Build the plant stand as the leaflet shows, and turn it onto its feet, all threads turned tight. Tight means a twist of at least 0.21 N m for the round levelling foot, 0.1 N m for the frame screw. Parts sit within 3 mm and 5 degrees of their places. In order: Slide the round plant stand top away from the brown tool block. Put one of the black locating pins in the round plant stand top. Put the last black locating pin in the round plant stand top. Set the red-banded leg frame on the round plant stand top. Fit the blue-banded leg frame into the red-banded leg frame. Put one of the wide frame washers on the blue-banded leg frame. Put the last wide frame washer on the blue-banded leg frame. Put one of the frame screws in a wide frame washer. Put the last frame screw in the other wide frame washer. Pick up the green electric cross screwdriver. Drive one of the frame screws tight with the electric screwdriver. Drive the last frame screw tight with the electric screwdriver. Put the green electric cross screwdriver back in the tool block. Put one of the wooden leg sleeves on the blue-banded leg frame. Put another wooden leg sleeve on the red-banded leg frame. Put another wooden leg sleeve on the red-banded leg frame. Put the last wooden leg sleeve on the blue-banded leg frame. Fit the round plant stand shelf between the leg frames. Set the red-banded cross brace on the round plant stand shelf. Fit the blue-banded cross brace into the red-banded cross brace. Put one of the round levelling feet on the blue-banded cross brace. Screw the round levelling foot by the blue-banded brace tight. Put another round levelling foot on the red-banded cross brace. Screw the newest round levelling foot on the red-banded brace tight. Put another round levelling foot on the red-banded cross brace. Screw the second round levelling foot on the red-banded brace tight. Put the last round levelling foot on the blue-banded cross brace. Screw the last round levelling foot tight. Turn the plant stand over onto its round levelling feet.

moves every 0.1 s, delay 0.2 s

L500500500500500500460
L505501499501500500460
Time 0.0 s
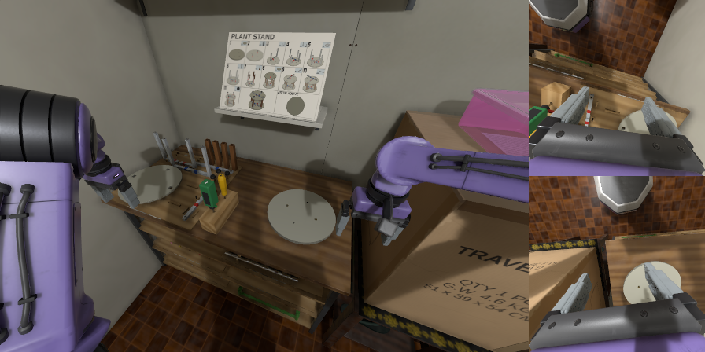C540 R560602315500600500403500526094e600524244 L387612354500600500403500526094e439525297

L513504498502500499460
L529509496504501499484
L548514494506501498500
L565519492508502497500e533486479
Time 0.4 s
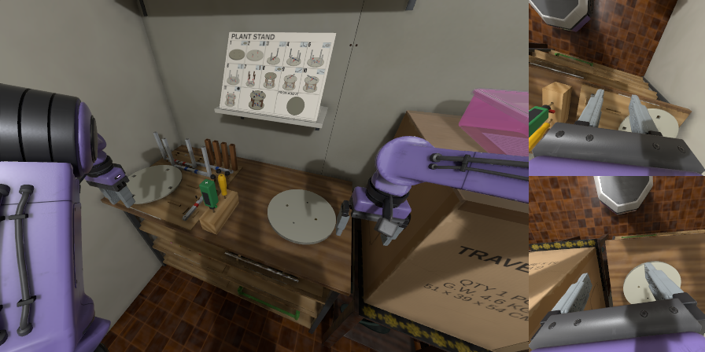C540 R560602315500600500403500526094e600524244 L390614354501600502403500526040e441524296

L577522490510502496500e537485475
L583524489511502495500e536486472
L585525488511502495500e532487471
L585526487511502495500e527489472
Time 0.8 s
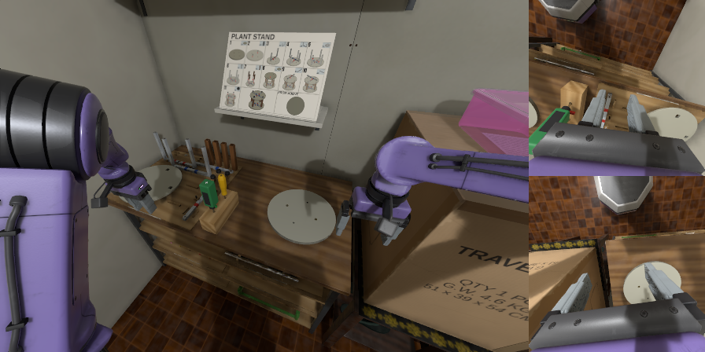C540 R560602315500600500403500526094e599525244 L409619352504599510404501528040e449521291

L585526488511502496500e522491473
L586526491512502496500e516493478
L587526496512502496500e510496486
L586526505512502495500e503500498
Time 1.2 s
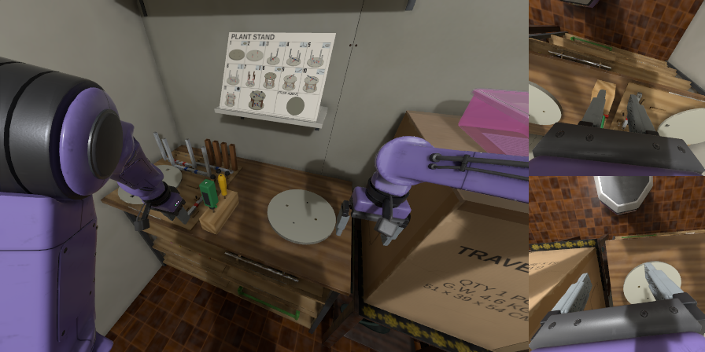C540 R560602315500600500403500526094e599524244 L435627348508597522404501530040e459517282

L585526514512503495500e496505512
L583526525512503495500
L582525534512503495500
L580524540512502495500
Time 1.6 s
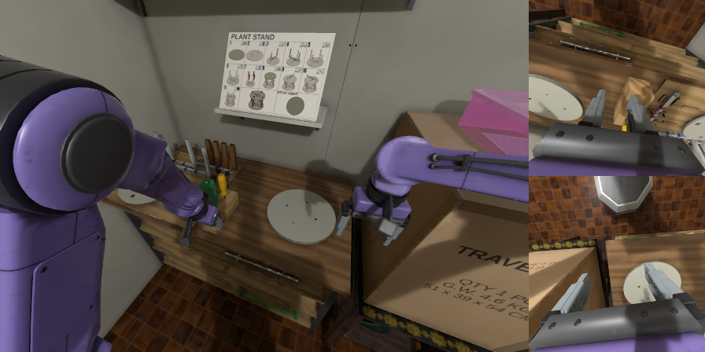C540 R560602315500600500403500526094e599524244 L465637351513593536405501533040e461518282

L580523543512502495500
L579522544513501495500
L578522545513501495500
L576521545513501495500
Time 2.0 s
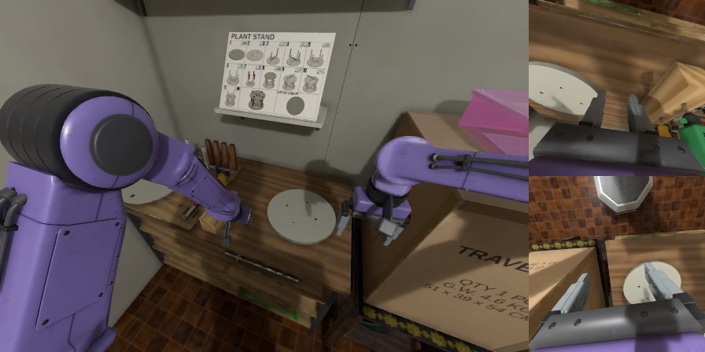C540 R560602315500600500403500526094e600524244 L489645362518587546406500535040e458527297

L573520543512501495500
L563517536510501496500e523544524
L547513527508501497500e518535517
L530508517e510524511
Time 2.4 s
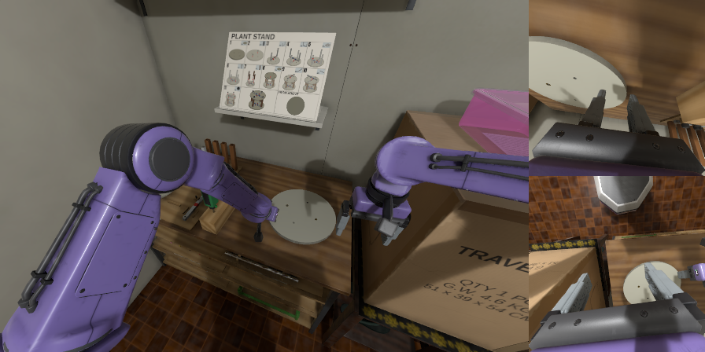C540 R560602315500600500403500526094e599524244 L512652375522580556407500536040e464541307

L516504510504501498500e506513505
L507501506e502507503
hold
hold
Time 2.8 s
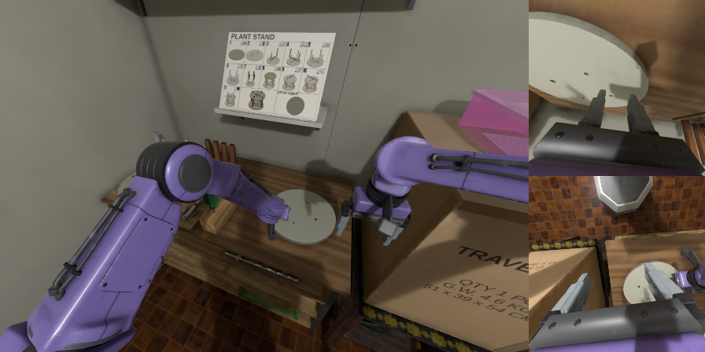C540 R560602315500600500403500526094e600525244 L520654379523577559407500537040e467547310

hold
hold
L500501500
L500507500
L500515500
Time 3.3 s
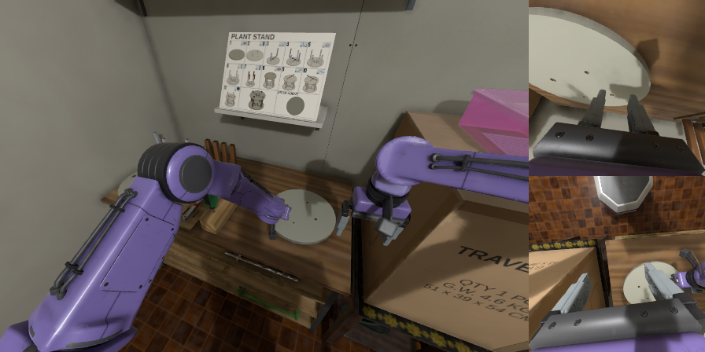C540 R560602315500600500403500526094e600524244 L520654380524577560407500537040e467548310

L500519500
L500521500
L500519500
L498517499
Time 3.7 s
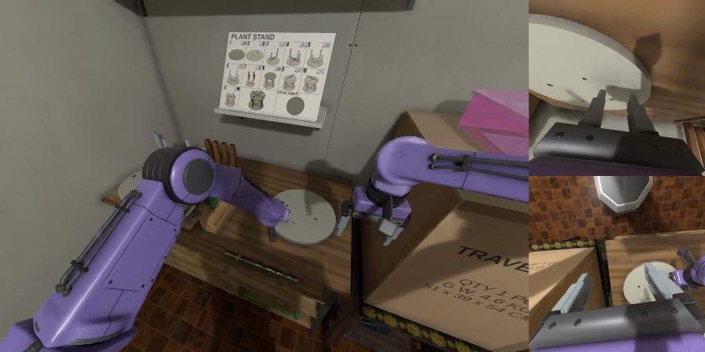C540 R560602315500600500403500526094e599525244 L520658380524577560407500537040e467550311

L488512496
L500501500
L500501500
hold
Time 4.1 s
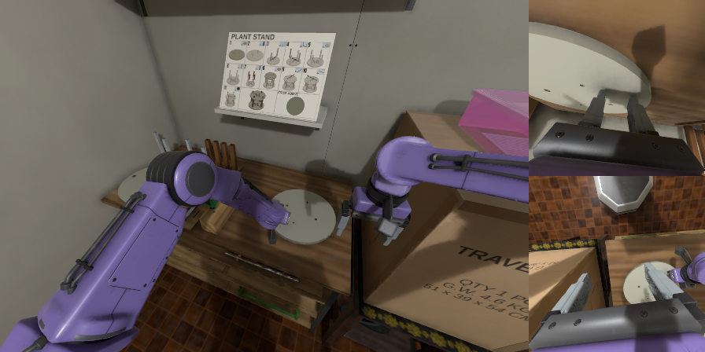C540 R560602315500600500403500526094e599525244 L520661380524577560407500537040e467553313

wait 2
L500501500
L500502500
L500504500
L500506500
L499507500
L497508499
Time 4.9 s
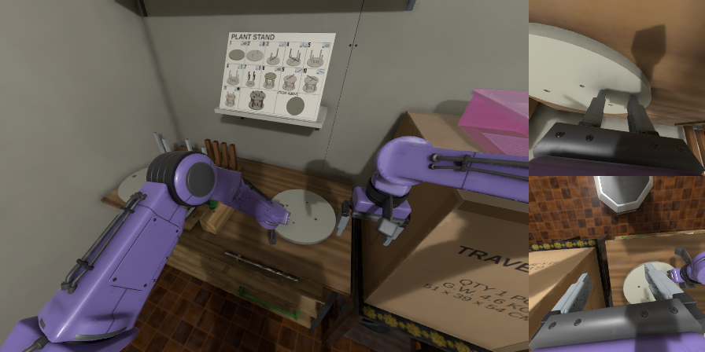C540 R560602315500600500403500526094e600525245 L520661380524576560407500537040e466554313

L494508498
L490508496
L484508494
L478508492
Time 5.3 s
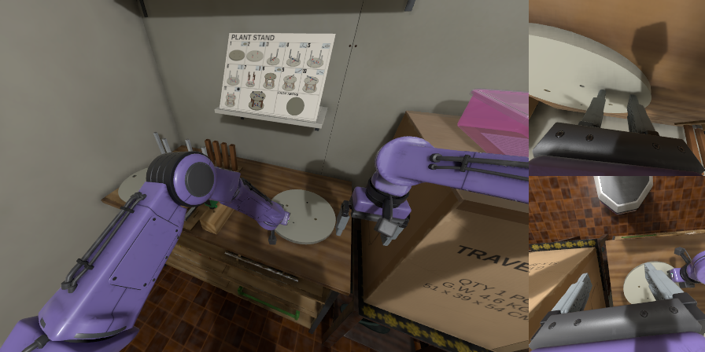C540 R560602315500600500403500526094e599525245 L519661380525576561407500537040e465554314

L471508490
L466508488
L462508487
L460508486
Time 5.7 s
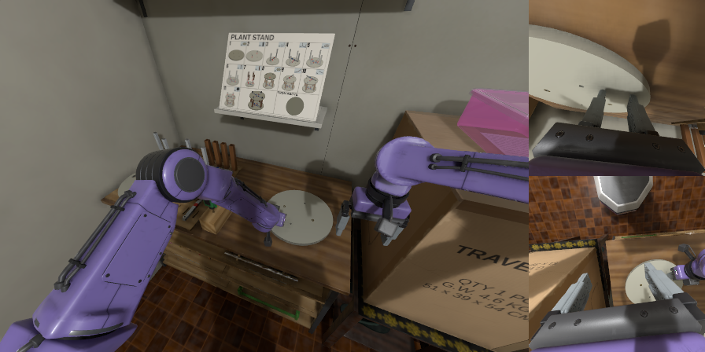C540 R560602315500600500403500526094e599525245 L515661378525575561407500538040e460553315

L459508485
L458508485
L458508485
L458508485
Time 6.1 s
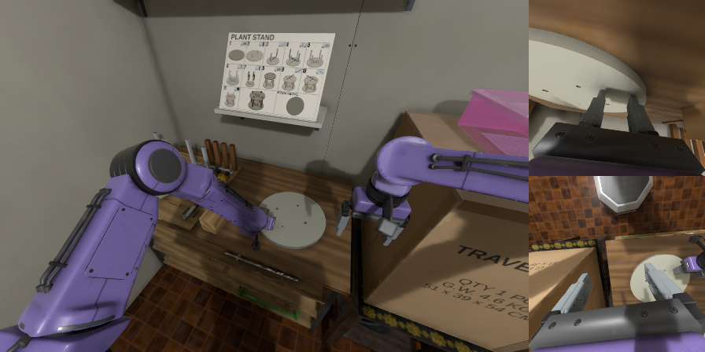C540 R560602315500600500403500526094e599525245 L503661374525575561407500538039e447550316

L458508485
L458508485
L457508485
L458508486e464501494
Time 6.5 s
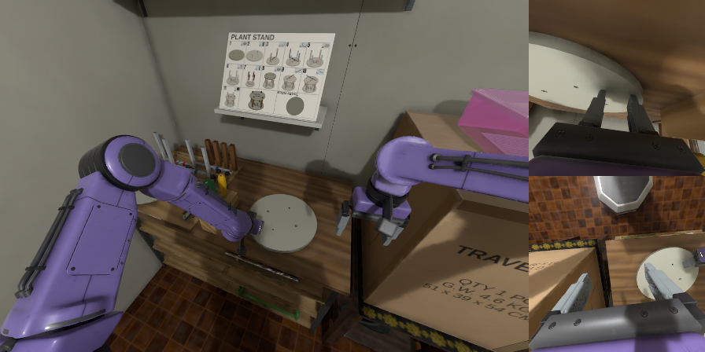C540 R560602315500600500403500526094e599525245 L492661370525575561407500538039e439549316

L462508487
L468508488
L477508492
hold
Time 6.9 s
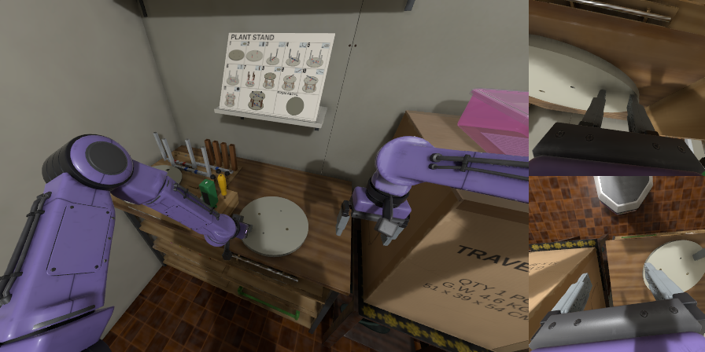C540 R560602315500600500403500526094e599525245 L481661366525575561407500538039e427548314

hold
hold
hold
hold
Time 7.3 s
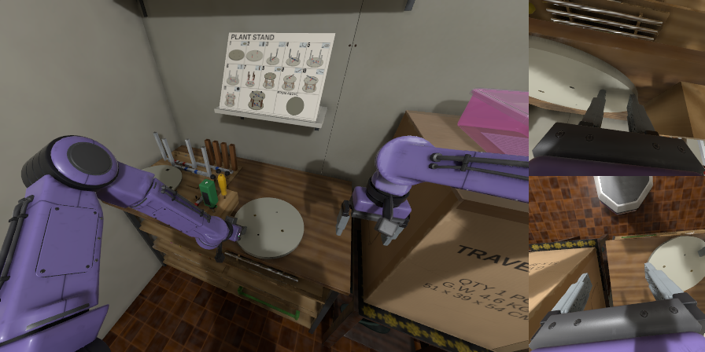C540 R560601315500600500403500526094e599525245 L476661365525575561407500538039e423548313

L494501499
L495494499
L496483499
L502472501
L512461503
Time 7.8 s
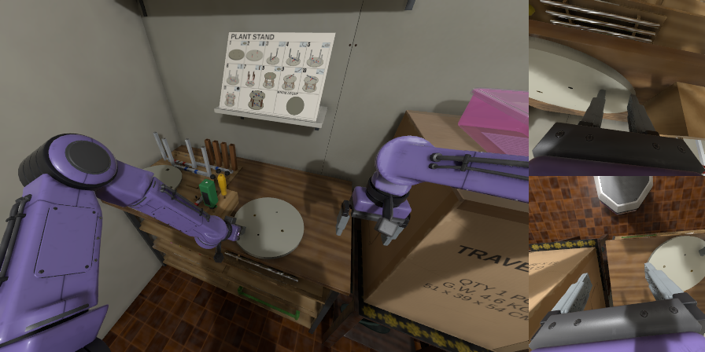C540 R560601315500600500403500526094e599524244 L475661364524576560407500537040e424547312

L524455504
L538449504499503498500
L549446500496507496500
L560450486492517489500
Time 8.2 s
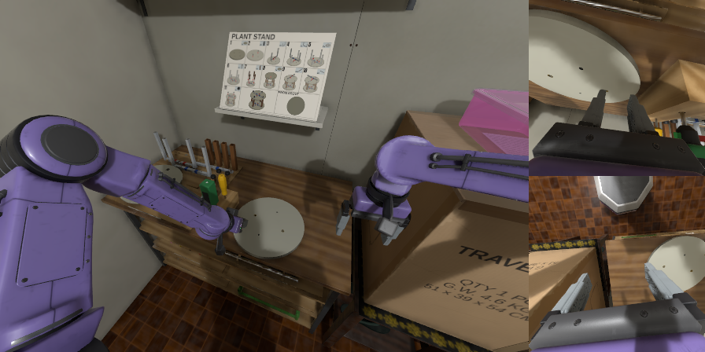C540 R560601315500600500403500526094e599524244 L481647365525577560407500538040e430535305

L566455469487527484500
L564459451483537482500
L552458439480543485484
L529456431479548494500e498480475
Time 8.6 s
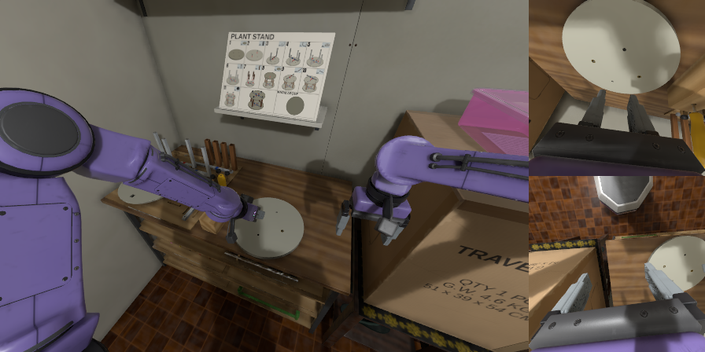C540 R560601315500600500403500526094e599524244 L500632358546578543419517557040e432527298

L502456429480550505500e508473466
L469460439486547517500e516470459
L442466456492541527500
L422471481500531534500
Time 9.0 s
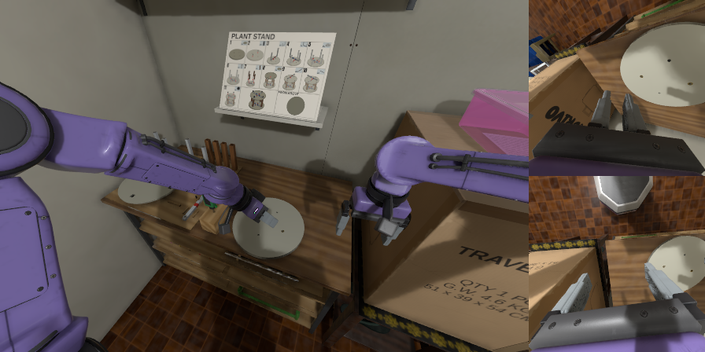C540 R560602315500600500403500526094e600524244 L507620339560580504451532581024e432522292

L415474500505522536500
L421477513509513533500
L432480517510508528500e494493480
L445484517510504523500e461504497
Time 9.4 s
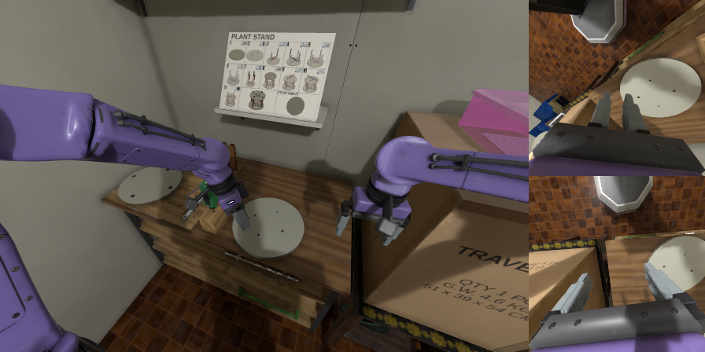C540 R560602315500600500403500526094e600525244 L485611333529595488472520594024e437513278

L457487516508503518500e446511507
L468491514507501513500e453513510
L480495510e472509507
hold
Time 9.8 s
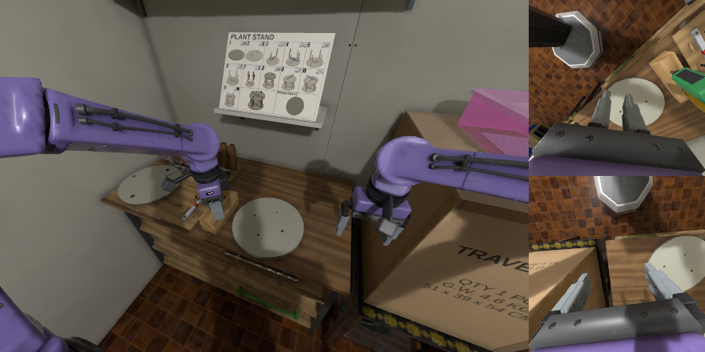C540 R560602315500600500403500526094e599524244 L468605337505600497474504597024e430513273

hold
hold
hold
hold
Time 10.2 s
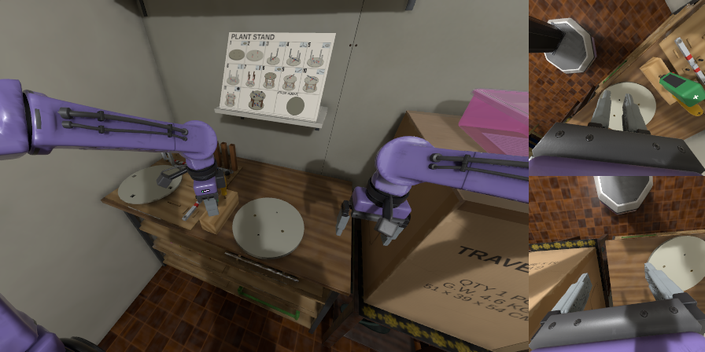C540 R560602315500600500403500526094e599525244 L465605339500600500474500597024e423515275

hold
hold
B500500504
B500500511
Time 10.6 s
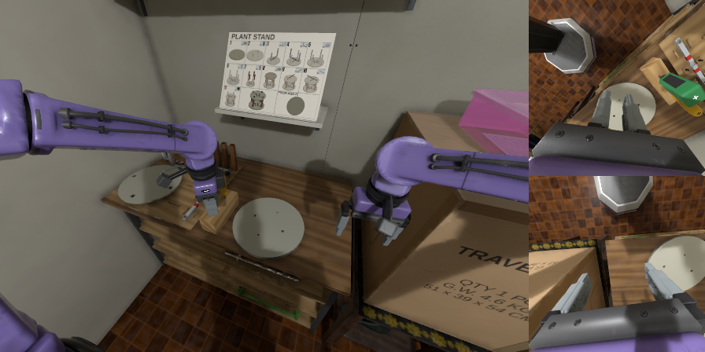C540 R560602315500600500403500526094e600525244 L465605339500600500474500597024e424515275

B500500521
B500500531
L498500500 B500500541
R499500500 Le496502501 B500500550
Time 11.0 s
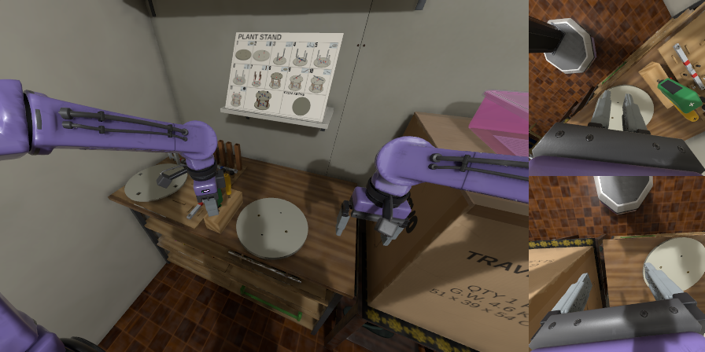C540 R560602315500600500403500526094e599525244 L465605339500600500474500597024e423515275

R499500500 B500500558
B500500565
R498500501 L499500500 B500500571
B500500577
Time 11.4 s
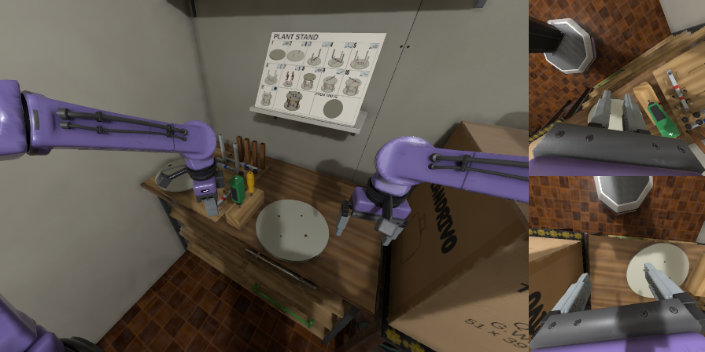C540 R560602315500600500403500526094e600525242 L465605339500600500474500597024e424515277

B500500581
Le497501501 B500500584
L499500499 B500500586
B500500587
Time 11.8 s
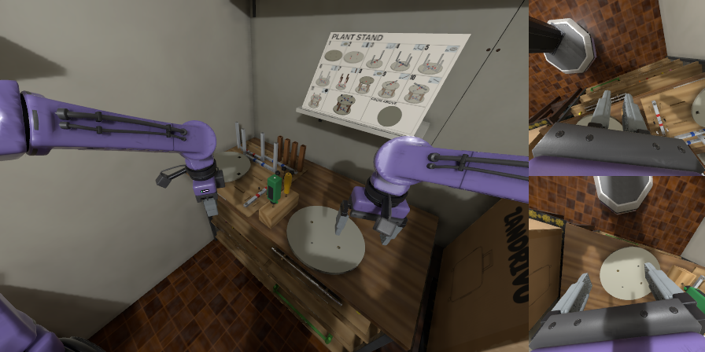C540 R560602315500600500403500526094e600524242 L465605339500600500474500597024e424515277

B500500587
B500500586
B500500583
B500500579
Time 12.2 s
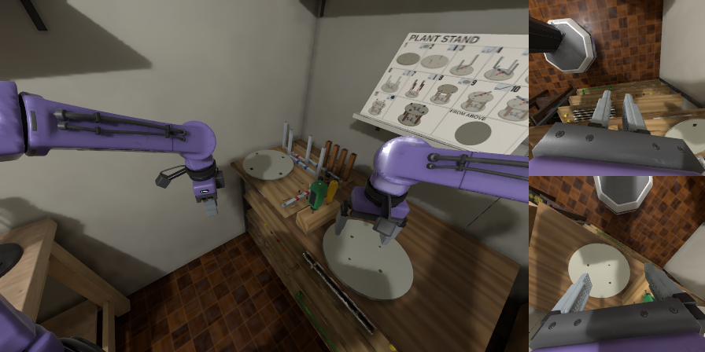C540 R560602315500600500403500526094e600524241 L464605339500600500474500597024e424516278

B500500574
B500500568
B500500561
L501499500 B500500553
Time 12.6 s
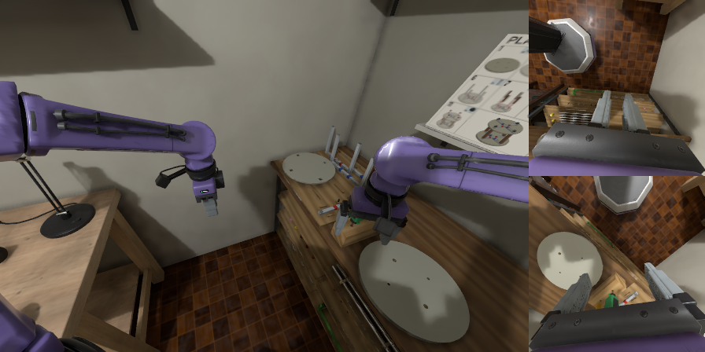C540 R560602315500600500403500526094e599524245 L464605339500600500474500597024e422516275

R501499499 B500500544
B500500535
L501500500 B500500526
R501500499 B500500517
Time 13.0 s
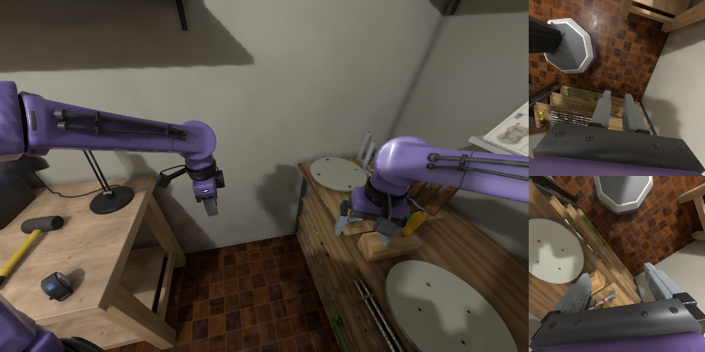C540 R560602315500600500403500526094e600524243 L465605339500600500474500597024e423516276

R502500499 L502500500e507497499 B501500507
Le507497499 B506500501
B515500499
B526500499
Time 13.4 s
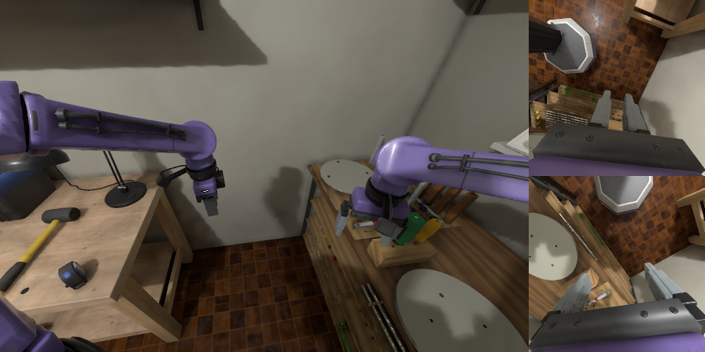C540 R560602315500600500403500526094e600524244 L465605339500600500474500597024e422515275

B537500499
B546500499
B554500499
B561500499
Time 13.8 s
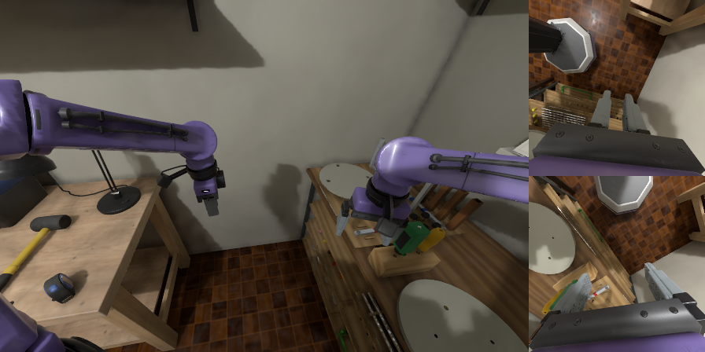C540 R560602315500600500403500526094e599525243 L465605340500600500474500597024e423515273

B567500499
B570500499
R500501502 L500501502 B572500499
B573500500
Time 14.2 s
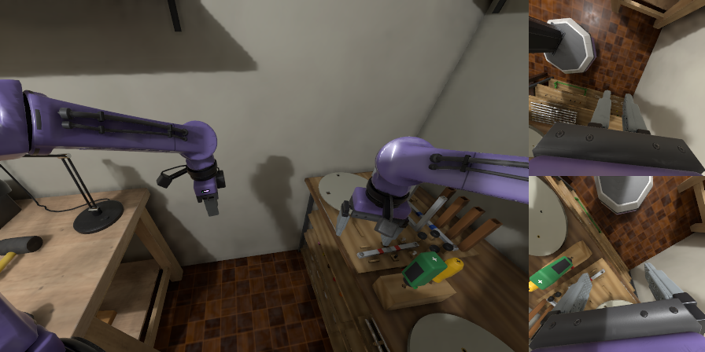C540 R560602315500600500403500526094e600525245 L465605339500600500474500597024e423515275

B572500500
B569500500
B565500499
B559500499
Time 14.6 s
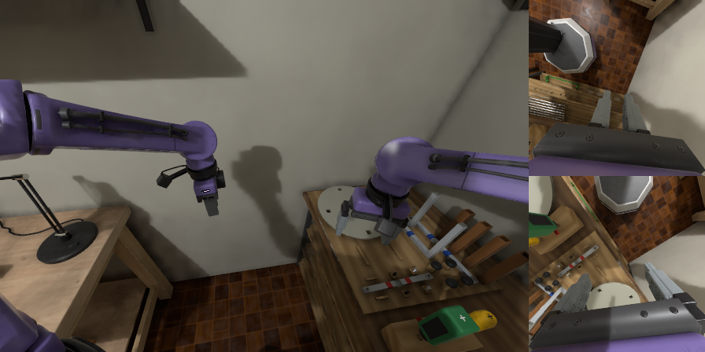C540 R560602315500600500403500526094e599524244 L465605339500600500474500597024e423515275

B551500499
B542500500
B532500500
B522500500
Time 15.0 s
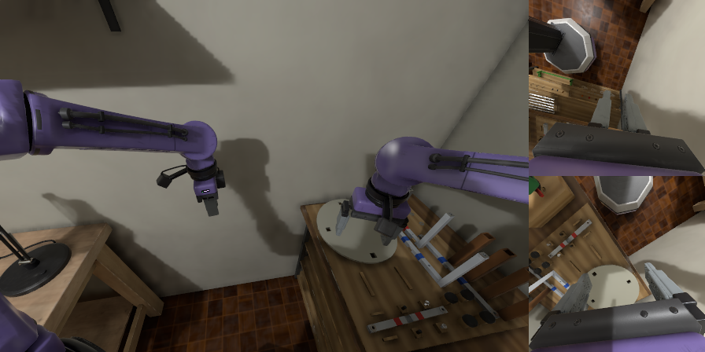C540 R560602315500600500403500526094e599524243 L465605339500600500474500597024e423515274

B511500500
B503500498
B499500492
B499500484
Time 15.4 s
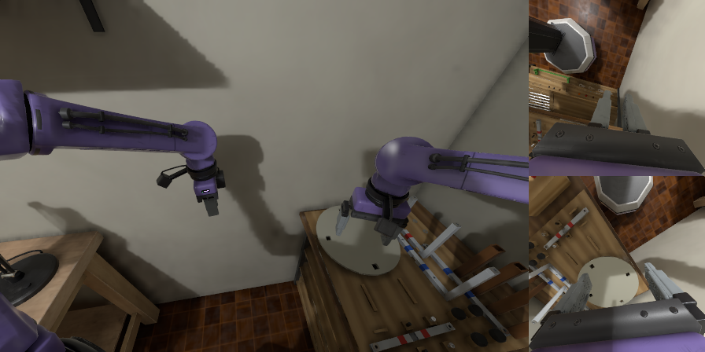C540 R560602315500600500403500526094e599524243 L465605339500600500474500597024e423515274

B500500476
B500500468
L502500501 B500500461
R501500499 B500500454
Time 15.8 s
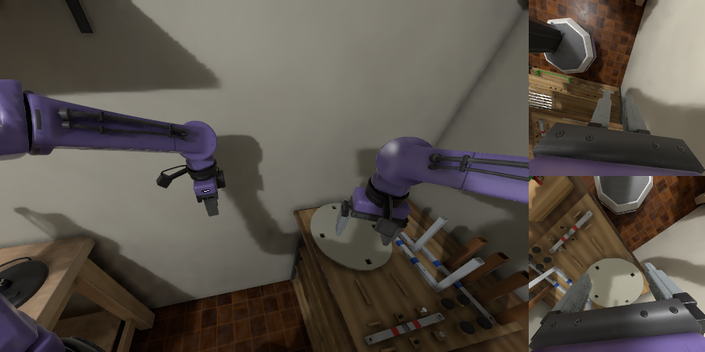C540 R560602315500600500403500526094e600524244 L465605339500600500474500597024e423515275

L501499499 B500500447
B500500441
B500500435
R501500500 L501500501 B500500430
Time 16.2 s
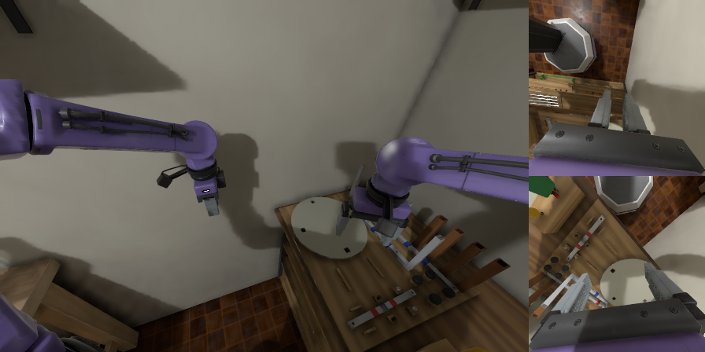C540 R560602315500600500403500526094e599525247 L465605339500600500474500597024e422515274

L501500500500501500500 B500500425
B500500422
B500500418
B500500415
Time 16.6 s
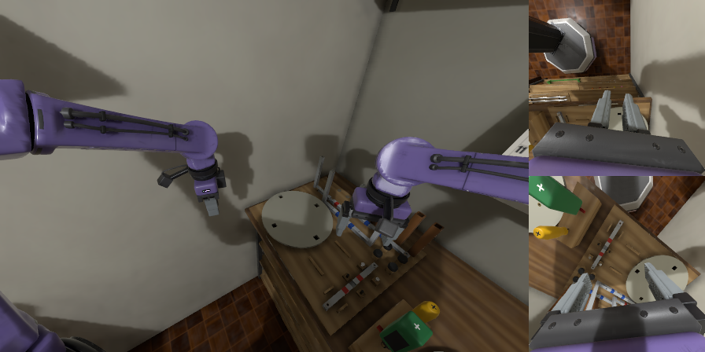C540 R560602315500600500403500526094e599525247 L465605340500600500475500597024e422515273

B500500412
B500500411
R501500499 B500500410
B500500410
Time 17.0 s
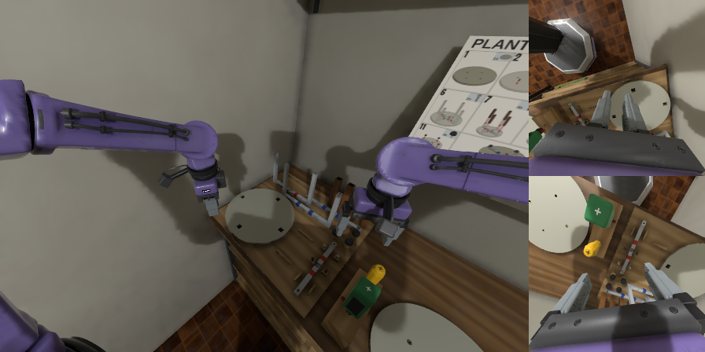C540 R560602315500600500403500526094e599525247 L465605339500600500475500597024e422515273

B500500411
B500500412
B500500414
B500500416
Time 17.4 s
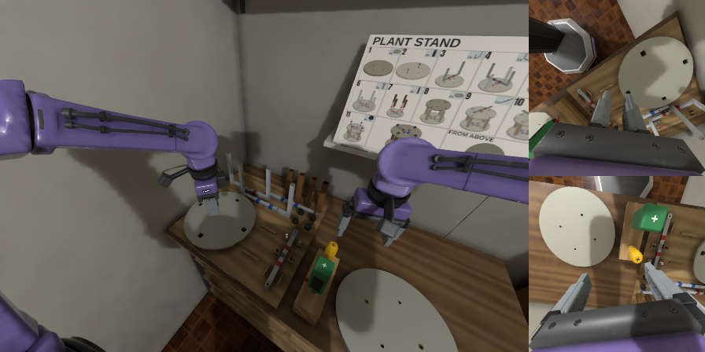C540 R561602315500600500403500526094e599525247 L465605339500600500475500597024e422515273

B500500419
B500500423
B500500428
R499499500 B500500434
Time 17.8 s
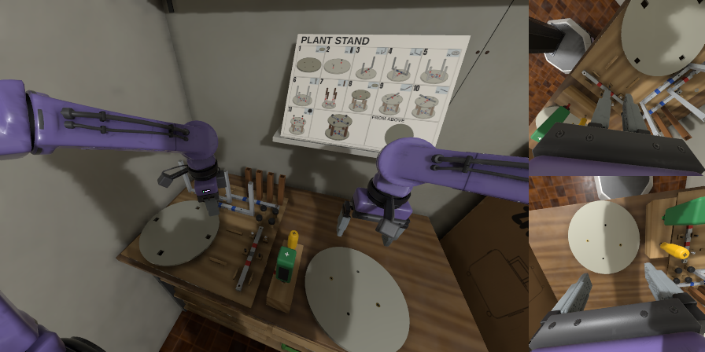C540 R561602315500600500403500526094e599525247 L465605339500600500475500597024e422515273

B500500440
B500500446
R499500500 B500500452
L499500500 B500500458
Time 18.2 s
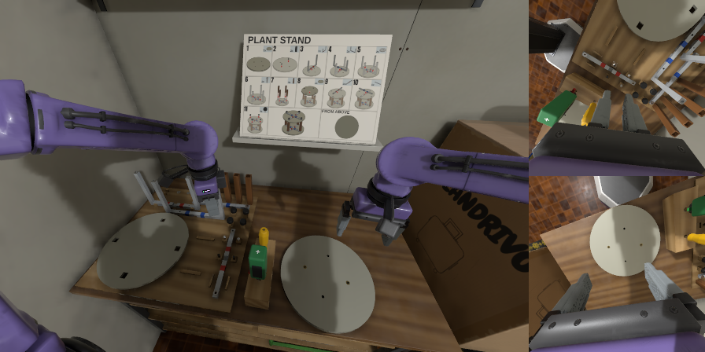C540 R561602315500600500403500526094e599525246 L465605339500600500475500597024e422515274

B500500465
R499500500 B500500473
B500500482
L499500500500499500500 B500500490
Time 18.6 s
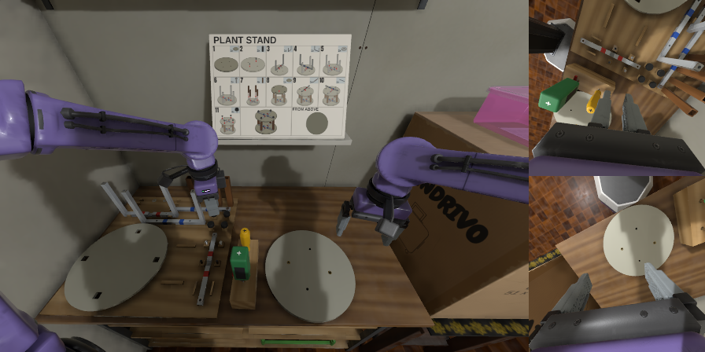C540 R560602315500600500403500526094e599525244 L465605340500600500475500597024e423515275

R498500501 L498500499
hold
hold
L500500500
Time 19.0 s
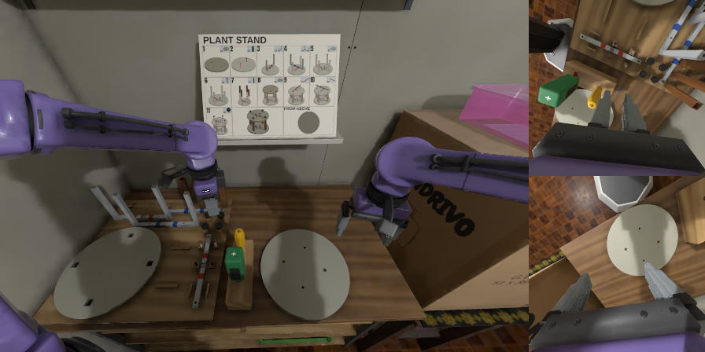C540 R560602315500600500403500526094e599524244 L465605339500600500474500597024e424515275

hold
hold
R507504498
R516508495
R534517490
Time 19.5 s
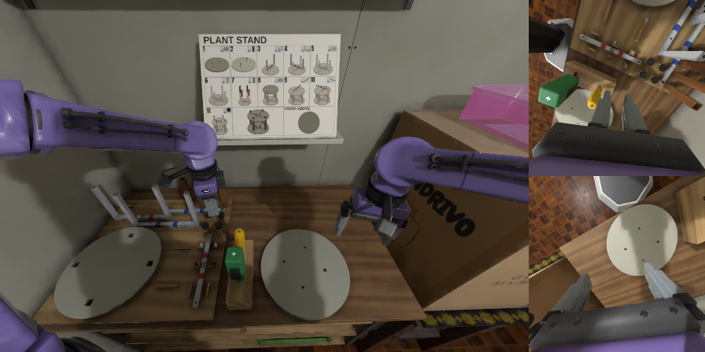C540 R560602315500600500403500526094e599525244 L465605339500600500474500597024e424515275

R550525485e533517479
R565532481e541524473
R573536478e544530469
R573537478e541532467
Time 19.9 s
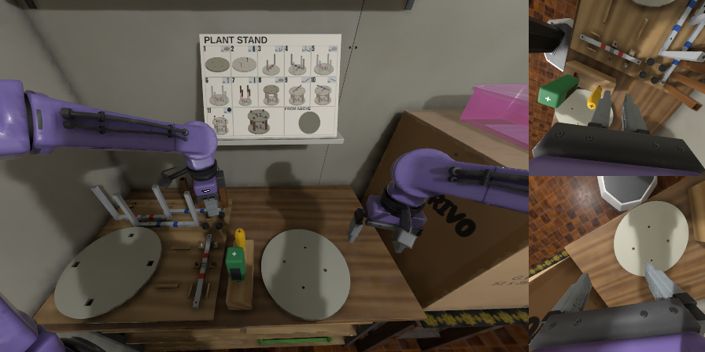C540 R571607312500600500403500526094e605527241 L465605339500600500474500597024e424515275

R569535479e536533468
R555529483
R540521487
R524512492
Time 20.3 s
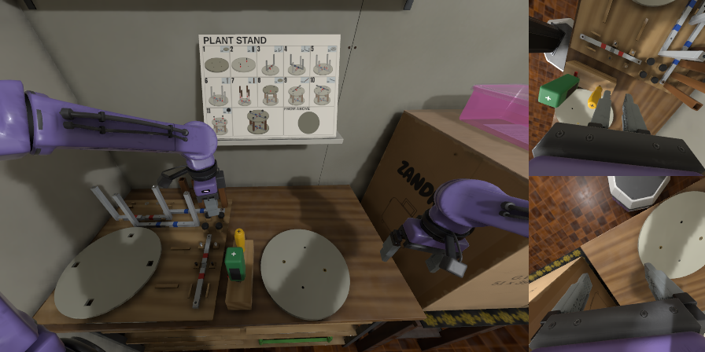C540 R593618306499600500403499526094e618536231 L465605339500600500474500597024e423515275

L499500500
hold
hold
hold
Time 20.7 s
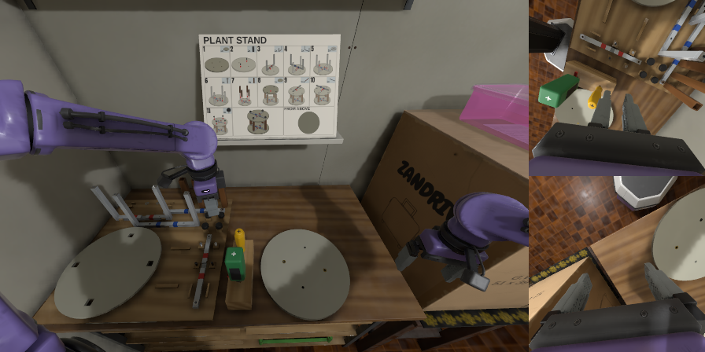C540 R601622303500600500403500526094e622542226 L465605339500600500474500597024e423515275

hold
L497506498500501499500
L493514496500502498500
L485530491500505497500
L478545487500508496500
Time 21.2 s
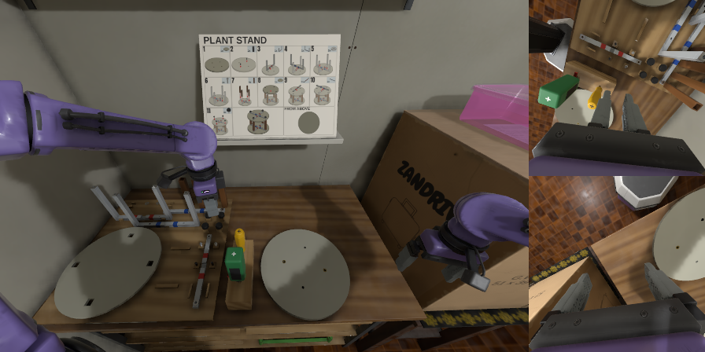C540 R601623303500600500403500526094e622542226 L464606339501600500475500597024e422515275

L472559484501510494500
L469567481501511493500
L467571480501512492500
L467571479501512493500e464529515
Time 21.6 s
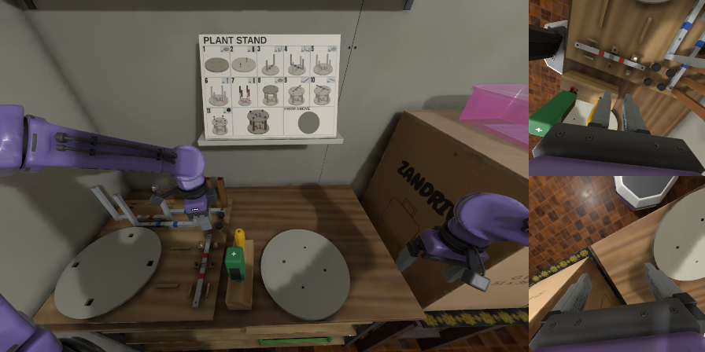C540 R601622303500600500403500526094e622542226 L458620336505600500482501598024e417518277

L470568481502511493500e468530517
L474561483502510494500e475528517
L482548488e486522517
L490535493e495515516
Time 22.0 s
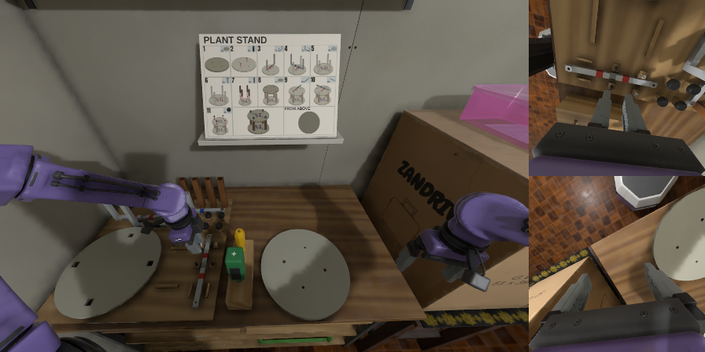C540 R601622303500600500403500526094e622542226 L447644329514599500496501600024e404529283

L496521497
hold
hold
L500501500
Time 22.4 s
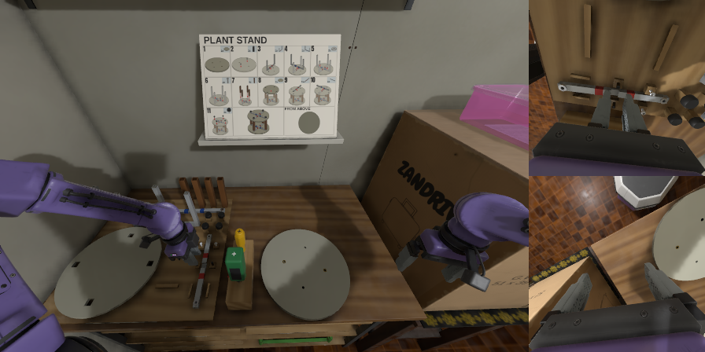C540 R601622303500600500403500526094e622542226 L444653327516599500499500600024e402532287

hold
hold
L500506500
L500511500
L500517500
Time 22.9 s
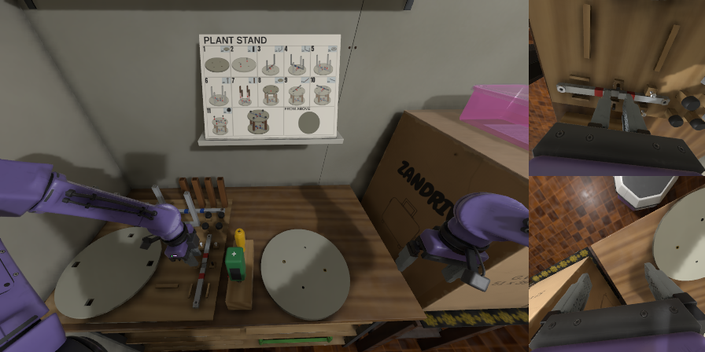C540 R601622303500600500403500526094e622542226 L444654327516599500499500600024e403533288

L500520500
L500519500
L500516500
R500500500 L500510500
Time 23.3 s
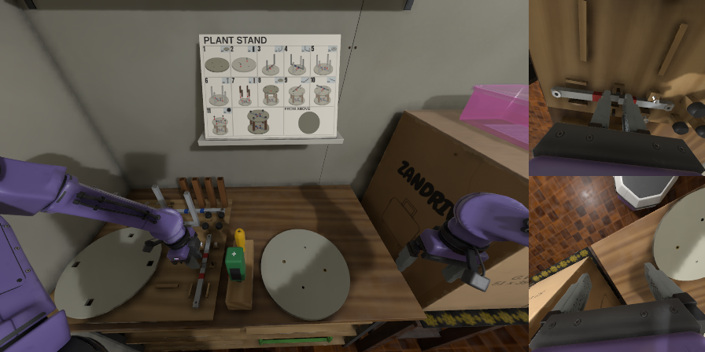C540 R601622303500600500403500526094e622542226 L444659327516599500499500600024e404534291

hold
L500502500
L500501500500500500476
hold
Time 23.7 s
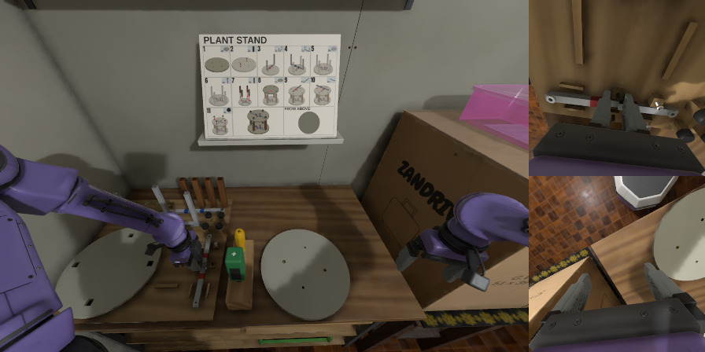C540 R601622303500600500403500526094e622542226 L444662327516599500499500600024e406536294

hold
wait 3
L500493500
L501485500
L506476504
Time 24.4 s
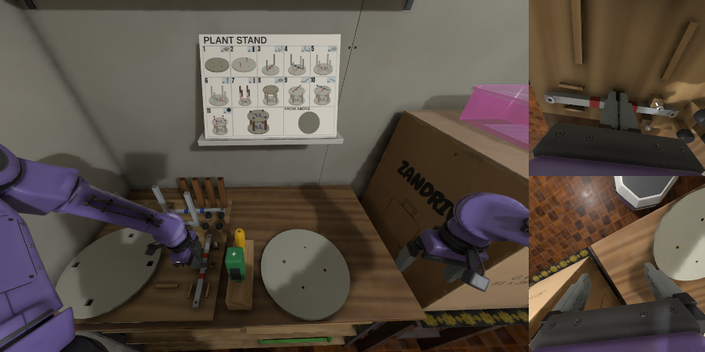C540 R601622303500600500403500526094e622542226 L444662328516599500499500600007e406536295

L514470509
L531467521
L546465532
L558466540
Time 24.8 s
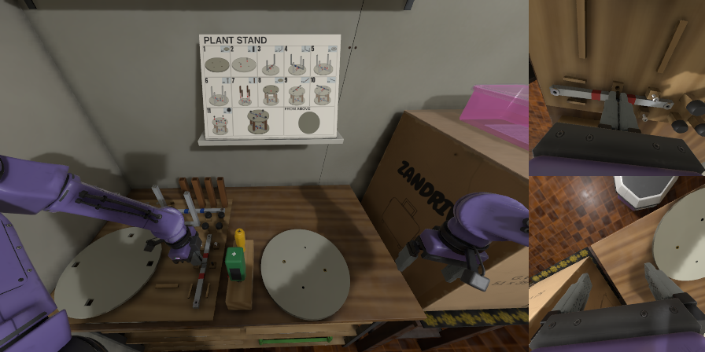C540 R601622303500600500403500526094e622542226 L447655329515599500499500600007e406533291

L564465544500499500500
L567465544
L568466543
L572471539
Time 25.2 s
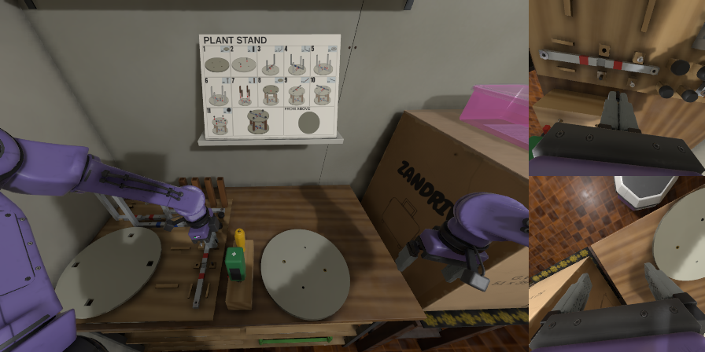C540 R601622303500600500403500526094e622542226 L461646339515599500499500600007e413532295

L576478532e549509524
L581491520500499499500
L584503507
L583516495
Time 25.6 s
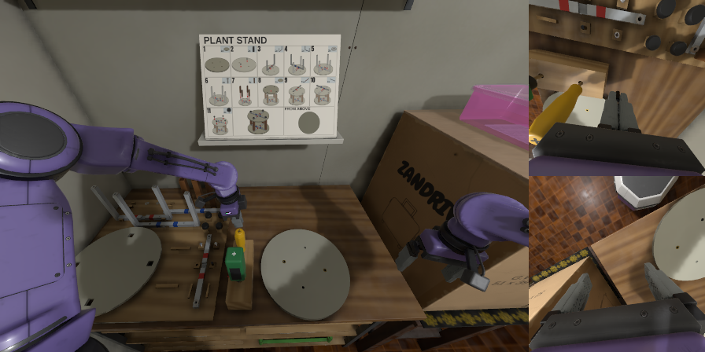C540 R601622303500600500403500526094e622542226 L483636352514599500498500600007e428532303

L582524486501499499500
L580528481
L579530479501499499500
L575529479
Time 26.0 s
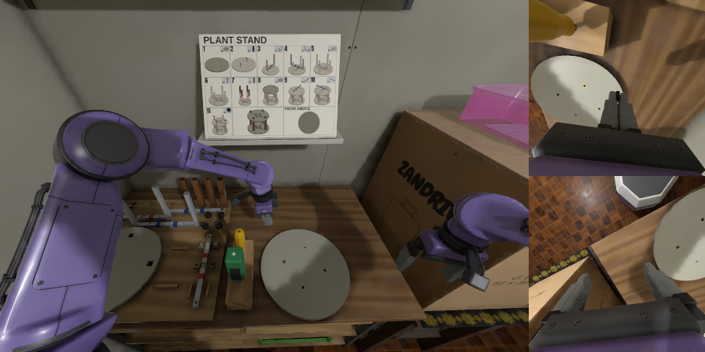C540 R601622303500600500403500526094e622542226 L508639352514599500497501600007e447537308

L568528481
L552526486
L535525491
L518522496
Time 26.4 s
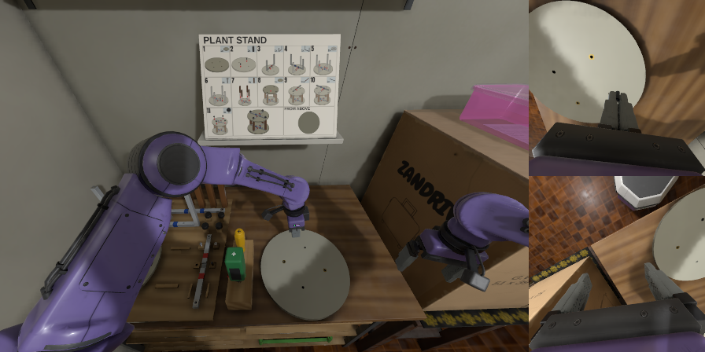C540 R601622303500600500403500526094e622542226 L532647346515599500497500600007e466544308

L507518499
L501513500
L500509500
L500505500500499500500
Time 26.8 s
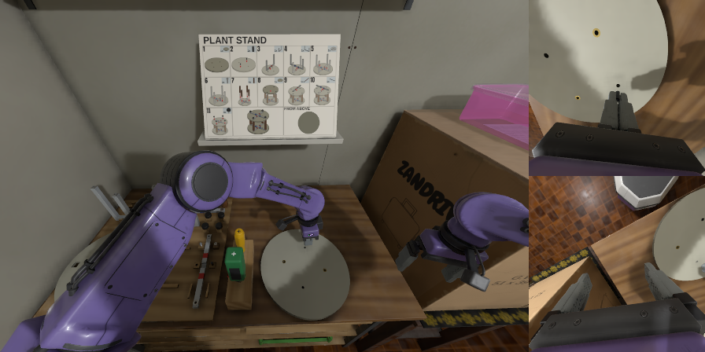C540 R601622303500600500403500526094e622542226 L541655343515599500497500600007e474551308

hold
hold
hold
L499500500
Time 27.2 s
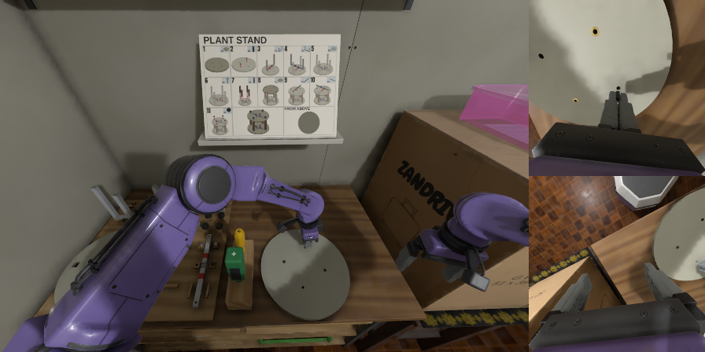C540 R601622303500600500403500526094e622542226 L541657343515599501496500600007e475552308

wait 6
L500504501
L501509501
L501511501
L501511501
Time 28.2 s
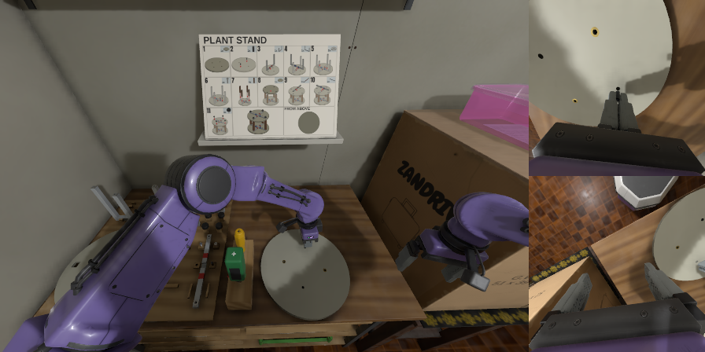C540 R601622303500600500403500526094e622542226 L541657343515599501496500600007e475552308

L500509500
L500506500
hold
L500503500
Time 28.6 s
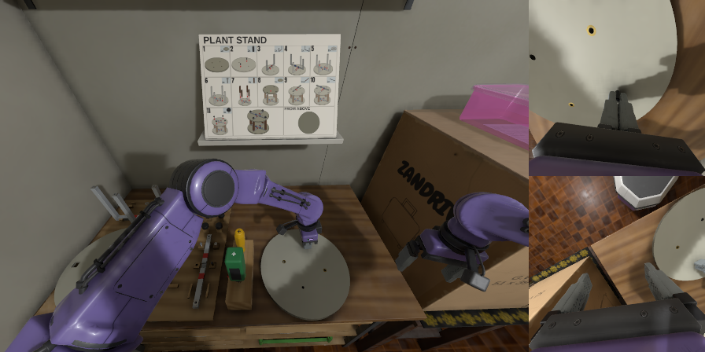C540 R601622303500600500403500526094e622542226 L541661344515599500496500600007e476555309

hold
hold
hold
L500503500
L500506500
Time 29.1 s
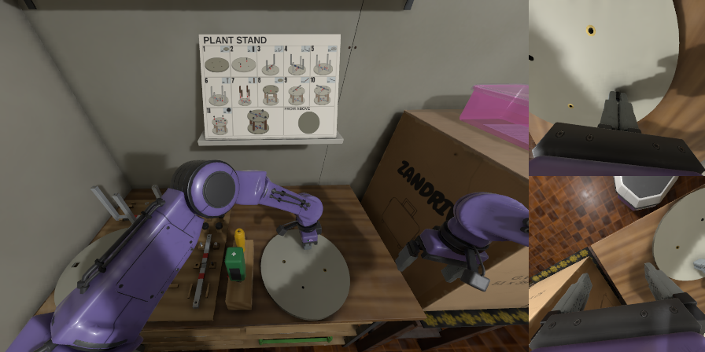C540 R601622303500600500403500526094e622542226 L541661344515599500496500600007e476555309

L500507500
hold
hold
hold
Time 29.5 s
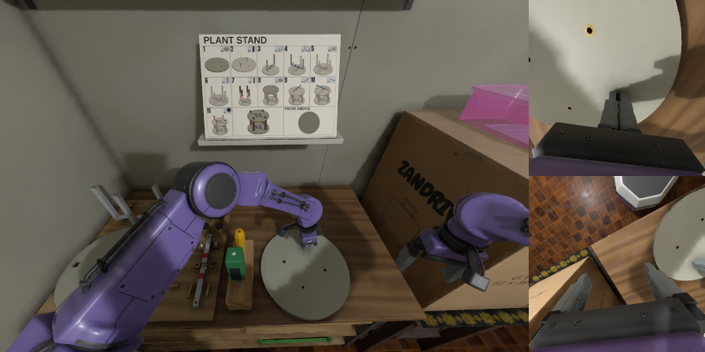C540 R601622303500600500403500526094e622542226 L541663344515599501496500600007e477556309

hold
L500501500
L500500500500500500511
hold
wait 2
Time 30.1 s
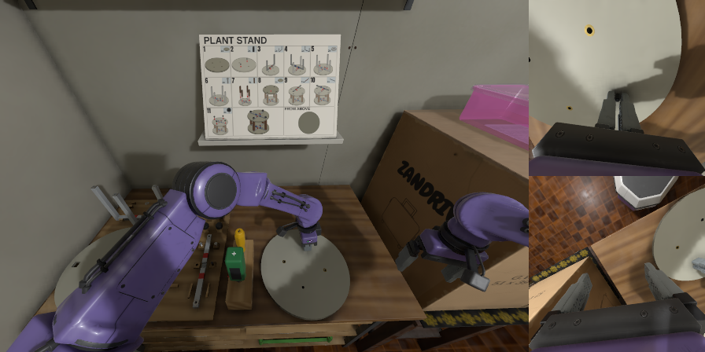C540 R601622303500600500403500526094e622542226 L541663344515599501496500600018e477556309

hold
hold
L498493501
L496485502
L488477506
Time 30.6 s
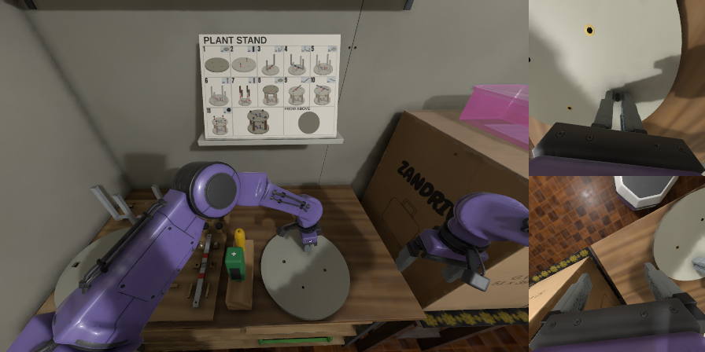C540 R601622303500600500403500526094e622542226 L541663344515599501496500600018e477556309

L478472512500500501500
L462468524500501502500
L448466534500501503500
L434467538499501504500e451482508
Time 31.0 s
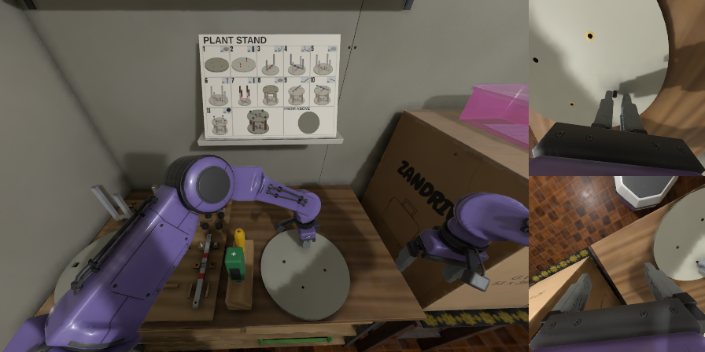C540 R601622303500600500403500526094e622542226 L538657345515599501496500600018e473552309

L425470534499501504506e446481506
L417477522499501504500e443479501
L412484510500501504500e442476494
L410491497500501505500e442475489
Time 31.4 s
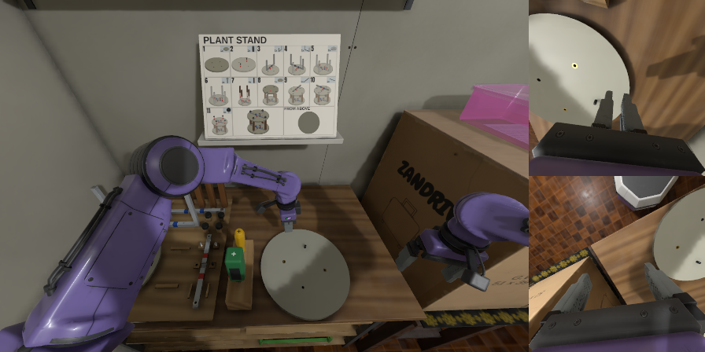C540 R601623303500600500403500526094e622542226 L518646357512599501497500600024e456544311

L410496486500501505500e443476484
L412501475499501505500
L416505464499501505500
L425510451499501505500
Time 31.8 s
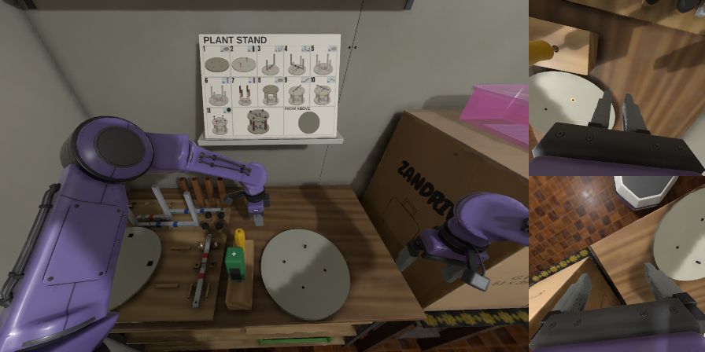C540 R601622303500600500403500526094e622542226 L490643357507600501498499600024e437536307

L434513440499501505500
L445517435
L455519437499501504500
L469522453
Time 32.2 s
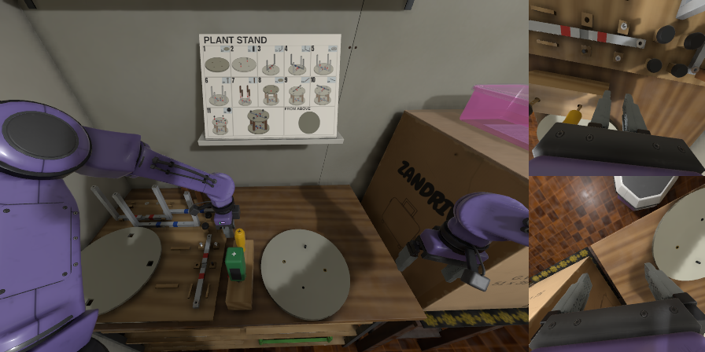C540 R601622303500600500403500526094e622542226 L467646343503600501499499600024e426529298

L481522471
L491517486
L496511494
hold
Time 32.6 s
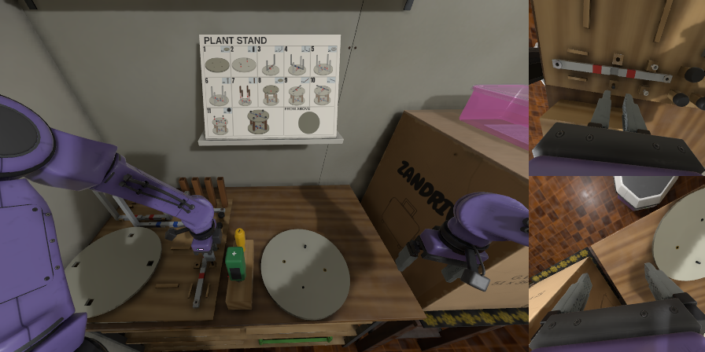C540 R601622303500600500403500526094e622542226 L457651329501600500500500600024e425526296

hold
hold
hold
hold
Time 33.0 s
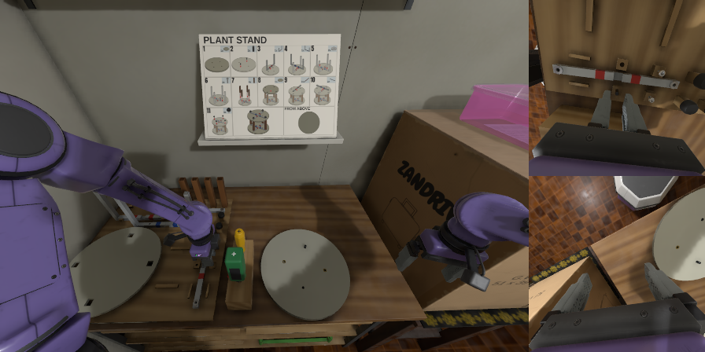C540 R601622303500600500403500526094e622542226 L456654328500600500500500600024e426527296

L501506500
L501511499
L501518499
L500520499
L500520500
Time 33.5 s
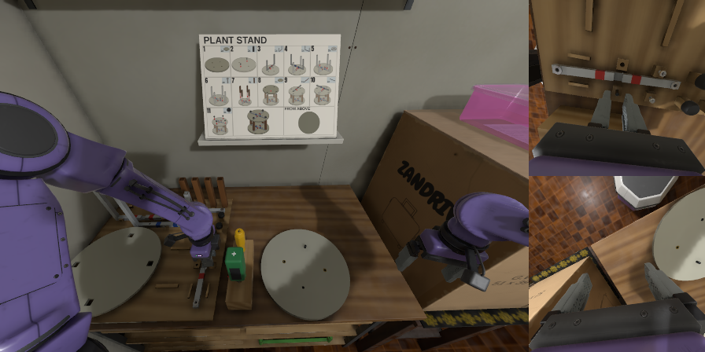C540 R601622303500600500403500526094e622542226 L456656328500600500500500600024e428528299

L500517500
L500511500
hold
hold
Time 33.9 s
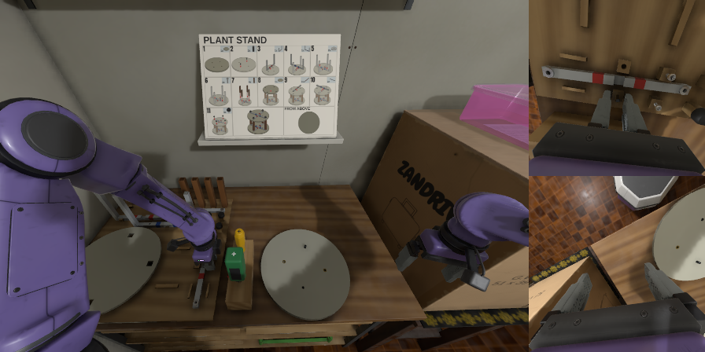C540 R601622303500600500403500526094e622542226 L457662327500600500500500600024e432531302

L500500500500500500476
hold
hold
hold
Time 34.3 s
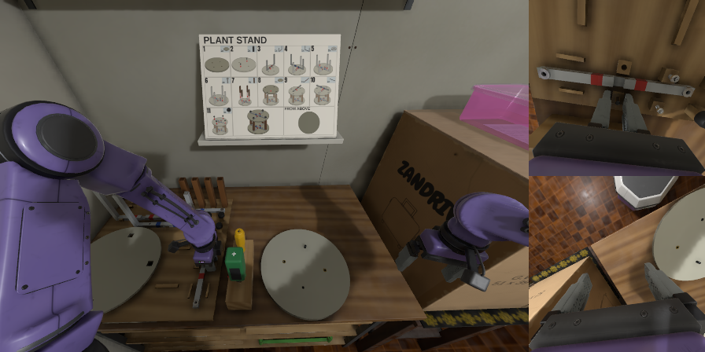C540 R601622303500600500403500526094e622542226 L457663328500600500500500600012e432531303

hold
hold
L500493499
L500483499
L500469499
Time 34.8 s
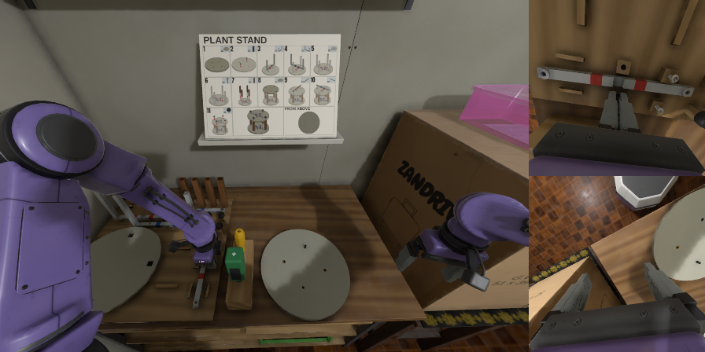C540 R601622303500600500403500526094e622542226 L457663328500600500500500600007e432531303

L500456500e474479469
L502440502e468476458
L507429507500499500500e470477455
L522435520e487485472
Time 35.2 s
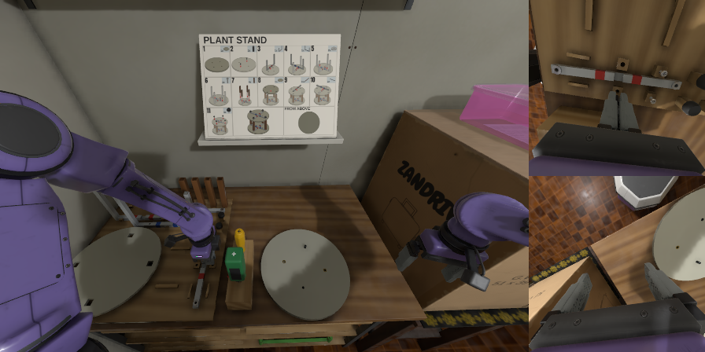C540 R601622303500600500403500526094e622542226 L456653328500600500500500600007e428527297

L539449535e508496498
L554470549e529507524
L563486557e542516538
L568496560500499500500e550524543
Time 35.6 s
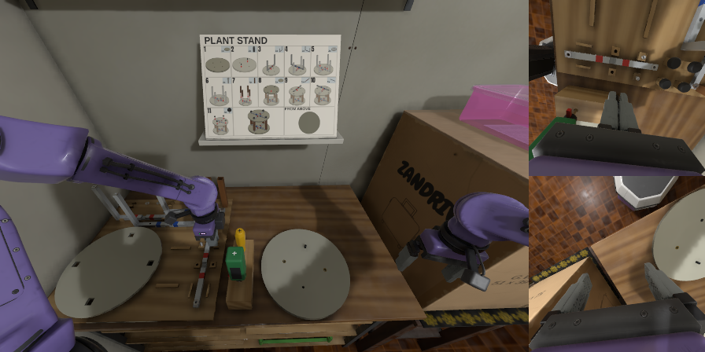C540 R601622303500600500403500526094e623542226 L466633336500600500499500600007e425522290

L571500557
L575505541
L578511520501499499500
L574519488
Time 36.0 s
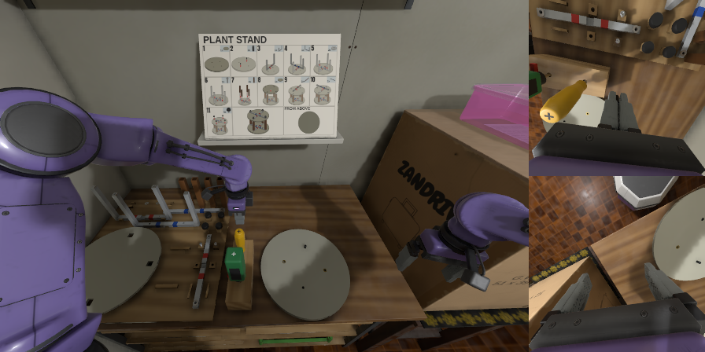C540 R601622303500600500403500526094e622542226 L487632353499600499498501600007e441530302

L566523461501499499500
L557526441501499499500
L551527430
L548527427
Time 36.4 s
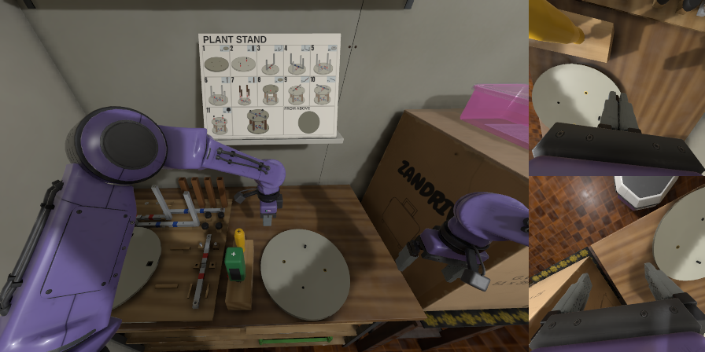C540 R601622303500600500403500526094e622541225 L506637349499600500497500600007e453533304

L547527427
L545526430499499500500
L541525435e539506482
L532524449e528511492
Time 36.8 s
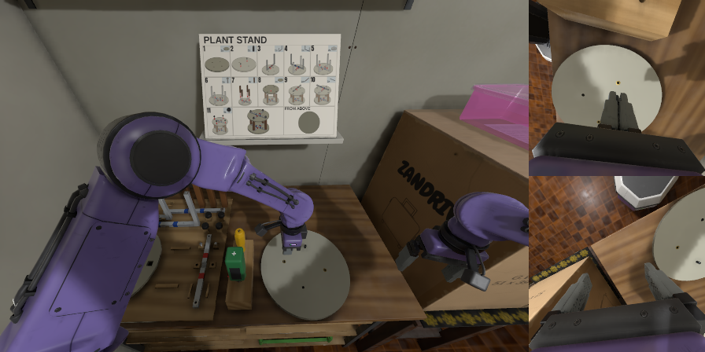C540 R601622303500600500403500526094e622541226 L522645327499600501497499600007e468532298

L522523464e518514501
L512521480500500499500e510514507
L505518491e505513509
L502513497e501510509
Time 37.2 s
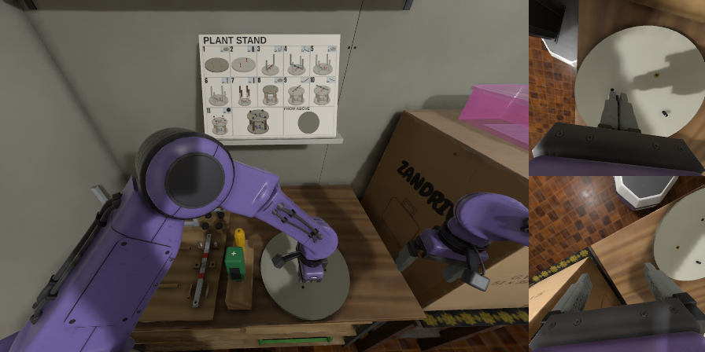C540 R601622303500600500403500526094e622542226 L532654310499600500496500600007e479536294

L501509499e499508508
L500505500e497506507
Le497504506
hold
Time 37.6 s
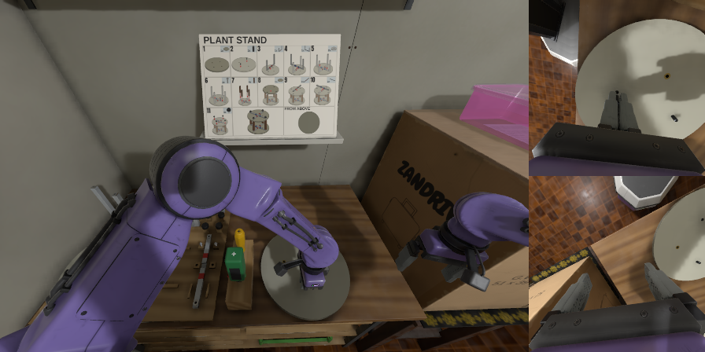C540 R601622303500600500403500526094e622542226 L532657309500600500496500600007e479539297

hold
hold
L500500500
hold
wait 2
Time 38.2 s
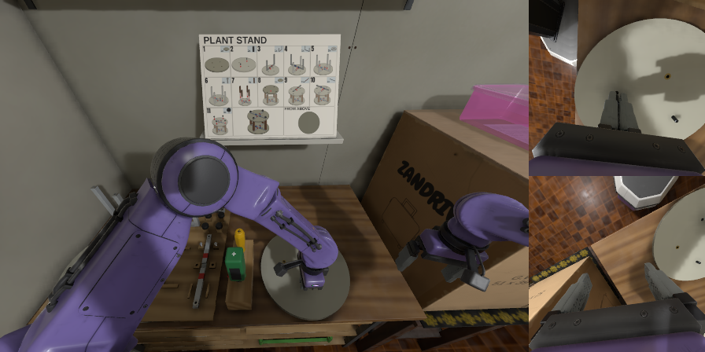C540 R601622303500600500403500526094e622542226 L532658309500600500496500600007e479539298

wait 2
L500505500
L499509500e500507506
L499511500e499510508
L499510500e498509509
L500508499e499507506
L500506499e500505504
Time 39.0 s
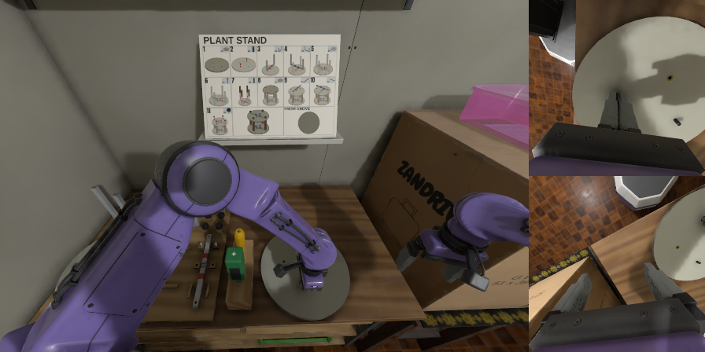C540 R601622303500600500403500526094e622542226 L532660309500600500496500600007e479541299

Le501503501
L500502500
hold
hold
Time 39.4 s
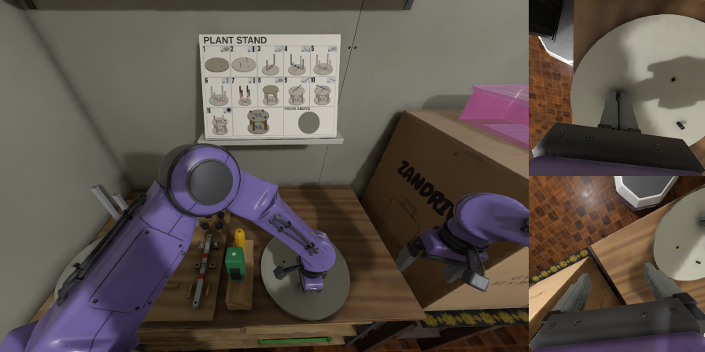C540 R601622303500600500403500526094e622542226 L532662309500600500496500600007e479543301

L500503500
L500506500
L500507500
hold
hold
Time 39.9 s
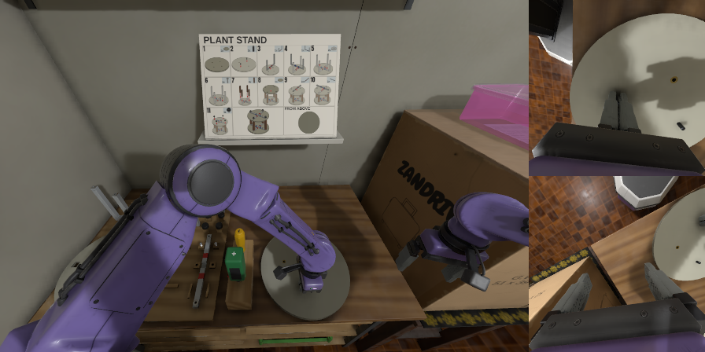C540 R601622303500600500403500526094e622542226 L532663309500600500496500600007e479543301

hold
L500501500
L500500500500500500511
hold
hold
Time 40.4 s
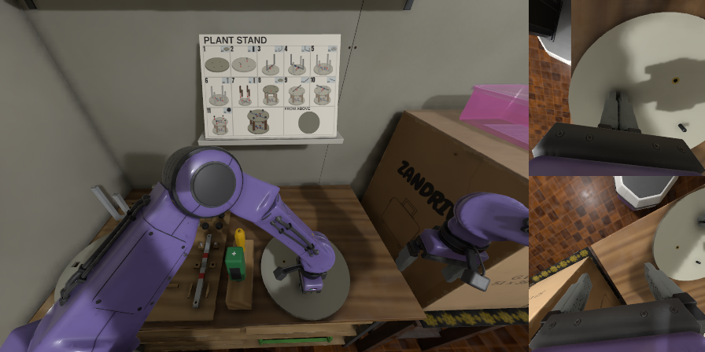C540 R601622303500600500403500526094e622542226 L532663309500600500496500600009e480544301

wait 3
L499493500
L498485501
L495475506
L489468512
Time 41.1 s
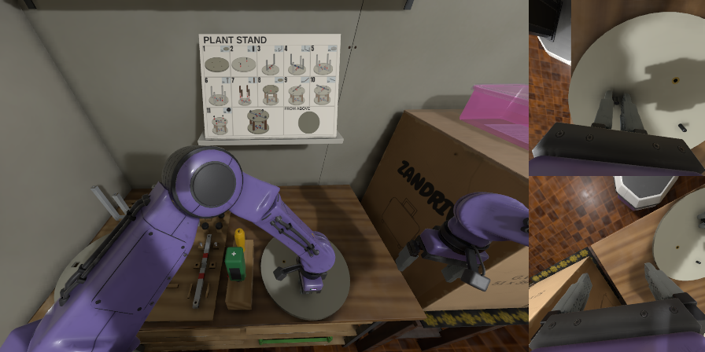C540 R601622303500600500403500526094e622542226 L532663309500600500496500600018e479544300

L478460524
L468453535
L460447544500500501500
L457444548500501501512
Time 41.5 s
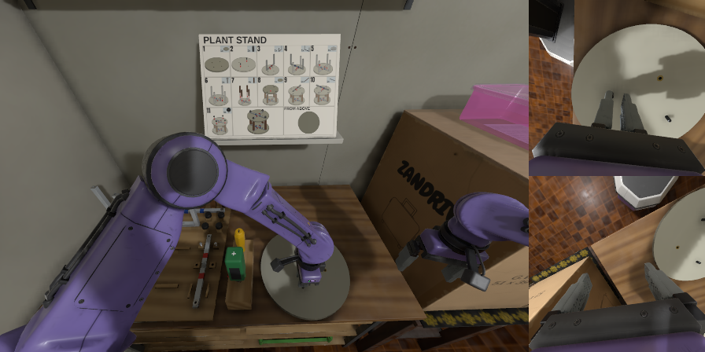C540 R601622303500600500403500526094e622542226 L529654313500600500496500600018e473538301

L455443549499501502500
L454443549e445488500
L454443550e448491498
L452444550e453494497
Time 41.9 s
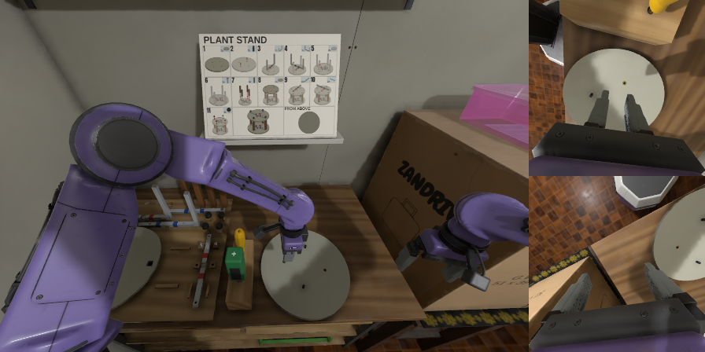C540 R601622303500600500403500526094e622542226 L517637327499600500496499600030e456531301

L447448549500500502500e456496495
L441453546
L432464541
L425474535500501502500
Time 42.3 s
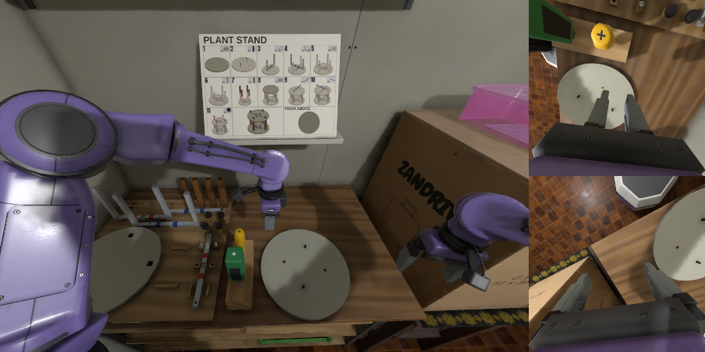C540 R601622303500600500403500526094e622542226 L501618344498600500497500600030e437528300

L418485529
L415493525e448510489
L413498522e448514489
L413500521500500502500e450517488
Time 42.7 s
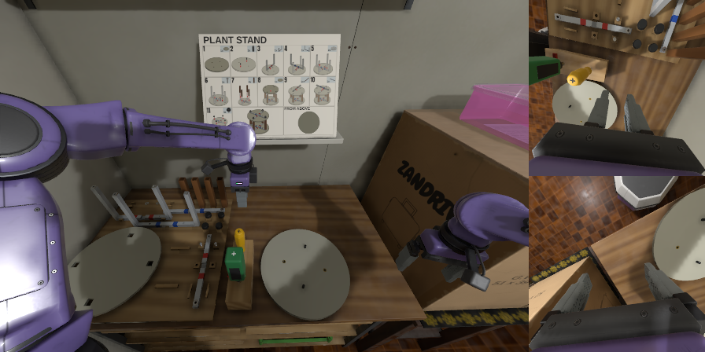C540 R601622303500600500403500526094e622542226 L478610355498600500497500600030e421529297

L412501520
L412501520
L412501520500500502500
L412501521e467522490
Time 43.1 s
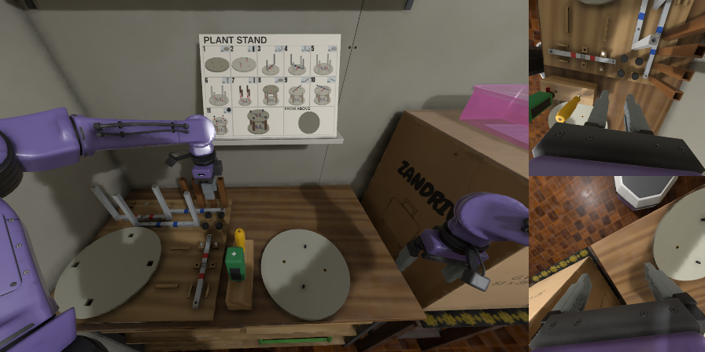C540 R601622303500600500403500526094e622542226 L455609361497600500498500600030e410533295

L412501521500501502500e471523493
L411501521e475523495
L411501520e481522499
L411501520500500502500e486521502
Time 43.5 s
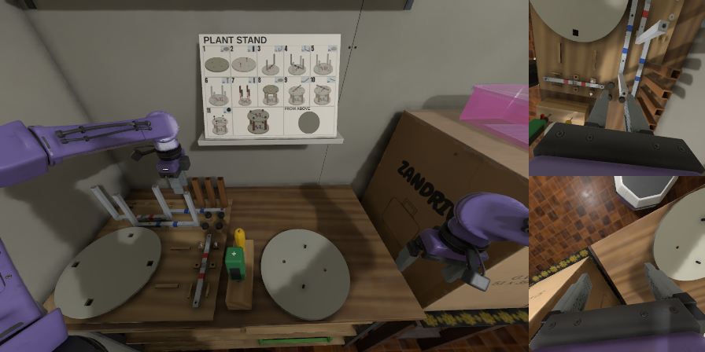C540 R601622303500600500403500526094e622542226 L425609369496600500498500600030e396542291

L412501520e492521507
L414504520500500502500e497521513
L424520517500500502500e499524516
L438539514e499528517
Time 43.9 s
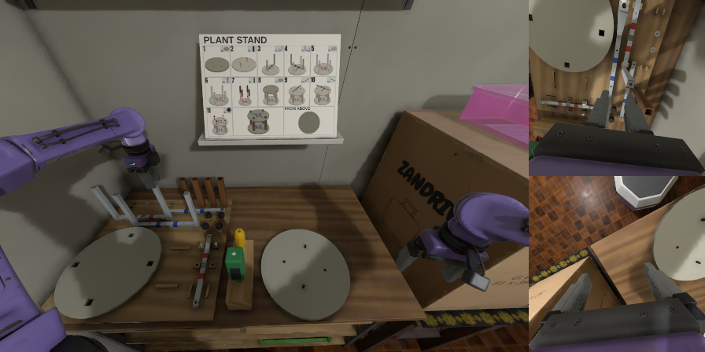C540 R601622303500600500403500526094e622542226 L401610374496600500499500600030e393547292

L459556509500500503500
L477563505
L491554502
L497540500
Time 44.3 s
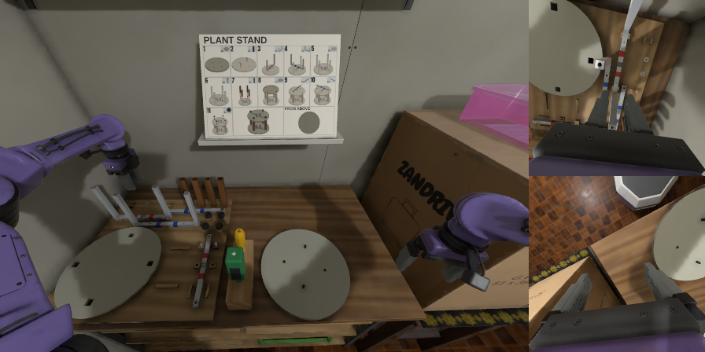C540 R601622303500600500403500526094e622542226 L380621379494600499499501600030e393557298

L499524500
L499513500
hold
hold
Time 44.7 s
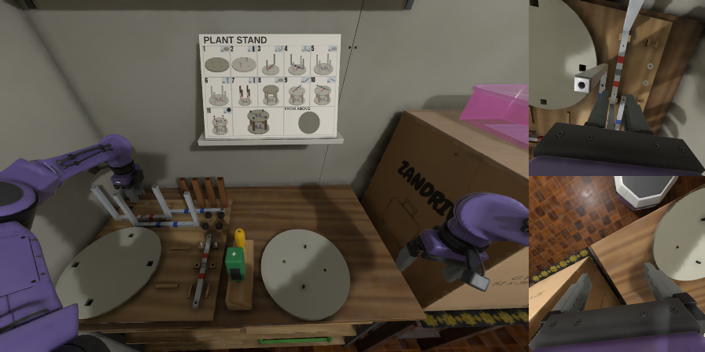C540 R601622303500600500403500526094e622542226 L378634380493600499499501600030e393560299

hold
hold
L500507500
L500516500
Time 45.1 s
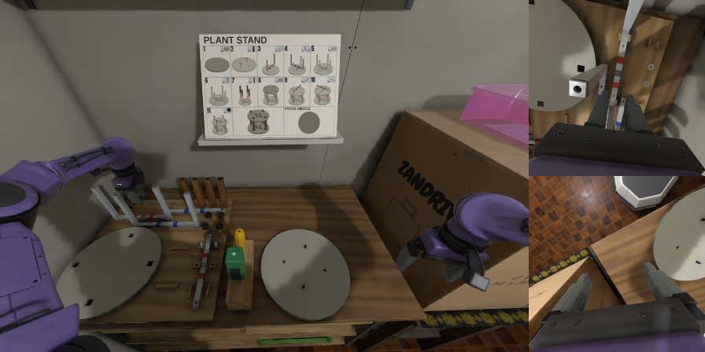C540 R601622303500600500403500526094e622542226 L378635380493600500499500600030e393560299

L500531500
L500544500
L500554499
L500558499
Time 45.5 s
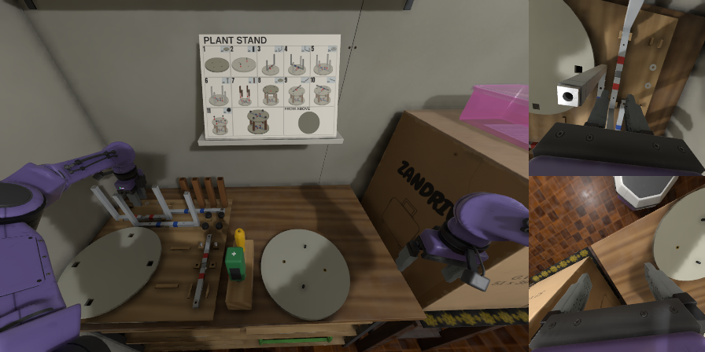C540 R601622303500600500403500526094e622542226 L378640380493600499499500600030e393562300

L500552500
L500542500
L501531500
L500522500
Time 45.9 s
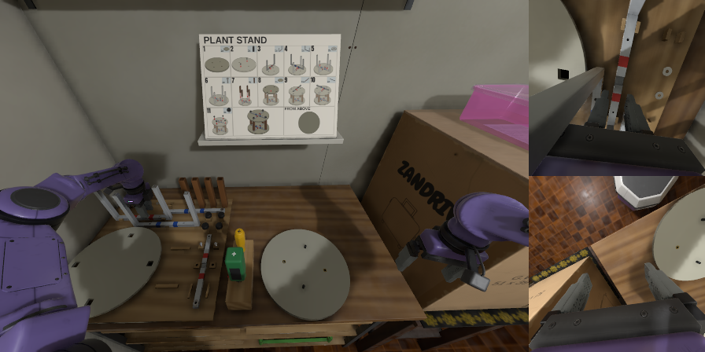C540 R601622303500600500403500526094e622542226 L378659380493600499499501600030e396570305

L500514500
hold
hold
L500500500501500500470
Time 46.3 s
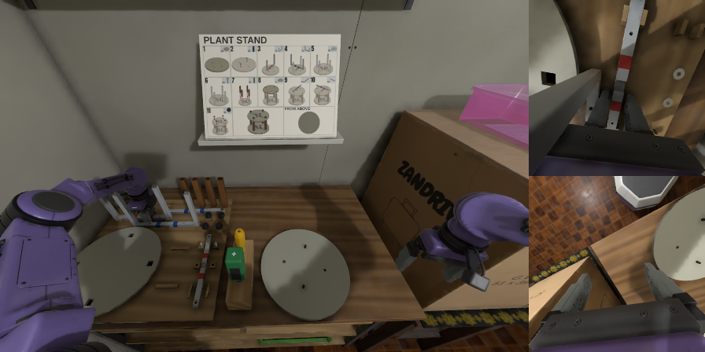C540 R601622303500600500403500526094e622542226 L378664380493600499499501600030e397572306

hold
hold
hold
hold
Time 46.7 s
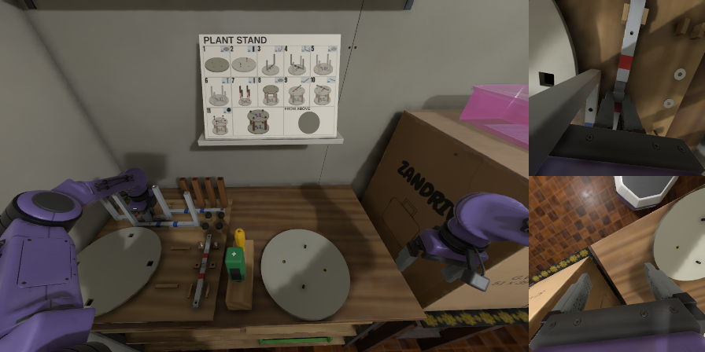C540 R601622303500600500403500526094e622542226 L378665380493600500499500600016e397572306

hold
L500492500
L500484500
L500474500e493489492
L501467500
L501461500
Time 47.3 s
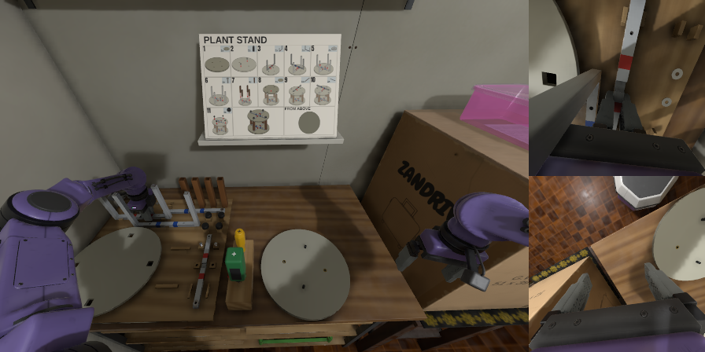C540 R601622303500600500403500526094e622542226 L378663379493600500499500600016e396572305

L501456500
L500445499
L500434499499502500500
L500422499499507500500
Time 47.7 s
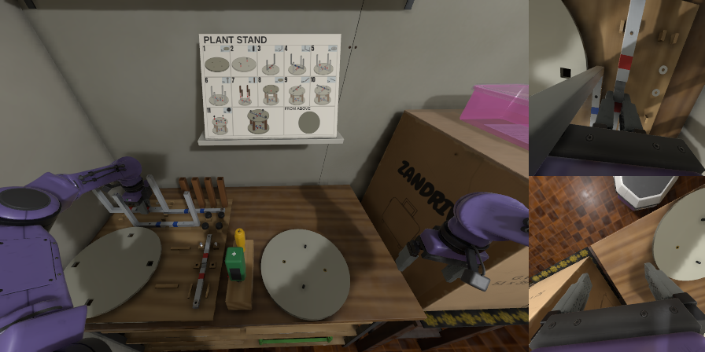C540 R601622303500600500403500526094e622542226 L378651380493600501499499600016e394567302

L503415498499513500500e496475486
L514416495499519499500
L528423489499522499500
L548444481499523499500
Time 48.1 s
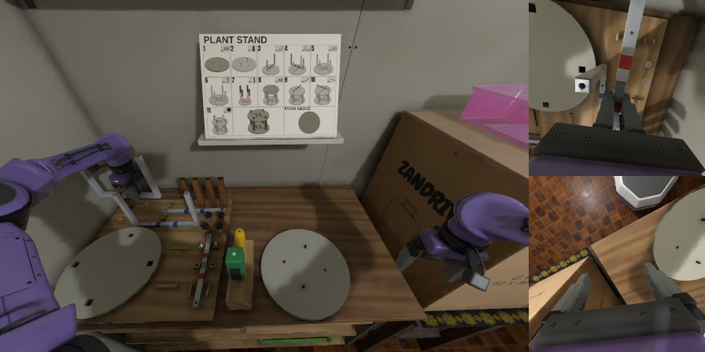C540 R601622303500600500403500526094e622542226 L379624379494600501509499600016e391557296

L565465475499522500500
L577483470499521500500e491488479
L583493468499521500500e494491484
L585497467499521499500e498492490
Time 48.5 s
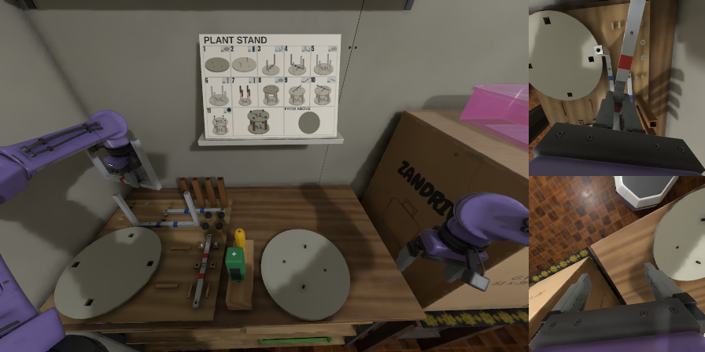C540 R601622303500600500403500526094e622542226 L393611374494600502530500595016e389552290

L586499467499521499500e503489495
L586499467499520499500e509486501
L587499467499520499500e514483505
L586499466499520499500e519481509
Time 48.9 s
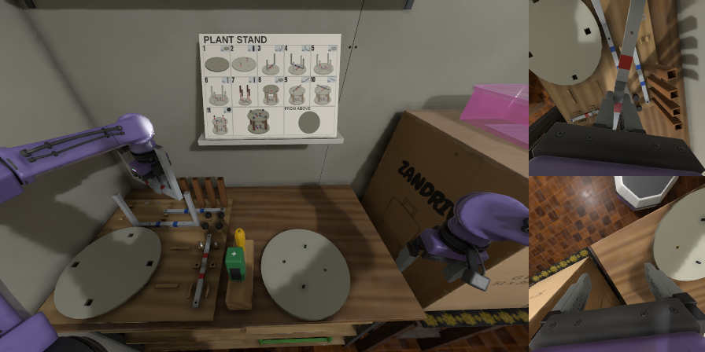C540 R601622303500600500403500526094e622541226 L422610363495600503553500585016e389547286

L587500466499520499500e524480512
L586500466500520499500
L586500467500520499500
L586500467500520499500
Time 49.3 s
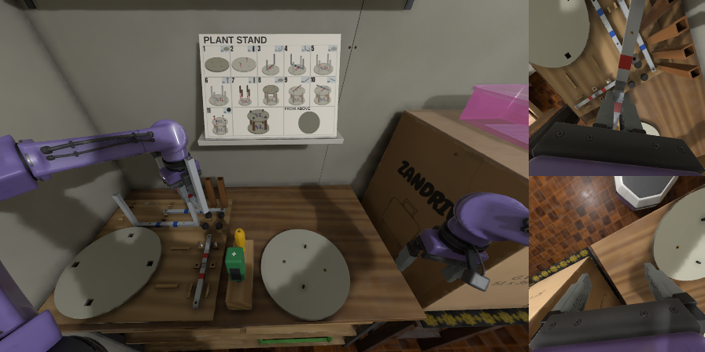C540 R601622303500600500403500526094e622541226 L445609354495600503567501574016e393543288

L586500467500520499500
L587501466500520499500e548482521
L587501466500520499500e552486522
L587501466500520499500
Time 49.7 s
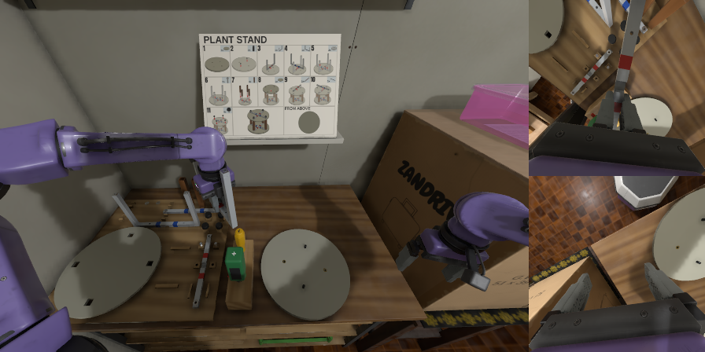C540 R601622303500600500403500526094e622541226 L471609344496600504581500558016e405535293

L587501466499520498500
L586500466500520499500
L586501466500520499500
L586506466500521499500e568503512
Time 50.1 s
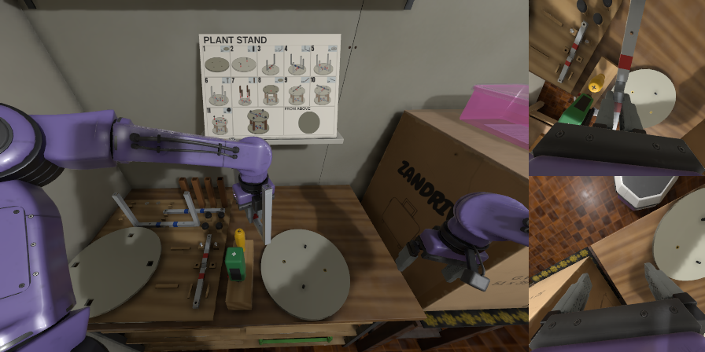C540 R601622303500600500403500526094e622541226 L497610334497600505592500540016e422531299

L583514467500522499500e567511512
L571534472500524499500
L555554478501524499500
L535573486501523498500
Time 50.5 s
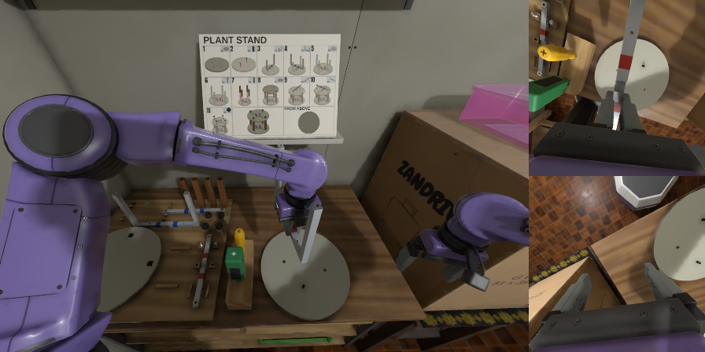C540 R601622303500600500403500526094e622541226 L526613323498600506599501515016e448532304

L518582492501522498500
L507583496501520498500e520543523
L502577497500518499500
L501563498500513499500
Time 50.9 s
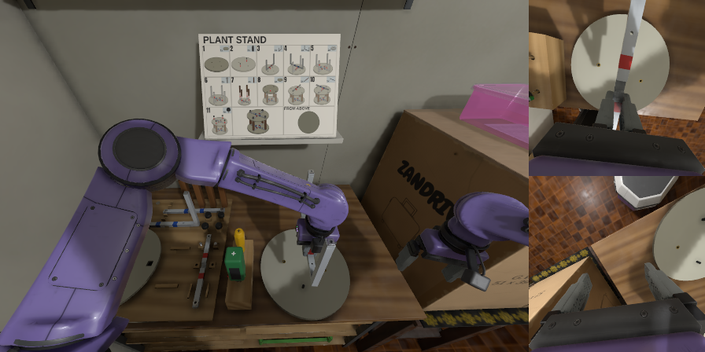C540 R601622303500600500403500526094e622541226 L534636320500600507600500491016e459543310

L501548498500508499500
L501534498
L500524498
L500515498501501500500
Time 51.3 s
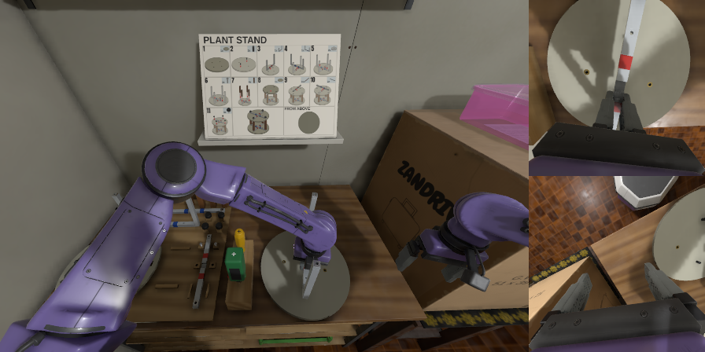C540 R601623303500600500403500526094e622542226 L534653320501600507598500480016e462552313

L500509499
hold
L500502500
hold
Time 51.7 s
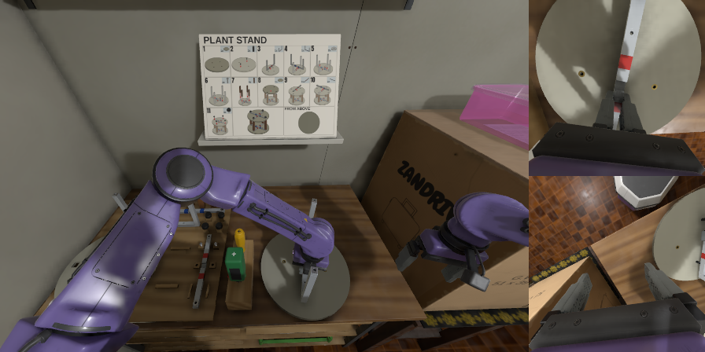C540 R601623303500600500403500526094e622542226 L534658319501600507598500479016e465555314

hold
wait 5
L500501499
L500503499500499500500
L499504499
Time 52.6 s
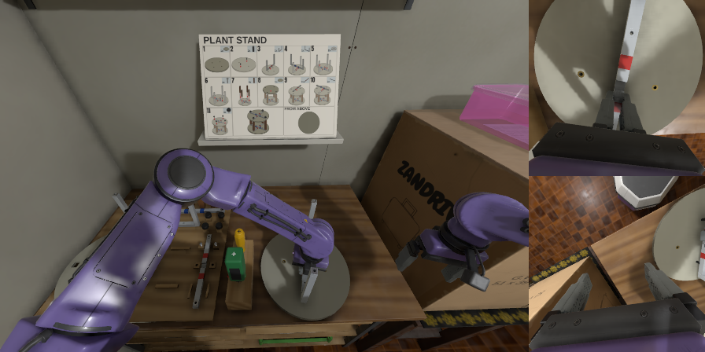C540 R601622303500600500403500526094e622542226 L535658320502600507598500479016e465555314

L499504500
L500503500
L500503500
hold
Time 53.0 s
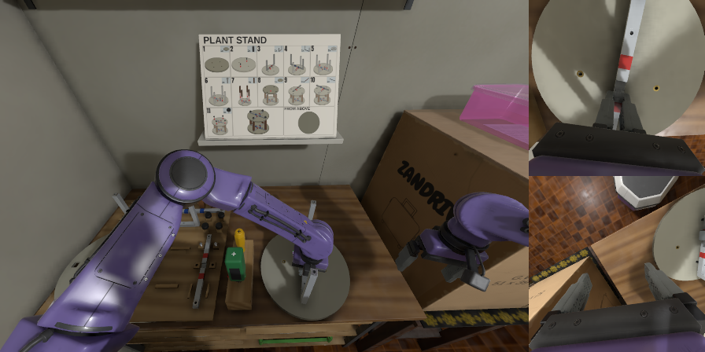C540 R601623303500600500403500526094e622542226 L534660319501600507598500480016e465556314

hold
hold
hold
L500502500
L500505500
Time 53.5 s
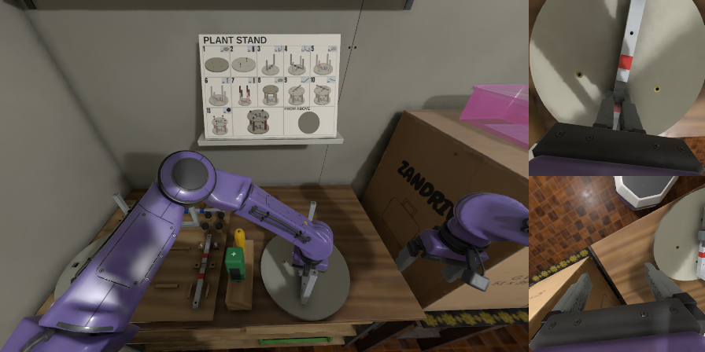C540 R601623303500600500403500526094e622542226 L534661319501600507598500480016e466556314

L500507500
L500507500
L500505499
hold
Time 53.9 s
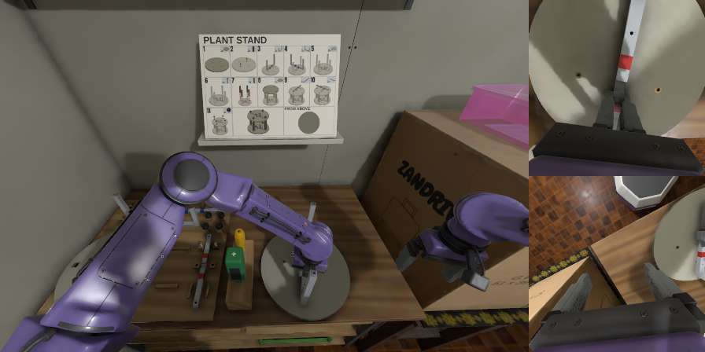C540 R601622303500600500403500526094e622542226 L534662319501600507598500479016e466557314

hold
hold
hold
hold
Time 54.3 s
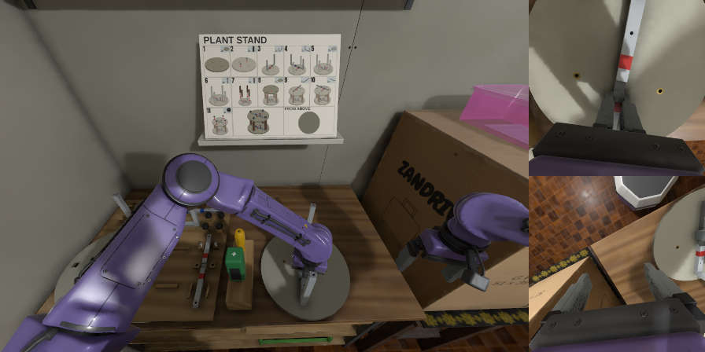C540 R601622303500600500403500526094e622542226 L535663319501600507598500479016e467558314

hold
L500500500500500500512
hold
hold
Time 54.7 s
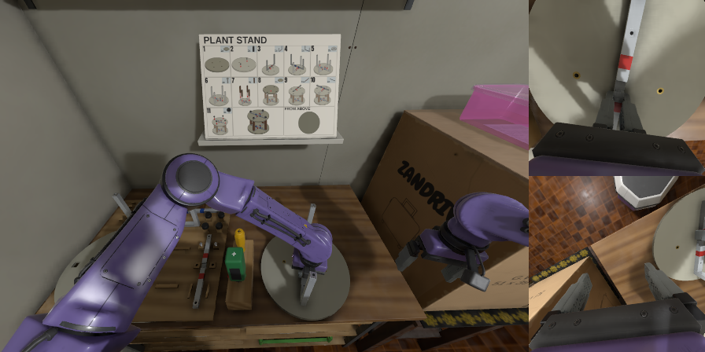C540 R601622303500600500403500526094e622542226 L534663319501600507598500479016e467558314

hold
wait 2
L499492500
L498484500e492492500
L493473501500497500500e485484499
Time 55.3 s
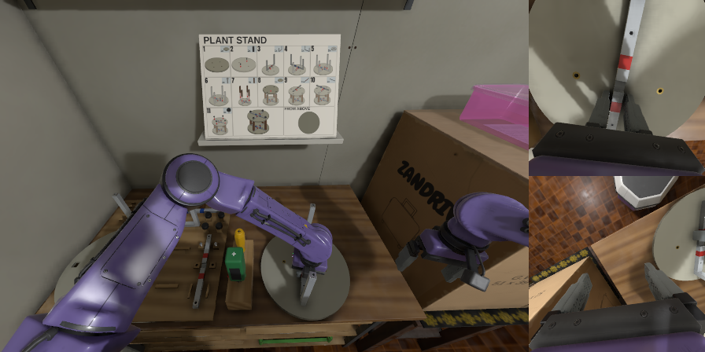C540 R601622303500600500403500526094e622542226 L535663319501600507598500479028e467558315

L485464504500493499500e477478498
L472453510499487499500
L460444516499481499500
L450437520499477499500
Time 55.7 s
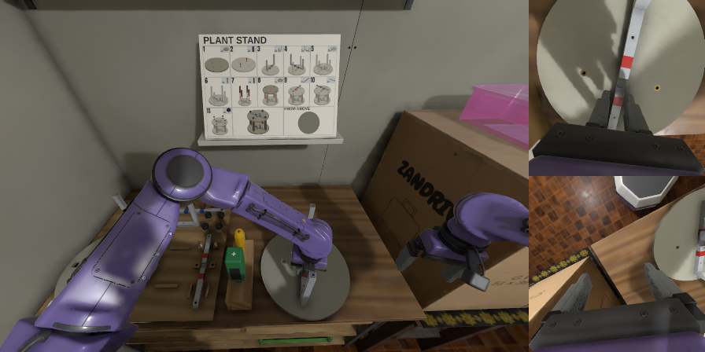C540 R601623303500600500403500526094e622542226 L533657320501600507598500482028e463554314

L445433521498474499503
L443432521498474499500e436465478
L443432521498473499500e437471474
L439436523498473500500e438477471
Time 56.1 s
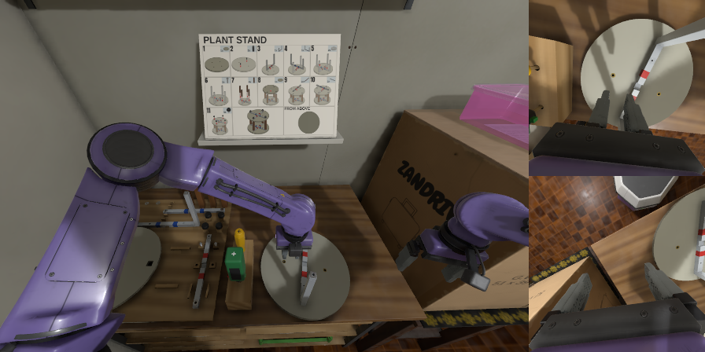C540 R601622303500600500403500526094e622542226 L519639325502600507600498504030e447541311

L434443525498472500500e440483469
L427455528498472500500e441491470
L422468530498472500500e443498472
L417481532498472500500e446506475
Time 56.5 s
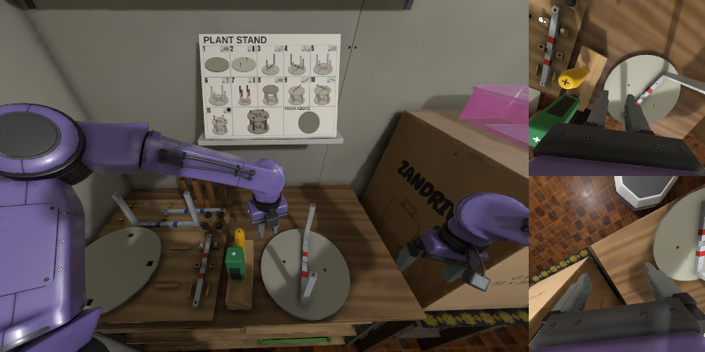C540 R601622303500600500403500526094e622542226 L498616334502600506593497536031e422532300

L415491533498472500500e449512477
L414497533498472500500
L414500533498473500500
L413500533499473500500
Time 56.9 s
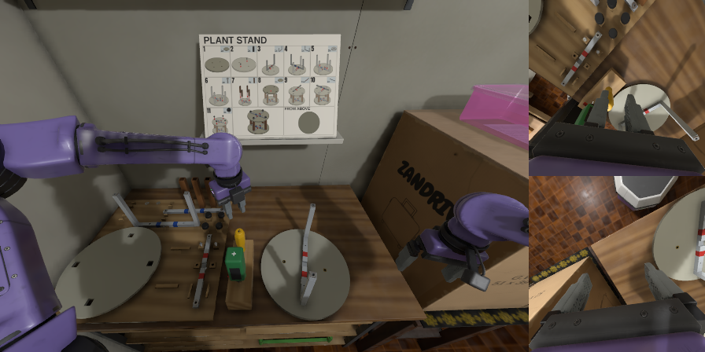C540 R601622303500600500403500526094e622542226 L477610343501600504581496559031e409534295

L413500534499473501500e469519484
L412500534499473501500
L412501534498473501500
L412501534498473501500
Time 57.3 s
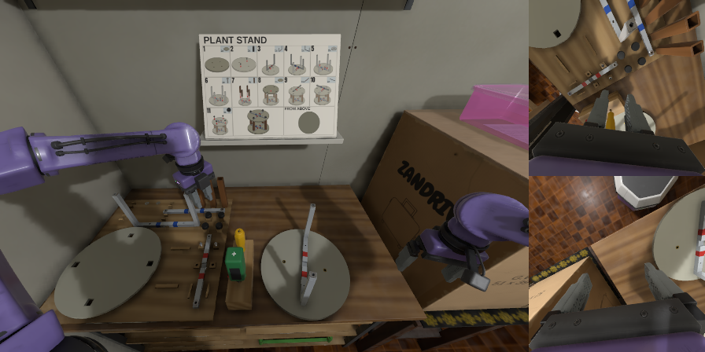C540 R601622303500600500403500526094e622542226 L447610354501600503558497582031e394541288

L414504533499473501500e490514500
L423519529499471501500e493516506
L435537524499470501500
L456555516499471501500
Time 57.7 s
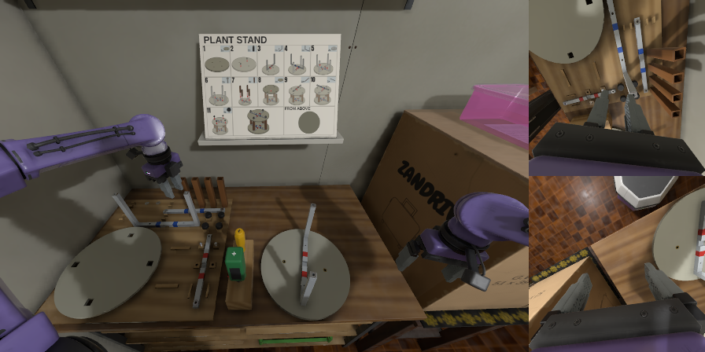C540 R601622303500600500403500526094e622542226 L424610364501600501536498593031e391544286

L475563509499476502500
L489556504500483501500
L496542501
L498526500
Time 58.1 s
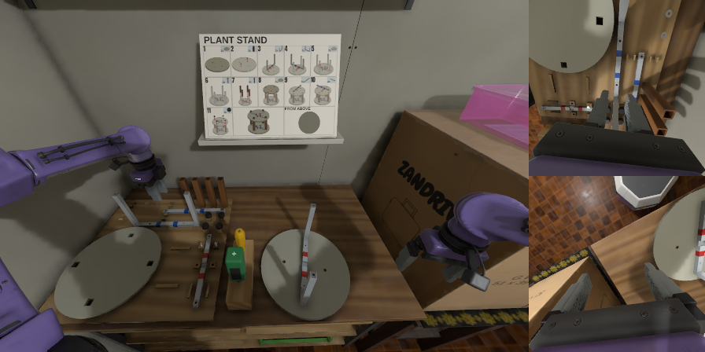C540 R601622303500600500403500526094e623542226 L408623370501600500506500600031e390550290

L499514500
hold
L500503500
hold
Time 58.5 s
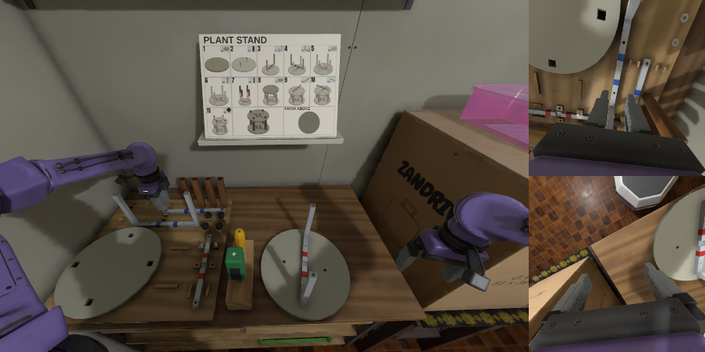C540 R601622303500600500403500526094e622542226 L407634370500600500498500600031e391552293

hold
hold
L500507500
L500516500
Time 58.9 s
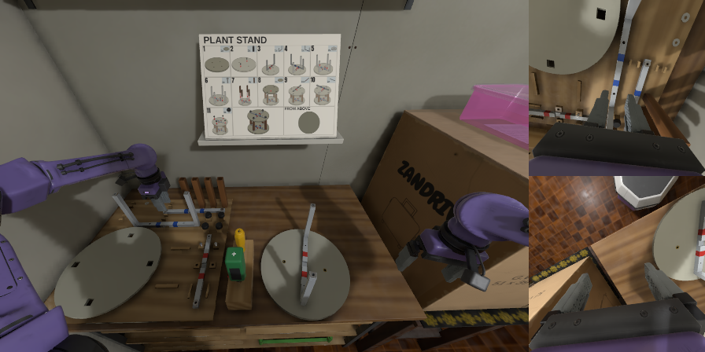C540 R601622303500600500403500526094e622542226 L407635370500600500498500600031e391552293

L500531499e500512507
L500543499e500517510
L500554499e503520514
L500557500e506520517
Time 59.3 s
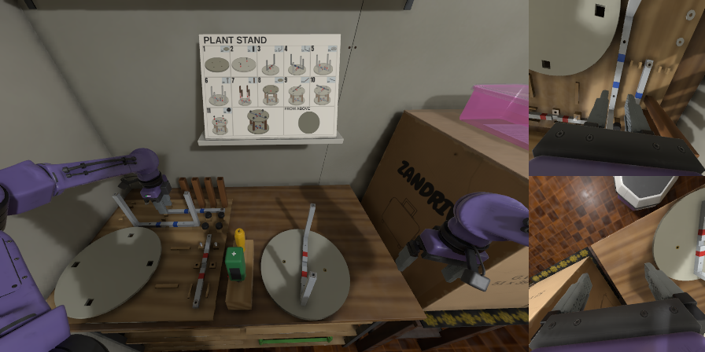C540 R601622303500600500403500526094e622542226 L407640370500600500498500600031e391554294

L500552500e507518516
L500543500e506517514
L500531500e504514510
L500523500
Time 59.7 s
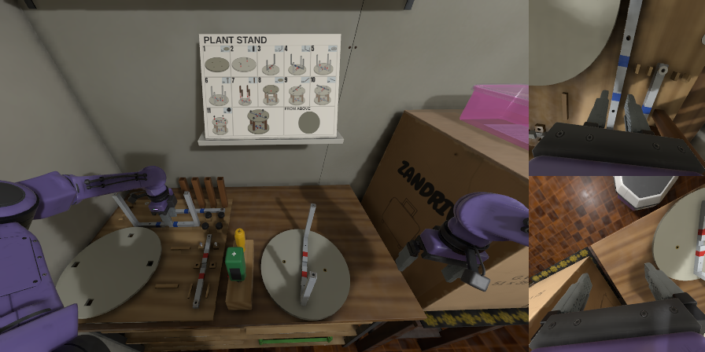C540 R601622303500600500403500526094e622542226 L407659370500600500498500600031e393561299

hold
L500507500
hold
L500501499500500500469
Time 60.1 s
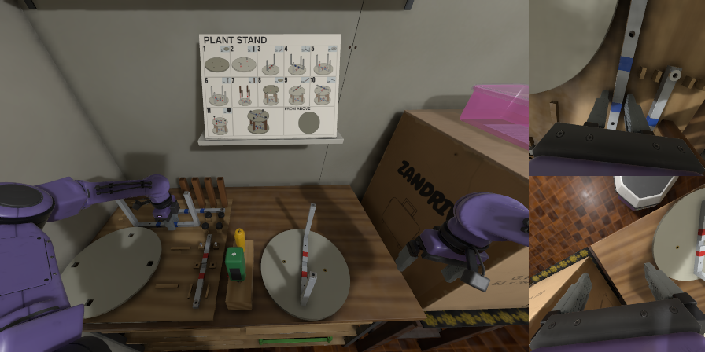C540 R601622303500600500403500526094e622542226 L407665370500600500498500600031e394563301

hold
hold
L500500500
hold
hold
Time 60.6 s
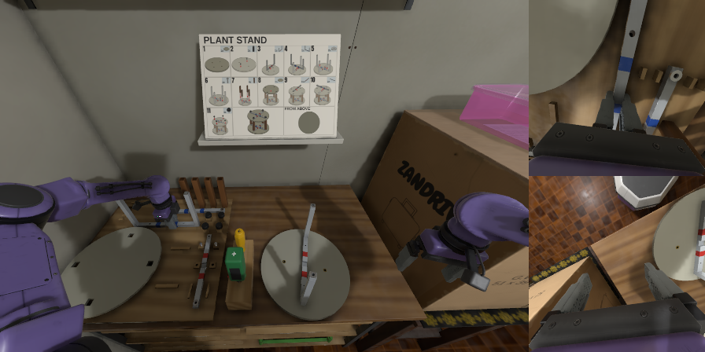C540 R601622303500600500403500526094e622542226 L407665370500600500498500600016e394564301

L500493500
L500484500
L500474500
L502467499
L509464496
L519464493
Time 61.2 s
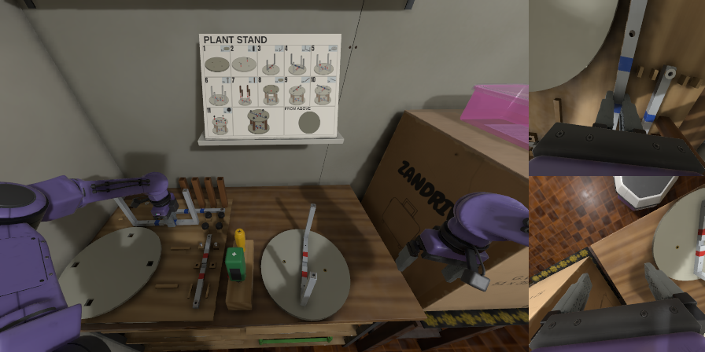C540 R601622303500600500403500526094e622542226 L407659370500600500498500600016e393561299

L538463488500502501500e502478491
L555462483e507474493
L568460478499503500500
L574459475499503500500
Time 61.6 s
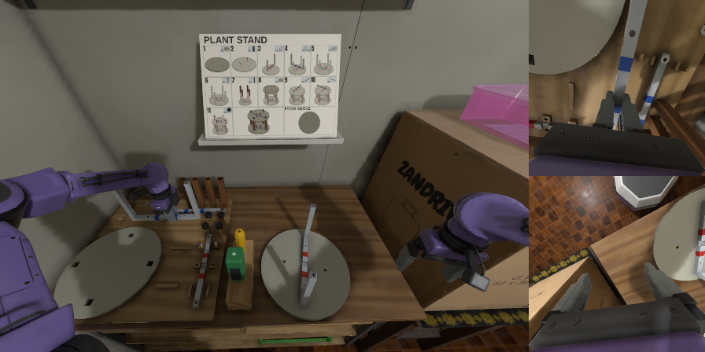C540 R601622303500600500403500526094e623542226 L414649368500600501498499600016e392557296

L577459474499504500500
L578459474499504500500e527466501
L578459473499504500500e531467502
L578459473499504500500e533469502
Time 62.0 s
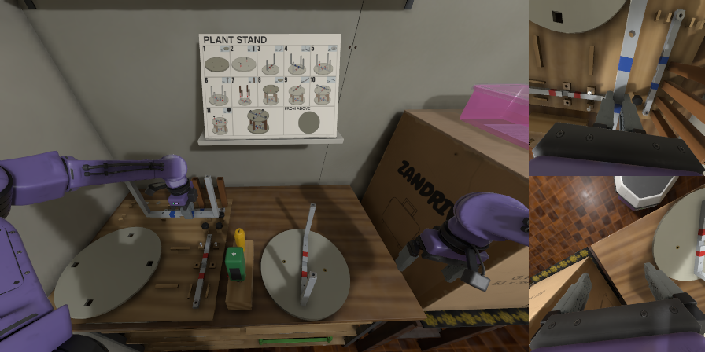C540 R601622303500600500403500526094e622541226 L439635360500600500502500600016e399544295

L578459473e537469502
L579459473500503500500e541471501
L580461473500504499500
L580463473500504499500
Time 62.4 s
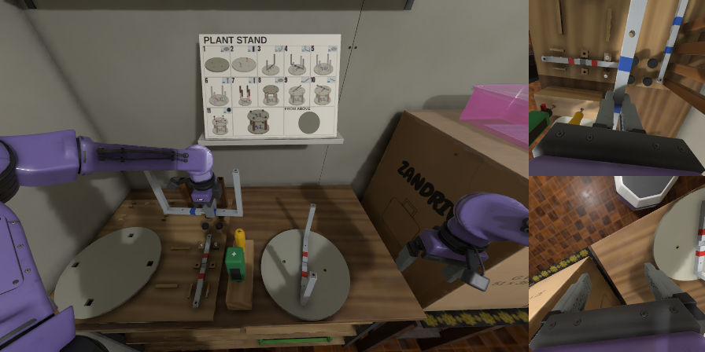C540 R601622303500600500403500526094e622542226 L463623352499600500505500600016e410534296

L582468473500504499500
L584474472
L586482471499504500500e559488506
L587489470499504500500e561494507
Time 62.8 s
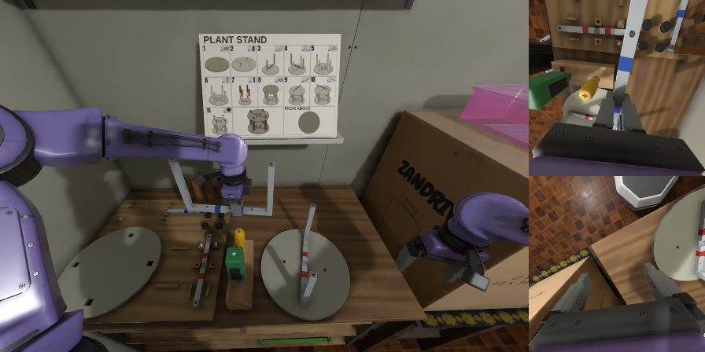C540 R601622303500600500403500526094e622541226 L484613345500600501508499600016e421528296

L588495470499504499500
L588499470500504499500
L587505470500504499500
L585513471500504499500
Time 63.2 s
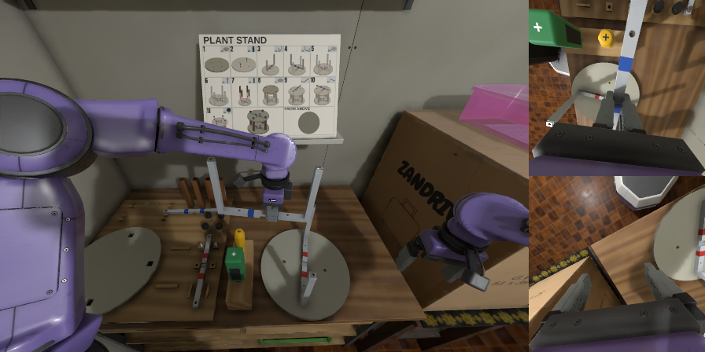C540 R601623303500600500403500526094e622542226 L511610336499600500512500599016e440525297

L573532475500504499500
L558553480500504499500
L537572487500504499500e542536514
L519582493500504499500
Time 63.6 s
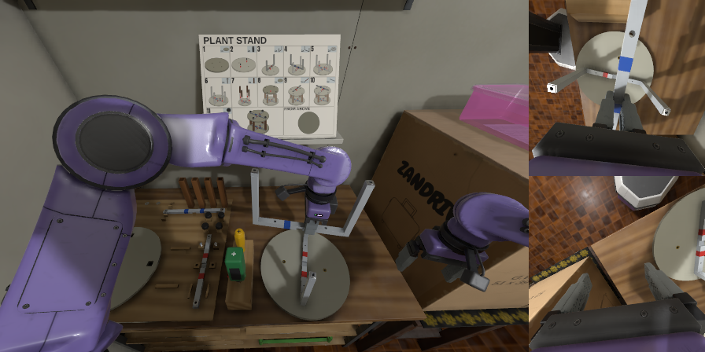C540 R601623303500600500403500526094e622542226 L535615328499600500516500599016e461529297

L508583496
L502578498500503499500
L501564498
L500549498
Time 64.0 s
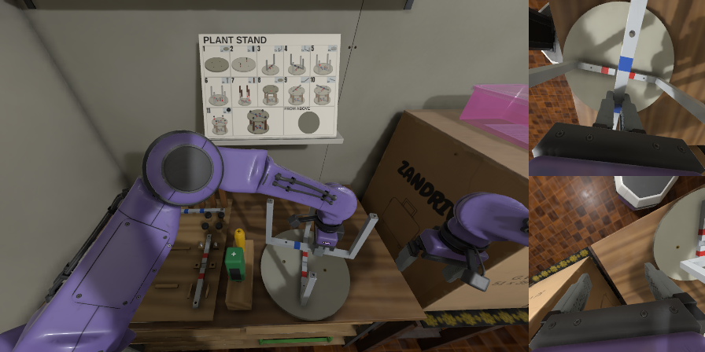C540 R601622303500600500403500526094e622542226 L542639325499600500520500598016e473540301

L501534499
L500523499
L500515499
L500509499
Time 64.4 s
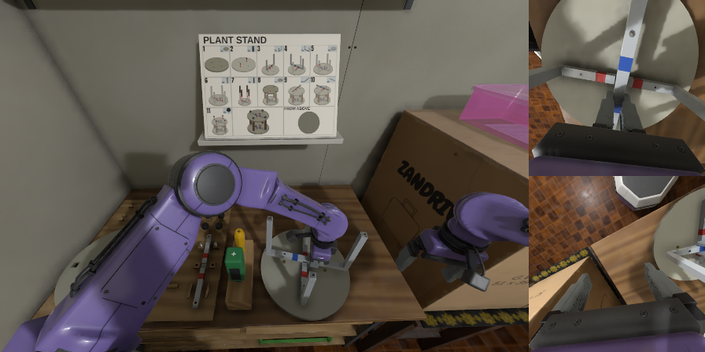C540 R601622303500600500403500526094e622542226 L542656325500600500521500598016e479550305

hold
L500502500
hold
hold
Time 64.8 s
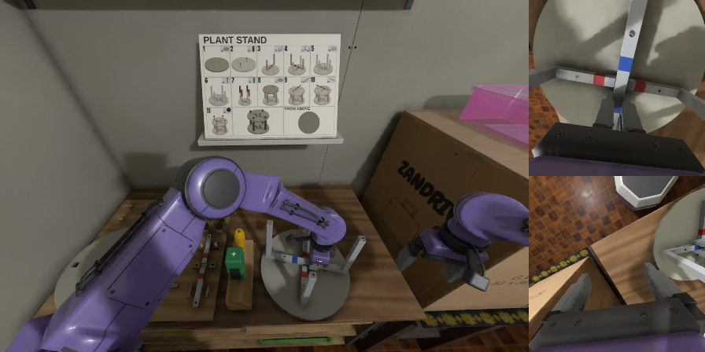C540 R601622303500600500403500526094e622542226 L542658325500600500521500598016e480551305

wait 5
L500501500
L501504500500499500500
L501506500
L501506500
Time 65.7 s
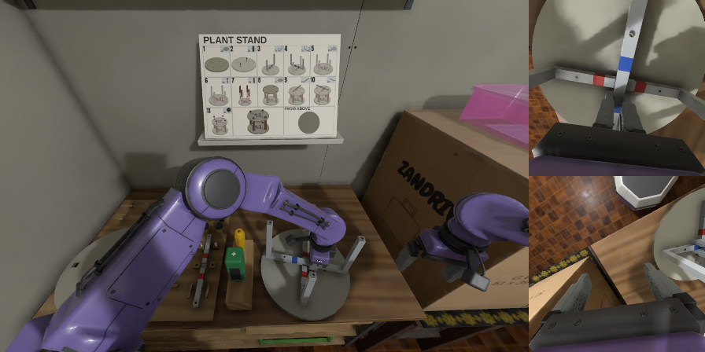C540 R601622303500600500403500526094e622542226 L542659325500600500521500598016e480551305

L500505500
L499504499
L499502499
L500501499
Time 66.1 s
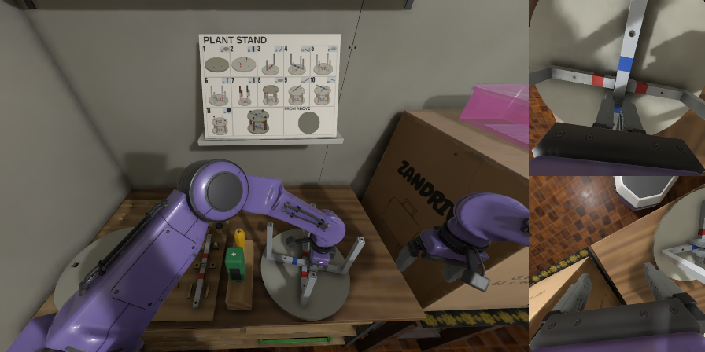C540 R601622303500600500403500526094e622542226 L543661325500600500520500598016e481553305

L501500500
L501499501
L500499501
L499499501
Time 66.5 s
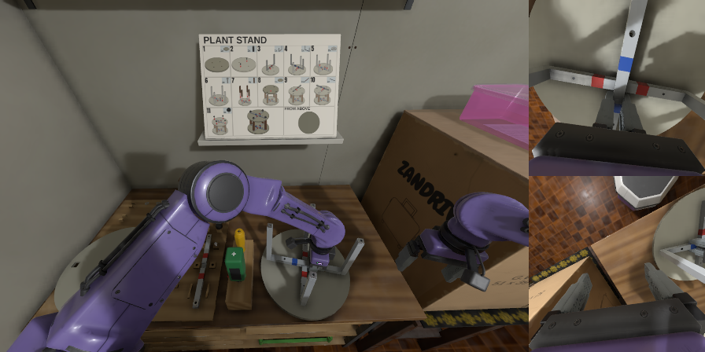C540 R601622303500600500403500526094e622542226 L543662325500600500520500598016e481553305

L499499500
L499500499
hold
L500501499
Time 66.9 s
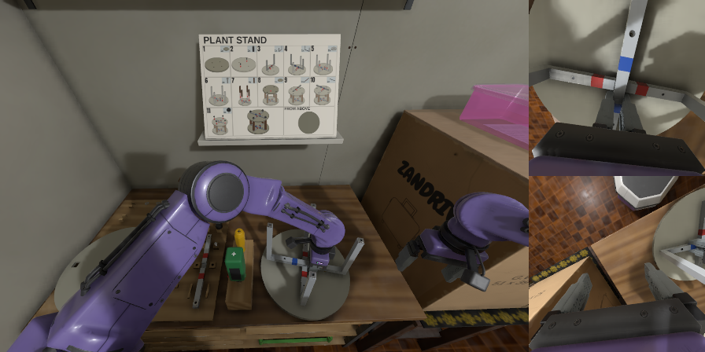C540 R601622303500600500403500526094e622542226 L543662325500600500520500598016e481553305

hold
hold
hold
L500502500
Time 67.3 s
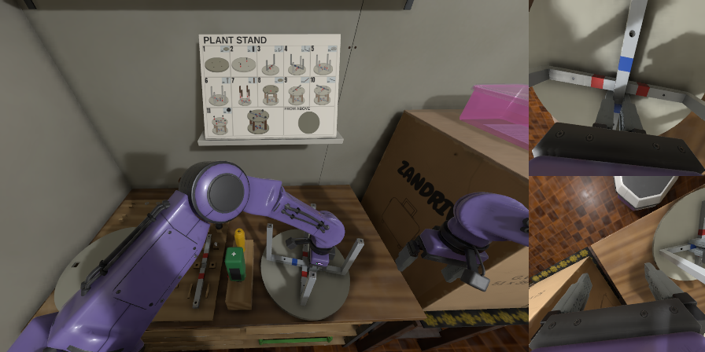C540 R601622303500600500403500526094e622542226 L543662325500600500520500598016e481553305

L500504500
L500504500
hold
hold
hold
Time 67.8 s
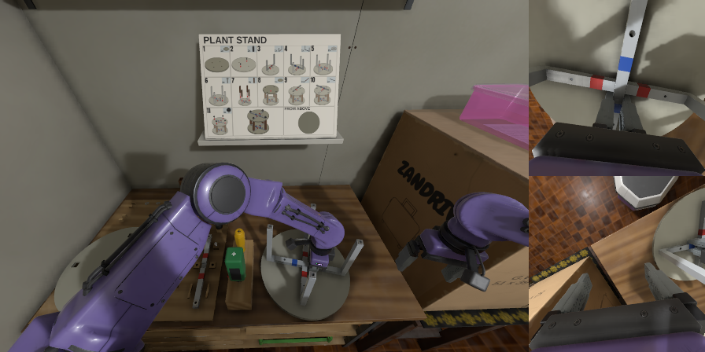C540 R601622303500600500403500526094e622542226 L543663325500600500520500598016e481554305

L499500500500500500512
hold
hold
hold
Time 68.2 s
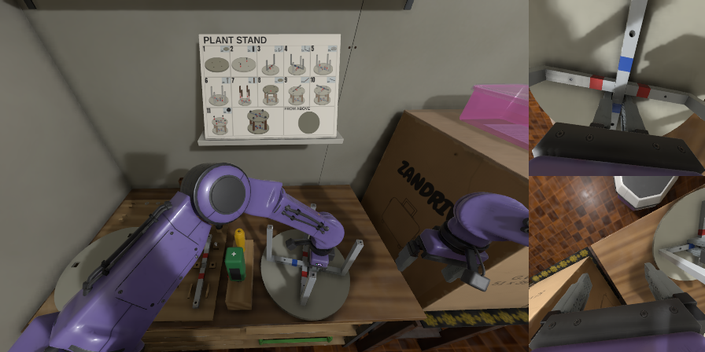C540 R601622303500600500403500526094e622542226 L543663325500600500520500598028e481554305

hold
hold
hold
hold
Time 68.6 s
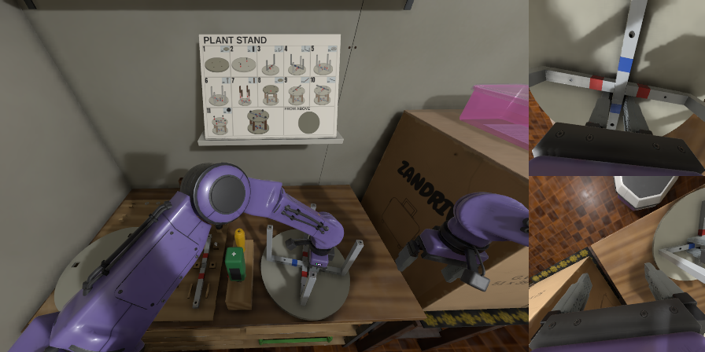C540 R601622303500600500403500526094e622542226 L543663325500600500520500598028e481554305

L500493500
L500486500
L499475500500499500500
L497466500
L488453502500496500500e478469496
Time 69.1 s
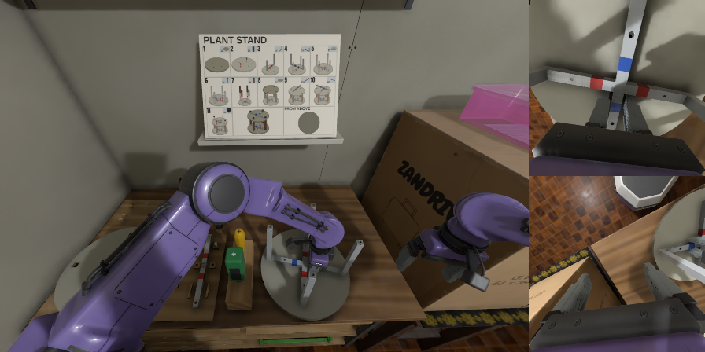C540 R601622303500600500403500526094e622542226 L543662325500600500520500598028e481553305

L479443504500494500500e468461494
L471433505500492500500e460455491
L466428506500491500503e456454486
L464424506500490501500e454456483
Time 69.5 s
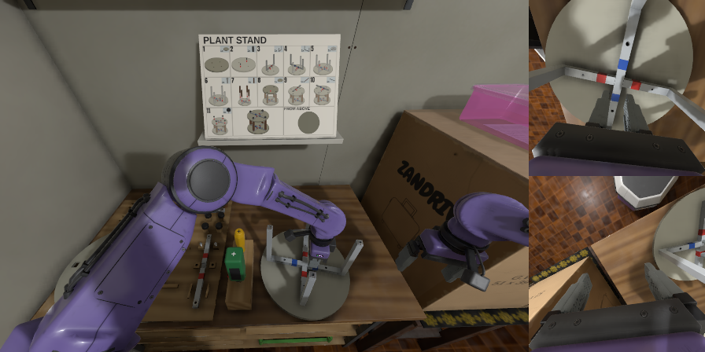C540 R601623303500600500403500526094e622542226 L539647326500600500516500599028e472541303

L462424506500490501500
L457428507499490501500
L451434508499489501500
L440446510499489501500
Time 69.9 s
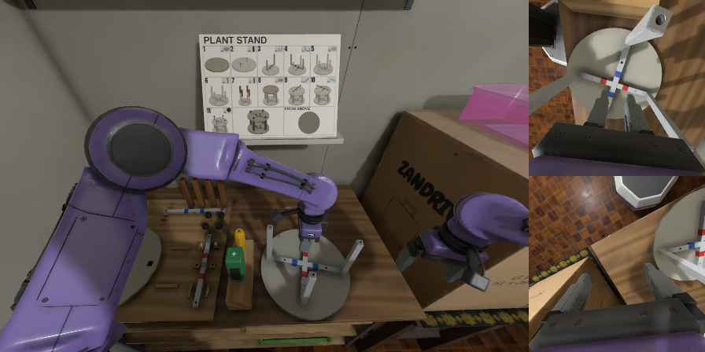C540 R601623303500600500403500526094e622542226 L528624328500600501506499600031e458528298

L430460512499488501500
L422476514499489501500
L418488514499489501500e437495483
L416495515500490501500e438501483
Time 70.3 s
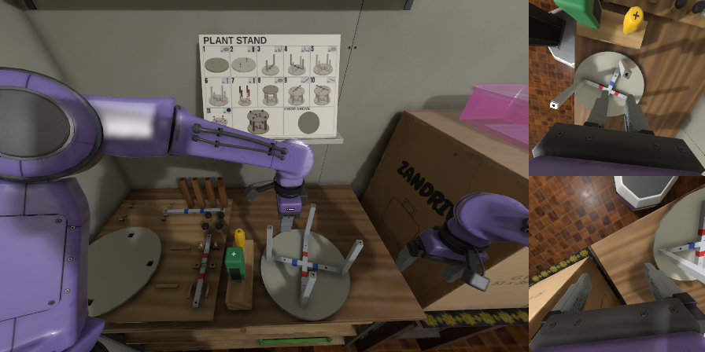C540 R601623303500600500403500526094e622542226 L513608331500600501495499600031e444521293

L417499514500490501500
L420500513500490501500
L426501512499491501500
L441501510499493501500
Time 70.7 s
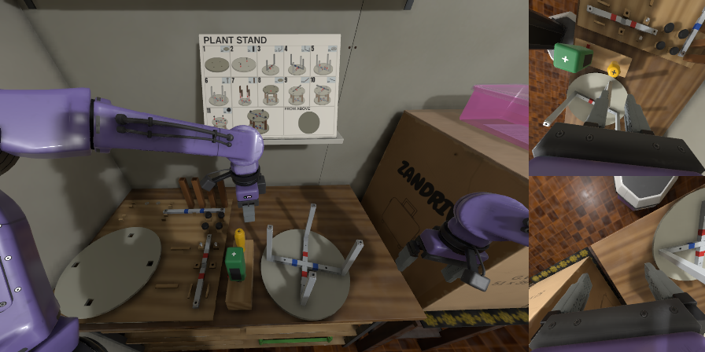C540 R601622303500600500403500526094e622542226 L484605336500600501483500598031e421521286

L458501507499495501500
L475501505500497501500
hold
L495500501
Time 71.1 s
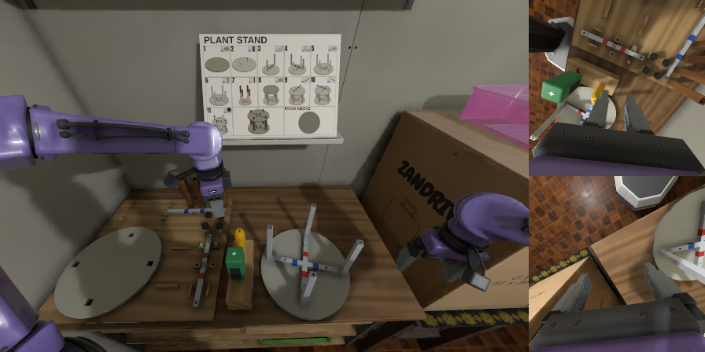C540 R601622303500600500403500526094e623542226 L468605339501600500476500597031e412523282

hold
hold
hold
B500500499
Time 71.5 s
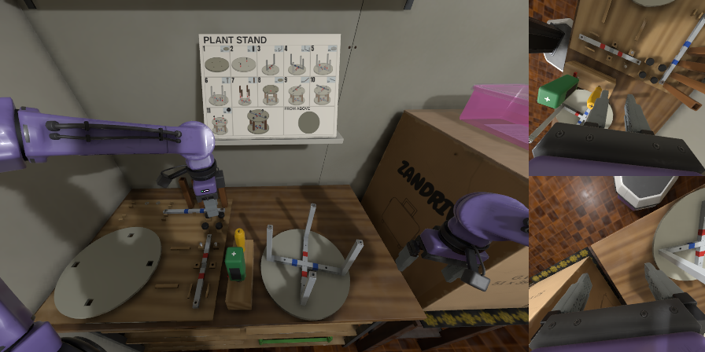C540 R601622303500600500403500526094e622542226 L465605340500600500474500597031e410523281

B500500495
B500500487
B500500477
L501500500 B500500467
R501500499 B500500458
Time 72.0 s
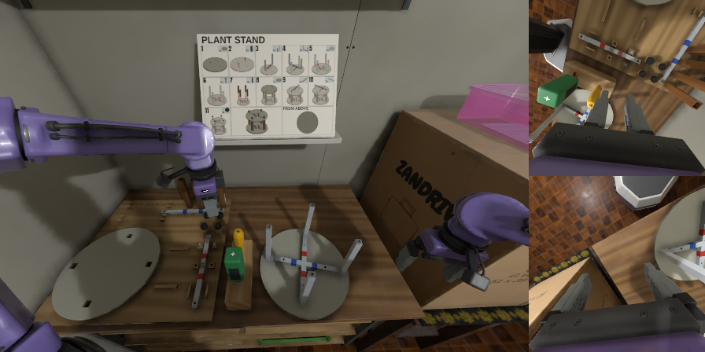C540 R601622303500600500403500526094e623542224 L465605340500600500474500597031e411523282

R501500499 L502500500 B500500450
R501500499 B500500442
B500500435
R501500499 B500500429
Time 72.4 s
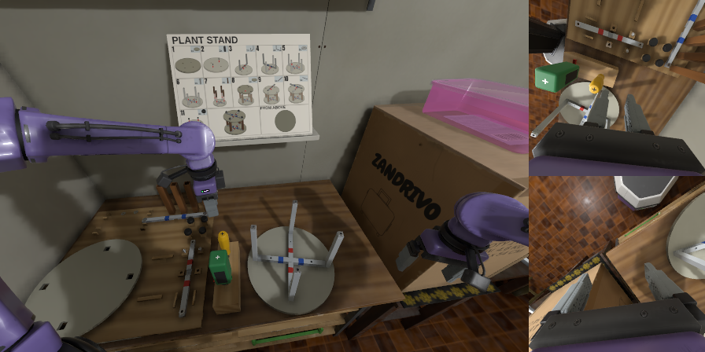C540 R601622303500600500403500526094e623542223 L465605340500600500474500597031e412523283

B500500424
L501499500 B500500420
B500500416
B500500414
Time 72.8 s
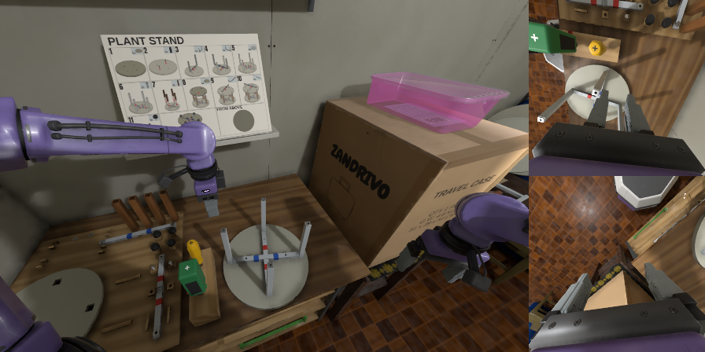C540 R601622302500600500403500526094e623542222 L465605340500600500474500597031e413523284

B500500412
R500500499 B500500412
B500500413
B500500416
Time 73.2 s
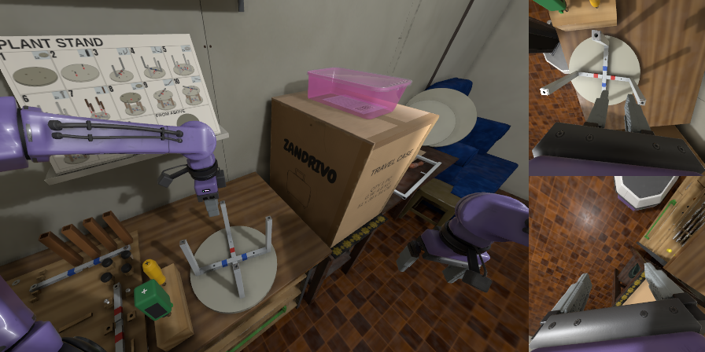C540 R601622302500600500403500526094e622542225 L465605340500600500474500597031e411523281

B500500420
B500500424
B500500429
B500500435
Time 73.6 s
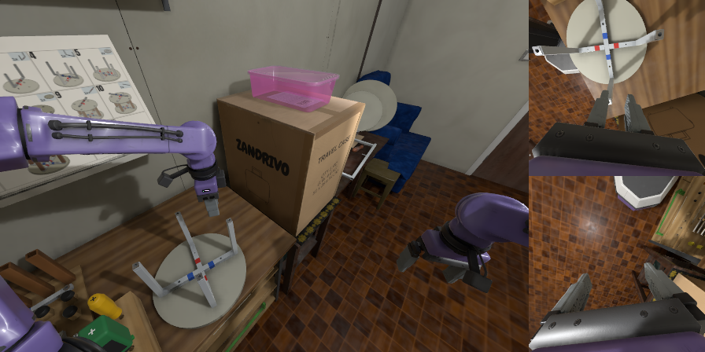C540 R601622302500600500403500526094e622542225 L465605340500600500474500597031e411523281

B500500443
R499500501 L499500500 B500500451
B500500459
L498500500 B500500468
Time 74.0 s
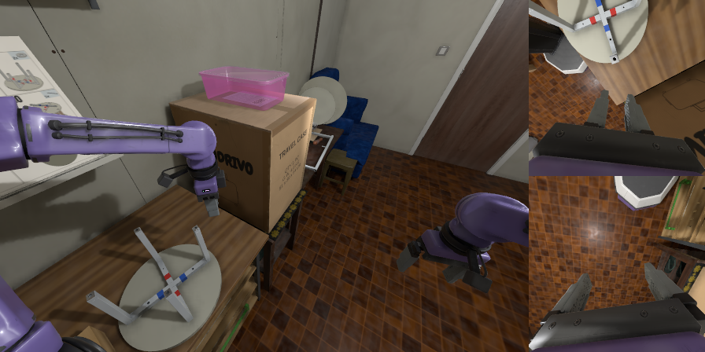C540 R601622302500600500403500526094e622542223 L465605340500600500474500597031e412523283

B500500478
B500500488
R499499501 L498500499 B497500492
B489500485
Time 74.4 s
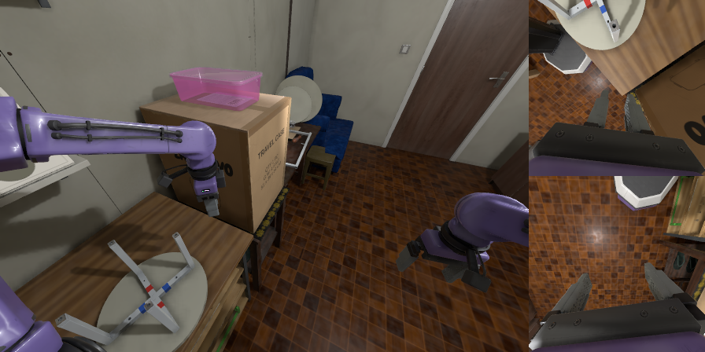C540 R601623303500600500403500526094e622542226 L465605340500600500474500597031e411523281

L499500499 B478500468
R500499496 L501499497 B467501450
B458502436
R502499495 B452503429
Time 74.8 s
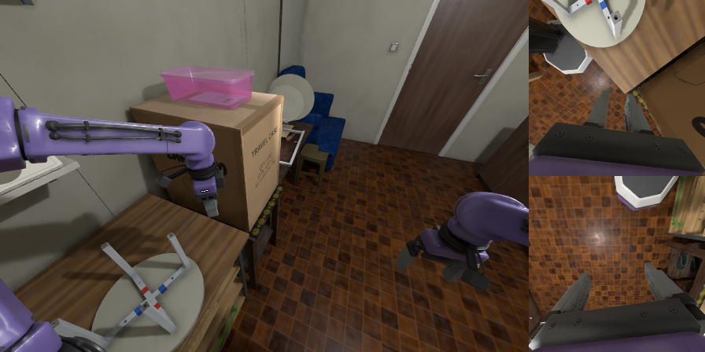C540 R601622302500600499403500526094e622541220 L465605339500600500474500597031e412523280

L501499498 B452503429
B455503434
B462502445
L499501502 B472501460
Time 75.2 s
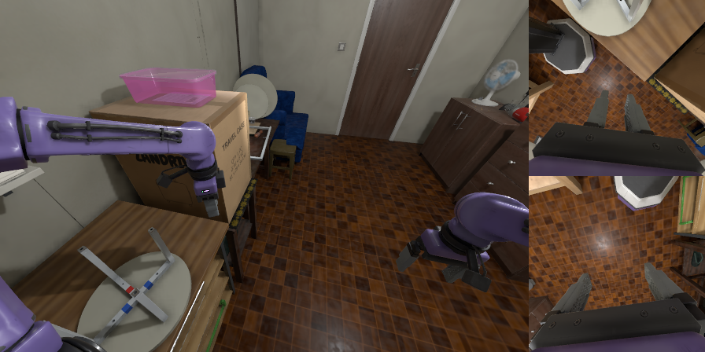C540 R601623303500600500403500526094e622542226 L465605340500600500474500597031e410523282

R499501503 B485500478
R499501504 L499501503 B495500495
R498501505 L498502504 B500500510
B501500521
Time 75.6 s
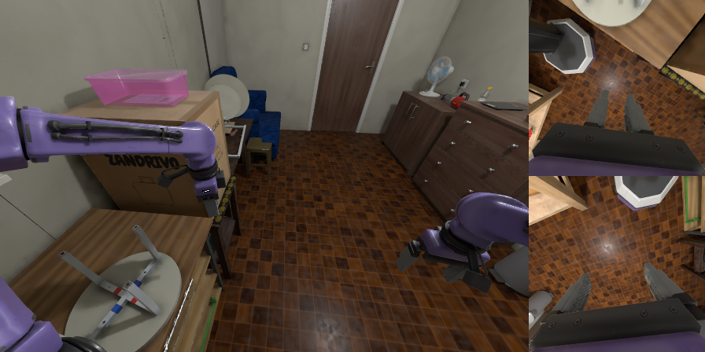C540 R601622303500600501403500526094e622542227 L465605340500600501474499597031e411523283

B501500531
R499499499 L498499498 B500500540
B500500548
R499500501 B500500556
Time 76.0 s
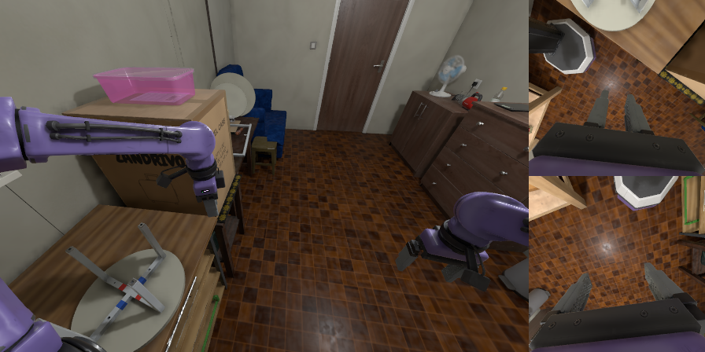C540 R601622303500600500403500526094e622541228 L464605340500600500474500597031e410523280

B500500564
R499500501 L499500500 B500500571
L498500499 B500500576
R499499500 B500500580
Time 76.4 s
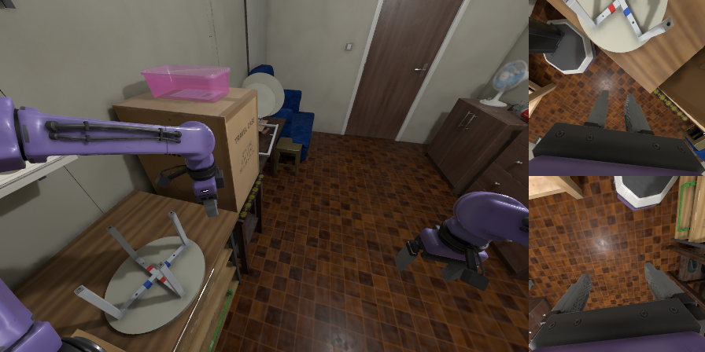C540 R600622303500600500403500526094e622541226 L464605340500600500474500597031e410523281

B500500583
B500500586
B500500587
B500500587
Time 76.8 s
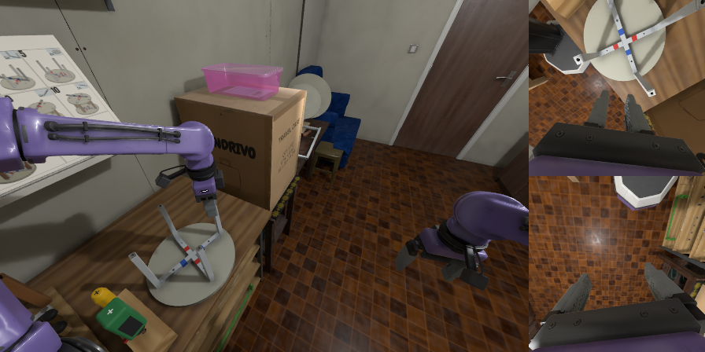C540 R600622303500600500403500526094e621541230 L464605339500600500474500597031e408523278

L499499499500499500500 B500500586
Le497502502 B500500583
B500500579
L500500500 B500500574
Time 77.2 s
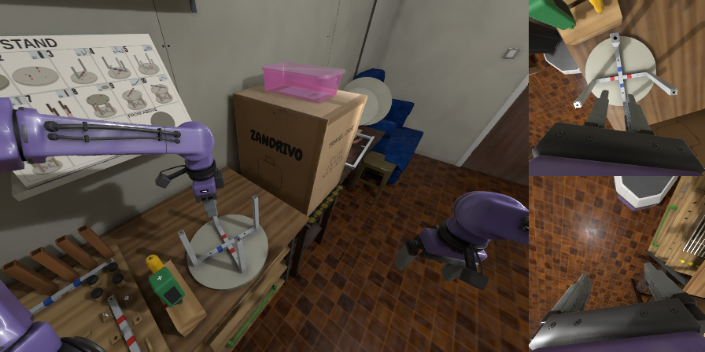C540 R600622303500600500403500526094e622541226 L464605339500600500474500597031e410523281

B500500569
L501500500 B500500562
B500500554
B500500546
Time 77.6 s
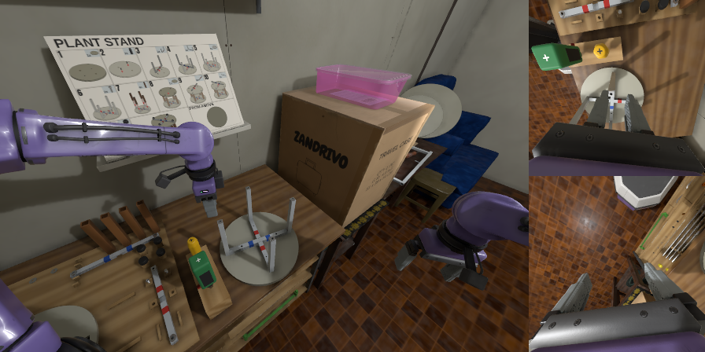C540 R600622303500600500403500526094e622541229 L464605339500600500474500596031e408524279

R501500499 B500500537
L501500500500501500500 B500500527
B500500517
R501500498 L502500500
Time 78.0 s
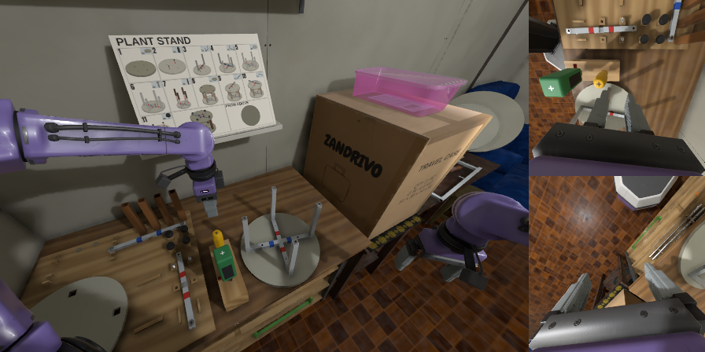C540 R600622303500600500403500526094e622541226 L464605339500600500474500596031e410524281

hold
R501501499
hold
R500500500
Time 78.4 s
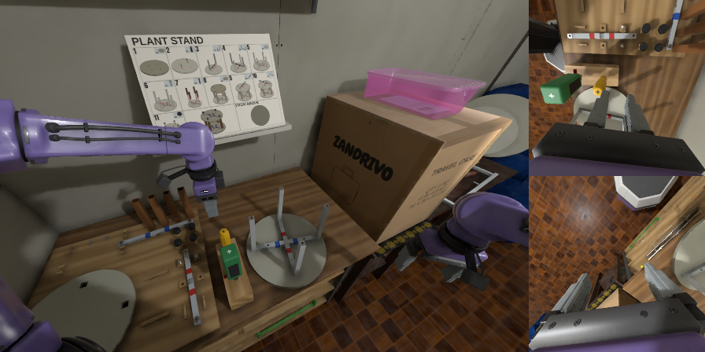C540 R601622303500600500403500526094e622541226 L465605340500600500474500597031e410524282

hold
hold
R500500500 L493500501
L483500502500501500500
L463500505500502500500
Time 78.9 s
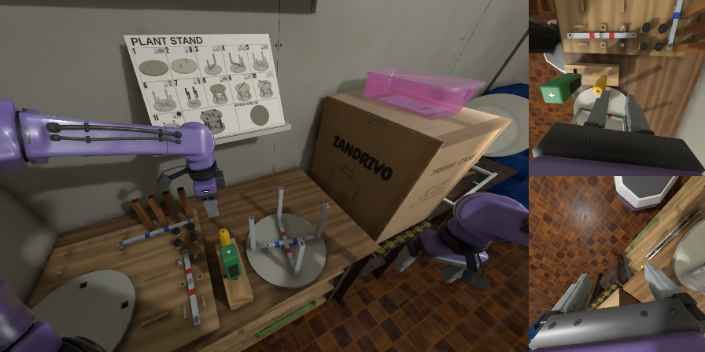C540 R601623303500600500403500526094e622541226 L464605340500600500474500597031e410524282

L445499507500503500500e450533491
L431500508500504500500e427566495
L422501509500504500500e418595497
L417503511500504500500e428610496
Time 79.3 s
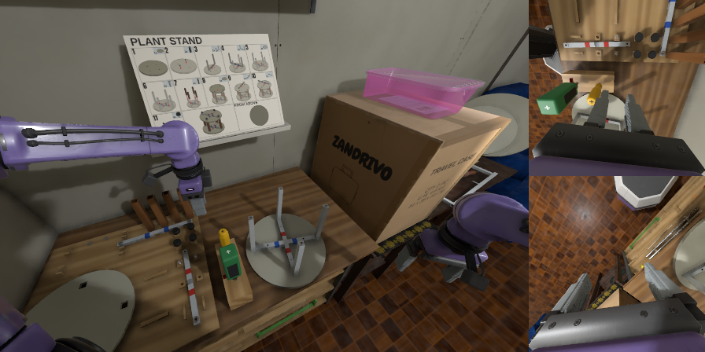C540 R601623303500600500403500526094e622541226 L450605341500600500477500597031e397532279

L414506513500504501500e446611493
L414512512500505501500e465604492
L415519512500505502500
L416529510500504502500e487570485
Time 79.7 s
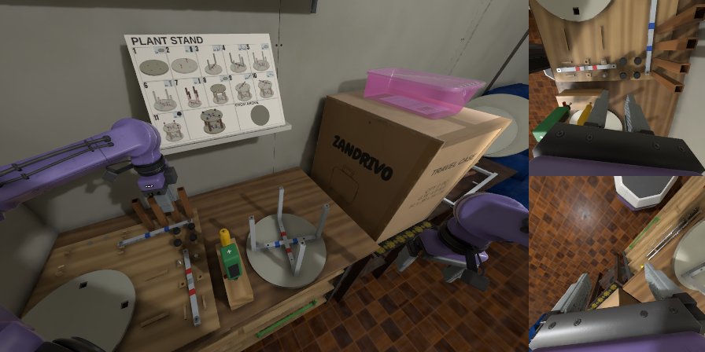C540 R601622303500600500403500526094e623541226 L429605345502600500482500598031e380557278

L418536510500504502500e492549482
L420542509500504502500e495535482
L422545508500504502500e496526481
L423546508500504502500e498521486
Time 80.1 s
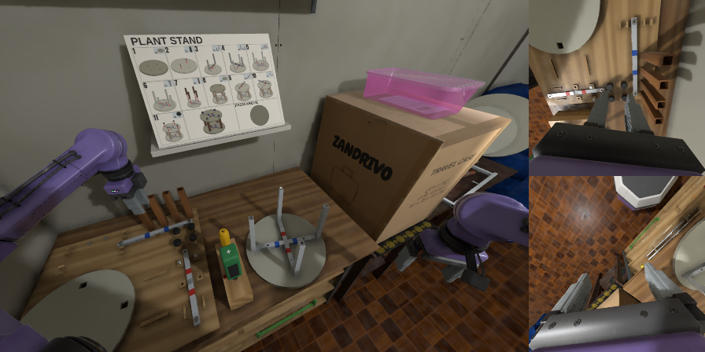C540 R601622303500600500403500526094e622541226 L404614349502600500487500599031e374582274

L424547508500505501500
L425547508500505501500
L425547509500505501500
L426548509500505501500
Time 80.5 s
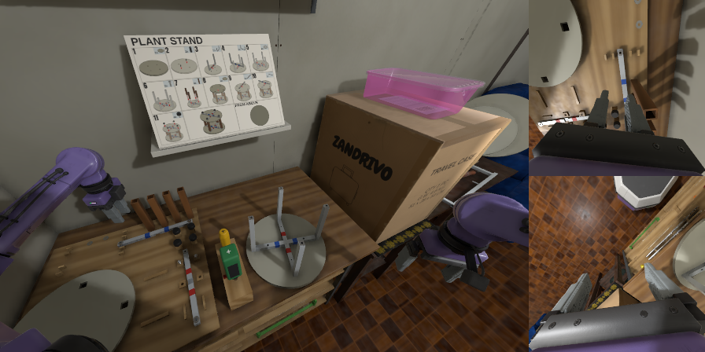C540 R601623303500600500403500526094e622541226 L380628352501600500492500600031e373589270

L427547509501505501500
L431546508501505501500
L437543507e513458536
L452534507502502503500
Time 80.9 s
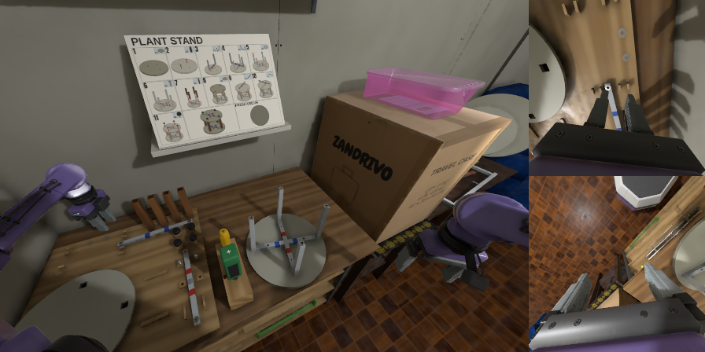C540 R601623303500600500403500526094e622541226 L358644354502600498497502600031e374587272

L470526507
L486518506
L494511504
hold
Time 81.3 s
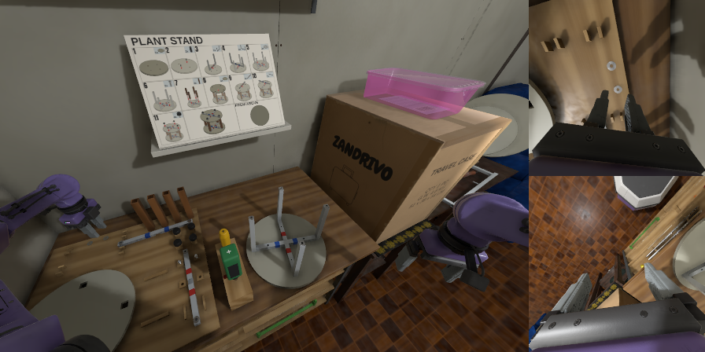C540 R601623303500600500403500526094e622541226 L344655356501600499500501600031e378576282

L499502501
hold
hold
L499506500
L498512499
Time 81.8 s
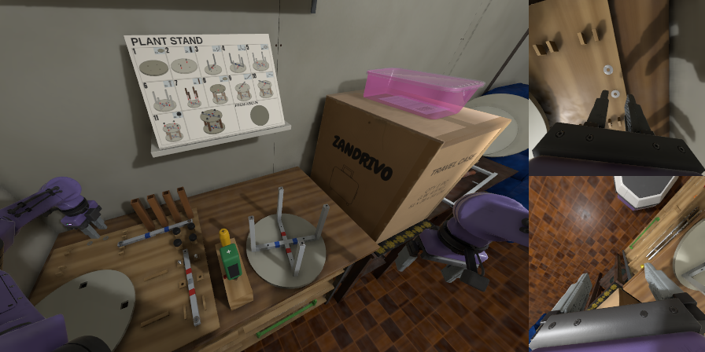C540 R601623303500600500403500526094e622541226 L343657356500600500500500600031e379576285

L498518499
L499521500
L499520500
L500517501
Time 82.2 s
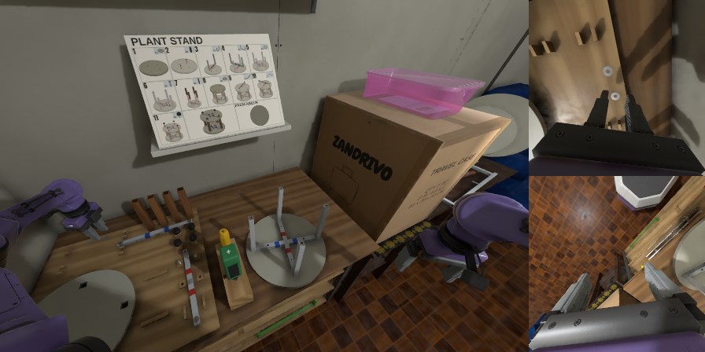C540 R601623303500600500403500526094e622541226 L343661356500600500500500600031e380577287

L500511500
hold
hold
L500503500500500500496
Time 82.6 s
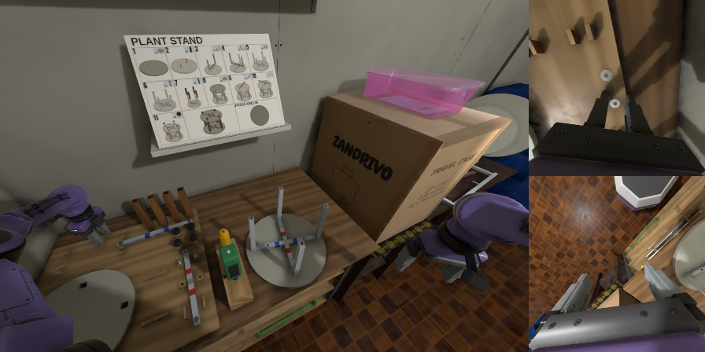C540 R601623303500600500403500526094e622541226 L342665356500600500500500600030e381578289

hold
L500503500500500500496
L500503500500500500496
L500503500500500500496
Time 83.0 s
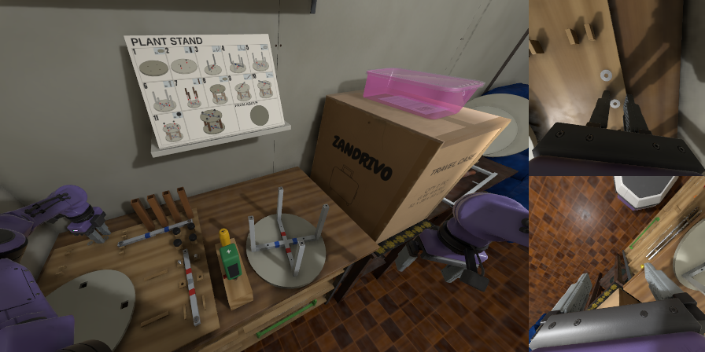C540 R601623303500600500403500526094e622541226 L342665356500600500500500600025e381578290

L500503500500500500496
L500503500500500500496
L499503500500500500496
hold
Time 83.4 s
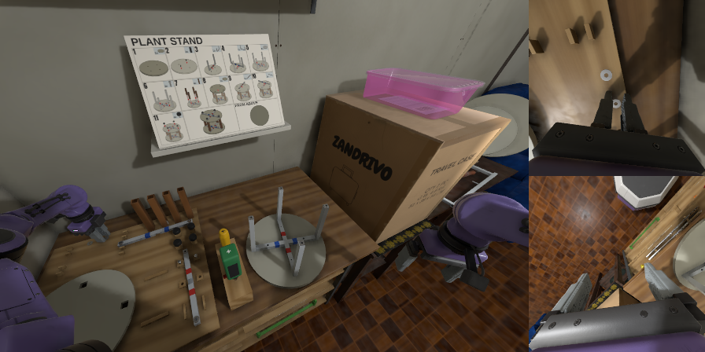C540 R601623303500600500403500526094e622541226 L342665357500600500500500600019e381578290

L499503500500500500496
L499503500500500500505
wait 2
L499495500
L501486499
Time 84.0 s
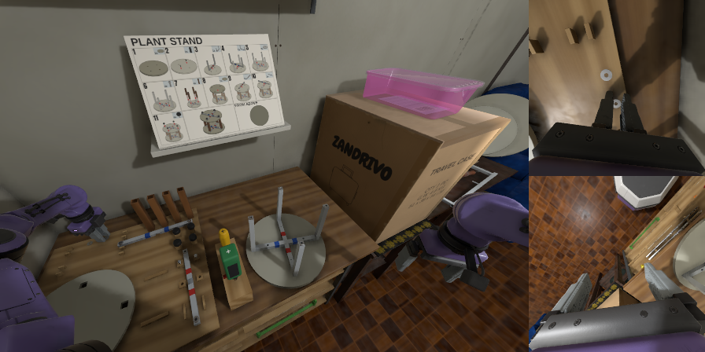C540 R601623303500600500403500526094e622541226 L342665357500600500500500600017e381578290

L509473494e483499471
L520463490e477514454
L534453484500499499500e475534443
L543444481e482547443
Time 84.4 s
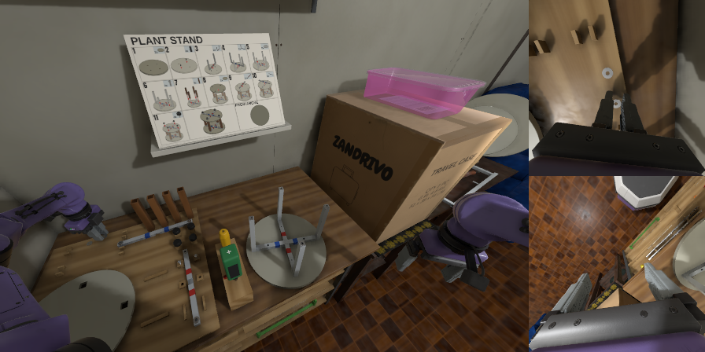C540 R601623303500600500403500526094e622541226 L344659355500600500500500600017e377578282

L548437478500498501500e489542452
L548432474500497502500e494530463
L550430471e497518473
L551430470499497501500
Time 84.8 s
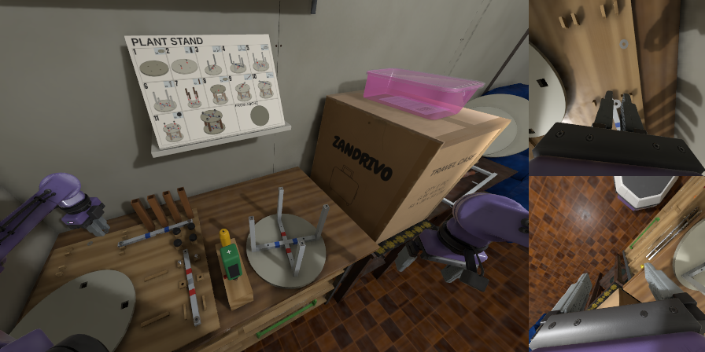C540 R601623303500600500403500526094e622541226 L359642349501600501498499600017e373591266

L553432471
L554434472498498500500
L558438474498498500500
L565443476
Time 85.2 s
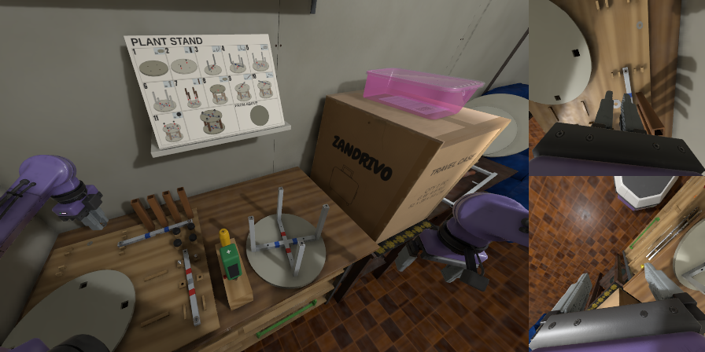C540 R601623303500600500403500526094e622541226 L373623341500600501496499600017e372594261

L573454480499498500500
L581467485
L586481490499498499500
L589491493
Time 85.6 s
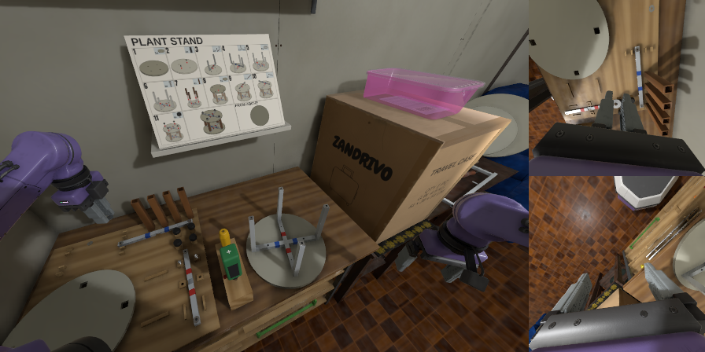C540 R601623303500600500403500526094e622541226 L393606334499600501493499600017e371587260

L591497495499498499500
L592499496499498499500
L593500496
L593500497500498499500
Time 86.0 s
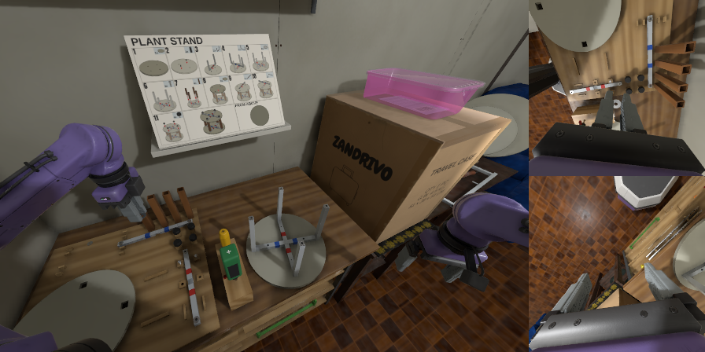C540 R601623303500600500403500526094e622541226 L424602331499600500491499600017e373579273

L592500497
L592500497500498498500
L592501497
L592502497500498498500
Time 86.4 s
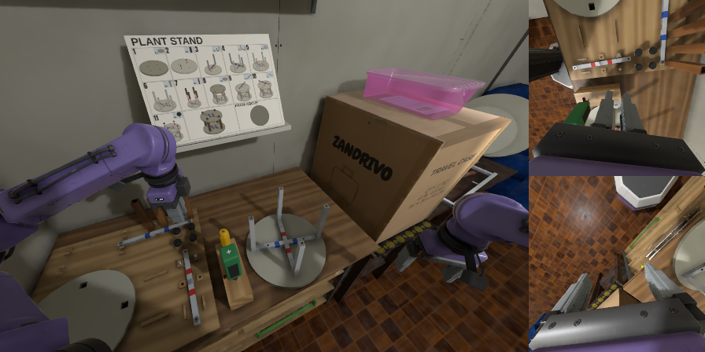C540 R601623303500600500403500526094e622541226 L448602331498600500489499599017e379572285

L592507500500498499500e561476552
L591513505500498499500e568485550
L587523511500498499500e571495546
L583532517500498498500e571505540
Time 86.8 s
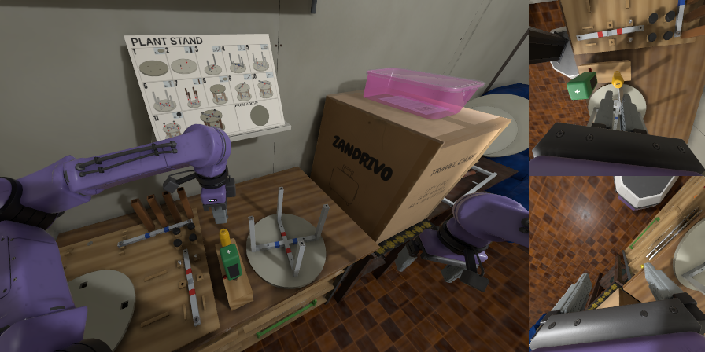C540 R601623303500600500403500526094e622541226 L480603331499600500487500599017e401560306

L579541522500498498500e570513534
L575546526500498498500e570521529
L573549528e570524523
L572550529501498499500e571528517
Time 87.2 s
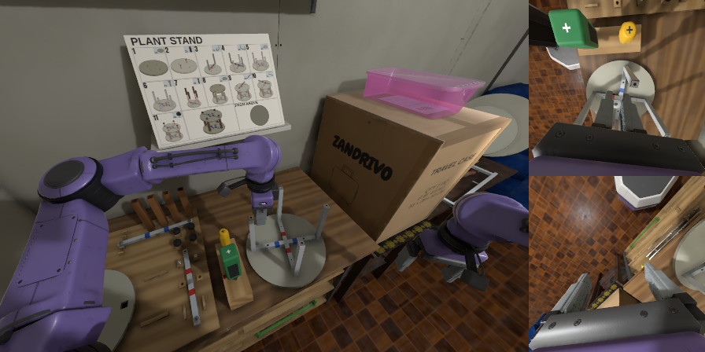C540 R601623303500600500403500526094e622541226 L501612336499600500485500599017e418560315

L571552529501498499500e574532511
L570553528501498499500e575535504
L559557523e566537499
L542562516e547538497
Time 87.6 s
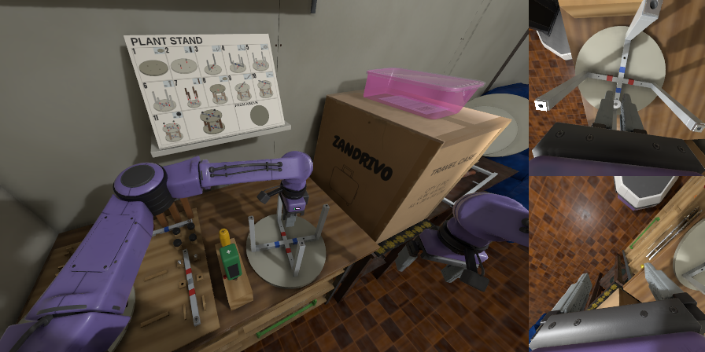C540 R601623303500600500403500526094e622541226 L523627345499600499483501598017e441568322

L524560509e529535496
L510551504e512529497
L504539500
L501528499
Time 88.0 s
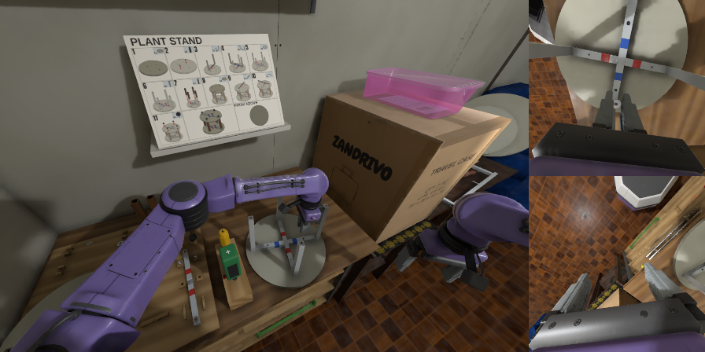C540 R601623303500600500403500526094e622541226 L537647350499600500482500598017e459582321

L501519499
L501512500
L500507500
hold
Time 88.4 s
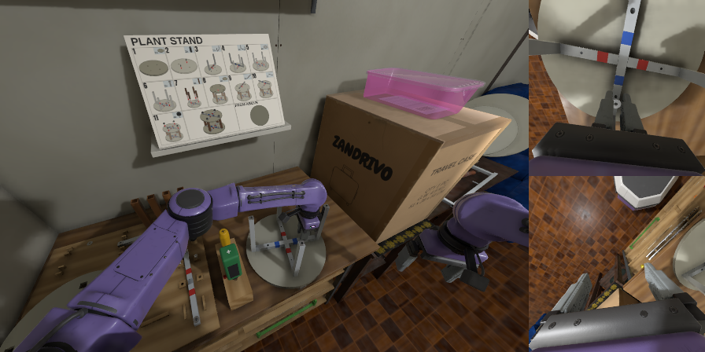C540 R601623303500600500403500526094e622541226 L537655350500600500482500598017e460585320

hold
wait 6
L499504499
L499508499
L499511499
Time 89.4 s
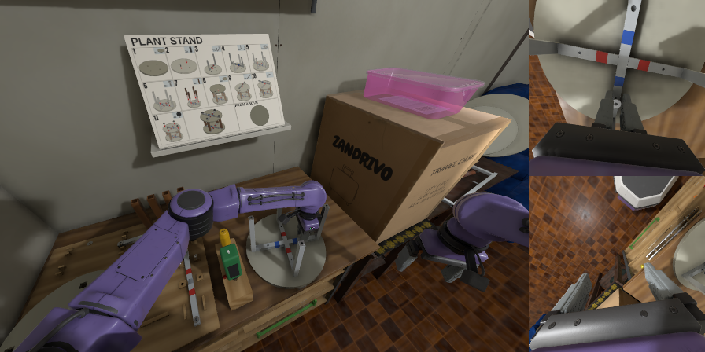C540 R601623303500600500403500526094e622541226 L537656350500600500482500598017e460586320

L499510500
L500508500
L500506500
L500504499
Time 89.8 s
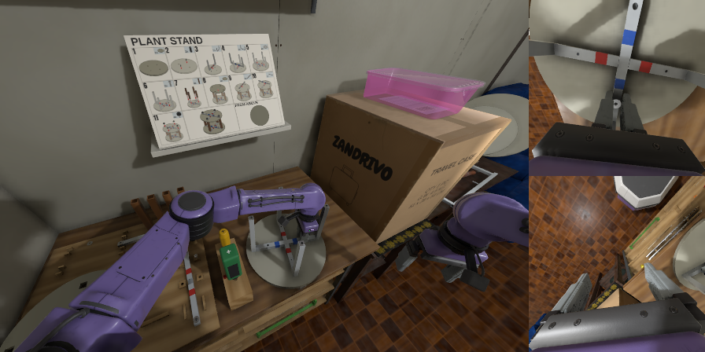C540 R601623303500600500403500526094e622541226 L537659350500600500482500598017e460587320

hold
hold
hold
L500500500500499500510
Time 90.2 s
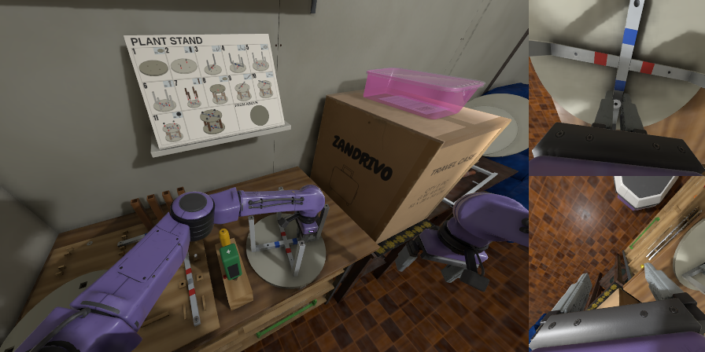C540 R601623303500600500403500526094e622541226 L537660350500600500482500598017e460587320

L500500500500499500509
hold
hold
hold
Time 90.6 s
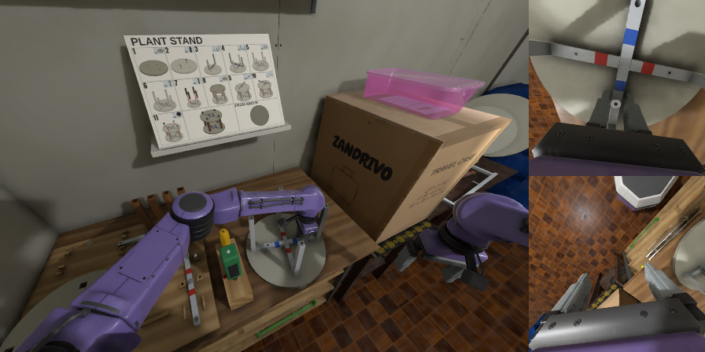C540 R601623303500600500403500526094e622541226 L537660350500600500481500598026e460587320

hold
L499493500
L499484500
L499472500e495488502
L500461500e496482502
Re500500500 L500447500e495476502
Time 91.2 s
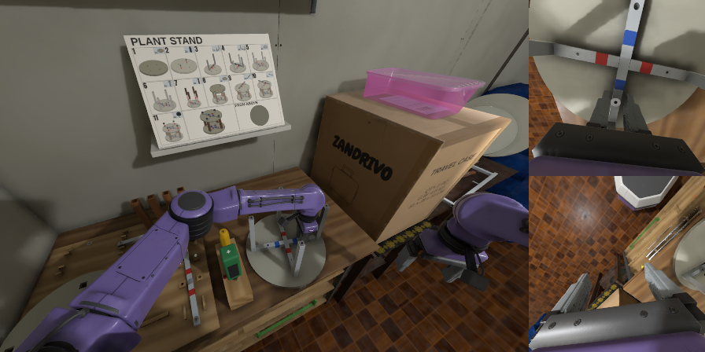C540 R601623303500600500403500526094e622541226 L537657350500600500481500598026e460586320

L500434500e497468501
L500423500e498463499
L498417499e498458497
L489416497e489456496
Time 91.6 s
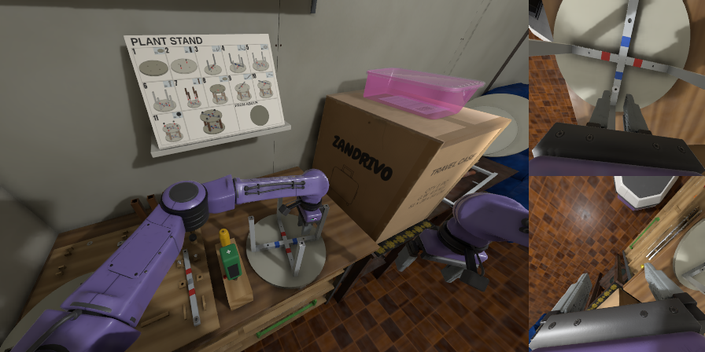C540 R601623303500600500403500526094e622541226 L537638350500600500481500598026e458577321

L476421493e476456496
L455440487499499500500e453465498
L436462482499499500504e433477498
L421482478e419488495
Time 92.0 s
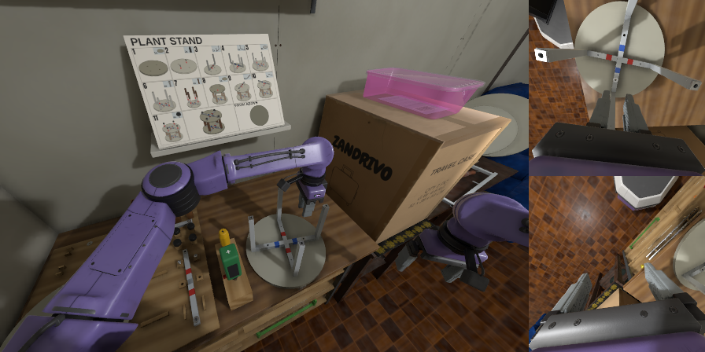C540 R601623303500600500403500526094e622541226 L531613348500600501481499598026e451564320

L414493476499499501500e413496489
L412498475499499501500e413501482
L412500475e416505475
L413500475499499501500e418508467
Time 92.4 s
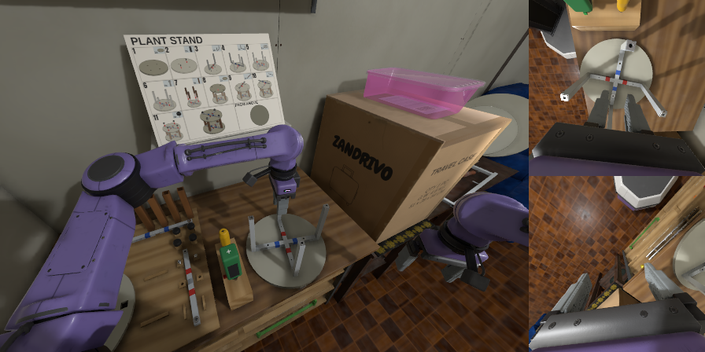C540 R601622303500600500403500526094e622541226 L510609343501600501480499598030e433560319

L412501475e422512460
L412501475499499501500e424517452
L411503476
L411506480499499501500
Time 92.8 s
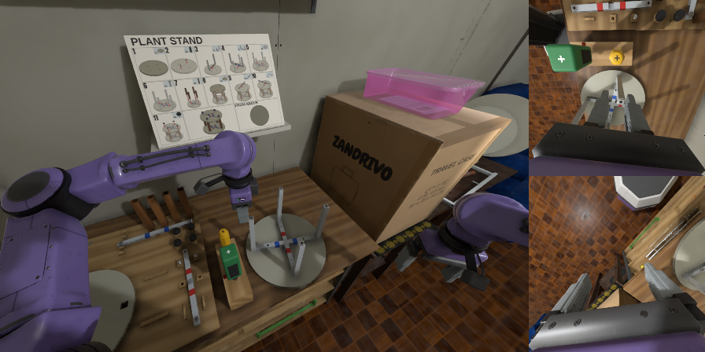C540 R601623303500600500403500526094e622541226 L483608336501600501479499598030e406563310

L412511486
L413518494
L413524501499499501500
L414529507
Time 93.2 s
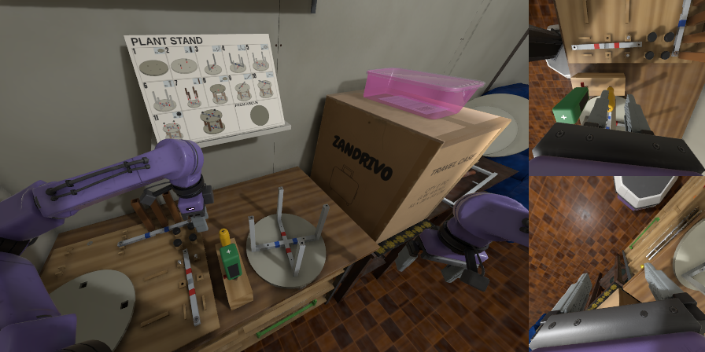C540 R601623303500600500403500526094e622541226 L452611330501600501478499598030e381572288

L414532511
L415533512
L415533513499499502500
L415533513
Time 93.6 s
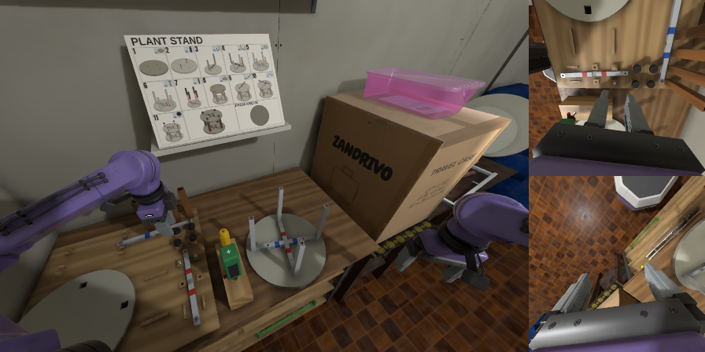C540 R601623303500600500403500526094e622541226 L426620333501600500477500597030e373581270

L415533514
L415534514500499501500e497509477
L415534514
L415534514
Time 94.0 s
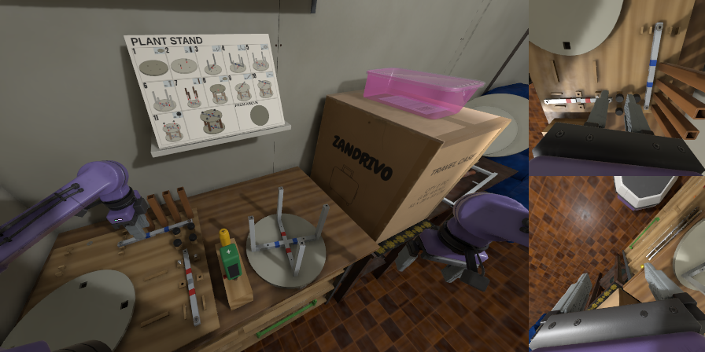C540 R601623303500600500403500526094e622541226 L400630338501600500477501597030e371586260

L415533514500499501500
L415533514
L414533514
L415534514501499501500
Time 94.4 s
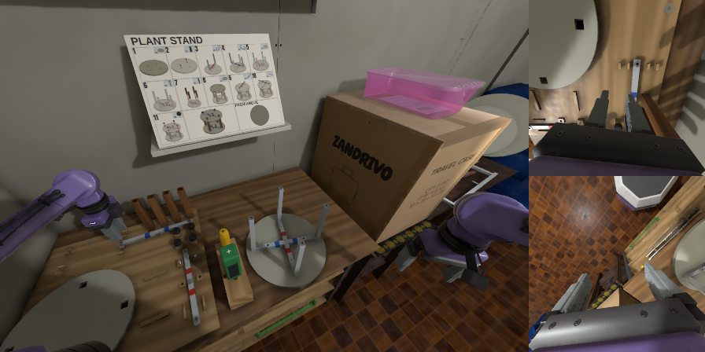C540 R601622303500600500403500526094e622541226 L378638342501600499476501597030e371587259

L415534513
L418533513501499501500
L423530512
L438522510
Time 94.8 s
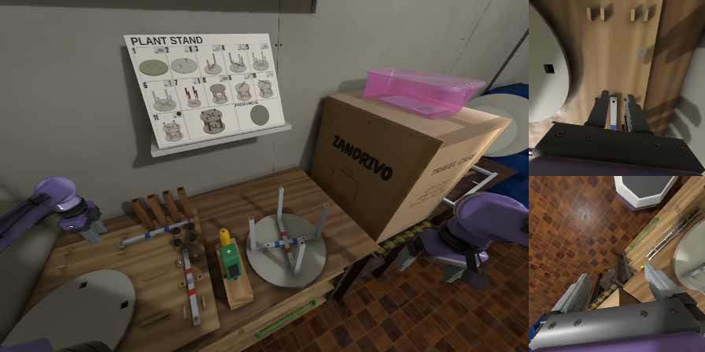C540 R601622303500600500403500526094e622541226 L352649347502600499475501597030e372585265

L455514508
L472506505
L484503503
hold
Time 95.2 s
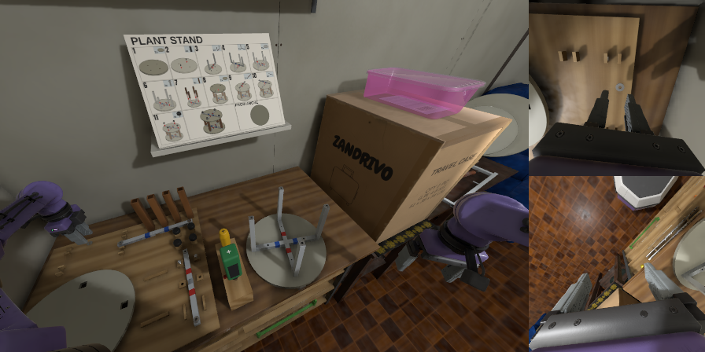C540 R601622303500600500403500526094e622541226 L334656350502600499474501597030e377582280

hold
hold
hold
hold
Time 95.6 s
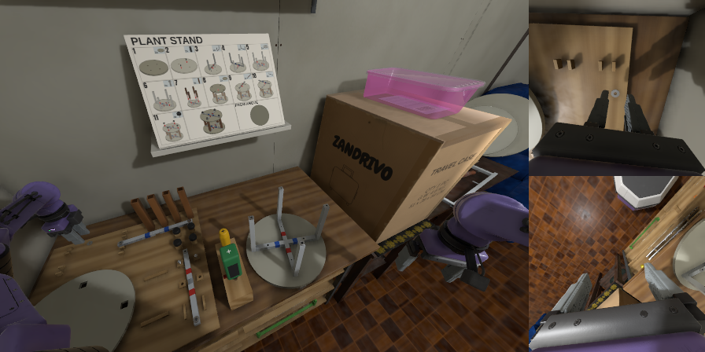C540 R601622303500600500403500526094e622541226 L331657351501600500474500597030e379582284

L499505499
L498511499
L498518499
L499522499
L500521499
L500518499
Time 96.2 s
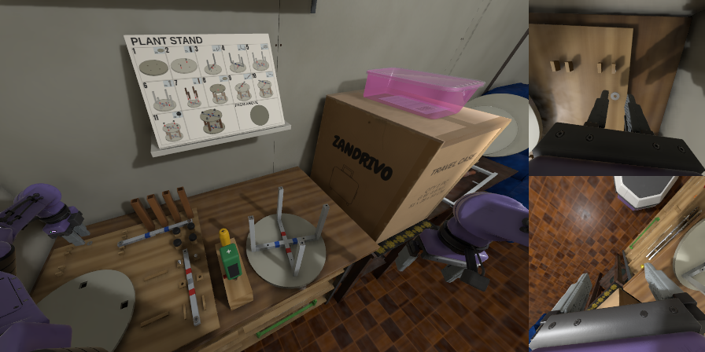C540 R601622303500600500403500526094e622541226 L331660350500600500475500597030e380583287

L500511500
hold
L500503500500500500496
hold
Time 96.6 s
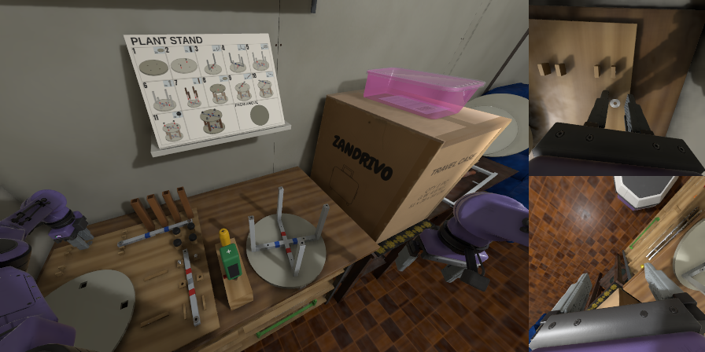C540 R601622303500600500403500526094e622541226 L331665350500600500475500597030e381584288

L500503500500500500496
hold
L500503500500500500496
hold
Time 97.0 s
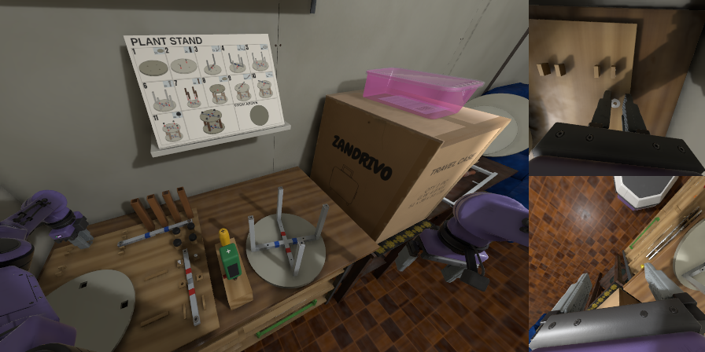C540 R601623303500600500403500526094e622541226 L330665350500600500474500597023e381585289

L499503500500500500496
hold
L499503500500500500496
hold
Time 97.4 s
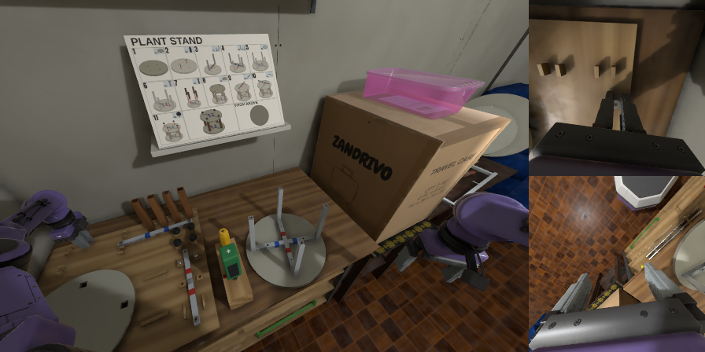C540 R601623303500600500403500526094e622541226 L330665350500600500474500597016e380584289

L499503500500500500496
L500503500500500500505
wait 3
L499495500
L502487500
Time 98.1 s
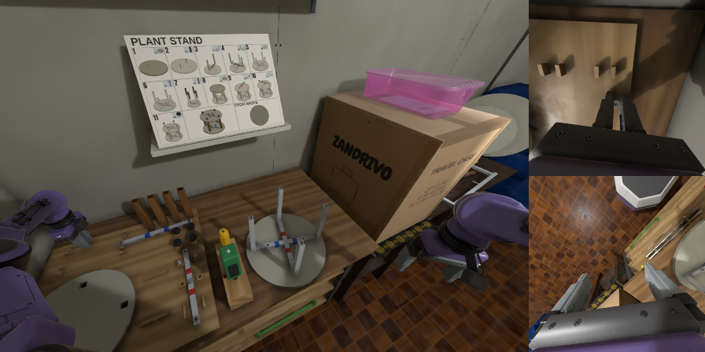C540 R601622303500600500403500526094e622541226 L330665350500600500474500597016e380584288

L515476499500499500500
L533466498
L553459498500498500500
L566455498
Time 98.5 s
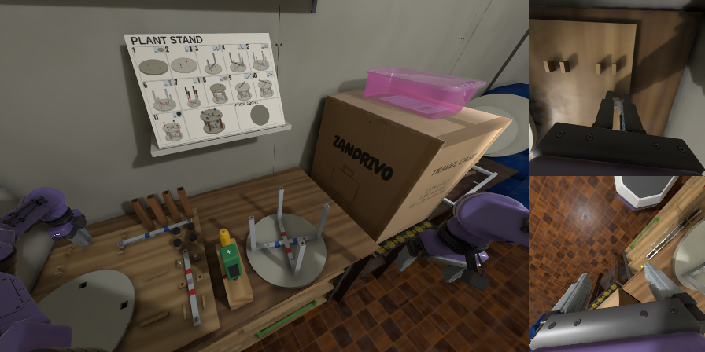C540 R601622303500600500403500526094e622541226 L334660350500600500474500596016e377582281

L572453499500498500500
L574453498500498500500
L576453497
L577453496499498500500
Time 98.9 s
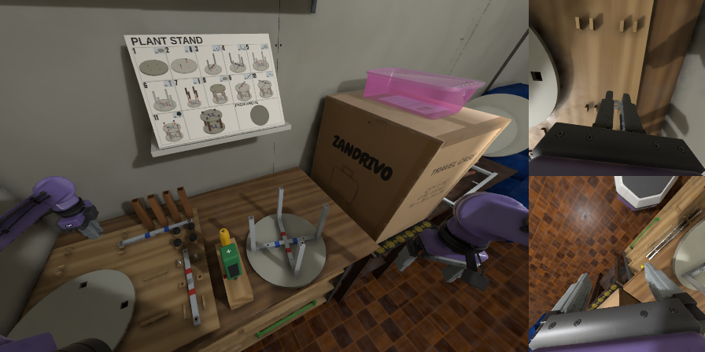C540 R601622303500600500403500526094e622541226 L355646349500600501472499596016e372586267

L578453496499498500500
L578454497499498499500
L578455497499498499500
L578455497499498499500
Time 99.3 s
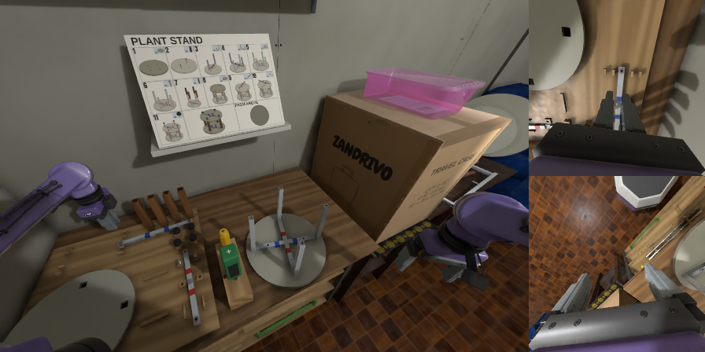C540 R601622303500600500403500526094e622541226 L379632348499600501470499595016e371586265

L578455496499498499500
L578455496499498499500
L578455496499498499500
L579456497499498500500
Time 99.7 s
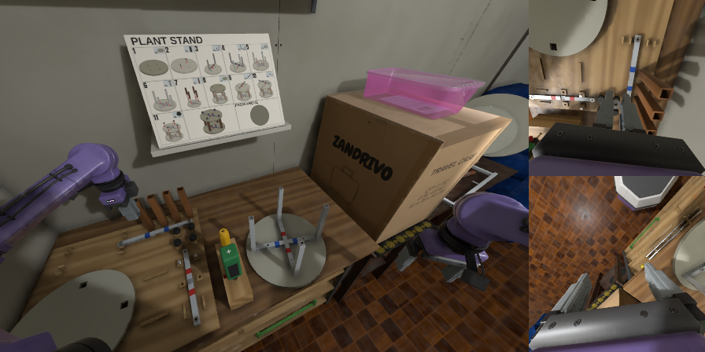C540 R601622303500600500403500526094e622541226 L403618347500600501467499595016e373582271

L581460497499498500500
L583465497499498500500
L586473496499498499500e527470543
L588481496499498499500
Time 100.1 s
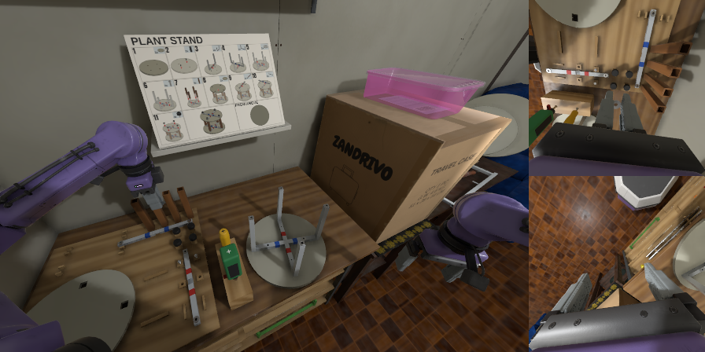C540 R601622303500600500403500526094e622541226 L424606346499600501465499594016e376576279

L590489495
L591495495500498499500
L592498496500498499500e549474543
L592500496500498499500e555477542
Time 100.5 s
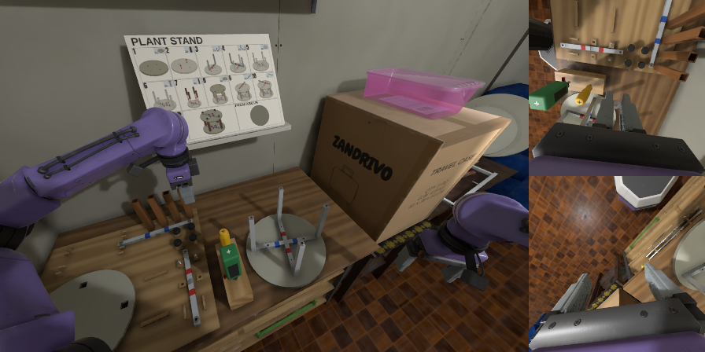C540 R601623303500600500403500526094e622541226 L451600345499600500463500593016e386566293

L592502496499498499500e561481540
L590507496500498499500e564484536
L583522496500498499500e561495532
L573539496500497498500e554507528
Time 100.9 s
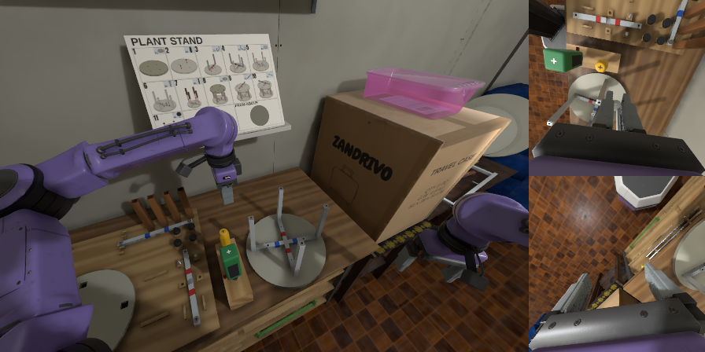C540 R601623303500600500403500526094e622541226 L478600344499600500461499592016e402558306

L553560497e538522523
L533575498500498498500e522532518
L515584499500498499500e510540514
L506587498500498499500e504543511
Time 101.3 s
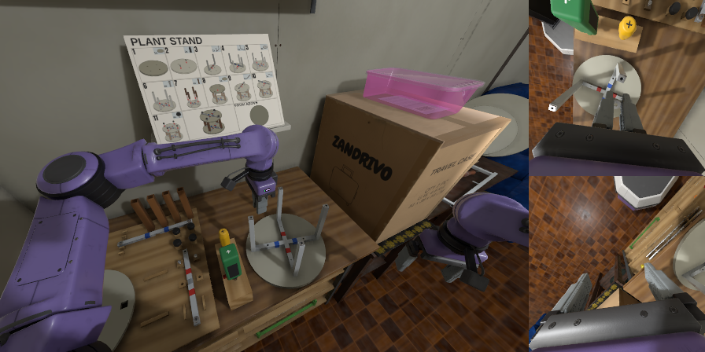C540 R601623303500600500403500526094e622541226 L500614343499600500458499591016e421560317

L502583498e502540508
L501576498e503537506
L501563498e503530504
L501549499e504524503
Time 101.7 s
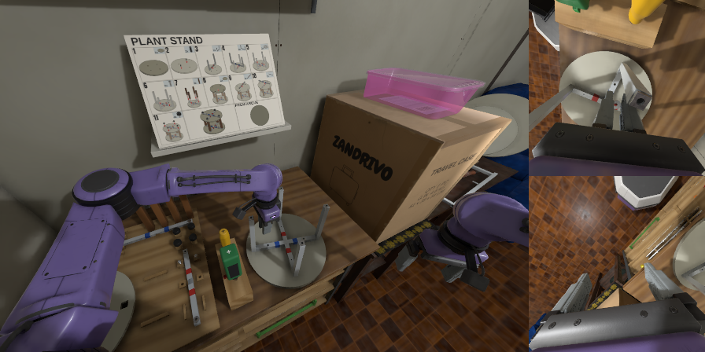C540 R601623303500600500403500526094e622541226 L502637343499600500457500590016e423569319

L501534499e503519502
L500524499
L500515499
L500510499
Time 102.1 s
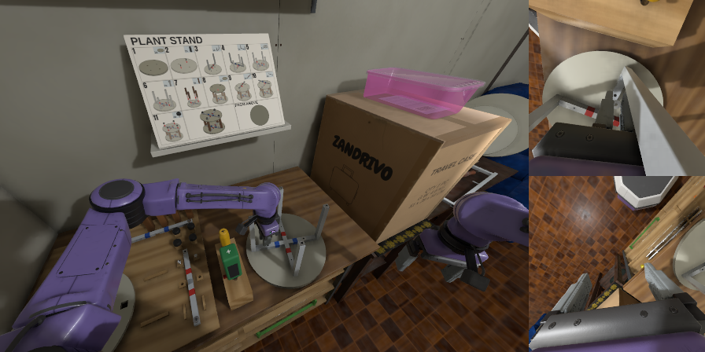C540 R601623303500600500403500526094e622541226 L502652343500600500457500590016e424578320

hold
L500503500
hold
hold
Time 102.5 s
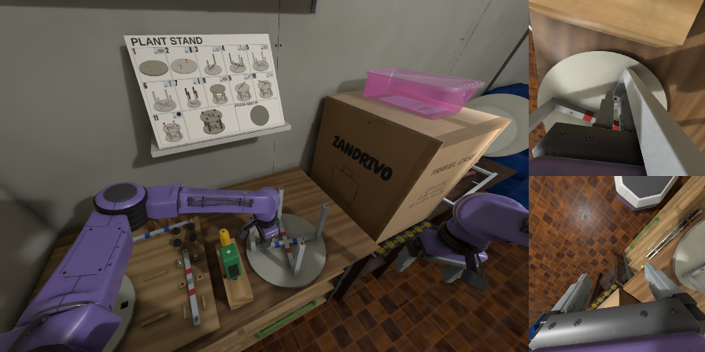C540 R601623303500600500403500526094e622541226 L502656343500600500457500590016e424580320

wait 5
L500504499
L500507499
L500510499
L500509499
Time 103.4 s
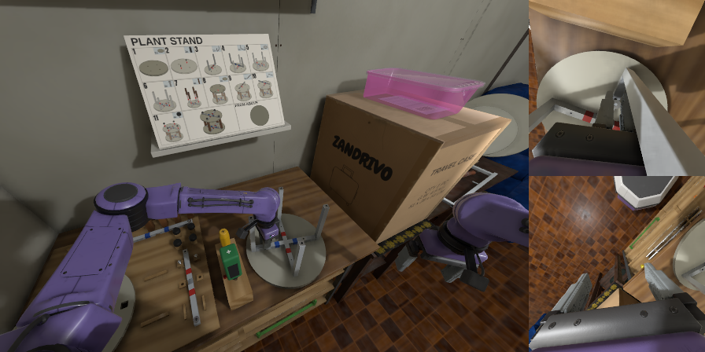C540 R601623303500600500403500526094e622541226 L502656343500600500457500590016e424580320

L500508500
L500506500
L500504500
hold
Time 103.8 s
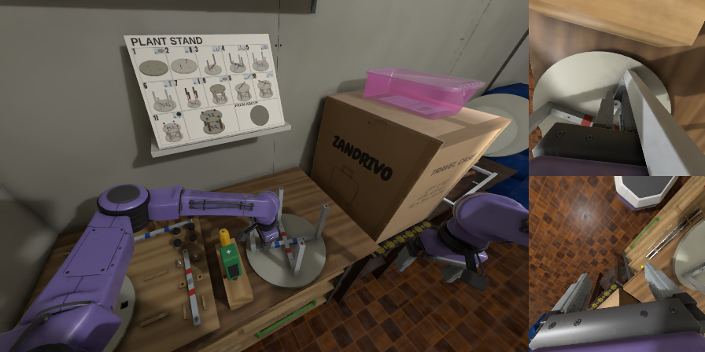C540 R601623303500600500403500526094e622541226 L502659342500600500457500590016e425582320

hold
hold
L500500500500500500510
hold
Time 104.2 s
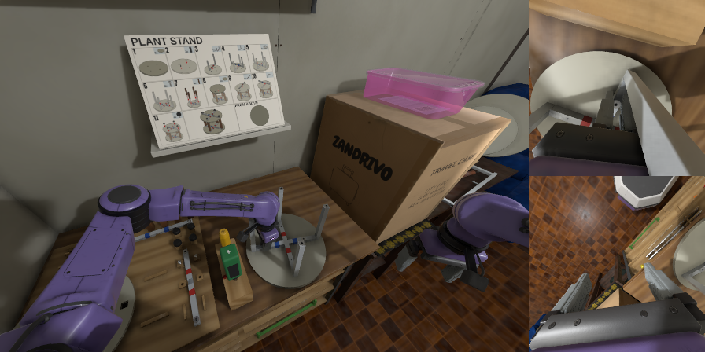C540 R601623303500600500403500526094e622541226 L502660342500600500457500590016e425582320

hold
hold
L500492500
L500483499
L500470500e497486499
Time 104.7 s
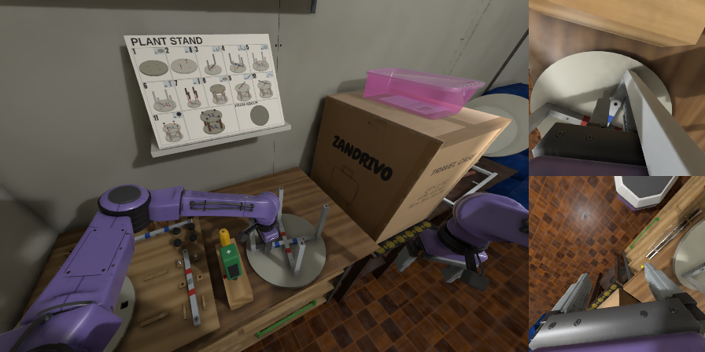C540 R601623303500600500403500526094e622541226 L502660342500600500457500590026e425582320

L499459500e495481498
L499445504e494476497
L497435512e495470496
L493435531e500473497
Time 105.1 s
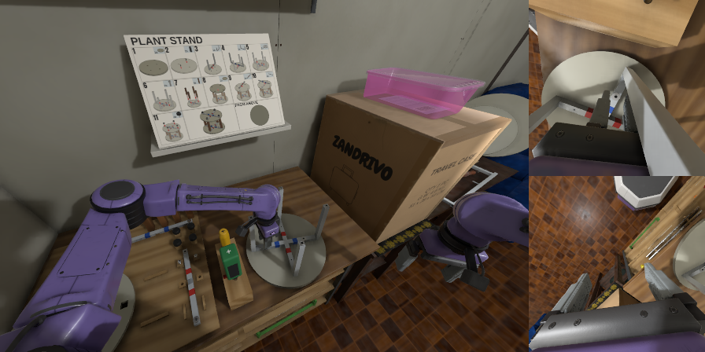C540 R601622303500600500403500526094e622541226 L502650342500600500457500590026e424578320

L486442548499501500500e502480498
L467459548e489489495
L448477534500502500500e468497488
L431497507e447504479
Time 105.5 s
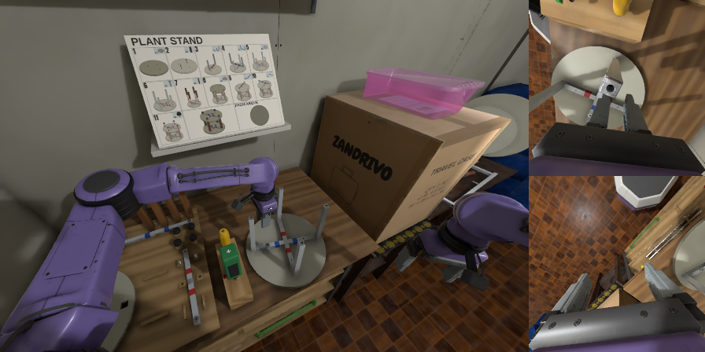C540 R601623303500600500403500526094e622541226 L500631352500600500457500590026e423570319

L423511483e434509469
L421520467500501500500e428514459
L421524460e428518450
L422526458499501501500
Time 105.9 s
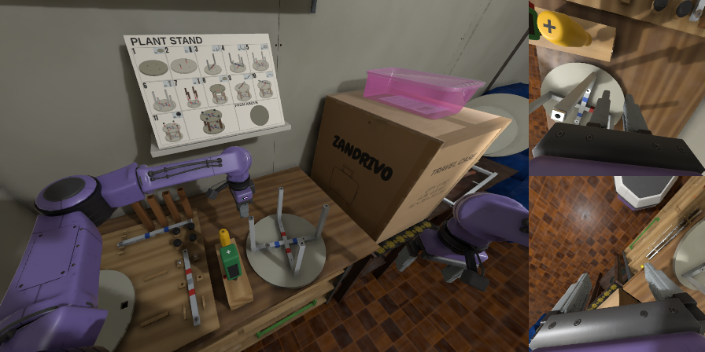C540 R601623303500600500403500526094e622541226 L480630355500600500458500591026e410570314

L421526457499501501500
L421527457
L421527457499501501500
L425527459
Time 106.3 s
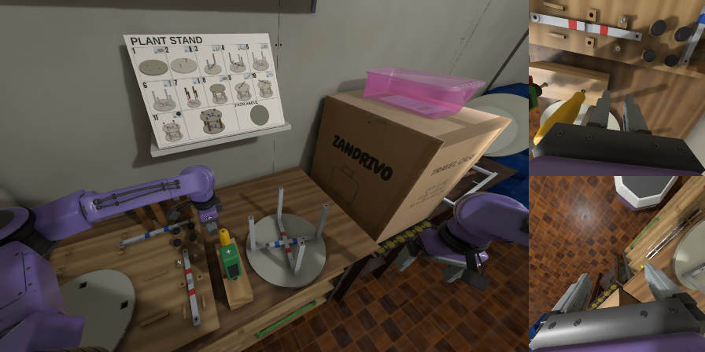C540 R601623303500600500403500526094e622541226 L455637343500600500459500591026e388575298

L433528463500501501500
L452527472
L471525483
L487519492
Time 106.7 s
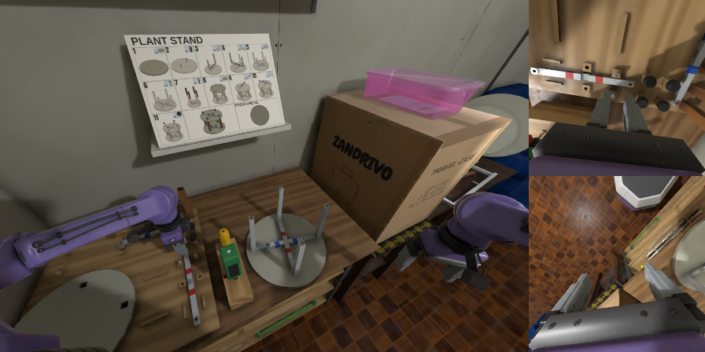C540 R601622303500600500403500526094e622541226 L430647330500600501460500592026e373583270

L495512497
L498506499499500500500
hold
hold
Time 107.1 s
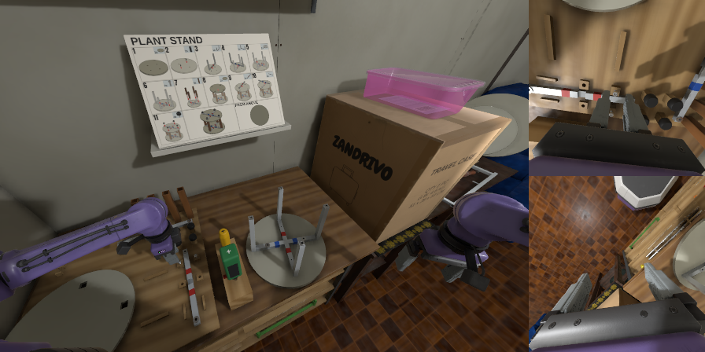C540 R601622303500600500403500526094e622541226 L427651328500600500461500592026e371583266

hold
hold
L500506499500501500500
L500511498
L500518498
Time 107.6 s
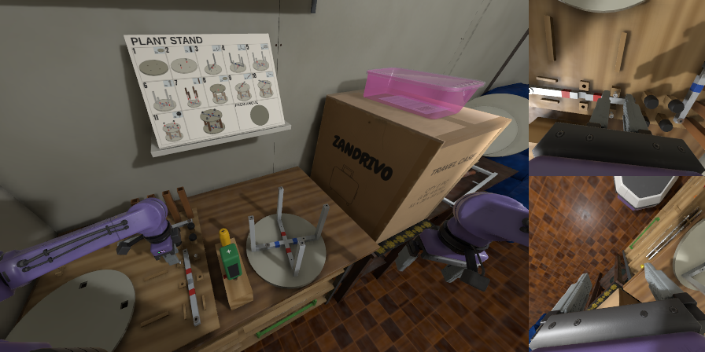C540 R601622303500600500403500526094e622541226 L427652328500600500461500592026e372583266

L500520499
L500520499
L500516500
L500511500
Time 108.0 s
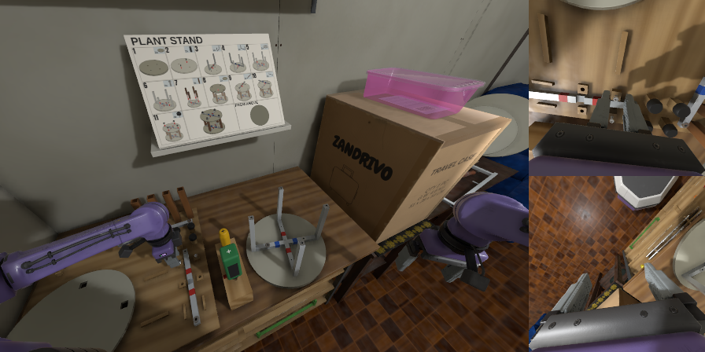C540 R601622303500600500403500526094e622541226 L427657328500600500461500592026e372584267

hold
hold
L500500500500500500474
hold
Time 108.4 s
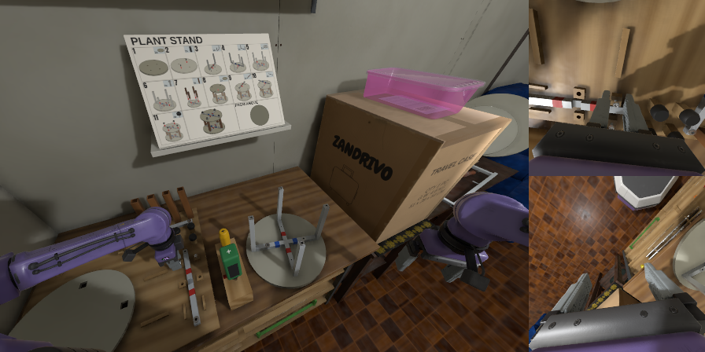C540 R601622303500600500403500526094e622541226 L427660328500600500461500592026e372584268

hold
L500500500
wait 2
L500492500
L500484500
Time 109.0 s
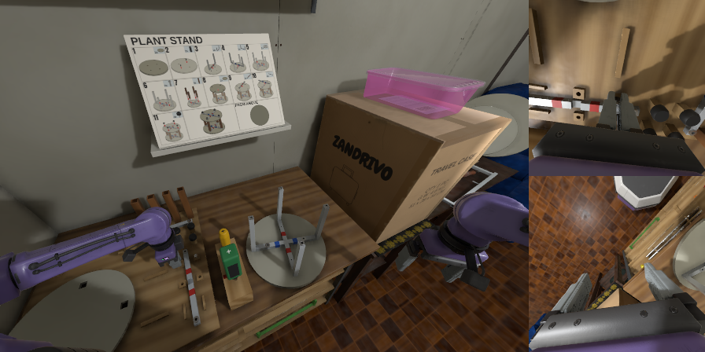C540 R601622303500600500403500526094e622541226 L427660328500600500462500592010e372584268

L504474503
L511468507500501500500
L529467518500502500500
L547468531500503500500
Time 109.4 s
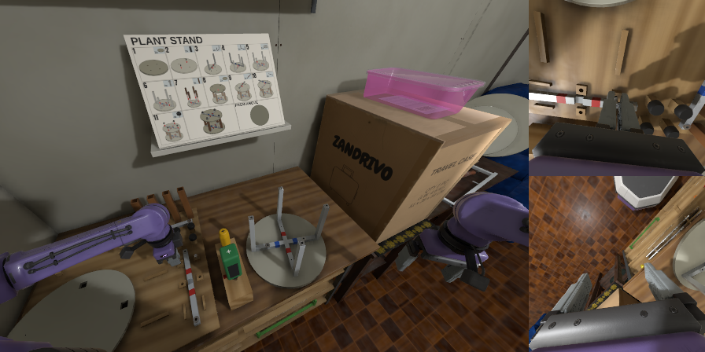C540 R601622303500600500403500526094e622541226 L427655328500600500461500592011e372584267

L561470541500504500500
L569469546500504500500e539481576
L572469547501505500500e547483573
L574469547501504499500
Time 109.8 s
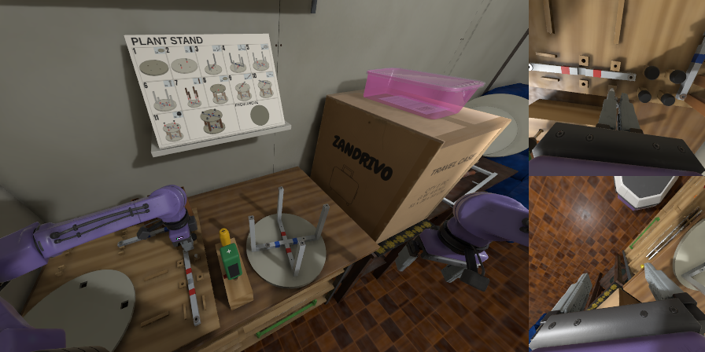C540 R601622303500600500403500526094e622541226 L441645337500600499464500593010e376581280

L576471545501505499500
L579473541500504499500
L583479532501505499500
L587486521501504499500e573489542
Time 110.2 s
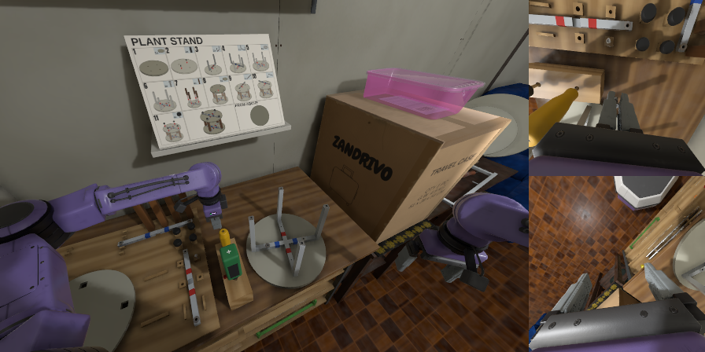C540 R601623303500600500403500526094e622541226 L467635353500600499470500595010e398574307

L590494507501505499500e572495534
L591501497501504499500e572498527
L591506489501505499500e573502521
L591509486501504499500e575504515
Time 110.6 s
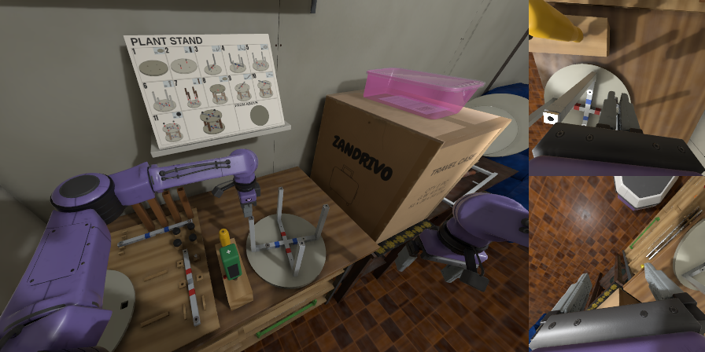C540 R601623303500600500403500526094e622541226 L490632358499600499474501596010e414570316

L591510484501504499500e578506509
L589512484501504499500e580509503
L575523486501504499500e571516499
L558535490e556523496
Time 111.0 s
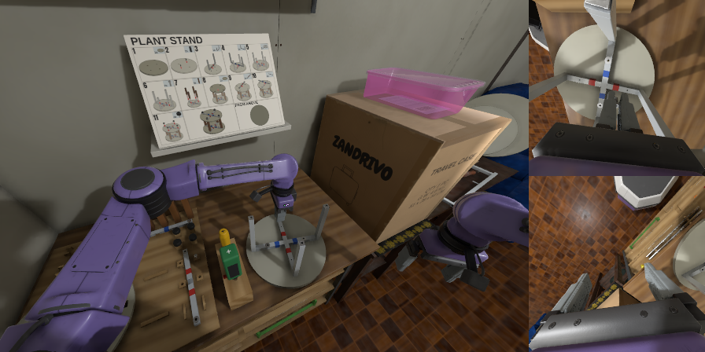C540 R601623303500600500403500526094e622541226 L522635353499600500479500598010e445571322

L535541494
L517539497500501499500
L505532500
L500524501
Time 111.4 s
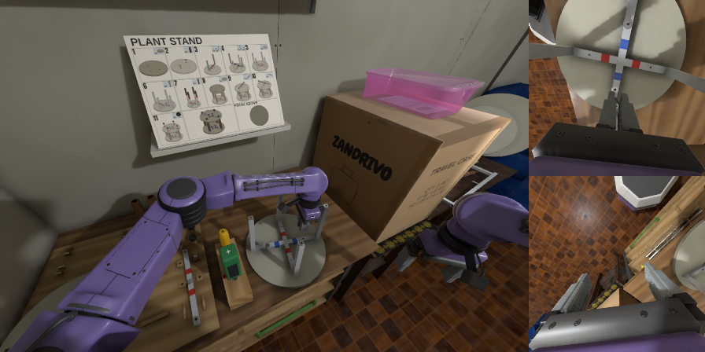C540 R601623303500600500403500526094e622541226 L536644350500600500481500598010e458576321

L500516500
L500510500
hold
L499503500
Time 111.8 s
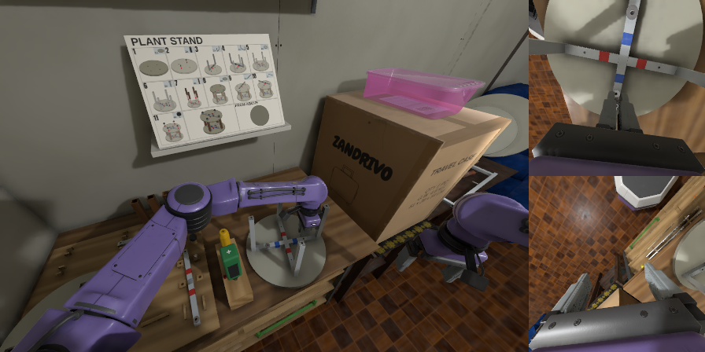C540 R601623303500600500403500526094e622541226 L537651350500600500482500598010e460581320

hold
hold
hold
hold
hold
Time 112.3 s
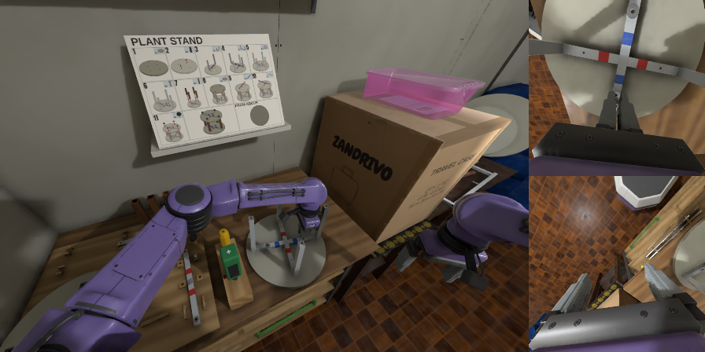C540 R601623303500600500403500526094e622541226 L537652350500600500482500598010e460581320

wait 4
L499503500
L499505499500500499500
L499507499
L499506500
L500504500
L500503501
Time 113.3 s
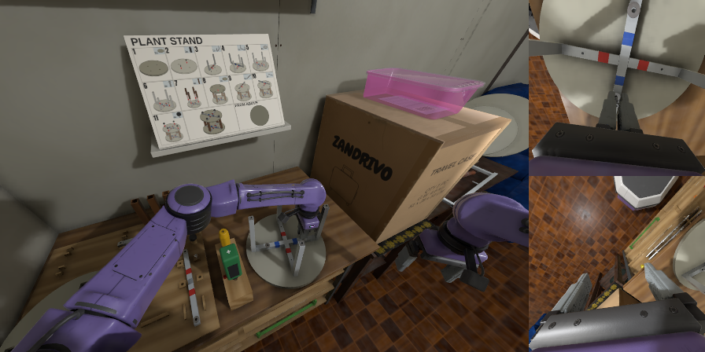C540 R601623303500600500403500526094e622541226 L537654350501600500481500598010e460582321

L501503500
L501503500
L500503500
hold
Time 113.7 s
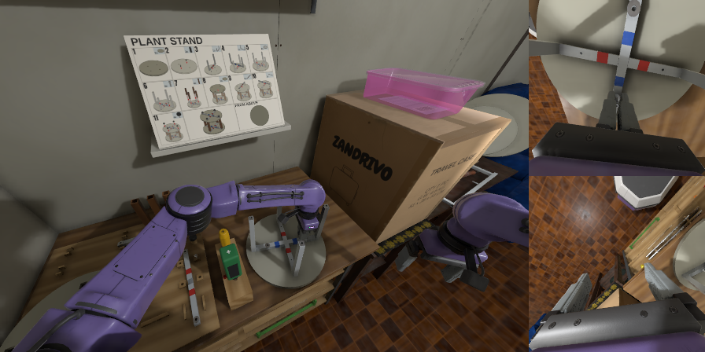C540 R601623303500600500403500526094e622541226 L537655350501600500482500598010e460582321

hold
hold
hold
L500504500
L500509500
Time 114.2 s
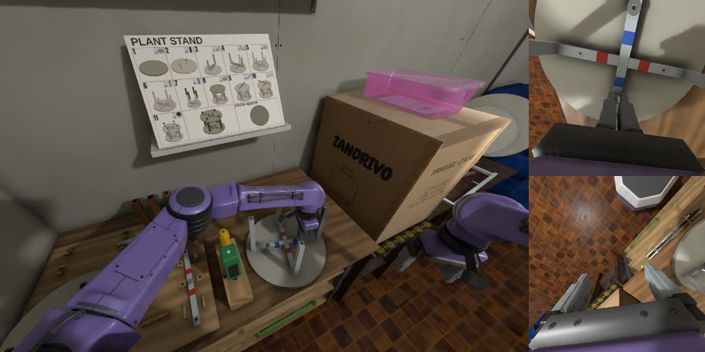C540 R601623303500600500403500526094e622541226 L537656350501600500482500598010e460583320

L500512500e500509499
L500511500
hold
hold
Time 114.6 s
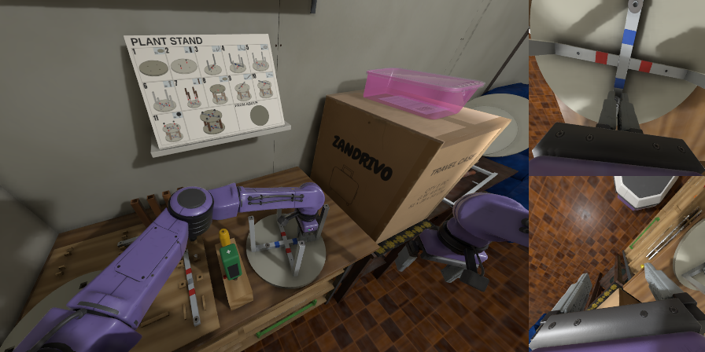C540 R601623303500600500403500526094e622541226 L537659350501600500482501598010e460585320

hold
hold
L500500500500500500510
hold
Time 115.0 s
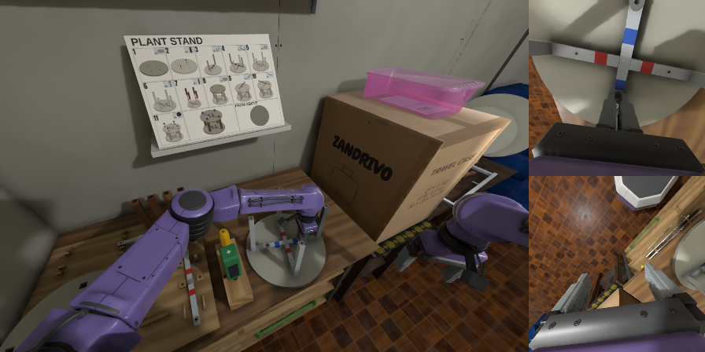C540 R601623303500600500403500526094e622541226 L537659350501600500482501598010e460586320

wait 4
L500493500
L500484500
L500473500
L498463500e493483502
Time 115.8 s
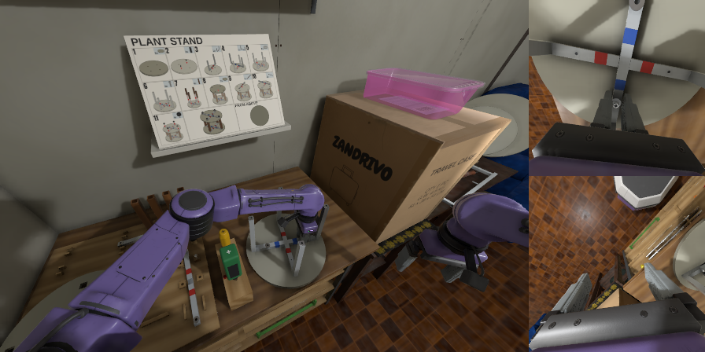C540 R601623303500600500403500526094e622541226 L537659350501600500482501598020e460585320

L493451502
L484443504500499500500
L463448510500498500500e463471504
L442459514500497500500e446478504
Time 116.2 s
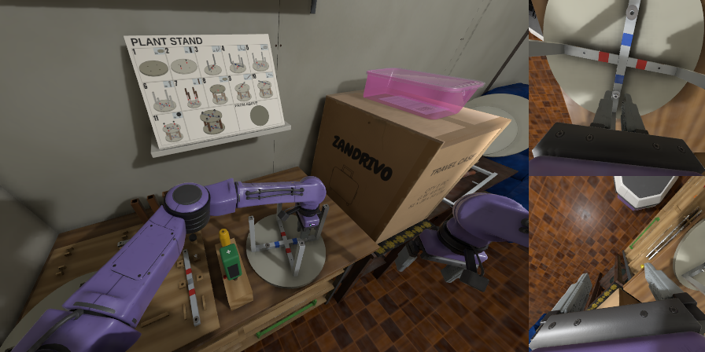C540 R601623303500600500403500526094e622541226 L536647350501600500482500598020e457578321

L426471519499496501500e435485501
L418477521499495501506e432489497
L415480520499495501500e432491492
L415482518500495501500e432493487
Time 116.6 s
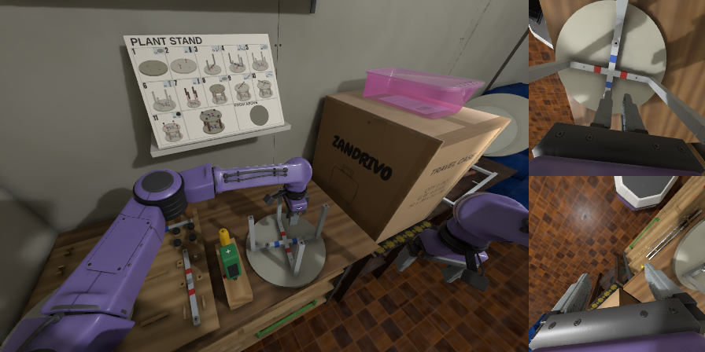C540 R601623303500600500403500526094e622541226 L522635354501600500479500598020e444572322

L414488510500495501500e431495481
L413495501500495501500e431500476
L415507487499495501500e429506469
L419517474499495501500e429510462
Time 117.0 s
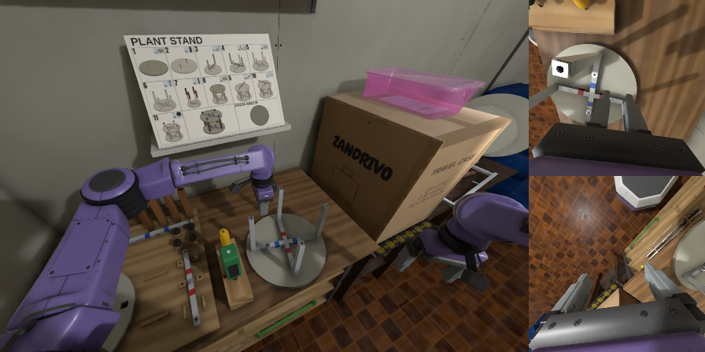C540 R601623303500600500403500526094e622541226 L493629360501600501473500596026e417570317

L424525463499495501500e433515457
L428529457499495501500e435519450
L430532453499495501500
L432533453499495501500
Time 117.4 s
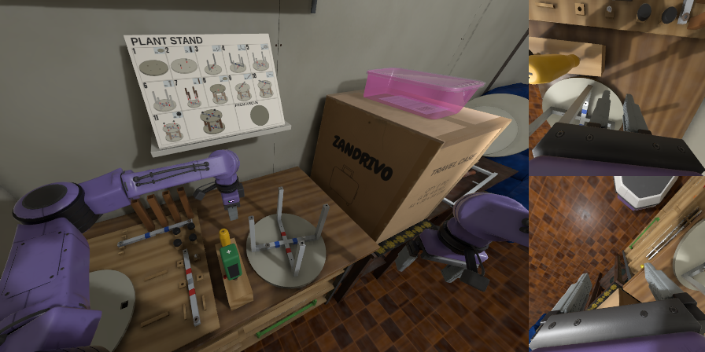C540 R601623303500600500403500526094e622541226 L471632355501600501469500595026e401572309

L437534455499495501500
L445533460499496501500
L461531471
L476526483
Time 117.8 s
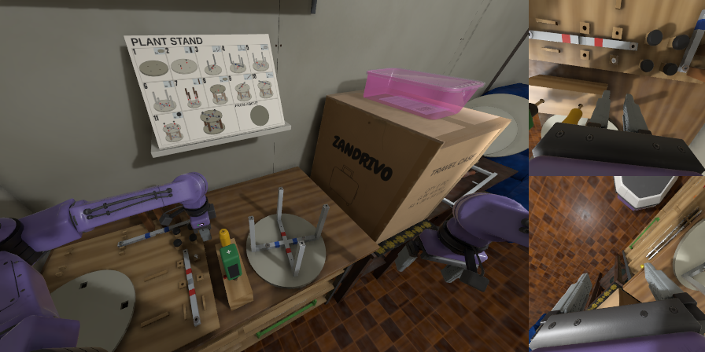C540 R601623303500600500403500526094e622541226 L448643339500600500463500593026e380579287

L489518492500499500500
L496511497
hold
hold
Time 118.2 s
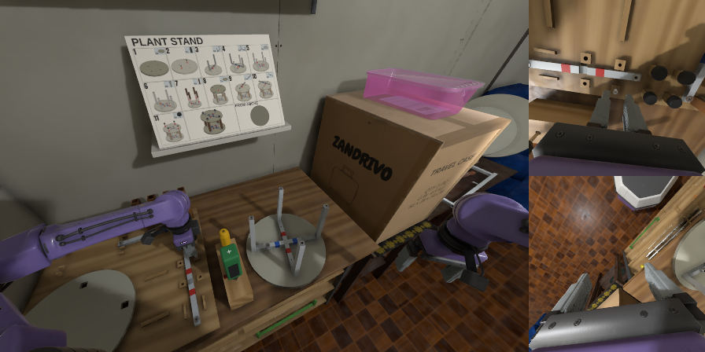C540 R601623303500600500403500526094e622541226 L440651334500600500461500592026e377581281

hold
hold
L500506499
L500511499500501500500
L499518498
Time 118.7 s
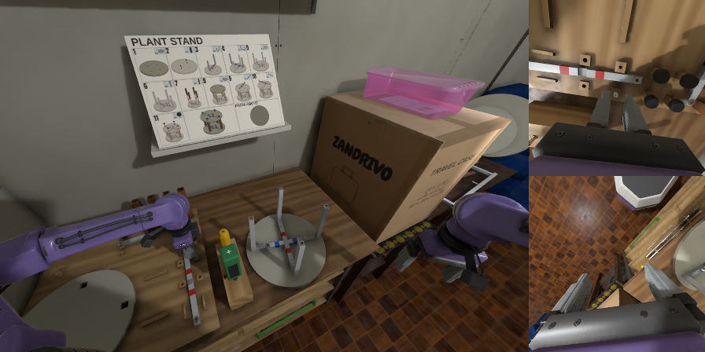C540 R601623303500600500403500526094e622541226 L439652333500600500461500592026e376581280

L499520499
L500520499
L500517500
L500511500
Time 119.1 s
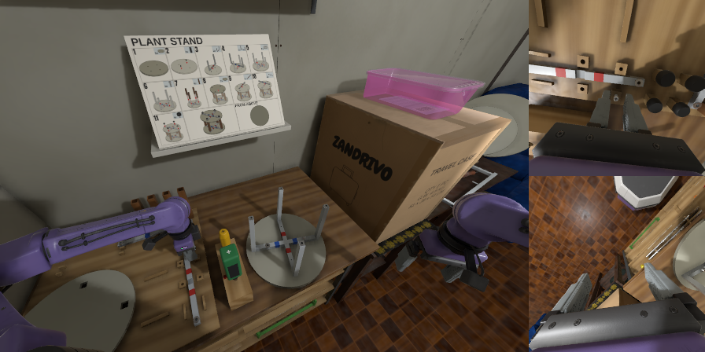C540 R601623303500600500403500526094e622541226 L439656333500600500462500592026e377582281

hold
hold
L500500500500500500474
L500500500
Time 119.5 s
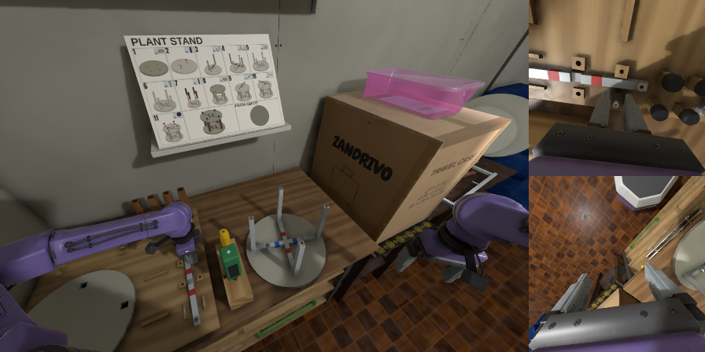C540 R601623303500600500403500526094e622541226 L439661333500600500462500592026e377582282

hold
hold
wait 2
L500493500
L500485500
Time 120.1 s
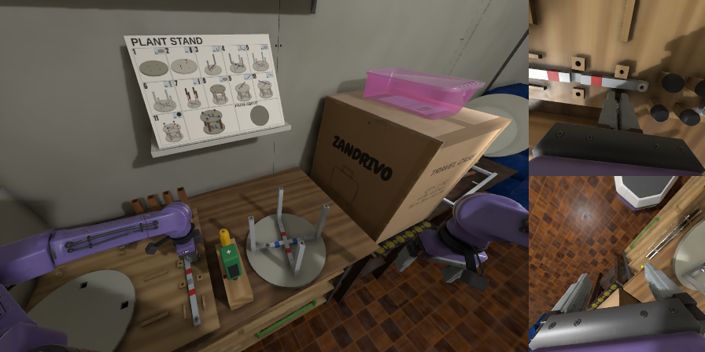C540 R601623303500600500403500526094e622541226 L439661333500600500462500592010e377582282

L502474501
L506466504
L517457514
L529450525
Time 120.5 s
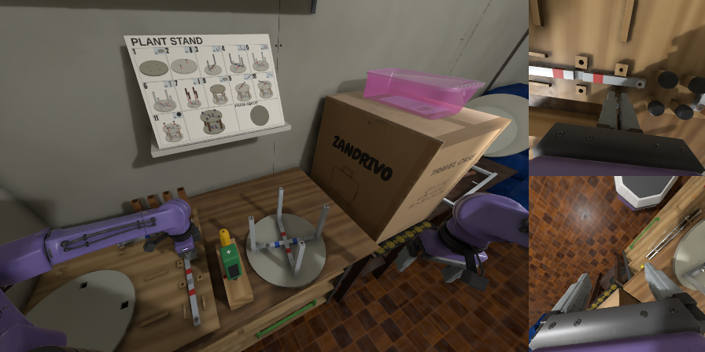C540 R601623303500600500403500526094e622541226 L440655333500600500462500592010e377582281

L541445534500499500500
L547441538e535480550
L549440539500499500500
L550439539500499500500
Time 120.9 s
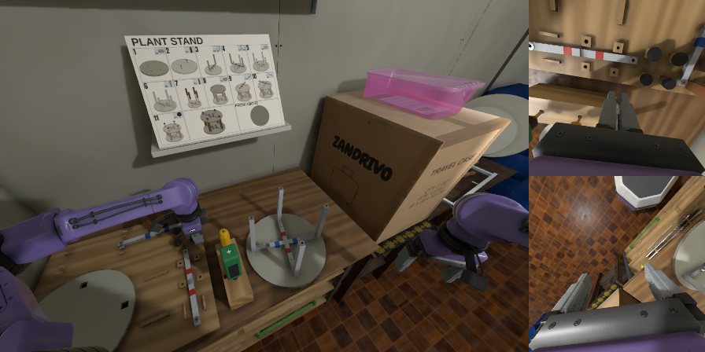C540 R601623303500600500403500526094e622541226 L448641341500600500461500592010e381578288

L553439537500499500500
L557442532
L565451518500498500500e553471533
L572461501e553475528
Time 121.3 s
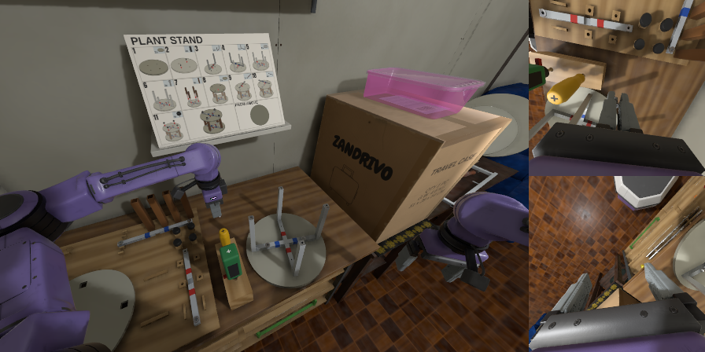C540 R601622303500600500403500526094e622541226 L466619354500600499460500592010e398567306

L576477482501498499500e549480522
L575492469e546485518
L565518465501499499500e538496515
L553541468500499499500e532510515
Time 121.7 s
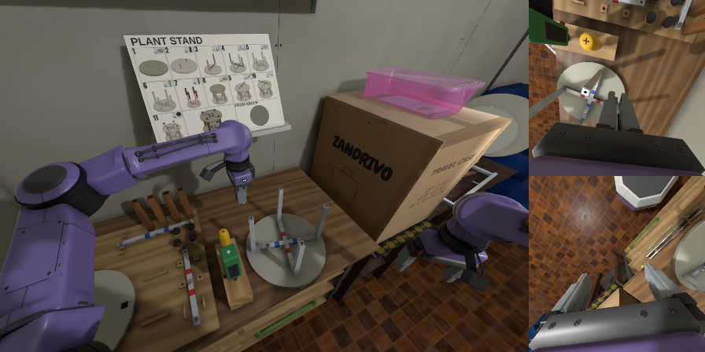C540 R601623303500600500403500526094e622541226 L489610352500600500458500591010e414560314

L534564478e521525514
L518577488500499499500e512534512
L506580495500499499500e504538509
L501575497e503538507
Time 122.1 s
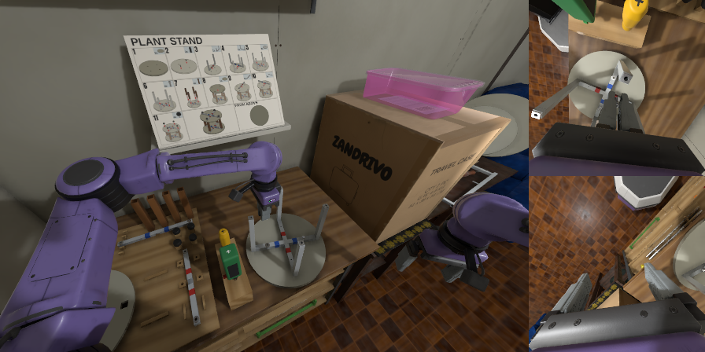C540 R601623303500600500403500526094e622541226 L502622344499600500457500590010e422562317

L499562498
L499547499
L499534500
L499524500
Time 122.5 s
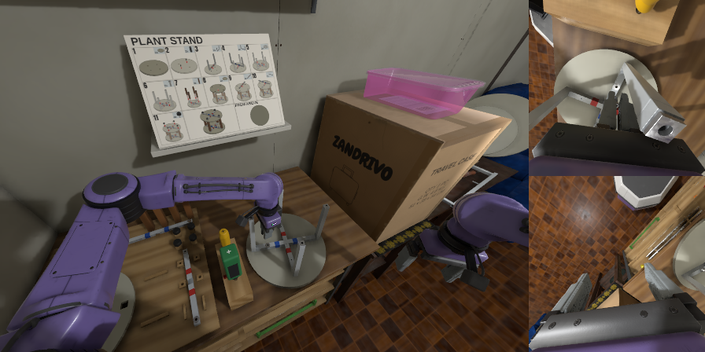C540 R601623303500600500403500526094e622541226 L503644343500600500457500590010e424573320

L499515500
L499509500
hold
L499503500
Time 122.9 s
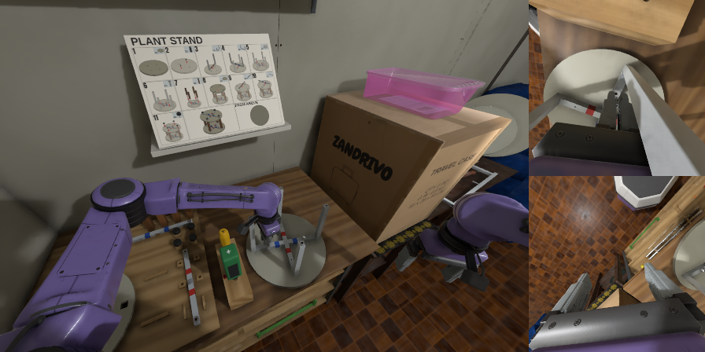C540 R601623303500600500403500526094e622541226 L503652343500600500457500590010e425577320

hold
hold
hold
hold
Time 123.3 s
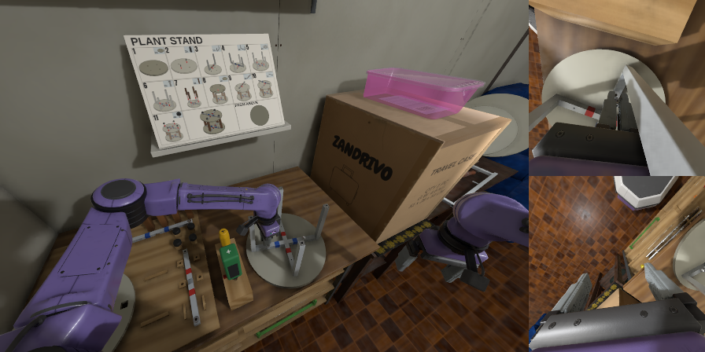C540 R601623303500600500403500526094e622541226 L503653343500600500457500590010e424577320

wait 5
L500502499
L500504498500500499500
L500506498
L500506499
L500505500
hold
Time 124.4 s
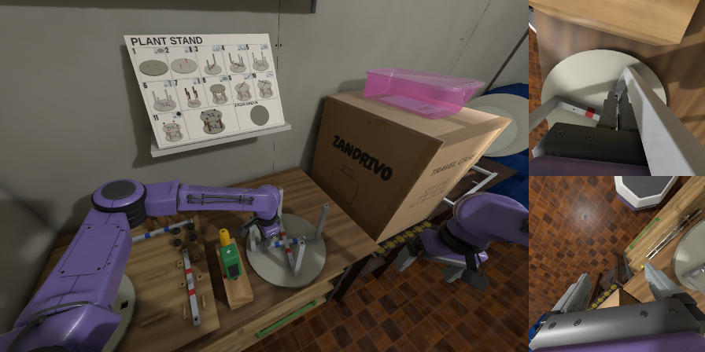C540 R601623303500600500403500526094e622541226 L503654343501600500457500590010e424578320

L500503501
L500503501
hold
hold
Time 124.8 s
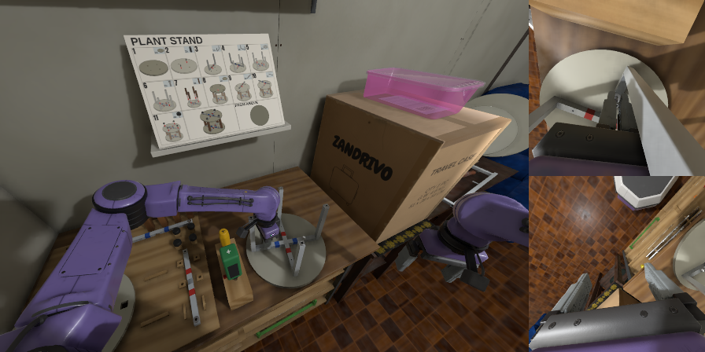C540 R601623303500600500403500526094e622541226 L503655343501600500457500590010e424579320

hold
hold
L500505499
L500509499
L500512500e502508501
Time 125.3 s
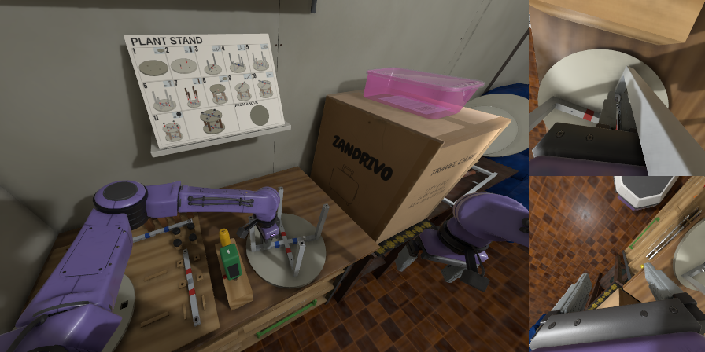C540 R601623303500600500403500526094e622541226 L503656343501600500457500590010e424579320

L500510500e502508500
L500507500
hold
hold
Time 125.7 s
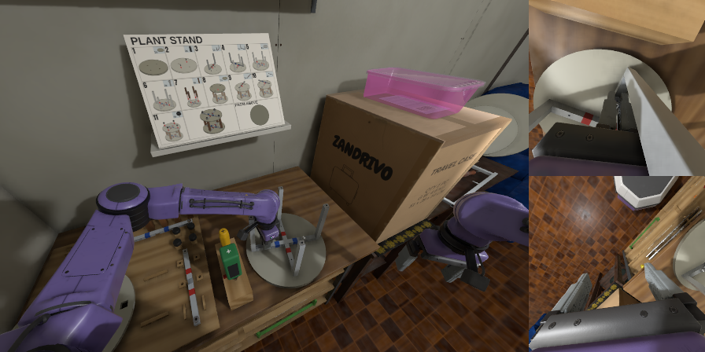C540 R601622303500600500403500526094e622541226 L503659343501600500457501590010e425581320

hold
L500500500500500500510
hold
hold
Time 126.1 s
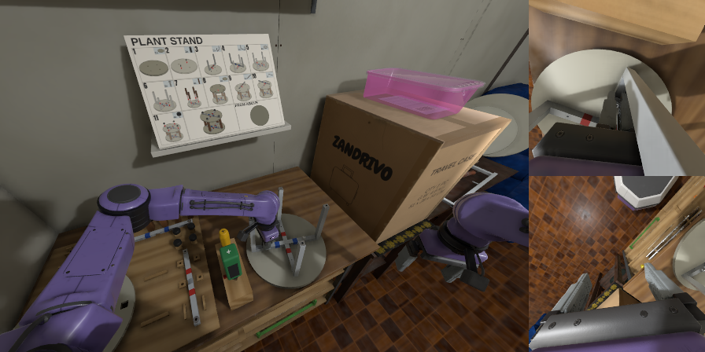C540 R601623303500600500403500526094e622541226 L503659343501600500457500590019e425581320

hold
hold
L500500500
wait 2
L500493500
L500485500
L500473500
L500464499e495482498
L500450499e497478498
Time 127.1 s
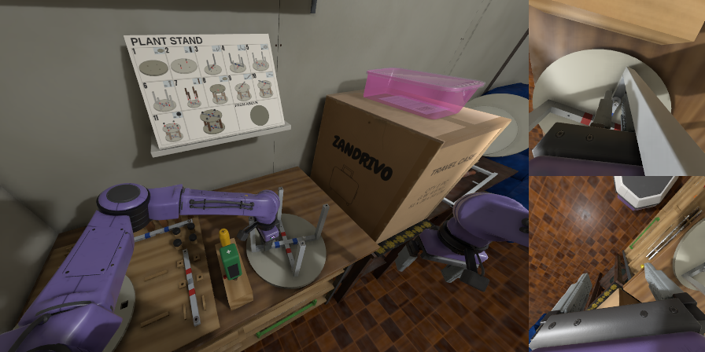C540 R601623303500600500403500526094e622541226 L503657343501600500457500590020e424579320

L502438499e498472497
L508431499e503468497
L513432498e509465497
L515443497e512472498
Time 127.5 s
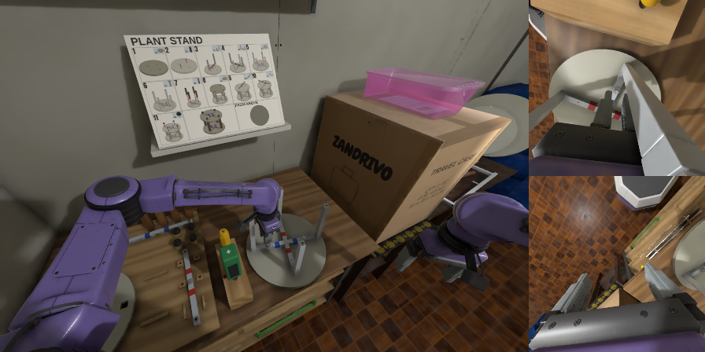C540 R601623303500600500403500526094e622541226 L503644343501600500457500590020e423574320

L513458498
L508476499
hold
L501496500
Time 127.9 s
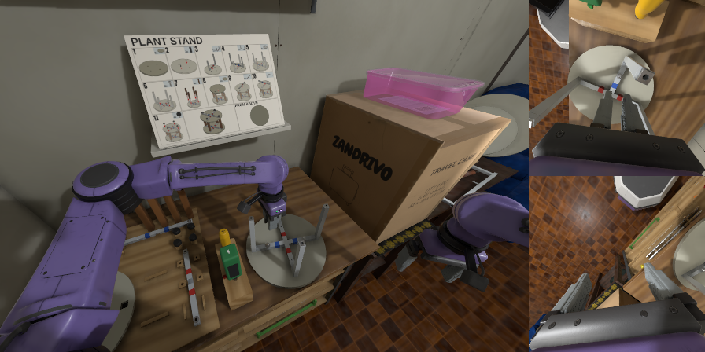C540 R601623303500600500403500526094e622541226 L507624342501600500457500590020e426564319

hold
hold
hold
R500498500 L500498500
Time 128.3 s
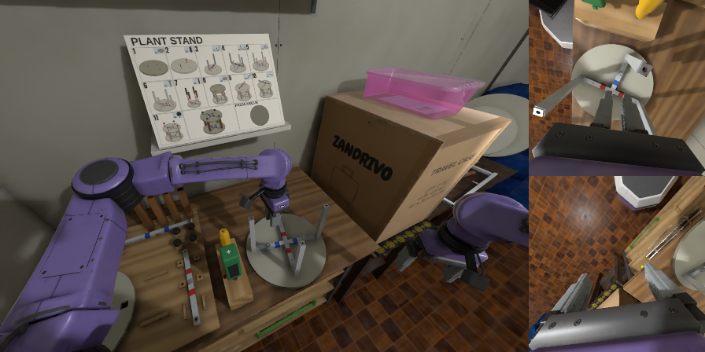C540 R601623303500600500403500526094e622541226 L508622342501600500457500590020e427563319

R500492500e500492500 L500492500e501492500
R500482500e500483500 L500482500e501483500
R500472500e500474499 L500472500e501474500
R500466499e499469498 L500466499e501468499
R500467499e499469499 L500467499e501468500
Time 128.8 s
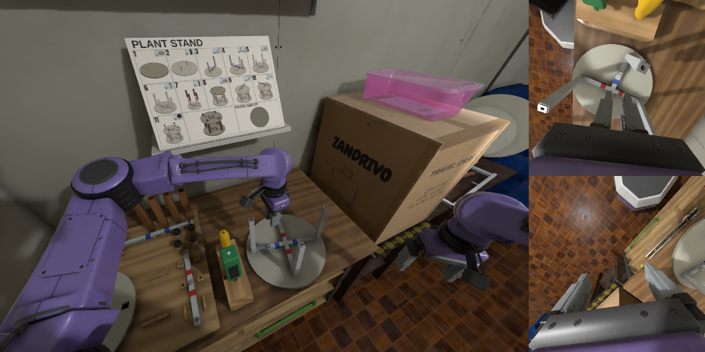C540 R601622303500600500403500526094e622541226 L508622342501600500457500590020e427563319

R500468500e499470499 L500469500e501469500
R500472500e500472500 L500472500e501472500
R500478500e501475502 L500478500e500476501
Re502483502
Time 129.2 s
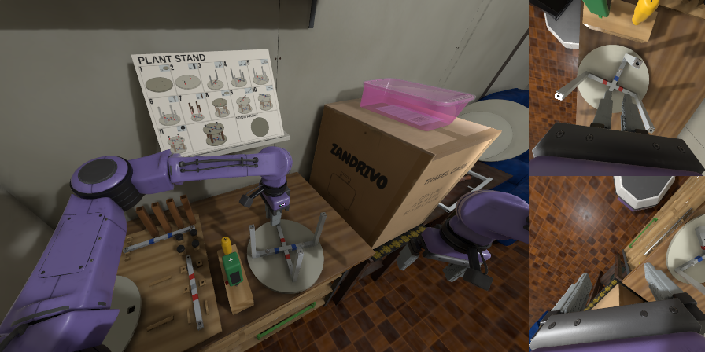C540 R601621303500600500403500526094e622542226 L508621342501600500457500590020e427563319

hold
hold
hold
hold
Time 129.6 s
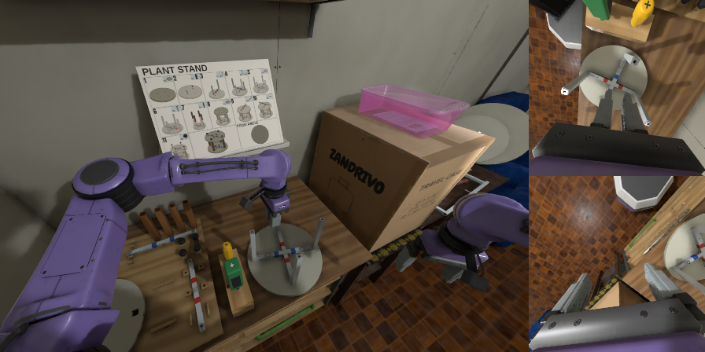C540 R601623303500600500403500526094e622542226 L508623342501600500457500590020e427563319

hold
B500500495
B500500487
R500500500 B500500477
B500500468
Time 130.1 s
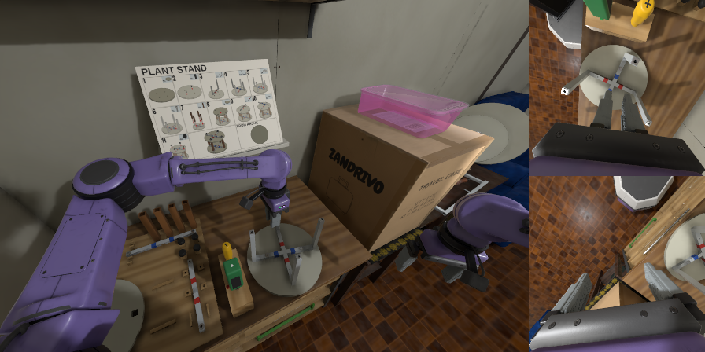C540 R601623303500600500403500526094e623542226 L508623342501600500457500590020e427563319

R501500499 B500500460
L501500500 B500500452
L501500500 B500500445
R501500499 B500500438
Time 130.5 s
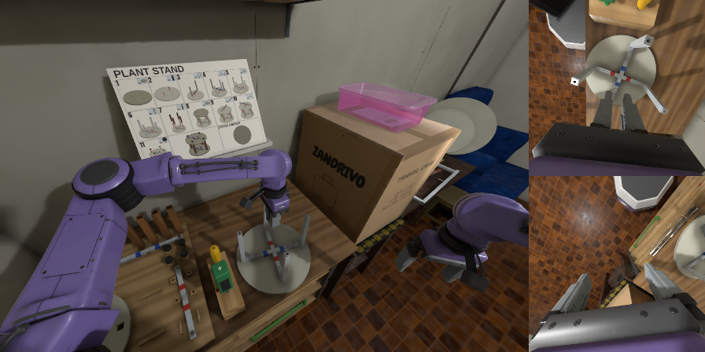C540 R601623303500600500403500526094e622542226 L508623342501600500457500590020e427563319

R501500499 B500500432
L501499499 B500500426
L501499499 B500500422
L501499499500501500500 B500500418
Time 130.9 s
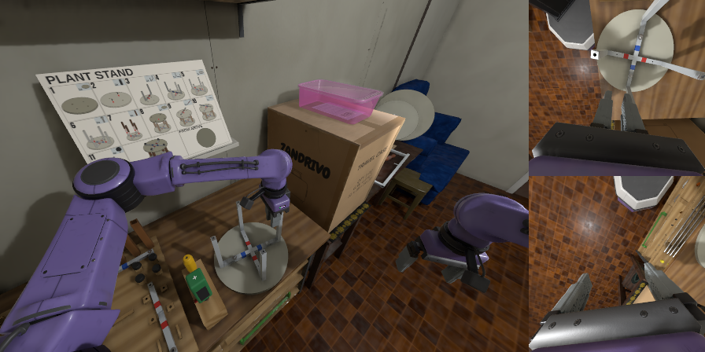C540 R601623302500600500403500526094e622542225 L508623342501600500457500590020e427563319

B500500415
B500500413
B500500412
R500500499 B500500411
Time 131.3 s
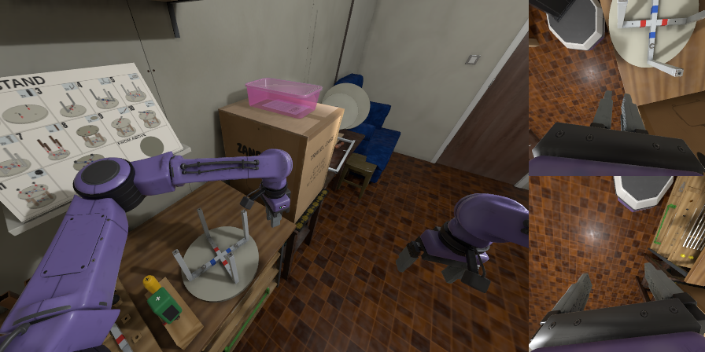C540 R601623302500600500403500526094e622542229 L509623342501600500457501590020e424563317

B500500411
B500500413
B500500416
B500500419
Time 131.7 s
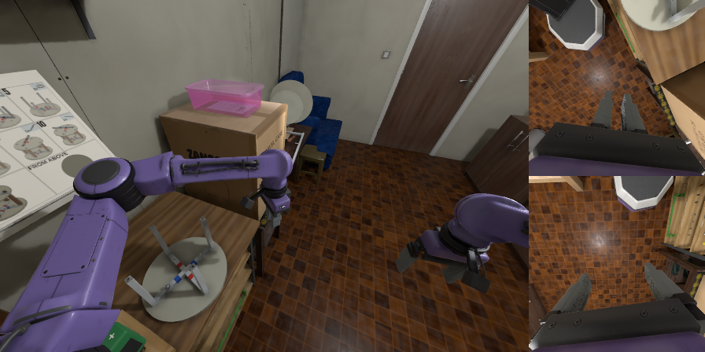C540 R601623302500600500403500526094e622542225 L509623342501600500458501591020e427563319

B500500423
B500500429
B500500435
L499500500 B500500441
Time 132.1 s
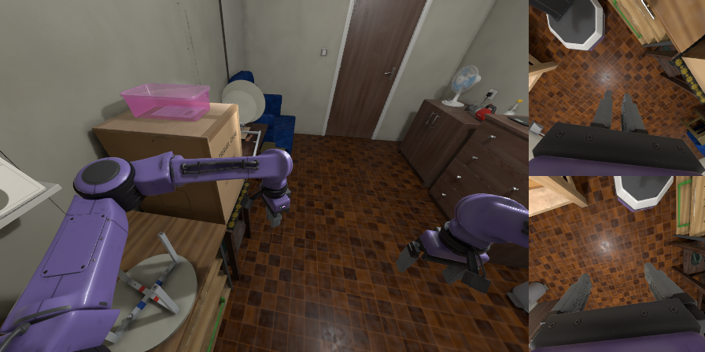C540 R601623302500600500403500526094e622542229 L509623342501600500458500591020e425563317

R499499501 B500500447
B500500455
L499500500 B500500463
B500500472
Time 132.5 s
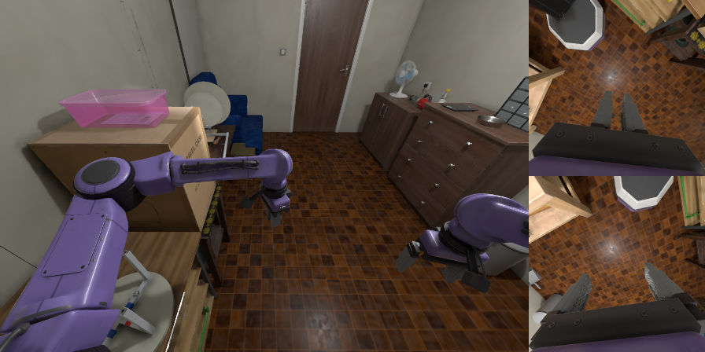C540 R601623302500600500403500526094e622542228 L508623342501600500458500591020e426563318

L498500500500499500500 B500500480
R499500501 B500500489
R498500501 B503500495
B513500493
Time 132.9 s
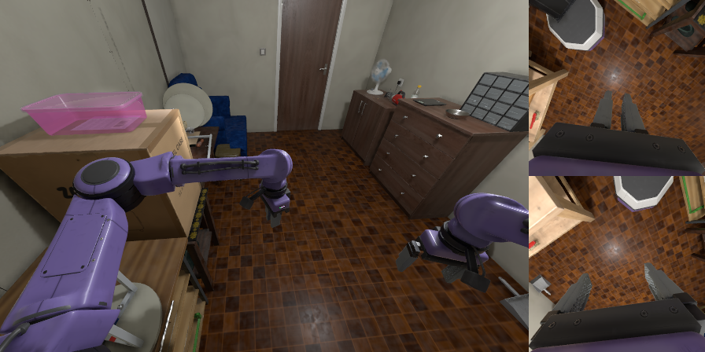C540 R601623303500600500403500526094e622542226 L508623342501600500457500590020e427563319

B528499486
B543499478
R504503505 B554499474
B562498471
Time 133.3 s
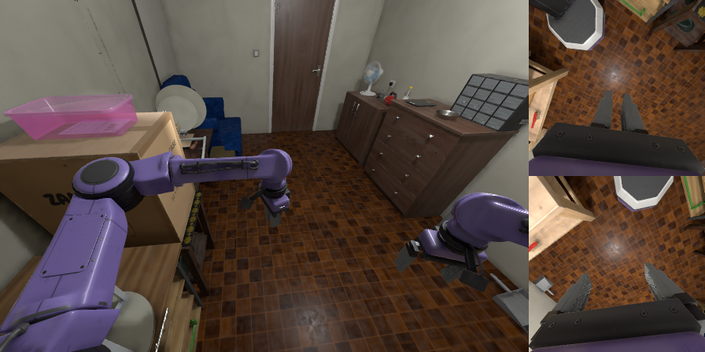C540 R601622303500600501403500526094e623542228 L508622343501600501457500590020e428563321

B564498467
B562498468
B555499472
B546499477
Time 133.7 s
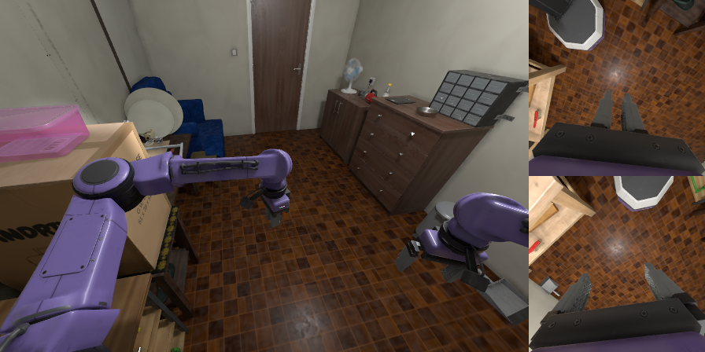C540 R601623302500600500403500526094e622541225 L508623342501600500457501590020e427563318

R499499498 B532499484
B517500491
B505500500
B500500507
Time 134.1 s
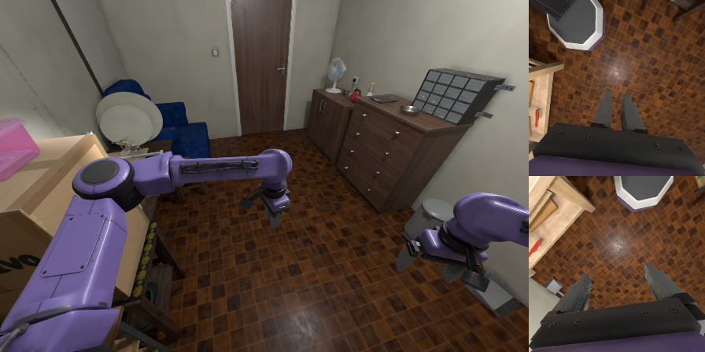C540 R601623302500600499403500526094e621541224 L508623341501600499457501590020e426563317

L498498497 B499500514
R499500501 B499500521
B500500527
L499501502 B500500533
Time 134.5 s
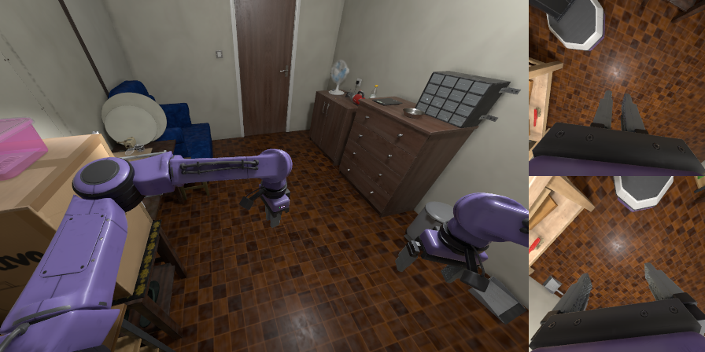C540 R601623303500600500403500526094e622542226 L508623342501600500457500590020e427563319

B500500540
R498499500 L498499499 B500500547
B500500552
B500500558
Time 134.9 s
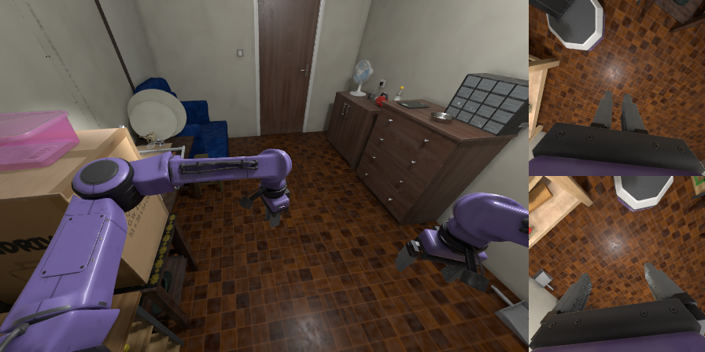C540 R601623303500600500403500526094e622541226 L508623342501600500457500590020e427563319

B500500563
L499500500 B500500568
B500500572
B500500576
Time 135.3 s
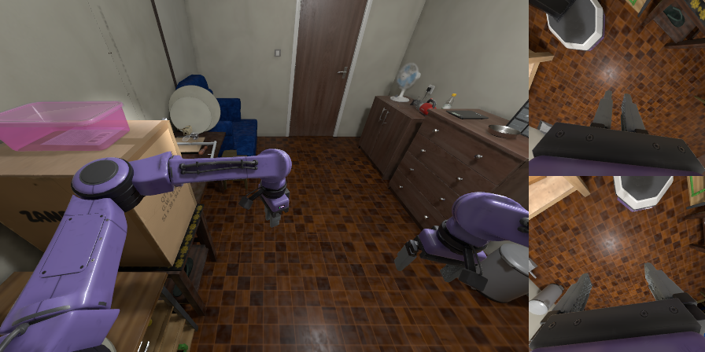C540 R600623303500600500403500526094e622541223 L508623342501600500457500590020e429563320

B500500579
B500500583
B500500586
R499500500 B500500588
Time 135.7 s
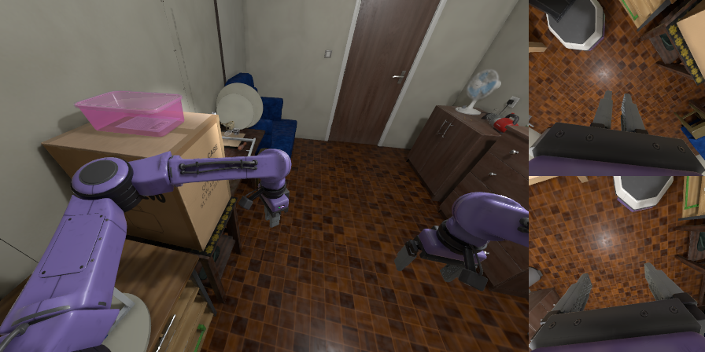C540 R600623303500600500403500526094e622541223 L508623342501600500457500590020e430563321

B500500589
B500500590
B500500591
B500500592
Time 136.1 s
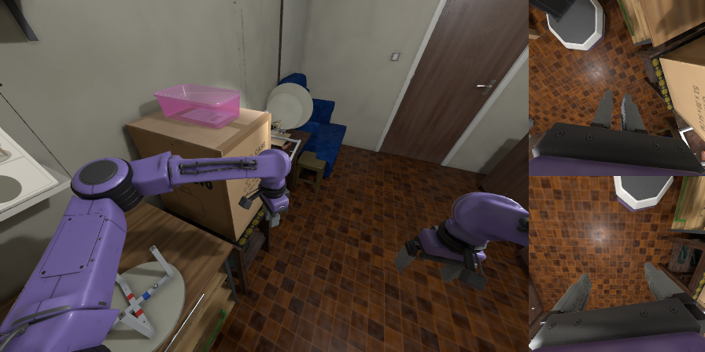C540 R600623303500600500403500526094e622541226 L508623342501600500457500590020e427563319

B500500592
B500500590
B500500588
B500500587
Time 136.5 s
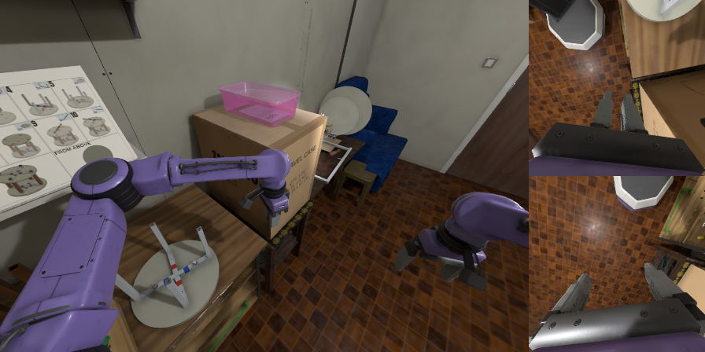C540 R600623303500600500403500526094e622541223 L508623342501600500457500590020e430563321

B500500585
B500500582
B500500578
B500500574
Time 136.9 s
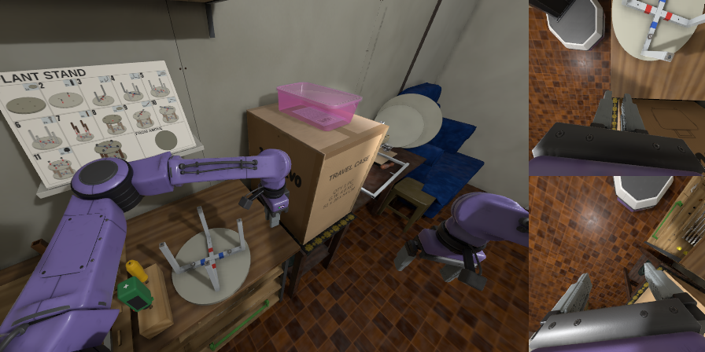C540 R600623303500600500403500526094e622541227 L508623342501600500457500590020e427563319

B500500569
B500500565
B500500560
B500500555
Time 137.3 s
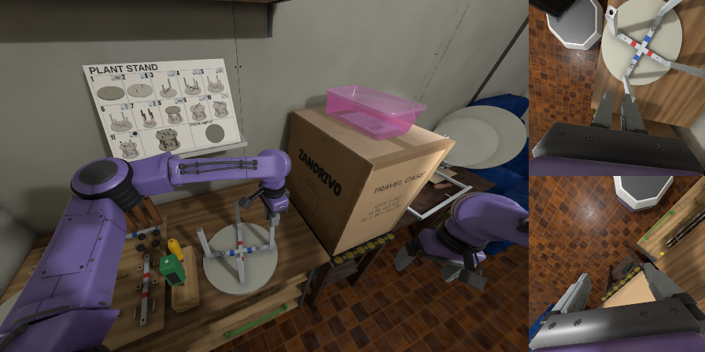C540 R600623303500600500403500526094e622541224 L508623342501600500457500590020e429563320

R501500499 B500500549
B500500543
B500500537
B500500530
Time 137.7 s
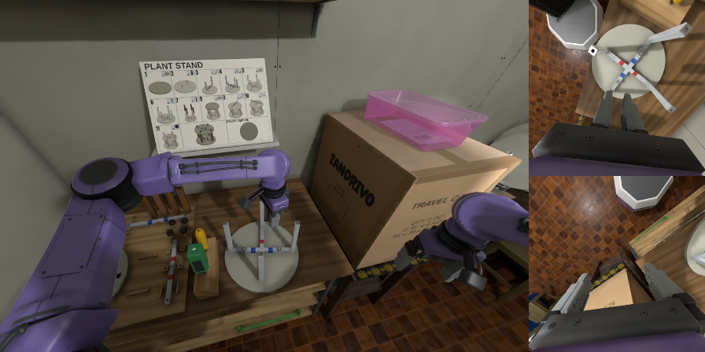C540 R600623303500600500403500526094e622541225 L508623342501600500457500590020e428563320

L501500500 B500500524
B500500517
R501500499 L502500500 B500500510
hold
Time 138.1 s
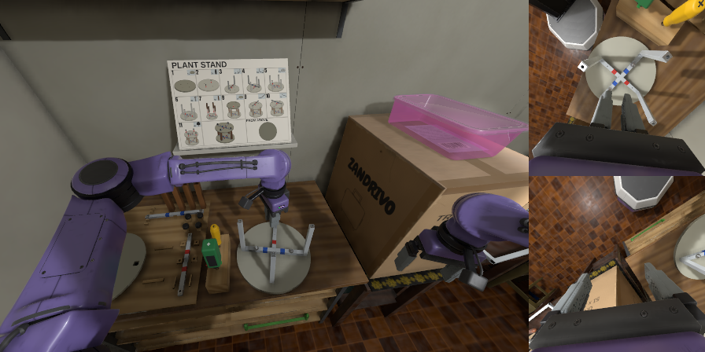C540 R601623303500600500403500526094e622541225 L508623342501600500457500590020e427563319

hold
hold
hold
hold
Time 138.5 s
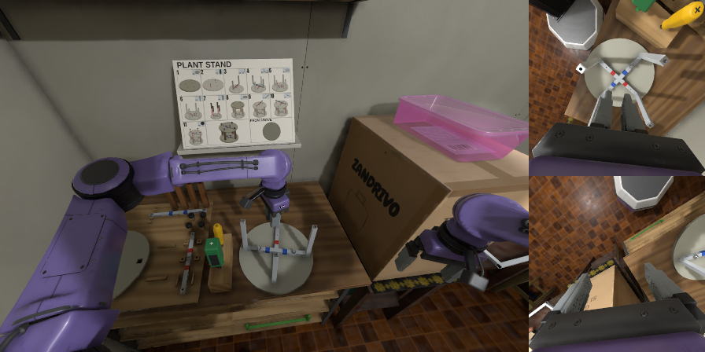C540 R601623303500600500403500526094e622541226 L508623342501600500457500590020e427563319

L492500498500501498540
L482501495501503496540
L464501489501507492540
L446502484502511488514e427520473
L431502480503513485500e410527457
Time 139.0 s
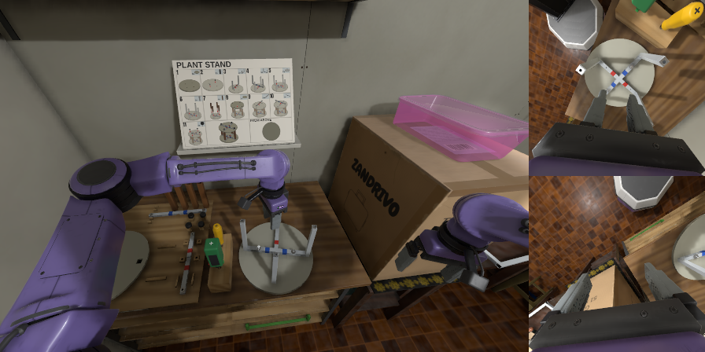C540 R601623303500600500403500526094e622541226 L506623342502600500457501591052e424563318

L421503477504515483500e404533439
L417502475505516482500
L417502474505516482500
L421503475506515483500
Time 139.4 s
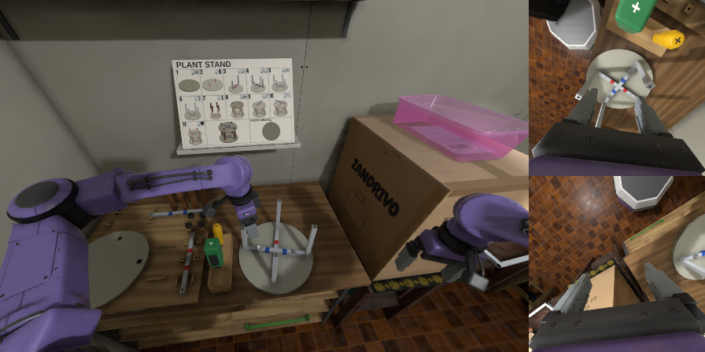C540 R601623303500600500403500526094e622541226 L485624336520598502472504596066e392573302

L428505477506514485500
L449510483505511489500
L472515490
L490515495501503497500
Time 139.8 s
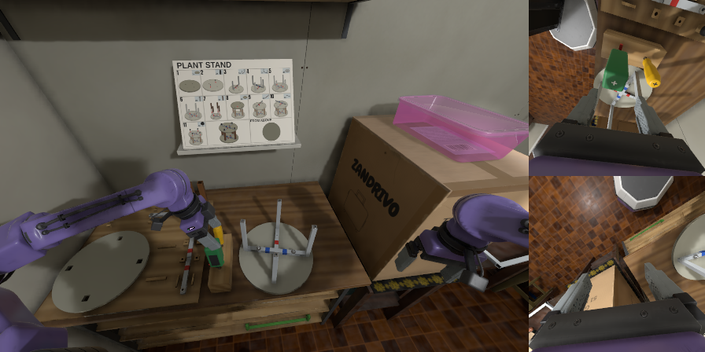C540 R601623303500600500403500526094e622541226 L463625330536593504486502599066e376579278

hold
L500505500
hold
hold
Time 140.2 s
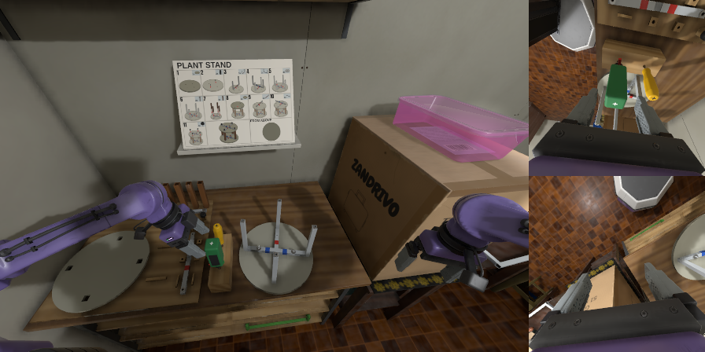C540 R601623303500600500403500526094e622541226 L456629327542591504492499600066e372582267

hold
hold
hold
L503506500
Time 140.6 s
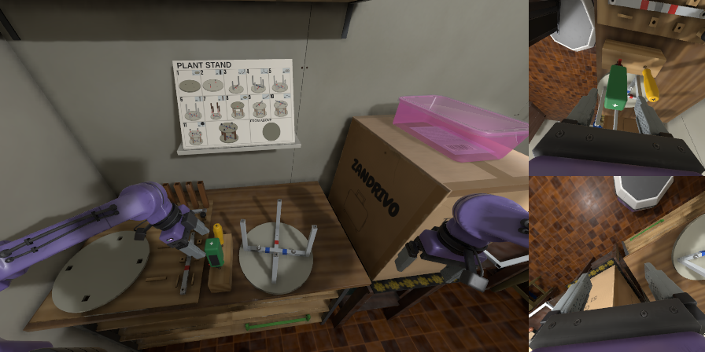C540 R601623303500600500403500526094e622541226 L456629327542591504492500600066e372582267

L506514500499499500500
L513528500
L518538502
L519540501
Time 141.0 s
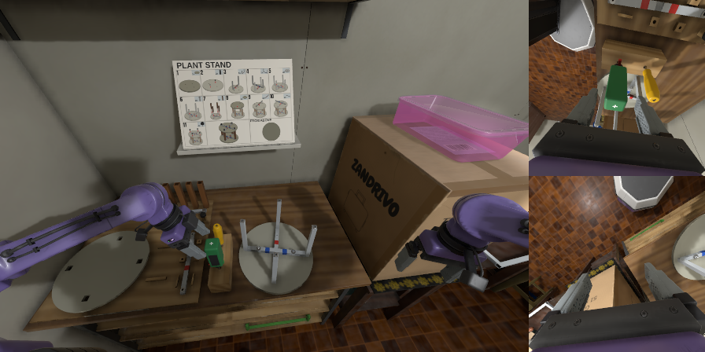C540 R601623303500600500403500526094e622541226 L457630327542591504492500600066e372582268

L517535502500499499500
L512527501
L509519501
L505512500
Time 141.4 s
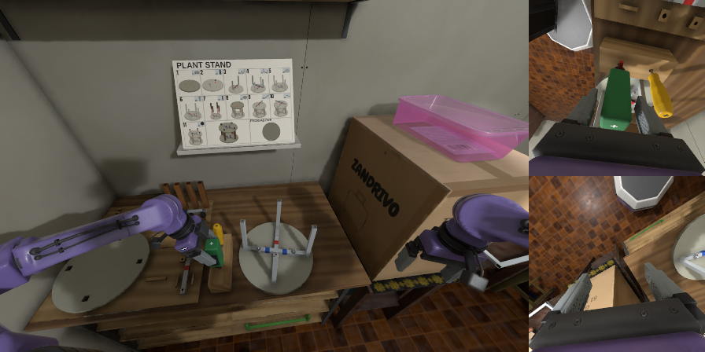C540 R601623303500600500403500526094e622541226 L462642327542591503491501600066e374582274

L503506500
hold
hold
hold
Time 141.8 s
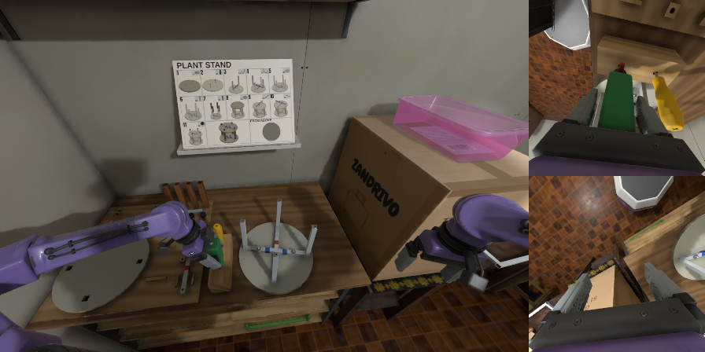C540 R601623303500600500403500526094e622541226 L464647328543590503490501600066e375582277

L500500500500500500460
L500500500500500500460
L500500500500500500460
L500500500500500500490
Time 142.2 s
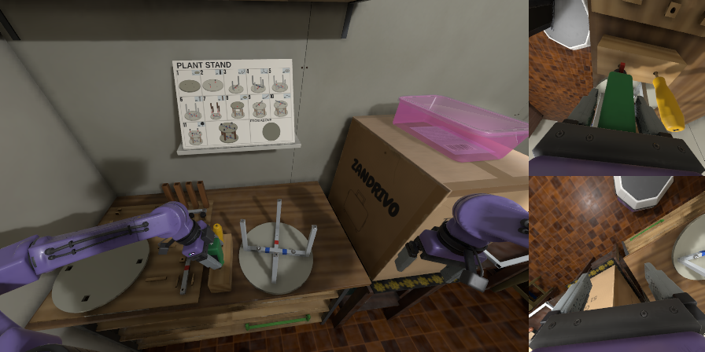C540 R601623303500600500403500526094e622541226 L464647328543590503490501600049e375582277

L500500500500500500490
L500500500500500500490
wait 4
L500493500
L500485500
L500475500
L500468500
L500464499
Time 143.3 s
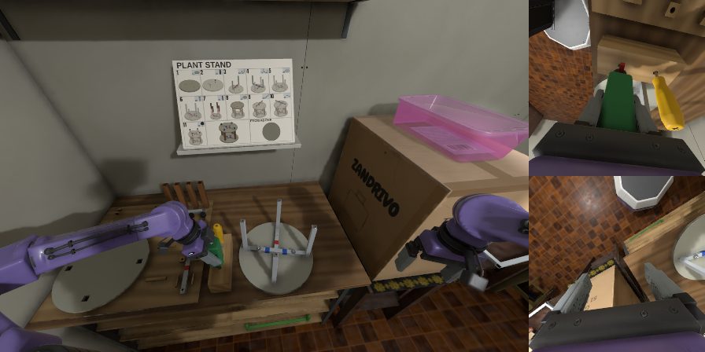C540 R601623303500600500403500526094e622541226 L465645327543590503490501600046e375582276

L501463500
L505463501
L513468504
L532477509500500500500
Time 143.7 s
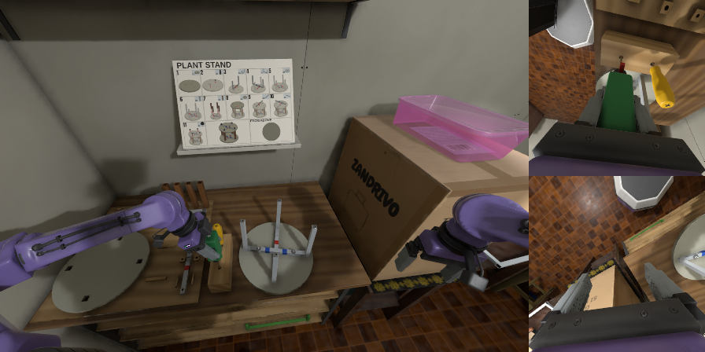C540 R601623303500600500403500526094e622541226 L464634328543590504490501600046e374581275

L551488515500499500500
L568496521e540489567
L579499524501498500500e550491571
L584500525
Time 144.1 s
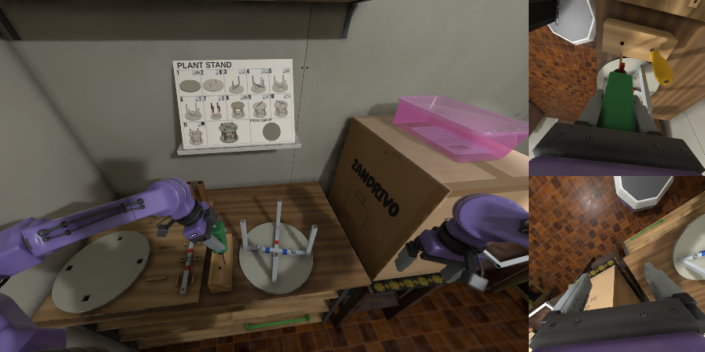C540 R601623303500600500403500526094e622541226 L472628330542591503490501599046e378579283

L587500524501498499500
L586501524501498499500
L586501524e575494547
L583501524501498499500e575498538
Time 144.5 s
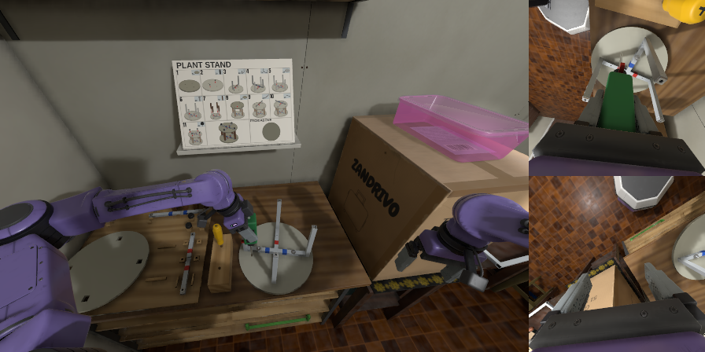C540 R601623303500600500403500526094e622541226 L496628337541591504489501599046e395575305

L577502522501498499500
L560506517
L542510511
L523513506
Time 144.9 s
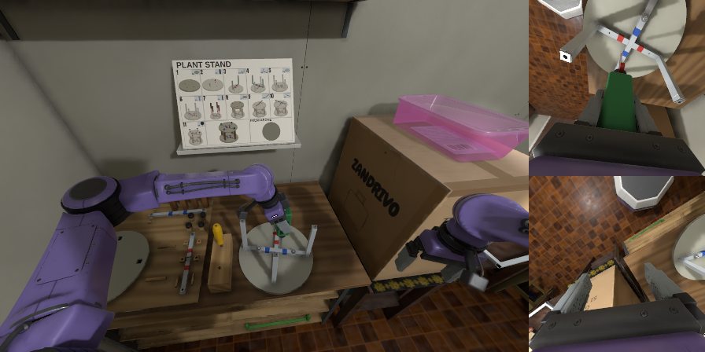C540 R601623303500600500403500526094e622541226 L522629345542591505487501599046e419574318

L510514503
L502511502
L500508500
L500504500
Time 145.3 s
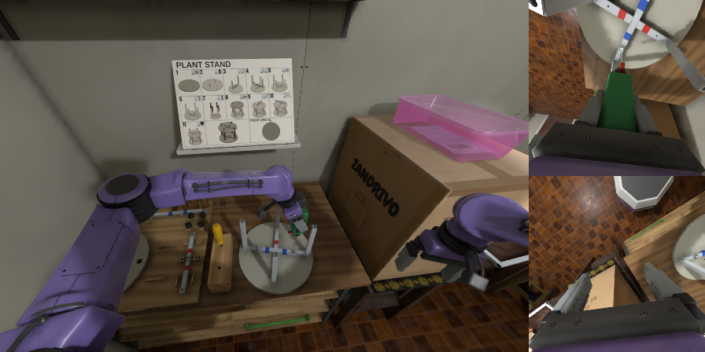C540 R601623303500600500403500526094e622541226 L533633347542591506486500599046e430575321

L500502500
hold
hold
hold
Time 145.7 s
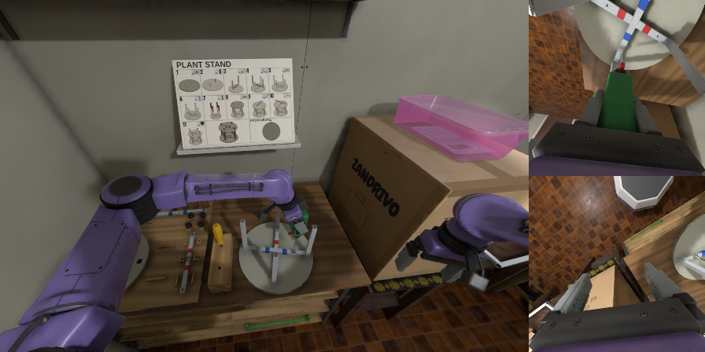C540 R601623303500600500403500526094e622541226 L533635348542590506486500599046e430576321

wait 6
L499498499
hold
hold
hold
L500503499
L500506498
L500508498
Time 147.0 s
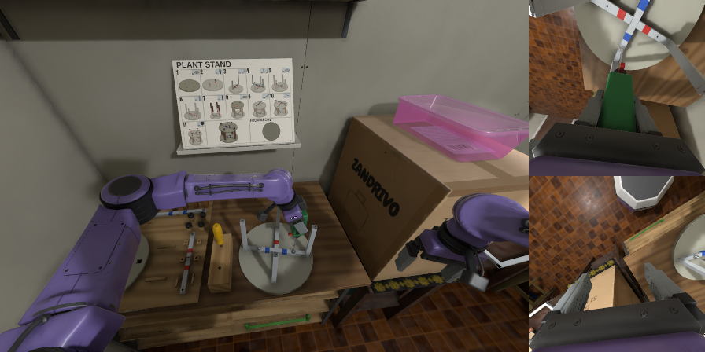C540 R601623303500600500403500526094e622541226 L533635348542590506486500599046e430576321

L500507498e499506500
L499506499
L499505499
L499505500
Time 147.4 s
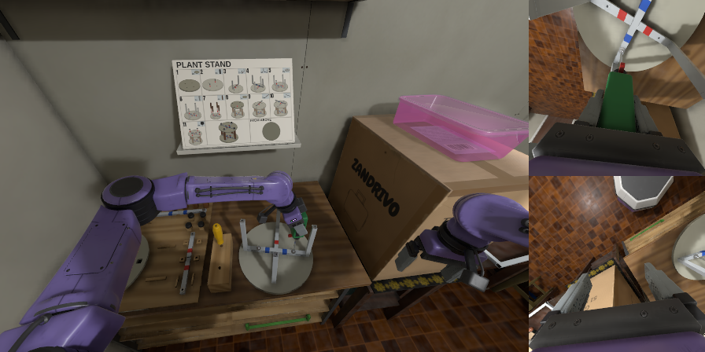C540 R601623303500600500403500526094e622541226 L533637347542590506486500599046e430576321

L500505500
L500504500
L500504500
hold
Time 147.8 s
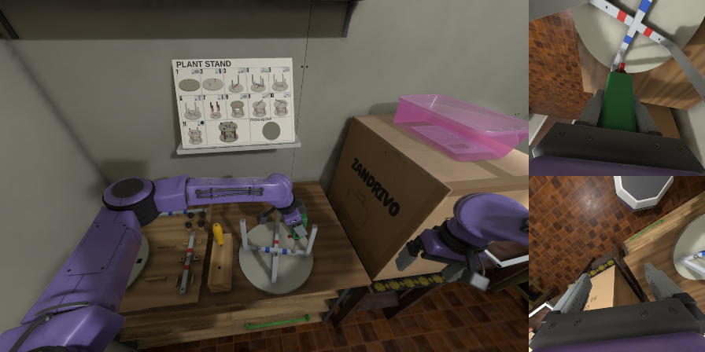C540 R601622303500600500403500526094e622541226 L533638347542590506486500599046e430577321

L500504500
hold
hold
hold
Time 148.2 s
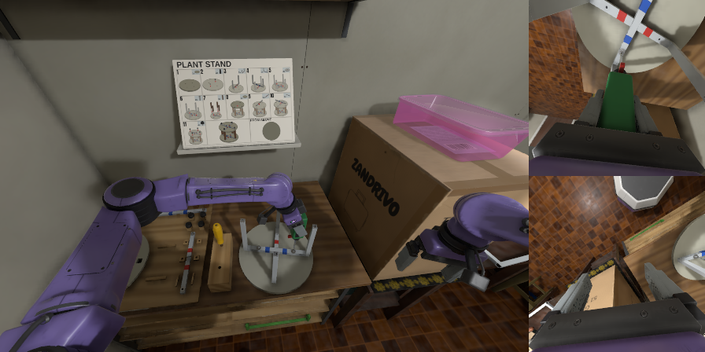C540 R601622303500600500403500526094e622541226 L533638347542590506486500599046e430577322

hold
hold
hold
hold
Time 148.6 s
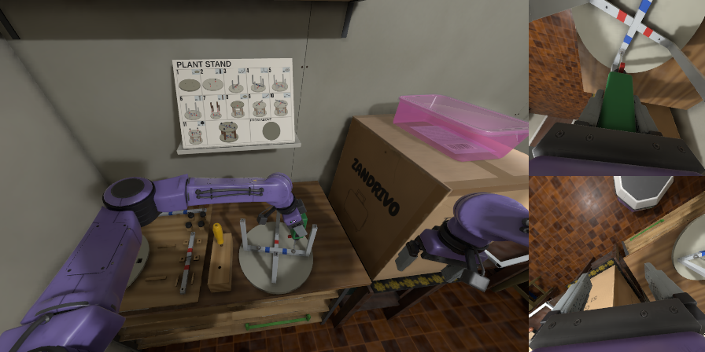C540 R601622303500600500403500526094e622541226 L533638347542590506486500599046e430577322

hold
hold
hold
hold
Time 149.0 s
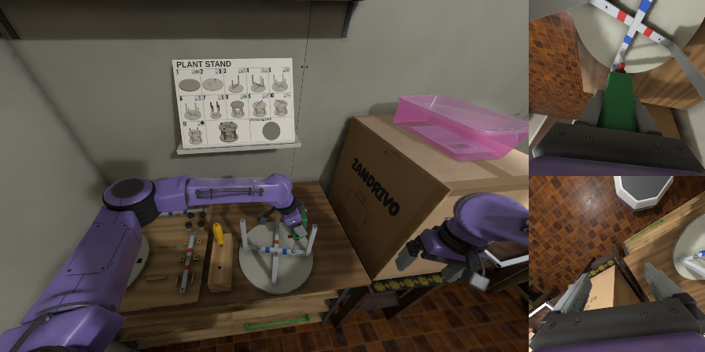C540 R601622303500600500403500526094e622541226 L533639347542590506486500599046e430578322

L500503500
hold
hold
hold
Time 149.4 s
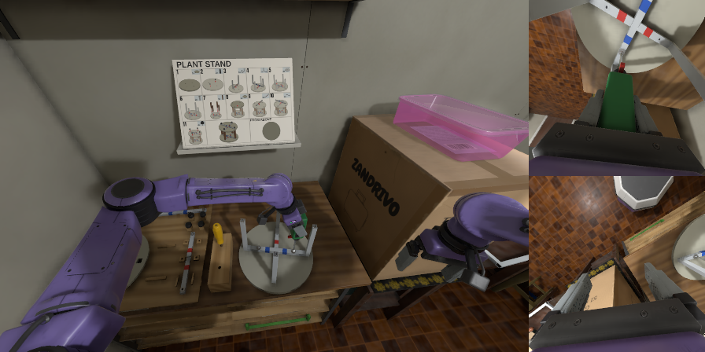C540 R601622303500600500403500526094e622541226 L533639347542590506486500599046e430578322

hold
hold
hold
hold
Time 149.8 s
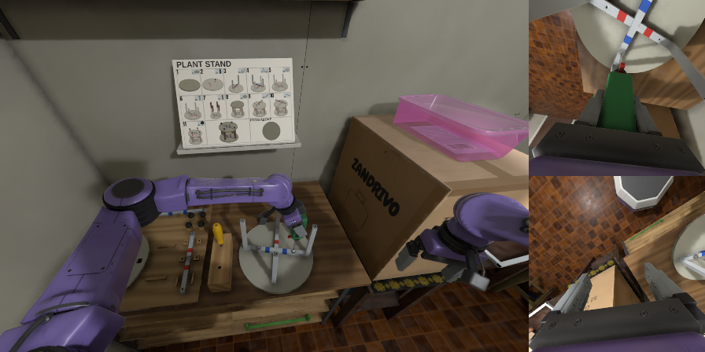C540 R601622303500600500403500526094e622541226 L533639347542590506486500599046e430578322

hold
hold
hold
hold
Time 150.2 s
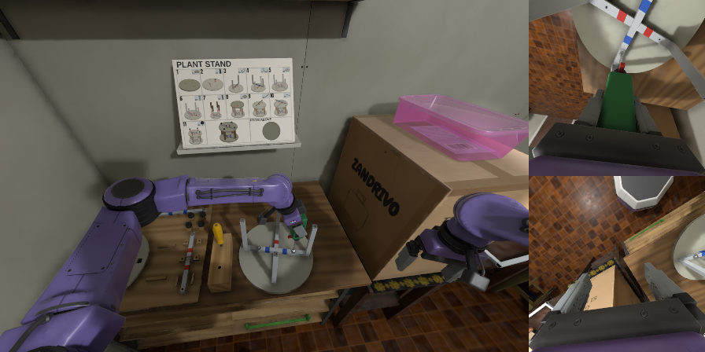C540 R601622303500600500403500526094e622541226 L533639347542590506486500599046e430578322

hold
L500503500
hold
hold
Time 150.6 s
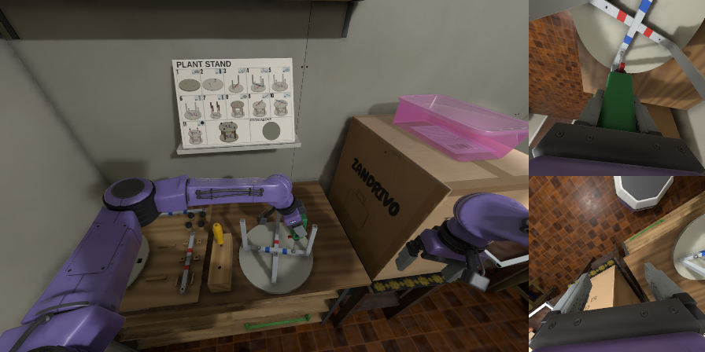C540 R601622303500600500403500526094e622541226 L533639347542590506486500599046e430578322

hold
hold
L500503500
hold
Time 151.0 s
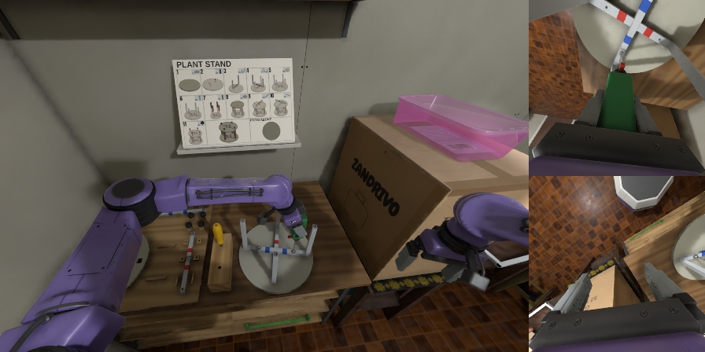C540 R601622303500600500403500526094e622541226 L533639347542590506486500599046e430578322

hold
hold
L500503500
hold
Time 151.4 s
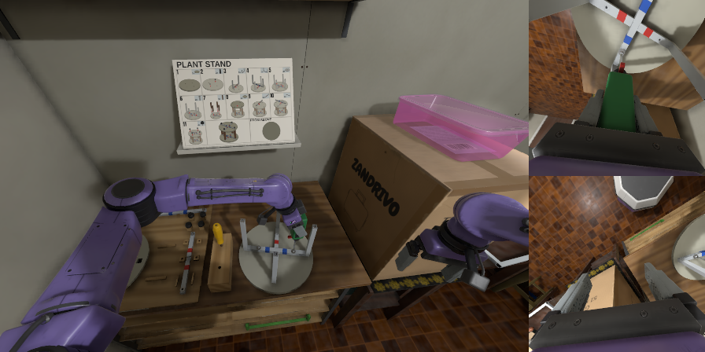C540 R601622303500600500403500526094e622541226 L533639347542590506486500599046e430578322

hold
hold
L500503500
hold
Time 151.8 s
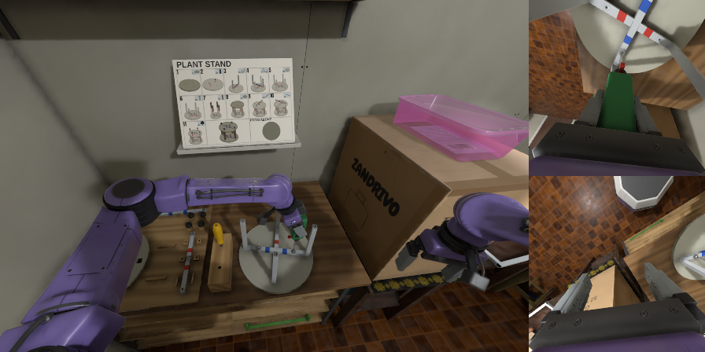C540 R601622303500600500403500526094e622541226 L533639347542590506486500599046e430578322

hold
hold
L500503500
hold
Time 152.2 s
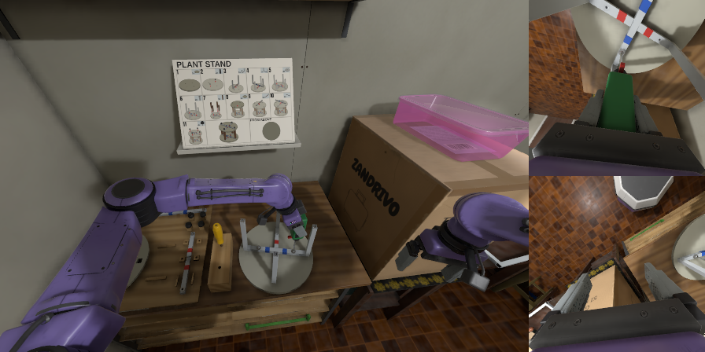C540 R601622303500600500403500526094e622541226 L533639347542590506486500599046e430578322

L500504500
hold
hold
hold
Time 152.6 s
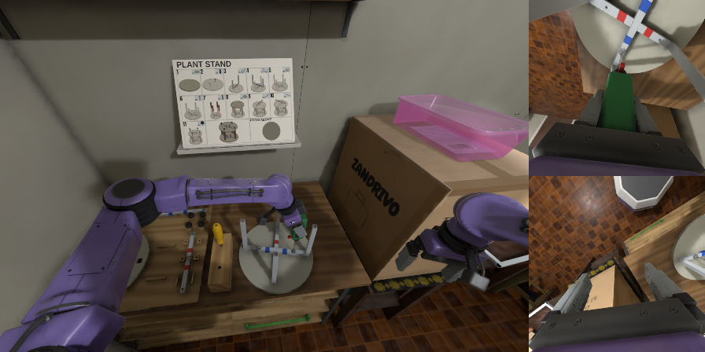C540 R601622303500600500403500526094e622541226 L533639347542590506486500599046e430578322

hold
hold
hold
hold
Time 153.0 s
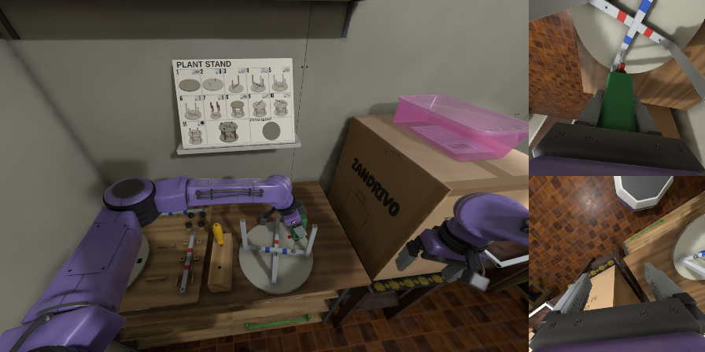C540 R601622303500600500403500526094e622541226 L533639347542590506486500599046e430578322

hold
L500504500
hold
hold
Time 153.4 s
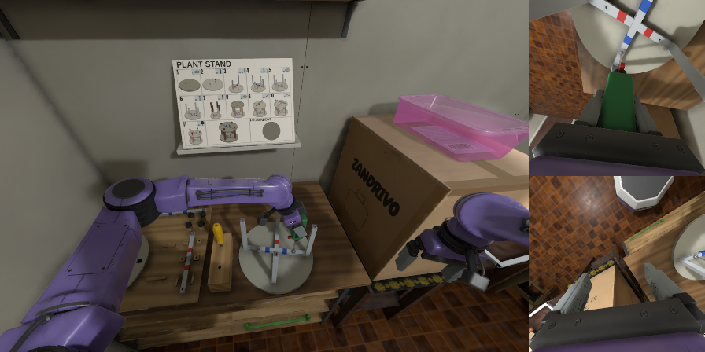C540 R601622303500600500403500526094e622541226 L533639347542590506486500599046e430578322

hold
hold
hold
hold
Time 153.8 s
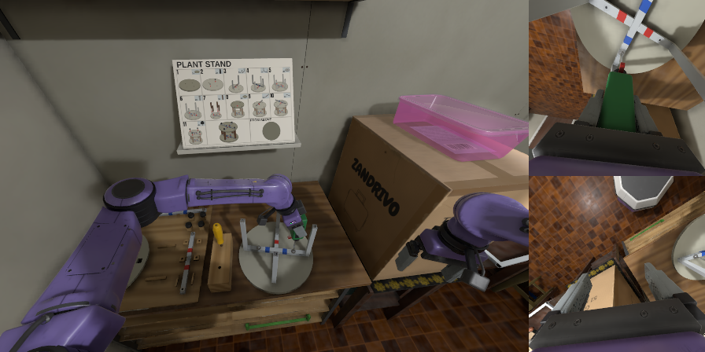C540 R601622303500600500403500526094e622541226 L533639347542590506486500599046e430578322

hold
L500504500
hold
hold
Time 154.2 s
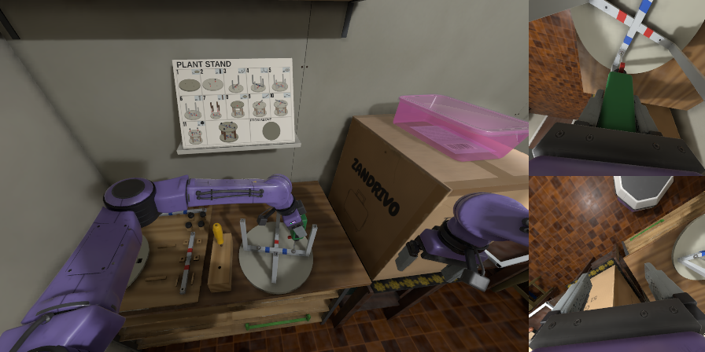C540 R601622303500600500403500526094e622541226 L533639347542590506486500599046e430578322

hold
hold
hold
hold
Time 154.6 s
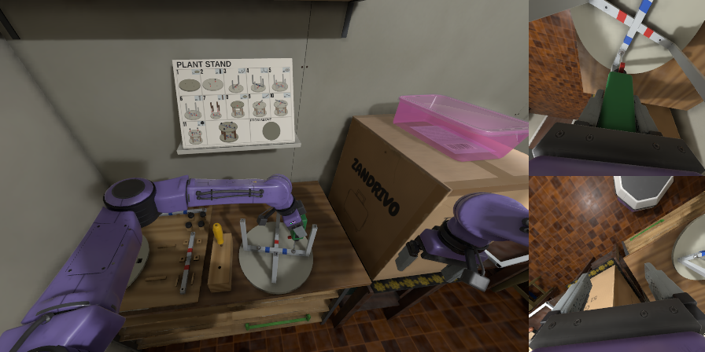C540 R601622303500600500403500526094e622541226 L533640347542590506486500599046e430578322

hold
hold
hold
hold
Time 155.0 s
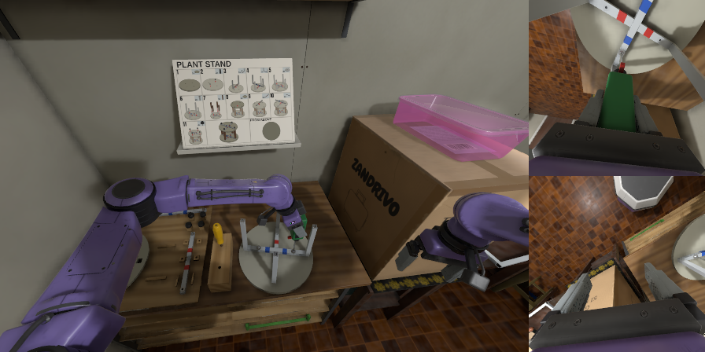C540 R601622303500600500403500526094e622541226 L533640347542590506485500599046e430578322

hold
hold
hold
hold
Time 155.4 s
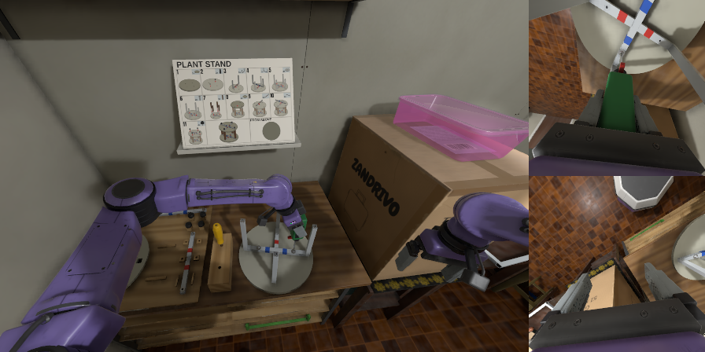C540 R601622303500600500403500526094e622541226 L533640348542590507484500599046e430578322

hold
hold
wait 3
L500504499
hold
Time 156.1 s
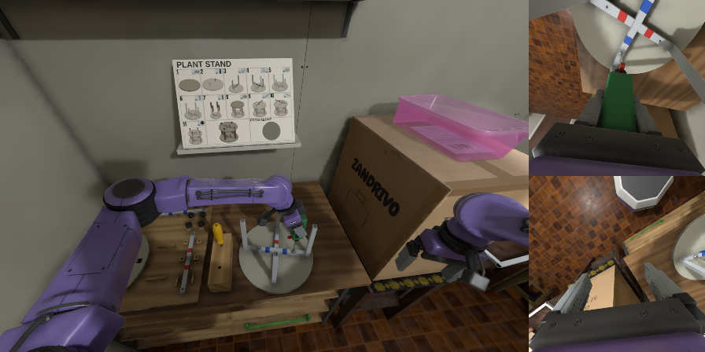C540 R601622303500600500403500526094e622541226 L533640348542590507484500599046e430578322

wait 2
L500502500500499500500
L499500500500496500500
hold
L499499500
L500497500
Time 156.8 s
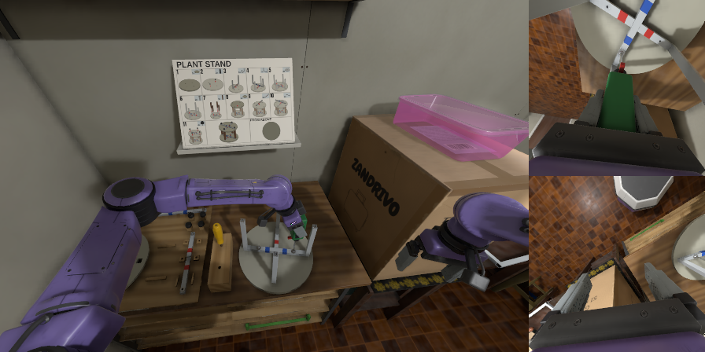C540 R601622303500600500403500526094e622541226 L533640347542590508482500598046e430577321

L500495500
L500492500
L499491500
L499492500
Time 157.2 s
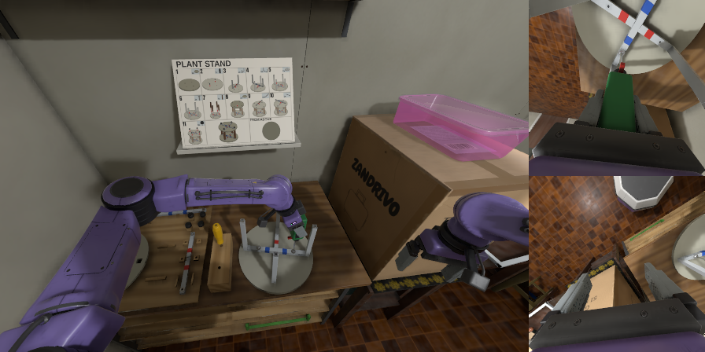C540 R601622303500600500403500526094e622541226 L533639347542590508481500598046e430577321

hold
L500497500
hold
hold
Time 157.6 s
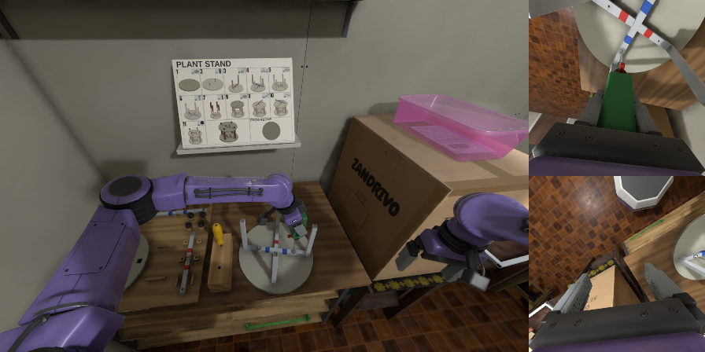C540 R601622303500600500403500526094e622541226 L533637347542590508481500598046e429576321

L498493499e499500500
L494487500e495497499
L480483501e482497496
L463483503500501500500
L444484505500502500500
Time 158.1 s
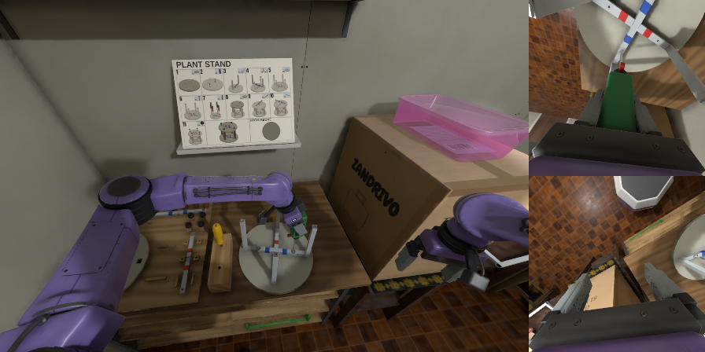C540 R601623303500600500403500526094e622541226 L531635347542590508481500598046e428576321

L432485507500503500500e442498478
L428486507e442500474
L432489506e448503473
L448497504500502501500
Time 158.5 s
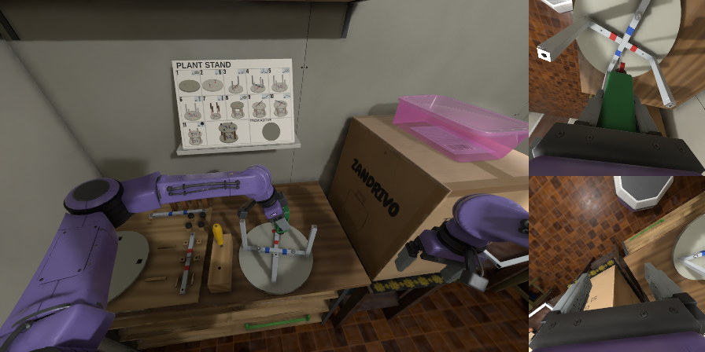C540 R601623303500600500403500526094e622541226 L516631349542590508483500598046e416575317

L464505503
L481512501
L491513501
L497511500
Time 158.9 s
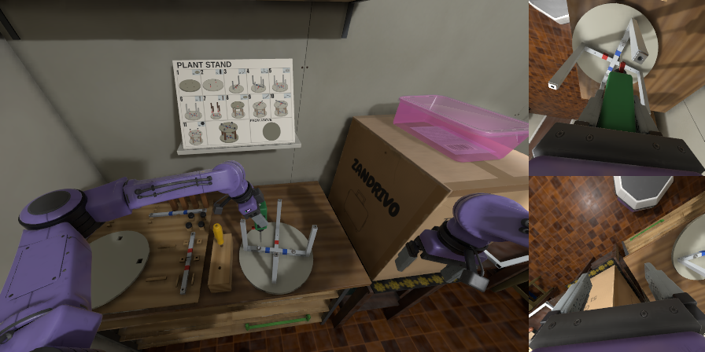C540 R601623303500600500403500526094e622541226 L500630351542590507484499599046e402576310

L499507500
hold
hold
hold
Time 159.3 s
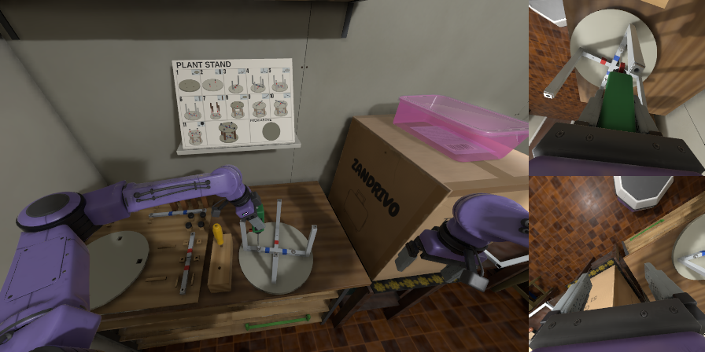C540 R601623303500600500403500526094e622541226 L498634351542591507485499599046e401577309

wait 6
L500504499
L500507499
L500510499
L500508500
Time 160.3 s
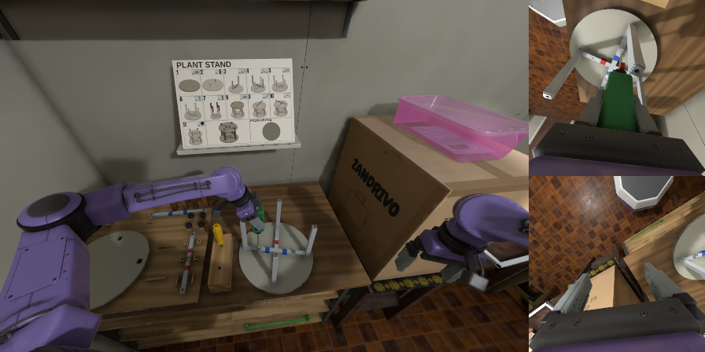C540 R601623303500600500403500526094e622541226 L499635351542591507485499599046e401577310

L500507500
L500506499
L499506499
L499505499
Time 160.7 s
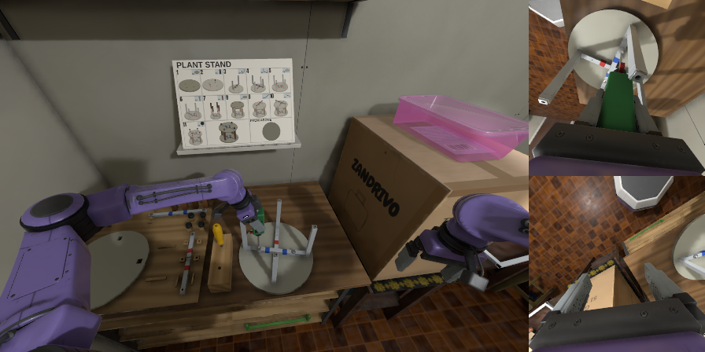C540 R601623303500600500403500526094e622541226 L499637351542591507485499599046e401578310

L499504500
L500504499499500500500
hold
L500504500
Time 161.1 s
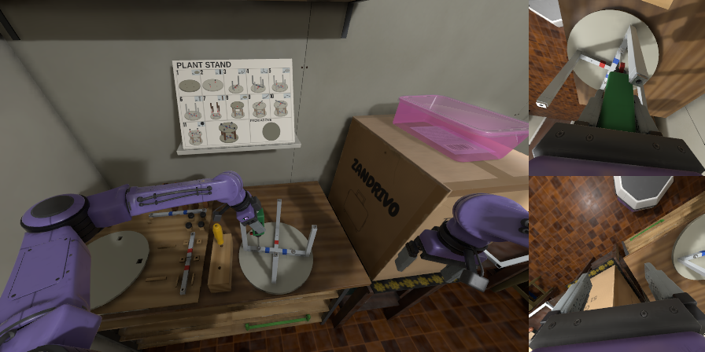C540 R601623303500600500403500526094e622541226 L499639351542590508485499599046e401579310

hold
hold
hold
hold
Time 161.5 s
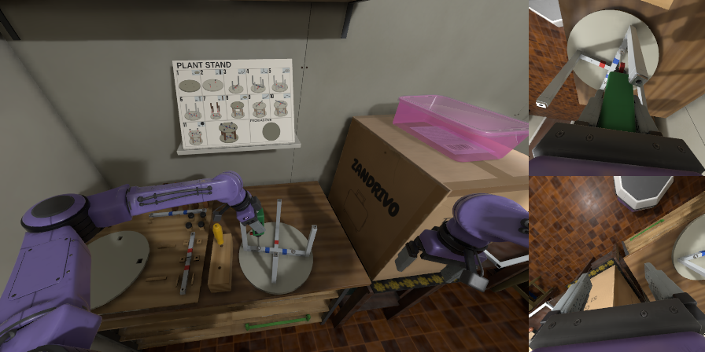C540 R601623303500600500403500526094e622541226 L498639351542590507484499599046e401579310

hold
hold
hold
hold
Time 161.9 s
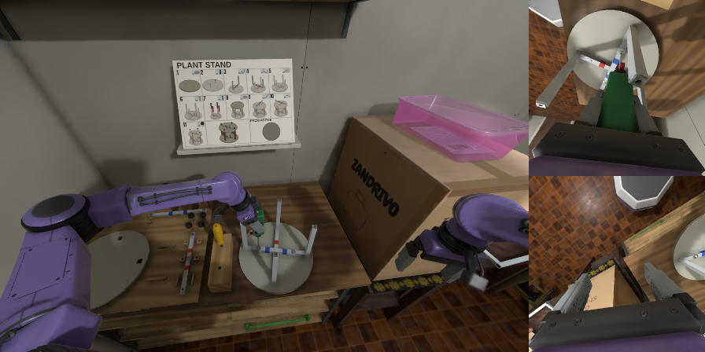C540 R601623303500600500403500526094e622541226 L499639352542590507484499599046e401579310

hold
hold
hold
hold
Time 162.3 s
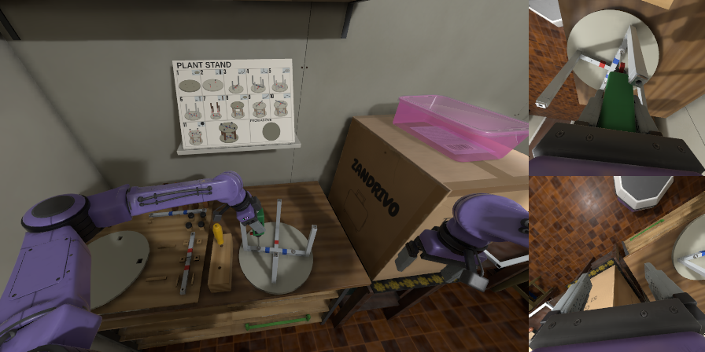C540 R601623303500600500403500526094e622541226 L499639351542590507484499599046e401579310

hold
L500503499
hold
hold
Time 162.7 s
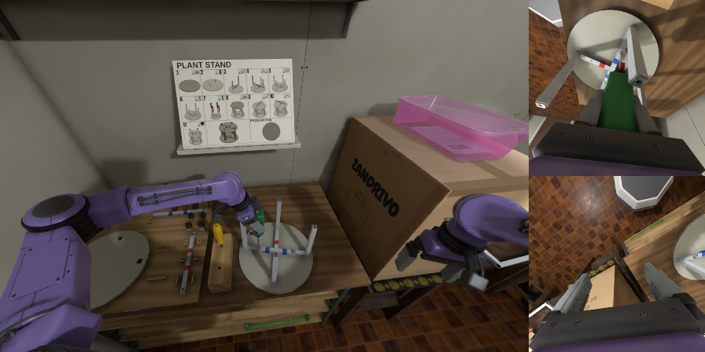C540 R601623303500600500403500526094e622541226 L499639351542590507484499599046e401579310

hold
hold
hold
L500503499
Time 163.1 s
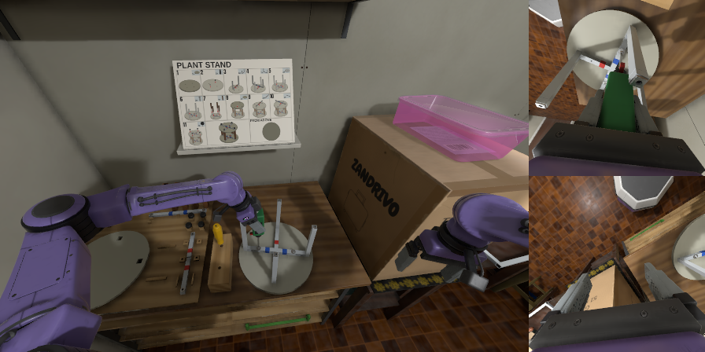C540 R601623303500600500403500526094e622541226 L499639351542590507484499599046e401579310

hold
hold
hold
hold
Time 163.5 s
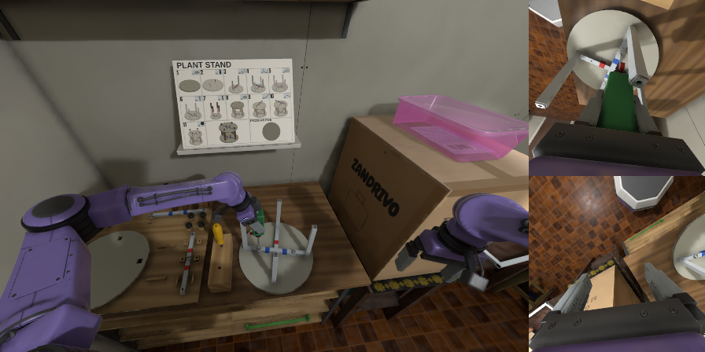C540 R601623303500600500403500526094e622541226 L499639351542590508484499599046e401579310

hold
hold
L500503500
hold
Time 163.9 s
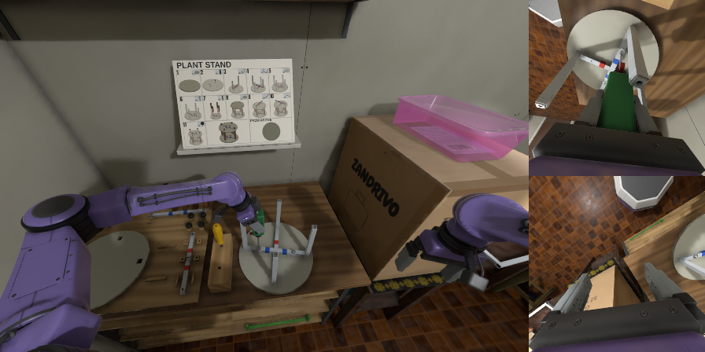C540 R601623303500600500403500526094e622541226 L499639351542590507484499599046e401579310

hold
L500503499
hold
hold
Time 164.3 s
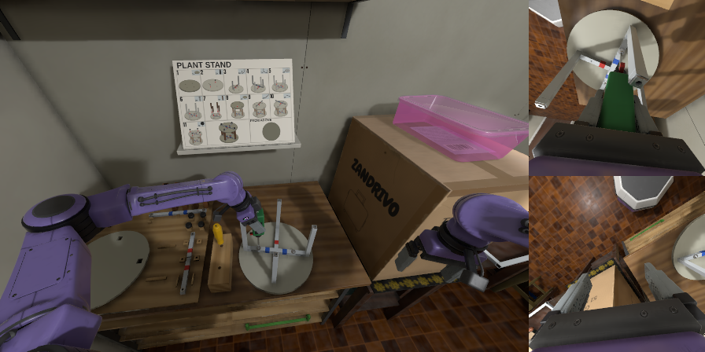C540 R601623303500600500403500526094e622541226 L499639351542590507484499599046e401579310

hold
L500504499
hold
hold
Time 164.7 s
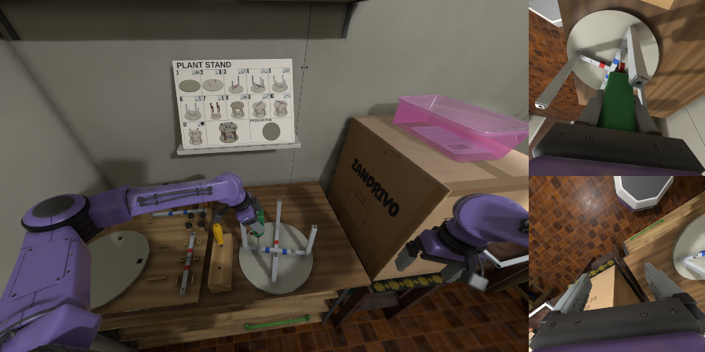C540 R601623303500600500403500526094e622541226 L499639351542590507484499599046e401579310

hold
hold
hold
hold
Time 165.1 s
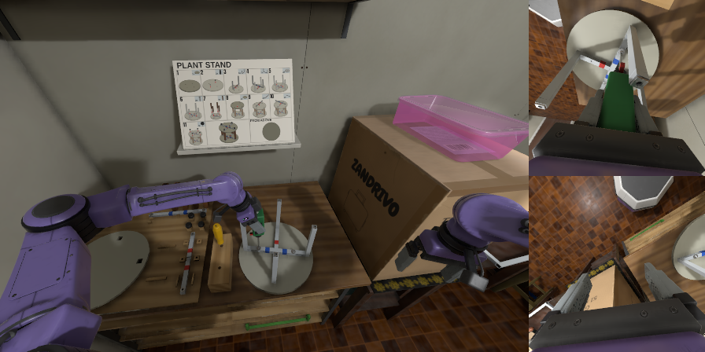C540 R601623303500600500403500526094e622541226 L499639351542590508484499599046e401579310

hold
hold
hold
L500504500
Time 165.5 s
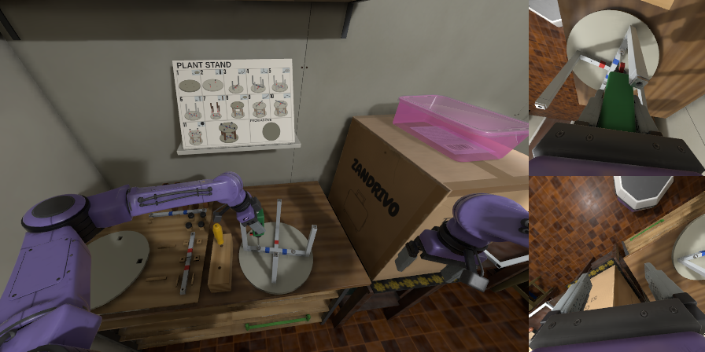C540 R601623303500600500403500526094e622541226 L499640351542590508484499599046e401579310

hold
hold
hold
hold
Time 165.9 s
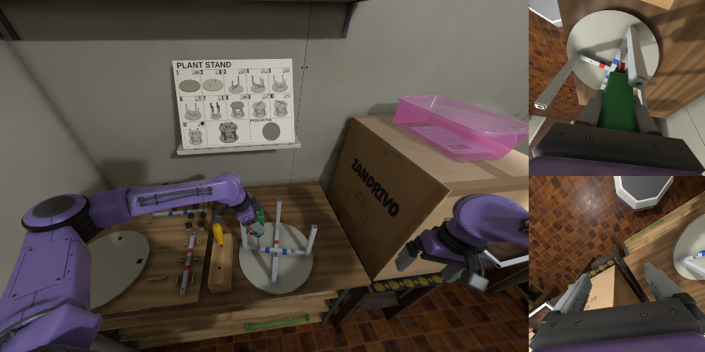C540 R601623303500600500403500526094e622541226 L499640352542590507484499599046e401579310

hold
hold
L500504499
hold
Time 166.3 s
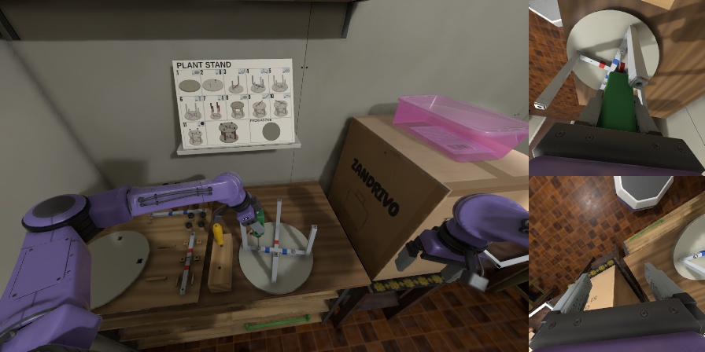C540 R601623303500600500403500526094e622541226 L499640352542590507484499599046e401579310

hold
hold
hold
hold
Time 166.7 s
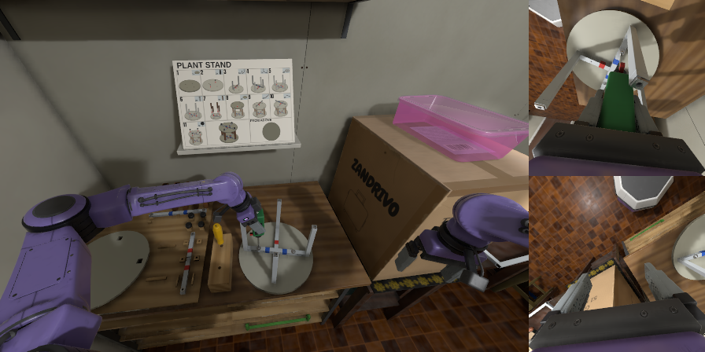C540 R601623303500600500403500526094e622541226 L499640351542590507484499599046e401579310

hold
hold
L500504499
hold
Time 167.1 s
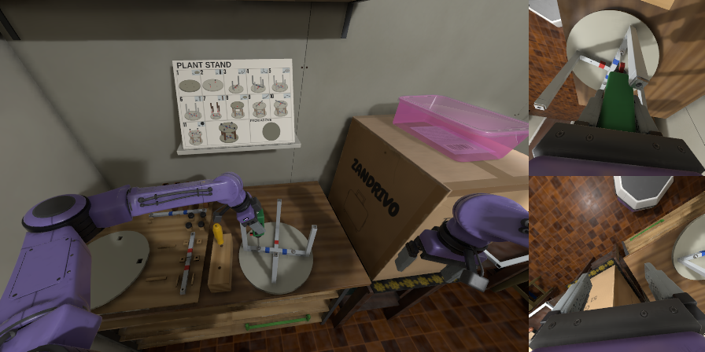C540 R601623303500600500403500526094e622541226 L499640351542590507484499599046e401579310

hold
hold
hold
hold
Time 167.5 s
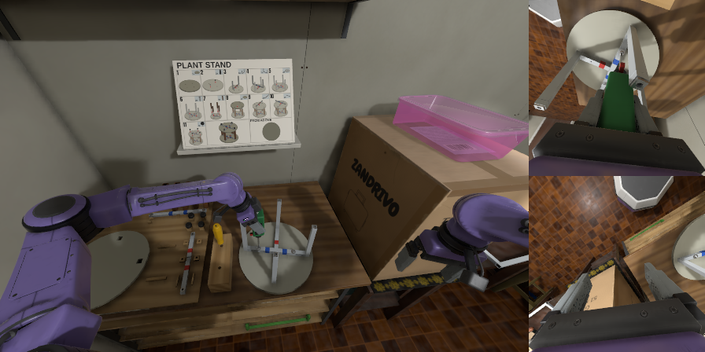C540 R601623303500600500403500526094e622541226 L499640351542590508484499599046e401579310

hold
hold
hold
hold
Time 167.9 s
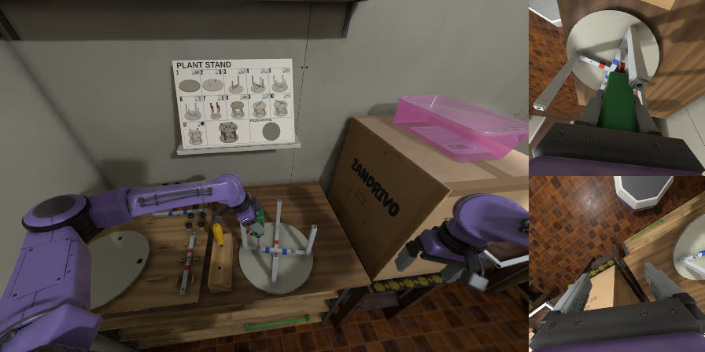C540 R601623303500600500403500526094e622541226 L499640351542590508484499599046e401579310

hold
hold
hold
L500504499
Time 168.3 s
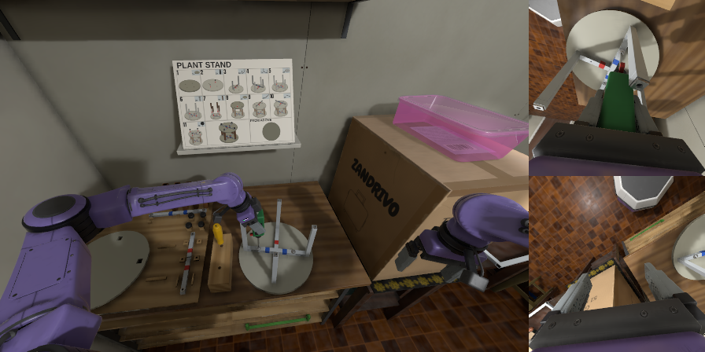C540 R601623303500600500403500526094e622541226 L499640351542590508484499599046e401579310

hold
hold
hold
hold
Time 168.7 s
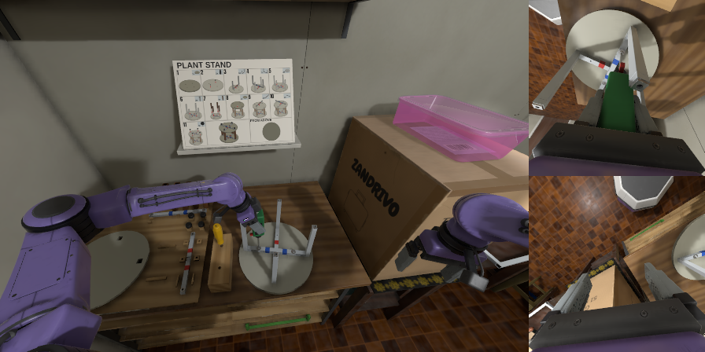C540 R601623303500600500403500526094e622541226 L498640352542590508482499598046e401579310

hold
hold
hold
hold
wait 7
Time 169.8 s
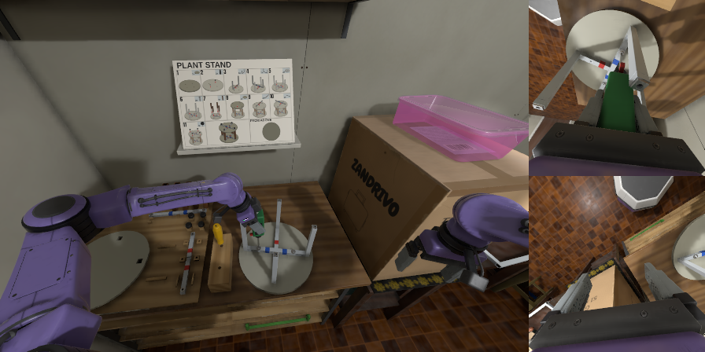C540 R601623303500600500403500526094e622541226 L498640352542590508483499599046e401579310

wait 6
L500503499499499500500
L499501500499497500500
L499500500499496500500
L500499500
L500497499
L500495499
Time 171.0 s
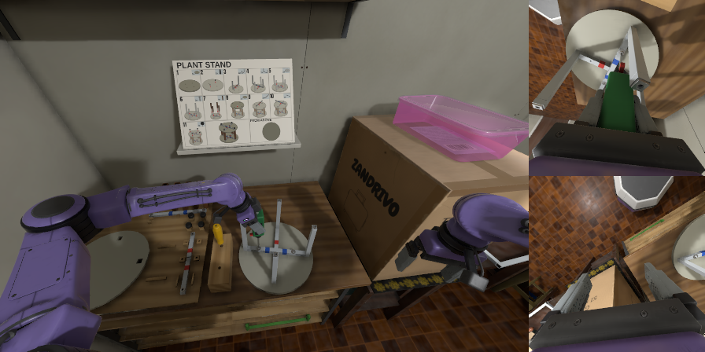C540 R601623303500600500403500526094e622541226 L498640351542590509481499598046e401579310

L500493499e500500500
L500491499e500501500
hold
L500495500
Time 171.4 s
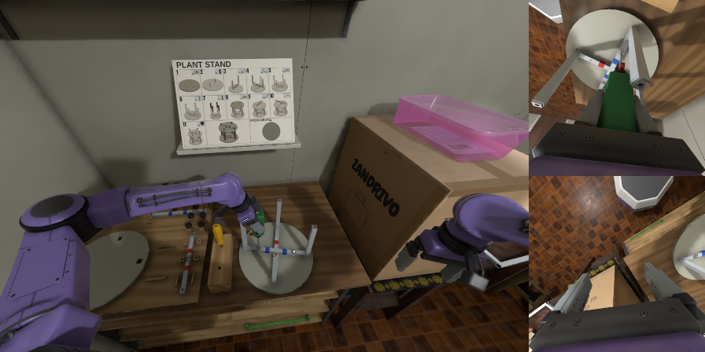C540 R601623303500600500403500526094e622541226 L498639351542590509480500598046e401578309

hold
hold
L500500499
L500501499
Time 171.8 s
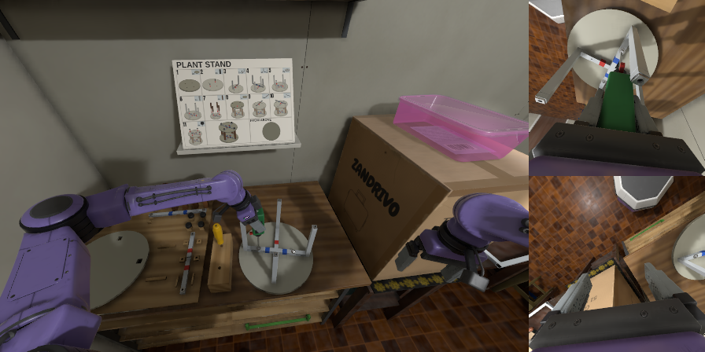C540 R601623303500600500403500526094e622541226 L498638351542590508480500598046e401579309

L500503499
L500504500
L499505500
L499504500
hold
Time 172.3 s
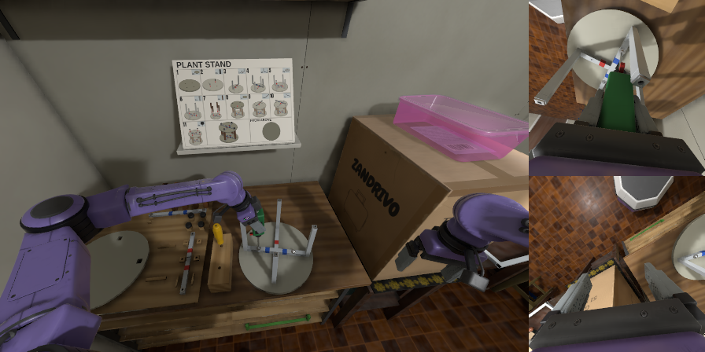C540 R601623303500600500403500526094e622541226 L498639351542590508480500598046e401579309

L500501499
hold
hold
L500500499499498500500
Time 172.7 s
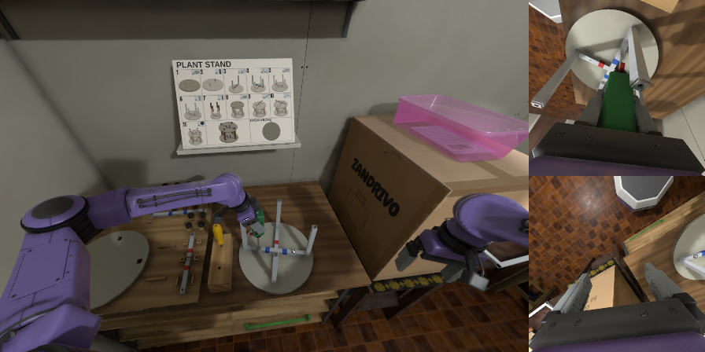C540 R601623303500600500403500526094e622541226 L498640351542590509480500598046e401579309

L500500499499497500500
L499500499500497500500
L500499499
L500497500
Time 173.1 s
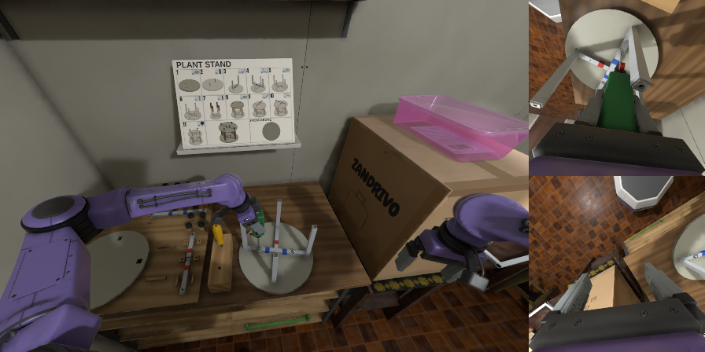C540 R601623303500600500403500526094e622541226 L498640351542590510478499598046e401579309

L500495500
L500493500
L500491499
L500492499
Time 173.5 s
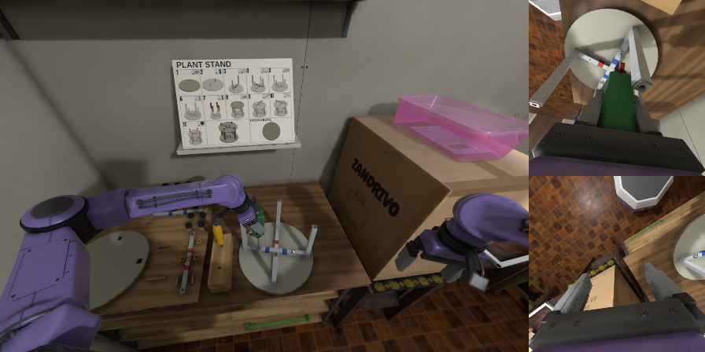C540 R601623303500600500403500526094e622541226 L498640351542590510477500597046e401579309

hold
hold
hold
hold
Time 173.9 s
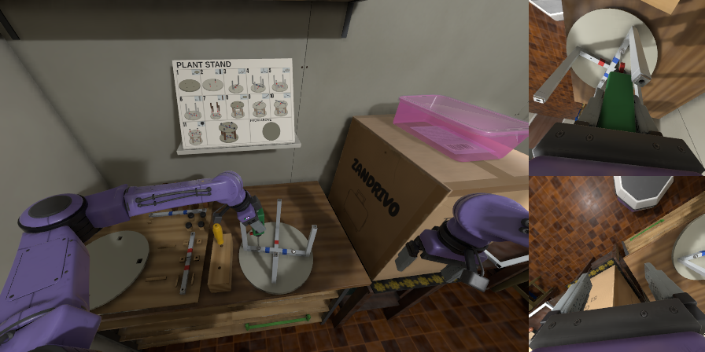C540 R601623303500600500403500526094e622541226 L498638351541590510477500597046e401578309

L499493498
L499487494
L497483480500501500500
L495483464500502500500
L490485445500504500500e477496480
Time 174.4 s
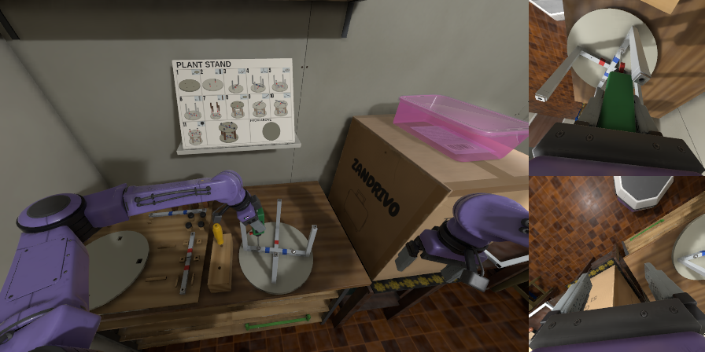C540 R601623303500600500403500526094e622541226 L498636351542590510477500597046e400578309

L485485434499505500500e471499474
L470484436499506501500
L453483448499507501500
L438484470499507501500
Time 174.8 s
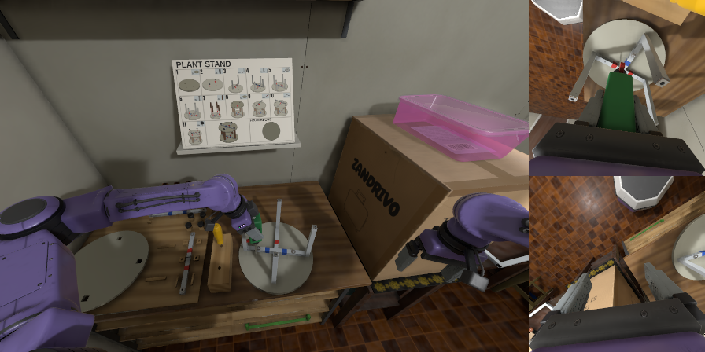C540 R601623303500600500403500526094e622541226 L496631337542590509480499598046e394576304

L430486489499506500500
L435490502499505500500
L445495507500504500500
L463501506
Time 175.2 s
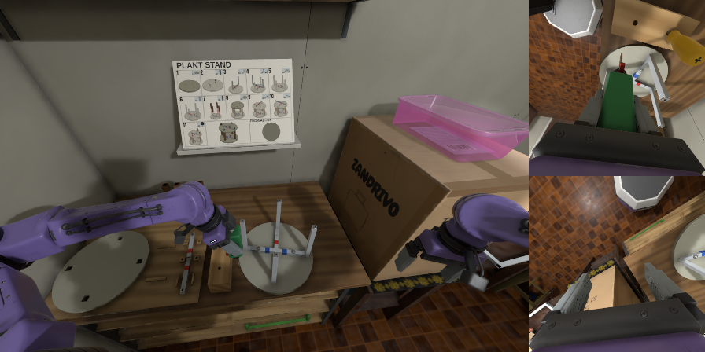C540 R601623303500600500403500526094e622541226 L480627325542591506486500599046e380578287

L479506504500502501500
L490507502
L496506501
L498503501
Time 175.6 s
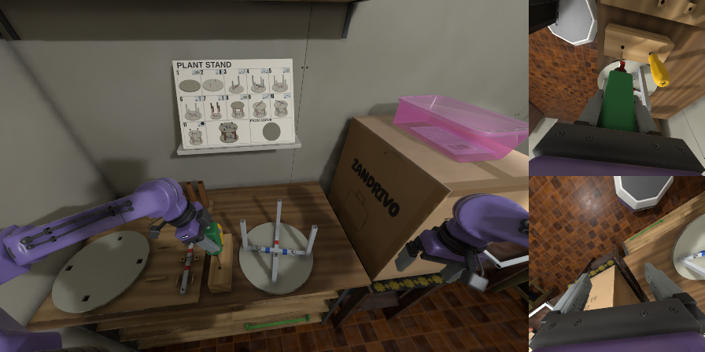C540 R601623303500600500403500526094e622541226 L466626327542590505490500599046e374580275

hold
hold
hold
L500503499
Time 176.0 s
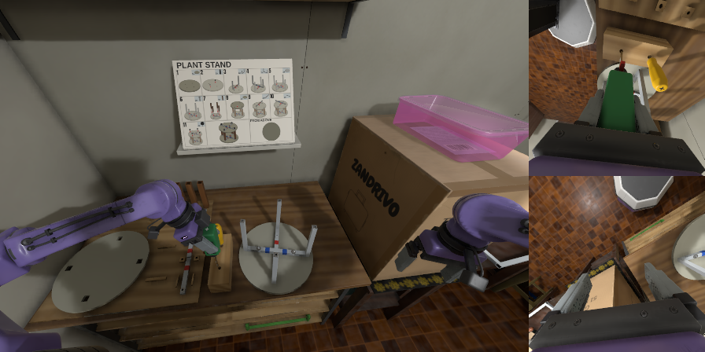C540 R601623303500600500403500526094e622541226 L465628328542591504490500600046e374580275

L500506499
L500509499
L500509499500499500500
L500508499
L500507499
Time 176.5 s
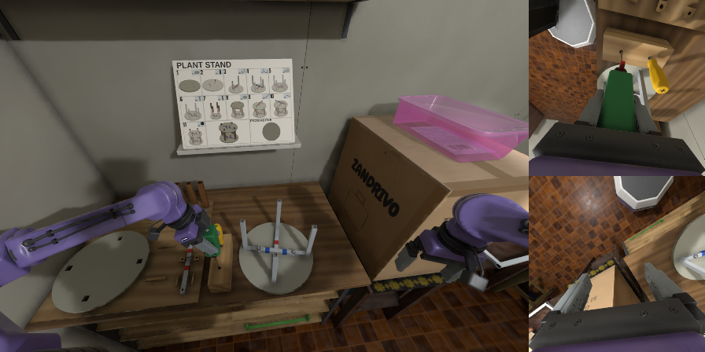C540 R601623303500600500403500526094e622541226 L465630327542591504491500600046e374581275

hold
hold
hold
hold
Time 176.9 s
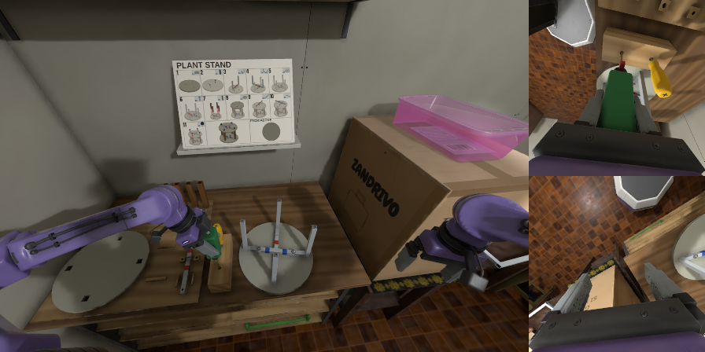C540 R601623303500600500403500526094e622541226 L465632327543590504490500599046e374581275

L499506500
L499514500
L499525500
L499532499
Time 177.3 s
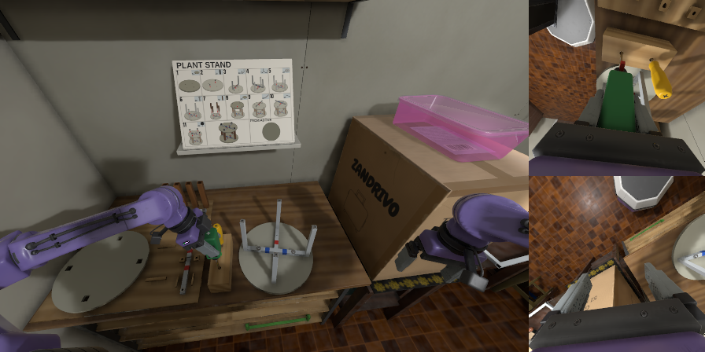C540 R601623303500600500403500526094e622541226 L465633327543590504490500599046e374581275

L499532499
L499527499
L499520499
L499514500
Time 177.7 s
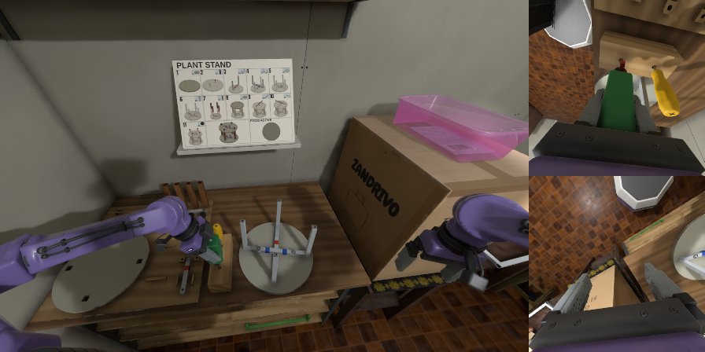C540 R601623303500600500403500526094e622541226 L465643327543590504490500599046e374582275

hold
L499504500
hold
hold
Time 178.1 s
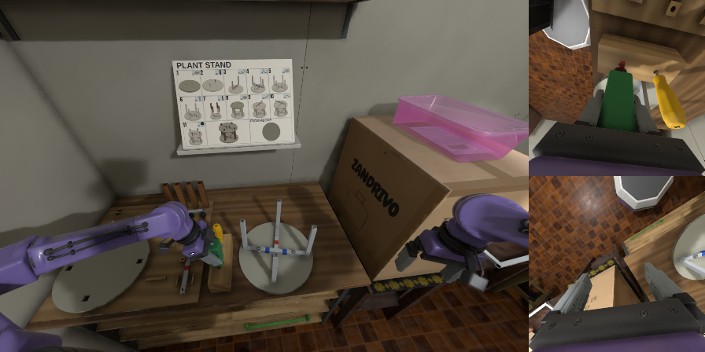C540 R601623303500600500403500526094e622541227 L465646328543590505490500599046e374582277

hold
hold
L499502500
L499501500500500501516
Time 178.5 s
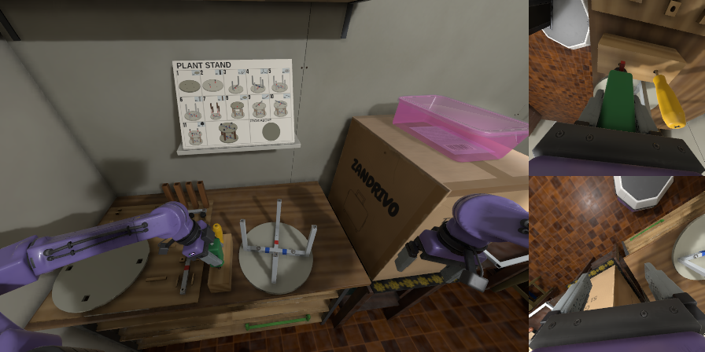C540 R601623303500600500403500526094e622541226 L465646328543590505490500599046e374582277

hold
hold
hold
L500499499
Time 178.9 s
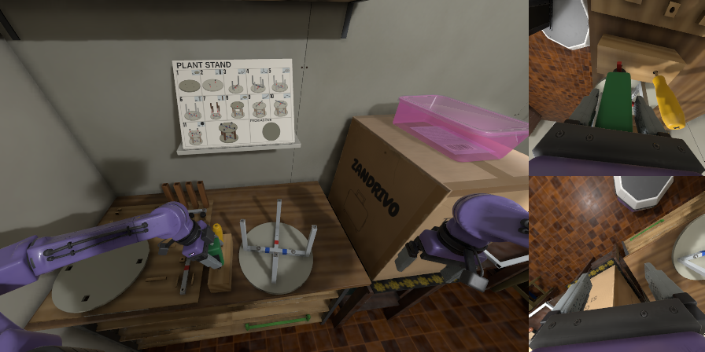C540 R601623303500600500403500526094e622541226 L465647327542591505490500599062e375582276

hold
hold
hold
L497493500
L494486499
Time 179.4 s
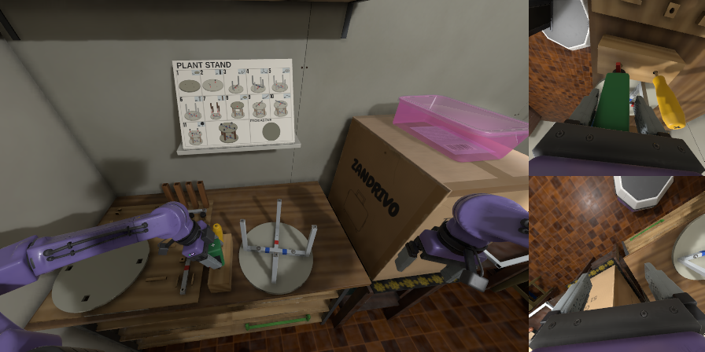C540 R601623303500600500403500526094e622541226 L465647327542591505490500599062e375582276

L490477499
L487472498
L485468498
L485466498
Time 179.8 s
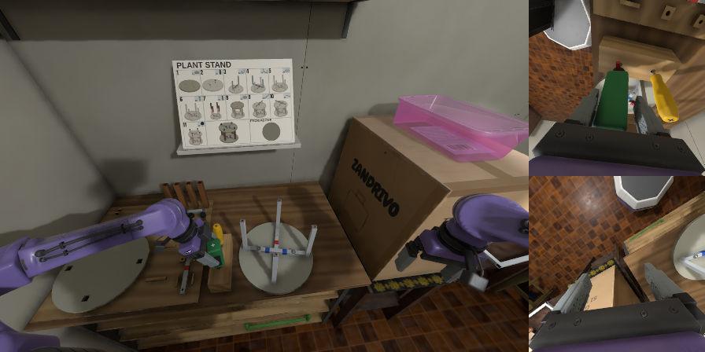C540 R601623303500600500403500526094e622541226 L462641327542591505489500599062e373582273

L487462499500497501500
L489460503500492501500
L486464522501480503500
L480471544503467504500
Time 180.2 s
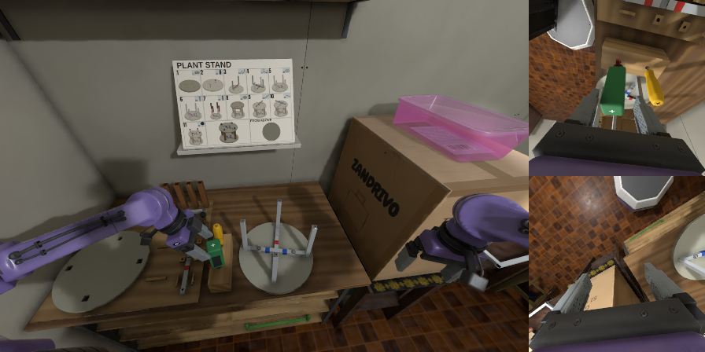C540 R601623303500600500403500526094e622541226 L458631327542591506488499599062e372582269

L474483567505457504500
L469494580507452503479
L466506587509450500500
L465515588511450498500
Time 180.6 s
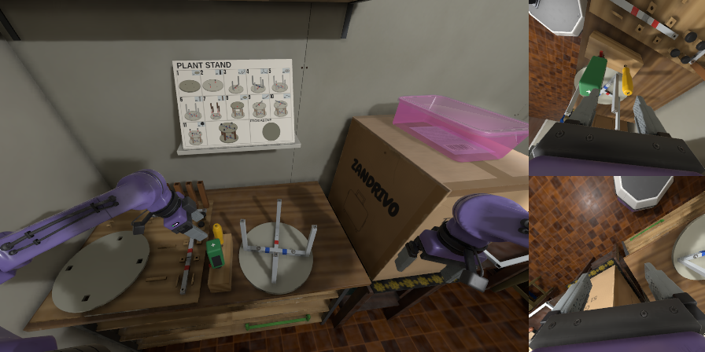C540 R601623303500600500403500526094e622541226 L451623343532592524450495587058e373581273

L465524586514451495500
L466530584516452493500e512501529
Re500501500 L466534583518453491500e515506531
L467535580519455489500
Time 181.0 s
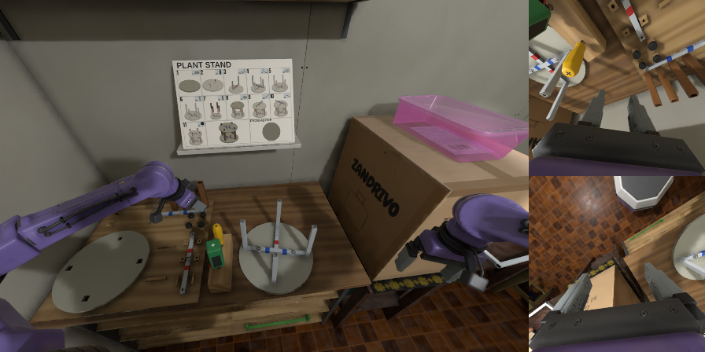C540 R601623303500600500403500526094e622541226 L442627367518588544416489554041e376579279

L470534574519460488500
L475532565518466488500
L483527549513477492500
L490521534
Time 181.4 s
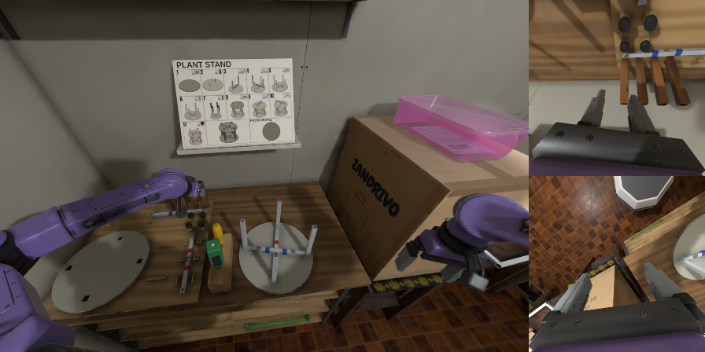C540 R601623303500600500403500526094e622541226 L431639394499575566400496503041e383581292

L495514519
L498509509
L499505503501500500500
L500502501
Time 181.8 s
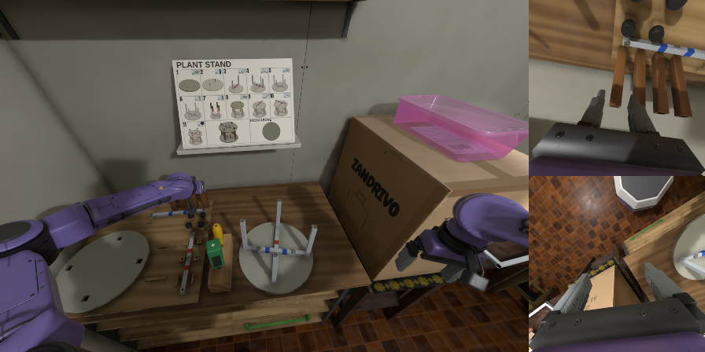C540 R601623303500600500403500526094e622541226 L428644403494571570400500492041e387583296

hold
hold
L500505505
L499511510500499500500
L498522520
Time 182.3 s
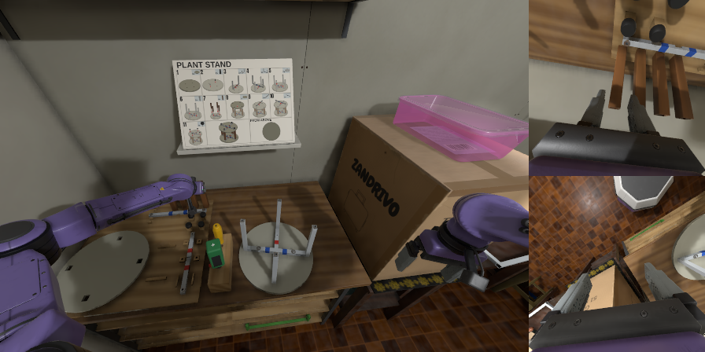C540 R601623303500600500403500526094e622541226 L428645404494571570400500492041e387583297

L497530528500498500500
L497532530
L498528527
L498520520
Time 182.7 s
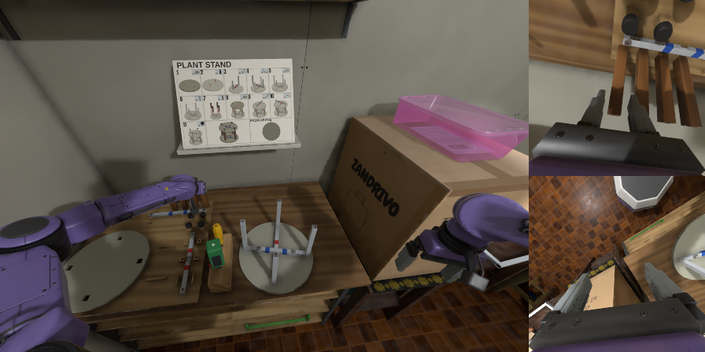C540 R601623303500600500403500526094e622541226 L428651410493571570400500491041e393586303

L499514514
L499509509
hold
hold
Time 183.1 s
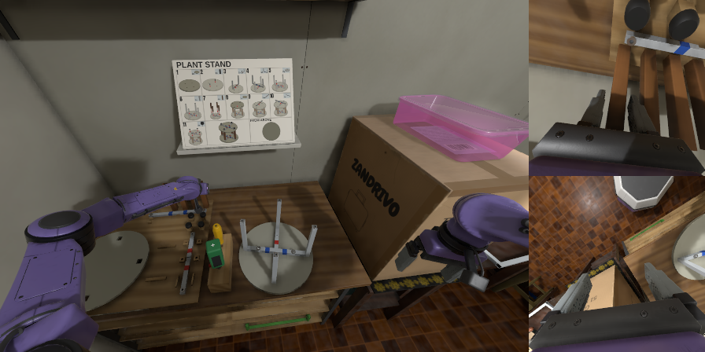C540 R601623303500600500403500526094e622541226 L427657416493571570400500490041e398587307

hold
hold
L499500500500500500460
hold
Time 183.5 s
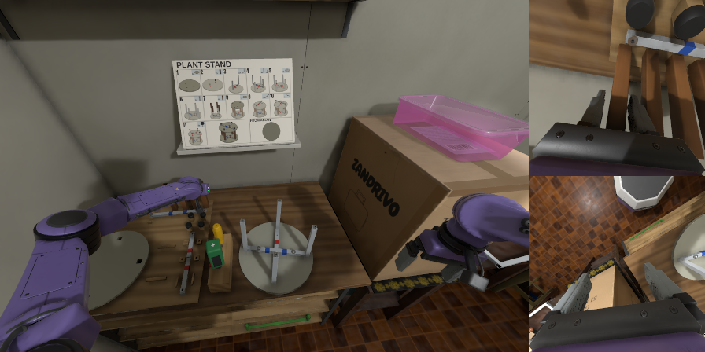C540 R601623303500600500403500526094e622541226 L427659417493571570400500490041e399588308

hold
L500500500
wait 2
L500492500
L500484500
L500474500e493494495
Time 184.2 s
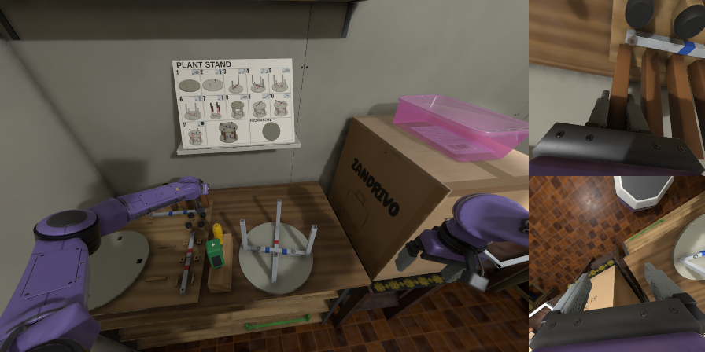C540 R601623303500600500403500526094e622541226 L427659417493571570400500490028e399588308

L502467498
L510461493501501499500
L523459485
L542461474503502498500
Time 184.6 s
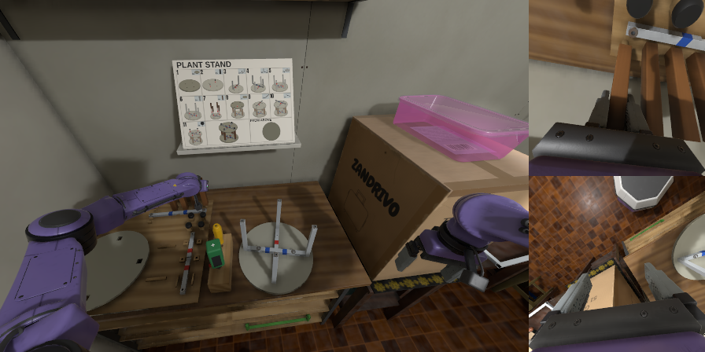C540 R601623303500600500403500526094e622541226 L427653417493571570400500490028e397586307

L557464464503503497500
L568467457504504496500e493495493
L573469454504504496500
L574469453504504496500
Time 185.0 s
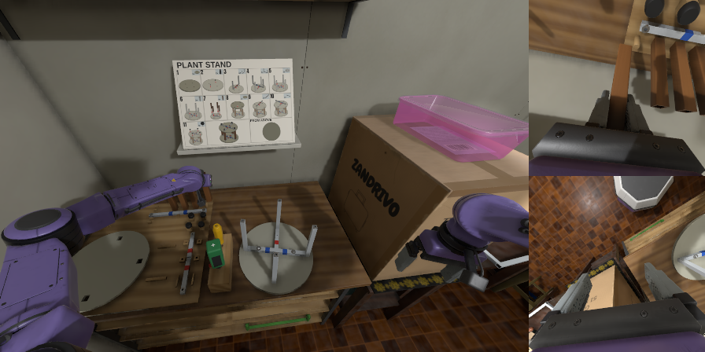C540 R601623303500600500403500526094e622541226 L437641411496569572400502492028e394583304

L575469453505504495500
L575469453504504495500
L576469453505504495500
L575470452504504496500e523493519
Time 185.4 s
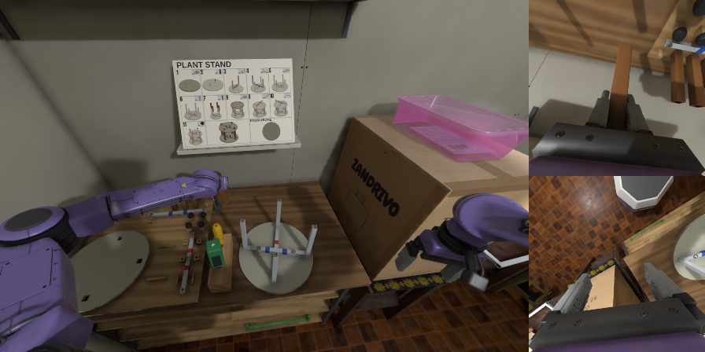C540 R601623303500600500403500526094e622541226 L462630394503566575400507497028e394580305

L575470452504504496500e529494522
L575470452504504496500
L575470452504504496500
L575469452505505495500
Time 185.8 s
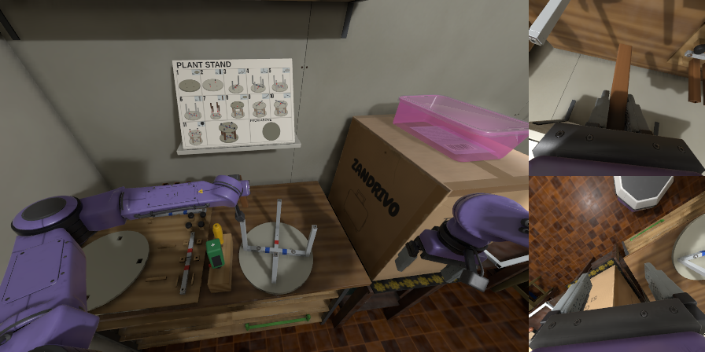C540 R601623303500600500403500526094e622541226 L482621381508562578401512501028e400578309

L574469453505505495500e554487523
L574469452504505495500e558485520
L573469453504504496500e563486518
L572470454504504496500e566483513
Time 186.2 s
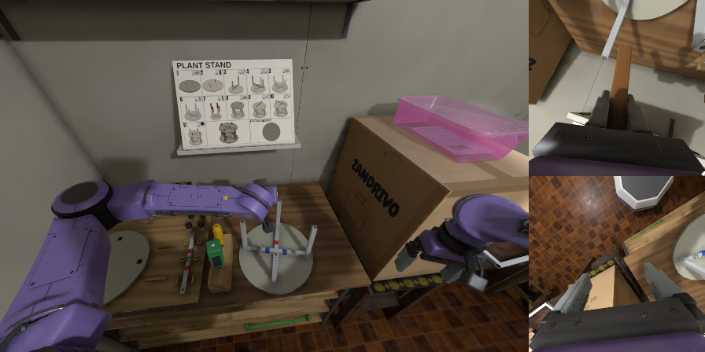C540 R601623303500600500403500526094e622542226 L506612366515558580402516506028e414575317

L568472456504504496500e565483508
L556482463e553487504
L541493473502503497500
L523504484
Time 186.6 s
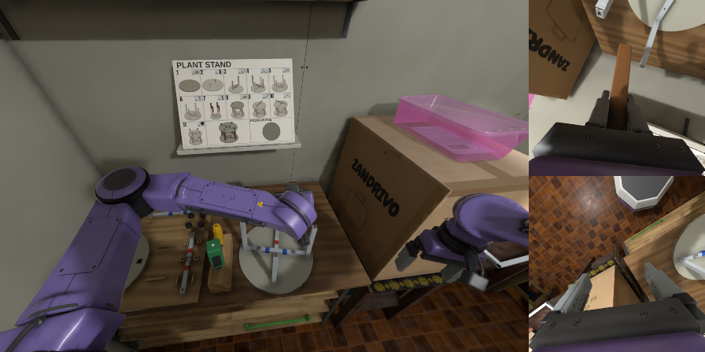C540 R601623303500600500403500526094e622541226 L528602352520554582403520511028e434569321

L510510493
L503511498
L500509500
hold
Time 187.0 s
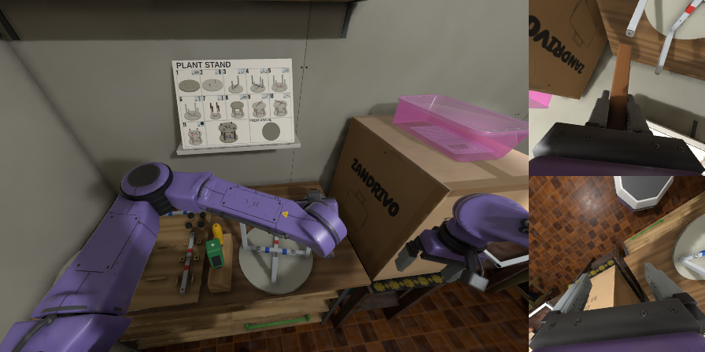C540 R601623303500600500403500526094e622541226 L538602345524552582403522514028e445568322

hold
hold
L500500500
hold
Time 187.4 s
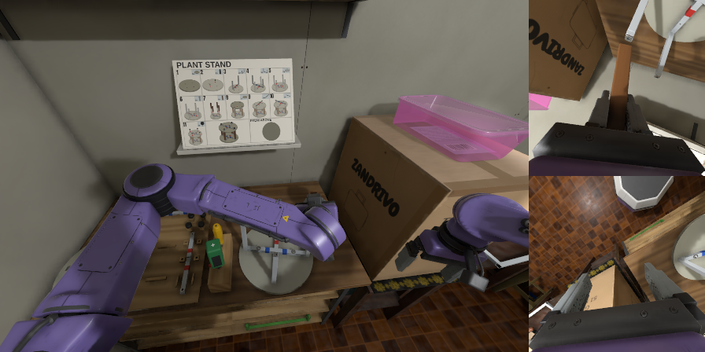C540 R601623303500600500403500526094e622541226 L539604345524552582404522514028e445569322

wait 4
L498504497
L496508495
L495512495
L496513496e499508501
L498513498
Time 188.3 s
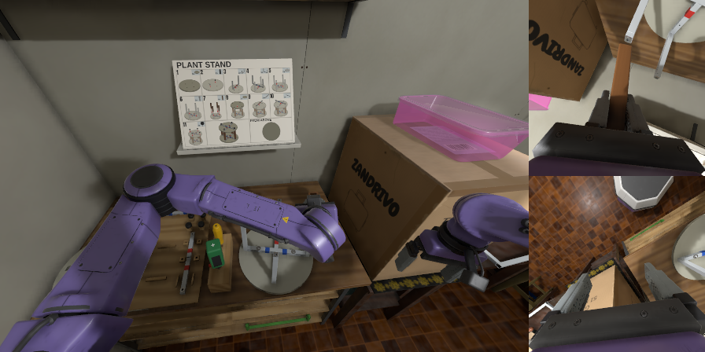C540 R601623303500600500403500526094e622541226 L538605344524552582404523514028e445569322

L499512499
L500508500
L501505501
L502503501
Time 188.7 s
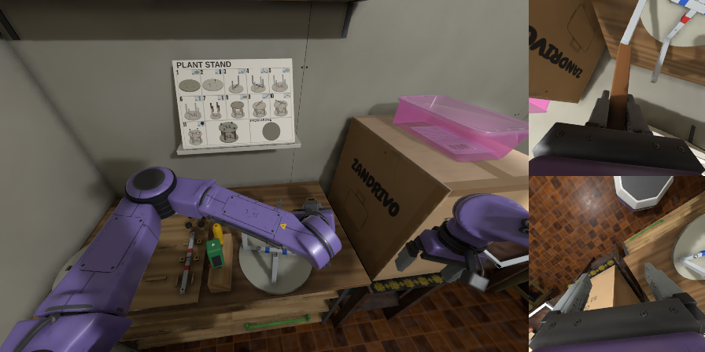C540 R601623303500600500403500526094e622541226 L537609343524552582404522514028e444571322

L503502502
L505502504
L506501505
L507501506498500502500
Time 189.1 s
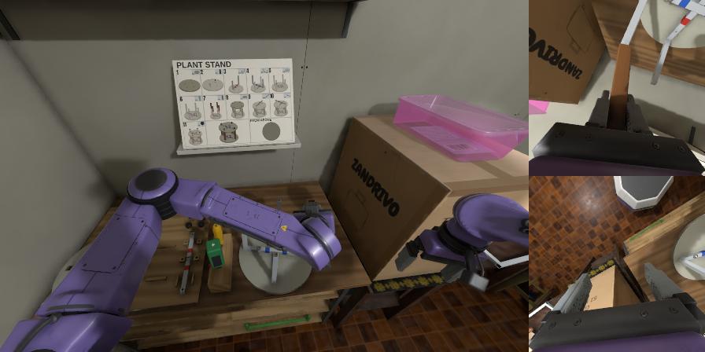C540 R601623303500600500403500526094e622541226 L538610344524552582404522514028e445572322

L508501506496500504500
L510500507494500507500
L512500508492500509500
L513500510490500511500e519499498
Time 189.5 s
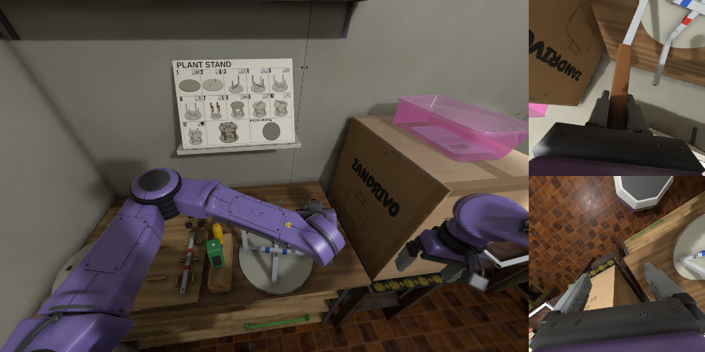C540 R601623303500600500403500526094e622541226 L540611346522555581403519513028e448571322

L513501510489500512500
L512503508490501511500
L509504506492501509500
L506504503495501506500
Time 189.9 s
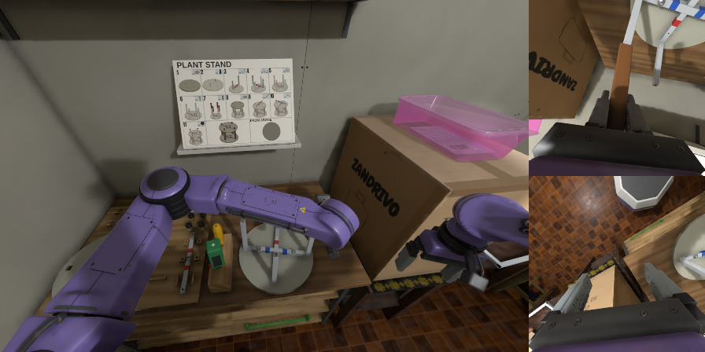C540 R601623303500600500403500526094e622541226 L544611349513566574401507511028e455570321

L503504502497500503500
hold
hold
hold
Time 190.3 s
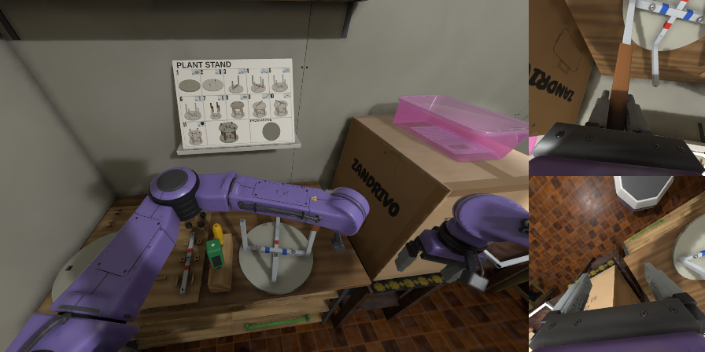C540 R601623303500600500403500526094e622541226 L545612350509571570401501511028e457570320

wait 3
L501500500
hold
hold
L501506500
L500513500
L500526500e499515502
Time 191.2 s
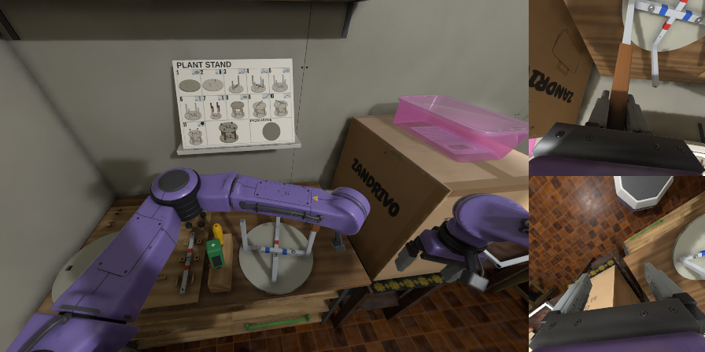C540 R601623303500600500403500526094e622541226 L546613350508571570401500511028e458570320

L500538500e501521502
L500550499e501527502
L500557499e504528501
Re500501500 L501561499e505529499
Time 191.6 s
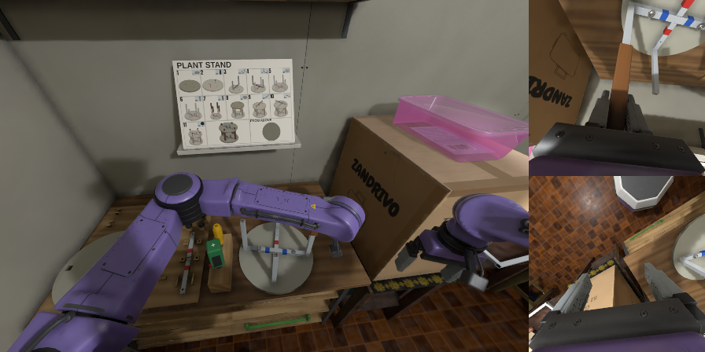C540 R601623303500600500403500526094e622542226 L545621350508571570401501511028e458574321

L501561500e507530498
L501555500
L500547500499501500500
L500536499
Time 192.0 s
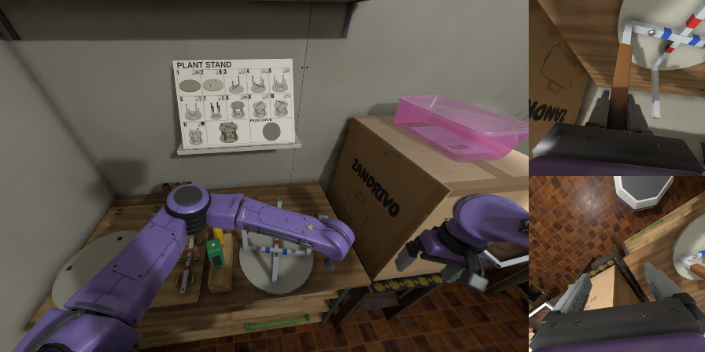C540 R601623303500600500403500526094e622542226 L546639350508571570401501511028e459582321

L500526499
L500519500
L500514500
L500509500499500501500
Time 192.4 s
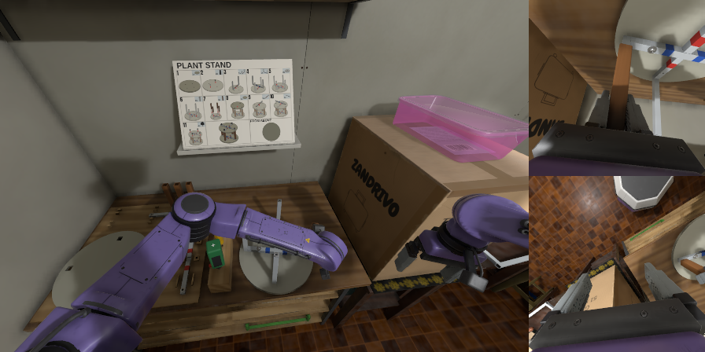C540 R601623303500600500403500526094e622542226 L545651350509571570401501512028e460588320

hold
hold
hold
L500501500500500500512
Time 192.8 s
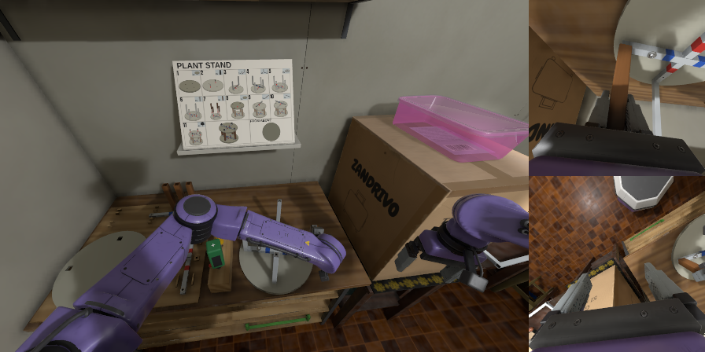C540 R601623303500600500403500526094e622542226 L545654350508571570401500511028e461589320

hold
hold
L500500500
hold
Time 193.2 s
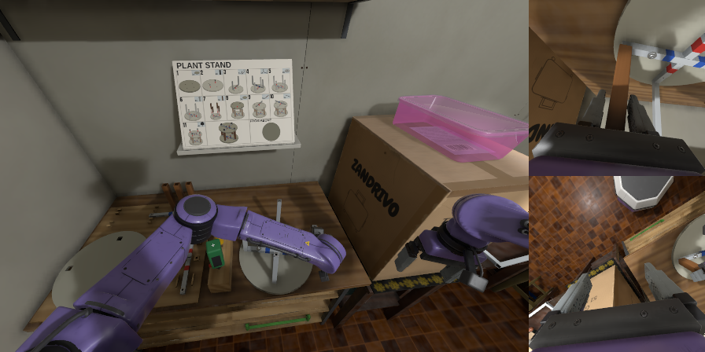C540 R601623303500600500403500526094e622542226 L545654350508571570401500511040e461590320

hold
L500495495e500502500
L499489489
L498482482
L497476478
L497471478
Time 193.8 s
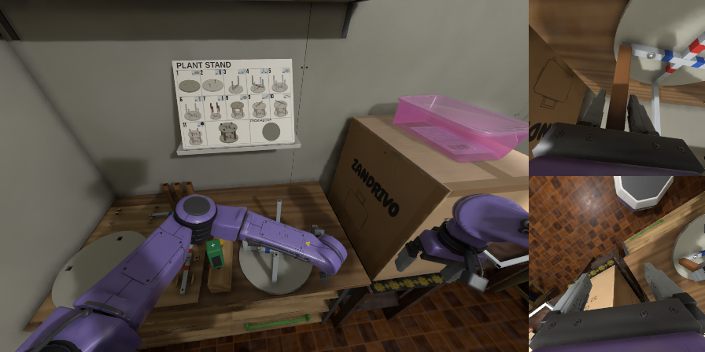C540 R601623303500600500403500526094e622542226 L545652348508571570401500512040e461590319

L497466481e497484502
L493455489e492480503
Re500501500 L486448498500498500500e485475504
L466456512500497501500e466478506
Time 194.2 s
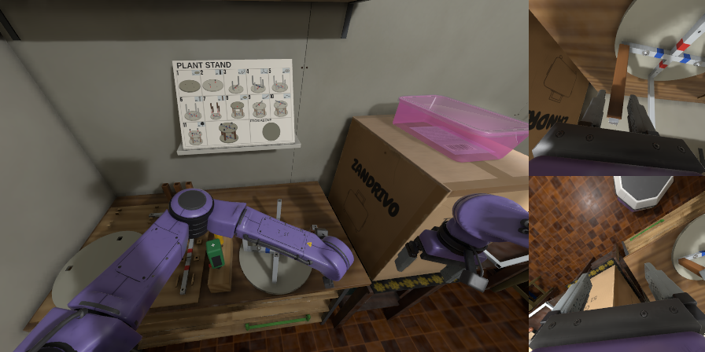C540 R601623303500600500403500526094e622542226 L544642341509571570401501512040e459584321

L444473525e445484506
L426488533500496501500e426494504
L418497537500496500500e418498498
L415499538500496500500e418502491
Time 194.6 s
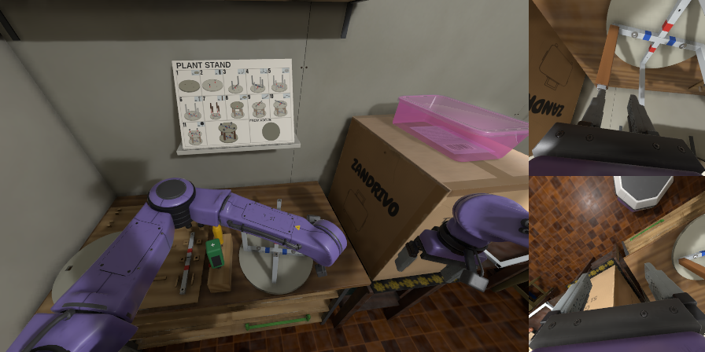C540 R601623303500600500403500526094e622542226 L534631345507571570400500510040e451579322

L415501538500496500500e417503483
L416500537500496501500e421504477
L416500537500496501500
L416499537500496501500
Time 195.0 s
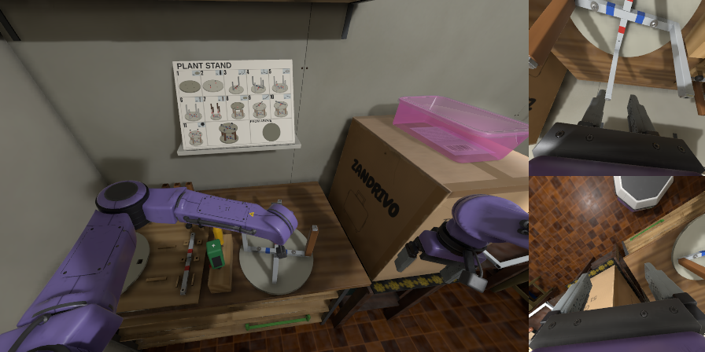C540 R601623303500600500403500526094e622542226 L505631358504571570400501505040e420579319

L415500537500496500500
L415501537500496500500e442504459
L416501536
L416503536501497501500
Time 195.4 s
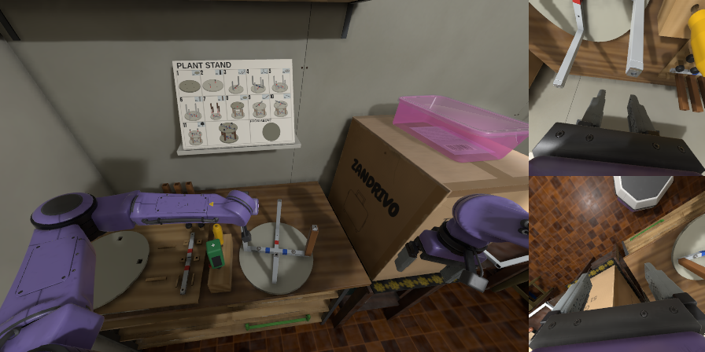C540 R601623303500600500403500526094e622542226 L479631370501571570400501501040e399579308

L416506536501497501500
L417510536501496500500
L417515536500496500500
L418518536500496500500
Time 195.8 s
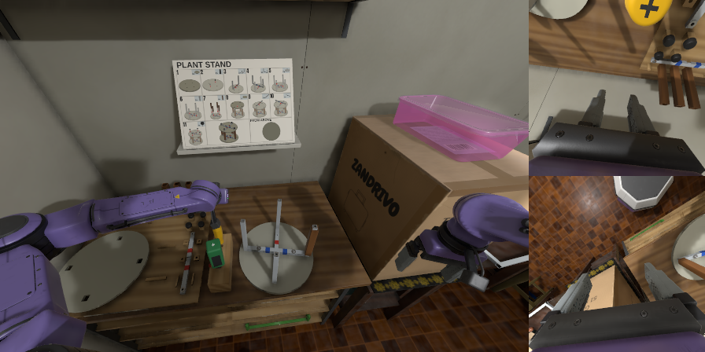C540 R601623303500600500403500526094e622542226 L456631380499571570400500499040e388580298

L419521536500496500500
L425522535501497500500
L433522533501497500500
L452520528
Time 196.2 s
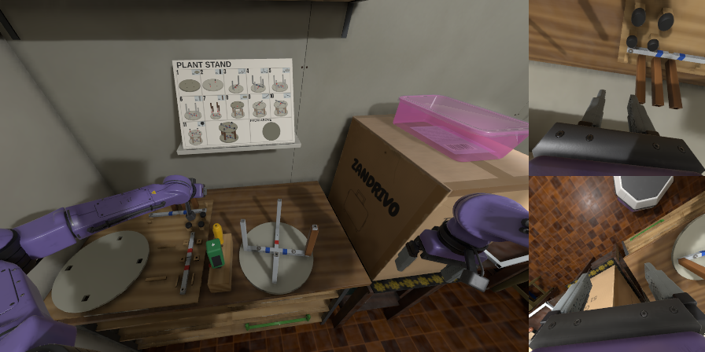C540 R601623303500600500403500526094e622542226 L431637392496571570400500495040e382581290

L471518522e505506507
L488513514
L497508508
hold
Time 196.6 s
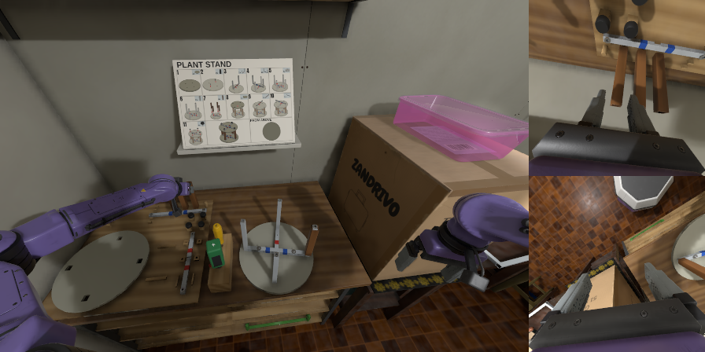C540 R601623303500600500403500526094e622541226 L416643401495571570400500493040e382582290

hold
hold
L500505505
L499511511500499500500
L498522522
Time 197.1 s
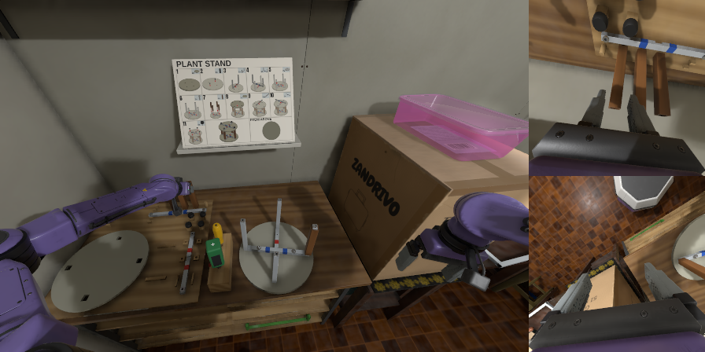C540 R601622303500600500403500526094e622541226 L415644402495571571400500492040e383582291

L497530530
L497531532500499500500
L498527528
L498520521
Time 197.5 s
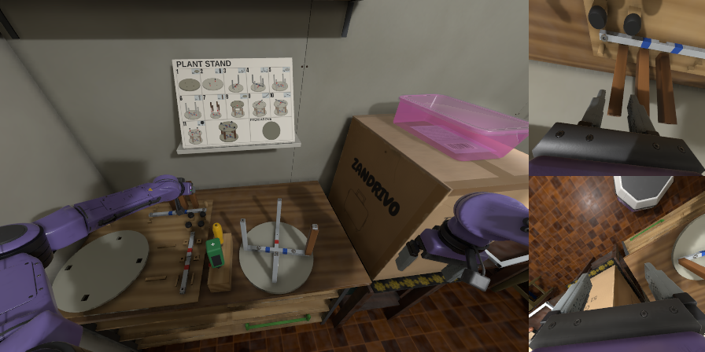C540 R601622303500600500403500526094e622541226 L415651409494571570400500492040e388584299

L499514514
L499509509
hold
hold
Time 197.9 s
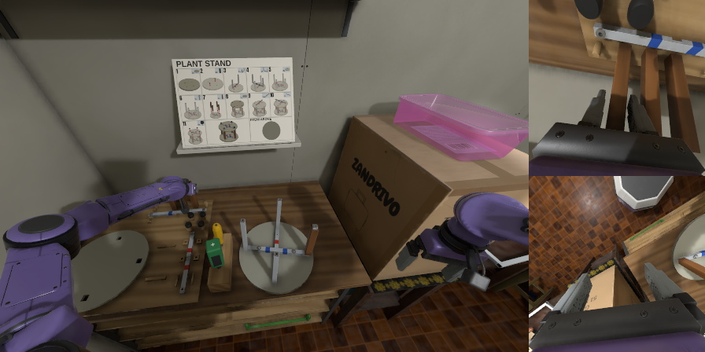C540 R601622303500600500403500526094e622541226 L414657416494571570400500491040e394586304

hold
hold
L500500500500500500460
hold
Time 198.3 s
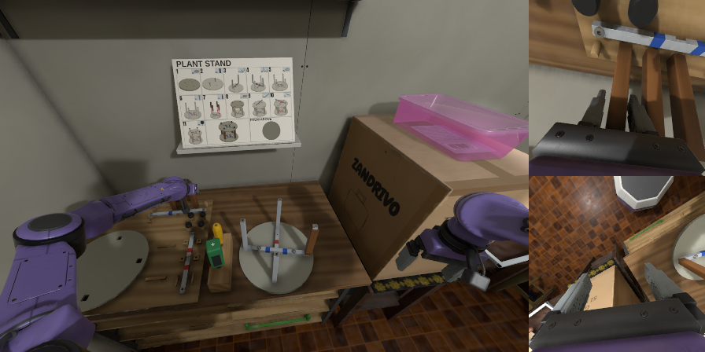C540 R601622303500600500403500526094e622541226 L414658417494571570400500491040e394587304

hold
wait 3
L500492500e497501496
L500484500
L500474500
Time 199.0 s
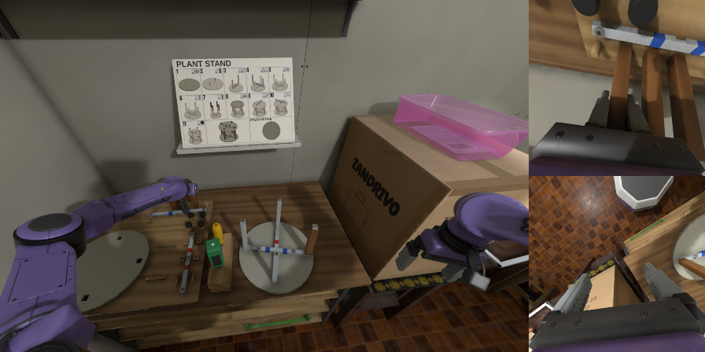C540 R601622303500600500403500526094e622541226 L414658417494571570400500491029e394587304

L501467498
L508459492501501501500
L518455483
L532454470502502502500
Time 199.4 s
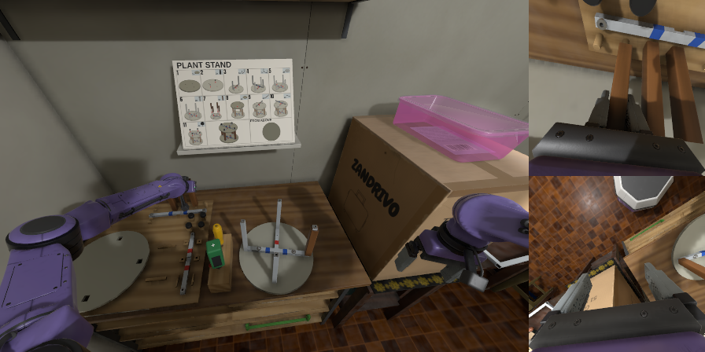C540 R601623303500600500403500526094e622542226 L414652416494571570400500491029e392585302

L545454458503503503500
L554455450504504504500
L558455446504504504500
L559456445504504504500
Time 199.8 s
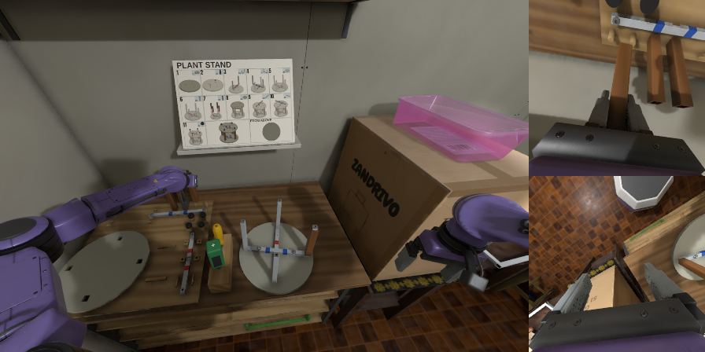C540 R601623303500600500403500526094e622542226 L422639409494569572400499493029e387582297

L559456445504504503500e495495493
L559456445504504503500e500494499
L559456444504503504500e503493505
L559456444504503504500e509489512
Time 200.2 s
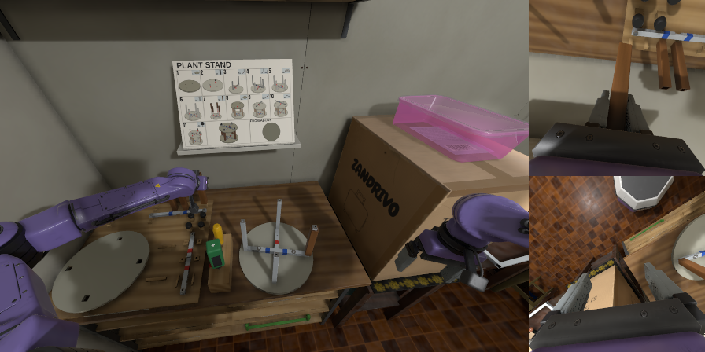C540 R601623303500600500403500526094e622542226 L440626392494566575400495497029e383579293

L559457444504503504500e516486519
L560459444504504504500e523485525
L561462443504504504500
L563468441504504504500
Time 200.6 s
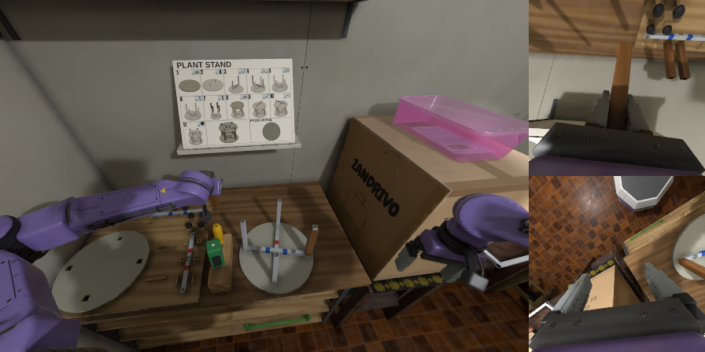C540 R601623303500600500403500526094e622542226 L460610373495562579400491501029e387575297

L564475439504503504500
L566484438504503505500
L567491437504503505500e574458537
L567496437504504505500e585452529
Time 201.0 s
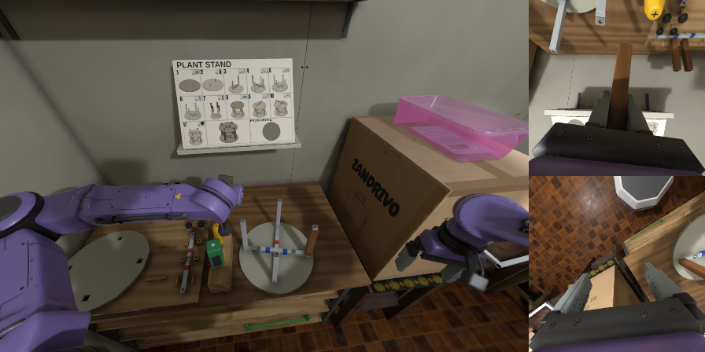C540 R601623303500600500403500526094e622542226 L479600354496558581401487504029e400566307

L567498437504504504500e593448518
L565499438504503504500e598438501
L560500442503503504500e596435483
L547505453502502503500e580445474
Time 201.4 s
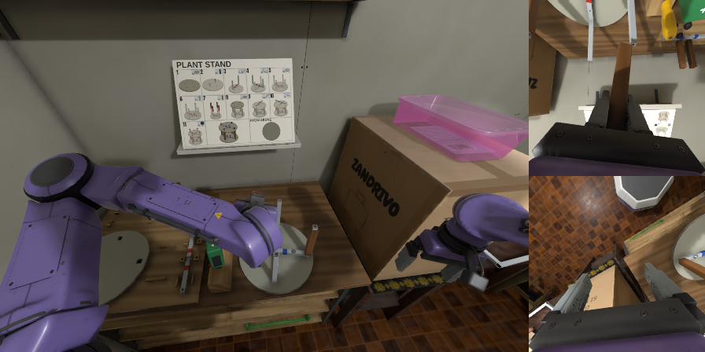C540 R601623303500600500403500526094e622541226 L500598335496554584402482507029e428550314

L533510466501502502500
L518515481501501501500
L507516492
L502513498
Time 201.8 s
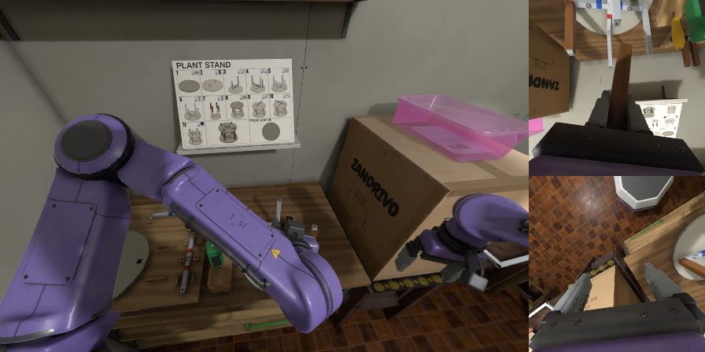C540 R600623303500600500403500526094e622542227 L514600321496551586403478509029e449537308

L500509500
hold
L500502499
hold
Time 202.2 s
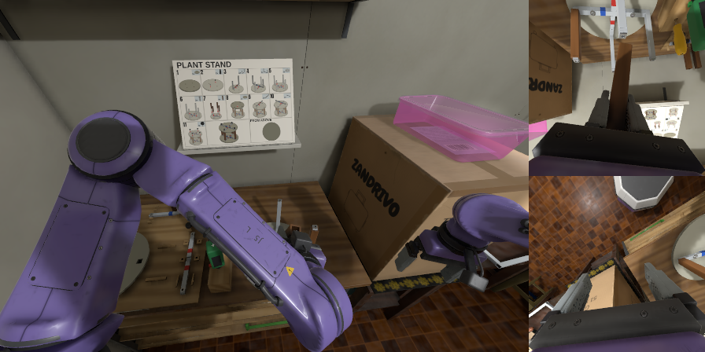C540 R601623303500600500403500526094e622542226 L516604319496551586403478509029e453537307

hold
hold
L500500500
hold
hold
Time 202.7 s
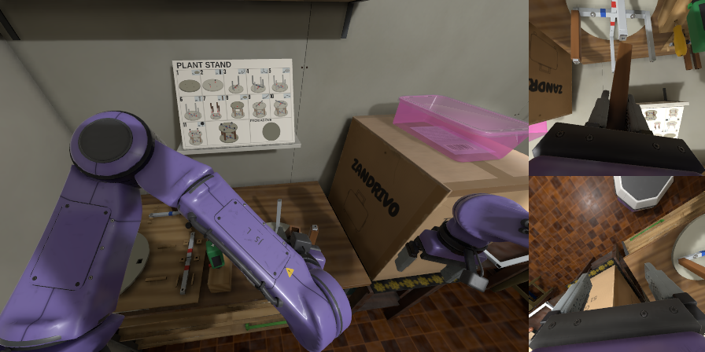C540 R601623303500600500403500526094e622542226 L516604319496551586403478509029e453537307

hold
L502504499
L504507498
L505511498
L504513498e508508504
L502513499e506508504
L500511499
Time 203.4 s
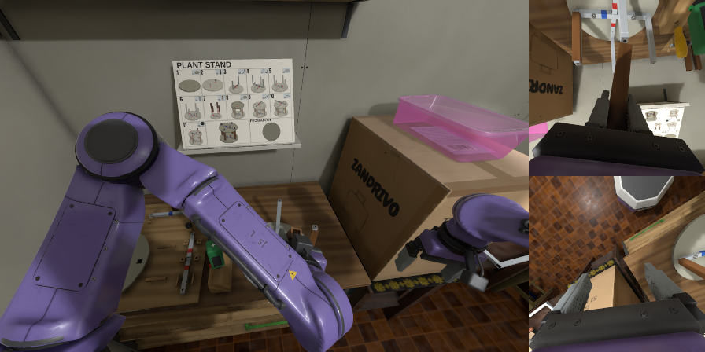C540 R601623303500600500403500526094e622542226 L517606319496551586403478509029e455537307

L499508500
L499505501
L498503502
L497502503
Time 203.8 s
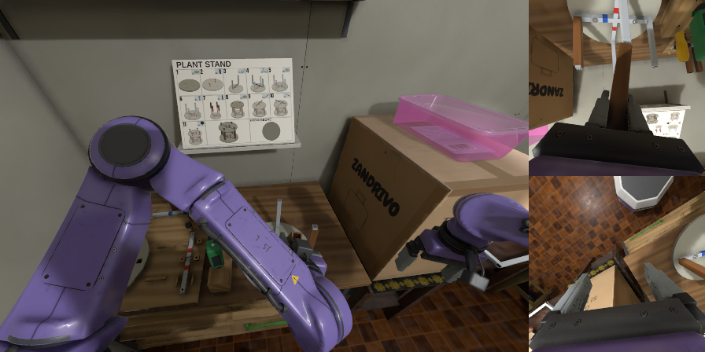C540 R601623303500600500403500526094e622542226 L517609318496551586403478509029e457539308

L496501505
L494501506
L493501507
L493502506499501499500
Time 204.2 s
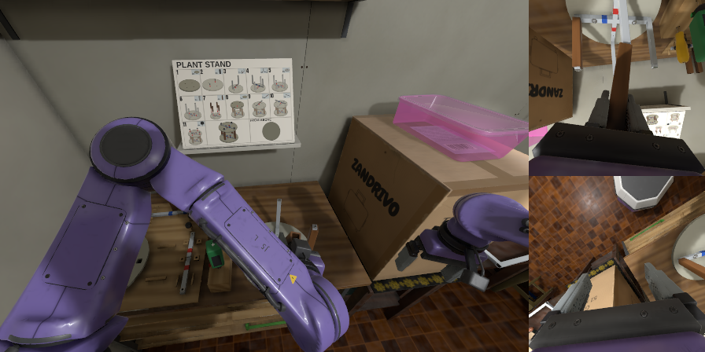C540 R601623303500600500403500526094e622542226 L516610319496551586403478509029e456540309

L493502506498500498500
L493502507496500496500
L491503510493500494500e470516513
L490503513490500491500
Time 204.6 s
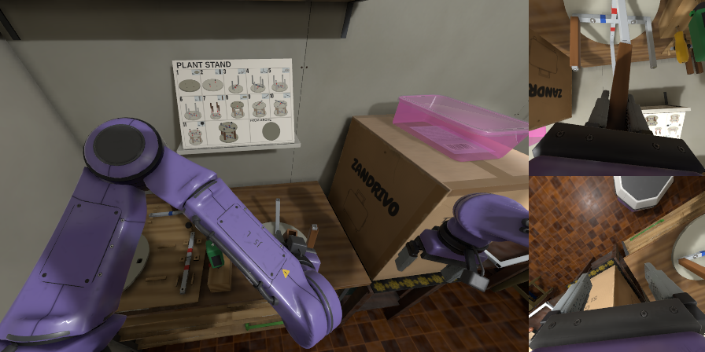C540 R601623303500600500403500526094e622542227 L515610321497552585403479510029e452540310

L488505515487500490500
L488503515487500489500
L490503512488500490500
L494504509491500492500
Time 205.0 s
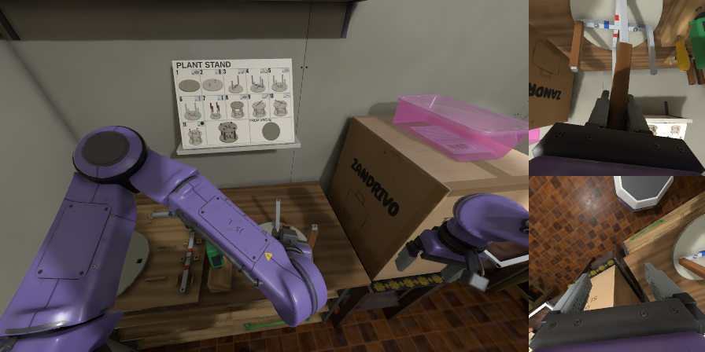C540 R601623303500600500403500526094e622542226 L512611323501561579401487511029e441546314

L498504506494500494500
L501505503496500497500
hold
hold
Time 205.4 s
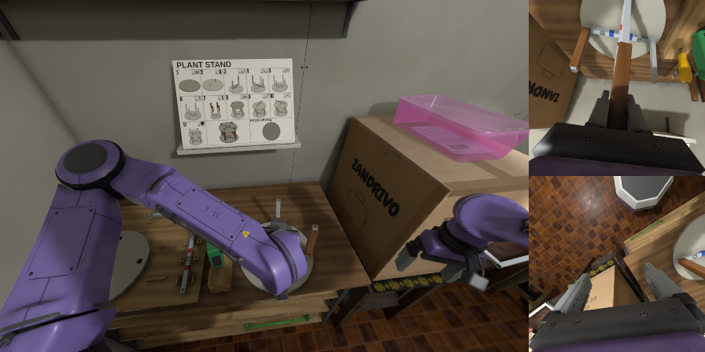C540 R601623303500600500403500526094e622542226 L510612326508570571401499512029e430553316

hold
hold
hold
L500506500e500507503
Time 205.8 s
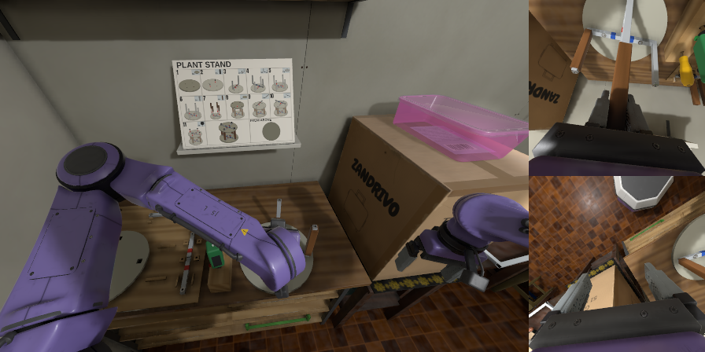C540 R601623303500600500403500526094e622542226 L510613327509571570401500512029e429553316

L500513500
L500526500
L501537500
L501549500e512527511
L501556500e513533512
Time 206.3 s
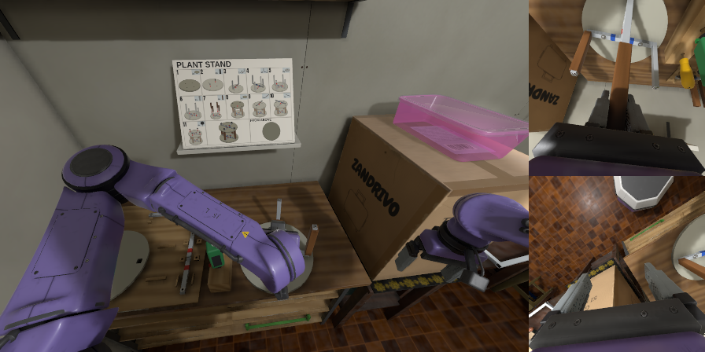C540 R601623303500600500403500526094e622542226 L510616327509571570401500512029e430556317

L501561500e513537512
L501561500e515536509
L501556500
L500548500
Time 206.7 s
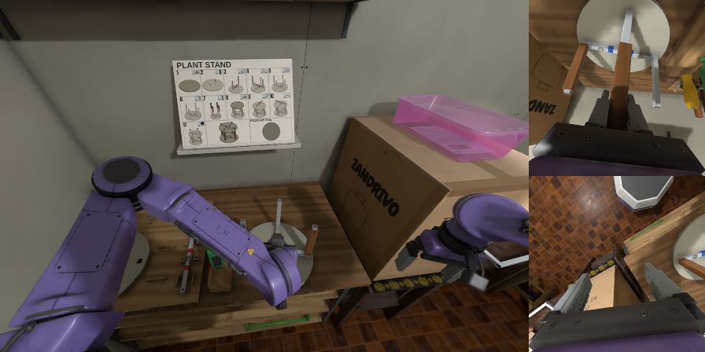C540 R601623303500600500403500526094e622542226 L511632327508571570401500512029e434565321

L500536500
L500526500
L500518500
L500514500
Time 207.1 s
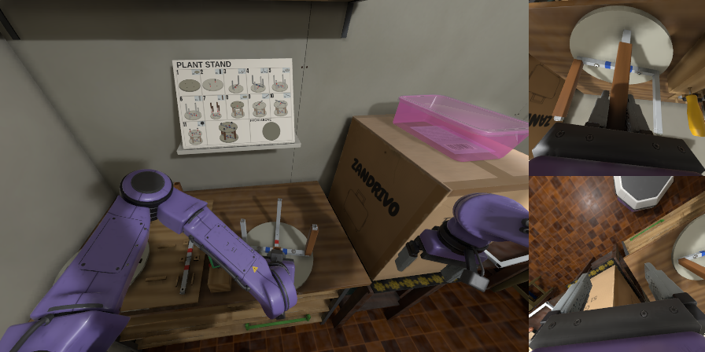C540 R601623303500600500403500526094e622542226 L511648326508570571401500512029e439573322

hold
hold
L500502501
hold
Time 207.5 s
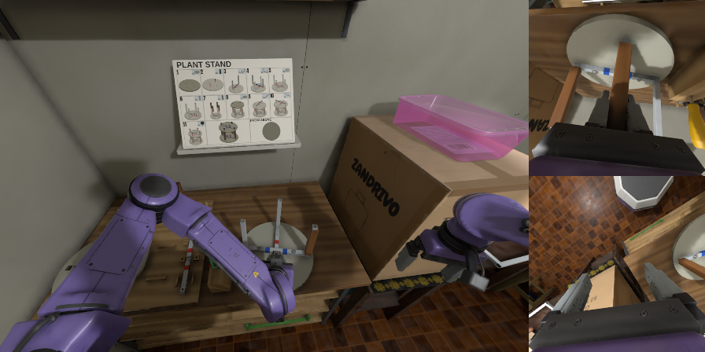C540 R601623303500600500403500526094e622542226 L511653326508570571401500512029e441576323

hold
L500501501
L500501501499500500511
L500500501
Le497503500
L500499500
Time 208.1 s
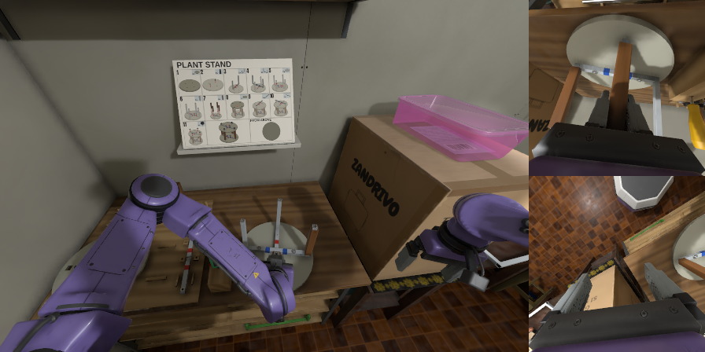C540 R601623303500600500403500526094e622542226 L511653326508570571401500512040e440576323

hold
hold
hold
hold
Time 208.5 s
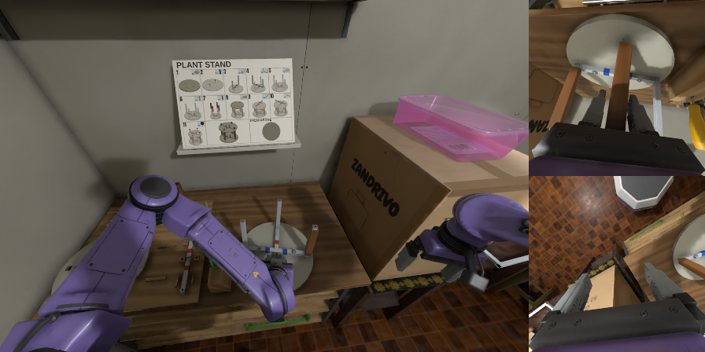C540 R601623303500600500403500526094e622542226 L511654326509571570401500512040e440577323

L499495494
L498489488
L498482481
L498477478
L498471478e505484498
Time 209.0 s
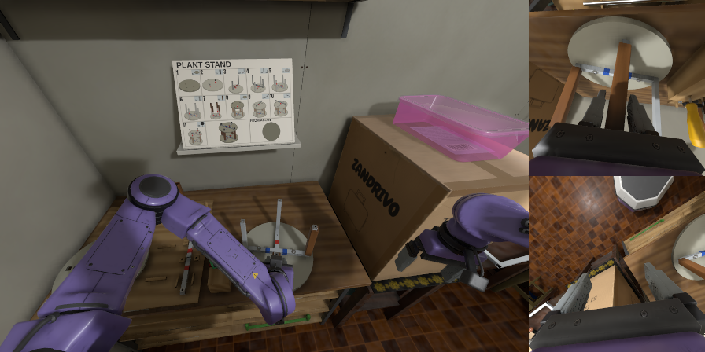C540 R601623303500600500403500526094e622542226 L511652324509571570401500512040e440576322

L498465481
L497452488
L494442499500499500500e481465492
L479450521500498500500e453479490
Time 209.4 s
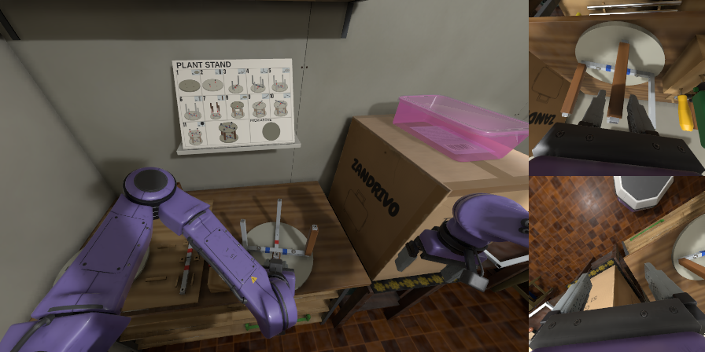C540 R601623303500600500403500526094e622542226 L510643318509571570401500512040e441571322

L463467543500497500500e429498486
L449485560500496500500e414513480
L442495569500496500500e411520472
L439498571501496500500e420523466
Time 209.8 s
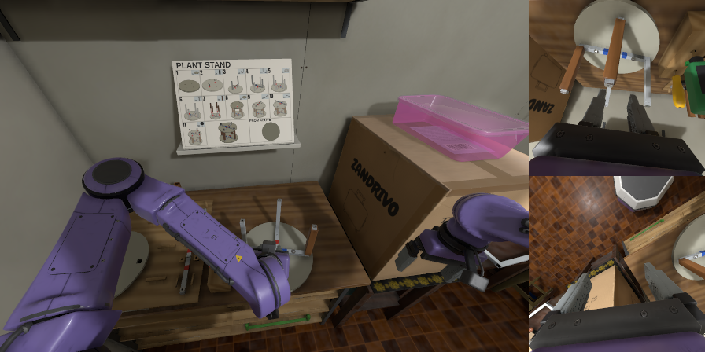C540 R601623303500600500403500526094e622542226 L501628327507571570400501510040e422565318

L439499571501496501500e428520462
L440499570501496501500e443518463
L440500570501496501500
L440500571500496500500
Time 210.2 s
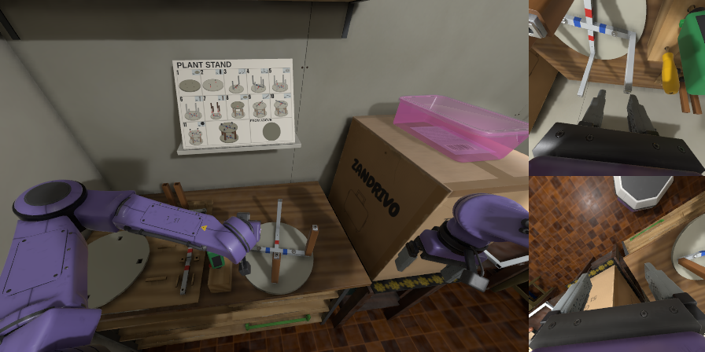C540 R601623303500600500403500526094e622542226 L484628349504571570400500506040e399571308

L439500571500496500500
L438500570500496500500
L437500568501497500500
L433504561501497500500
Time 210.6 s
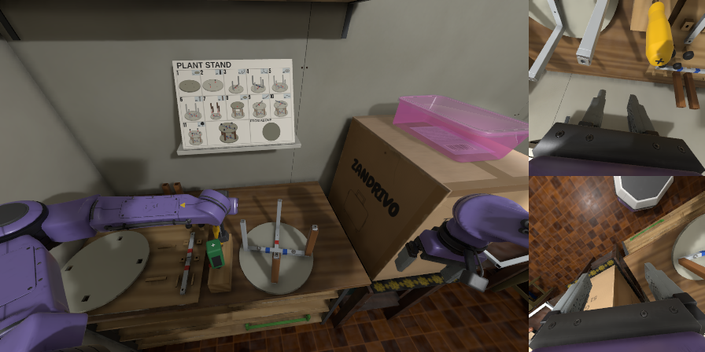C540 R601623303500600500403500526094e622542226 L465628371501571570400500501040e389574299

L428508554501496500500e486511484
L421514542501496500500
L416519531500496500500
L413522521500496500500
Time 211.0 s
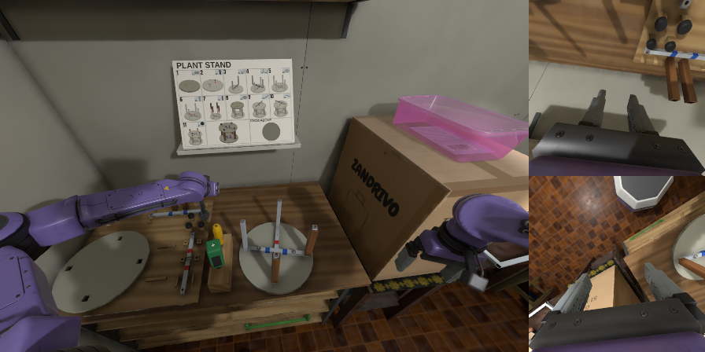C540 R601623303500600500403500526094e622542226 L447630388499571570400500498040e386576295

L413524515501496500500
L418525512501496500500
L426525512
L447523514500498500500
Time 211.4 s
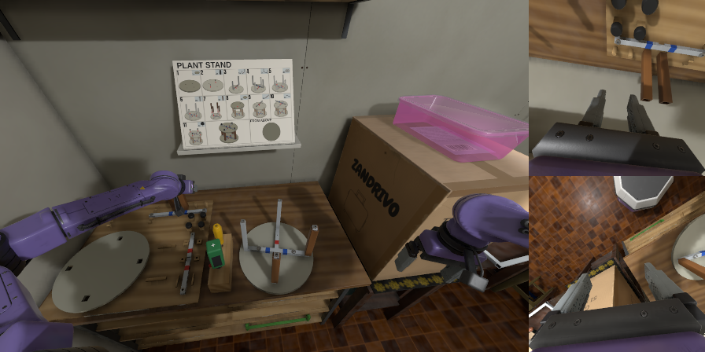C540 R601623303500600500403500526094e622542226 L420637395496571570400500494040e380579288

L467519514
L485513511
L494508507
hold
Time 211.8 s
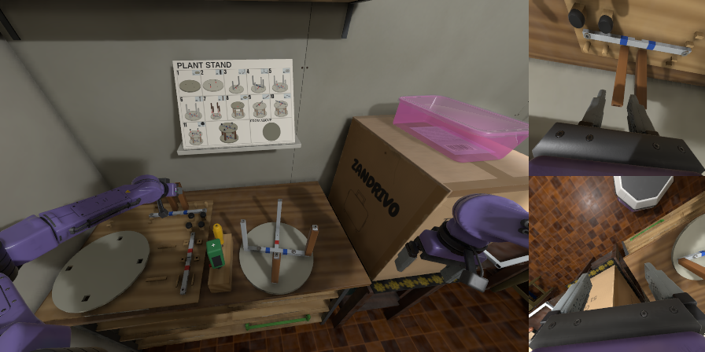C540 R601623303500600500403500526094e623542226 L403644400495571570400500492040e379581286

hold
hold
hold
L500505505
L499511511500499500500
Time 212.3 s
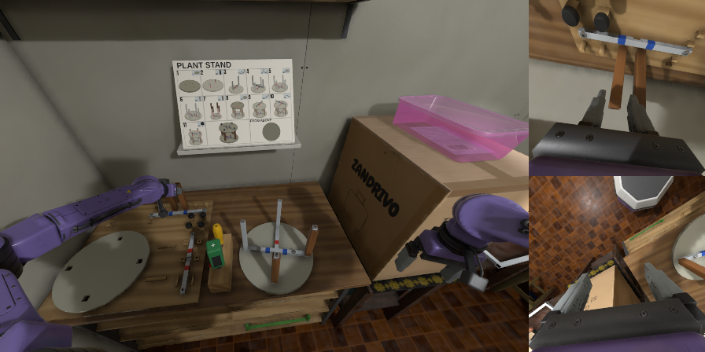C540 R601623303500600500403500526094e622542226 L402645401494571570400500492040e380581287

L498522521
L498530529
L497532530
L498527527
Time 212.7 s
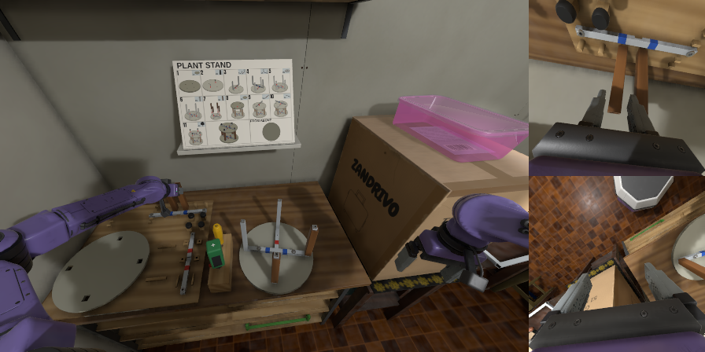C540 R601623303500600500403500526094e622542226 L402650406494571570400500491040e383581293

L498520520
L499514514
L499509508
L499505505
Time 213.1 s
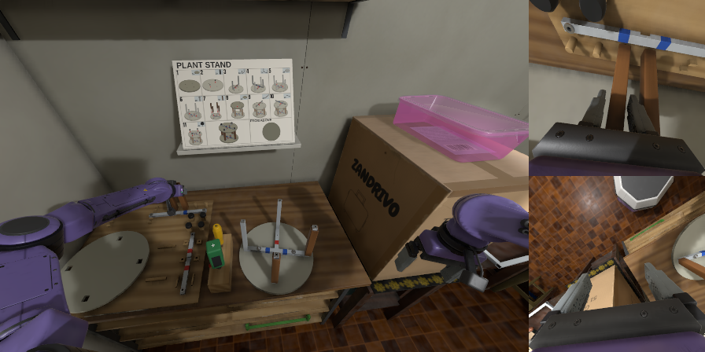C540 R601623303500600500403500526094e622542226 L401658413494571570400500491040e390583300

hold
hold
hold
L500500500500499500460
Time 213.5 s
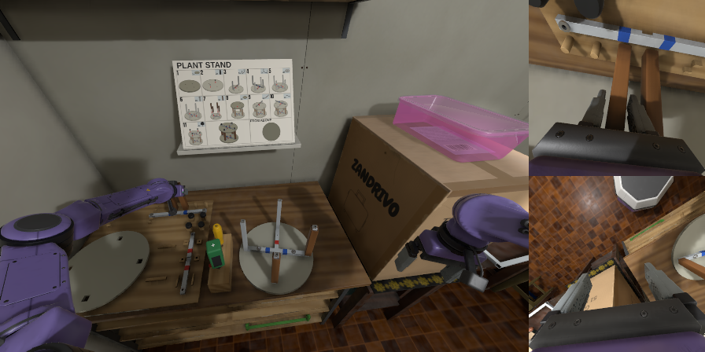C540 R601623303500600500403500526094e622542226 L401659415494571570400500491040e392584302

hold
hold
L500500500500500500500
hold
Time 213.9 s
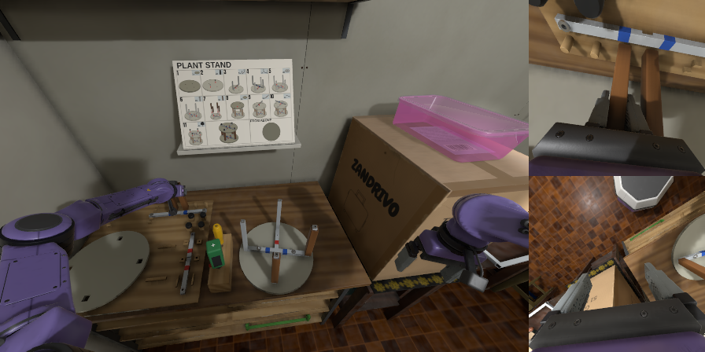C540 R601623303500600500403500526094e622542226 L401659415493571570400500490028e392584302

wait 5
L500500499
hold
hold
hold
L500493500
L500484500
L500474500
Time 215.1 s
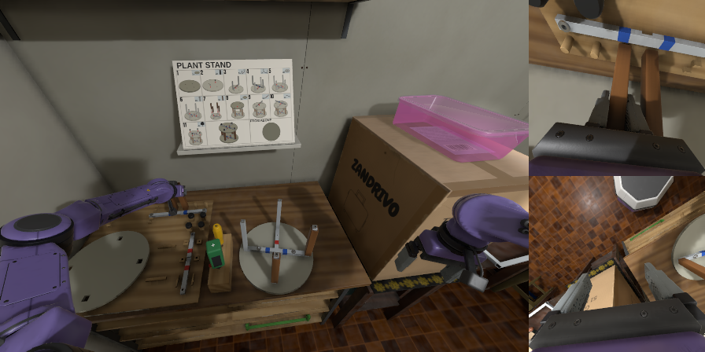C540 R601623303500600500403500526094e622542226 L401659415493571570400500490028e391584302

L502467499e491492489
L511461496501501500500e489493488
L525458492502502499500
L544458485503502497500
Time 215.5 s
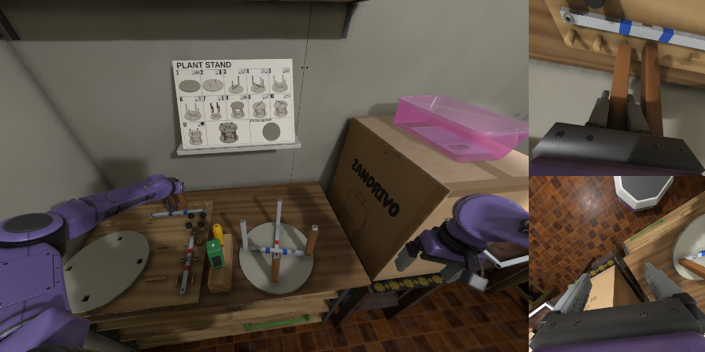C540 R601623303500600500403500526094e622542226 L401653415493571570400500490028e390582300

L562462479504503496500
L575464475504504495500
L580465473505505495500
L582465472505505495500
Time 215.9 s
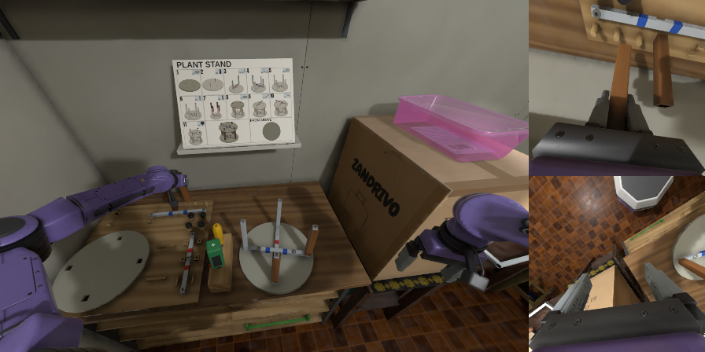C540 R601623303500600500403500526094e622542226 L412640411496569572400502492028e386579296

L583466472505505495500
L583466471505505495500e509495511
L583466471505505495500
L582466471505504495500
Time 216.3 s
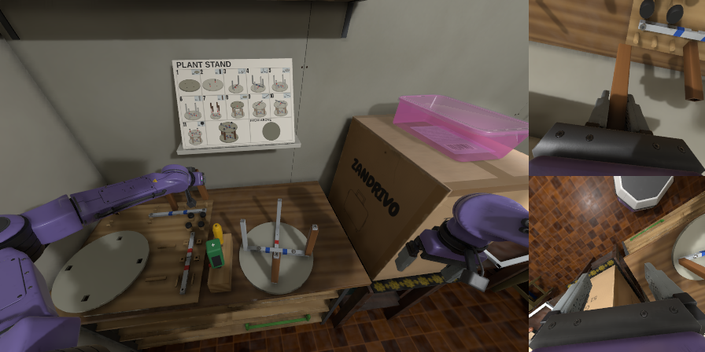C540 R601623303500600500403500526094e622542226 L436629402503565576400508498028e385576295

L582466472505505495500
L582465472505505495500
L582465472504505495500
L582466471504505495500
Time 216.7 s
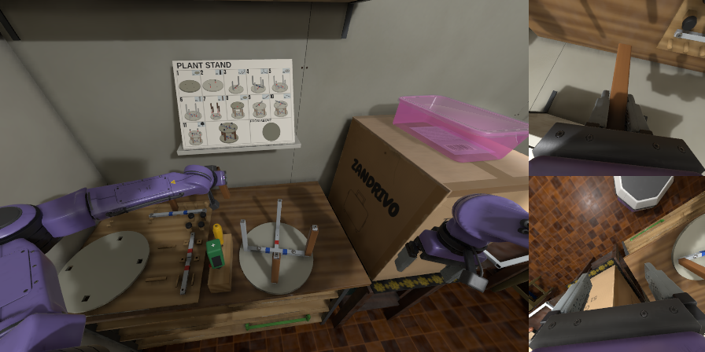C540 R601623303500600500403500526094e622542226 L462619393510561579401513503028e390574300

L582466471505504495500e542482528
L580467472505505495500e544484526
L575469473505504496500e546485524
L561479478504504496500e538489518
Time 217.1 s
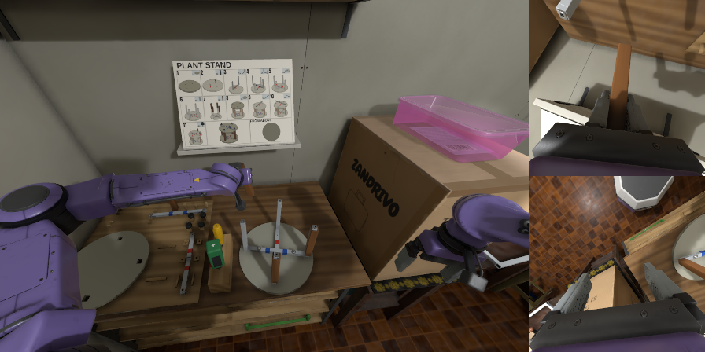C540 R601623303500600500403500526094e622542226 L491607383518556581402519509028e404567310

L544491484e529493513
L526504491e517499508
L512510495e509504505
L504511498
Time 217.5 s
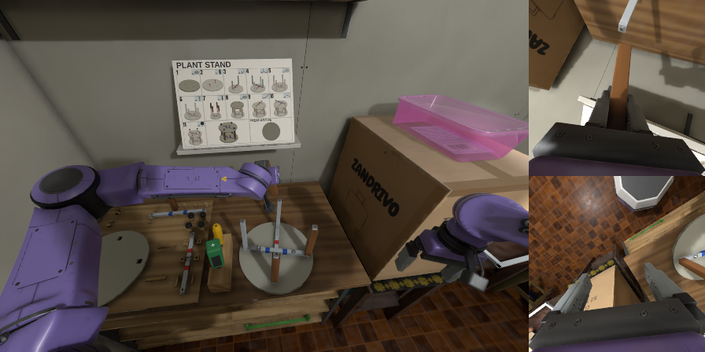C540 R601623303500600500403500526094e622542226 L508601377523552582403522513028e413564315

L501508499
hold
L500503500
hold
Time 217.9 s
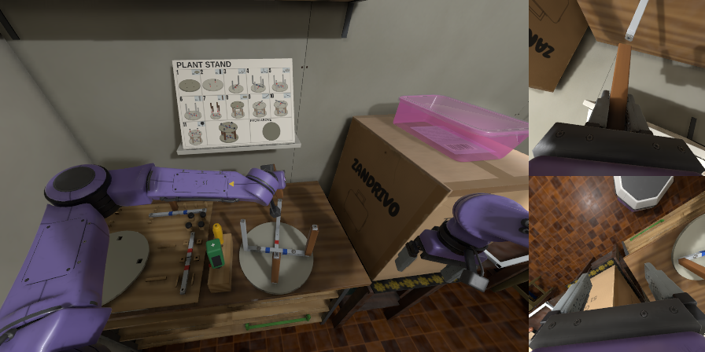C540 R601623303500600500403500526094e622542226 L511603376524552582403522514028e416565316

hold
hold
hold
hold
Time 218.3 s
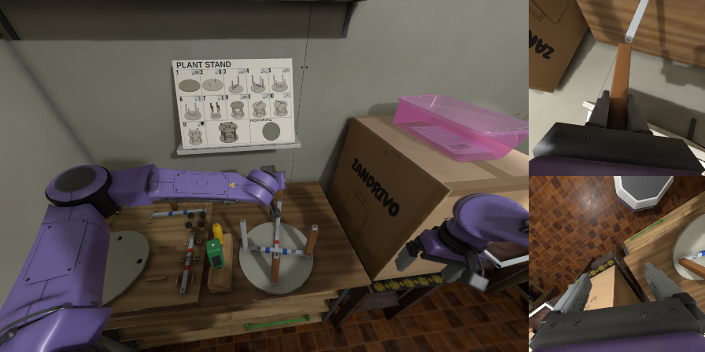C540 R601623303500600500403500526094e622542226 L511604376524552582403522514028e416565316

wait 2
L498503498
L496507496
L495511496
L496512497
L497512499
L499510499
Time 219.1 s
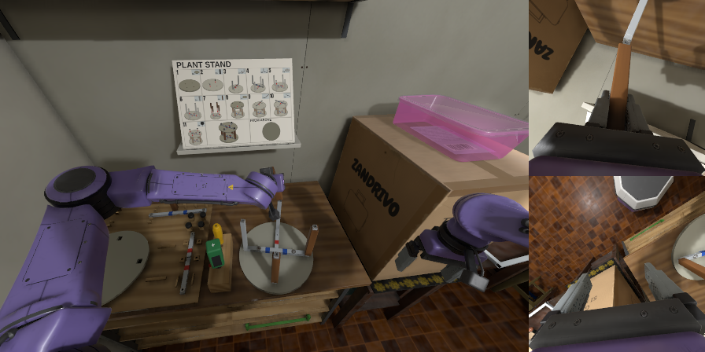C540 R601623303500600500403500526094e622542226 L510606375524552582403522514028e415566316

L500508500
L501505501
L502504502
L503502502
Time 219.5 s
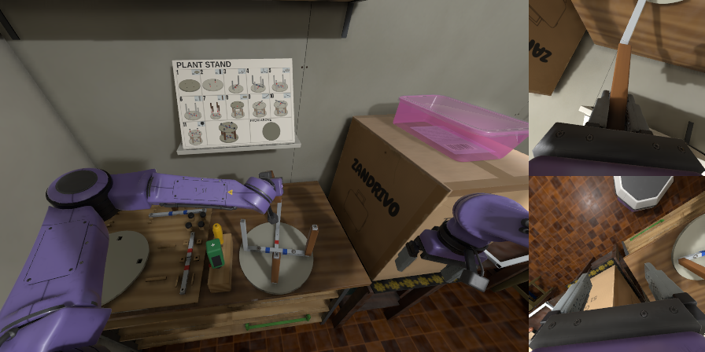C540 R601623303500600500403500526094e622542226 L510610375524552582403522514028e415567316

L505501504
L507501504
L508501504
L508501502
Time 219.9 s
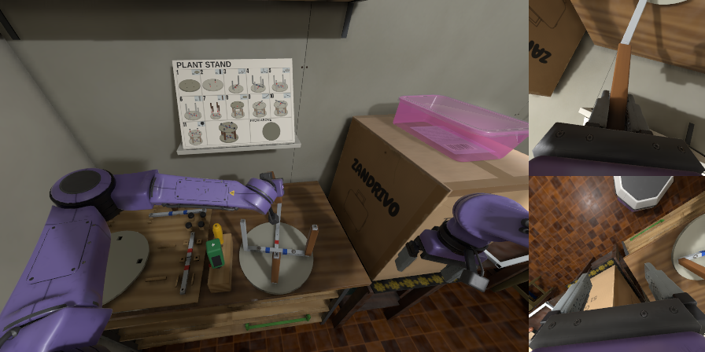C540 R601623303500600500403500526094e622542226 L511610376523552582403522514028e417568317

L507500503499500502500
L507499504497500505500
L509500506495500508500
L511500508492500510500
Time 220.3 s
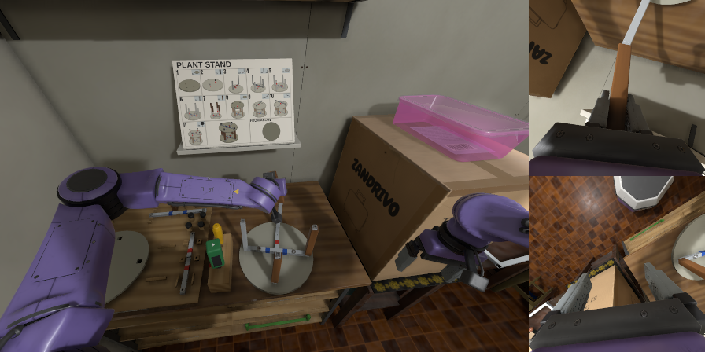C540 R601623303500600500403500526094e622542226 L513611376523552582403521514028e419567318

L513501510490500512500
L513501510489500513500
L511502509490500512500
L508503506493500510500
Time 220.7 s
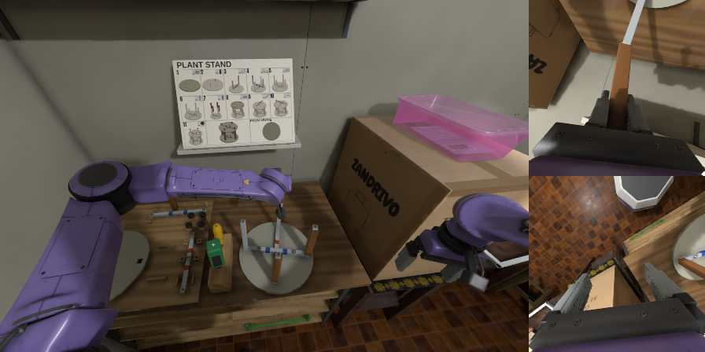C540 R601623303500600500403500526094e622542226 L516611379517561578401512512028e425564319

L504504503495500506500e513500502
L500504501497500504500e506504502
Le501504501
hold
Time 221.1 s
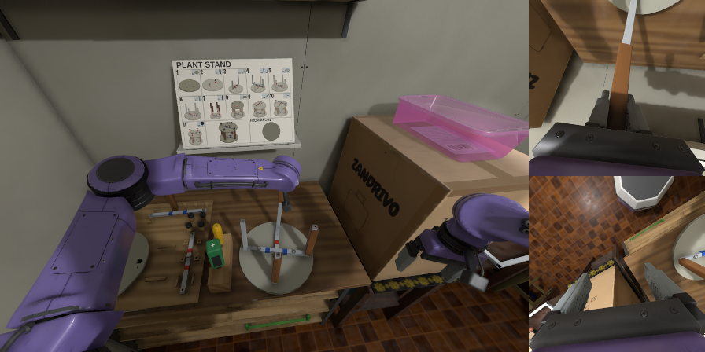C540 R601623303500600500403500526094e622542226 L519612381509570571401500511028e433563320

hold
hold
L500506499
L500513499
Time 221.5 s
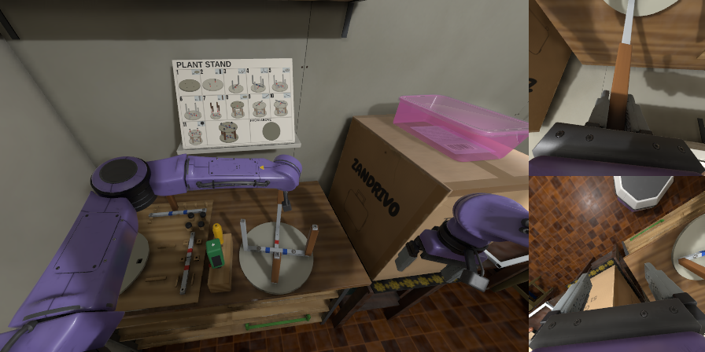C540 R601623303500600500403500526094e622542226 L518612381508570571401499512028e434563320

L500526499
L499538500
L499549500e504523505
L498557500
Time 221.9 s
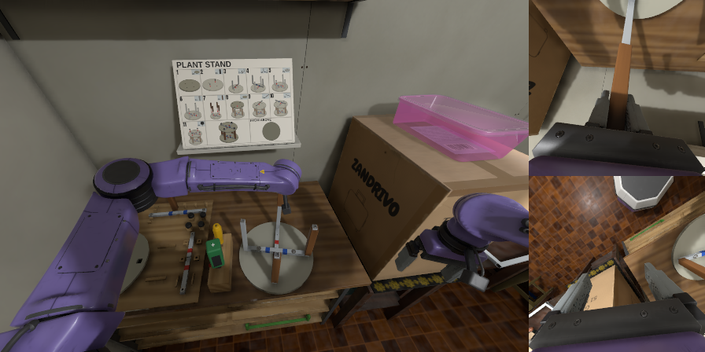C540 R601623303500600500403500526094e622542226 L518617381508570571401499511028e434564320

L498560499
L498561499
L499555499e507527503
L499547499
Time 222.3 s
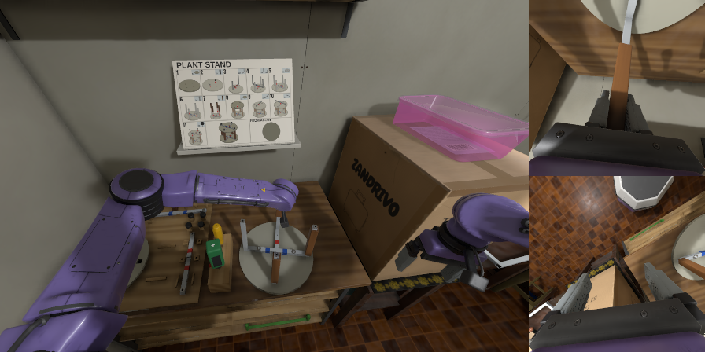C540 R601623303500600500403500526094e622542226 L518637381507571570401499511028e436573322

L499535499
L499526499
L500518499
L500513499
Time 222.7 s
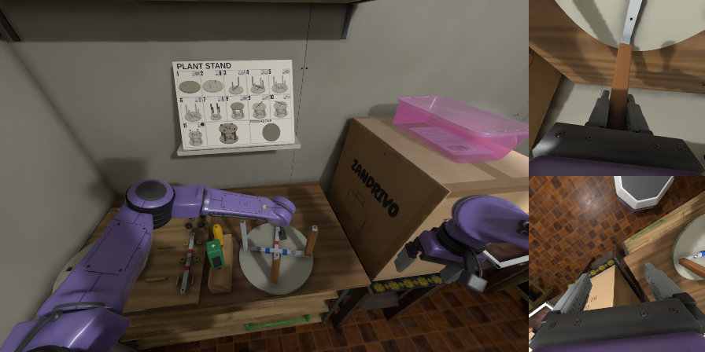C540 R601624303500600500403500526094e622542226 L518650381508570571401499511028e438580322

L500508499
L500504500
L500502500499500500500
hold
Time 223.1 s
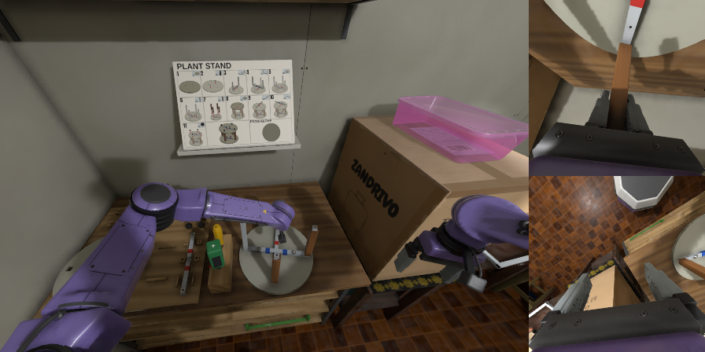C540 R601624303500600500403500526094e622542226 L517654381508570571401499511028e439582322

hold
hold
L500500499500500500512
hold
hold
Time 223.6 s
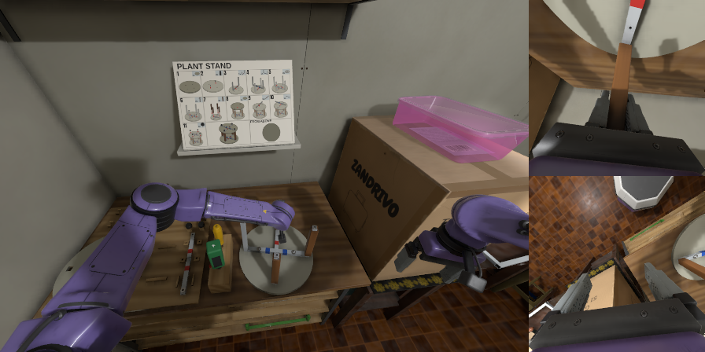C540 R601624303500600500403500526094e622542226 L518654381508571570401500511028e439582323

hold
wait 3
L499495495
L499489489
L498482482
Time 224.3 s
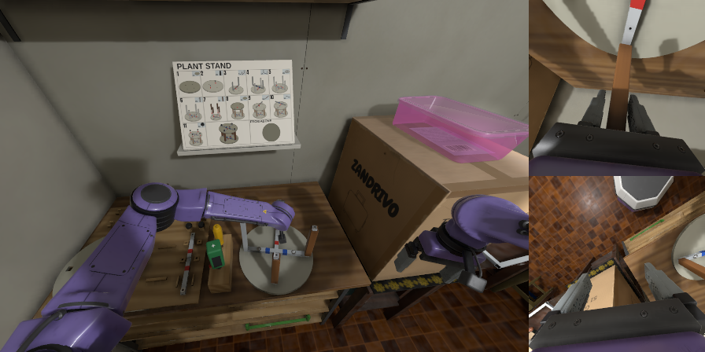C540 R601624303500600500403500526094e622542226 L518654381508571570401500511040e439582322

L498477478
L497472478
L497466480e488484498
L493455488
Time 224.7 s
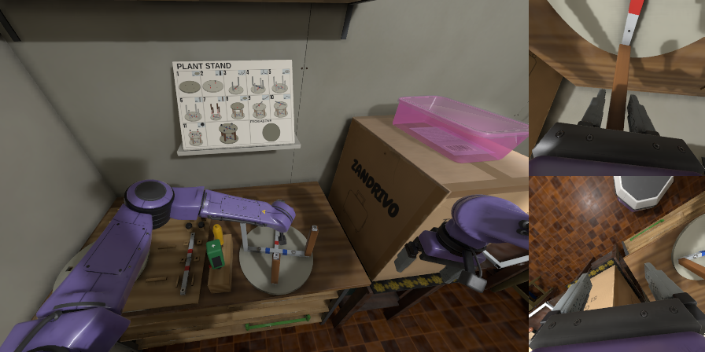C540 R601624303500600500403500526094e622542226 L517650376508571570401500512040e437580322

L484447496500499500500
L462456505500497500500
L438473511e445489484
L420489515499496500500e432498477
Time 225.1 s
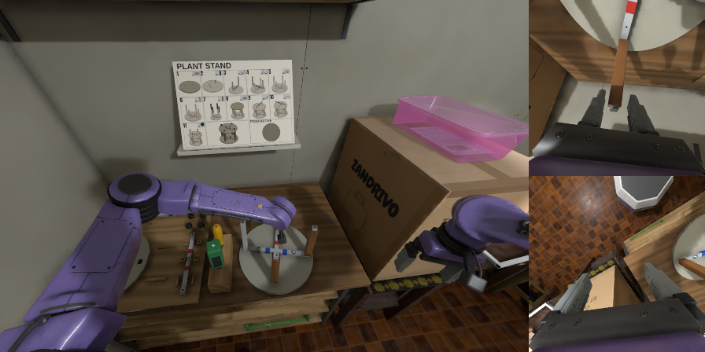C540 R601624303500600500403500526094e622542226 L515638372508571570401500512040e432573321

L411497517499496500500e429505471
L409500517500495500500e430508465
L409502516e436511461
L410503516500496501500e440513457
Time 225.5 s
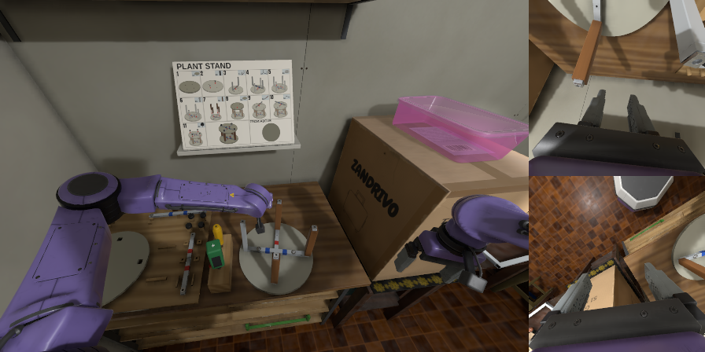C540 R601624303500600500403500526094e623542226 L491631377505571570400500508040e408571313

L410505517500496501500
L410508517500495500500
L410510517500495500500
L410512516500496500500
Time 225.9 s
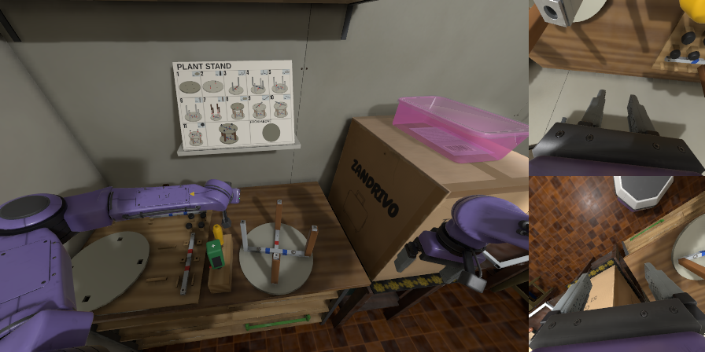C540 R601624303500600500403500526094e622542226 L466632381503571570400500504040e393574303

L410512517500496500500
L410513516500496500500
L410513517500496500500
L410513516500496500500
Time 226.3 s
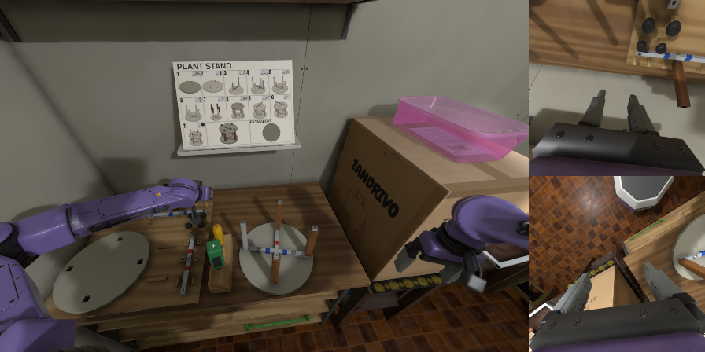C540 R601624303500600500403500526094e622542226 L439635387500571570400500500040e382578290

L411513516500496500500
L416513517501496500500
L424514517501496500500
L445514517
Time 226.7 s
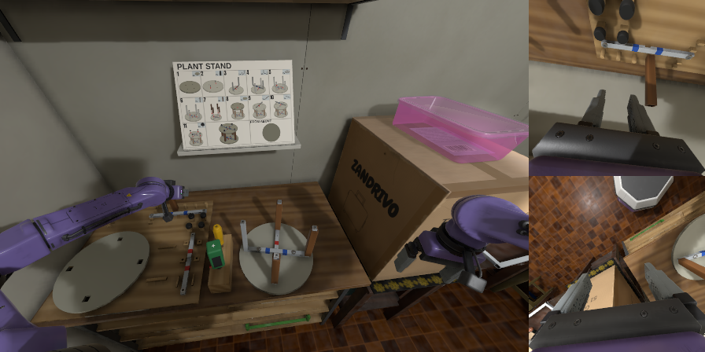C540 R601624303500600500403500526094e623542226 L407640393497571570400500495040e376581280

L467514516
L485511512
L495507508
hold
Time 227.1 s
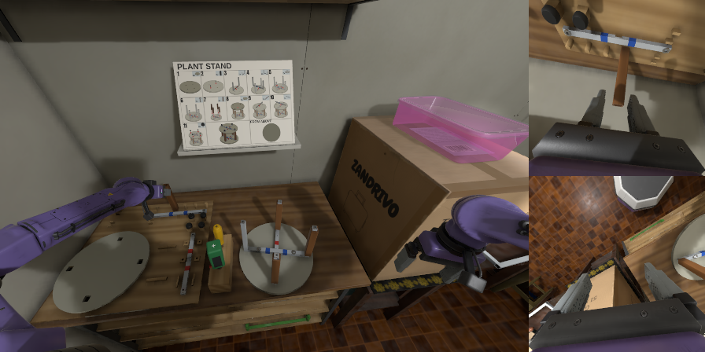C540 R601624303500600500403500526094e623542226 L390645399495571571400501492040e377581282

hold
hold
hold
L499505505
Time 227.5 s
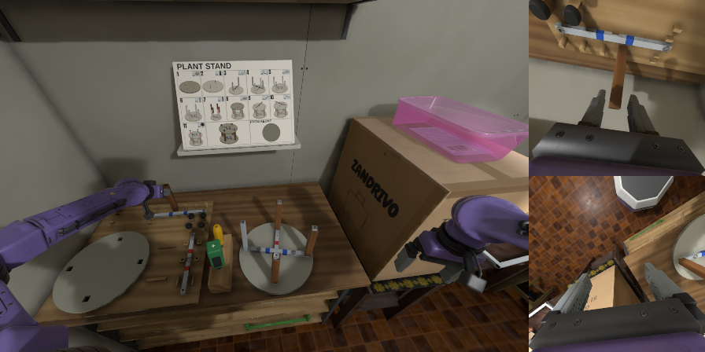C540 R601624303500600500403500526094e622542226 L389646400495571571400500492040e378581283

L499511511500499500500
L498522521
Re500500499 L498530529e522505536
L498531531
L498528527
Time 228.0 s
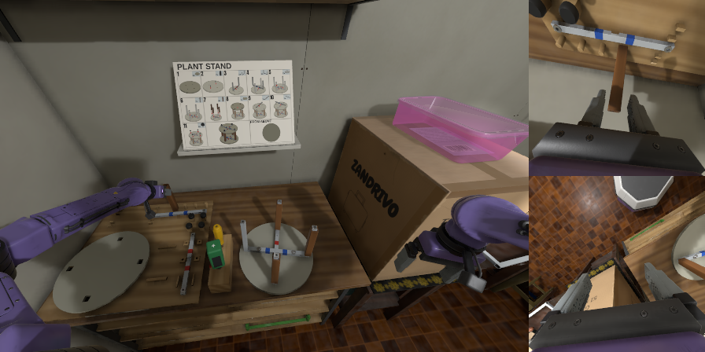C540 R601624303500600500403500526094e622542227 L389650404494571570400500491040e381581290

L498520520
L498514514
L499508509
L499505505
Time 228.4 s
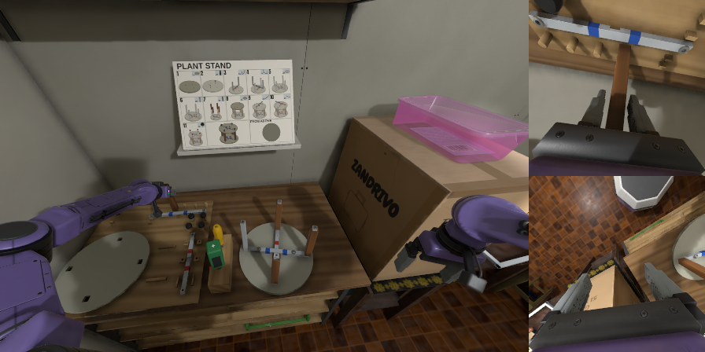C540 R601624303500600500403500526094e622542226 L388658411494571570400500491040e387583297

hold
L500501501
hold
L500500500500500500460
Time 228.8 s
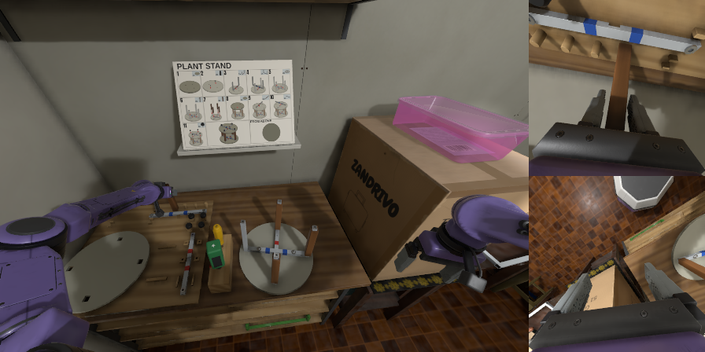C540 R601624303500600500403500526094e622542226 L388660414494571571400500491040e389584300

hold
hold
hold
hold
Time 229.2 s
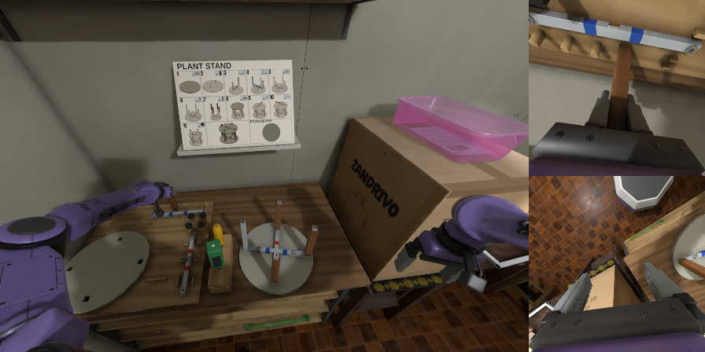C540 R601624303500600500403500526094e622542226 L388660414494571571400500491028e390584300

hold
L500492500
L500484500
L500474500
L503467498
L514464491501501501500
L529463482502502502500
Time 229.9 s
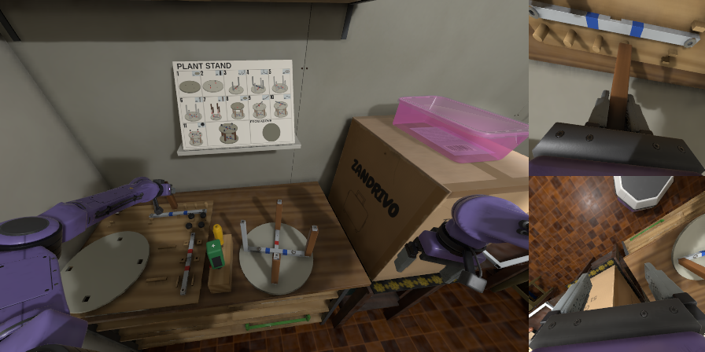C540 R601624303500600500403500526094e622542226 L388655414494571571400500491028e389583299

L547464471503503503500
L560464463504503504500
L569464458505504504500
L572463456505504504500
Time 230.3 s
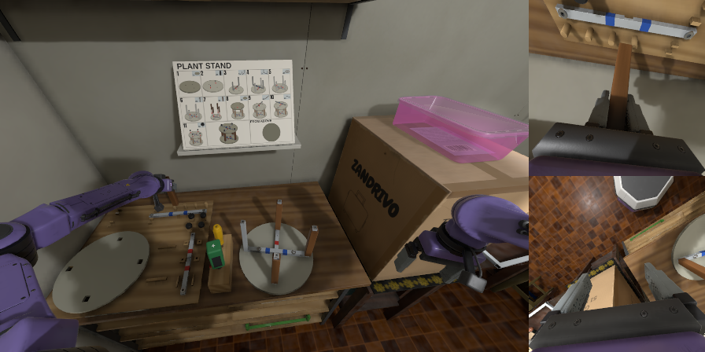C540 R601624303500600500403500526094e622542226 L400643406494569572400498493029e382579290

L573463456505504504500
L573464455505504505500
L573464455505504505500
L573464455505505505500
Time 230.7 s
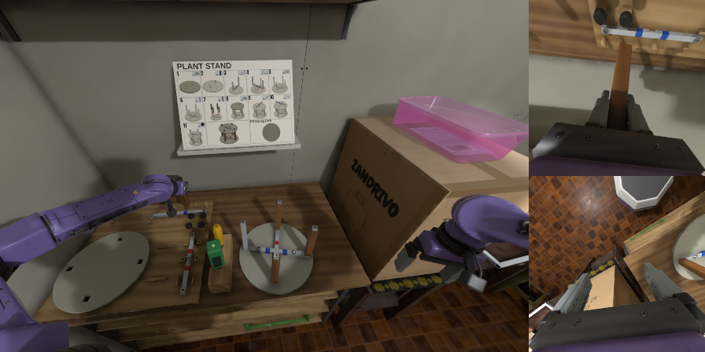C540 R601624303500600500403500526094e622542226 L422632393494565576400493497029e378579284

L574464455505505504500e508493514
L574465455505505505500e512490521
L574465454505504505500e518487529
L574466454505504505500
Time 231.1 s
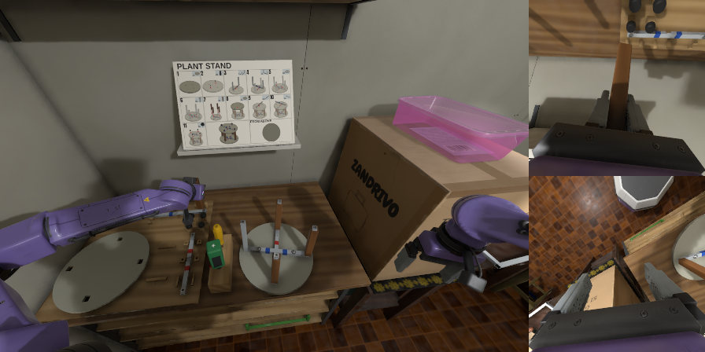C540 R601624303500600500403500526094e622542226 L441622380494561579401489501029e379577285

L574465454504504505500
L573465455504504505500
L572465456504504505500
L568469458504503505500
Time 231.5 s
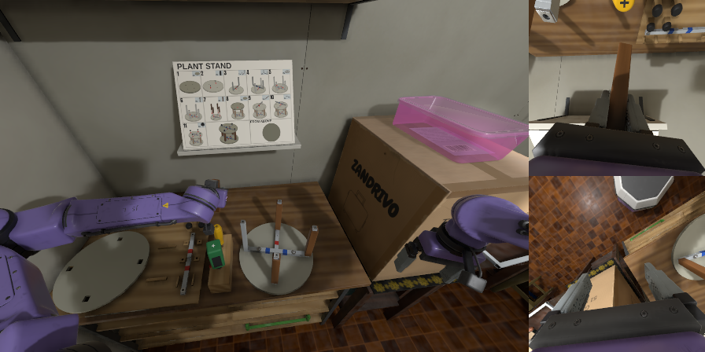C540 R601624303500600500403500526094e622542226 L464611366495556583401484505029e385572294

L556479465504503504500e553469532
L542491473503502503500
L524503484
L512510492
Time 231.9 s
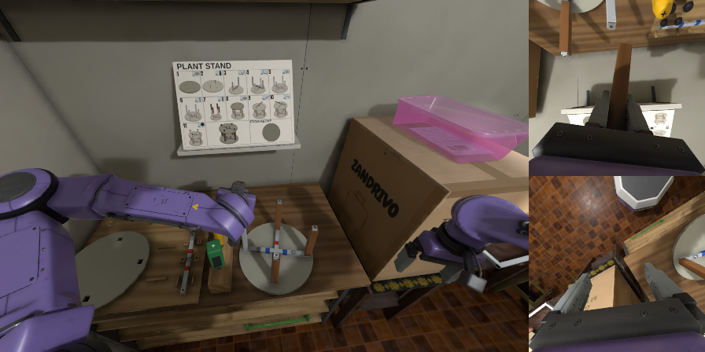C540 R601624303500600500403500526094e622542226 L484602354495552585403479507029e402561307

L504511497
L501509499
L500505500
hold
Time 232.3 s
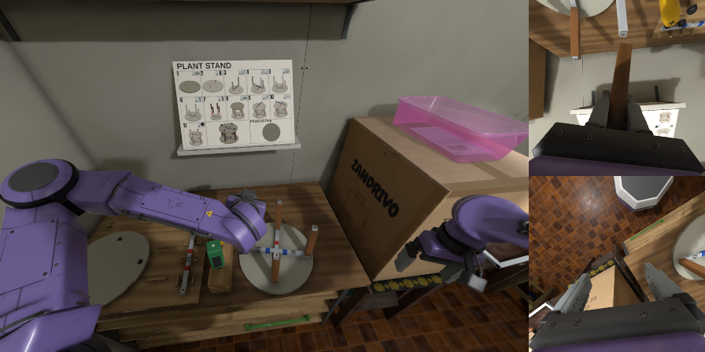C540 R601624303500600500403500526094e622542226 L488604351495551586403478508029e409559311

hold
hold
hold
hold
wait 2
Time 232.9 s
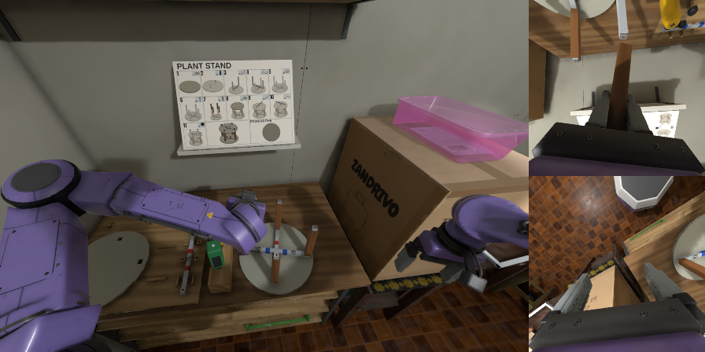C540 R601624303500600500403500526094e622542226 L488605351495551586403478508029e409559311

hold
L502504496
L503507494500501500500
L504511493
L503512495
L502513497
L501511499
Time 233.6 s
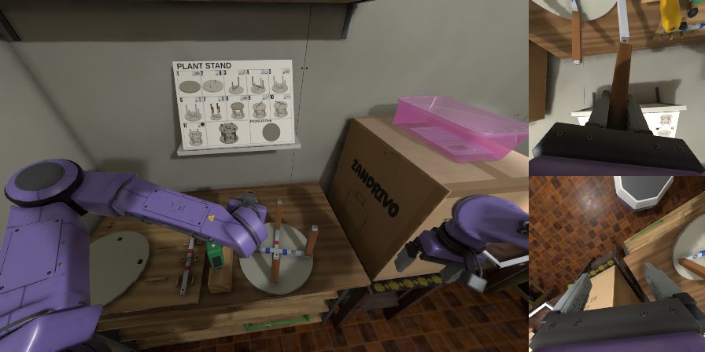C540 R601624303500600500403500526094e622542226 L489607349496551586403478508029e411559312

L500508500
L499505501
L498503502
L497502503
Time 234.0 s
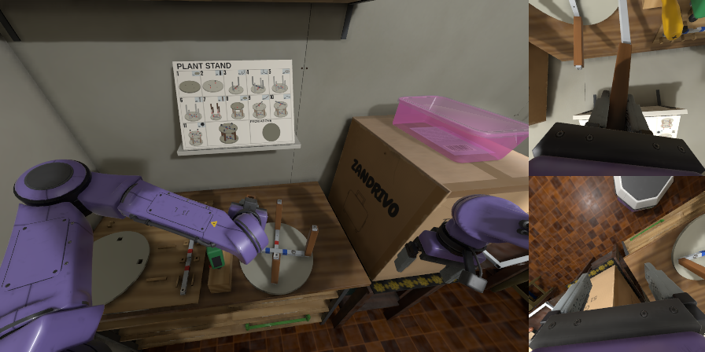C540 R601624303500600500403500526094e622542226 L489610349496551586403478509029e411560312

L496501505
L495501506
L494501507498500498500e489507496
L493501507496500496500e486509494
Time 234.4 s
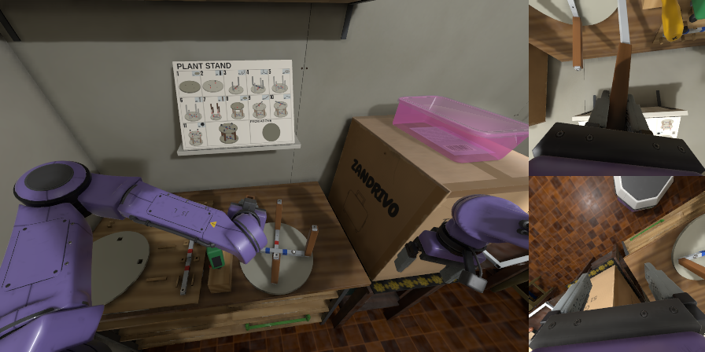C540 R601624303500600500403500526094e622542226 L488611350496551586403478509028e410561312

L492500509492500494500
L490500511490500492500
L489501513488500490500
L489502513487500489500
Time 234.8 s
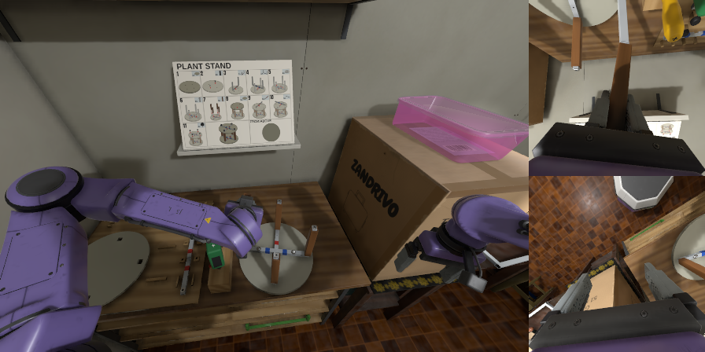C540 R601624303500600500403500526094e622542226 L487612352498555584402482510029e406563311

L489503511488500491500
L492503509490500492500
L495504506
L497504503496500498500
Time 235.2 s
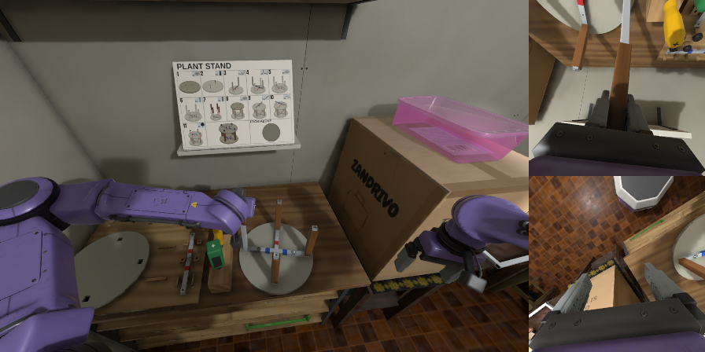C540 R601624303500600500403500526094e622542226 L484612356506567574401496511029e397566305

L499503501498500499500
hold
hold
hold
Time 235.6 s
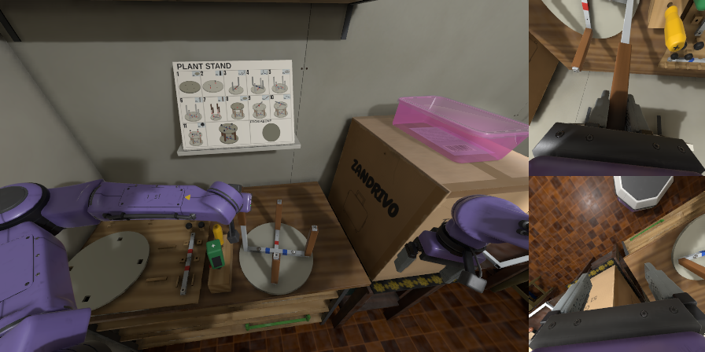C540 R601624303500600500403500526094e622542226 L483613357508570571401500511029e396567304

L500506500
L500513500
L500526500
L500538500e502515505
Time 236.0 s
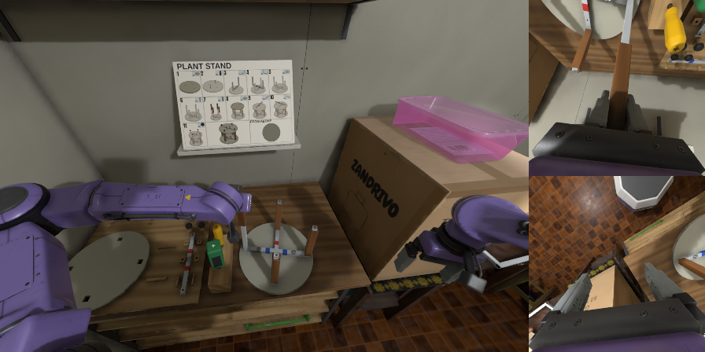C540 R601624303500600500403500526094e622542226 L483615357508571570401500511029e396567304

L500549499e504520507
L500557499
L500560499
L500561499
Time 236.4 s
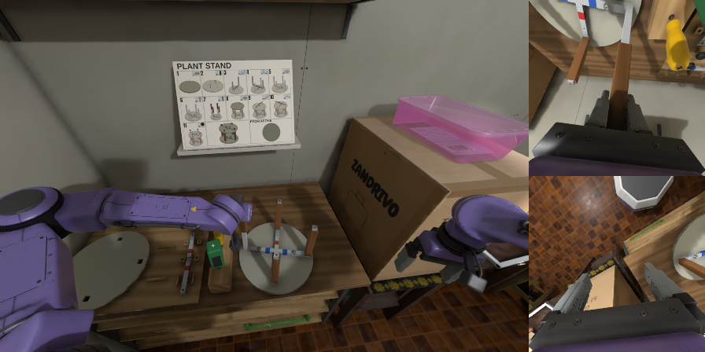C540 R601624303500600500403500526094e622542226 L483626357508571570401500511028e397570306

L500555499
L500547499
L500535499
L500526499
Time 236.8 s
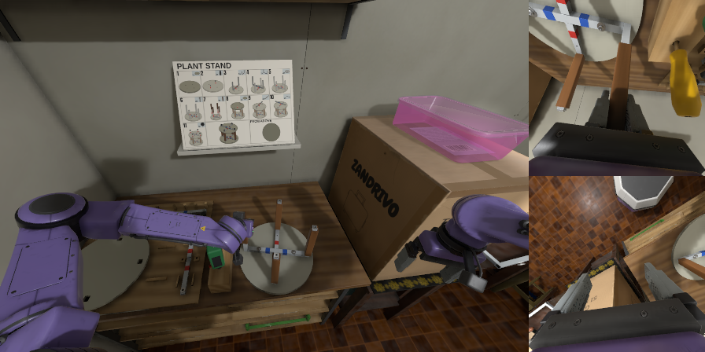C540 R601624303500600500403500526094e622542226 L483644357508571570401500511028e400577309

L500518499
L500514499
hold
L500505500
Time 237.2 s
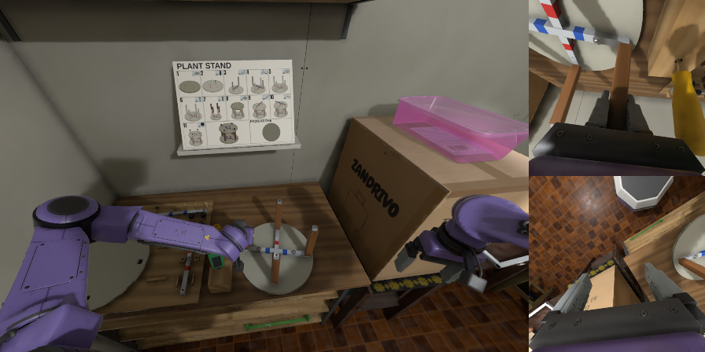C540 R601624303500600500403500526094e622542226 L483653357508571570401500511028e402580310

Le499504499
hold
hold
L500500500
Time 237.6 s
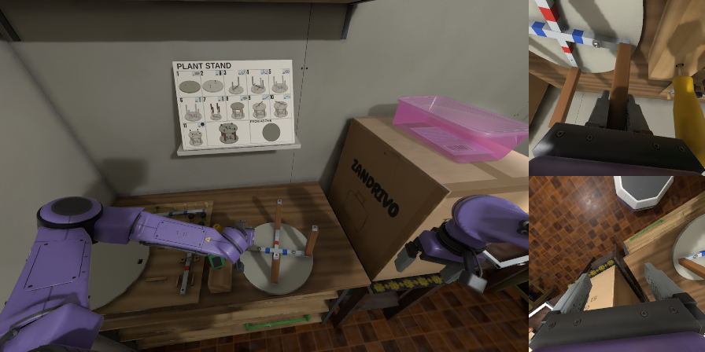C540 R601624303500600500403500526094e622542226 L483654357508570570401500512028e402581311

hold
L500500500500500500512
hold
hold
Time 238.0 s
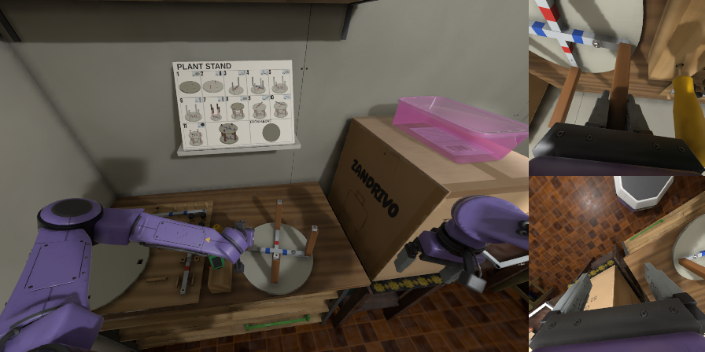C540 R601624303500600500403500526094e622542226 L483655357508571570401500511040e402582310

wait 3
L500492499
L500484497
L499474496
L499468495
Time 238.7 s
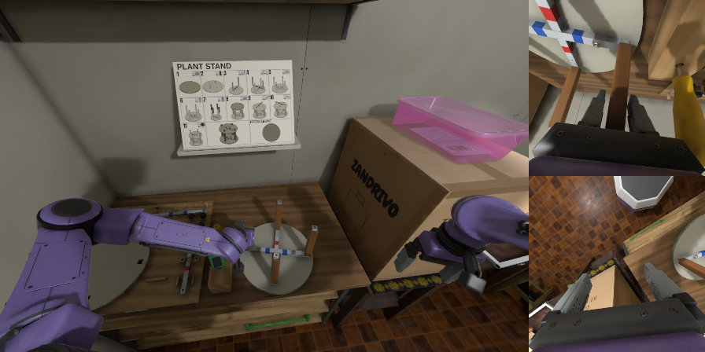C540 R601624303500600500403500526094e622542226 L483654357508571570401500511041e402582310

L499464495
L500462495
L500462495
L499462496499500501500
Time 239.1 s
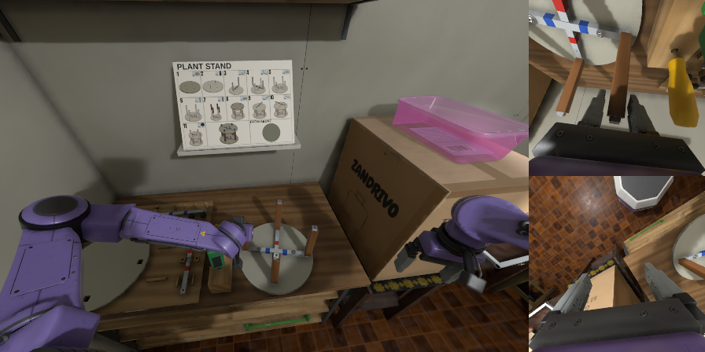C540 R601624303500600500403500526094e622542226 L483644355509571570401500512041e400578309

L500464500496501501500e495486494
L501467506490502503500e499485497
L504473519478506505500e505484502
L507477530468510507500e517482510
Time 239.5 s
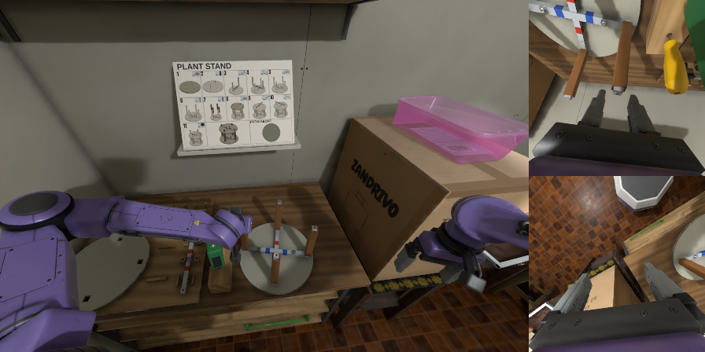C540 R601624303500600500403500526094e622542227 L483632354508572569401500512041e397573307

L509482532467512505500
L509485526472511503500
L507490515482507501500
hold
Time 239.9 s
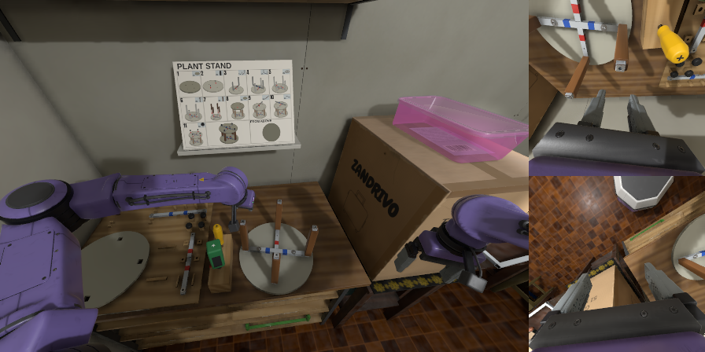C540 R601624303500600500403500526094e622542226 L485625363508591541403498523041e403567309

hold
hold
hold
hold
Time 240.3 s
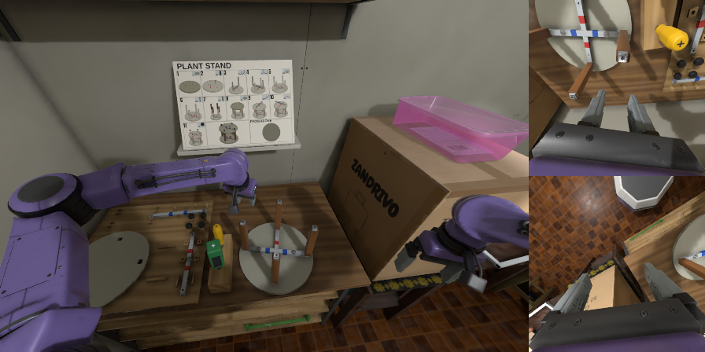C540 R601624303500600500403500526094e622542226 L486623365509594533403500526041e405566311

B498500504
B494500514
B486500530
R498499499 L497499498 B479499546
R497498499 B473499559
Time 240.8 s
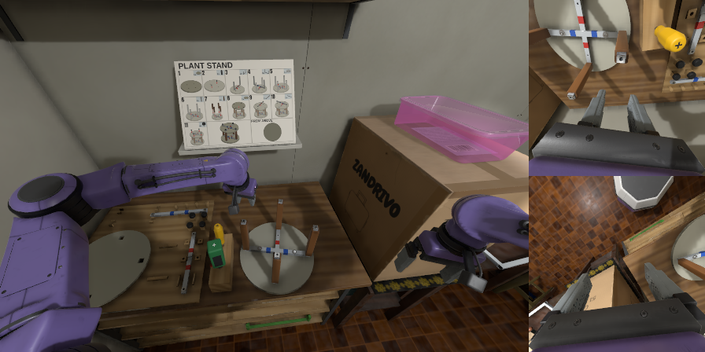C540 R600624303500600500403500526094e621542226 L485624365509594533403500526041e403566308

B469498568
R498499500 L498500499 B465498573
B464497577
B465498575
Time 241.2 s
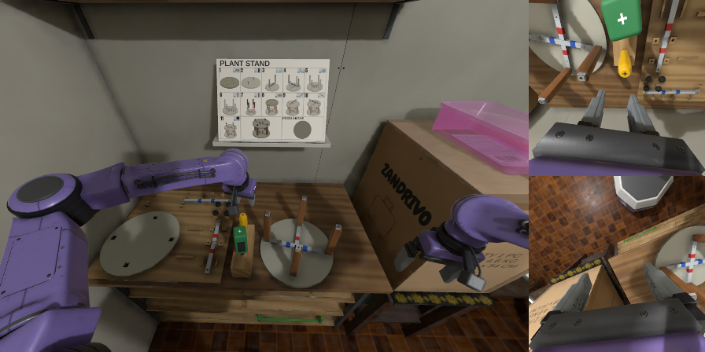C540 R601624303500600500403500526094e622542228 L485624365509594533403500526041e402566306

B467498570
B471498560
B476499551
B483499535
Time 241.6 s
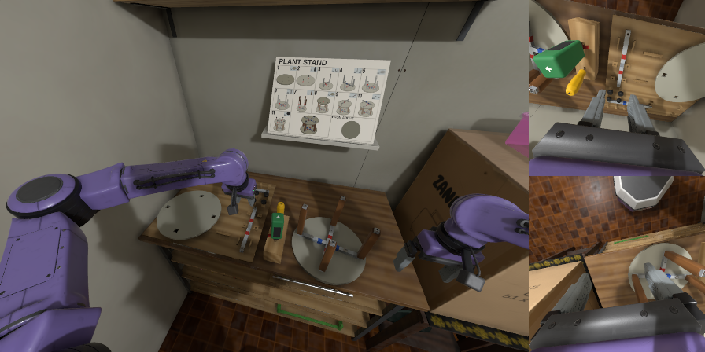C540 R600624303500600500403500526094e622542228 L485624365509594533403500526041e403567307

R502501500 L503500501 B491500519
R503501500 B497500504
L504501502 B500500493
B500500488
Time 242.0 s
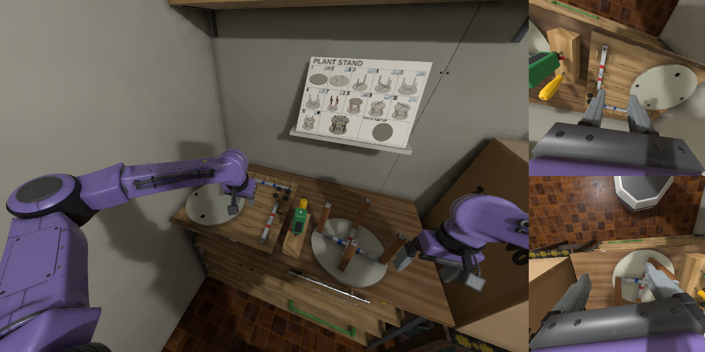C540 R601624303500600500403500526094e623542227 L486623365509594533403500526041e406566311

L501500500
hold
hold
hold
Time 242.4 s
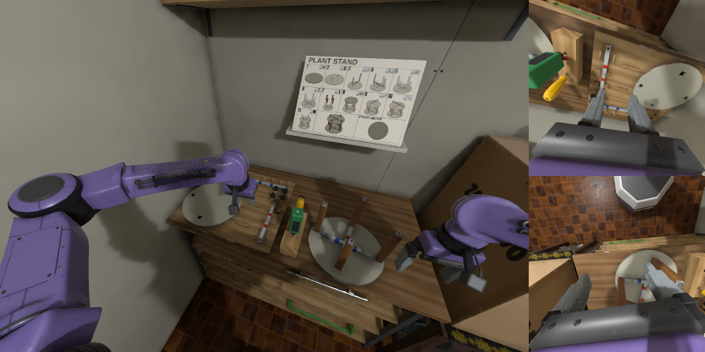C540 R600624303500600500403500526094e622542226 L486624365509594533403500526041e405566311

hold
hold
hold
hold
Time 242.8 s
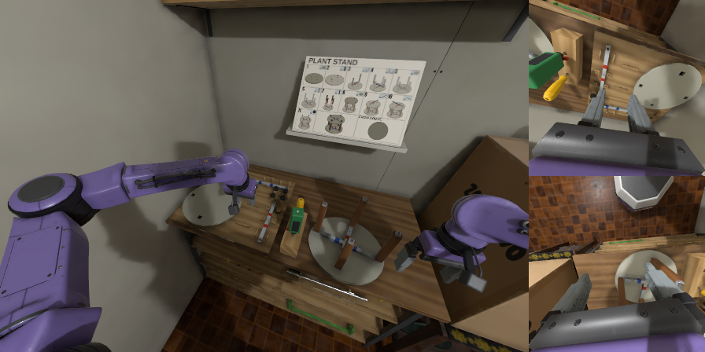C540 R601624303500600500403500526094e622542226 L486624365509594533403500526041e405566311

hold
hold
hold
hold
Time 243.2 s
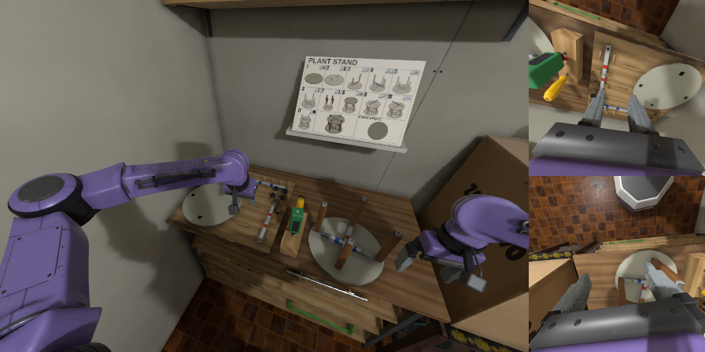C540 R601624303500600500403500526094e622542226 L486624365509594533403500526041e405566311

L500505502499498496480
L498513504499495490500
L496527510497489479500
L492538515496483468500
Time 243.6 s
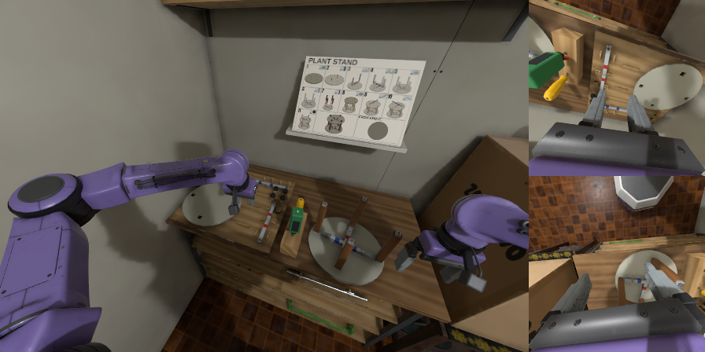C540 R601624303500600500403500526094e622542227 L486625366511594532403503524020e404567311

L485545521497477458500
L476546526499473452500
L462540529504470449500
L448533528508469449500
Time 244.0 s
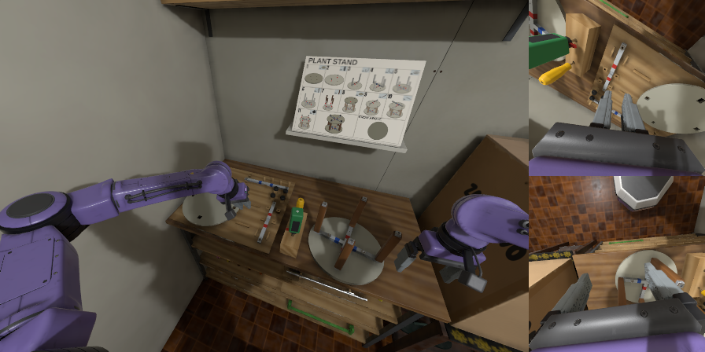C540 R601624303500600500403500526094e622542226 L483638371539586534408540503021e394577304

L434523523512468452500
L424516516514469455500
L417509507516470461500
L414504499517472466500
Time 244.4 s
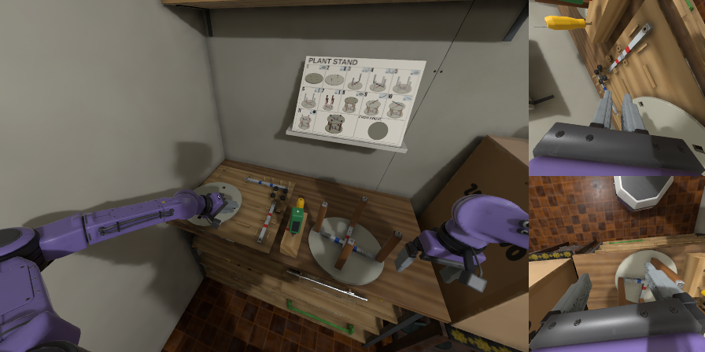C540 R601624303500600500403500526094e622542226 L466647379561555558444581483021e381585289

L412500490517473471500
L412499483517474475500
L416505478517475477500
L423516478516476479500
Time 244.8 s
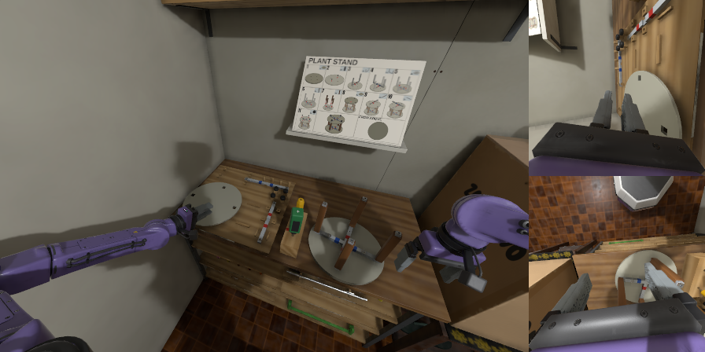C540 R601624303500600500403500526094e622542226 L443648379556526579475596486021e376586279

L443538486512482484500
L464558495
L485571503
L496571507
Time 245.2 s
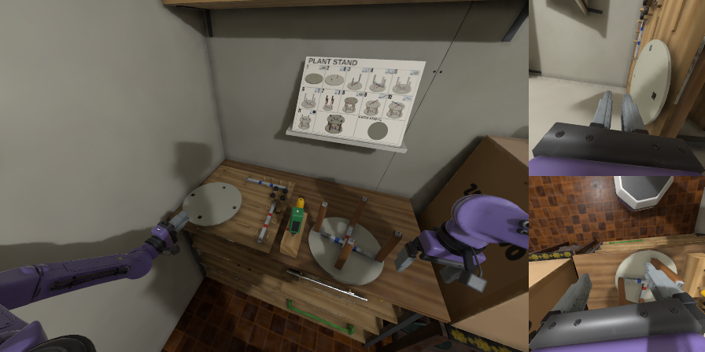C540 R601624303500600500403500526094e622542227 L420654374539503592498600498021e374586274

L502557507501499500500
L503540505
L502524502
L501513501
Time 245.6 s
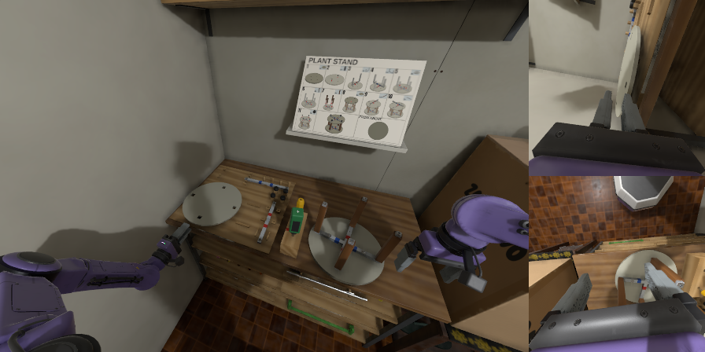C540 R601624303500600500403500526094e622542226 L418675375537500593500600500021e385599291

hold
hold
hold
hold
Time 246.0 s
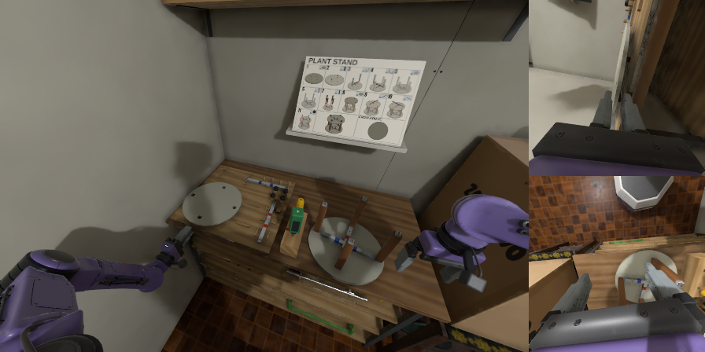C540 R601624303500600500403500526094e622542226 L418678375536500593500600500021e387602292

L501500500
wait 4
L501500500
Le499501498
hold
hold
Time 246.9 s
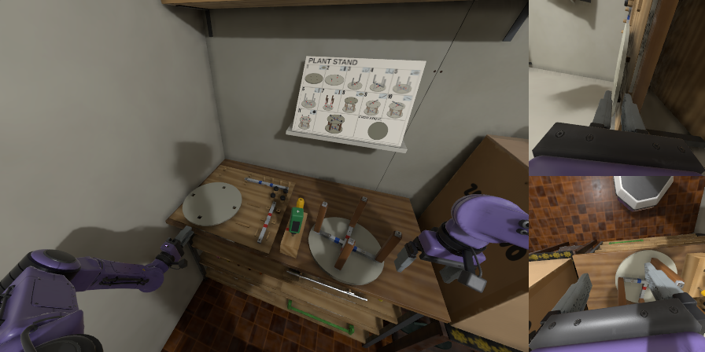C540 R601624303500600500403500526094e622542226 L419679376536500593500600500021e388602293

hold
hold
L502499506
L504498512
L506497518
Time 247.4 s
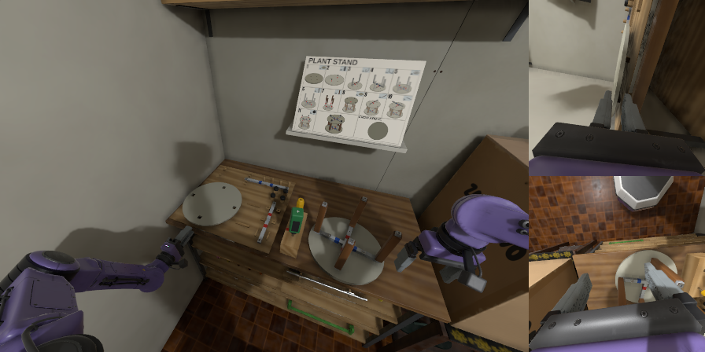C540 R601624303500600500403500526094e622542226 L419679376536500593500600500021e387602292

L508498521
L507498521
L507499518
L506499516
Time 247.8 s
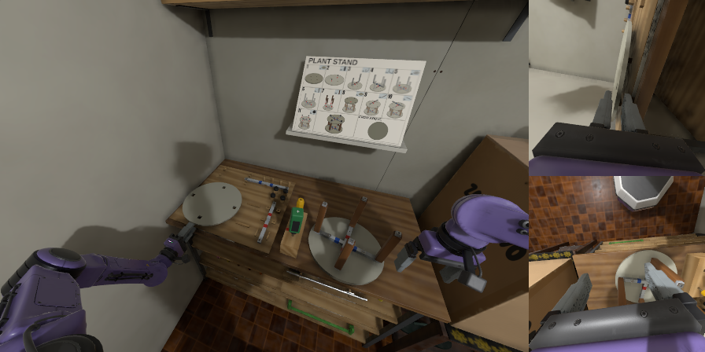C540 R601624303500600500403500526094e622542226 L421678382537500593500600500021e390603295

L505499514
L505499512
L504499510
L503500508
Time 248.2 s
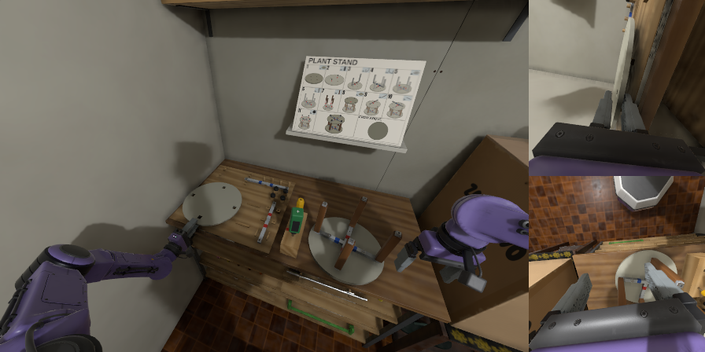C540 R601624303500600500403500526094e622542226 L423678386536500593500600500021e392604297

hold
L501500503
hold
hold
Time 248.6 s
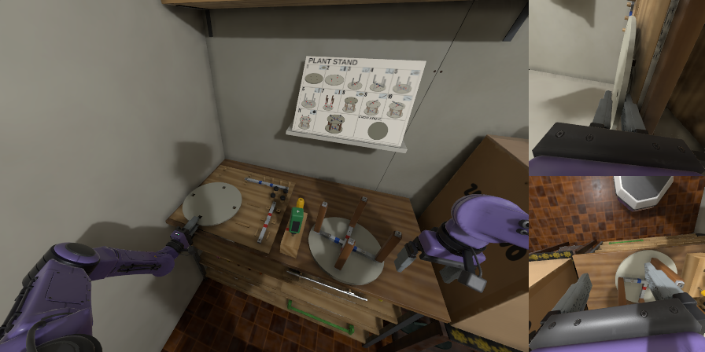C540 R601624303500600500403500526094e622542226 L424678388536500593500600500020e393604298

hold
L500500500500500500480
hold
hold
hold
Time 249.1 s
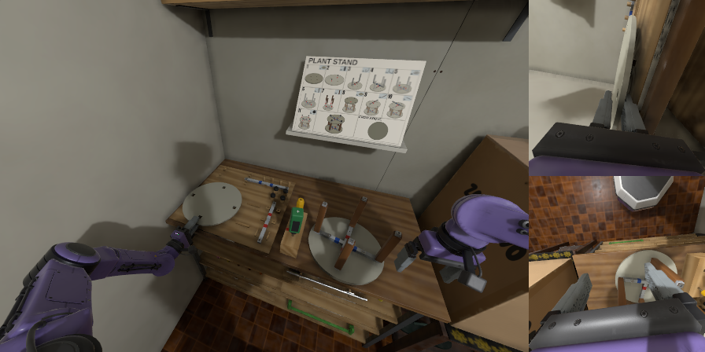C540 R601624303500600500403500526094e622542226 L424678389536500593500600500009e393604298

hold
hold
hold
hold
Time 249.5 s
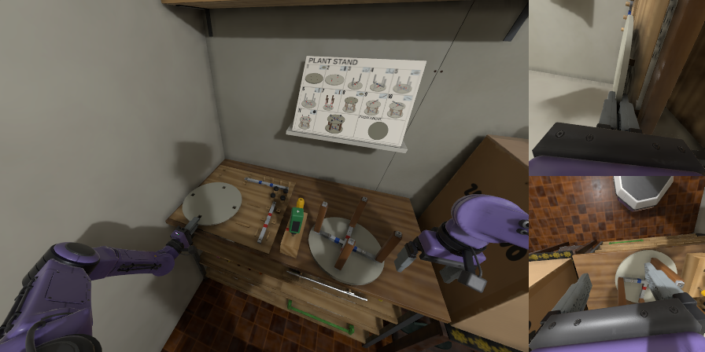C540 R601624303500600500403500526094e622542226 L424678388536501593500600499009e393604298

L500497499
hold
hold
hold
hold
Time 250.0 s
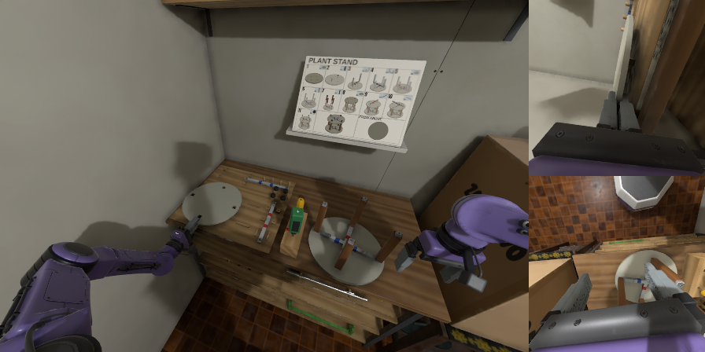C540 R601624303500600500403500526094e622542226 L424678388536502593500600498009e393604298

L501495500
L501492500
L500488500
L500486500
L500485500
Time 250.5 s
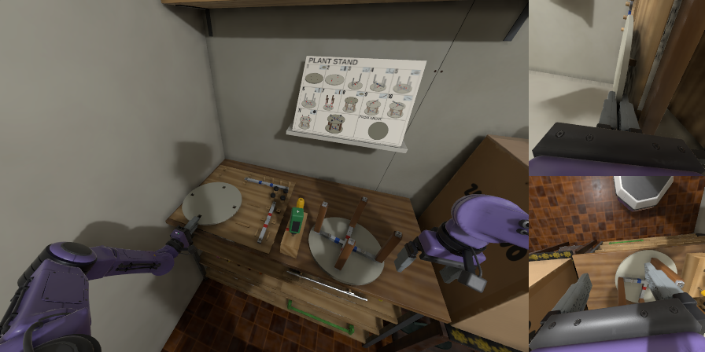C540 R601624303500600500403500526094e622542226 L424677388536502593499600498009e392602297

L500485500e493495494
L501485499
L500486499
hold
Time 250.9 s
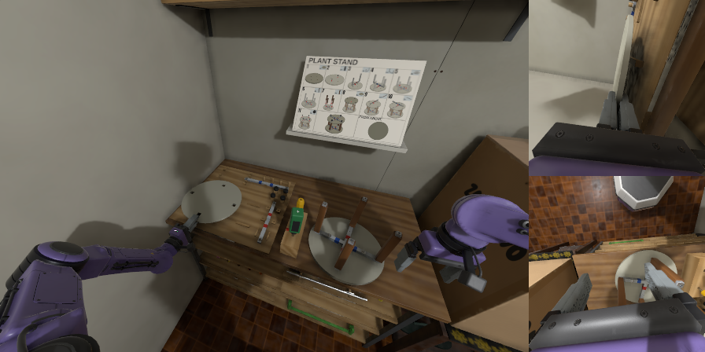C540 R601624303500600500403500526094e622542226 L424673388536502593499600498009e390600296

hold
hold
hold
L503495499503500499500
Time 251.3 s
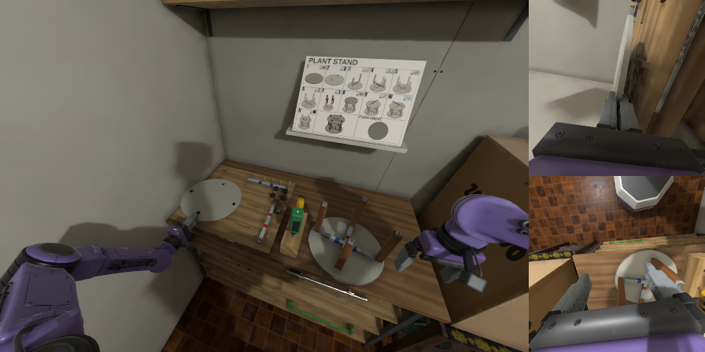C540 R601624303500600500403500526094e622542226 L424671388536502593499600498009e388599295

L507492497
L514486494503501499500
L521481492503501499500
L530474488503502499500
L538468485
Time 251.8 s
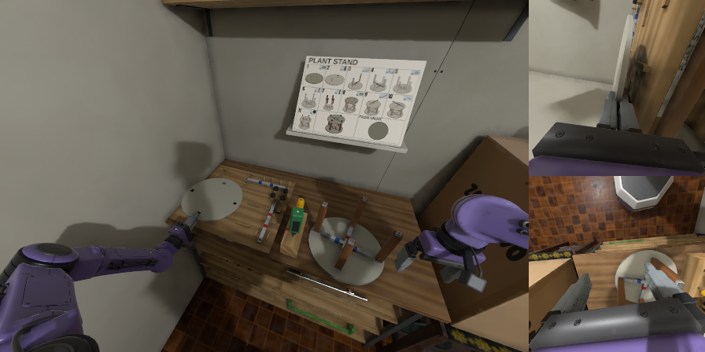C540 R601624303500600500403500526094e622542226 L427668387537501593500600499009e387597294

L545462482503503499500
L549459480
L551457479503503499500
L552456479503503499500
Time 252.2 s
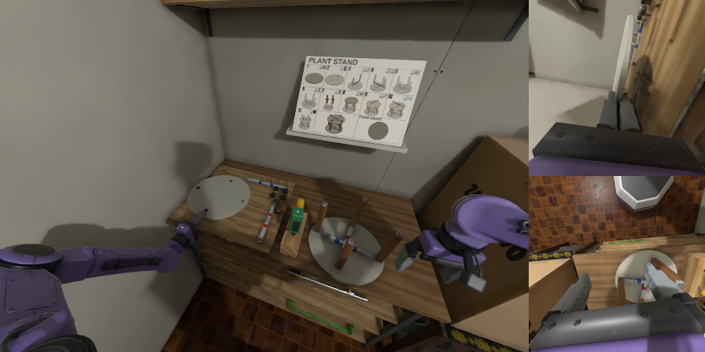C540 R601624303500600500403500526094e622542226 L437660383538501593500600499009e385594291

L553456479
L552456479503503498500
L552456479503503498500e498496499
L552456479503504498500
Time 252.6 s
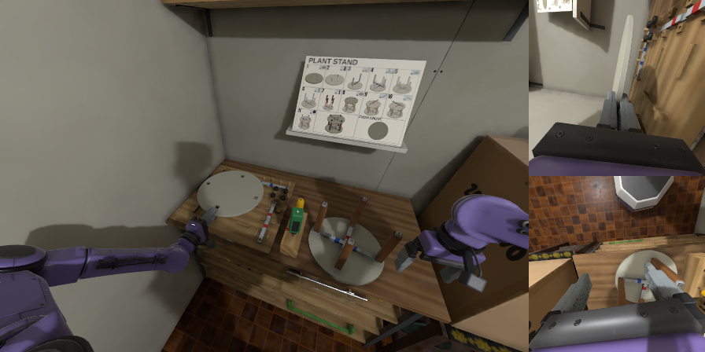C540 R601624303500600500403500526094e622542226 L453647376539501592499600499009e382590289

L552456479503504499500
L552456478
L553456479503503499500
L553457478503503499500
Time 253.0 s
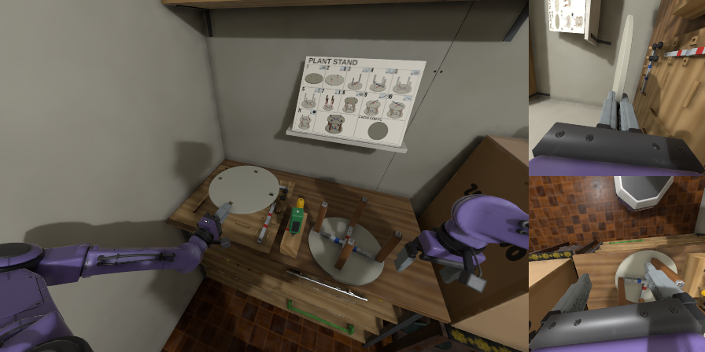C540 R601624303500600500403500526094e622542226 L471633369542500591500600500009e382589290

L554459478503504499500
L556462477
L558470476503504498500e530503533
L561477475e538507537
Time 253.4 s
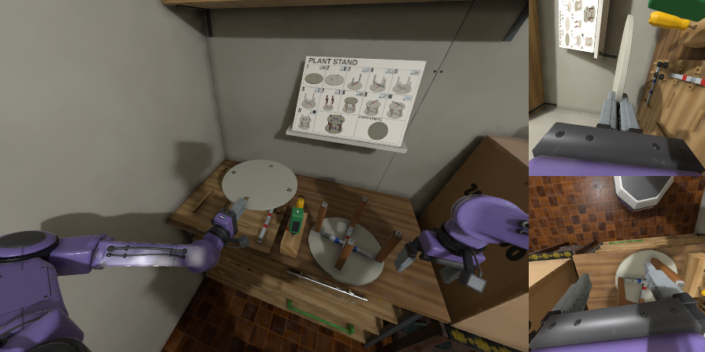C540 R601624303500600500403500526094e622542226 L488620362544500590500600500009e388588297

L563486474502504498500e545510538
L564494474502504499500e551513537
L564501474502504499500e556516534
L564505474503504499500
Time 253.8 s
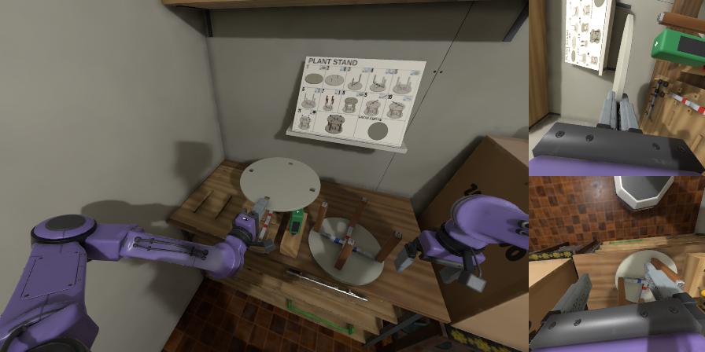C540 R601624303500600500403500526094e622542226 L504615356546499589500600500009e397590306

L564508473502504498500
L564509473502504499500
L564508473502504499500
L563509473502504499500e566518508
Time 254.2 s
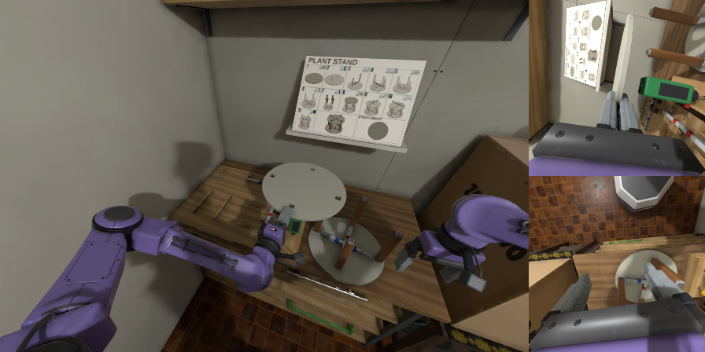C540 R601624303500600500403500526094e622542226 L527618347549499587501600501009e421596317

L563509473e565519503
L563509473502503499500e564519498
L562508473502503499500e563518493
L561508474502503499500
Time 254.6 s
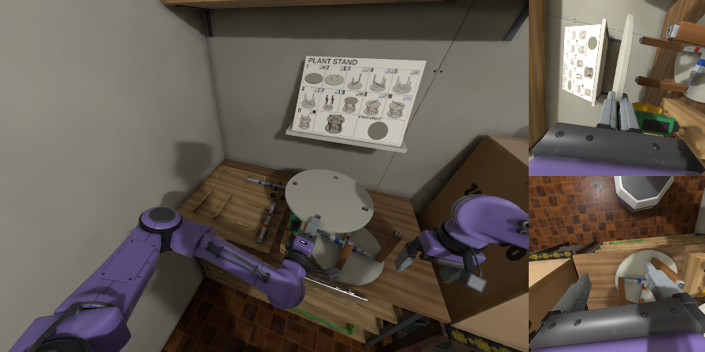C540 R601624303500600500403500526094e622542226 L546621339551499586501600501009e442601319

L554508477502503498500
L546508480
L532513486502502499500
L520516491
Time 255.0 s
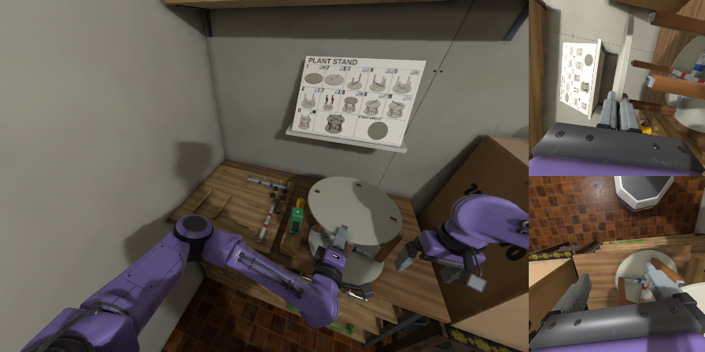C540 R601624303500600500403500526094e622542226 L562624332553498585501600502009e456605317

L509517496
L503513498
L501508499
L500504499
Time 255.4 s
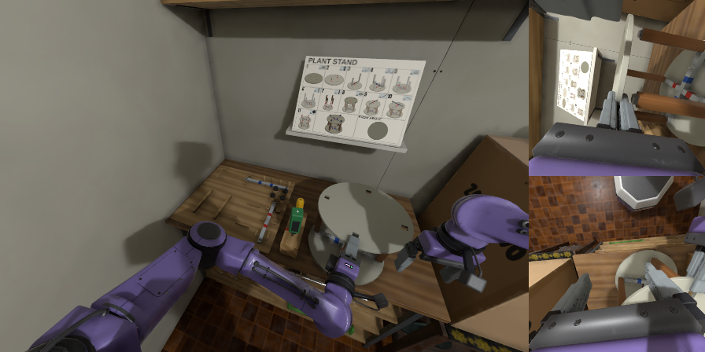C540 R601624303500600500403500526094e622542226 L569629329554498584501600502009e464607314

hold
L499500500
hold
hold
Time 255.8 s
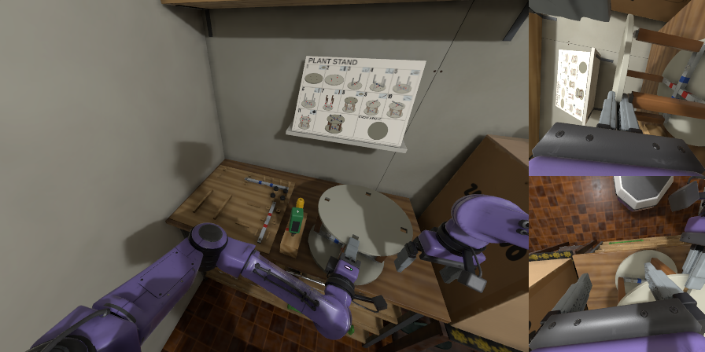C540 R601624303500600500403500526094e622542226 L570631329555498584501600502009e465608313

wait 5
L499501501501499499500
L499504503500499499500
L499506503
L499506502
L499505501
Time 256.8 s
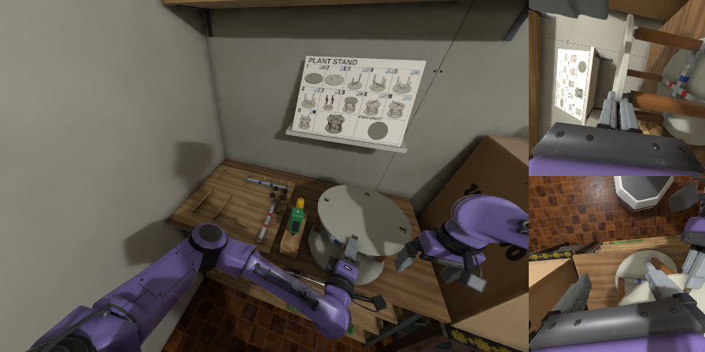C540 R601624303500600500403500526094e622542226 L569632329554499584500600501009e465609313

L499503500501500499500e499505498
L500502500
hold
hold
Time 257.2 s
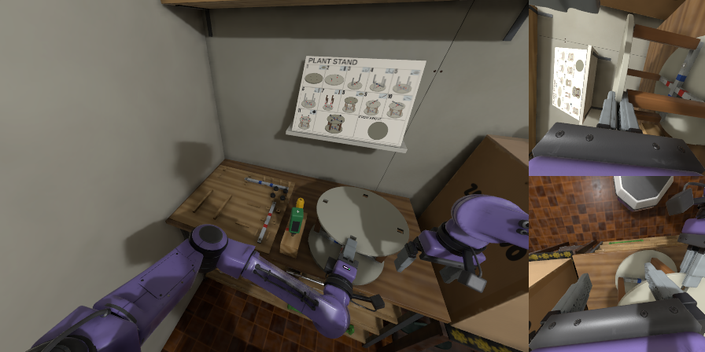C540 R601624303500600500403500526094e622542226 L569634330554500584500600500009e465609312

hold
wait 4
L500499500501500500500
hold
L500500500500500500500
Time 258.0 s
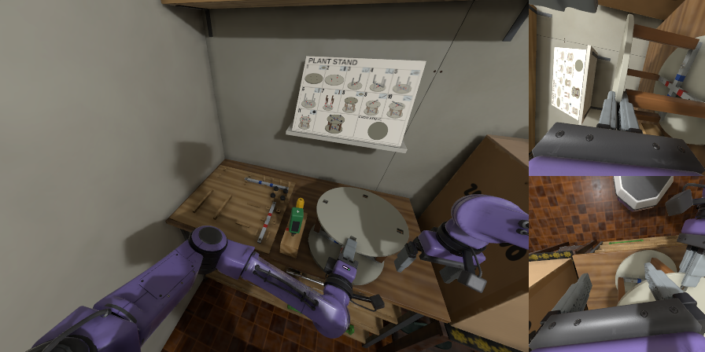C540 R601624303500600500403500526094e622542226 L569634330554500584500600500009e465610312

hold
L499501499
L499501500
hold
hold
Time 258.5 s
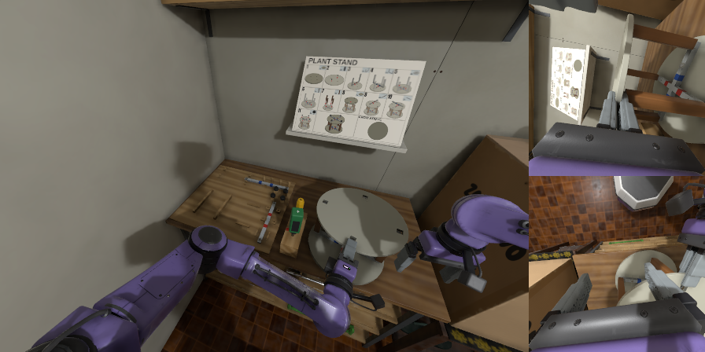C540 R601624303500600500403500526094e622542226 L569634330554501584500600499009e464610312

L501502499
L501502499501499500500
hold
L502502499501498500500
L502503498501497500500
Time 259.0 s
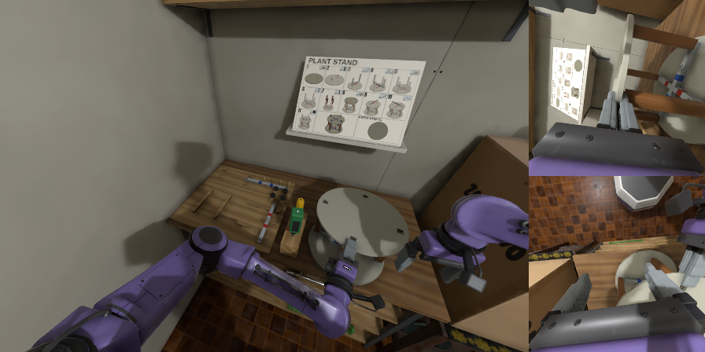C540 R601624303500600500403500526094e622542227 L570634330554501584500600499009e465610312

hold
hold
L499503501500499499500
L498503502500500499500
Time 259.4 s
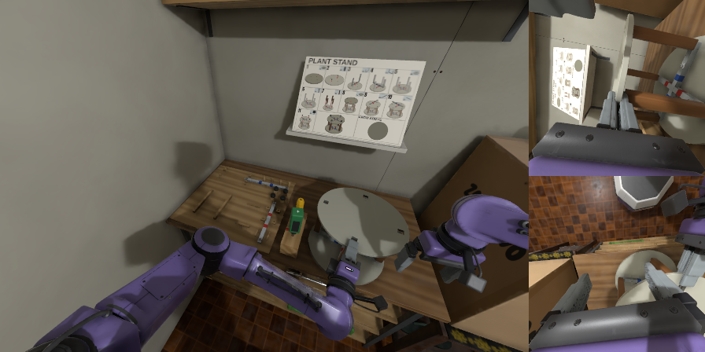C540 R601624303500600500403500526094e622542227 L571634330553501585499600500009e466610312

L497503503500501499500
L496503503500502500500
hold
L497504501501502500500
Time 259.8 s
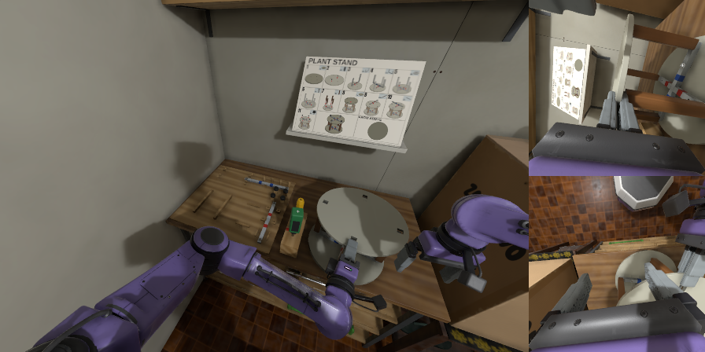C540 R601624303500600500403500526094e622542227 L570634330553501585500600499009e466610312

hold
L499504499501500500500
L501504499500499500500
L502504499500498501500
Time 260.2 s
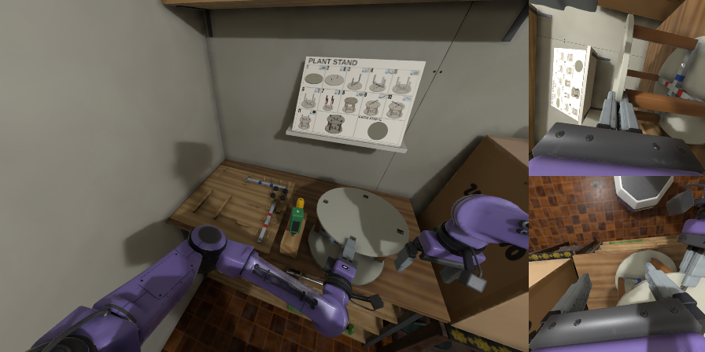C540 R601624303500600500403500526094e622542227 L569634330555500584500600500009e464610313

L501505500
hold
L498505501500501500500
L497506502
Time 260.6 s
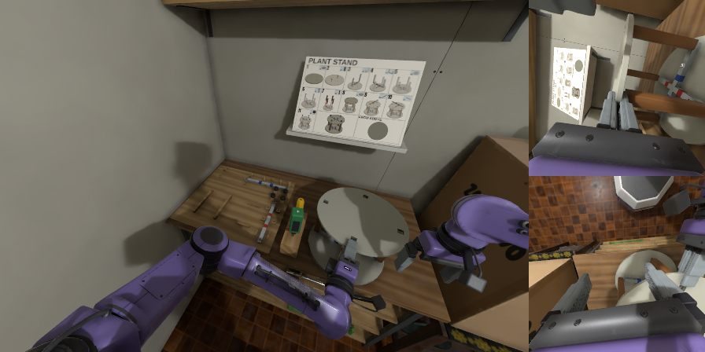C540 R601624303500600500403500526094e622542227 L570634330553500585500600500009e466610312

hold
L499507501501500500500
L500508500
L500509500501499500500
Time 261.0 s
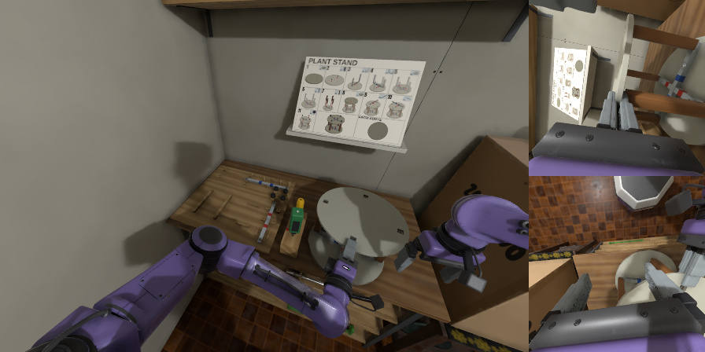C540 R601624303500600500403500526094e622542227 L570634330554499584501600500009e465610313

hold
hold
hold
L499508501
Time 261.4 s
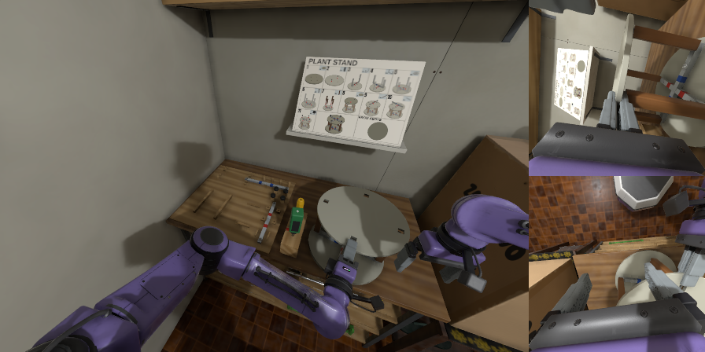C540 R601624303500600500403500526094e623542227 L570634330554497584502600502009e466611313

L499506501
L499504501
L498502501
L498500500
L498499500
L499499500
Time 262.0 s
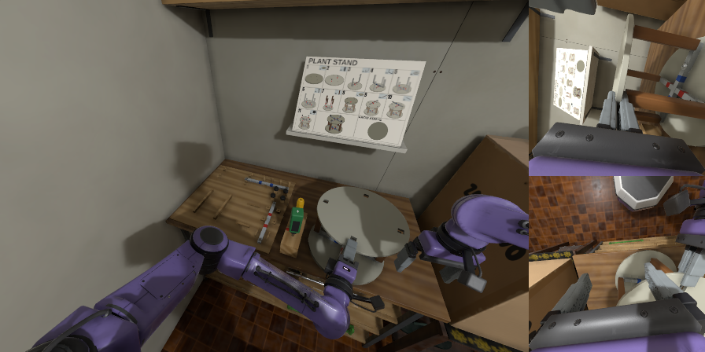C540 R601624303500600500403500526094e622542227 L570634330554499584501600501009e465610313

L499498500
hold
hold
hold
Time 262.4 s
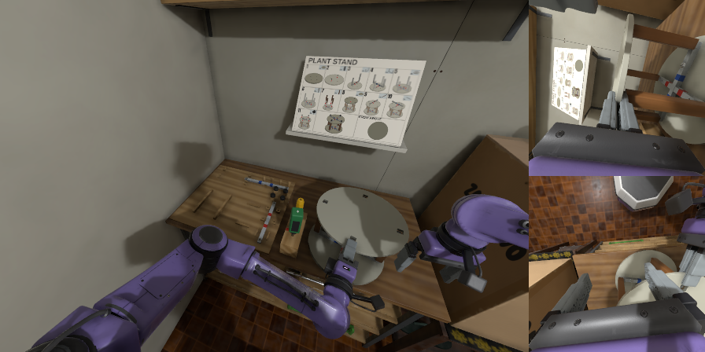C540 R601624303500600500403500526094e622542226 L569634330554500584500600500009e465610312

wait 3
L500498499
L499497498503500498500
hold
hold
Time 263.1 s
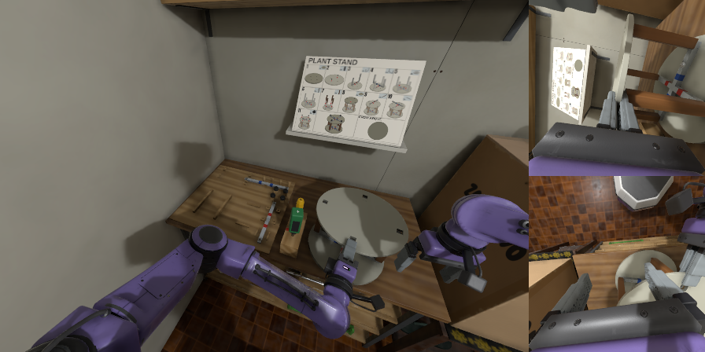C540 R601624303500600500403500526094e622542226 L569634330554501584500600499009e465610312

L500499499
hold
L500500500
L500500500
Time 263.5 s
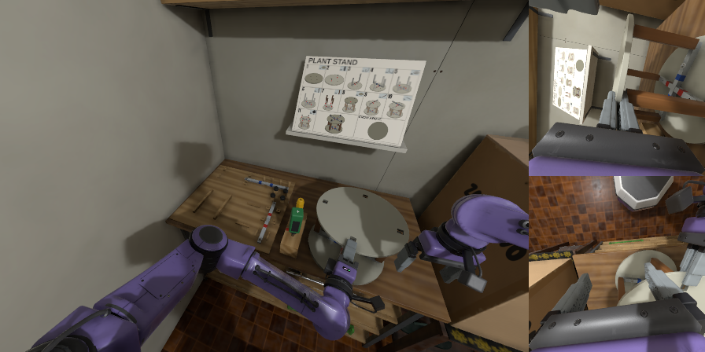C540 R601624303500600500403500526094e622542226 L569634329554500584500600500009e465610312

hold
L500500500
hold
hold
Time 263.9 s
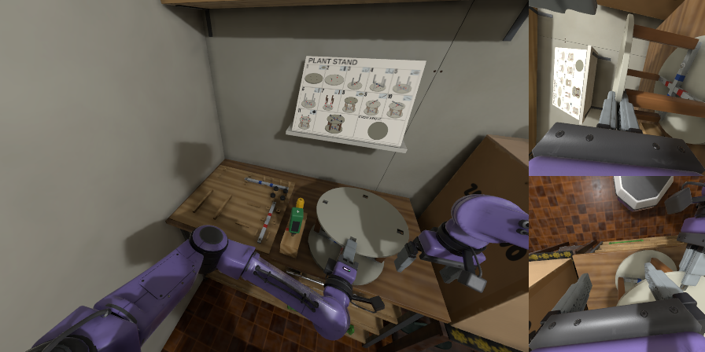C540 R601624303500600500403500526094e622542226 L569634329554500584500600500009e465610312

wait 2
L500498501501500500500
hold
L499498501500500500500
hold
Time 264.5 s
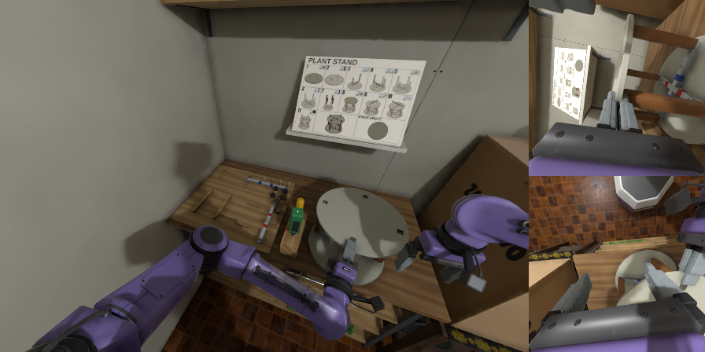C540 R601624303500600500403500526094e622542226 L569635330554500584500600500009e465610312

hold
L500498499
hold
L501499499
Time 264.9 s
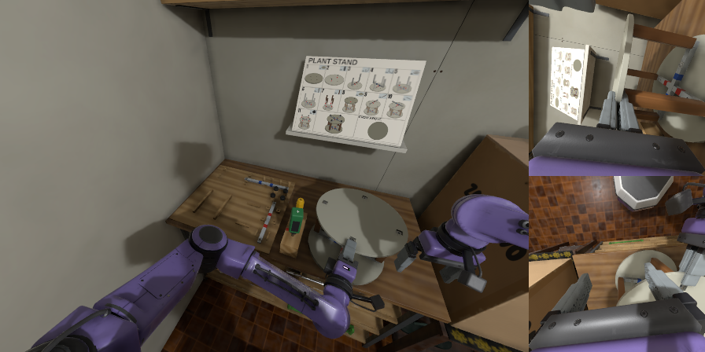C540 R601624303500600500403500526094e622542226 L569635330554502584499600499009e465610312

L501499499
L501499499502499499500
L500499500
L499499501502500499500
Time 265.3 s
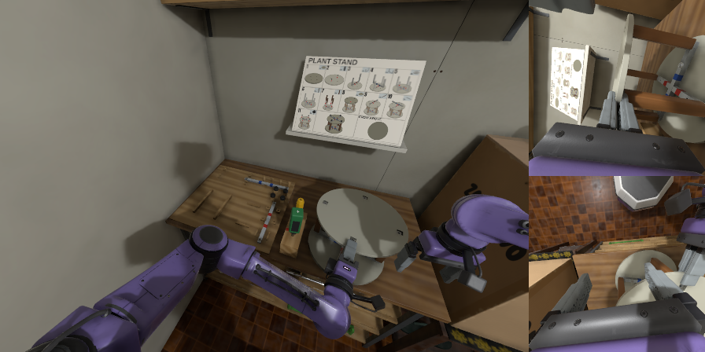C540 R601624303500600500403500526094e622542226 L570635330553502584499600499009e465610312

L498499501502501499500
L497499501502502499500
L497499500
L498499499e496503500
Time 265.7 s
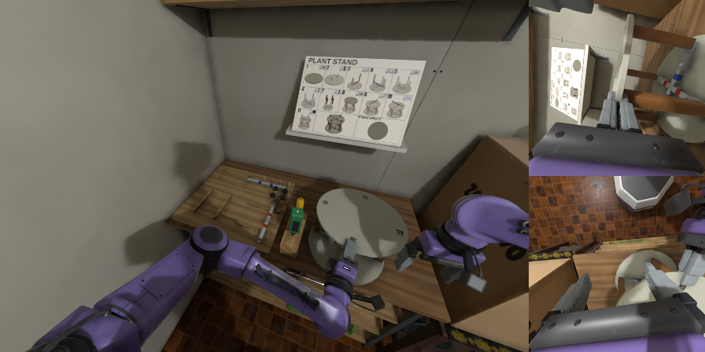C540 R601624303500600500403500526094e622542226 L569635330554502584499600499009e465610312

L500499498
L501499497502499499500
L502499497
L501499498
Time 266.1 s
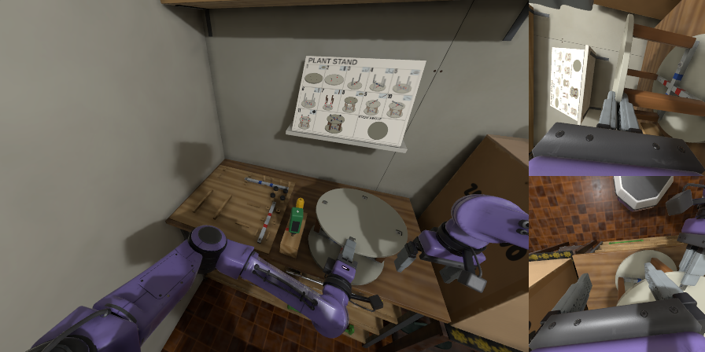C540 R601624303500600500403500526094e622542226 L569635330554501584499600499009e464610312

L500499500
L498499501502501499500
L498500501
L498500501502501498500
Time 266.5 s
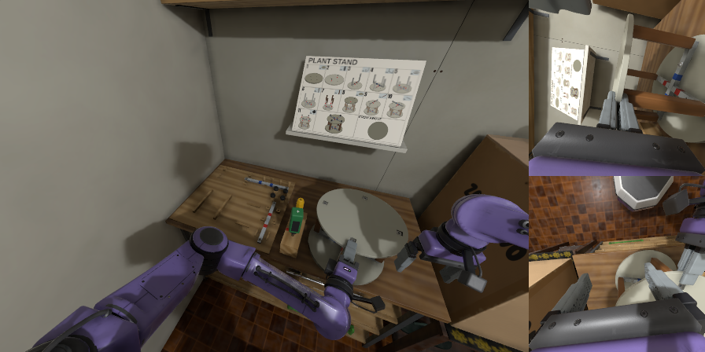C540 R601624303500600500403500526094e622542226 L570635330554502584499600499009e465611312

L499500499502500498500
L500501499503500498500
L500501499
L500501499
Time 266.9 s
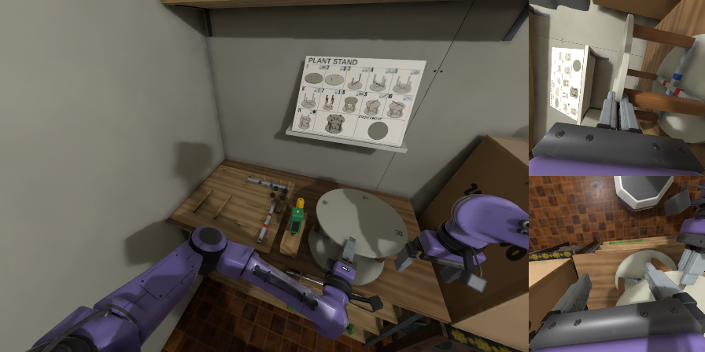C540 R601624303500600500403500526094e622542226 L569636330554501584499600499009e465611312

hold
hold
hold
hold
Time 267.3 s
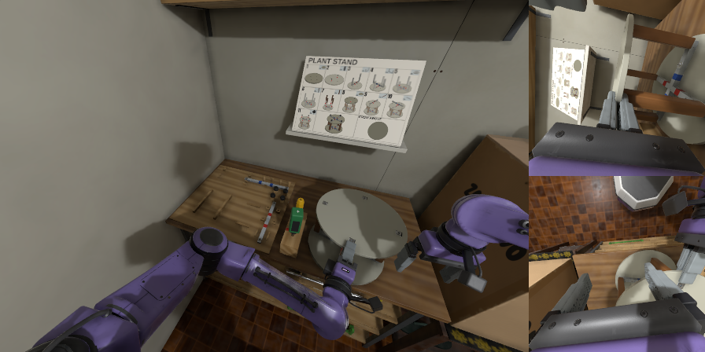C540 R601624303500600500403500526094e622542226 L569636330554500584500600500009e465611312

hold
hold
L499499499
hold
hold
L499499499500500500515
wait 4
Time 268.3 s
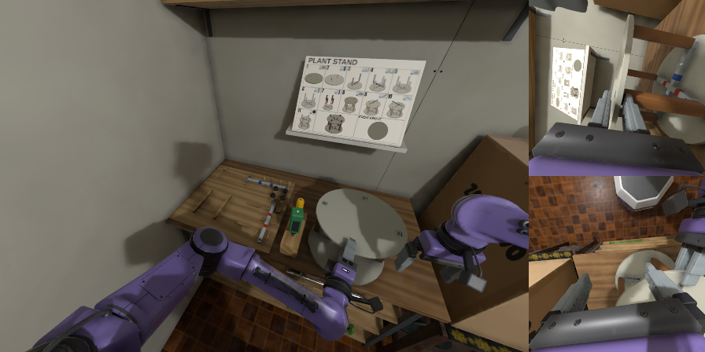C540 R601624303500600500403500526094e622542226 L569636330554500584500600500024e465611312

hold
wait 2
L500501500
hold
hold
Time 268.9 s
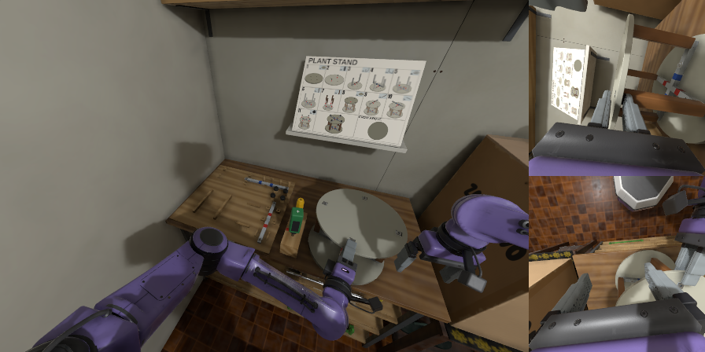C540 R601624303500600500403500526094e622542226 L569636330554500584500600500024e465611312

hold
hold
R501506497
R504513493
R508528486
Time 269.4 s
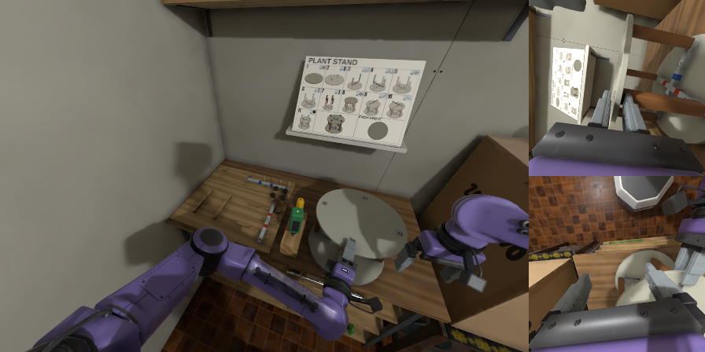C540 R601624303500600500403500526094e622542226 L569637330554500584500600500024e465611312

R512542480e514522488
R516555473e517530485
R518563469e518536484
R518564469e517536482
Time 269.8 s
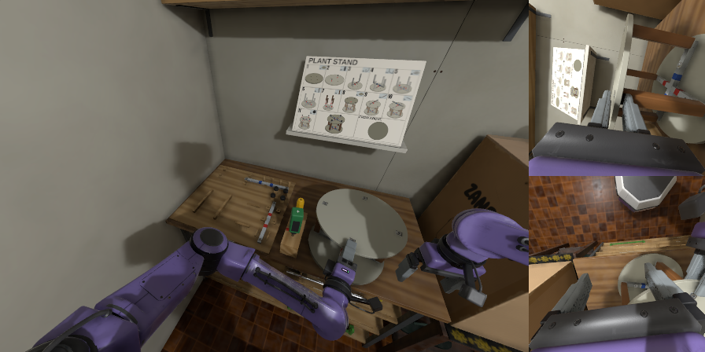C540 R604635298500600500403500526094e626547223 L569637330554500584500600500024e465611312

R516560471e514534484
R512547477e510527487
R509534483
R505519490
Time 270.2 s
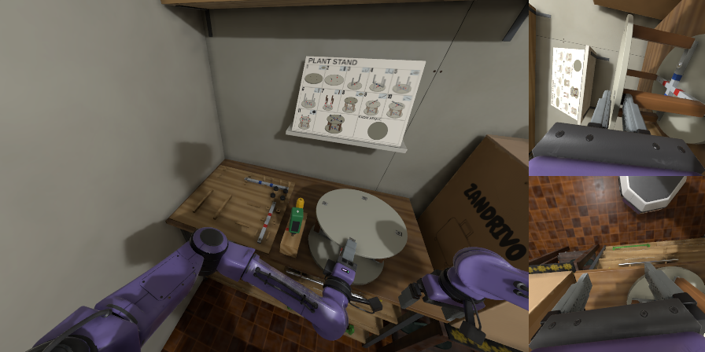C540 R609654288500600500403500526094e630558218 L569637330554500584500600500024e465611312

hold
hold
hold
hold
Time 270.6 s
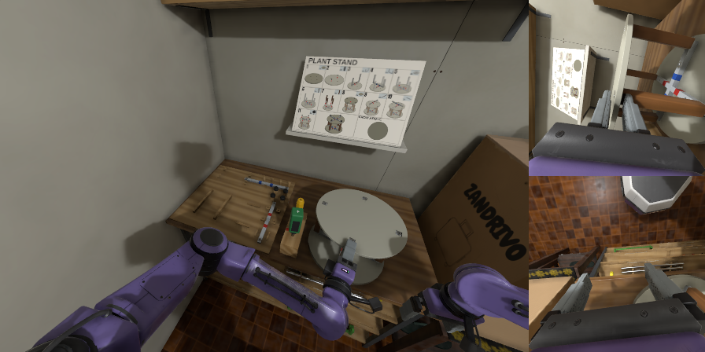C540 R610659286500600500403500526094e631561217 L569637330554500584500600500024e465611312

L496500494
L491500487
L486501479
L483504475
L486517477e497512495
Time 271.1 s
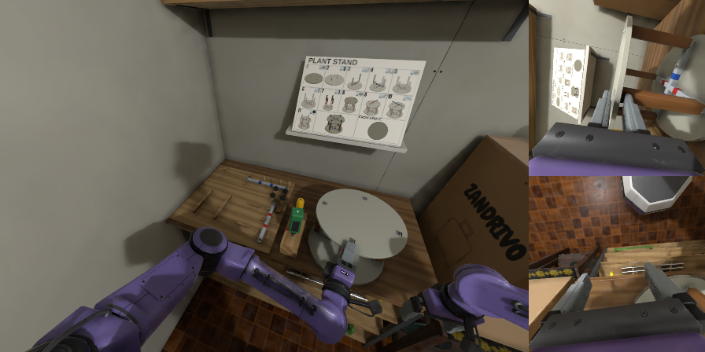C540 R610659286500600500403500526094e631561217 L568637328554500584500600500024e465611312

L490532483501501501500e499516492
L495540491505505505500e497514493
L498538496511511512500e493504500
L500524498521520520500
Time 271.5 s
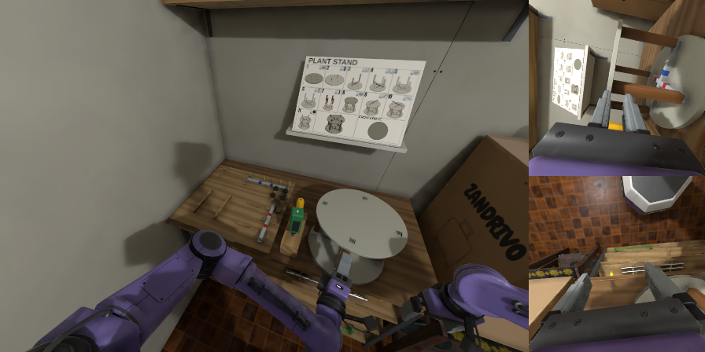C540 R610659286500600500403500526094e631561217 L564642321554500584499600501024e463614311

L499512499530528528500
L492506500535532535500
L483508502537533539506
L472514505536532541500
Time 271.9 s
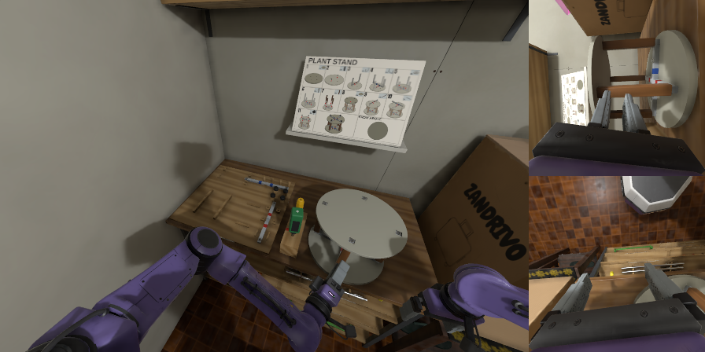C540 R610659286500600500403500526094e631561217 L564650320571495570482595525024e460612313

L462519508535531542500e465433519
L448524512533530544500
L434527516532528546500
L421526518528525546500
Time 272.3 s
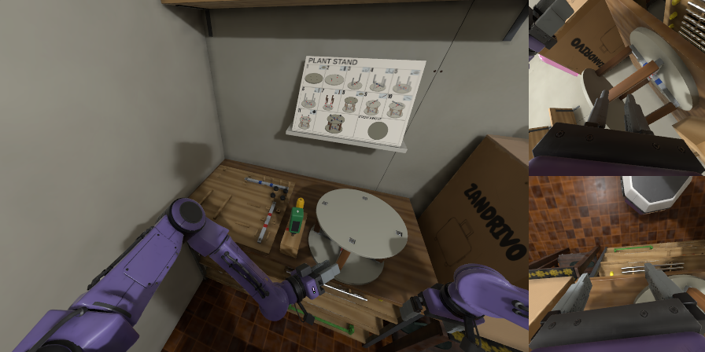C540 R610659286500600500403500526094e631561217 L553655322591512539462558572030e448588322

L413524520524522545500
L409521520519519542500
L407518521515516540500
L406515521511513538500
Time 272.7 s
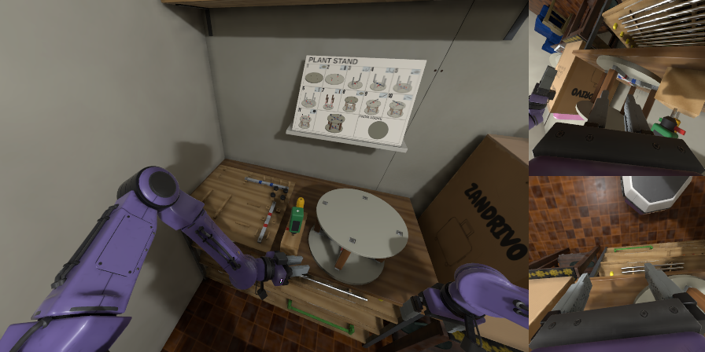C540 R610658286500600500403500526094e631560217 L532662327587542525465520591030e441570322

L405513522508509536500
L405511522504506533500
L405510522502504531500
L405509521499501530500
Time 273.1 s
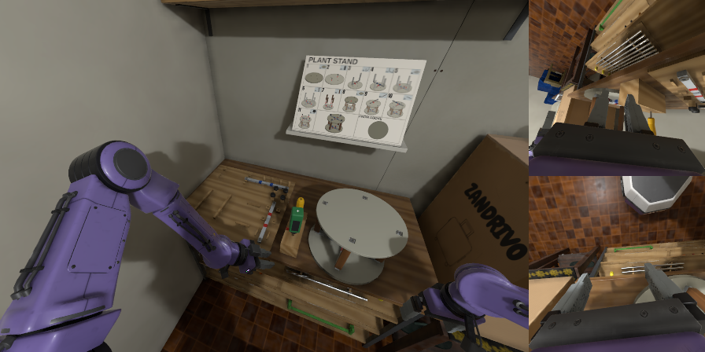C540 R610658286500600500403500526094e631561217 L500667335565573521476494597030e433549315

L404508520498499529500
L403505516495497527500e438499476
L403503511493496526500e433505473
L403501502491496525500e440505471
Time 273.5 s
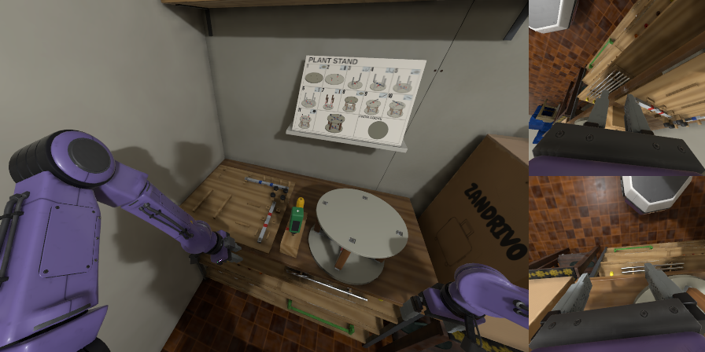C540 R610658286500600500403500526094e631561217 L470670341540589520479488597030e419544309

L403499495489496524500
L408497489488496522500
L416496485487496520500
L433496485488496516500
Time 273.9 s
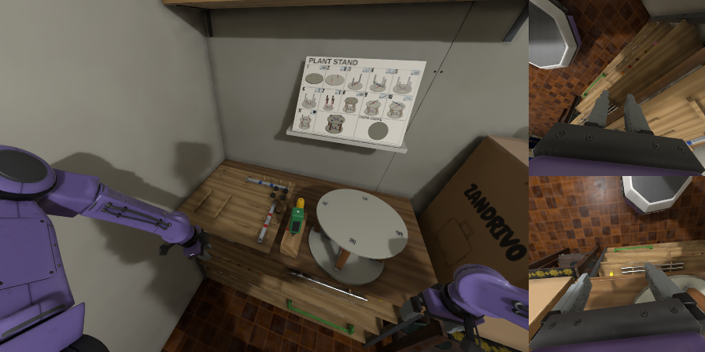C540 R611659286500600500403500526094e632561217 L440670342516598512477492597030e402546300

L452496487491497511500
L472497492494498507500
hold
hold
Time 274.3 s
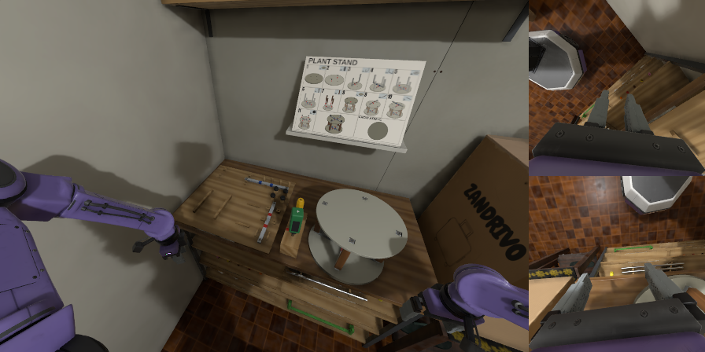C540 R610659286500600500403500526094e631561217 L423669338502600502475499597030e399545296

hold
hold
B501500499
B506500492
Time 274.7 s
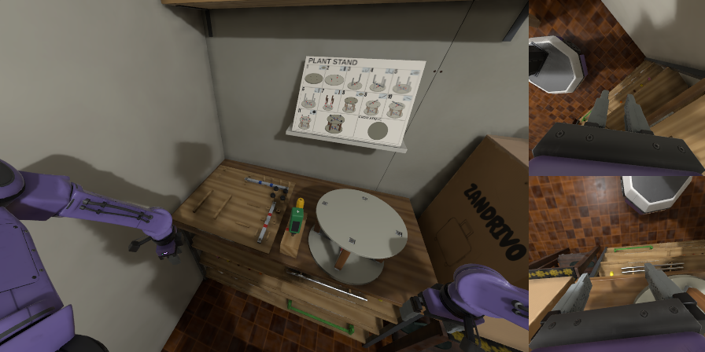C540 R610659286500600500403500526094e631561217 L421669337500600500474500597030e399544296

L500500500 B516500478
R501501501 B529499462
L503501503 B540498447
R503503503 B548497436
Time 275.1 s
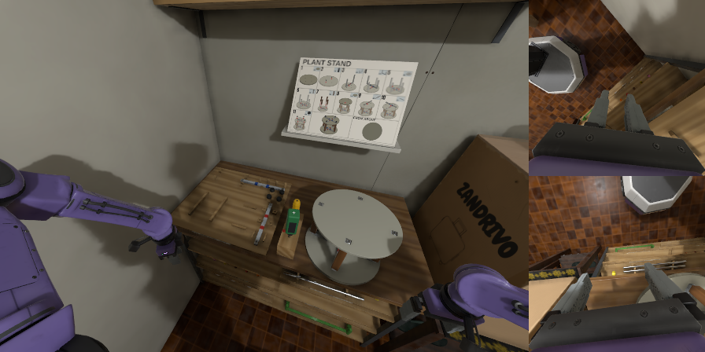C540 R611658287500600500403500526094e632561219 L421669338500600501474499597030e399544295

L503501503 B554496428
R502500499 B558496425
R501500498 B558496425
B555496429
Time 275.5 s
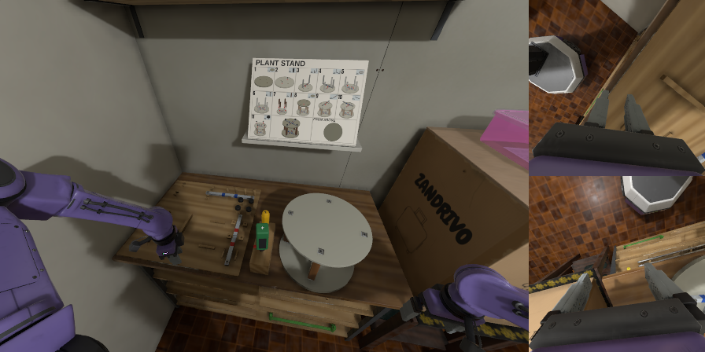C540 R611659286500600500403500526094e632561217 L422669337500600500474500597030e400544296

B550497435
B542498447
B531499460
R499498498 B519499474
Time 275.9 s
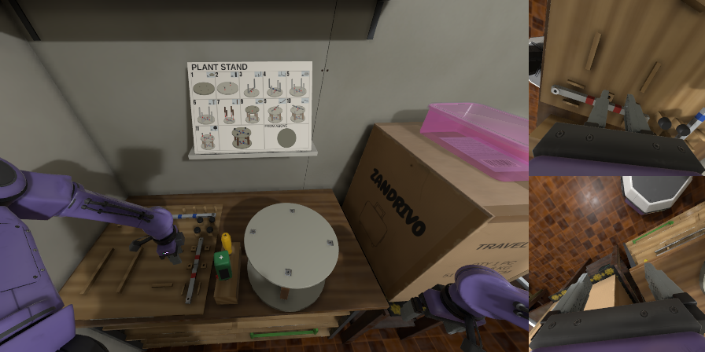C540 R611659285500600500403500526094e630561216 L421669337500600500474500597030e397544291

R498498498 L498498497
R498498499 L497499496
L497499497
hold
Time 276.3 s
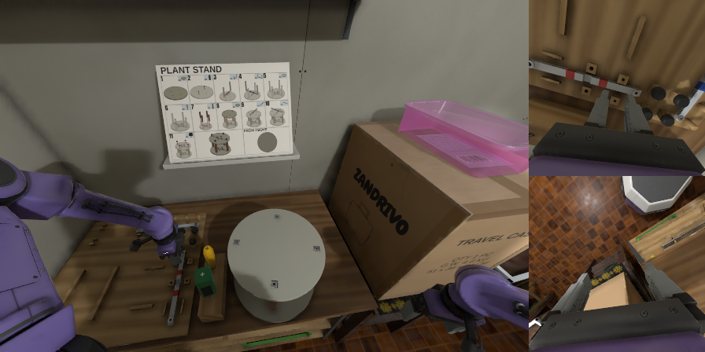C540 R610659286500600500403500526094e631561217 L421669337500600500474500597030e399544296

hold
hold
hold
hold
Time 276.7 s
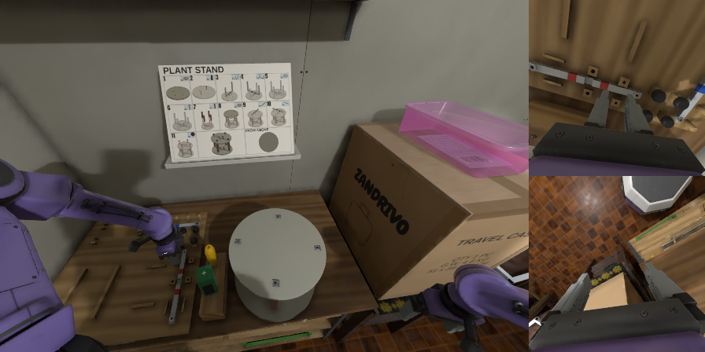C540 R611659286500600500403500526094e631561217 L421669337500600500474500597030e399544296

hold
hold
hold
L501500496500492500500
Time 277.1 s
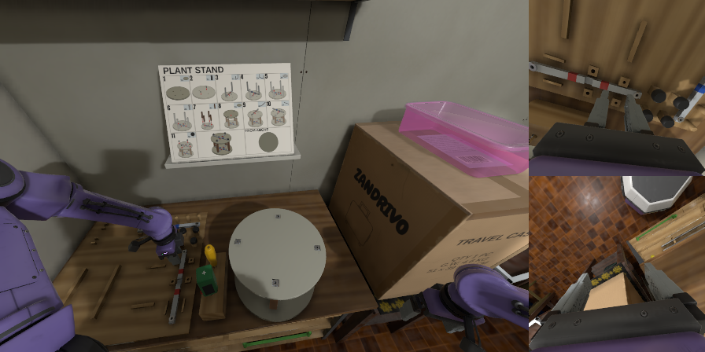C540 R611659286500600500403500526094e631561217 L421669337500600500474500597030e399544296

L502500490500483500500
L503501481500467500500
L505501474500454500500
L506502469500444500500
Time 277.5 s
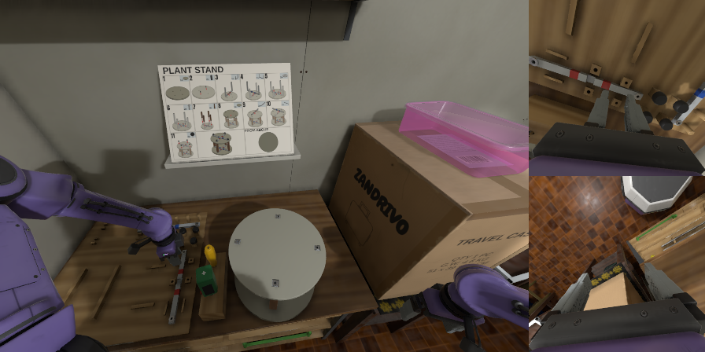C540 R611659286500600500403500526094e631561217 L421669336500600500465500594030e401543296

L506501467500440500500
L506501466500438500500
L506502466500438500500
L505504468499439500500
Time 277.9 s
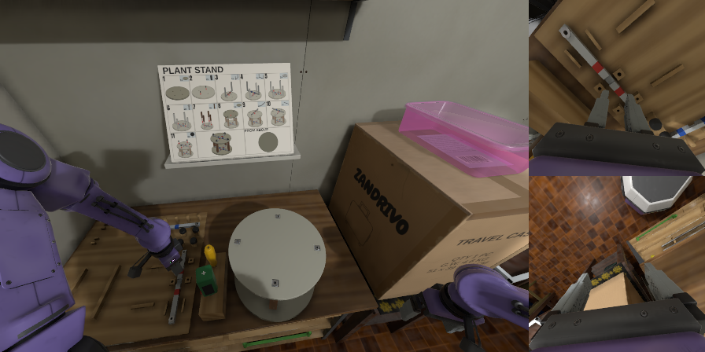C540 R610659286500600500403500526094e631561217 L423670326500600500419500559030e412536299

L505507471499443500500
L503512479500459500500
L502516486500477500500
L501514493
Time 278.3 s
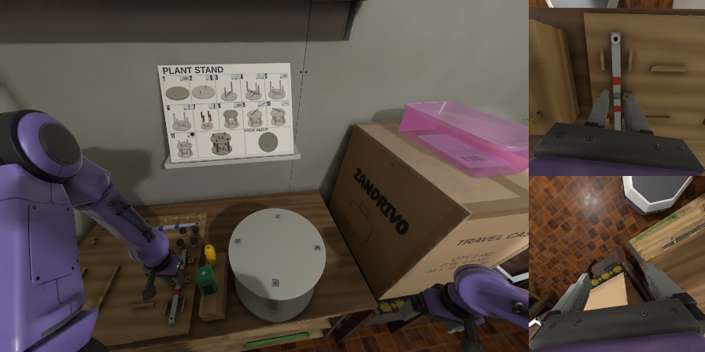C540 R611659286500600500403500526094e631561217 L425671316500600500400500493030e425534303

hold
L500504499
hold
hold
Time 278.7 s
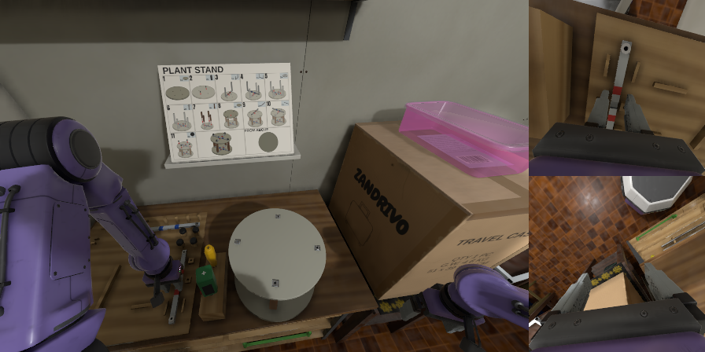C540 R611659286500600500403500526094e631561217 L425675314500600500401500485030e427536306

hold
hold
L500506499
L501511499
L501518499
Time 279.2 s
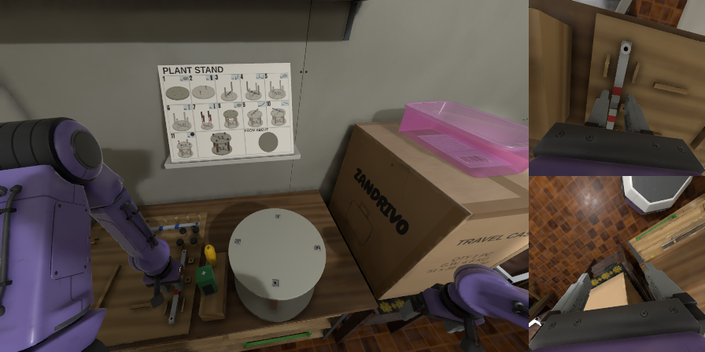C540 R611659286500600500403500526094e631561217 L425675314500600500401500485030e427537306

L501520500
L500520500
L500517499
L500511499
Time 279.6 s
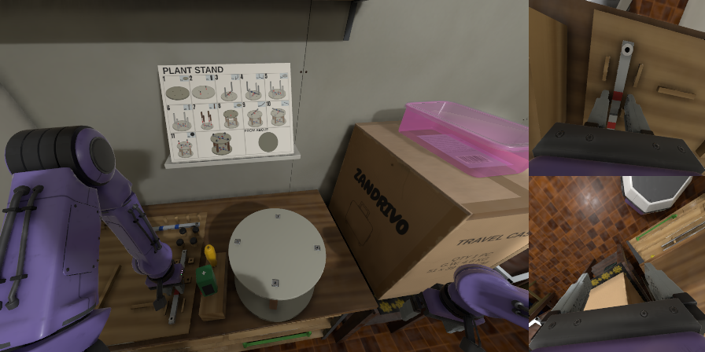C540 R611659286500600500403500526094e631561217 L425680314500600500401500485030e428541309

hold
hold
L500500500500500500470
hold
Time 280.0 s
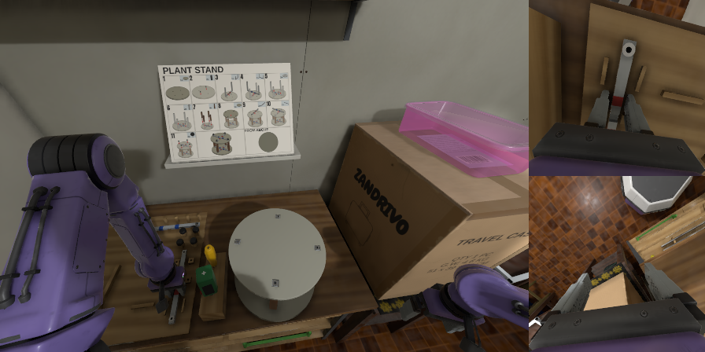C540 R611659286500600500403500526094e631561217 L425684314500600500401500485030e429545312

hold
hold
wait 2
L500493500
L500484500
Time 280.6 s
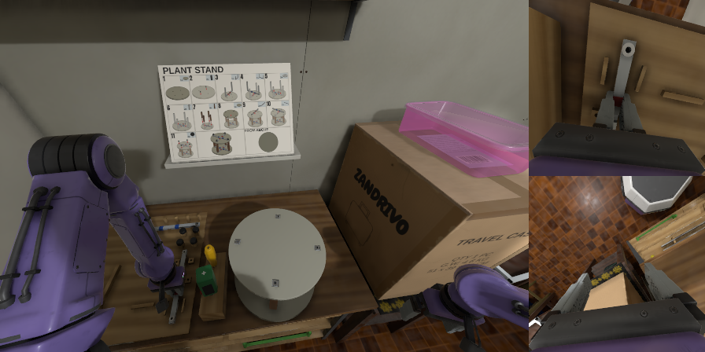C540 R611659286500600500403500526094e631561217 L425684314500600500401500485015e429545312

L502472503
L506460508
L513447516500502500500
L519436525500503500500e494451453
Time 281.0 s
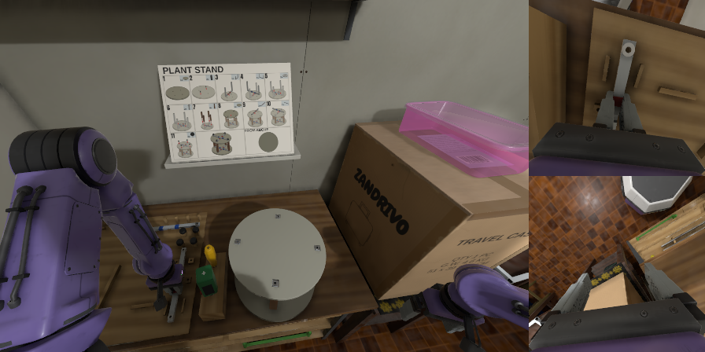C540 R611659286500600500403500526094e631561217 L426679314500600500401500485015e428541309

L524429531500504500500e492453447
L525426534500505500500
L526424535500505500500
L527424535500505500500
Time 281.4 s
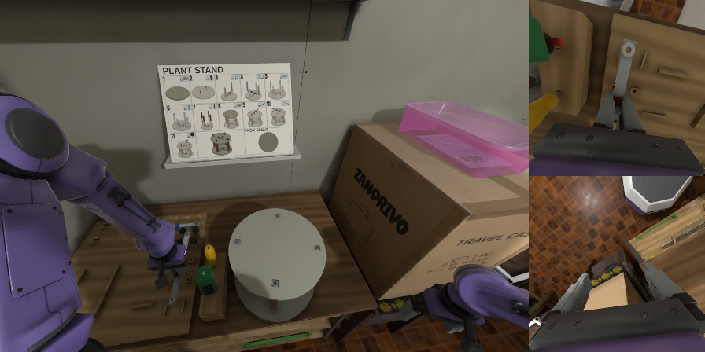C540 R611659286500600500403500526094e631561217 L432657323500600500401500488015e426524292

L534427535500505500500
L543433534500505500500
L557446530500506500500
L569460525500506500500e527496503
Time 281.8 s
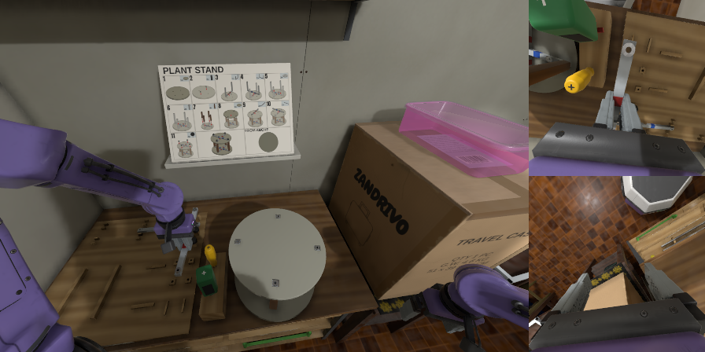C540 R611659286500600500403500526094e631561217 L442634333500600500400500494015e426516280

L580476519500506499500e534501513
L585488513500505499500e540504518
L588496504500505499500e545506517
L588499495500505499500
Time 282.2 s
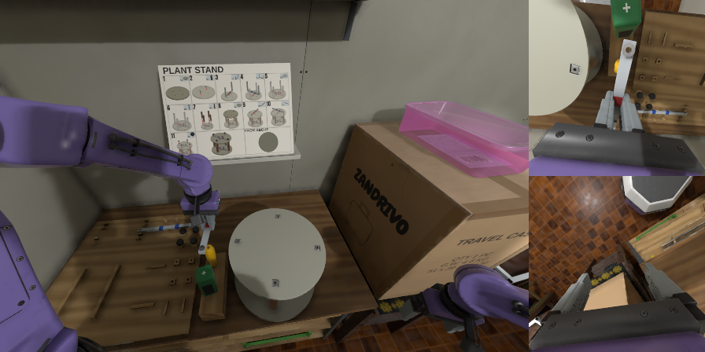C540 R611659286500600500403500526094e631561217 L461624340499600500400499499015e433515280

L586500480500505499500
L581500468500505499500
L573500458500505499500
L564502454500504499500
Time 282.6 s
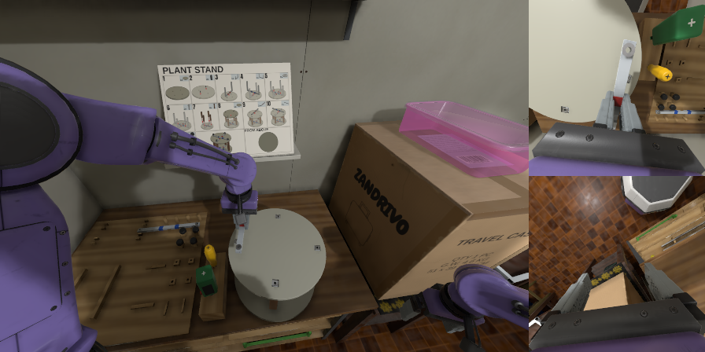C540 R611659286500600500403500526094e631561217 L488623338499600500400499504015e448517284

L548506461500503499500
L533512471500502499500
L518515484
L508516493
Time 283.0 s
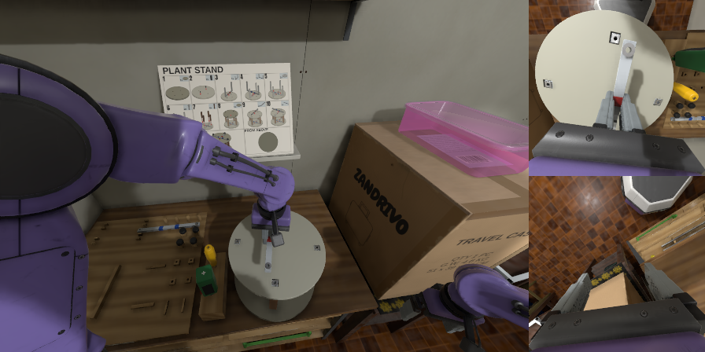C540 R610659286500600500403500526094e631561217 L507624325499600500400499509015e459516280

L503512498
L501508499
L500504500
L500502500
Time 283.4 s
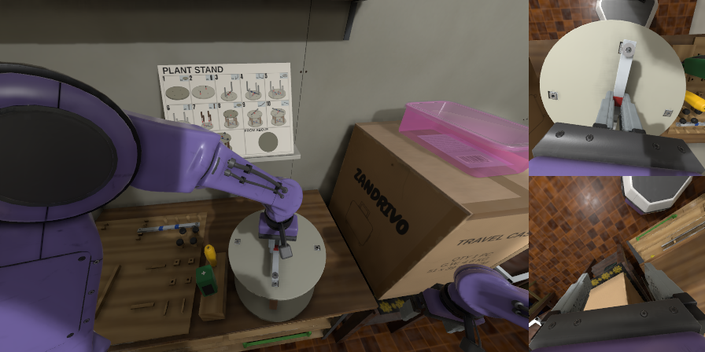C540 R611659286500600500403500526094e631561217 L510629322500600500400500509015e463518280

hold
hold
hold
hold
hold
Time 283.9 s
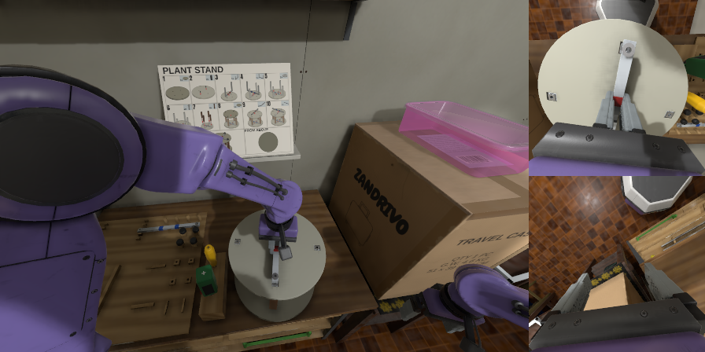C540 R611659286500600500403500526094e631561217 L510629322500600500400500509015e464518280

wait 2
L500504498499500500500
L501508497497499500500
L501512497
L501513499
L500512500
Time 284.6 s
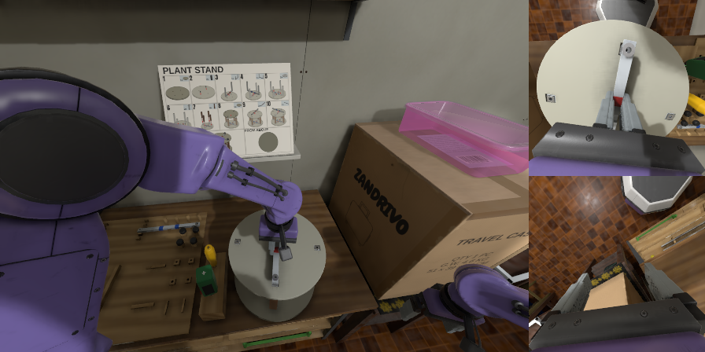C540 R611659286500600500403500526094e631561217 L510631321500600498400500509015e465519282

L500509500
hold
hold
hold
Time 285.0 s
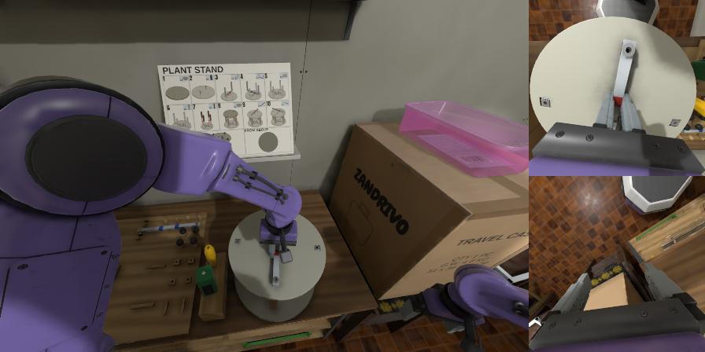C540 R611659286500600500403500526094e631561217 L511634322500600498400500508015e466520283

hold
hold
L500500499499500501513
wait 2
L500500500499500500500
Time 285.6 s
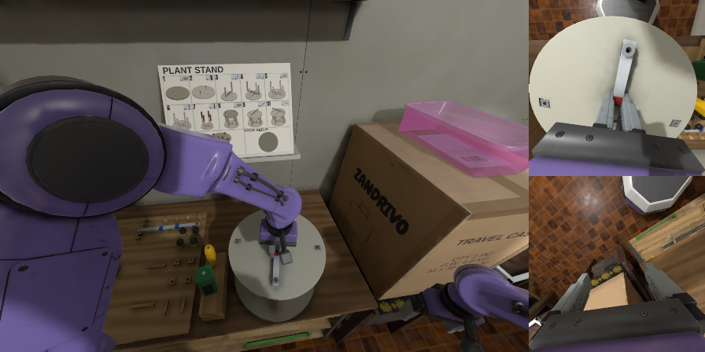C540 R611659286500600500403500526094e631561217 L511635321500600499400500508028e467520283

hold
hold
L499492500
L497485500
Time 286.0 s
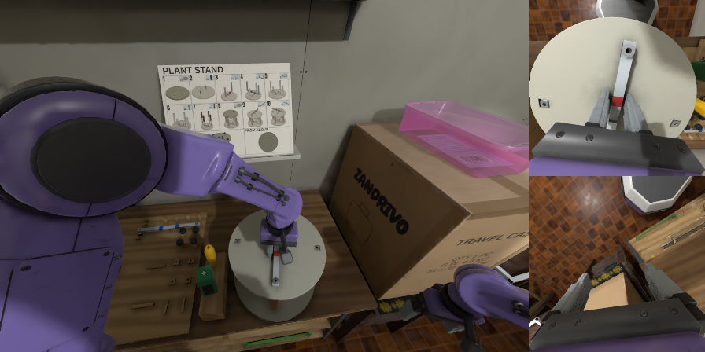C540 R611659286500600500403500526094e631561217 L511635321499600498400500508028e466520283

L487481501500503500500
L472482501500507500500
L450488502500513500500e456487498
L432493503500517499500
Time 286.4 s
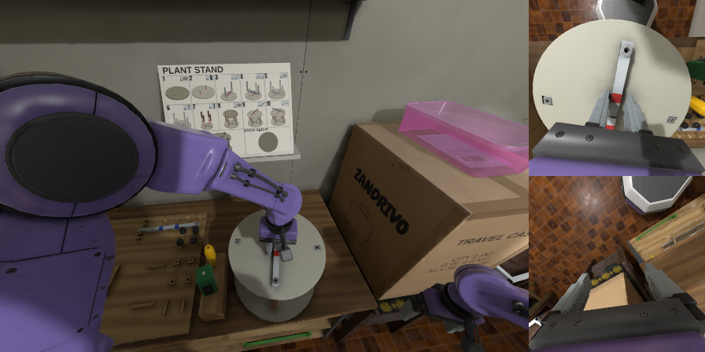C540 R610659286500600500403500526094e631561217 L509631322499600498400500510028e462518281

L419498503500520499500
L412500503500521500500
L410501502500522500500
L410501502500522500500
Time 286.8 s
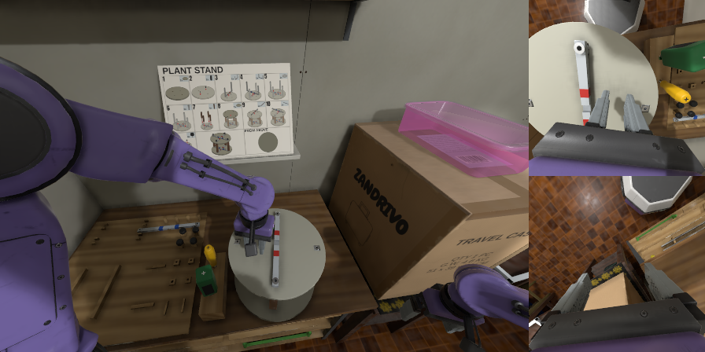C540 R611659286500600500403500526094e631561217 L489628323500600498404501527028e444514280

L411505507500523500500e432508488
L413510513500523501500e445511491
L417518523500523501500e454517502
L421524532500523501500
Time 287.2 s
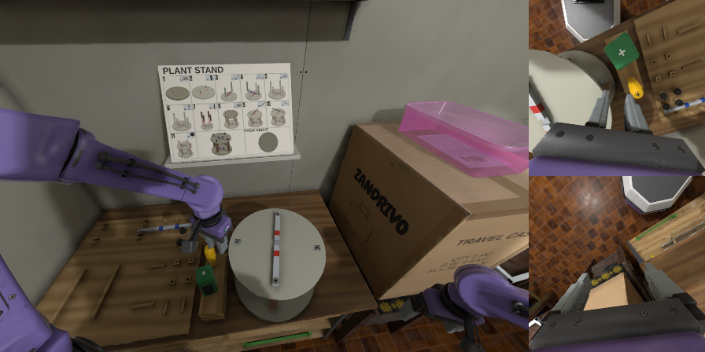C540 R610659286500600500403500526094e631561217 L461629325501600498413502549028e422516277

L426530540501523501500
L429535546501523501500
L431538549501522501500
L432539550501522501500e463549529
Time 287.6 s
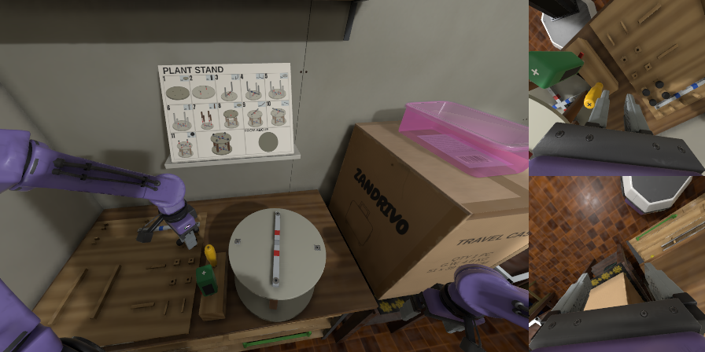C540 R611659286500600500403500526094e631561217 L437636335501600498428502569028e409524282

L433539551501522501500e464553526
L433539551501522501500e468557524
L433539551502522501500e474559524
L433539551502522501500e481560524
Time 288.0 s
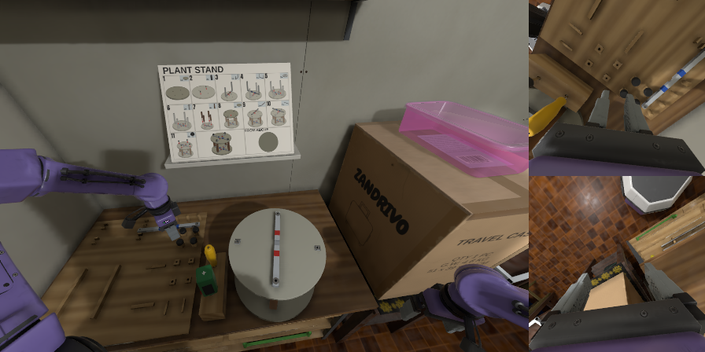C540 R611659286500600500403500526094e631561217 L420646348501600498444502583028e400536289

L432539550502522501500e489561526
L433539549502521501500
L437538546502520501500
L444537541502518501500
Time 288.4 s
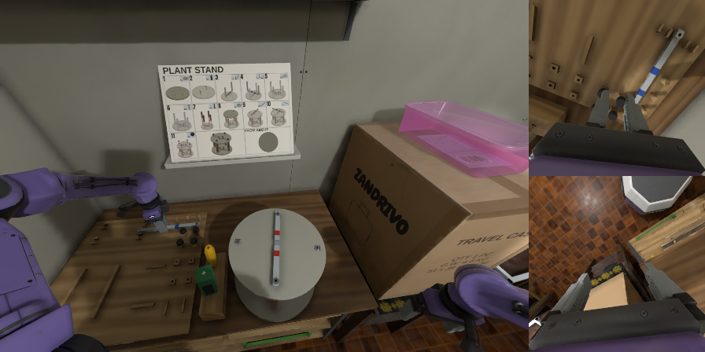C540 R611659286500600500403500526094e631561217 L397660366501600498469502595028e393560299

L461533529502513501500
L477528517
L490519508
L496511504501501500500
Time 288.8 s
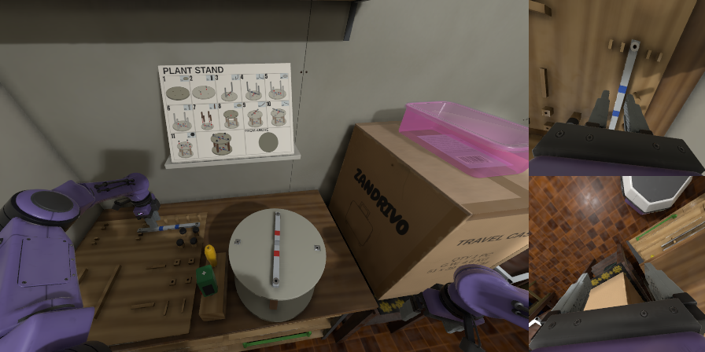C540 R611659286500600500403500526094e631561217 L381671378500600499486501599028e398576307

hold
hold
L500501501
hold
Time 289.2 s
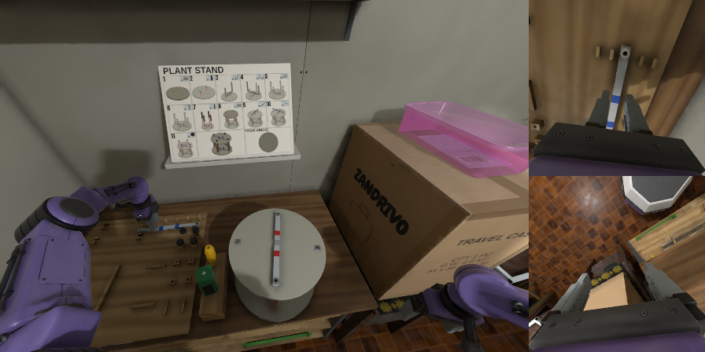C540 R611659286500600500403500526094e631561217 L379675379500600500488500599028e400580309

hold
hold
L500506500
L500512500
L500518500
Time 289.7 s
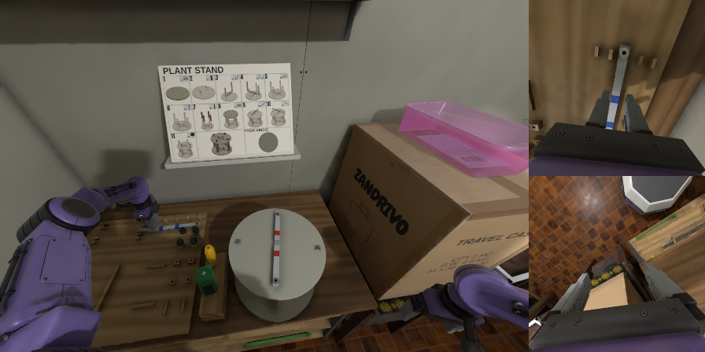C540 R611659286500600500403500526094e631561217 L379675379500600500488500599028e400580309

L500520500
L500519500
L500517500
hold
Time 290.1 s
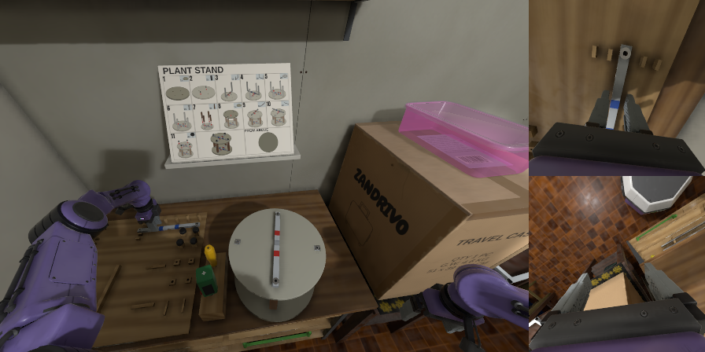C540 R611659286500600500403500526094e631561217 L379681379500600500488500599028e402585310

hold
L500502500
L500500500500499500472
L500500500
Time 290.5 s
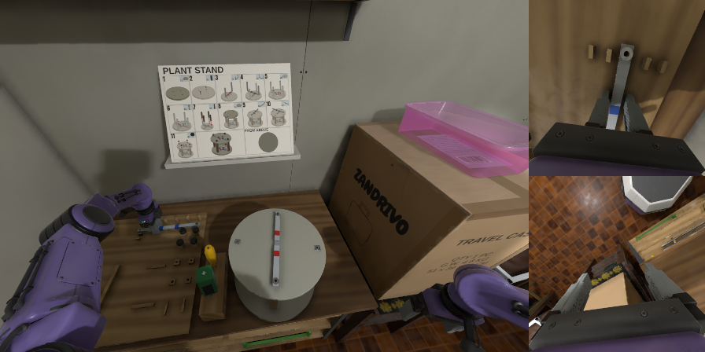C540 R611659286500600500403500526094e631561217 L379684379500600500488500599028e403587310

hold
hold
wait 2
L500493500
L501484498
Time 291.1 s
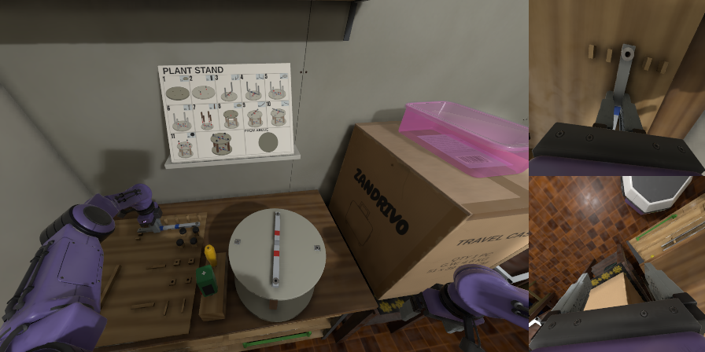C540 R611659286500600500403500526094e631561217 L379684379500600500487500599015e403587311

L505472494500501500500
L510461486
L518449477500502500500
L524441469500502500500e466442460
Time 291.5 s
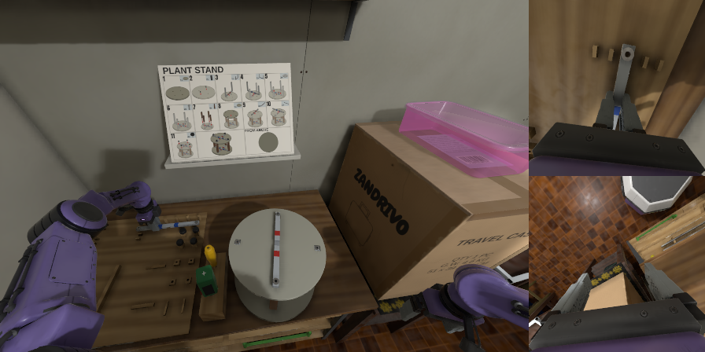C540 R611659286500600500403500526094e631561217 L380678378500600500488500599015e399579308

L529434463500503500500e466444451
L532431459499503499500
L533429458499503499500
L533429458499503499500
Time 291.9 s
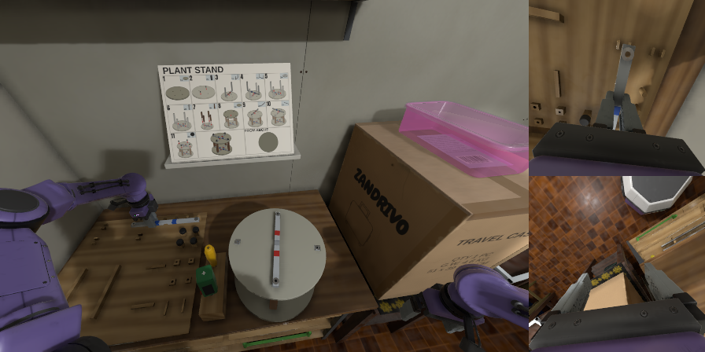C540 R611659286500600500403500526094e631561217 L387661370499600501490499599015e391565299

L531432460499503500500e503445459
L530436461498503500500e531426470
L532439462498503500500e564409480
L539441462498503500500e593406484
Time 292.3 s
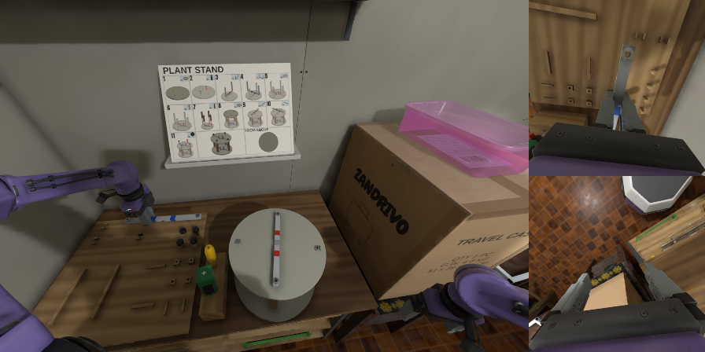C540 R611659286500600500403500526094e632561217 L398637356500600501494499600015e388544281

L551447466499502500500e605419485
L565458471499502500500e603440485
L575472477500503500500e589461486
L582486482e571477489
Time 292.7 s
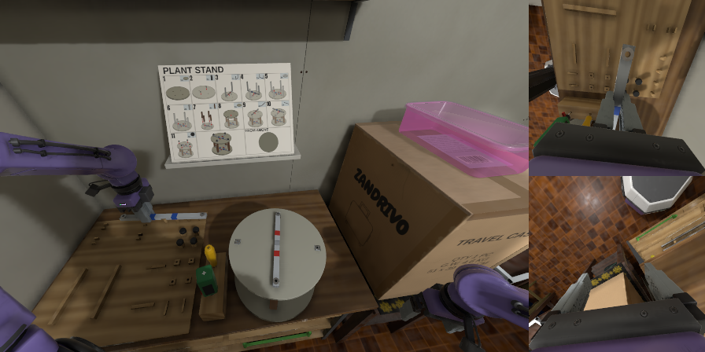C540 R611659286500600500403500526094e631561217 L410622346500600500497500600015e408522277

L585495485499503499500e555487491
L587499487499503499500e546493494
L588500487499504499500
L589500487
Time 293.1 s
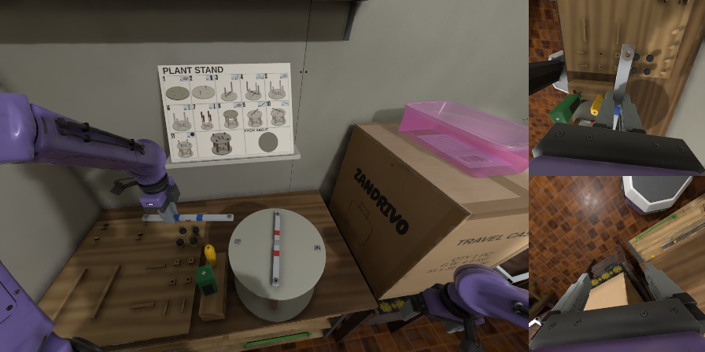C540 R611659286500600500403500526094e631561217 L434616340499600501499499600015e433512273

L589501487500503499500
L589501487500503499500
L589501488500504499500
L589500488
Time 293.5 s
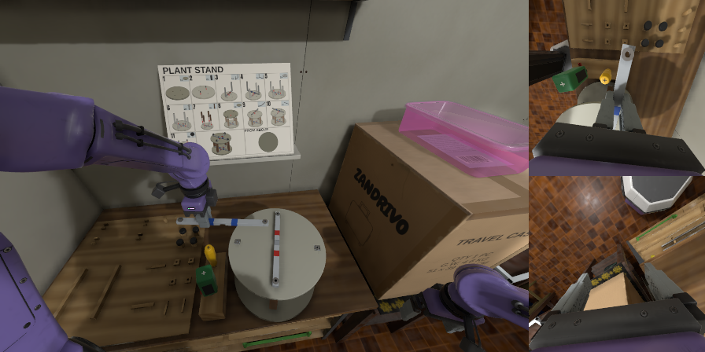C540 R610659286500600500403500526094e631561217 L465616336499600501503499600015e449511271

L584505488499504499500
L573513489e527511514
L554522492499503499500e516512522
L532527495e507511524
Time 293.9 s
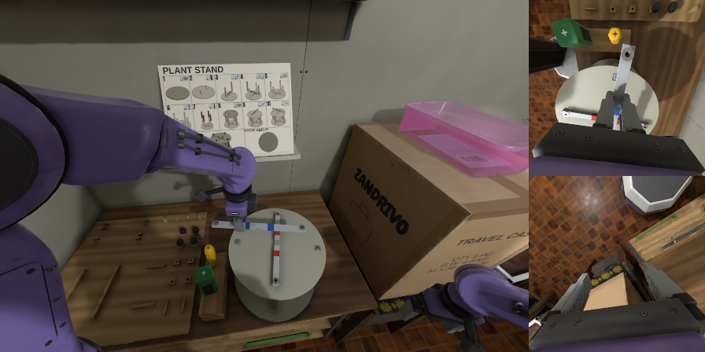C540 R610659286500600500403500526094e631561217 L490617332499600500507500600015e460513272

L515527498
L505523499
L502517499
L501511499
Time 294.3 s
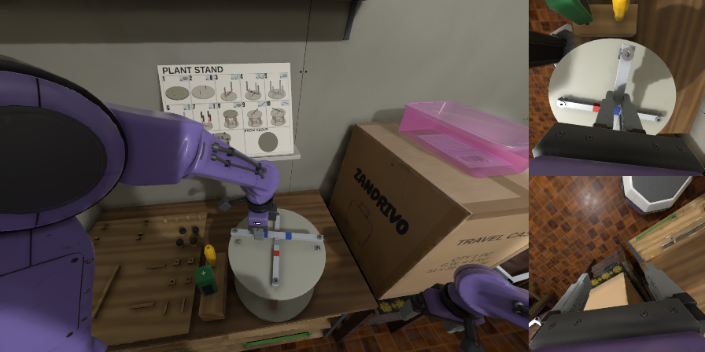C540 R611659286500600500403500526094e631561217 L498625331499600500508500600015e462516277

L501506500
L500503500
hold
L499501500500500499500
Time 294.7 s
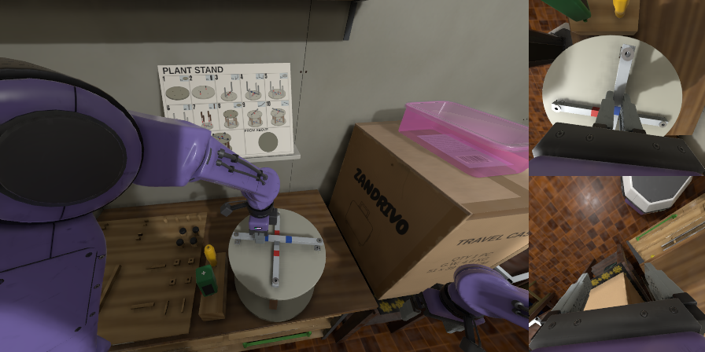C540 R610659286500600500403500526094e631561217 L498628331500600500508500600015e463517279

hold
L500500500
hold
hold
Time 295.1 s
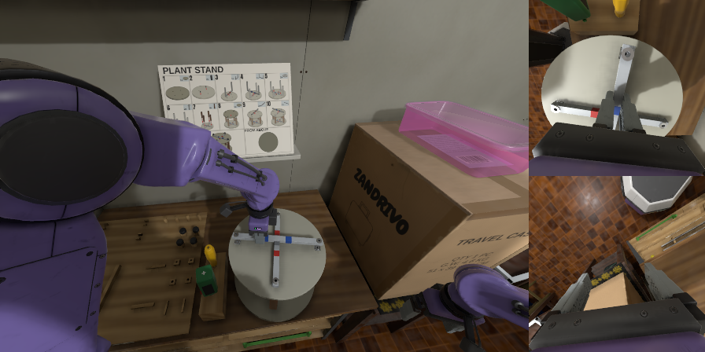C540 R611659286500600500403500526094e631561217 L498629331500600500508500600015e463517280

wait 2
L500502499
L500505499500500499500
L500508499
L500508499
L500507500
L500506500
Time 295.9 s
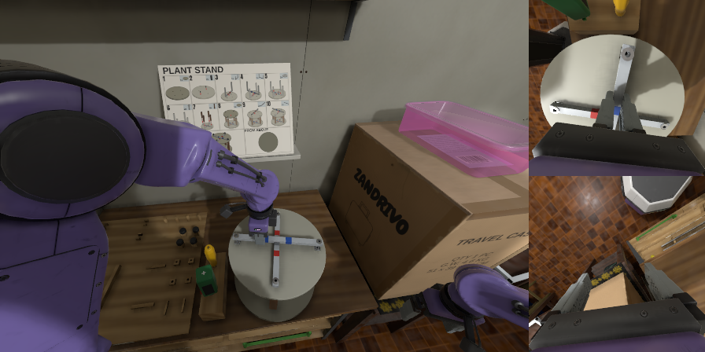C540 R611659286500600500403500526094e631561217 L499630331501600500508500600015e463518281

L501505500
L501504500
hold
L499501500
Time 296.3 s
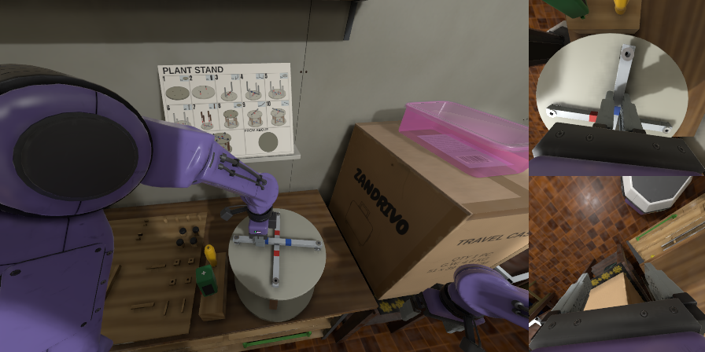C540 R611659286500600500403500526094e631561217 L499632331501600500508500600015e464519282

hold
L499500499
hold
L501500499
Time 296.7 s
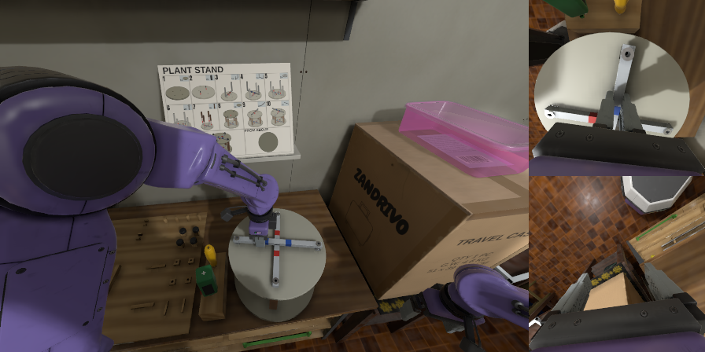C540 R611659286500600500403500526094e631561217 L499633331501600500508500600015e464519282

hold
L501500501
L500501501
L499501500
hold
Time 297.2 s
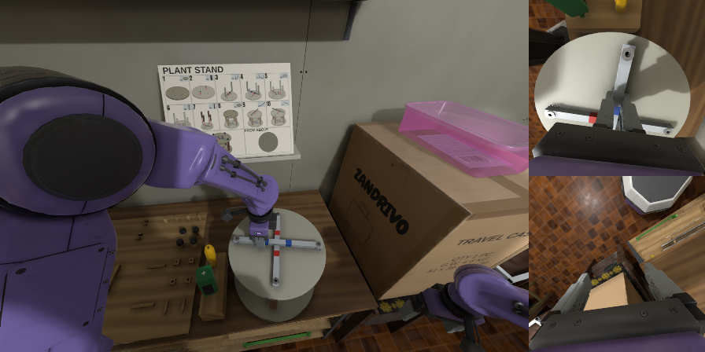C540 R611659286500600500403500526094e631561217 L499633331501600500508500600015e464519282

hold
hold
hold
L500502500
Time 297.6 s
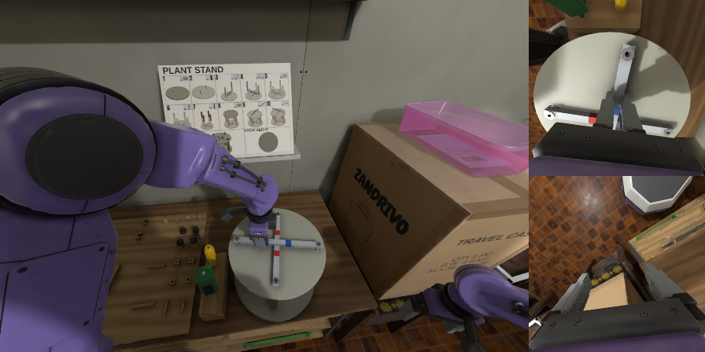C540 R611659286500600500403500526094e631561217 L499634331501600500508500600015e464519282

L500503500
L500503500
hold
hold
hold
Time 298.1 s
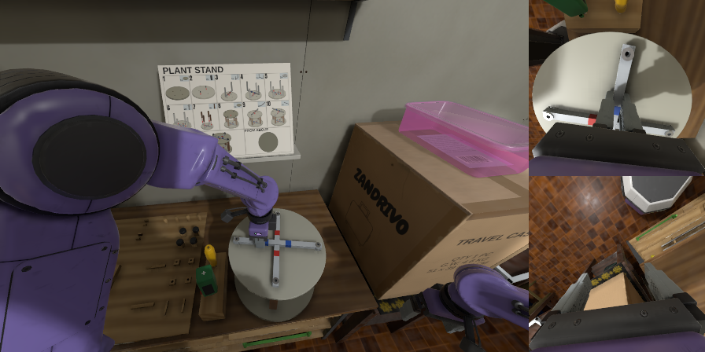C540 R611659286500600500403500526094e631561217 L499634331501600500508500600015e465519283

L500500500500500500513
hold
L500500500
hold
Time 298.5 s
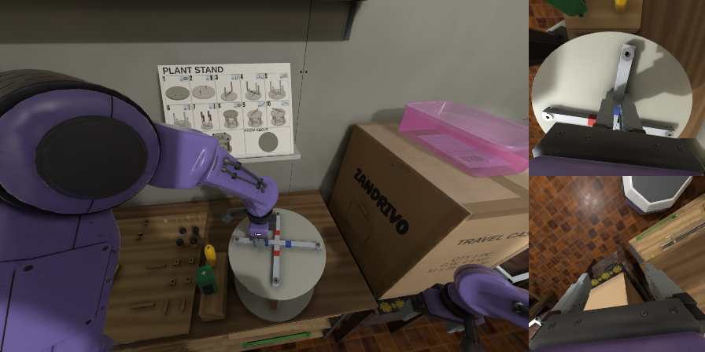C540 R611659286500600500403500526094e631561217 L499635331501600500508500600028e465520283

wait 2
L499493500
L498486500
L490480503500499500500
L480478507500498500500
L461481515500497500500
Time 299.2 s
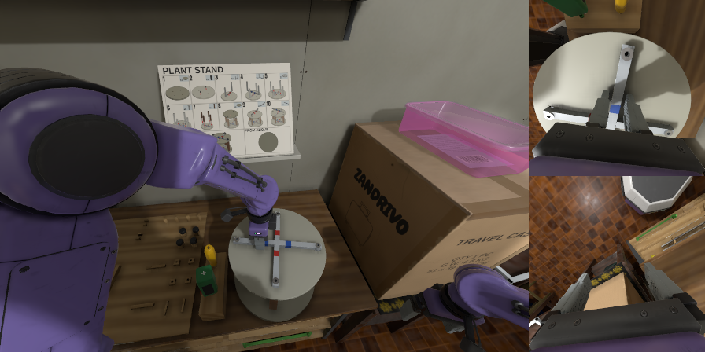C540 R610659286500600500403500526094e631561217 L499633331501600500508500600028e464519282

L445484522500497500500
L431488527500496500500
L425492530500495500512e464498507
L423503530500495501500
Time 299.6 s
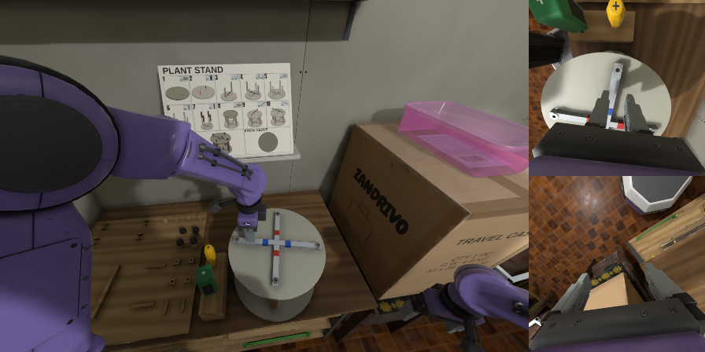C540 R610659286500600500403500526094e631561217 L487626336501600500506500600028e453516281

L425516529500495501500
L430532527500495501500
L435545525500495501500
L440555523500495501500
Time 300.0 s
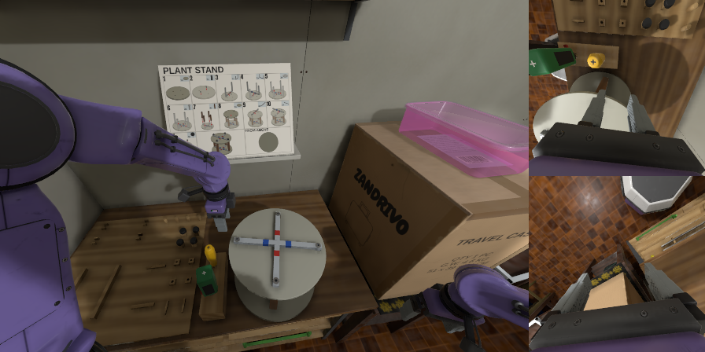C540 R611659286500600500403500526094e631561217 L464627345501600500500500600040e443518287

L443559522501495501500
L445562521501495501500
L446562521501495501500
L451560518501495501500
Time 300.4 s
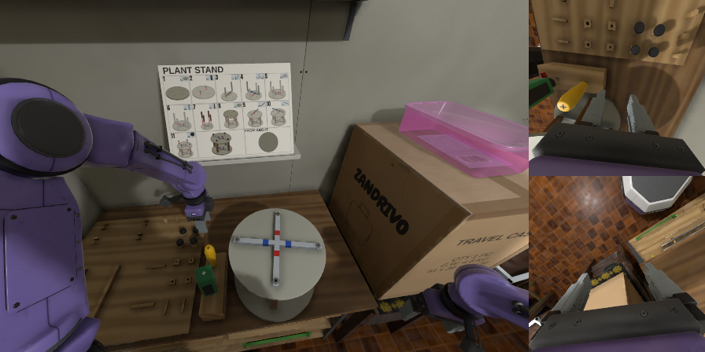C540 R611659286500600500403500526094e631561217 L447641352501600499495501600040e437524296

L458555516501496501500
L472545511
L484533507
L493521503
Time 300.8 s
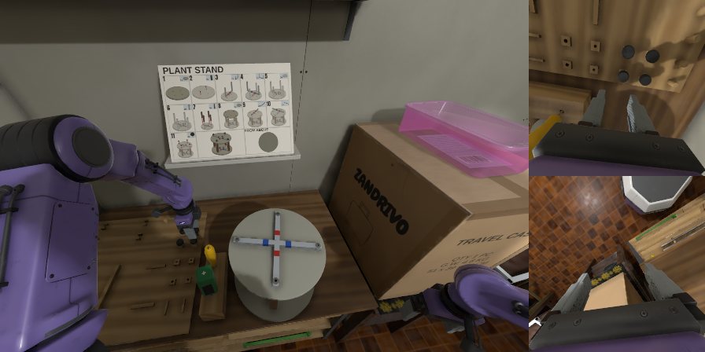C540 R611659286500600500403500526094e631561217 L430662358501600499490501599040e429541309

L498511501
hold
hold
hold
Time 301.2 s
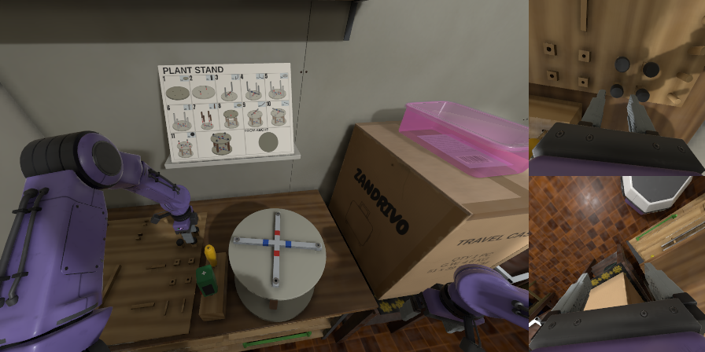C540 R611659286500600500403500526094e631561217 L427669360500600500489500599040e428545312

L500506500500501500500
L500512500500502500500
L500518500
L499521500
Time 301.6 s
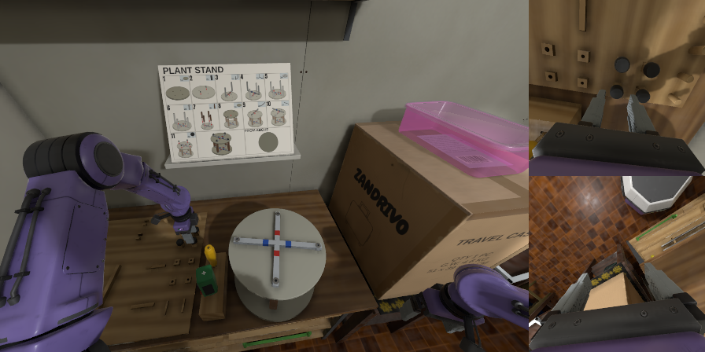C540 R611659286500600500403500526094e631561217 L427670360500600500490500599040e428545312

L499519500
L499516499
L500510499
L501506500
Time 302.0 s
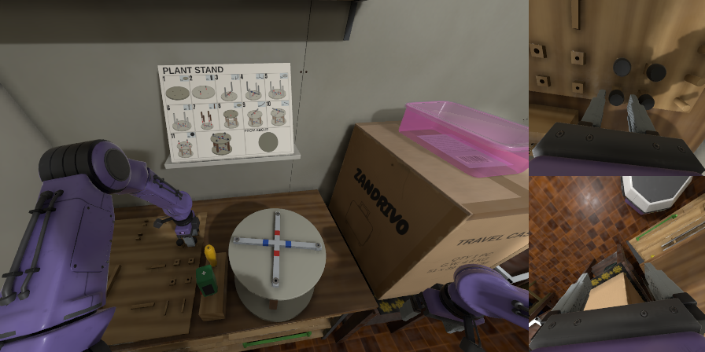C540 R611659286500600500403500526094e631561217 L427676359500600500491500600040e428550314

hold
L500501500
hold
L500500500500500500460
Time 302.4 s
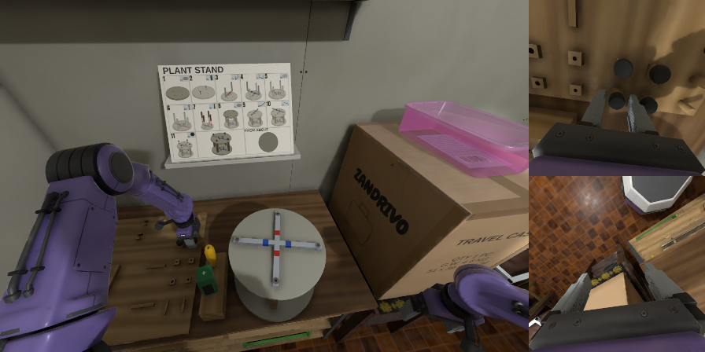C540 R611659286500600500403500526094e631561217 L427678359500600500491500600040e428552315

hold
L500500500
hold
hold
hold
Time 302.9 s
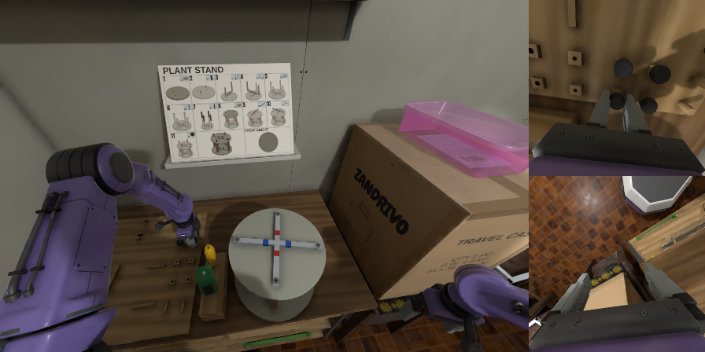C540 R611659286500600500403500526094e631561217 L427678360500600500491500600027e428552315

hold
Le488502498
Le478503495
Le470506493
Le467508492
Le466510491
Le464513490
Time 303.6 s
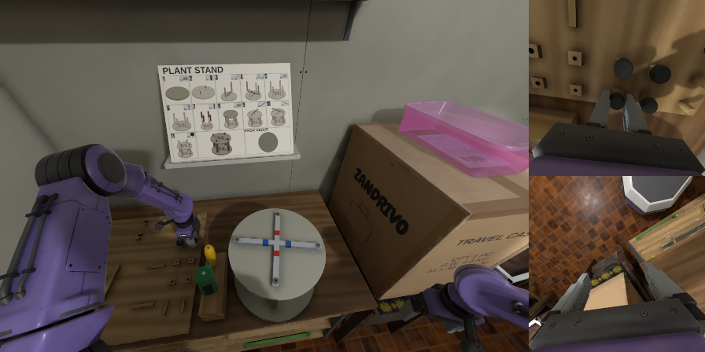C540 R610659286500600500403500526094e631561217 L427678359500600500491500600027e423552314

Le463516488
Le463519487
Le463523486
Le464525485
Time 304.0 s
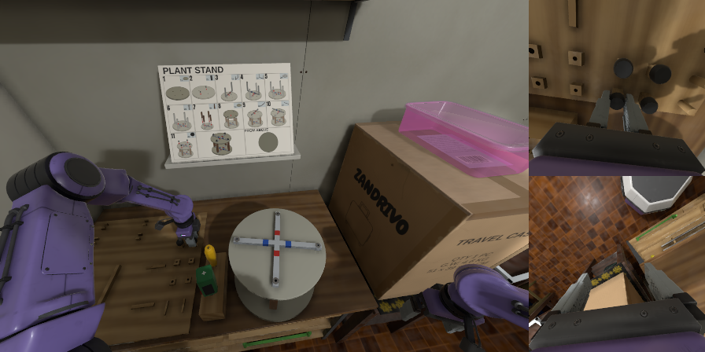C540 R611659286500600500403500526094e631561217 L427678359500600500491500600027e409557310

Le465527483
Le468532484
Le470532482
Le475532484
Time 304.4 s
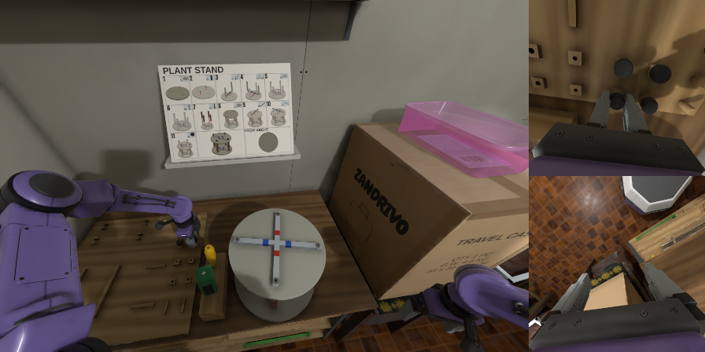C540 R611659286500600500403500526094e631561217 L427678359500600500491500600027e401563307

L499497501e479529485
L499491501e484516486
L500482501e488505488
L502473499500499500500e490497489
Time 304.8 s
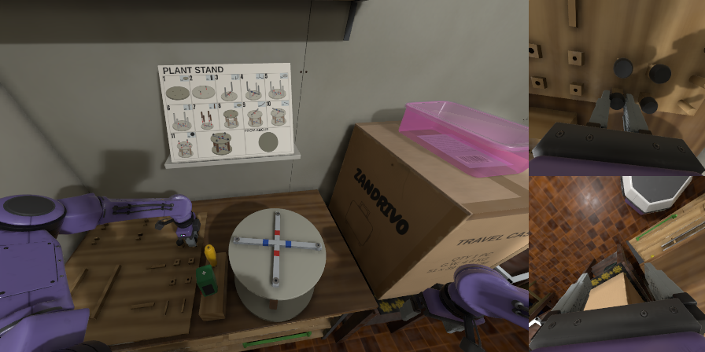C540 R611659286500600500403500526094e631561217 L427678359500600500491500600027e392573302

L509464498500494500500
L524457493500482500500
L539450489500470500500
L551445486500461500500
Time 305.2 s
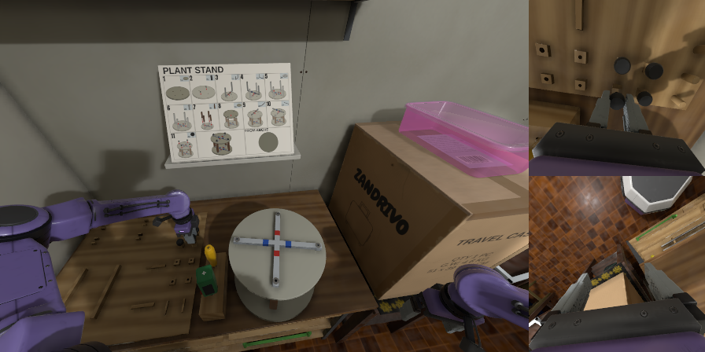C540 R611659286500600500403500526094e631561217 L428671359500600500489500599027e388574298

L558441484500456500500
L561440482499454500500
L562439482499452500500e526459510
L561439481499452500500e531456509
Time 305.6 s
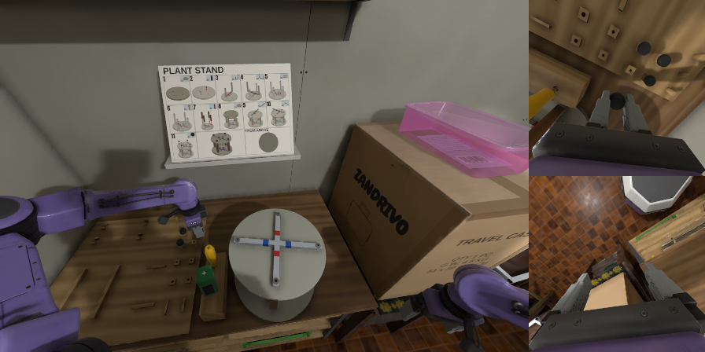C540 R611659286500600500403500526094e631561217 L441655356500600501455499589027e390567298

L562439482499452500500e536453507
L562439482499452500500e541450505
L563441481499452500500
L567446480499450499500
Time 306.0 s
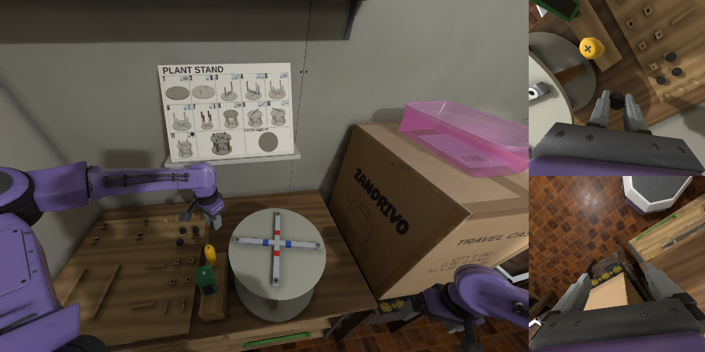C540 R611659286500600500403500526094e631561217 L460636350500600501417499556027e398553301

L572454479500449499500e561452497
L577467478500449499500e569458497
L581480477500449499500e575465496
L585493477500450499500e581473496
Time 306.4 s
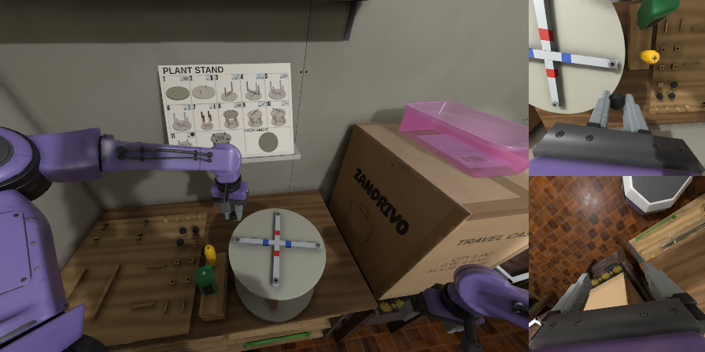C540 R611659286500600500403500526094e631561217 L480618344500600500400500507027e414537301

L586502476500451499500e584482494
L586507476500451499500e585490491
L586510476500452499500e584497487
L583510477500454499500e580504484
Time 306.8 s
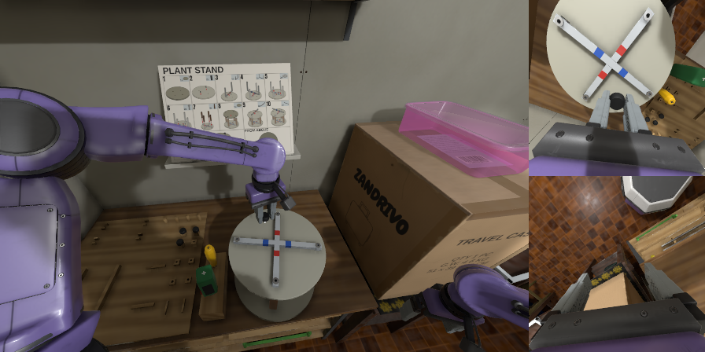C540 R611659286500600500403500526094e631561217 L505614337499600500411499454027e438527299

L577511478501458499500e573509483
L562512482501466499500
L545514487501475498500
L526515492500485498500
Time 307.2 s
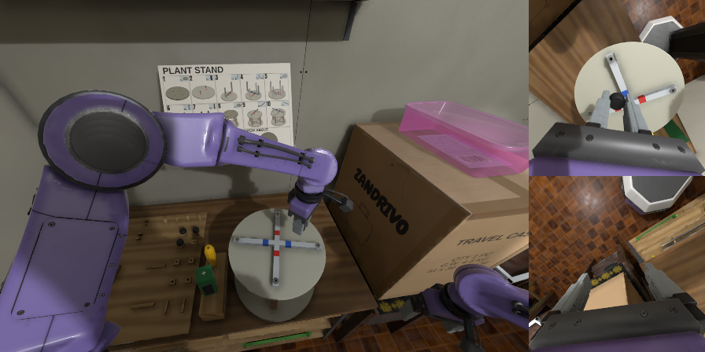C540 R610659286500600500403500526094e631561217 L533617329499600500448499415027e468528294

L513515496
L505511499
L502508500
hold
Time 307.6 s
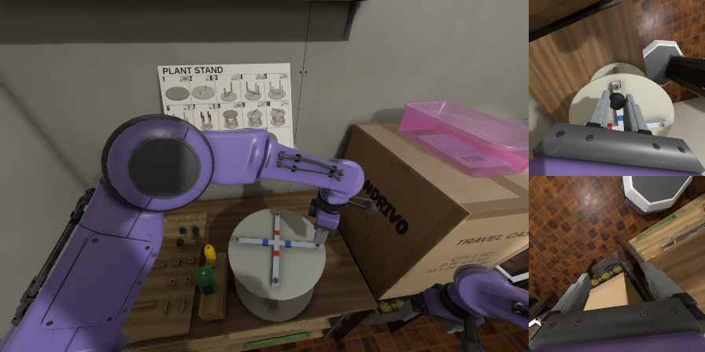C540 R610659286500600500403500526094e631561217 L542621327500600500464500407027e474531292

hold
hold
hold
L499500500
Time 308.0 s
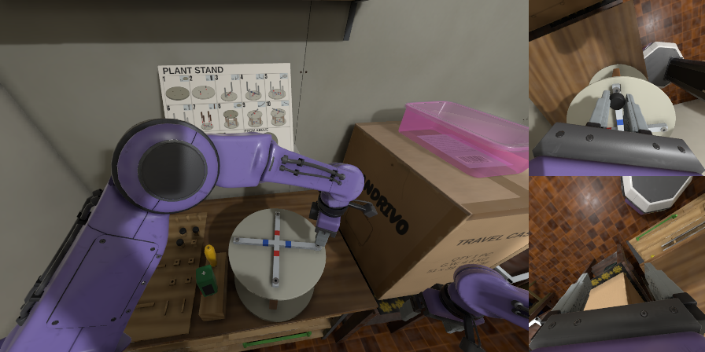C540 R611659286500600500403500526094e631561217 L543623327500600500464500407027e475531293

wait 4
L500504500
L501508500
L501511500
L501511500
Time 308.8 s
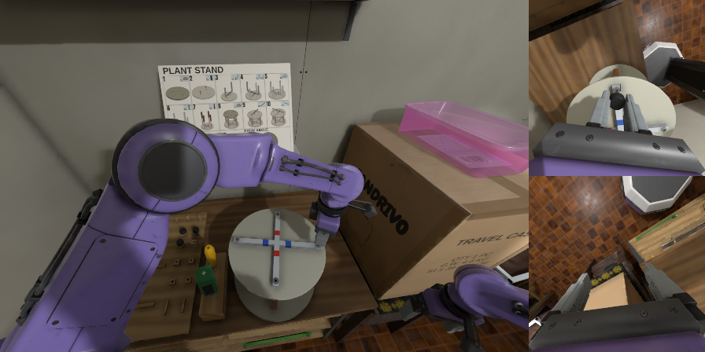C540 R611659286500600500403500526094e631561217 L542623327500600500464500407027e475531293

L500509500
L500507500
hold
hold
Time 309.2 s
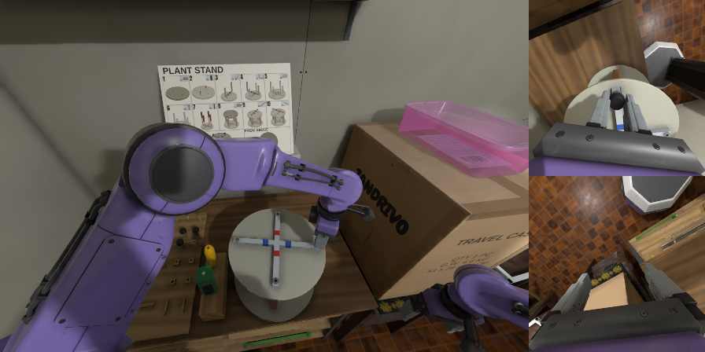C540 R610659286500600500403500526094e631561217 L543626327500600500464500407027e476533293

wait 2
L499503500
L499506500
L499507501
L500507501
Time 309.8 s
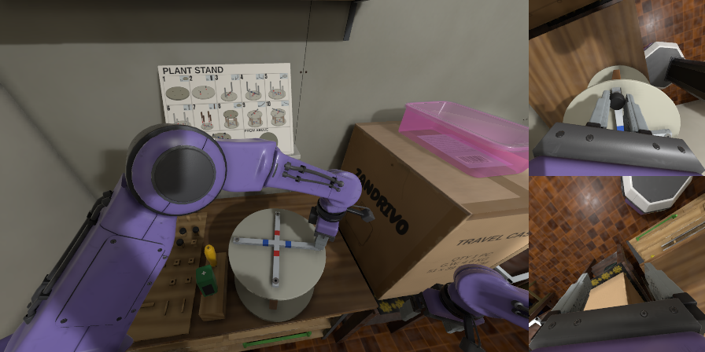C540 R611659286500600500403500526094e631561217 L543628327500600500464500407027e476533293

L500506501
L500506500
hold
hold
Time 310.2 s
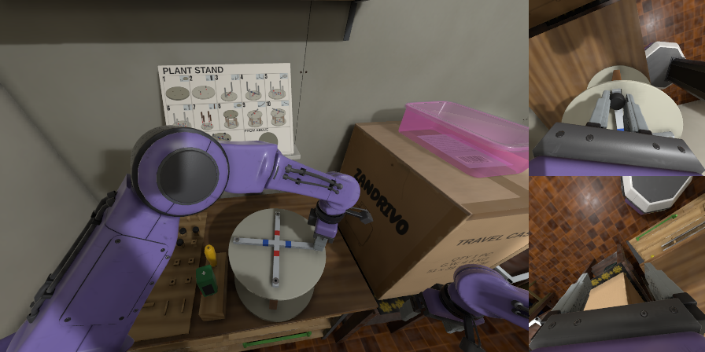C540 R611659286500600500403500526094e631561217 L543630327500600500464500407027e477534294

hold
L500502499500525500500e491506511
L500502499500550500500
L499502499499571500500
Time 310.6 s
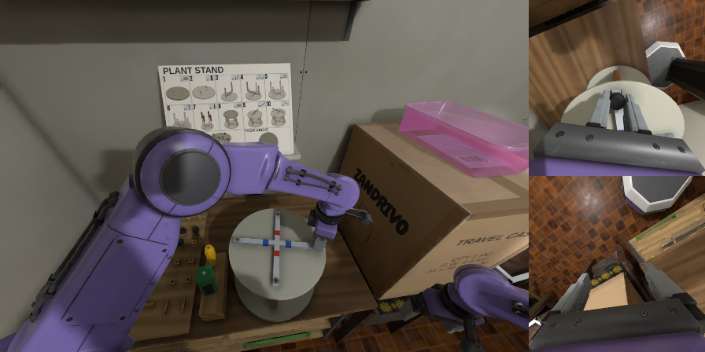C540 R611659286500600500403500526094e631561217 L543630327500600500463500407027e477534294

L499501499499579500500e479517528
L499501499499582500500
L499501499499583500500e479523528
L498501499499583500500
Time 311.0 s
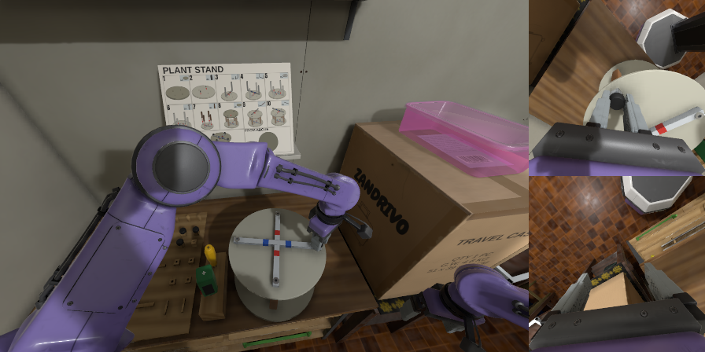C540 R611659286500600500403500526094e631561217 L542630327500600500412500453027e471539302

L498501500499584500500e482527525
L498501500499584500500
L498501500499584500500e485529521
L498501500500583500500
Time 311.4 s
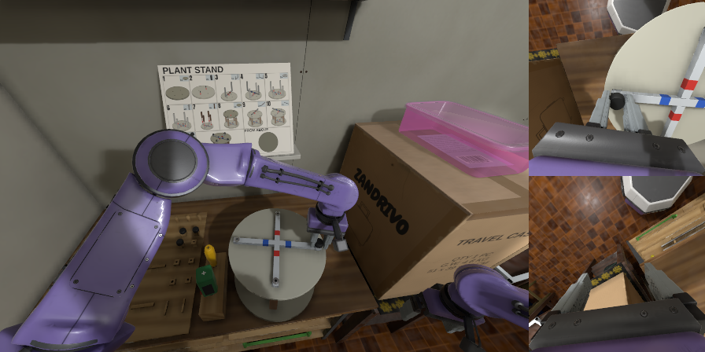C540 R610659286500600500403500526094e631561217 L542630327500600500408500539027e465546310

L498501501500583501500e488531517
L499501501500583501500
L499501501500584501500e491533515
L499501502500584501500
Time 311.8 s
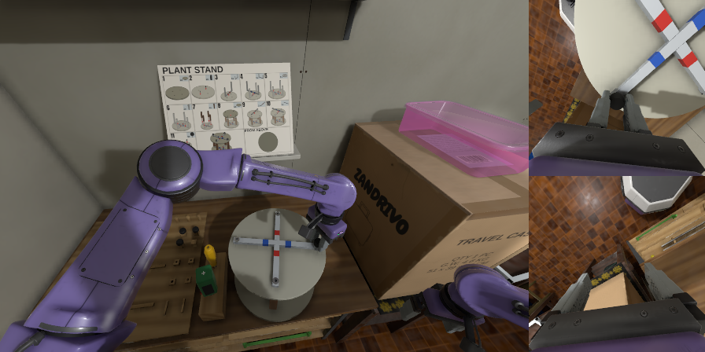C540 R610659286500600500403500526094e631561217 L542630327500600500473500596027e461554315

L499501502500584500500e493531511
L500500502500583500500e495531509
L500500502500583500500
L500500502500583500500e496529506
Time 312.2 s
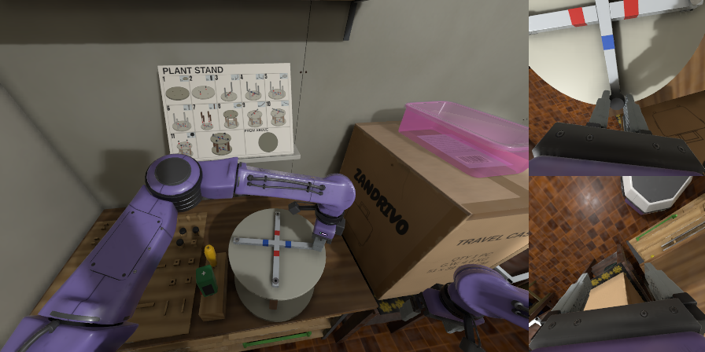C540 R610659286500600500403500526094e631561217 L542630327500600500549500587027e460561318

L500500501501583500500e498528505
L501500501501583500500e499530504
L501500501501583500500
L501499501500583500500e501529502
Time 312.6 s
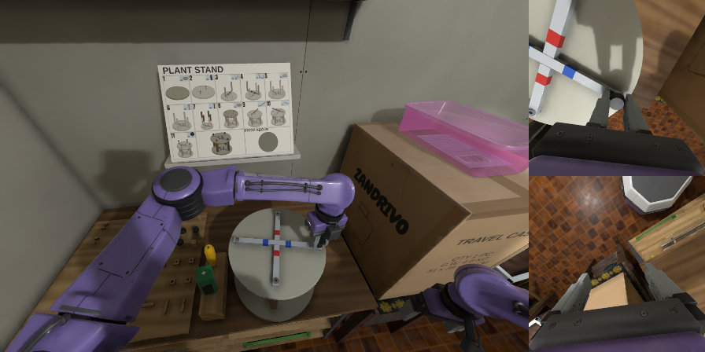C540 R611659286500600500403500526094e631561217 L542630327500600500599500516027e459570320

L501497501500578500500
L501497501500558500500
hold
L500497500
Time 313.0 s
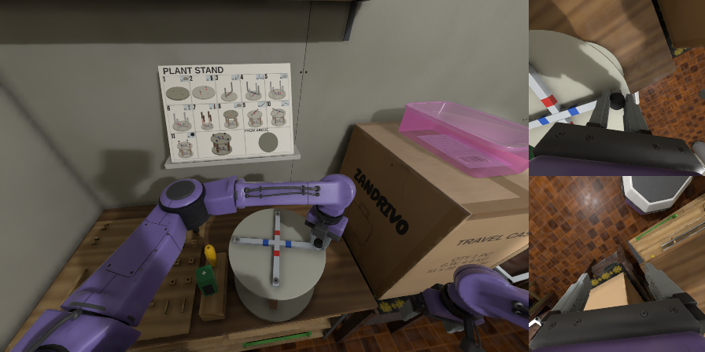C540 R611659286500600500403500526094e631561217 L542631327500600500575500434027e459579321

hold
hold
hold
L500498500500501500510
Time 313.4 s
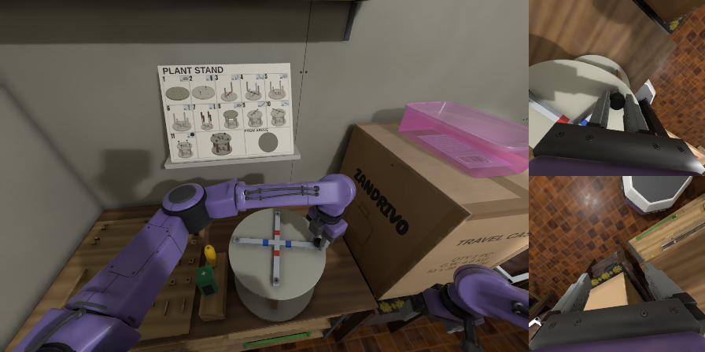C540 R610659286500600500403500526094e631561217 L543631327500600500553500415027e459582320

L500499500500496500506
L499500500500476500500e500496501
L499502500500451500500
L499501501500431500500e499481500
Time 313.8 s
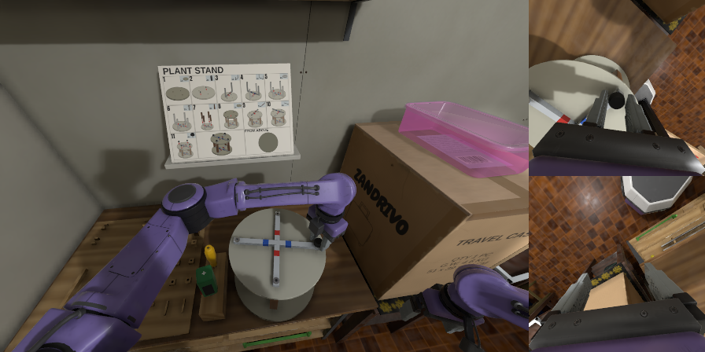C540 R611659286500600500403500526094e631561217 L543630328500600500557500418033e459581321

L498500501500422500500
L498500500500419500500e500473498
L498500499500418500500
L498500500500417500500e502474496
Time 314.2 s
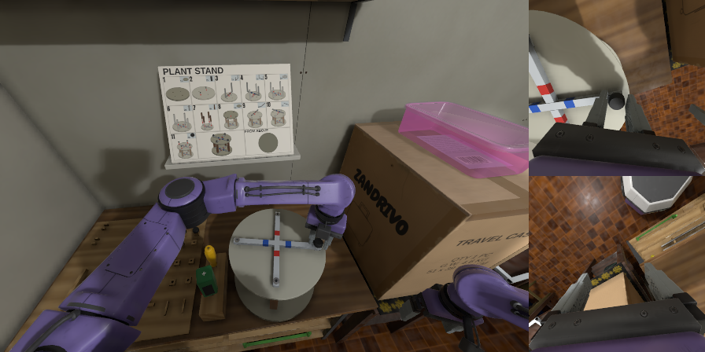C540 R611660286500600500403500526094e631561217 L542631328500600500595500470033e459577321

L499499500500417500500
L499500499500417500500e503474494
L499500499500417500500
L499500498500417500500e506472491
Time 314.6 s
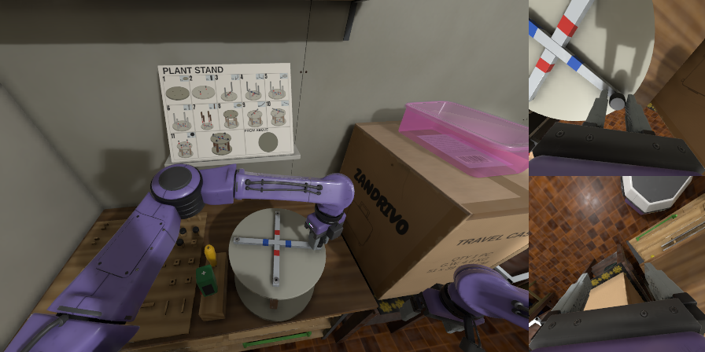C540 R610659286500600500403500526094e631561217 L542631328500600500577500564033e459565319

L499499499500417500500
L500499499500417500500e508472488
L500499499500417500500
L500499499500417500500e510474485
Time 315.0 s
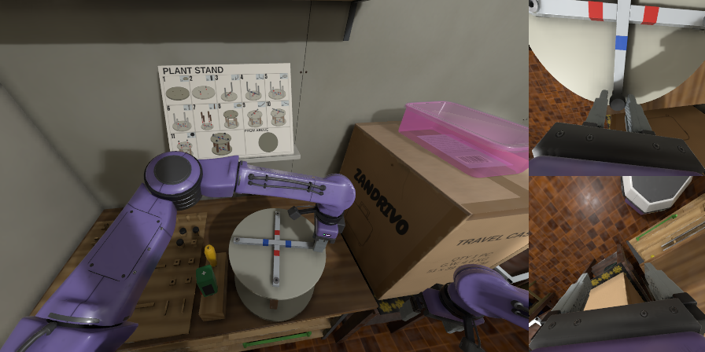C540 R611659286500600500403500526094e631561217 L542631327499600500509500600033e461559317

L500500499500418500500
L501500499500418500500e512475482
L501500499500417499500
L501499500500417499500e515476480
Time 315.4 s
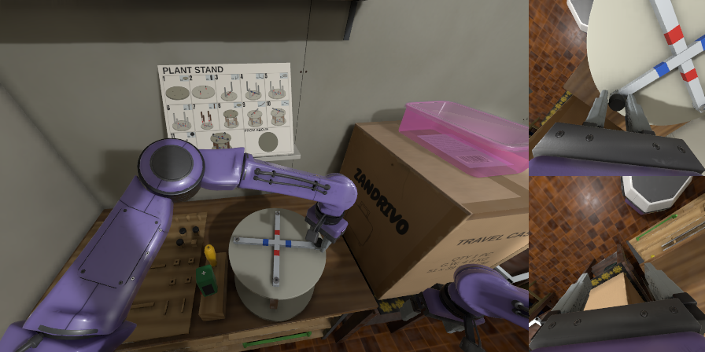C540 R611659286500600500403500526094e631561217 L542630327499600500428500569033e464549312

L501500500500417500500
L501499501500418500500e518479477
L501499501500421500500
L500499501500442500500
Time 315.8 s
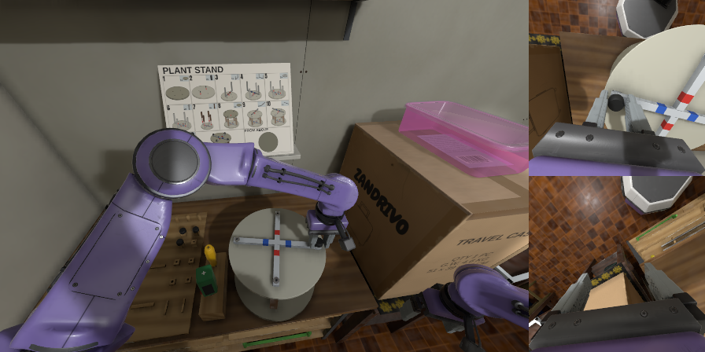C540 R611659286500600500403500526094e631561217 L542630327500600499403500476033e470540304

L500500501500466500467
hold
hold
hold
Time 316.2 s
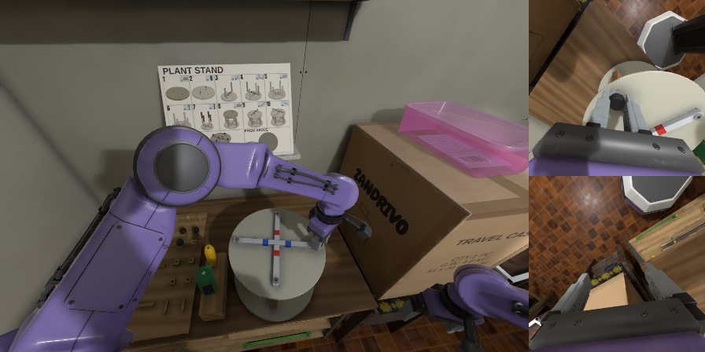C540 R610659286500600500403500526094e631561217 L543630327500600499426500433027e473537299

L499500500501504500500
L499500500500525500500e492506509
L498500500500549500500
L498500500500569500500e482519524
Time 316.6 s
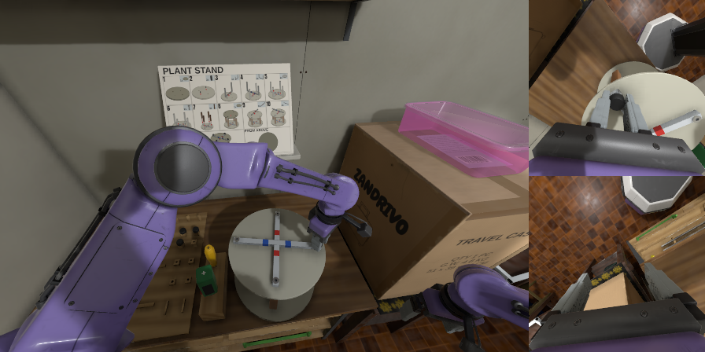C540 R610659286500600500403500526094e631561217 L543630327500600499426500433027e473537299

L498500500500579500500
L498500500500582500500
L498500501500582500500e483525523
L499500501500582500500
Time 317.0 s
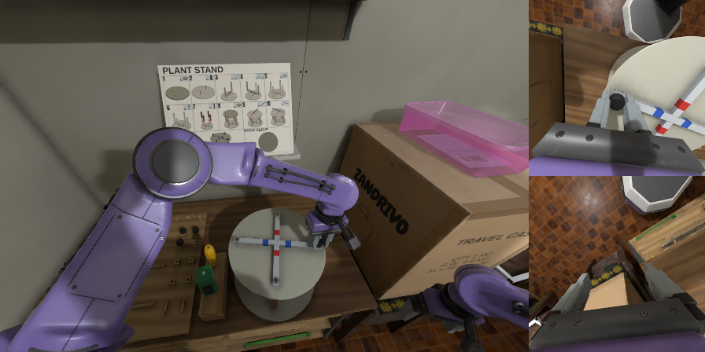C540 R610659286500600500403500526094e631561217 L542630327500600500400500508027e468542306

L499500501500583500500e485529521
L499500501500583500500
L499500501500583500500e488530517
L500500501500582500500
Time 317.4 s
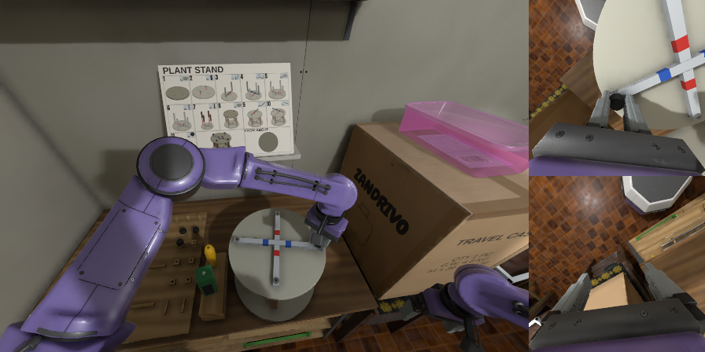C540 R611659286500600500403500526094e631561217 L542630327499600500434500576027e464548311

L500500501500582500500e491531514
L500500501500583500500
L501500501500583500500e494532511
L501500501500583500500
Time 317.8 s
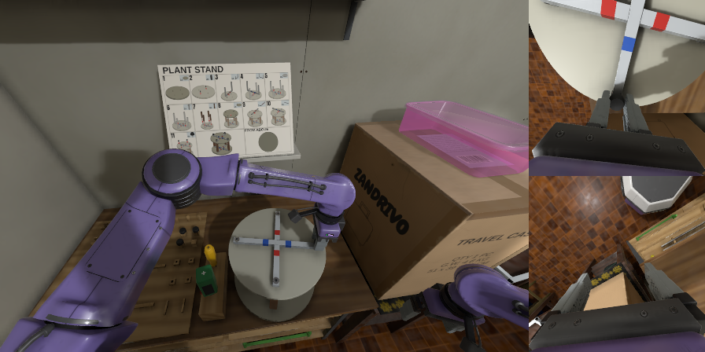C540 R610659286500600500403500526094e631561217 L542630327500600500528500596027e460560317

L501500501500583500500e497529507
L501500500500583500500e497530506
L501500500500583500500
L501500500500582500500e499528503
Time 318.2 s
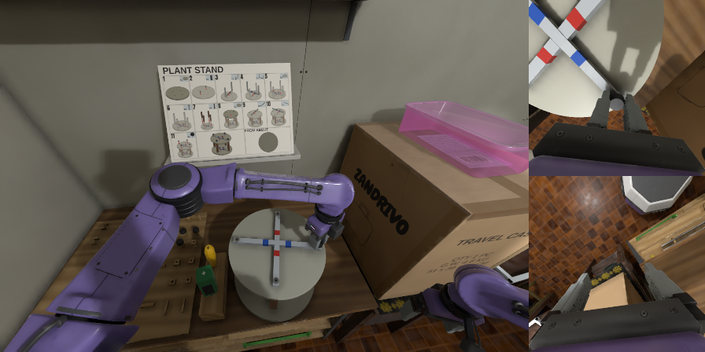C540 R611659286500600500403500526094e631561217 L542630328500600500588500548027e459566319

Re500499501 L501500499500582500500e501528501
L501500499500582500500
L501500499500583500500e501529500
L500500499501583500500
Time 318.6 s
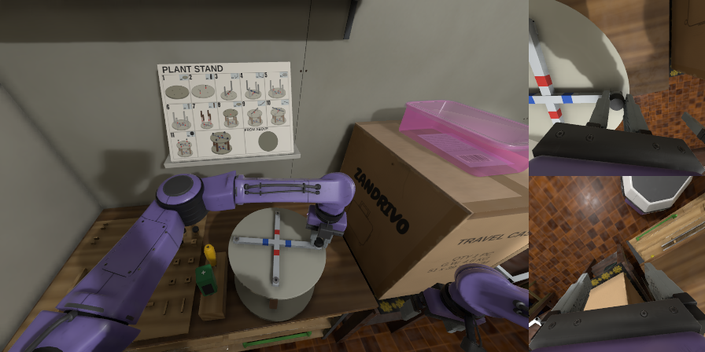C540 R610659286500600500403500526094e631561217 L542630328500600500588500452027e458577321

L500500499501579500500e503526499
L500500499501558500500
L499499500501534500500
hold
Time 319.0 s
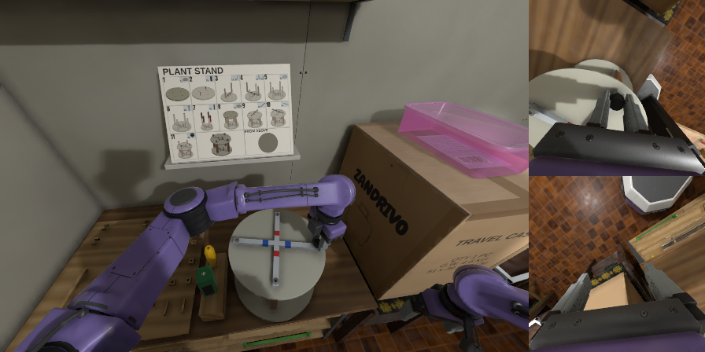C540 R610659286500600500403500526094e631561217 L543631327501600500530500405027e459584321

hold
hold
hold
L499499500501500500510
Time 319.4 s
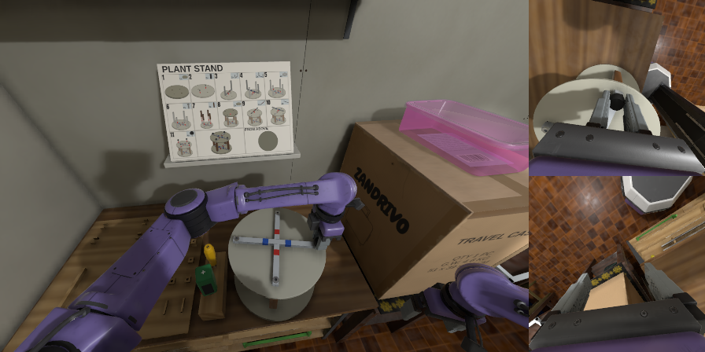C540 R610658286500600500403500526094e631561217 L543630327501600500510500401027e459585320

L499499500501500500506
L500500500
L500500500500499500500
L501500500500495500500
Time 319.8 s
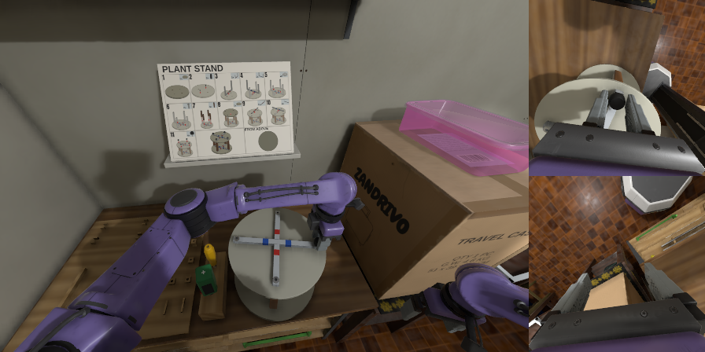C540 R611658286500600500403500526094e631561217 L543629327501600500510500400033e459585320

L500500500500475500500
L500500500500451500500e499484501
L499500501500431500500
L499500501500422500500e499477500
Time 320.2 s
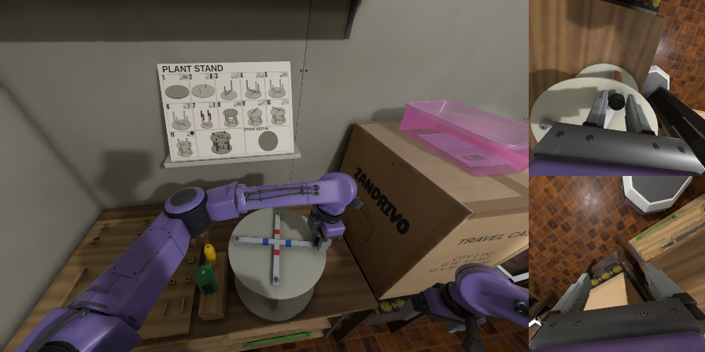C540 R610658286500600500403500526094e631560217 L543630327501600500522500402033e459584320

L499500501500419500500
L498500500500418500500e499472498
L498500500500417499500e499473498
L498499500500417499500
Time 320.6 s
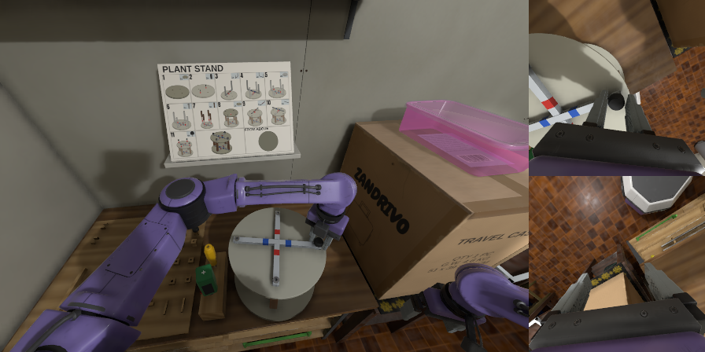C540 R611658286500600500403500526094e631561217 L543630328500600501586500449033e459577321

L498499500500417499500e501471495
L498499500500417500500
L499500499499417500500e504471492
L499499499499417500500e505474492
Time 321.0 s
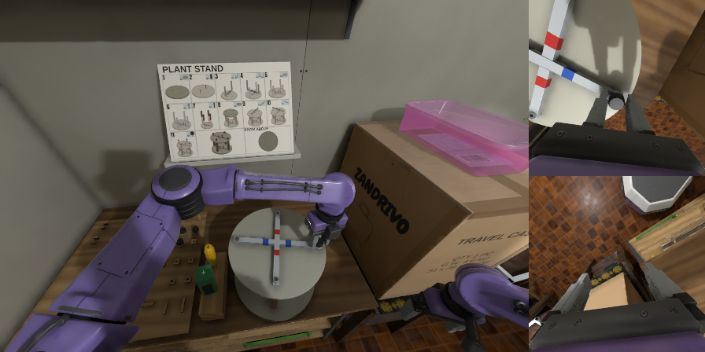C540 R611658286500600500403500526094e631560217 L542630328500600501593500536033e459568320

L499500499500417500500
L499500499500417500500e507473489
L500500499500417500500
L500499498500418500500e510472486
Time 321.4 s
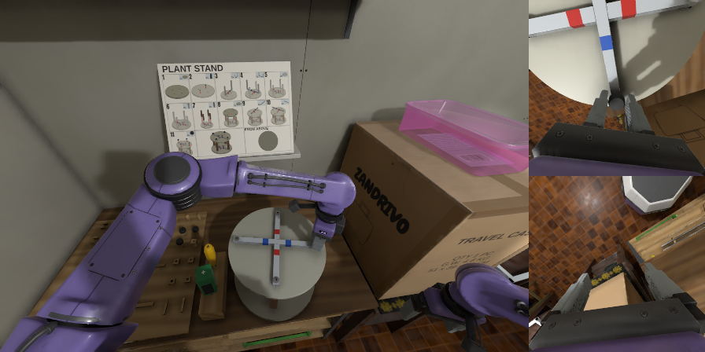C540 R611658286500600500403500526094e631560217 L542629327499600500530500595033e460559317

L500499499500418500500
L501499499500418500500e512474483
L501500499500417500500
L501500500500417500500e514477480
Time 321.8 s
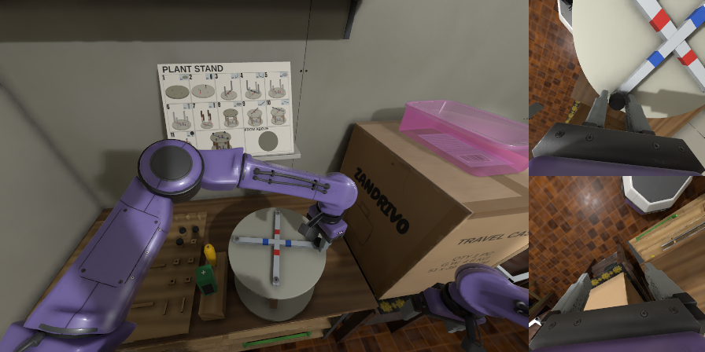C540 R611658286500600500403500526094e631561217 L542630327499600500436500577033e464548311

L501500500500417500500
L501500500500417500500
L501499500501417500500e518479475
L501499501501421500500
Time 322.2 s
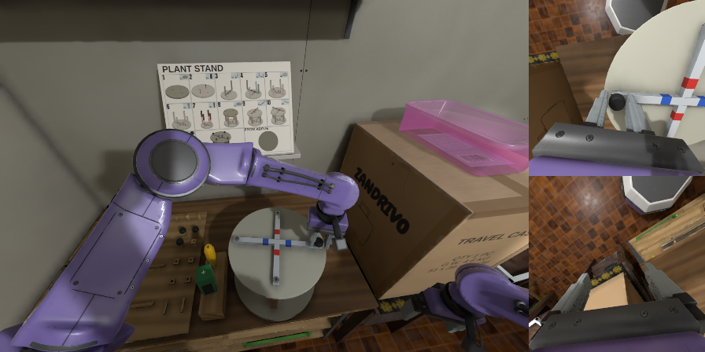C540 R611658286500600500403500526094e631560217 L542630327500600499400500498033e469540304

L500499501501442500500
L500500501500466499467
hold
hold
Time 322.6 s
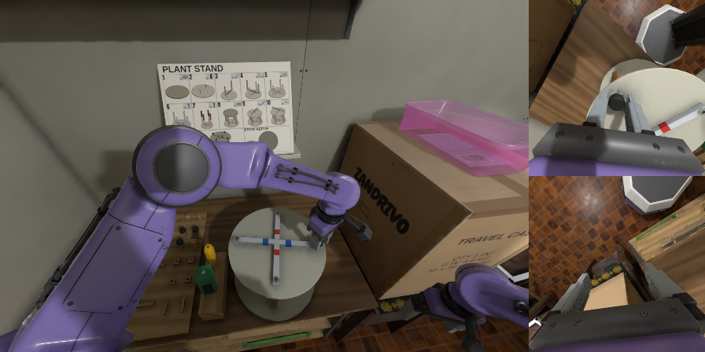C540 R610658286500600500403500526094e631561217 L543630327500600500425500434027e474536298

L500500500500500500500
L500500500500505500500
L499500500500525500500
L499500500500549500500e487511517
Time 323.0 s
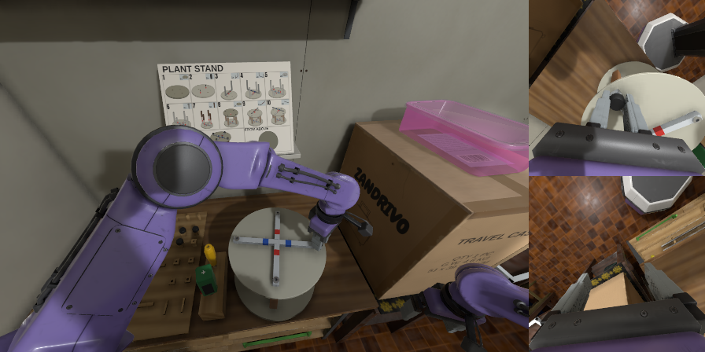C540 R611658286500600500403500526094e631561217 L543629327500600500427500431027e474536298

L499500500500569500500
L499500500500578500500e480521526
L499500500500581500500
L499500500500582500500
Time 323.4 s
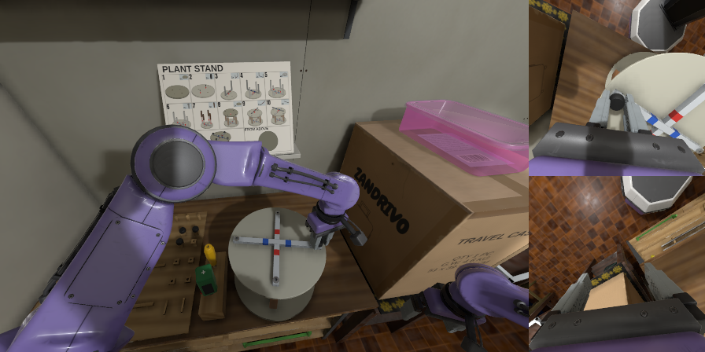C540 R611658286500600500403500526094e631561217 L542629327500600500403500475027e471538301

L499500501499583500500e483526523
L499500501500583500500
L500500501500583500500e486530521
L500500501500583500500
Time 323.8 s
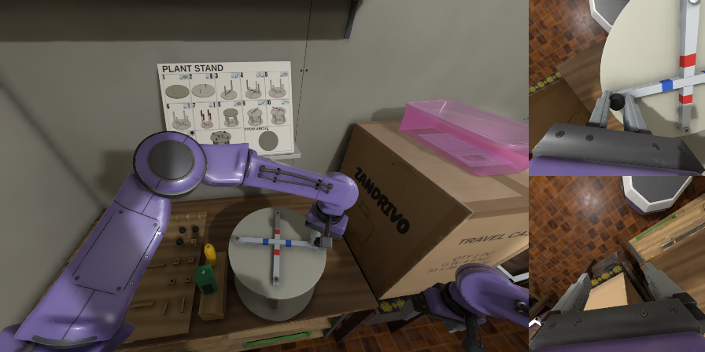C540 R611658286500600500403500526094e631561216 L542629327500600500419500559027e466545309

L500500501500582500500e490532517
L501500501500582500500
L501500501500582500500
L501500501500583500500e494530511
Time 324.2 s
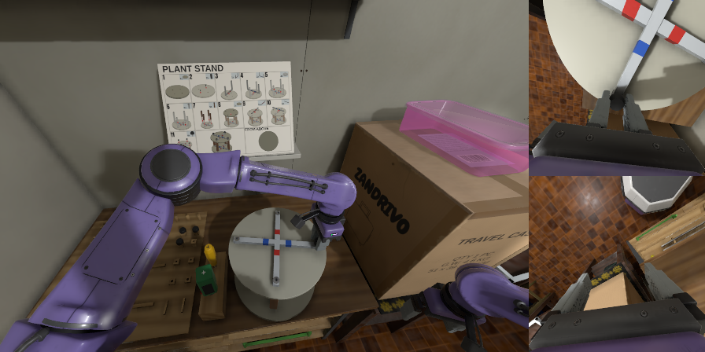C540 R611658286500600500403500526094e631561216 L542630327500600500506500600027e461556316

L501500501500583500500
L502500500500583500500e496530508
L502500500500583500500e498531507
L502500500500583500500
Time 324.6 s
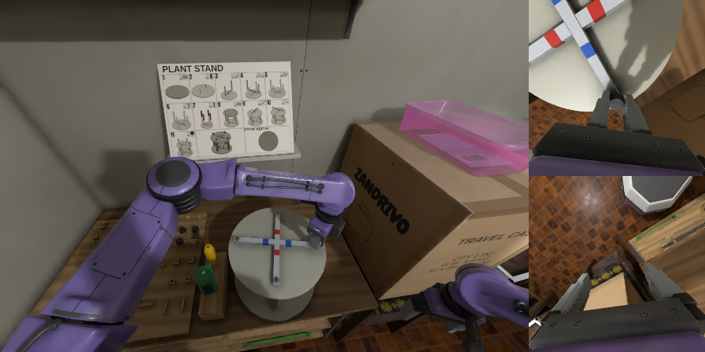C540 R611658286500600500403500526094e631561216 L542630328500600500582500558027e459565319

L502499500500583500500e498529504
L502499499500583500500
L501499499500583500500e500528502
L501499499500583500500e502529501
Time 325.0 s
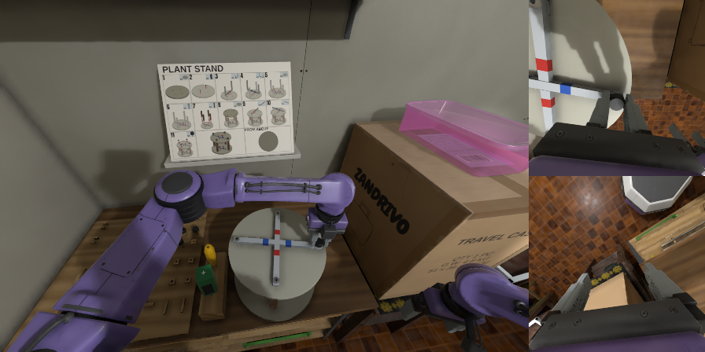C540 R611658286500600500403500526094e631560216 L542630328500600500596500472027e459573320

L501499499500583500500
L501499499501578500500e504526499
L500499499501558500500
hold
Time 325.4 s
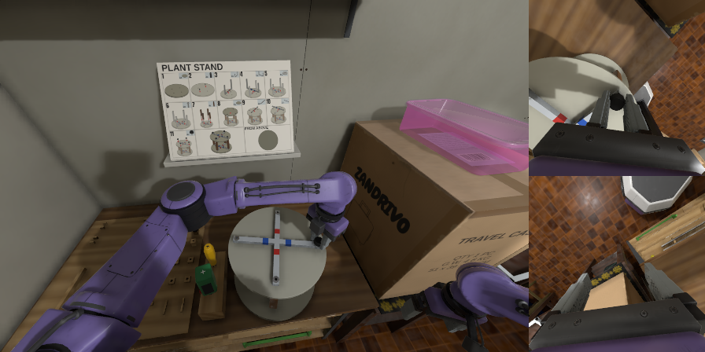C540 R610657286500600500403500526094e631560216 L543629327500600500548500412027e459579321

hold
hold
hold
hold
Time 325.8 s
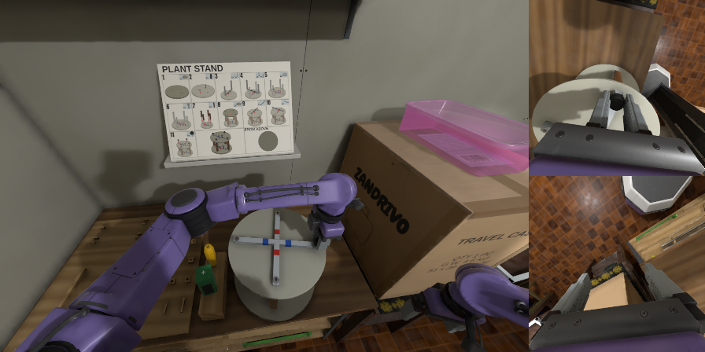C540 R610658286500600500403500526094e631561216 L543630327501600500511500401027e459585320

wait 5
L500498500500501500510
L500498500500501500506
L500499500
hold
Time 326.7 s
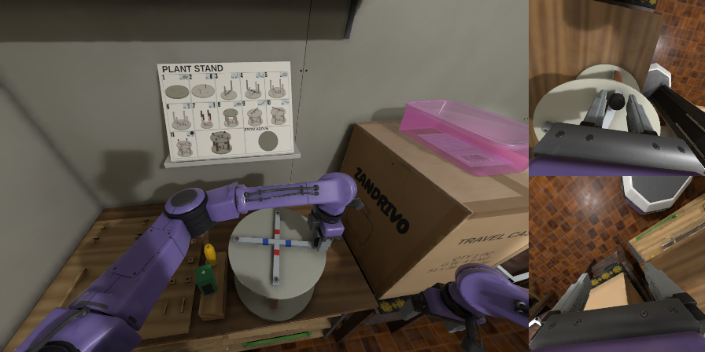C540 R611658286500600500403500526094e631561217 L543629327501600500510500401035e460585320

L500500500500486500500
L499500501500463500500e499489501
L499500501500440500500
L499500501500425500500e499478501
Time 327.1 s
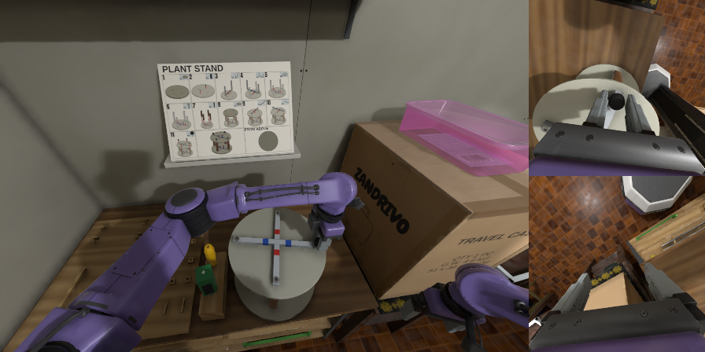C540 R611658286500600500403500526094e631561216 L543630327500600500522500402033e459584320

Re500500500 L499500501500419500500
L499500500500418500500
L498500500500417500500
L498499500500417500500e500471497
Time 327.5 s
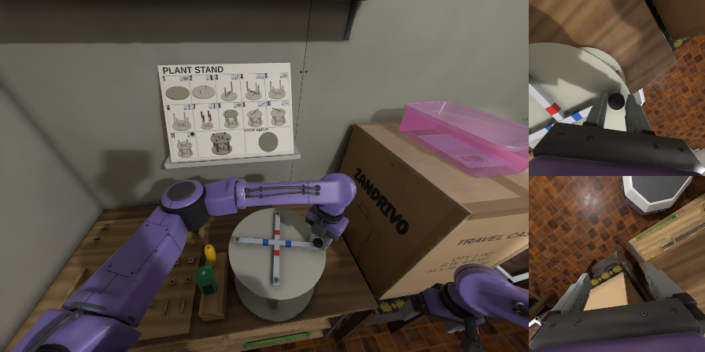C540 R611659286500600500403500526094e631561217 L543630328500600500580500440033e459579321

L498499500500417500500
L498500499500417500500e502473495
L499500499500417500500
L499500499500418500500e504472492
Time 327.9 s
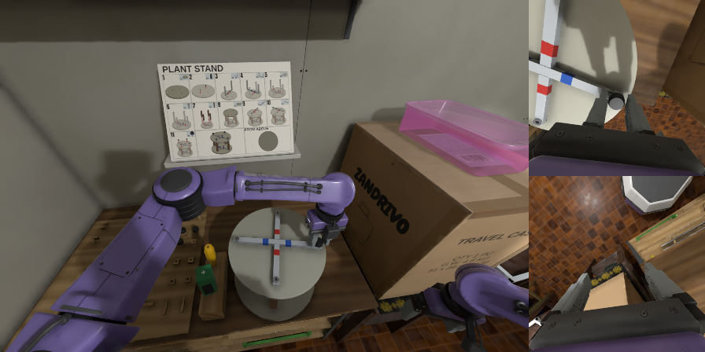C540 R611658286500600500403500526094e631561217 L542630328500600500597500525033e459570320

L499499499500418500500
L499499499500417500500e506472489
L499499499500417500500
L500500499500417500500e509473487
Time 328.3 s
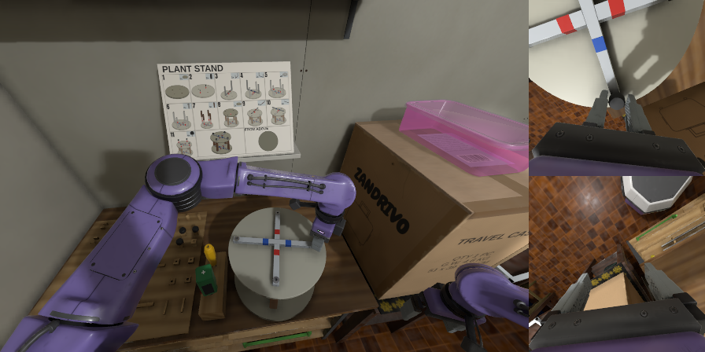C540 R611658286500600500403500526094e631561216 L542630327499600500531500595033e460558317

L500500499500417500500
L501500499500417500500e511474484
L501499499500417500500
L501499499500418500500e513476481
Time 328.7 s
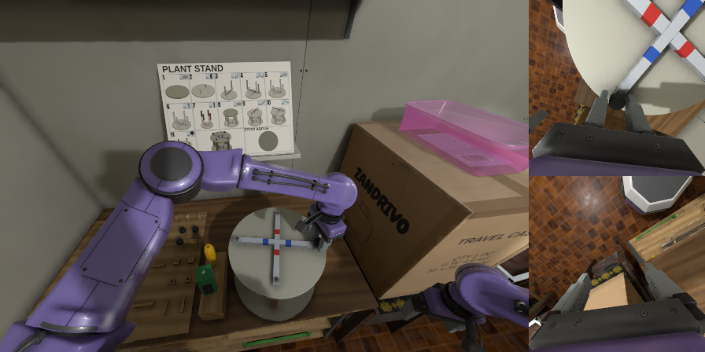C540 R611658286500600500403500526094e631561217 L542630327499600500445500583033e464549312

L501499500500418500500
L501500500500418500500
L501500501500417500500e517478476
L501500501501417500500
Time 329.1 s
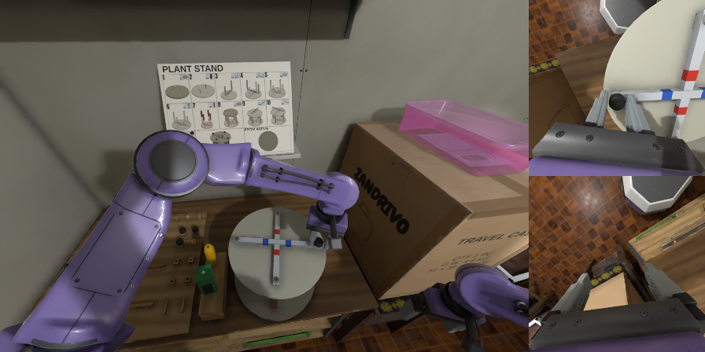C540 R611658286500600500403500526094e631561217 L542630327499600499402500521033e467543307

L500499501501430500500
L500499501501454500500
L500499500500478499467
Le499500500
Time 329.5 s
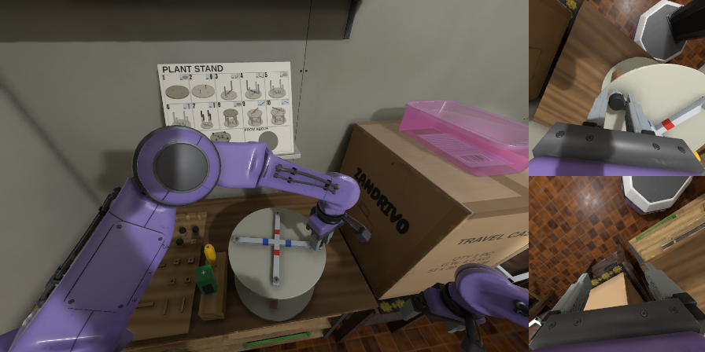C540 R610658286500600500403500526094e631561217 L543630327500600500423500436033e474536298

hold
L500500500500500500500
L499500500500513500500
L499500500500537500500
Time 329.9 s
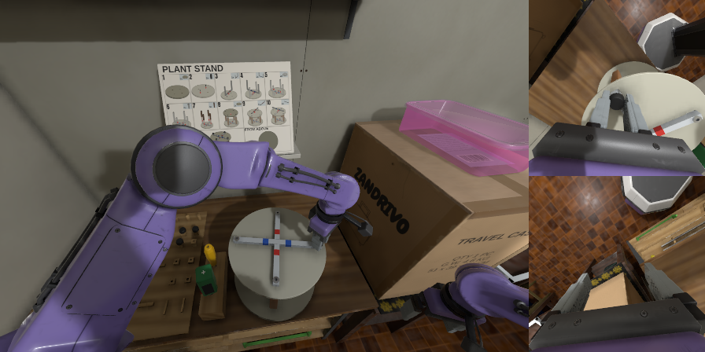C540 R611658286500600500403500526094e631561216 L543629327500600500427500432027e474536298

L499500500500560500500e484514521
L499500500500575500500
L499500500500580500500
L499500500500582500500e482524525
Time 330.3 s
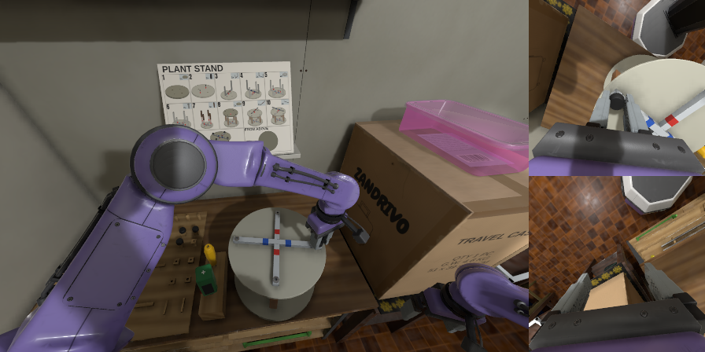C540 R610658286500600500403500526094e631561217 L542629327500600500406500465027e472537300

L499500500500582500500
L499500501500583500500e484528523
L499500501500583500500
L500500501500583500500e488530519
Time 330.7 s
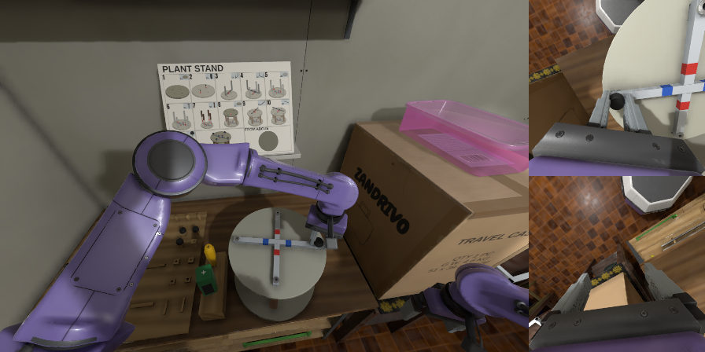C540 R611658286500600500403500526094e631561216 L542629327500600500413500550027e466544308

L500500501500582500500
L500500501500582500500e491532516
L501500501500583501500
L501500501500583500500e494531512
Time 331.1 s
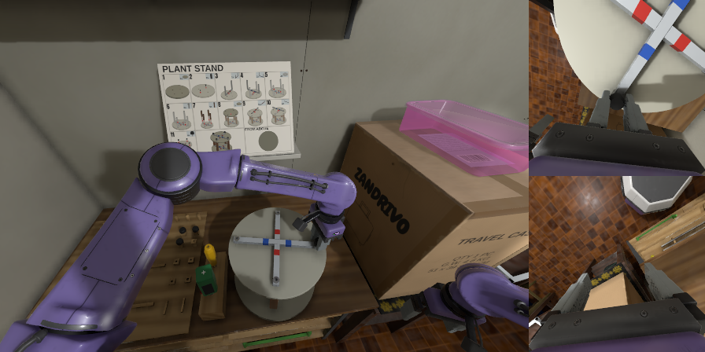C540 R611658286500600500403500526094e631561216 L542630327500600500495500600027e461555315

L501500501500583500500
L501500501500583500500e496530509
L502500500500583500500
L502500500500583500500e498530506
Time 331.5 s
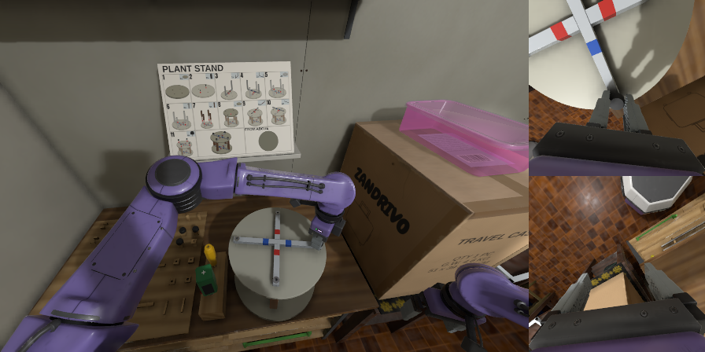C540 R611658286500600500403500526094e631561216 L542630328500600500575500566027e459564318

L502500500500582500500e499531505
L502500499500582500500
L501500499500582500500e501530503
L501500499500583500500
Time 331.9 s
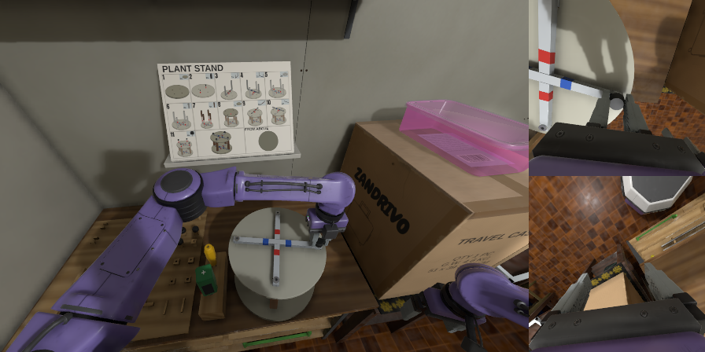C540 R611658286500600500403500526094e631561216 L542630328500600501599500483027e459573320

L501500499500583500500e502530500
L501500499500583500500
L500500499500569500500
L500500499500546500500
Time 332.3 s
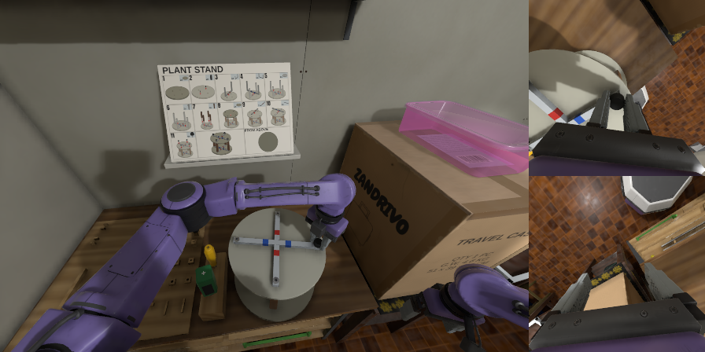C540 R611659286500600500403500526094e631561217 L543630328501600500549500413027e459582321

Le502509499
hold
hold
hold
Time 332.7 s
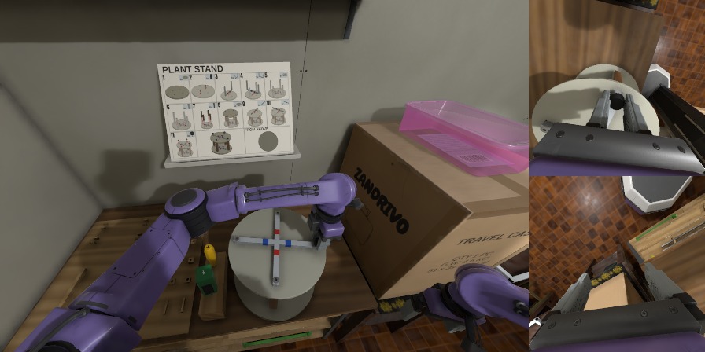C540 R610658286500600500403500526094e631561217 L543630327501600500512500401027e459585320

hold
L500500500500500500510
L500500500500500500506
hold
hold
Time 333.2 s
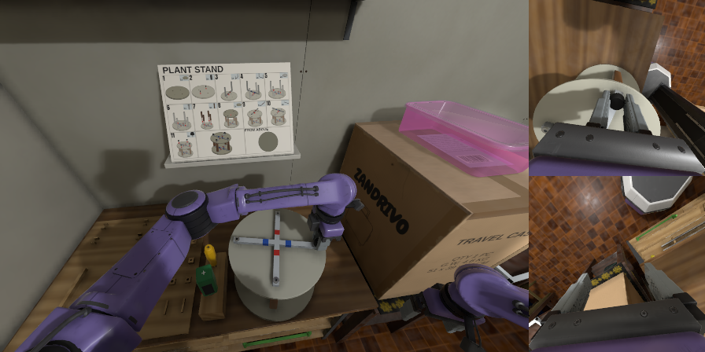C540 R611659286500600500403500526094e631561217 L543630327501600500511500401028e460586320

L500499500500487500500
L499499501500463500500
L499499501500440500500e498480502
L498500501500425500500
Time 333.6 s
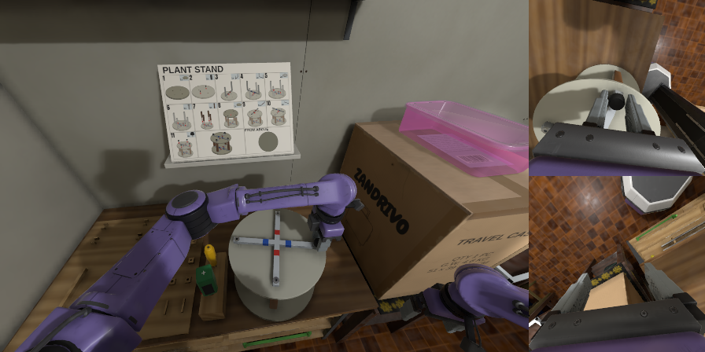C540 R611659286500600500403500526094e631561217 L543630327501600500512500401033e460586320

L499500500500420500500e499476500
L499500501500418500500
L499500501500417500500e500474498
L498500500500417500500
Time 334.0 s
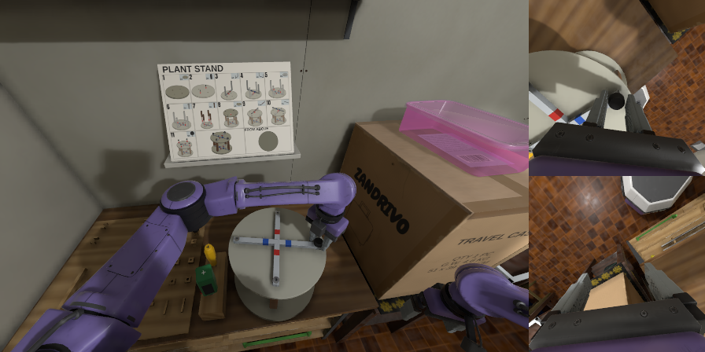C540 R611658286500600500403500526094e631561216 L543630328500600500573500432033e459578321

L498500500500417500500e501473496
L498500499500417500500
L498499499500417500500e503473494
L499499499500418500500
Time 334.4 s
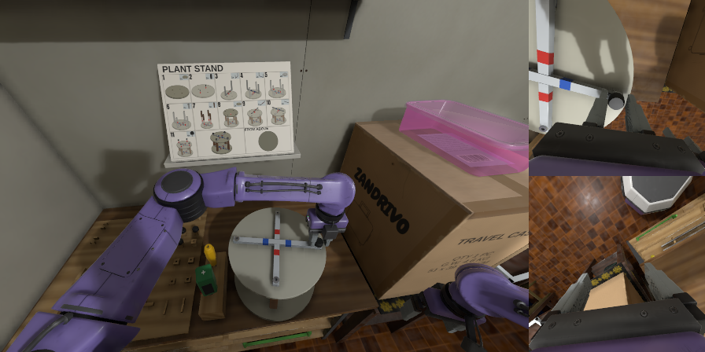C540 R611658286500600500403500526094e631561216 L542630328500600501599500514033e459570320

L499499499500418500500e505472491
L499500499500417500500
L499500499500417500500e507472488
L500500499500417500500
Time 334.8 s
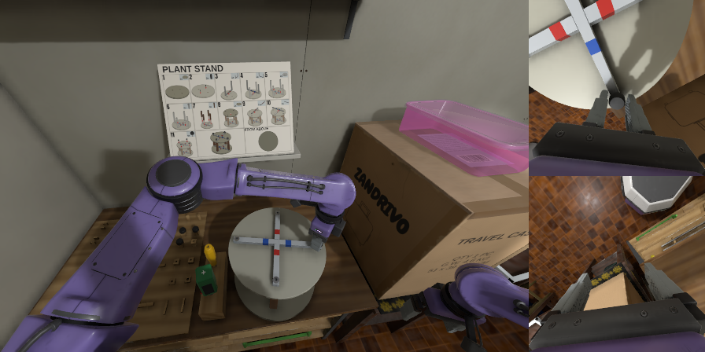C540 R611658286500600500403500526094e631561217 L542630327499600500551500586033e460561318

L500499499500417500500e509474486
L501499499500417499500
L501499499500417499500
L501500499500418500500e514475481
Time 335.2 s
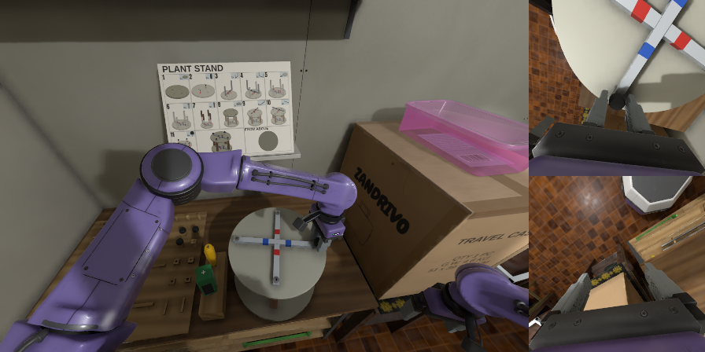C540 R611658286500600500403500526094e631561217 L542630327499600500454500589033e464550312

L501500500500418500500
L501500500500418500500e516479479
L501500501500417500500
L501499501500417500500
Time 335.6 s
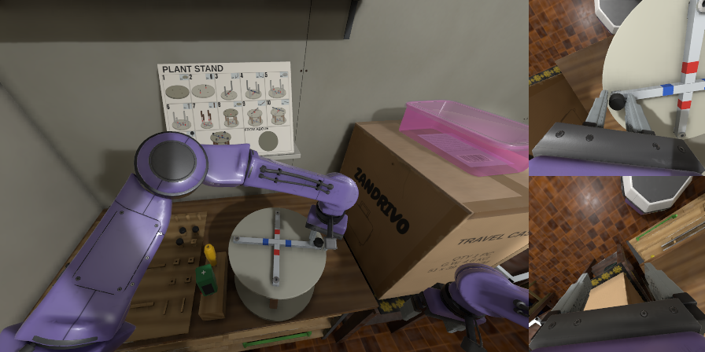C540 R611658286500600500403500526094e631561217 L542630327500600499402500521033e468542306

L500499501500430500500e516484478
L500499501501454500500
L500500500501478500467
hold
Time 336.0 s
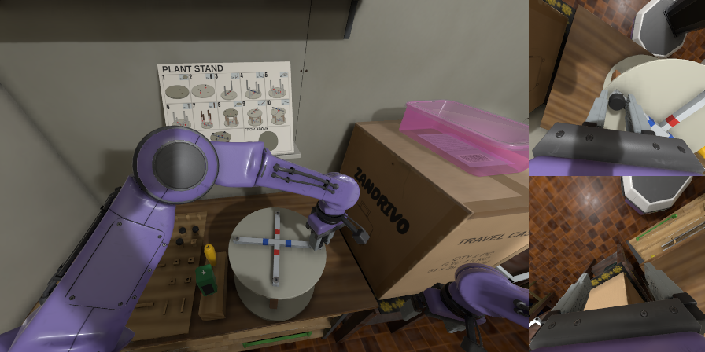C540 R611658286500600500403500526094e631561217 L543630327500600499415500447033e473537300

hold
L500500500
L500500500500513500500
L499500500500537500500e489509514
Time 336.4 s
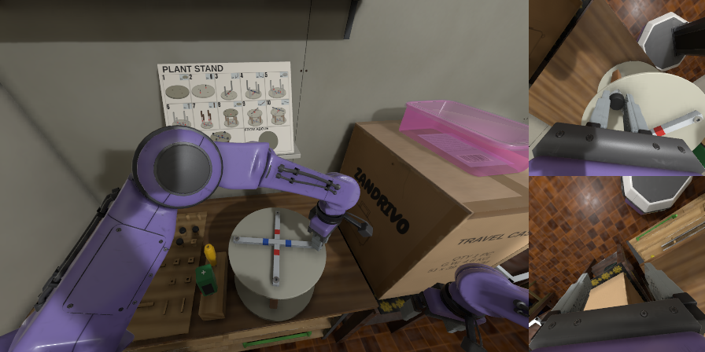C540 R611658286500600500403500526094e631561216 L543630327500600500427500432027e474536298

L499500499500560500500
L499500500499575500500
L499500500499580500500e481522525
L499500500499582500500
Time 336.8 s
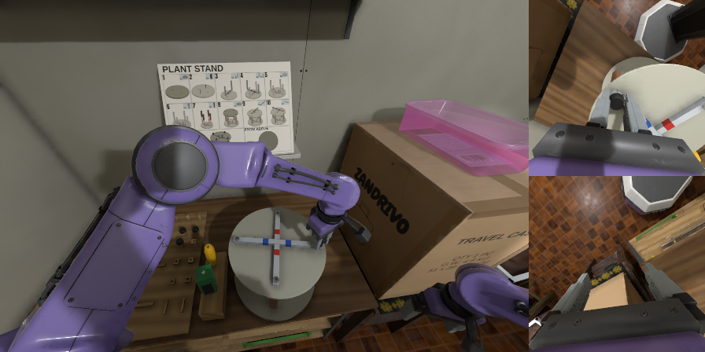C540 R611658286500600500403500526094e631561216 L543630327500600500411500455027e472538301

L499500500499582500500e482527524
L499500501499583500500
L499500501499583500500e486529521
L500500501500583500500
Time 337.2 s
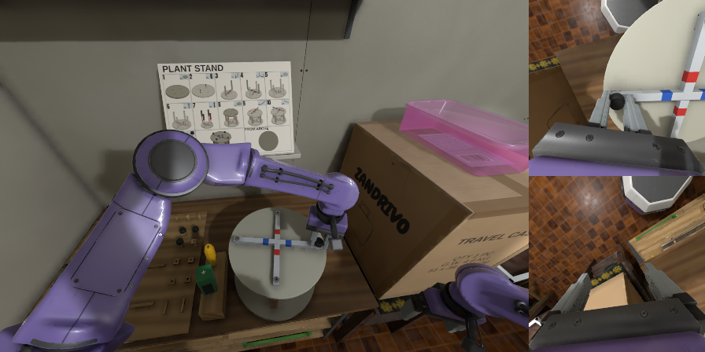C540 R611658286500600500403500526094e631561216 L542630327500600500408500540027e466544308

L500500501500582500500e489530517
L500500501500582500500
L501500501500582500500e492531513
L501500501500583500500
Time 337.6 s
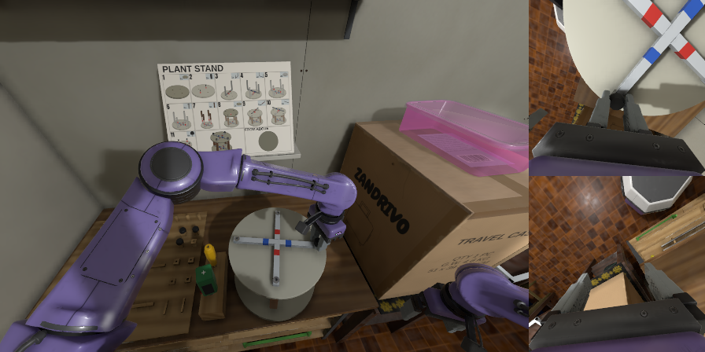C540 R611658286500600500403500526094e631561216 L542630327499600500484500599027e461555315

L501500501500583500500e495530510
L501500501500583500500
L501500500500583500500e497531508
L502500500500583500500
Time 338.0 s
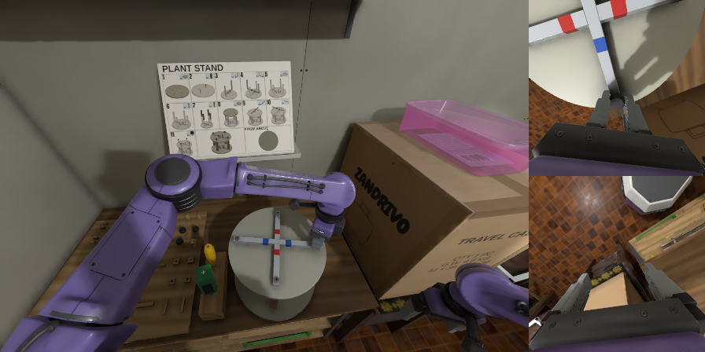C540 R611658286500600500403500526094e631561216 L542630328500600500567500574027e459564319

L502499500500583500500e499531505
L502499500500583500500
L501499499500583500500e501531503
L501499499500583500500
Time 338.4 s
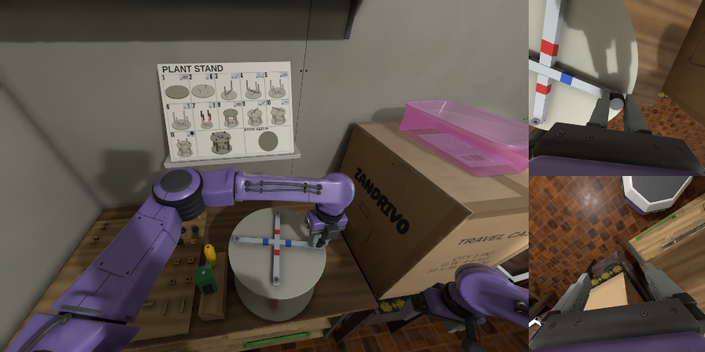C540 R611658286500600500403500526094e631561216 L542630328500600500600500494027e459573320

L501499499500584500500e501530500
L501500499500584500500
L500500499500571500500
L499500499500547500500
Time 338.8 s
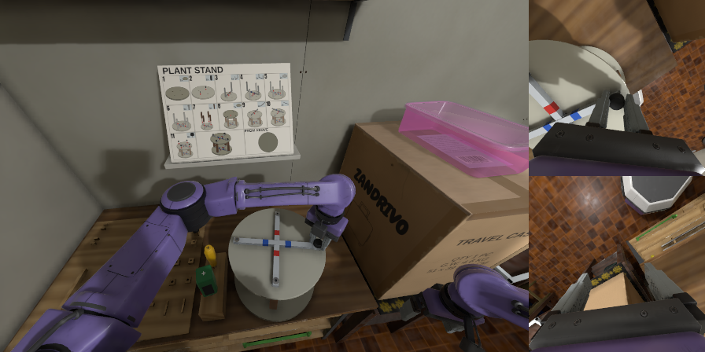C540 R610659286500600500403500526094e631561217 L543631328500600500559500419028e459583321

hold
hold
hold
hold
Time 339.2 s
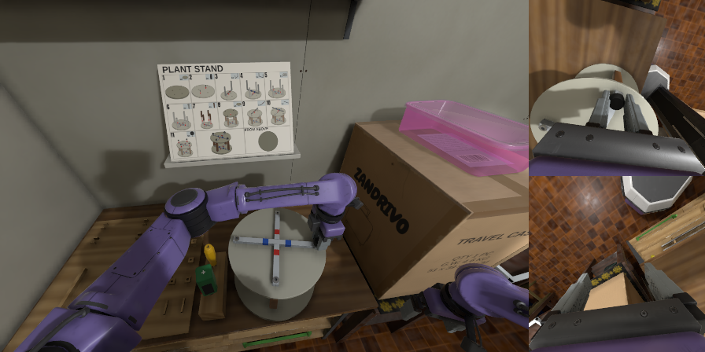C540 R610658286500600500403500526094e631561217 L543630328501600500514500401027e459585321

hold
hold
L500500500500501500510
L500499500500501500508
Le501505499
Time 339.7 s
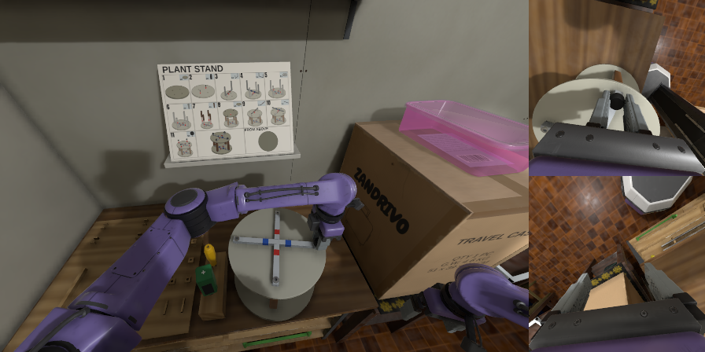C540 R610658286500600500403500526094e631561217 L543630327501600500512500401027e459585321

L500499500
hold
hold
hold
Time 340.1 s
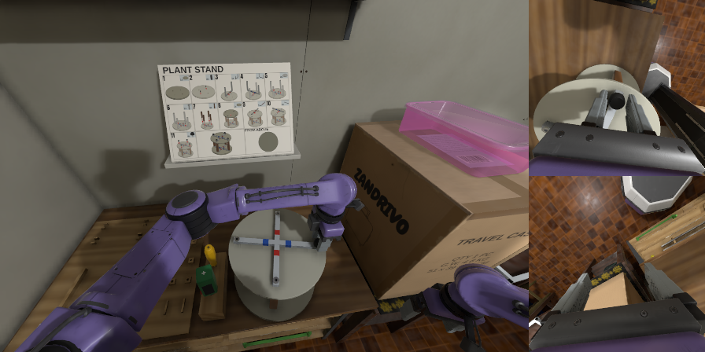C540 R610659286500600500403500526094e631561217 L543631327501600500511500401035e460587320

hold
hold
hold
L500501500
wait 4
L500492499
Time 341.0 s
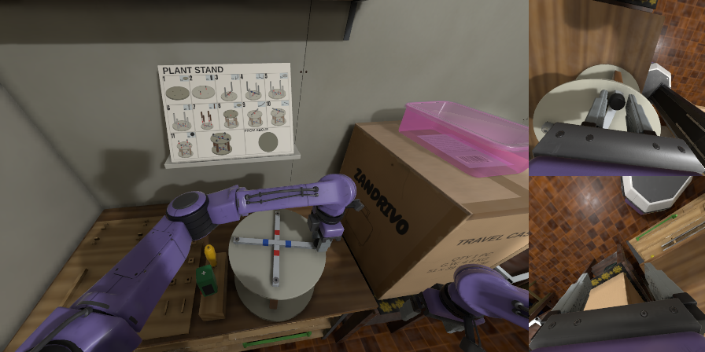C540 R611659286500600500403500526094e631561217 L543631328501600500511500401035e460587320

L498485500500499500500
L491479501500494500500
L480478504500485500500
L461483509500469500500
L442490514500454500500e443481506
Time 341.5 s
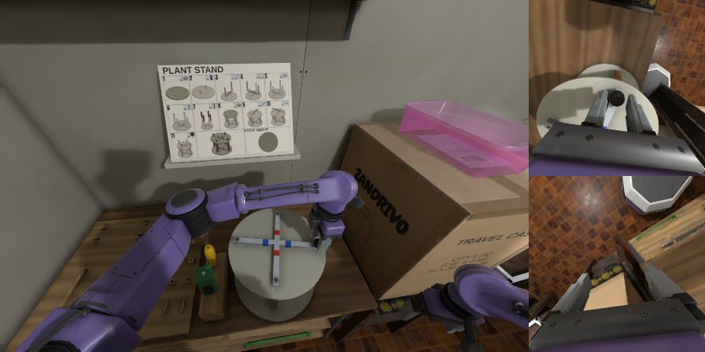C540 R610659286500600500403500526094e631561217 L542628328501600500512500401035e459585320

L427496517500442500500e428481502
L420499518499437500505e422482496
L418500518499435500500e423484490
L418500518499434500500e424483483
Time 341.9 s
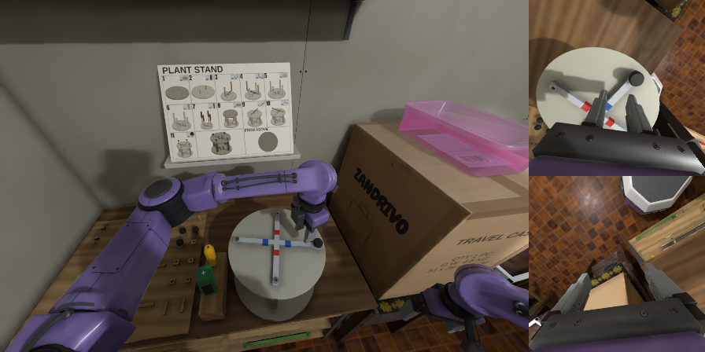C540 R610659286500600500403500526094e631561217 L528623331501600501550500413035e444578323

L418501518499434501500e428487478
L418502518499434501500e432489473
L419506517499434501500e435496469
L420512517499434500500
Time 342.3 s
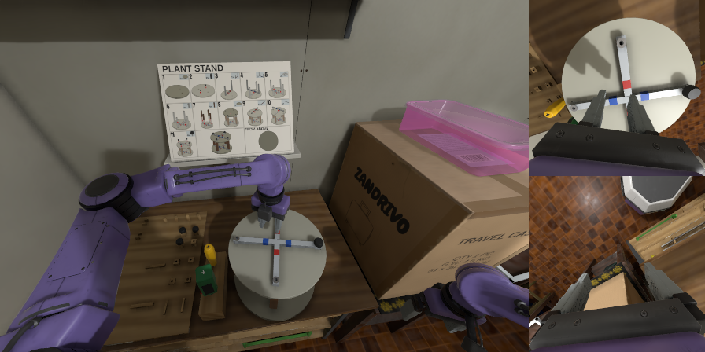C540 R611658286500600500403500526094e631561216 L503622337501600501594499466040e420573319

L423521517499434500500
L425528517499434500500
L427535516499434501500
L429539516499434501500e463515466
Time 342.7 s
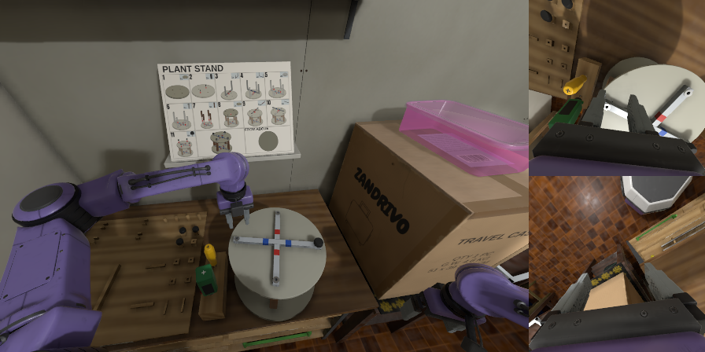C540 R611658286500600500403500526094e631561216 L478625343501600501593499536040e401572309

L430541516499434501500
L430543515500434500500
L429543515500434500500
L430544515500435501500
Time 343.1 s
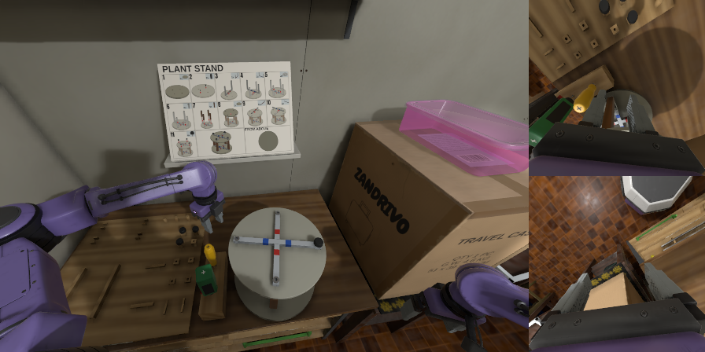C540 R611658286500600500403500526094e631561216 L456637348501600500547500588040e389576299

L430543516500435501500
L431543515500436501500
L436542514500440501500
L445540512500447500500
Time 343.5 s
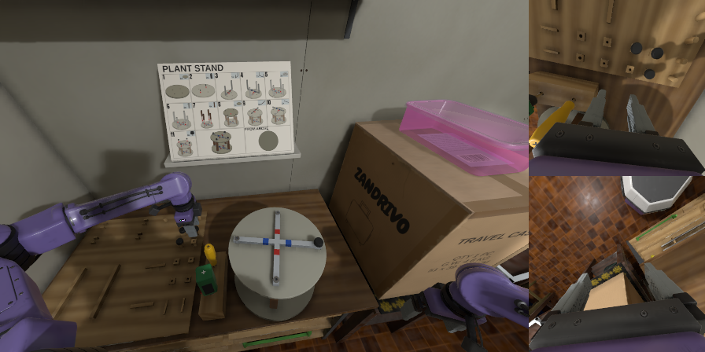C540 R611658286500600500403500526094e631561216 L432652354500600500469500595040e381580289

L462535508501463500500
L477528505
L490519502501492501500
L497511501
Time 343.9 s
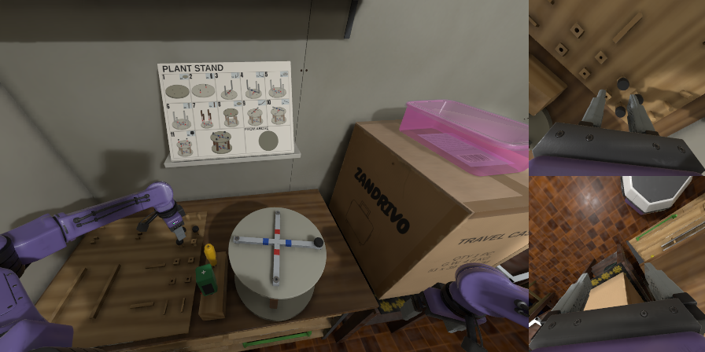C540 R611658286500600500403500526094e631561216 L416663358501600499427501568040e380581287

hold
L500502500500500500500
hold
hold
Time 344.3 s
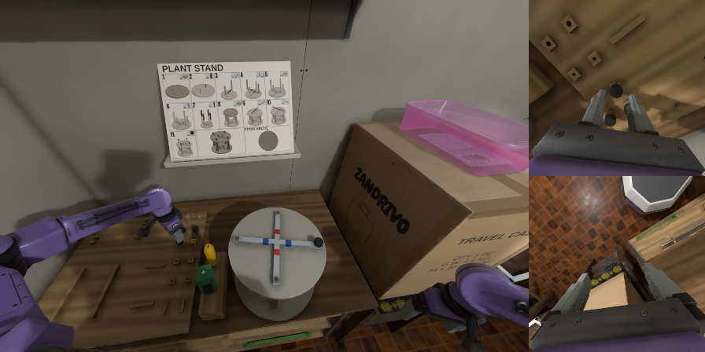C540 R611658286500600500403500526094e631561216 L414668358500600500422500562040e380582288

hold
L500505499
L501511499500501500500
L500517499
L500520499
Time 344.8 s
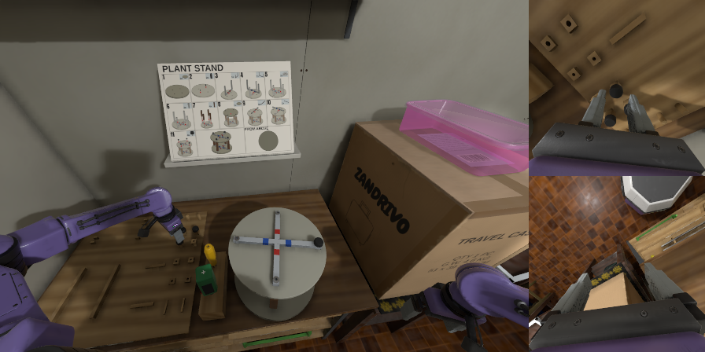C540 R611658286500600500403500526094e631561216 L414668358500600500422500562040e380582288

L500519500e503507504
L500516500
L500510500
L500506500
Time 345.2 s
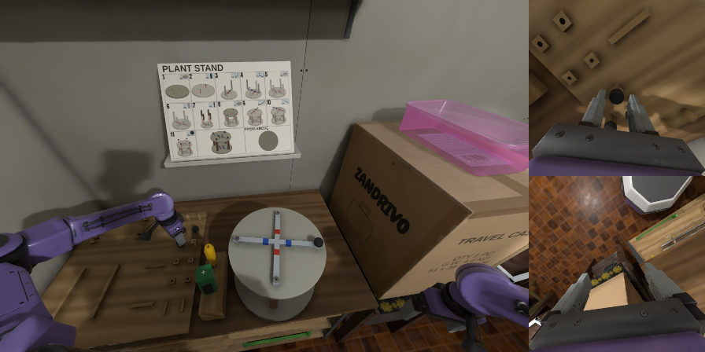C540 R611658286500600500403500526094e631561216 L414674358500600500422500563040e382583290

hold
hold
hold
L500500499500500500460
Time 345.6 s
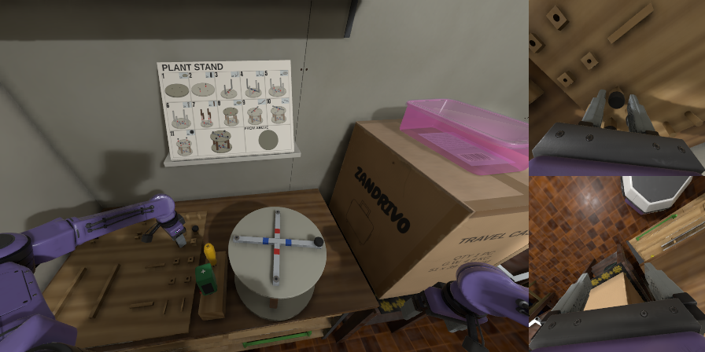C540 R611657286500600500403500526094e631560216 L414676358500600500422500563040e382583290

hold
hold
L500500500
hold
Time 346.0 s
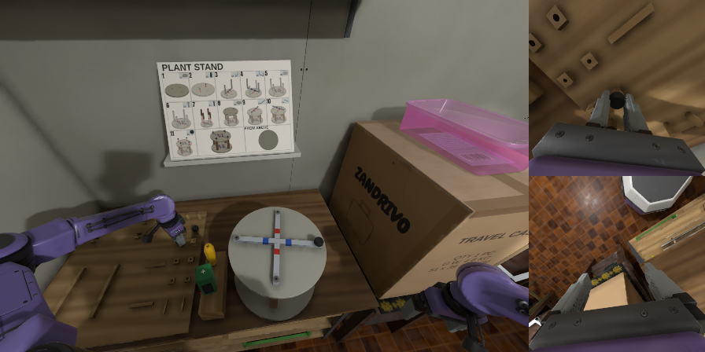C540 R611657286500600500403500526094e631560216 L414676358500600500422500563027e382583290

hold
L500493500
L500485500
L502474499500499500500
L506466497500497500500
L519457489500491500500
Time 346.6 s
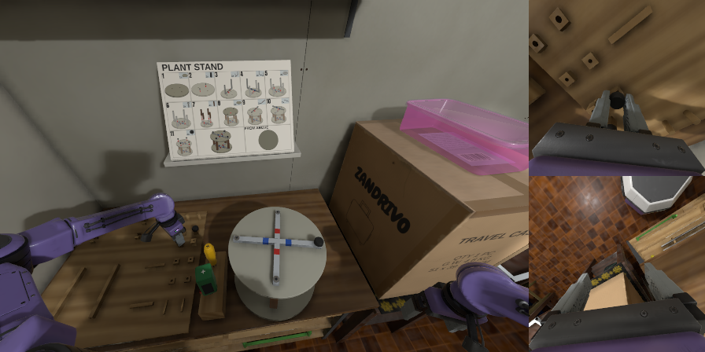C540 R611657286500600500403500526094e631560216 L414672358500600500422500563027e381583289

L533451481500485500500
L546445474500479500500
L553442469499476500500
L555441468499474500500
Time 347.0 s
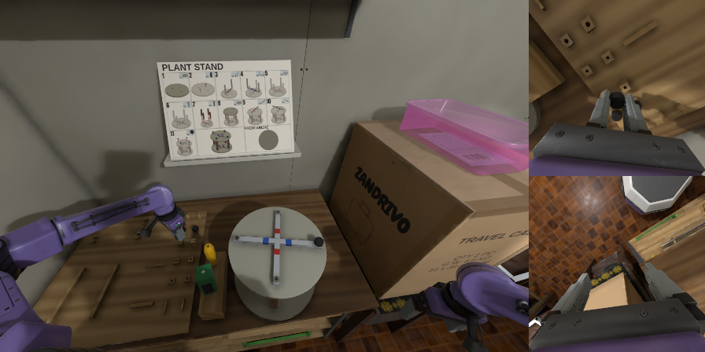C540 R611657286500600500403500526094e631560216 L420661354500600501416500555027e379581286

L556440467499474500500
L556440467499474500500
L556440467499474500500
L557442466499473500500e513482521
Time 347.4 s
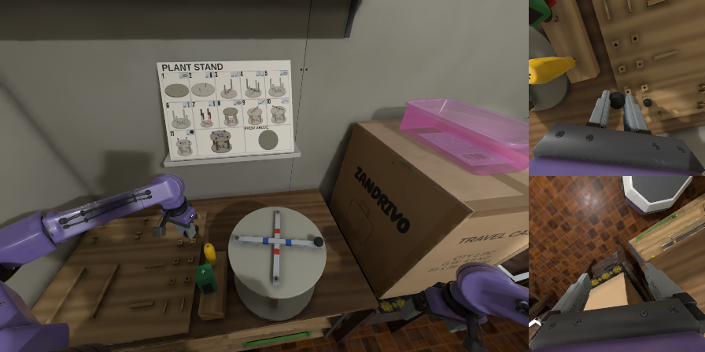C540 R611657286500600500403500526094e631560216 L439640343500600501404500527027e379577285

L560446465499473500500
L564454462499473500500
L568463460499473499500
L572475457500472499500
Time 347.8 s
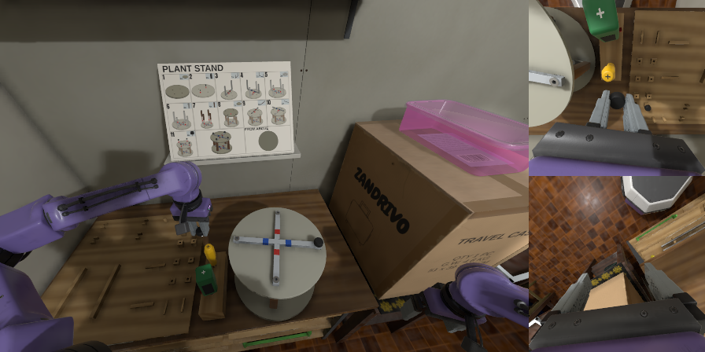C540 R611658286500600500403500526094e631561216 L454625334500600500400500502027e382574290

L575485455500472499500e546465537
L577493454499473499500e556465538
L577497455499474499500e564465535
L576499456499474499500e570464530
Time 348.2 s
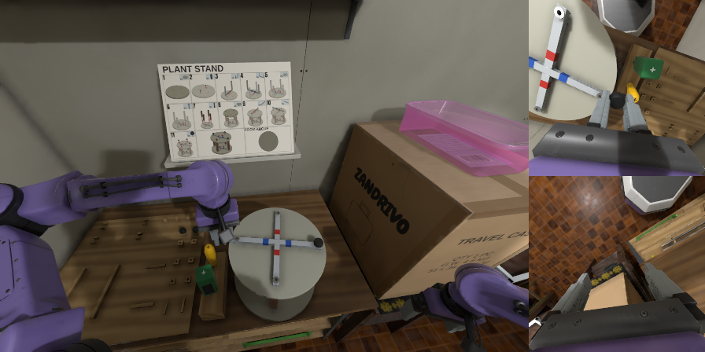C540 R611658286500600500403500526094e631561217 L476617321499600501404500473027e393564300

L572501457499476499500e573458519
L560504463500479499500e565458508
L545508472500484499500e552464500
L527512483e534476497
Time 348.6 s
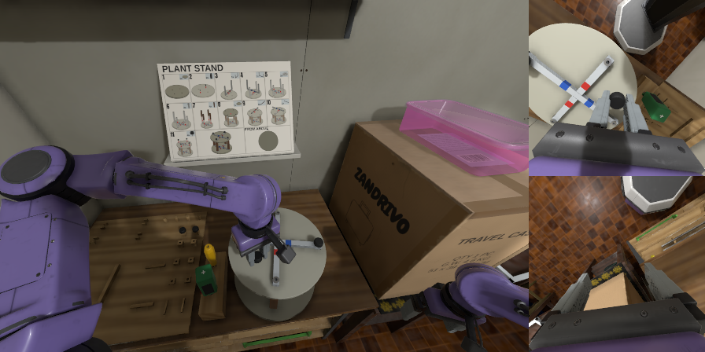C540 R610658286500600500403500526094e631561216 L501617306499600500416499446027e419548311

L514513491e520486497
L505511497e510491497
L502508499e506492497
L501505500e504492496
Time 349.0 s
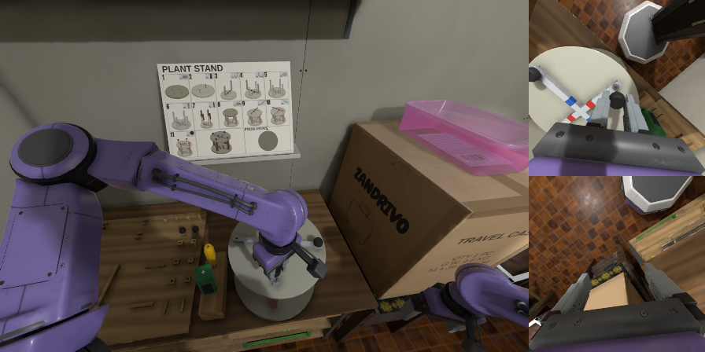C540 R610658286500600500403500526094e631561217 L508620302499600500421499439027e427542310

Le503492496
hold
hold
hold
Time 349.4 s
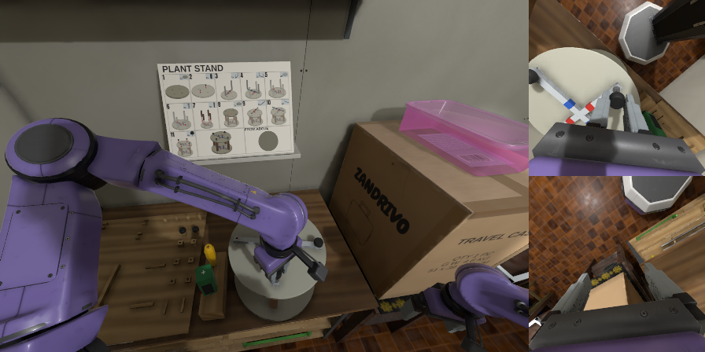C540 R610658286500600500403500526094e631561216 L508622302500600500421500439027e429540309

hold
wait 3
L500504500e502498499
L501508500e505497499
L501510500499500499500e506495497
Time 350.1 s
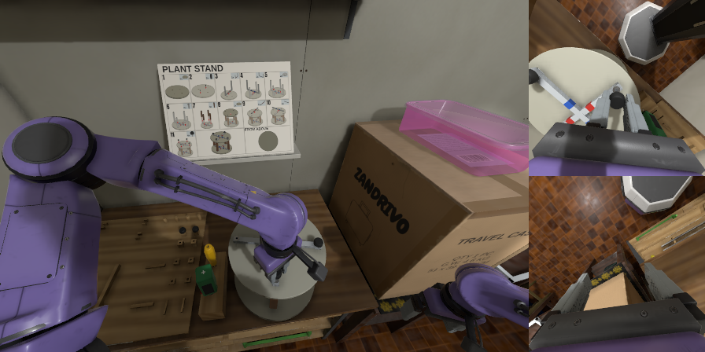C540 R611658286500600500403500526094e631561216 L509622302500600500421500439027e430539309

L501510500e506494497
L501509500e505494496
L500507499e505494497
hold
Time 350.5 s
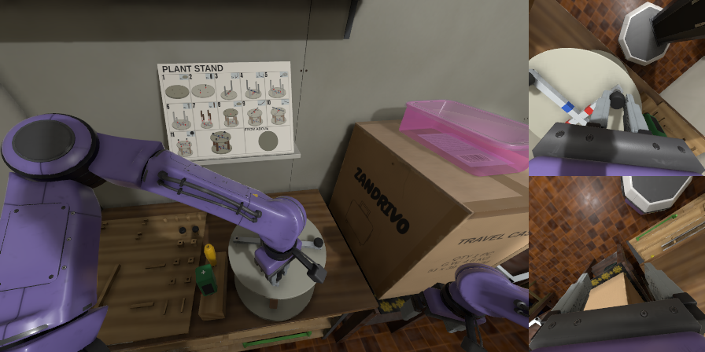C540 R610658286500600500403500526094e631561216 L509625302500600499421500439027e431538308

L500502500
hold
hold
hold
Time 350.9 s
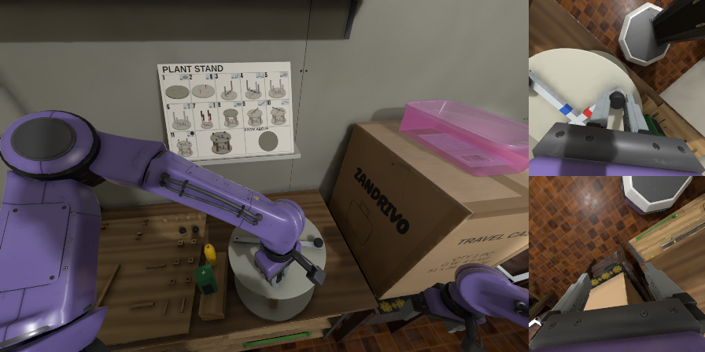C540 R611658286500600500403500526094e631561216 L509626302501600499421500439027e432537307

L499503500
L499505500
L499507500
L499507500
L500507500
L500506500
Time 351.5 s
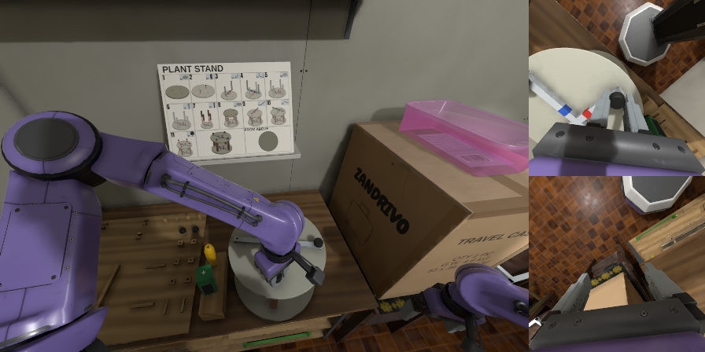C540 R611658286500600500403500526094e631561217 L509628302501600499421500439027e432537308

L500504500
hold
hold
L500502500500525500500e496512507
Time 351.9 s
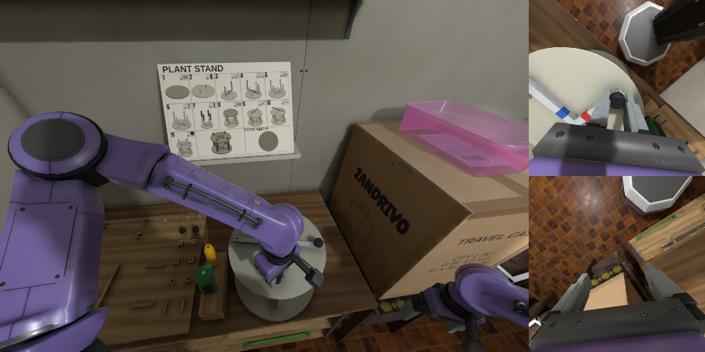C540 R611658286500600500403500526094e631561217 L509629302500600499421500439027e433538308

L500502500500550500500e492522513
L500502500500571500500e490531518
L500502500500579500500e490534518
L500501500500582500500e491535517
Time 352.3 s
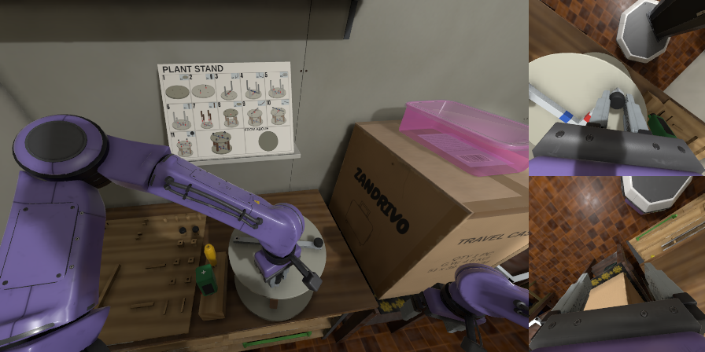C540 R611658286500600500403500526094e631561217 L509629302500600499411500455027e432540309

L500501500500583500500
L500501500500584500500e493534514
L500501500500584500500
L500501500500584500500e495535512
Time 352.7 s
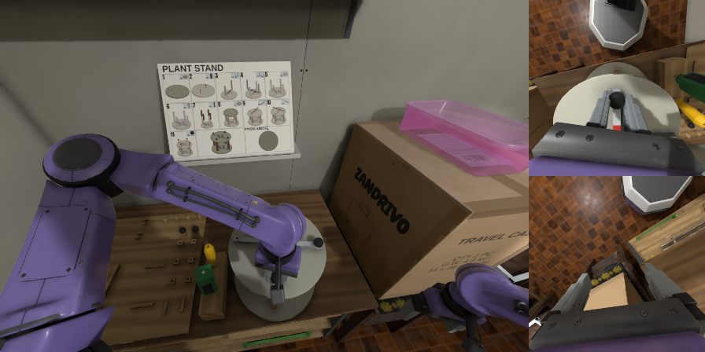C540 R611658286500600500403500526094e631561216 L509629302499600499412500548027e429552315

L500501500500583500500
L500501500500583500500e496534509
L500501500500583500500
L500501500500584500500e498533506
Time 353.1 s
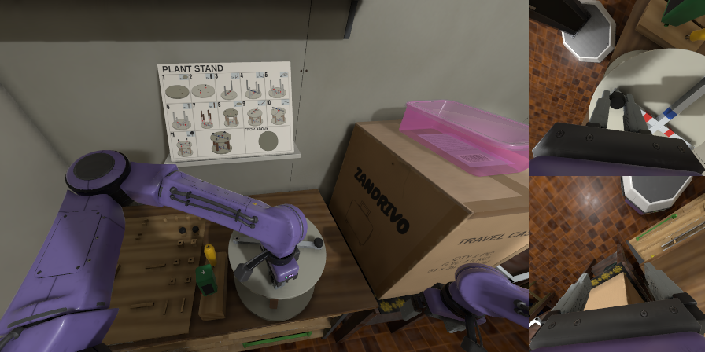C540 R611658286500600500403500526094e631561216 L509629302499600499472500596027e428560318

L500501500500584500500
L500501501500584500500e499533504
L500501501500583500500e497534504
L500501501500583500500
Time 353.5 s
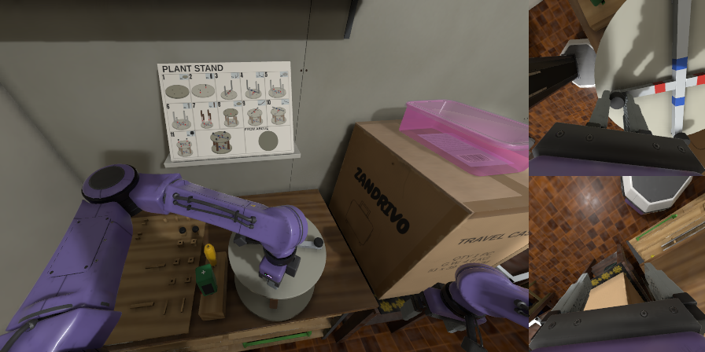C540 R611658286500600500403500526094e631561216 L509629302499600500557500582027e427569320

L500501501500583500500e499534502
Re500501499 L500501501500583500500
L500501501500583500500e502536499
L501501501500583500500
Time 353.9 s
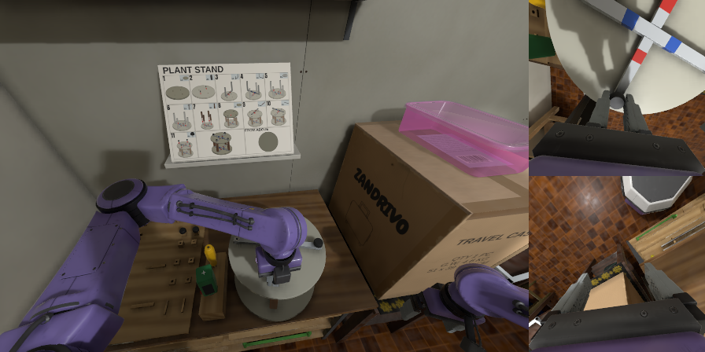C540 R611659286500600500403500526094e631561217 L509630302499600501600501507027e427579321

L501500501500583500500e505535497
L500499501500583500500
L500498501500579500500
L500498501500558499500e504522496
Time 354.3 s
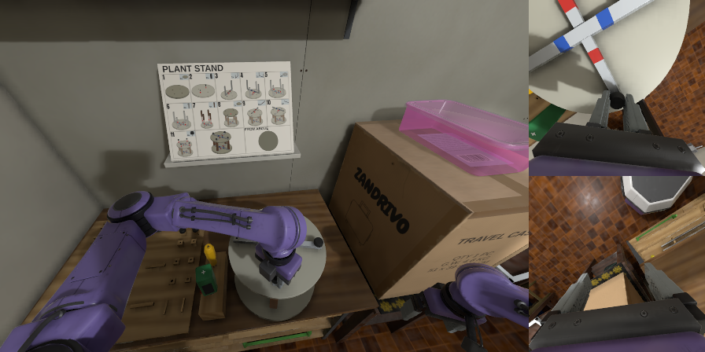C540 R611658286500600500403500526094e631561217 L509629302500600500568500426027e428589321

L500498500500534499500
hold
hold
L501498500
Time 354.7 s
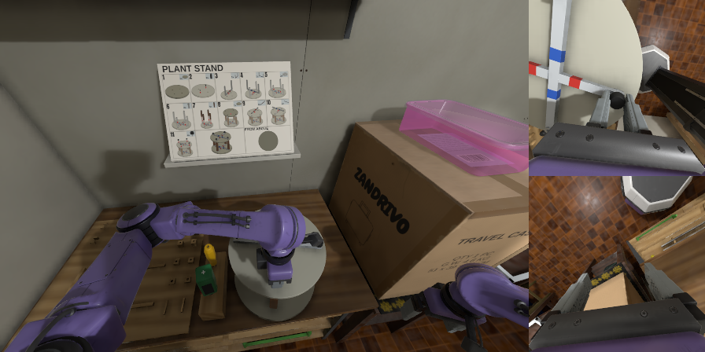C540 R611658286500600500403500526094e631561216 L509629302500600500505500400027e429597320

hold
L501498500500500500510
L500499500500500500506
L500501500500496500500
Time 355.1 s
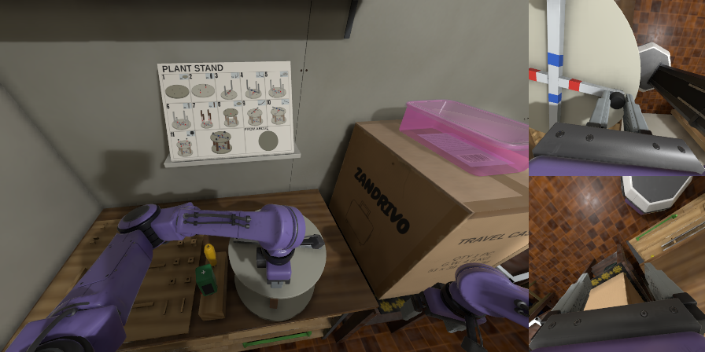C540 R611658286500600500403500526094e631561216 L509629302501600500500500400027e430597319

L499502500500475500500
L499502500500451500500e496484502
L499500500500431500500
L499500499500422500500e496472503
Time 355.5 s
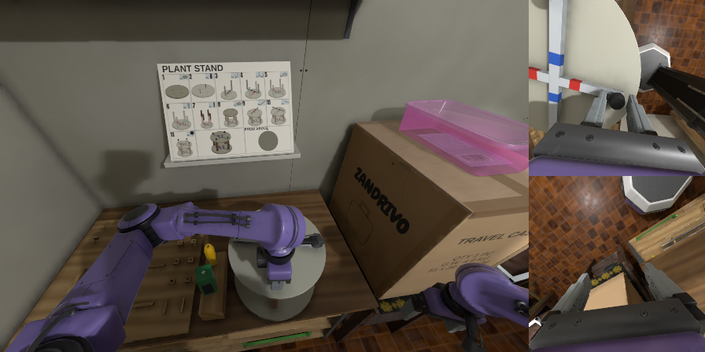C540 R611658286500600500403500526094e631561216 L509629302501600500512500401037e429595320

L500500500500419500500
L500500500500418500500e497468502
L500500500500417499500
L499499500500417500500e496468500
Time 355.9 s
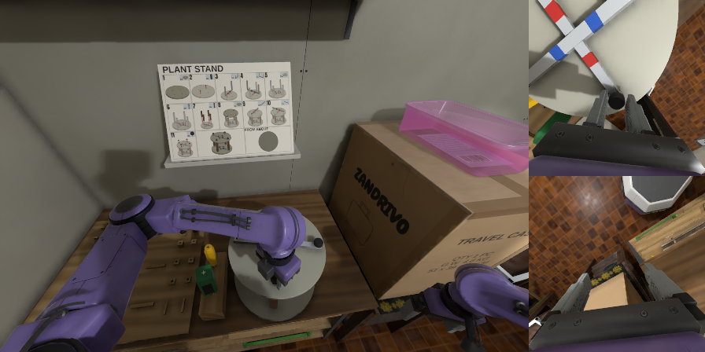C540 R611658286500600500403500526094e631561217 L508630302500600500574500433033e428588321

L499500500500417500500
L499499500500417500500e500470498
L500499500500417500500
L500499499500418500500e500472497
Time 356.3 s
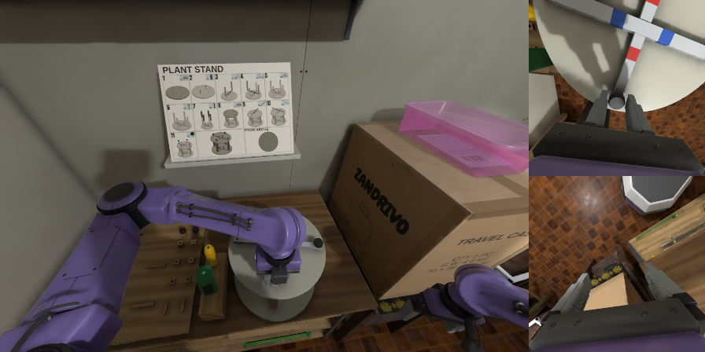C540 R611658286500600500403500526094e631561217 L508630302500600501599500516033e427578321

L500500500500418500500
L500500500500418500500e502471495
L500500500500417500500
L500500500500417499500e502470492
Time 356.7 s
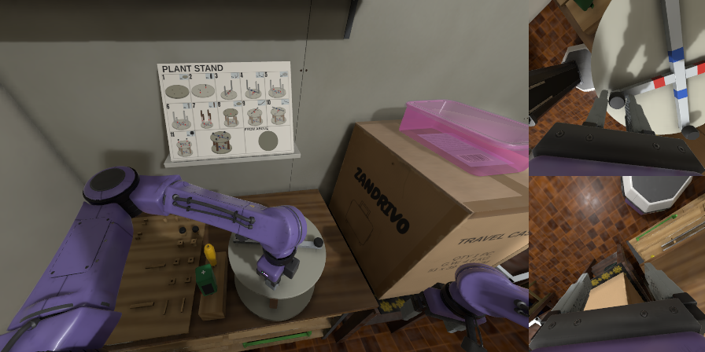C540 R611658286500600500403500526094e631561216 L508629302499600500540500592033e427566320

L500499500500417499500e503470491
L500499500500417500500e503471491
L500499500500417500500
L500500500500417500500e506469488
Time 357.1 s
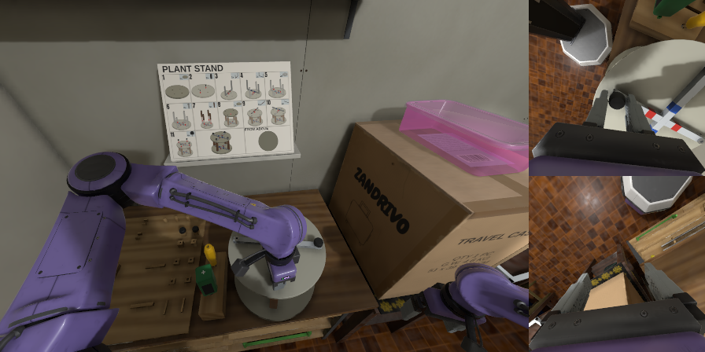C540 R611658286500600500403500526094e631561216 L508629302499600500454500589033e428556317

L500500500500418500500
L500500500500422499500e506471486
L500499500500442499500
L500499500500466499467
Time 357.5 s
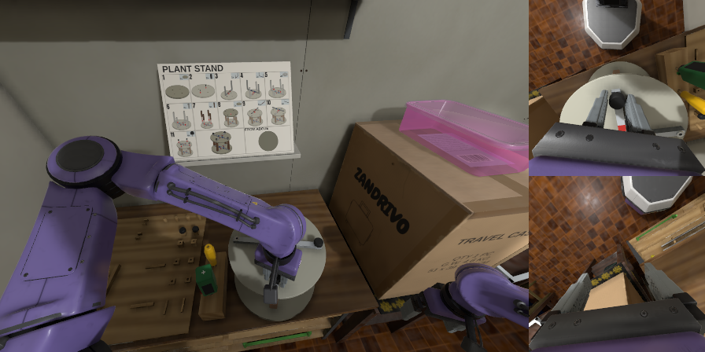C540 R611658286500600500403500526094e631561216 L509629302499600499402500519033e431546313

hold
hold
L500500500
L500500500500504500500
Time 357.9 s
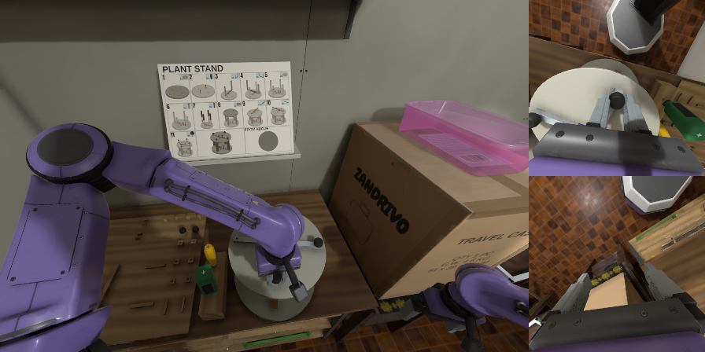C540 R611658286500600500403500526094e631561217 L509629302500600499402500480027e431543311

L500500500500525500500e497511506
L500500500500549500500e496521510
L500500500500569500500e493530514
L500500500500578500500
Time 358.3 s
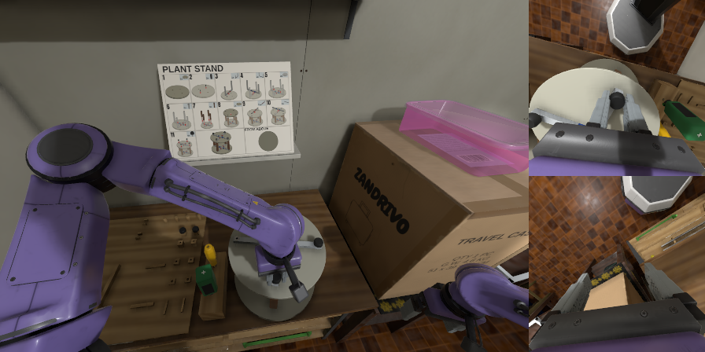C540 R611658286500600500403500526094e631561217 L509629302500600499401500485027e431543311

L499500500500581500500e494533513
L500500500500582500500e495533512
L500500500500583500500e495534511
L500500500501583500500
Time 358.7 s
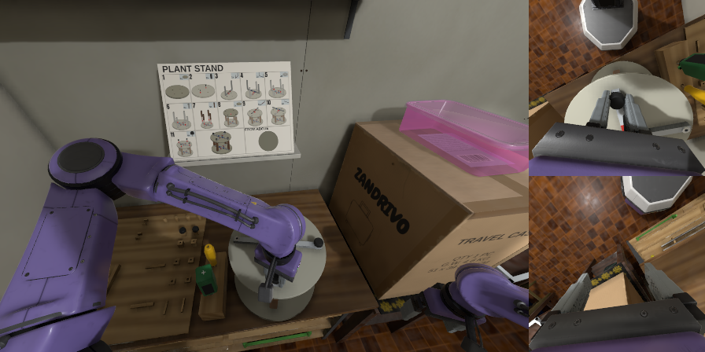C540 R611658286500600500403500526094e631561216 L509629302500600499425500567027e428555316

L500500500501583500500e497531508
L500500500501583500500e498531507
L500500500501583500500e499531506
L500500500501583500500e499532505
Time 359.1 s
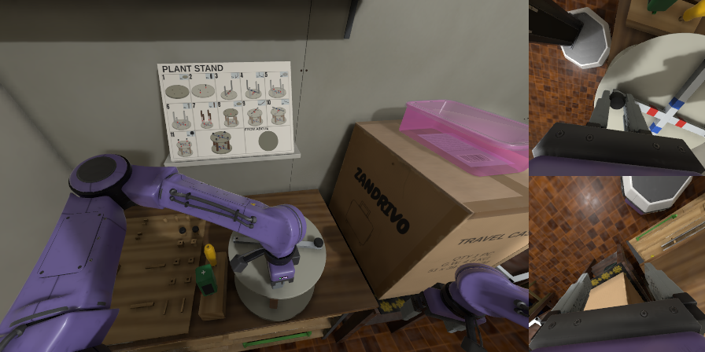C540 R611658286500600500403500526094e631561216 L508629302499600499505501600027e427565319

L500500500501583500500
L500500500501582500500e501531503
L500500500501582500500
L500500500500583500500e501532501
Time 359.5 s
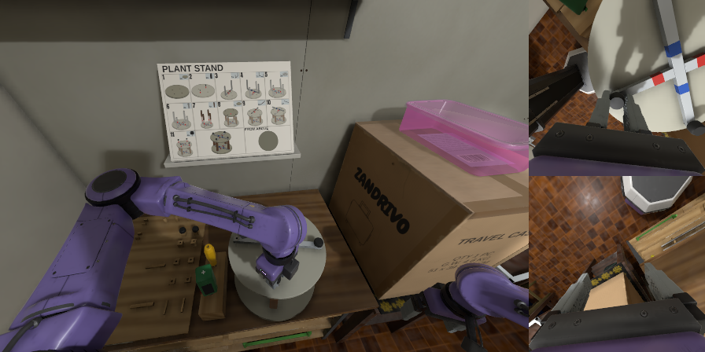C540 R611658286500600500403500526094e631561216 L508629302499600500574501567027e427572320

L500500500500583500500e502535500
L500500500500583500500
L500500500500583500500e504535498
L500500500500583500500
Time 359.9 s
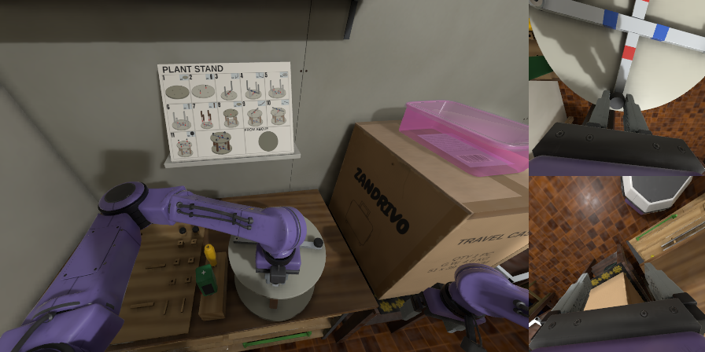C540 R611658286500600500403500526094e631561217 L508630302500600501599501484027e427582321

L500500500500583500500e506534496
L500500500500582500500
L500500500500582500500
L500500500500578500500
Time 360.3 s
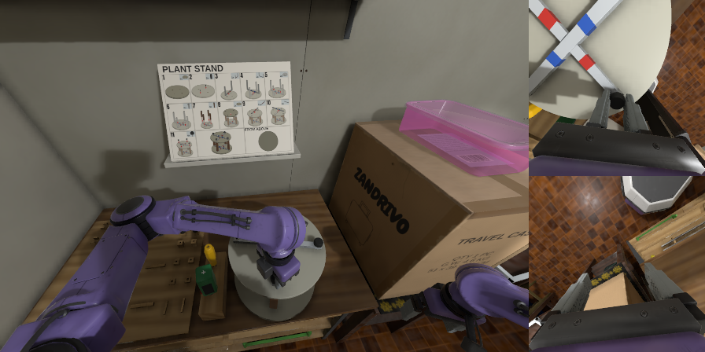C540 R611658286500600500403500526094e631561216 L508630302500600500549500413027e428592320

L500500500500558500500e504514497
L500500500500534500500
hold
hold
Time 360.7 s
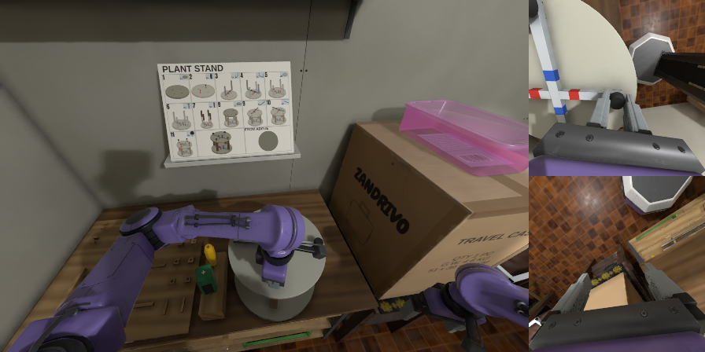C540 R611658286500600500403500526094e631561216 L508630302501600500469500405027e430600319

hold
hold
L500500500500500500510
L500500500500500500506
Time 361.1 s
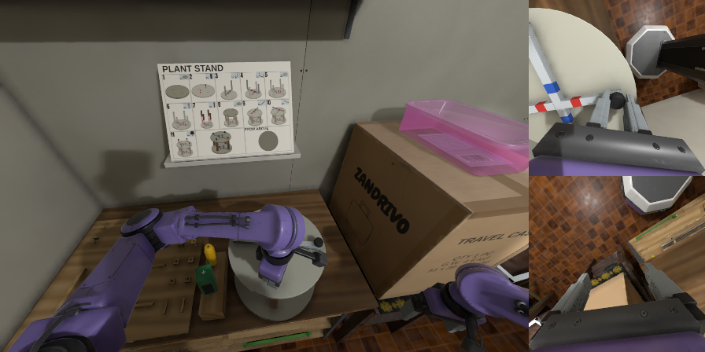C540 R611658286500600500403500526094e631561216 L509629302501600500457500410027e430600319

hold
hold
L500500500500496500500
L500500500500475500500
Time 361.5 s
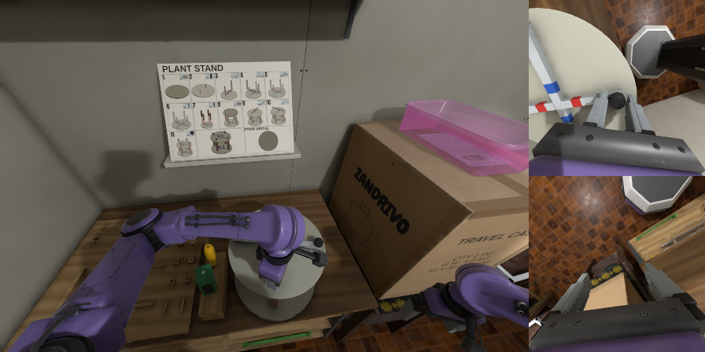C540 R611658286500600500403500526094e631561216 L509629302501600500457500410033e430600319

L500500500500451500500
L500499500500431500500e494473505
L499499500500422500500
L499499500500419499500e494470503
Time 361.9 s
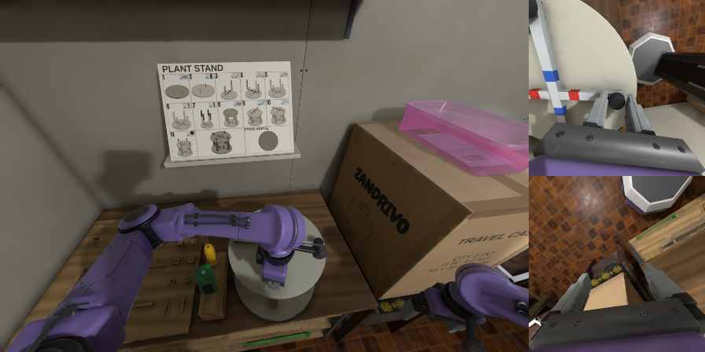C540 R611658286500600500403500526094e631561216 L509630302500600500495500400033e429595320

L499500500500418499500
L500500500500418499500e495468502
L500500500500417500500e498469502
L500499500500417500500
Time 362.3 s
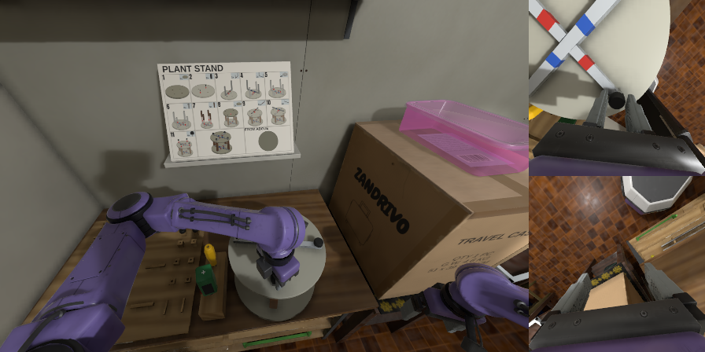C540 R611658286500600500403500526094e631561216 L508630302501600501574500433033e427585321

L500499500500417500500e500468499
L500500500500417500500
L499500500500417500500e501470497
L499499500500417499500
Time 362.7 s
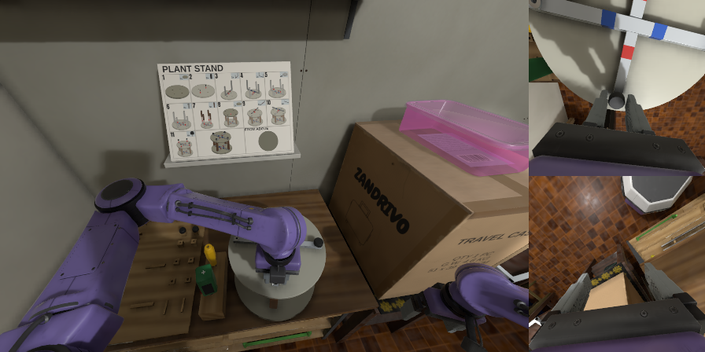C540 R611658286500600500403500526094e631561216 L508629302500600501600500504033e427577321

L500499499500418499500e500472496
L500500499500418499500
L500500499499418500500e503471494
L500500500499417500500e504470493
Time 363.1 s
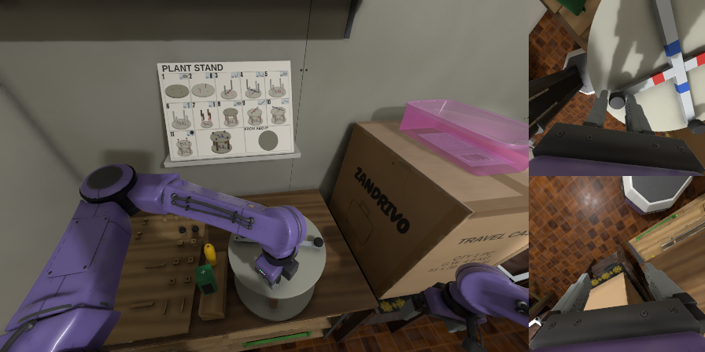C540 R611658286500600500403500526094e631561216 L508629302500600501559500581033e427568320

L500500500500417500500
L500499500500417500500e504469490
L500500500500417500500
L500499500500417500500e505472489
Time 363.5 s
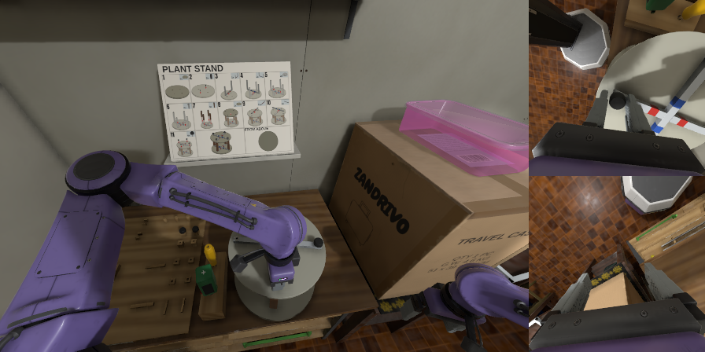C540 R611658286500600500403500526094e631561216 L508630302499600500474500597033e428559318

L500499501500417500500
L500499500500417499500e507469485
L500500500500422499500
L500500500500442499500
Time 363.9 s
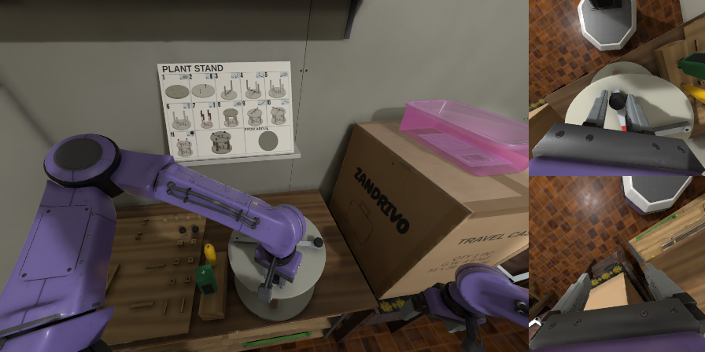C540 R611658286500600500403500526094e631561216 L509630302499600499408500540033e430549314

L500500500500467500467e504487493
L500500500500486500500
hold
hold
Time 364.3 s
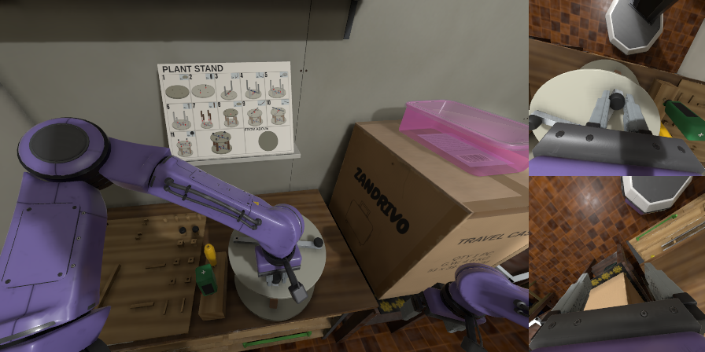C540 R611658286500600500403500526094e631561217 L509630302500600499402500481027e432540310

L499500501500504500500
L500500501500525500500e496511506
L500500500500549500500e493521511
L500500500500569500500e492529515
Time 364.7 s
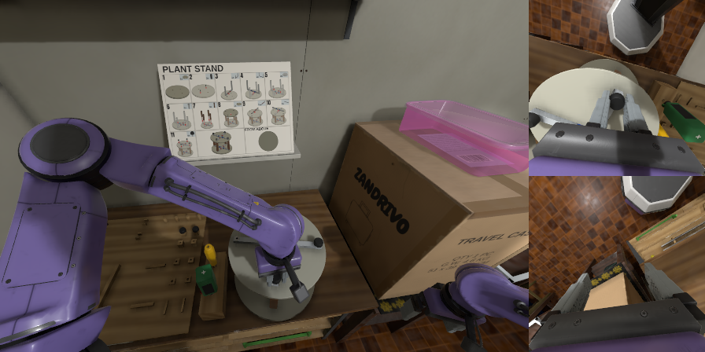C540 R611658286500600500403500526094e631561217 L509630302500600499401500485027e432541310

L499500500500578500500e493532515
L500500500500582500500e493533515
L500500500500583500500
L500500500500583500500e495533512
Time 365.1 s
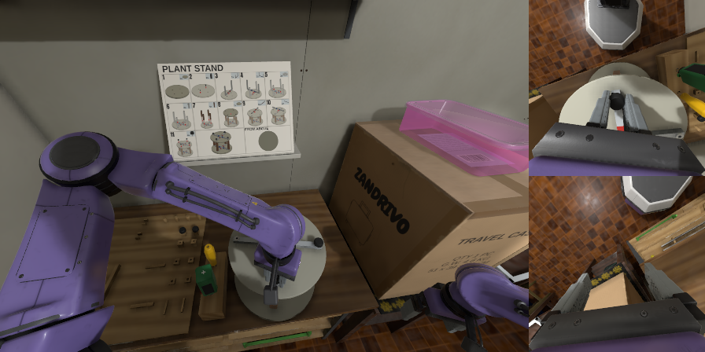C540 R611658286500600500403500526094e631561216 L508630302500600499413500549027e430547313

L500500500500583500500
L500500500500582500500e495534510
L500500500500582500500
L500500500500582500500e498532507
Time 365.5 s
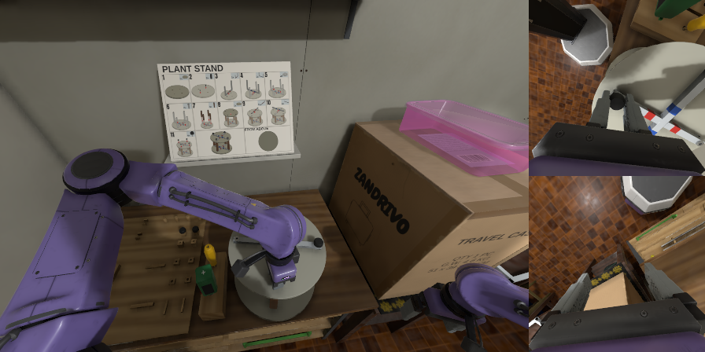C540 R611658286500600500403500526094e631561216 L508630302499600499483500599027e428557317

L500500500500583500500
L500500500501583499500e497534505
L500500499501583499500
L500500499500583499500e498535503
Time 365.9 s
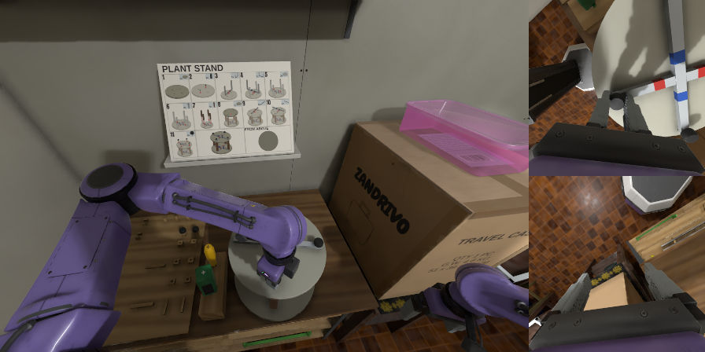C540 R611658286500600500403500526094e631561216 L508630302499600500566501575027e427567320

L500500499500583500500
L500500499500583500500e500533501
L500500499500583500500
L500500499500583500500e503534499
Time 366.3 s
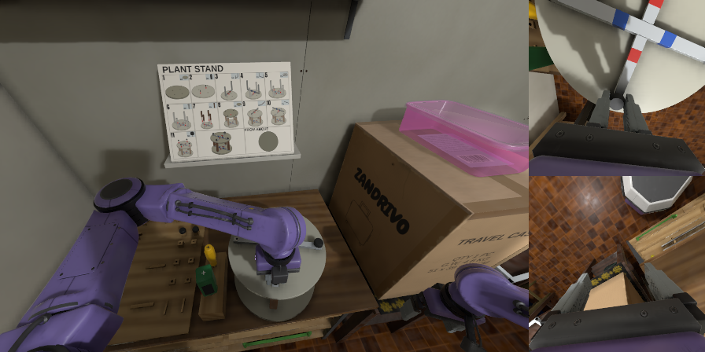C540 R611658286500600500403500526094e631561216 L508630302500600501599500484027e427579321

L500500499500583500500
L500500499500583500500e505534497
L500500499500583500500
L500500500500583500500e507533495
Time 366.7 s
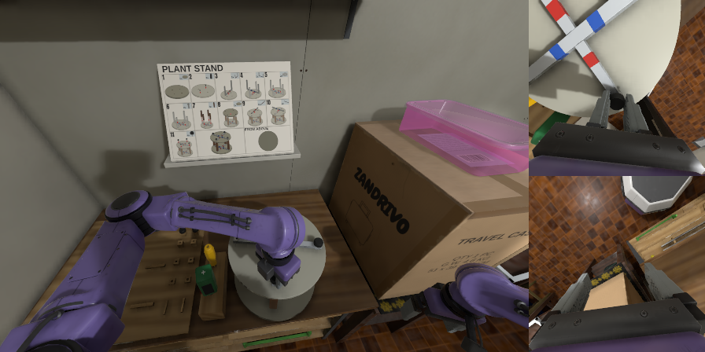C540 R610658286500600500403500526094e631561216 L508630302501600500559500419027e427587321

L500500500500578500500
L500500500500558500500
hold
L500500501500514500500
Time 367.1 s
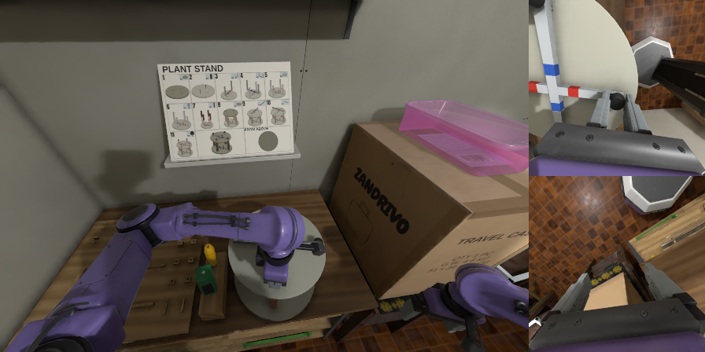C540 R611658286500600500403500526094e631561217 L509630302501600500469500405027e429599319

hold
hold
hold
L500499501500500500510
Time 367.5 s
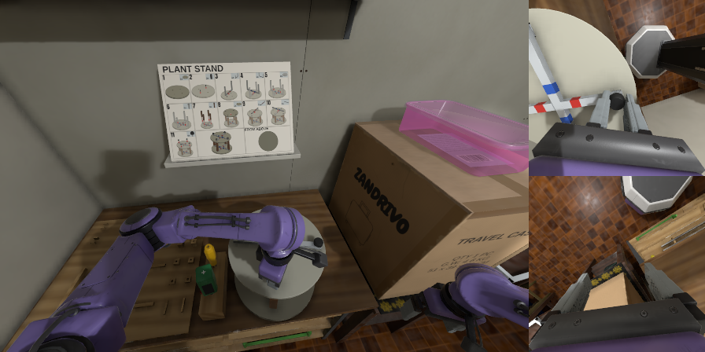C540 R611658286500600500403500526094e631561217 L509630302501600500457500410027e430600319

L500499500500499500506
hold
hold
L500500499500496500500
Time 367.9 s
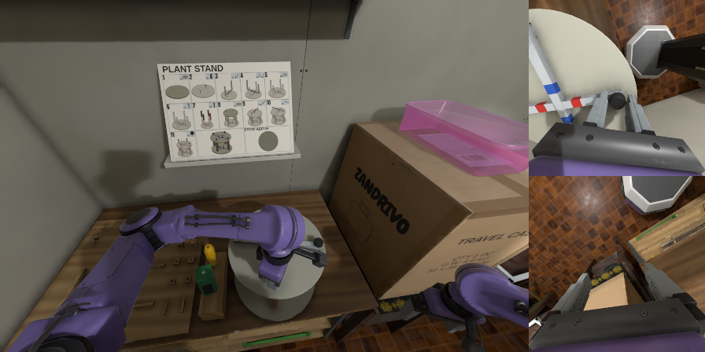C540 R611658286500600500403500526094e631561216 L509630302501600500457500410033e430599319

L500500500500475500500e499495501
L499500500500451500500
L499500500500431500500
L499500500500422500500e492469505
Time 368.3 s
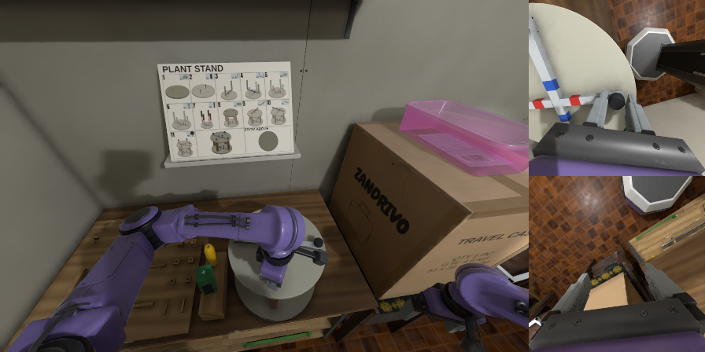C540 R611658286500600500403500526094e631561216 L509630302501600500476500403033e429598319

L500500500500419500500
L500500500500418499500e497470502
L500500500500417499500
L500500500500417499500e498471501
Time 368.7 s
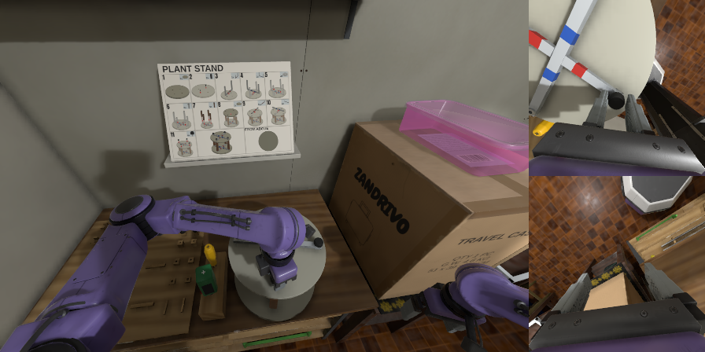C540 R611658286500600500403500526094e631561216 L508630302500600500548500412033e428590321

L499500500500417500500
L499499500500418500500e500469499
L500499500500417500500e499469499
L500499500500417500500
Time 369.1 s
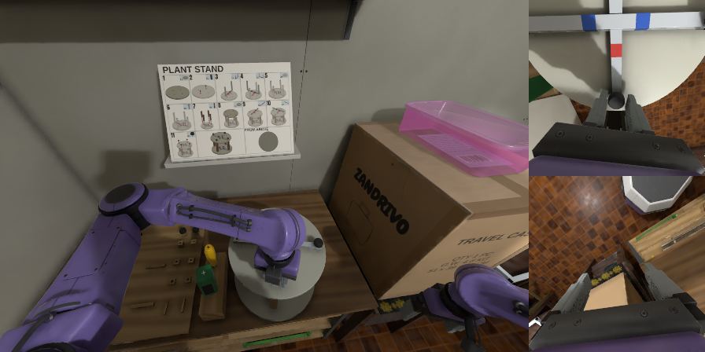C540 R611658286500600500403500526094e631561216 L508630302500600501600500493033e427578321

L500499499500417499500e501469496
L500500499500417499500e502469495
L500500499500418499500e500473495
L500499500499418500500
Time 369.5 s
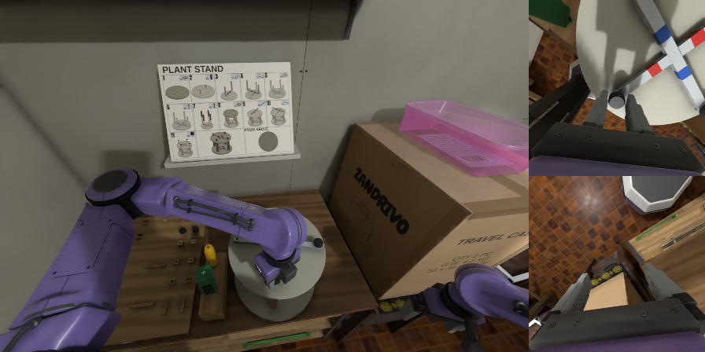C540 R611658286500600500403500526094e631561217 L508630302499600501575500566033e427570320

L500500500499418500500e503470493
L500500500499417500500e505468491
L500500500500417500500e504471491
L500499500500417500500
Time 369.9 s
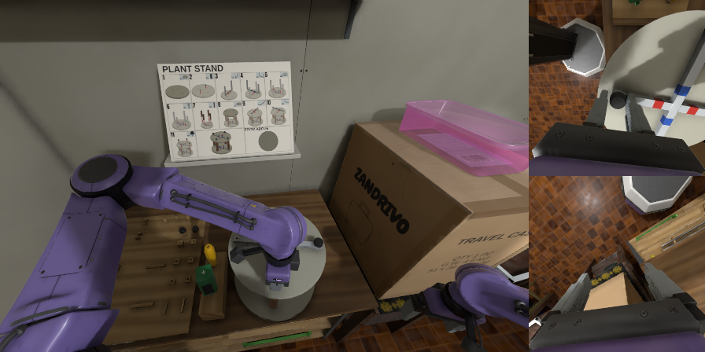C540 R611658286500600500403500526094e631561216 L509630302499600500486500599033e428559318

L500499500500417500500e506469488
L500499500500417500500
L500500500500417499500e507468485
L500500500500422500500
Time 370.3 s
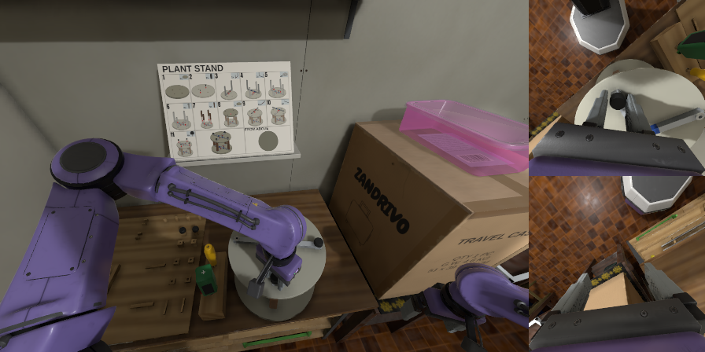C540 R611658286500600500403500526094e631561216 L509630302499600499420500560033e430551315

L500500501500442500500e506479488
L499500500500466500467
hold
hold
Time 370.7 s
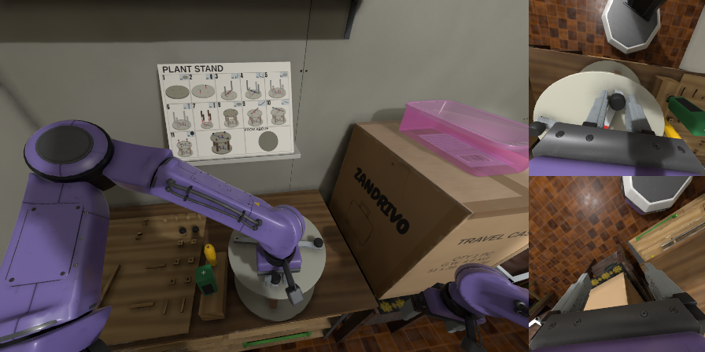C540 R611658286500600500403500526094e631561217 L509630302500600499401500486032e432541311

hold
L500500500500505500500
L500500500500525500500
L500500500500549500500e494520512
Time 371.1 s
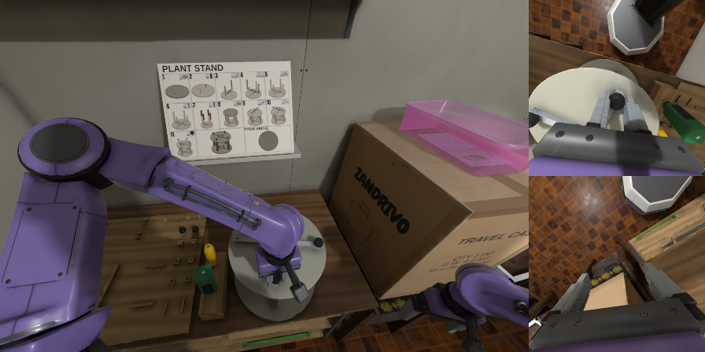C540 R611658286500600500403500526094e631561216 L509630302500600499402500480027e432540310

L500500500500569500500e492529516
L500500500500578500500
L500500500500582500500e492534515
L500500500500582500500
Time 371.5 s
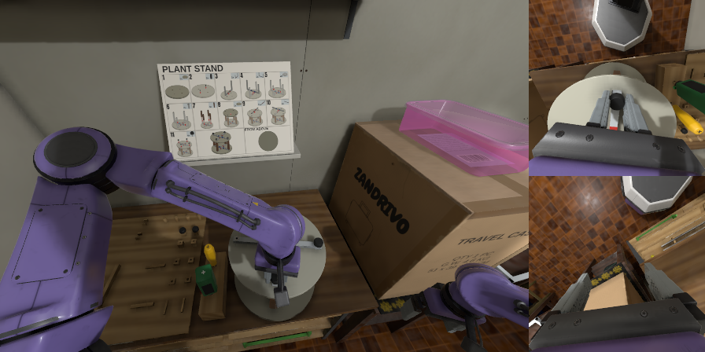C540 R611658286500600500403500526094e631561216 L509630302500600499408500539027e430547313

L500500500500583500500e493534512
L500500500500583500500
L500500500500583500500e495534510
L500500500500583500500
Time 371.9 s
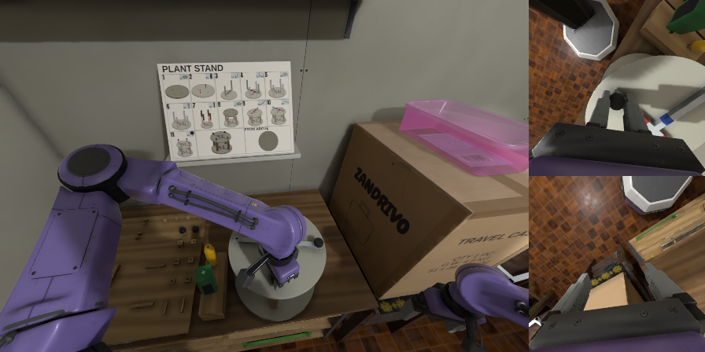C540 R611658286500600500403500526094e631561216 L508630302499600500472500596027e428557317

L500500499500582500500e497532507
L500500499500583500500e497532506
L500500499500583500500
L500500499500583500500e499532504
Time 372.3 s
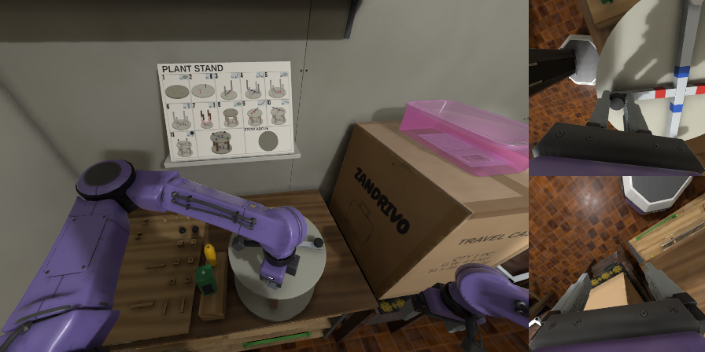C540 R611658286500600500403500526094e631561216 L508630302499600500557500582027e427567319

L500499499500583500500
L500499498500583500500e500534503
L500499498500583500500
L500499498500583500500e502535500
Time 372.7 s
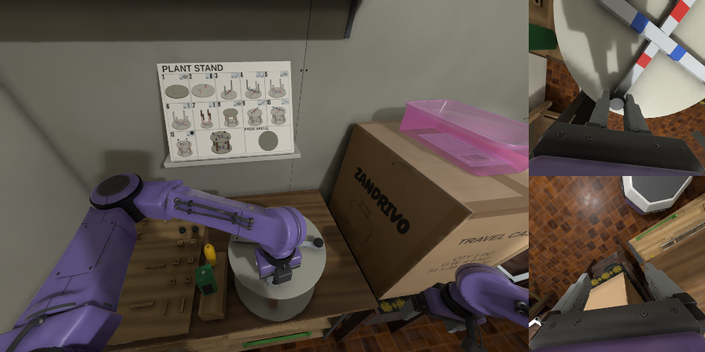C540 R611658286500600500403500526094e631561216 L508630302500600501600500506027e427576321

L500499498500583500500
L500499498500583500500e503533498
L500499499500583500500
L500499499500583500500e507532496
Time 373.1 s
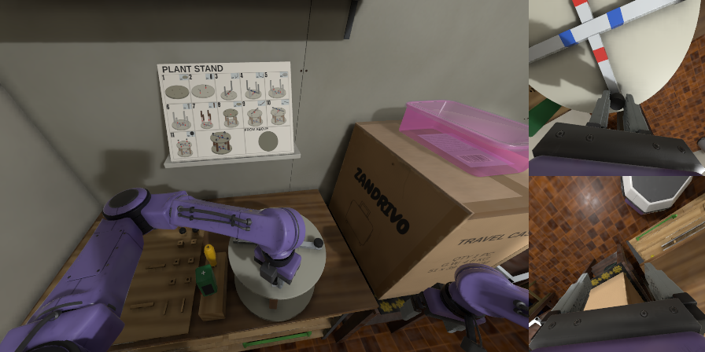C540 R611658286500600500403500526094e631561216 L508630302500600501575500434027e427585321

L500499499500583500500
L500499499500578500500e507530495
L500499499500558500500
hold
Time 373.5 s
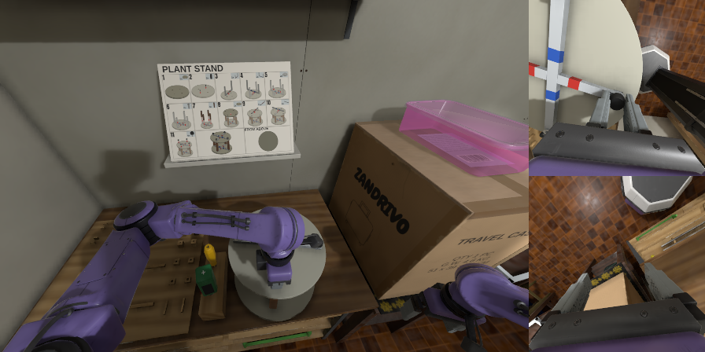C540 R611658286500600500403500526094e631561216 L508630302501600500485500401027e429597319

L500499500501514500500
hold
hold
hold
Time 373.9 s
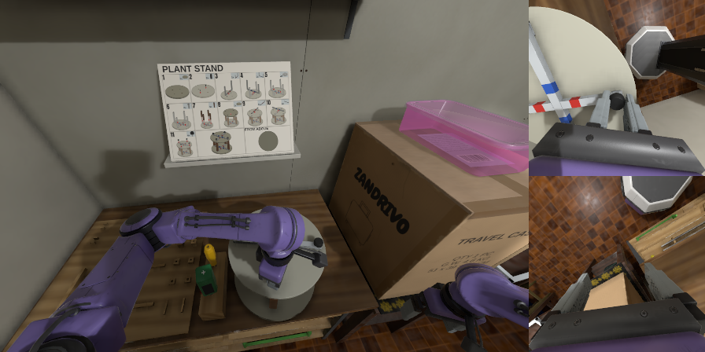C540 R611658286500600500403500526094e631561216 L509630302501600499457500410027e430600319

hold
hold
hold
L500498501
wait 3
L500499500501500500510
L500499500501500500506
L500499500
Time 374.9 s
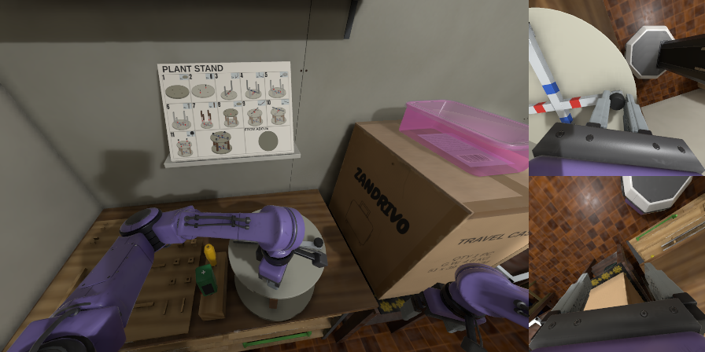C540 R611658286500600500403500526094e631561216 L509630302501600499457500410027e430600319

hold
L500500500500496500500
L500500500500475500500
L499500500500451500500e494482504
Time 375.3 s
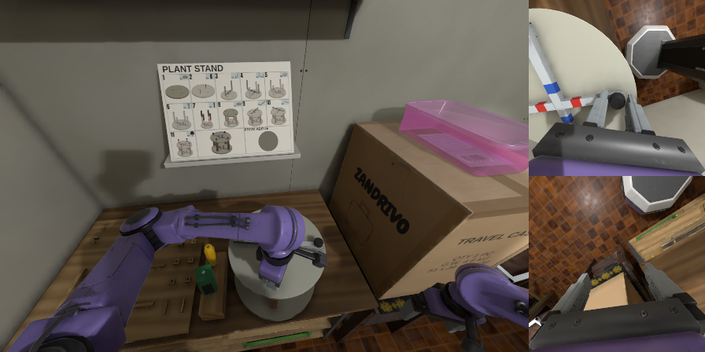C540 R611658286500600500403500526094e631561216 L509630302501600500458500409033e430600319

L499500500500431500500
L499500500499422500500e494472504
L500499500500419499500
L500499500500418499500e496471502
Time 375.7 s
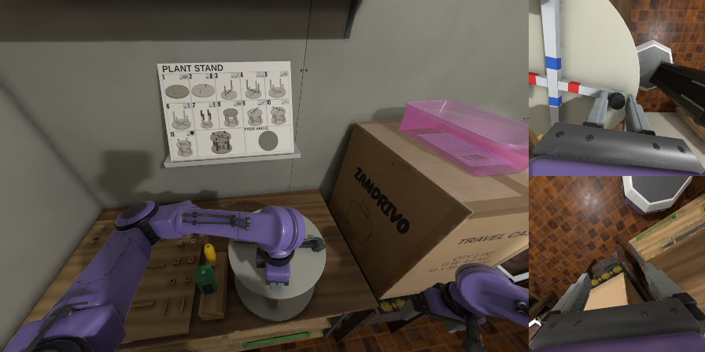C540 R611658286500600500403500526094e631561216 L508630302500600500506500400033e429595320

L500499500500417499500
Re500498500 L500500500500417500500e497470501
L500500500500417500500
L500500500500417500500e498469500
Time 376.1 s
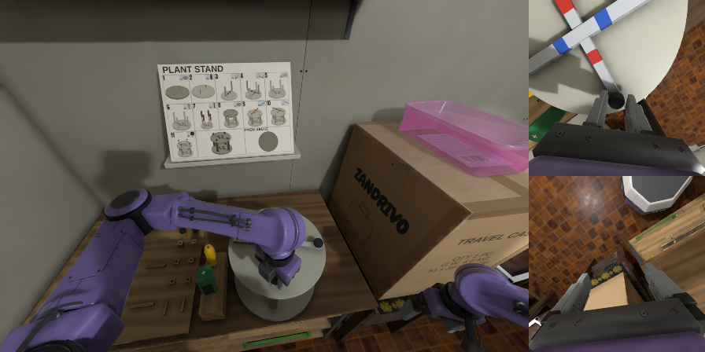C540 R611659286500600500403500526094e631561217 L509630302500600501581500441033e427586321

L500499500500417499500
L499499500500418499500e499471497
L499500500500418499500
L499500500499418500500e501471495
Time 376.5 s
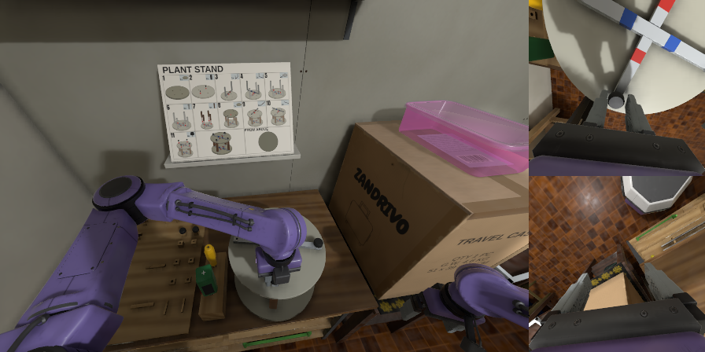C540 R611659286500600500403500526094e631561217 L508630302500600501593500537033e427573321

L500499500499417500500e503469494
L500499499499417500500e502471494
L500499499500417500500
L500500500500417500500e503470492
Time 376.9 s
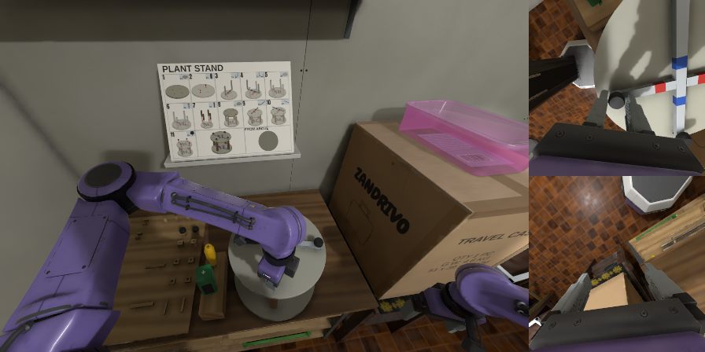C540 R611658286500600500403500526094e631561216 L508630302499600500540500592033e427566319

L500500500500417500500
L500500500500417500500e505470489
L500500500500417500500
L500500500500418500500e507469487
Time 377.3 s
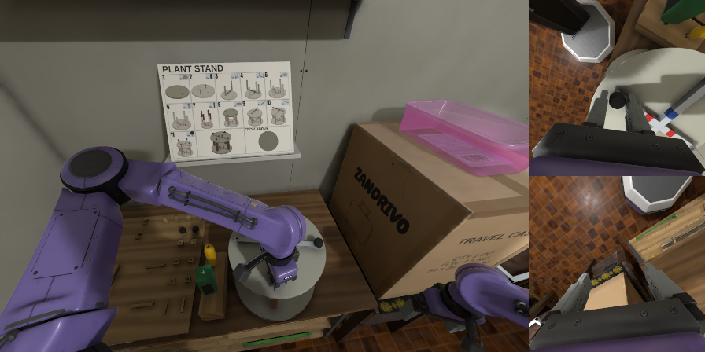C540 R611658286500600500403500526094e631561217 L508630302499600500444500583033e429553316

L500499500500418500500e508468485
L500499500500422500500
L500499501500442499500e507478487
L500500501500466499467
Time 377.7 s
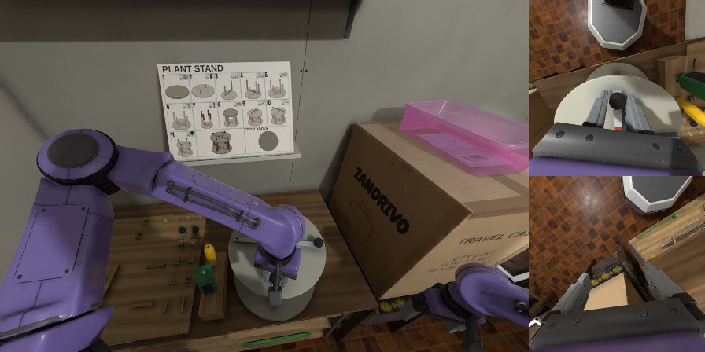C540 R611658286500600500403500526094e631561217 L509630302500600499400500509033e432543312

L500500500
L499500500500496500500
hold
L500500500500504500500
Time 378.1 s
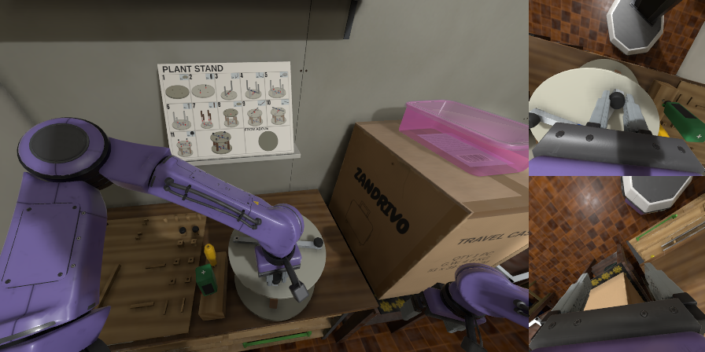C540 R611658286500600500403500526094e631561217 L509630302500600499402500479027e432540310

L500500500500525500500e498511506
L500500500500549500500e494522512
L500500500500569500500
L500500500500578500500e492533516
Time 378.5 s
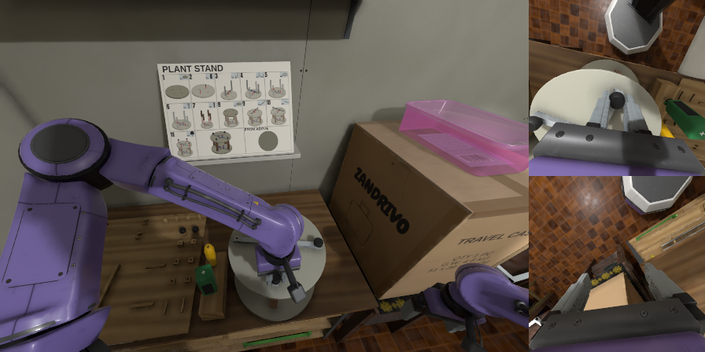C540 R610658286500600500403500526094e631561217 L508630302500600499400500491027e432540310

L500500500500581500500
L500500500500582500500e493534514
L500500500500583500500e494533512
L500500500500583500500e496533511
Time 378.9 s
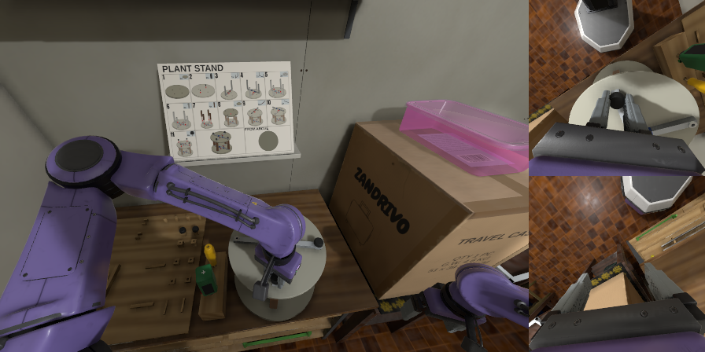C540 R611658286500600500403500526094e631561216 L508630302499600499433500575027e429552315

L500500500501583500500e496533510
L500500500501583500500
L500500500500583500500e497531507
L500500500500583500500
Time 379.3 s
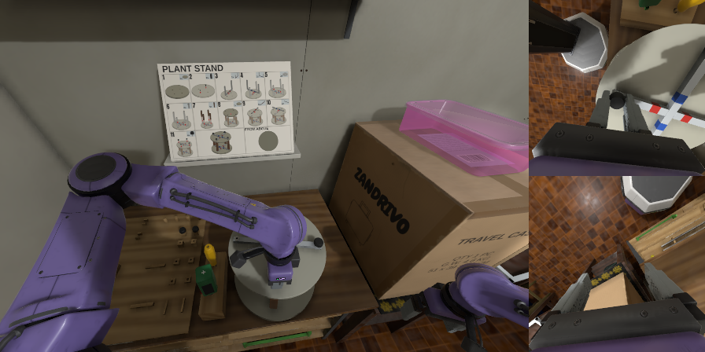C540 R611658286500600500403500526094e631561216 L508630302499600500506500600027e428560318

L500500500500582500500e498532505
L500500500501582500500
L500500500500582500500e500532503
L500500500500583500500
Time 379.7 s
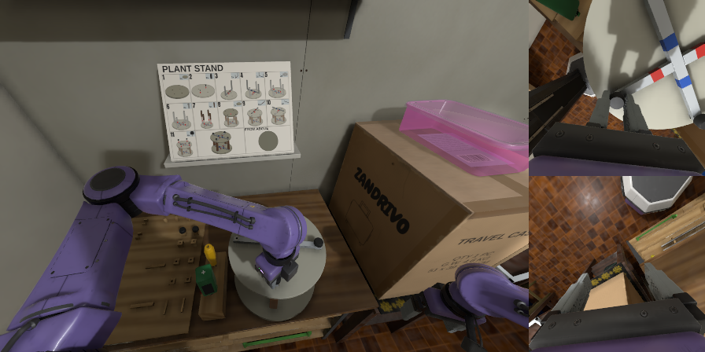C540 R611658286500600500403500526094e631561216 L508630302499600500587501549027e427572320

L500500500500583500500e499535501
L500500500500583500500
L500500500500583500500e502536499
L500500500500583500500
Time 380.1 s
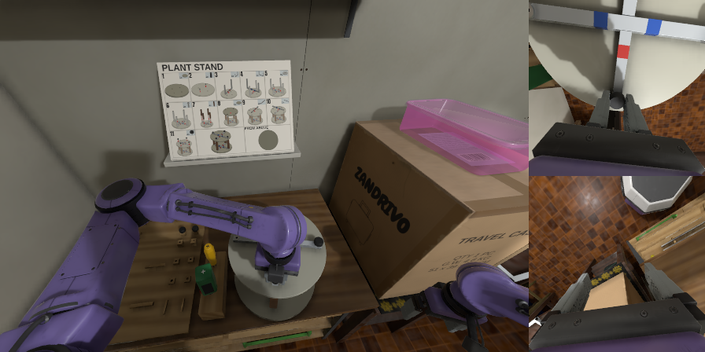C540 R611657286500600500403500526094e631560216 L508629302500600501596500473027e427578321

L500500500500583500500
L501500500500583500500e506533496
L500500500500584500500
L500500500500580500500
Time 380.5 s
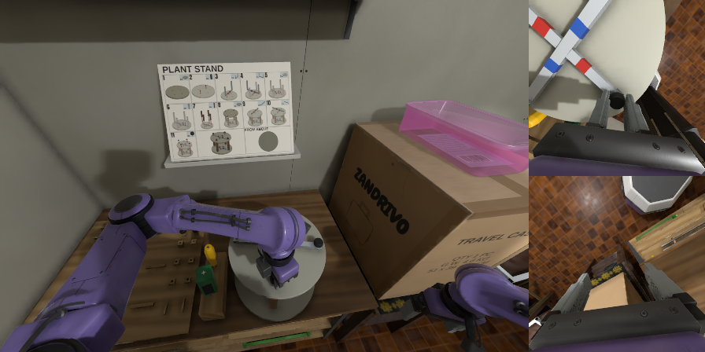C540 R611658286500600500403500526094e631561217 L508630302500600500541500409027e428589321

L499500500500559500500
L500500500500536500500
Le502507499
hold
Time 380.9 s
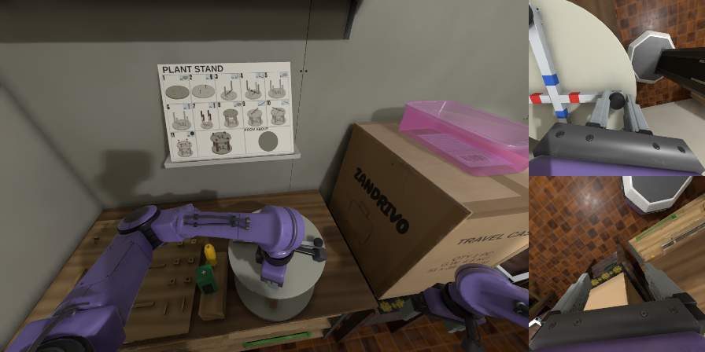C540 R611658286500600500403500526094e631561217 L509630302501600500465500406027e429598319

hold
hold
L500500501
L500499501500500500510
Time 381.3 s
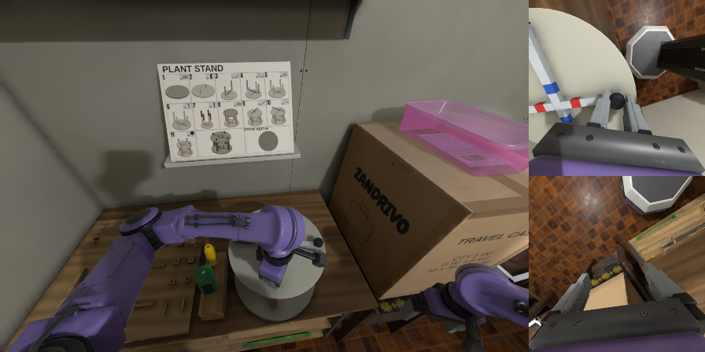C540 R611658286500600500403500526094e631561217 L509630302501600499458500409026e430600319

L500499501500500500509
hold
hold
hold
hold
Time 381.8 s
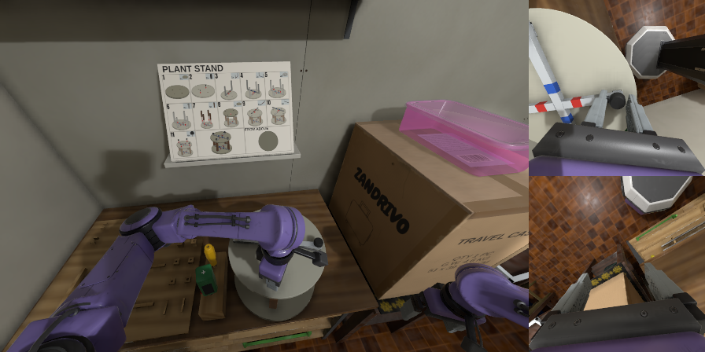C540 R611658286500600500403500526094e631561216 L509630302501600499458500409035e430599319

hold
hold
L500501499
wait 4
L499493500
L499484500500499500500
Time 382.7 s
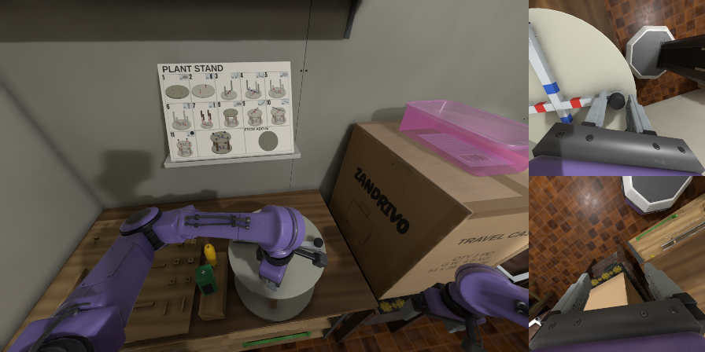C540 R611658286500600500403500526094e631561216 L509630302501600499458500409035e430600319

L496472501500491500500
L489465502500480500500e491464504
L467471506500466500500e464465496
L442482510500455500500e435472482
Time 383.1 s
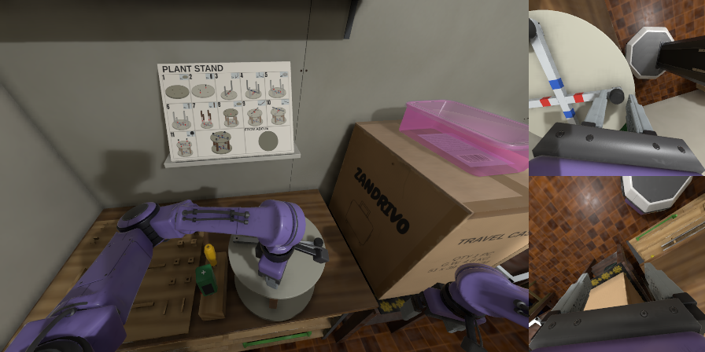C540 R611658286500600500403500526094e631561216 L508625302501600500461500408035e430596320

L422493513499448500500e412479466
L411498514499445500505e404483450
L408500514499443501500e408484437
L408500515499443501500e414485423
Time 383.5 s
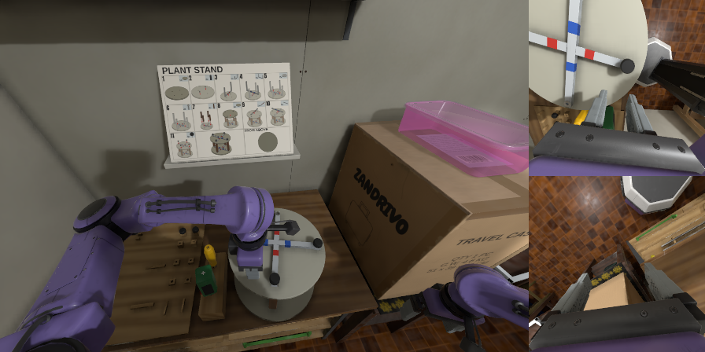C540 R610659286500600500403500526094e631561217 L491620305501600500507500400035e414587316

L409499515499442501500
L409500514499443501500
L408501514499442501500
L408502516499442502500
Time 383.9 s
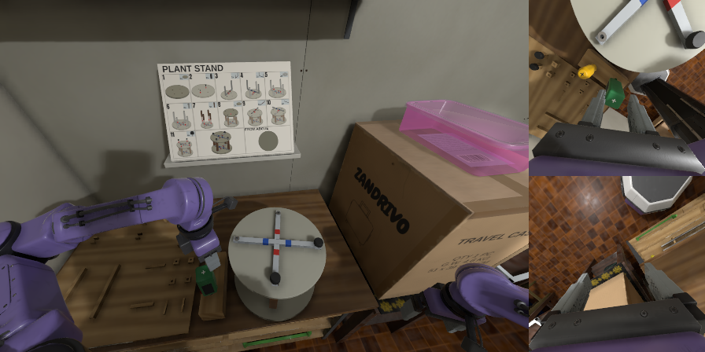C540 R610658286500600500403500526094e631561216 L460618311502600500569499428040e380580288

L413507521499440502500
L422515529500437502500
L440529540500435501500
L458543551500435501500
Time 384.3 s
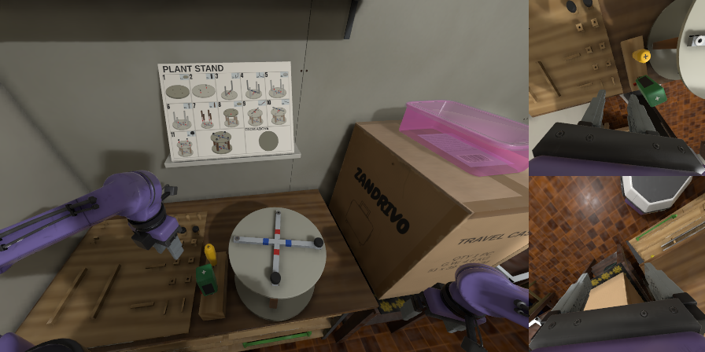C540 R611658286500600500403500526094e631561217 L433620318501600500599499483040e371577263

L477554560500437501500
L491561565500440501500
L499564567500442501500
L503565567500442501500
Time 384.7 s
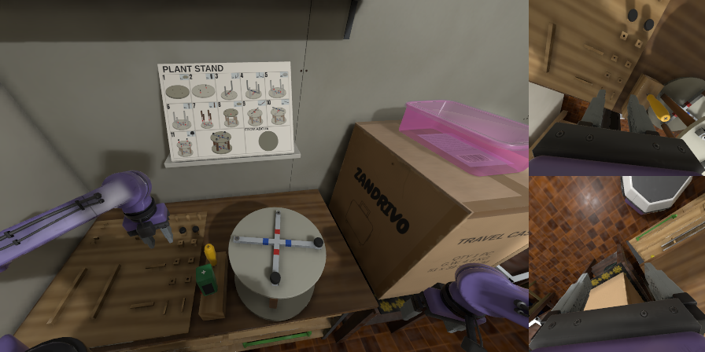C540 R611658286500600500403500526094e631561217 L424632332501600499591499542040e371578264

L504565567501442501500e527526557
L504565566501443501500
L505562563501446501500
L505558558501450501500
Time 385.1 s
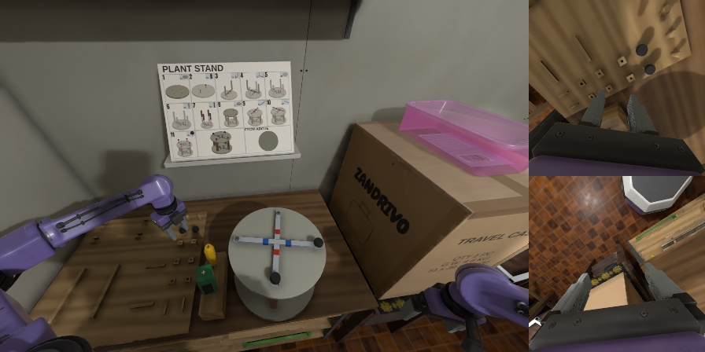C540 R611658286500600500403500526094e631561216 L424654355501600499542501591040e379586286

L504545545501461501500
L502532532501472501500
L501518518502484501500
L500510509
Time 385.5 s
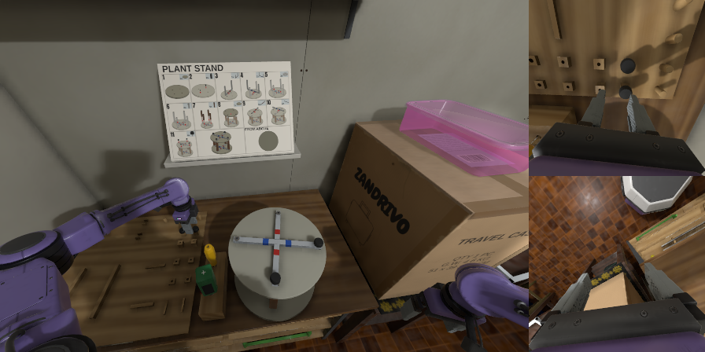C540 R611658286500600500403500526094e631561216 L426668369501600498500502600040e388592296

L500505504501497501500
hold
hold
hold
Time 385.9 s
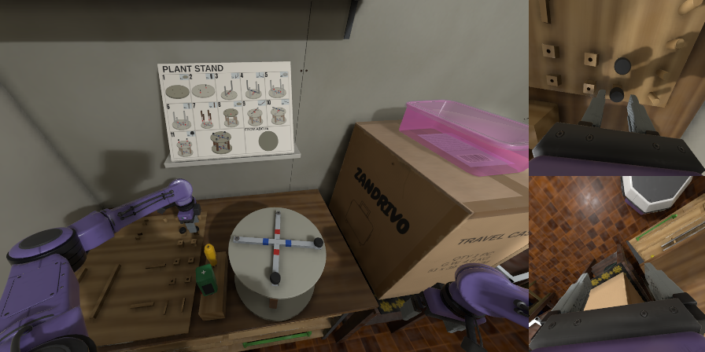C540 R611658286500600500403500526094e631561217 L426671373500600500489500599040e391594300

hold
L500505500500498500500
L500510500500497500500
L500514500
L500515500
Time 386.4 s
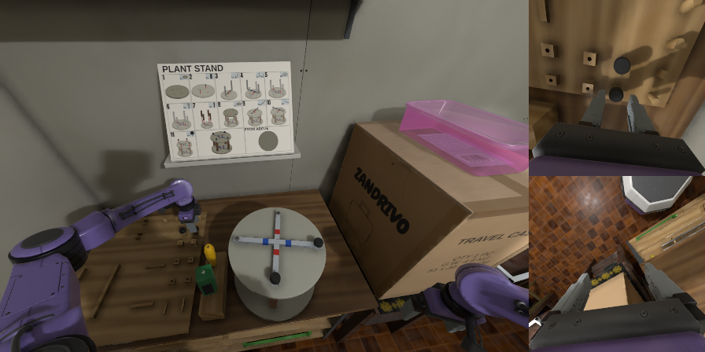C540 R611658286500600500403500526094e631561217 L426672373500600500489500599040e392594301

L500511500
L501507499
hold
hold
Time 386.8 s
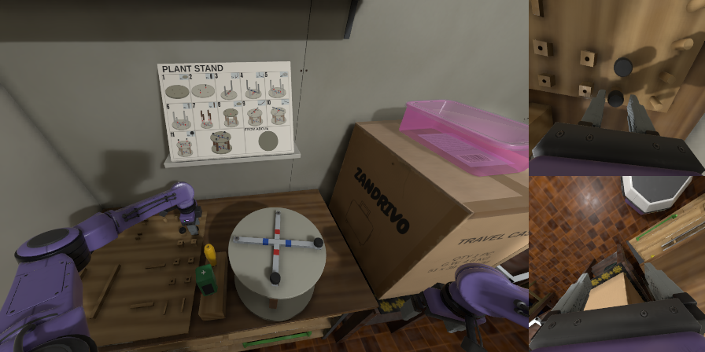C540 R611658286500600500403500526094e631561216 L426676373500600500487500599040e393595301

L500501500
L500501500500500500460
hold
hold
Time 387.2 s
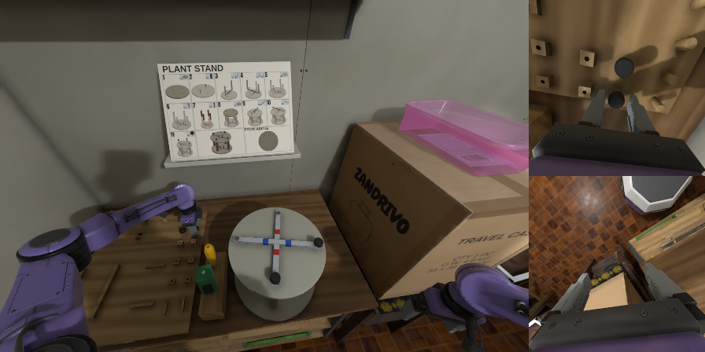C540 R611658286500600500403500526094e631561216 L426677373500600500487500599040e393595301

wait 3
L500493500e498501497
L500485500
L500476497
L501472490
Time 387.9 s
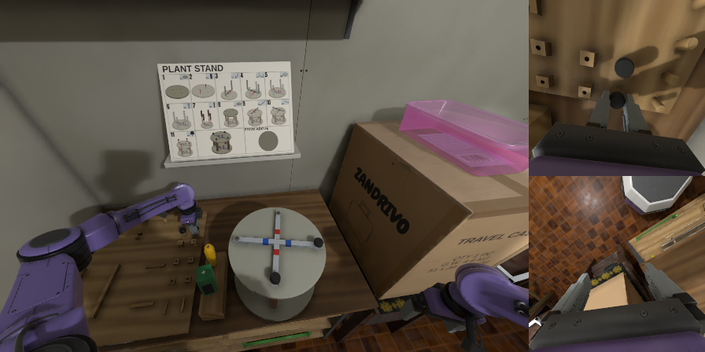C540 R611658286500600500403500526094e631561216 L426676373500600500487500599027e393596301

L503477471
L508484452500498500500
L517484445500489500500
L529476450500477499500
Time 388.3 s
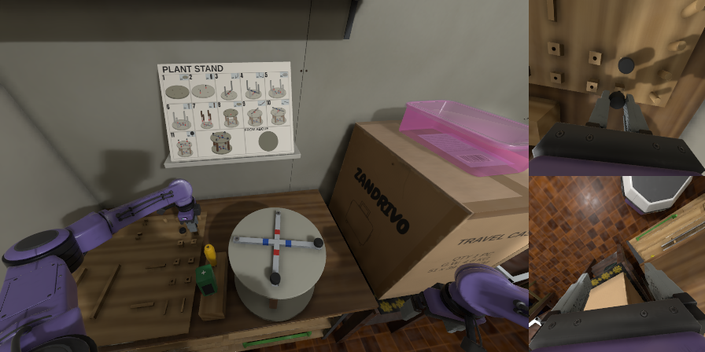C540 R611658286500600500403500526094e631561216 L427669369500600500487500599028e387592296

L542462468499462499500e495492495
L552451485499450499500
L559443497499441499500
L562440502499438500500
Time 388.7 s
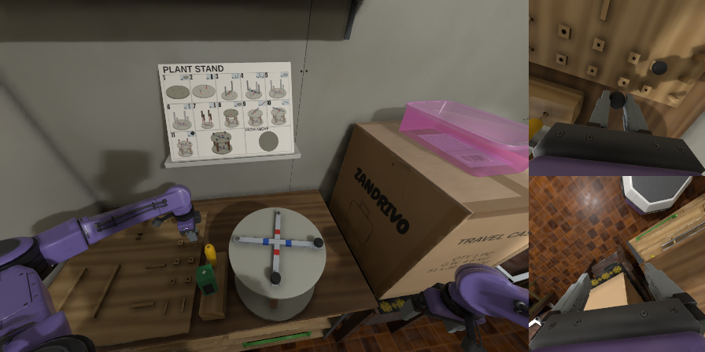C540 R611658286500600500403500526094e632561217 L436661355500600501462499593027e384588292

L562438503499436500500e529485535
L562438503499436500500e533482536
Re500500500 L562438503500436500500e538477536
L564441504500436500500e543471535
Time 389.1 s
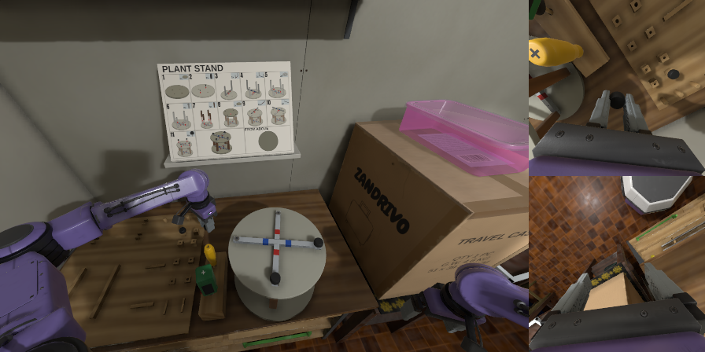C540 R611658286500600500403500526094e631561216 L454642355500600500413500550027e392584302

L567447504500436500500e547468533
L570455504500436499500
L574467504500436499500
L578478504501436499500e563467523
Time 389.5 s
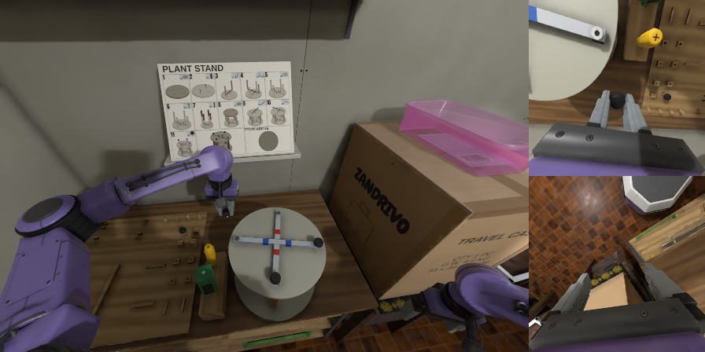C540 R611658286500600500403500526094e631561216 L472626356500600500400500492027e402577310

L579488504501438500500e568473519
L576495504501442500500e569471512
L563502503501453499500e558472505
L547507503501465499500e545476500
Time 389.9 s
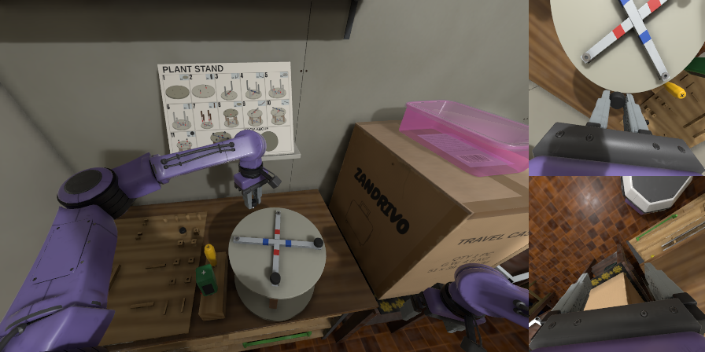C540 R611658286500600500403500526094e631561217 L495617357500600499428499431027e421567318

L527511502501479499500e528485499
L513513502e515493499
L504511501e505494498
L501509501e502495498
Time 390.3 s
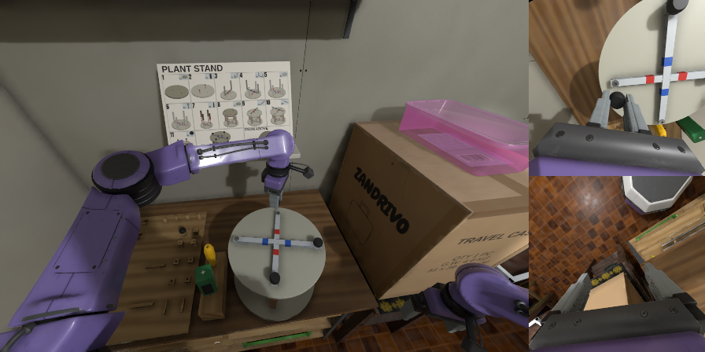C540 R610658286500600500403500526094e631561217 L512618358499600500464499407027e438559319

L500505500e501494498
Le501494498
hold
hold
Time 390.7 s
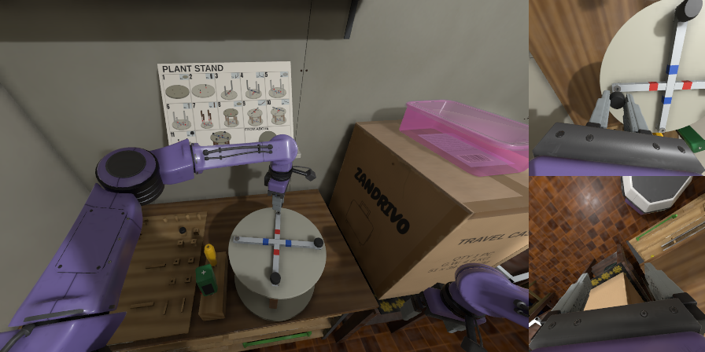C540 R611658286500600500403500526094e631561216 L514622358500600500468500405027e440557319

hold
hold
hold
L500500500
hold
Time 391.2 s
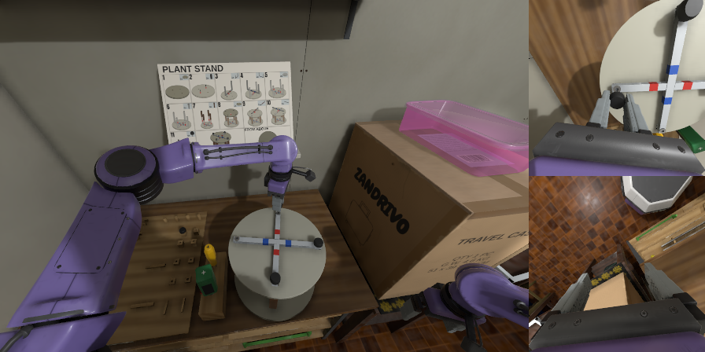C540 R611658286500600500403500526094e631561216 L513622358500600500468500405027e440556319

hold
L501504500500500499500
L502508500e502498499
L502510499e503497499
L501510499e504495498
L500508500e503495498
L499507500e503496499
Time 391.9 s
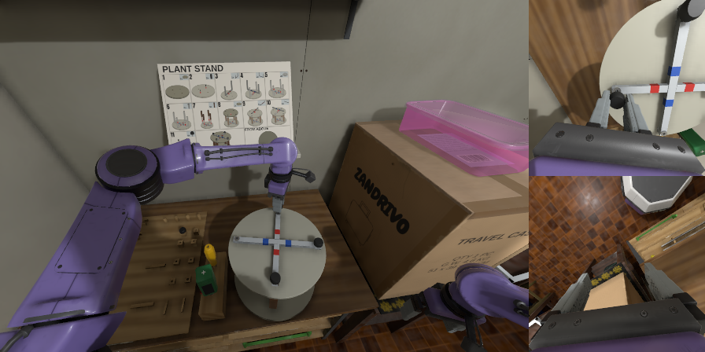C540 R611658286500600500403500526094e631561216 L514624358501600500468500405027e441556318

Le502497499
L500503500
hold
hold
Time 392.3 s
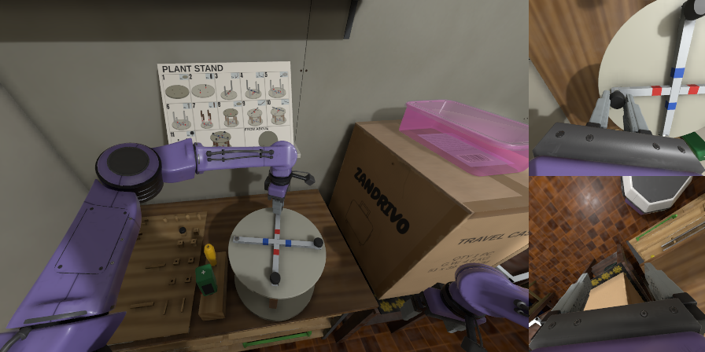C540 R611658286500600500403500526094e631561216 L514626358501600500468500405027e441555318

hold
hold
L499503500
L499505500e502497499
L499507500e503496499
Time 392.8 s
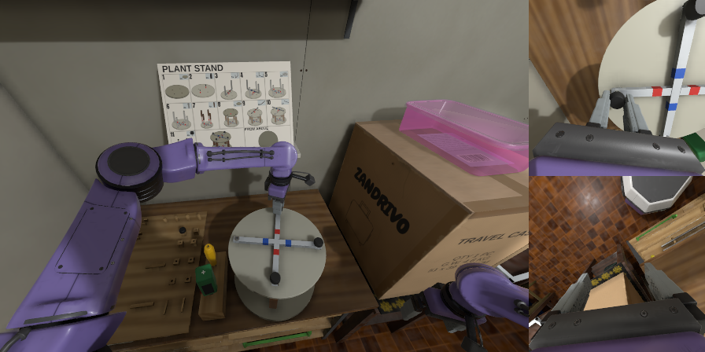C540 R611658286500600500403500526094e631561216 L514626358501600500468500405027e442555318

L499507500e504494498
L499506500
L499506500
hold
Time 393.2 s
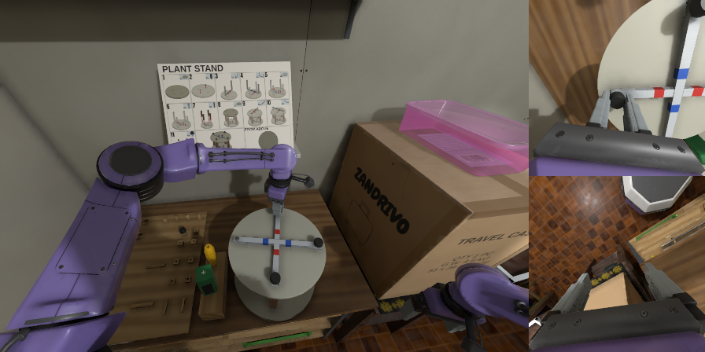C540 R611658286500600500403500526094e631561216 L514628358501600500468500405027e442554318

hold
hold
L500502500500525500500
L500502500500550500500e494516506
L500502500500571500500
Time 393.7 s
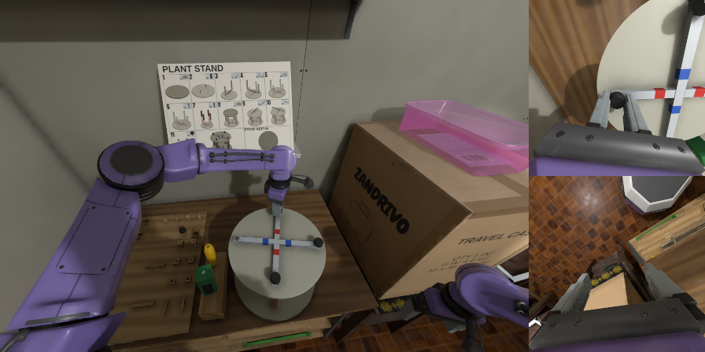C540 R611658286500600500403500526094e631561217 L514629358501600500467500405027e443554318

L500502500500579500500e491525508
L500502500500582500500
L500502500500583500500e494526507
L500502500500583500500
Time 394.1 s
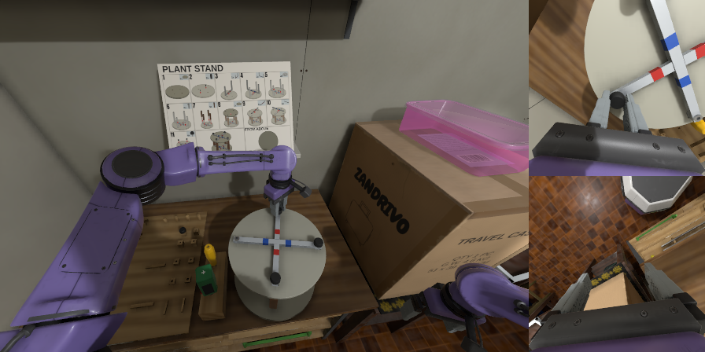C540 R611658286500600500403500526094e631561216 L514629358500600500420500440027e441558319

L500502500500584500500e495524505
L500502500500584500500e497525505
L500502500500584500500
L499501500500583500500e498524504
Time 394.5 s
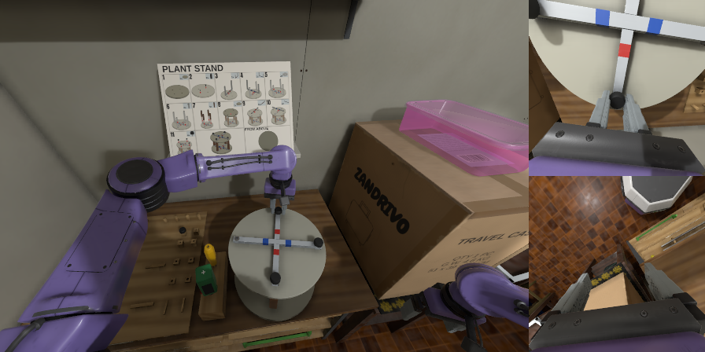C540 R611658286500600500403500526094e631561216 L514629358500600499403500524027e439565321

L499501500500583500500
L499501500500583500500e497523502
L499501500500583500500e499525502
L499501500500584501500
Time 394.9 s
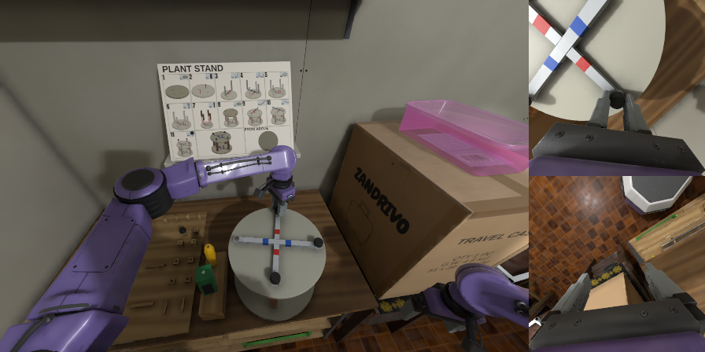C540 R610658286500600500403500526094e631561216 L514629358499600500458500591027e438572322

L499501500500584500500e500525500
L499501500501584500500
L499501500500583500500e499523499
L499501501501583500500
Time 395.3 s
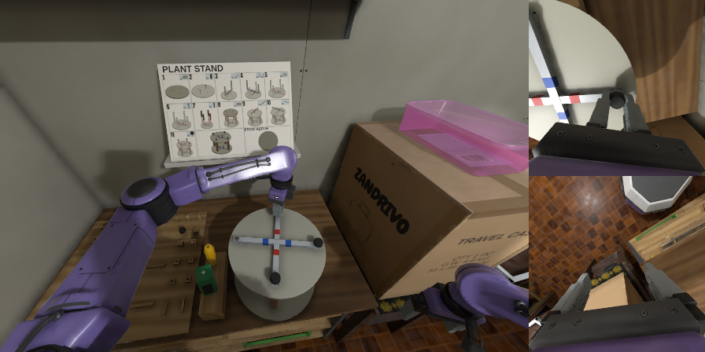C540 R611658286500600500403500526094e631561216 L514629358499600500545500589027e438579323

L499501501501583500500e502523499
L499501501501584500500
L499501501501583500500e504524498
L499499501501583500500
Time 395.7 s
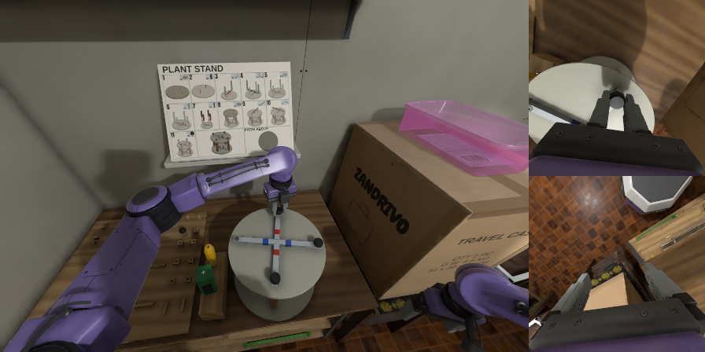C540 R611658286500600500403500526094e631561217 L514630358500600500598500521027e438585322

L499498501500579500500e506521497
L499498501500558500500
L500498501500534500500
hold
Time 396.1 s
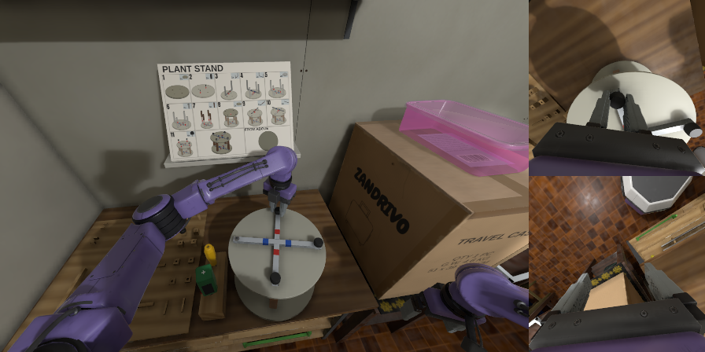C540 R611658286500600500403500526094e631561216 L514630358500600500578500437027e440592322

hold
hold
hold
L500499501501500500510
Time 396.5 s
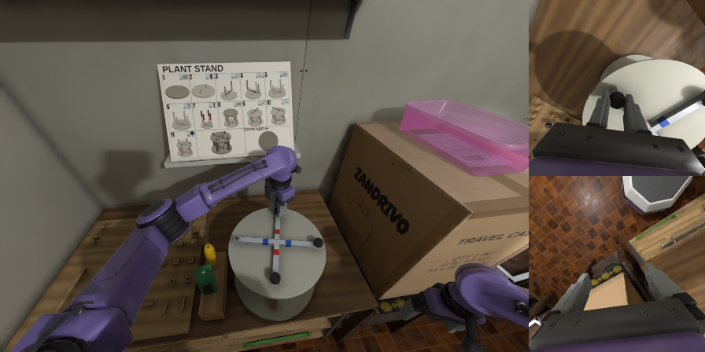C540 R611658286500600500403500526094e631561216 L514630358500600500556500417027e441594321

L500500501501496500506
L500500500500475500500
L500501499500450500500e496488502
L500500499500431500500
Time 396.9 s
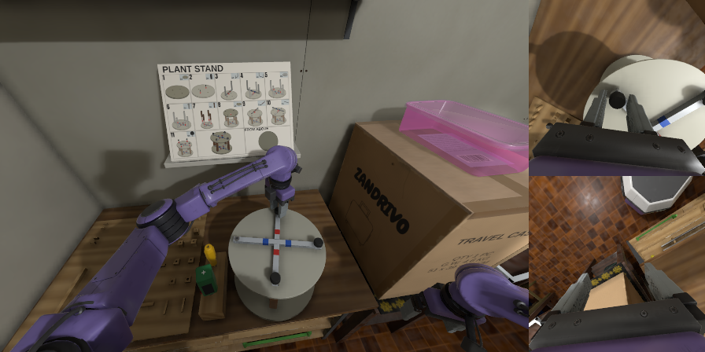C540 R611658286500600500403500526094e631561216 L514629358501600501556500417033e441594321

L500500500500421499500e494483502
L500500500500418499500
L499500500500417500500e498480502
L500500500500417500500
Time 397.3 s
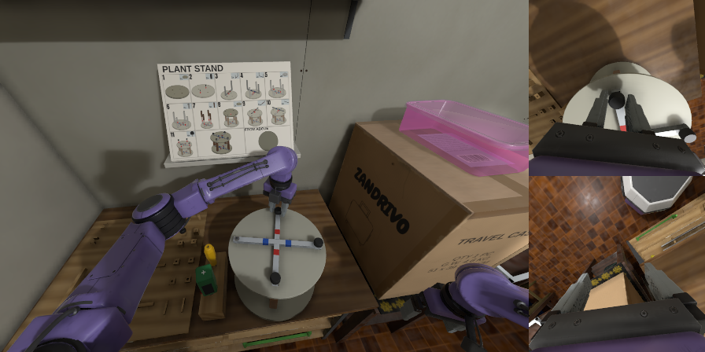C540 R611658286500600500403500526094e631561216 L514629358500600501593500464033e439590322

L500499500500418500500e499479501
L500499500500418500500
L500500500500417500500e500482500
L500500500500417499500
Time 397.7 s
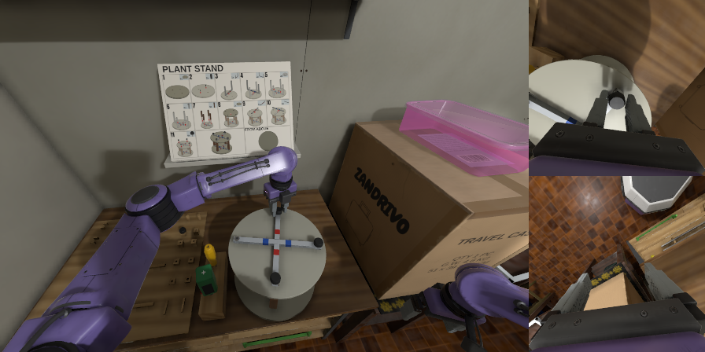C540 R611658286500600500403500526094e631561216 L514630358499600501581500559033e438581323

L500500500500417499500e499482499
L500500500500417500500
L499500500500417500500e501480498
L500499500500417500500
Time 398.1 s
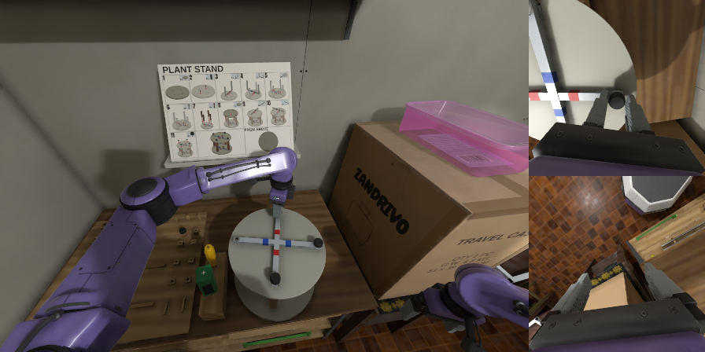C540 R611658286500600500403500526094e631561217 L514630358499600500516500599033e438577322

L500499500500417500500e502479497
L500499500500418499500
L499500500500418499500e502481497
L499500500500417499500
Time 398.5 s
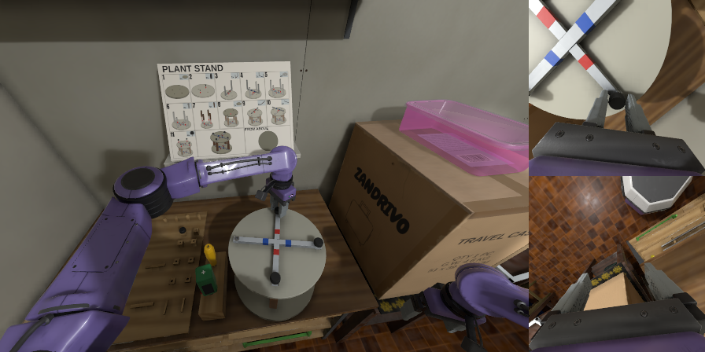C540 R611658286500600500403500526094e631561216 L514629358499600500433500574033e439570322

L499500500500417500500e504479495
L500499500500417500500
L500499500500421500500e506479494
L500499500500442499500
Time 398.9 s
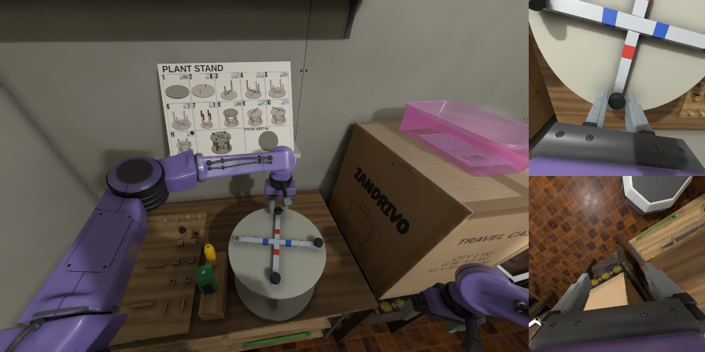C540 R611658286500600500403500526094e631561216 L514630358500600499400500494033e440563320

L499500500500466499467
hold
L499500500
hold
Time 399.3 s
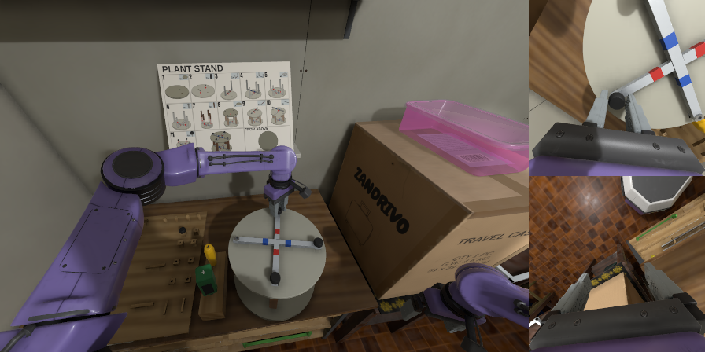C540 R610658286500600500403500526094e631561216 L514629358501600499428500431028e441557319

L499500500500504500500
L499500500500525500500
L500500500500549500500e496514504
L500500500500569500500
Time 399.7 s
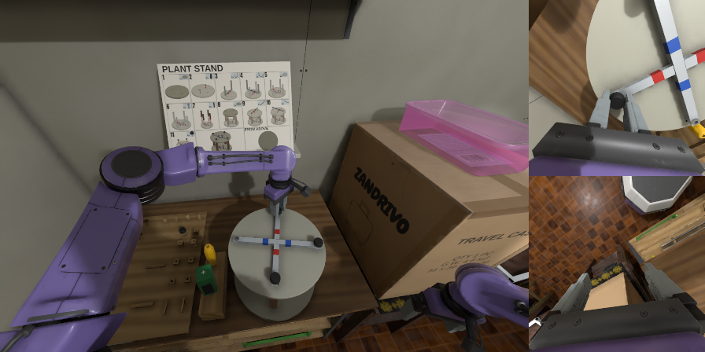C540 R610658286500600500403500526094e631561216 L514629358501600499429500430027e441557319

L500500501500578500500e494524506
L500500501500582500500
L500500501500582500500e495525505
L500500500500583500500
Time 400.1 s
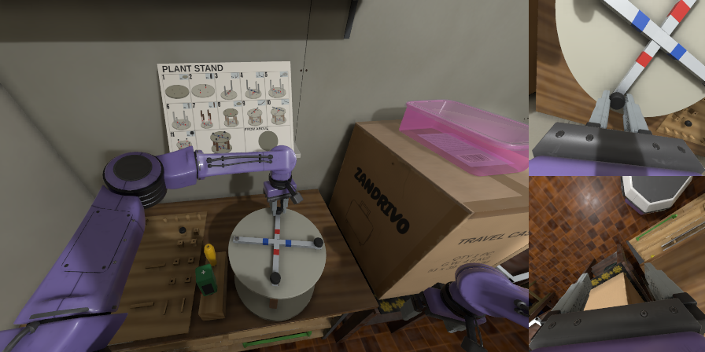C540 R611658286500600500403500526094e631561216 L514629358500600499400500492027e440563321

L500500500500583500500e497524504
L500500500500583500500
L500500500500583500500e499523503
L500500500500583500500
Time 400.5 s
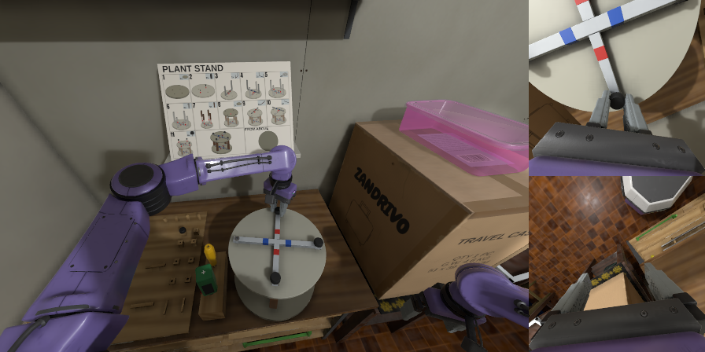C540 R611658286500600500403500526094e631561216 L514629358500600499424500565027e439569322

L500500500500583500500e500523502
L500500500501582500500
L500500500500582500500e499523501
L500500500500583500500
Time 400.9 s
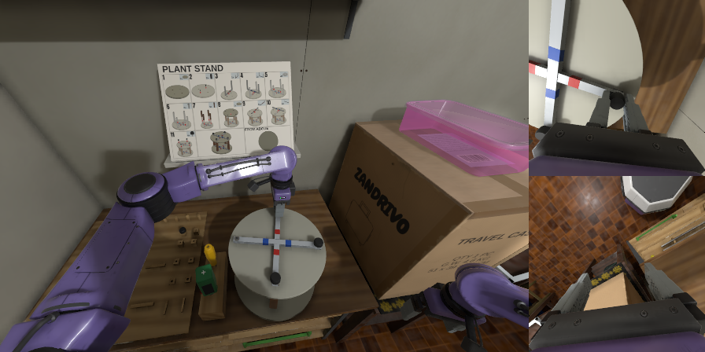C540 R611658286500600500403500526094e631561216 L514630358499600500503500600027e438575322

L500500500500583500500e500524499
L500500500501583500500
L500500500500583500500e501523498
L499500500500583500500
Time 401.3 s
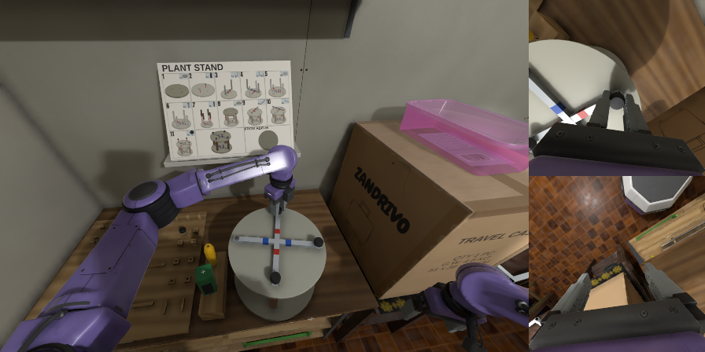C540 R611657286500600500403500526094e631561216 L514629358499600500579500561027e438581322

L499500500500583500500e502524497
L499500500500583500500
L499500500500583500500e507524497
L499500500500583500500
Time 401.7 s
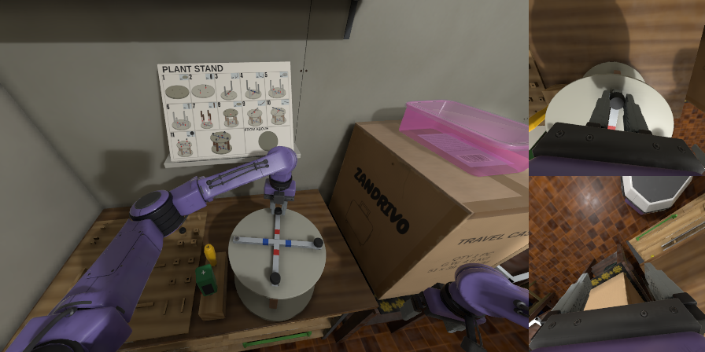C540 R610658286500600500403500526094e631561216 L514630358500600501597500476027e439589322

L499500500500578500500e507521496
L500500500500558500500
hold
hold
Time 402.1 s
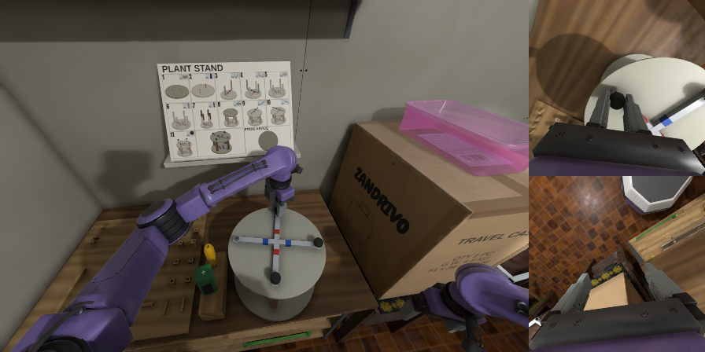C540 R610658286500600500403500526094e631561216 L514630358501600500543500410027e441595321

hold
hold
hold
L500500500500500500510
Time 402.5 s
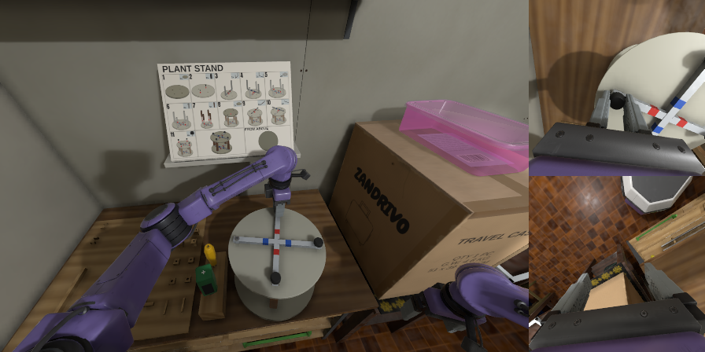C540 R611658286500600500403500526094e631561216 L514630358501600500515500401027e442598321

L500500500500500500506
hold
hold
L500500500500496500500
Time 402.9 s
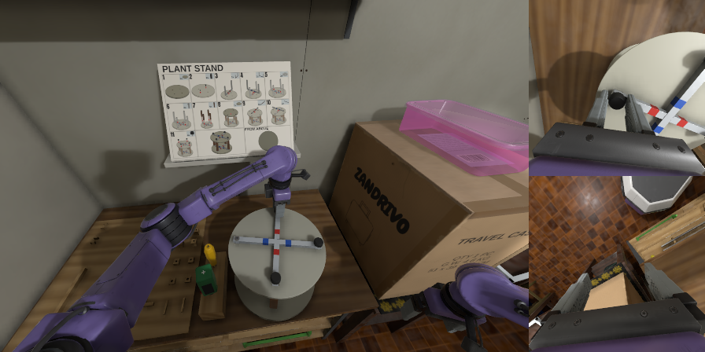C540 R611658286500600500403500526094e631561216 L514630358501600500515500401033e442598321

L500500500500476500500e497494501
L500499500500451500500e495489502
L500499500500431499500
L499500499500422499500e493481504
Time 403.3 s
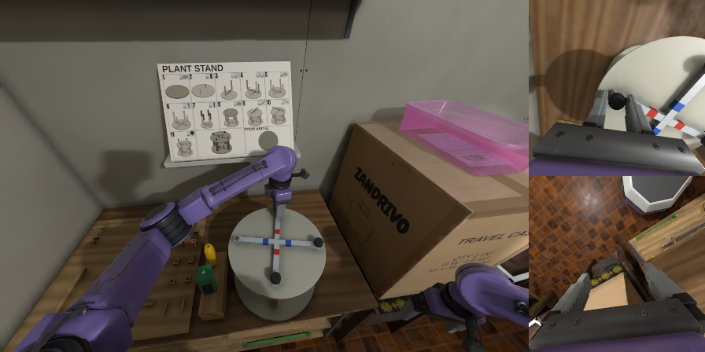C540 R611658286500600500403500526094e631561216 L514630358501600500526500403033e442597321

L499500500500419500500
L500500499500418500500e496479503
L500500500500417500500
L500500500500417500500e498480502
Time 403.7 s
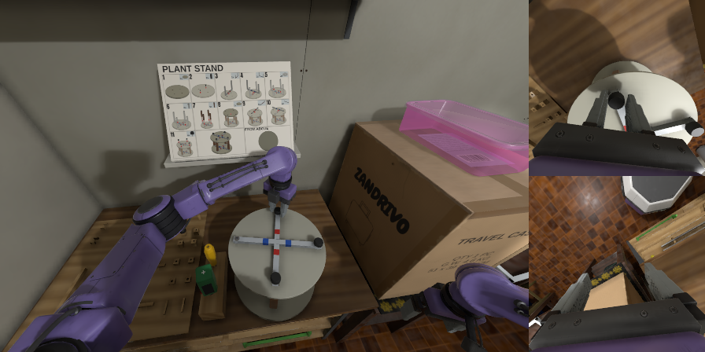C540 R611658286500600500403500526094e631561216 L514630358500600501588500453033e440592322

L500499500500417500500
L500499500500417500500e500480501
L500499500500417500500
L500500500500417500500e501480500
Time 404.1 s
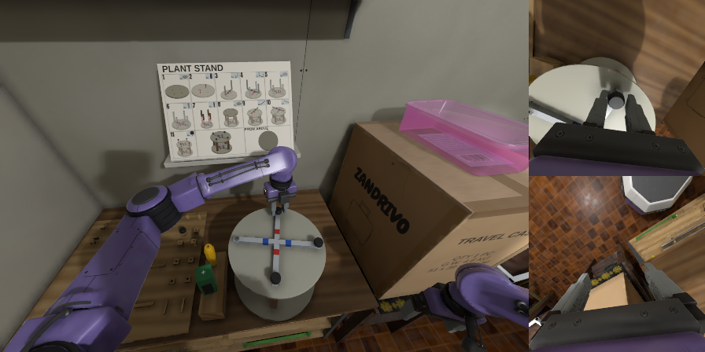C540 R611658286500600500403500526094e631561216 L514630358499600501592500540033e438585322

L500500500500417499500
L500500500500417500500e501480499
L500499500500417500500e499481498
L500499500500418500500
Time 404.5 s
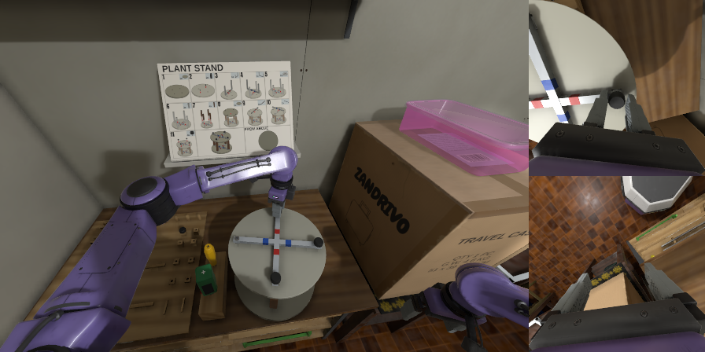C540 R611658286500600500403500526094e631561216 L514629358499600500526500596033e438578322

L500500500500418500500e502481498
L499500501500418500500
L499500500500417499500e501480497
L499499500500417500500
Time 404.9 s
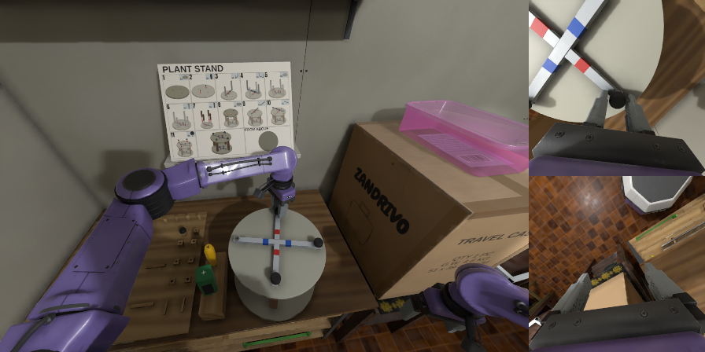C540 R611658286500600500403500526094e631561216 L514630358499600499442500581033e439572322

L500499500500417500500e502479495
L500499500500417500500
L500500500500417500500e503479494
L500500500500421500500
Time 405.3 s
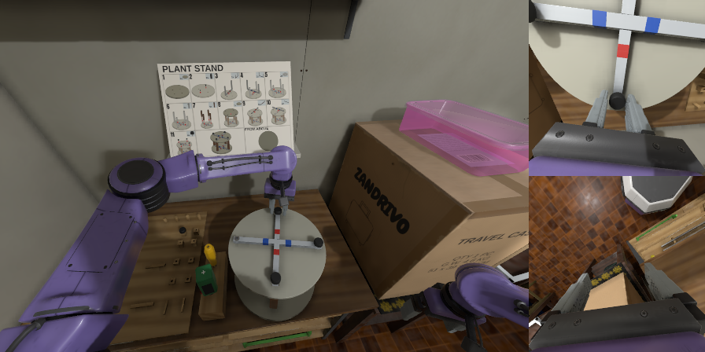C540 R611658286500600500403500526094e631561216 L514630358500600499400500505033e440564321

L499500500500442499500
L499499500500466500467
hold
L500500500500496500500
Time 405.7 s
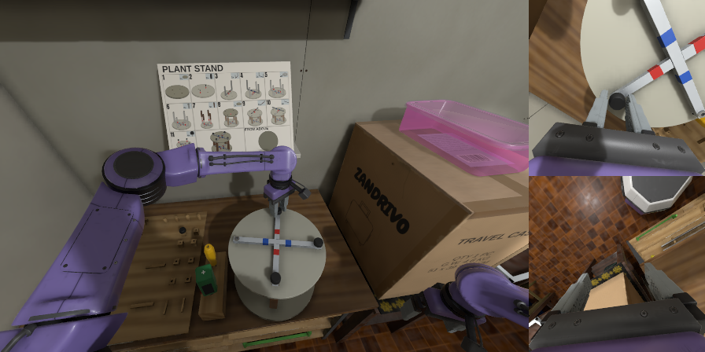C540 R610658286500600500403500526094e631561216 L514630358501600499425500433033e441558319

hold
L500500500500504500500e498504501
L500500500500525500500e496510503
L500500500500549500500
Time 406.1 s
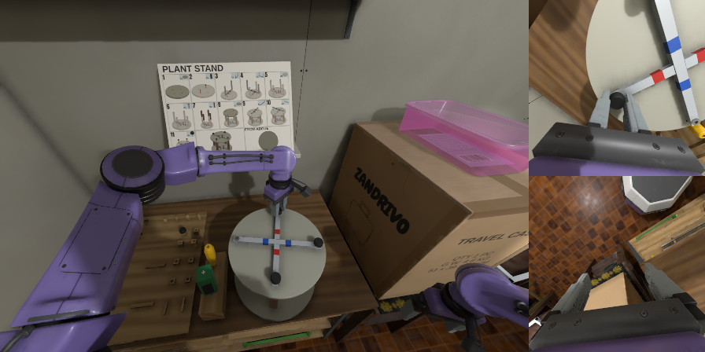C540 R611658286500600500403500526094e631561216 L514630358501600499430500428027e442557319

L500500500500569500500e494521506
L500500500500578500500
L500500500500581500500e496524506
L500500500500582500500
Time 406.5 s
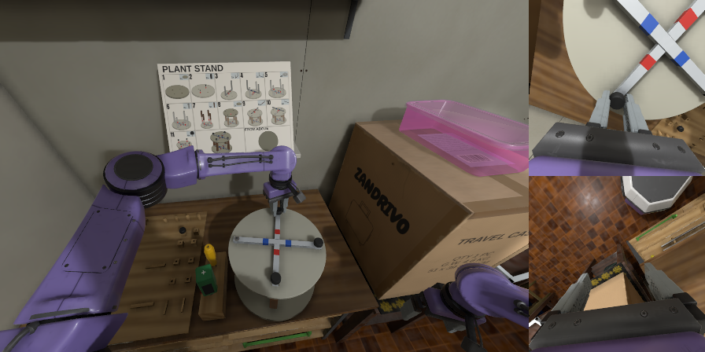C540 R611658286500600500403500526094e631561216 L514630358500600499404500471027e441560320

L500500500500583500500e496524504
L500500500500583500500
L500500500500583500500e497524503
L500500500500583500500
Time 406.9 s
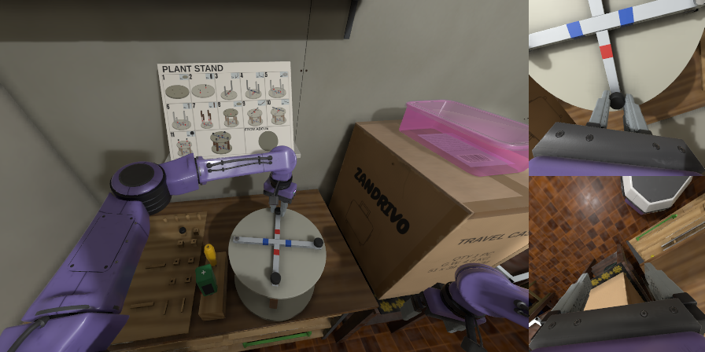C540 R611658286500600500403500526094e631561216 L514630358499600499417500555027e439567321

L500500500500583500500e498523502
L500500500500583500500
L500500500500583500500e498524501
L500500500500583500500
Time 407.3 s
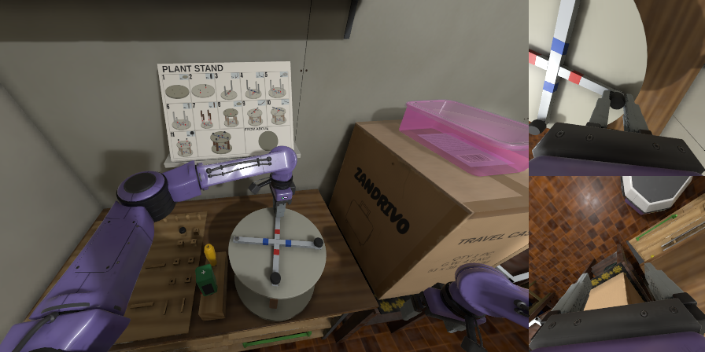C540 R611658286500600500403500526094e631561216 L514630358499600500491500600027e439574322

L500500500500583500500e500522500
L500500500500583500500e499522499
L500500500500583500500
L500500500500583500500e501524498
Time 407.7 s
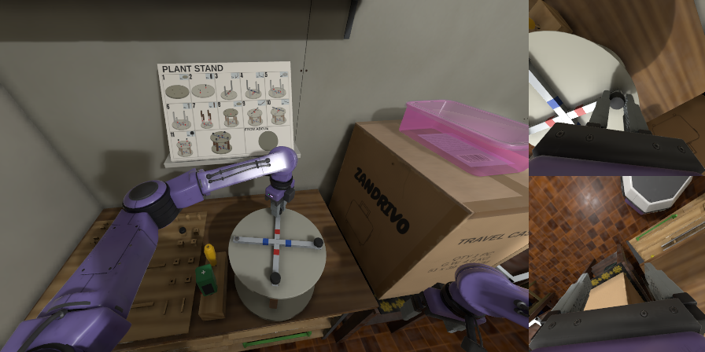C540 R611658286500600500403500526094e631561216 L514630358499600500572500569027e438581323

L499500500500582500500
L499500500500582500500e502524497
L499500500500583500500
L500500500500583500500e507522497
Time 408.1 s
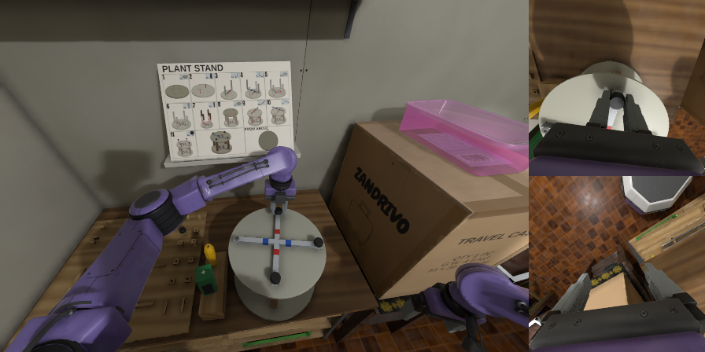C540 R611658286500600500403500526094e631561216 L514630358500600501599500487027e439587322

L500500500500583500500
L500500500500579500500e508521496
L499500500500558500500
L500500500500534500500
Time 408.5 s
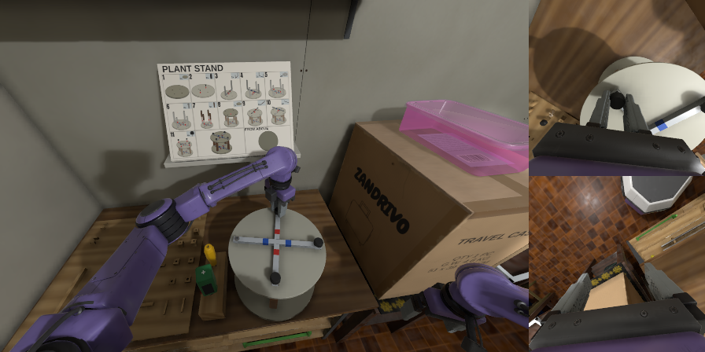C540 R611658286500600500403500526094e631561216 L514630358501600500552500415027e440594321

hold
hold
hold
hold
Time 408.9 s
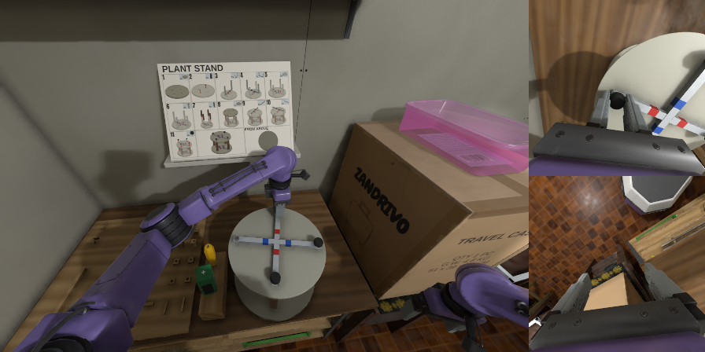C540 R611658286500600500403500526094e631561216 L514630358501600500515500401027e442598321

L499500500500500500510
L500500500500500500506
hold
hold
L500499500500496500500
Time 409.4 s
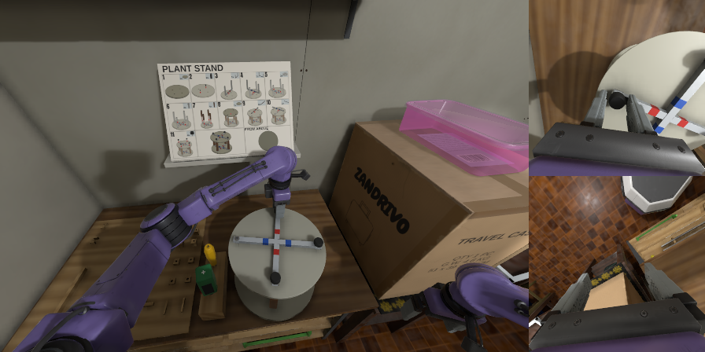C540 R611658286500600500403500526094e631561216 L514630358501600500514500401034e442598321

L500499500500475500500e498495501
L500499500500451500500
L500500500500431500500e494484503
L499500500500422500500
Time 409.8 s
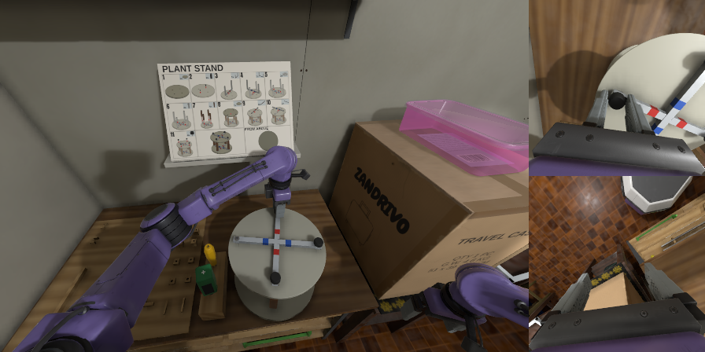C540 R611658286500600500403500526094e631561216 L514630358501600500526500403033e441596321

L500500500500418500500e494479503
L500500500500417500500e494481502
L500500500500417500500
L500500500500417500500e495480501
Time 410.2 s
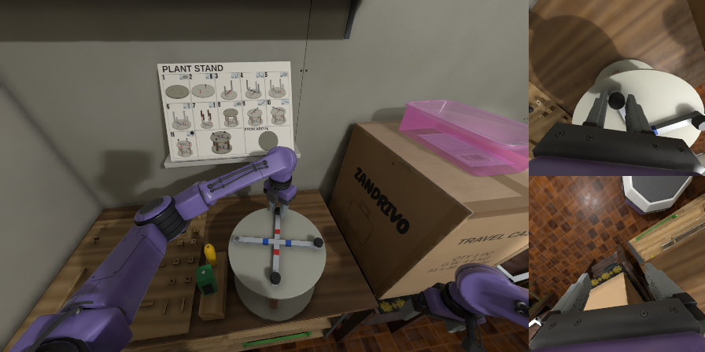C540 R611658286500600500403500526094e631561216 L514630358500600501588500453033e439590322

L500499500500417500500
L500499499500417500500e499480501
L500499500500418500500
L500500500500418500500e500481500
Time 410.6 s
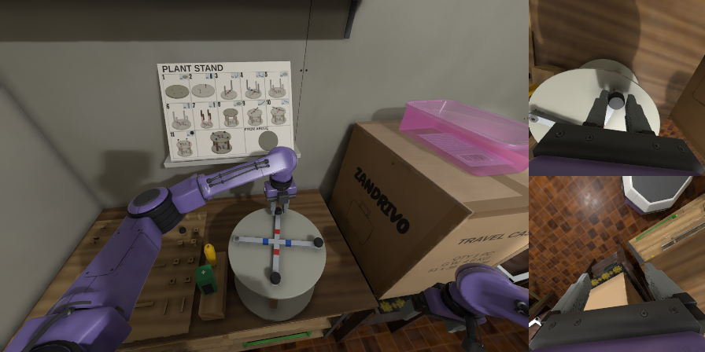C540 R611658286500600500403500526094e631561216 L514630358499600501592500540033e439583322

L500500500500417500500
L500500500500417500500e500480499
L499500500500417500500
L499500500500417500500e501479498
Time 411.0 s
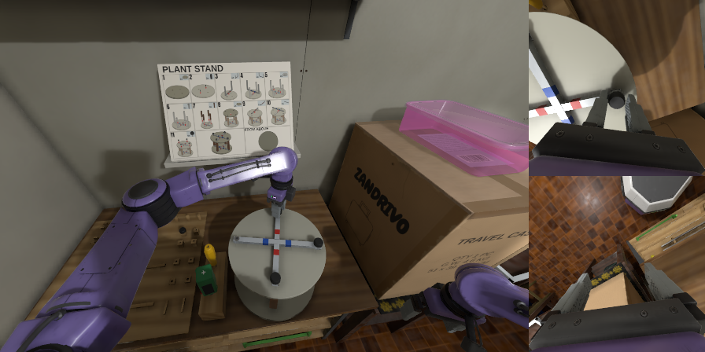C540 R611658286500600500403500526094e631561216 L514630358499600500537500593033e439579323

L499499500500417500500e501481498
L500499500500417500500
L500499500500418500500e502481497
L500500501500418500500
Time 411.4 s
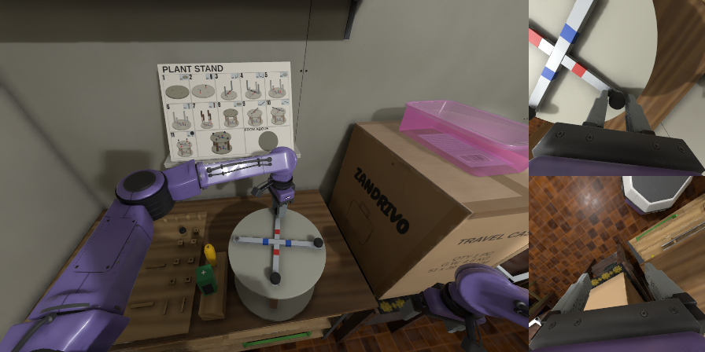C540 R611658286500600500403500526094e631561216 L514630358499600499451500587033e439572322

L499500500500417500500e503479496
L499500500500417500500
L499499500501417500500e503478494
L500499500501421500500
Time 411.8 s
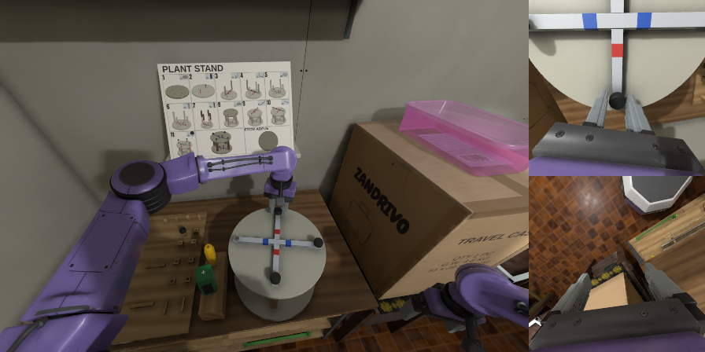C540 R611658286500600500403500526094e631561216 L514630358499600499401500517033e440565321

L500499500500442499500
L500500500500466499467
L499500500
hold
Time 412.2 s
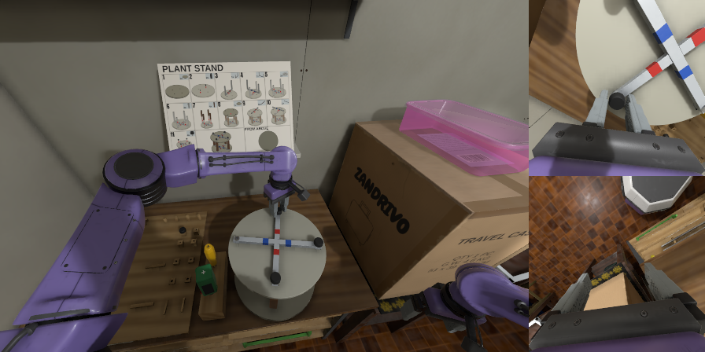C540 R611658286500600500403500526094e631561216 L514630358500600499425500433033e441557319

hold
L500500500500504500500
L500500500500525500500e497509503
L500500500500549500500
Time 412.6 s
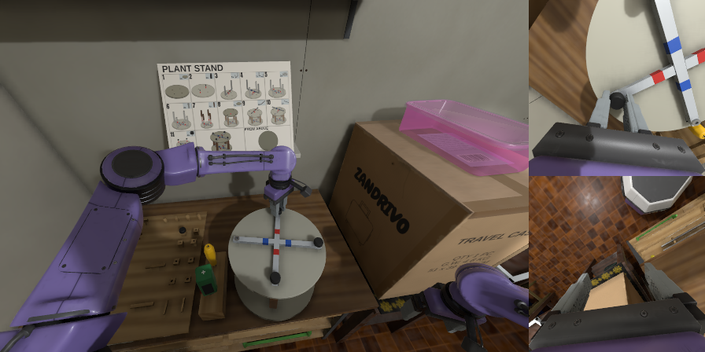C540 R610658286500600500403500526094e631561216 L514630358501600499430500428027e441557319

L500500500500569500500e494521506
L500500500500578500500
L500500500500582500500e496525506
L500500500500583500500
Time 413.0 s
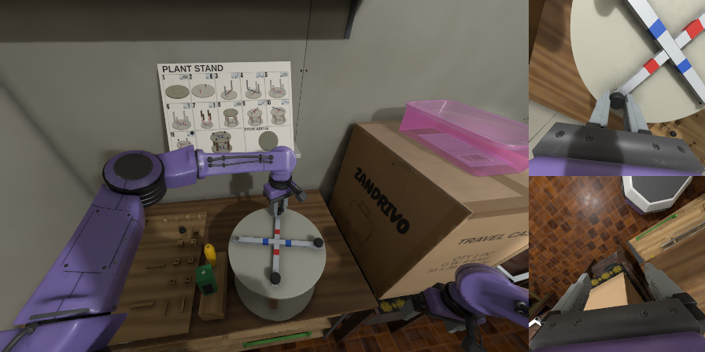C540 R611658286500600500403500526094e631561216 L514630358501600499408500461027e441560320

L500500500500583500500e496524504
L500500500500583500500
L500500500500582500500e498522503
L500500500500582500500
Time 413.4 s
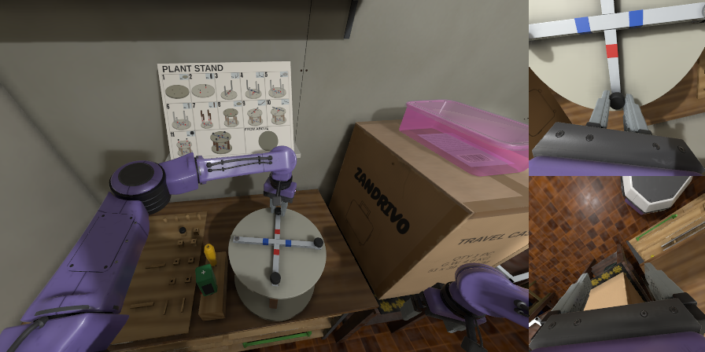C540 R611658286500600500403500526094e631561216 L514630358500600499411500546027e439567321

L500500500500583500500e498523502
L500500500500583500500
L500500500500583500500e498524501
L500500500500583500500
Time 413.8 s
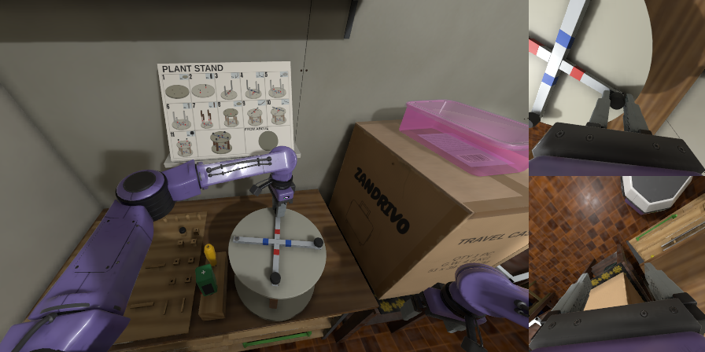C540 R611658286500600500403500526094e631561216 L514630358499600499480500598027e439574322

L500500500500583500500e498524499
L500500500500583500500
L500500500500583500500e501523499
L500500500500583500500
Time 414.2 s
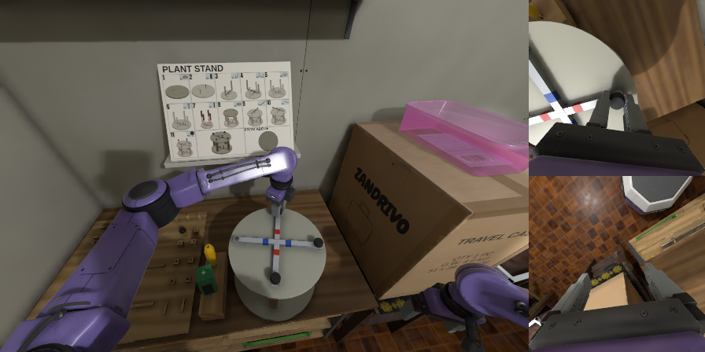C540 R611658286500600500403500526094e631561216 L514630358499600500572500569027e438583322

L500500499500583500500e502523498
L500500499500583500500
L499500500500583500500e504523497
L499500500500582500500e504523496
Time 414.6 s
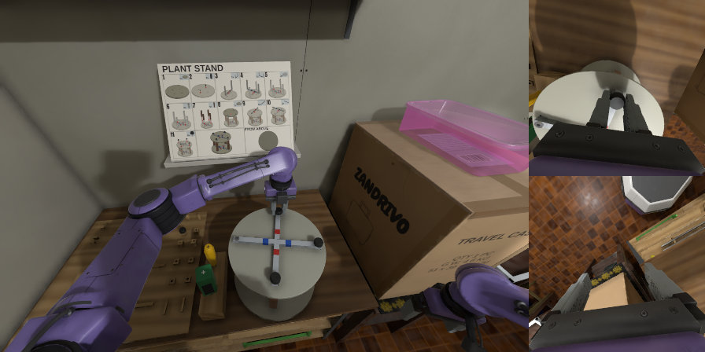C540 R611658286500600500403500526094e631561216 L514630358500600501599500487027e439589322

L499500500500582500500
L499500500500578500500e508521496
L499500500500558500500
L499500500500534500500
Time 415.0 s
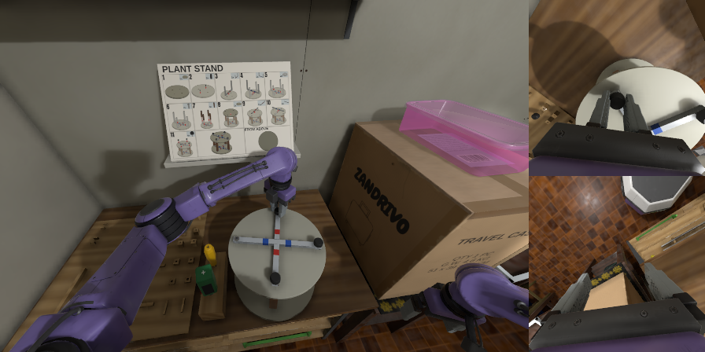C540 R610658286500600500403500526094e631561216 L514630358501600501561500421027e440594321

hold
hold
hold
hold
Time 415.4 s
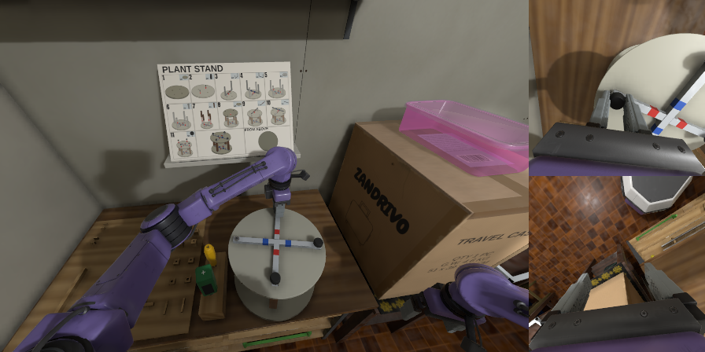C540 R610658286500600500403500526094e631561216 L514630358501600500516500401027e442598320

L500500500500500500510
L500500500500500500506
hold
hold
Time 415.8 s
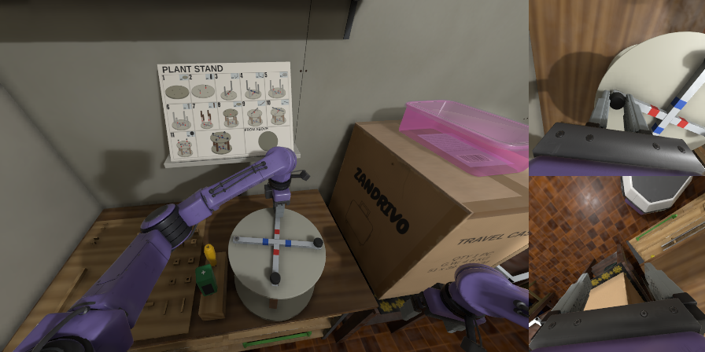C540 R610658286500600500403500526094e631561216 L514630358501600500515500401037e442598320

L500500500500496500500
L500500500500475500500
L500500500500451500500e496488503
L500499500500431500500
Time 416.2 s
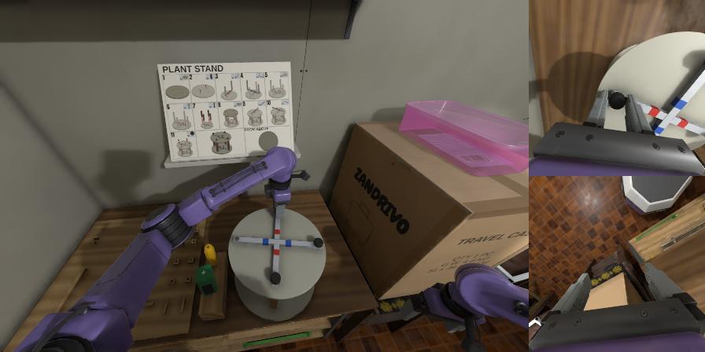C540 R611658286500600500403500526094e631561216 L514630358501600500517500401033e442598321

L500499499500422500500e493482503
L500499500500419500500
L500500500500418500500e495482502
L499500500500417500500
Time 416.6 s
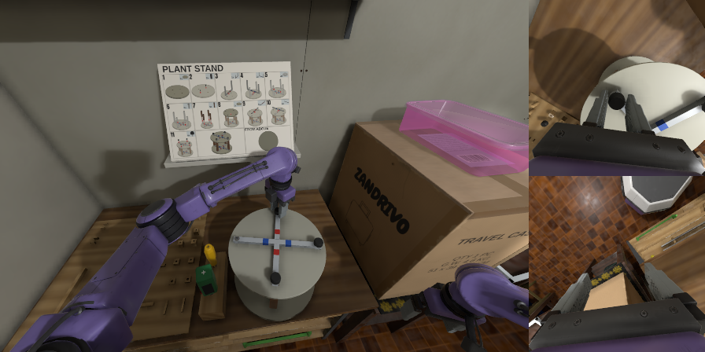C540 R611658286500600500403500526094e631561216 L514630358500600500568500427033e440593321

L499500500500417500500e497479502
L500499500500417500500e497480501
L500499500500417500500
L501499500500417500500e499480501
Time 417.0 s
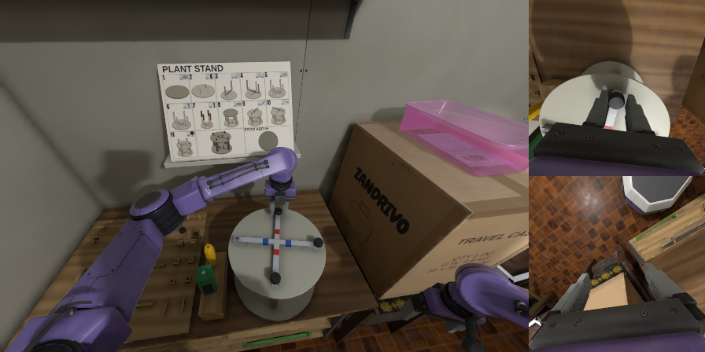C540 R611658286500600500403500526094e631561216 L514630358500600501600500507033e439587322

L500500500500417500500
L500500500500417500500e501481500
L500500500500417500500
L500500500500418500500e499480498
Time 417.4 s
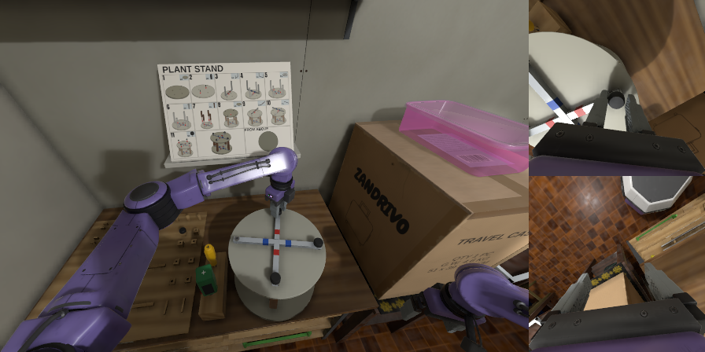C540 R611658286500600500403500526094e631561216 L514630358499600500557500582033e439581323

L500500500500418500500
L499500500500418500500e501480498
L499499500500417500500
L499499500500417500500e502480497
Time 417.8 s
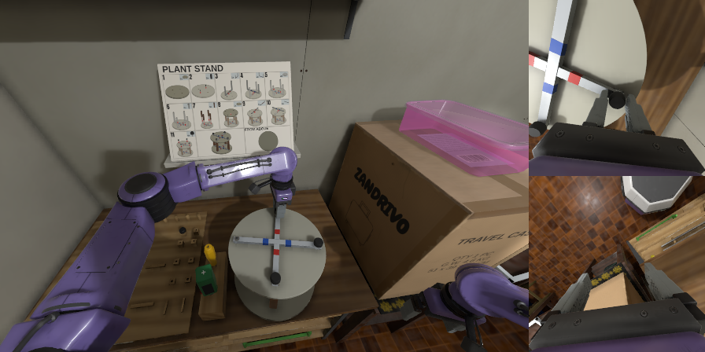C540 R611658286500600500403500526094e631561216 L514630358499600499461500592033e439572322

L500499500500417500500
L500500500500417500500e503481496
L500499501500417500500
L499500501500417500500e504480495
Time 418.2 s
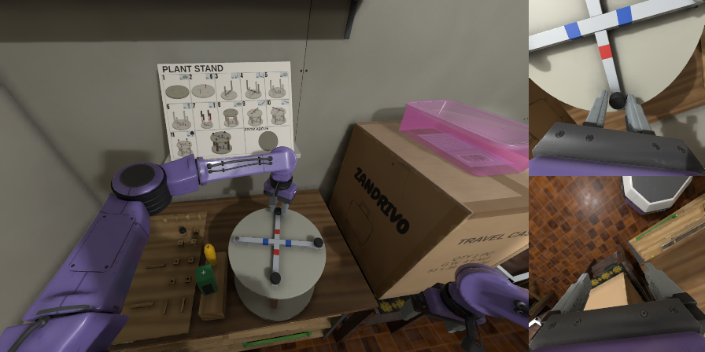C540 R611658286500600500403500526094e631561216 L514630358499600499404500528033e440565321

L499499500501421499500
L499500500501442499500
L499500500500466500467
L500500500
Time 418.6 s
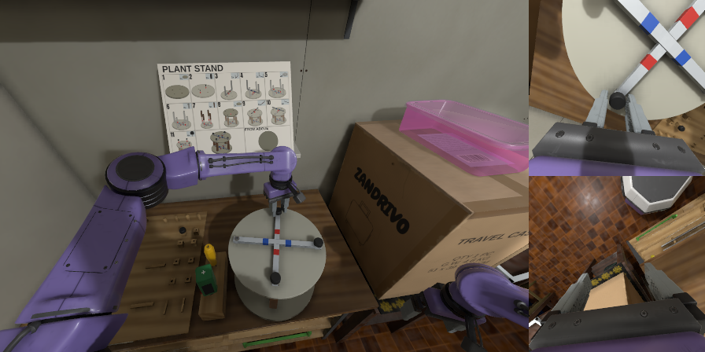C540 R611658286500600500403500526094e631561216 L514630358500600499412500452033e441560320

L500500500500496500500
hold
L500500500500504500500
L500500500500525500500e497510503
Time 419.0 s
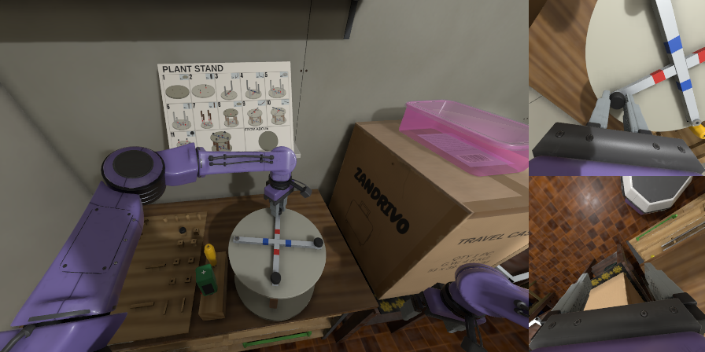C540 R611658286500600500403500526094e631561216 L514630358501600499430500428027e442557319

L500500500500549500500
L500500500500569500500e493522506
L500500500500578500500
L500500500500582500500e495525506
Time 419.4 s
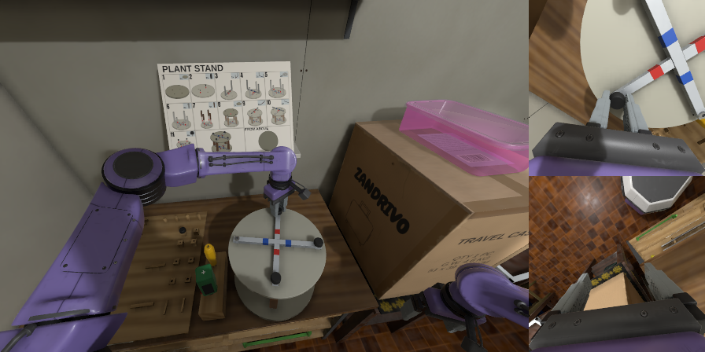C540 R611658286500600500403500526094e631561216 L514630358500600499413500451027e440560320

L500500500500583500500
L500500500500583500500e496523504
L500500500500583500500e499522504
L500500500500582500500e498523503
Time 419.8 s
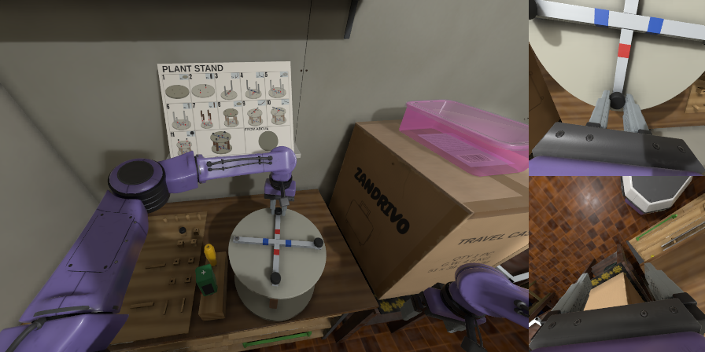C540 R611658286500600500403500526094e631561216 L514630358500600499403500525027e439566321

L500500500500582500500
L500500500501583500500e498523502
L500500500501583500500
L500500500501583500500e500523502
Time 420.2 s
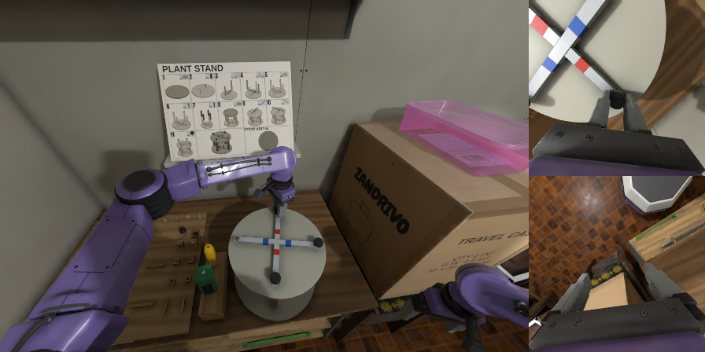C540 R611658286500600500403500526094e631561216 L514630358499600499459501591027e439573322

L500500500501583500500
L500500500501583500500e500523500
L500500500500583500500
L500500500500583500500e501522499
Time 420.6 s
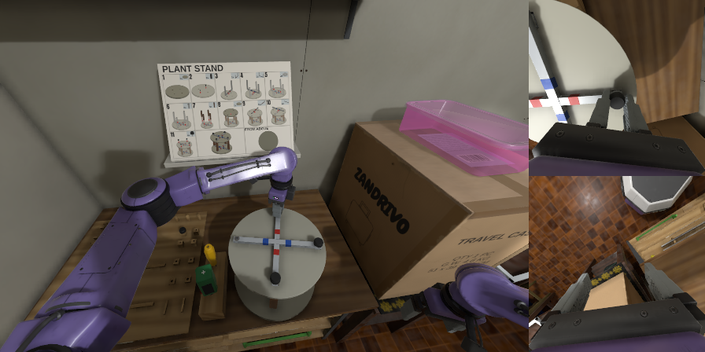C540 R611658286500600500403500526094e631561216 L514630358499600500545500589027e438579322

Re499497502 L500500500500583500500e501523498
L500500500500583500500
L500500500500583500500e503523497
L499500500500583500500
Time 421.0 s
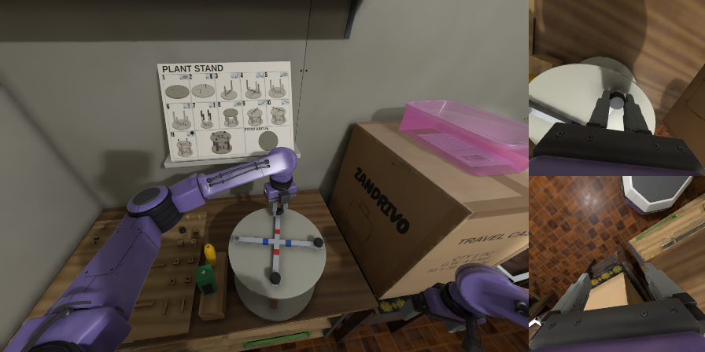C540 R611658286500600500403500526094e631561216 L514630358500600501600500509027e439588322

L499499500500583500500e504523496
L499500500500584500500
L499500500500580500500e508522496
L499500500500559500500
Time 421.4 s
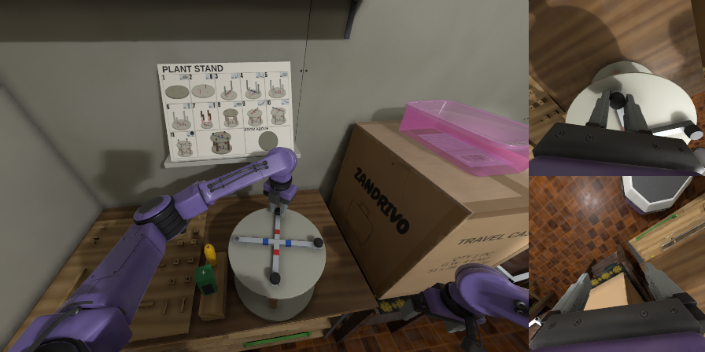C540 R610658286500600500403500526094e631560217 L514630358500600501578500438027e440593321

L499500500500535500500
hold
hold
hold
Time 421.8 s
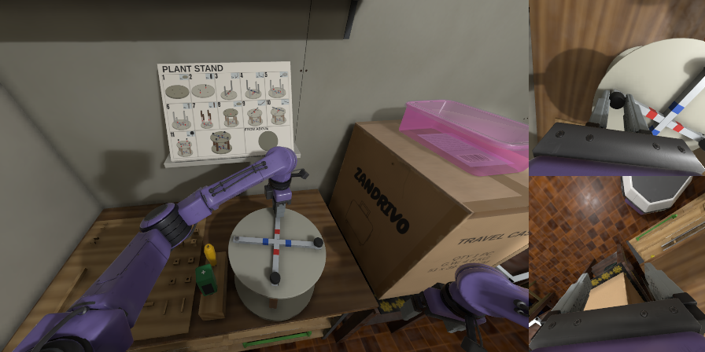C540 R611658286500600500403500526094e631560217 L514630358501600500520500402027e442598321

hold
L500500500500502500510
L500500500500502500508
L500500500500501500500
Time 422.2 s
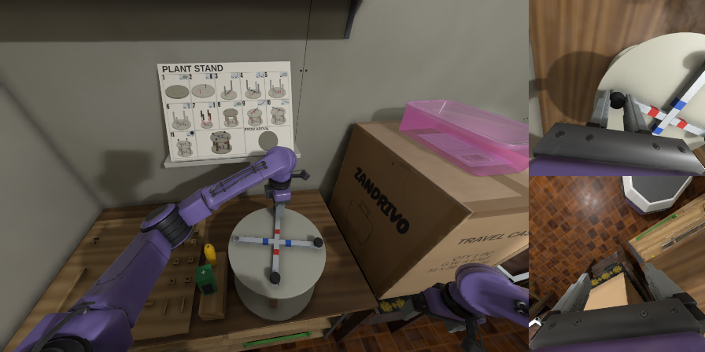C540 R610658286500600500403500526094e631560217 L514630358501600500516500401027e442598321

L500500500
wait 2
L500492500
L498485499500499500500
L490478495500494500500
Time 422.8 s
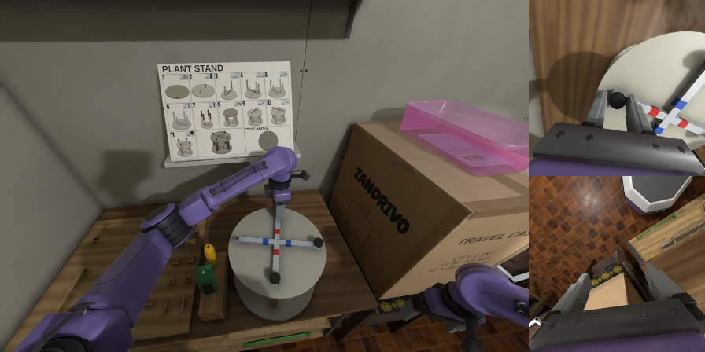C540 R611658286500600500403500526094e631560217 L514630358501600500515500401035e442598321

L478478490500487500500
L457484481500474500500e450485497
L437491472500462500500e429486489
L423496465499453500500e417486480
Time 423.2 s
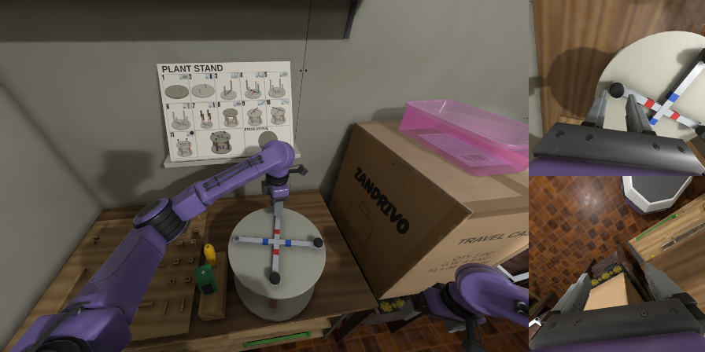C540 R610658286500600500403500526094e631560217 L508624356501600501526500403035e435593321

L416499461499449500505e411485469
L415500459498447500500e414484460
L415501459498447500500
L415501459498447500500
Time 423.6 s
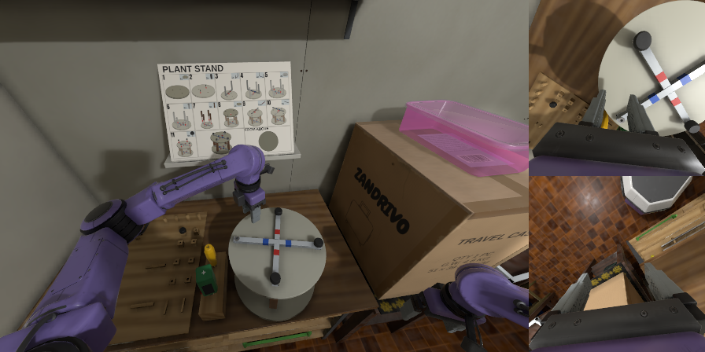C540 R611658286500600500403500526094e631561216 L485623345501600502570500429040e409589314

L415501460498446500500
L414503462498445500500
L414508468498443500500
L420520485498439501500
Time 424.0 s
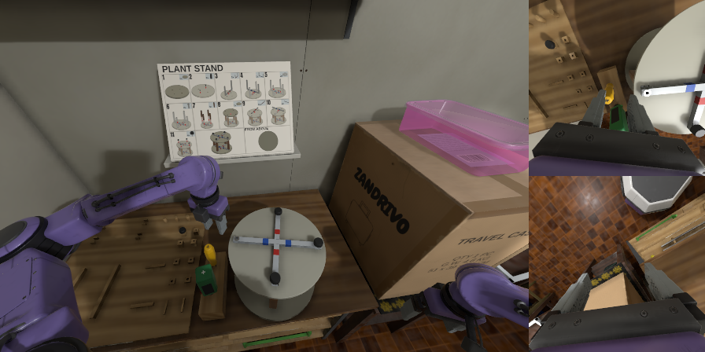C540 R611658286500600500403500526094e631561216 L458623333501600501598499478040e384583294

L428533505498437501500
L441546529498438501500
L452555546499442501500
L460560556500445501500
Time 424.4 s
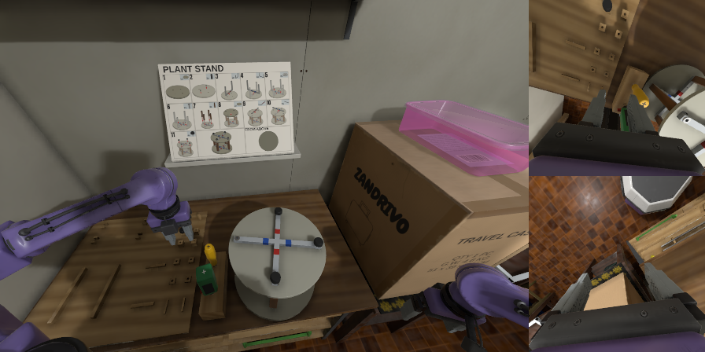C540 R611658286500600500403500526094e631561217 L435631333501600500590499543040e374580275

L465562560500446501500
L467562561501447501500
L468561561501448501500e519521534
L469559559501450501500e523524537
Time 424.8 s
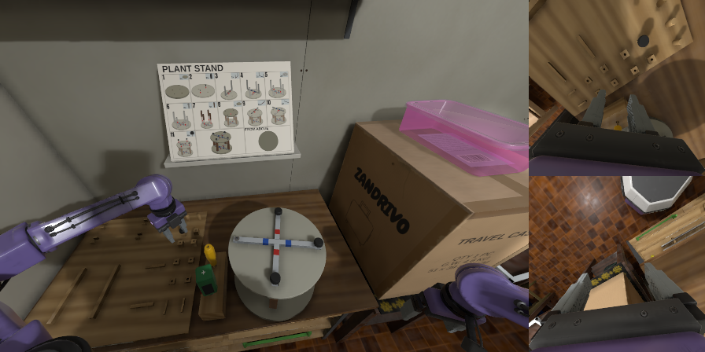C540 R611658286500600500403500526094e631561216 L423650350501600499551501586040e377583281

L472555555501454501500e525527534
L478544543502463501500e522520529
L485531530502474501500e516515518
L492517518502485500500
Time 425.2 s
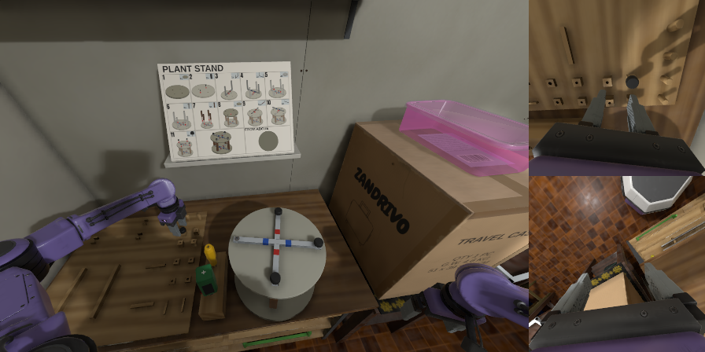C540 R611658286500600500403500526094e631561216 L415665365500600498508502600040e382589290

L496508509502492500500
L498503504501497500500
hold
L500501501
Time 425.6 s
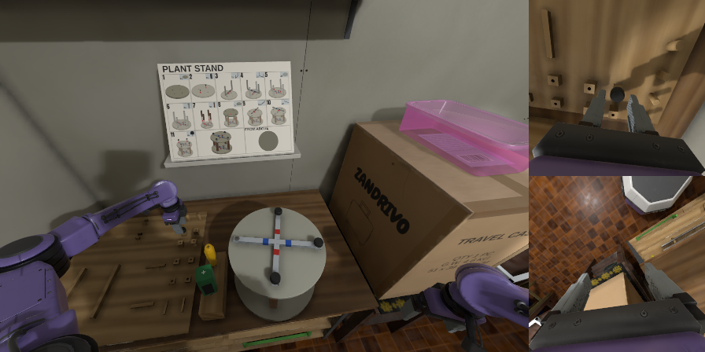C540 R611658286500600500403500526094e631561217 L412671372500600500489500599040e387593295

hold
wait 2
L501505500500499500500
L501510500500498500500
L501514500
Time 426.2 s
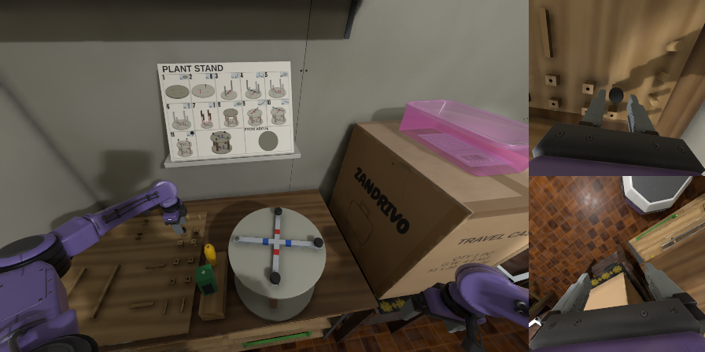C540 R611658286500600500403500526094e631561217 L412672372500600500489500599040e387593295

L500514500
L500510500
L500506500
L500503500
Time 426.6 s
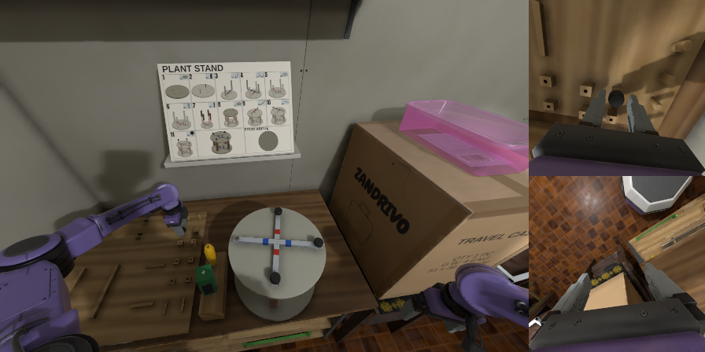C540 R611658286500600500403500526094e631561216 L412676372500600500487500599040e388594296

hold
hold
L500500500500500500460
hold
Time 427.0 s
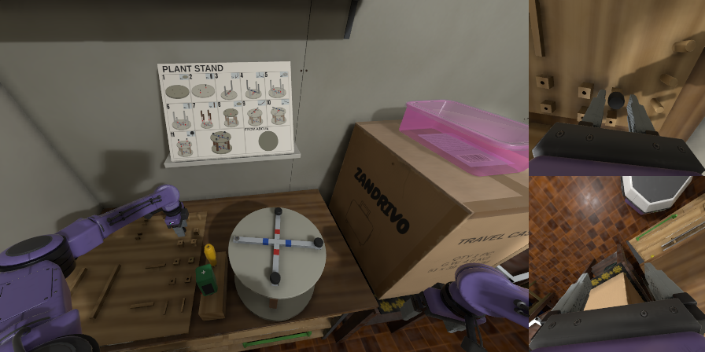C540 R611658286500600500403500526094e631561216 L412677372500600500487500599040e388594296

hold
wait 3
L500493500
L500485499
L499476497500498500500
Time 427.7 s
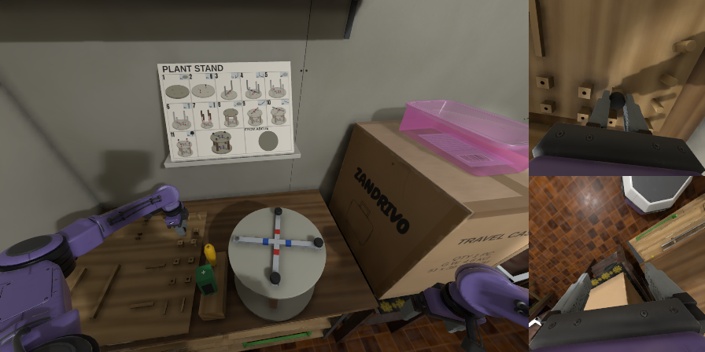C540 R611658286500600500403500526094e631561216 L412677372500600500487500599027e388594296

L496472492500495500500
L486478475500484500500
L478485456500472500500
L484486443500458500500
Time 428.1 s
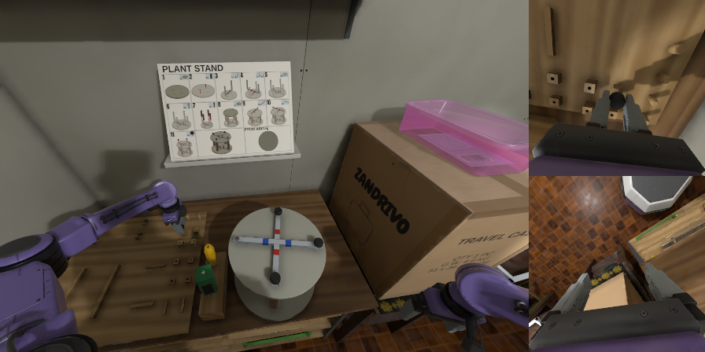C540 R611658286500600500403500526094e631561216 L411669370500600500482500598027e385591293

L500479440499449499500
L527469451499446499500
L550461464499447499500
L565457475499450500500
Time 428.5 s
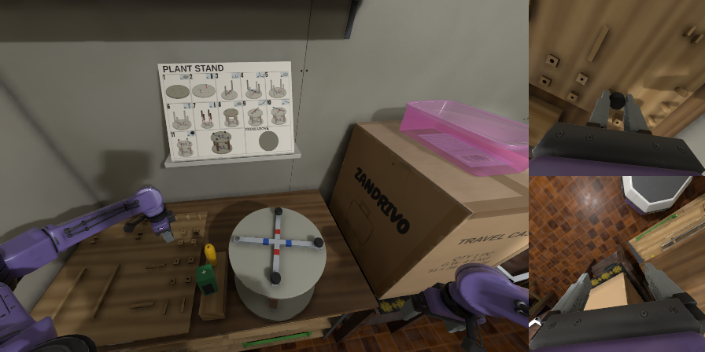C540 R611658286500600500403500526094e632561217 L409663353500600501438499579027e376584279

L570454481499451500500
L572453483499452499500
L572453483499452499500e515504527
L572453482500452499500
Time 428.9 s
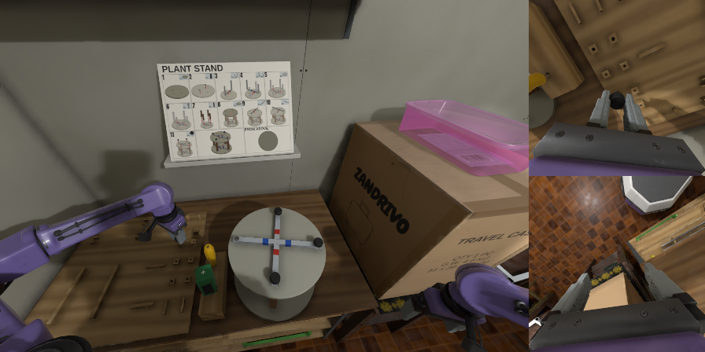C540 R611658286500600500403500526094e631561216 L429650345500600501407500536027e377583281

L573453482500452500500
L573453483500452500500
L573453484500453500500
L571454483500454499500e539487545
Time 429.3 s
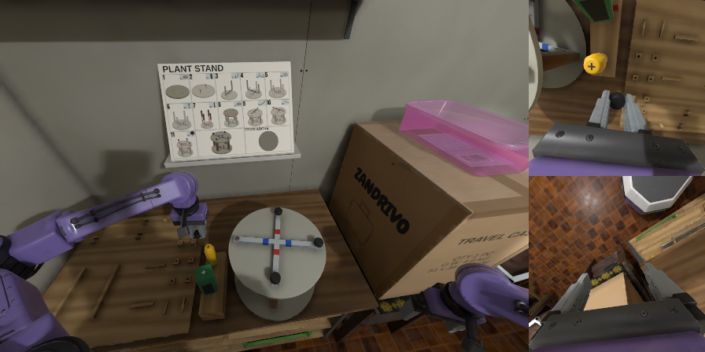C540 R611658286500600500403500526094e631561217 L452635340500600500401500485027e383583292

L567457484500456499500
L556467486500462499500
L543479489500470500500
L527494493500481500500
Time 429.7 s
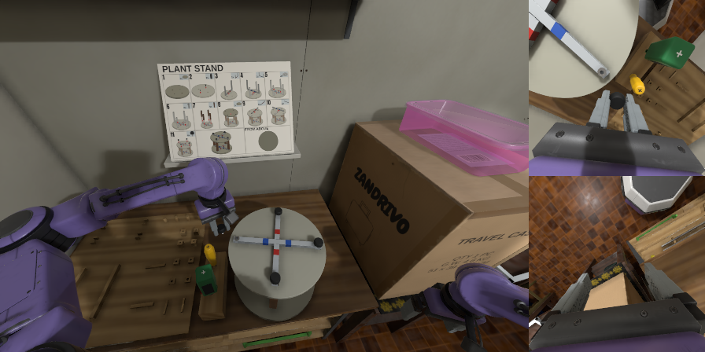C540 R611658286500600500403500526094e631561217 L471623335500600501416500446027e392580302

L514503496
L505507499500496499500
L501507500
L500505500
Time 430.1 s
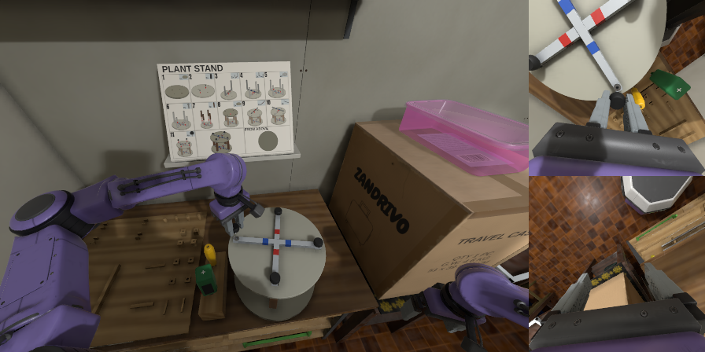C540 R610658286500600500403500526094e631561216 L480620333500600500429500429027e400576309

hold
hold
hold
hold
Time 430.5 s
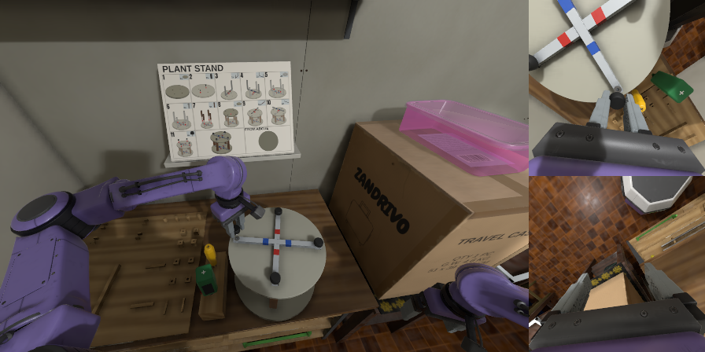C540 R611658286500600500403500526094e631561216 L480622333500600500430500429027e400576309

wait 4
L500504498
L501507497
L501510497
L501510498
L501509499
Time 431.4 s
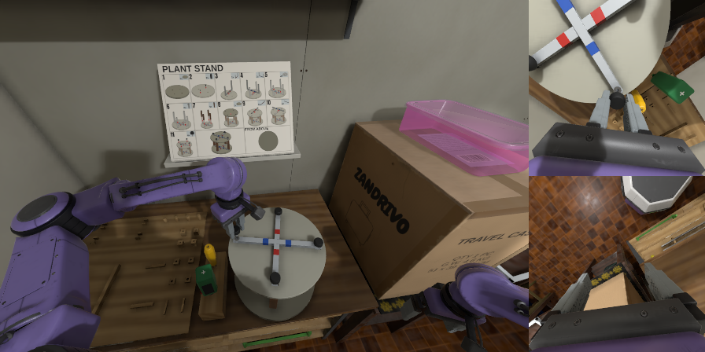C540 R611658286500600500403500526094e631561216 L480623333500600500430500429027e400577309

L500507500e499507500
hold
hold
hold
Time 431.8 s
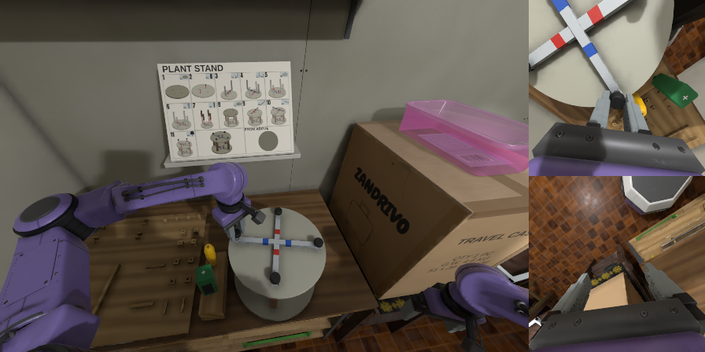C540 R611658286500600500403500526094e631561217 L480626332500600500430500429027e400579309

hold
hold
L500503500
L500506500
L500507501
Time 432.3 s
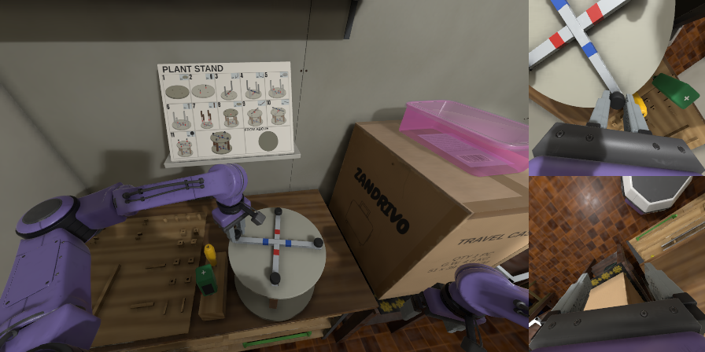C540 R611658286500600500403500526094e631561217 L480626332500600500430500429027e400579309

L500507502
L500506502
L500506501
hold
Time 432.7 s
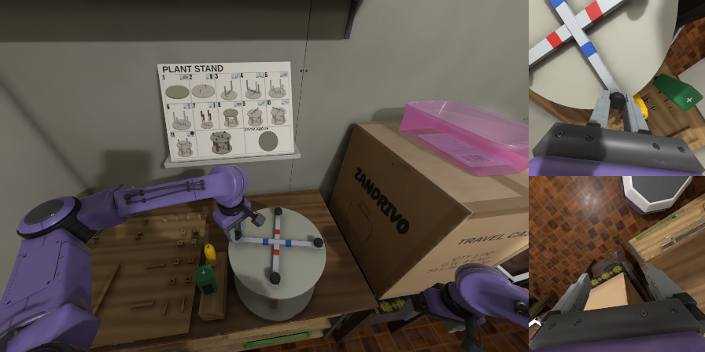C540 R611658286500600500403500526094e631561217 L480628333500600500430500429027e400580309

hold
hold
L500501501
hold
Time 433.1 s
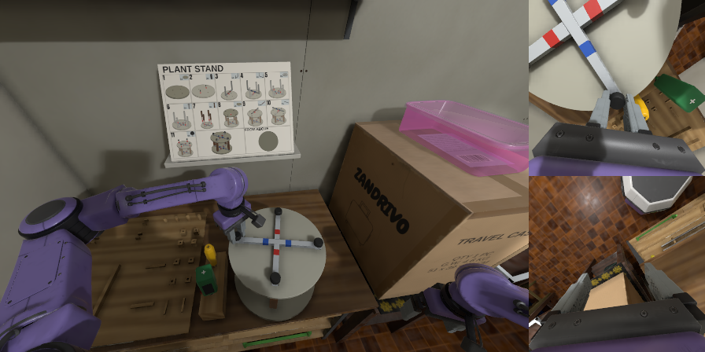C540 R611658286500600500403500526094e631561217 L480629333500600500430500429027e400580309

hold
L500501500500525500500
L500501500500550500500e501511500
L500501499500571500500
L500501499500579500500e501517500
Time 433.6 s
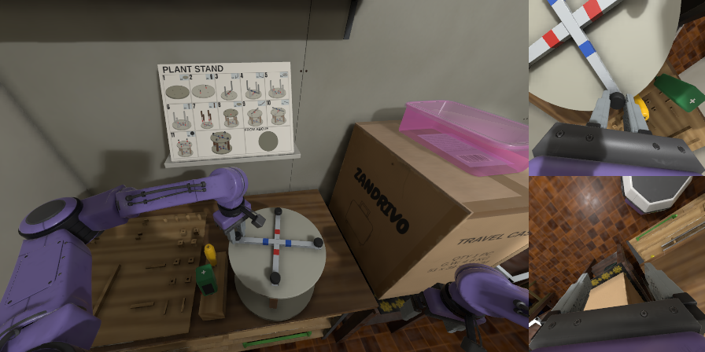C540 R611658286500600500403500526094e631561217 L480629333500600500427500431027e400580309

L499501499500582500500e500518499
L499501499500583500500
L499501500500583500500e504519500
L499501500500583501500
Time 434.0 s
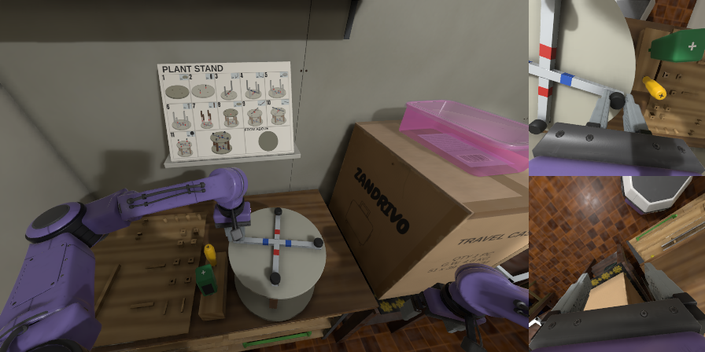C540 R610658286500600500403500526094e631561216 L480629333500600500401500514027e400586309

L499501500500583501500e504519500
L499501500500583501500e505520500
L499501500500583501500
L499501500500583501500e505520499
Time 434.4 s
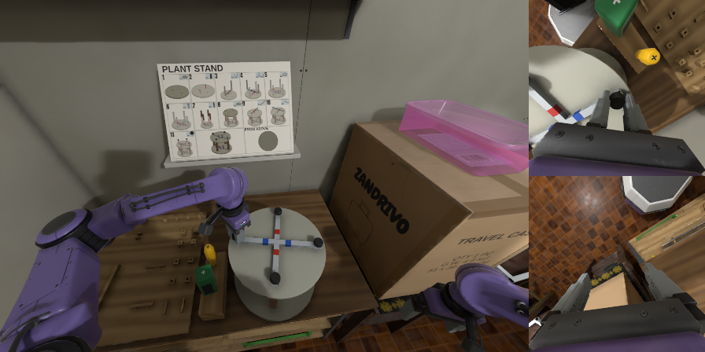C540 R610658286500600500403500526094e631561216 L480629333500600500449500586027e401592309

L499500500500583500500e503513499
L499500501500583500500e501508499
L499500501501583500500e501500500
L499500501501583501500
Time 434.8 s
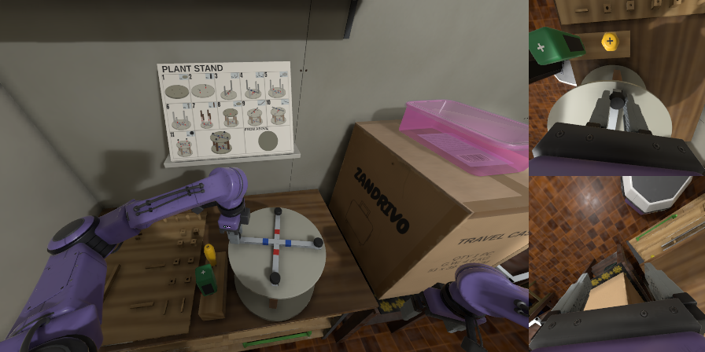C540 R610658286500600500403500526094e631561216 L480629333500600500525500597027e402596309

L499500501501583500500e501501500
L499500501501583500500e501500500
L499500501501583500500
L500500501501583500500e500499500
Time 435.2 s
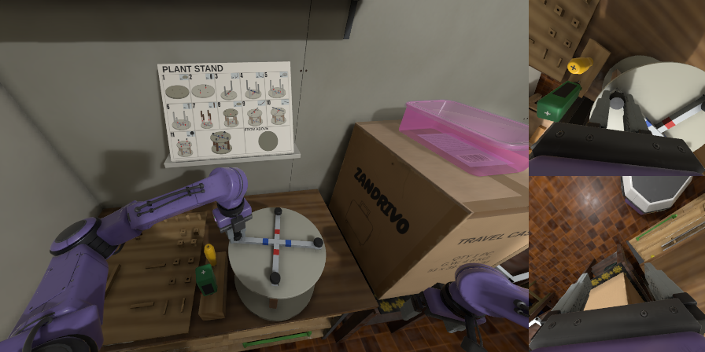C540 R610658286500600500403500526094e631561217 L480629333500600500595500531027e402597309

L500500501501583500500
L500500501501583500500e499498500
L500499501501583500500
L500498500501579500500e499498500
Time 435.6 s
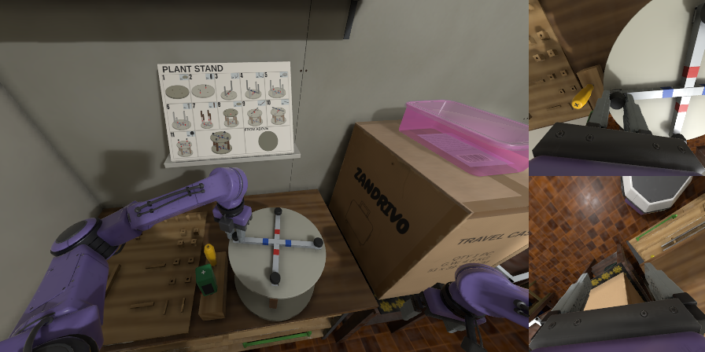C540 R610658286500600500403500526094e631561217 L480630333500600500589500455027e403597309

L500498500501558500500
L500498500501534500500
hold
hold
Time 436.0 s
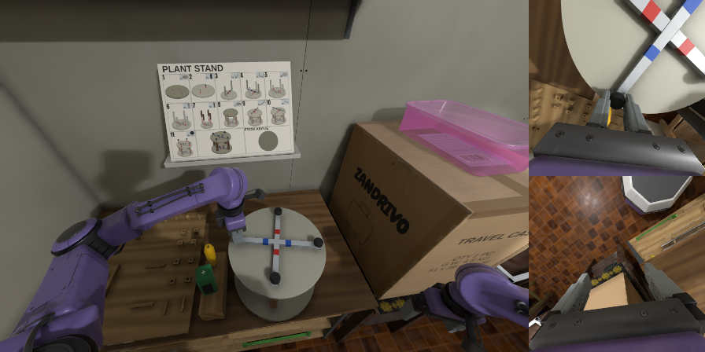C540 R611658286500600500403500526094e631561216 L480629333500600500526500403027e403597309

hold
hold
L500499500500500500510
L500500500500496500506
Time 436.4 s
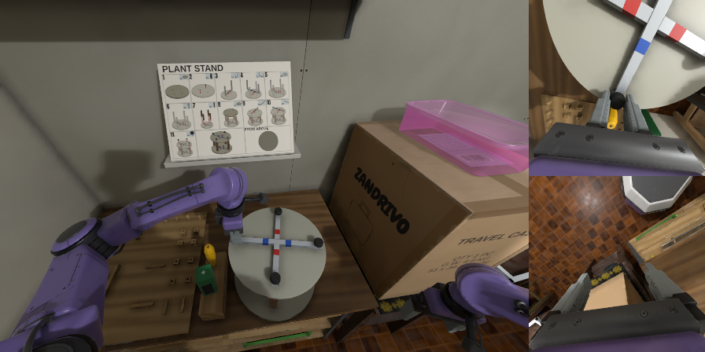C540 R611658286500600500403500526094e631561216 L480629333500600500514500401027e403597309

L500501500500475500500
L500502500500451500500e495488500
L499501500500431500500
L499500500500422500500e494481500
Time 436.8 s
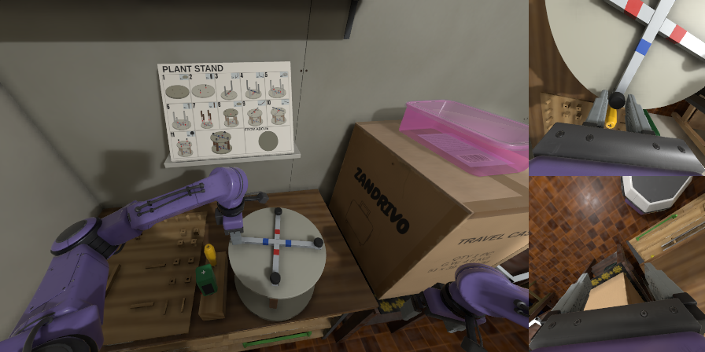C540 R611658286500600500403500526094e631561217 L480629333500600500520500402033e403596309

L499499500500419500500
L500499500500418500500e496484500
L499500500500417500500
L499500500500417500500e498484500
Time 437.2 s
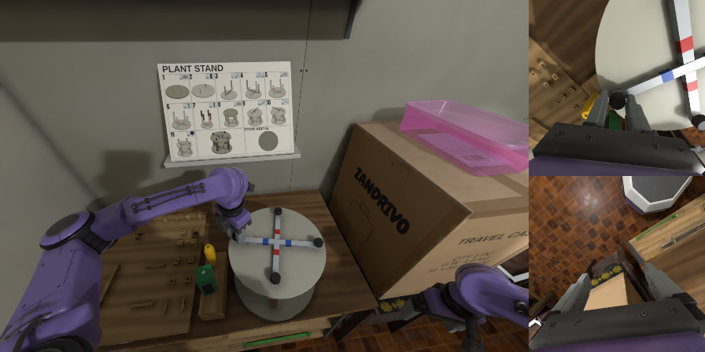C540 R611658286500600500403500526094e631561217 L480630333500600500588500453033e401589309

L499500500500417500500
L500500499500417500500e499486500
L500500499500417500500
L500500499500417500500
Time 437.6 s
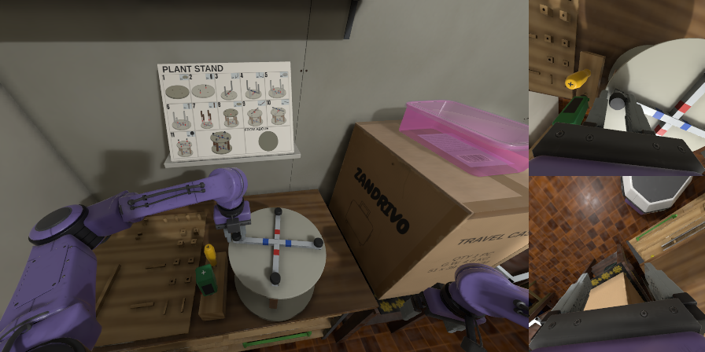C540 R611658286500600500403500526094e631561216 L480630333500600500596500529033e400585309

L500500500500417500500e498486499
L500499500500417500500
L500500499500417500500e499487499
L500499499500417500500
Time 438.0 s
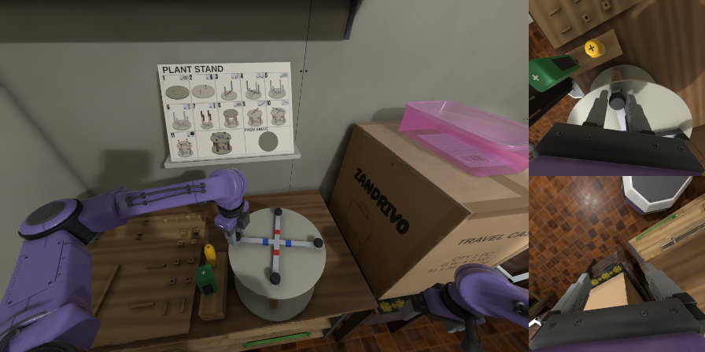C540 R611658286500600500403500526094e631561217 L480630333500600500538500593033e400580309

L500500499500418500500e500486499
L500500500500418500500
L500500500500418500500e500487499
L500500500500417500500
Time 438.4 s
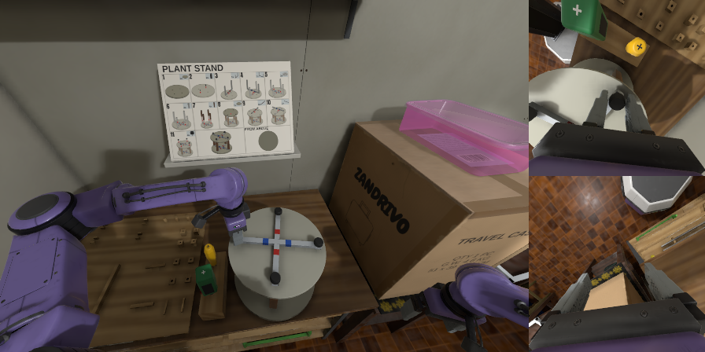C540 R611658286500600500403500526094e631561216 L480629332500600500442500581033e400574308

L501500500500417499500e500487498
L500500500500421499500
L500499500500442500500
L500499500500466500467
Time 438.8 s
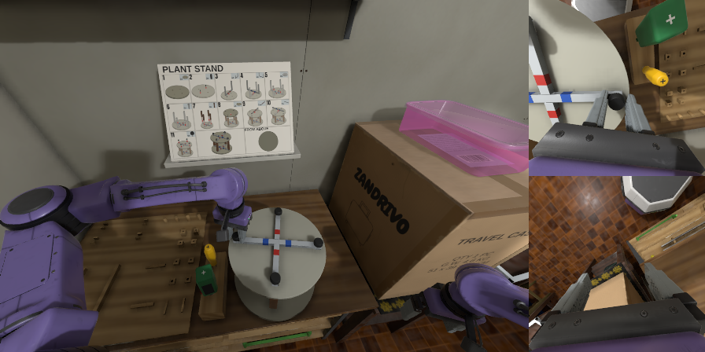C540 R611658286500600500403500526094e631561216 L480630332500600500401500517033e400571308

hold
hold
L500500500
L500500500500504500500
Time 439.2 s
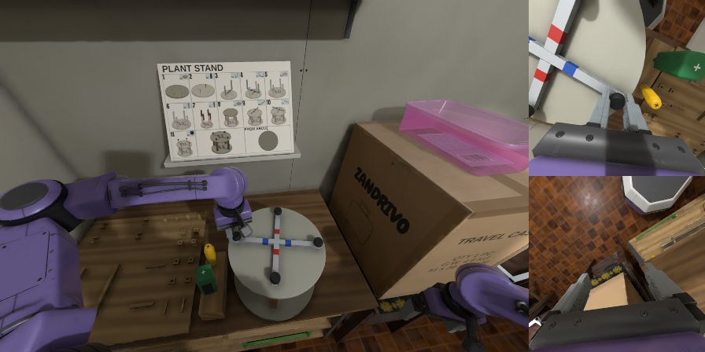C540 R611658286500600500403500526094e631561216 L480629332500600500406500466027e400568308

L500500500500525500500e499508501
L500500500500549500500
L500500500500569500500e498517502
L500500500500578500500
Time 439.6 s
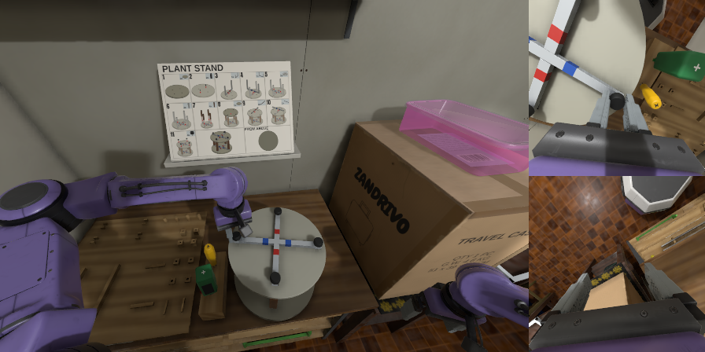C540 R611658286500600500403500526094e631561216 L480629332500600500404500471027e400568308

L500500500500581500500
L500500500500582500500e499515501
L500500500500583500500
L500500500500583500500e500516501
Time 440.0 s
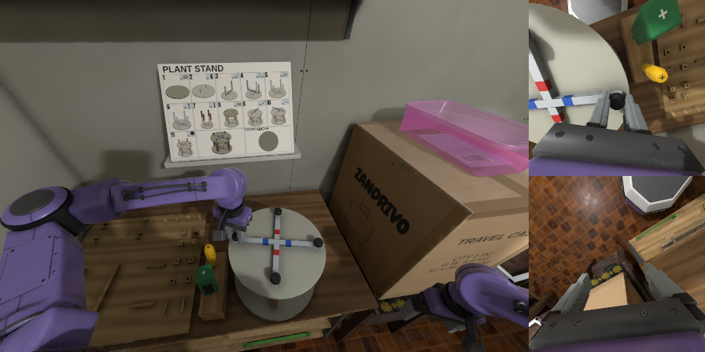C540 R611658286500600500403500526094e631561216 L480630332500600500417500556027e400574308

L500500500500583500500
L500500500500583500500e500516501
L500500500500583500500
L500500500500583500500e501517500
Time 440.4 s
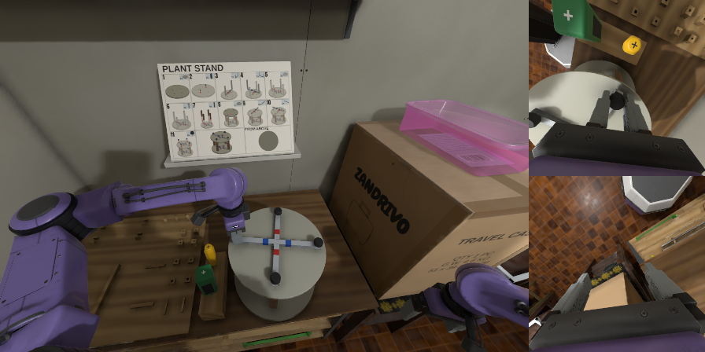C540 R611658286500600500403500526094e631561216 L480629332500600500480500598027e400577308

L501500500500583500500
L501500500500583500500e502517501
L501500500500583500500
L501500500500583500500e504519501
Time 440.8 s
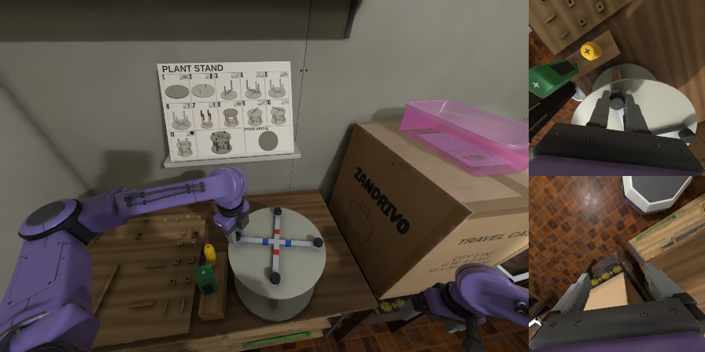C540 R611658286500600500403500526094e631561216 L480630333500600500564500577027e400582309

L501500500500583500500
L500500500500583500500e504519500
L500500499500583500500
L500500499501583500500e504520499
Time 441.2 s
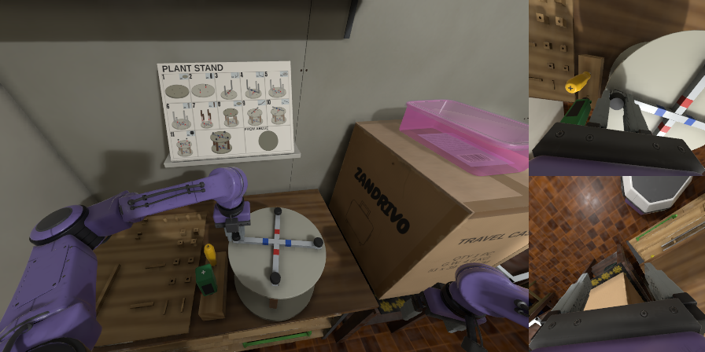C540 R611658286500600500403500526094e631561216 L480630333500600500600500498027e400587309

L500500499501583500500
L500500499501583500500e506522499
L500500499501583500500
L500500500500579500500e507522499
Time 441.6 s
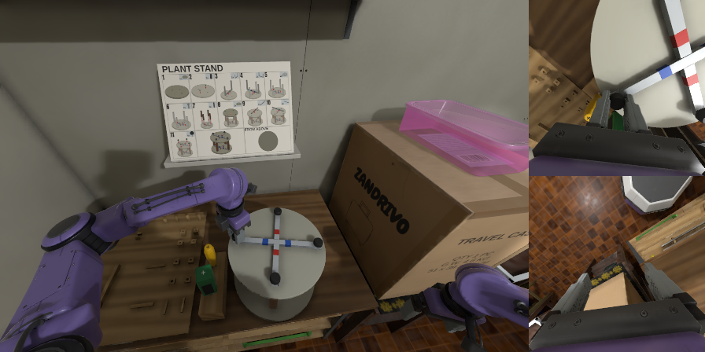C540 R610658286500600500403500526094e631561216 L480630333500600500561500421027e401593309

L500500500500558500500
hold
hold
L500500500501504500500
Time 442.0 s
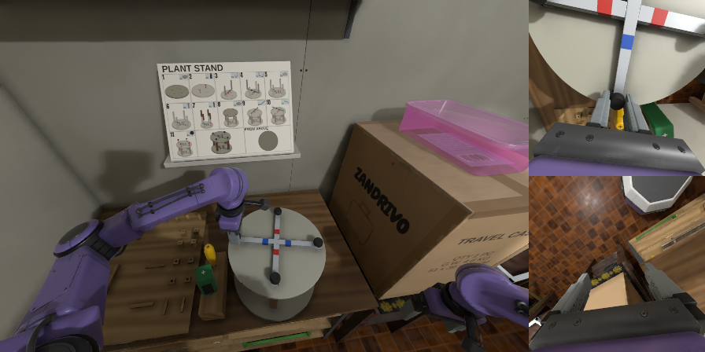C540 R611658286500600500403500526094e631561216 L480630332500600499481499402027e403599308

hold
hold
hold
L500500500500500500510
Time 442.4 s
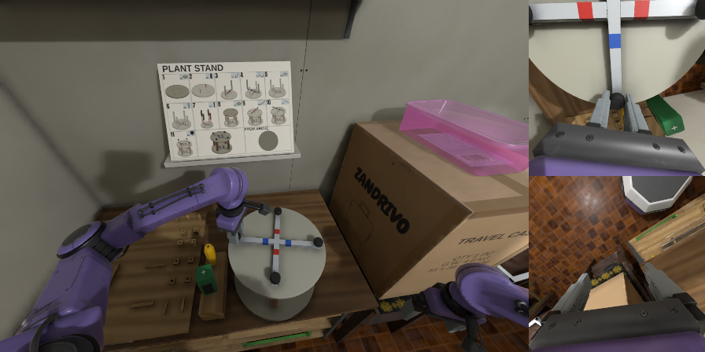C540 R611658286500600500403500526094e631561216 L480630332500600500470500405027e404600308

L500500500500500500506
hold
hold
L500500500501496500500
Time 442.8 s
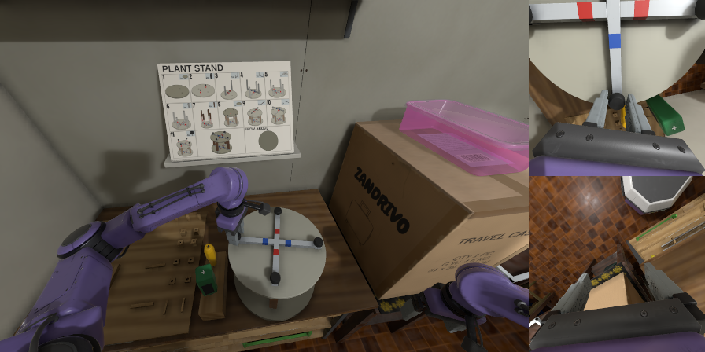C540 R611658286500600500403500526094e631561216 L480630333500600499470499405033e404600309

L500500500501475500500
L500500500500451500500e494488500
L500499500500431500500
L500499500500422499500e495481501
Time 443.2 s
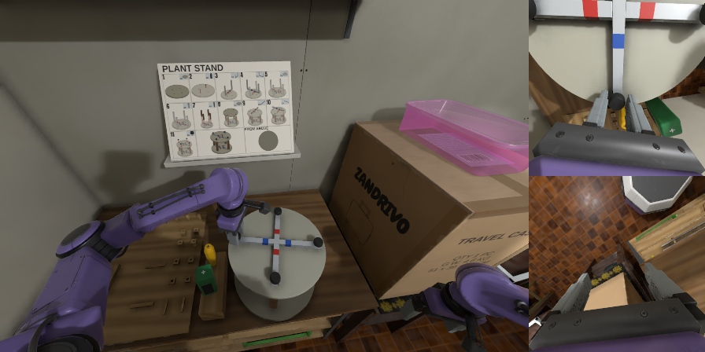C540 R611658286500600500403500526094e631561216 L480630333500600500489500401033e403598309

L499500500500419500500
L499500500500418499500e493482499
L499500500500417500500
L500499500500417500500e495482500
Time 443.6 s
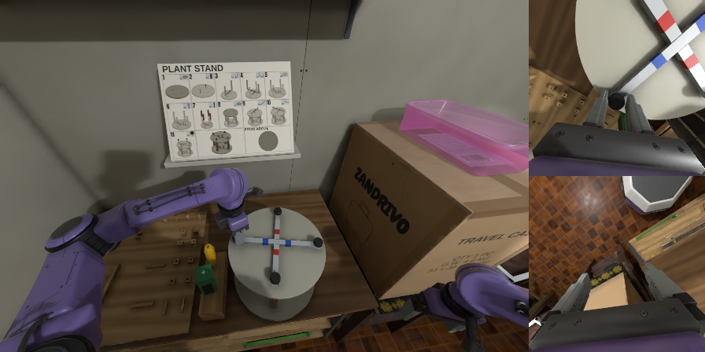C540 R611658286500600500403500526094e631561216 L480630333500600500568500426033e401592309

L499499500500417500500
L499500500500417500500e498485500
L499500500500417500500
L500500500500417500500e498485500
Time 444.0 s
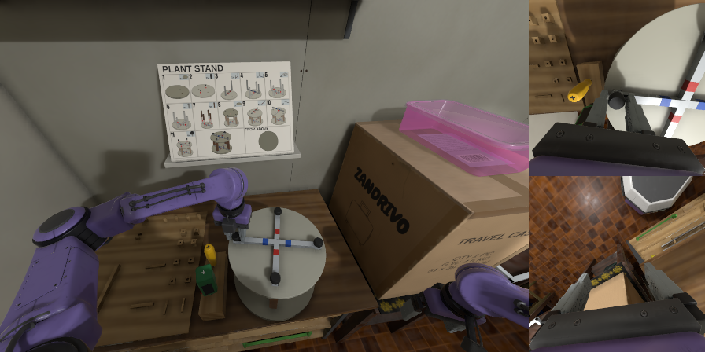C540 R611658286500600500403500526094e631561216 L480630333500600500600500507033e400586309

L500500500500417500500
L500500500500417500500e498486500
L500499499500417500500
L500499499500418500500e498488499
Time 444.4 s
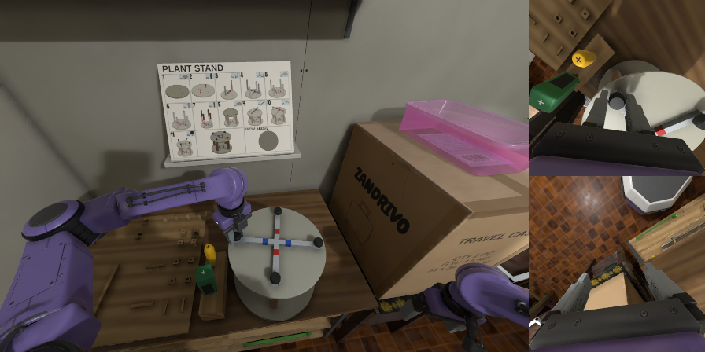C540 R611658286500600500403500526094e631561216 L480630333500600500566500575033e400582309

L500500499500418500500
L500500499500417500500
L500500500500417500500e500485499
L500500500500417499500
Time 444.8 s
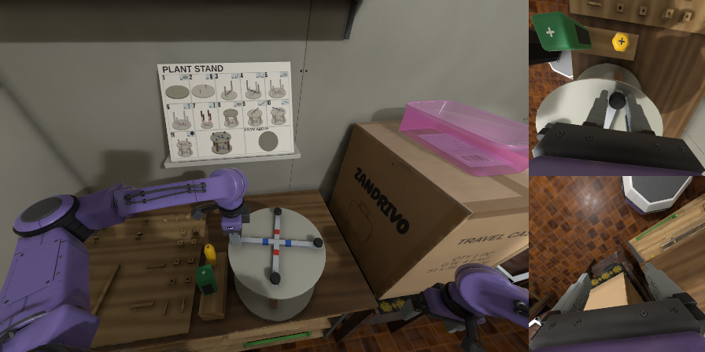C540 R611658286500600500403500526094e631561216 L480630332500600500483500599033e400578309

L500500500500417499500e499489498
L500500500500417500500
L500499500500417500500e502485499
L501499500500421500500
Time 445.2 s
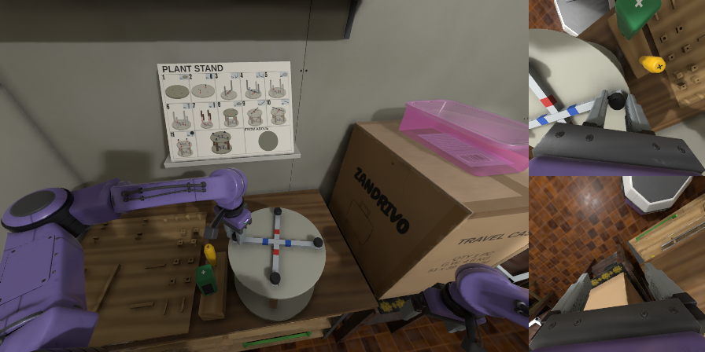C540 R611658286500600500403500526094e631561216 L480630332500600500408500538033e400572308

L500499500500442500500
L500500500500466500467
hold
L500500500
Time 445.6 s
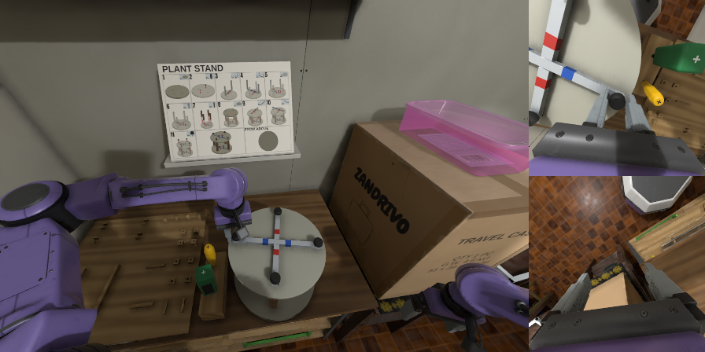C540 R610658286500600500403500526094e631561216 L480630332500600500404500473033e400568308

hold
L500500500500504500500e498505500
L500500500500525500500e499508501
L500500500500549500500
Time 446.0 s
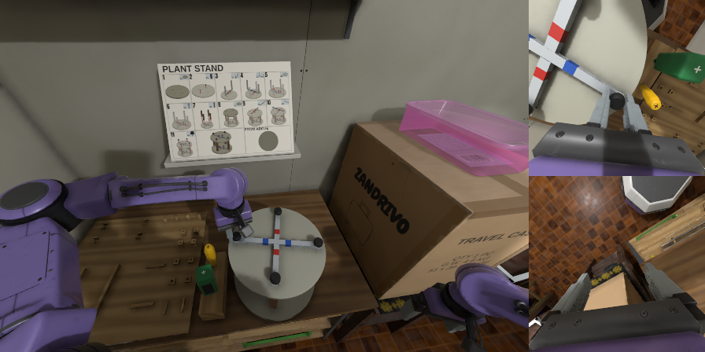C540 R611658286500600500403500526094e631561216 L480630332500600500406500466027e400568308

L500500500500569500500e497515501
L500500500500579500500
L500500500500582500500
L500500500500583500500e499516501
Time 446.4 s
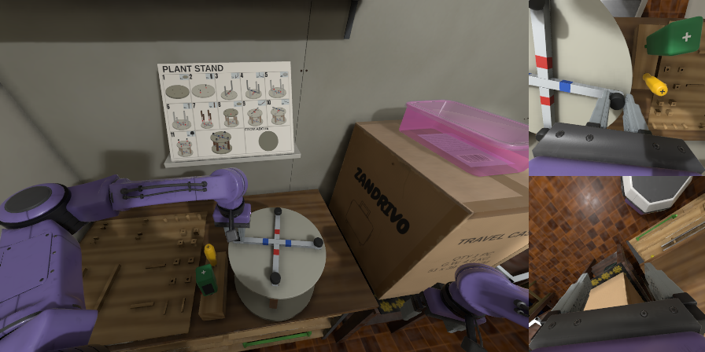C540 R611658286500600500403500526094e631561216 L480630332500600500401500515027e400570308

L500500500500583500500
L500500500500583500500e500516501
L500500500500583500500
L500500500500583500500e500517502
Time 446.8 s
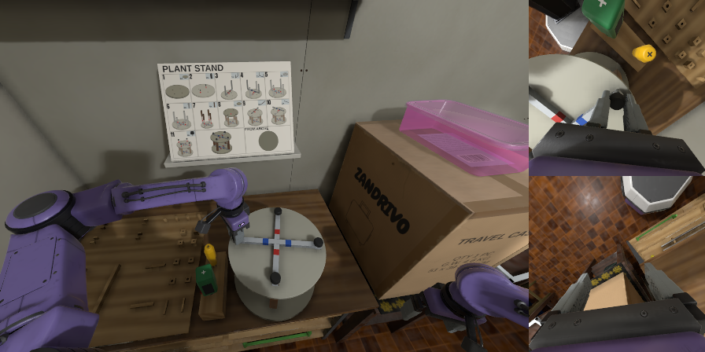C540 R611658286500600500403500526094e631561216 L480630332500600500450500586027e400575308

L500500500500583500500
L501500500500583500500
L501500500500582501500e501517501
L501500500500582501500
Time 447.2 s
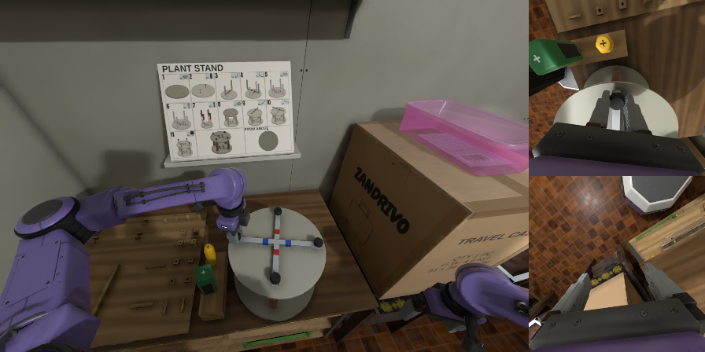C540 R611658286500600500403500526094e631561216 L480630333500600500546500589027e399581308

L501500500500583501500
L501500499500583500500e502518500
L501500499500583500500
L501500499500583500500
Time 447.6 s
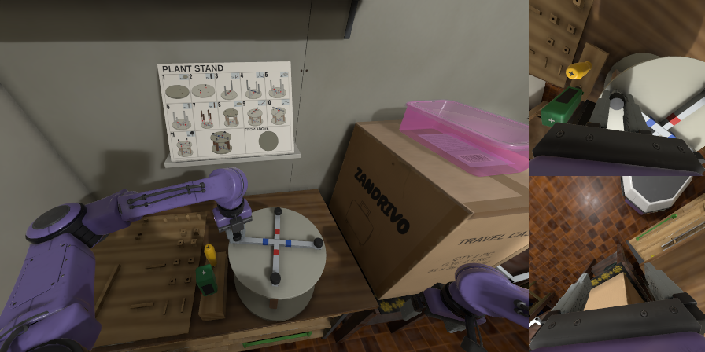C540 R611658286500600500403500526094e631561216 L480630333500600500595500531027e400584309

L500500499500583500500e504518500
L500500499501583500500
L500500499501583500500e505522499
L500500499501583500500
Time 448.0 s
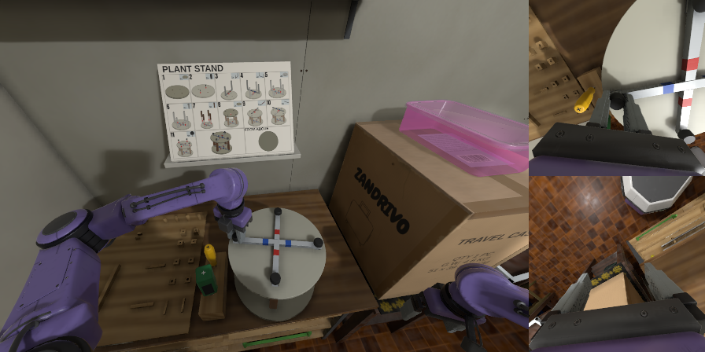C540 R611658286500600500403500526094e631561216 L480630333500600500584500445027e401590309

L500500499501583500500e507522499
L500500499501579500500
L500500499501558500500
hold
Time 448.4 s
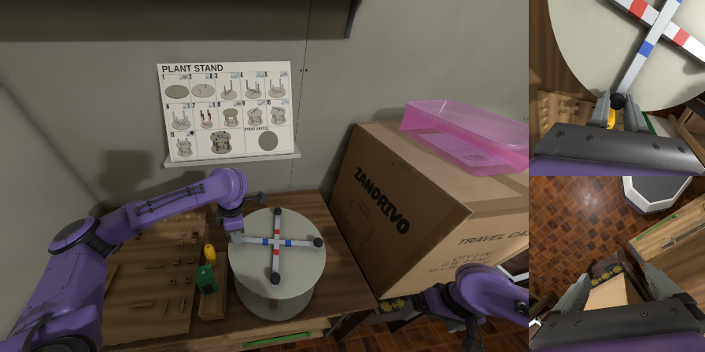C540 R611658286500600500403500526094e631561216 L480630332500600500510500400027e402596308

L500500500501514500500
hold
hold
hold
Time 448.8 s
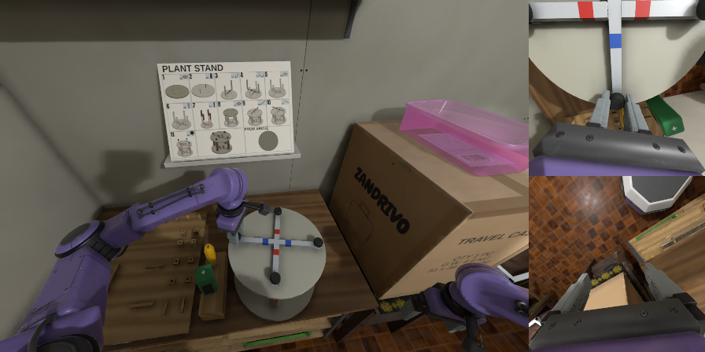C540 R611658286500600500403500526094e631561216 L480630332500600500470500404027e404599308

L500500500501500500510
L500500500501500500506
hold
hold
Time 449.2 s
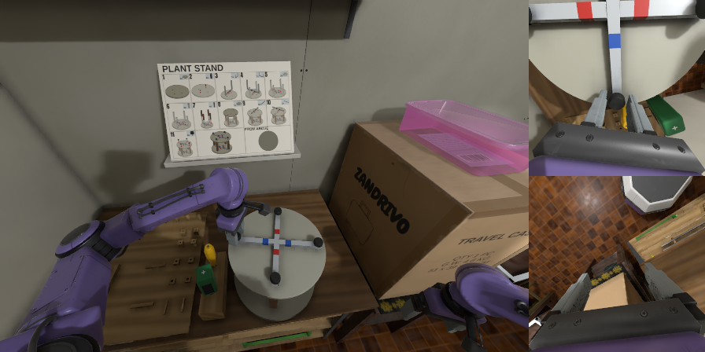C540 R611658286500600500403500526094e631561216 L480630332500600500470500405037e404599308

L500500500500496500500
L500500500500475500500e498496500
L500500500500451500500
L500500500500431500500e495484501
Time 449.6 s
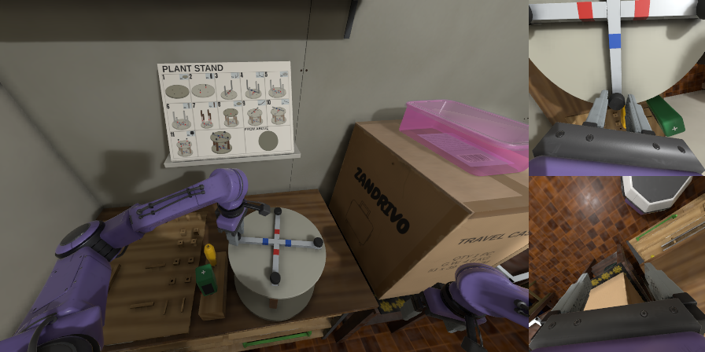C540 R611658286500600500403500526094e631561216 L480630332500600500471500404033e403599308

L500499500500422499500
L499499500500418499500e494481500
L499499500500417499500
L499500500500417500500e497482501
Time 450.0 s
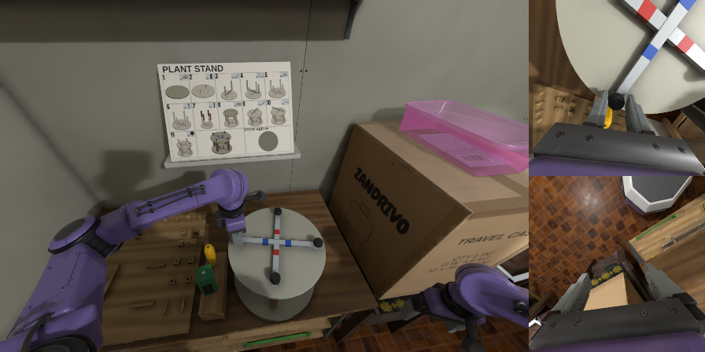C540 R611658286500600500403500526094e631561216 L480630333500600500540500408033e402595309

L500500501500417500500
L500500500500417500500e496485500
L499500500500417500500
L499500500500418499500
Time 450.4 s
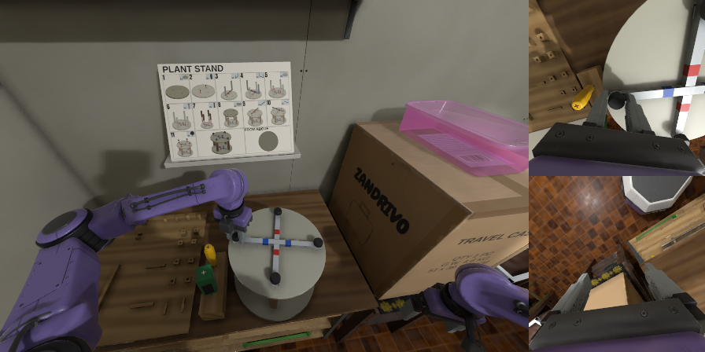C540 R611658286500600500403500526094e631561216 L480630333500600500599500485033e401588309

L499499500500418499500e497483499
L500499500500417500500
L500500499500417500500e499486500
L500500499500417500500
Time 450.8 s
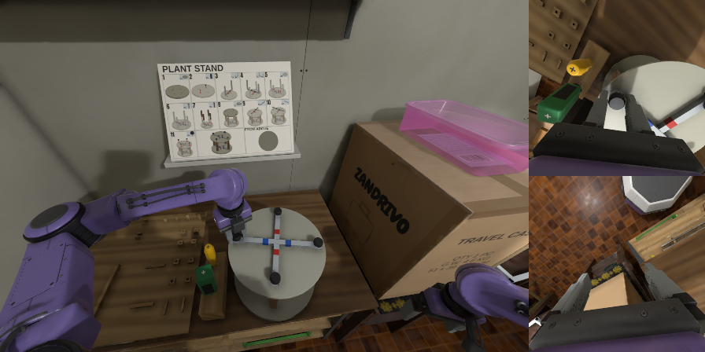C540 R611658286500600500403500526094e631561216 L480630333500600500574500567033e400582309

L500500499500417500500e498489499
L500499500500417500500
L500499500500417499500
L500500500500418500500e499487499
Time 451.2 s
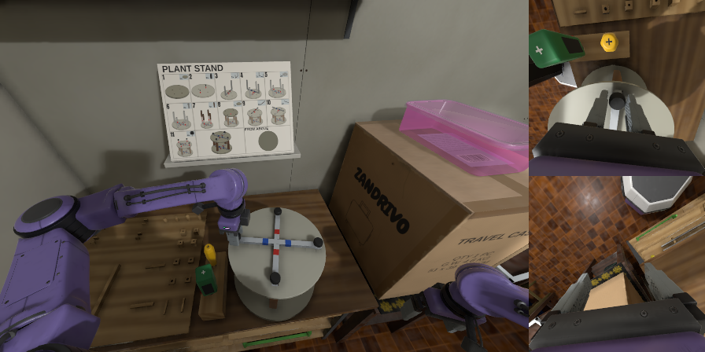C540 R611658286500600500403500526094e631561216 L480630332500600500505500600033e399579309

L500500499500417499500
L500500499500417500500
L500500500500417500500e501485499
L501500500500417500500
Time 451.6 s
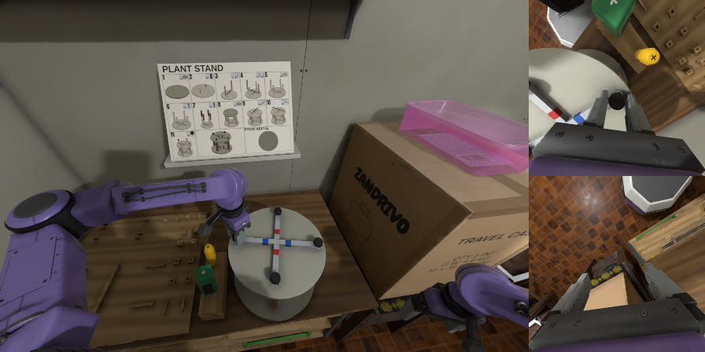C540 R611658286500600500403500526094e631561216 L480630332500600500418500558033e399573308

L501500500500422499500e502488499
L500500500500442499500
L500500500500466499467
hold
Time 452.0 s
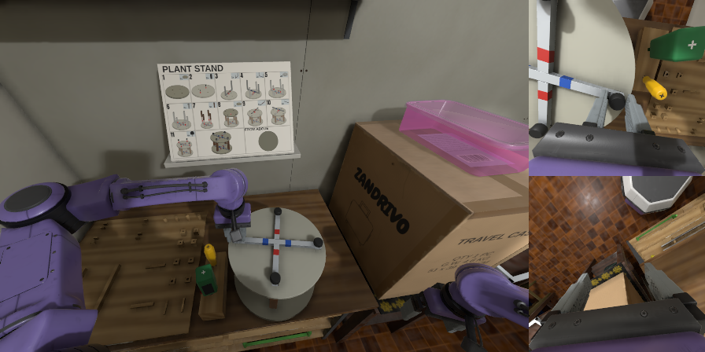C540 R611658286500600500403500526094e631561216 L480630332500600500401500485033e400570308

L500500500500496500500
hold
L500500500500504500500
L500500500500525500500
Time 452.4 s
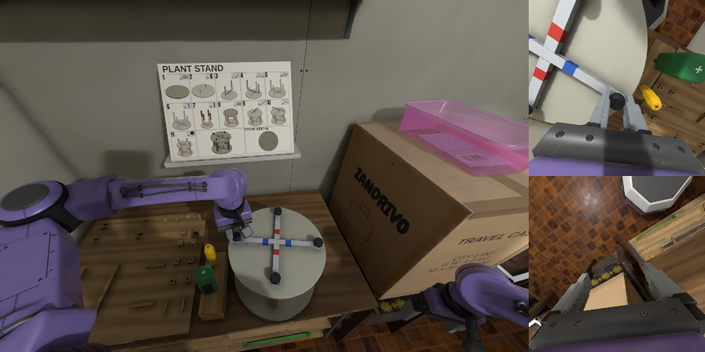C540 R611658286500600500403500526094e631561216 L480630332500600500406500466027e400568308

L500500500500549500500e499510501
L500500500500569500500
L500500500500578500500e500516502
L500500500500582500500
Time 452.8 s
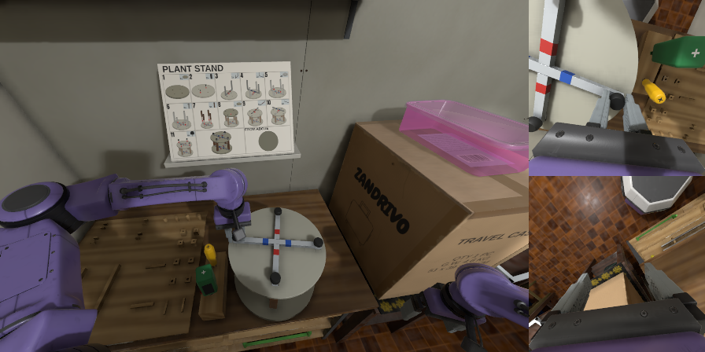C540 R611658286500600500403500526094e631561216 L480630332500600500400500494027e400569308

L500500500500583500500e498517501
L500500500500583501500
L500500500500583501500e501516502
L500500500500583501500
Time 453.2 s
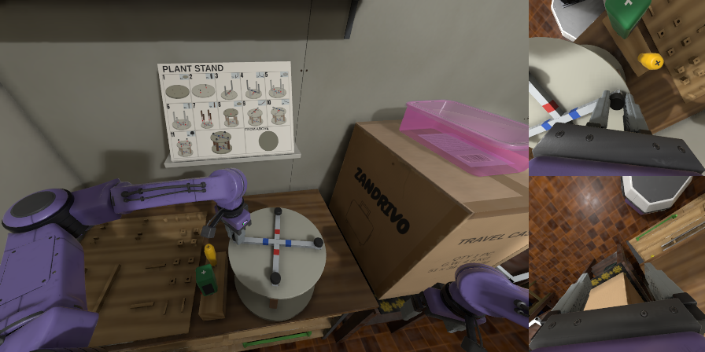C540 R611658286500600500403500526094e631561216 L480630332500600500432500573027e400574308

L500500500500583500500e500515501
L500500500500583500500
L501500500500583500500e502516501
L501500500501583500500
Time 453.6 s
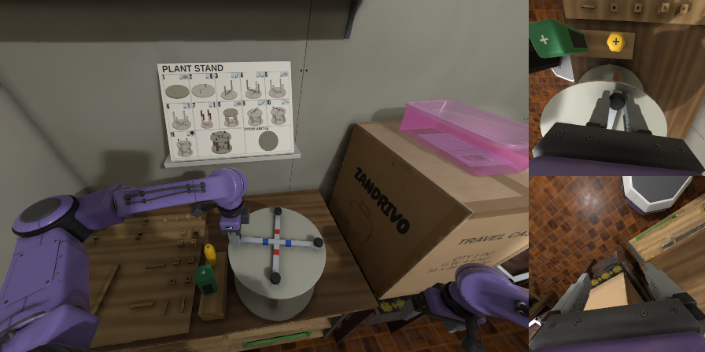C540 R611658286500600500403500526094e631561216 L480630333500600500525500597027e399579308

L501500499501583500500e503517501
L501500499501583500500
L501500499500583500500e501517500
L501500499500583500500e502518500
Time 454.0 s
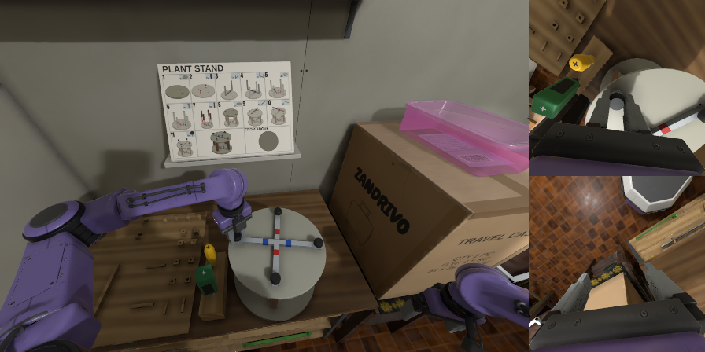C540 R611658286500600500403500526094e631561216 L480630333500600500591500541027e400584309

L501500499500583500500
L500500499500583500500e505520500
L500500499500583500500
L500500499500583500500e505521499
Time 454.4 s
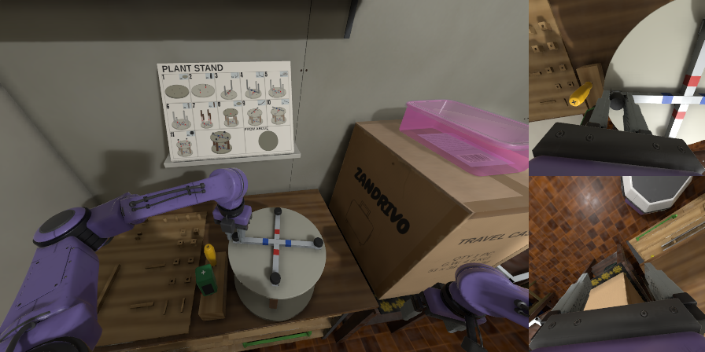C540 R611658286500600500403500526094e631561216 L480630333500600500594500465027e401588309

L500500499500582500500
L500500499500582500500e507522499
L500500499500578500500
L500500499500558500500
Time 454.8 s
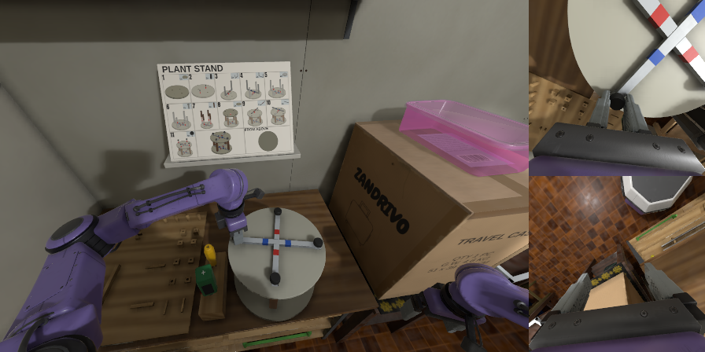C540 R611658286500600500403500526094e631561216 L480630333500600500521500402027e402596309

L500499500500534500500
hold
hold
hold
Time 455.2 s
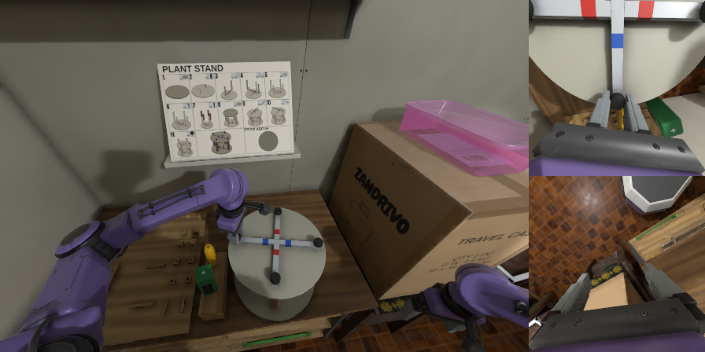C540 R611658286500600500403500526094e631561216 L480630332500600500471500404027e404599308

hold
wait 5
L500499500500500500510
L500499500500500500506
L500499500
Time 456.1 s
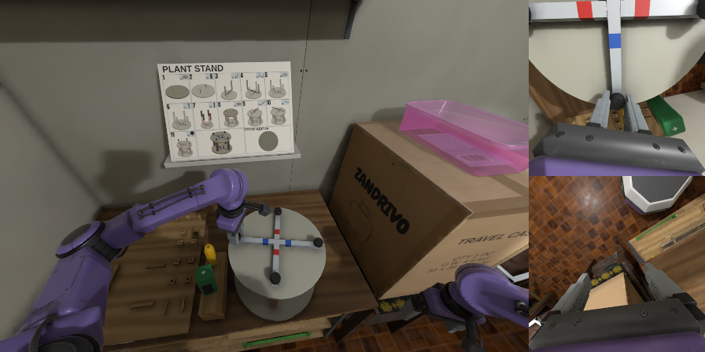C540 R611658286500600500403500526094e631561216 L480630333500600500470500405037e404599308

hold
L500500500500487500500
L500500500500463500500e498492501
L500500500500440500500
L500500500500426500500
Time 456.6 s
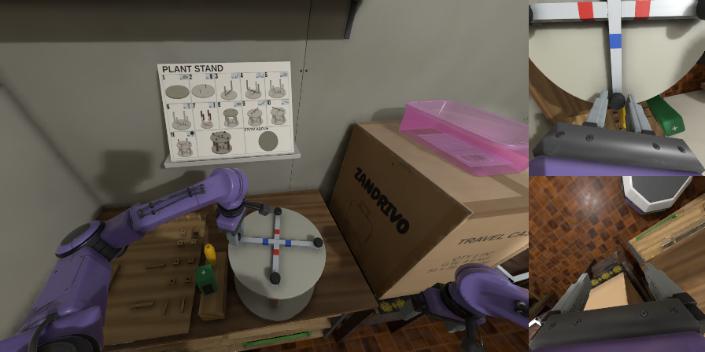C540 R611658286500600500403500526094e631561216 L480630333500600500472500404033e404599309

L500500500500420500500e494481501
L499500500500418500500
L499499500500417500500e495483500
L499499500501417500500
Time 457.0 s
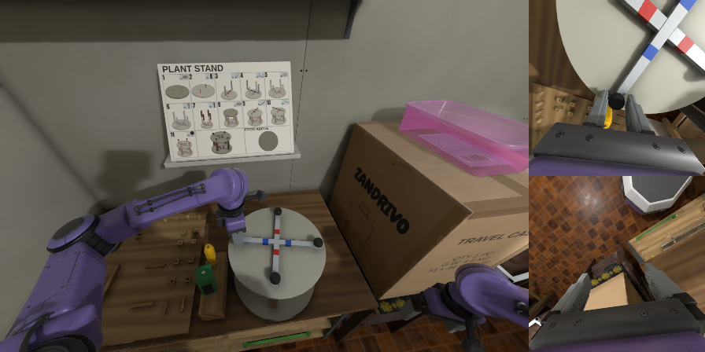C540 R611658286500600500403500526094e631561216 L480630333500600500540500408033e402594309

L499499500501417500500e497483500
L499500500501417500500
L500500500500417499500e497486499
L500500500500417499500
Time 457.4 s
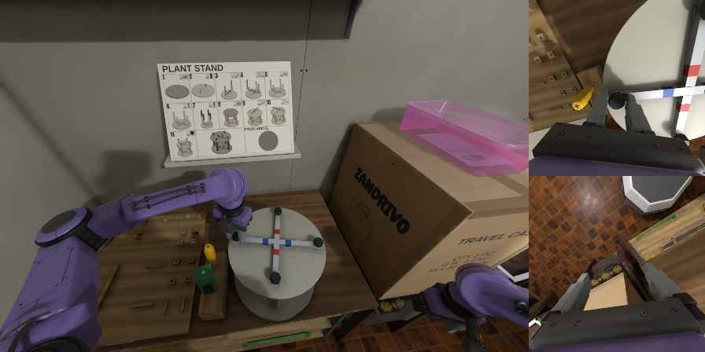C540 R611658286500600500403500526094e631561216 L480630333500600500596500474033e401588309

L500500499500417499500
L500500500500418500500e499485500
L500500499500418500500
L500500499500418500500e500488500
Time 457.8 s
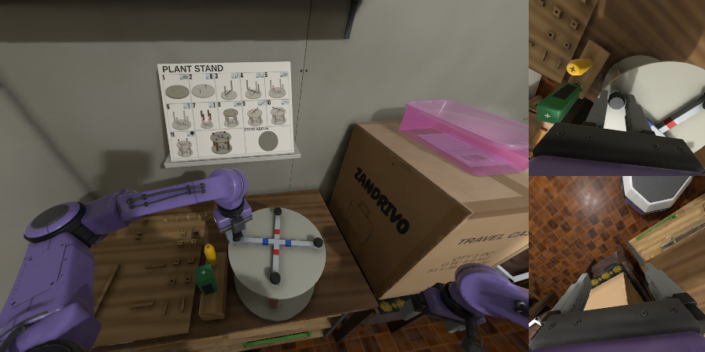C540 R611658286500600500403500526094e631561216 L480630333500600500574500567033e400582309

L500499499500417500500
L500499500500417499500
L500499500500417499500e500487499
L500500500500417499500
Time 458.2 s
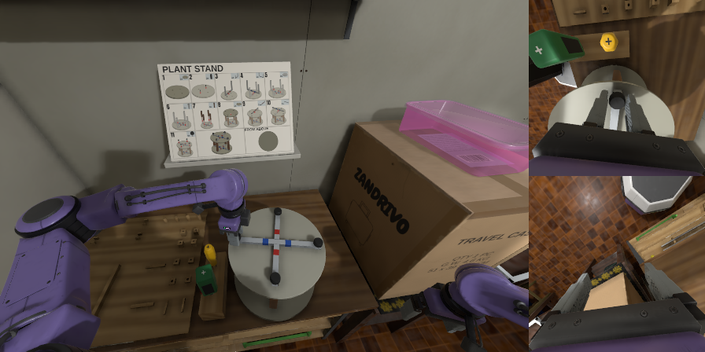C540 R611658286500600500403500526094e631561216 L480630332500600500505500600033e400579309

L500500499500417500500
L500500500500417500500e501485499
L500500500500417500500
L500500500500417499500e501487498
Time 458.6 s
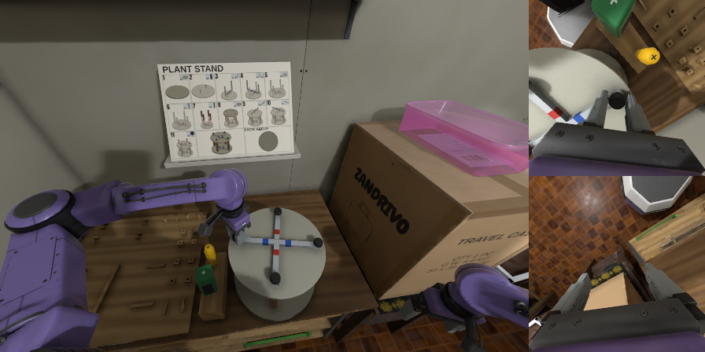C540 R611658286500600500403500526094e631561216 L480630332500600500418500558033e400572308

L500500500500431499500
L500499500500454499500
L500499500500477500467
L500499500500492500500
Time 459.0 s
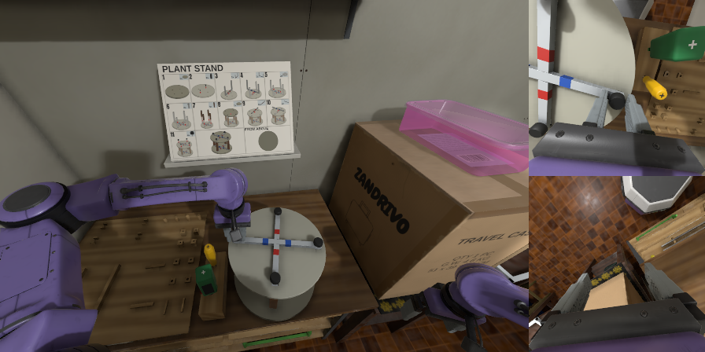C540 R611658286500600500403500526094e631561216 L480630332500600500401500485033e400569308

hold
hold
L500500500500514500500
L500500500500537500500e499508501
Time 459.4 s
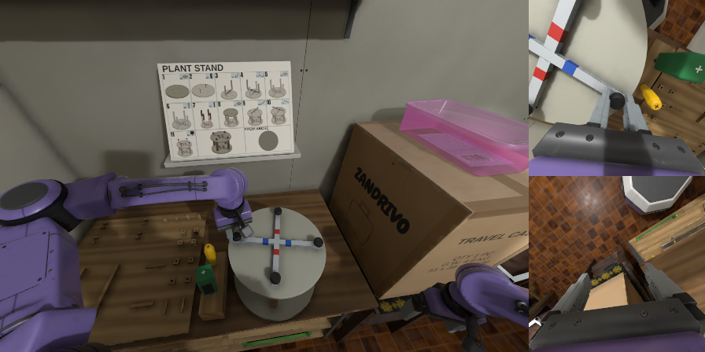C540 R611658286500600500403500526094e631561216 L480630332500600500406500466027e400568308

L500500500500560500500
L500500500500574500500e499516502
L500500500500580500500
L500500500500582500500e500518502
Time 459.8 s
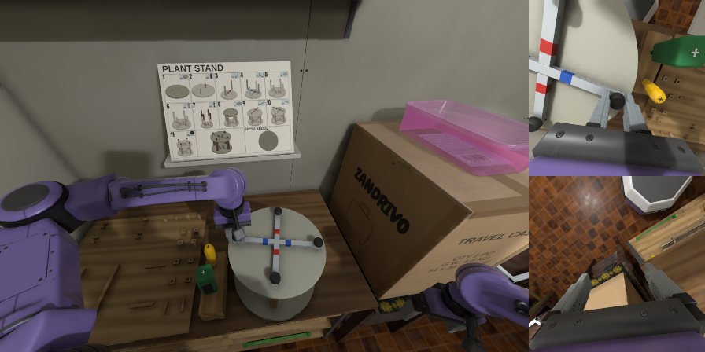C540 R611658286500600500403500526094e631561216 L480630332500600500400500505027e400570308

L500500500500583501500
L500500500500583501500e501515502
L500500500500583501500
L500500500500583501500e501516502
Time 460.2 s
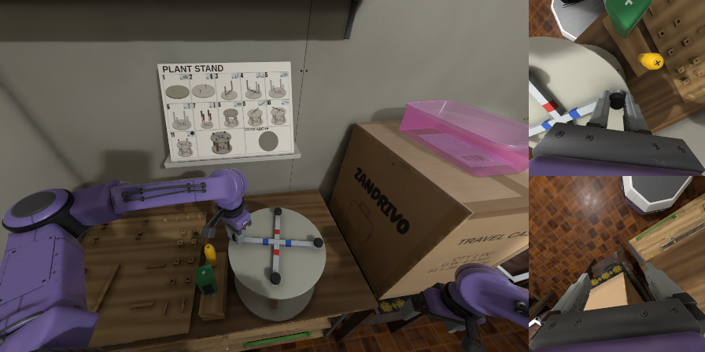C540 R611658286500600500403500526094e632561216 L480630332500600500440500580027e399575308

L500500500500583500500
L500500500500583500500e500517500
L501500500500583500500
L501500500501583500500e503517501
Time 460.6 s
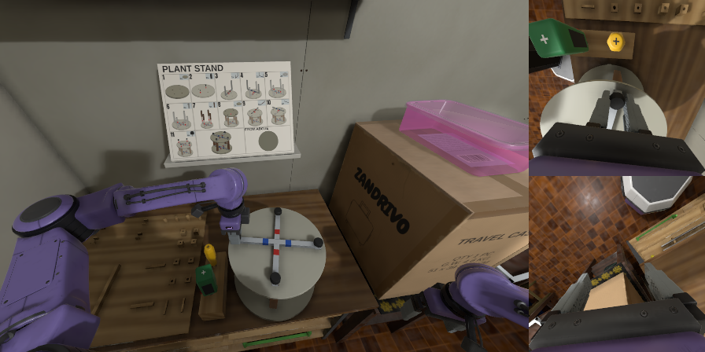C540 R611658286500600500403500526094e631561216 L480630333500600500514500599027e399579308

L501500500501583500500
L501500500500583500500e501518500
L501500500500583500500
L501500500500583500500e502518500
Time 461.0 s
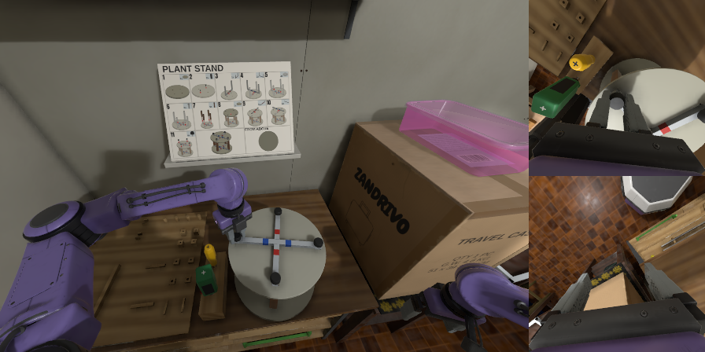C540 R611658286500600500403500526094e632561216 L480630333500600500586500551027e400584309

L501500500500583500500
L501500499500583500500e504519500
L501500499501583500500
L500500499500583500500e505521499
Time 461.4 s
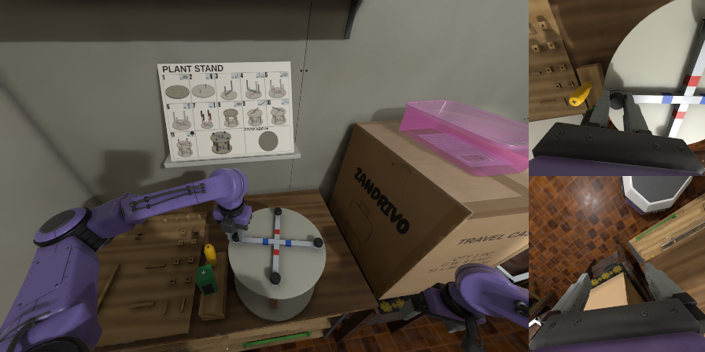C540 R611658286500600500403500526094e631561216 L480630333500600500594500465027e401589309

L500500499500584500500
L500500499500584500500e506523498
L500500500500571500500
L501500500500547500500
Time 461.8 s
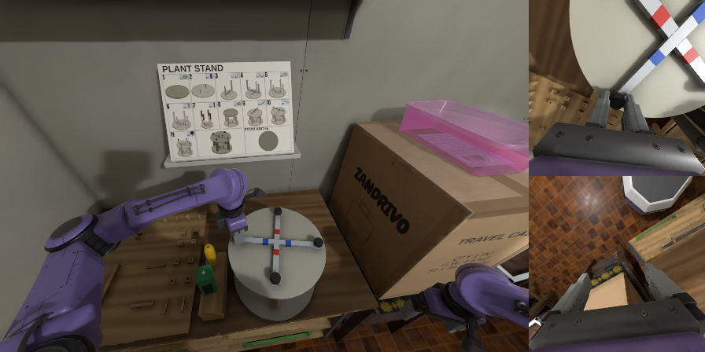C540 R611658286500600500403500526094e631561216 L480630333500600500522500402028e402596309

hold
hold
hold
L500500500500502500500
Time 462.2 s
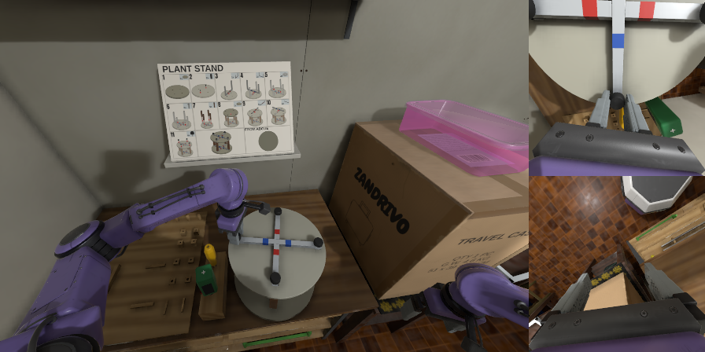C540 R611658286500600500403500526094e631561216 L480630333500600500473500404027e403599308

hold
hold
L500500500500501500510
L500500500500501500508
hold
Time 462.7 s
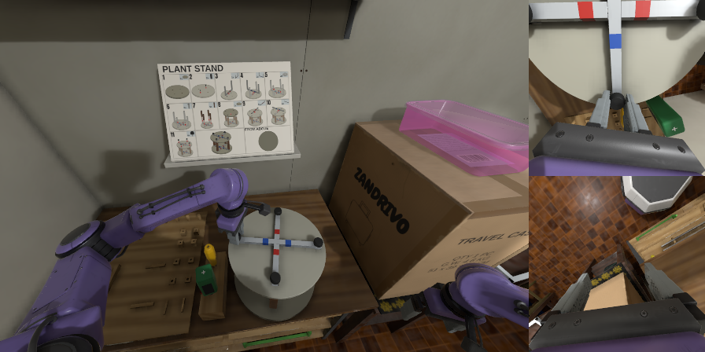C540 R611658286500600500403500526094e631561216 L480630333500600500471500404027e404599309

hold
hold
hold
hold
hold
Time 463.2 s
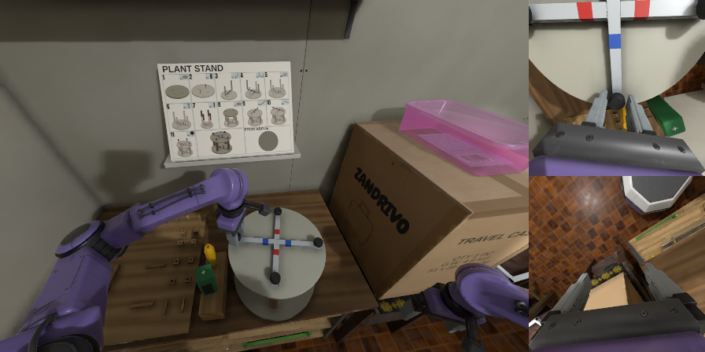C540 R611658286500600500403500526094e631561216 L480630333500600500470500405035e404599308

L499501500
hold
hold
L500500500
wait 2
L501493500
L504487499500498500500
L515484498500487500500
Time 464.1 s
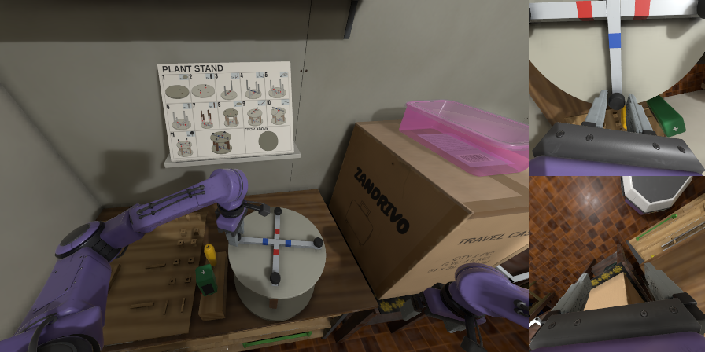C540 R611658286500600500403500526094e631561216 L480630333500600500470500405035e403599308

L529487498500473500500
L545492497500458500500e535484523
L557497496500447500500e544485525
L562500495500442500500e550484524
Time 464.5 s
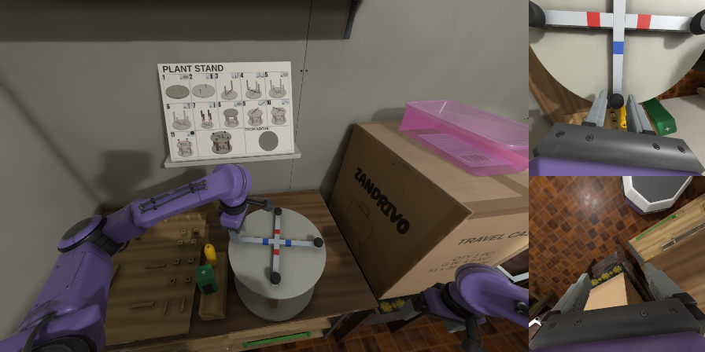C540 R611658286500600500403500526094e632561216 L484627332500600500480500402035e406596311

L561501495500443500531e550482521
L549501496501454500500
L535501496501467499500
L521500498501481499500
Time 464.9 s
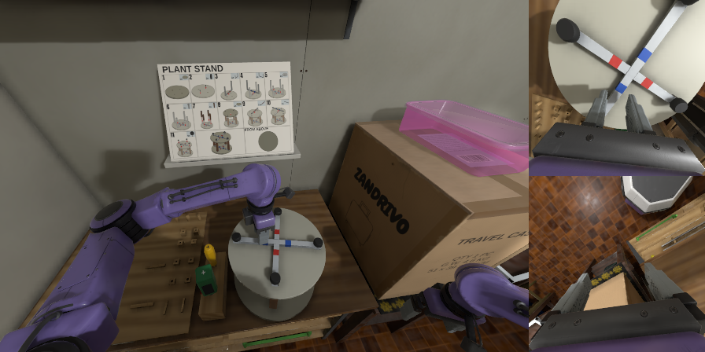C540 R610658286500600500403500526094e631561216 L503626331499600499544500410055e424589320

L511500499501490499500
hold
L501500500500498499500
hold
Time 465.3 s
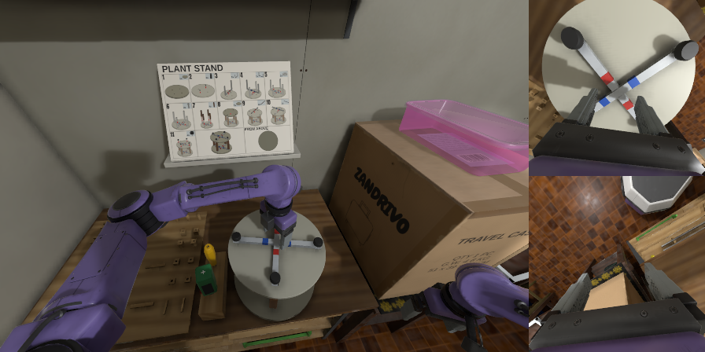C540 R610658286500600500403500526094e631561216 L510626330499600500562500422066e429587321

hold
hold
L500504500
L501508500
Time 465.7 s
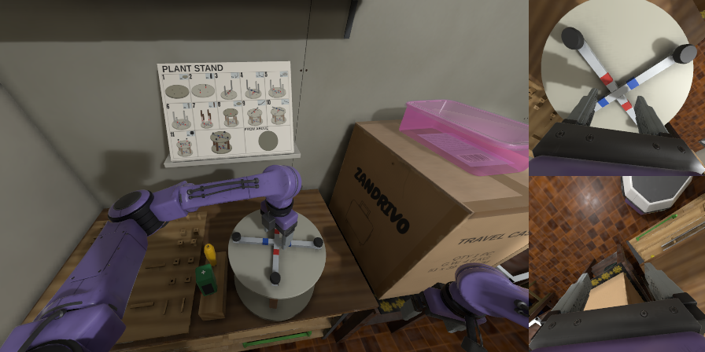C540 R611658286500600500403500526094e631561216 L511626330500600500564500423066e429587321

L501514500
L501517500
L500517500
L500515500e500513498
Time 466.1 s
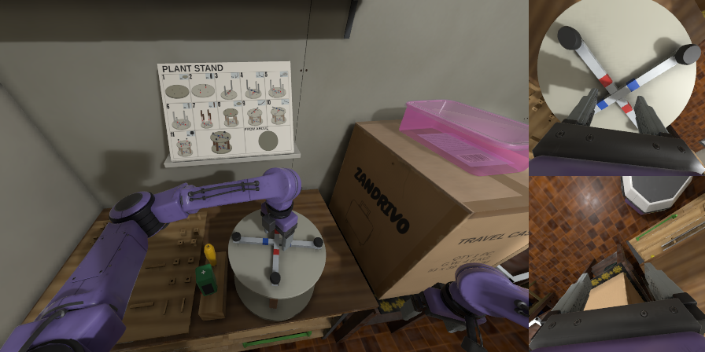C540 R611658286500600500403500526094e631561216 L511629330500600500564500423066e429588321

L500510499
hold
hold
L500501500500500500460
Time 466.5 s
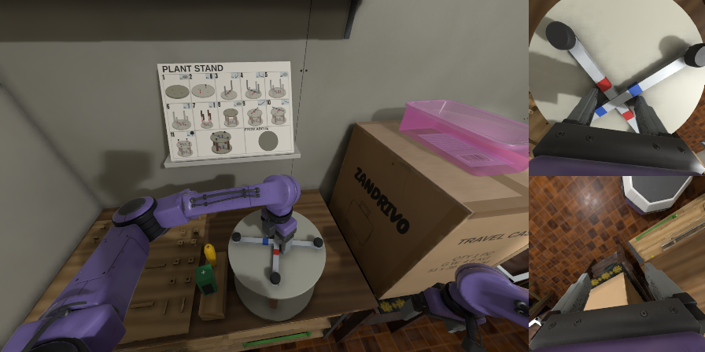C540 R611658286500600500403500526094e631561216 L511633330500600500564500423066e429592320

L500500500500500500460
L500500500500500500460
L500500500500500500490
L500500500500500500490
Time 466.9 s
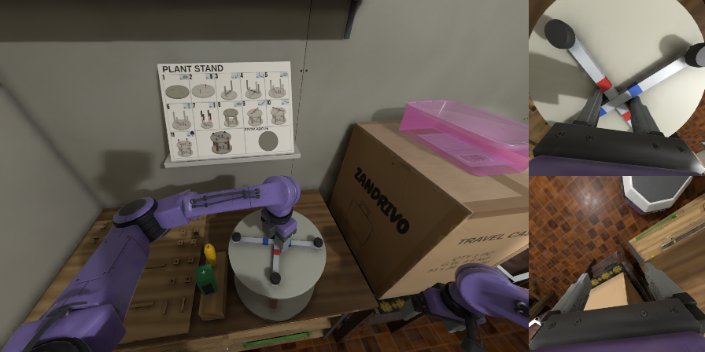C540 R611658286500600500403500526094e631561216 L511634330500600500564500423049e429592320

L500500500500500500490
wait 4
L504500502500503500500
L509500505500508500500
L517500510500515500500
L526500514500521500500
L530500515500524500500
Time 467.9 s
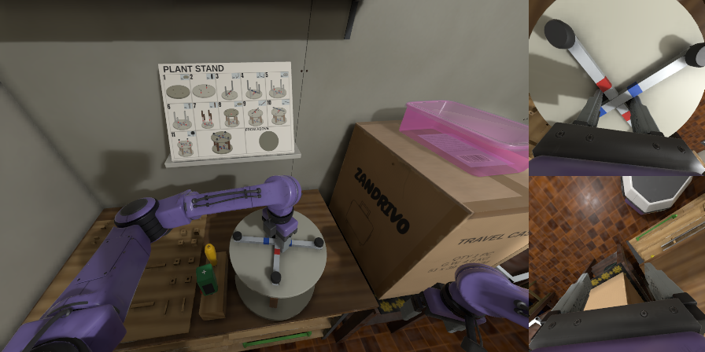C540 R611658286500600500403500526094e632561216 L513634331500600500560500420049e432593321

L531500514500525500500e534509501
L527500511500522500500e530509500
L521500509500517500500
L514500505500511500500
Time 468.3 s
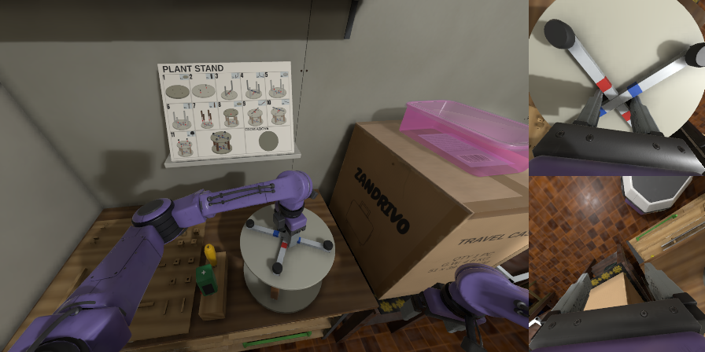C540 R611658286500600500403500526094e632561216 L521634335500600500540500409049e438594321

hold
hold
hold
hold
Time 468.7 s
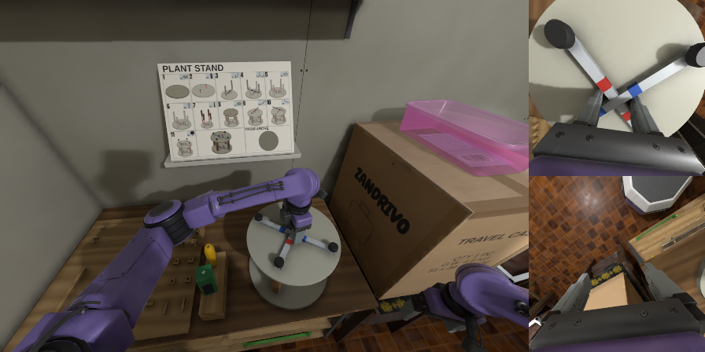C540 R611658286500600500403500526094e632561216 L525633337500600500530500405049e444595321

L501500500500501500500
L500500500500500500511
hold
hold
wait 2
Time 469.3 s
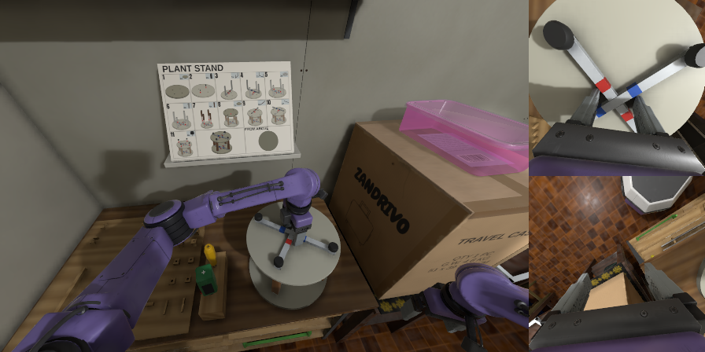C540 R611658286500600500403500526094e631561216 L525633337500600500530500405060e444595321

hold
hold
hold
L500492500
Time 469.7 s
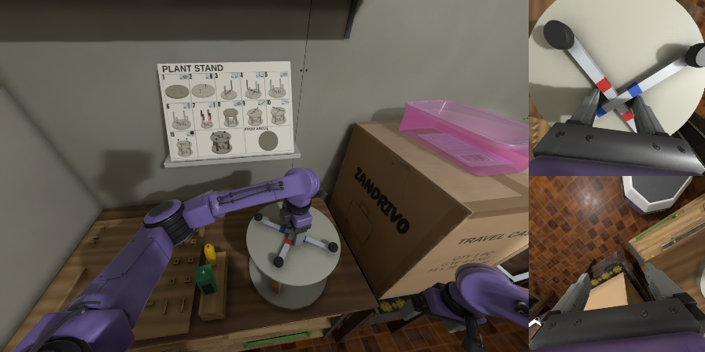C540 R611658286500600500403500526094e631561216 L525633337500600500530500405060e444595321

L499484500
L499473500
L500463499e501477503
L500449499e505465504
Re499497502 L500435500e505455503
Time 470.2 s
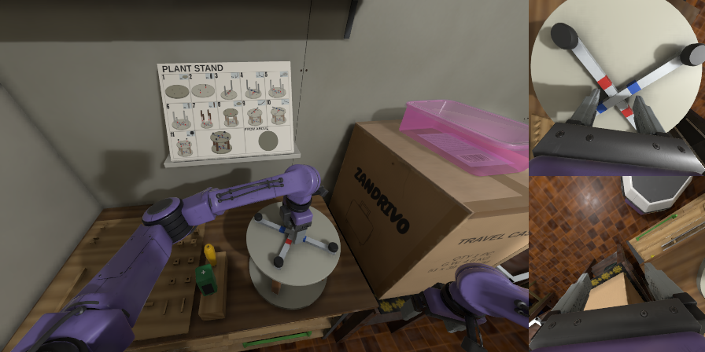C540 R611658286500600500403500526094e631561216 L524629337500600500530500405060e444591322

L500425500e507445501
L500422499e508444498
L500434499e508452496
L500451499
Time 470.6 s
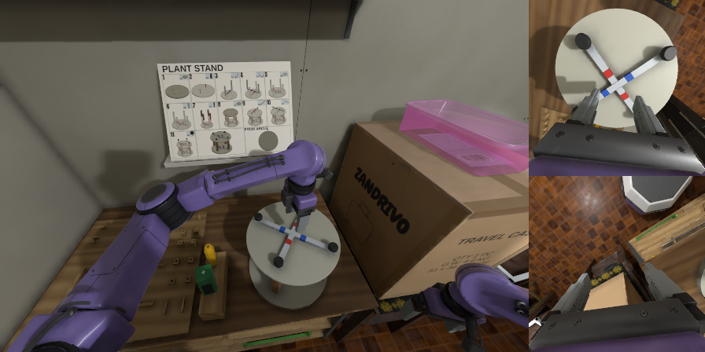C540 R610658286500600500403500526094e631560217 L524609337500600500530500405060e446576322

L500471500
hold
hold
hold
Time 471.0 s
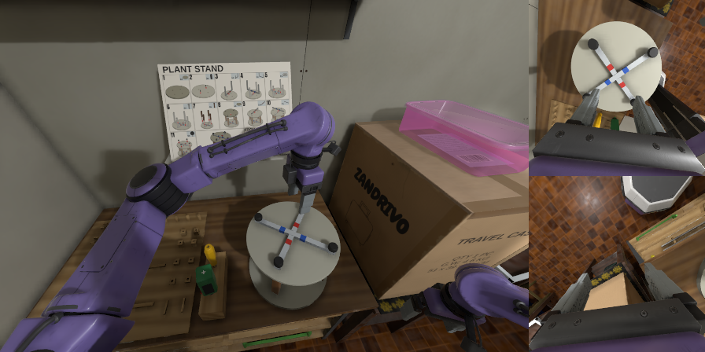C540 R611658286500600500403500526094e631561217 L524594337500600500530500405060e447568322

hold
R500502500 L500502499
R500508500e500509500 L500509499e500508500
R500518500e500518500 L500518500e500518500
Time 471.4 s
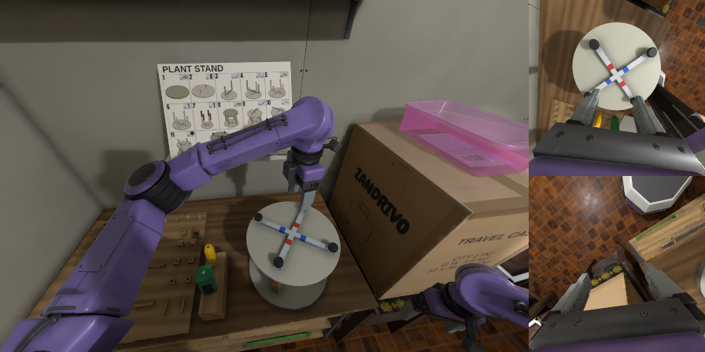C540 R611658286500600500403500526094e631561217 L524593337500600500530500405060e447567321

R500527500e500526501 L500528500e499527500
R500533500e500530502 L500533501e499531501
R500532500e500529502 L500532500e499531501
R500531500e500529502 L500531500e499530500
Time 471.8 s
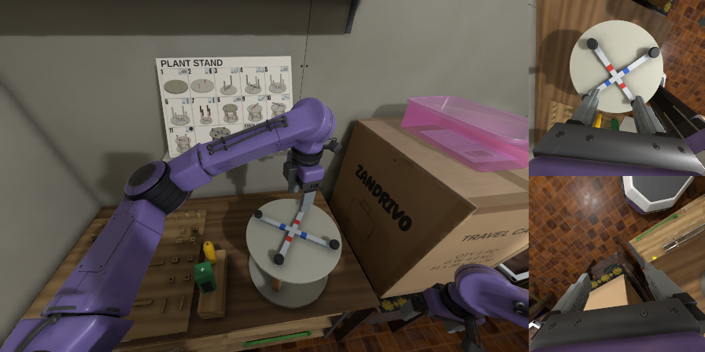C540 R611659286500600500403500526094e631561217 L525594337500600500530500405060e447567321

R500529500e500529500 L499528500e500529500
R500525500e500528498 L499525500e500526499
R500517500e500522497 L500517500e501519499
Re500514496
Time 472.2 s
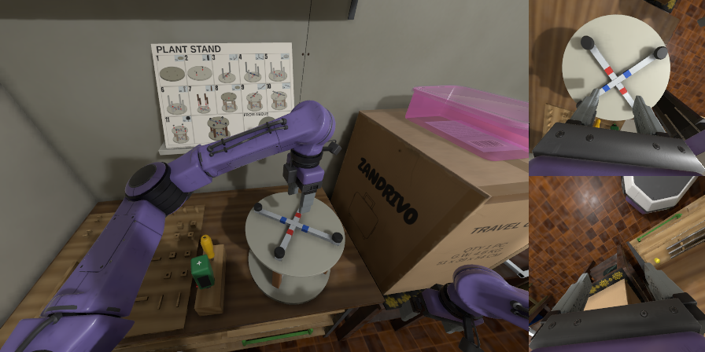C540 R611660286500600500403500526094e631561217 L524595337500600500530500405060e447567321

hold
hold
hold
hold
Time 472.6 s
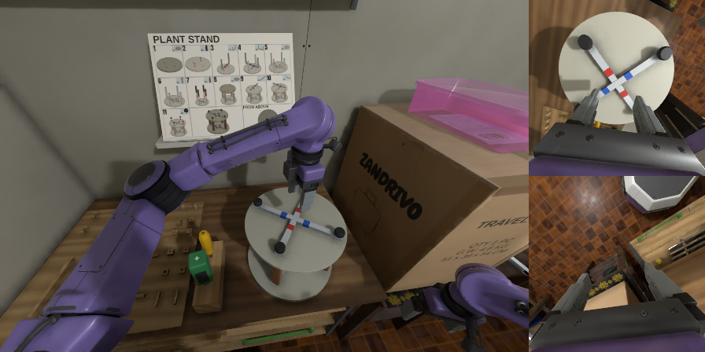C540 R611658286500600500403500526094e631561216 L525593337500600500530500405060e447566321

R499500501500501501460 L496502499499491498484
R498500501501502501460 L491503499497480495500
R495499503502504503460 L484506498494464492500
R493499504502506505483 L478507497491451489500e455507499
R489498506503509507500 L474509496488443488500e449510497
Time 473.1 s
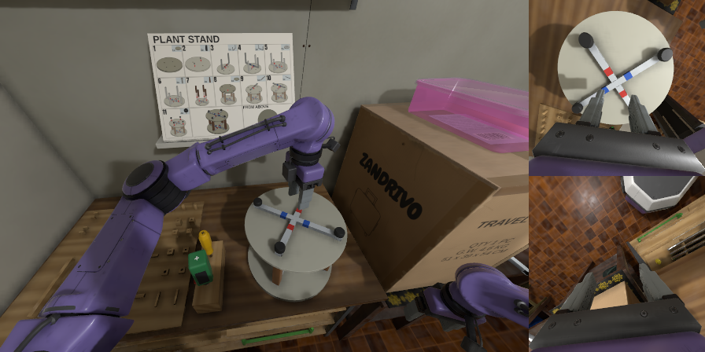C540 R610658286499600500404499527052e631561216 L523594337503600499540498409044e443567321

R487498508504511509500 L473509496484439488500e446512494
R485498509504514512500 L473509496481438489500
R483498510504516514500 L473509496478438490500
R482497512504517515500 L473509496475439492500
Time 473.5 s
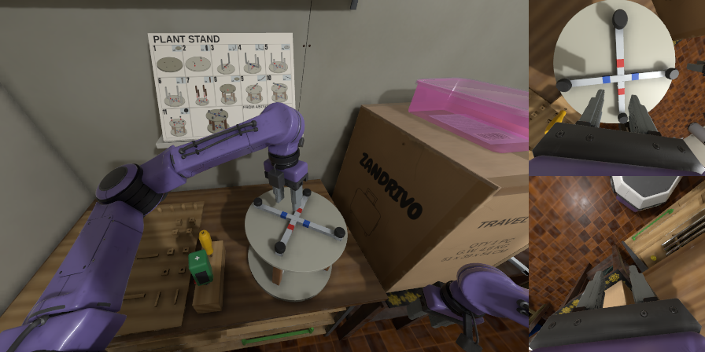C540 R608658288493600504406493534044e632562215 L517596336516598493579483441044e431569321

R480497512504518516500 L472509496473441493500e450509481
R480496513503518517500 L472508496470442494500e453511479
R480496512503518517500 L472508496467443495500
R480496513502517518500 L473508496465444496500
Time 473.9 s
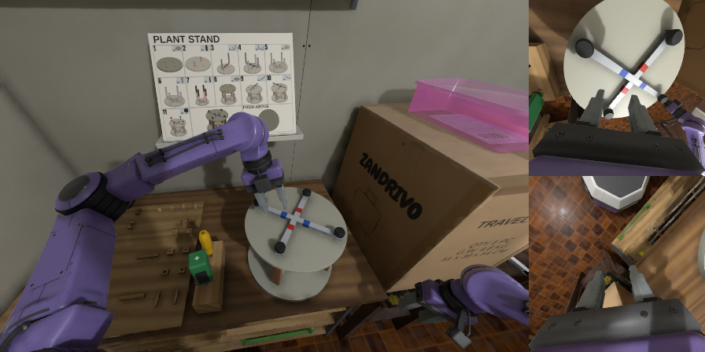C540 R602657291479597510416477550044e632566213 L508599335533593485594468508044e414571316

R480496513501517518500e502520494 L473507496462446497500
R481496513500517519500e502519494 L472507496460447498500
R481496512500517519500 L472507496457449499500
R481496512499516519500 L472507496455451500500
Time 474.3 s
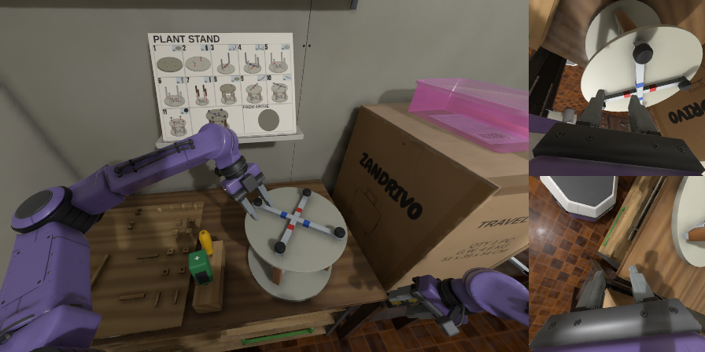C540 R595655296462591519435460565044e633573210 L499601334551583477562483576044e397574306

R481495513499516519500 L472507496453454501500
R481495512498515519500 L472507496451456502500
R481495513498515520500 L472507497450458503500
R481495512497514520500 L474506498448460504500
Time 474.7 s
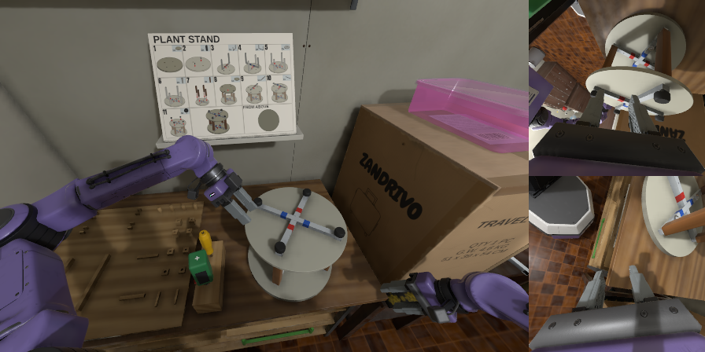C540 R589654300449582526457449575044e633575210 L490604332565570471514526595044e387576297

R481495512496514521500 L476505500446463504500
R482494512495513521500 L480504504444465505500
R482494512495513521500 L484503507442468505500e494508492
R482494512495512521500 L489502512441471506500e498507499
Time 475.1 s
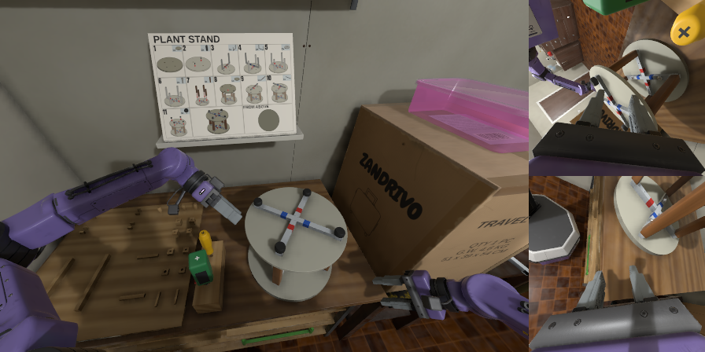C540 R583653303437570532481445582044e634575213 L482606332576555466475573564044e381578290

R482494512495512521500 L493501515440473507500e502507505
R482494512494510522500 L498499519439476508500e506504511
R482494512494510522500 L502498522438479508500e510503516
R482494512493509522500 L506497525437482508500
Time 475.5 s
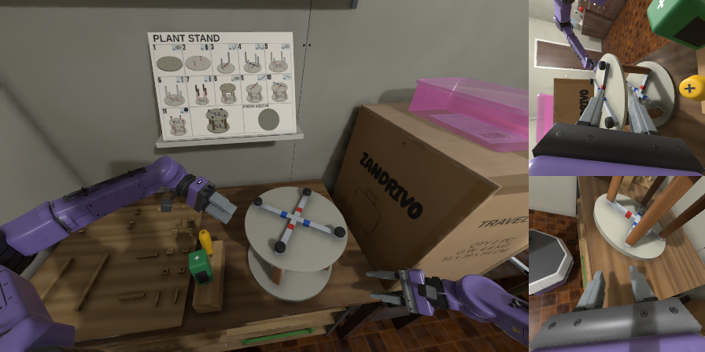C540 R578650307428558537501448585044e634575216 L478606335584540463459591507044e381579289

R482494512493509523500 L509497528437484508500
R483493512492508523500 L511497528436488509500
R483493511492507523500 L512500528437491509500
R483493511492506523500 L512510525447495508500
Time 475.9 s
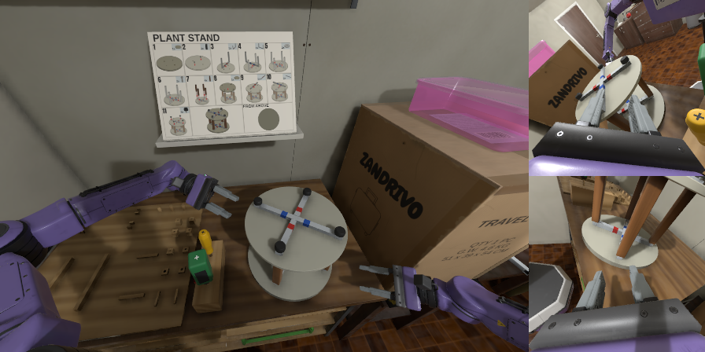C540 R573648311420543541522457588044e634577221 L480605342589522460457569441044e385580295

R483494511492505523500 L511523522459498506500e526516524
R483494511492505523500 L510538517474501504500
R484494511492504522500 L509548512485502502500
R485494510492503521500 L509556509492503502500
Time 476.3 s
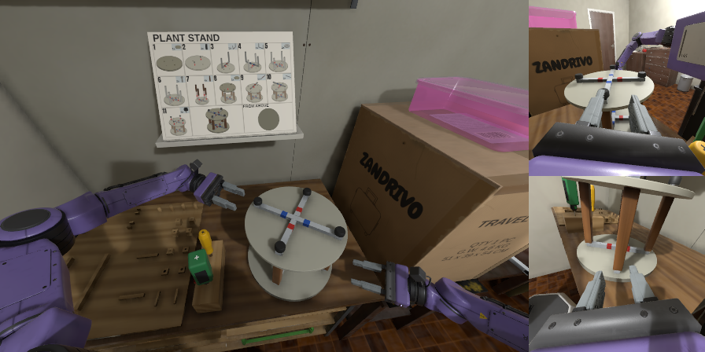C540 R567646315413524544538474589044e633580229 L484608351591504458458514410044e395583305

R487494508493502519500 L509559507496503501500
R489495507494501516500 L508562506496502501500
R491496506495501513500 L507562506496501500500
R494497504496501509500 L505551505
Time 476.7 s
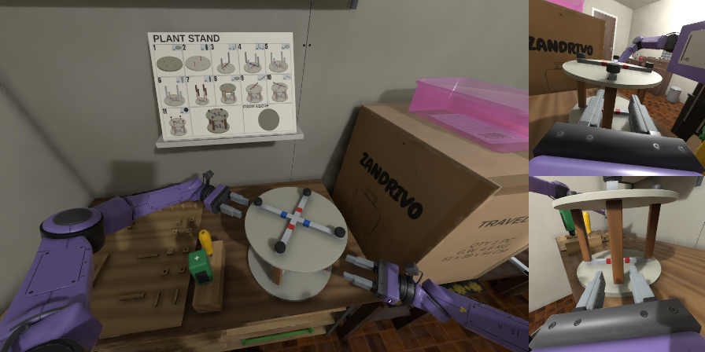C540 R563645317411510545544489589044e632583233 L486623354589501455455504411044e402589310

R496498502 L504538504498500500500
R498499501499500503500 L503523502
L502513501499500501500
hold
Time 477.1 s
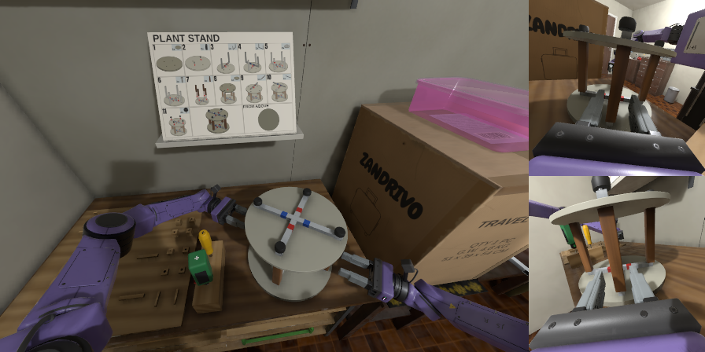C540 R560644319411501546546499589044e631586236 L488641356589499454454501411044e413599314

L500504500
L500502500
hold
hold
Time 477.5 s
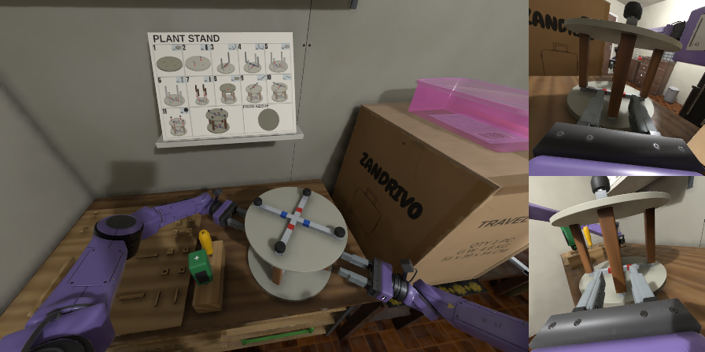C540 R560644319411500546546500589044e631586237 L488643356589500454454500411044e414600314

R494500502 L506500497
R488500506 L512500494
R479500510 L520500489
R473500513 L526500486
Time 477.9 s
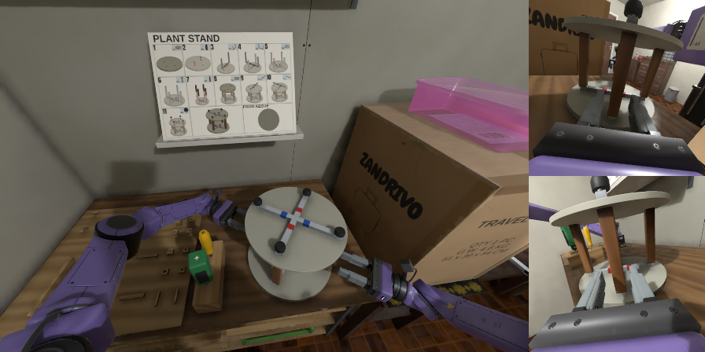C540 R559644320411500546546500589044e631586238 L490644356589500454454500411044e414600314

R470500515 L530499484e499500500
R469500515 L532499484
R472499514 L529499486
R477500511 L524500488
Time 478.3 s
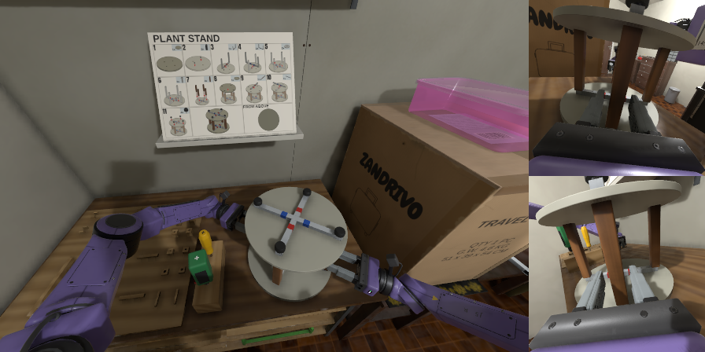C540 R550644324411500546546500589044e629588244 L498644351589500454454500411044e414600314

R485500507 L515500492
hold
hold
hold
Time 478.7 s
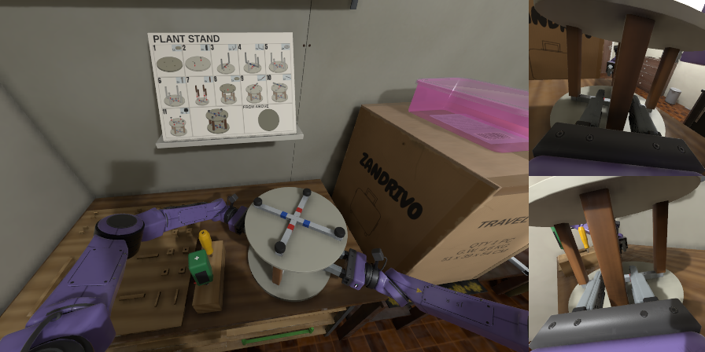C540 R544644327411500546546500589044e627589248 L504644348589500454454500411044e415600314

hold
R500500500500500500460 L500500500500500500460
R500500500500500500460 L500500500500500500460
R500500500500500500470 L500500500500500500461
hold
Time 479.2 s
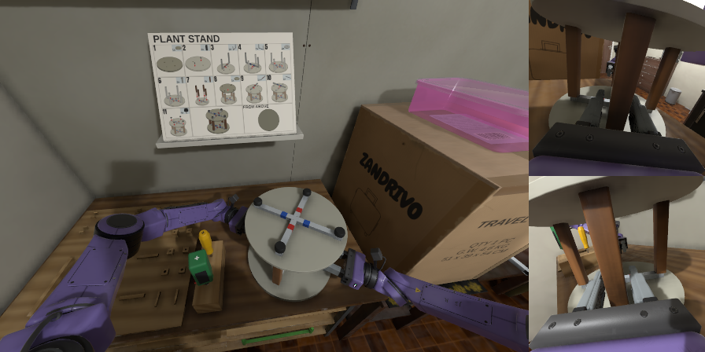C540 R544644327411500546546500589029e627589248 L504644348589500454454500411029e415600314

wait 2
R500493500 L500493500
R500486500 L500486500
R500476500 L500476500
R499466500503500499500 L500466499503500498500
R499459498512500495500 L499459498512500493500
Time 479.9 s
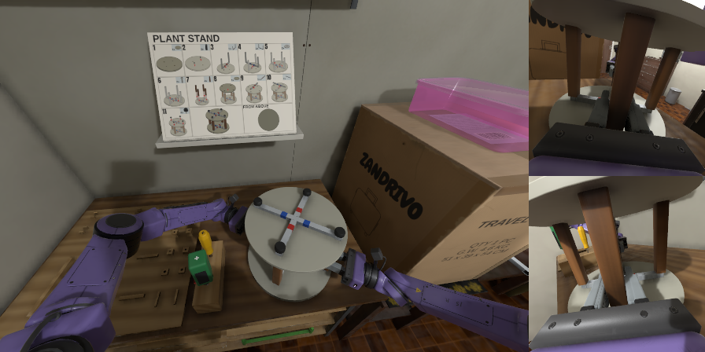C540 R544643327411501546546500589029e627588247 L504643347589500454454499411029e414599314

R499456498523500490500 L499456498523500488500
R499454498532500485500 L500454498531500484500
R500454498536499483500 L500454499536500481500
R500453498538499482500 L500453498537500480500e486491493
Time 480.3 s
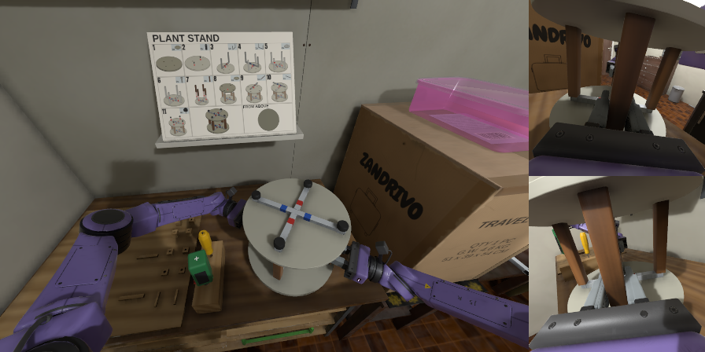C540 R544631327411501546545485588029e629582242 L504631348589500454455515412029e409593313

R500454498538500482500 L500454498538500480500e488493494
R499461498537500482500 L499461498537500481500
R499471499536500482500 L499470498536500482500
R500482499536500482500 L499482498536500482500
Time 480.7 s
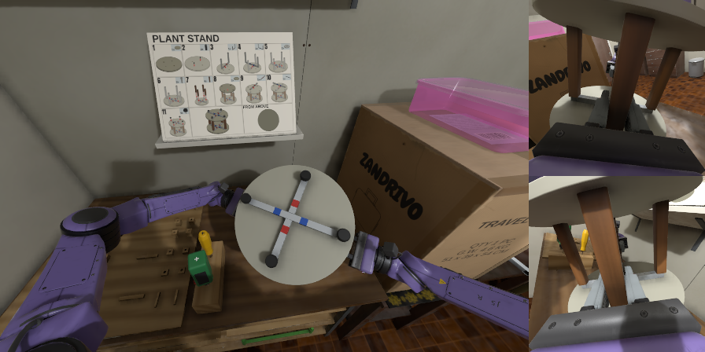C540 R544618327411500546537442573029e631579237 L504618348589500455463557427029e405590311

R500490499537499482500 L500489499536500482500
R500495498537499482500 L500495499537501481500
R500497498537499482500 L500496499537501481500
R500497498537500481500 L499497498537500481500
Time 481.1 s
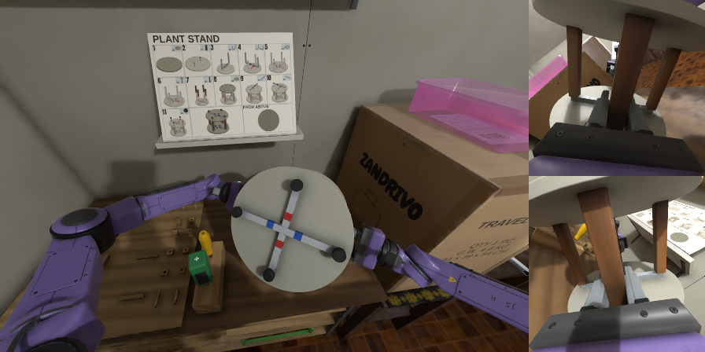C540 R544613327411500546524415547029e632579235 L504613348589500455476585452029e403590310

R500497498537500481500 L499497498537500482500e499509498
R499497498537500481500 L499497498537500481500
R499497498537500481500 L499497498537500481500
R500498498537500481500 L499497498537500481500
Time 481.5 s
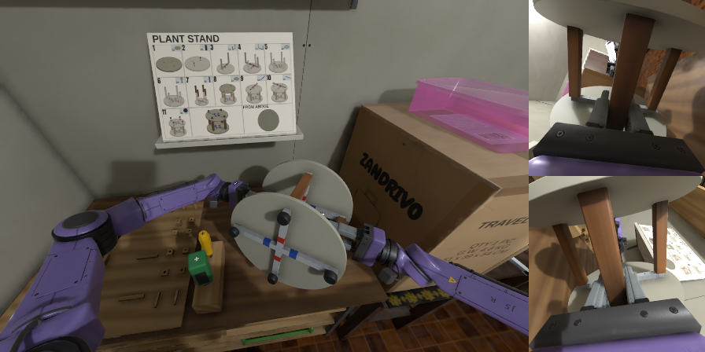C540 R544612327411500546502400503029e632582234 L504612348589500454498600496029e403593309

R500498498537500481500 L500497498537500482500
R500498498538500481500 L500497498537500482500
R500498498538500481500 L499498498537500482500
R500503498538500481500 L499503498537500481500
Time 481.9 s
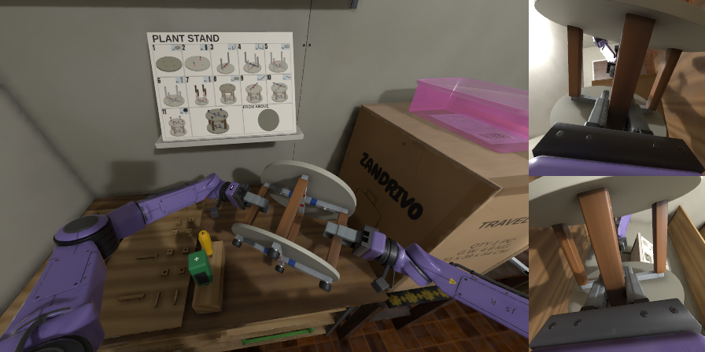C540 R544612327411500546483407468029e632583233 L504612348589500454517593532029e403595309

R500508498537500480500 L499508498537500481500e502514497
R500513498537500480500e499515498 L499513498537500481500
R500516497537500480500e498515500 L499515498537500482500
R500517497537500481500 L500516498538500482500
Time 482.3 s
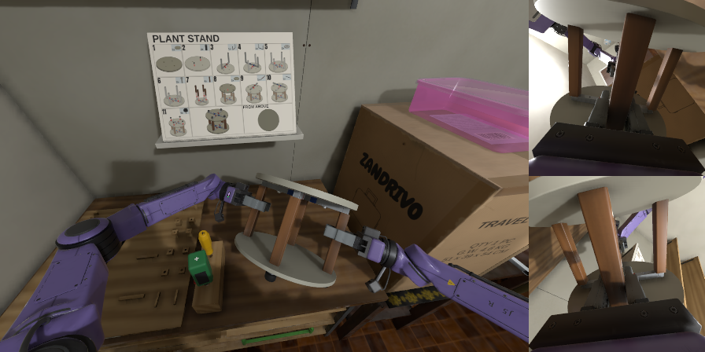C540 R544614328411499546464438430029e632587233 L504614348589500454536563569029e404599308

R500517498537500481500 L500516498537500482500
R499518498532500484500 L499518498531500484500
R499519498525500487500 L499520498524500488500
R499522498515500492500 L499522498515500493500
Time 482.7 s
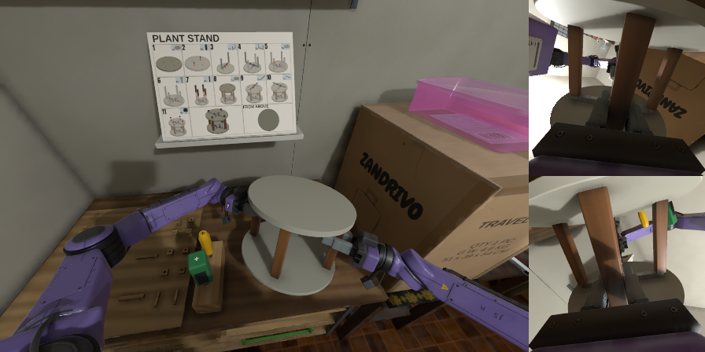C540 R544620327411499546455480413029e631592233 L504620348589500454545521587029e405604307

R499522498 L500522498
R500519498 L500519498503500499500
R500514498 L500514498
R499509498500501499500 L500509498
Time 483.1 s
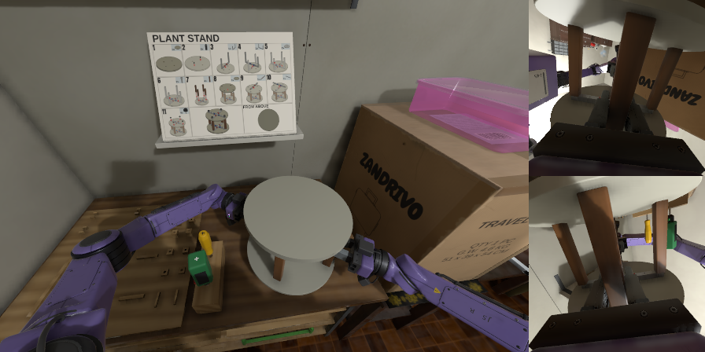C540 R544626327411499545455499411029e631595234 L504626348589500454546502589029e407607307

R499505498 L499505498
R499502498 L500502498501500500500
R500501498
hold
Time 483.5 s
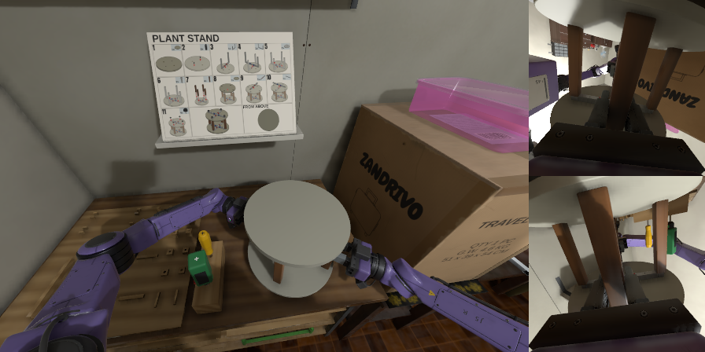C540 R544630327411500546454500411029e630596234 L504631348589500454546501589029e408608307

hold
R500503498500500500517 L500502499501500500517
hold
hold
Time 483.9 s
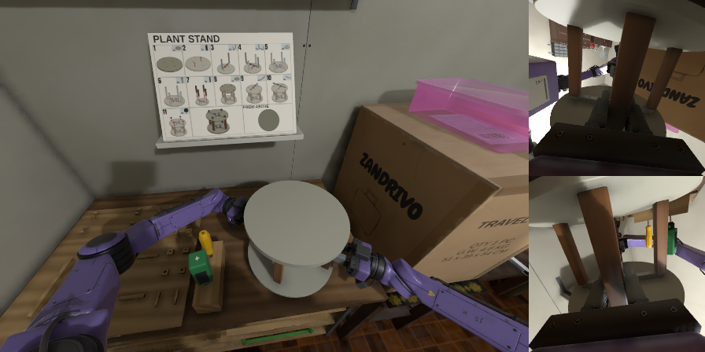C540 R544631328411500546454500411037e630597235 L504631348589500454546501589043e408608307

hold
hold
hold
R501499499 L499499500
R508499496 L492499503
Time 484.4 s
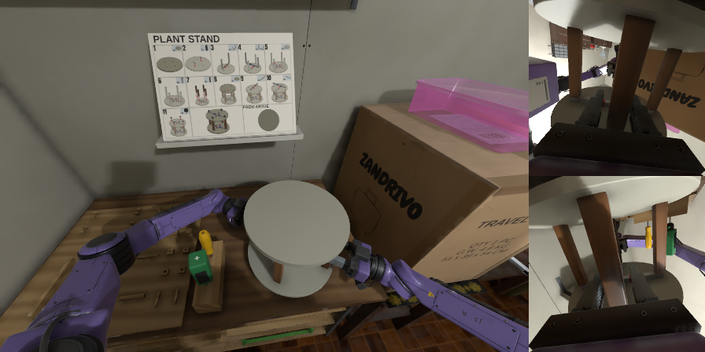C540 R544631327411500546454500411046e630597235 L504631348589500454546500589046e408609308

R516499492 L484499507
R528500486 L472500514
R537500481 L462500519
R545500477 L454500523
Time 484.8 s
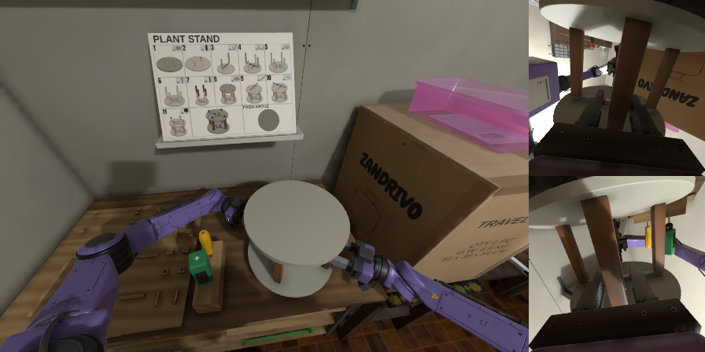C540 R547631326411500546454500411046e630596234 L502631349589500454546500589046e408608307

R548500476 L451500524e501498501
R543500478 L457500521
R535500483500499500500 L466500517
R522500489 L479500510
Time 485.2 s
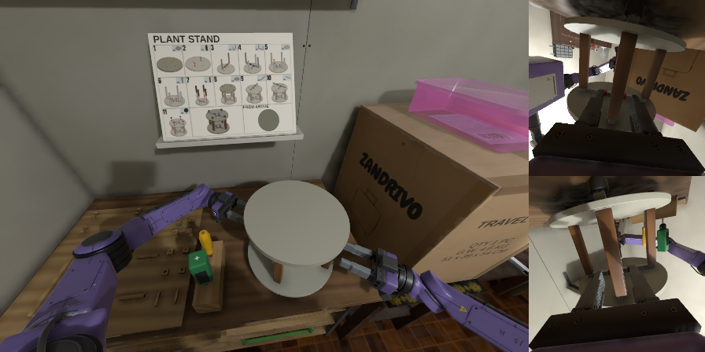C540 R562631318411500547453500411046e633592222 L486631357589500454546500589046e407607308

hold
L496500502
hold
hold
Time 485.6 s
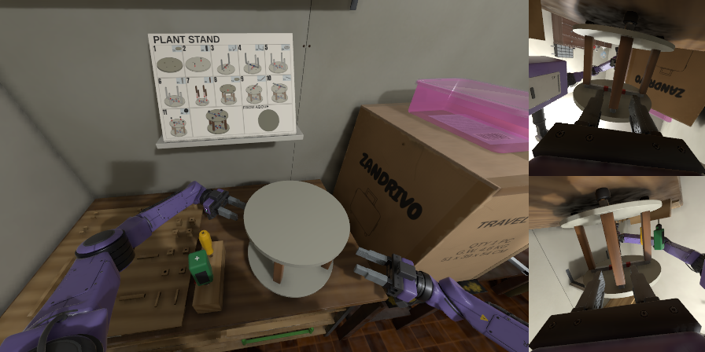C540 R567632316411500546454500411046e633590219 L481631360589500454546500589046e408607308

hold
hold
hold
hold
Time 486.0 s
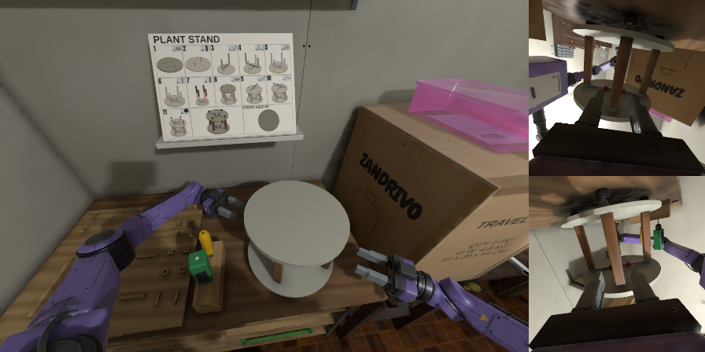C540 R567632316411500546454500411046e633590219 L481631360589500454546500589046e408607308

hold
hold
hold
hold
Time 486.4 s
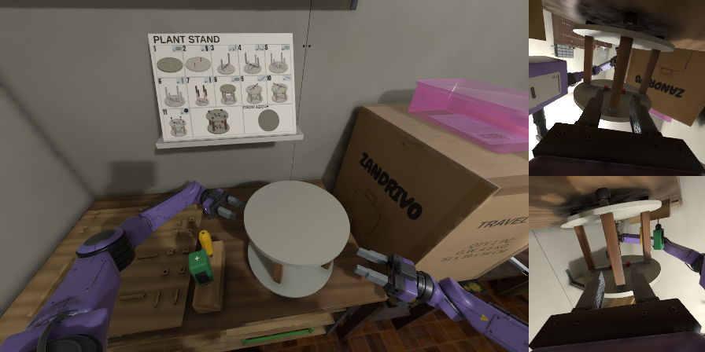C540 R567632316411500546454500411046e633590219 L481631360589500454546500589046e408607308

done
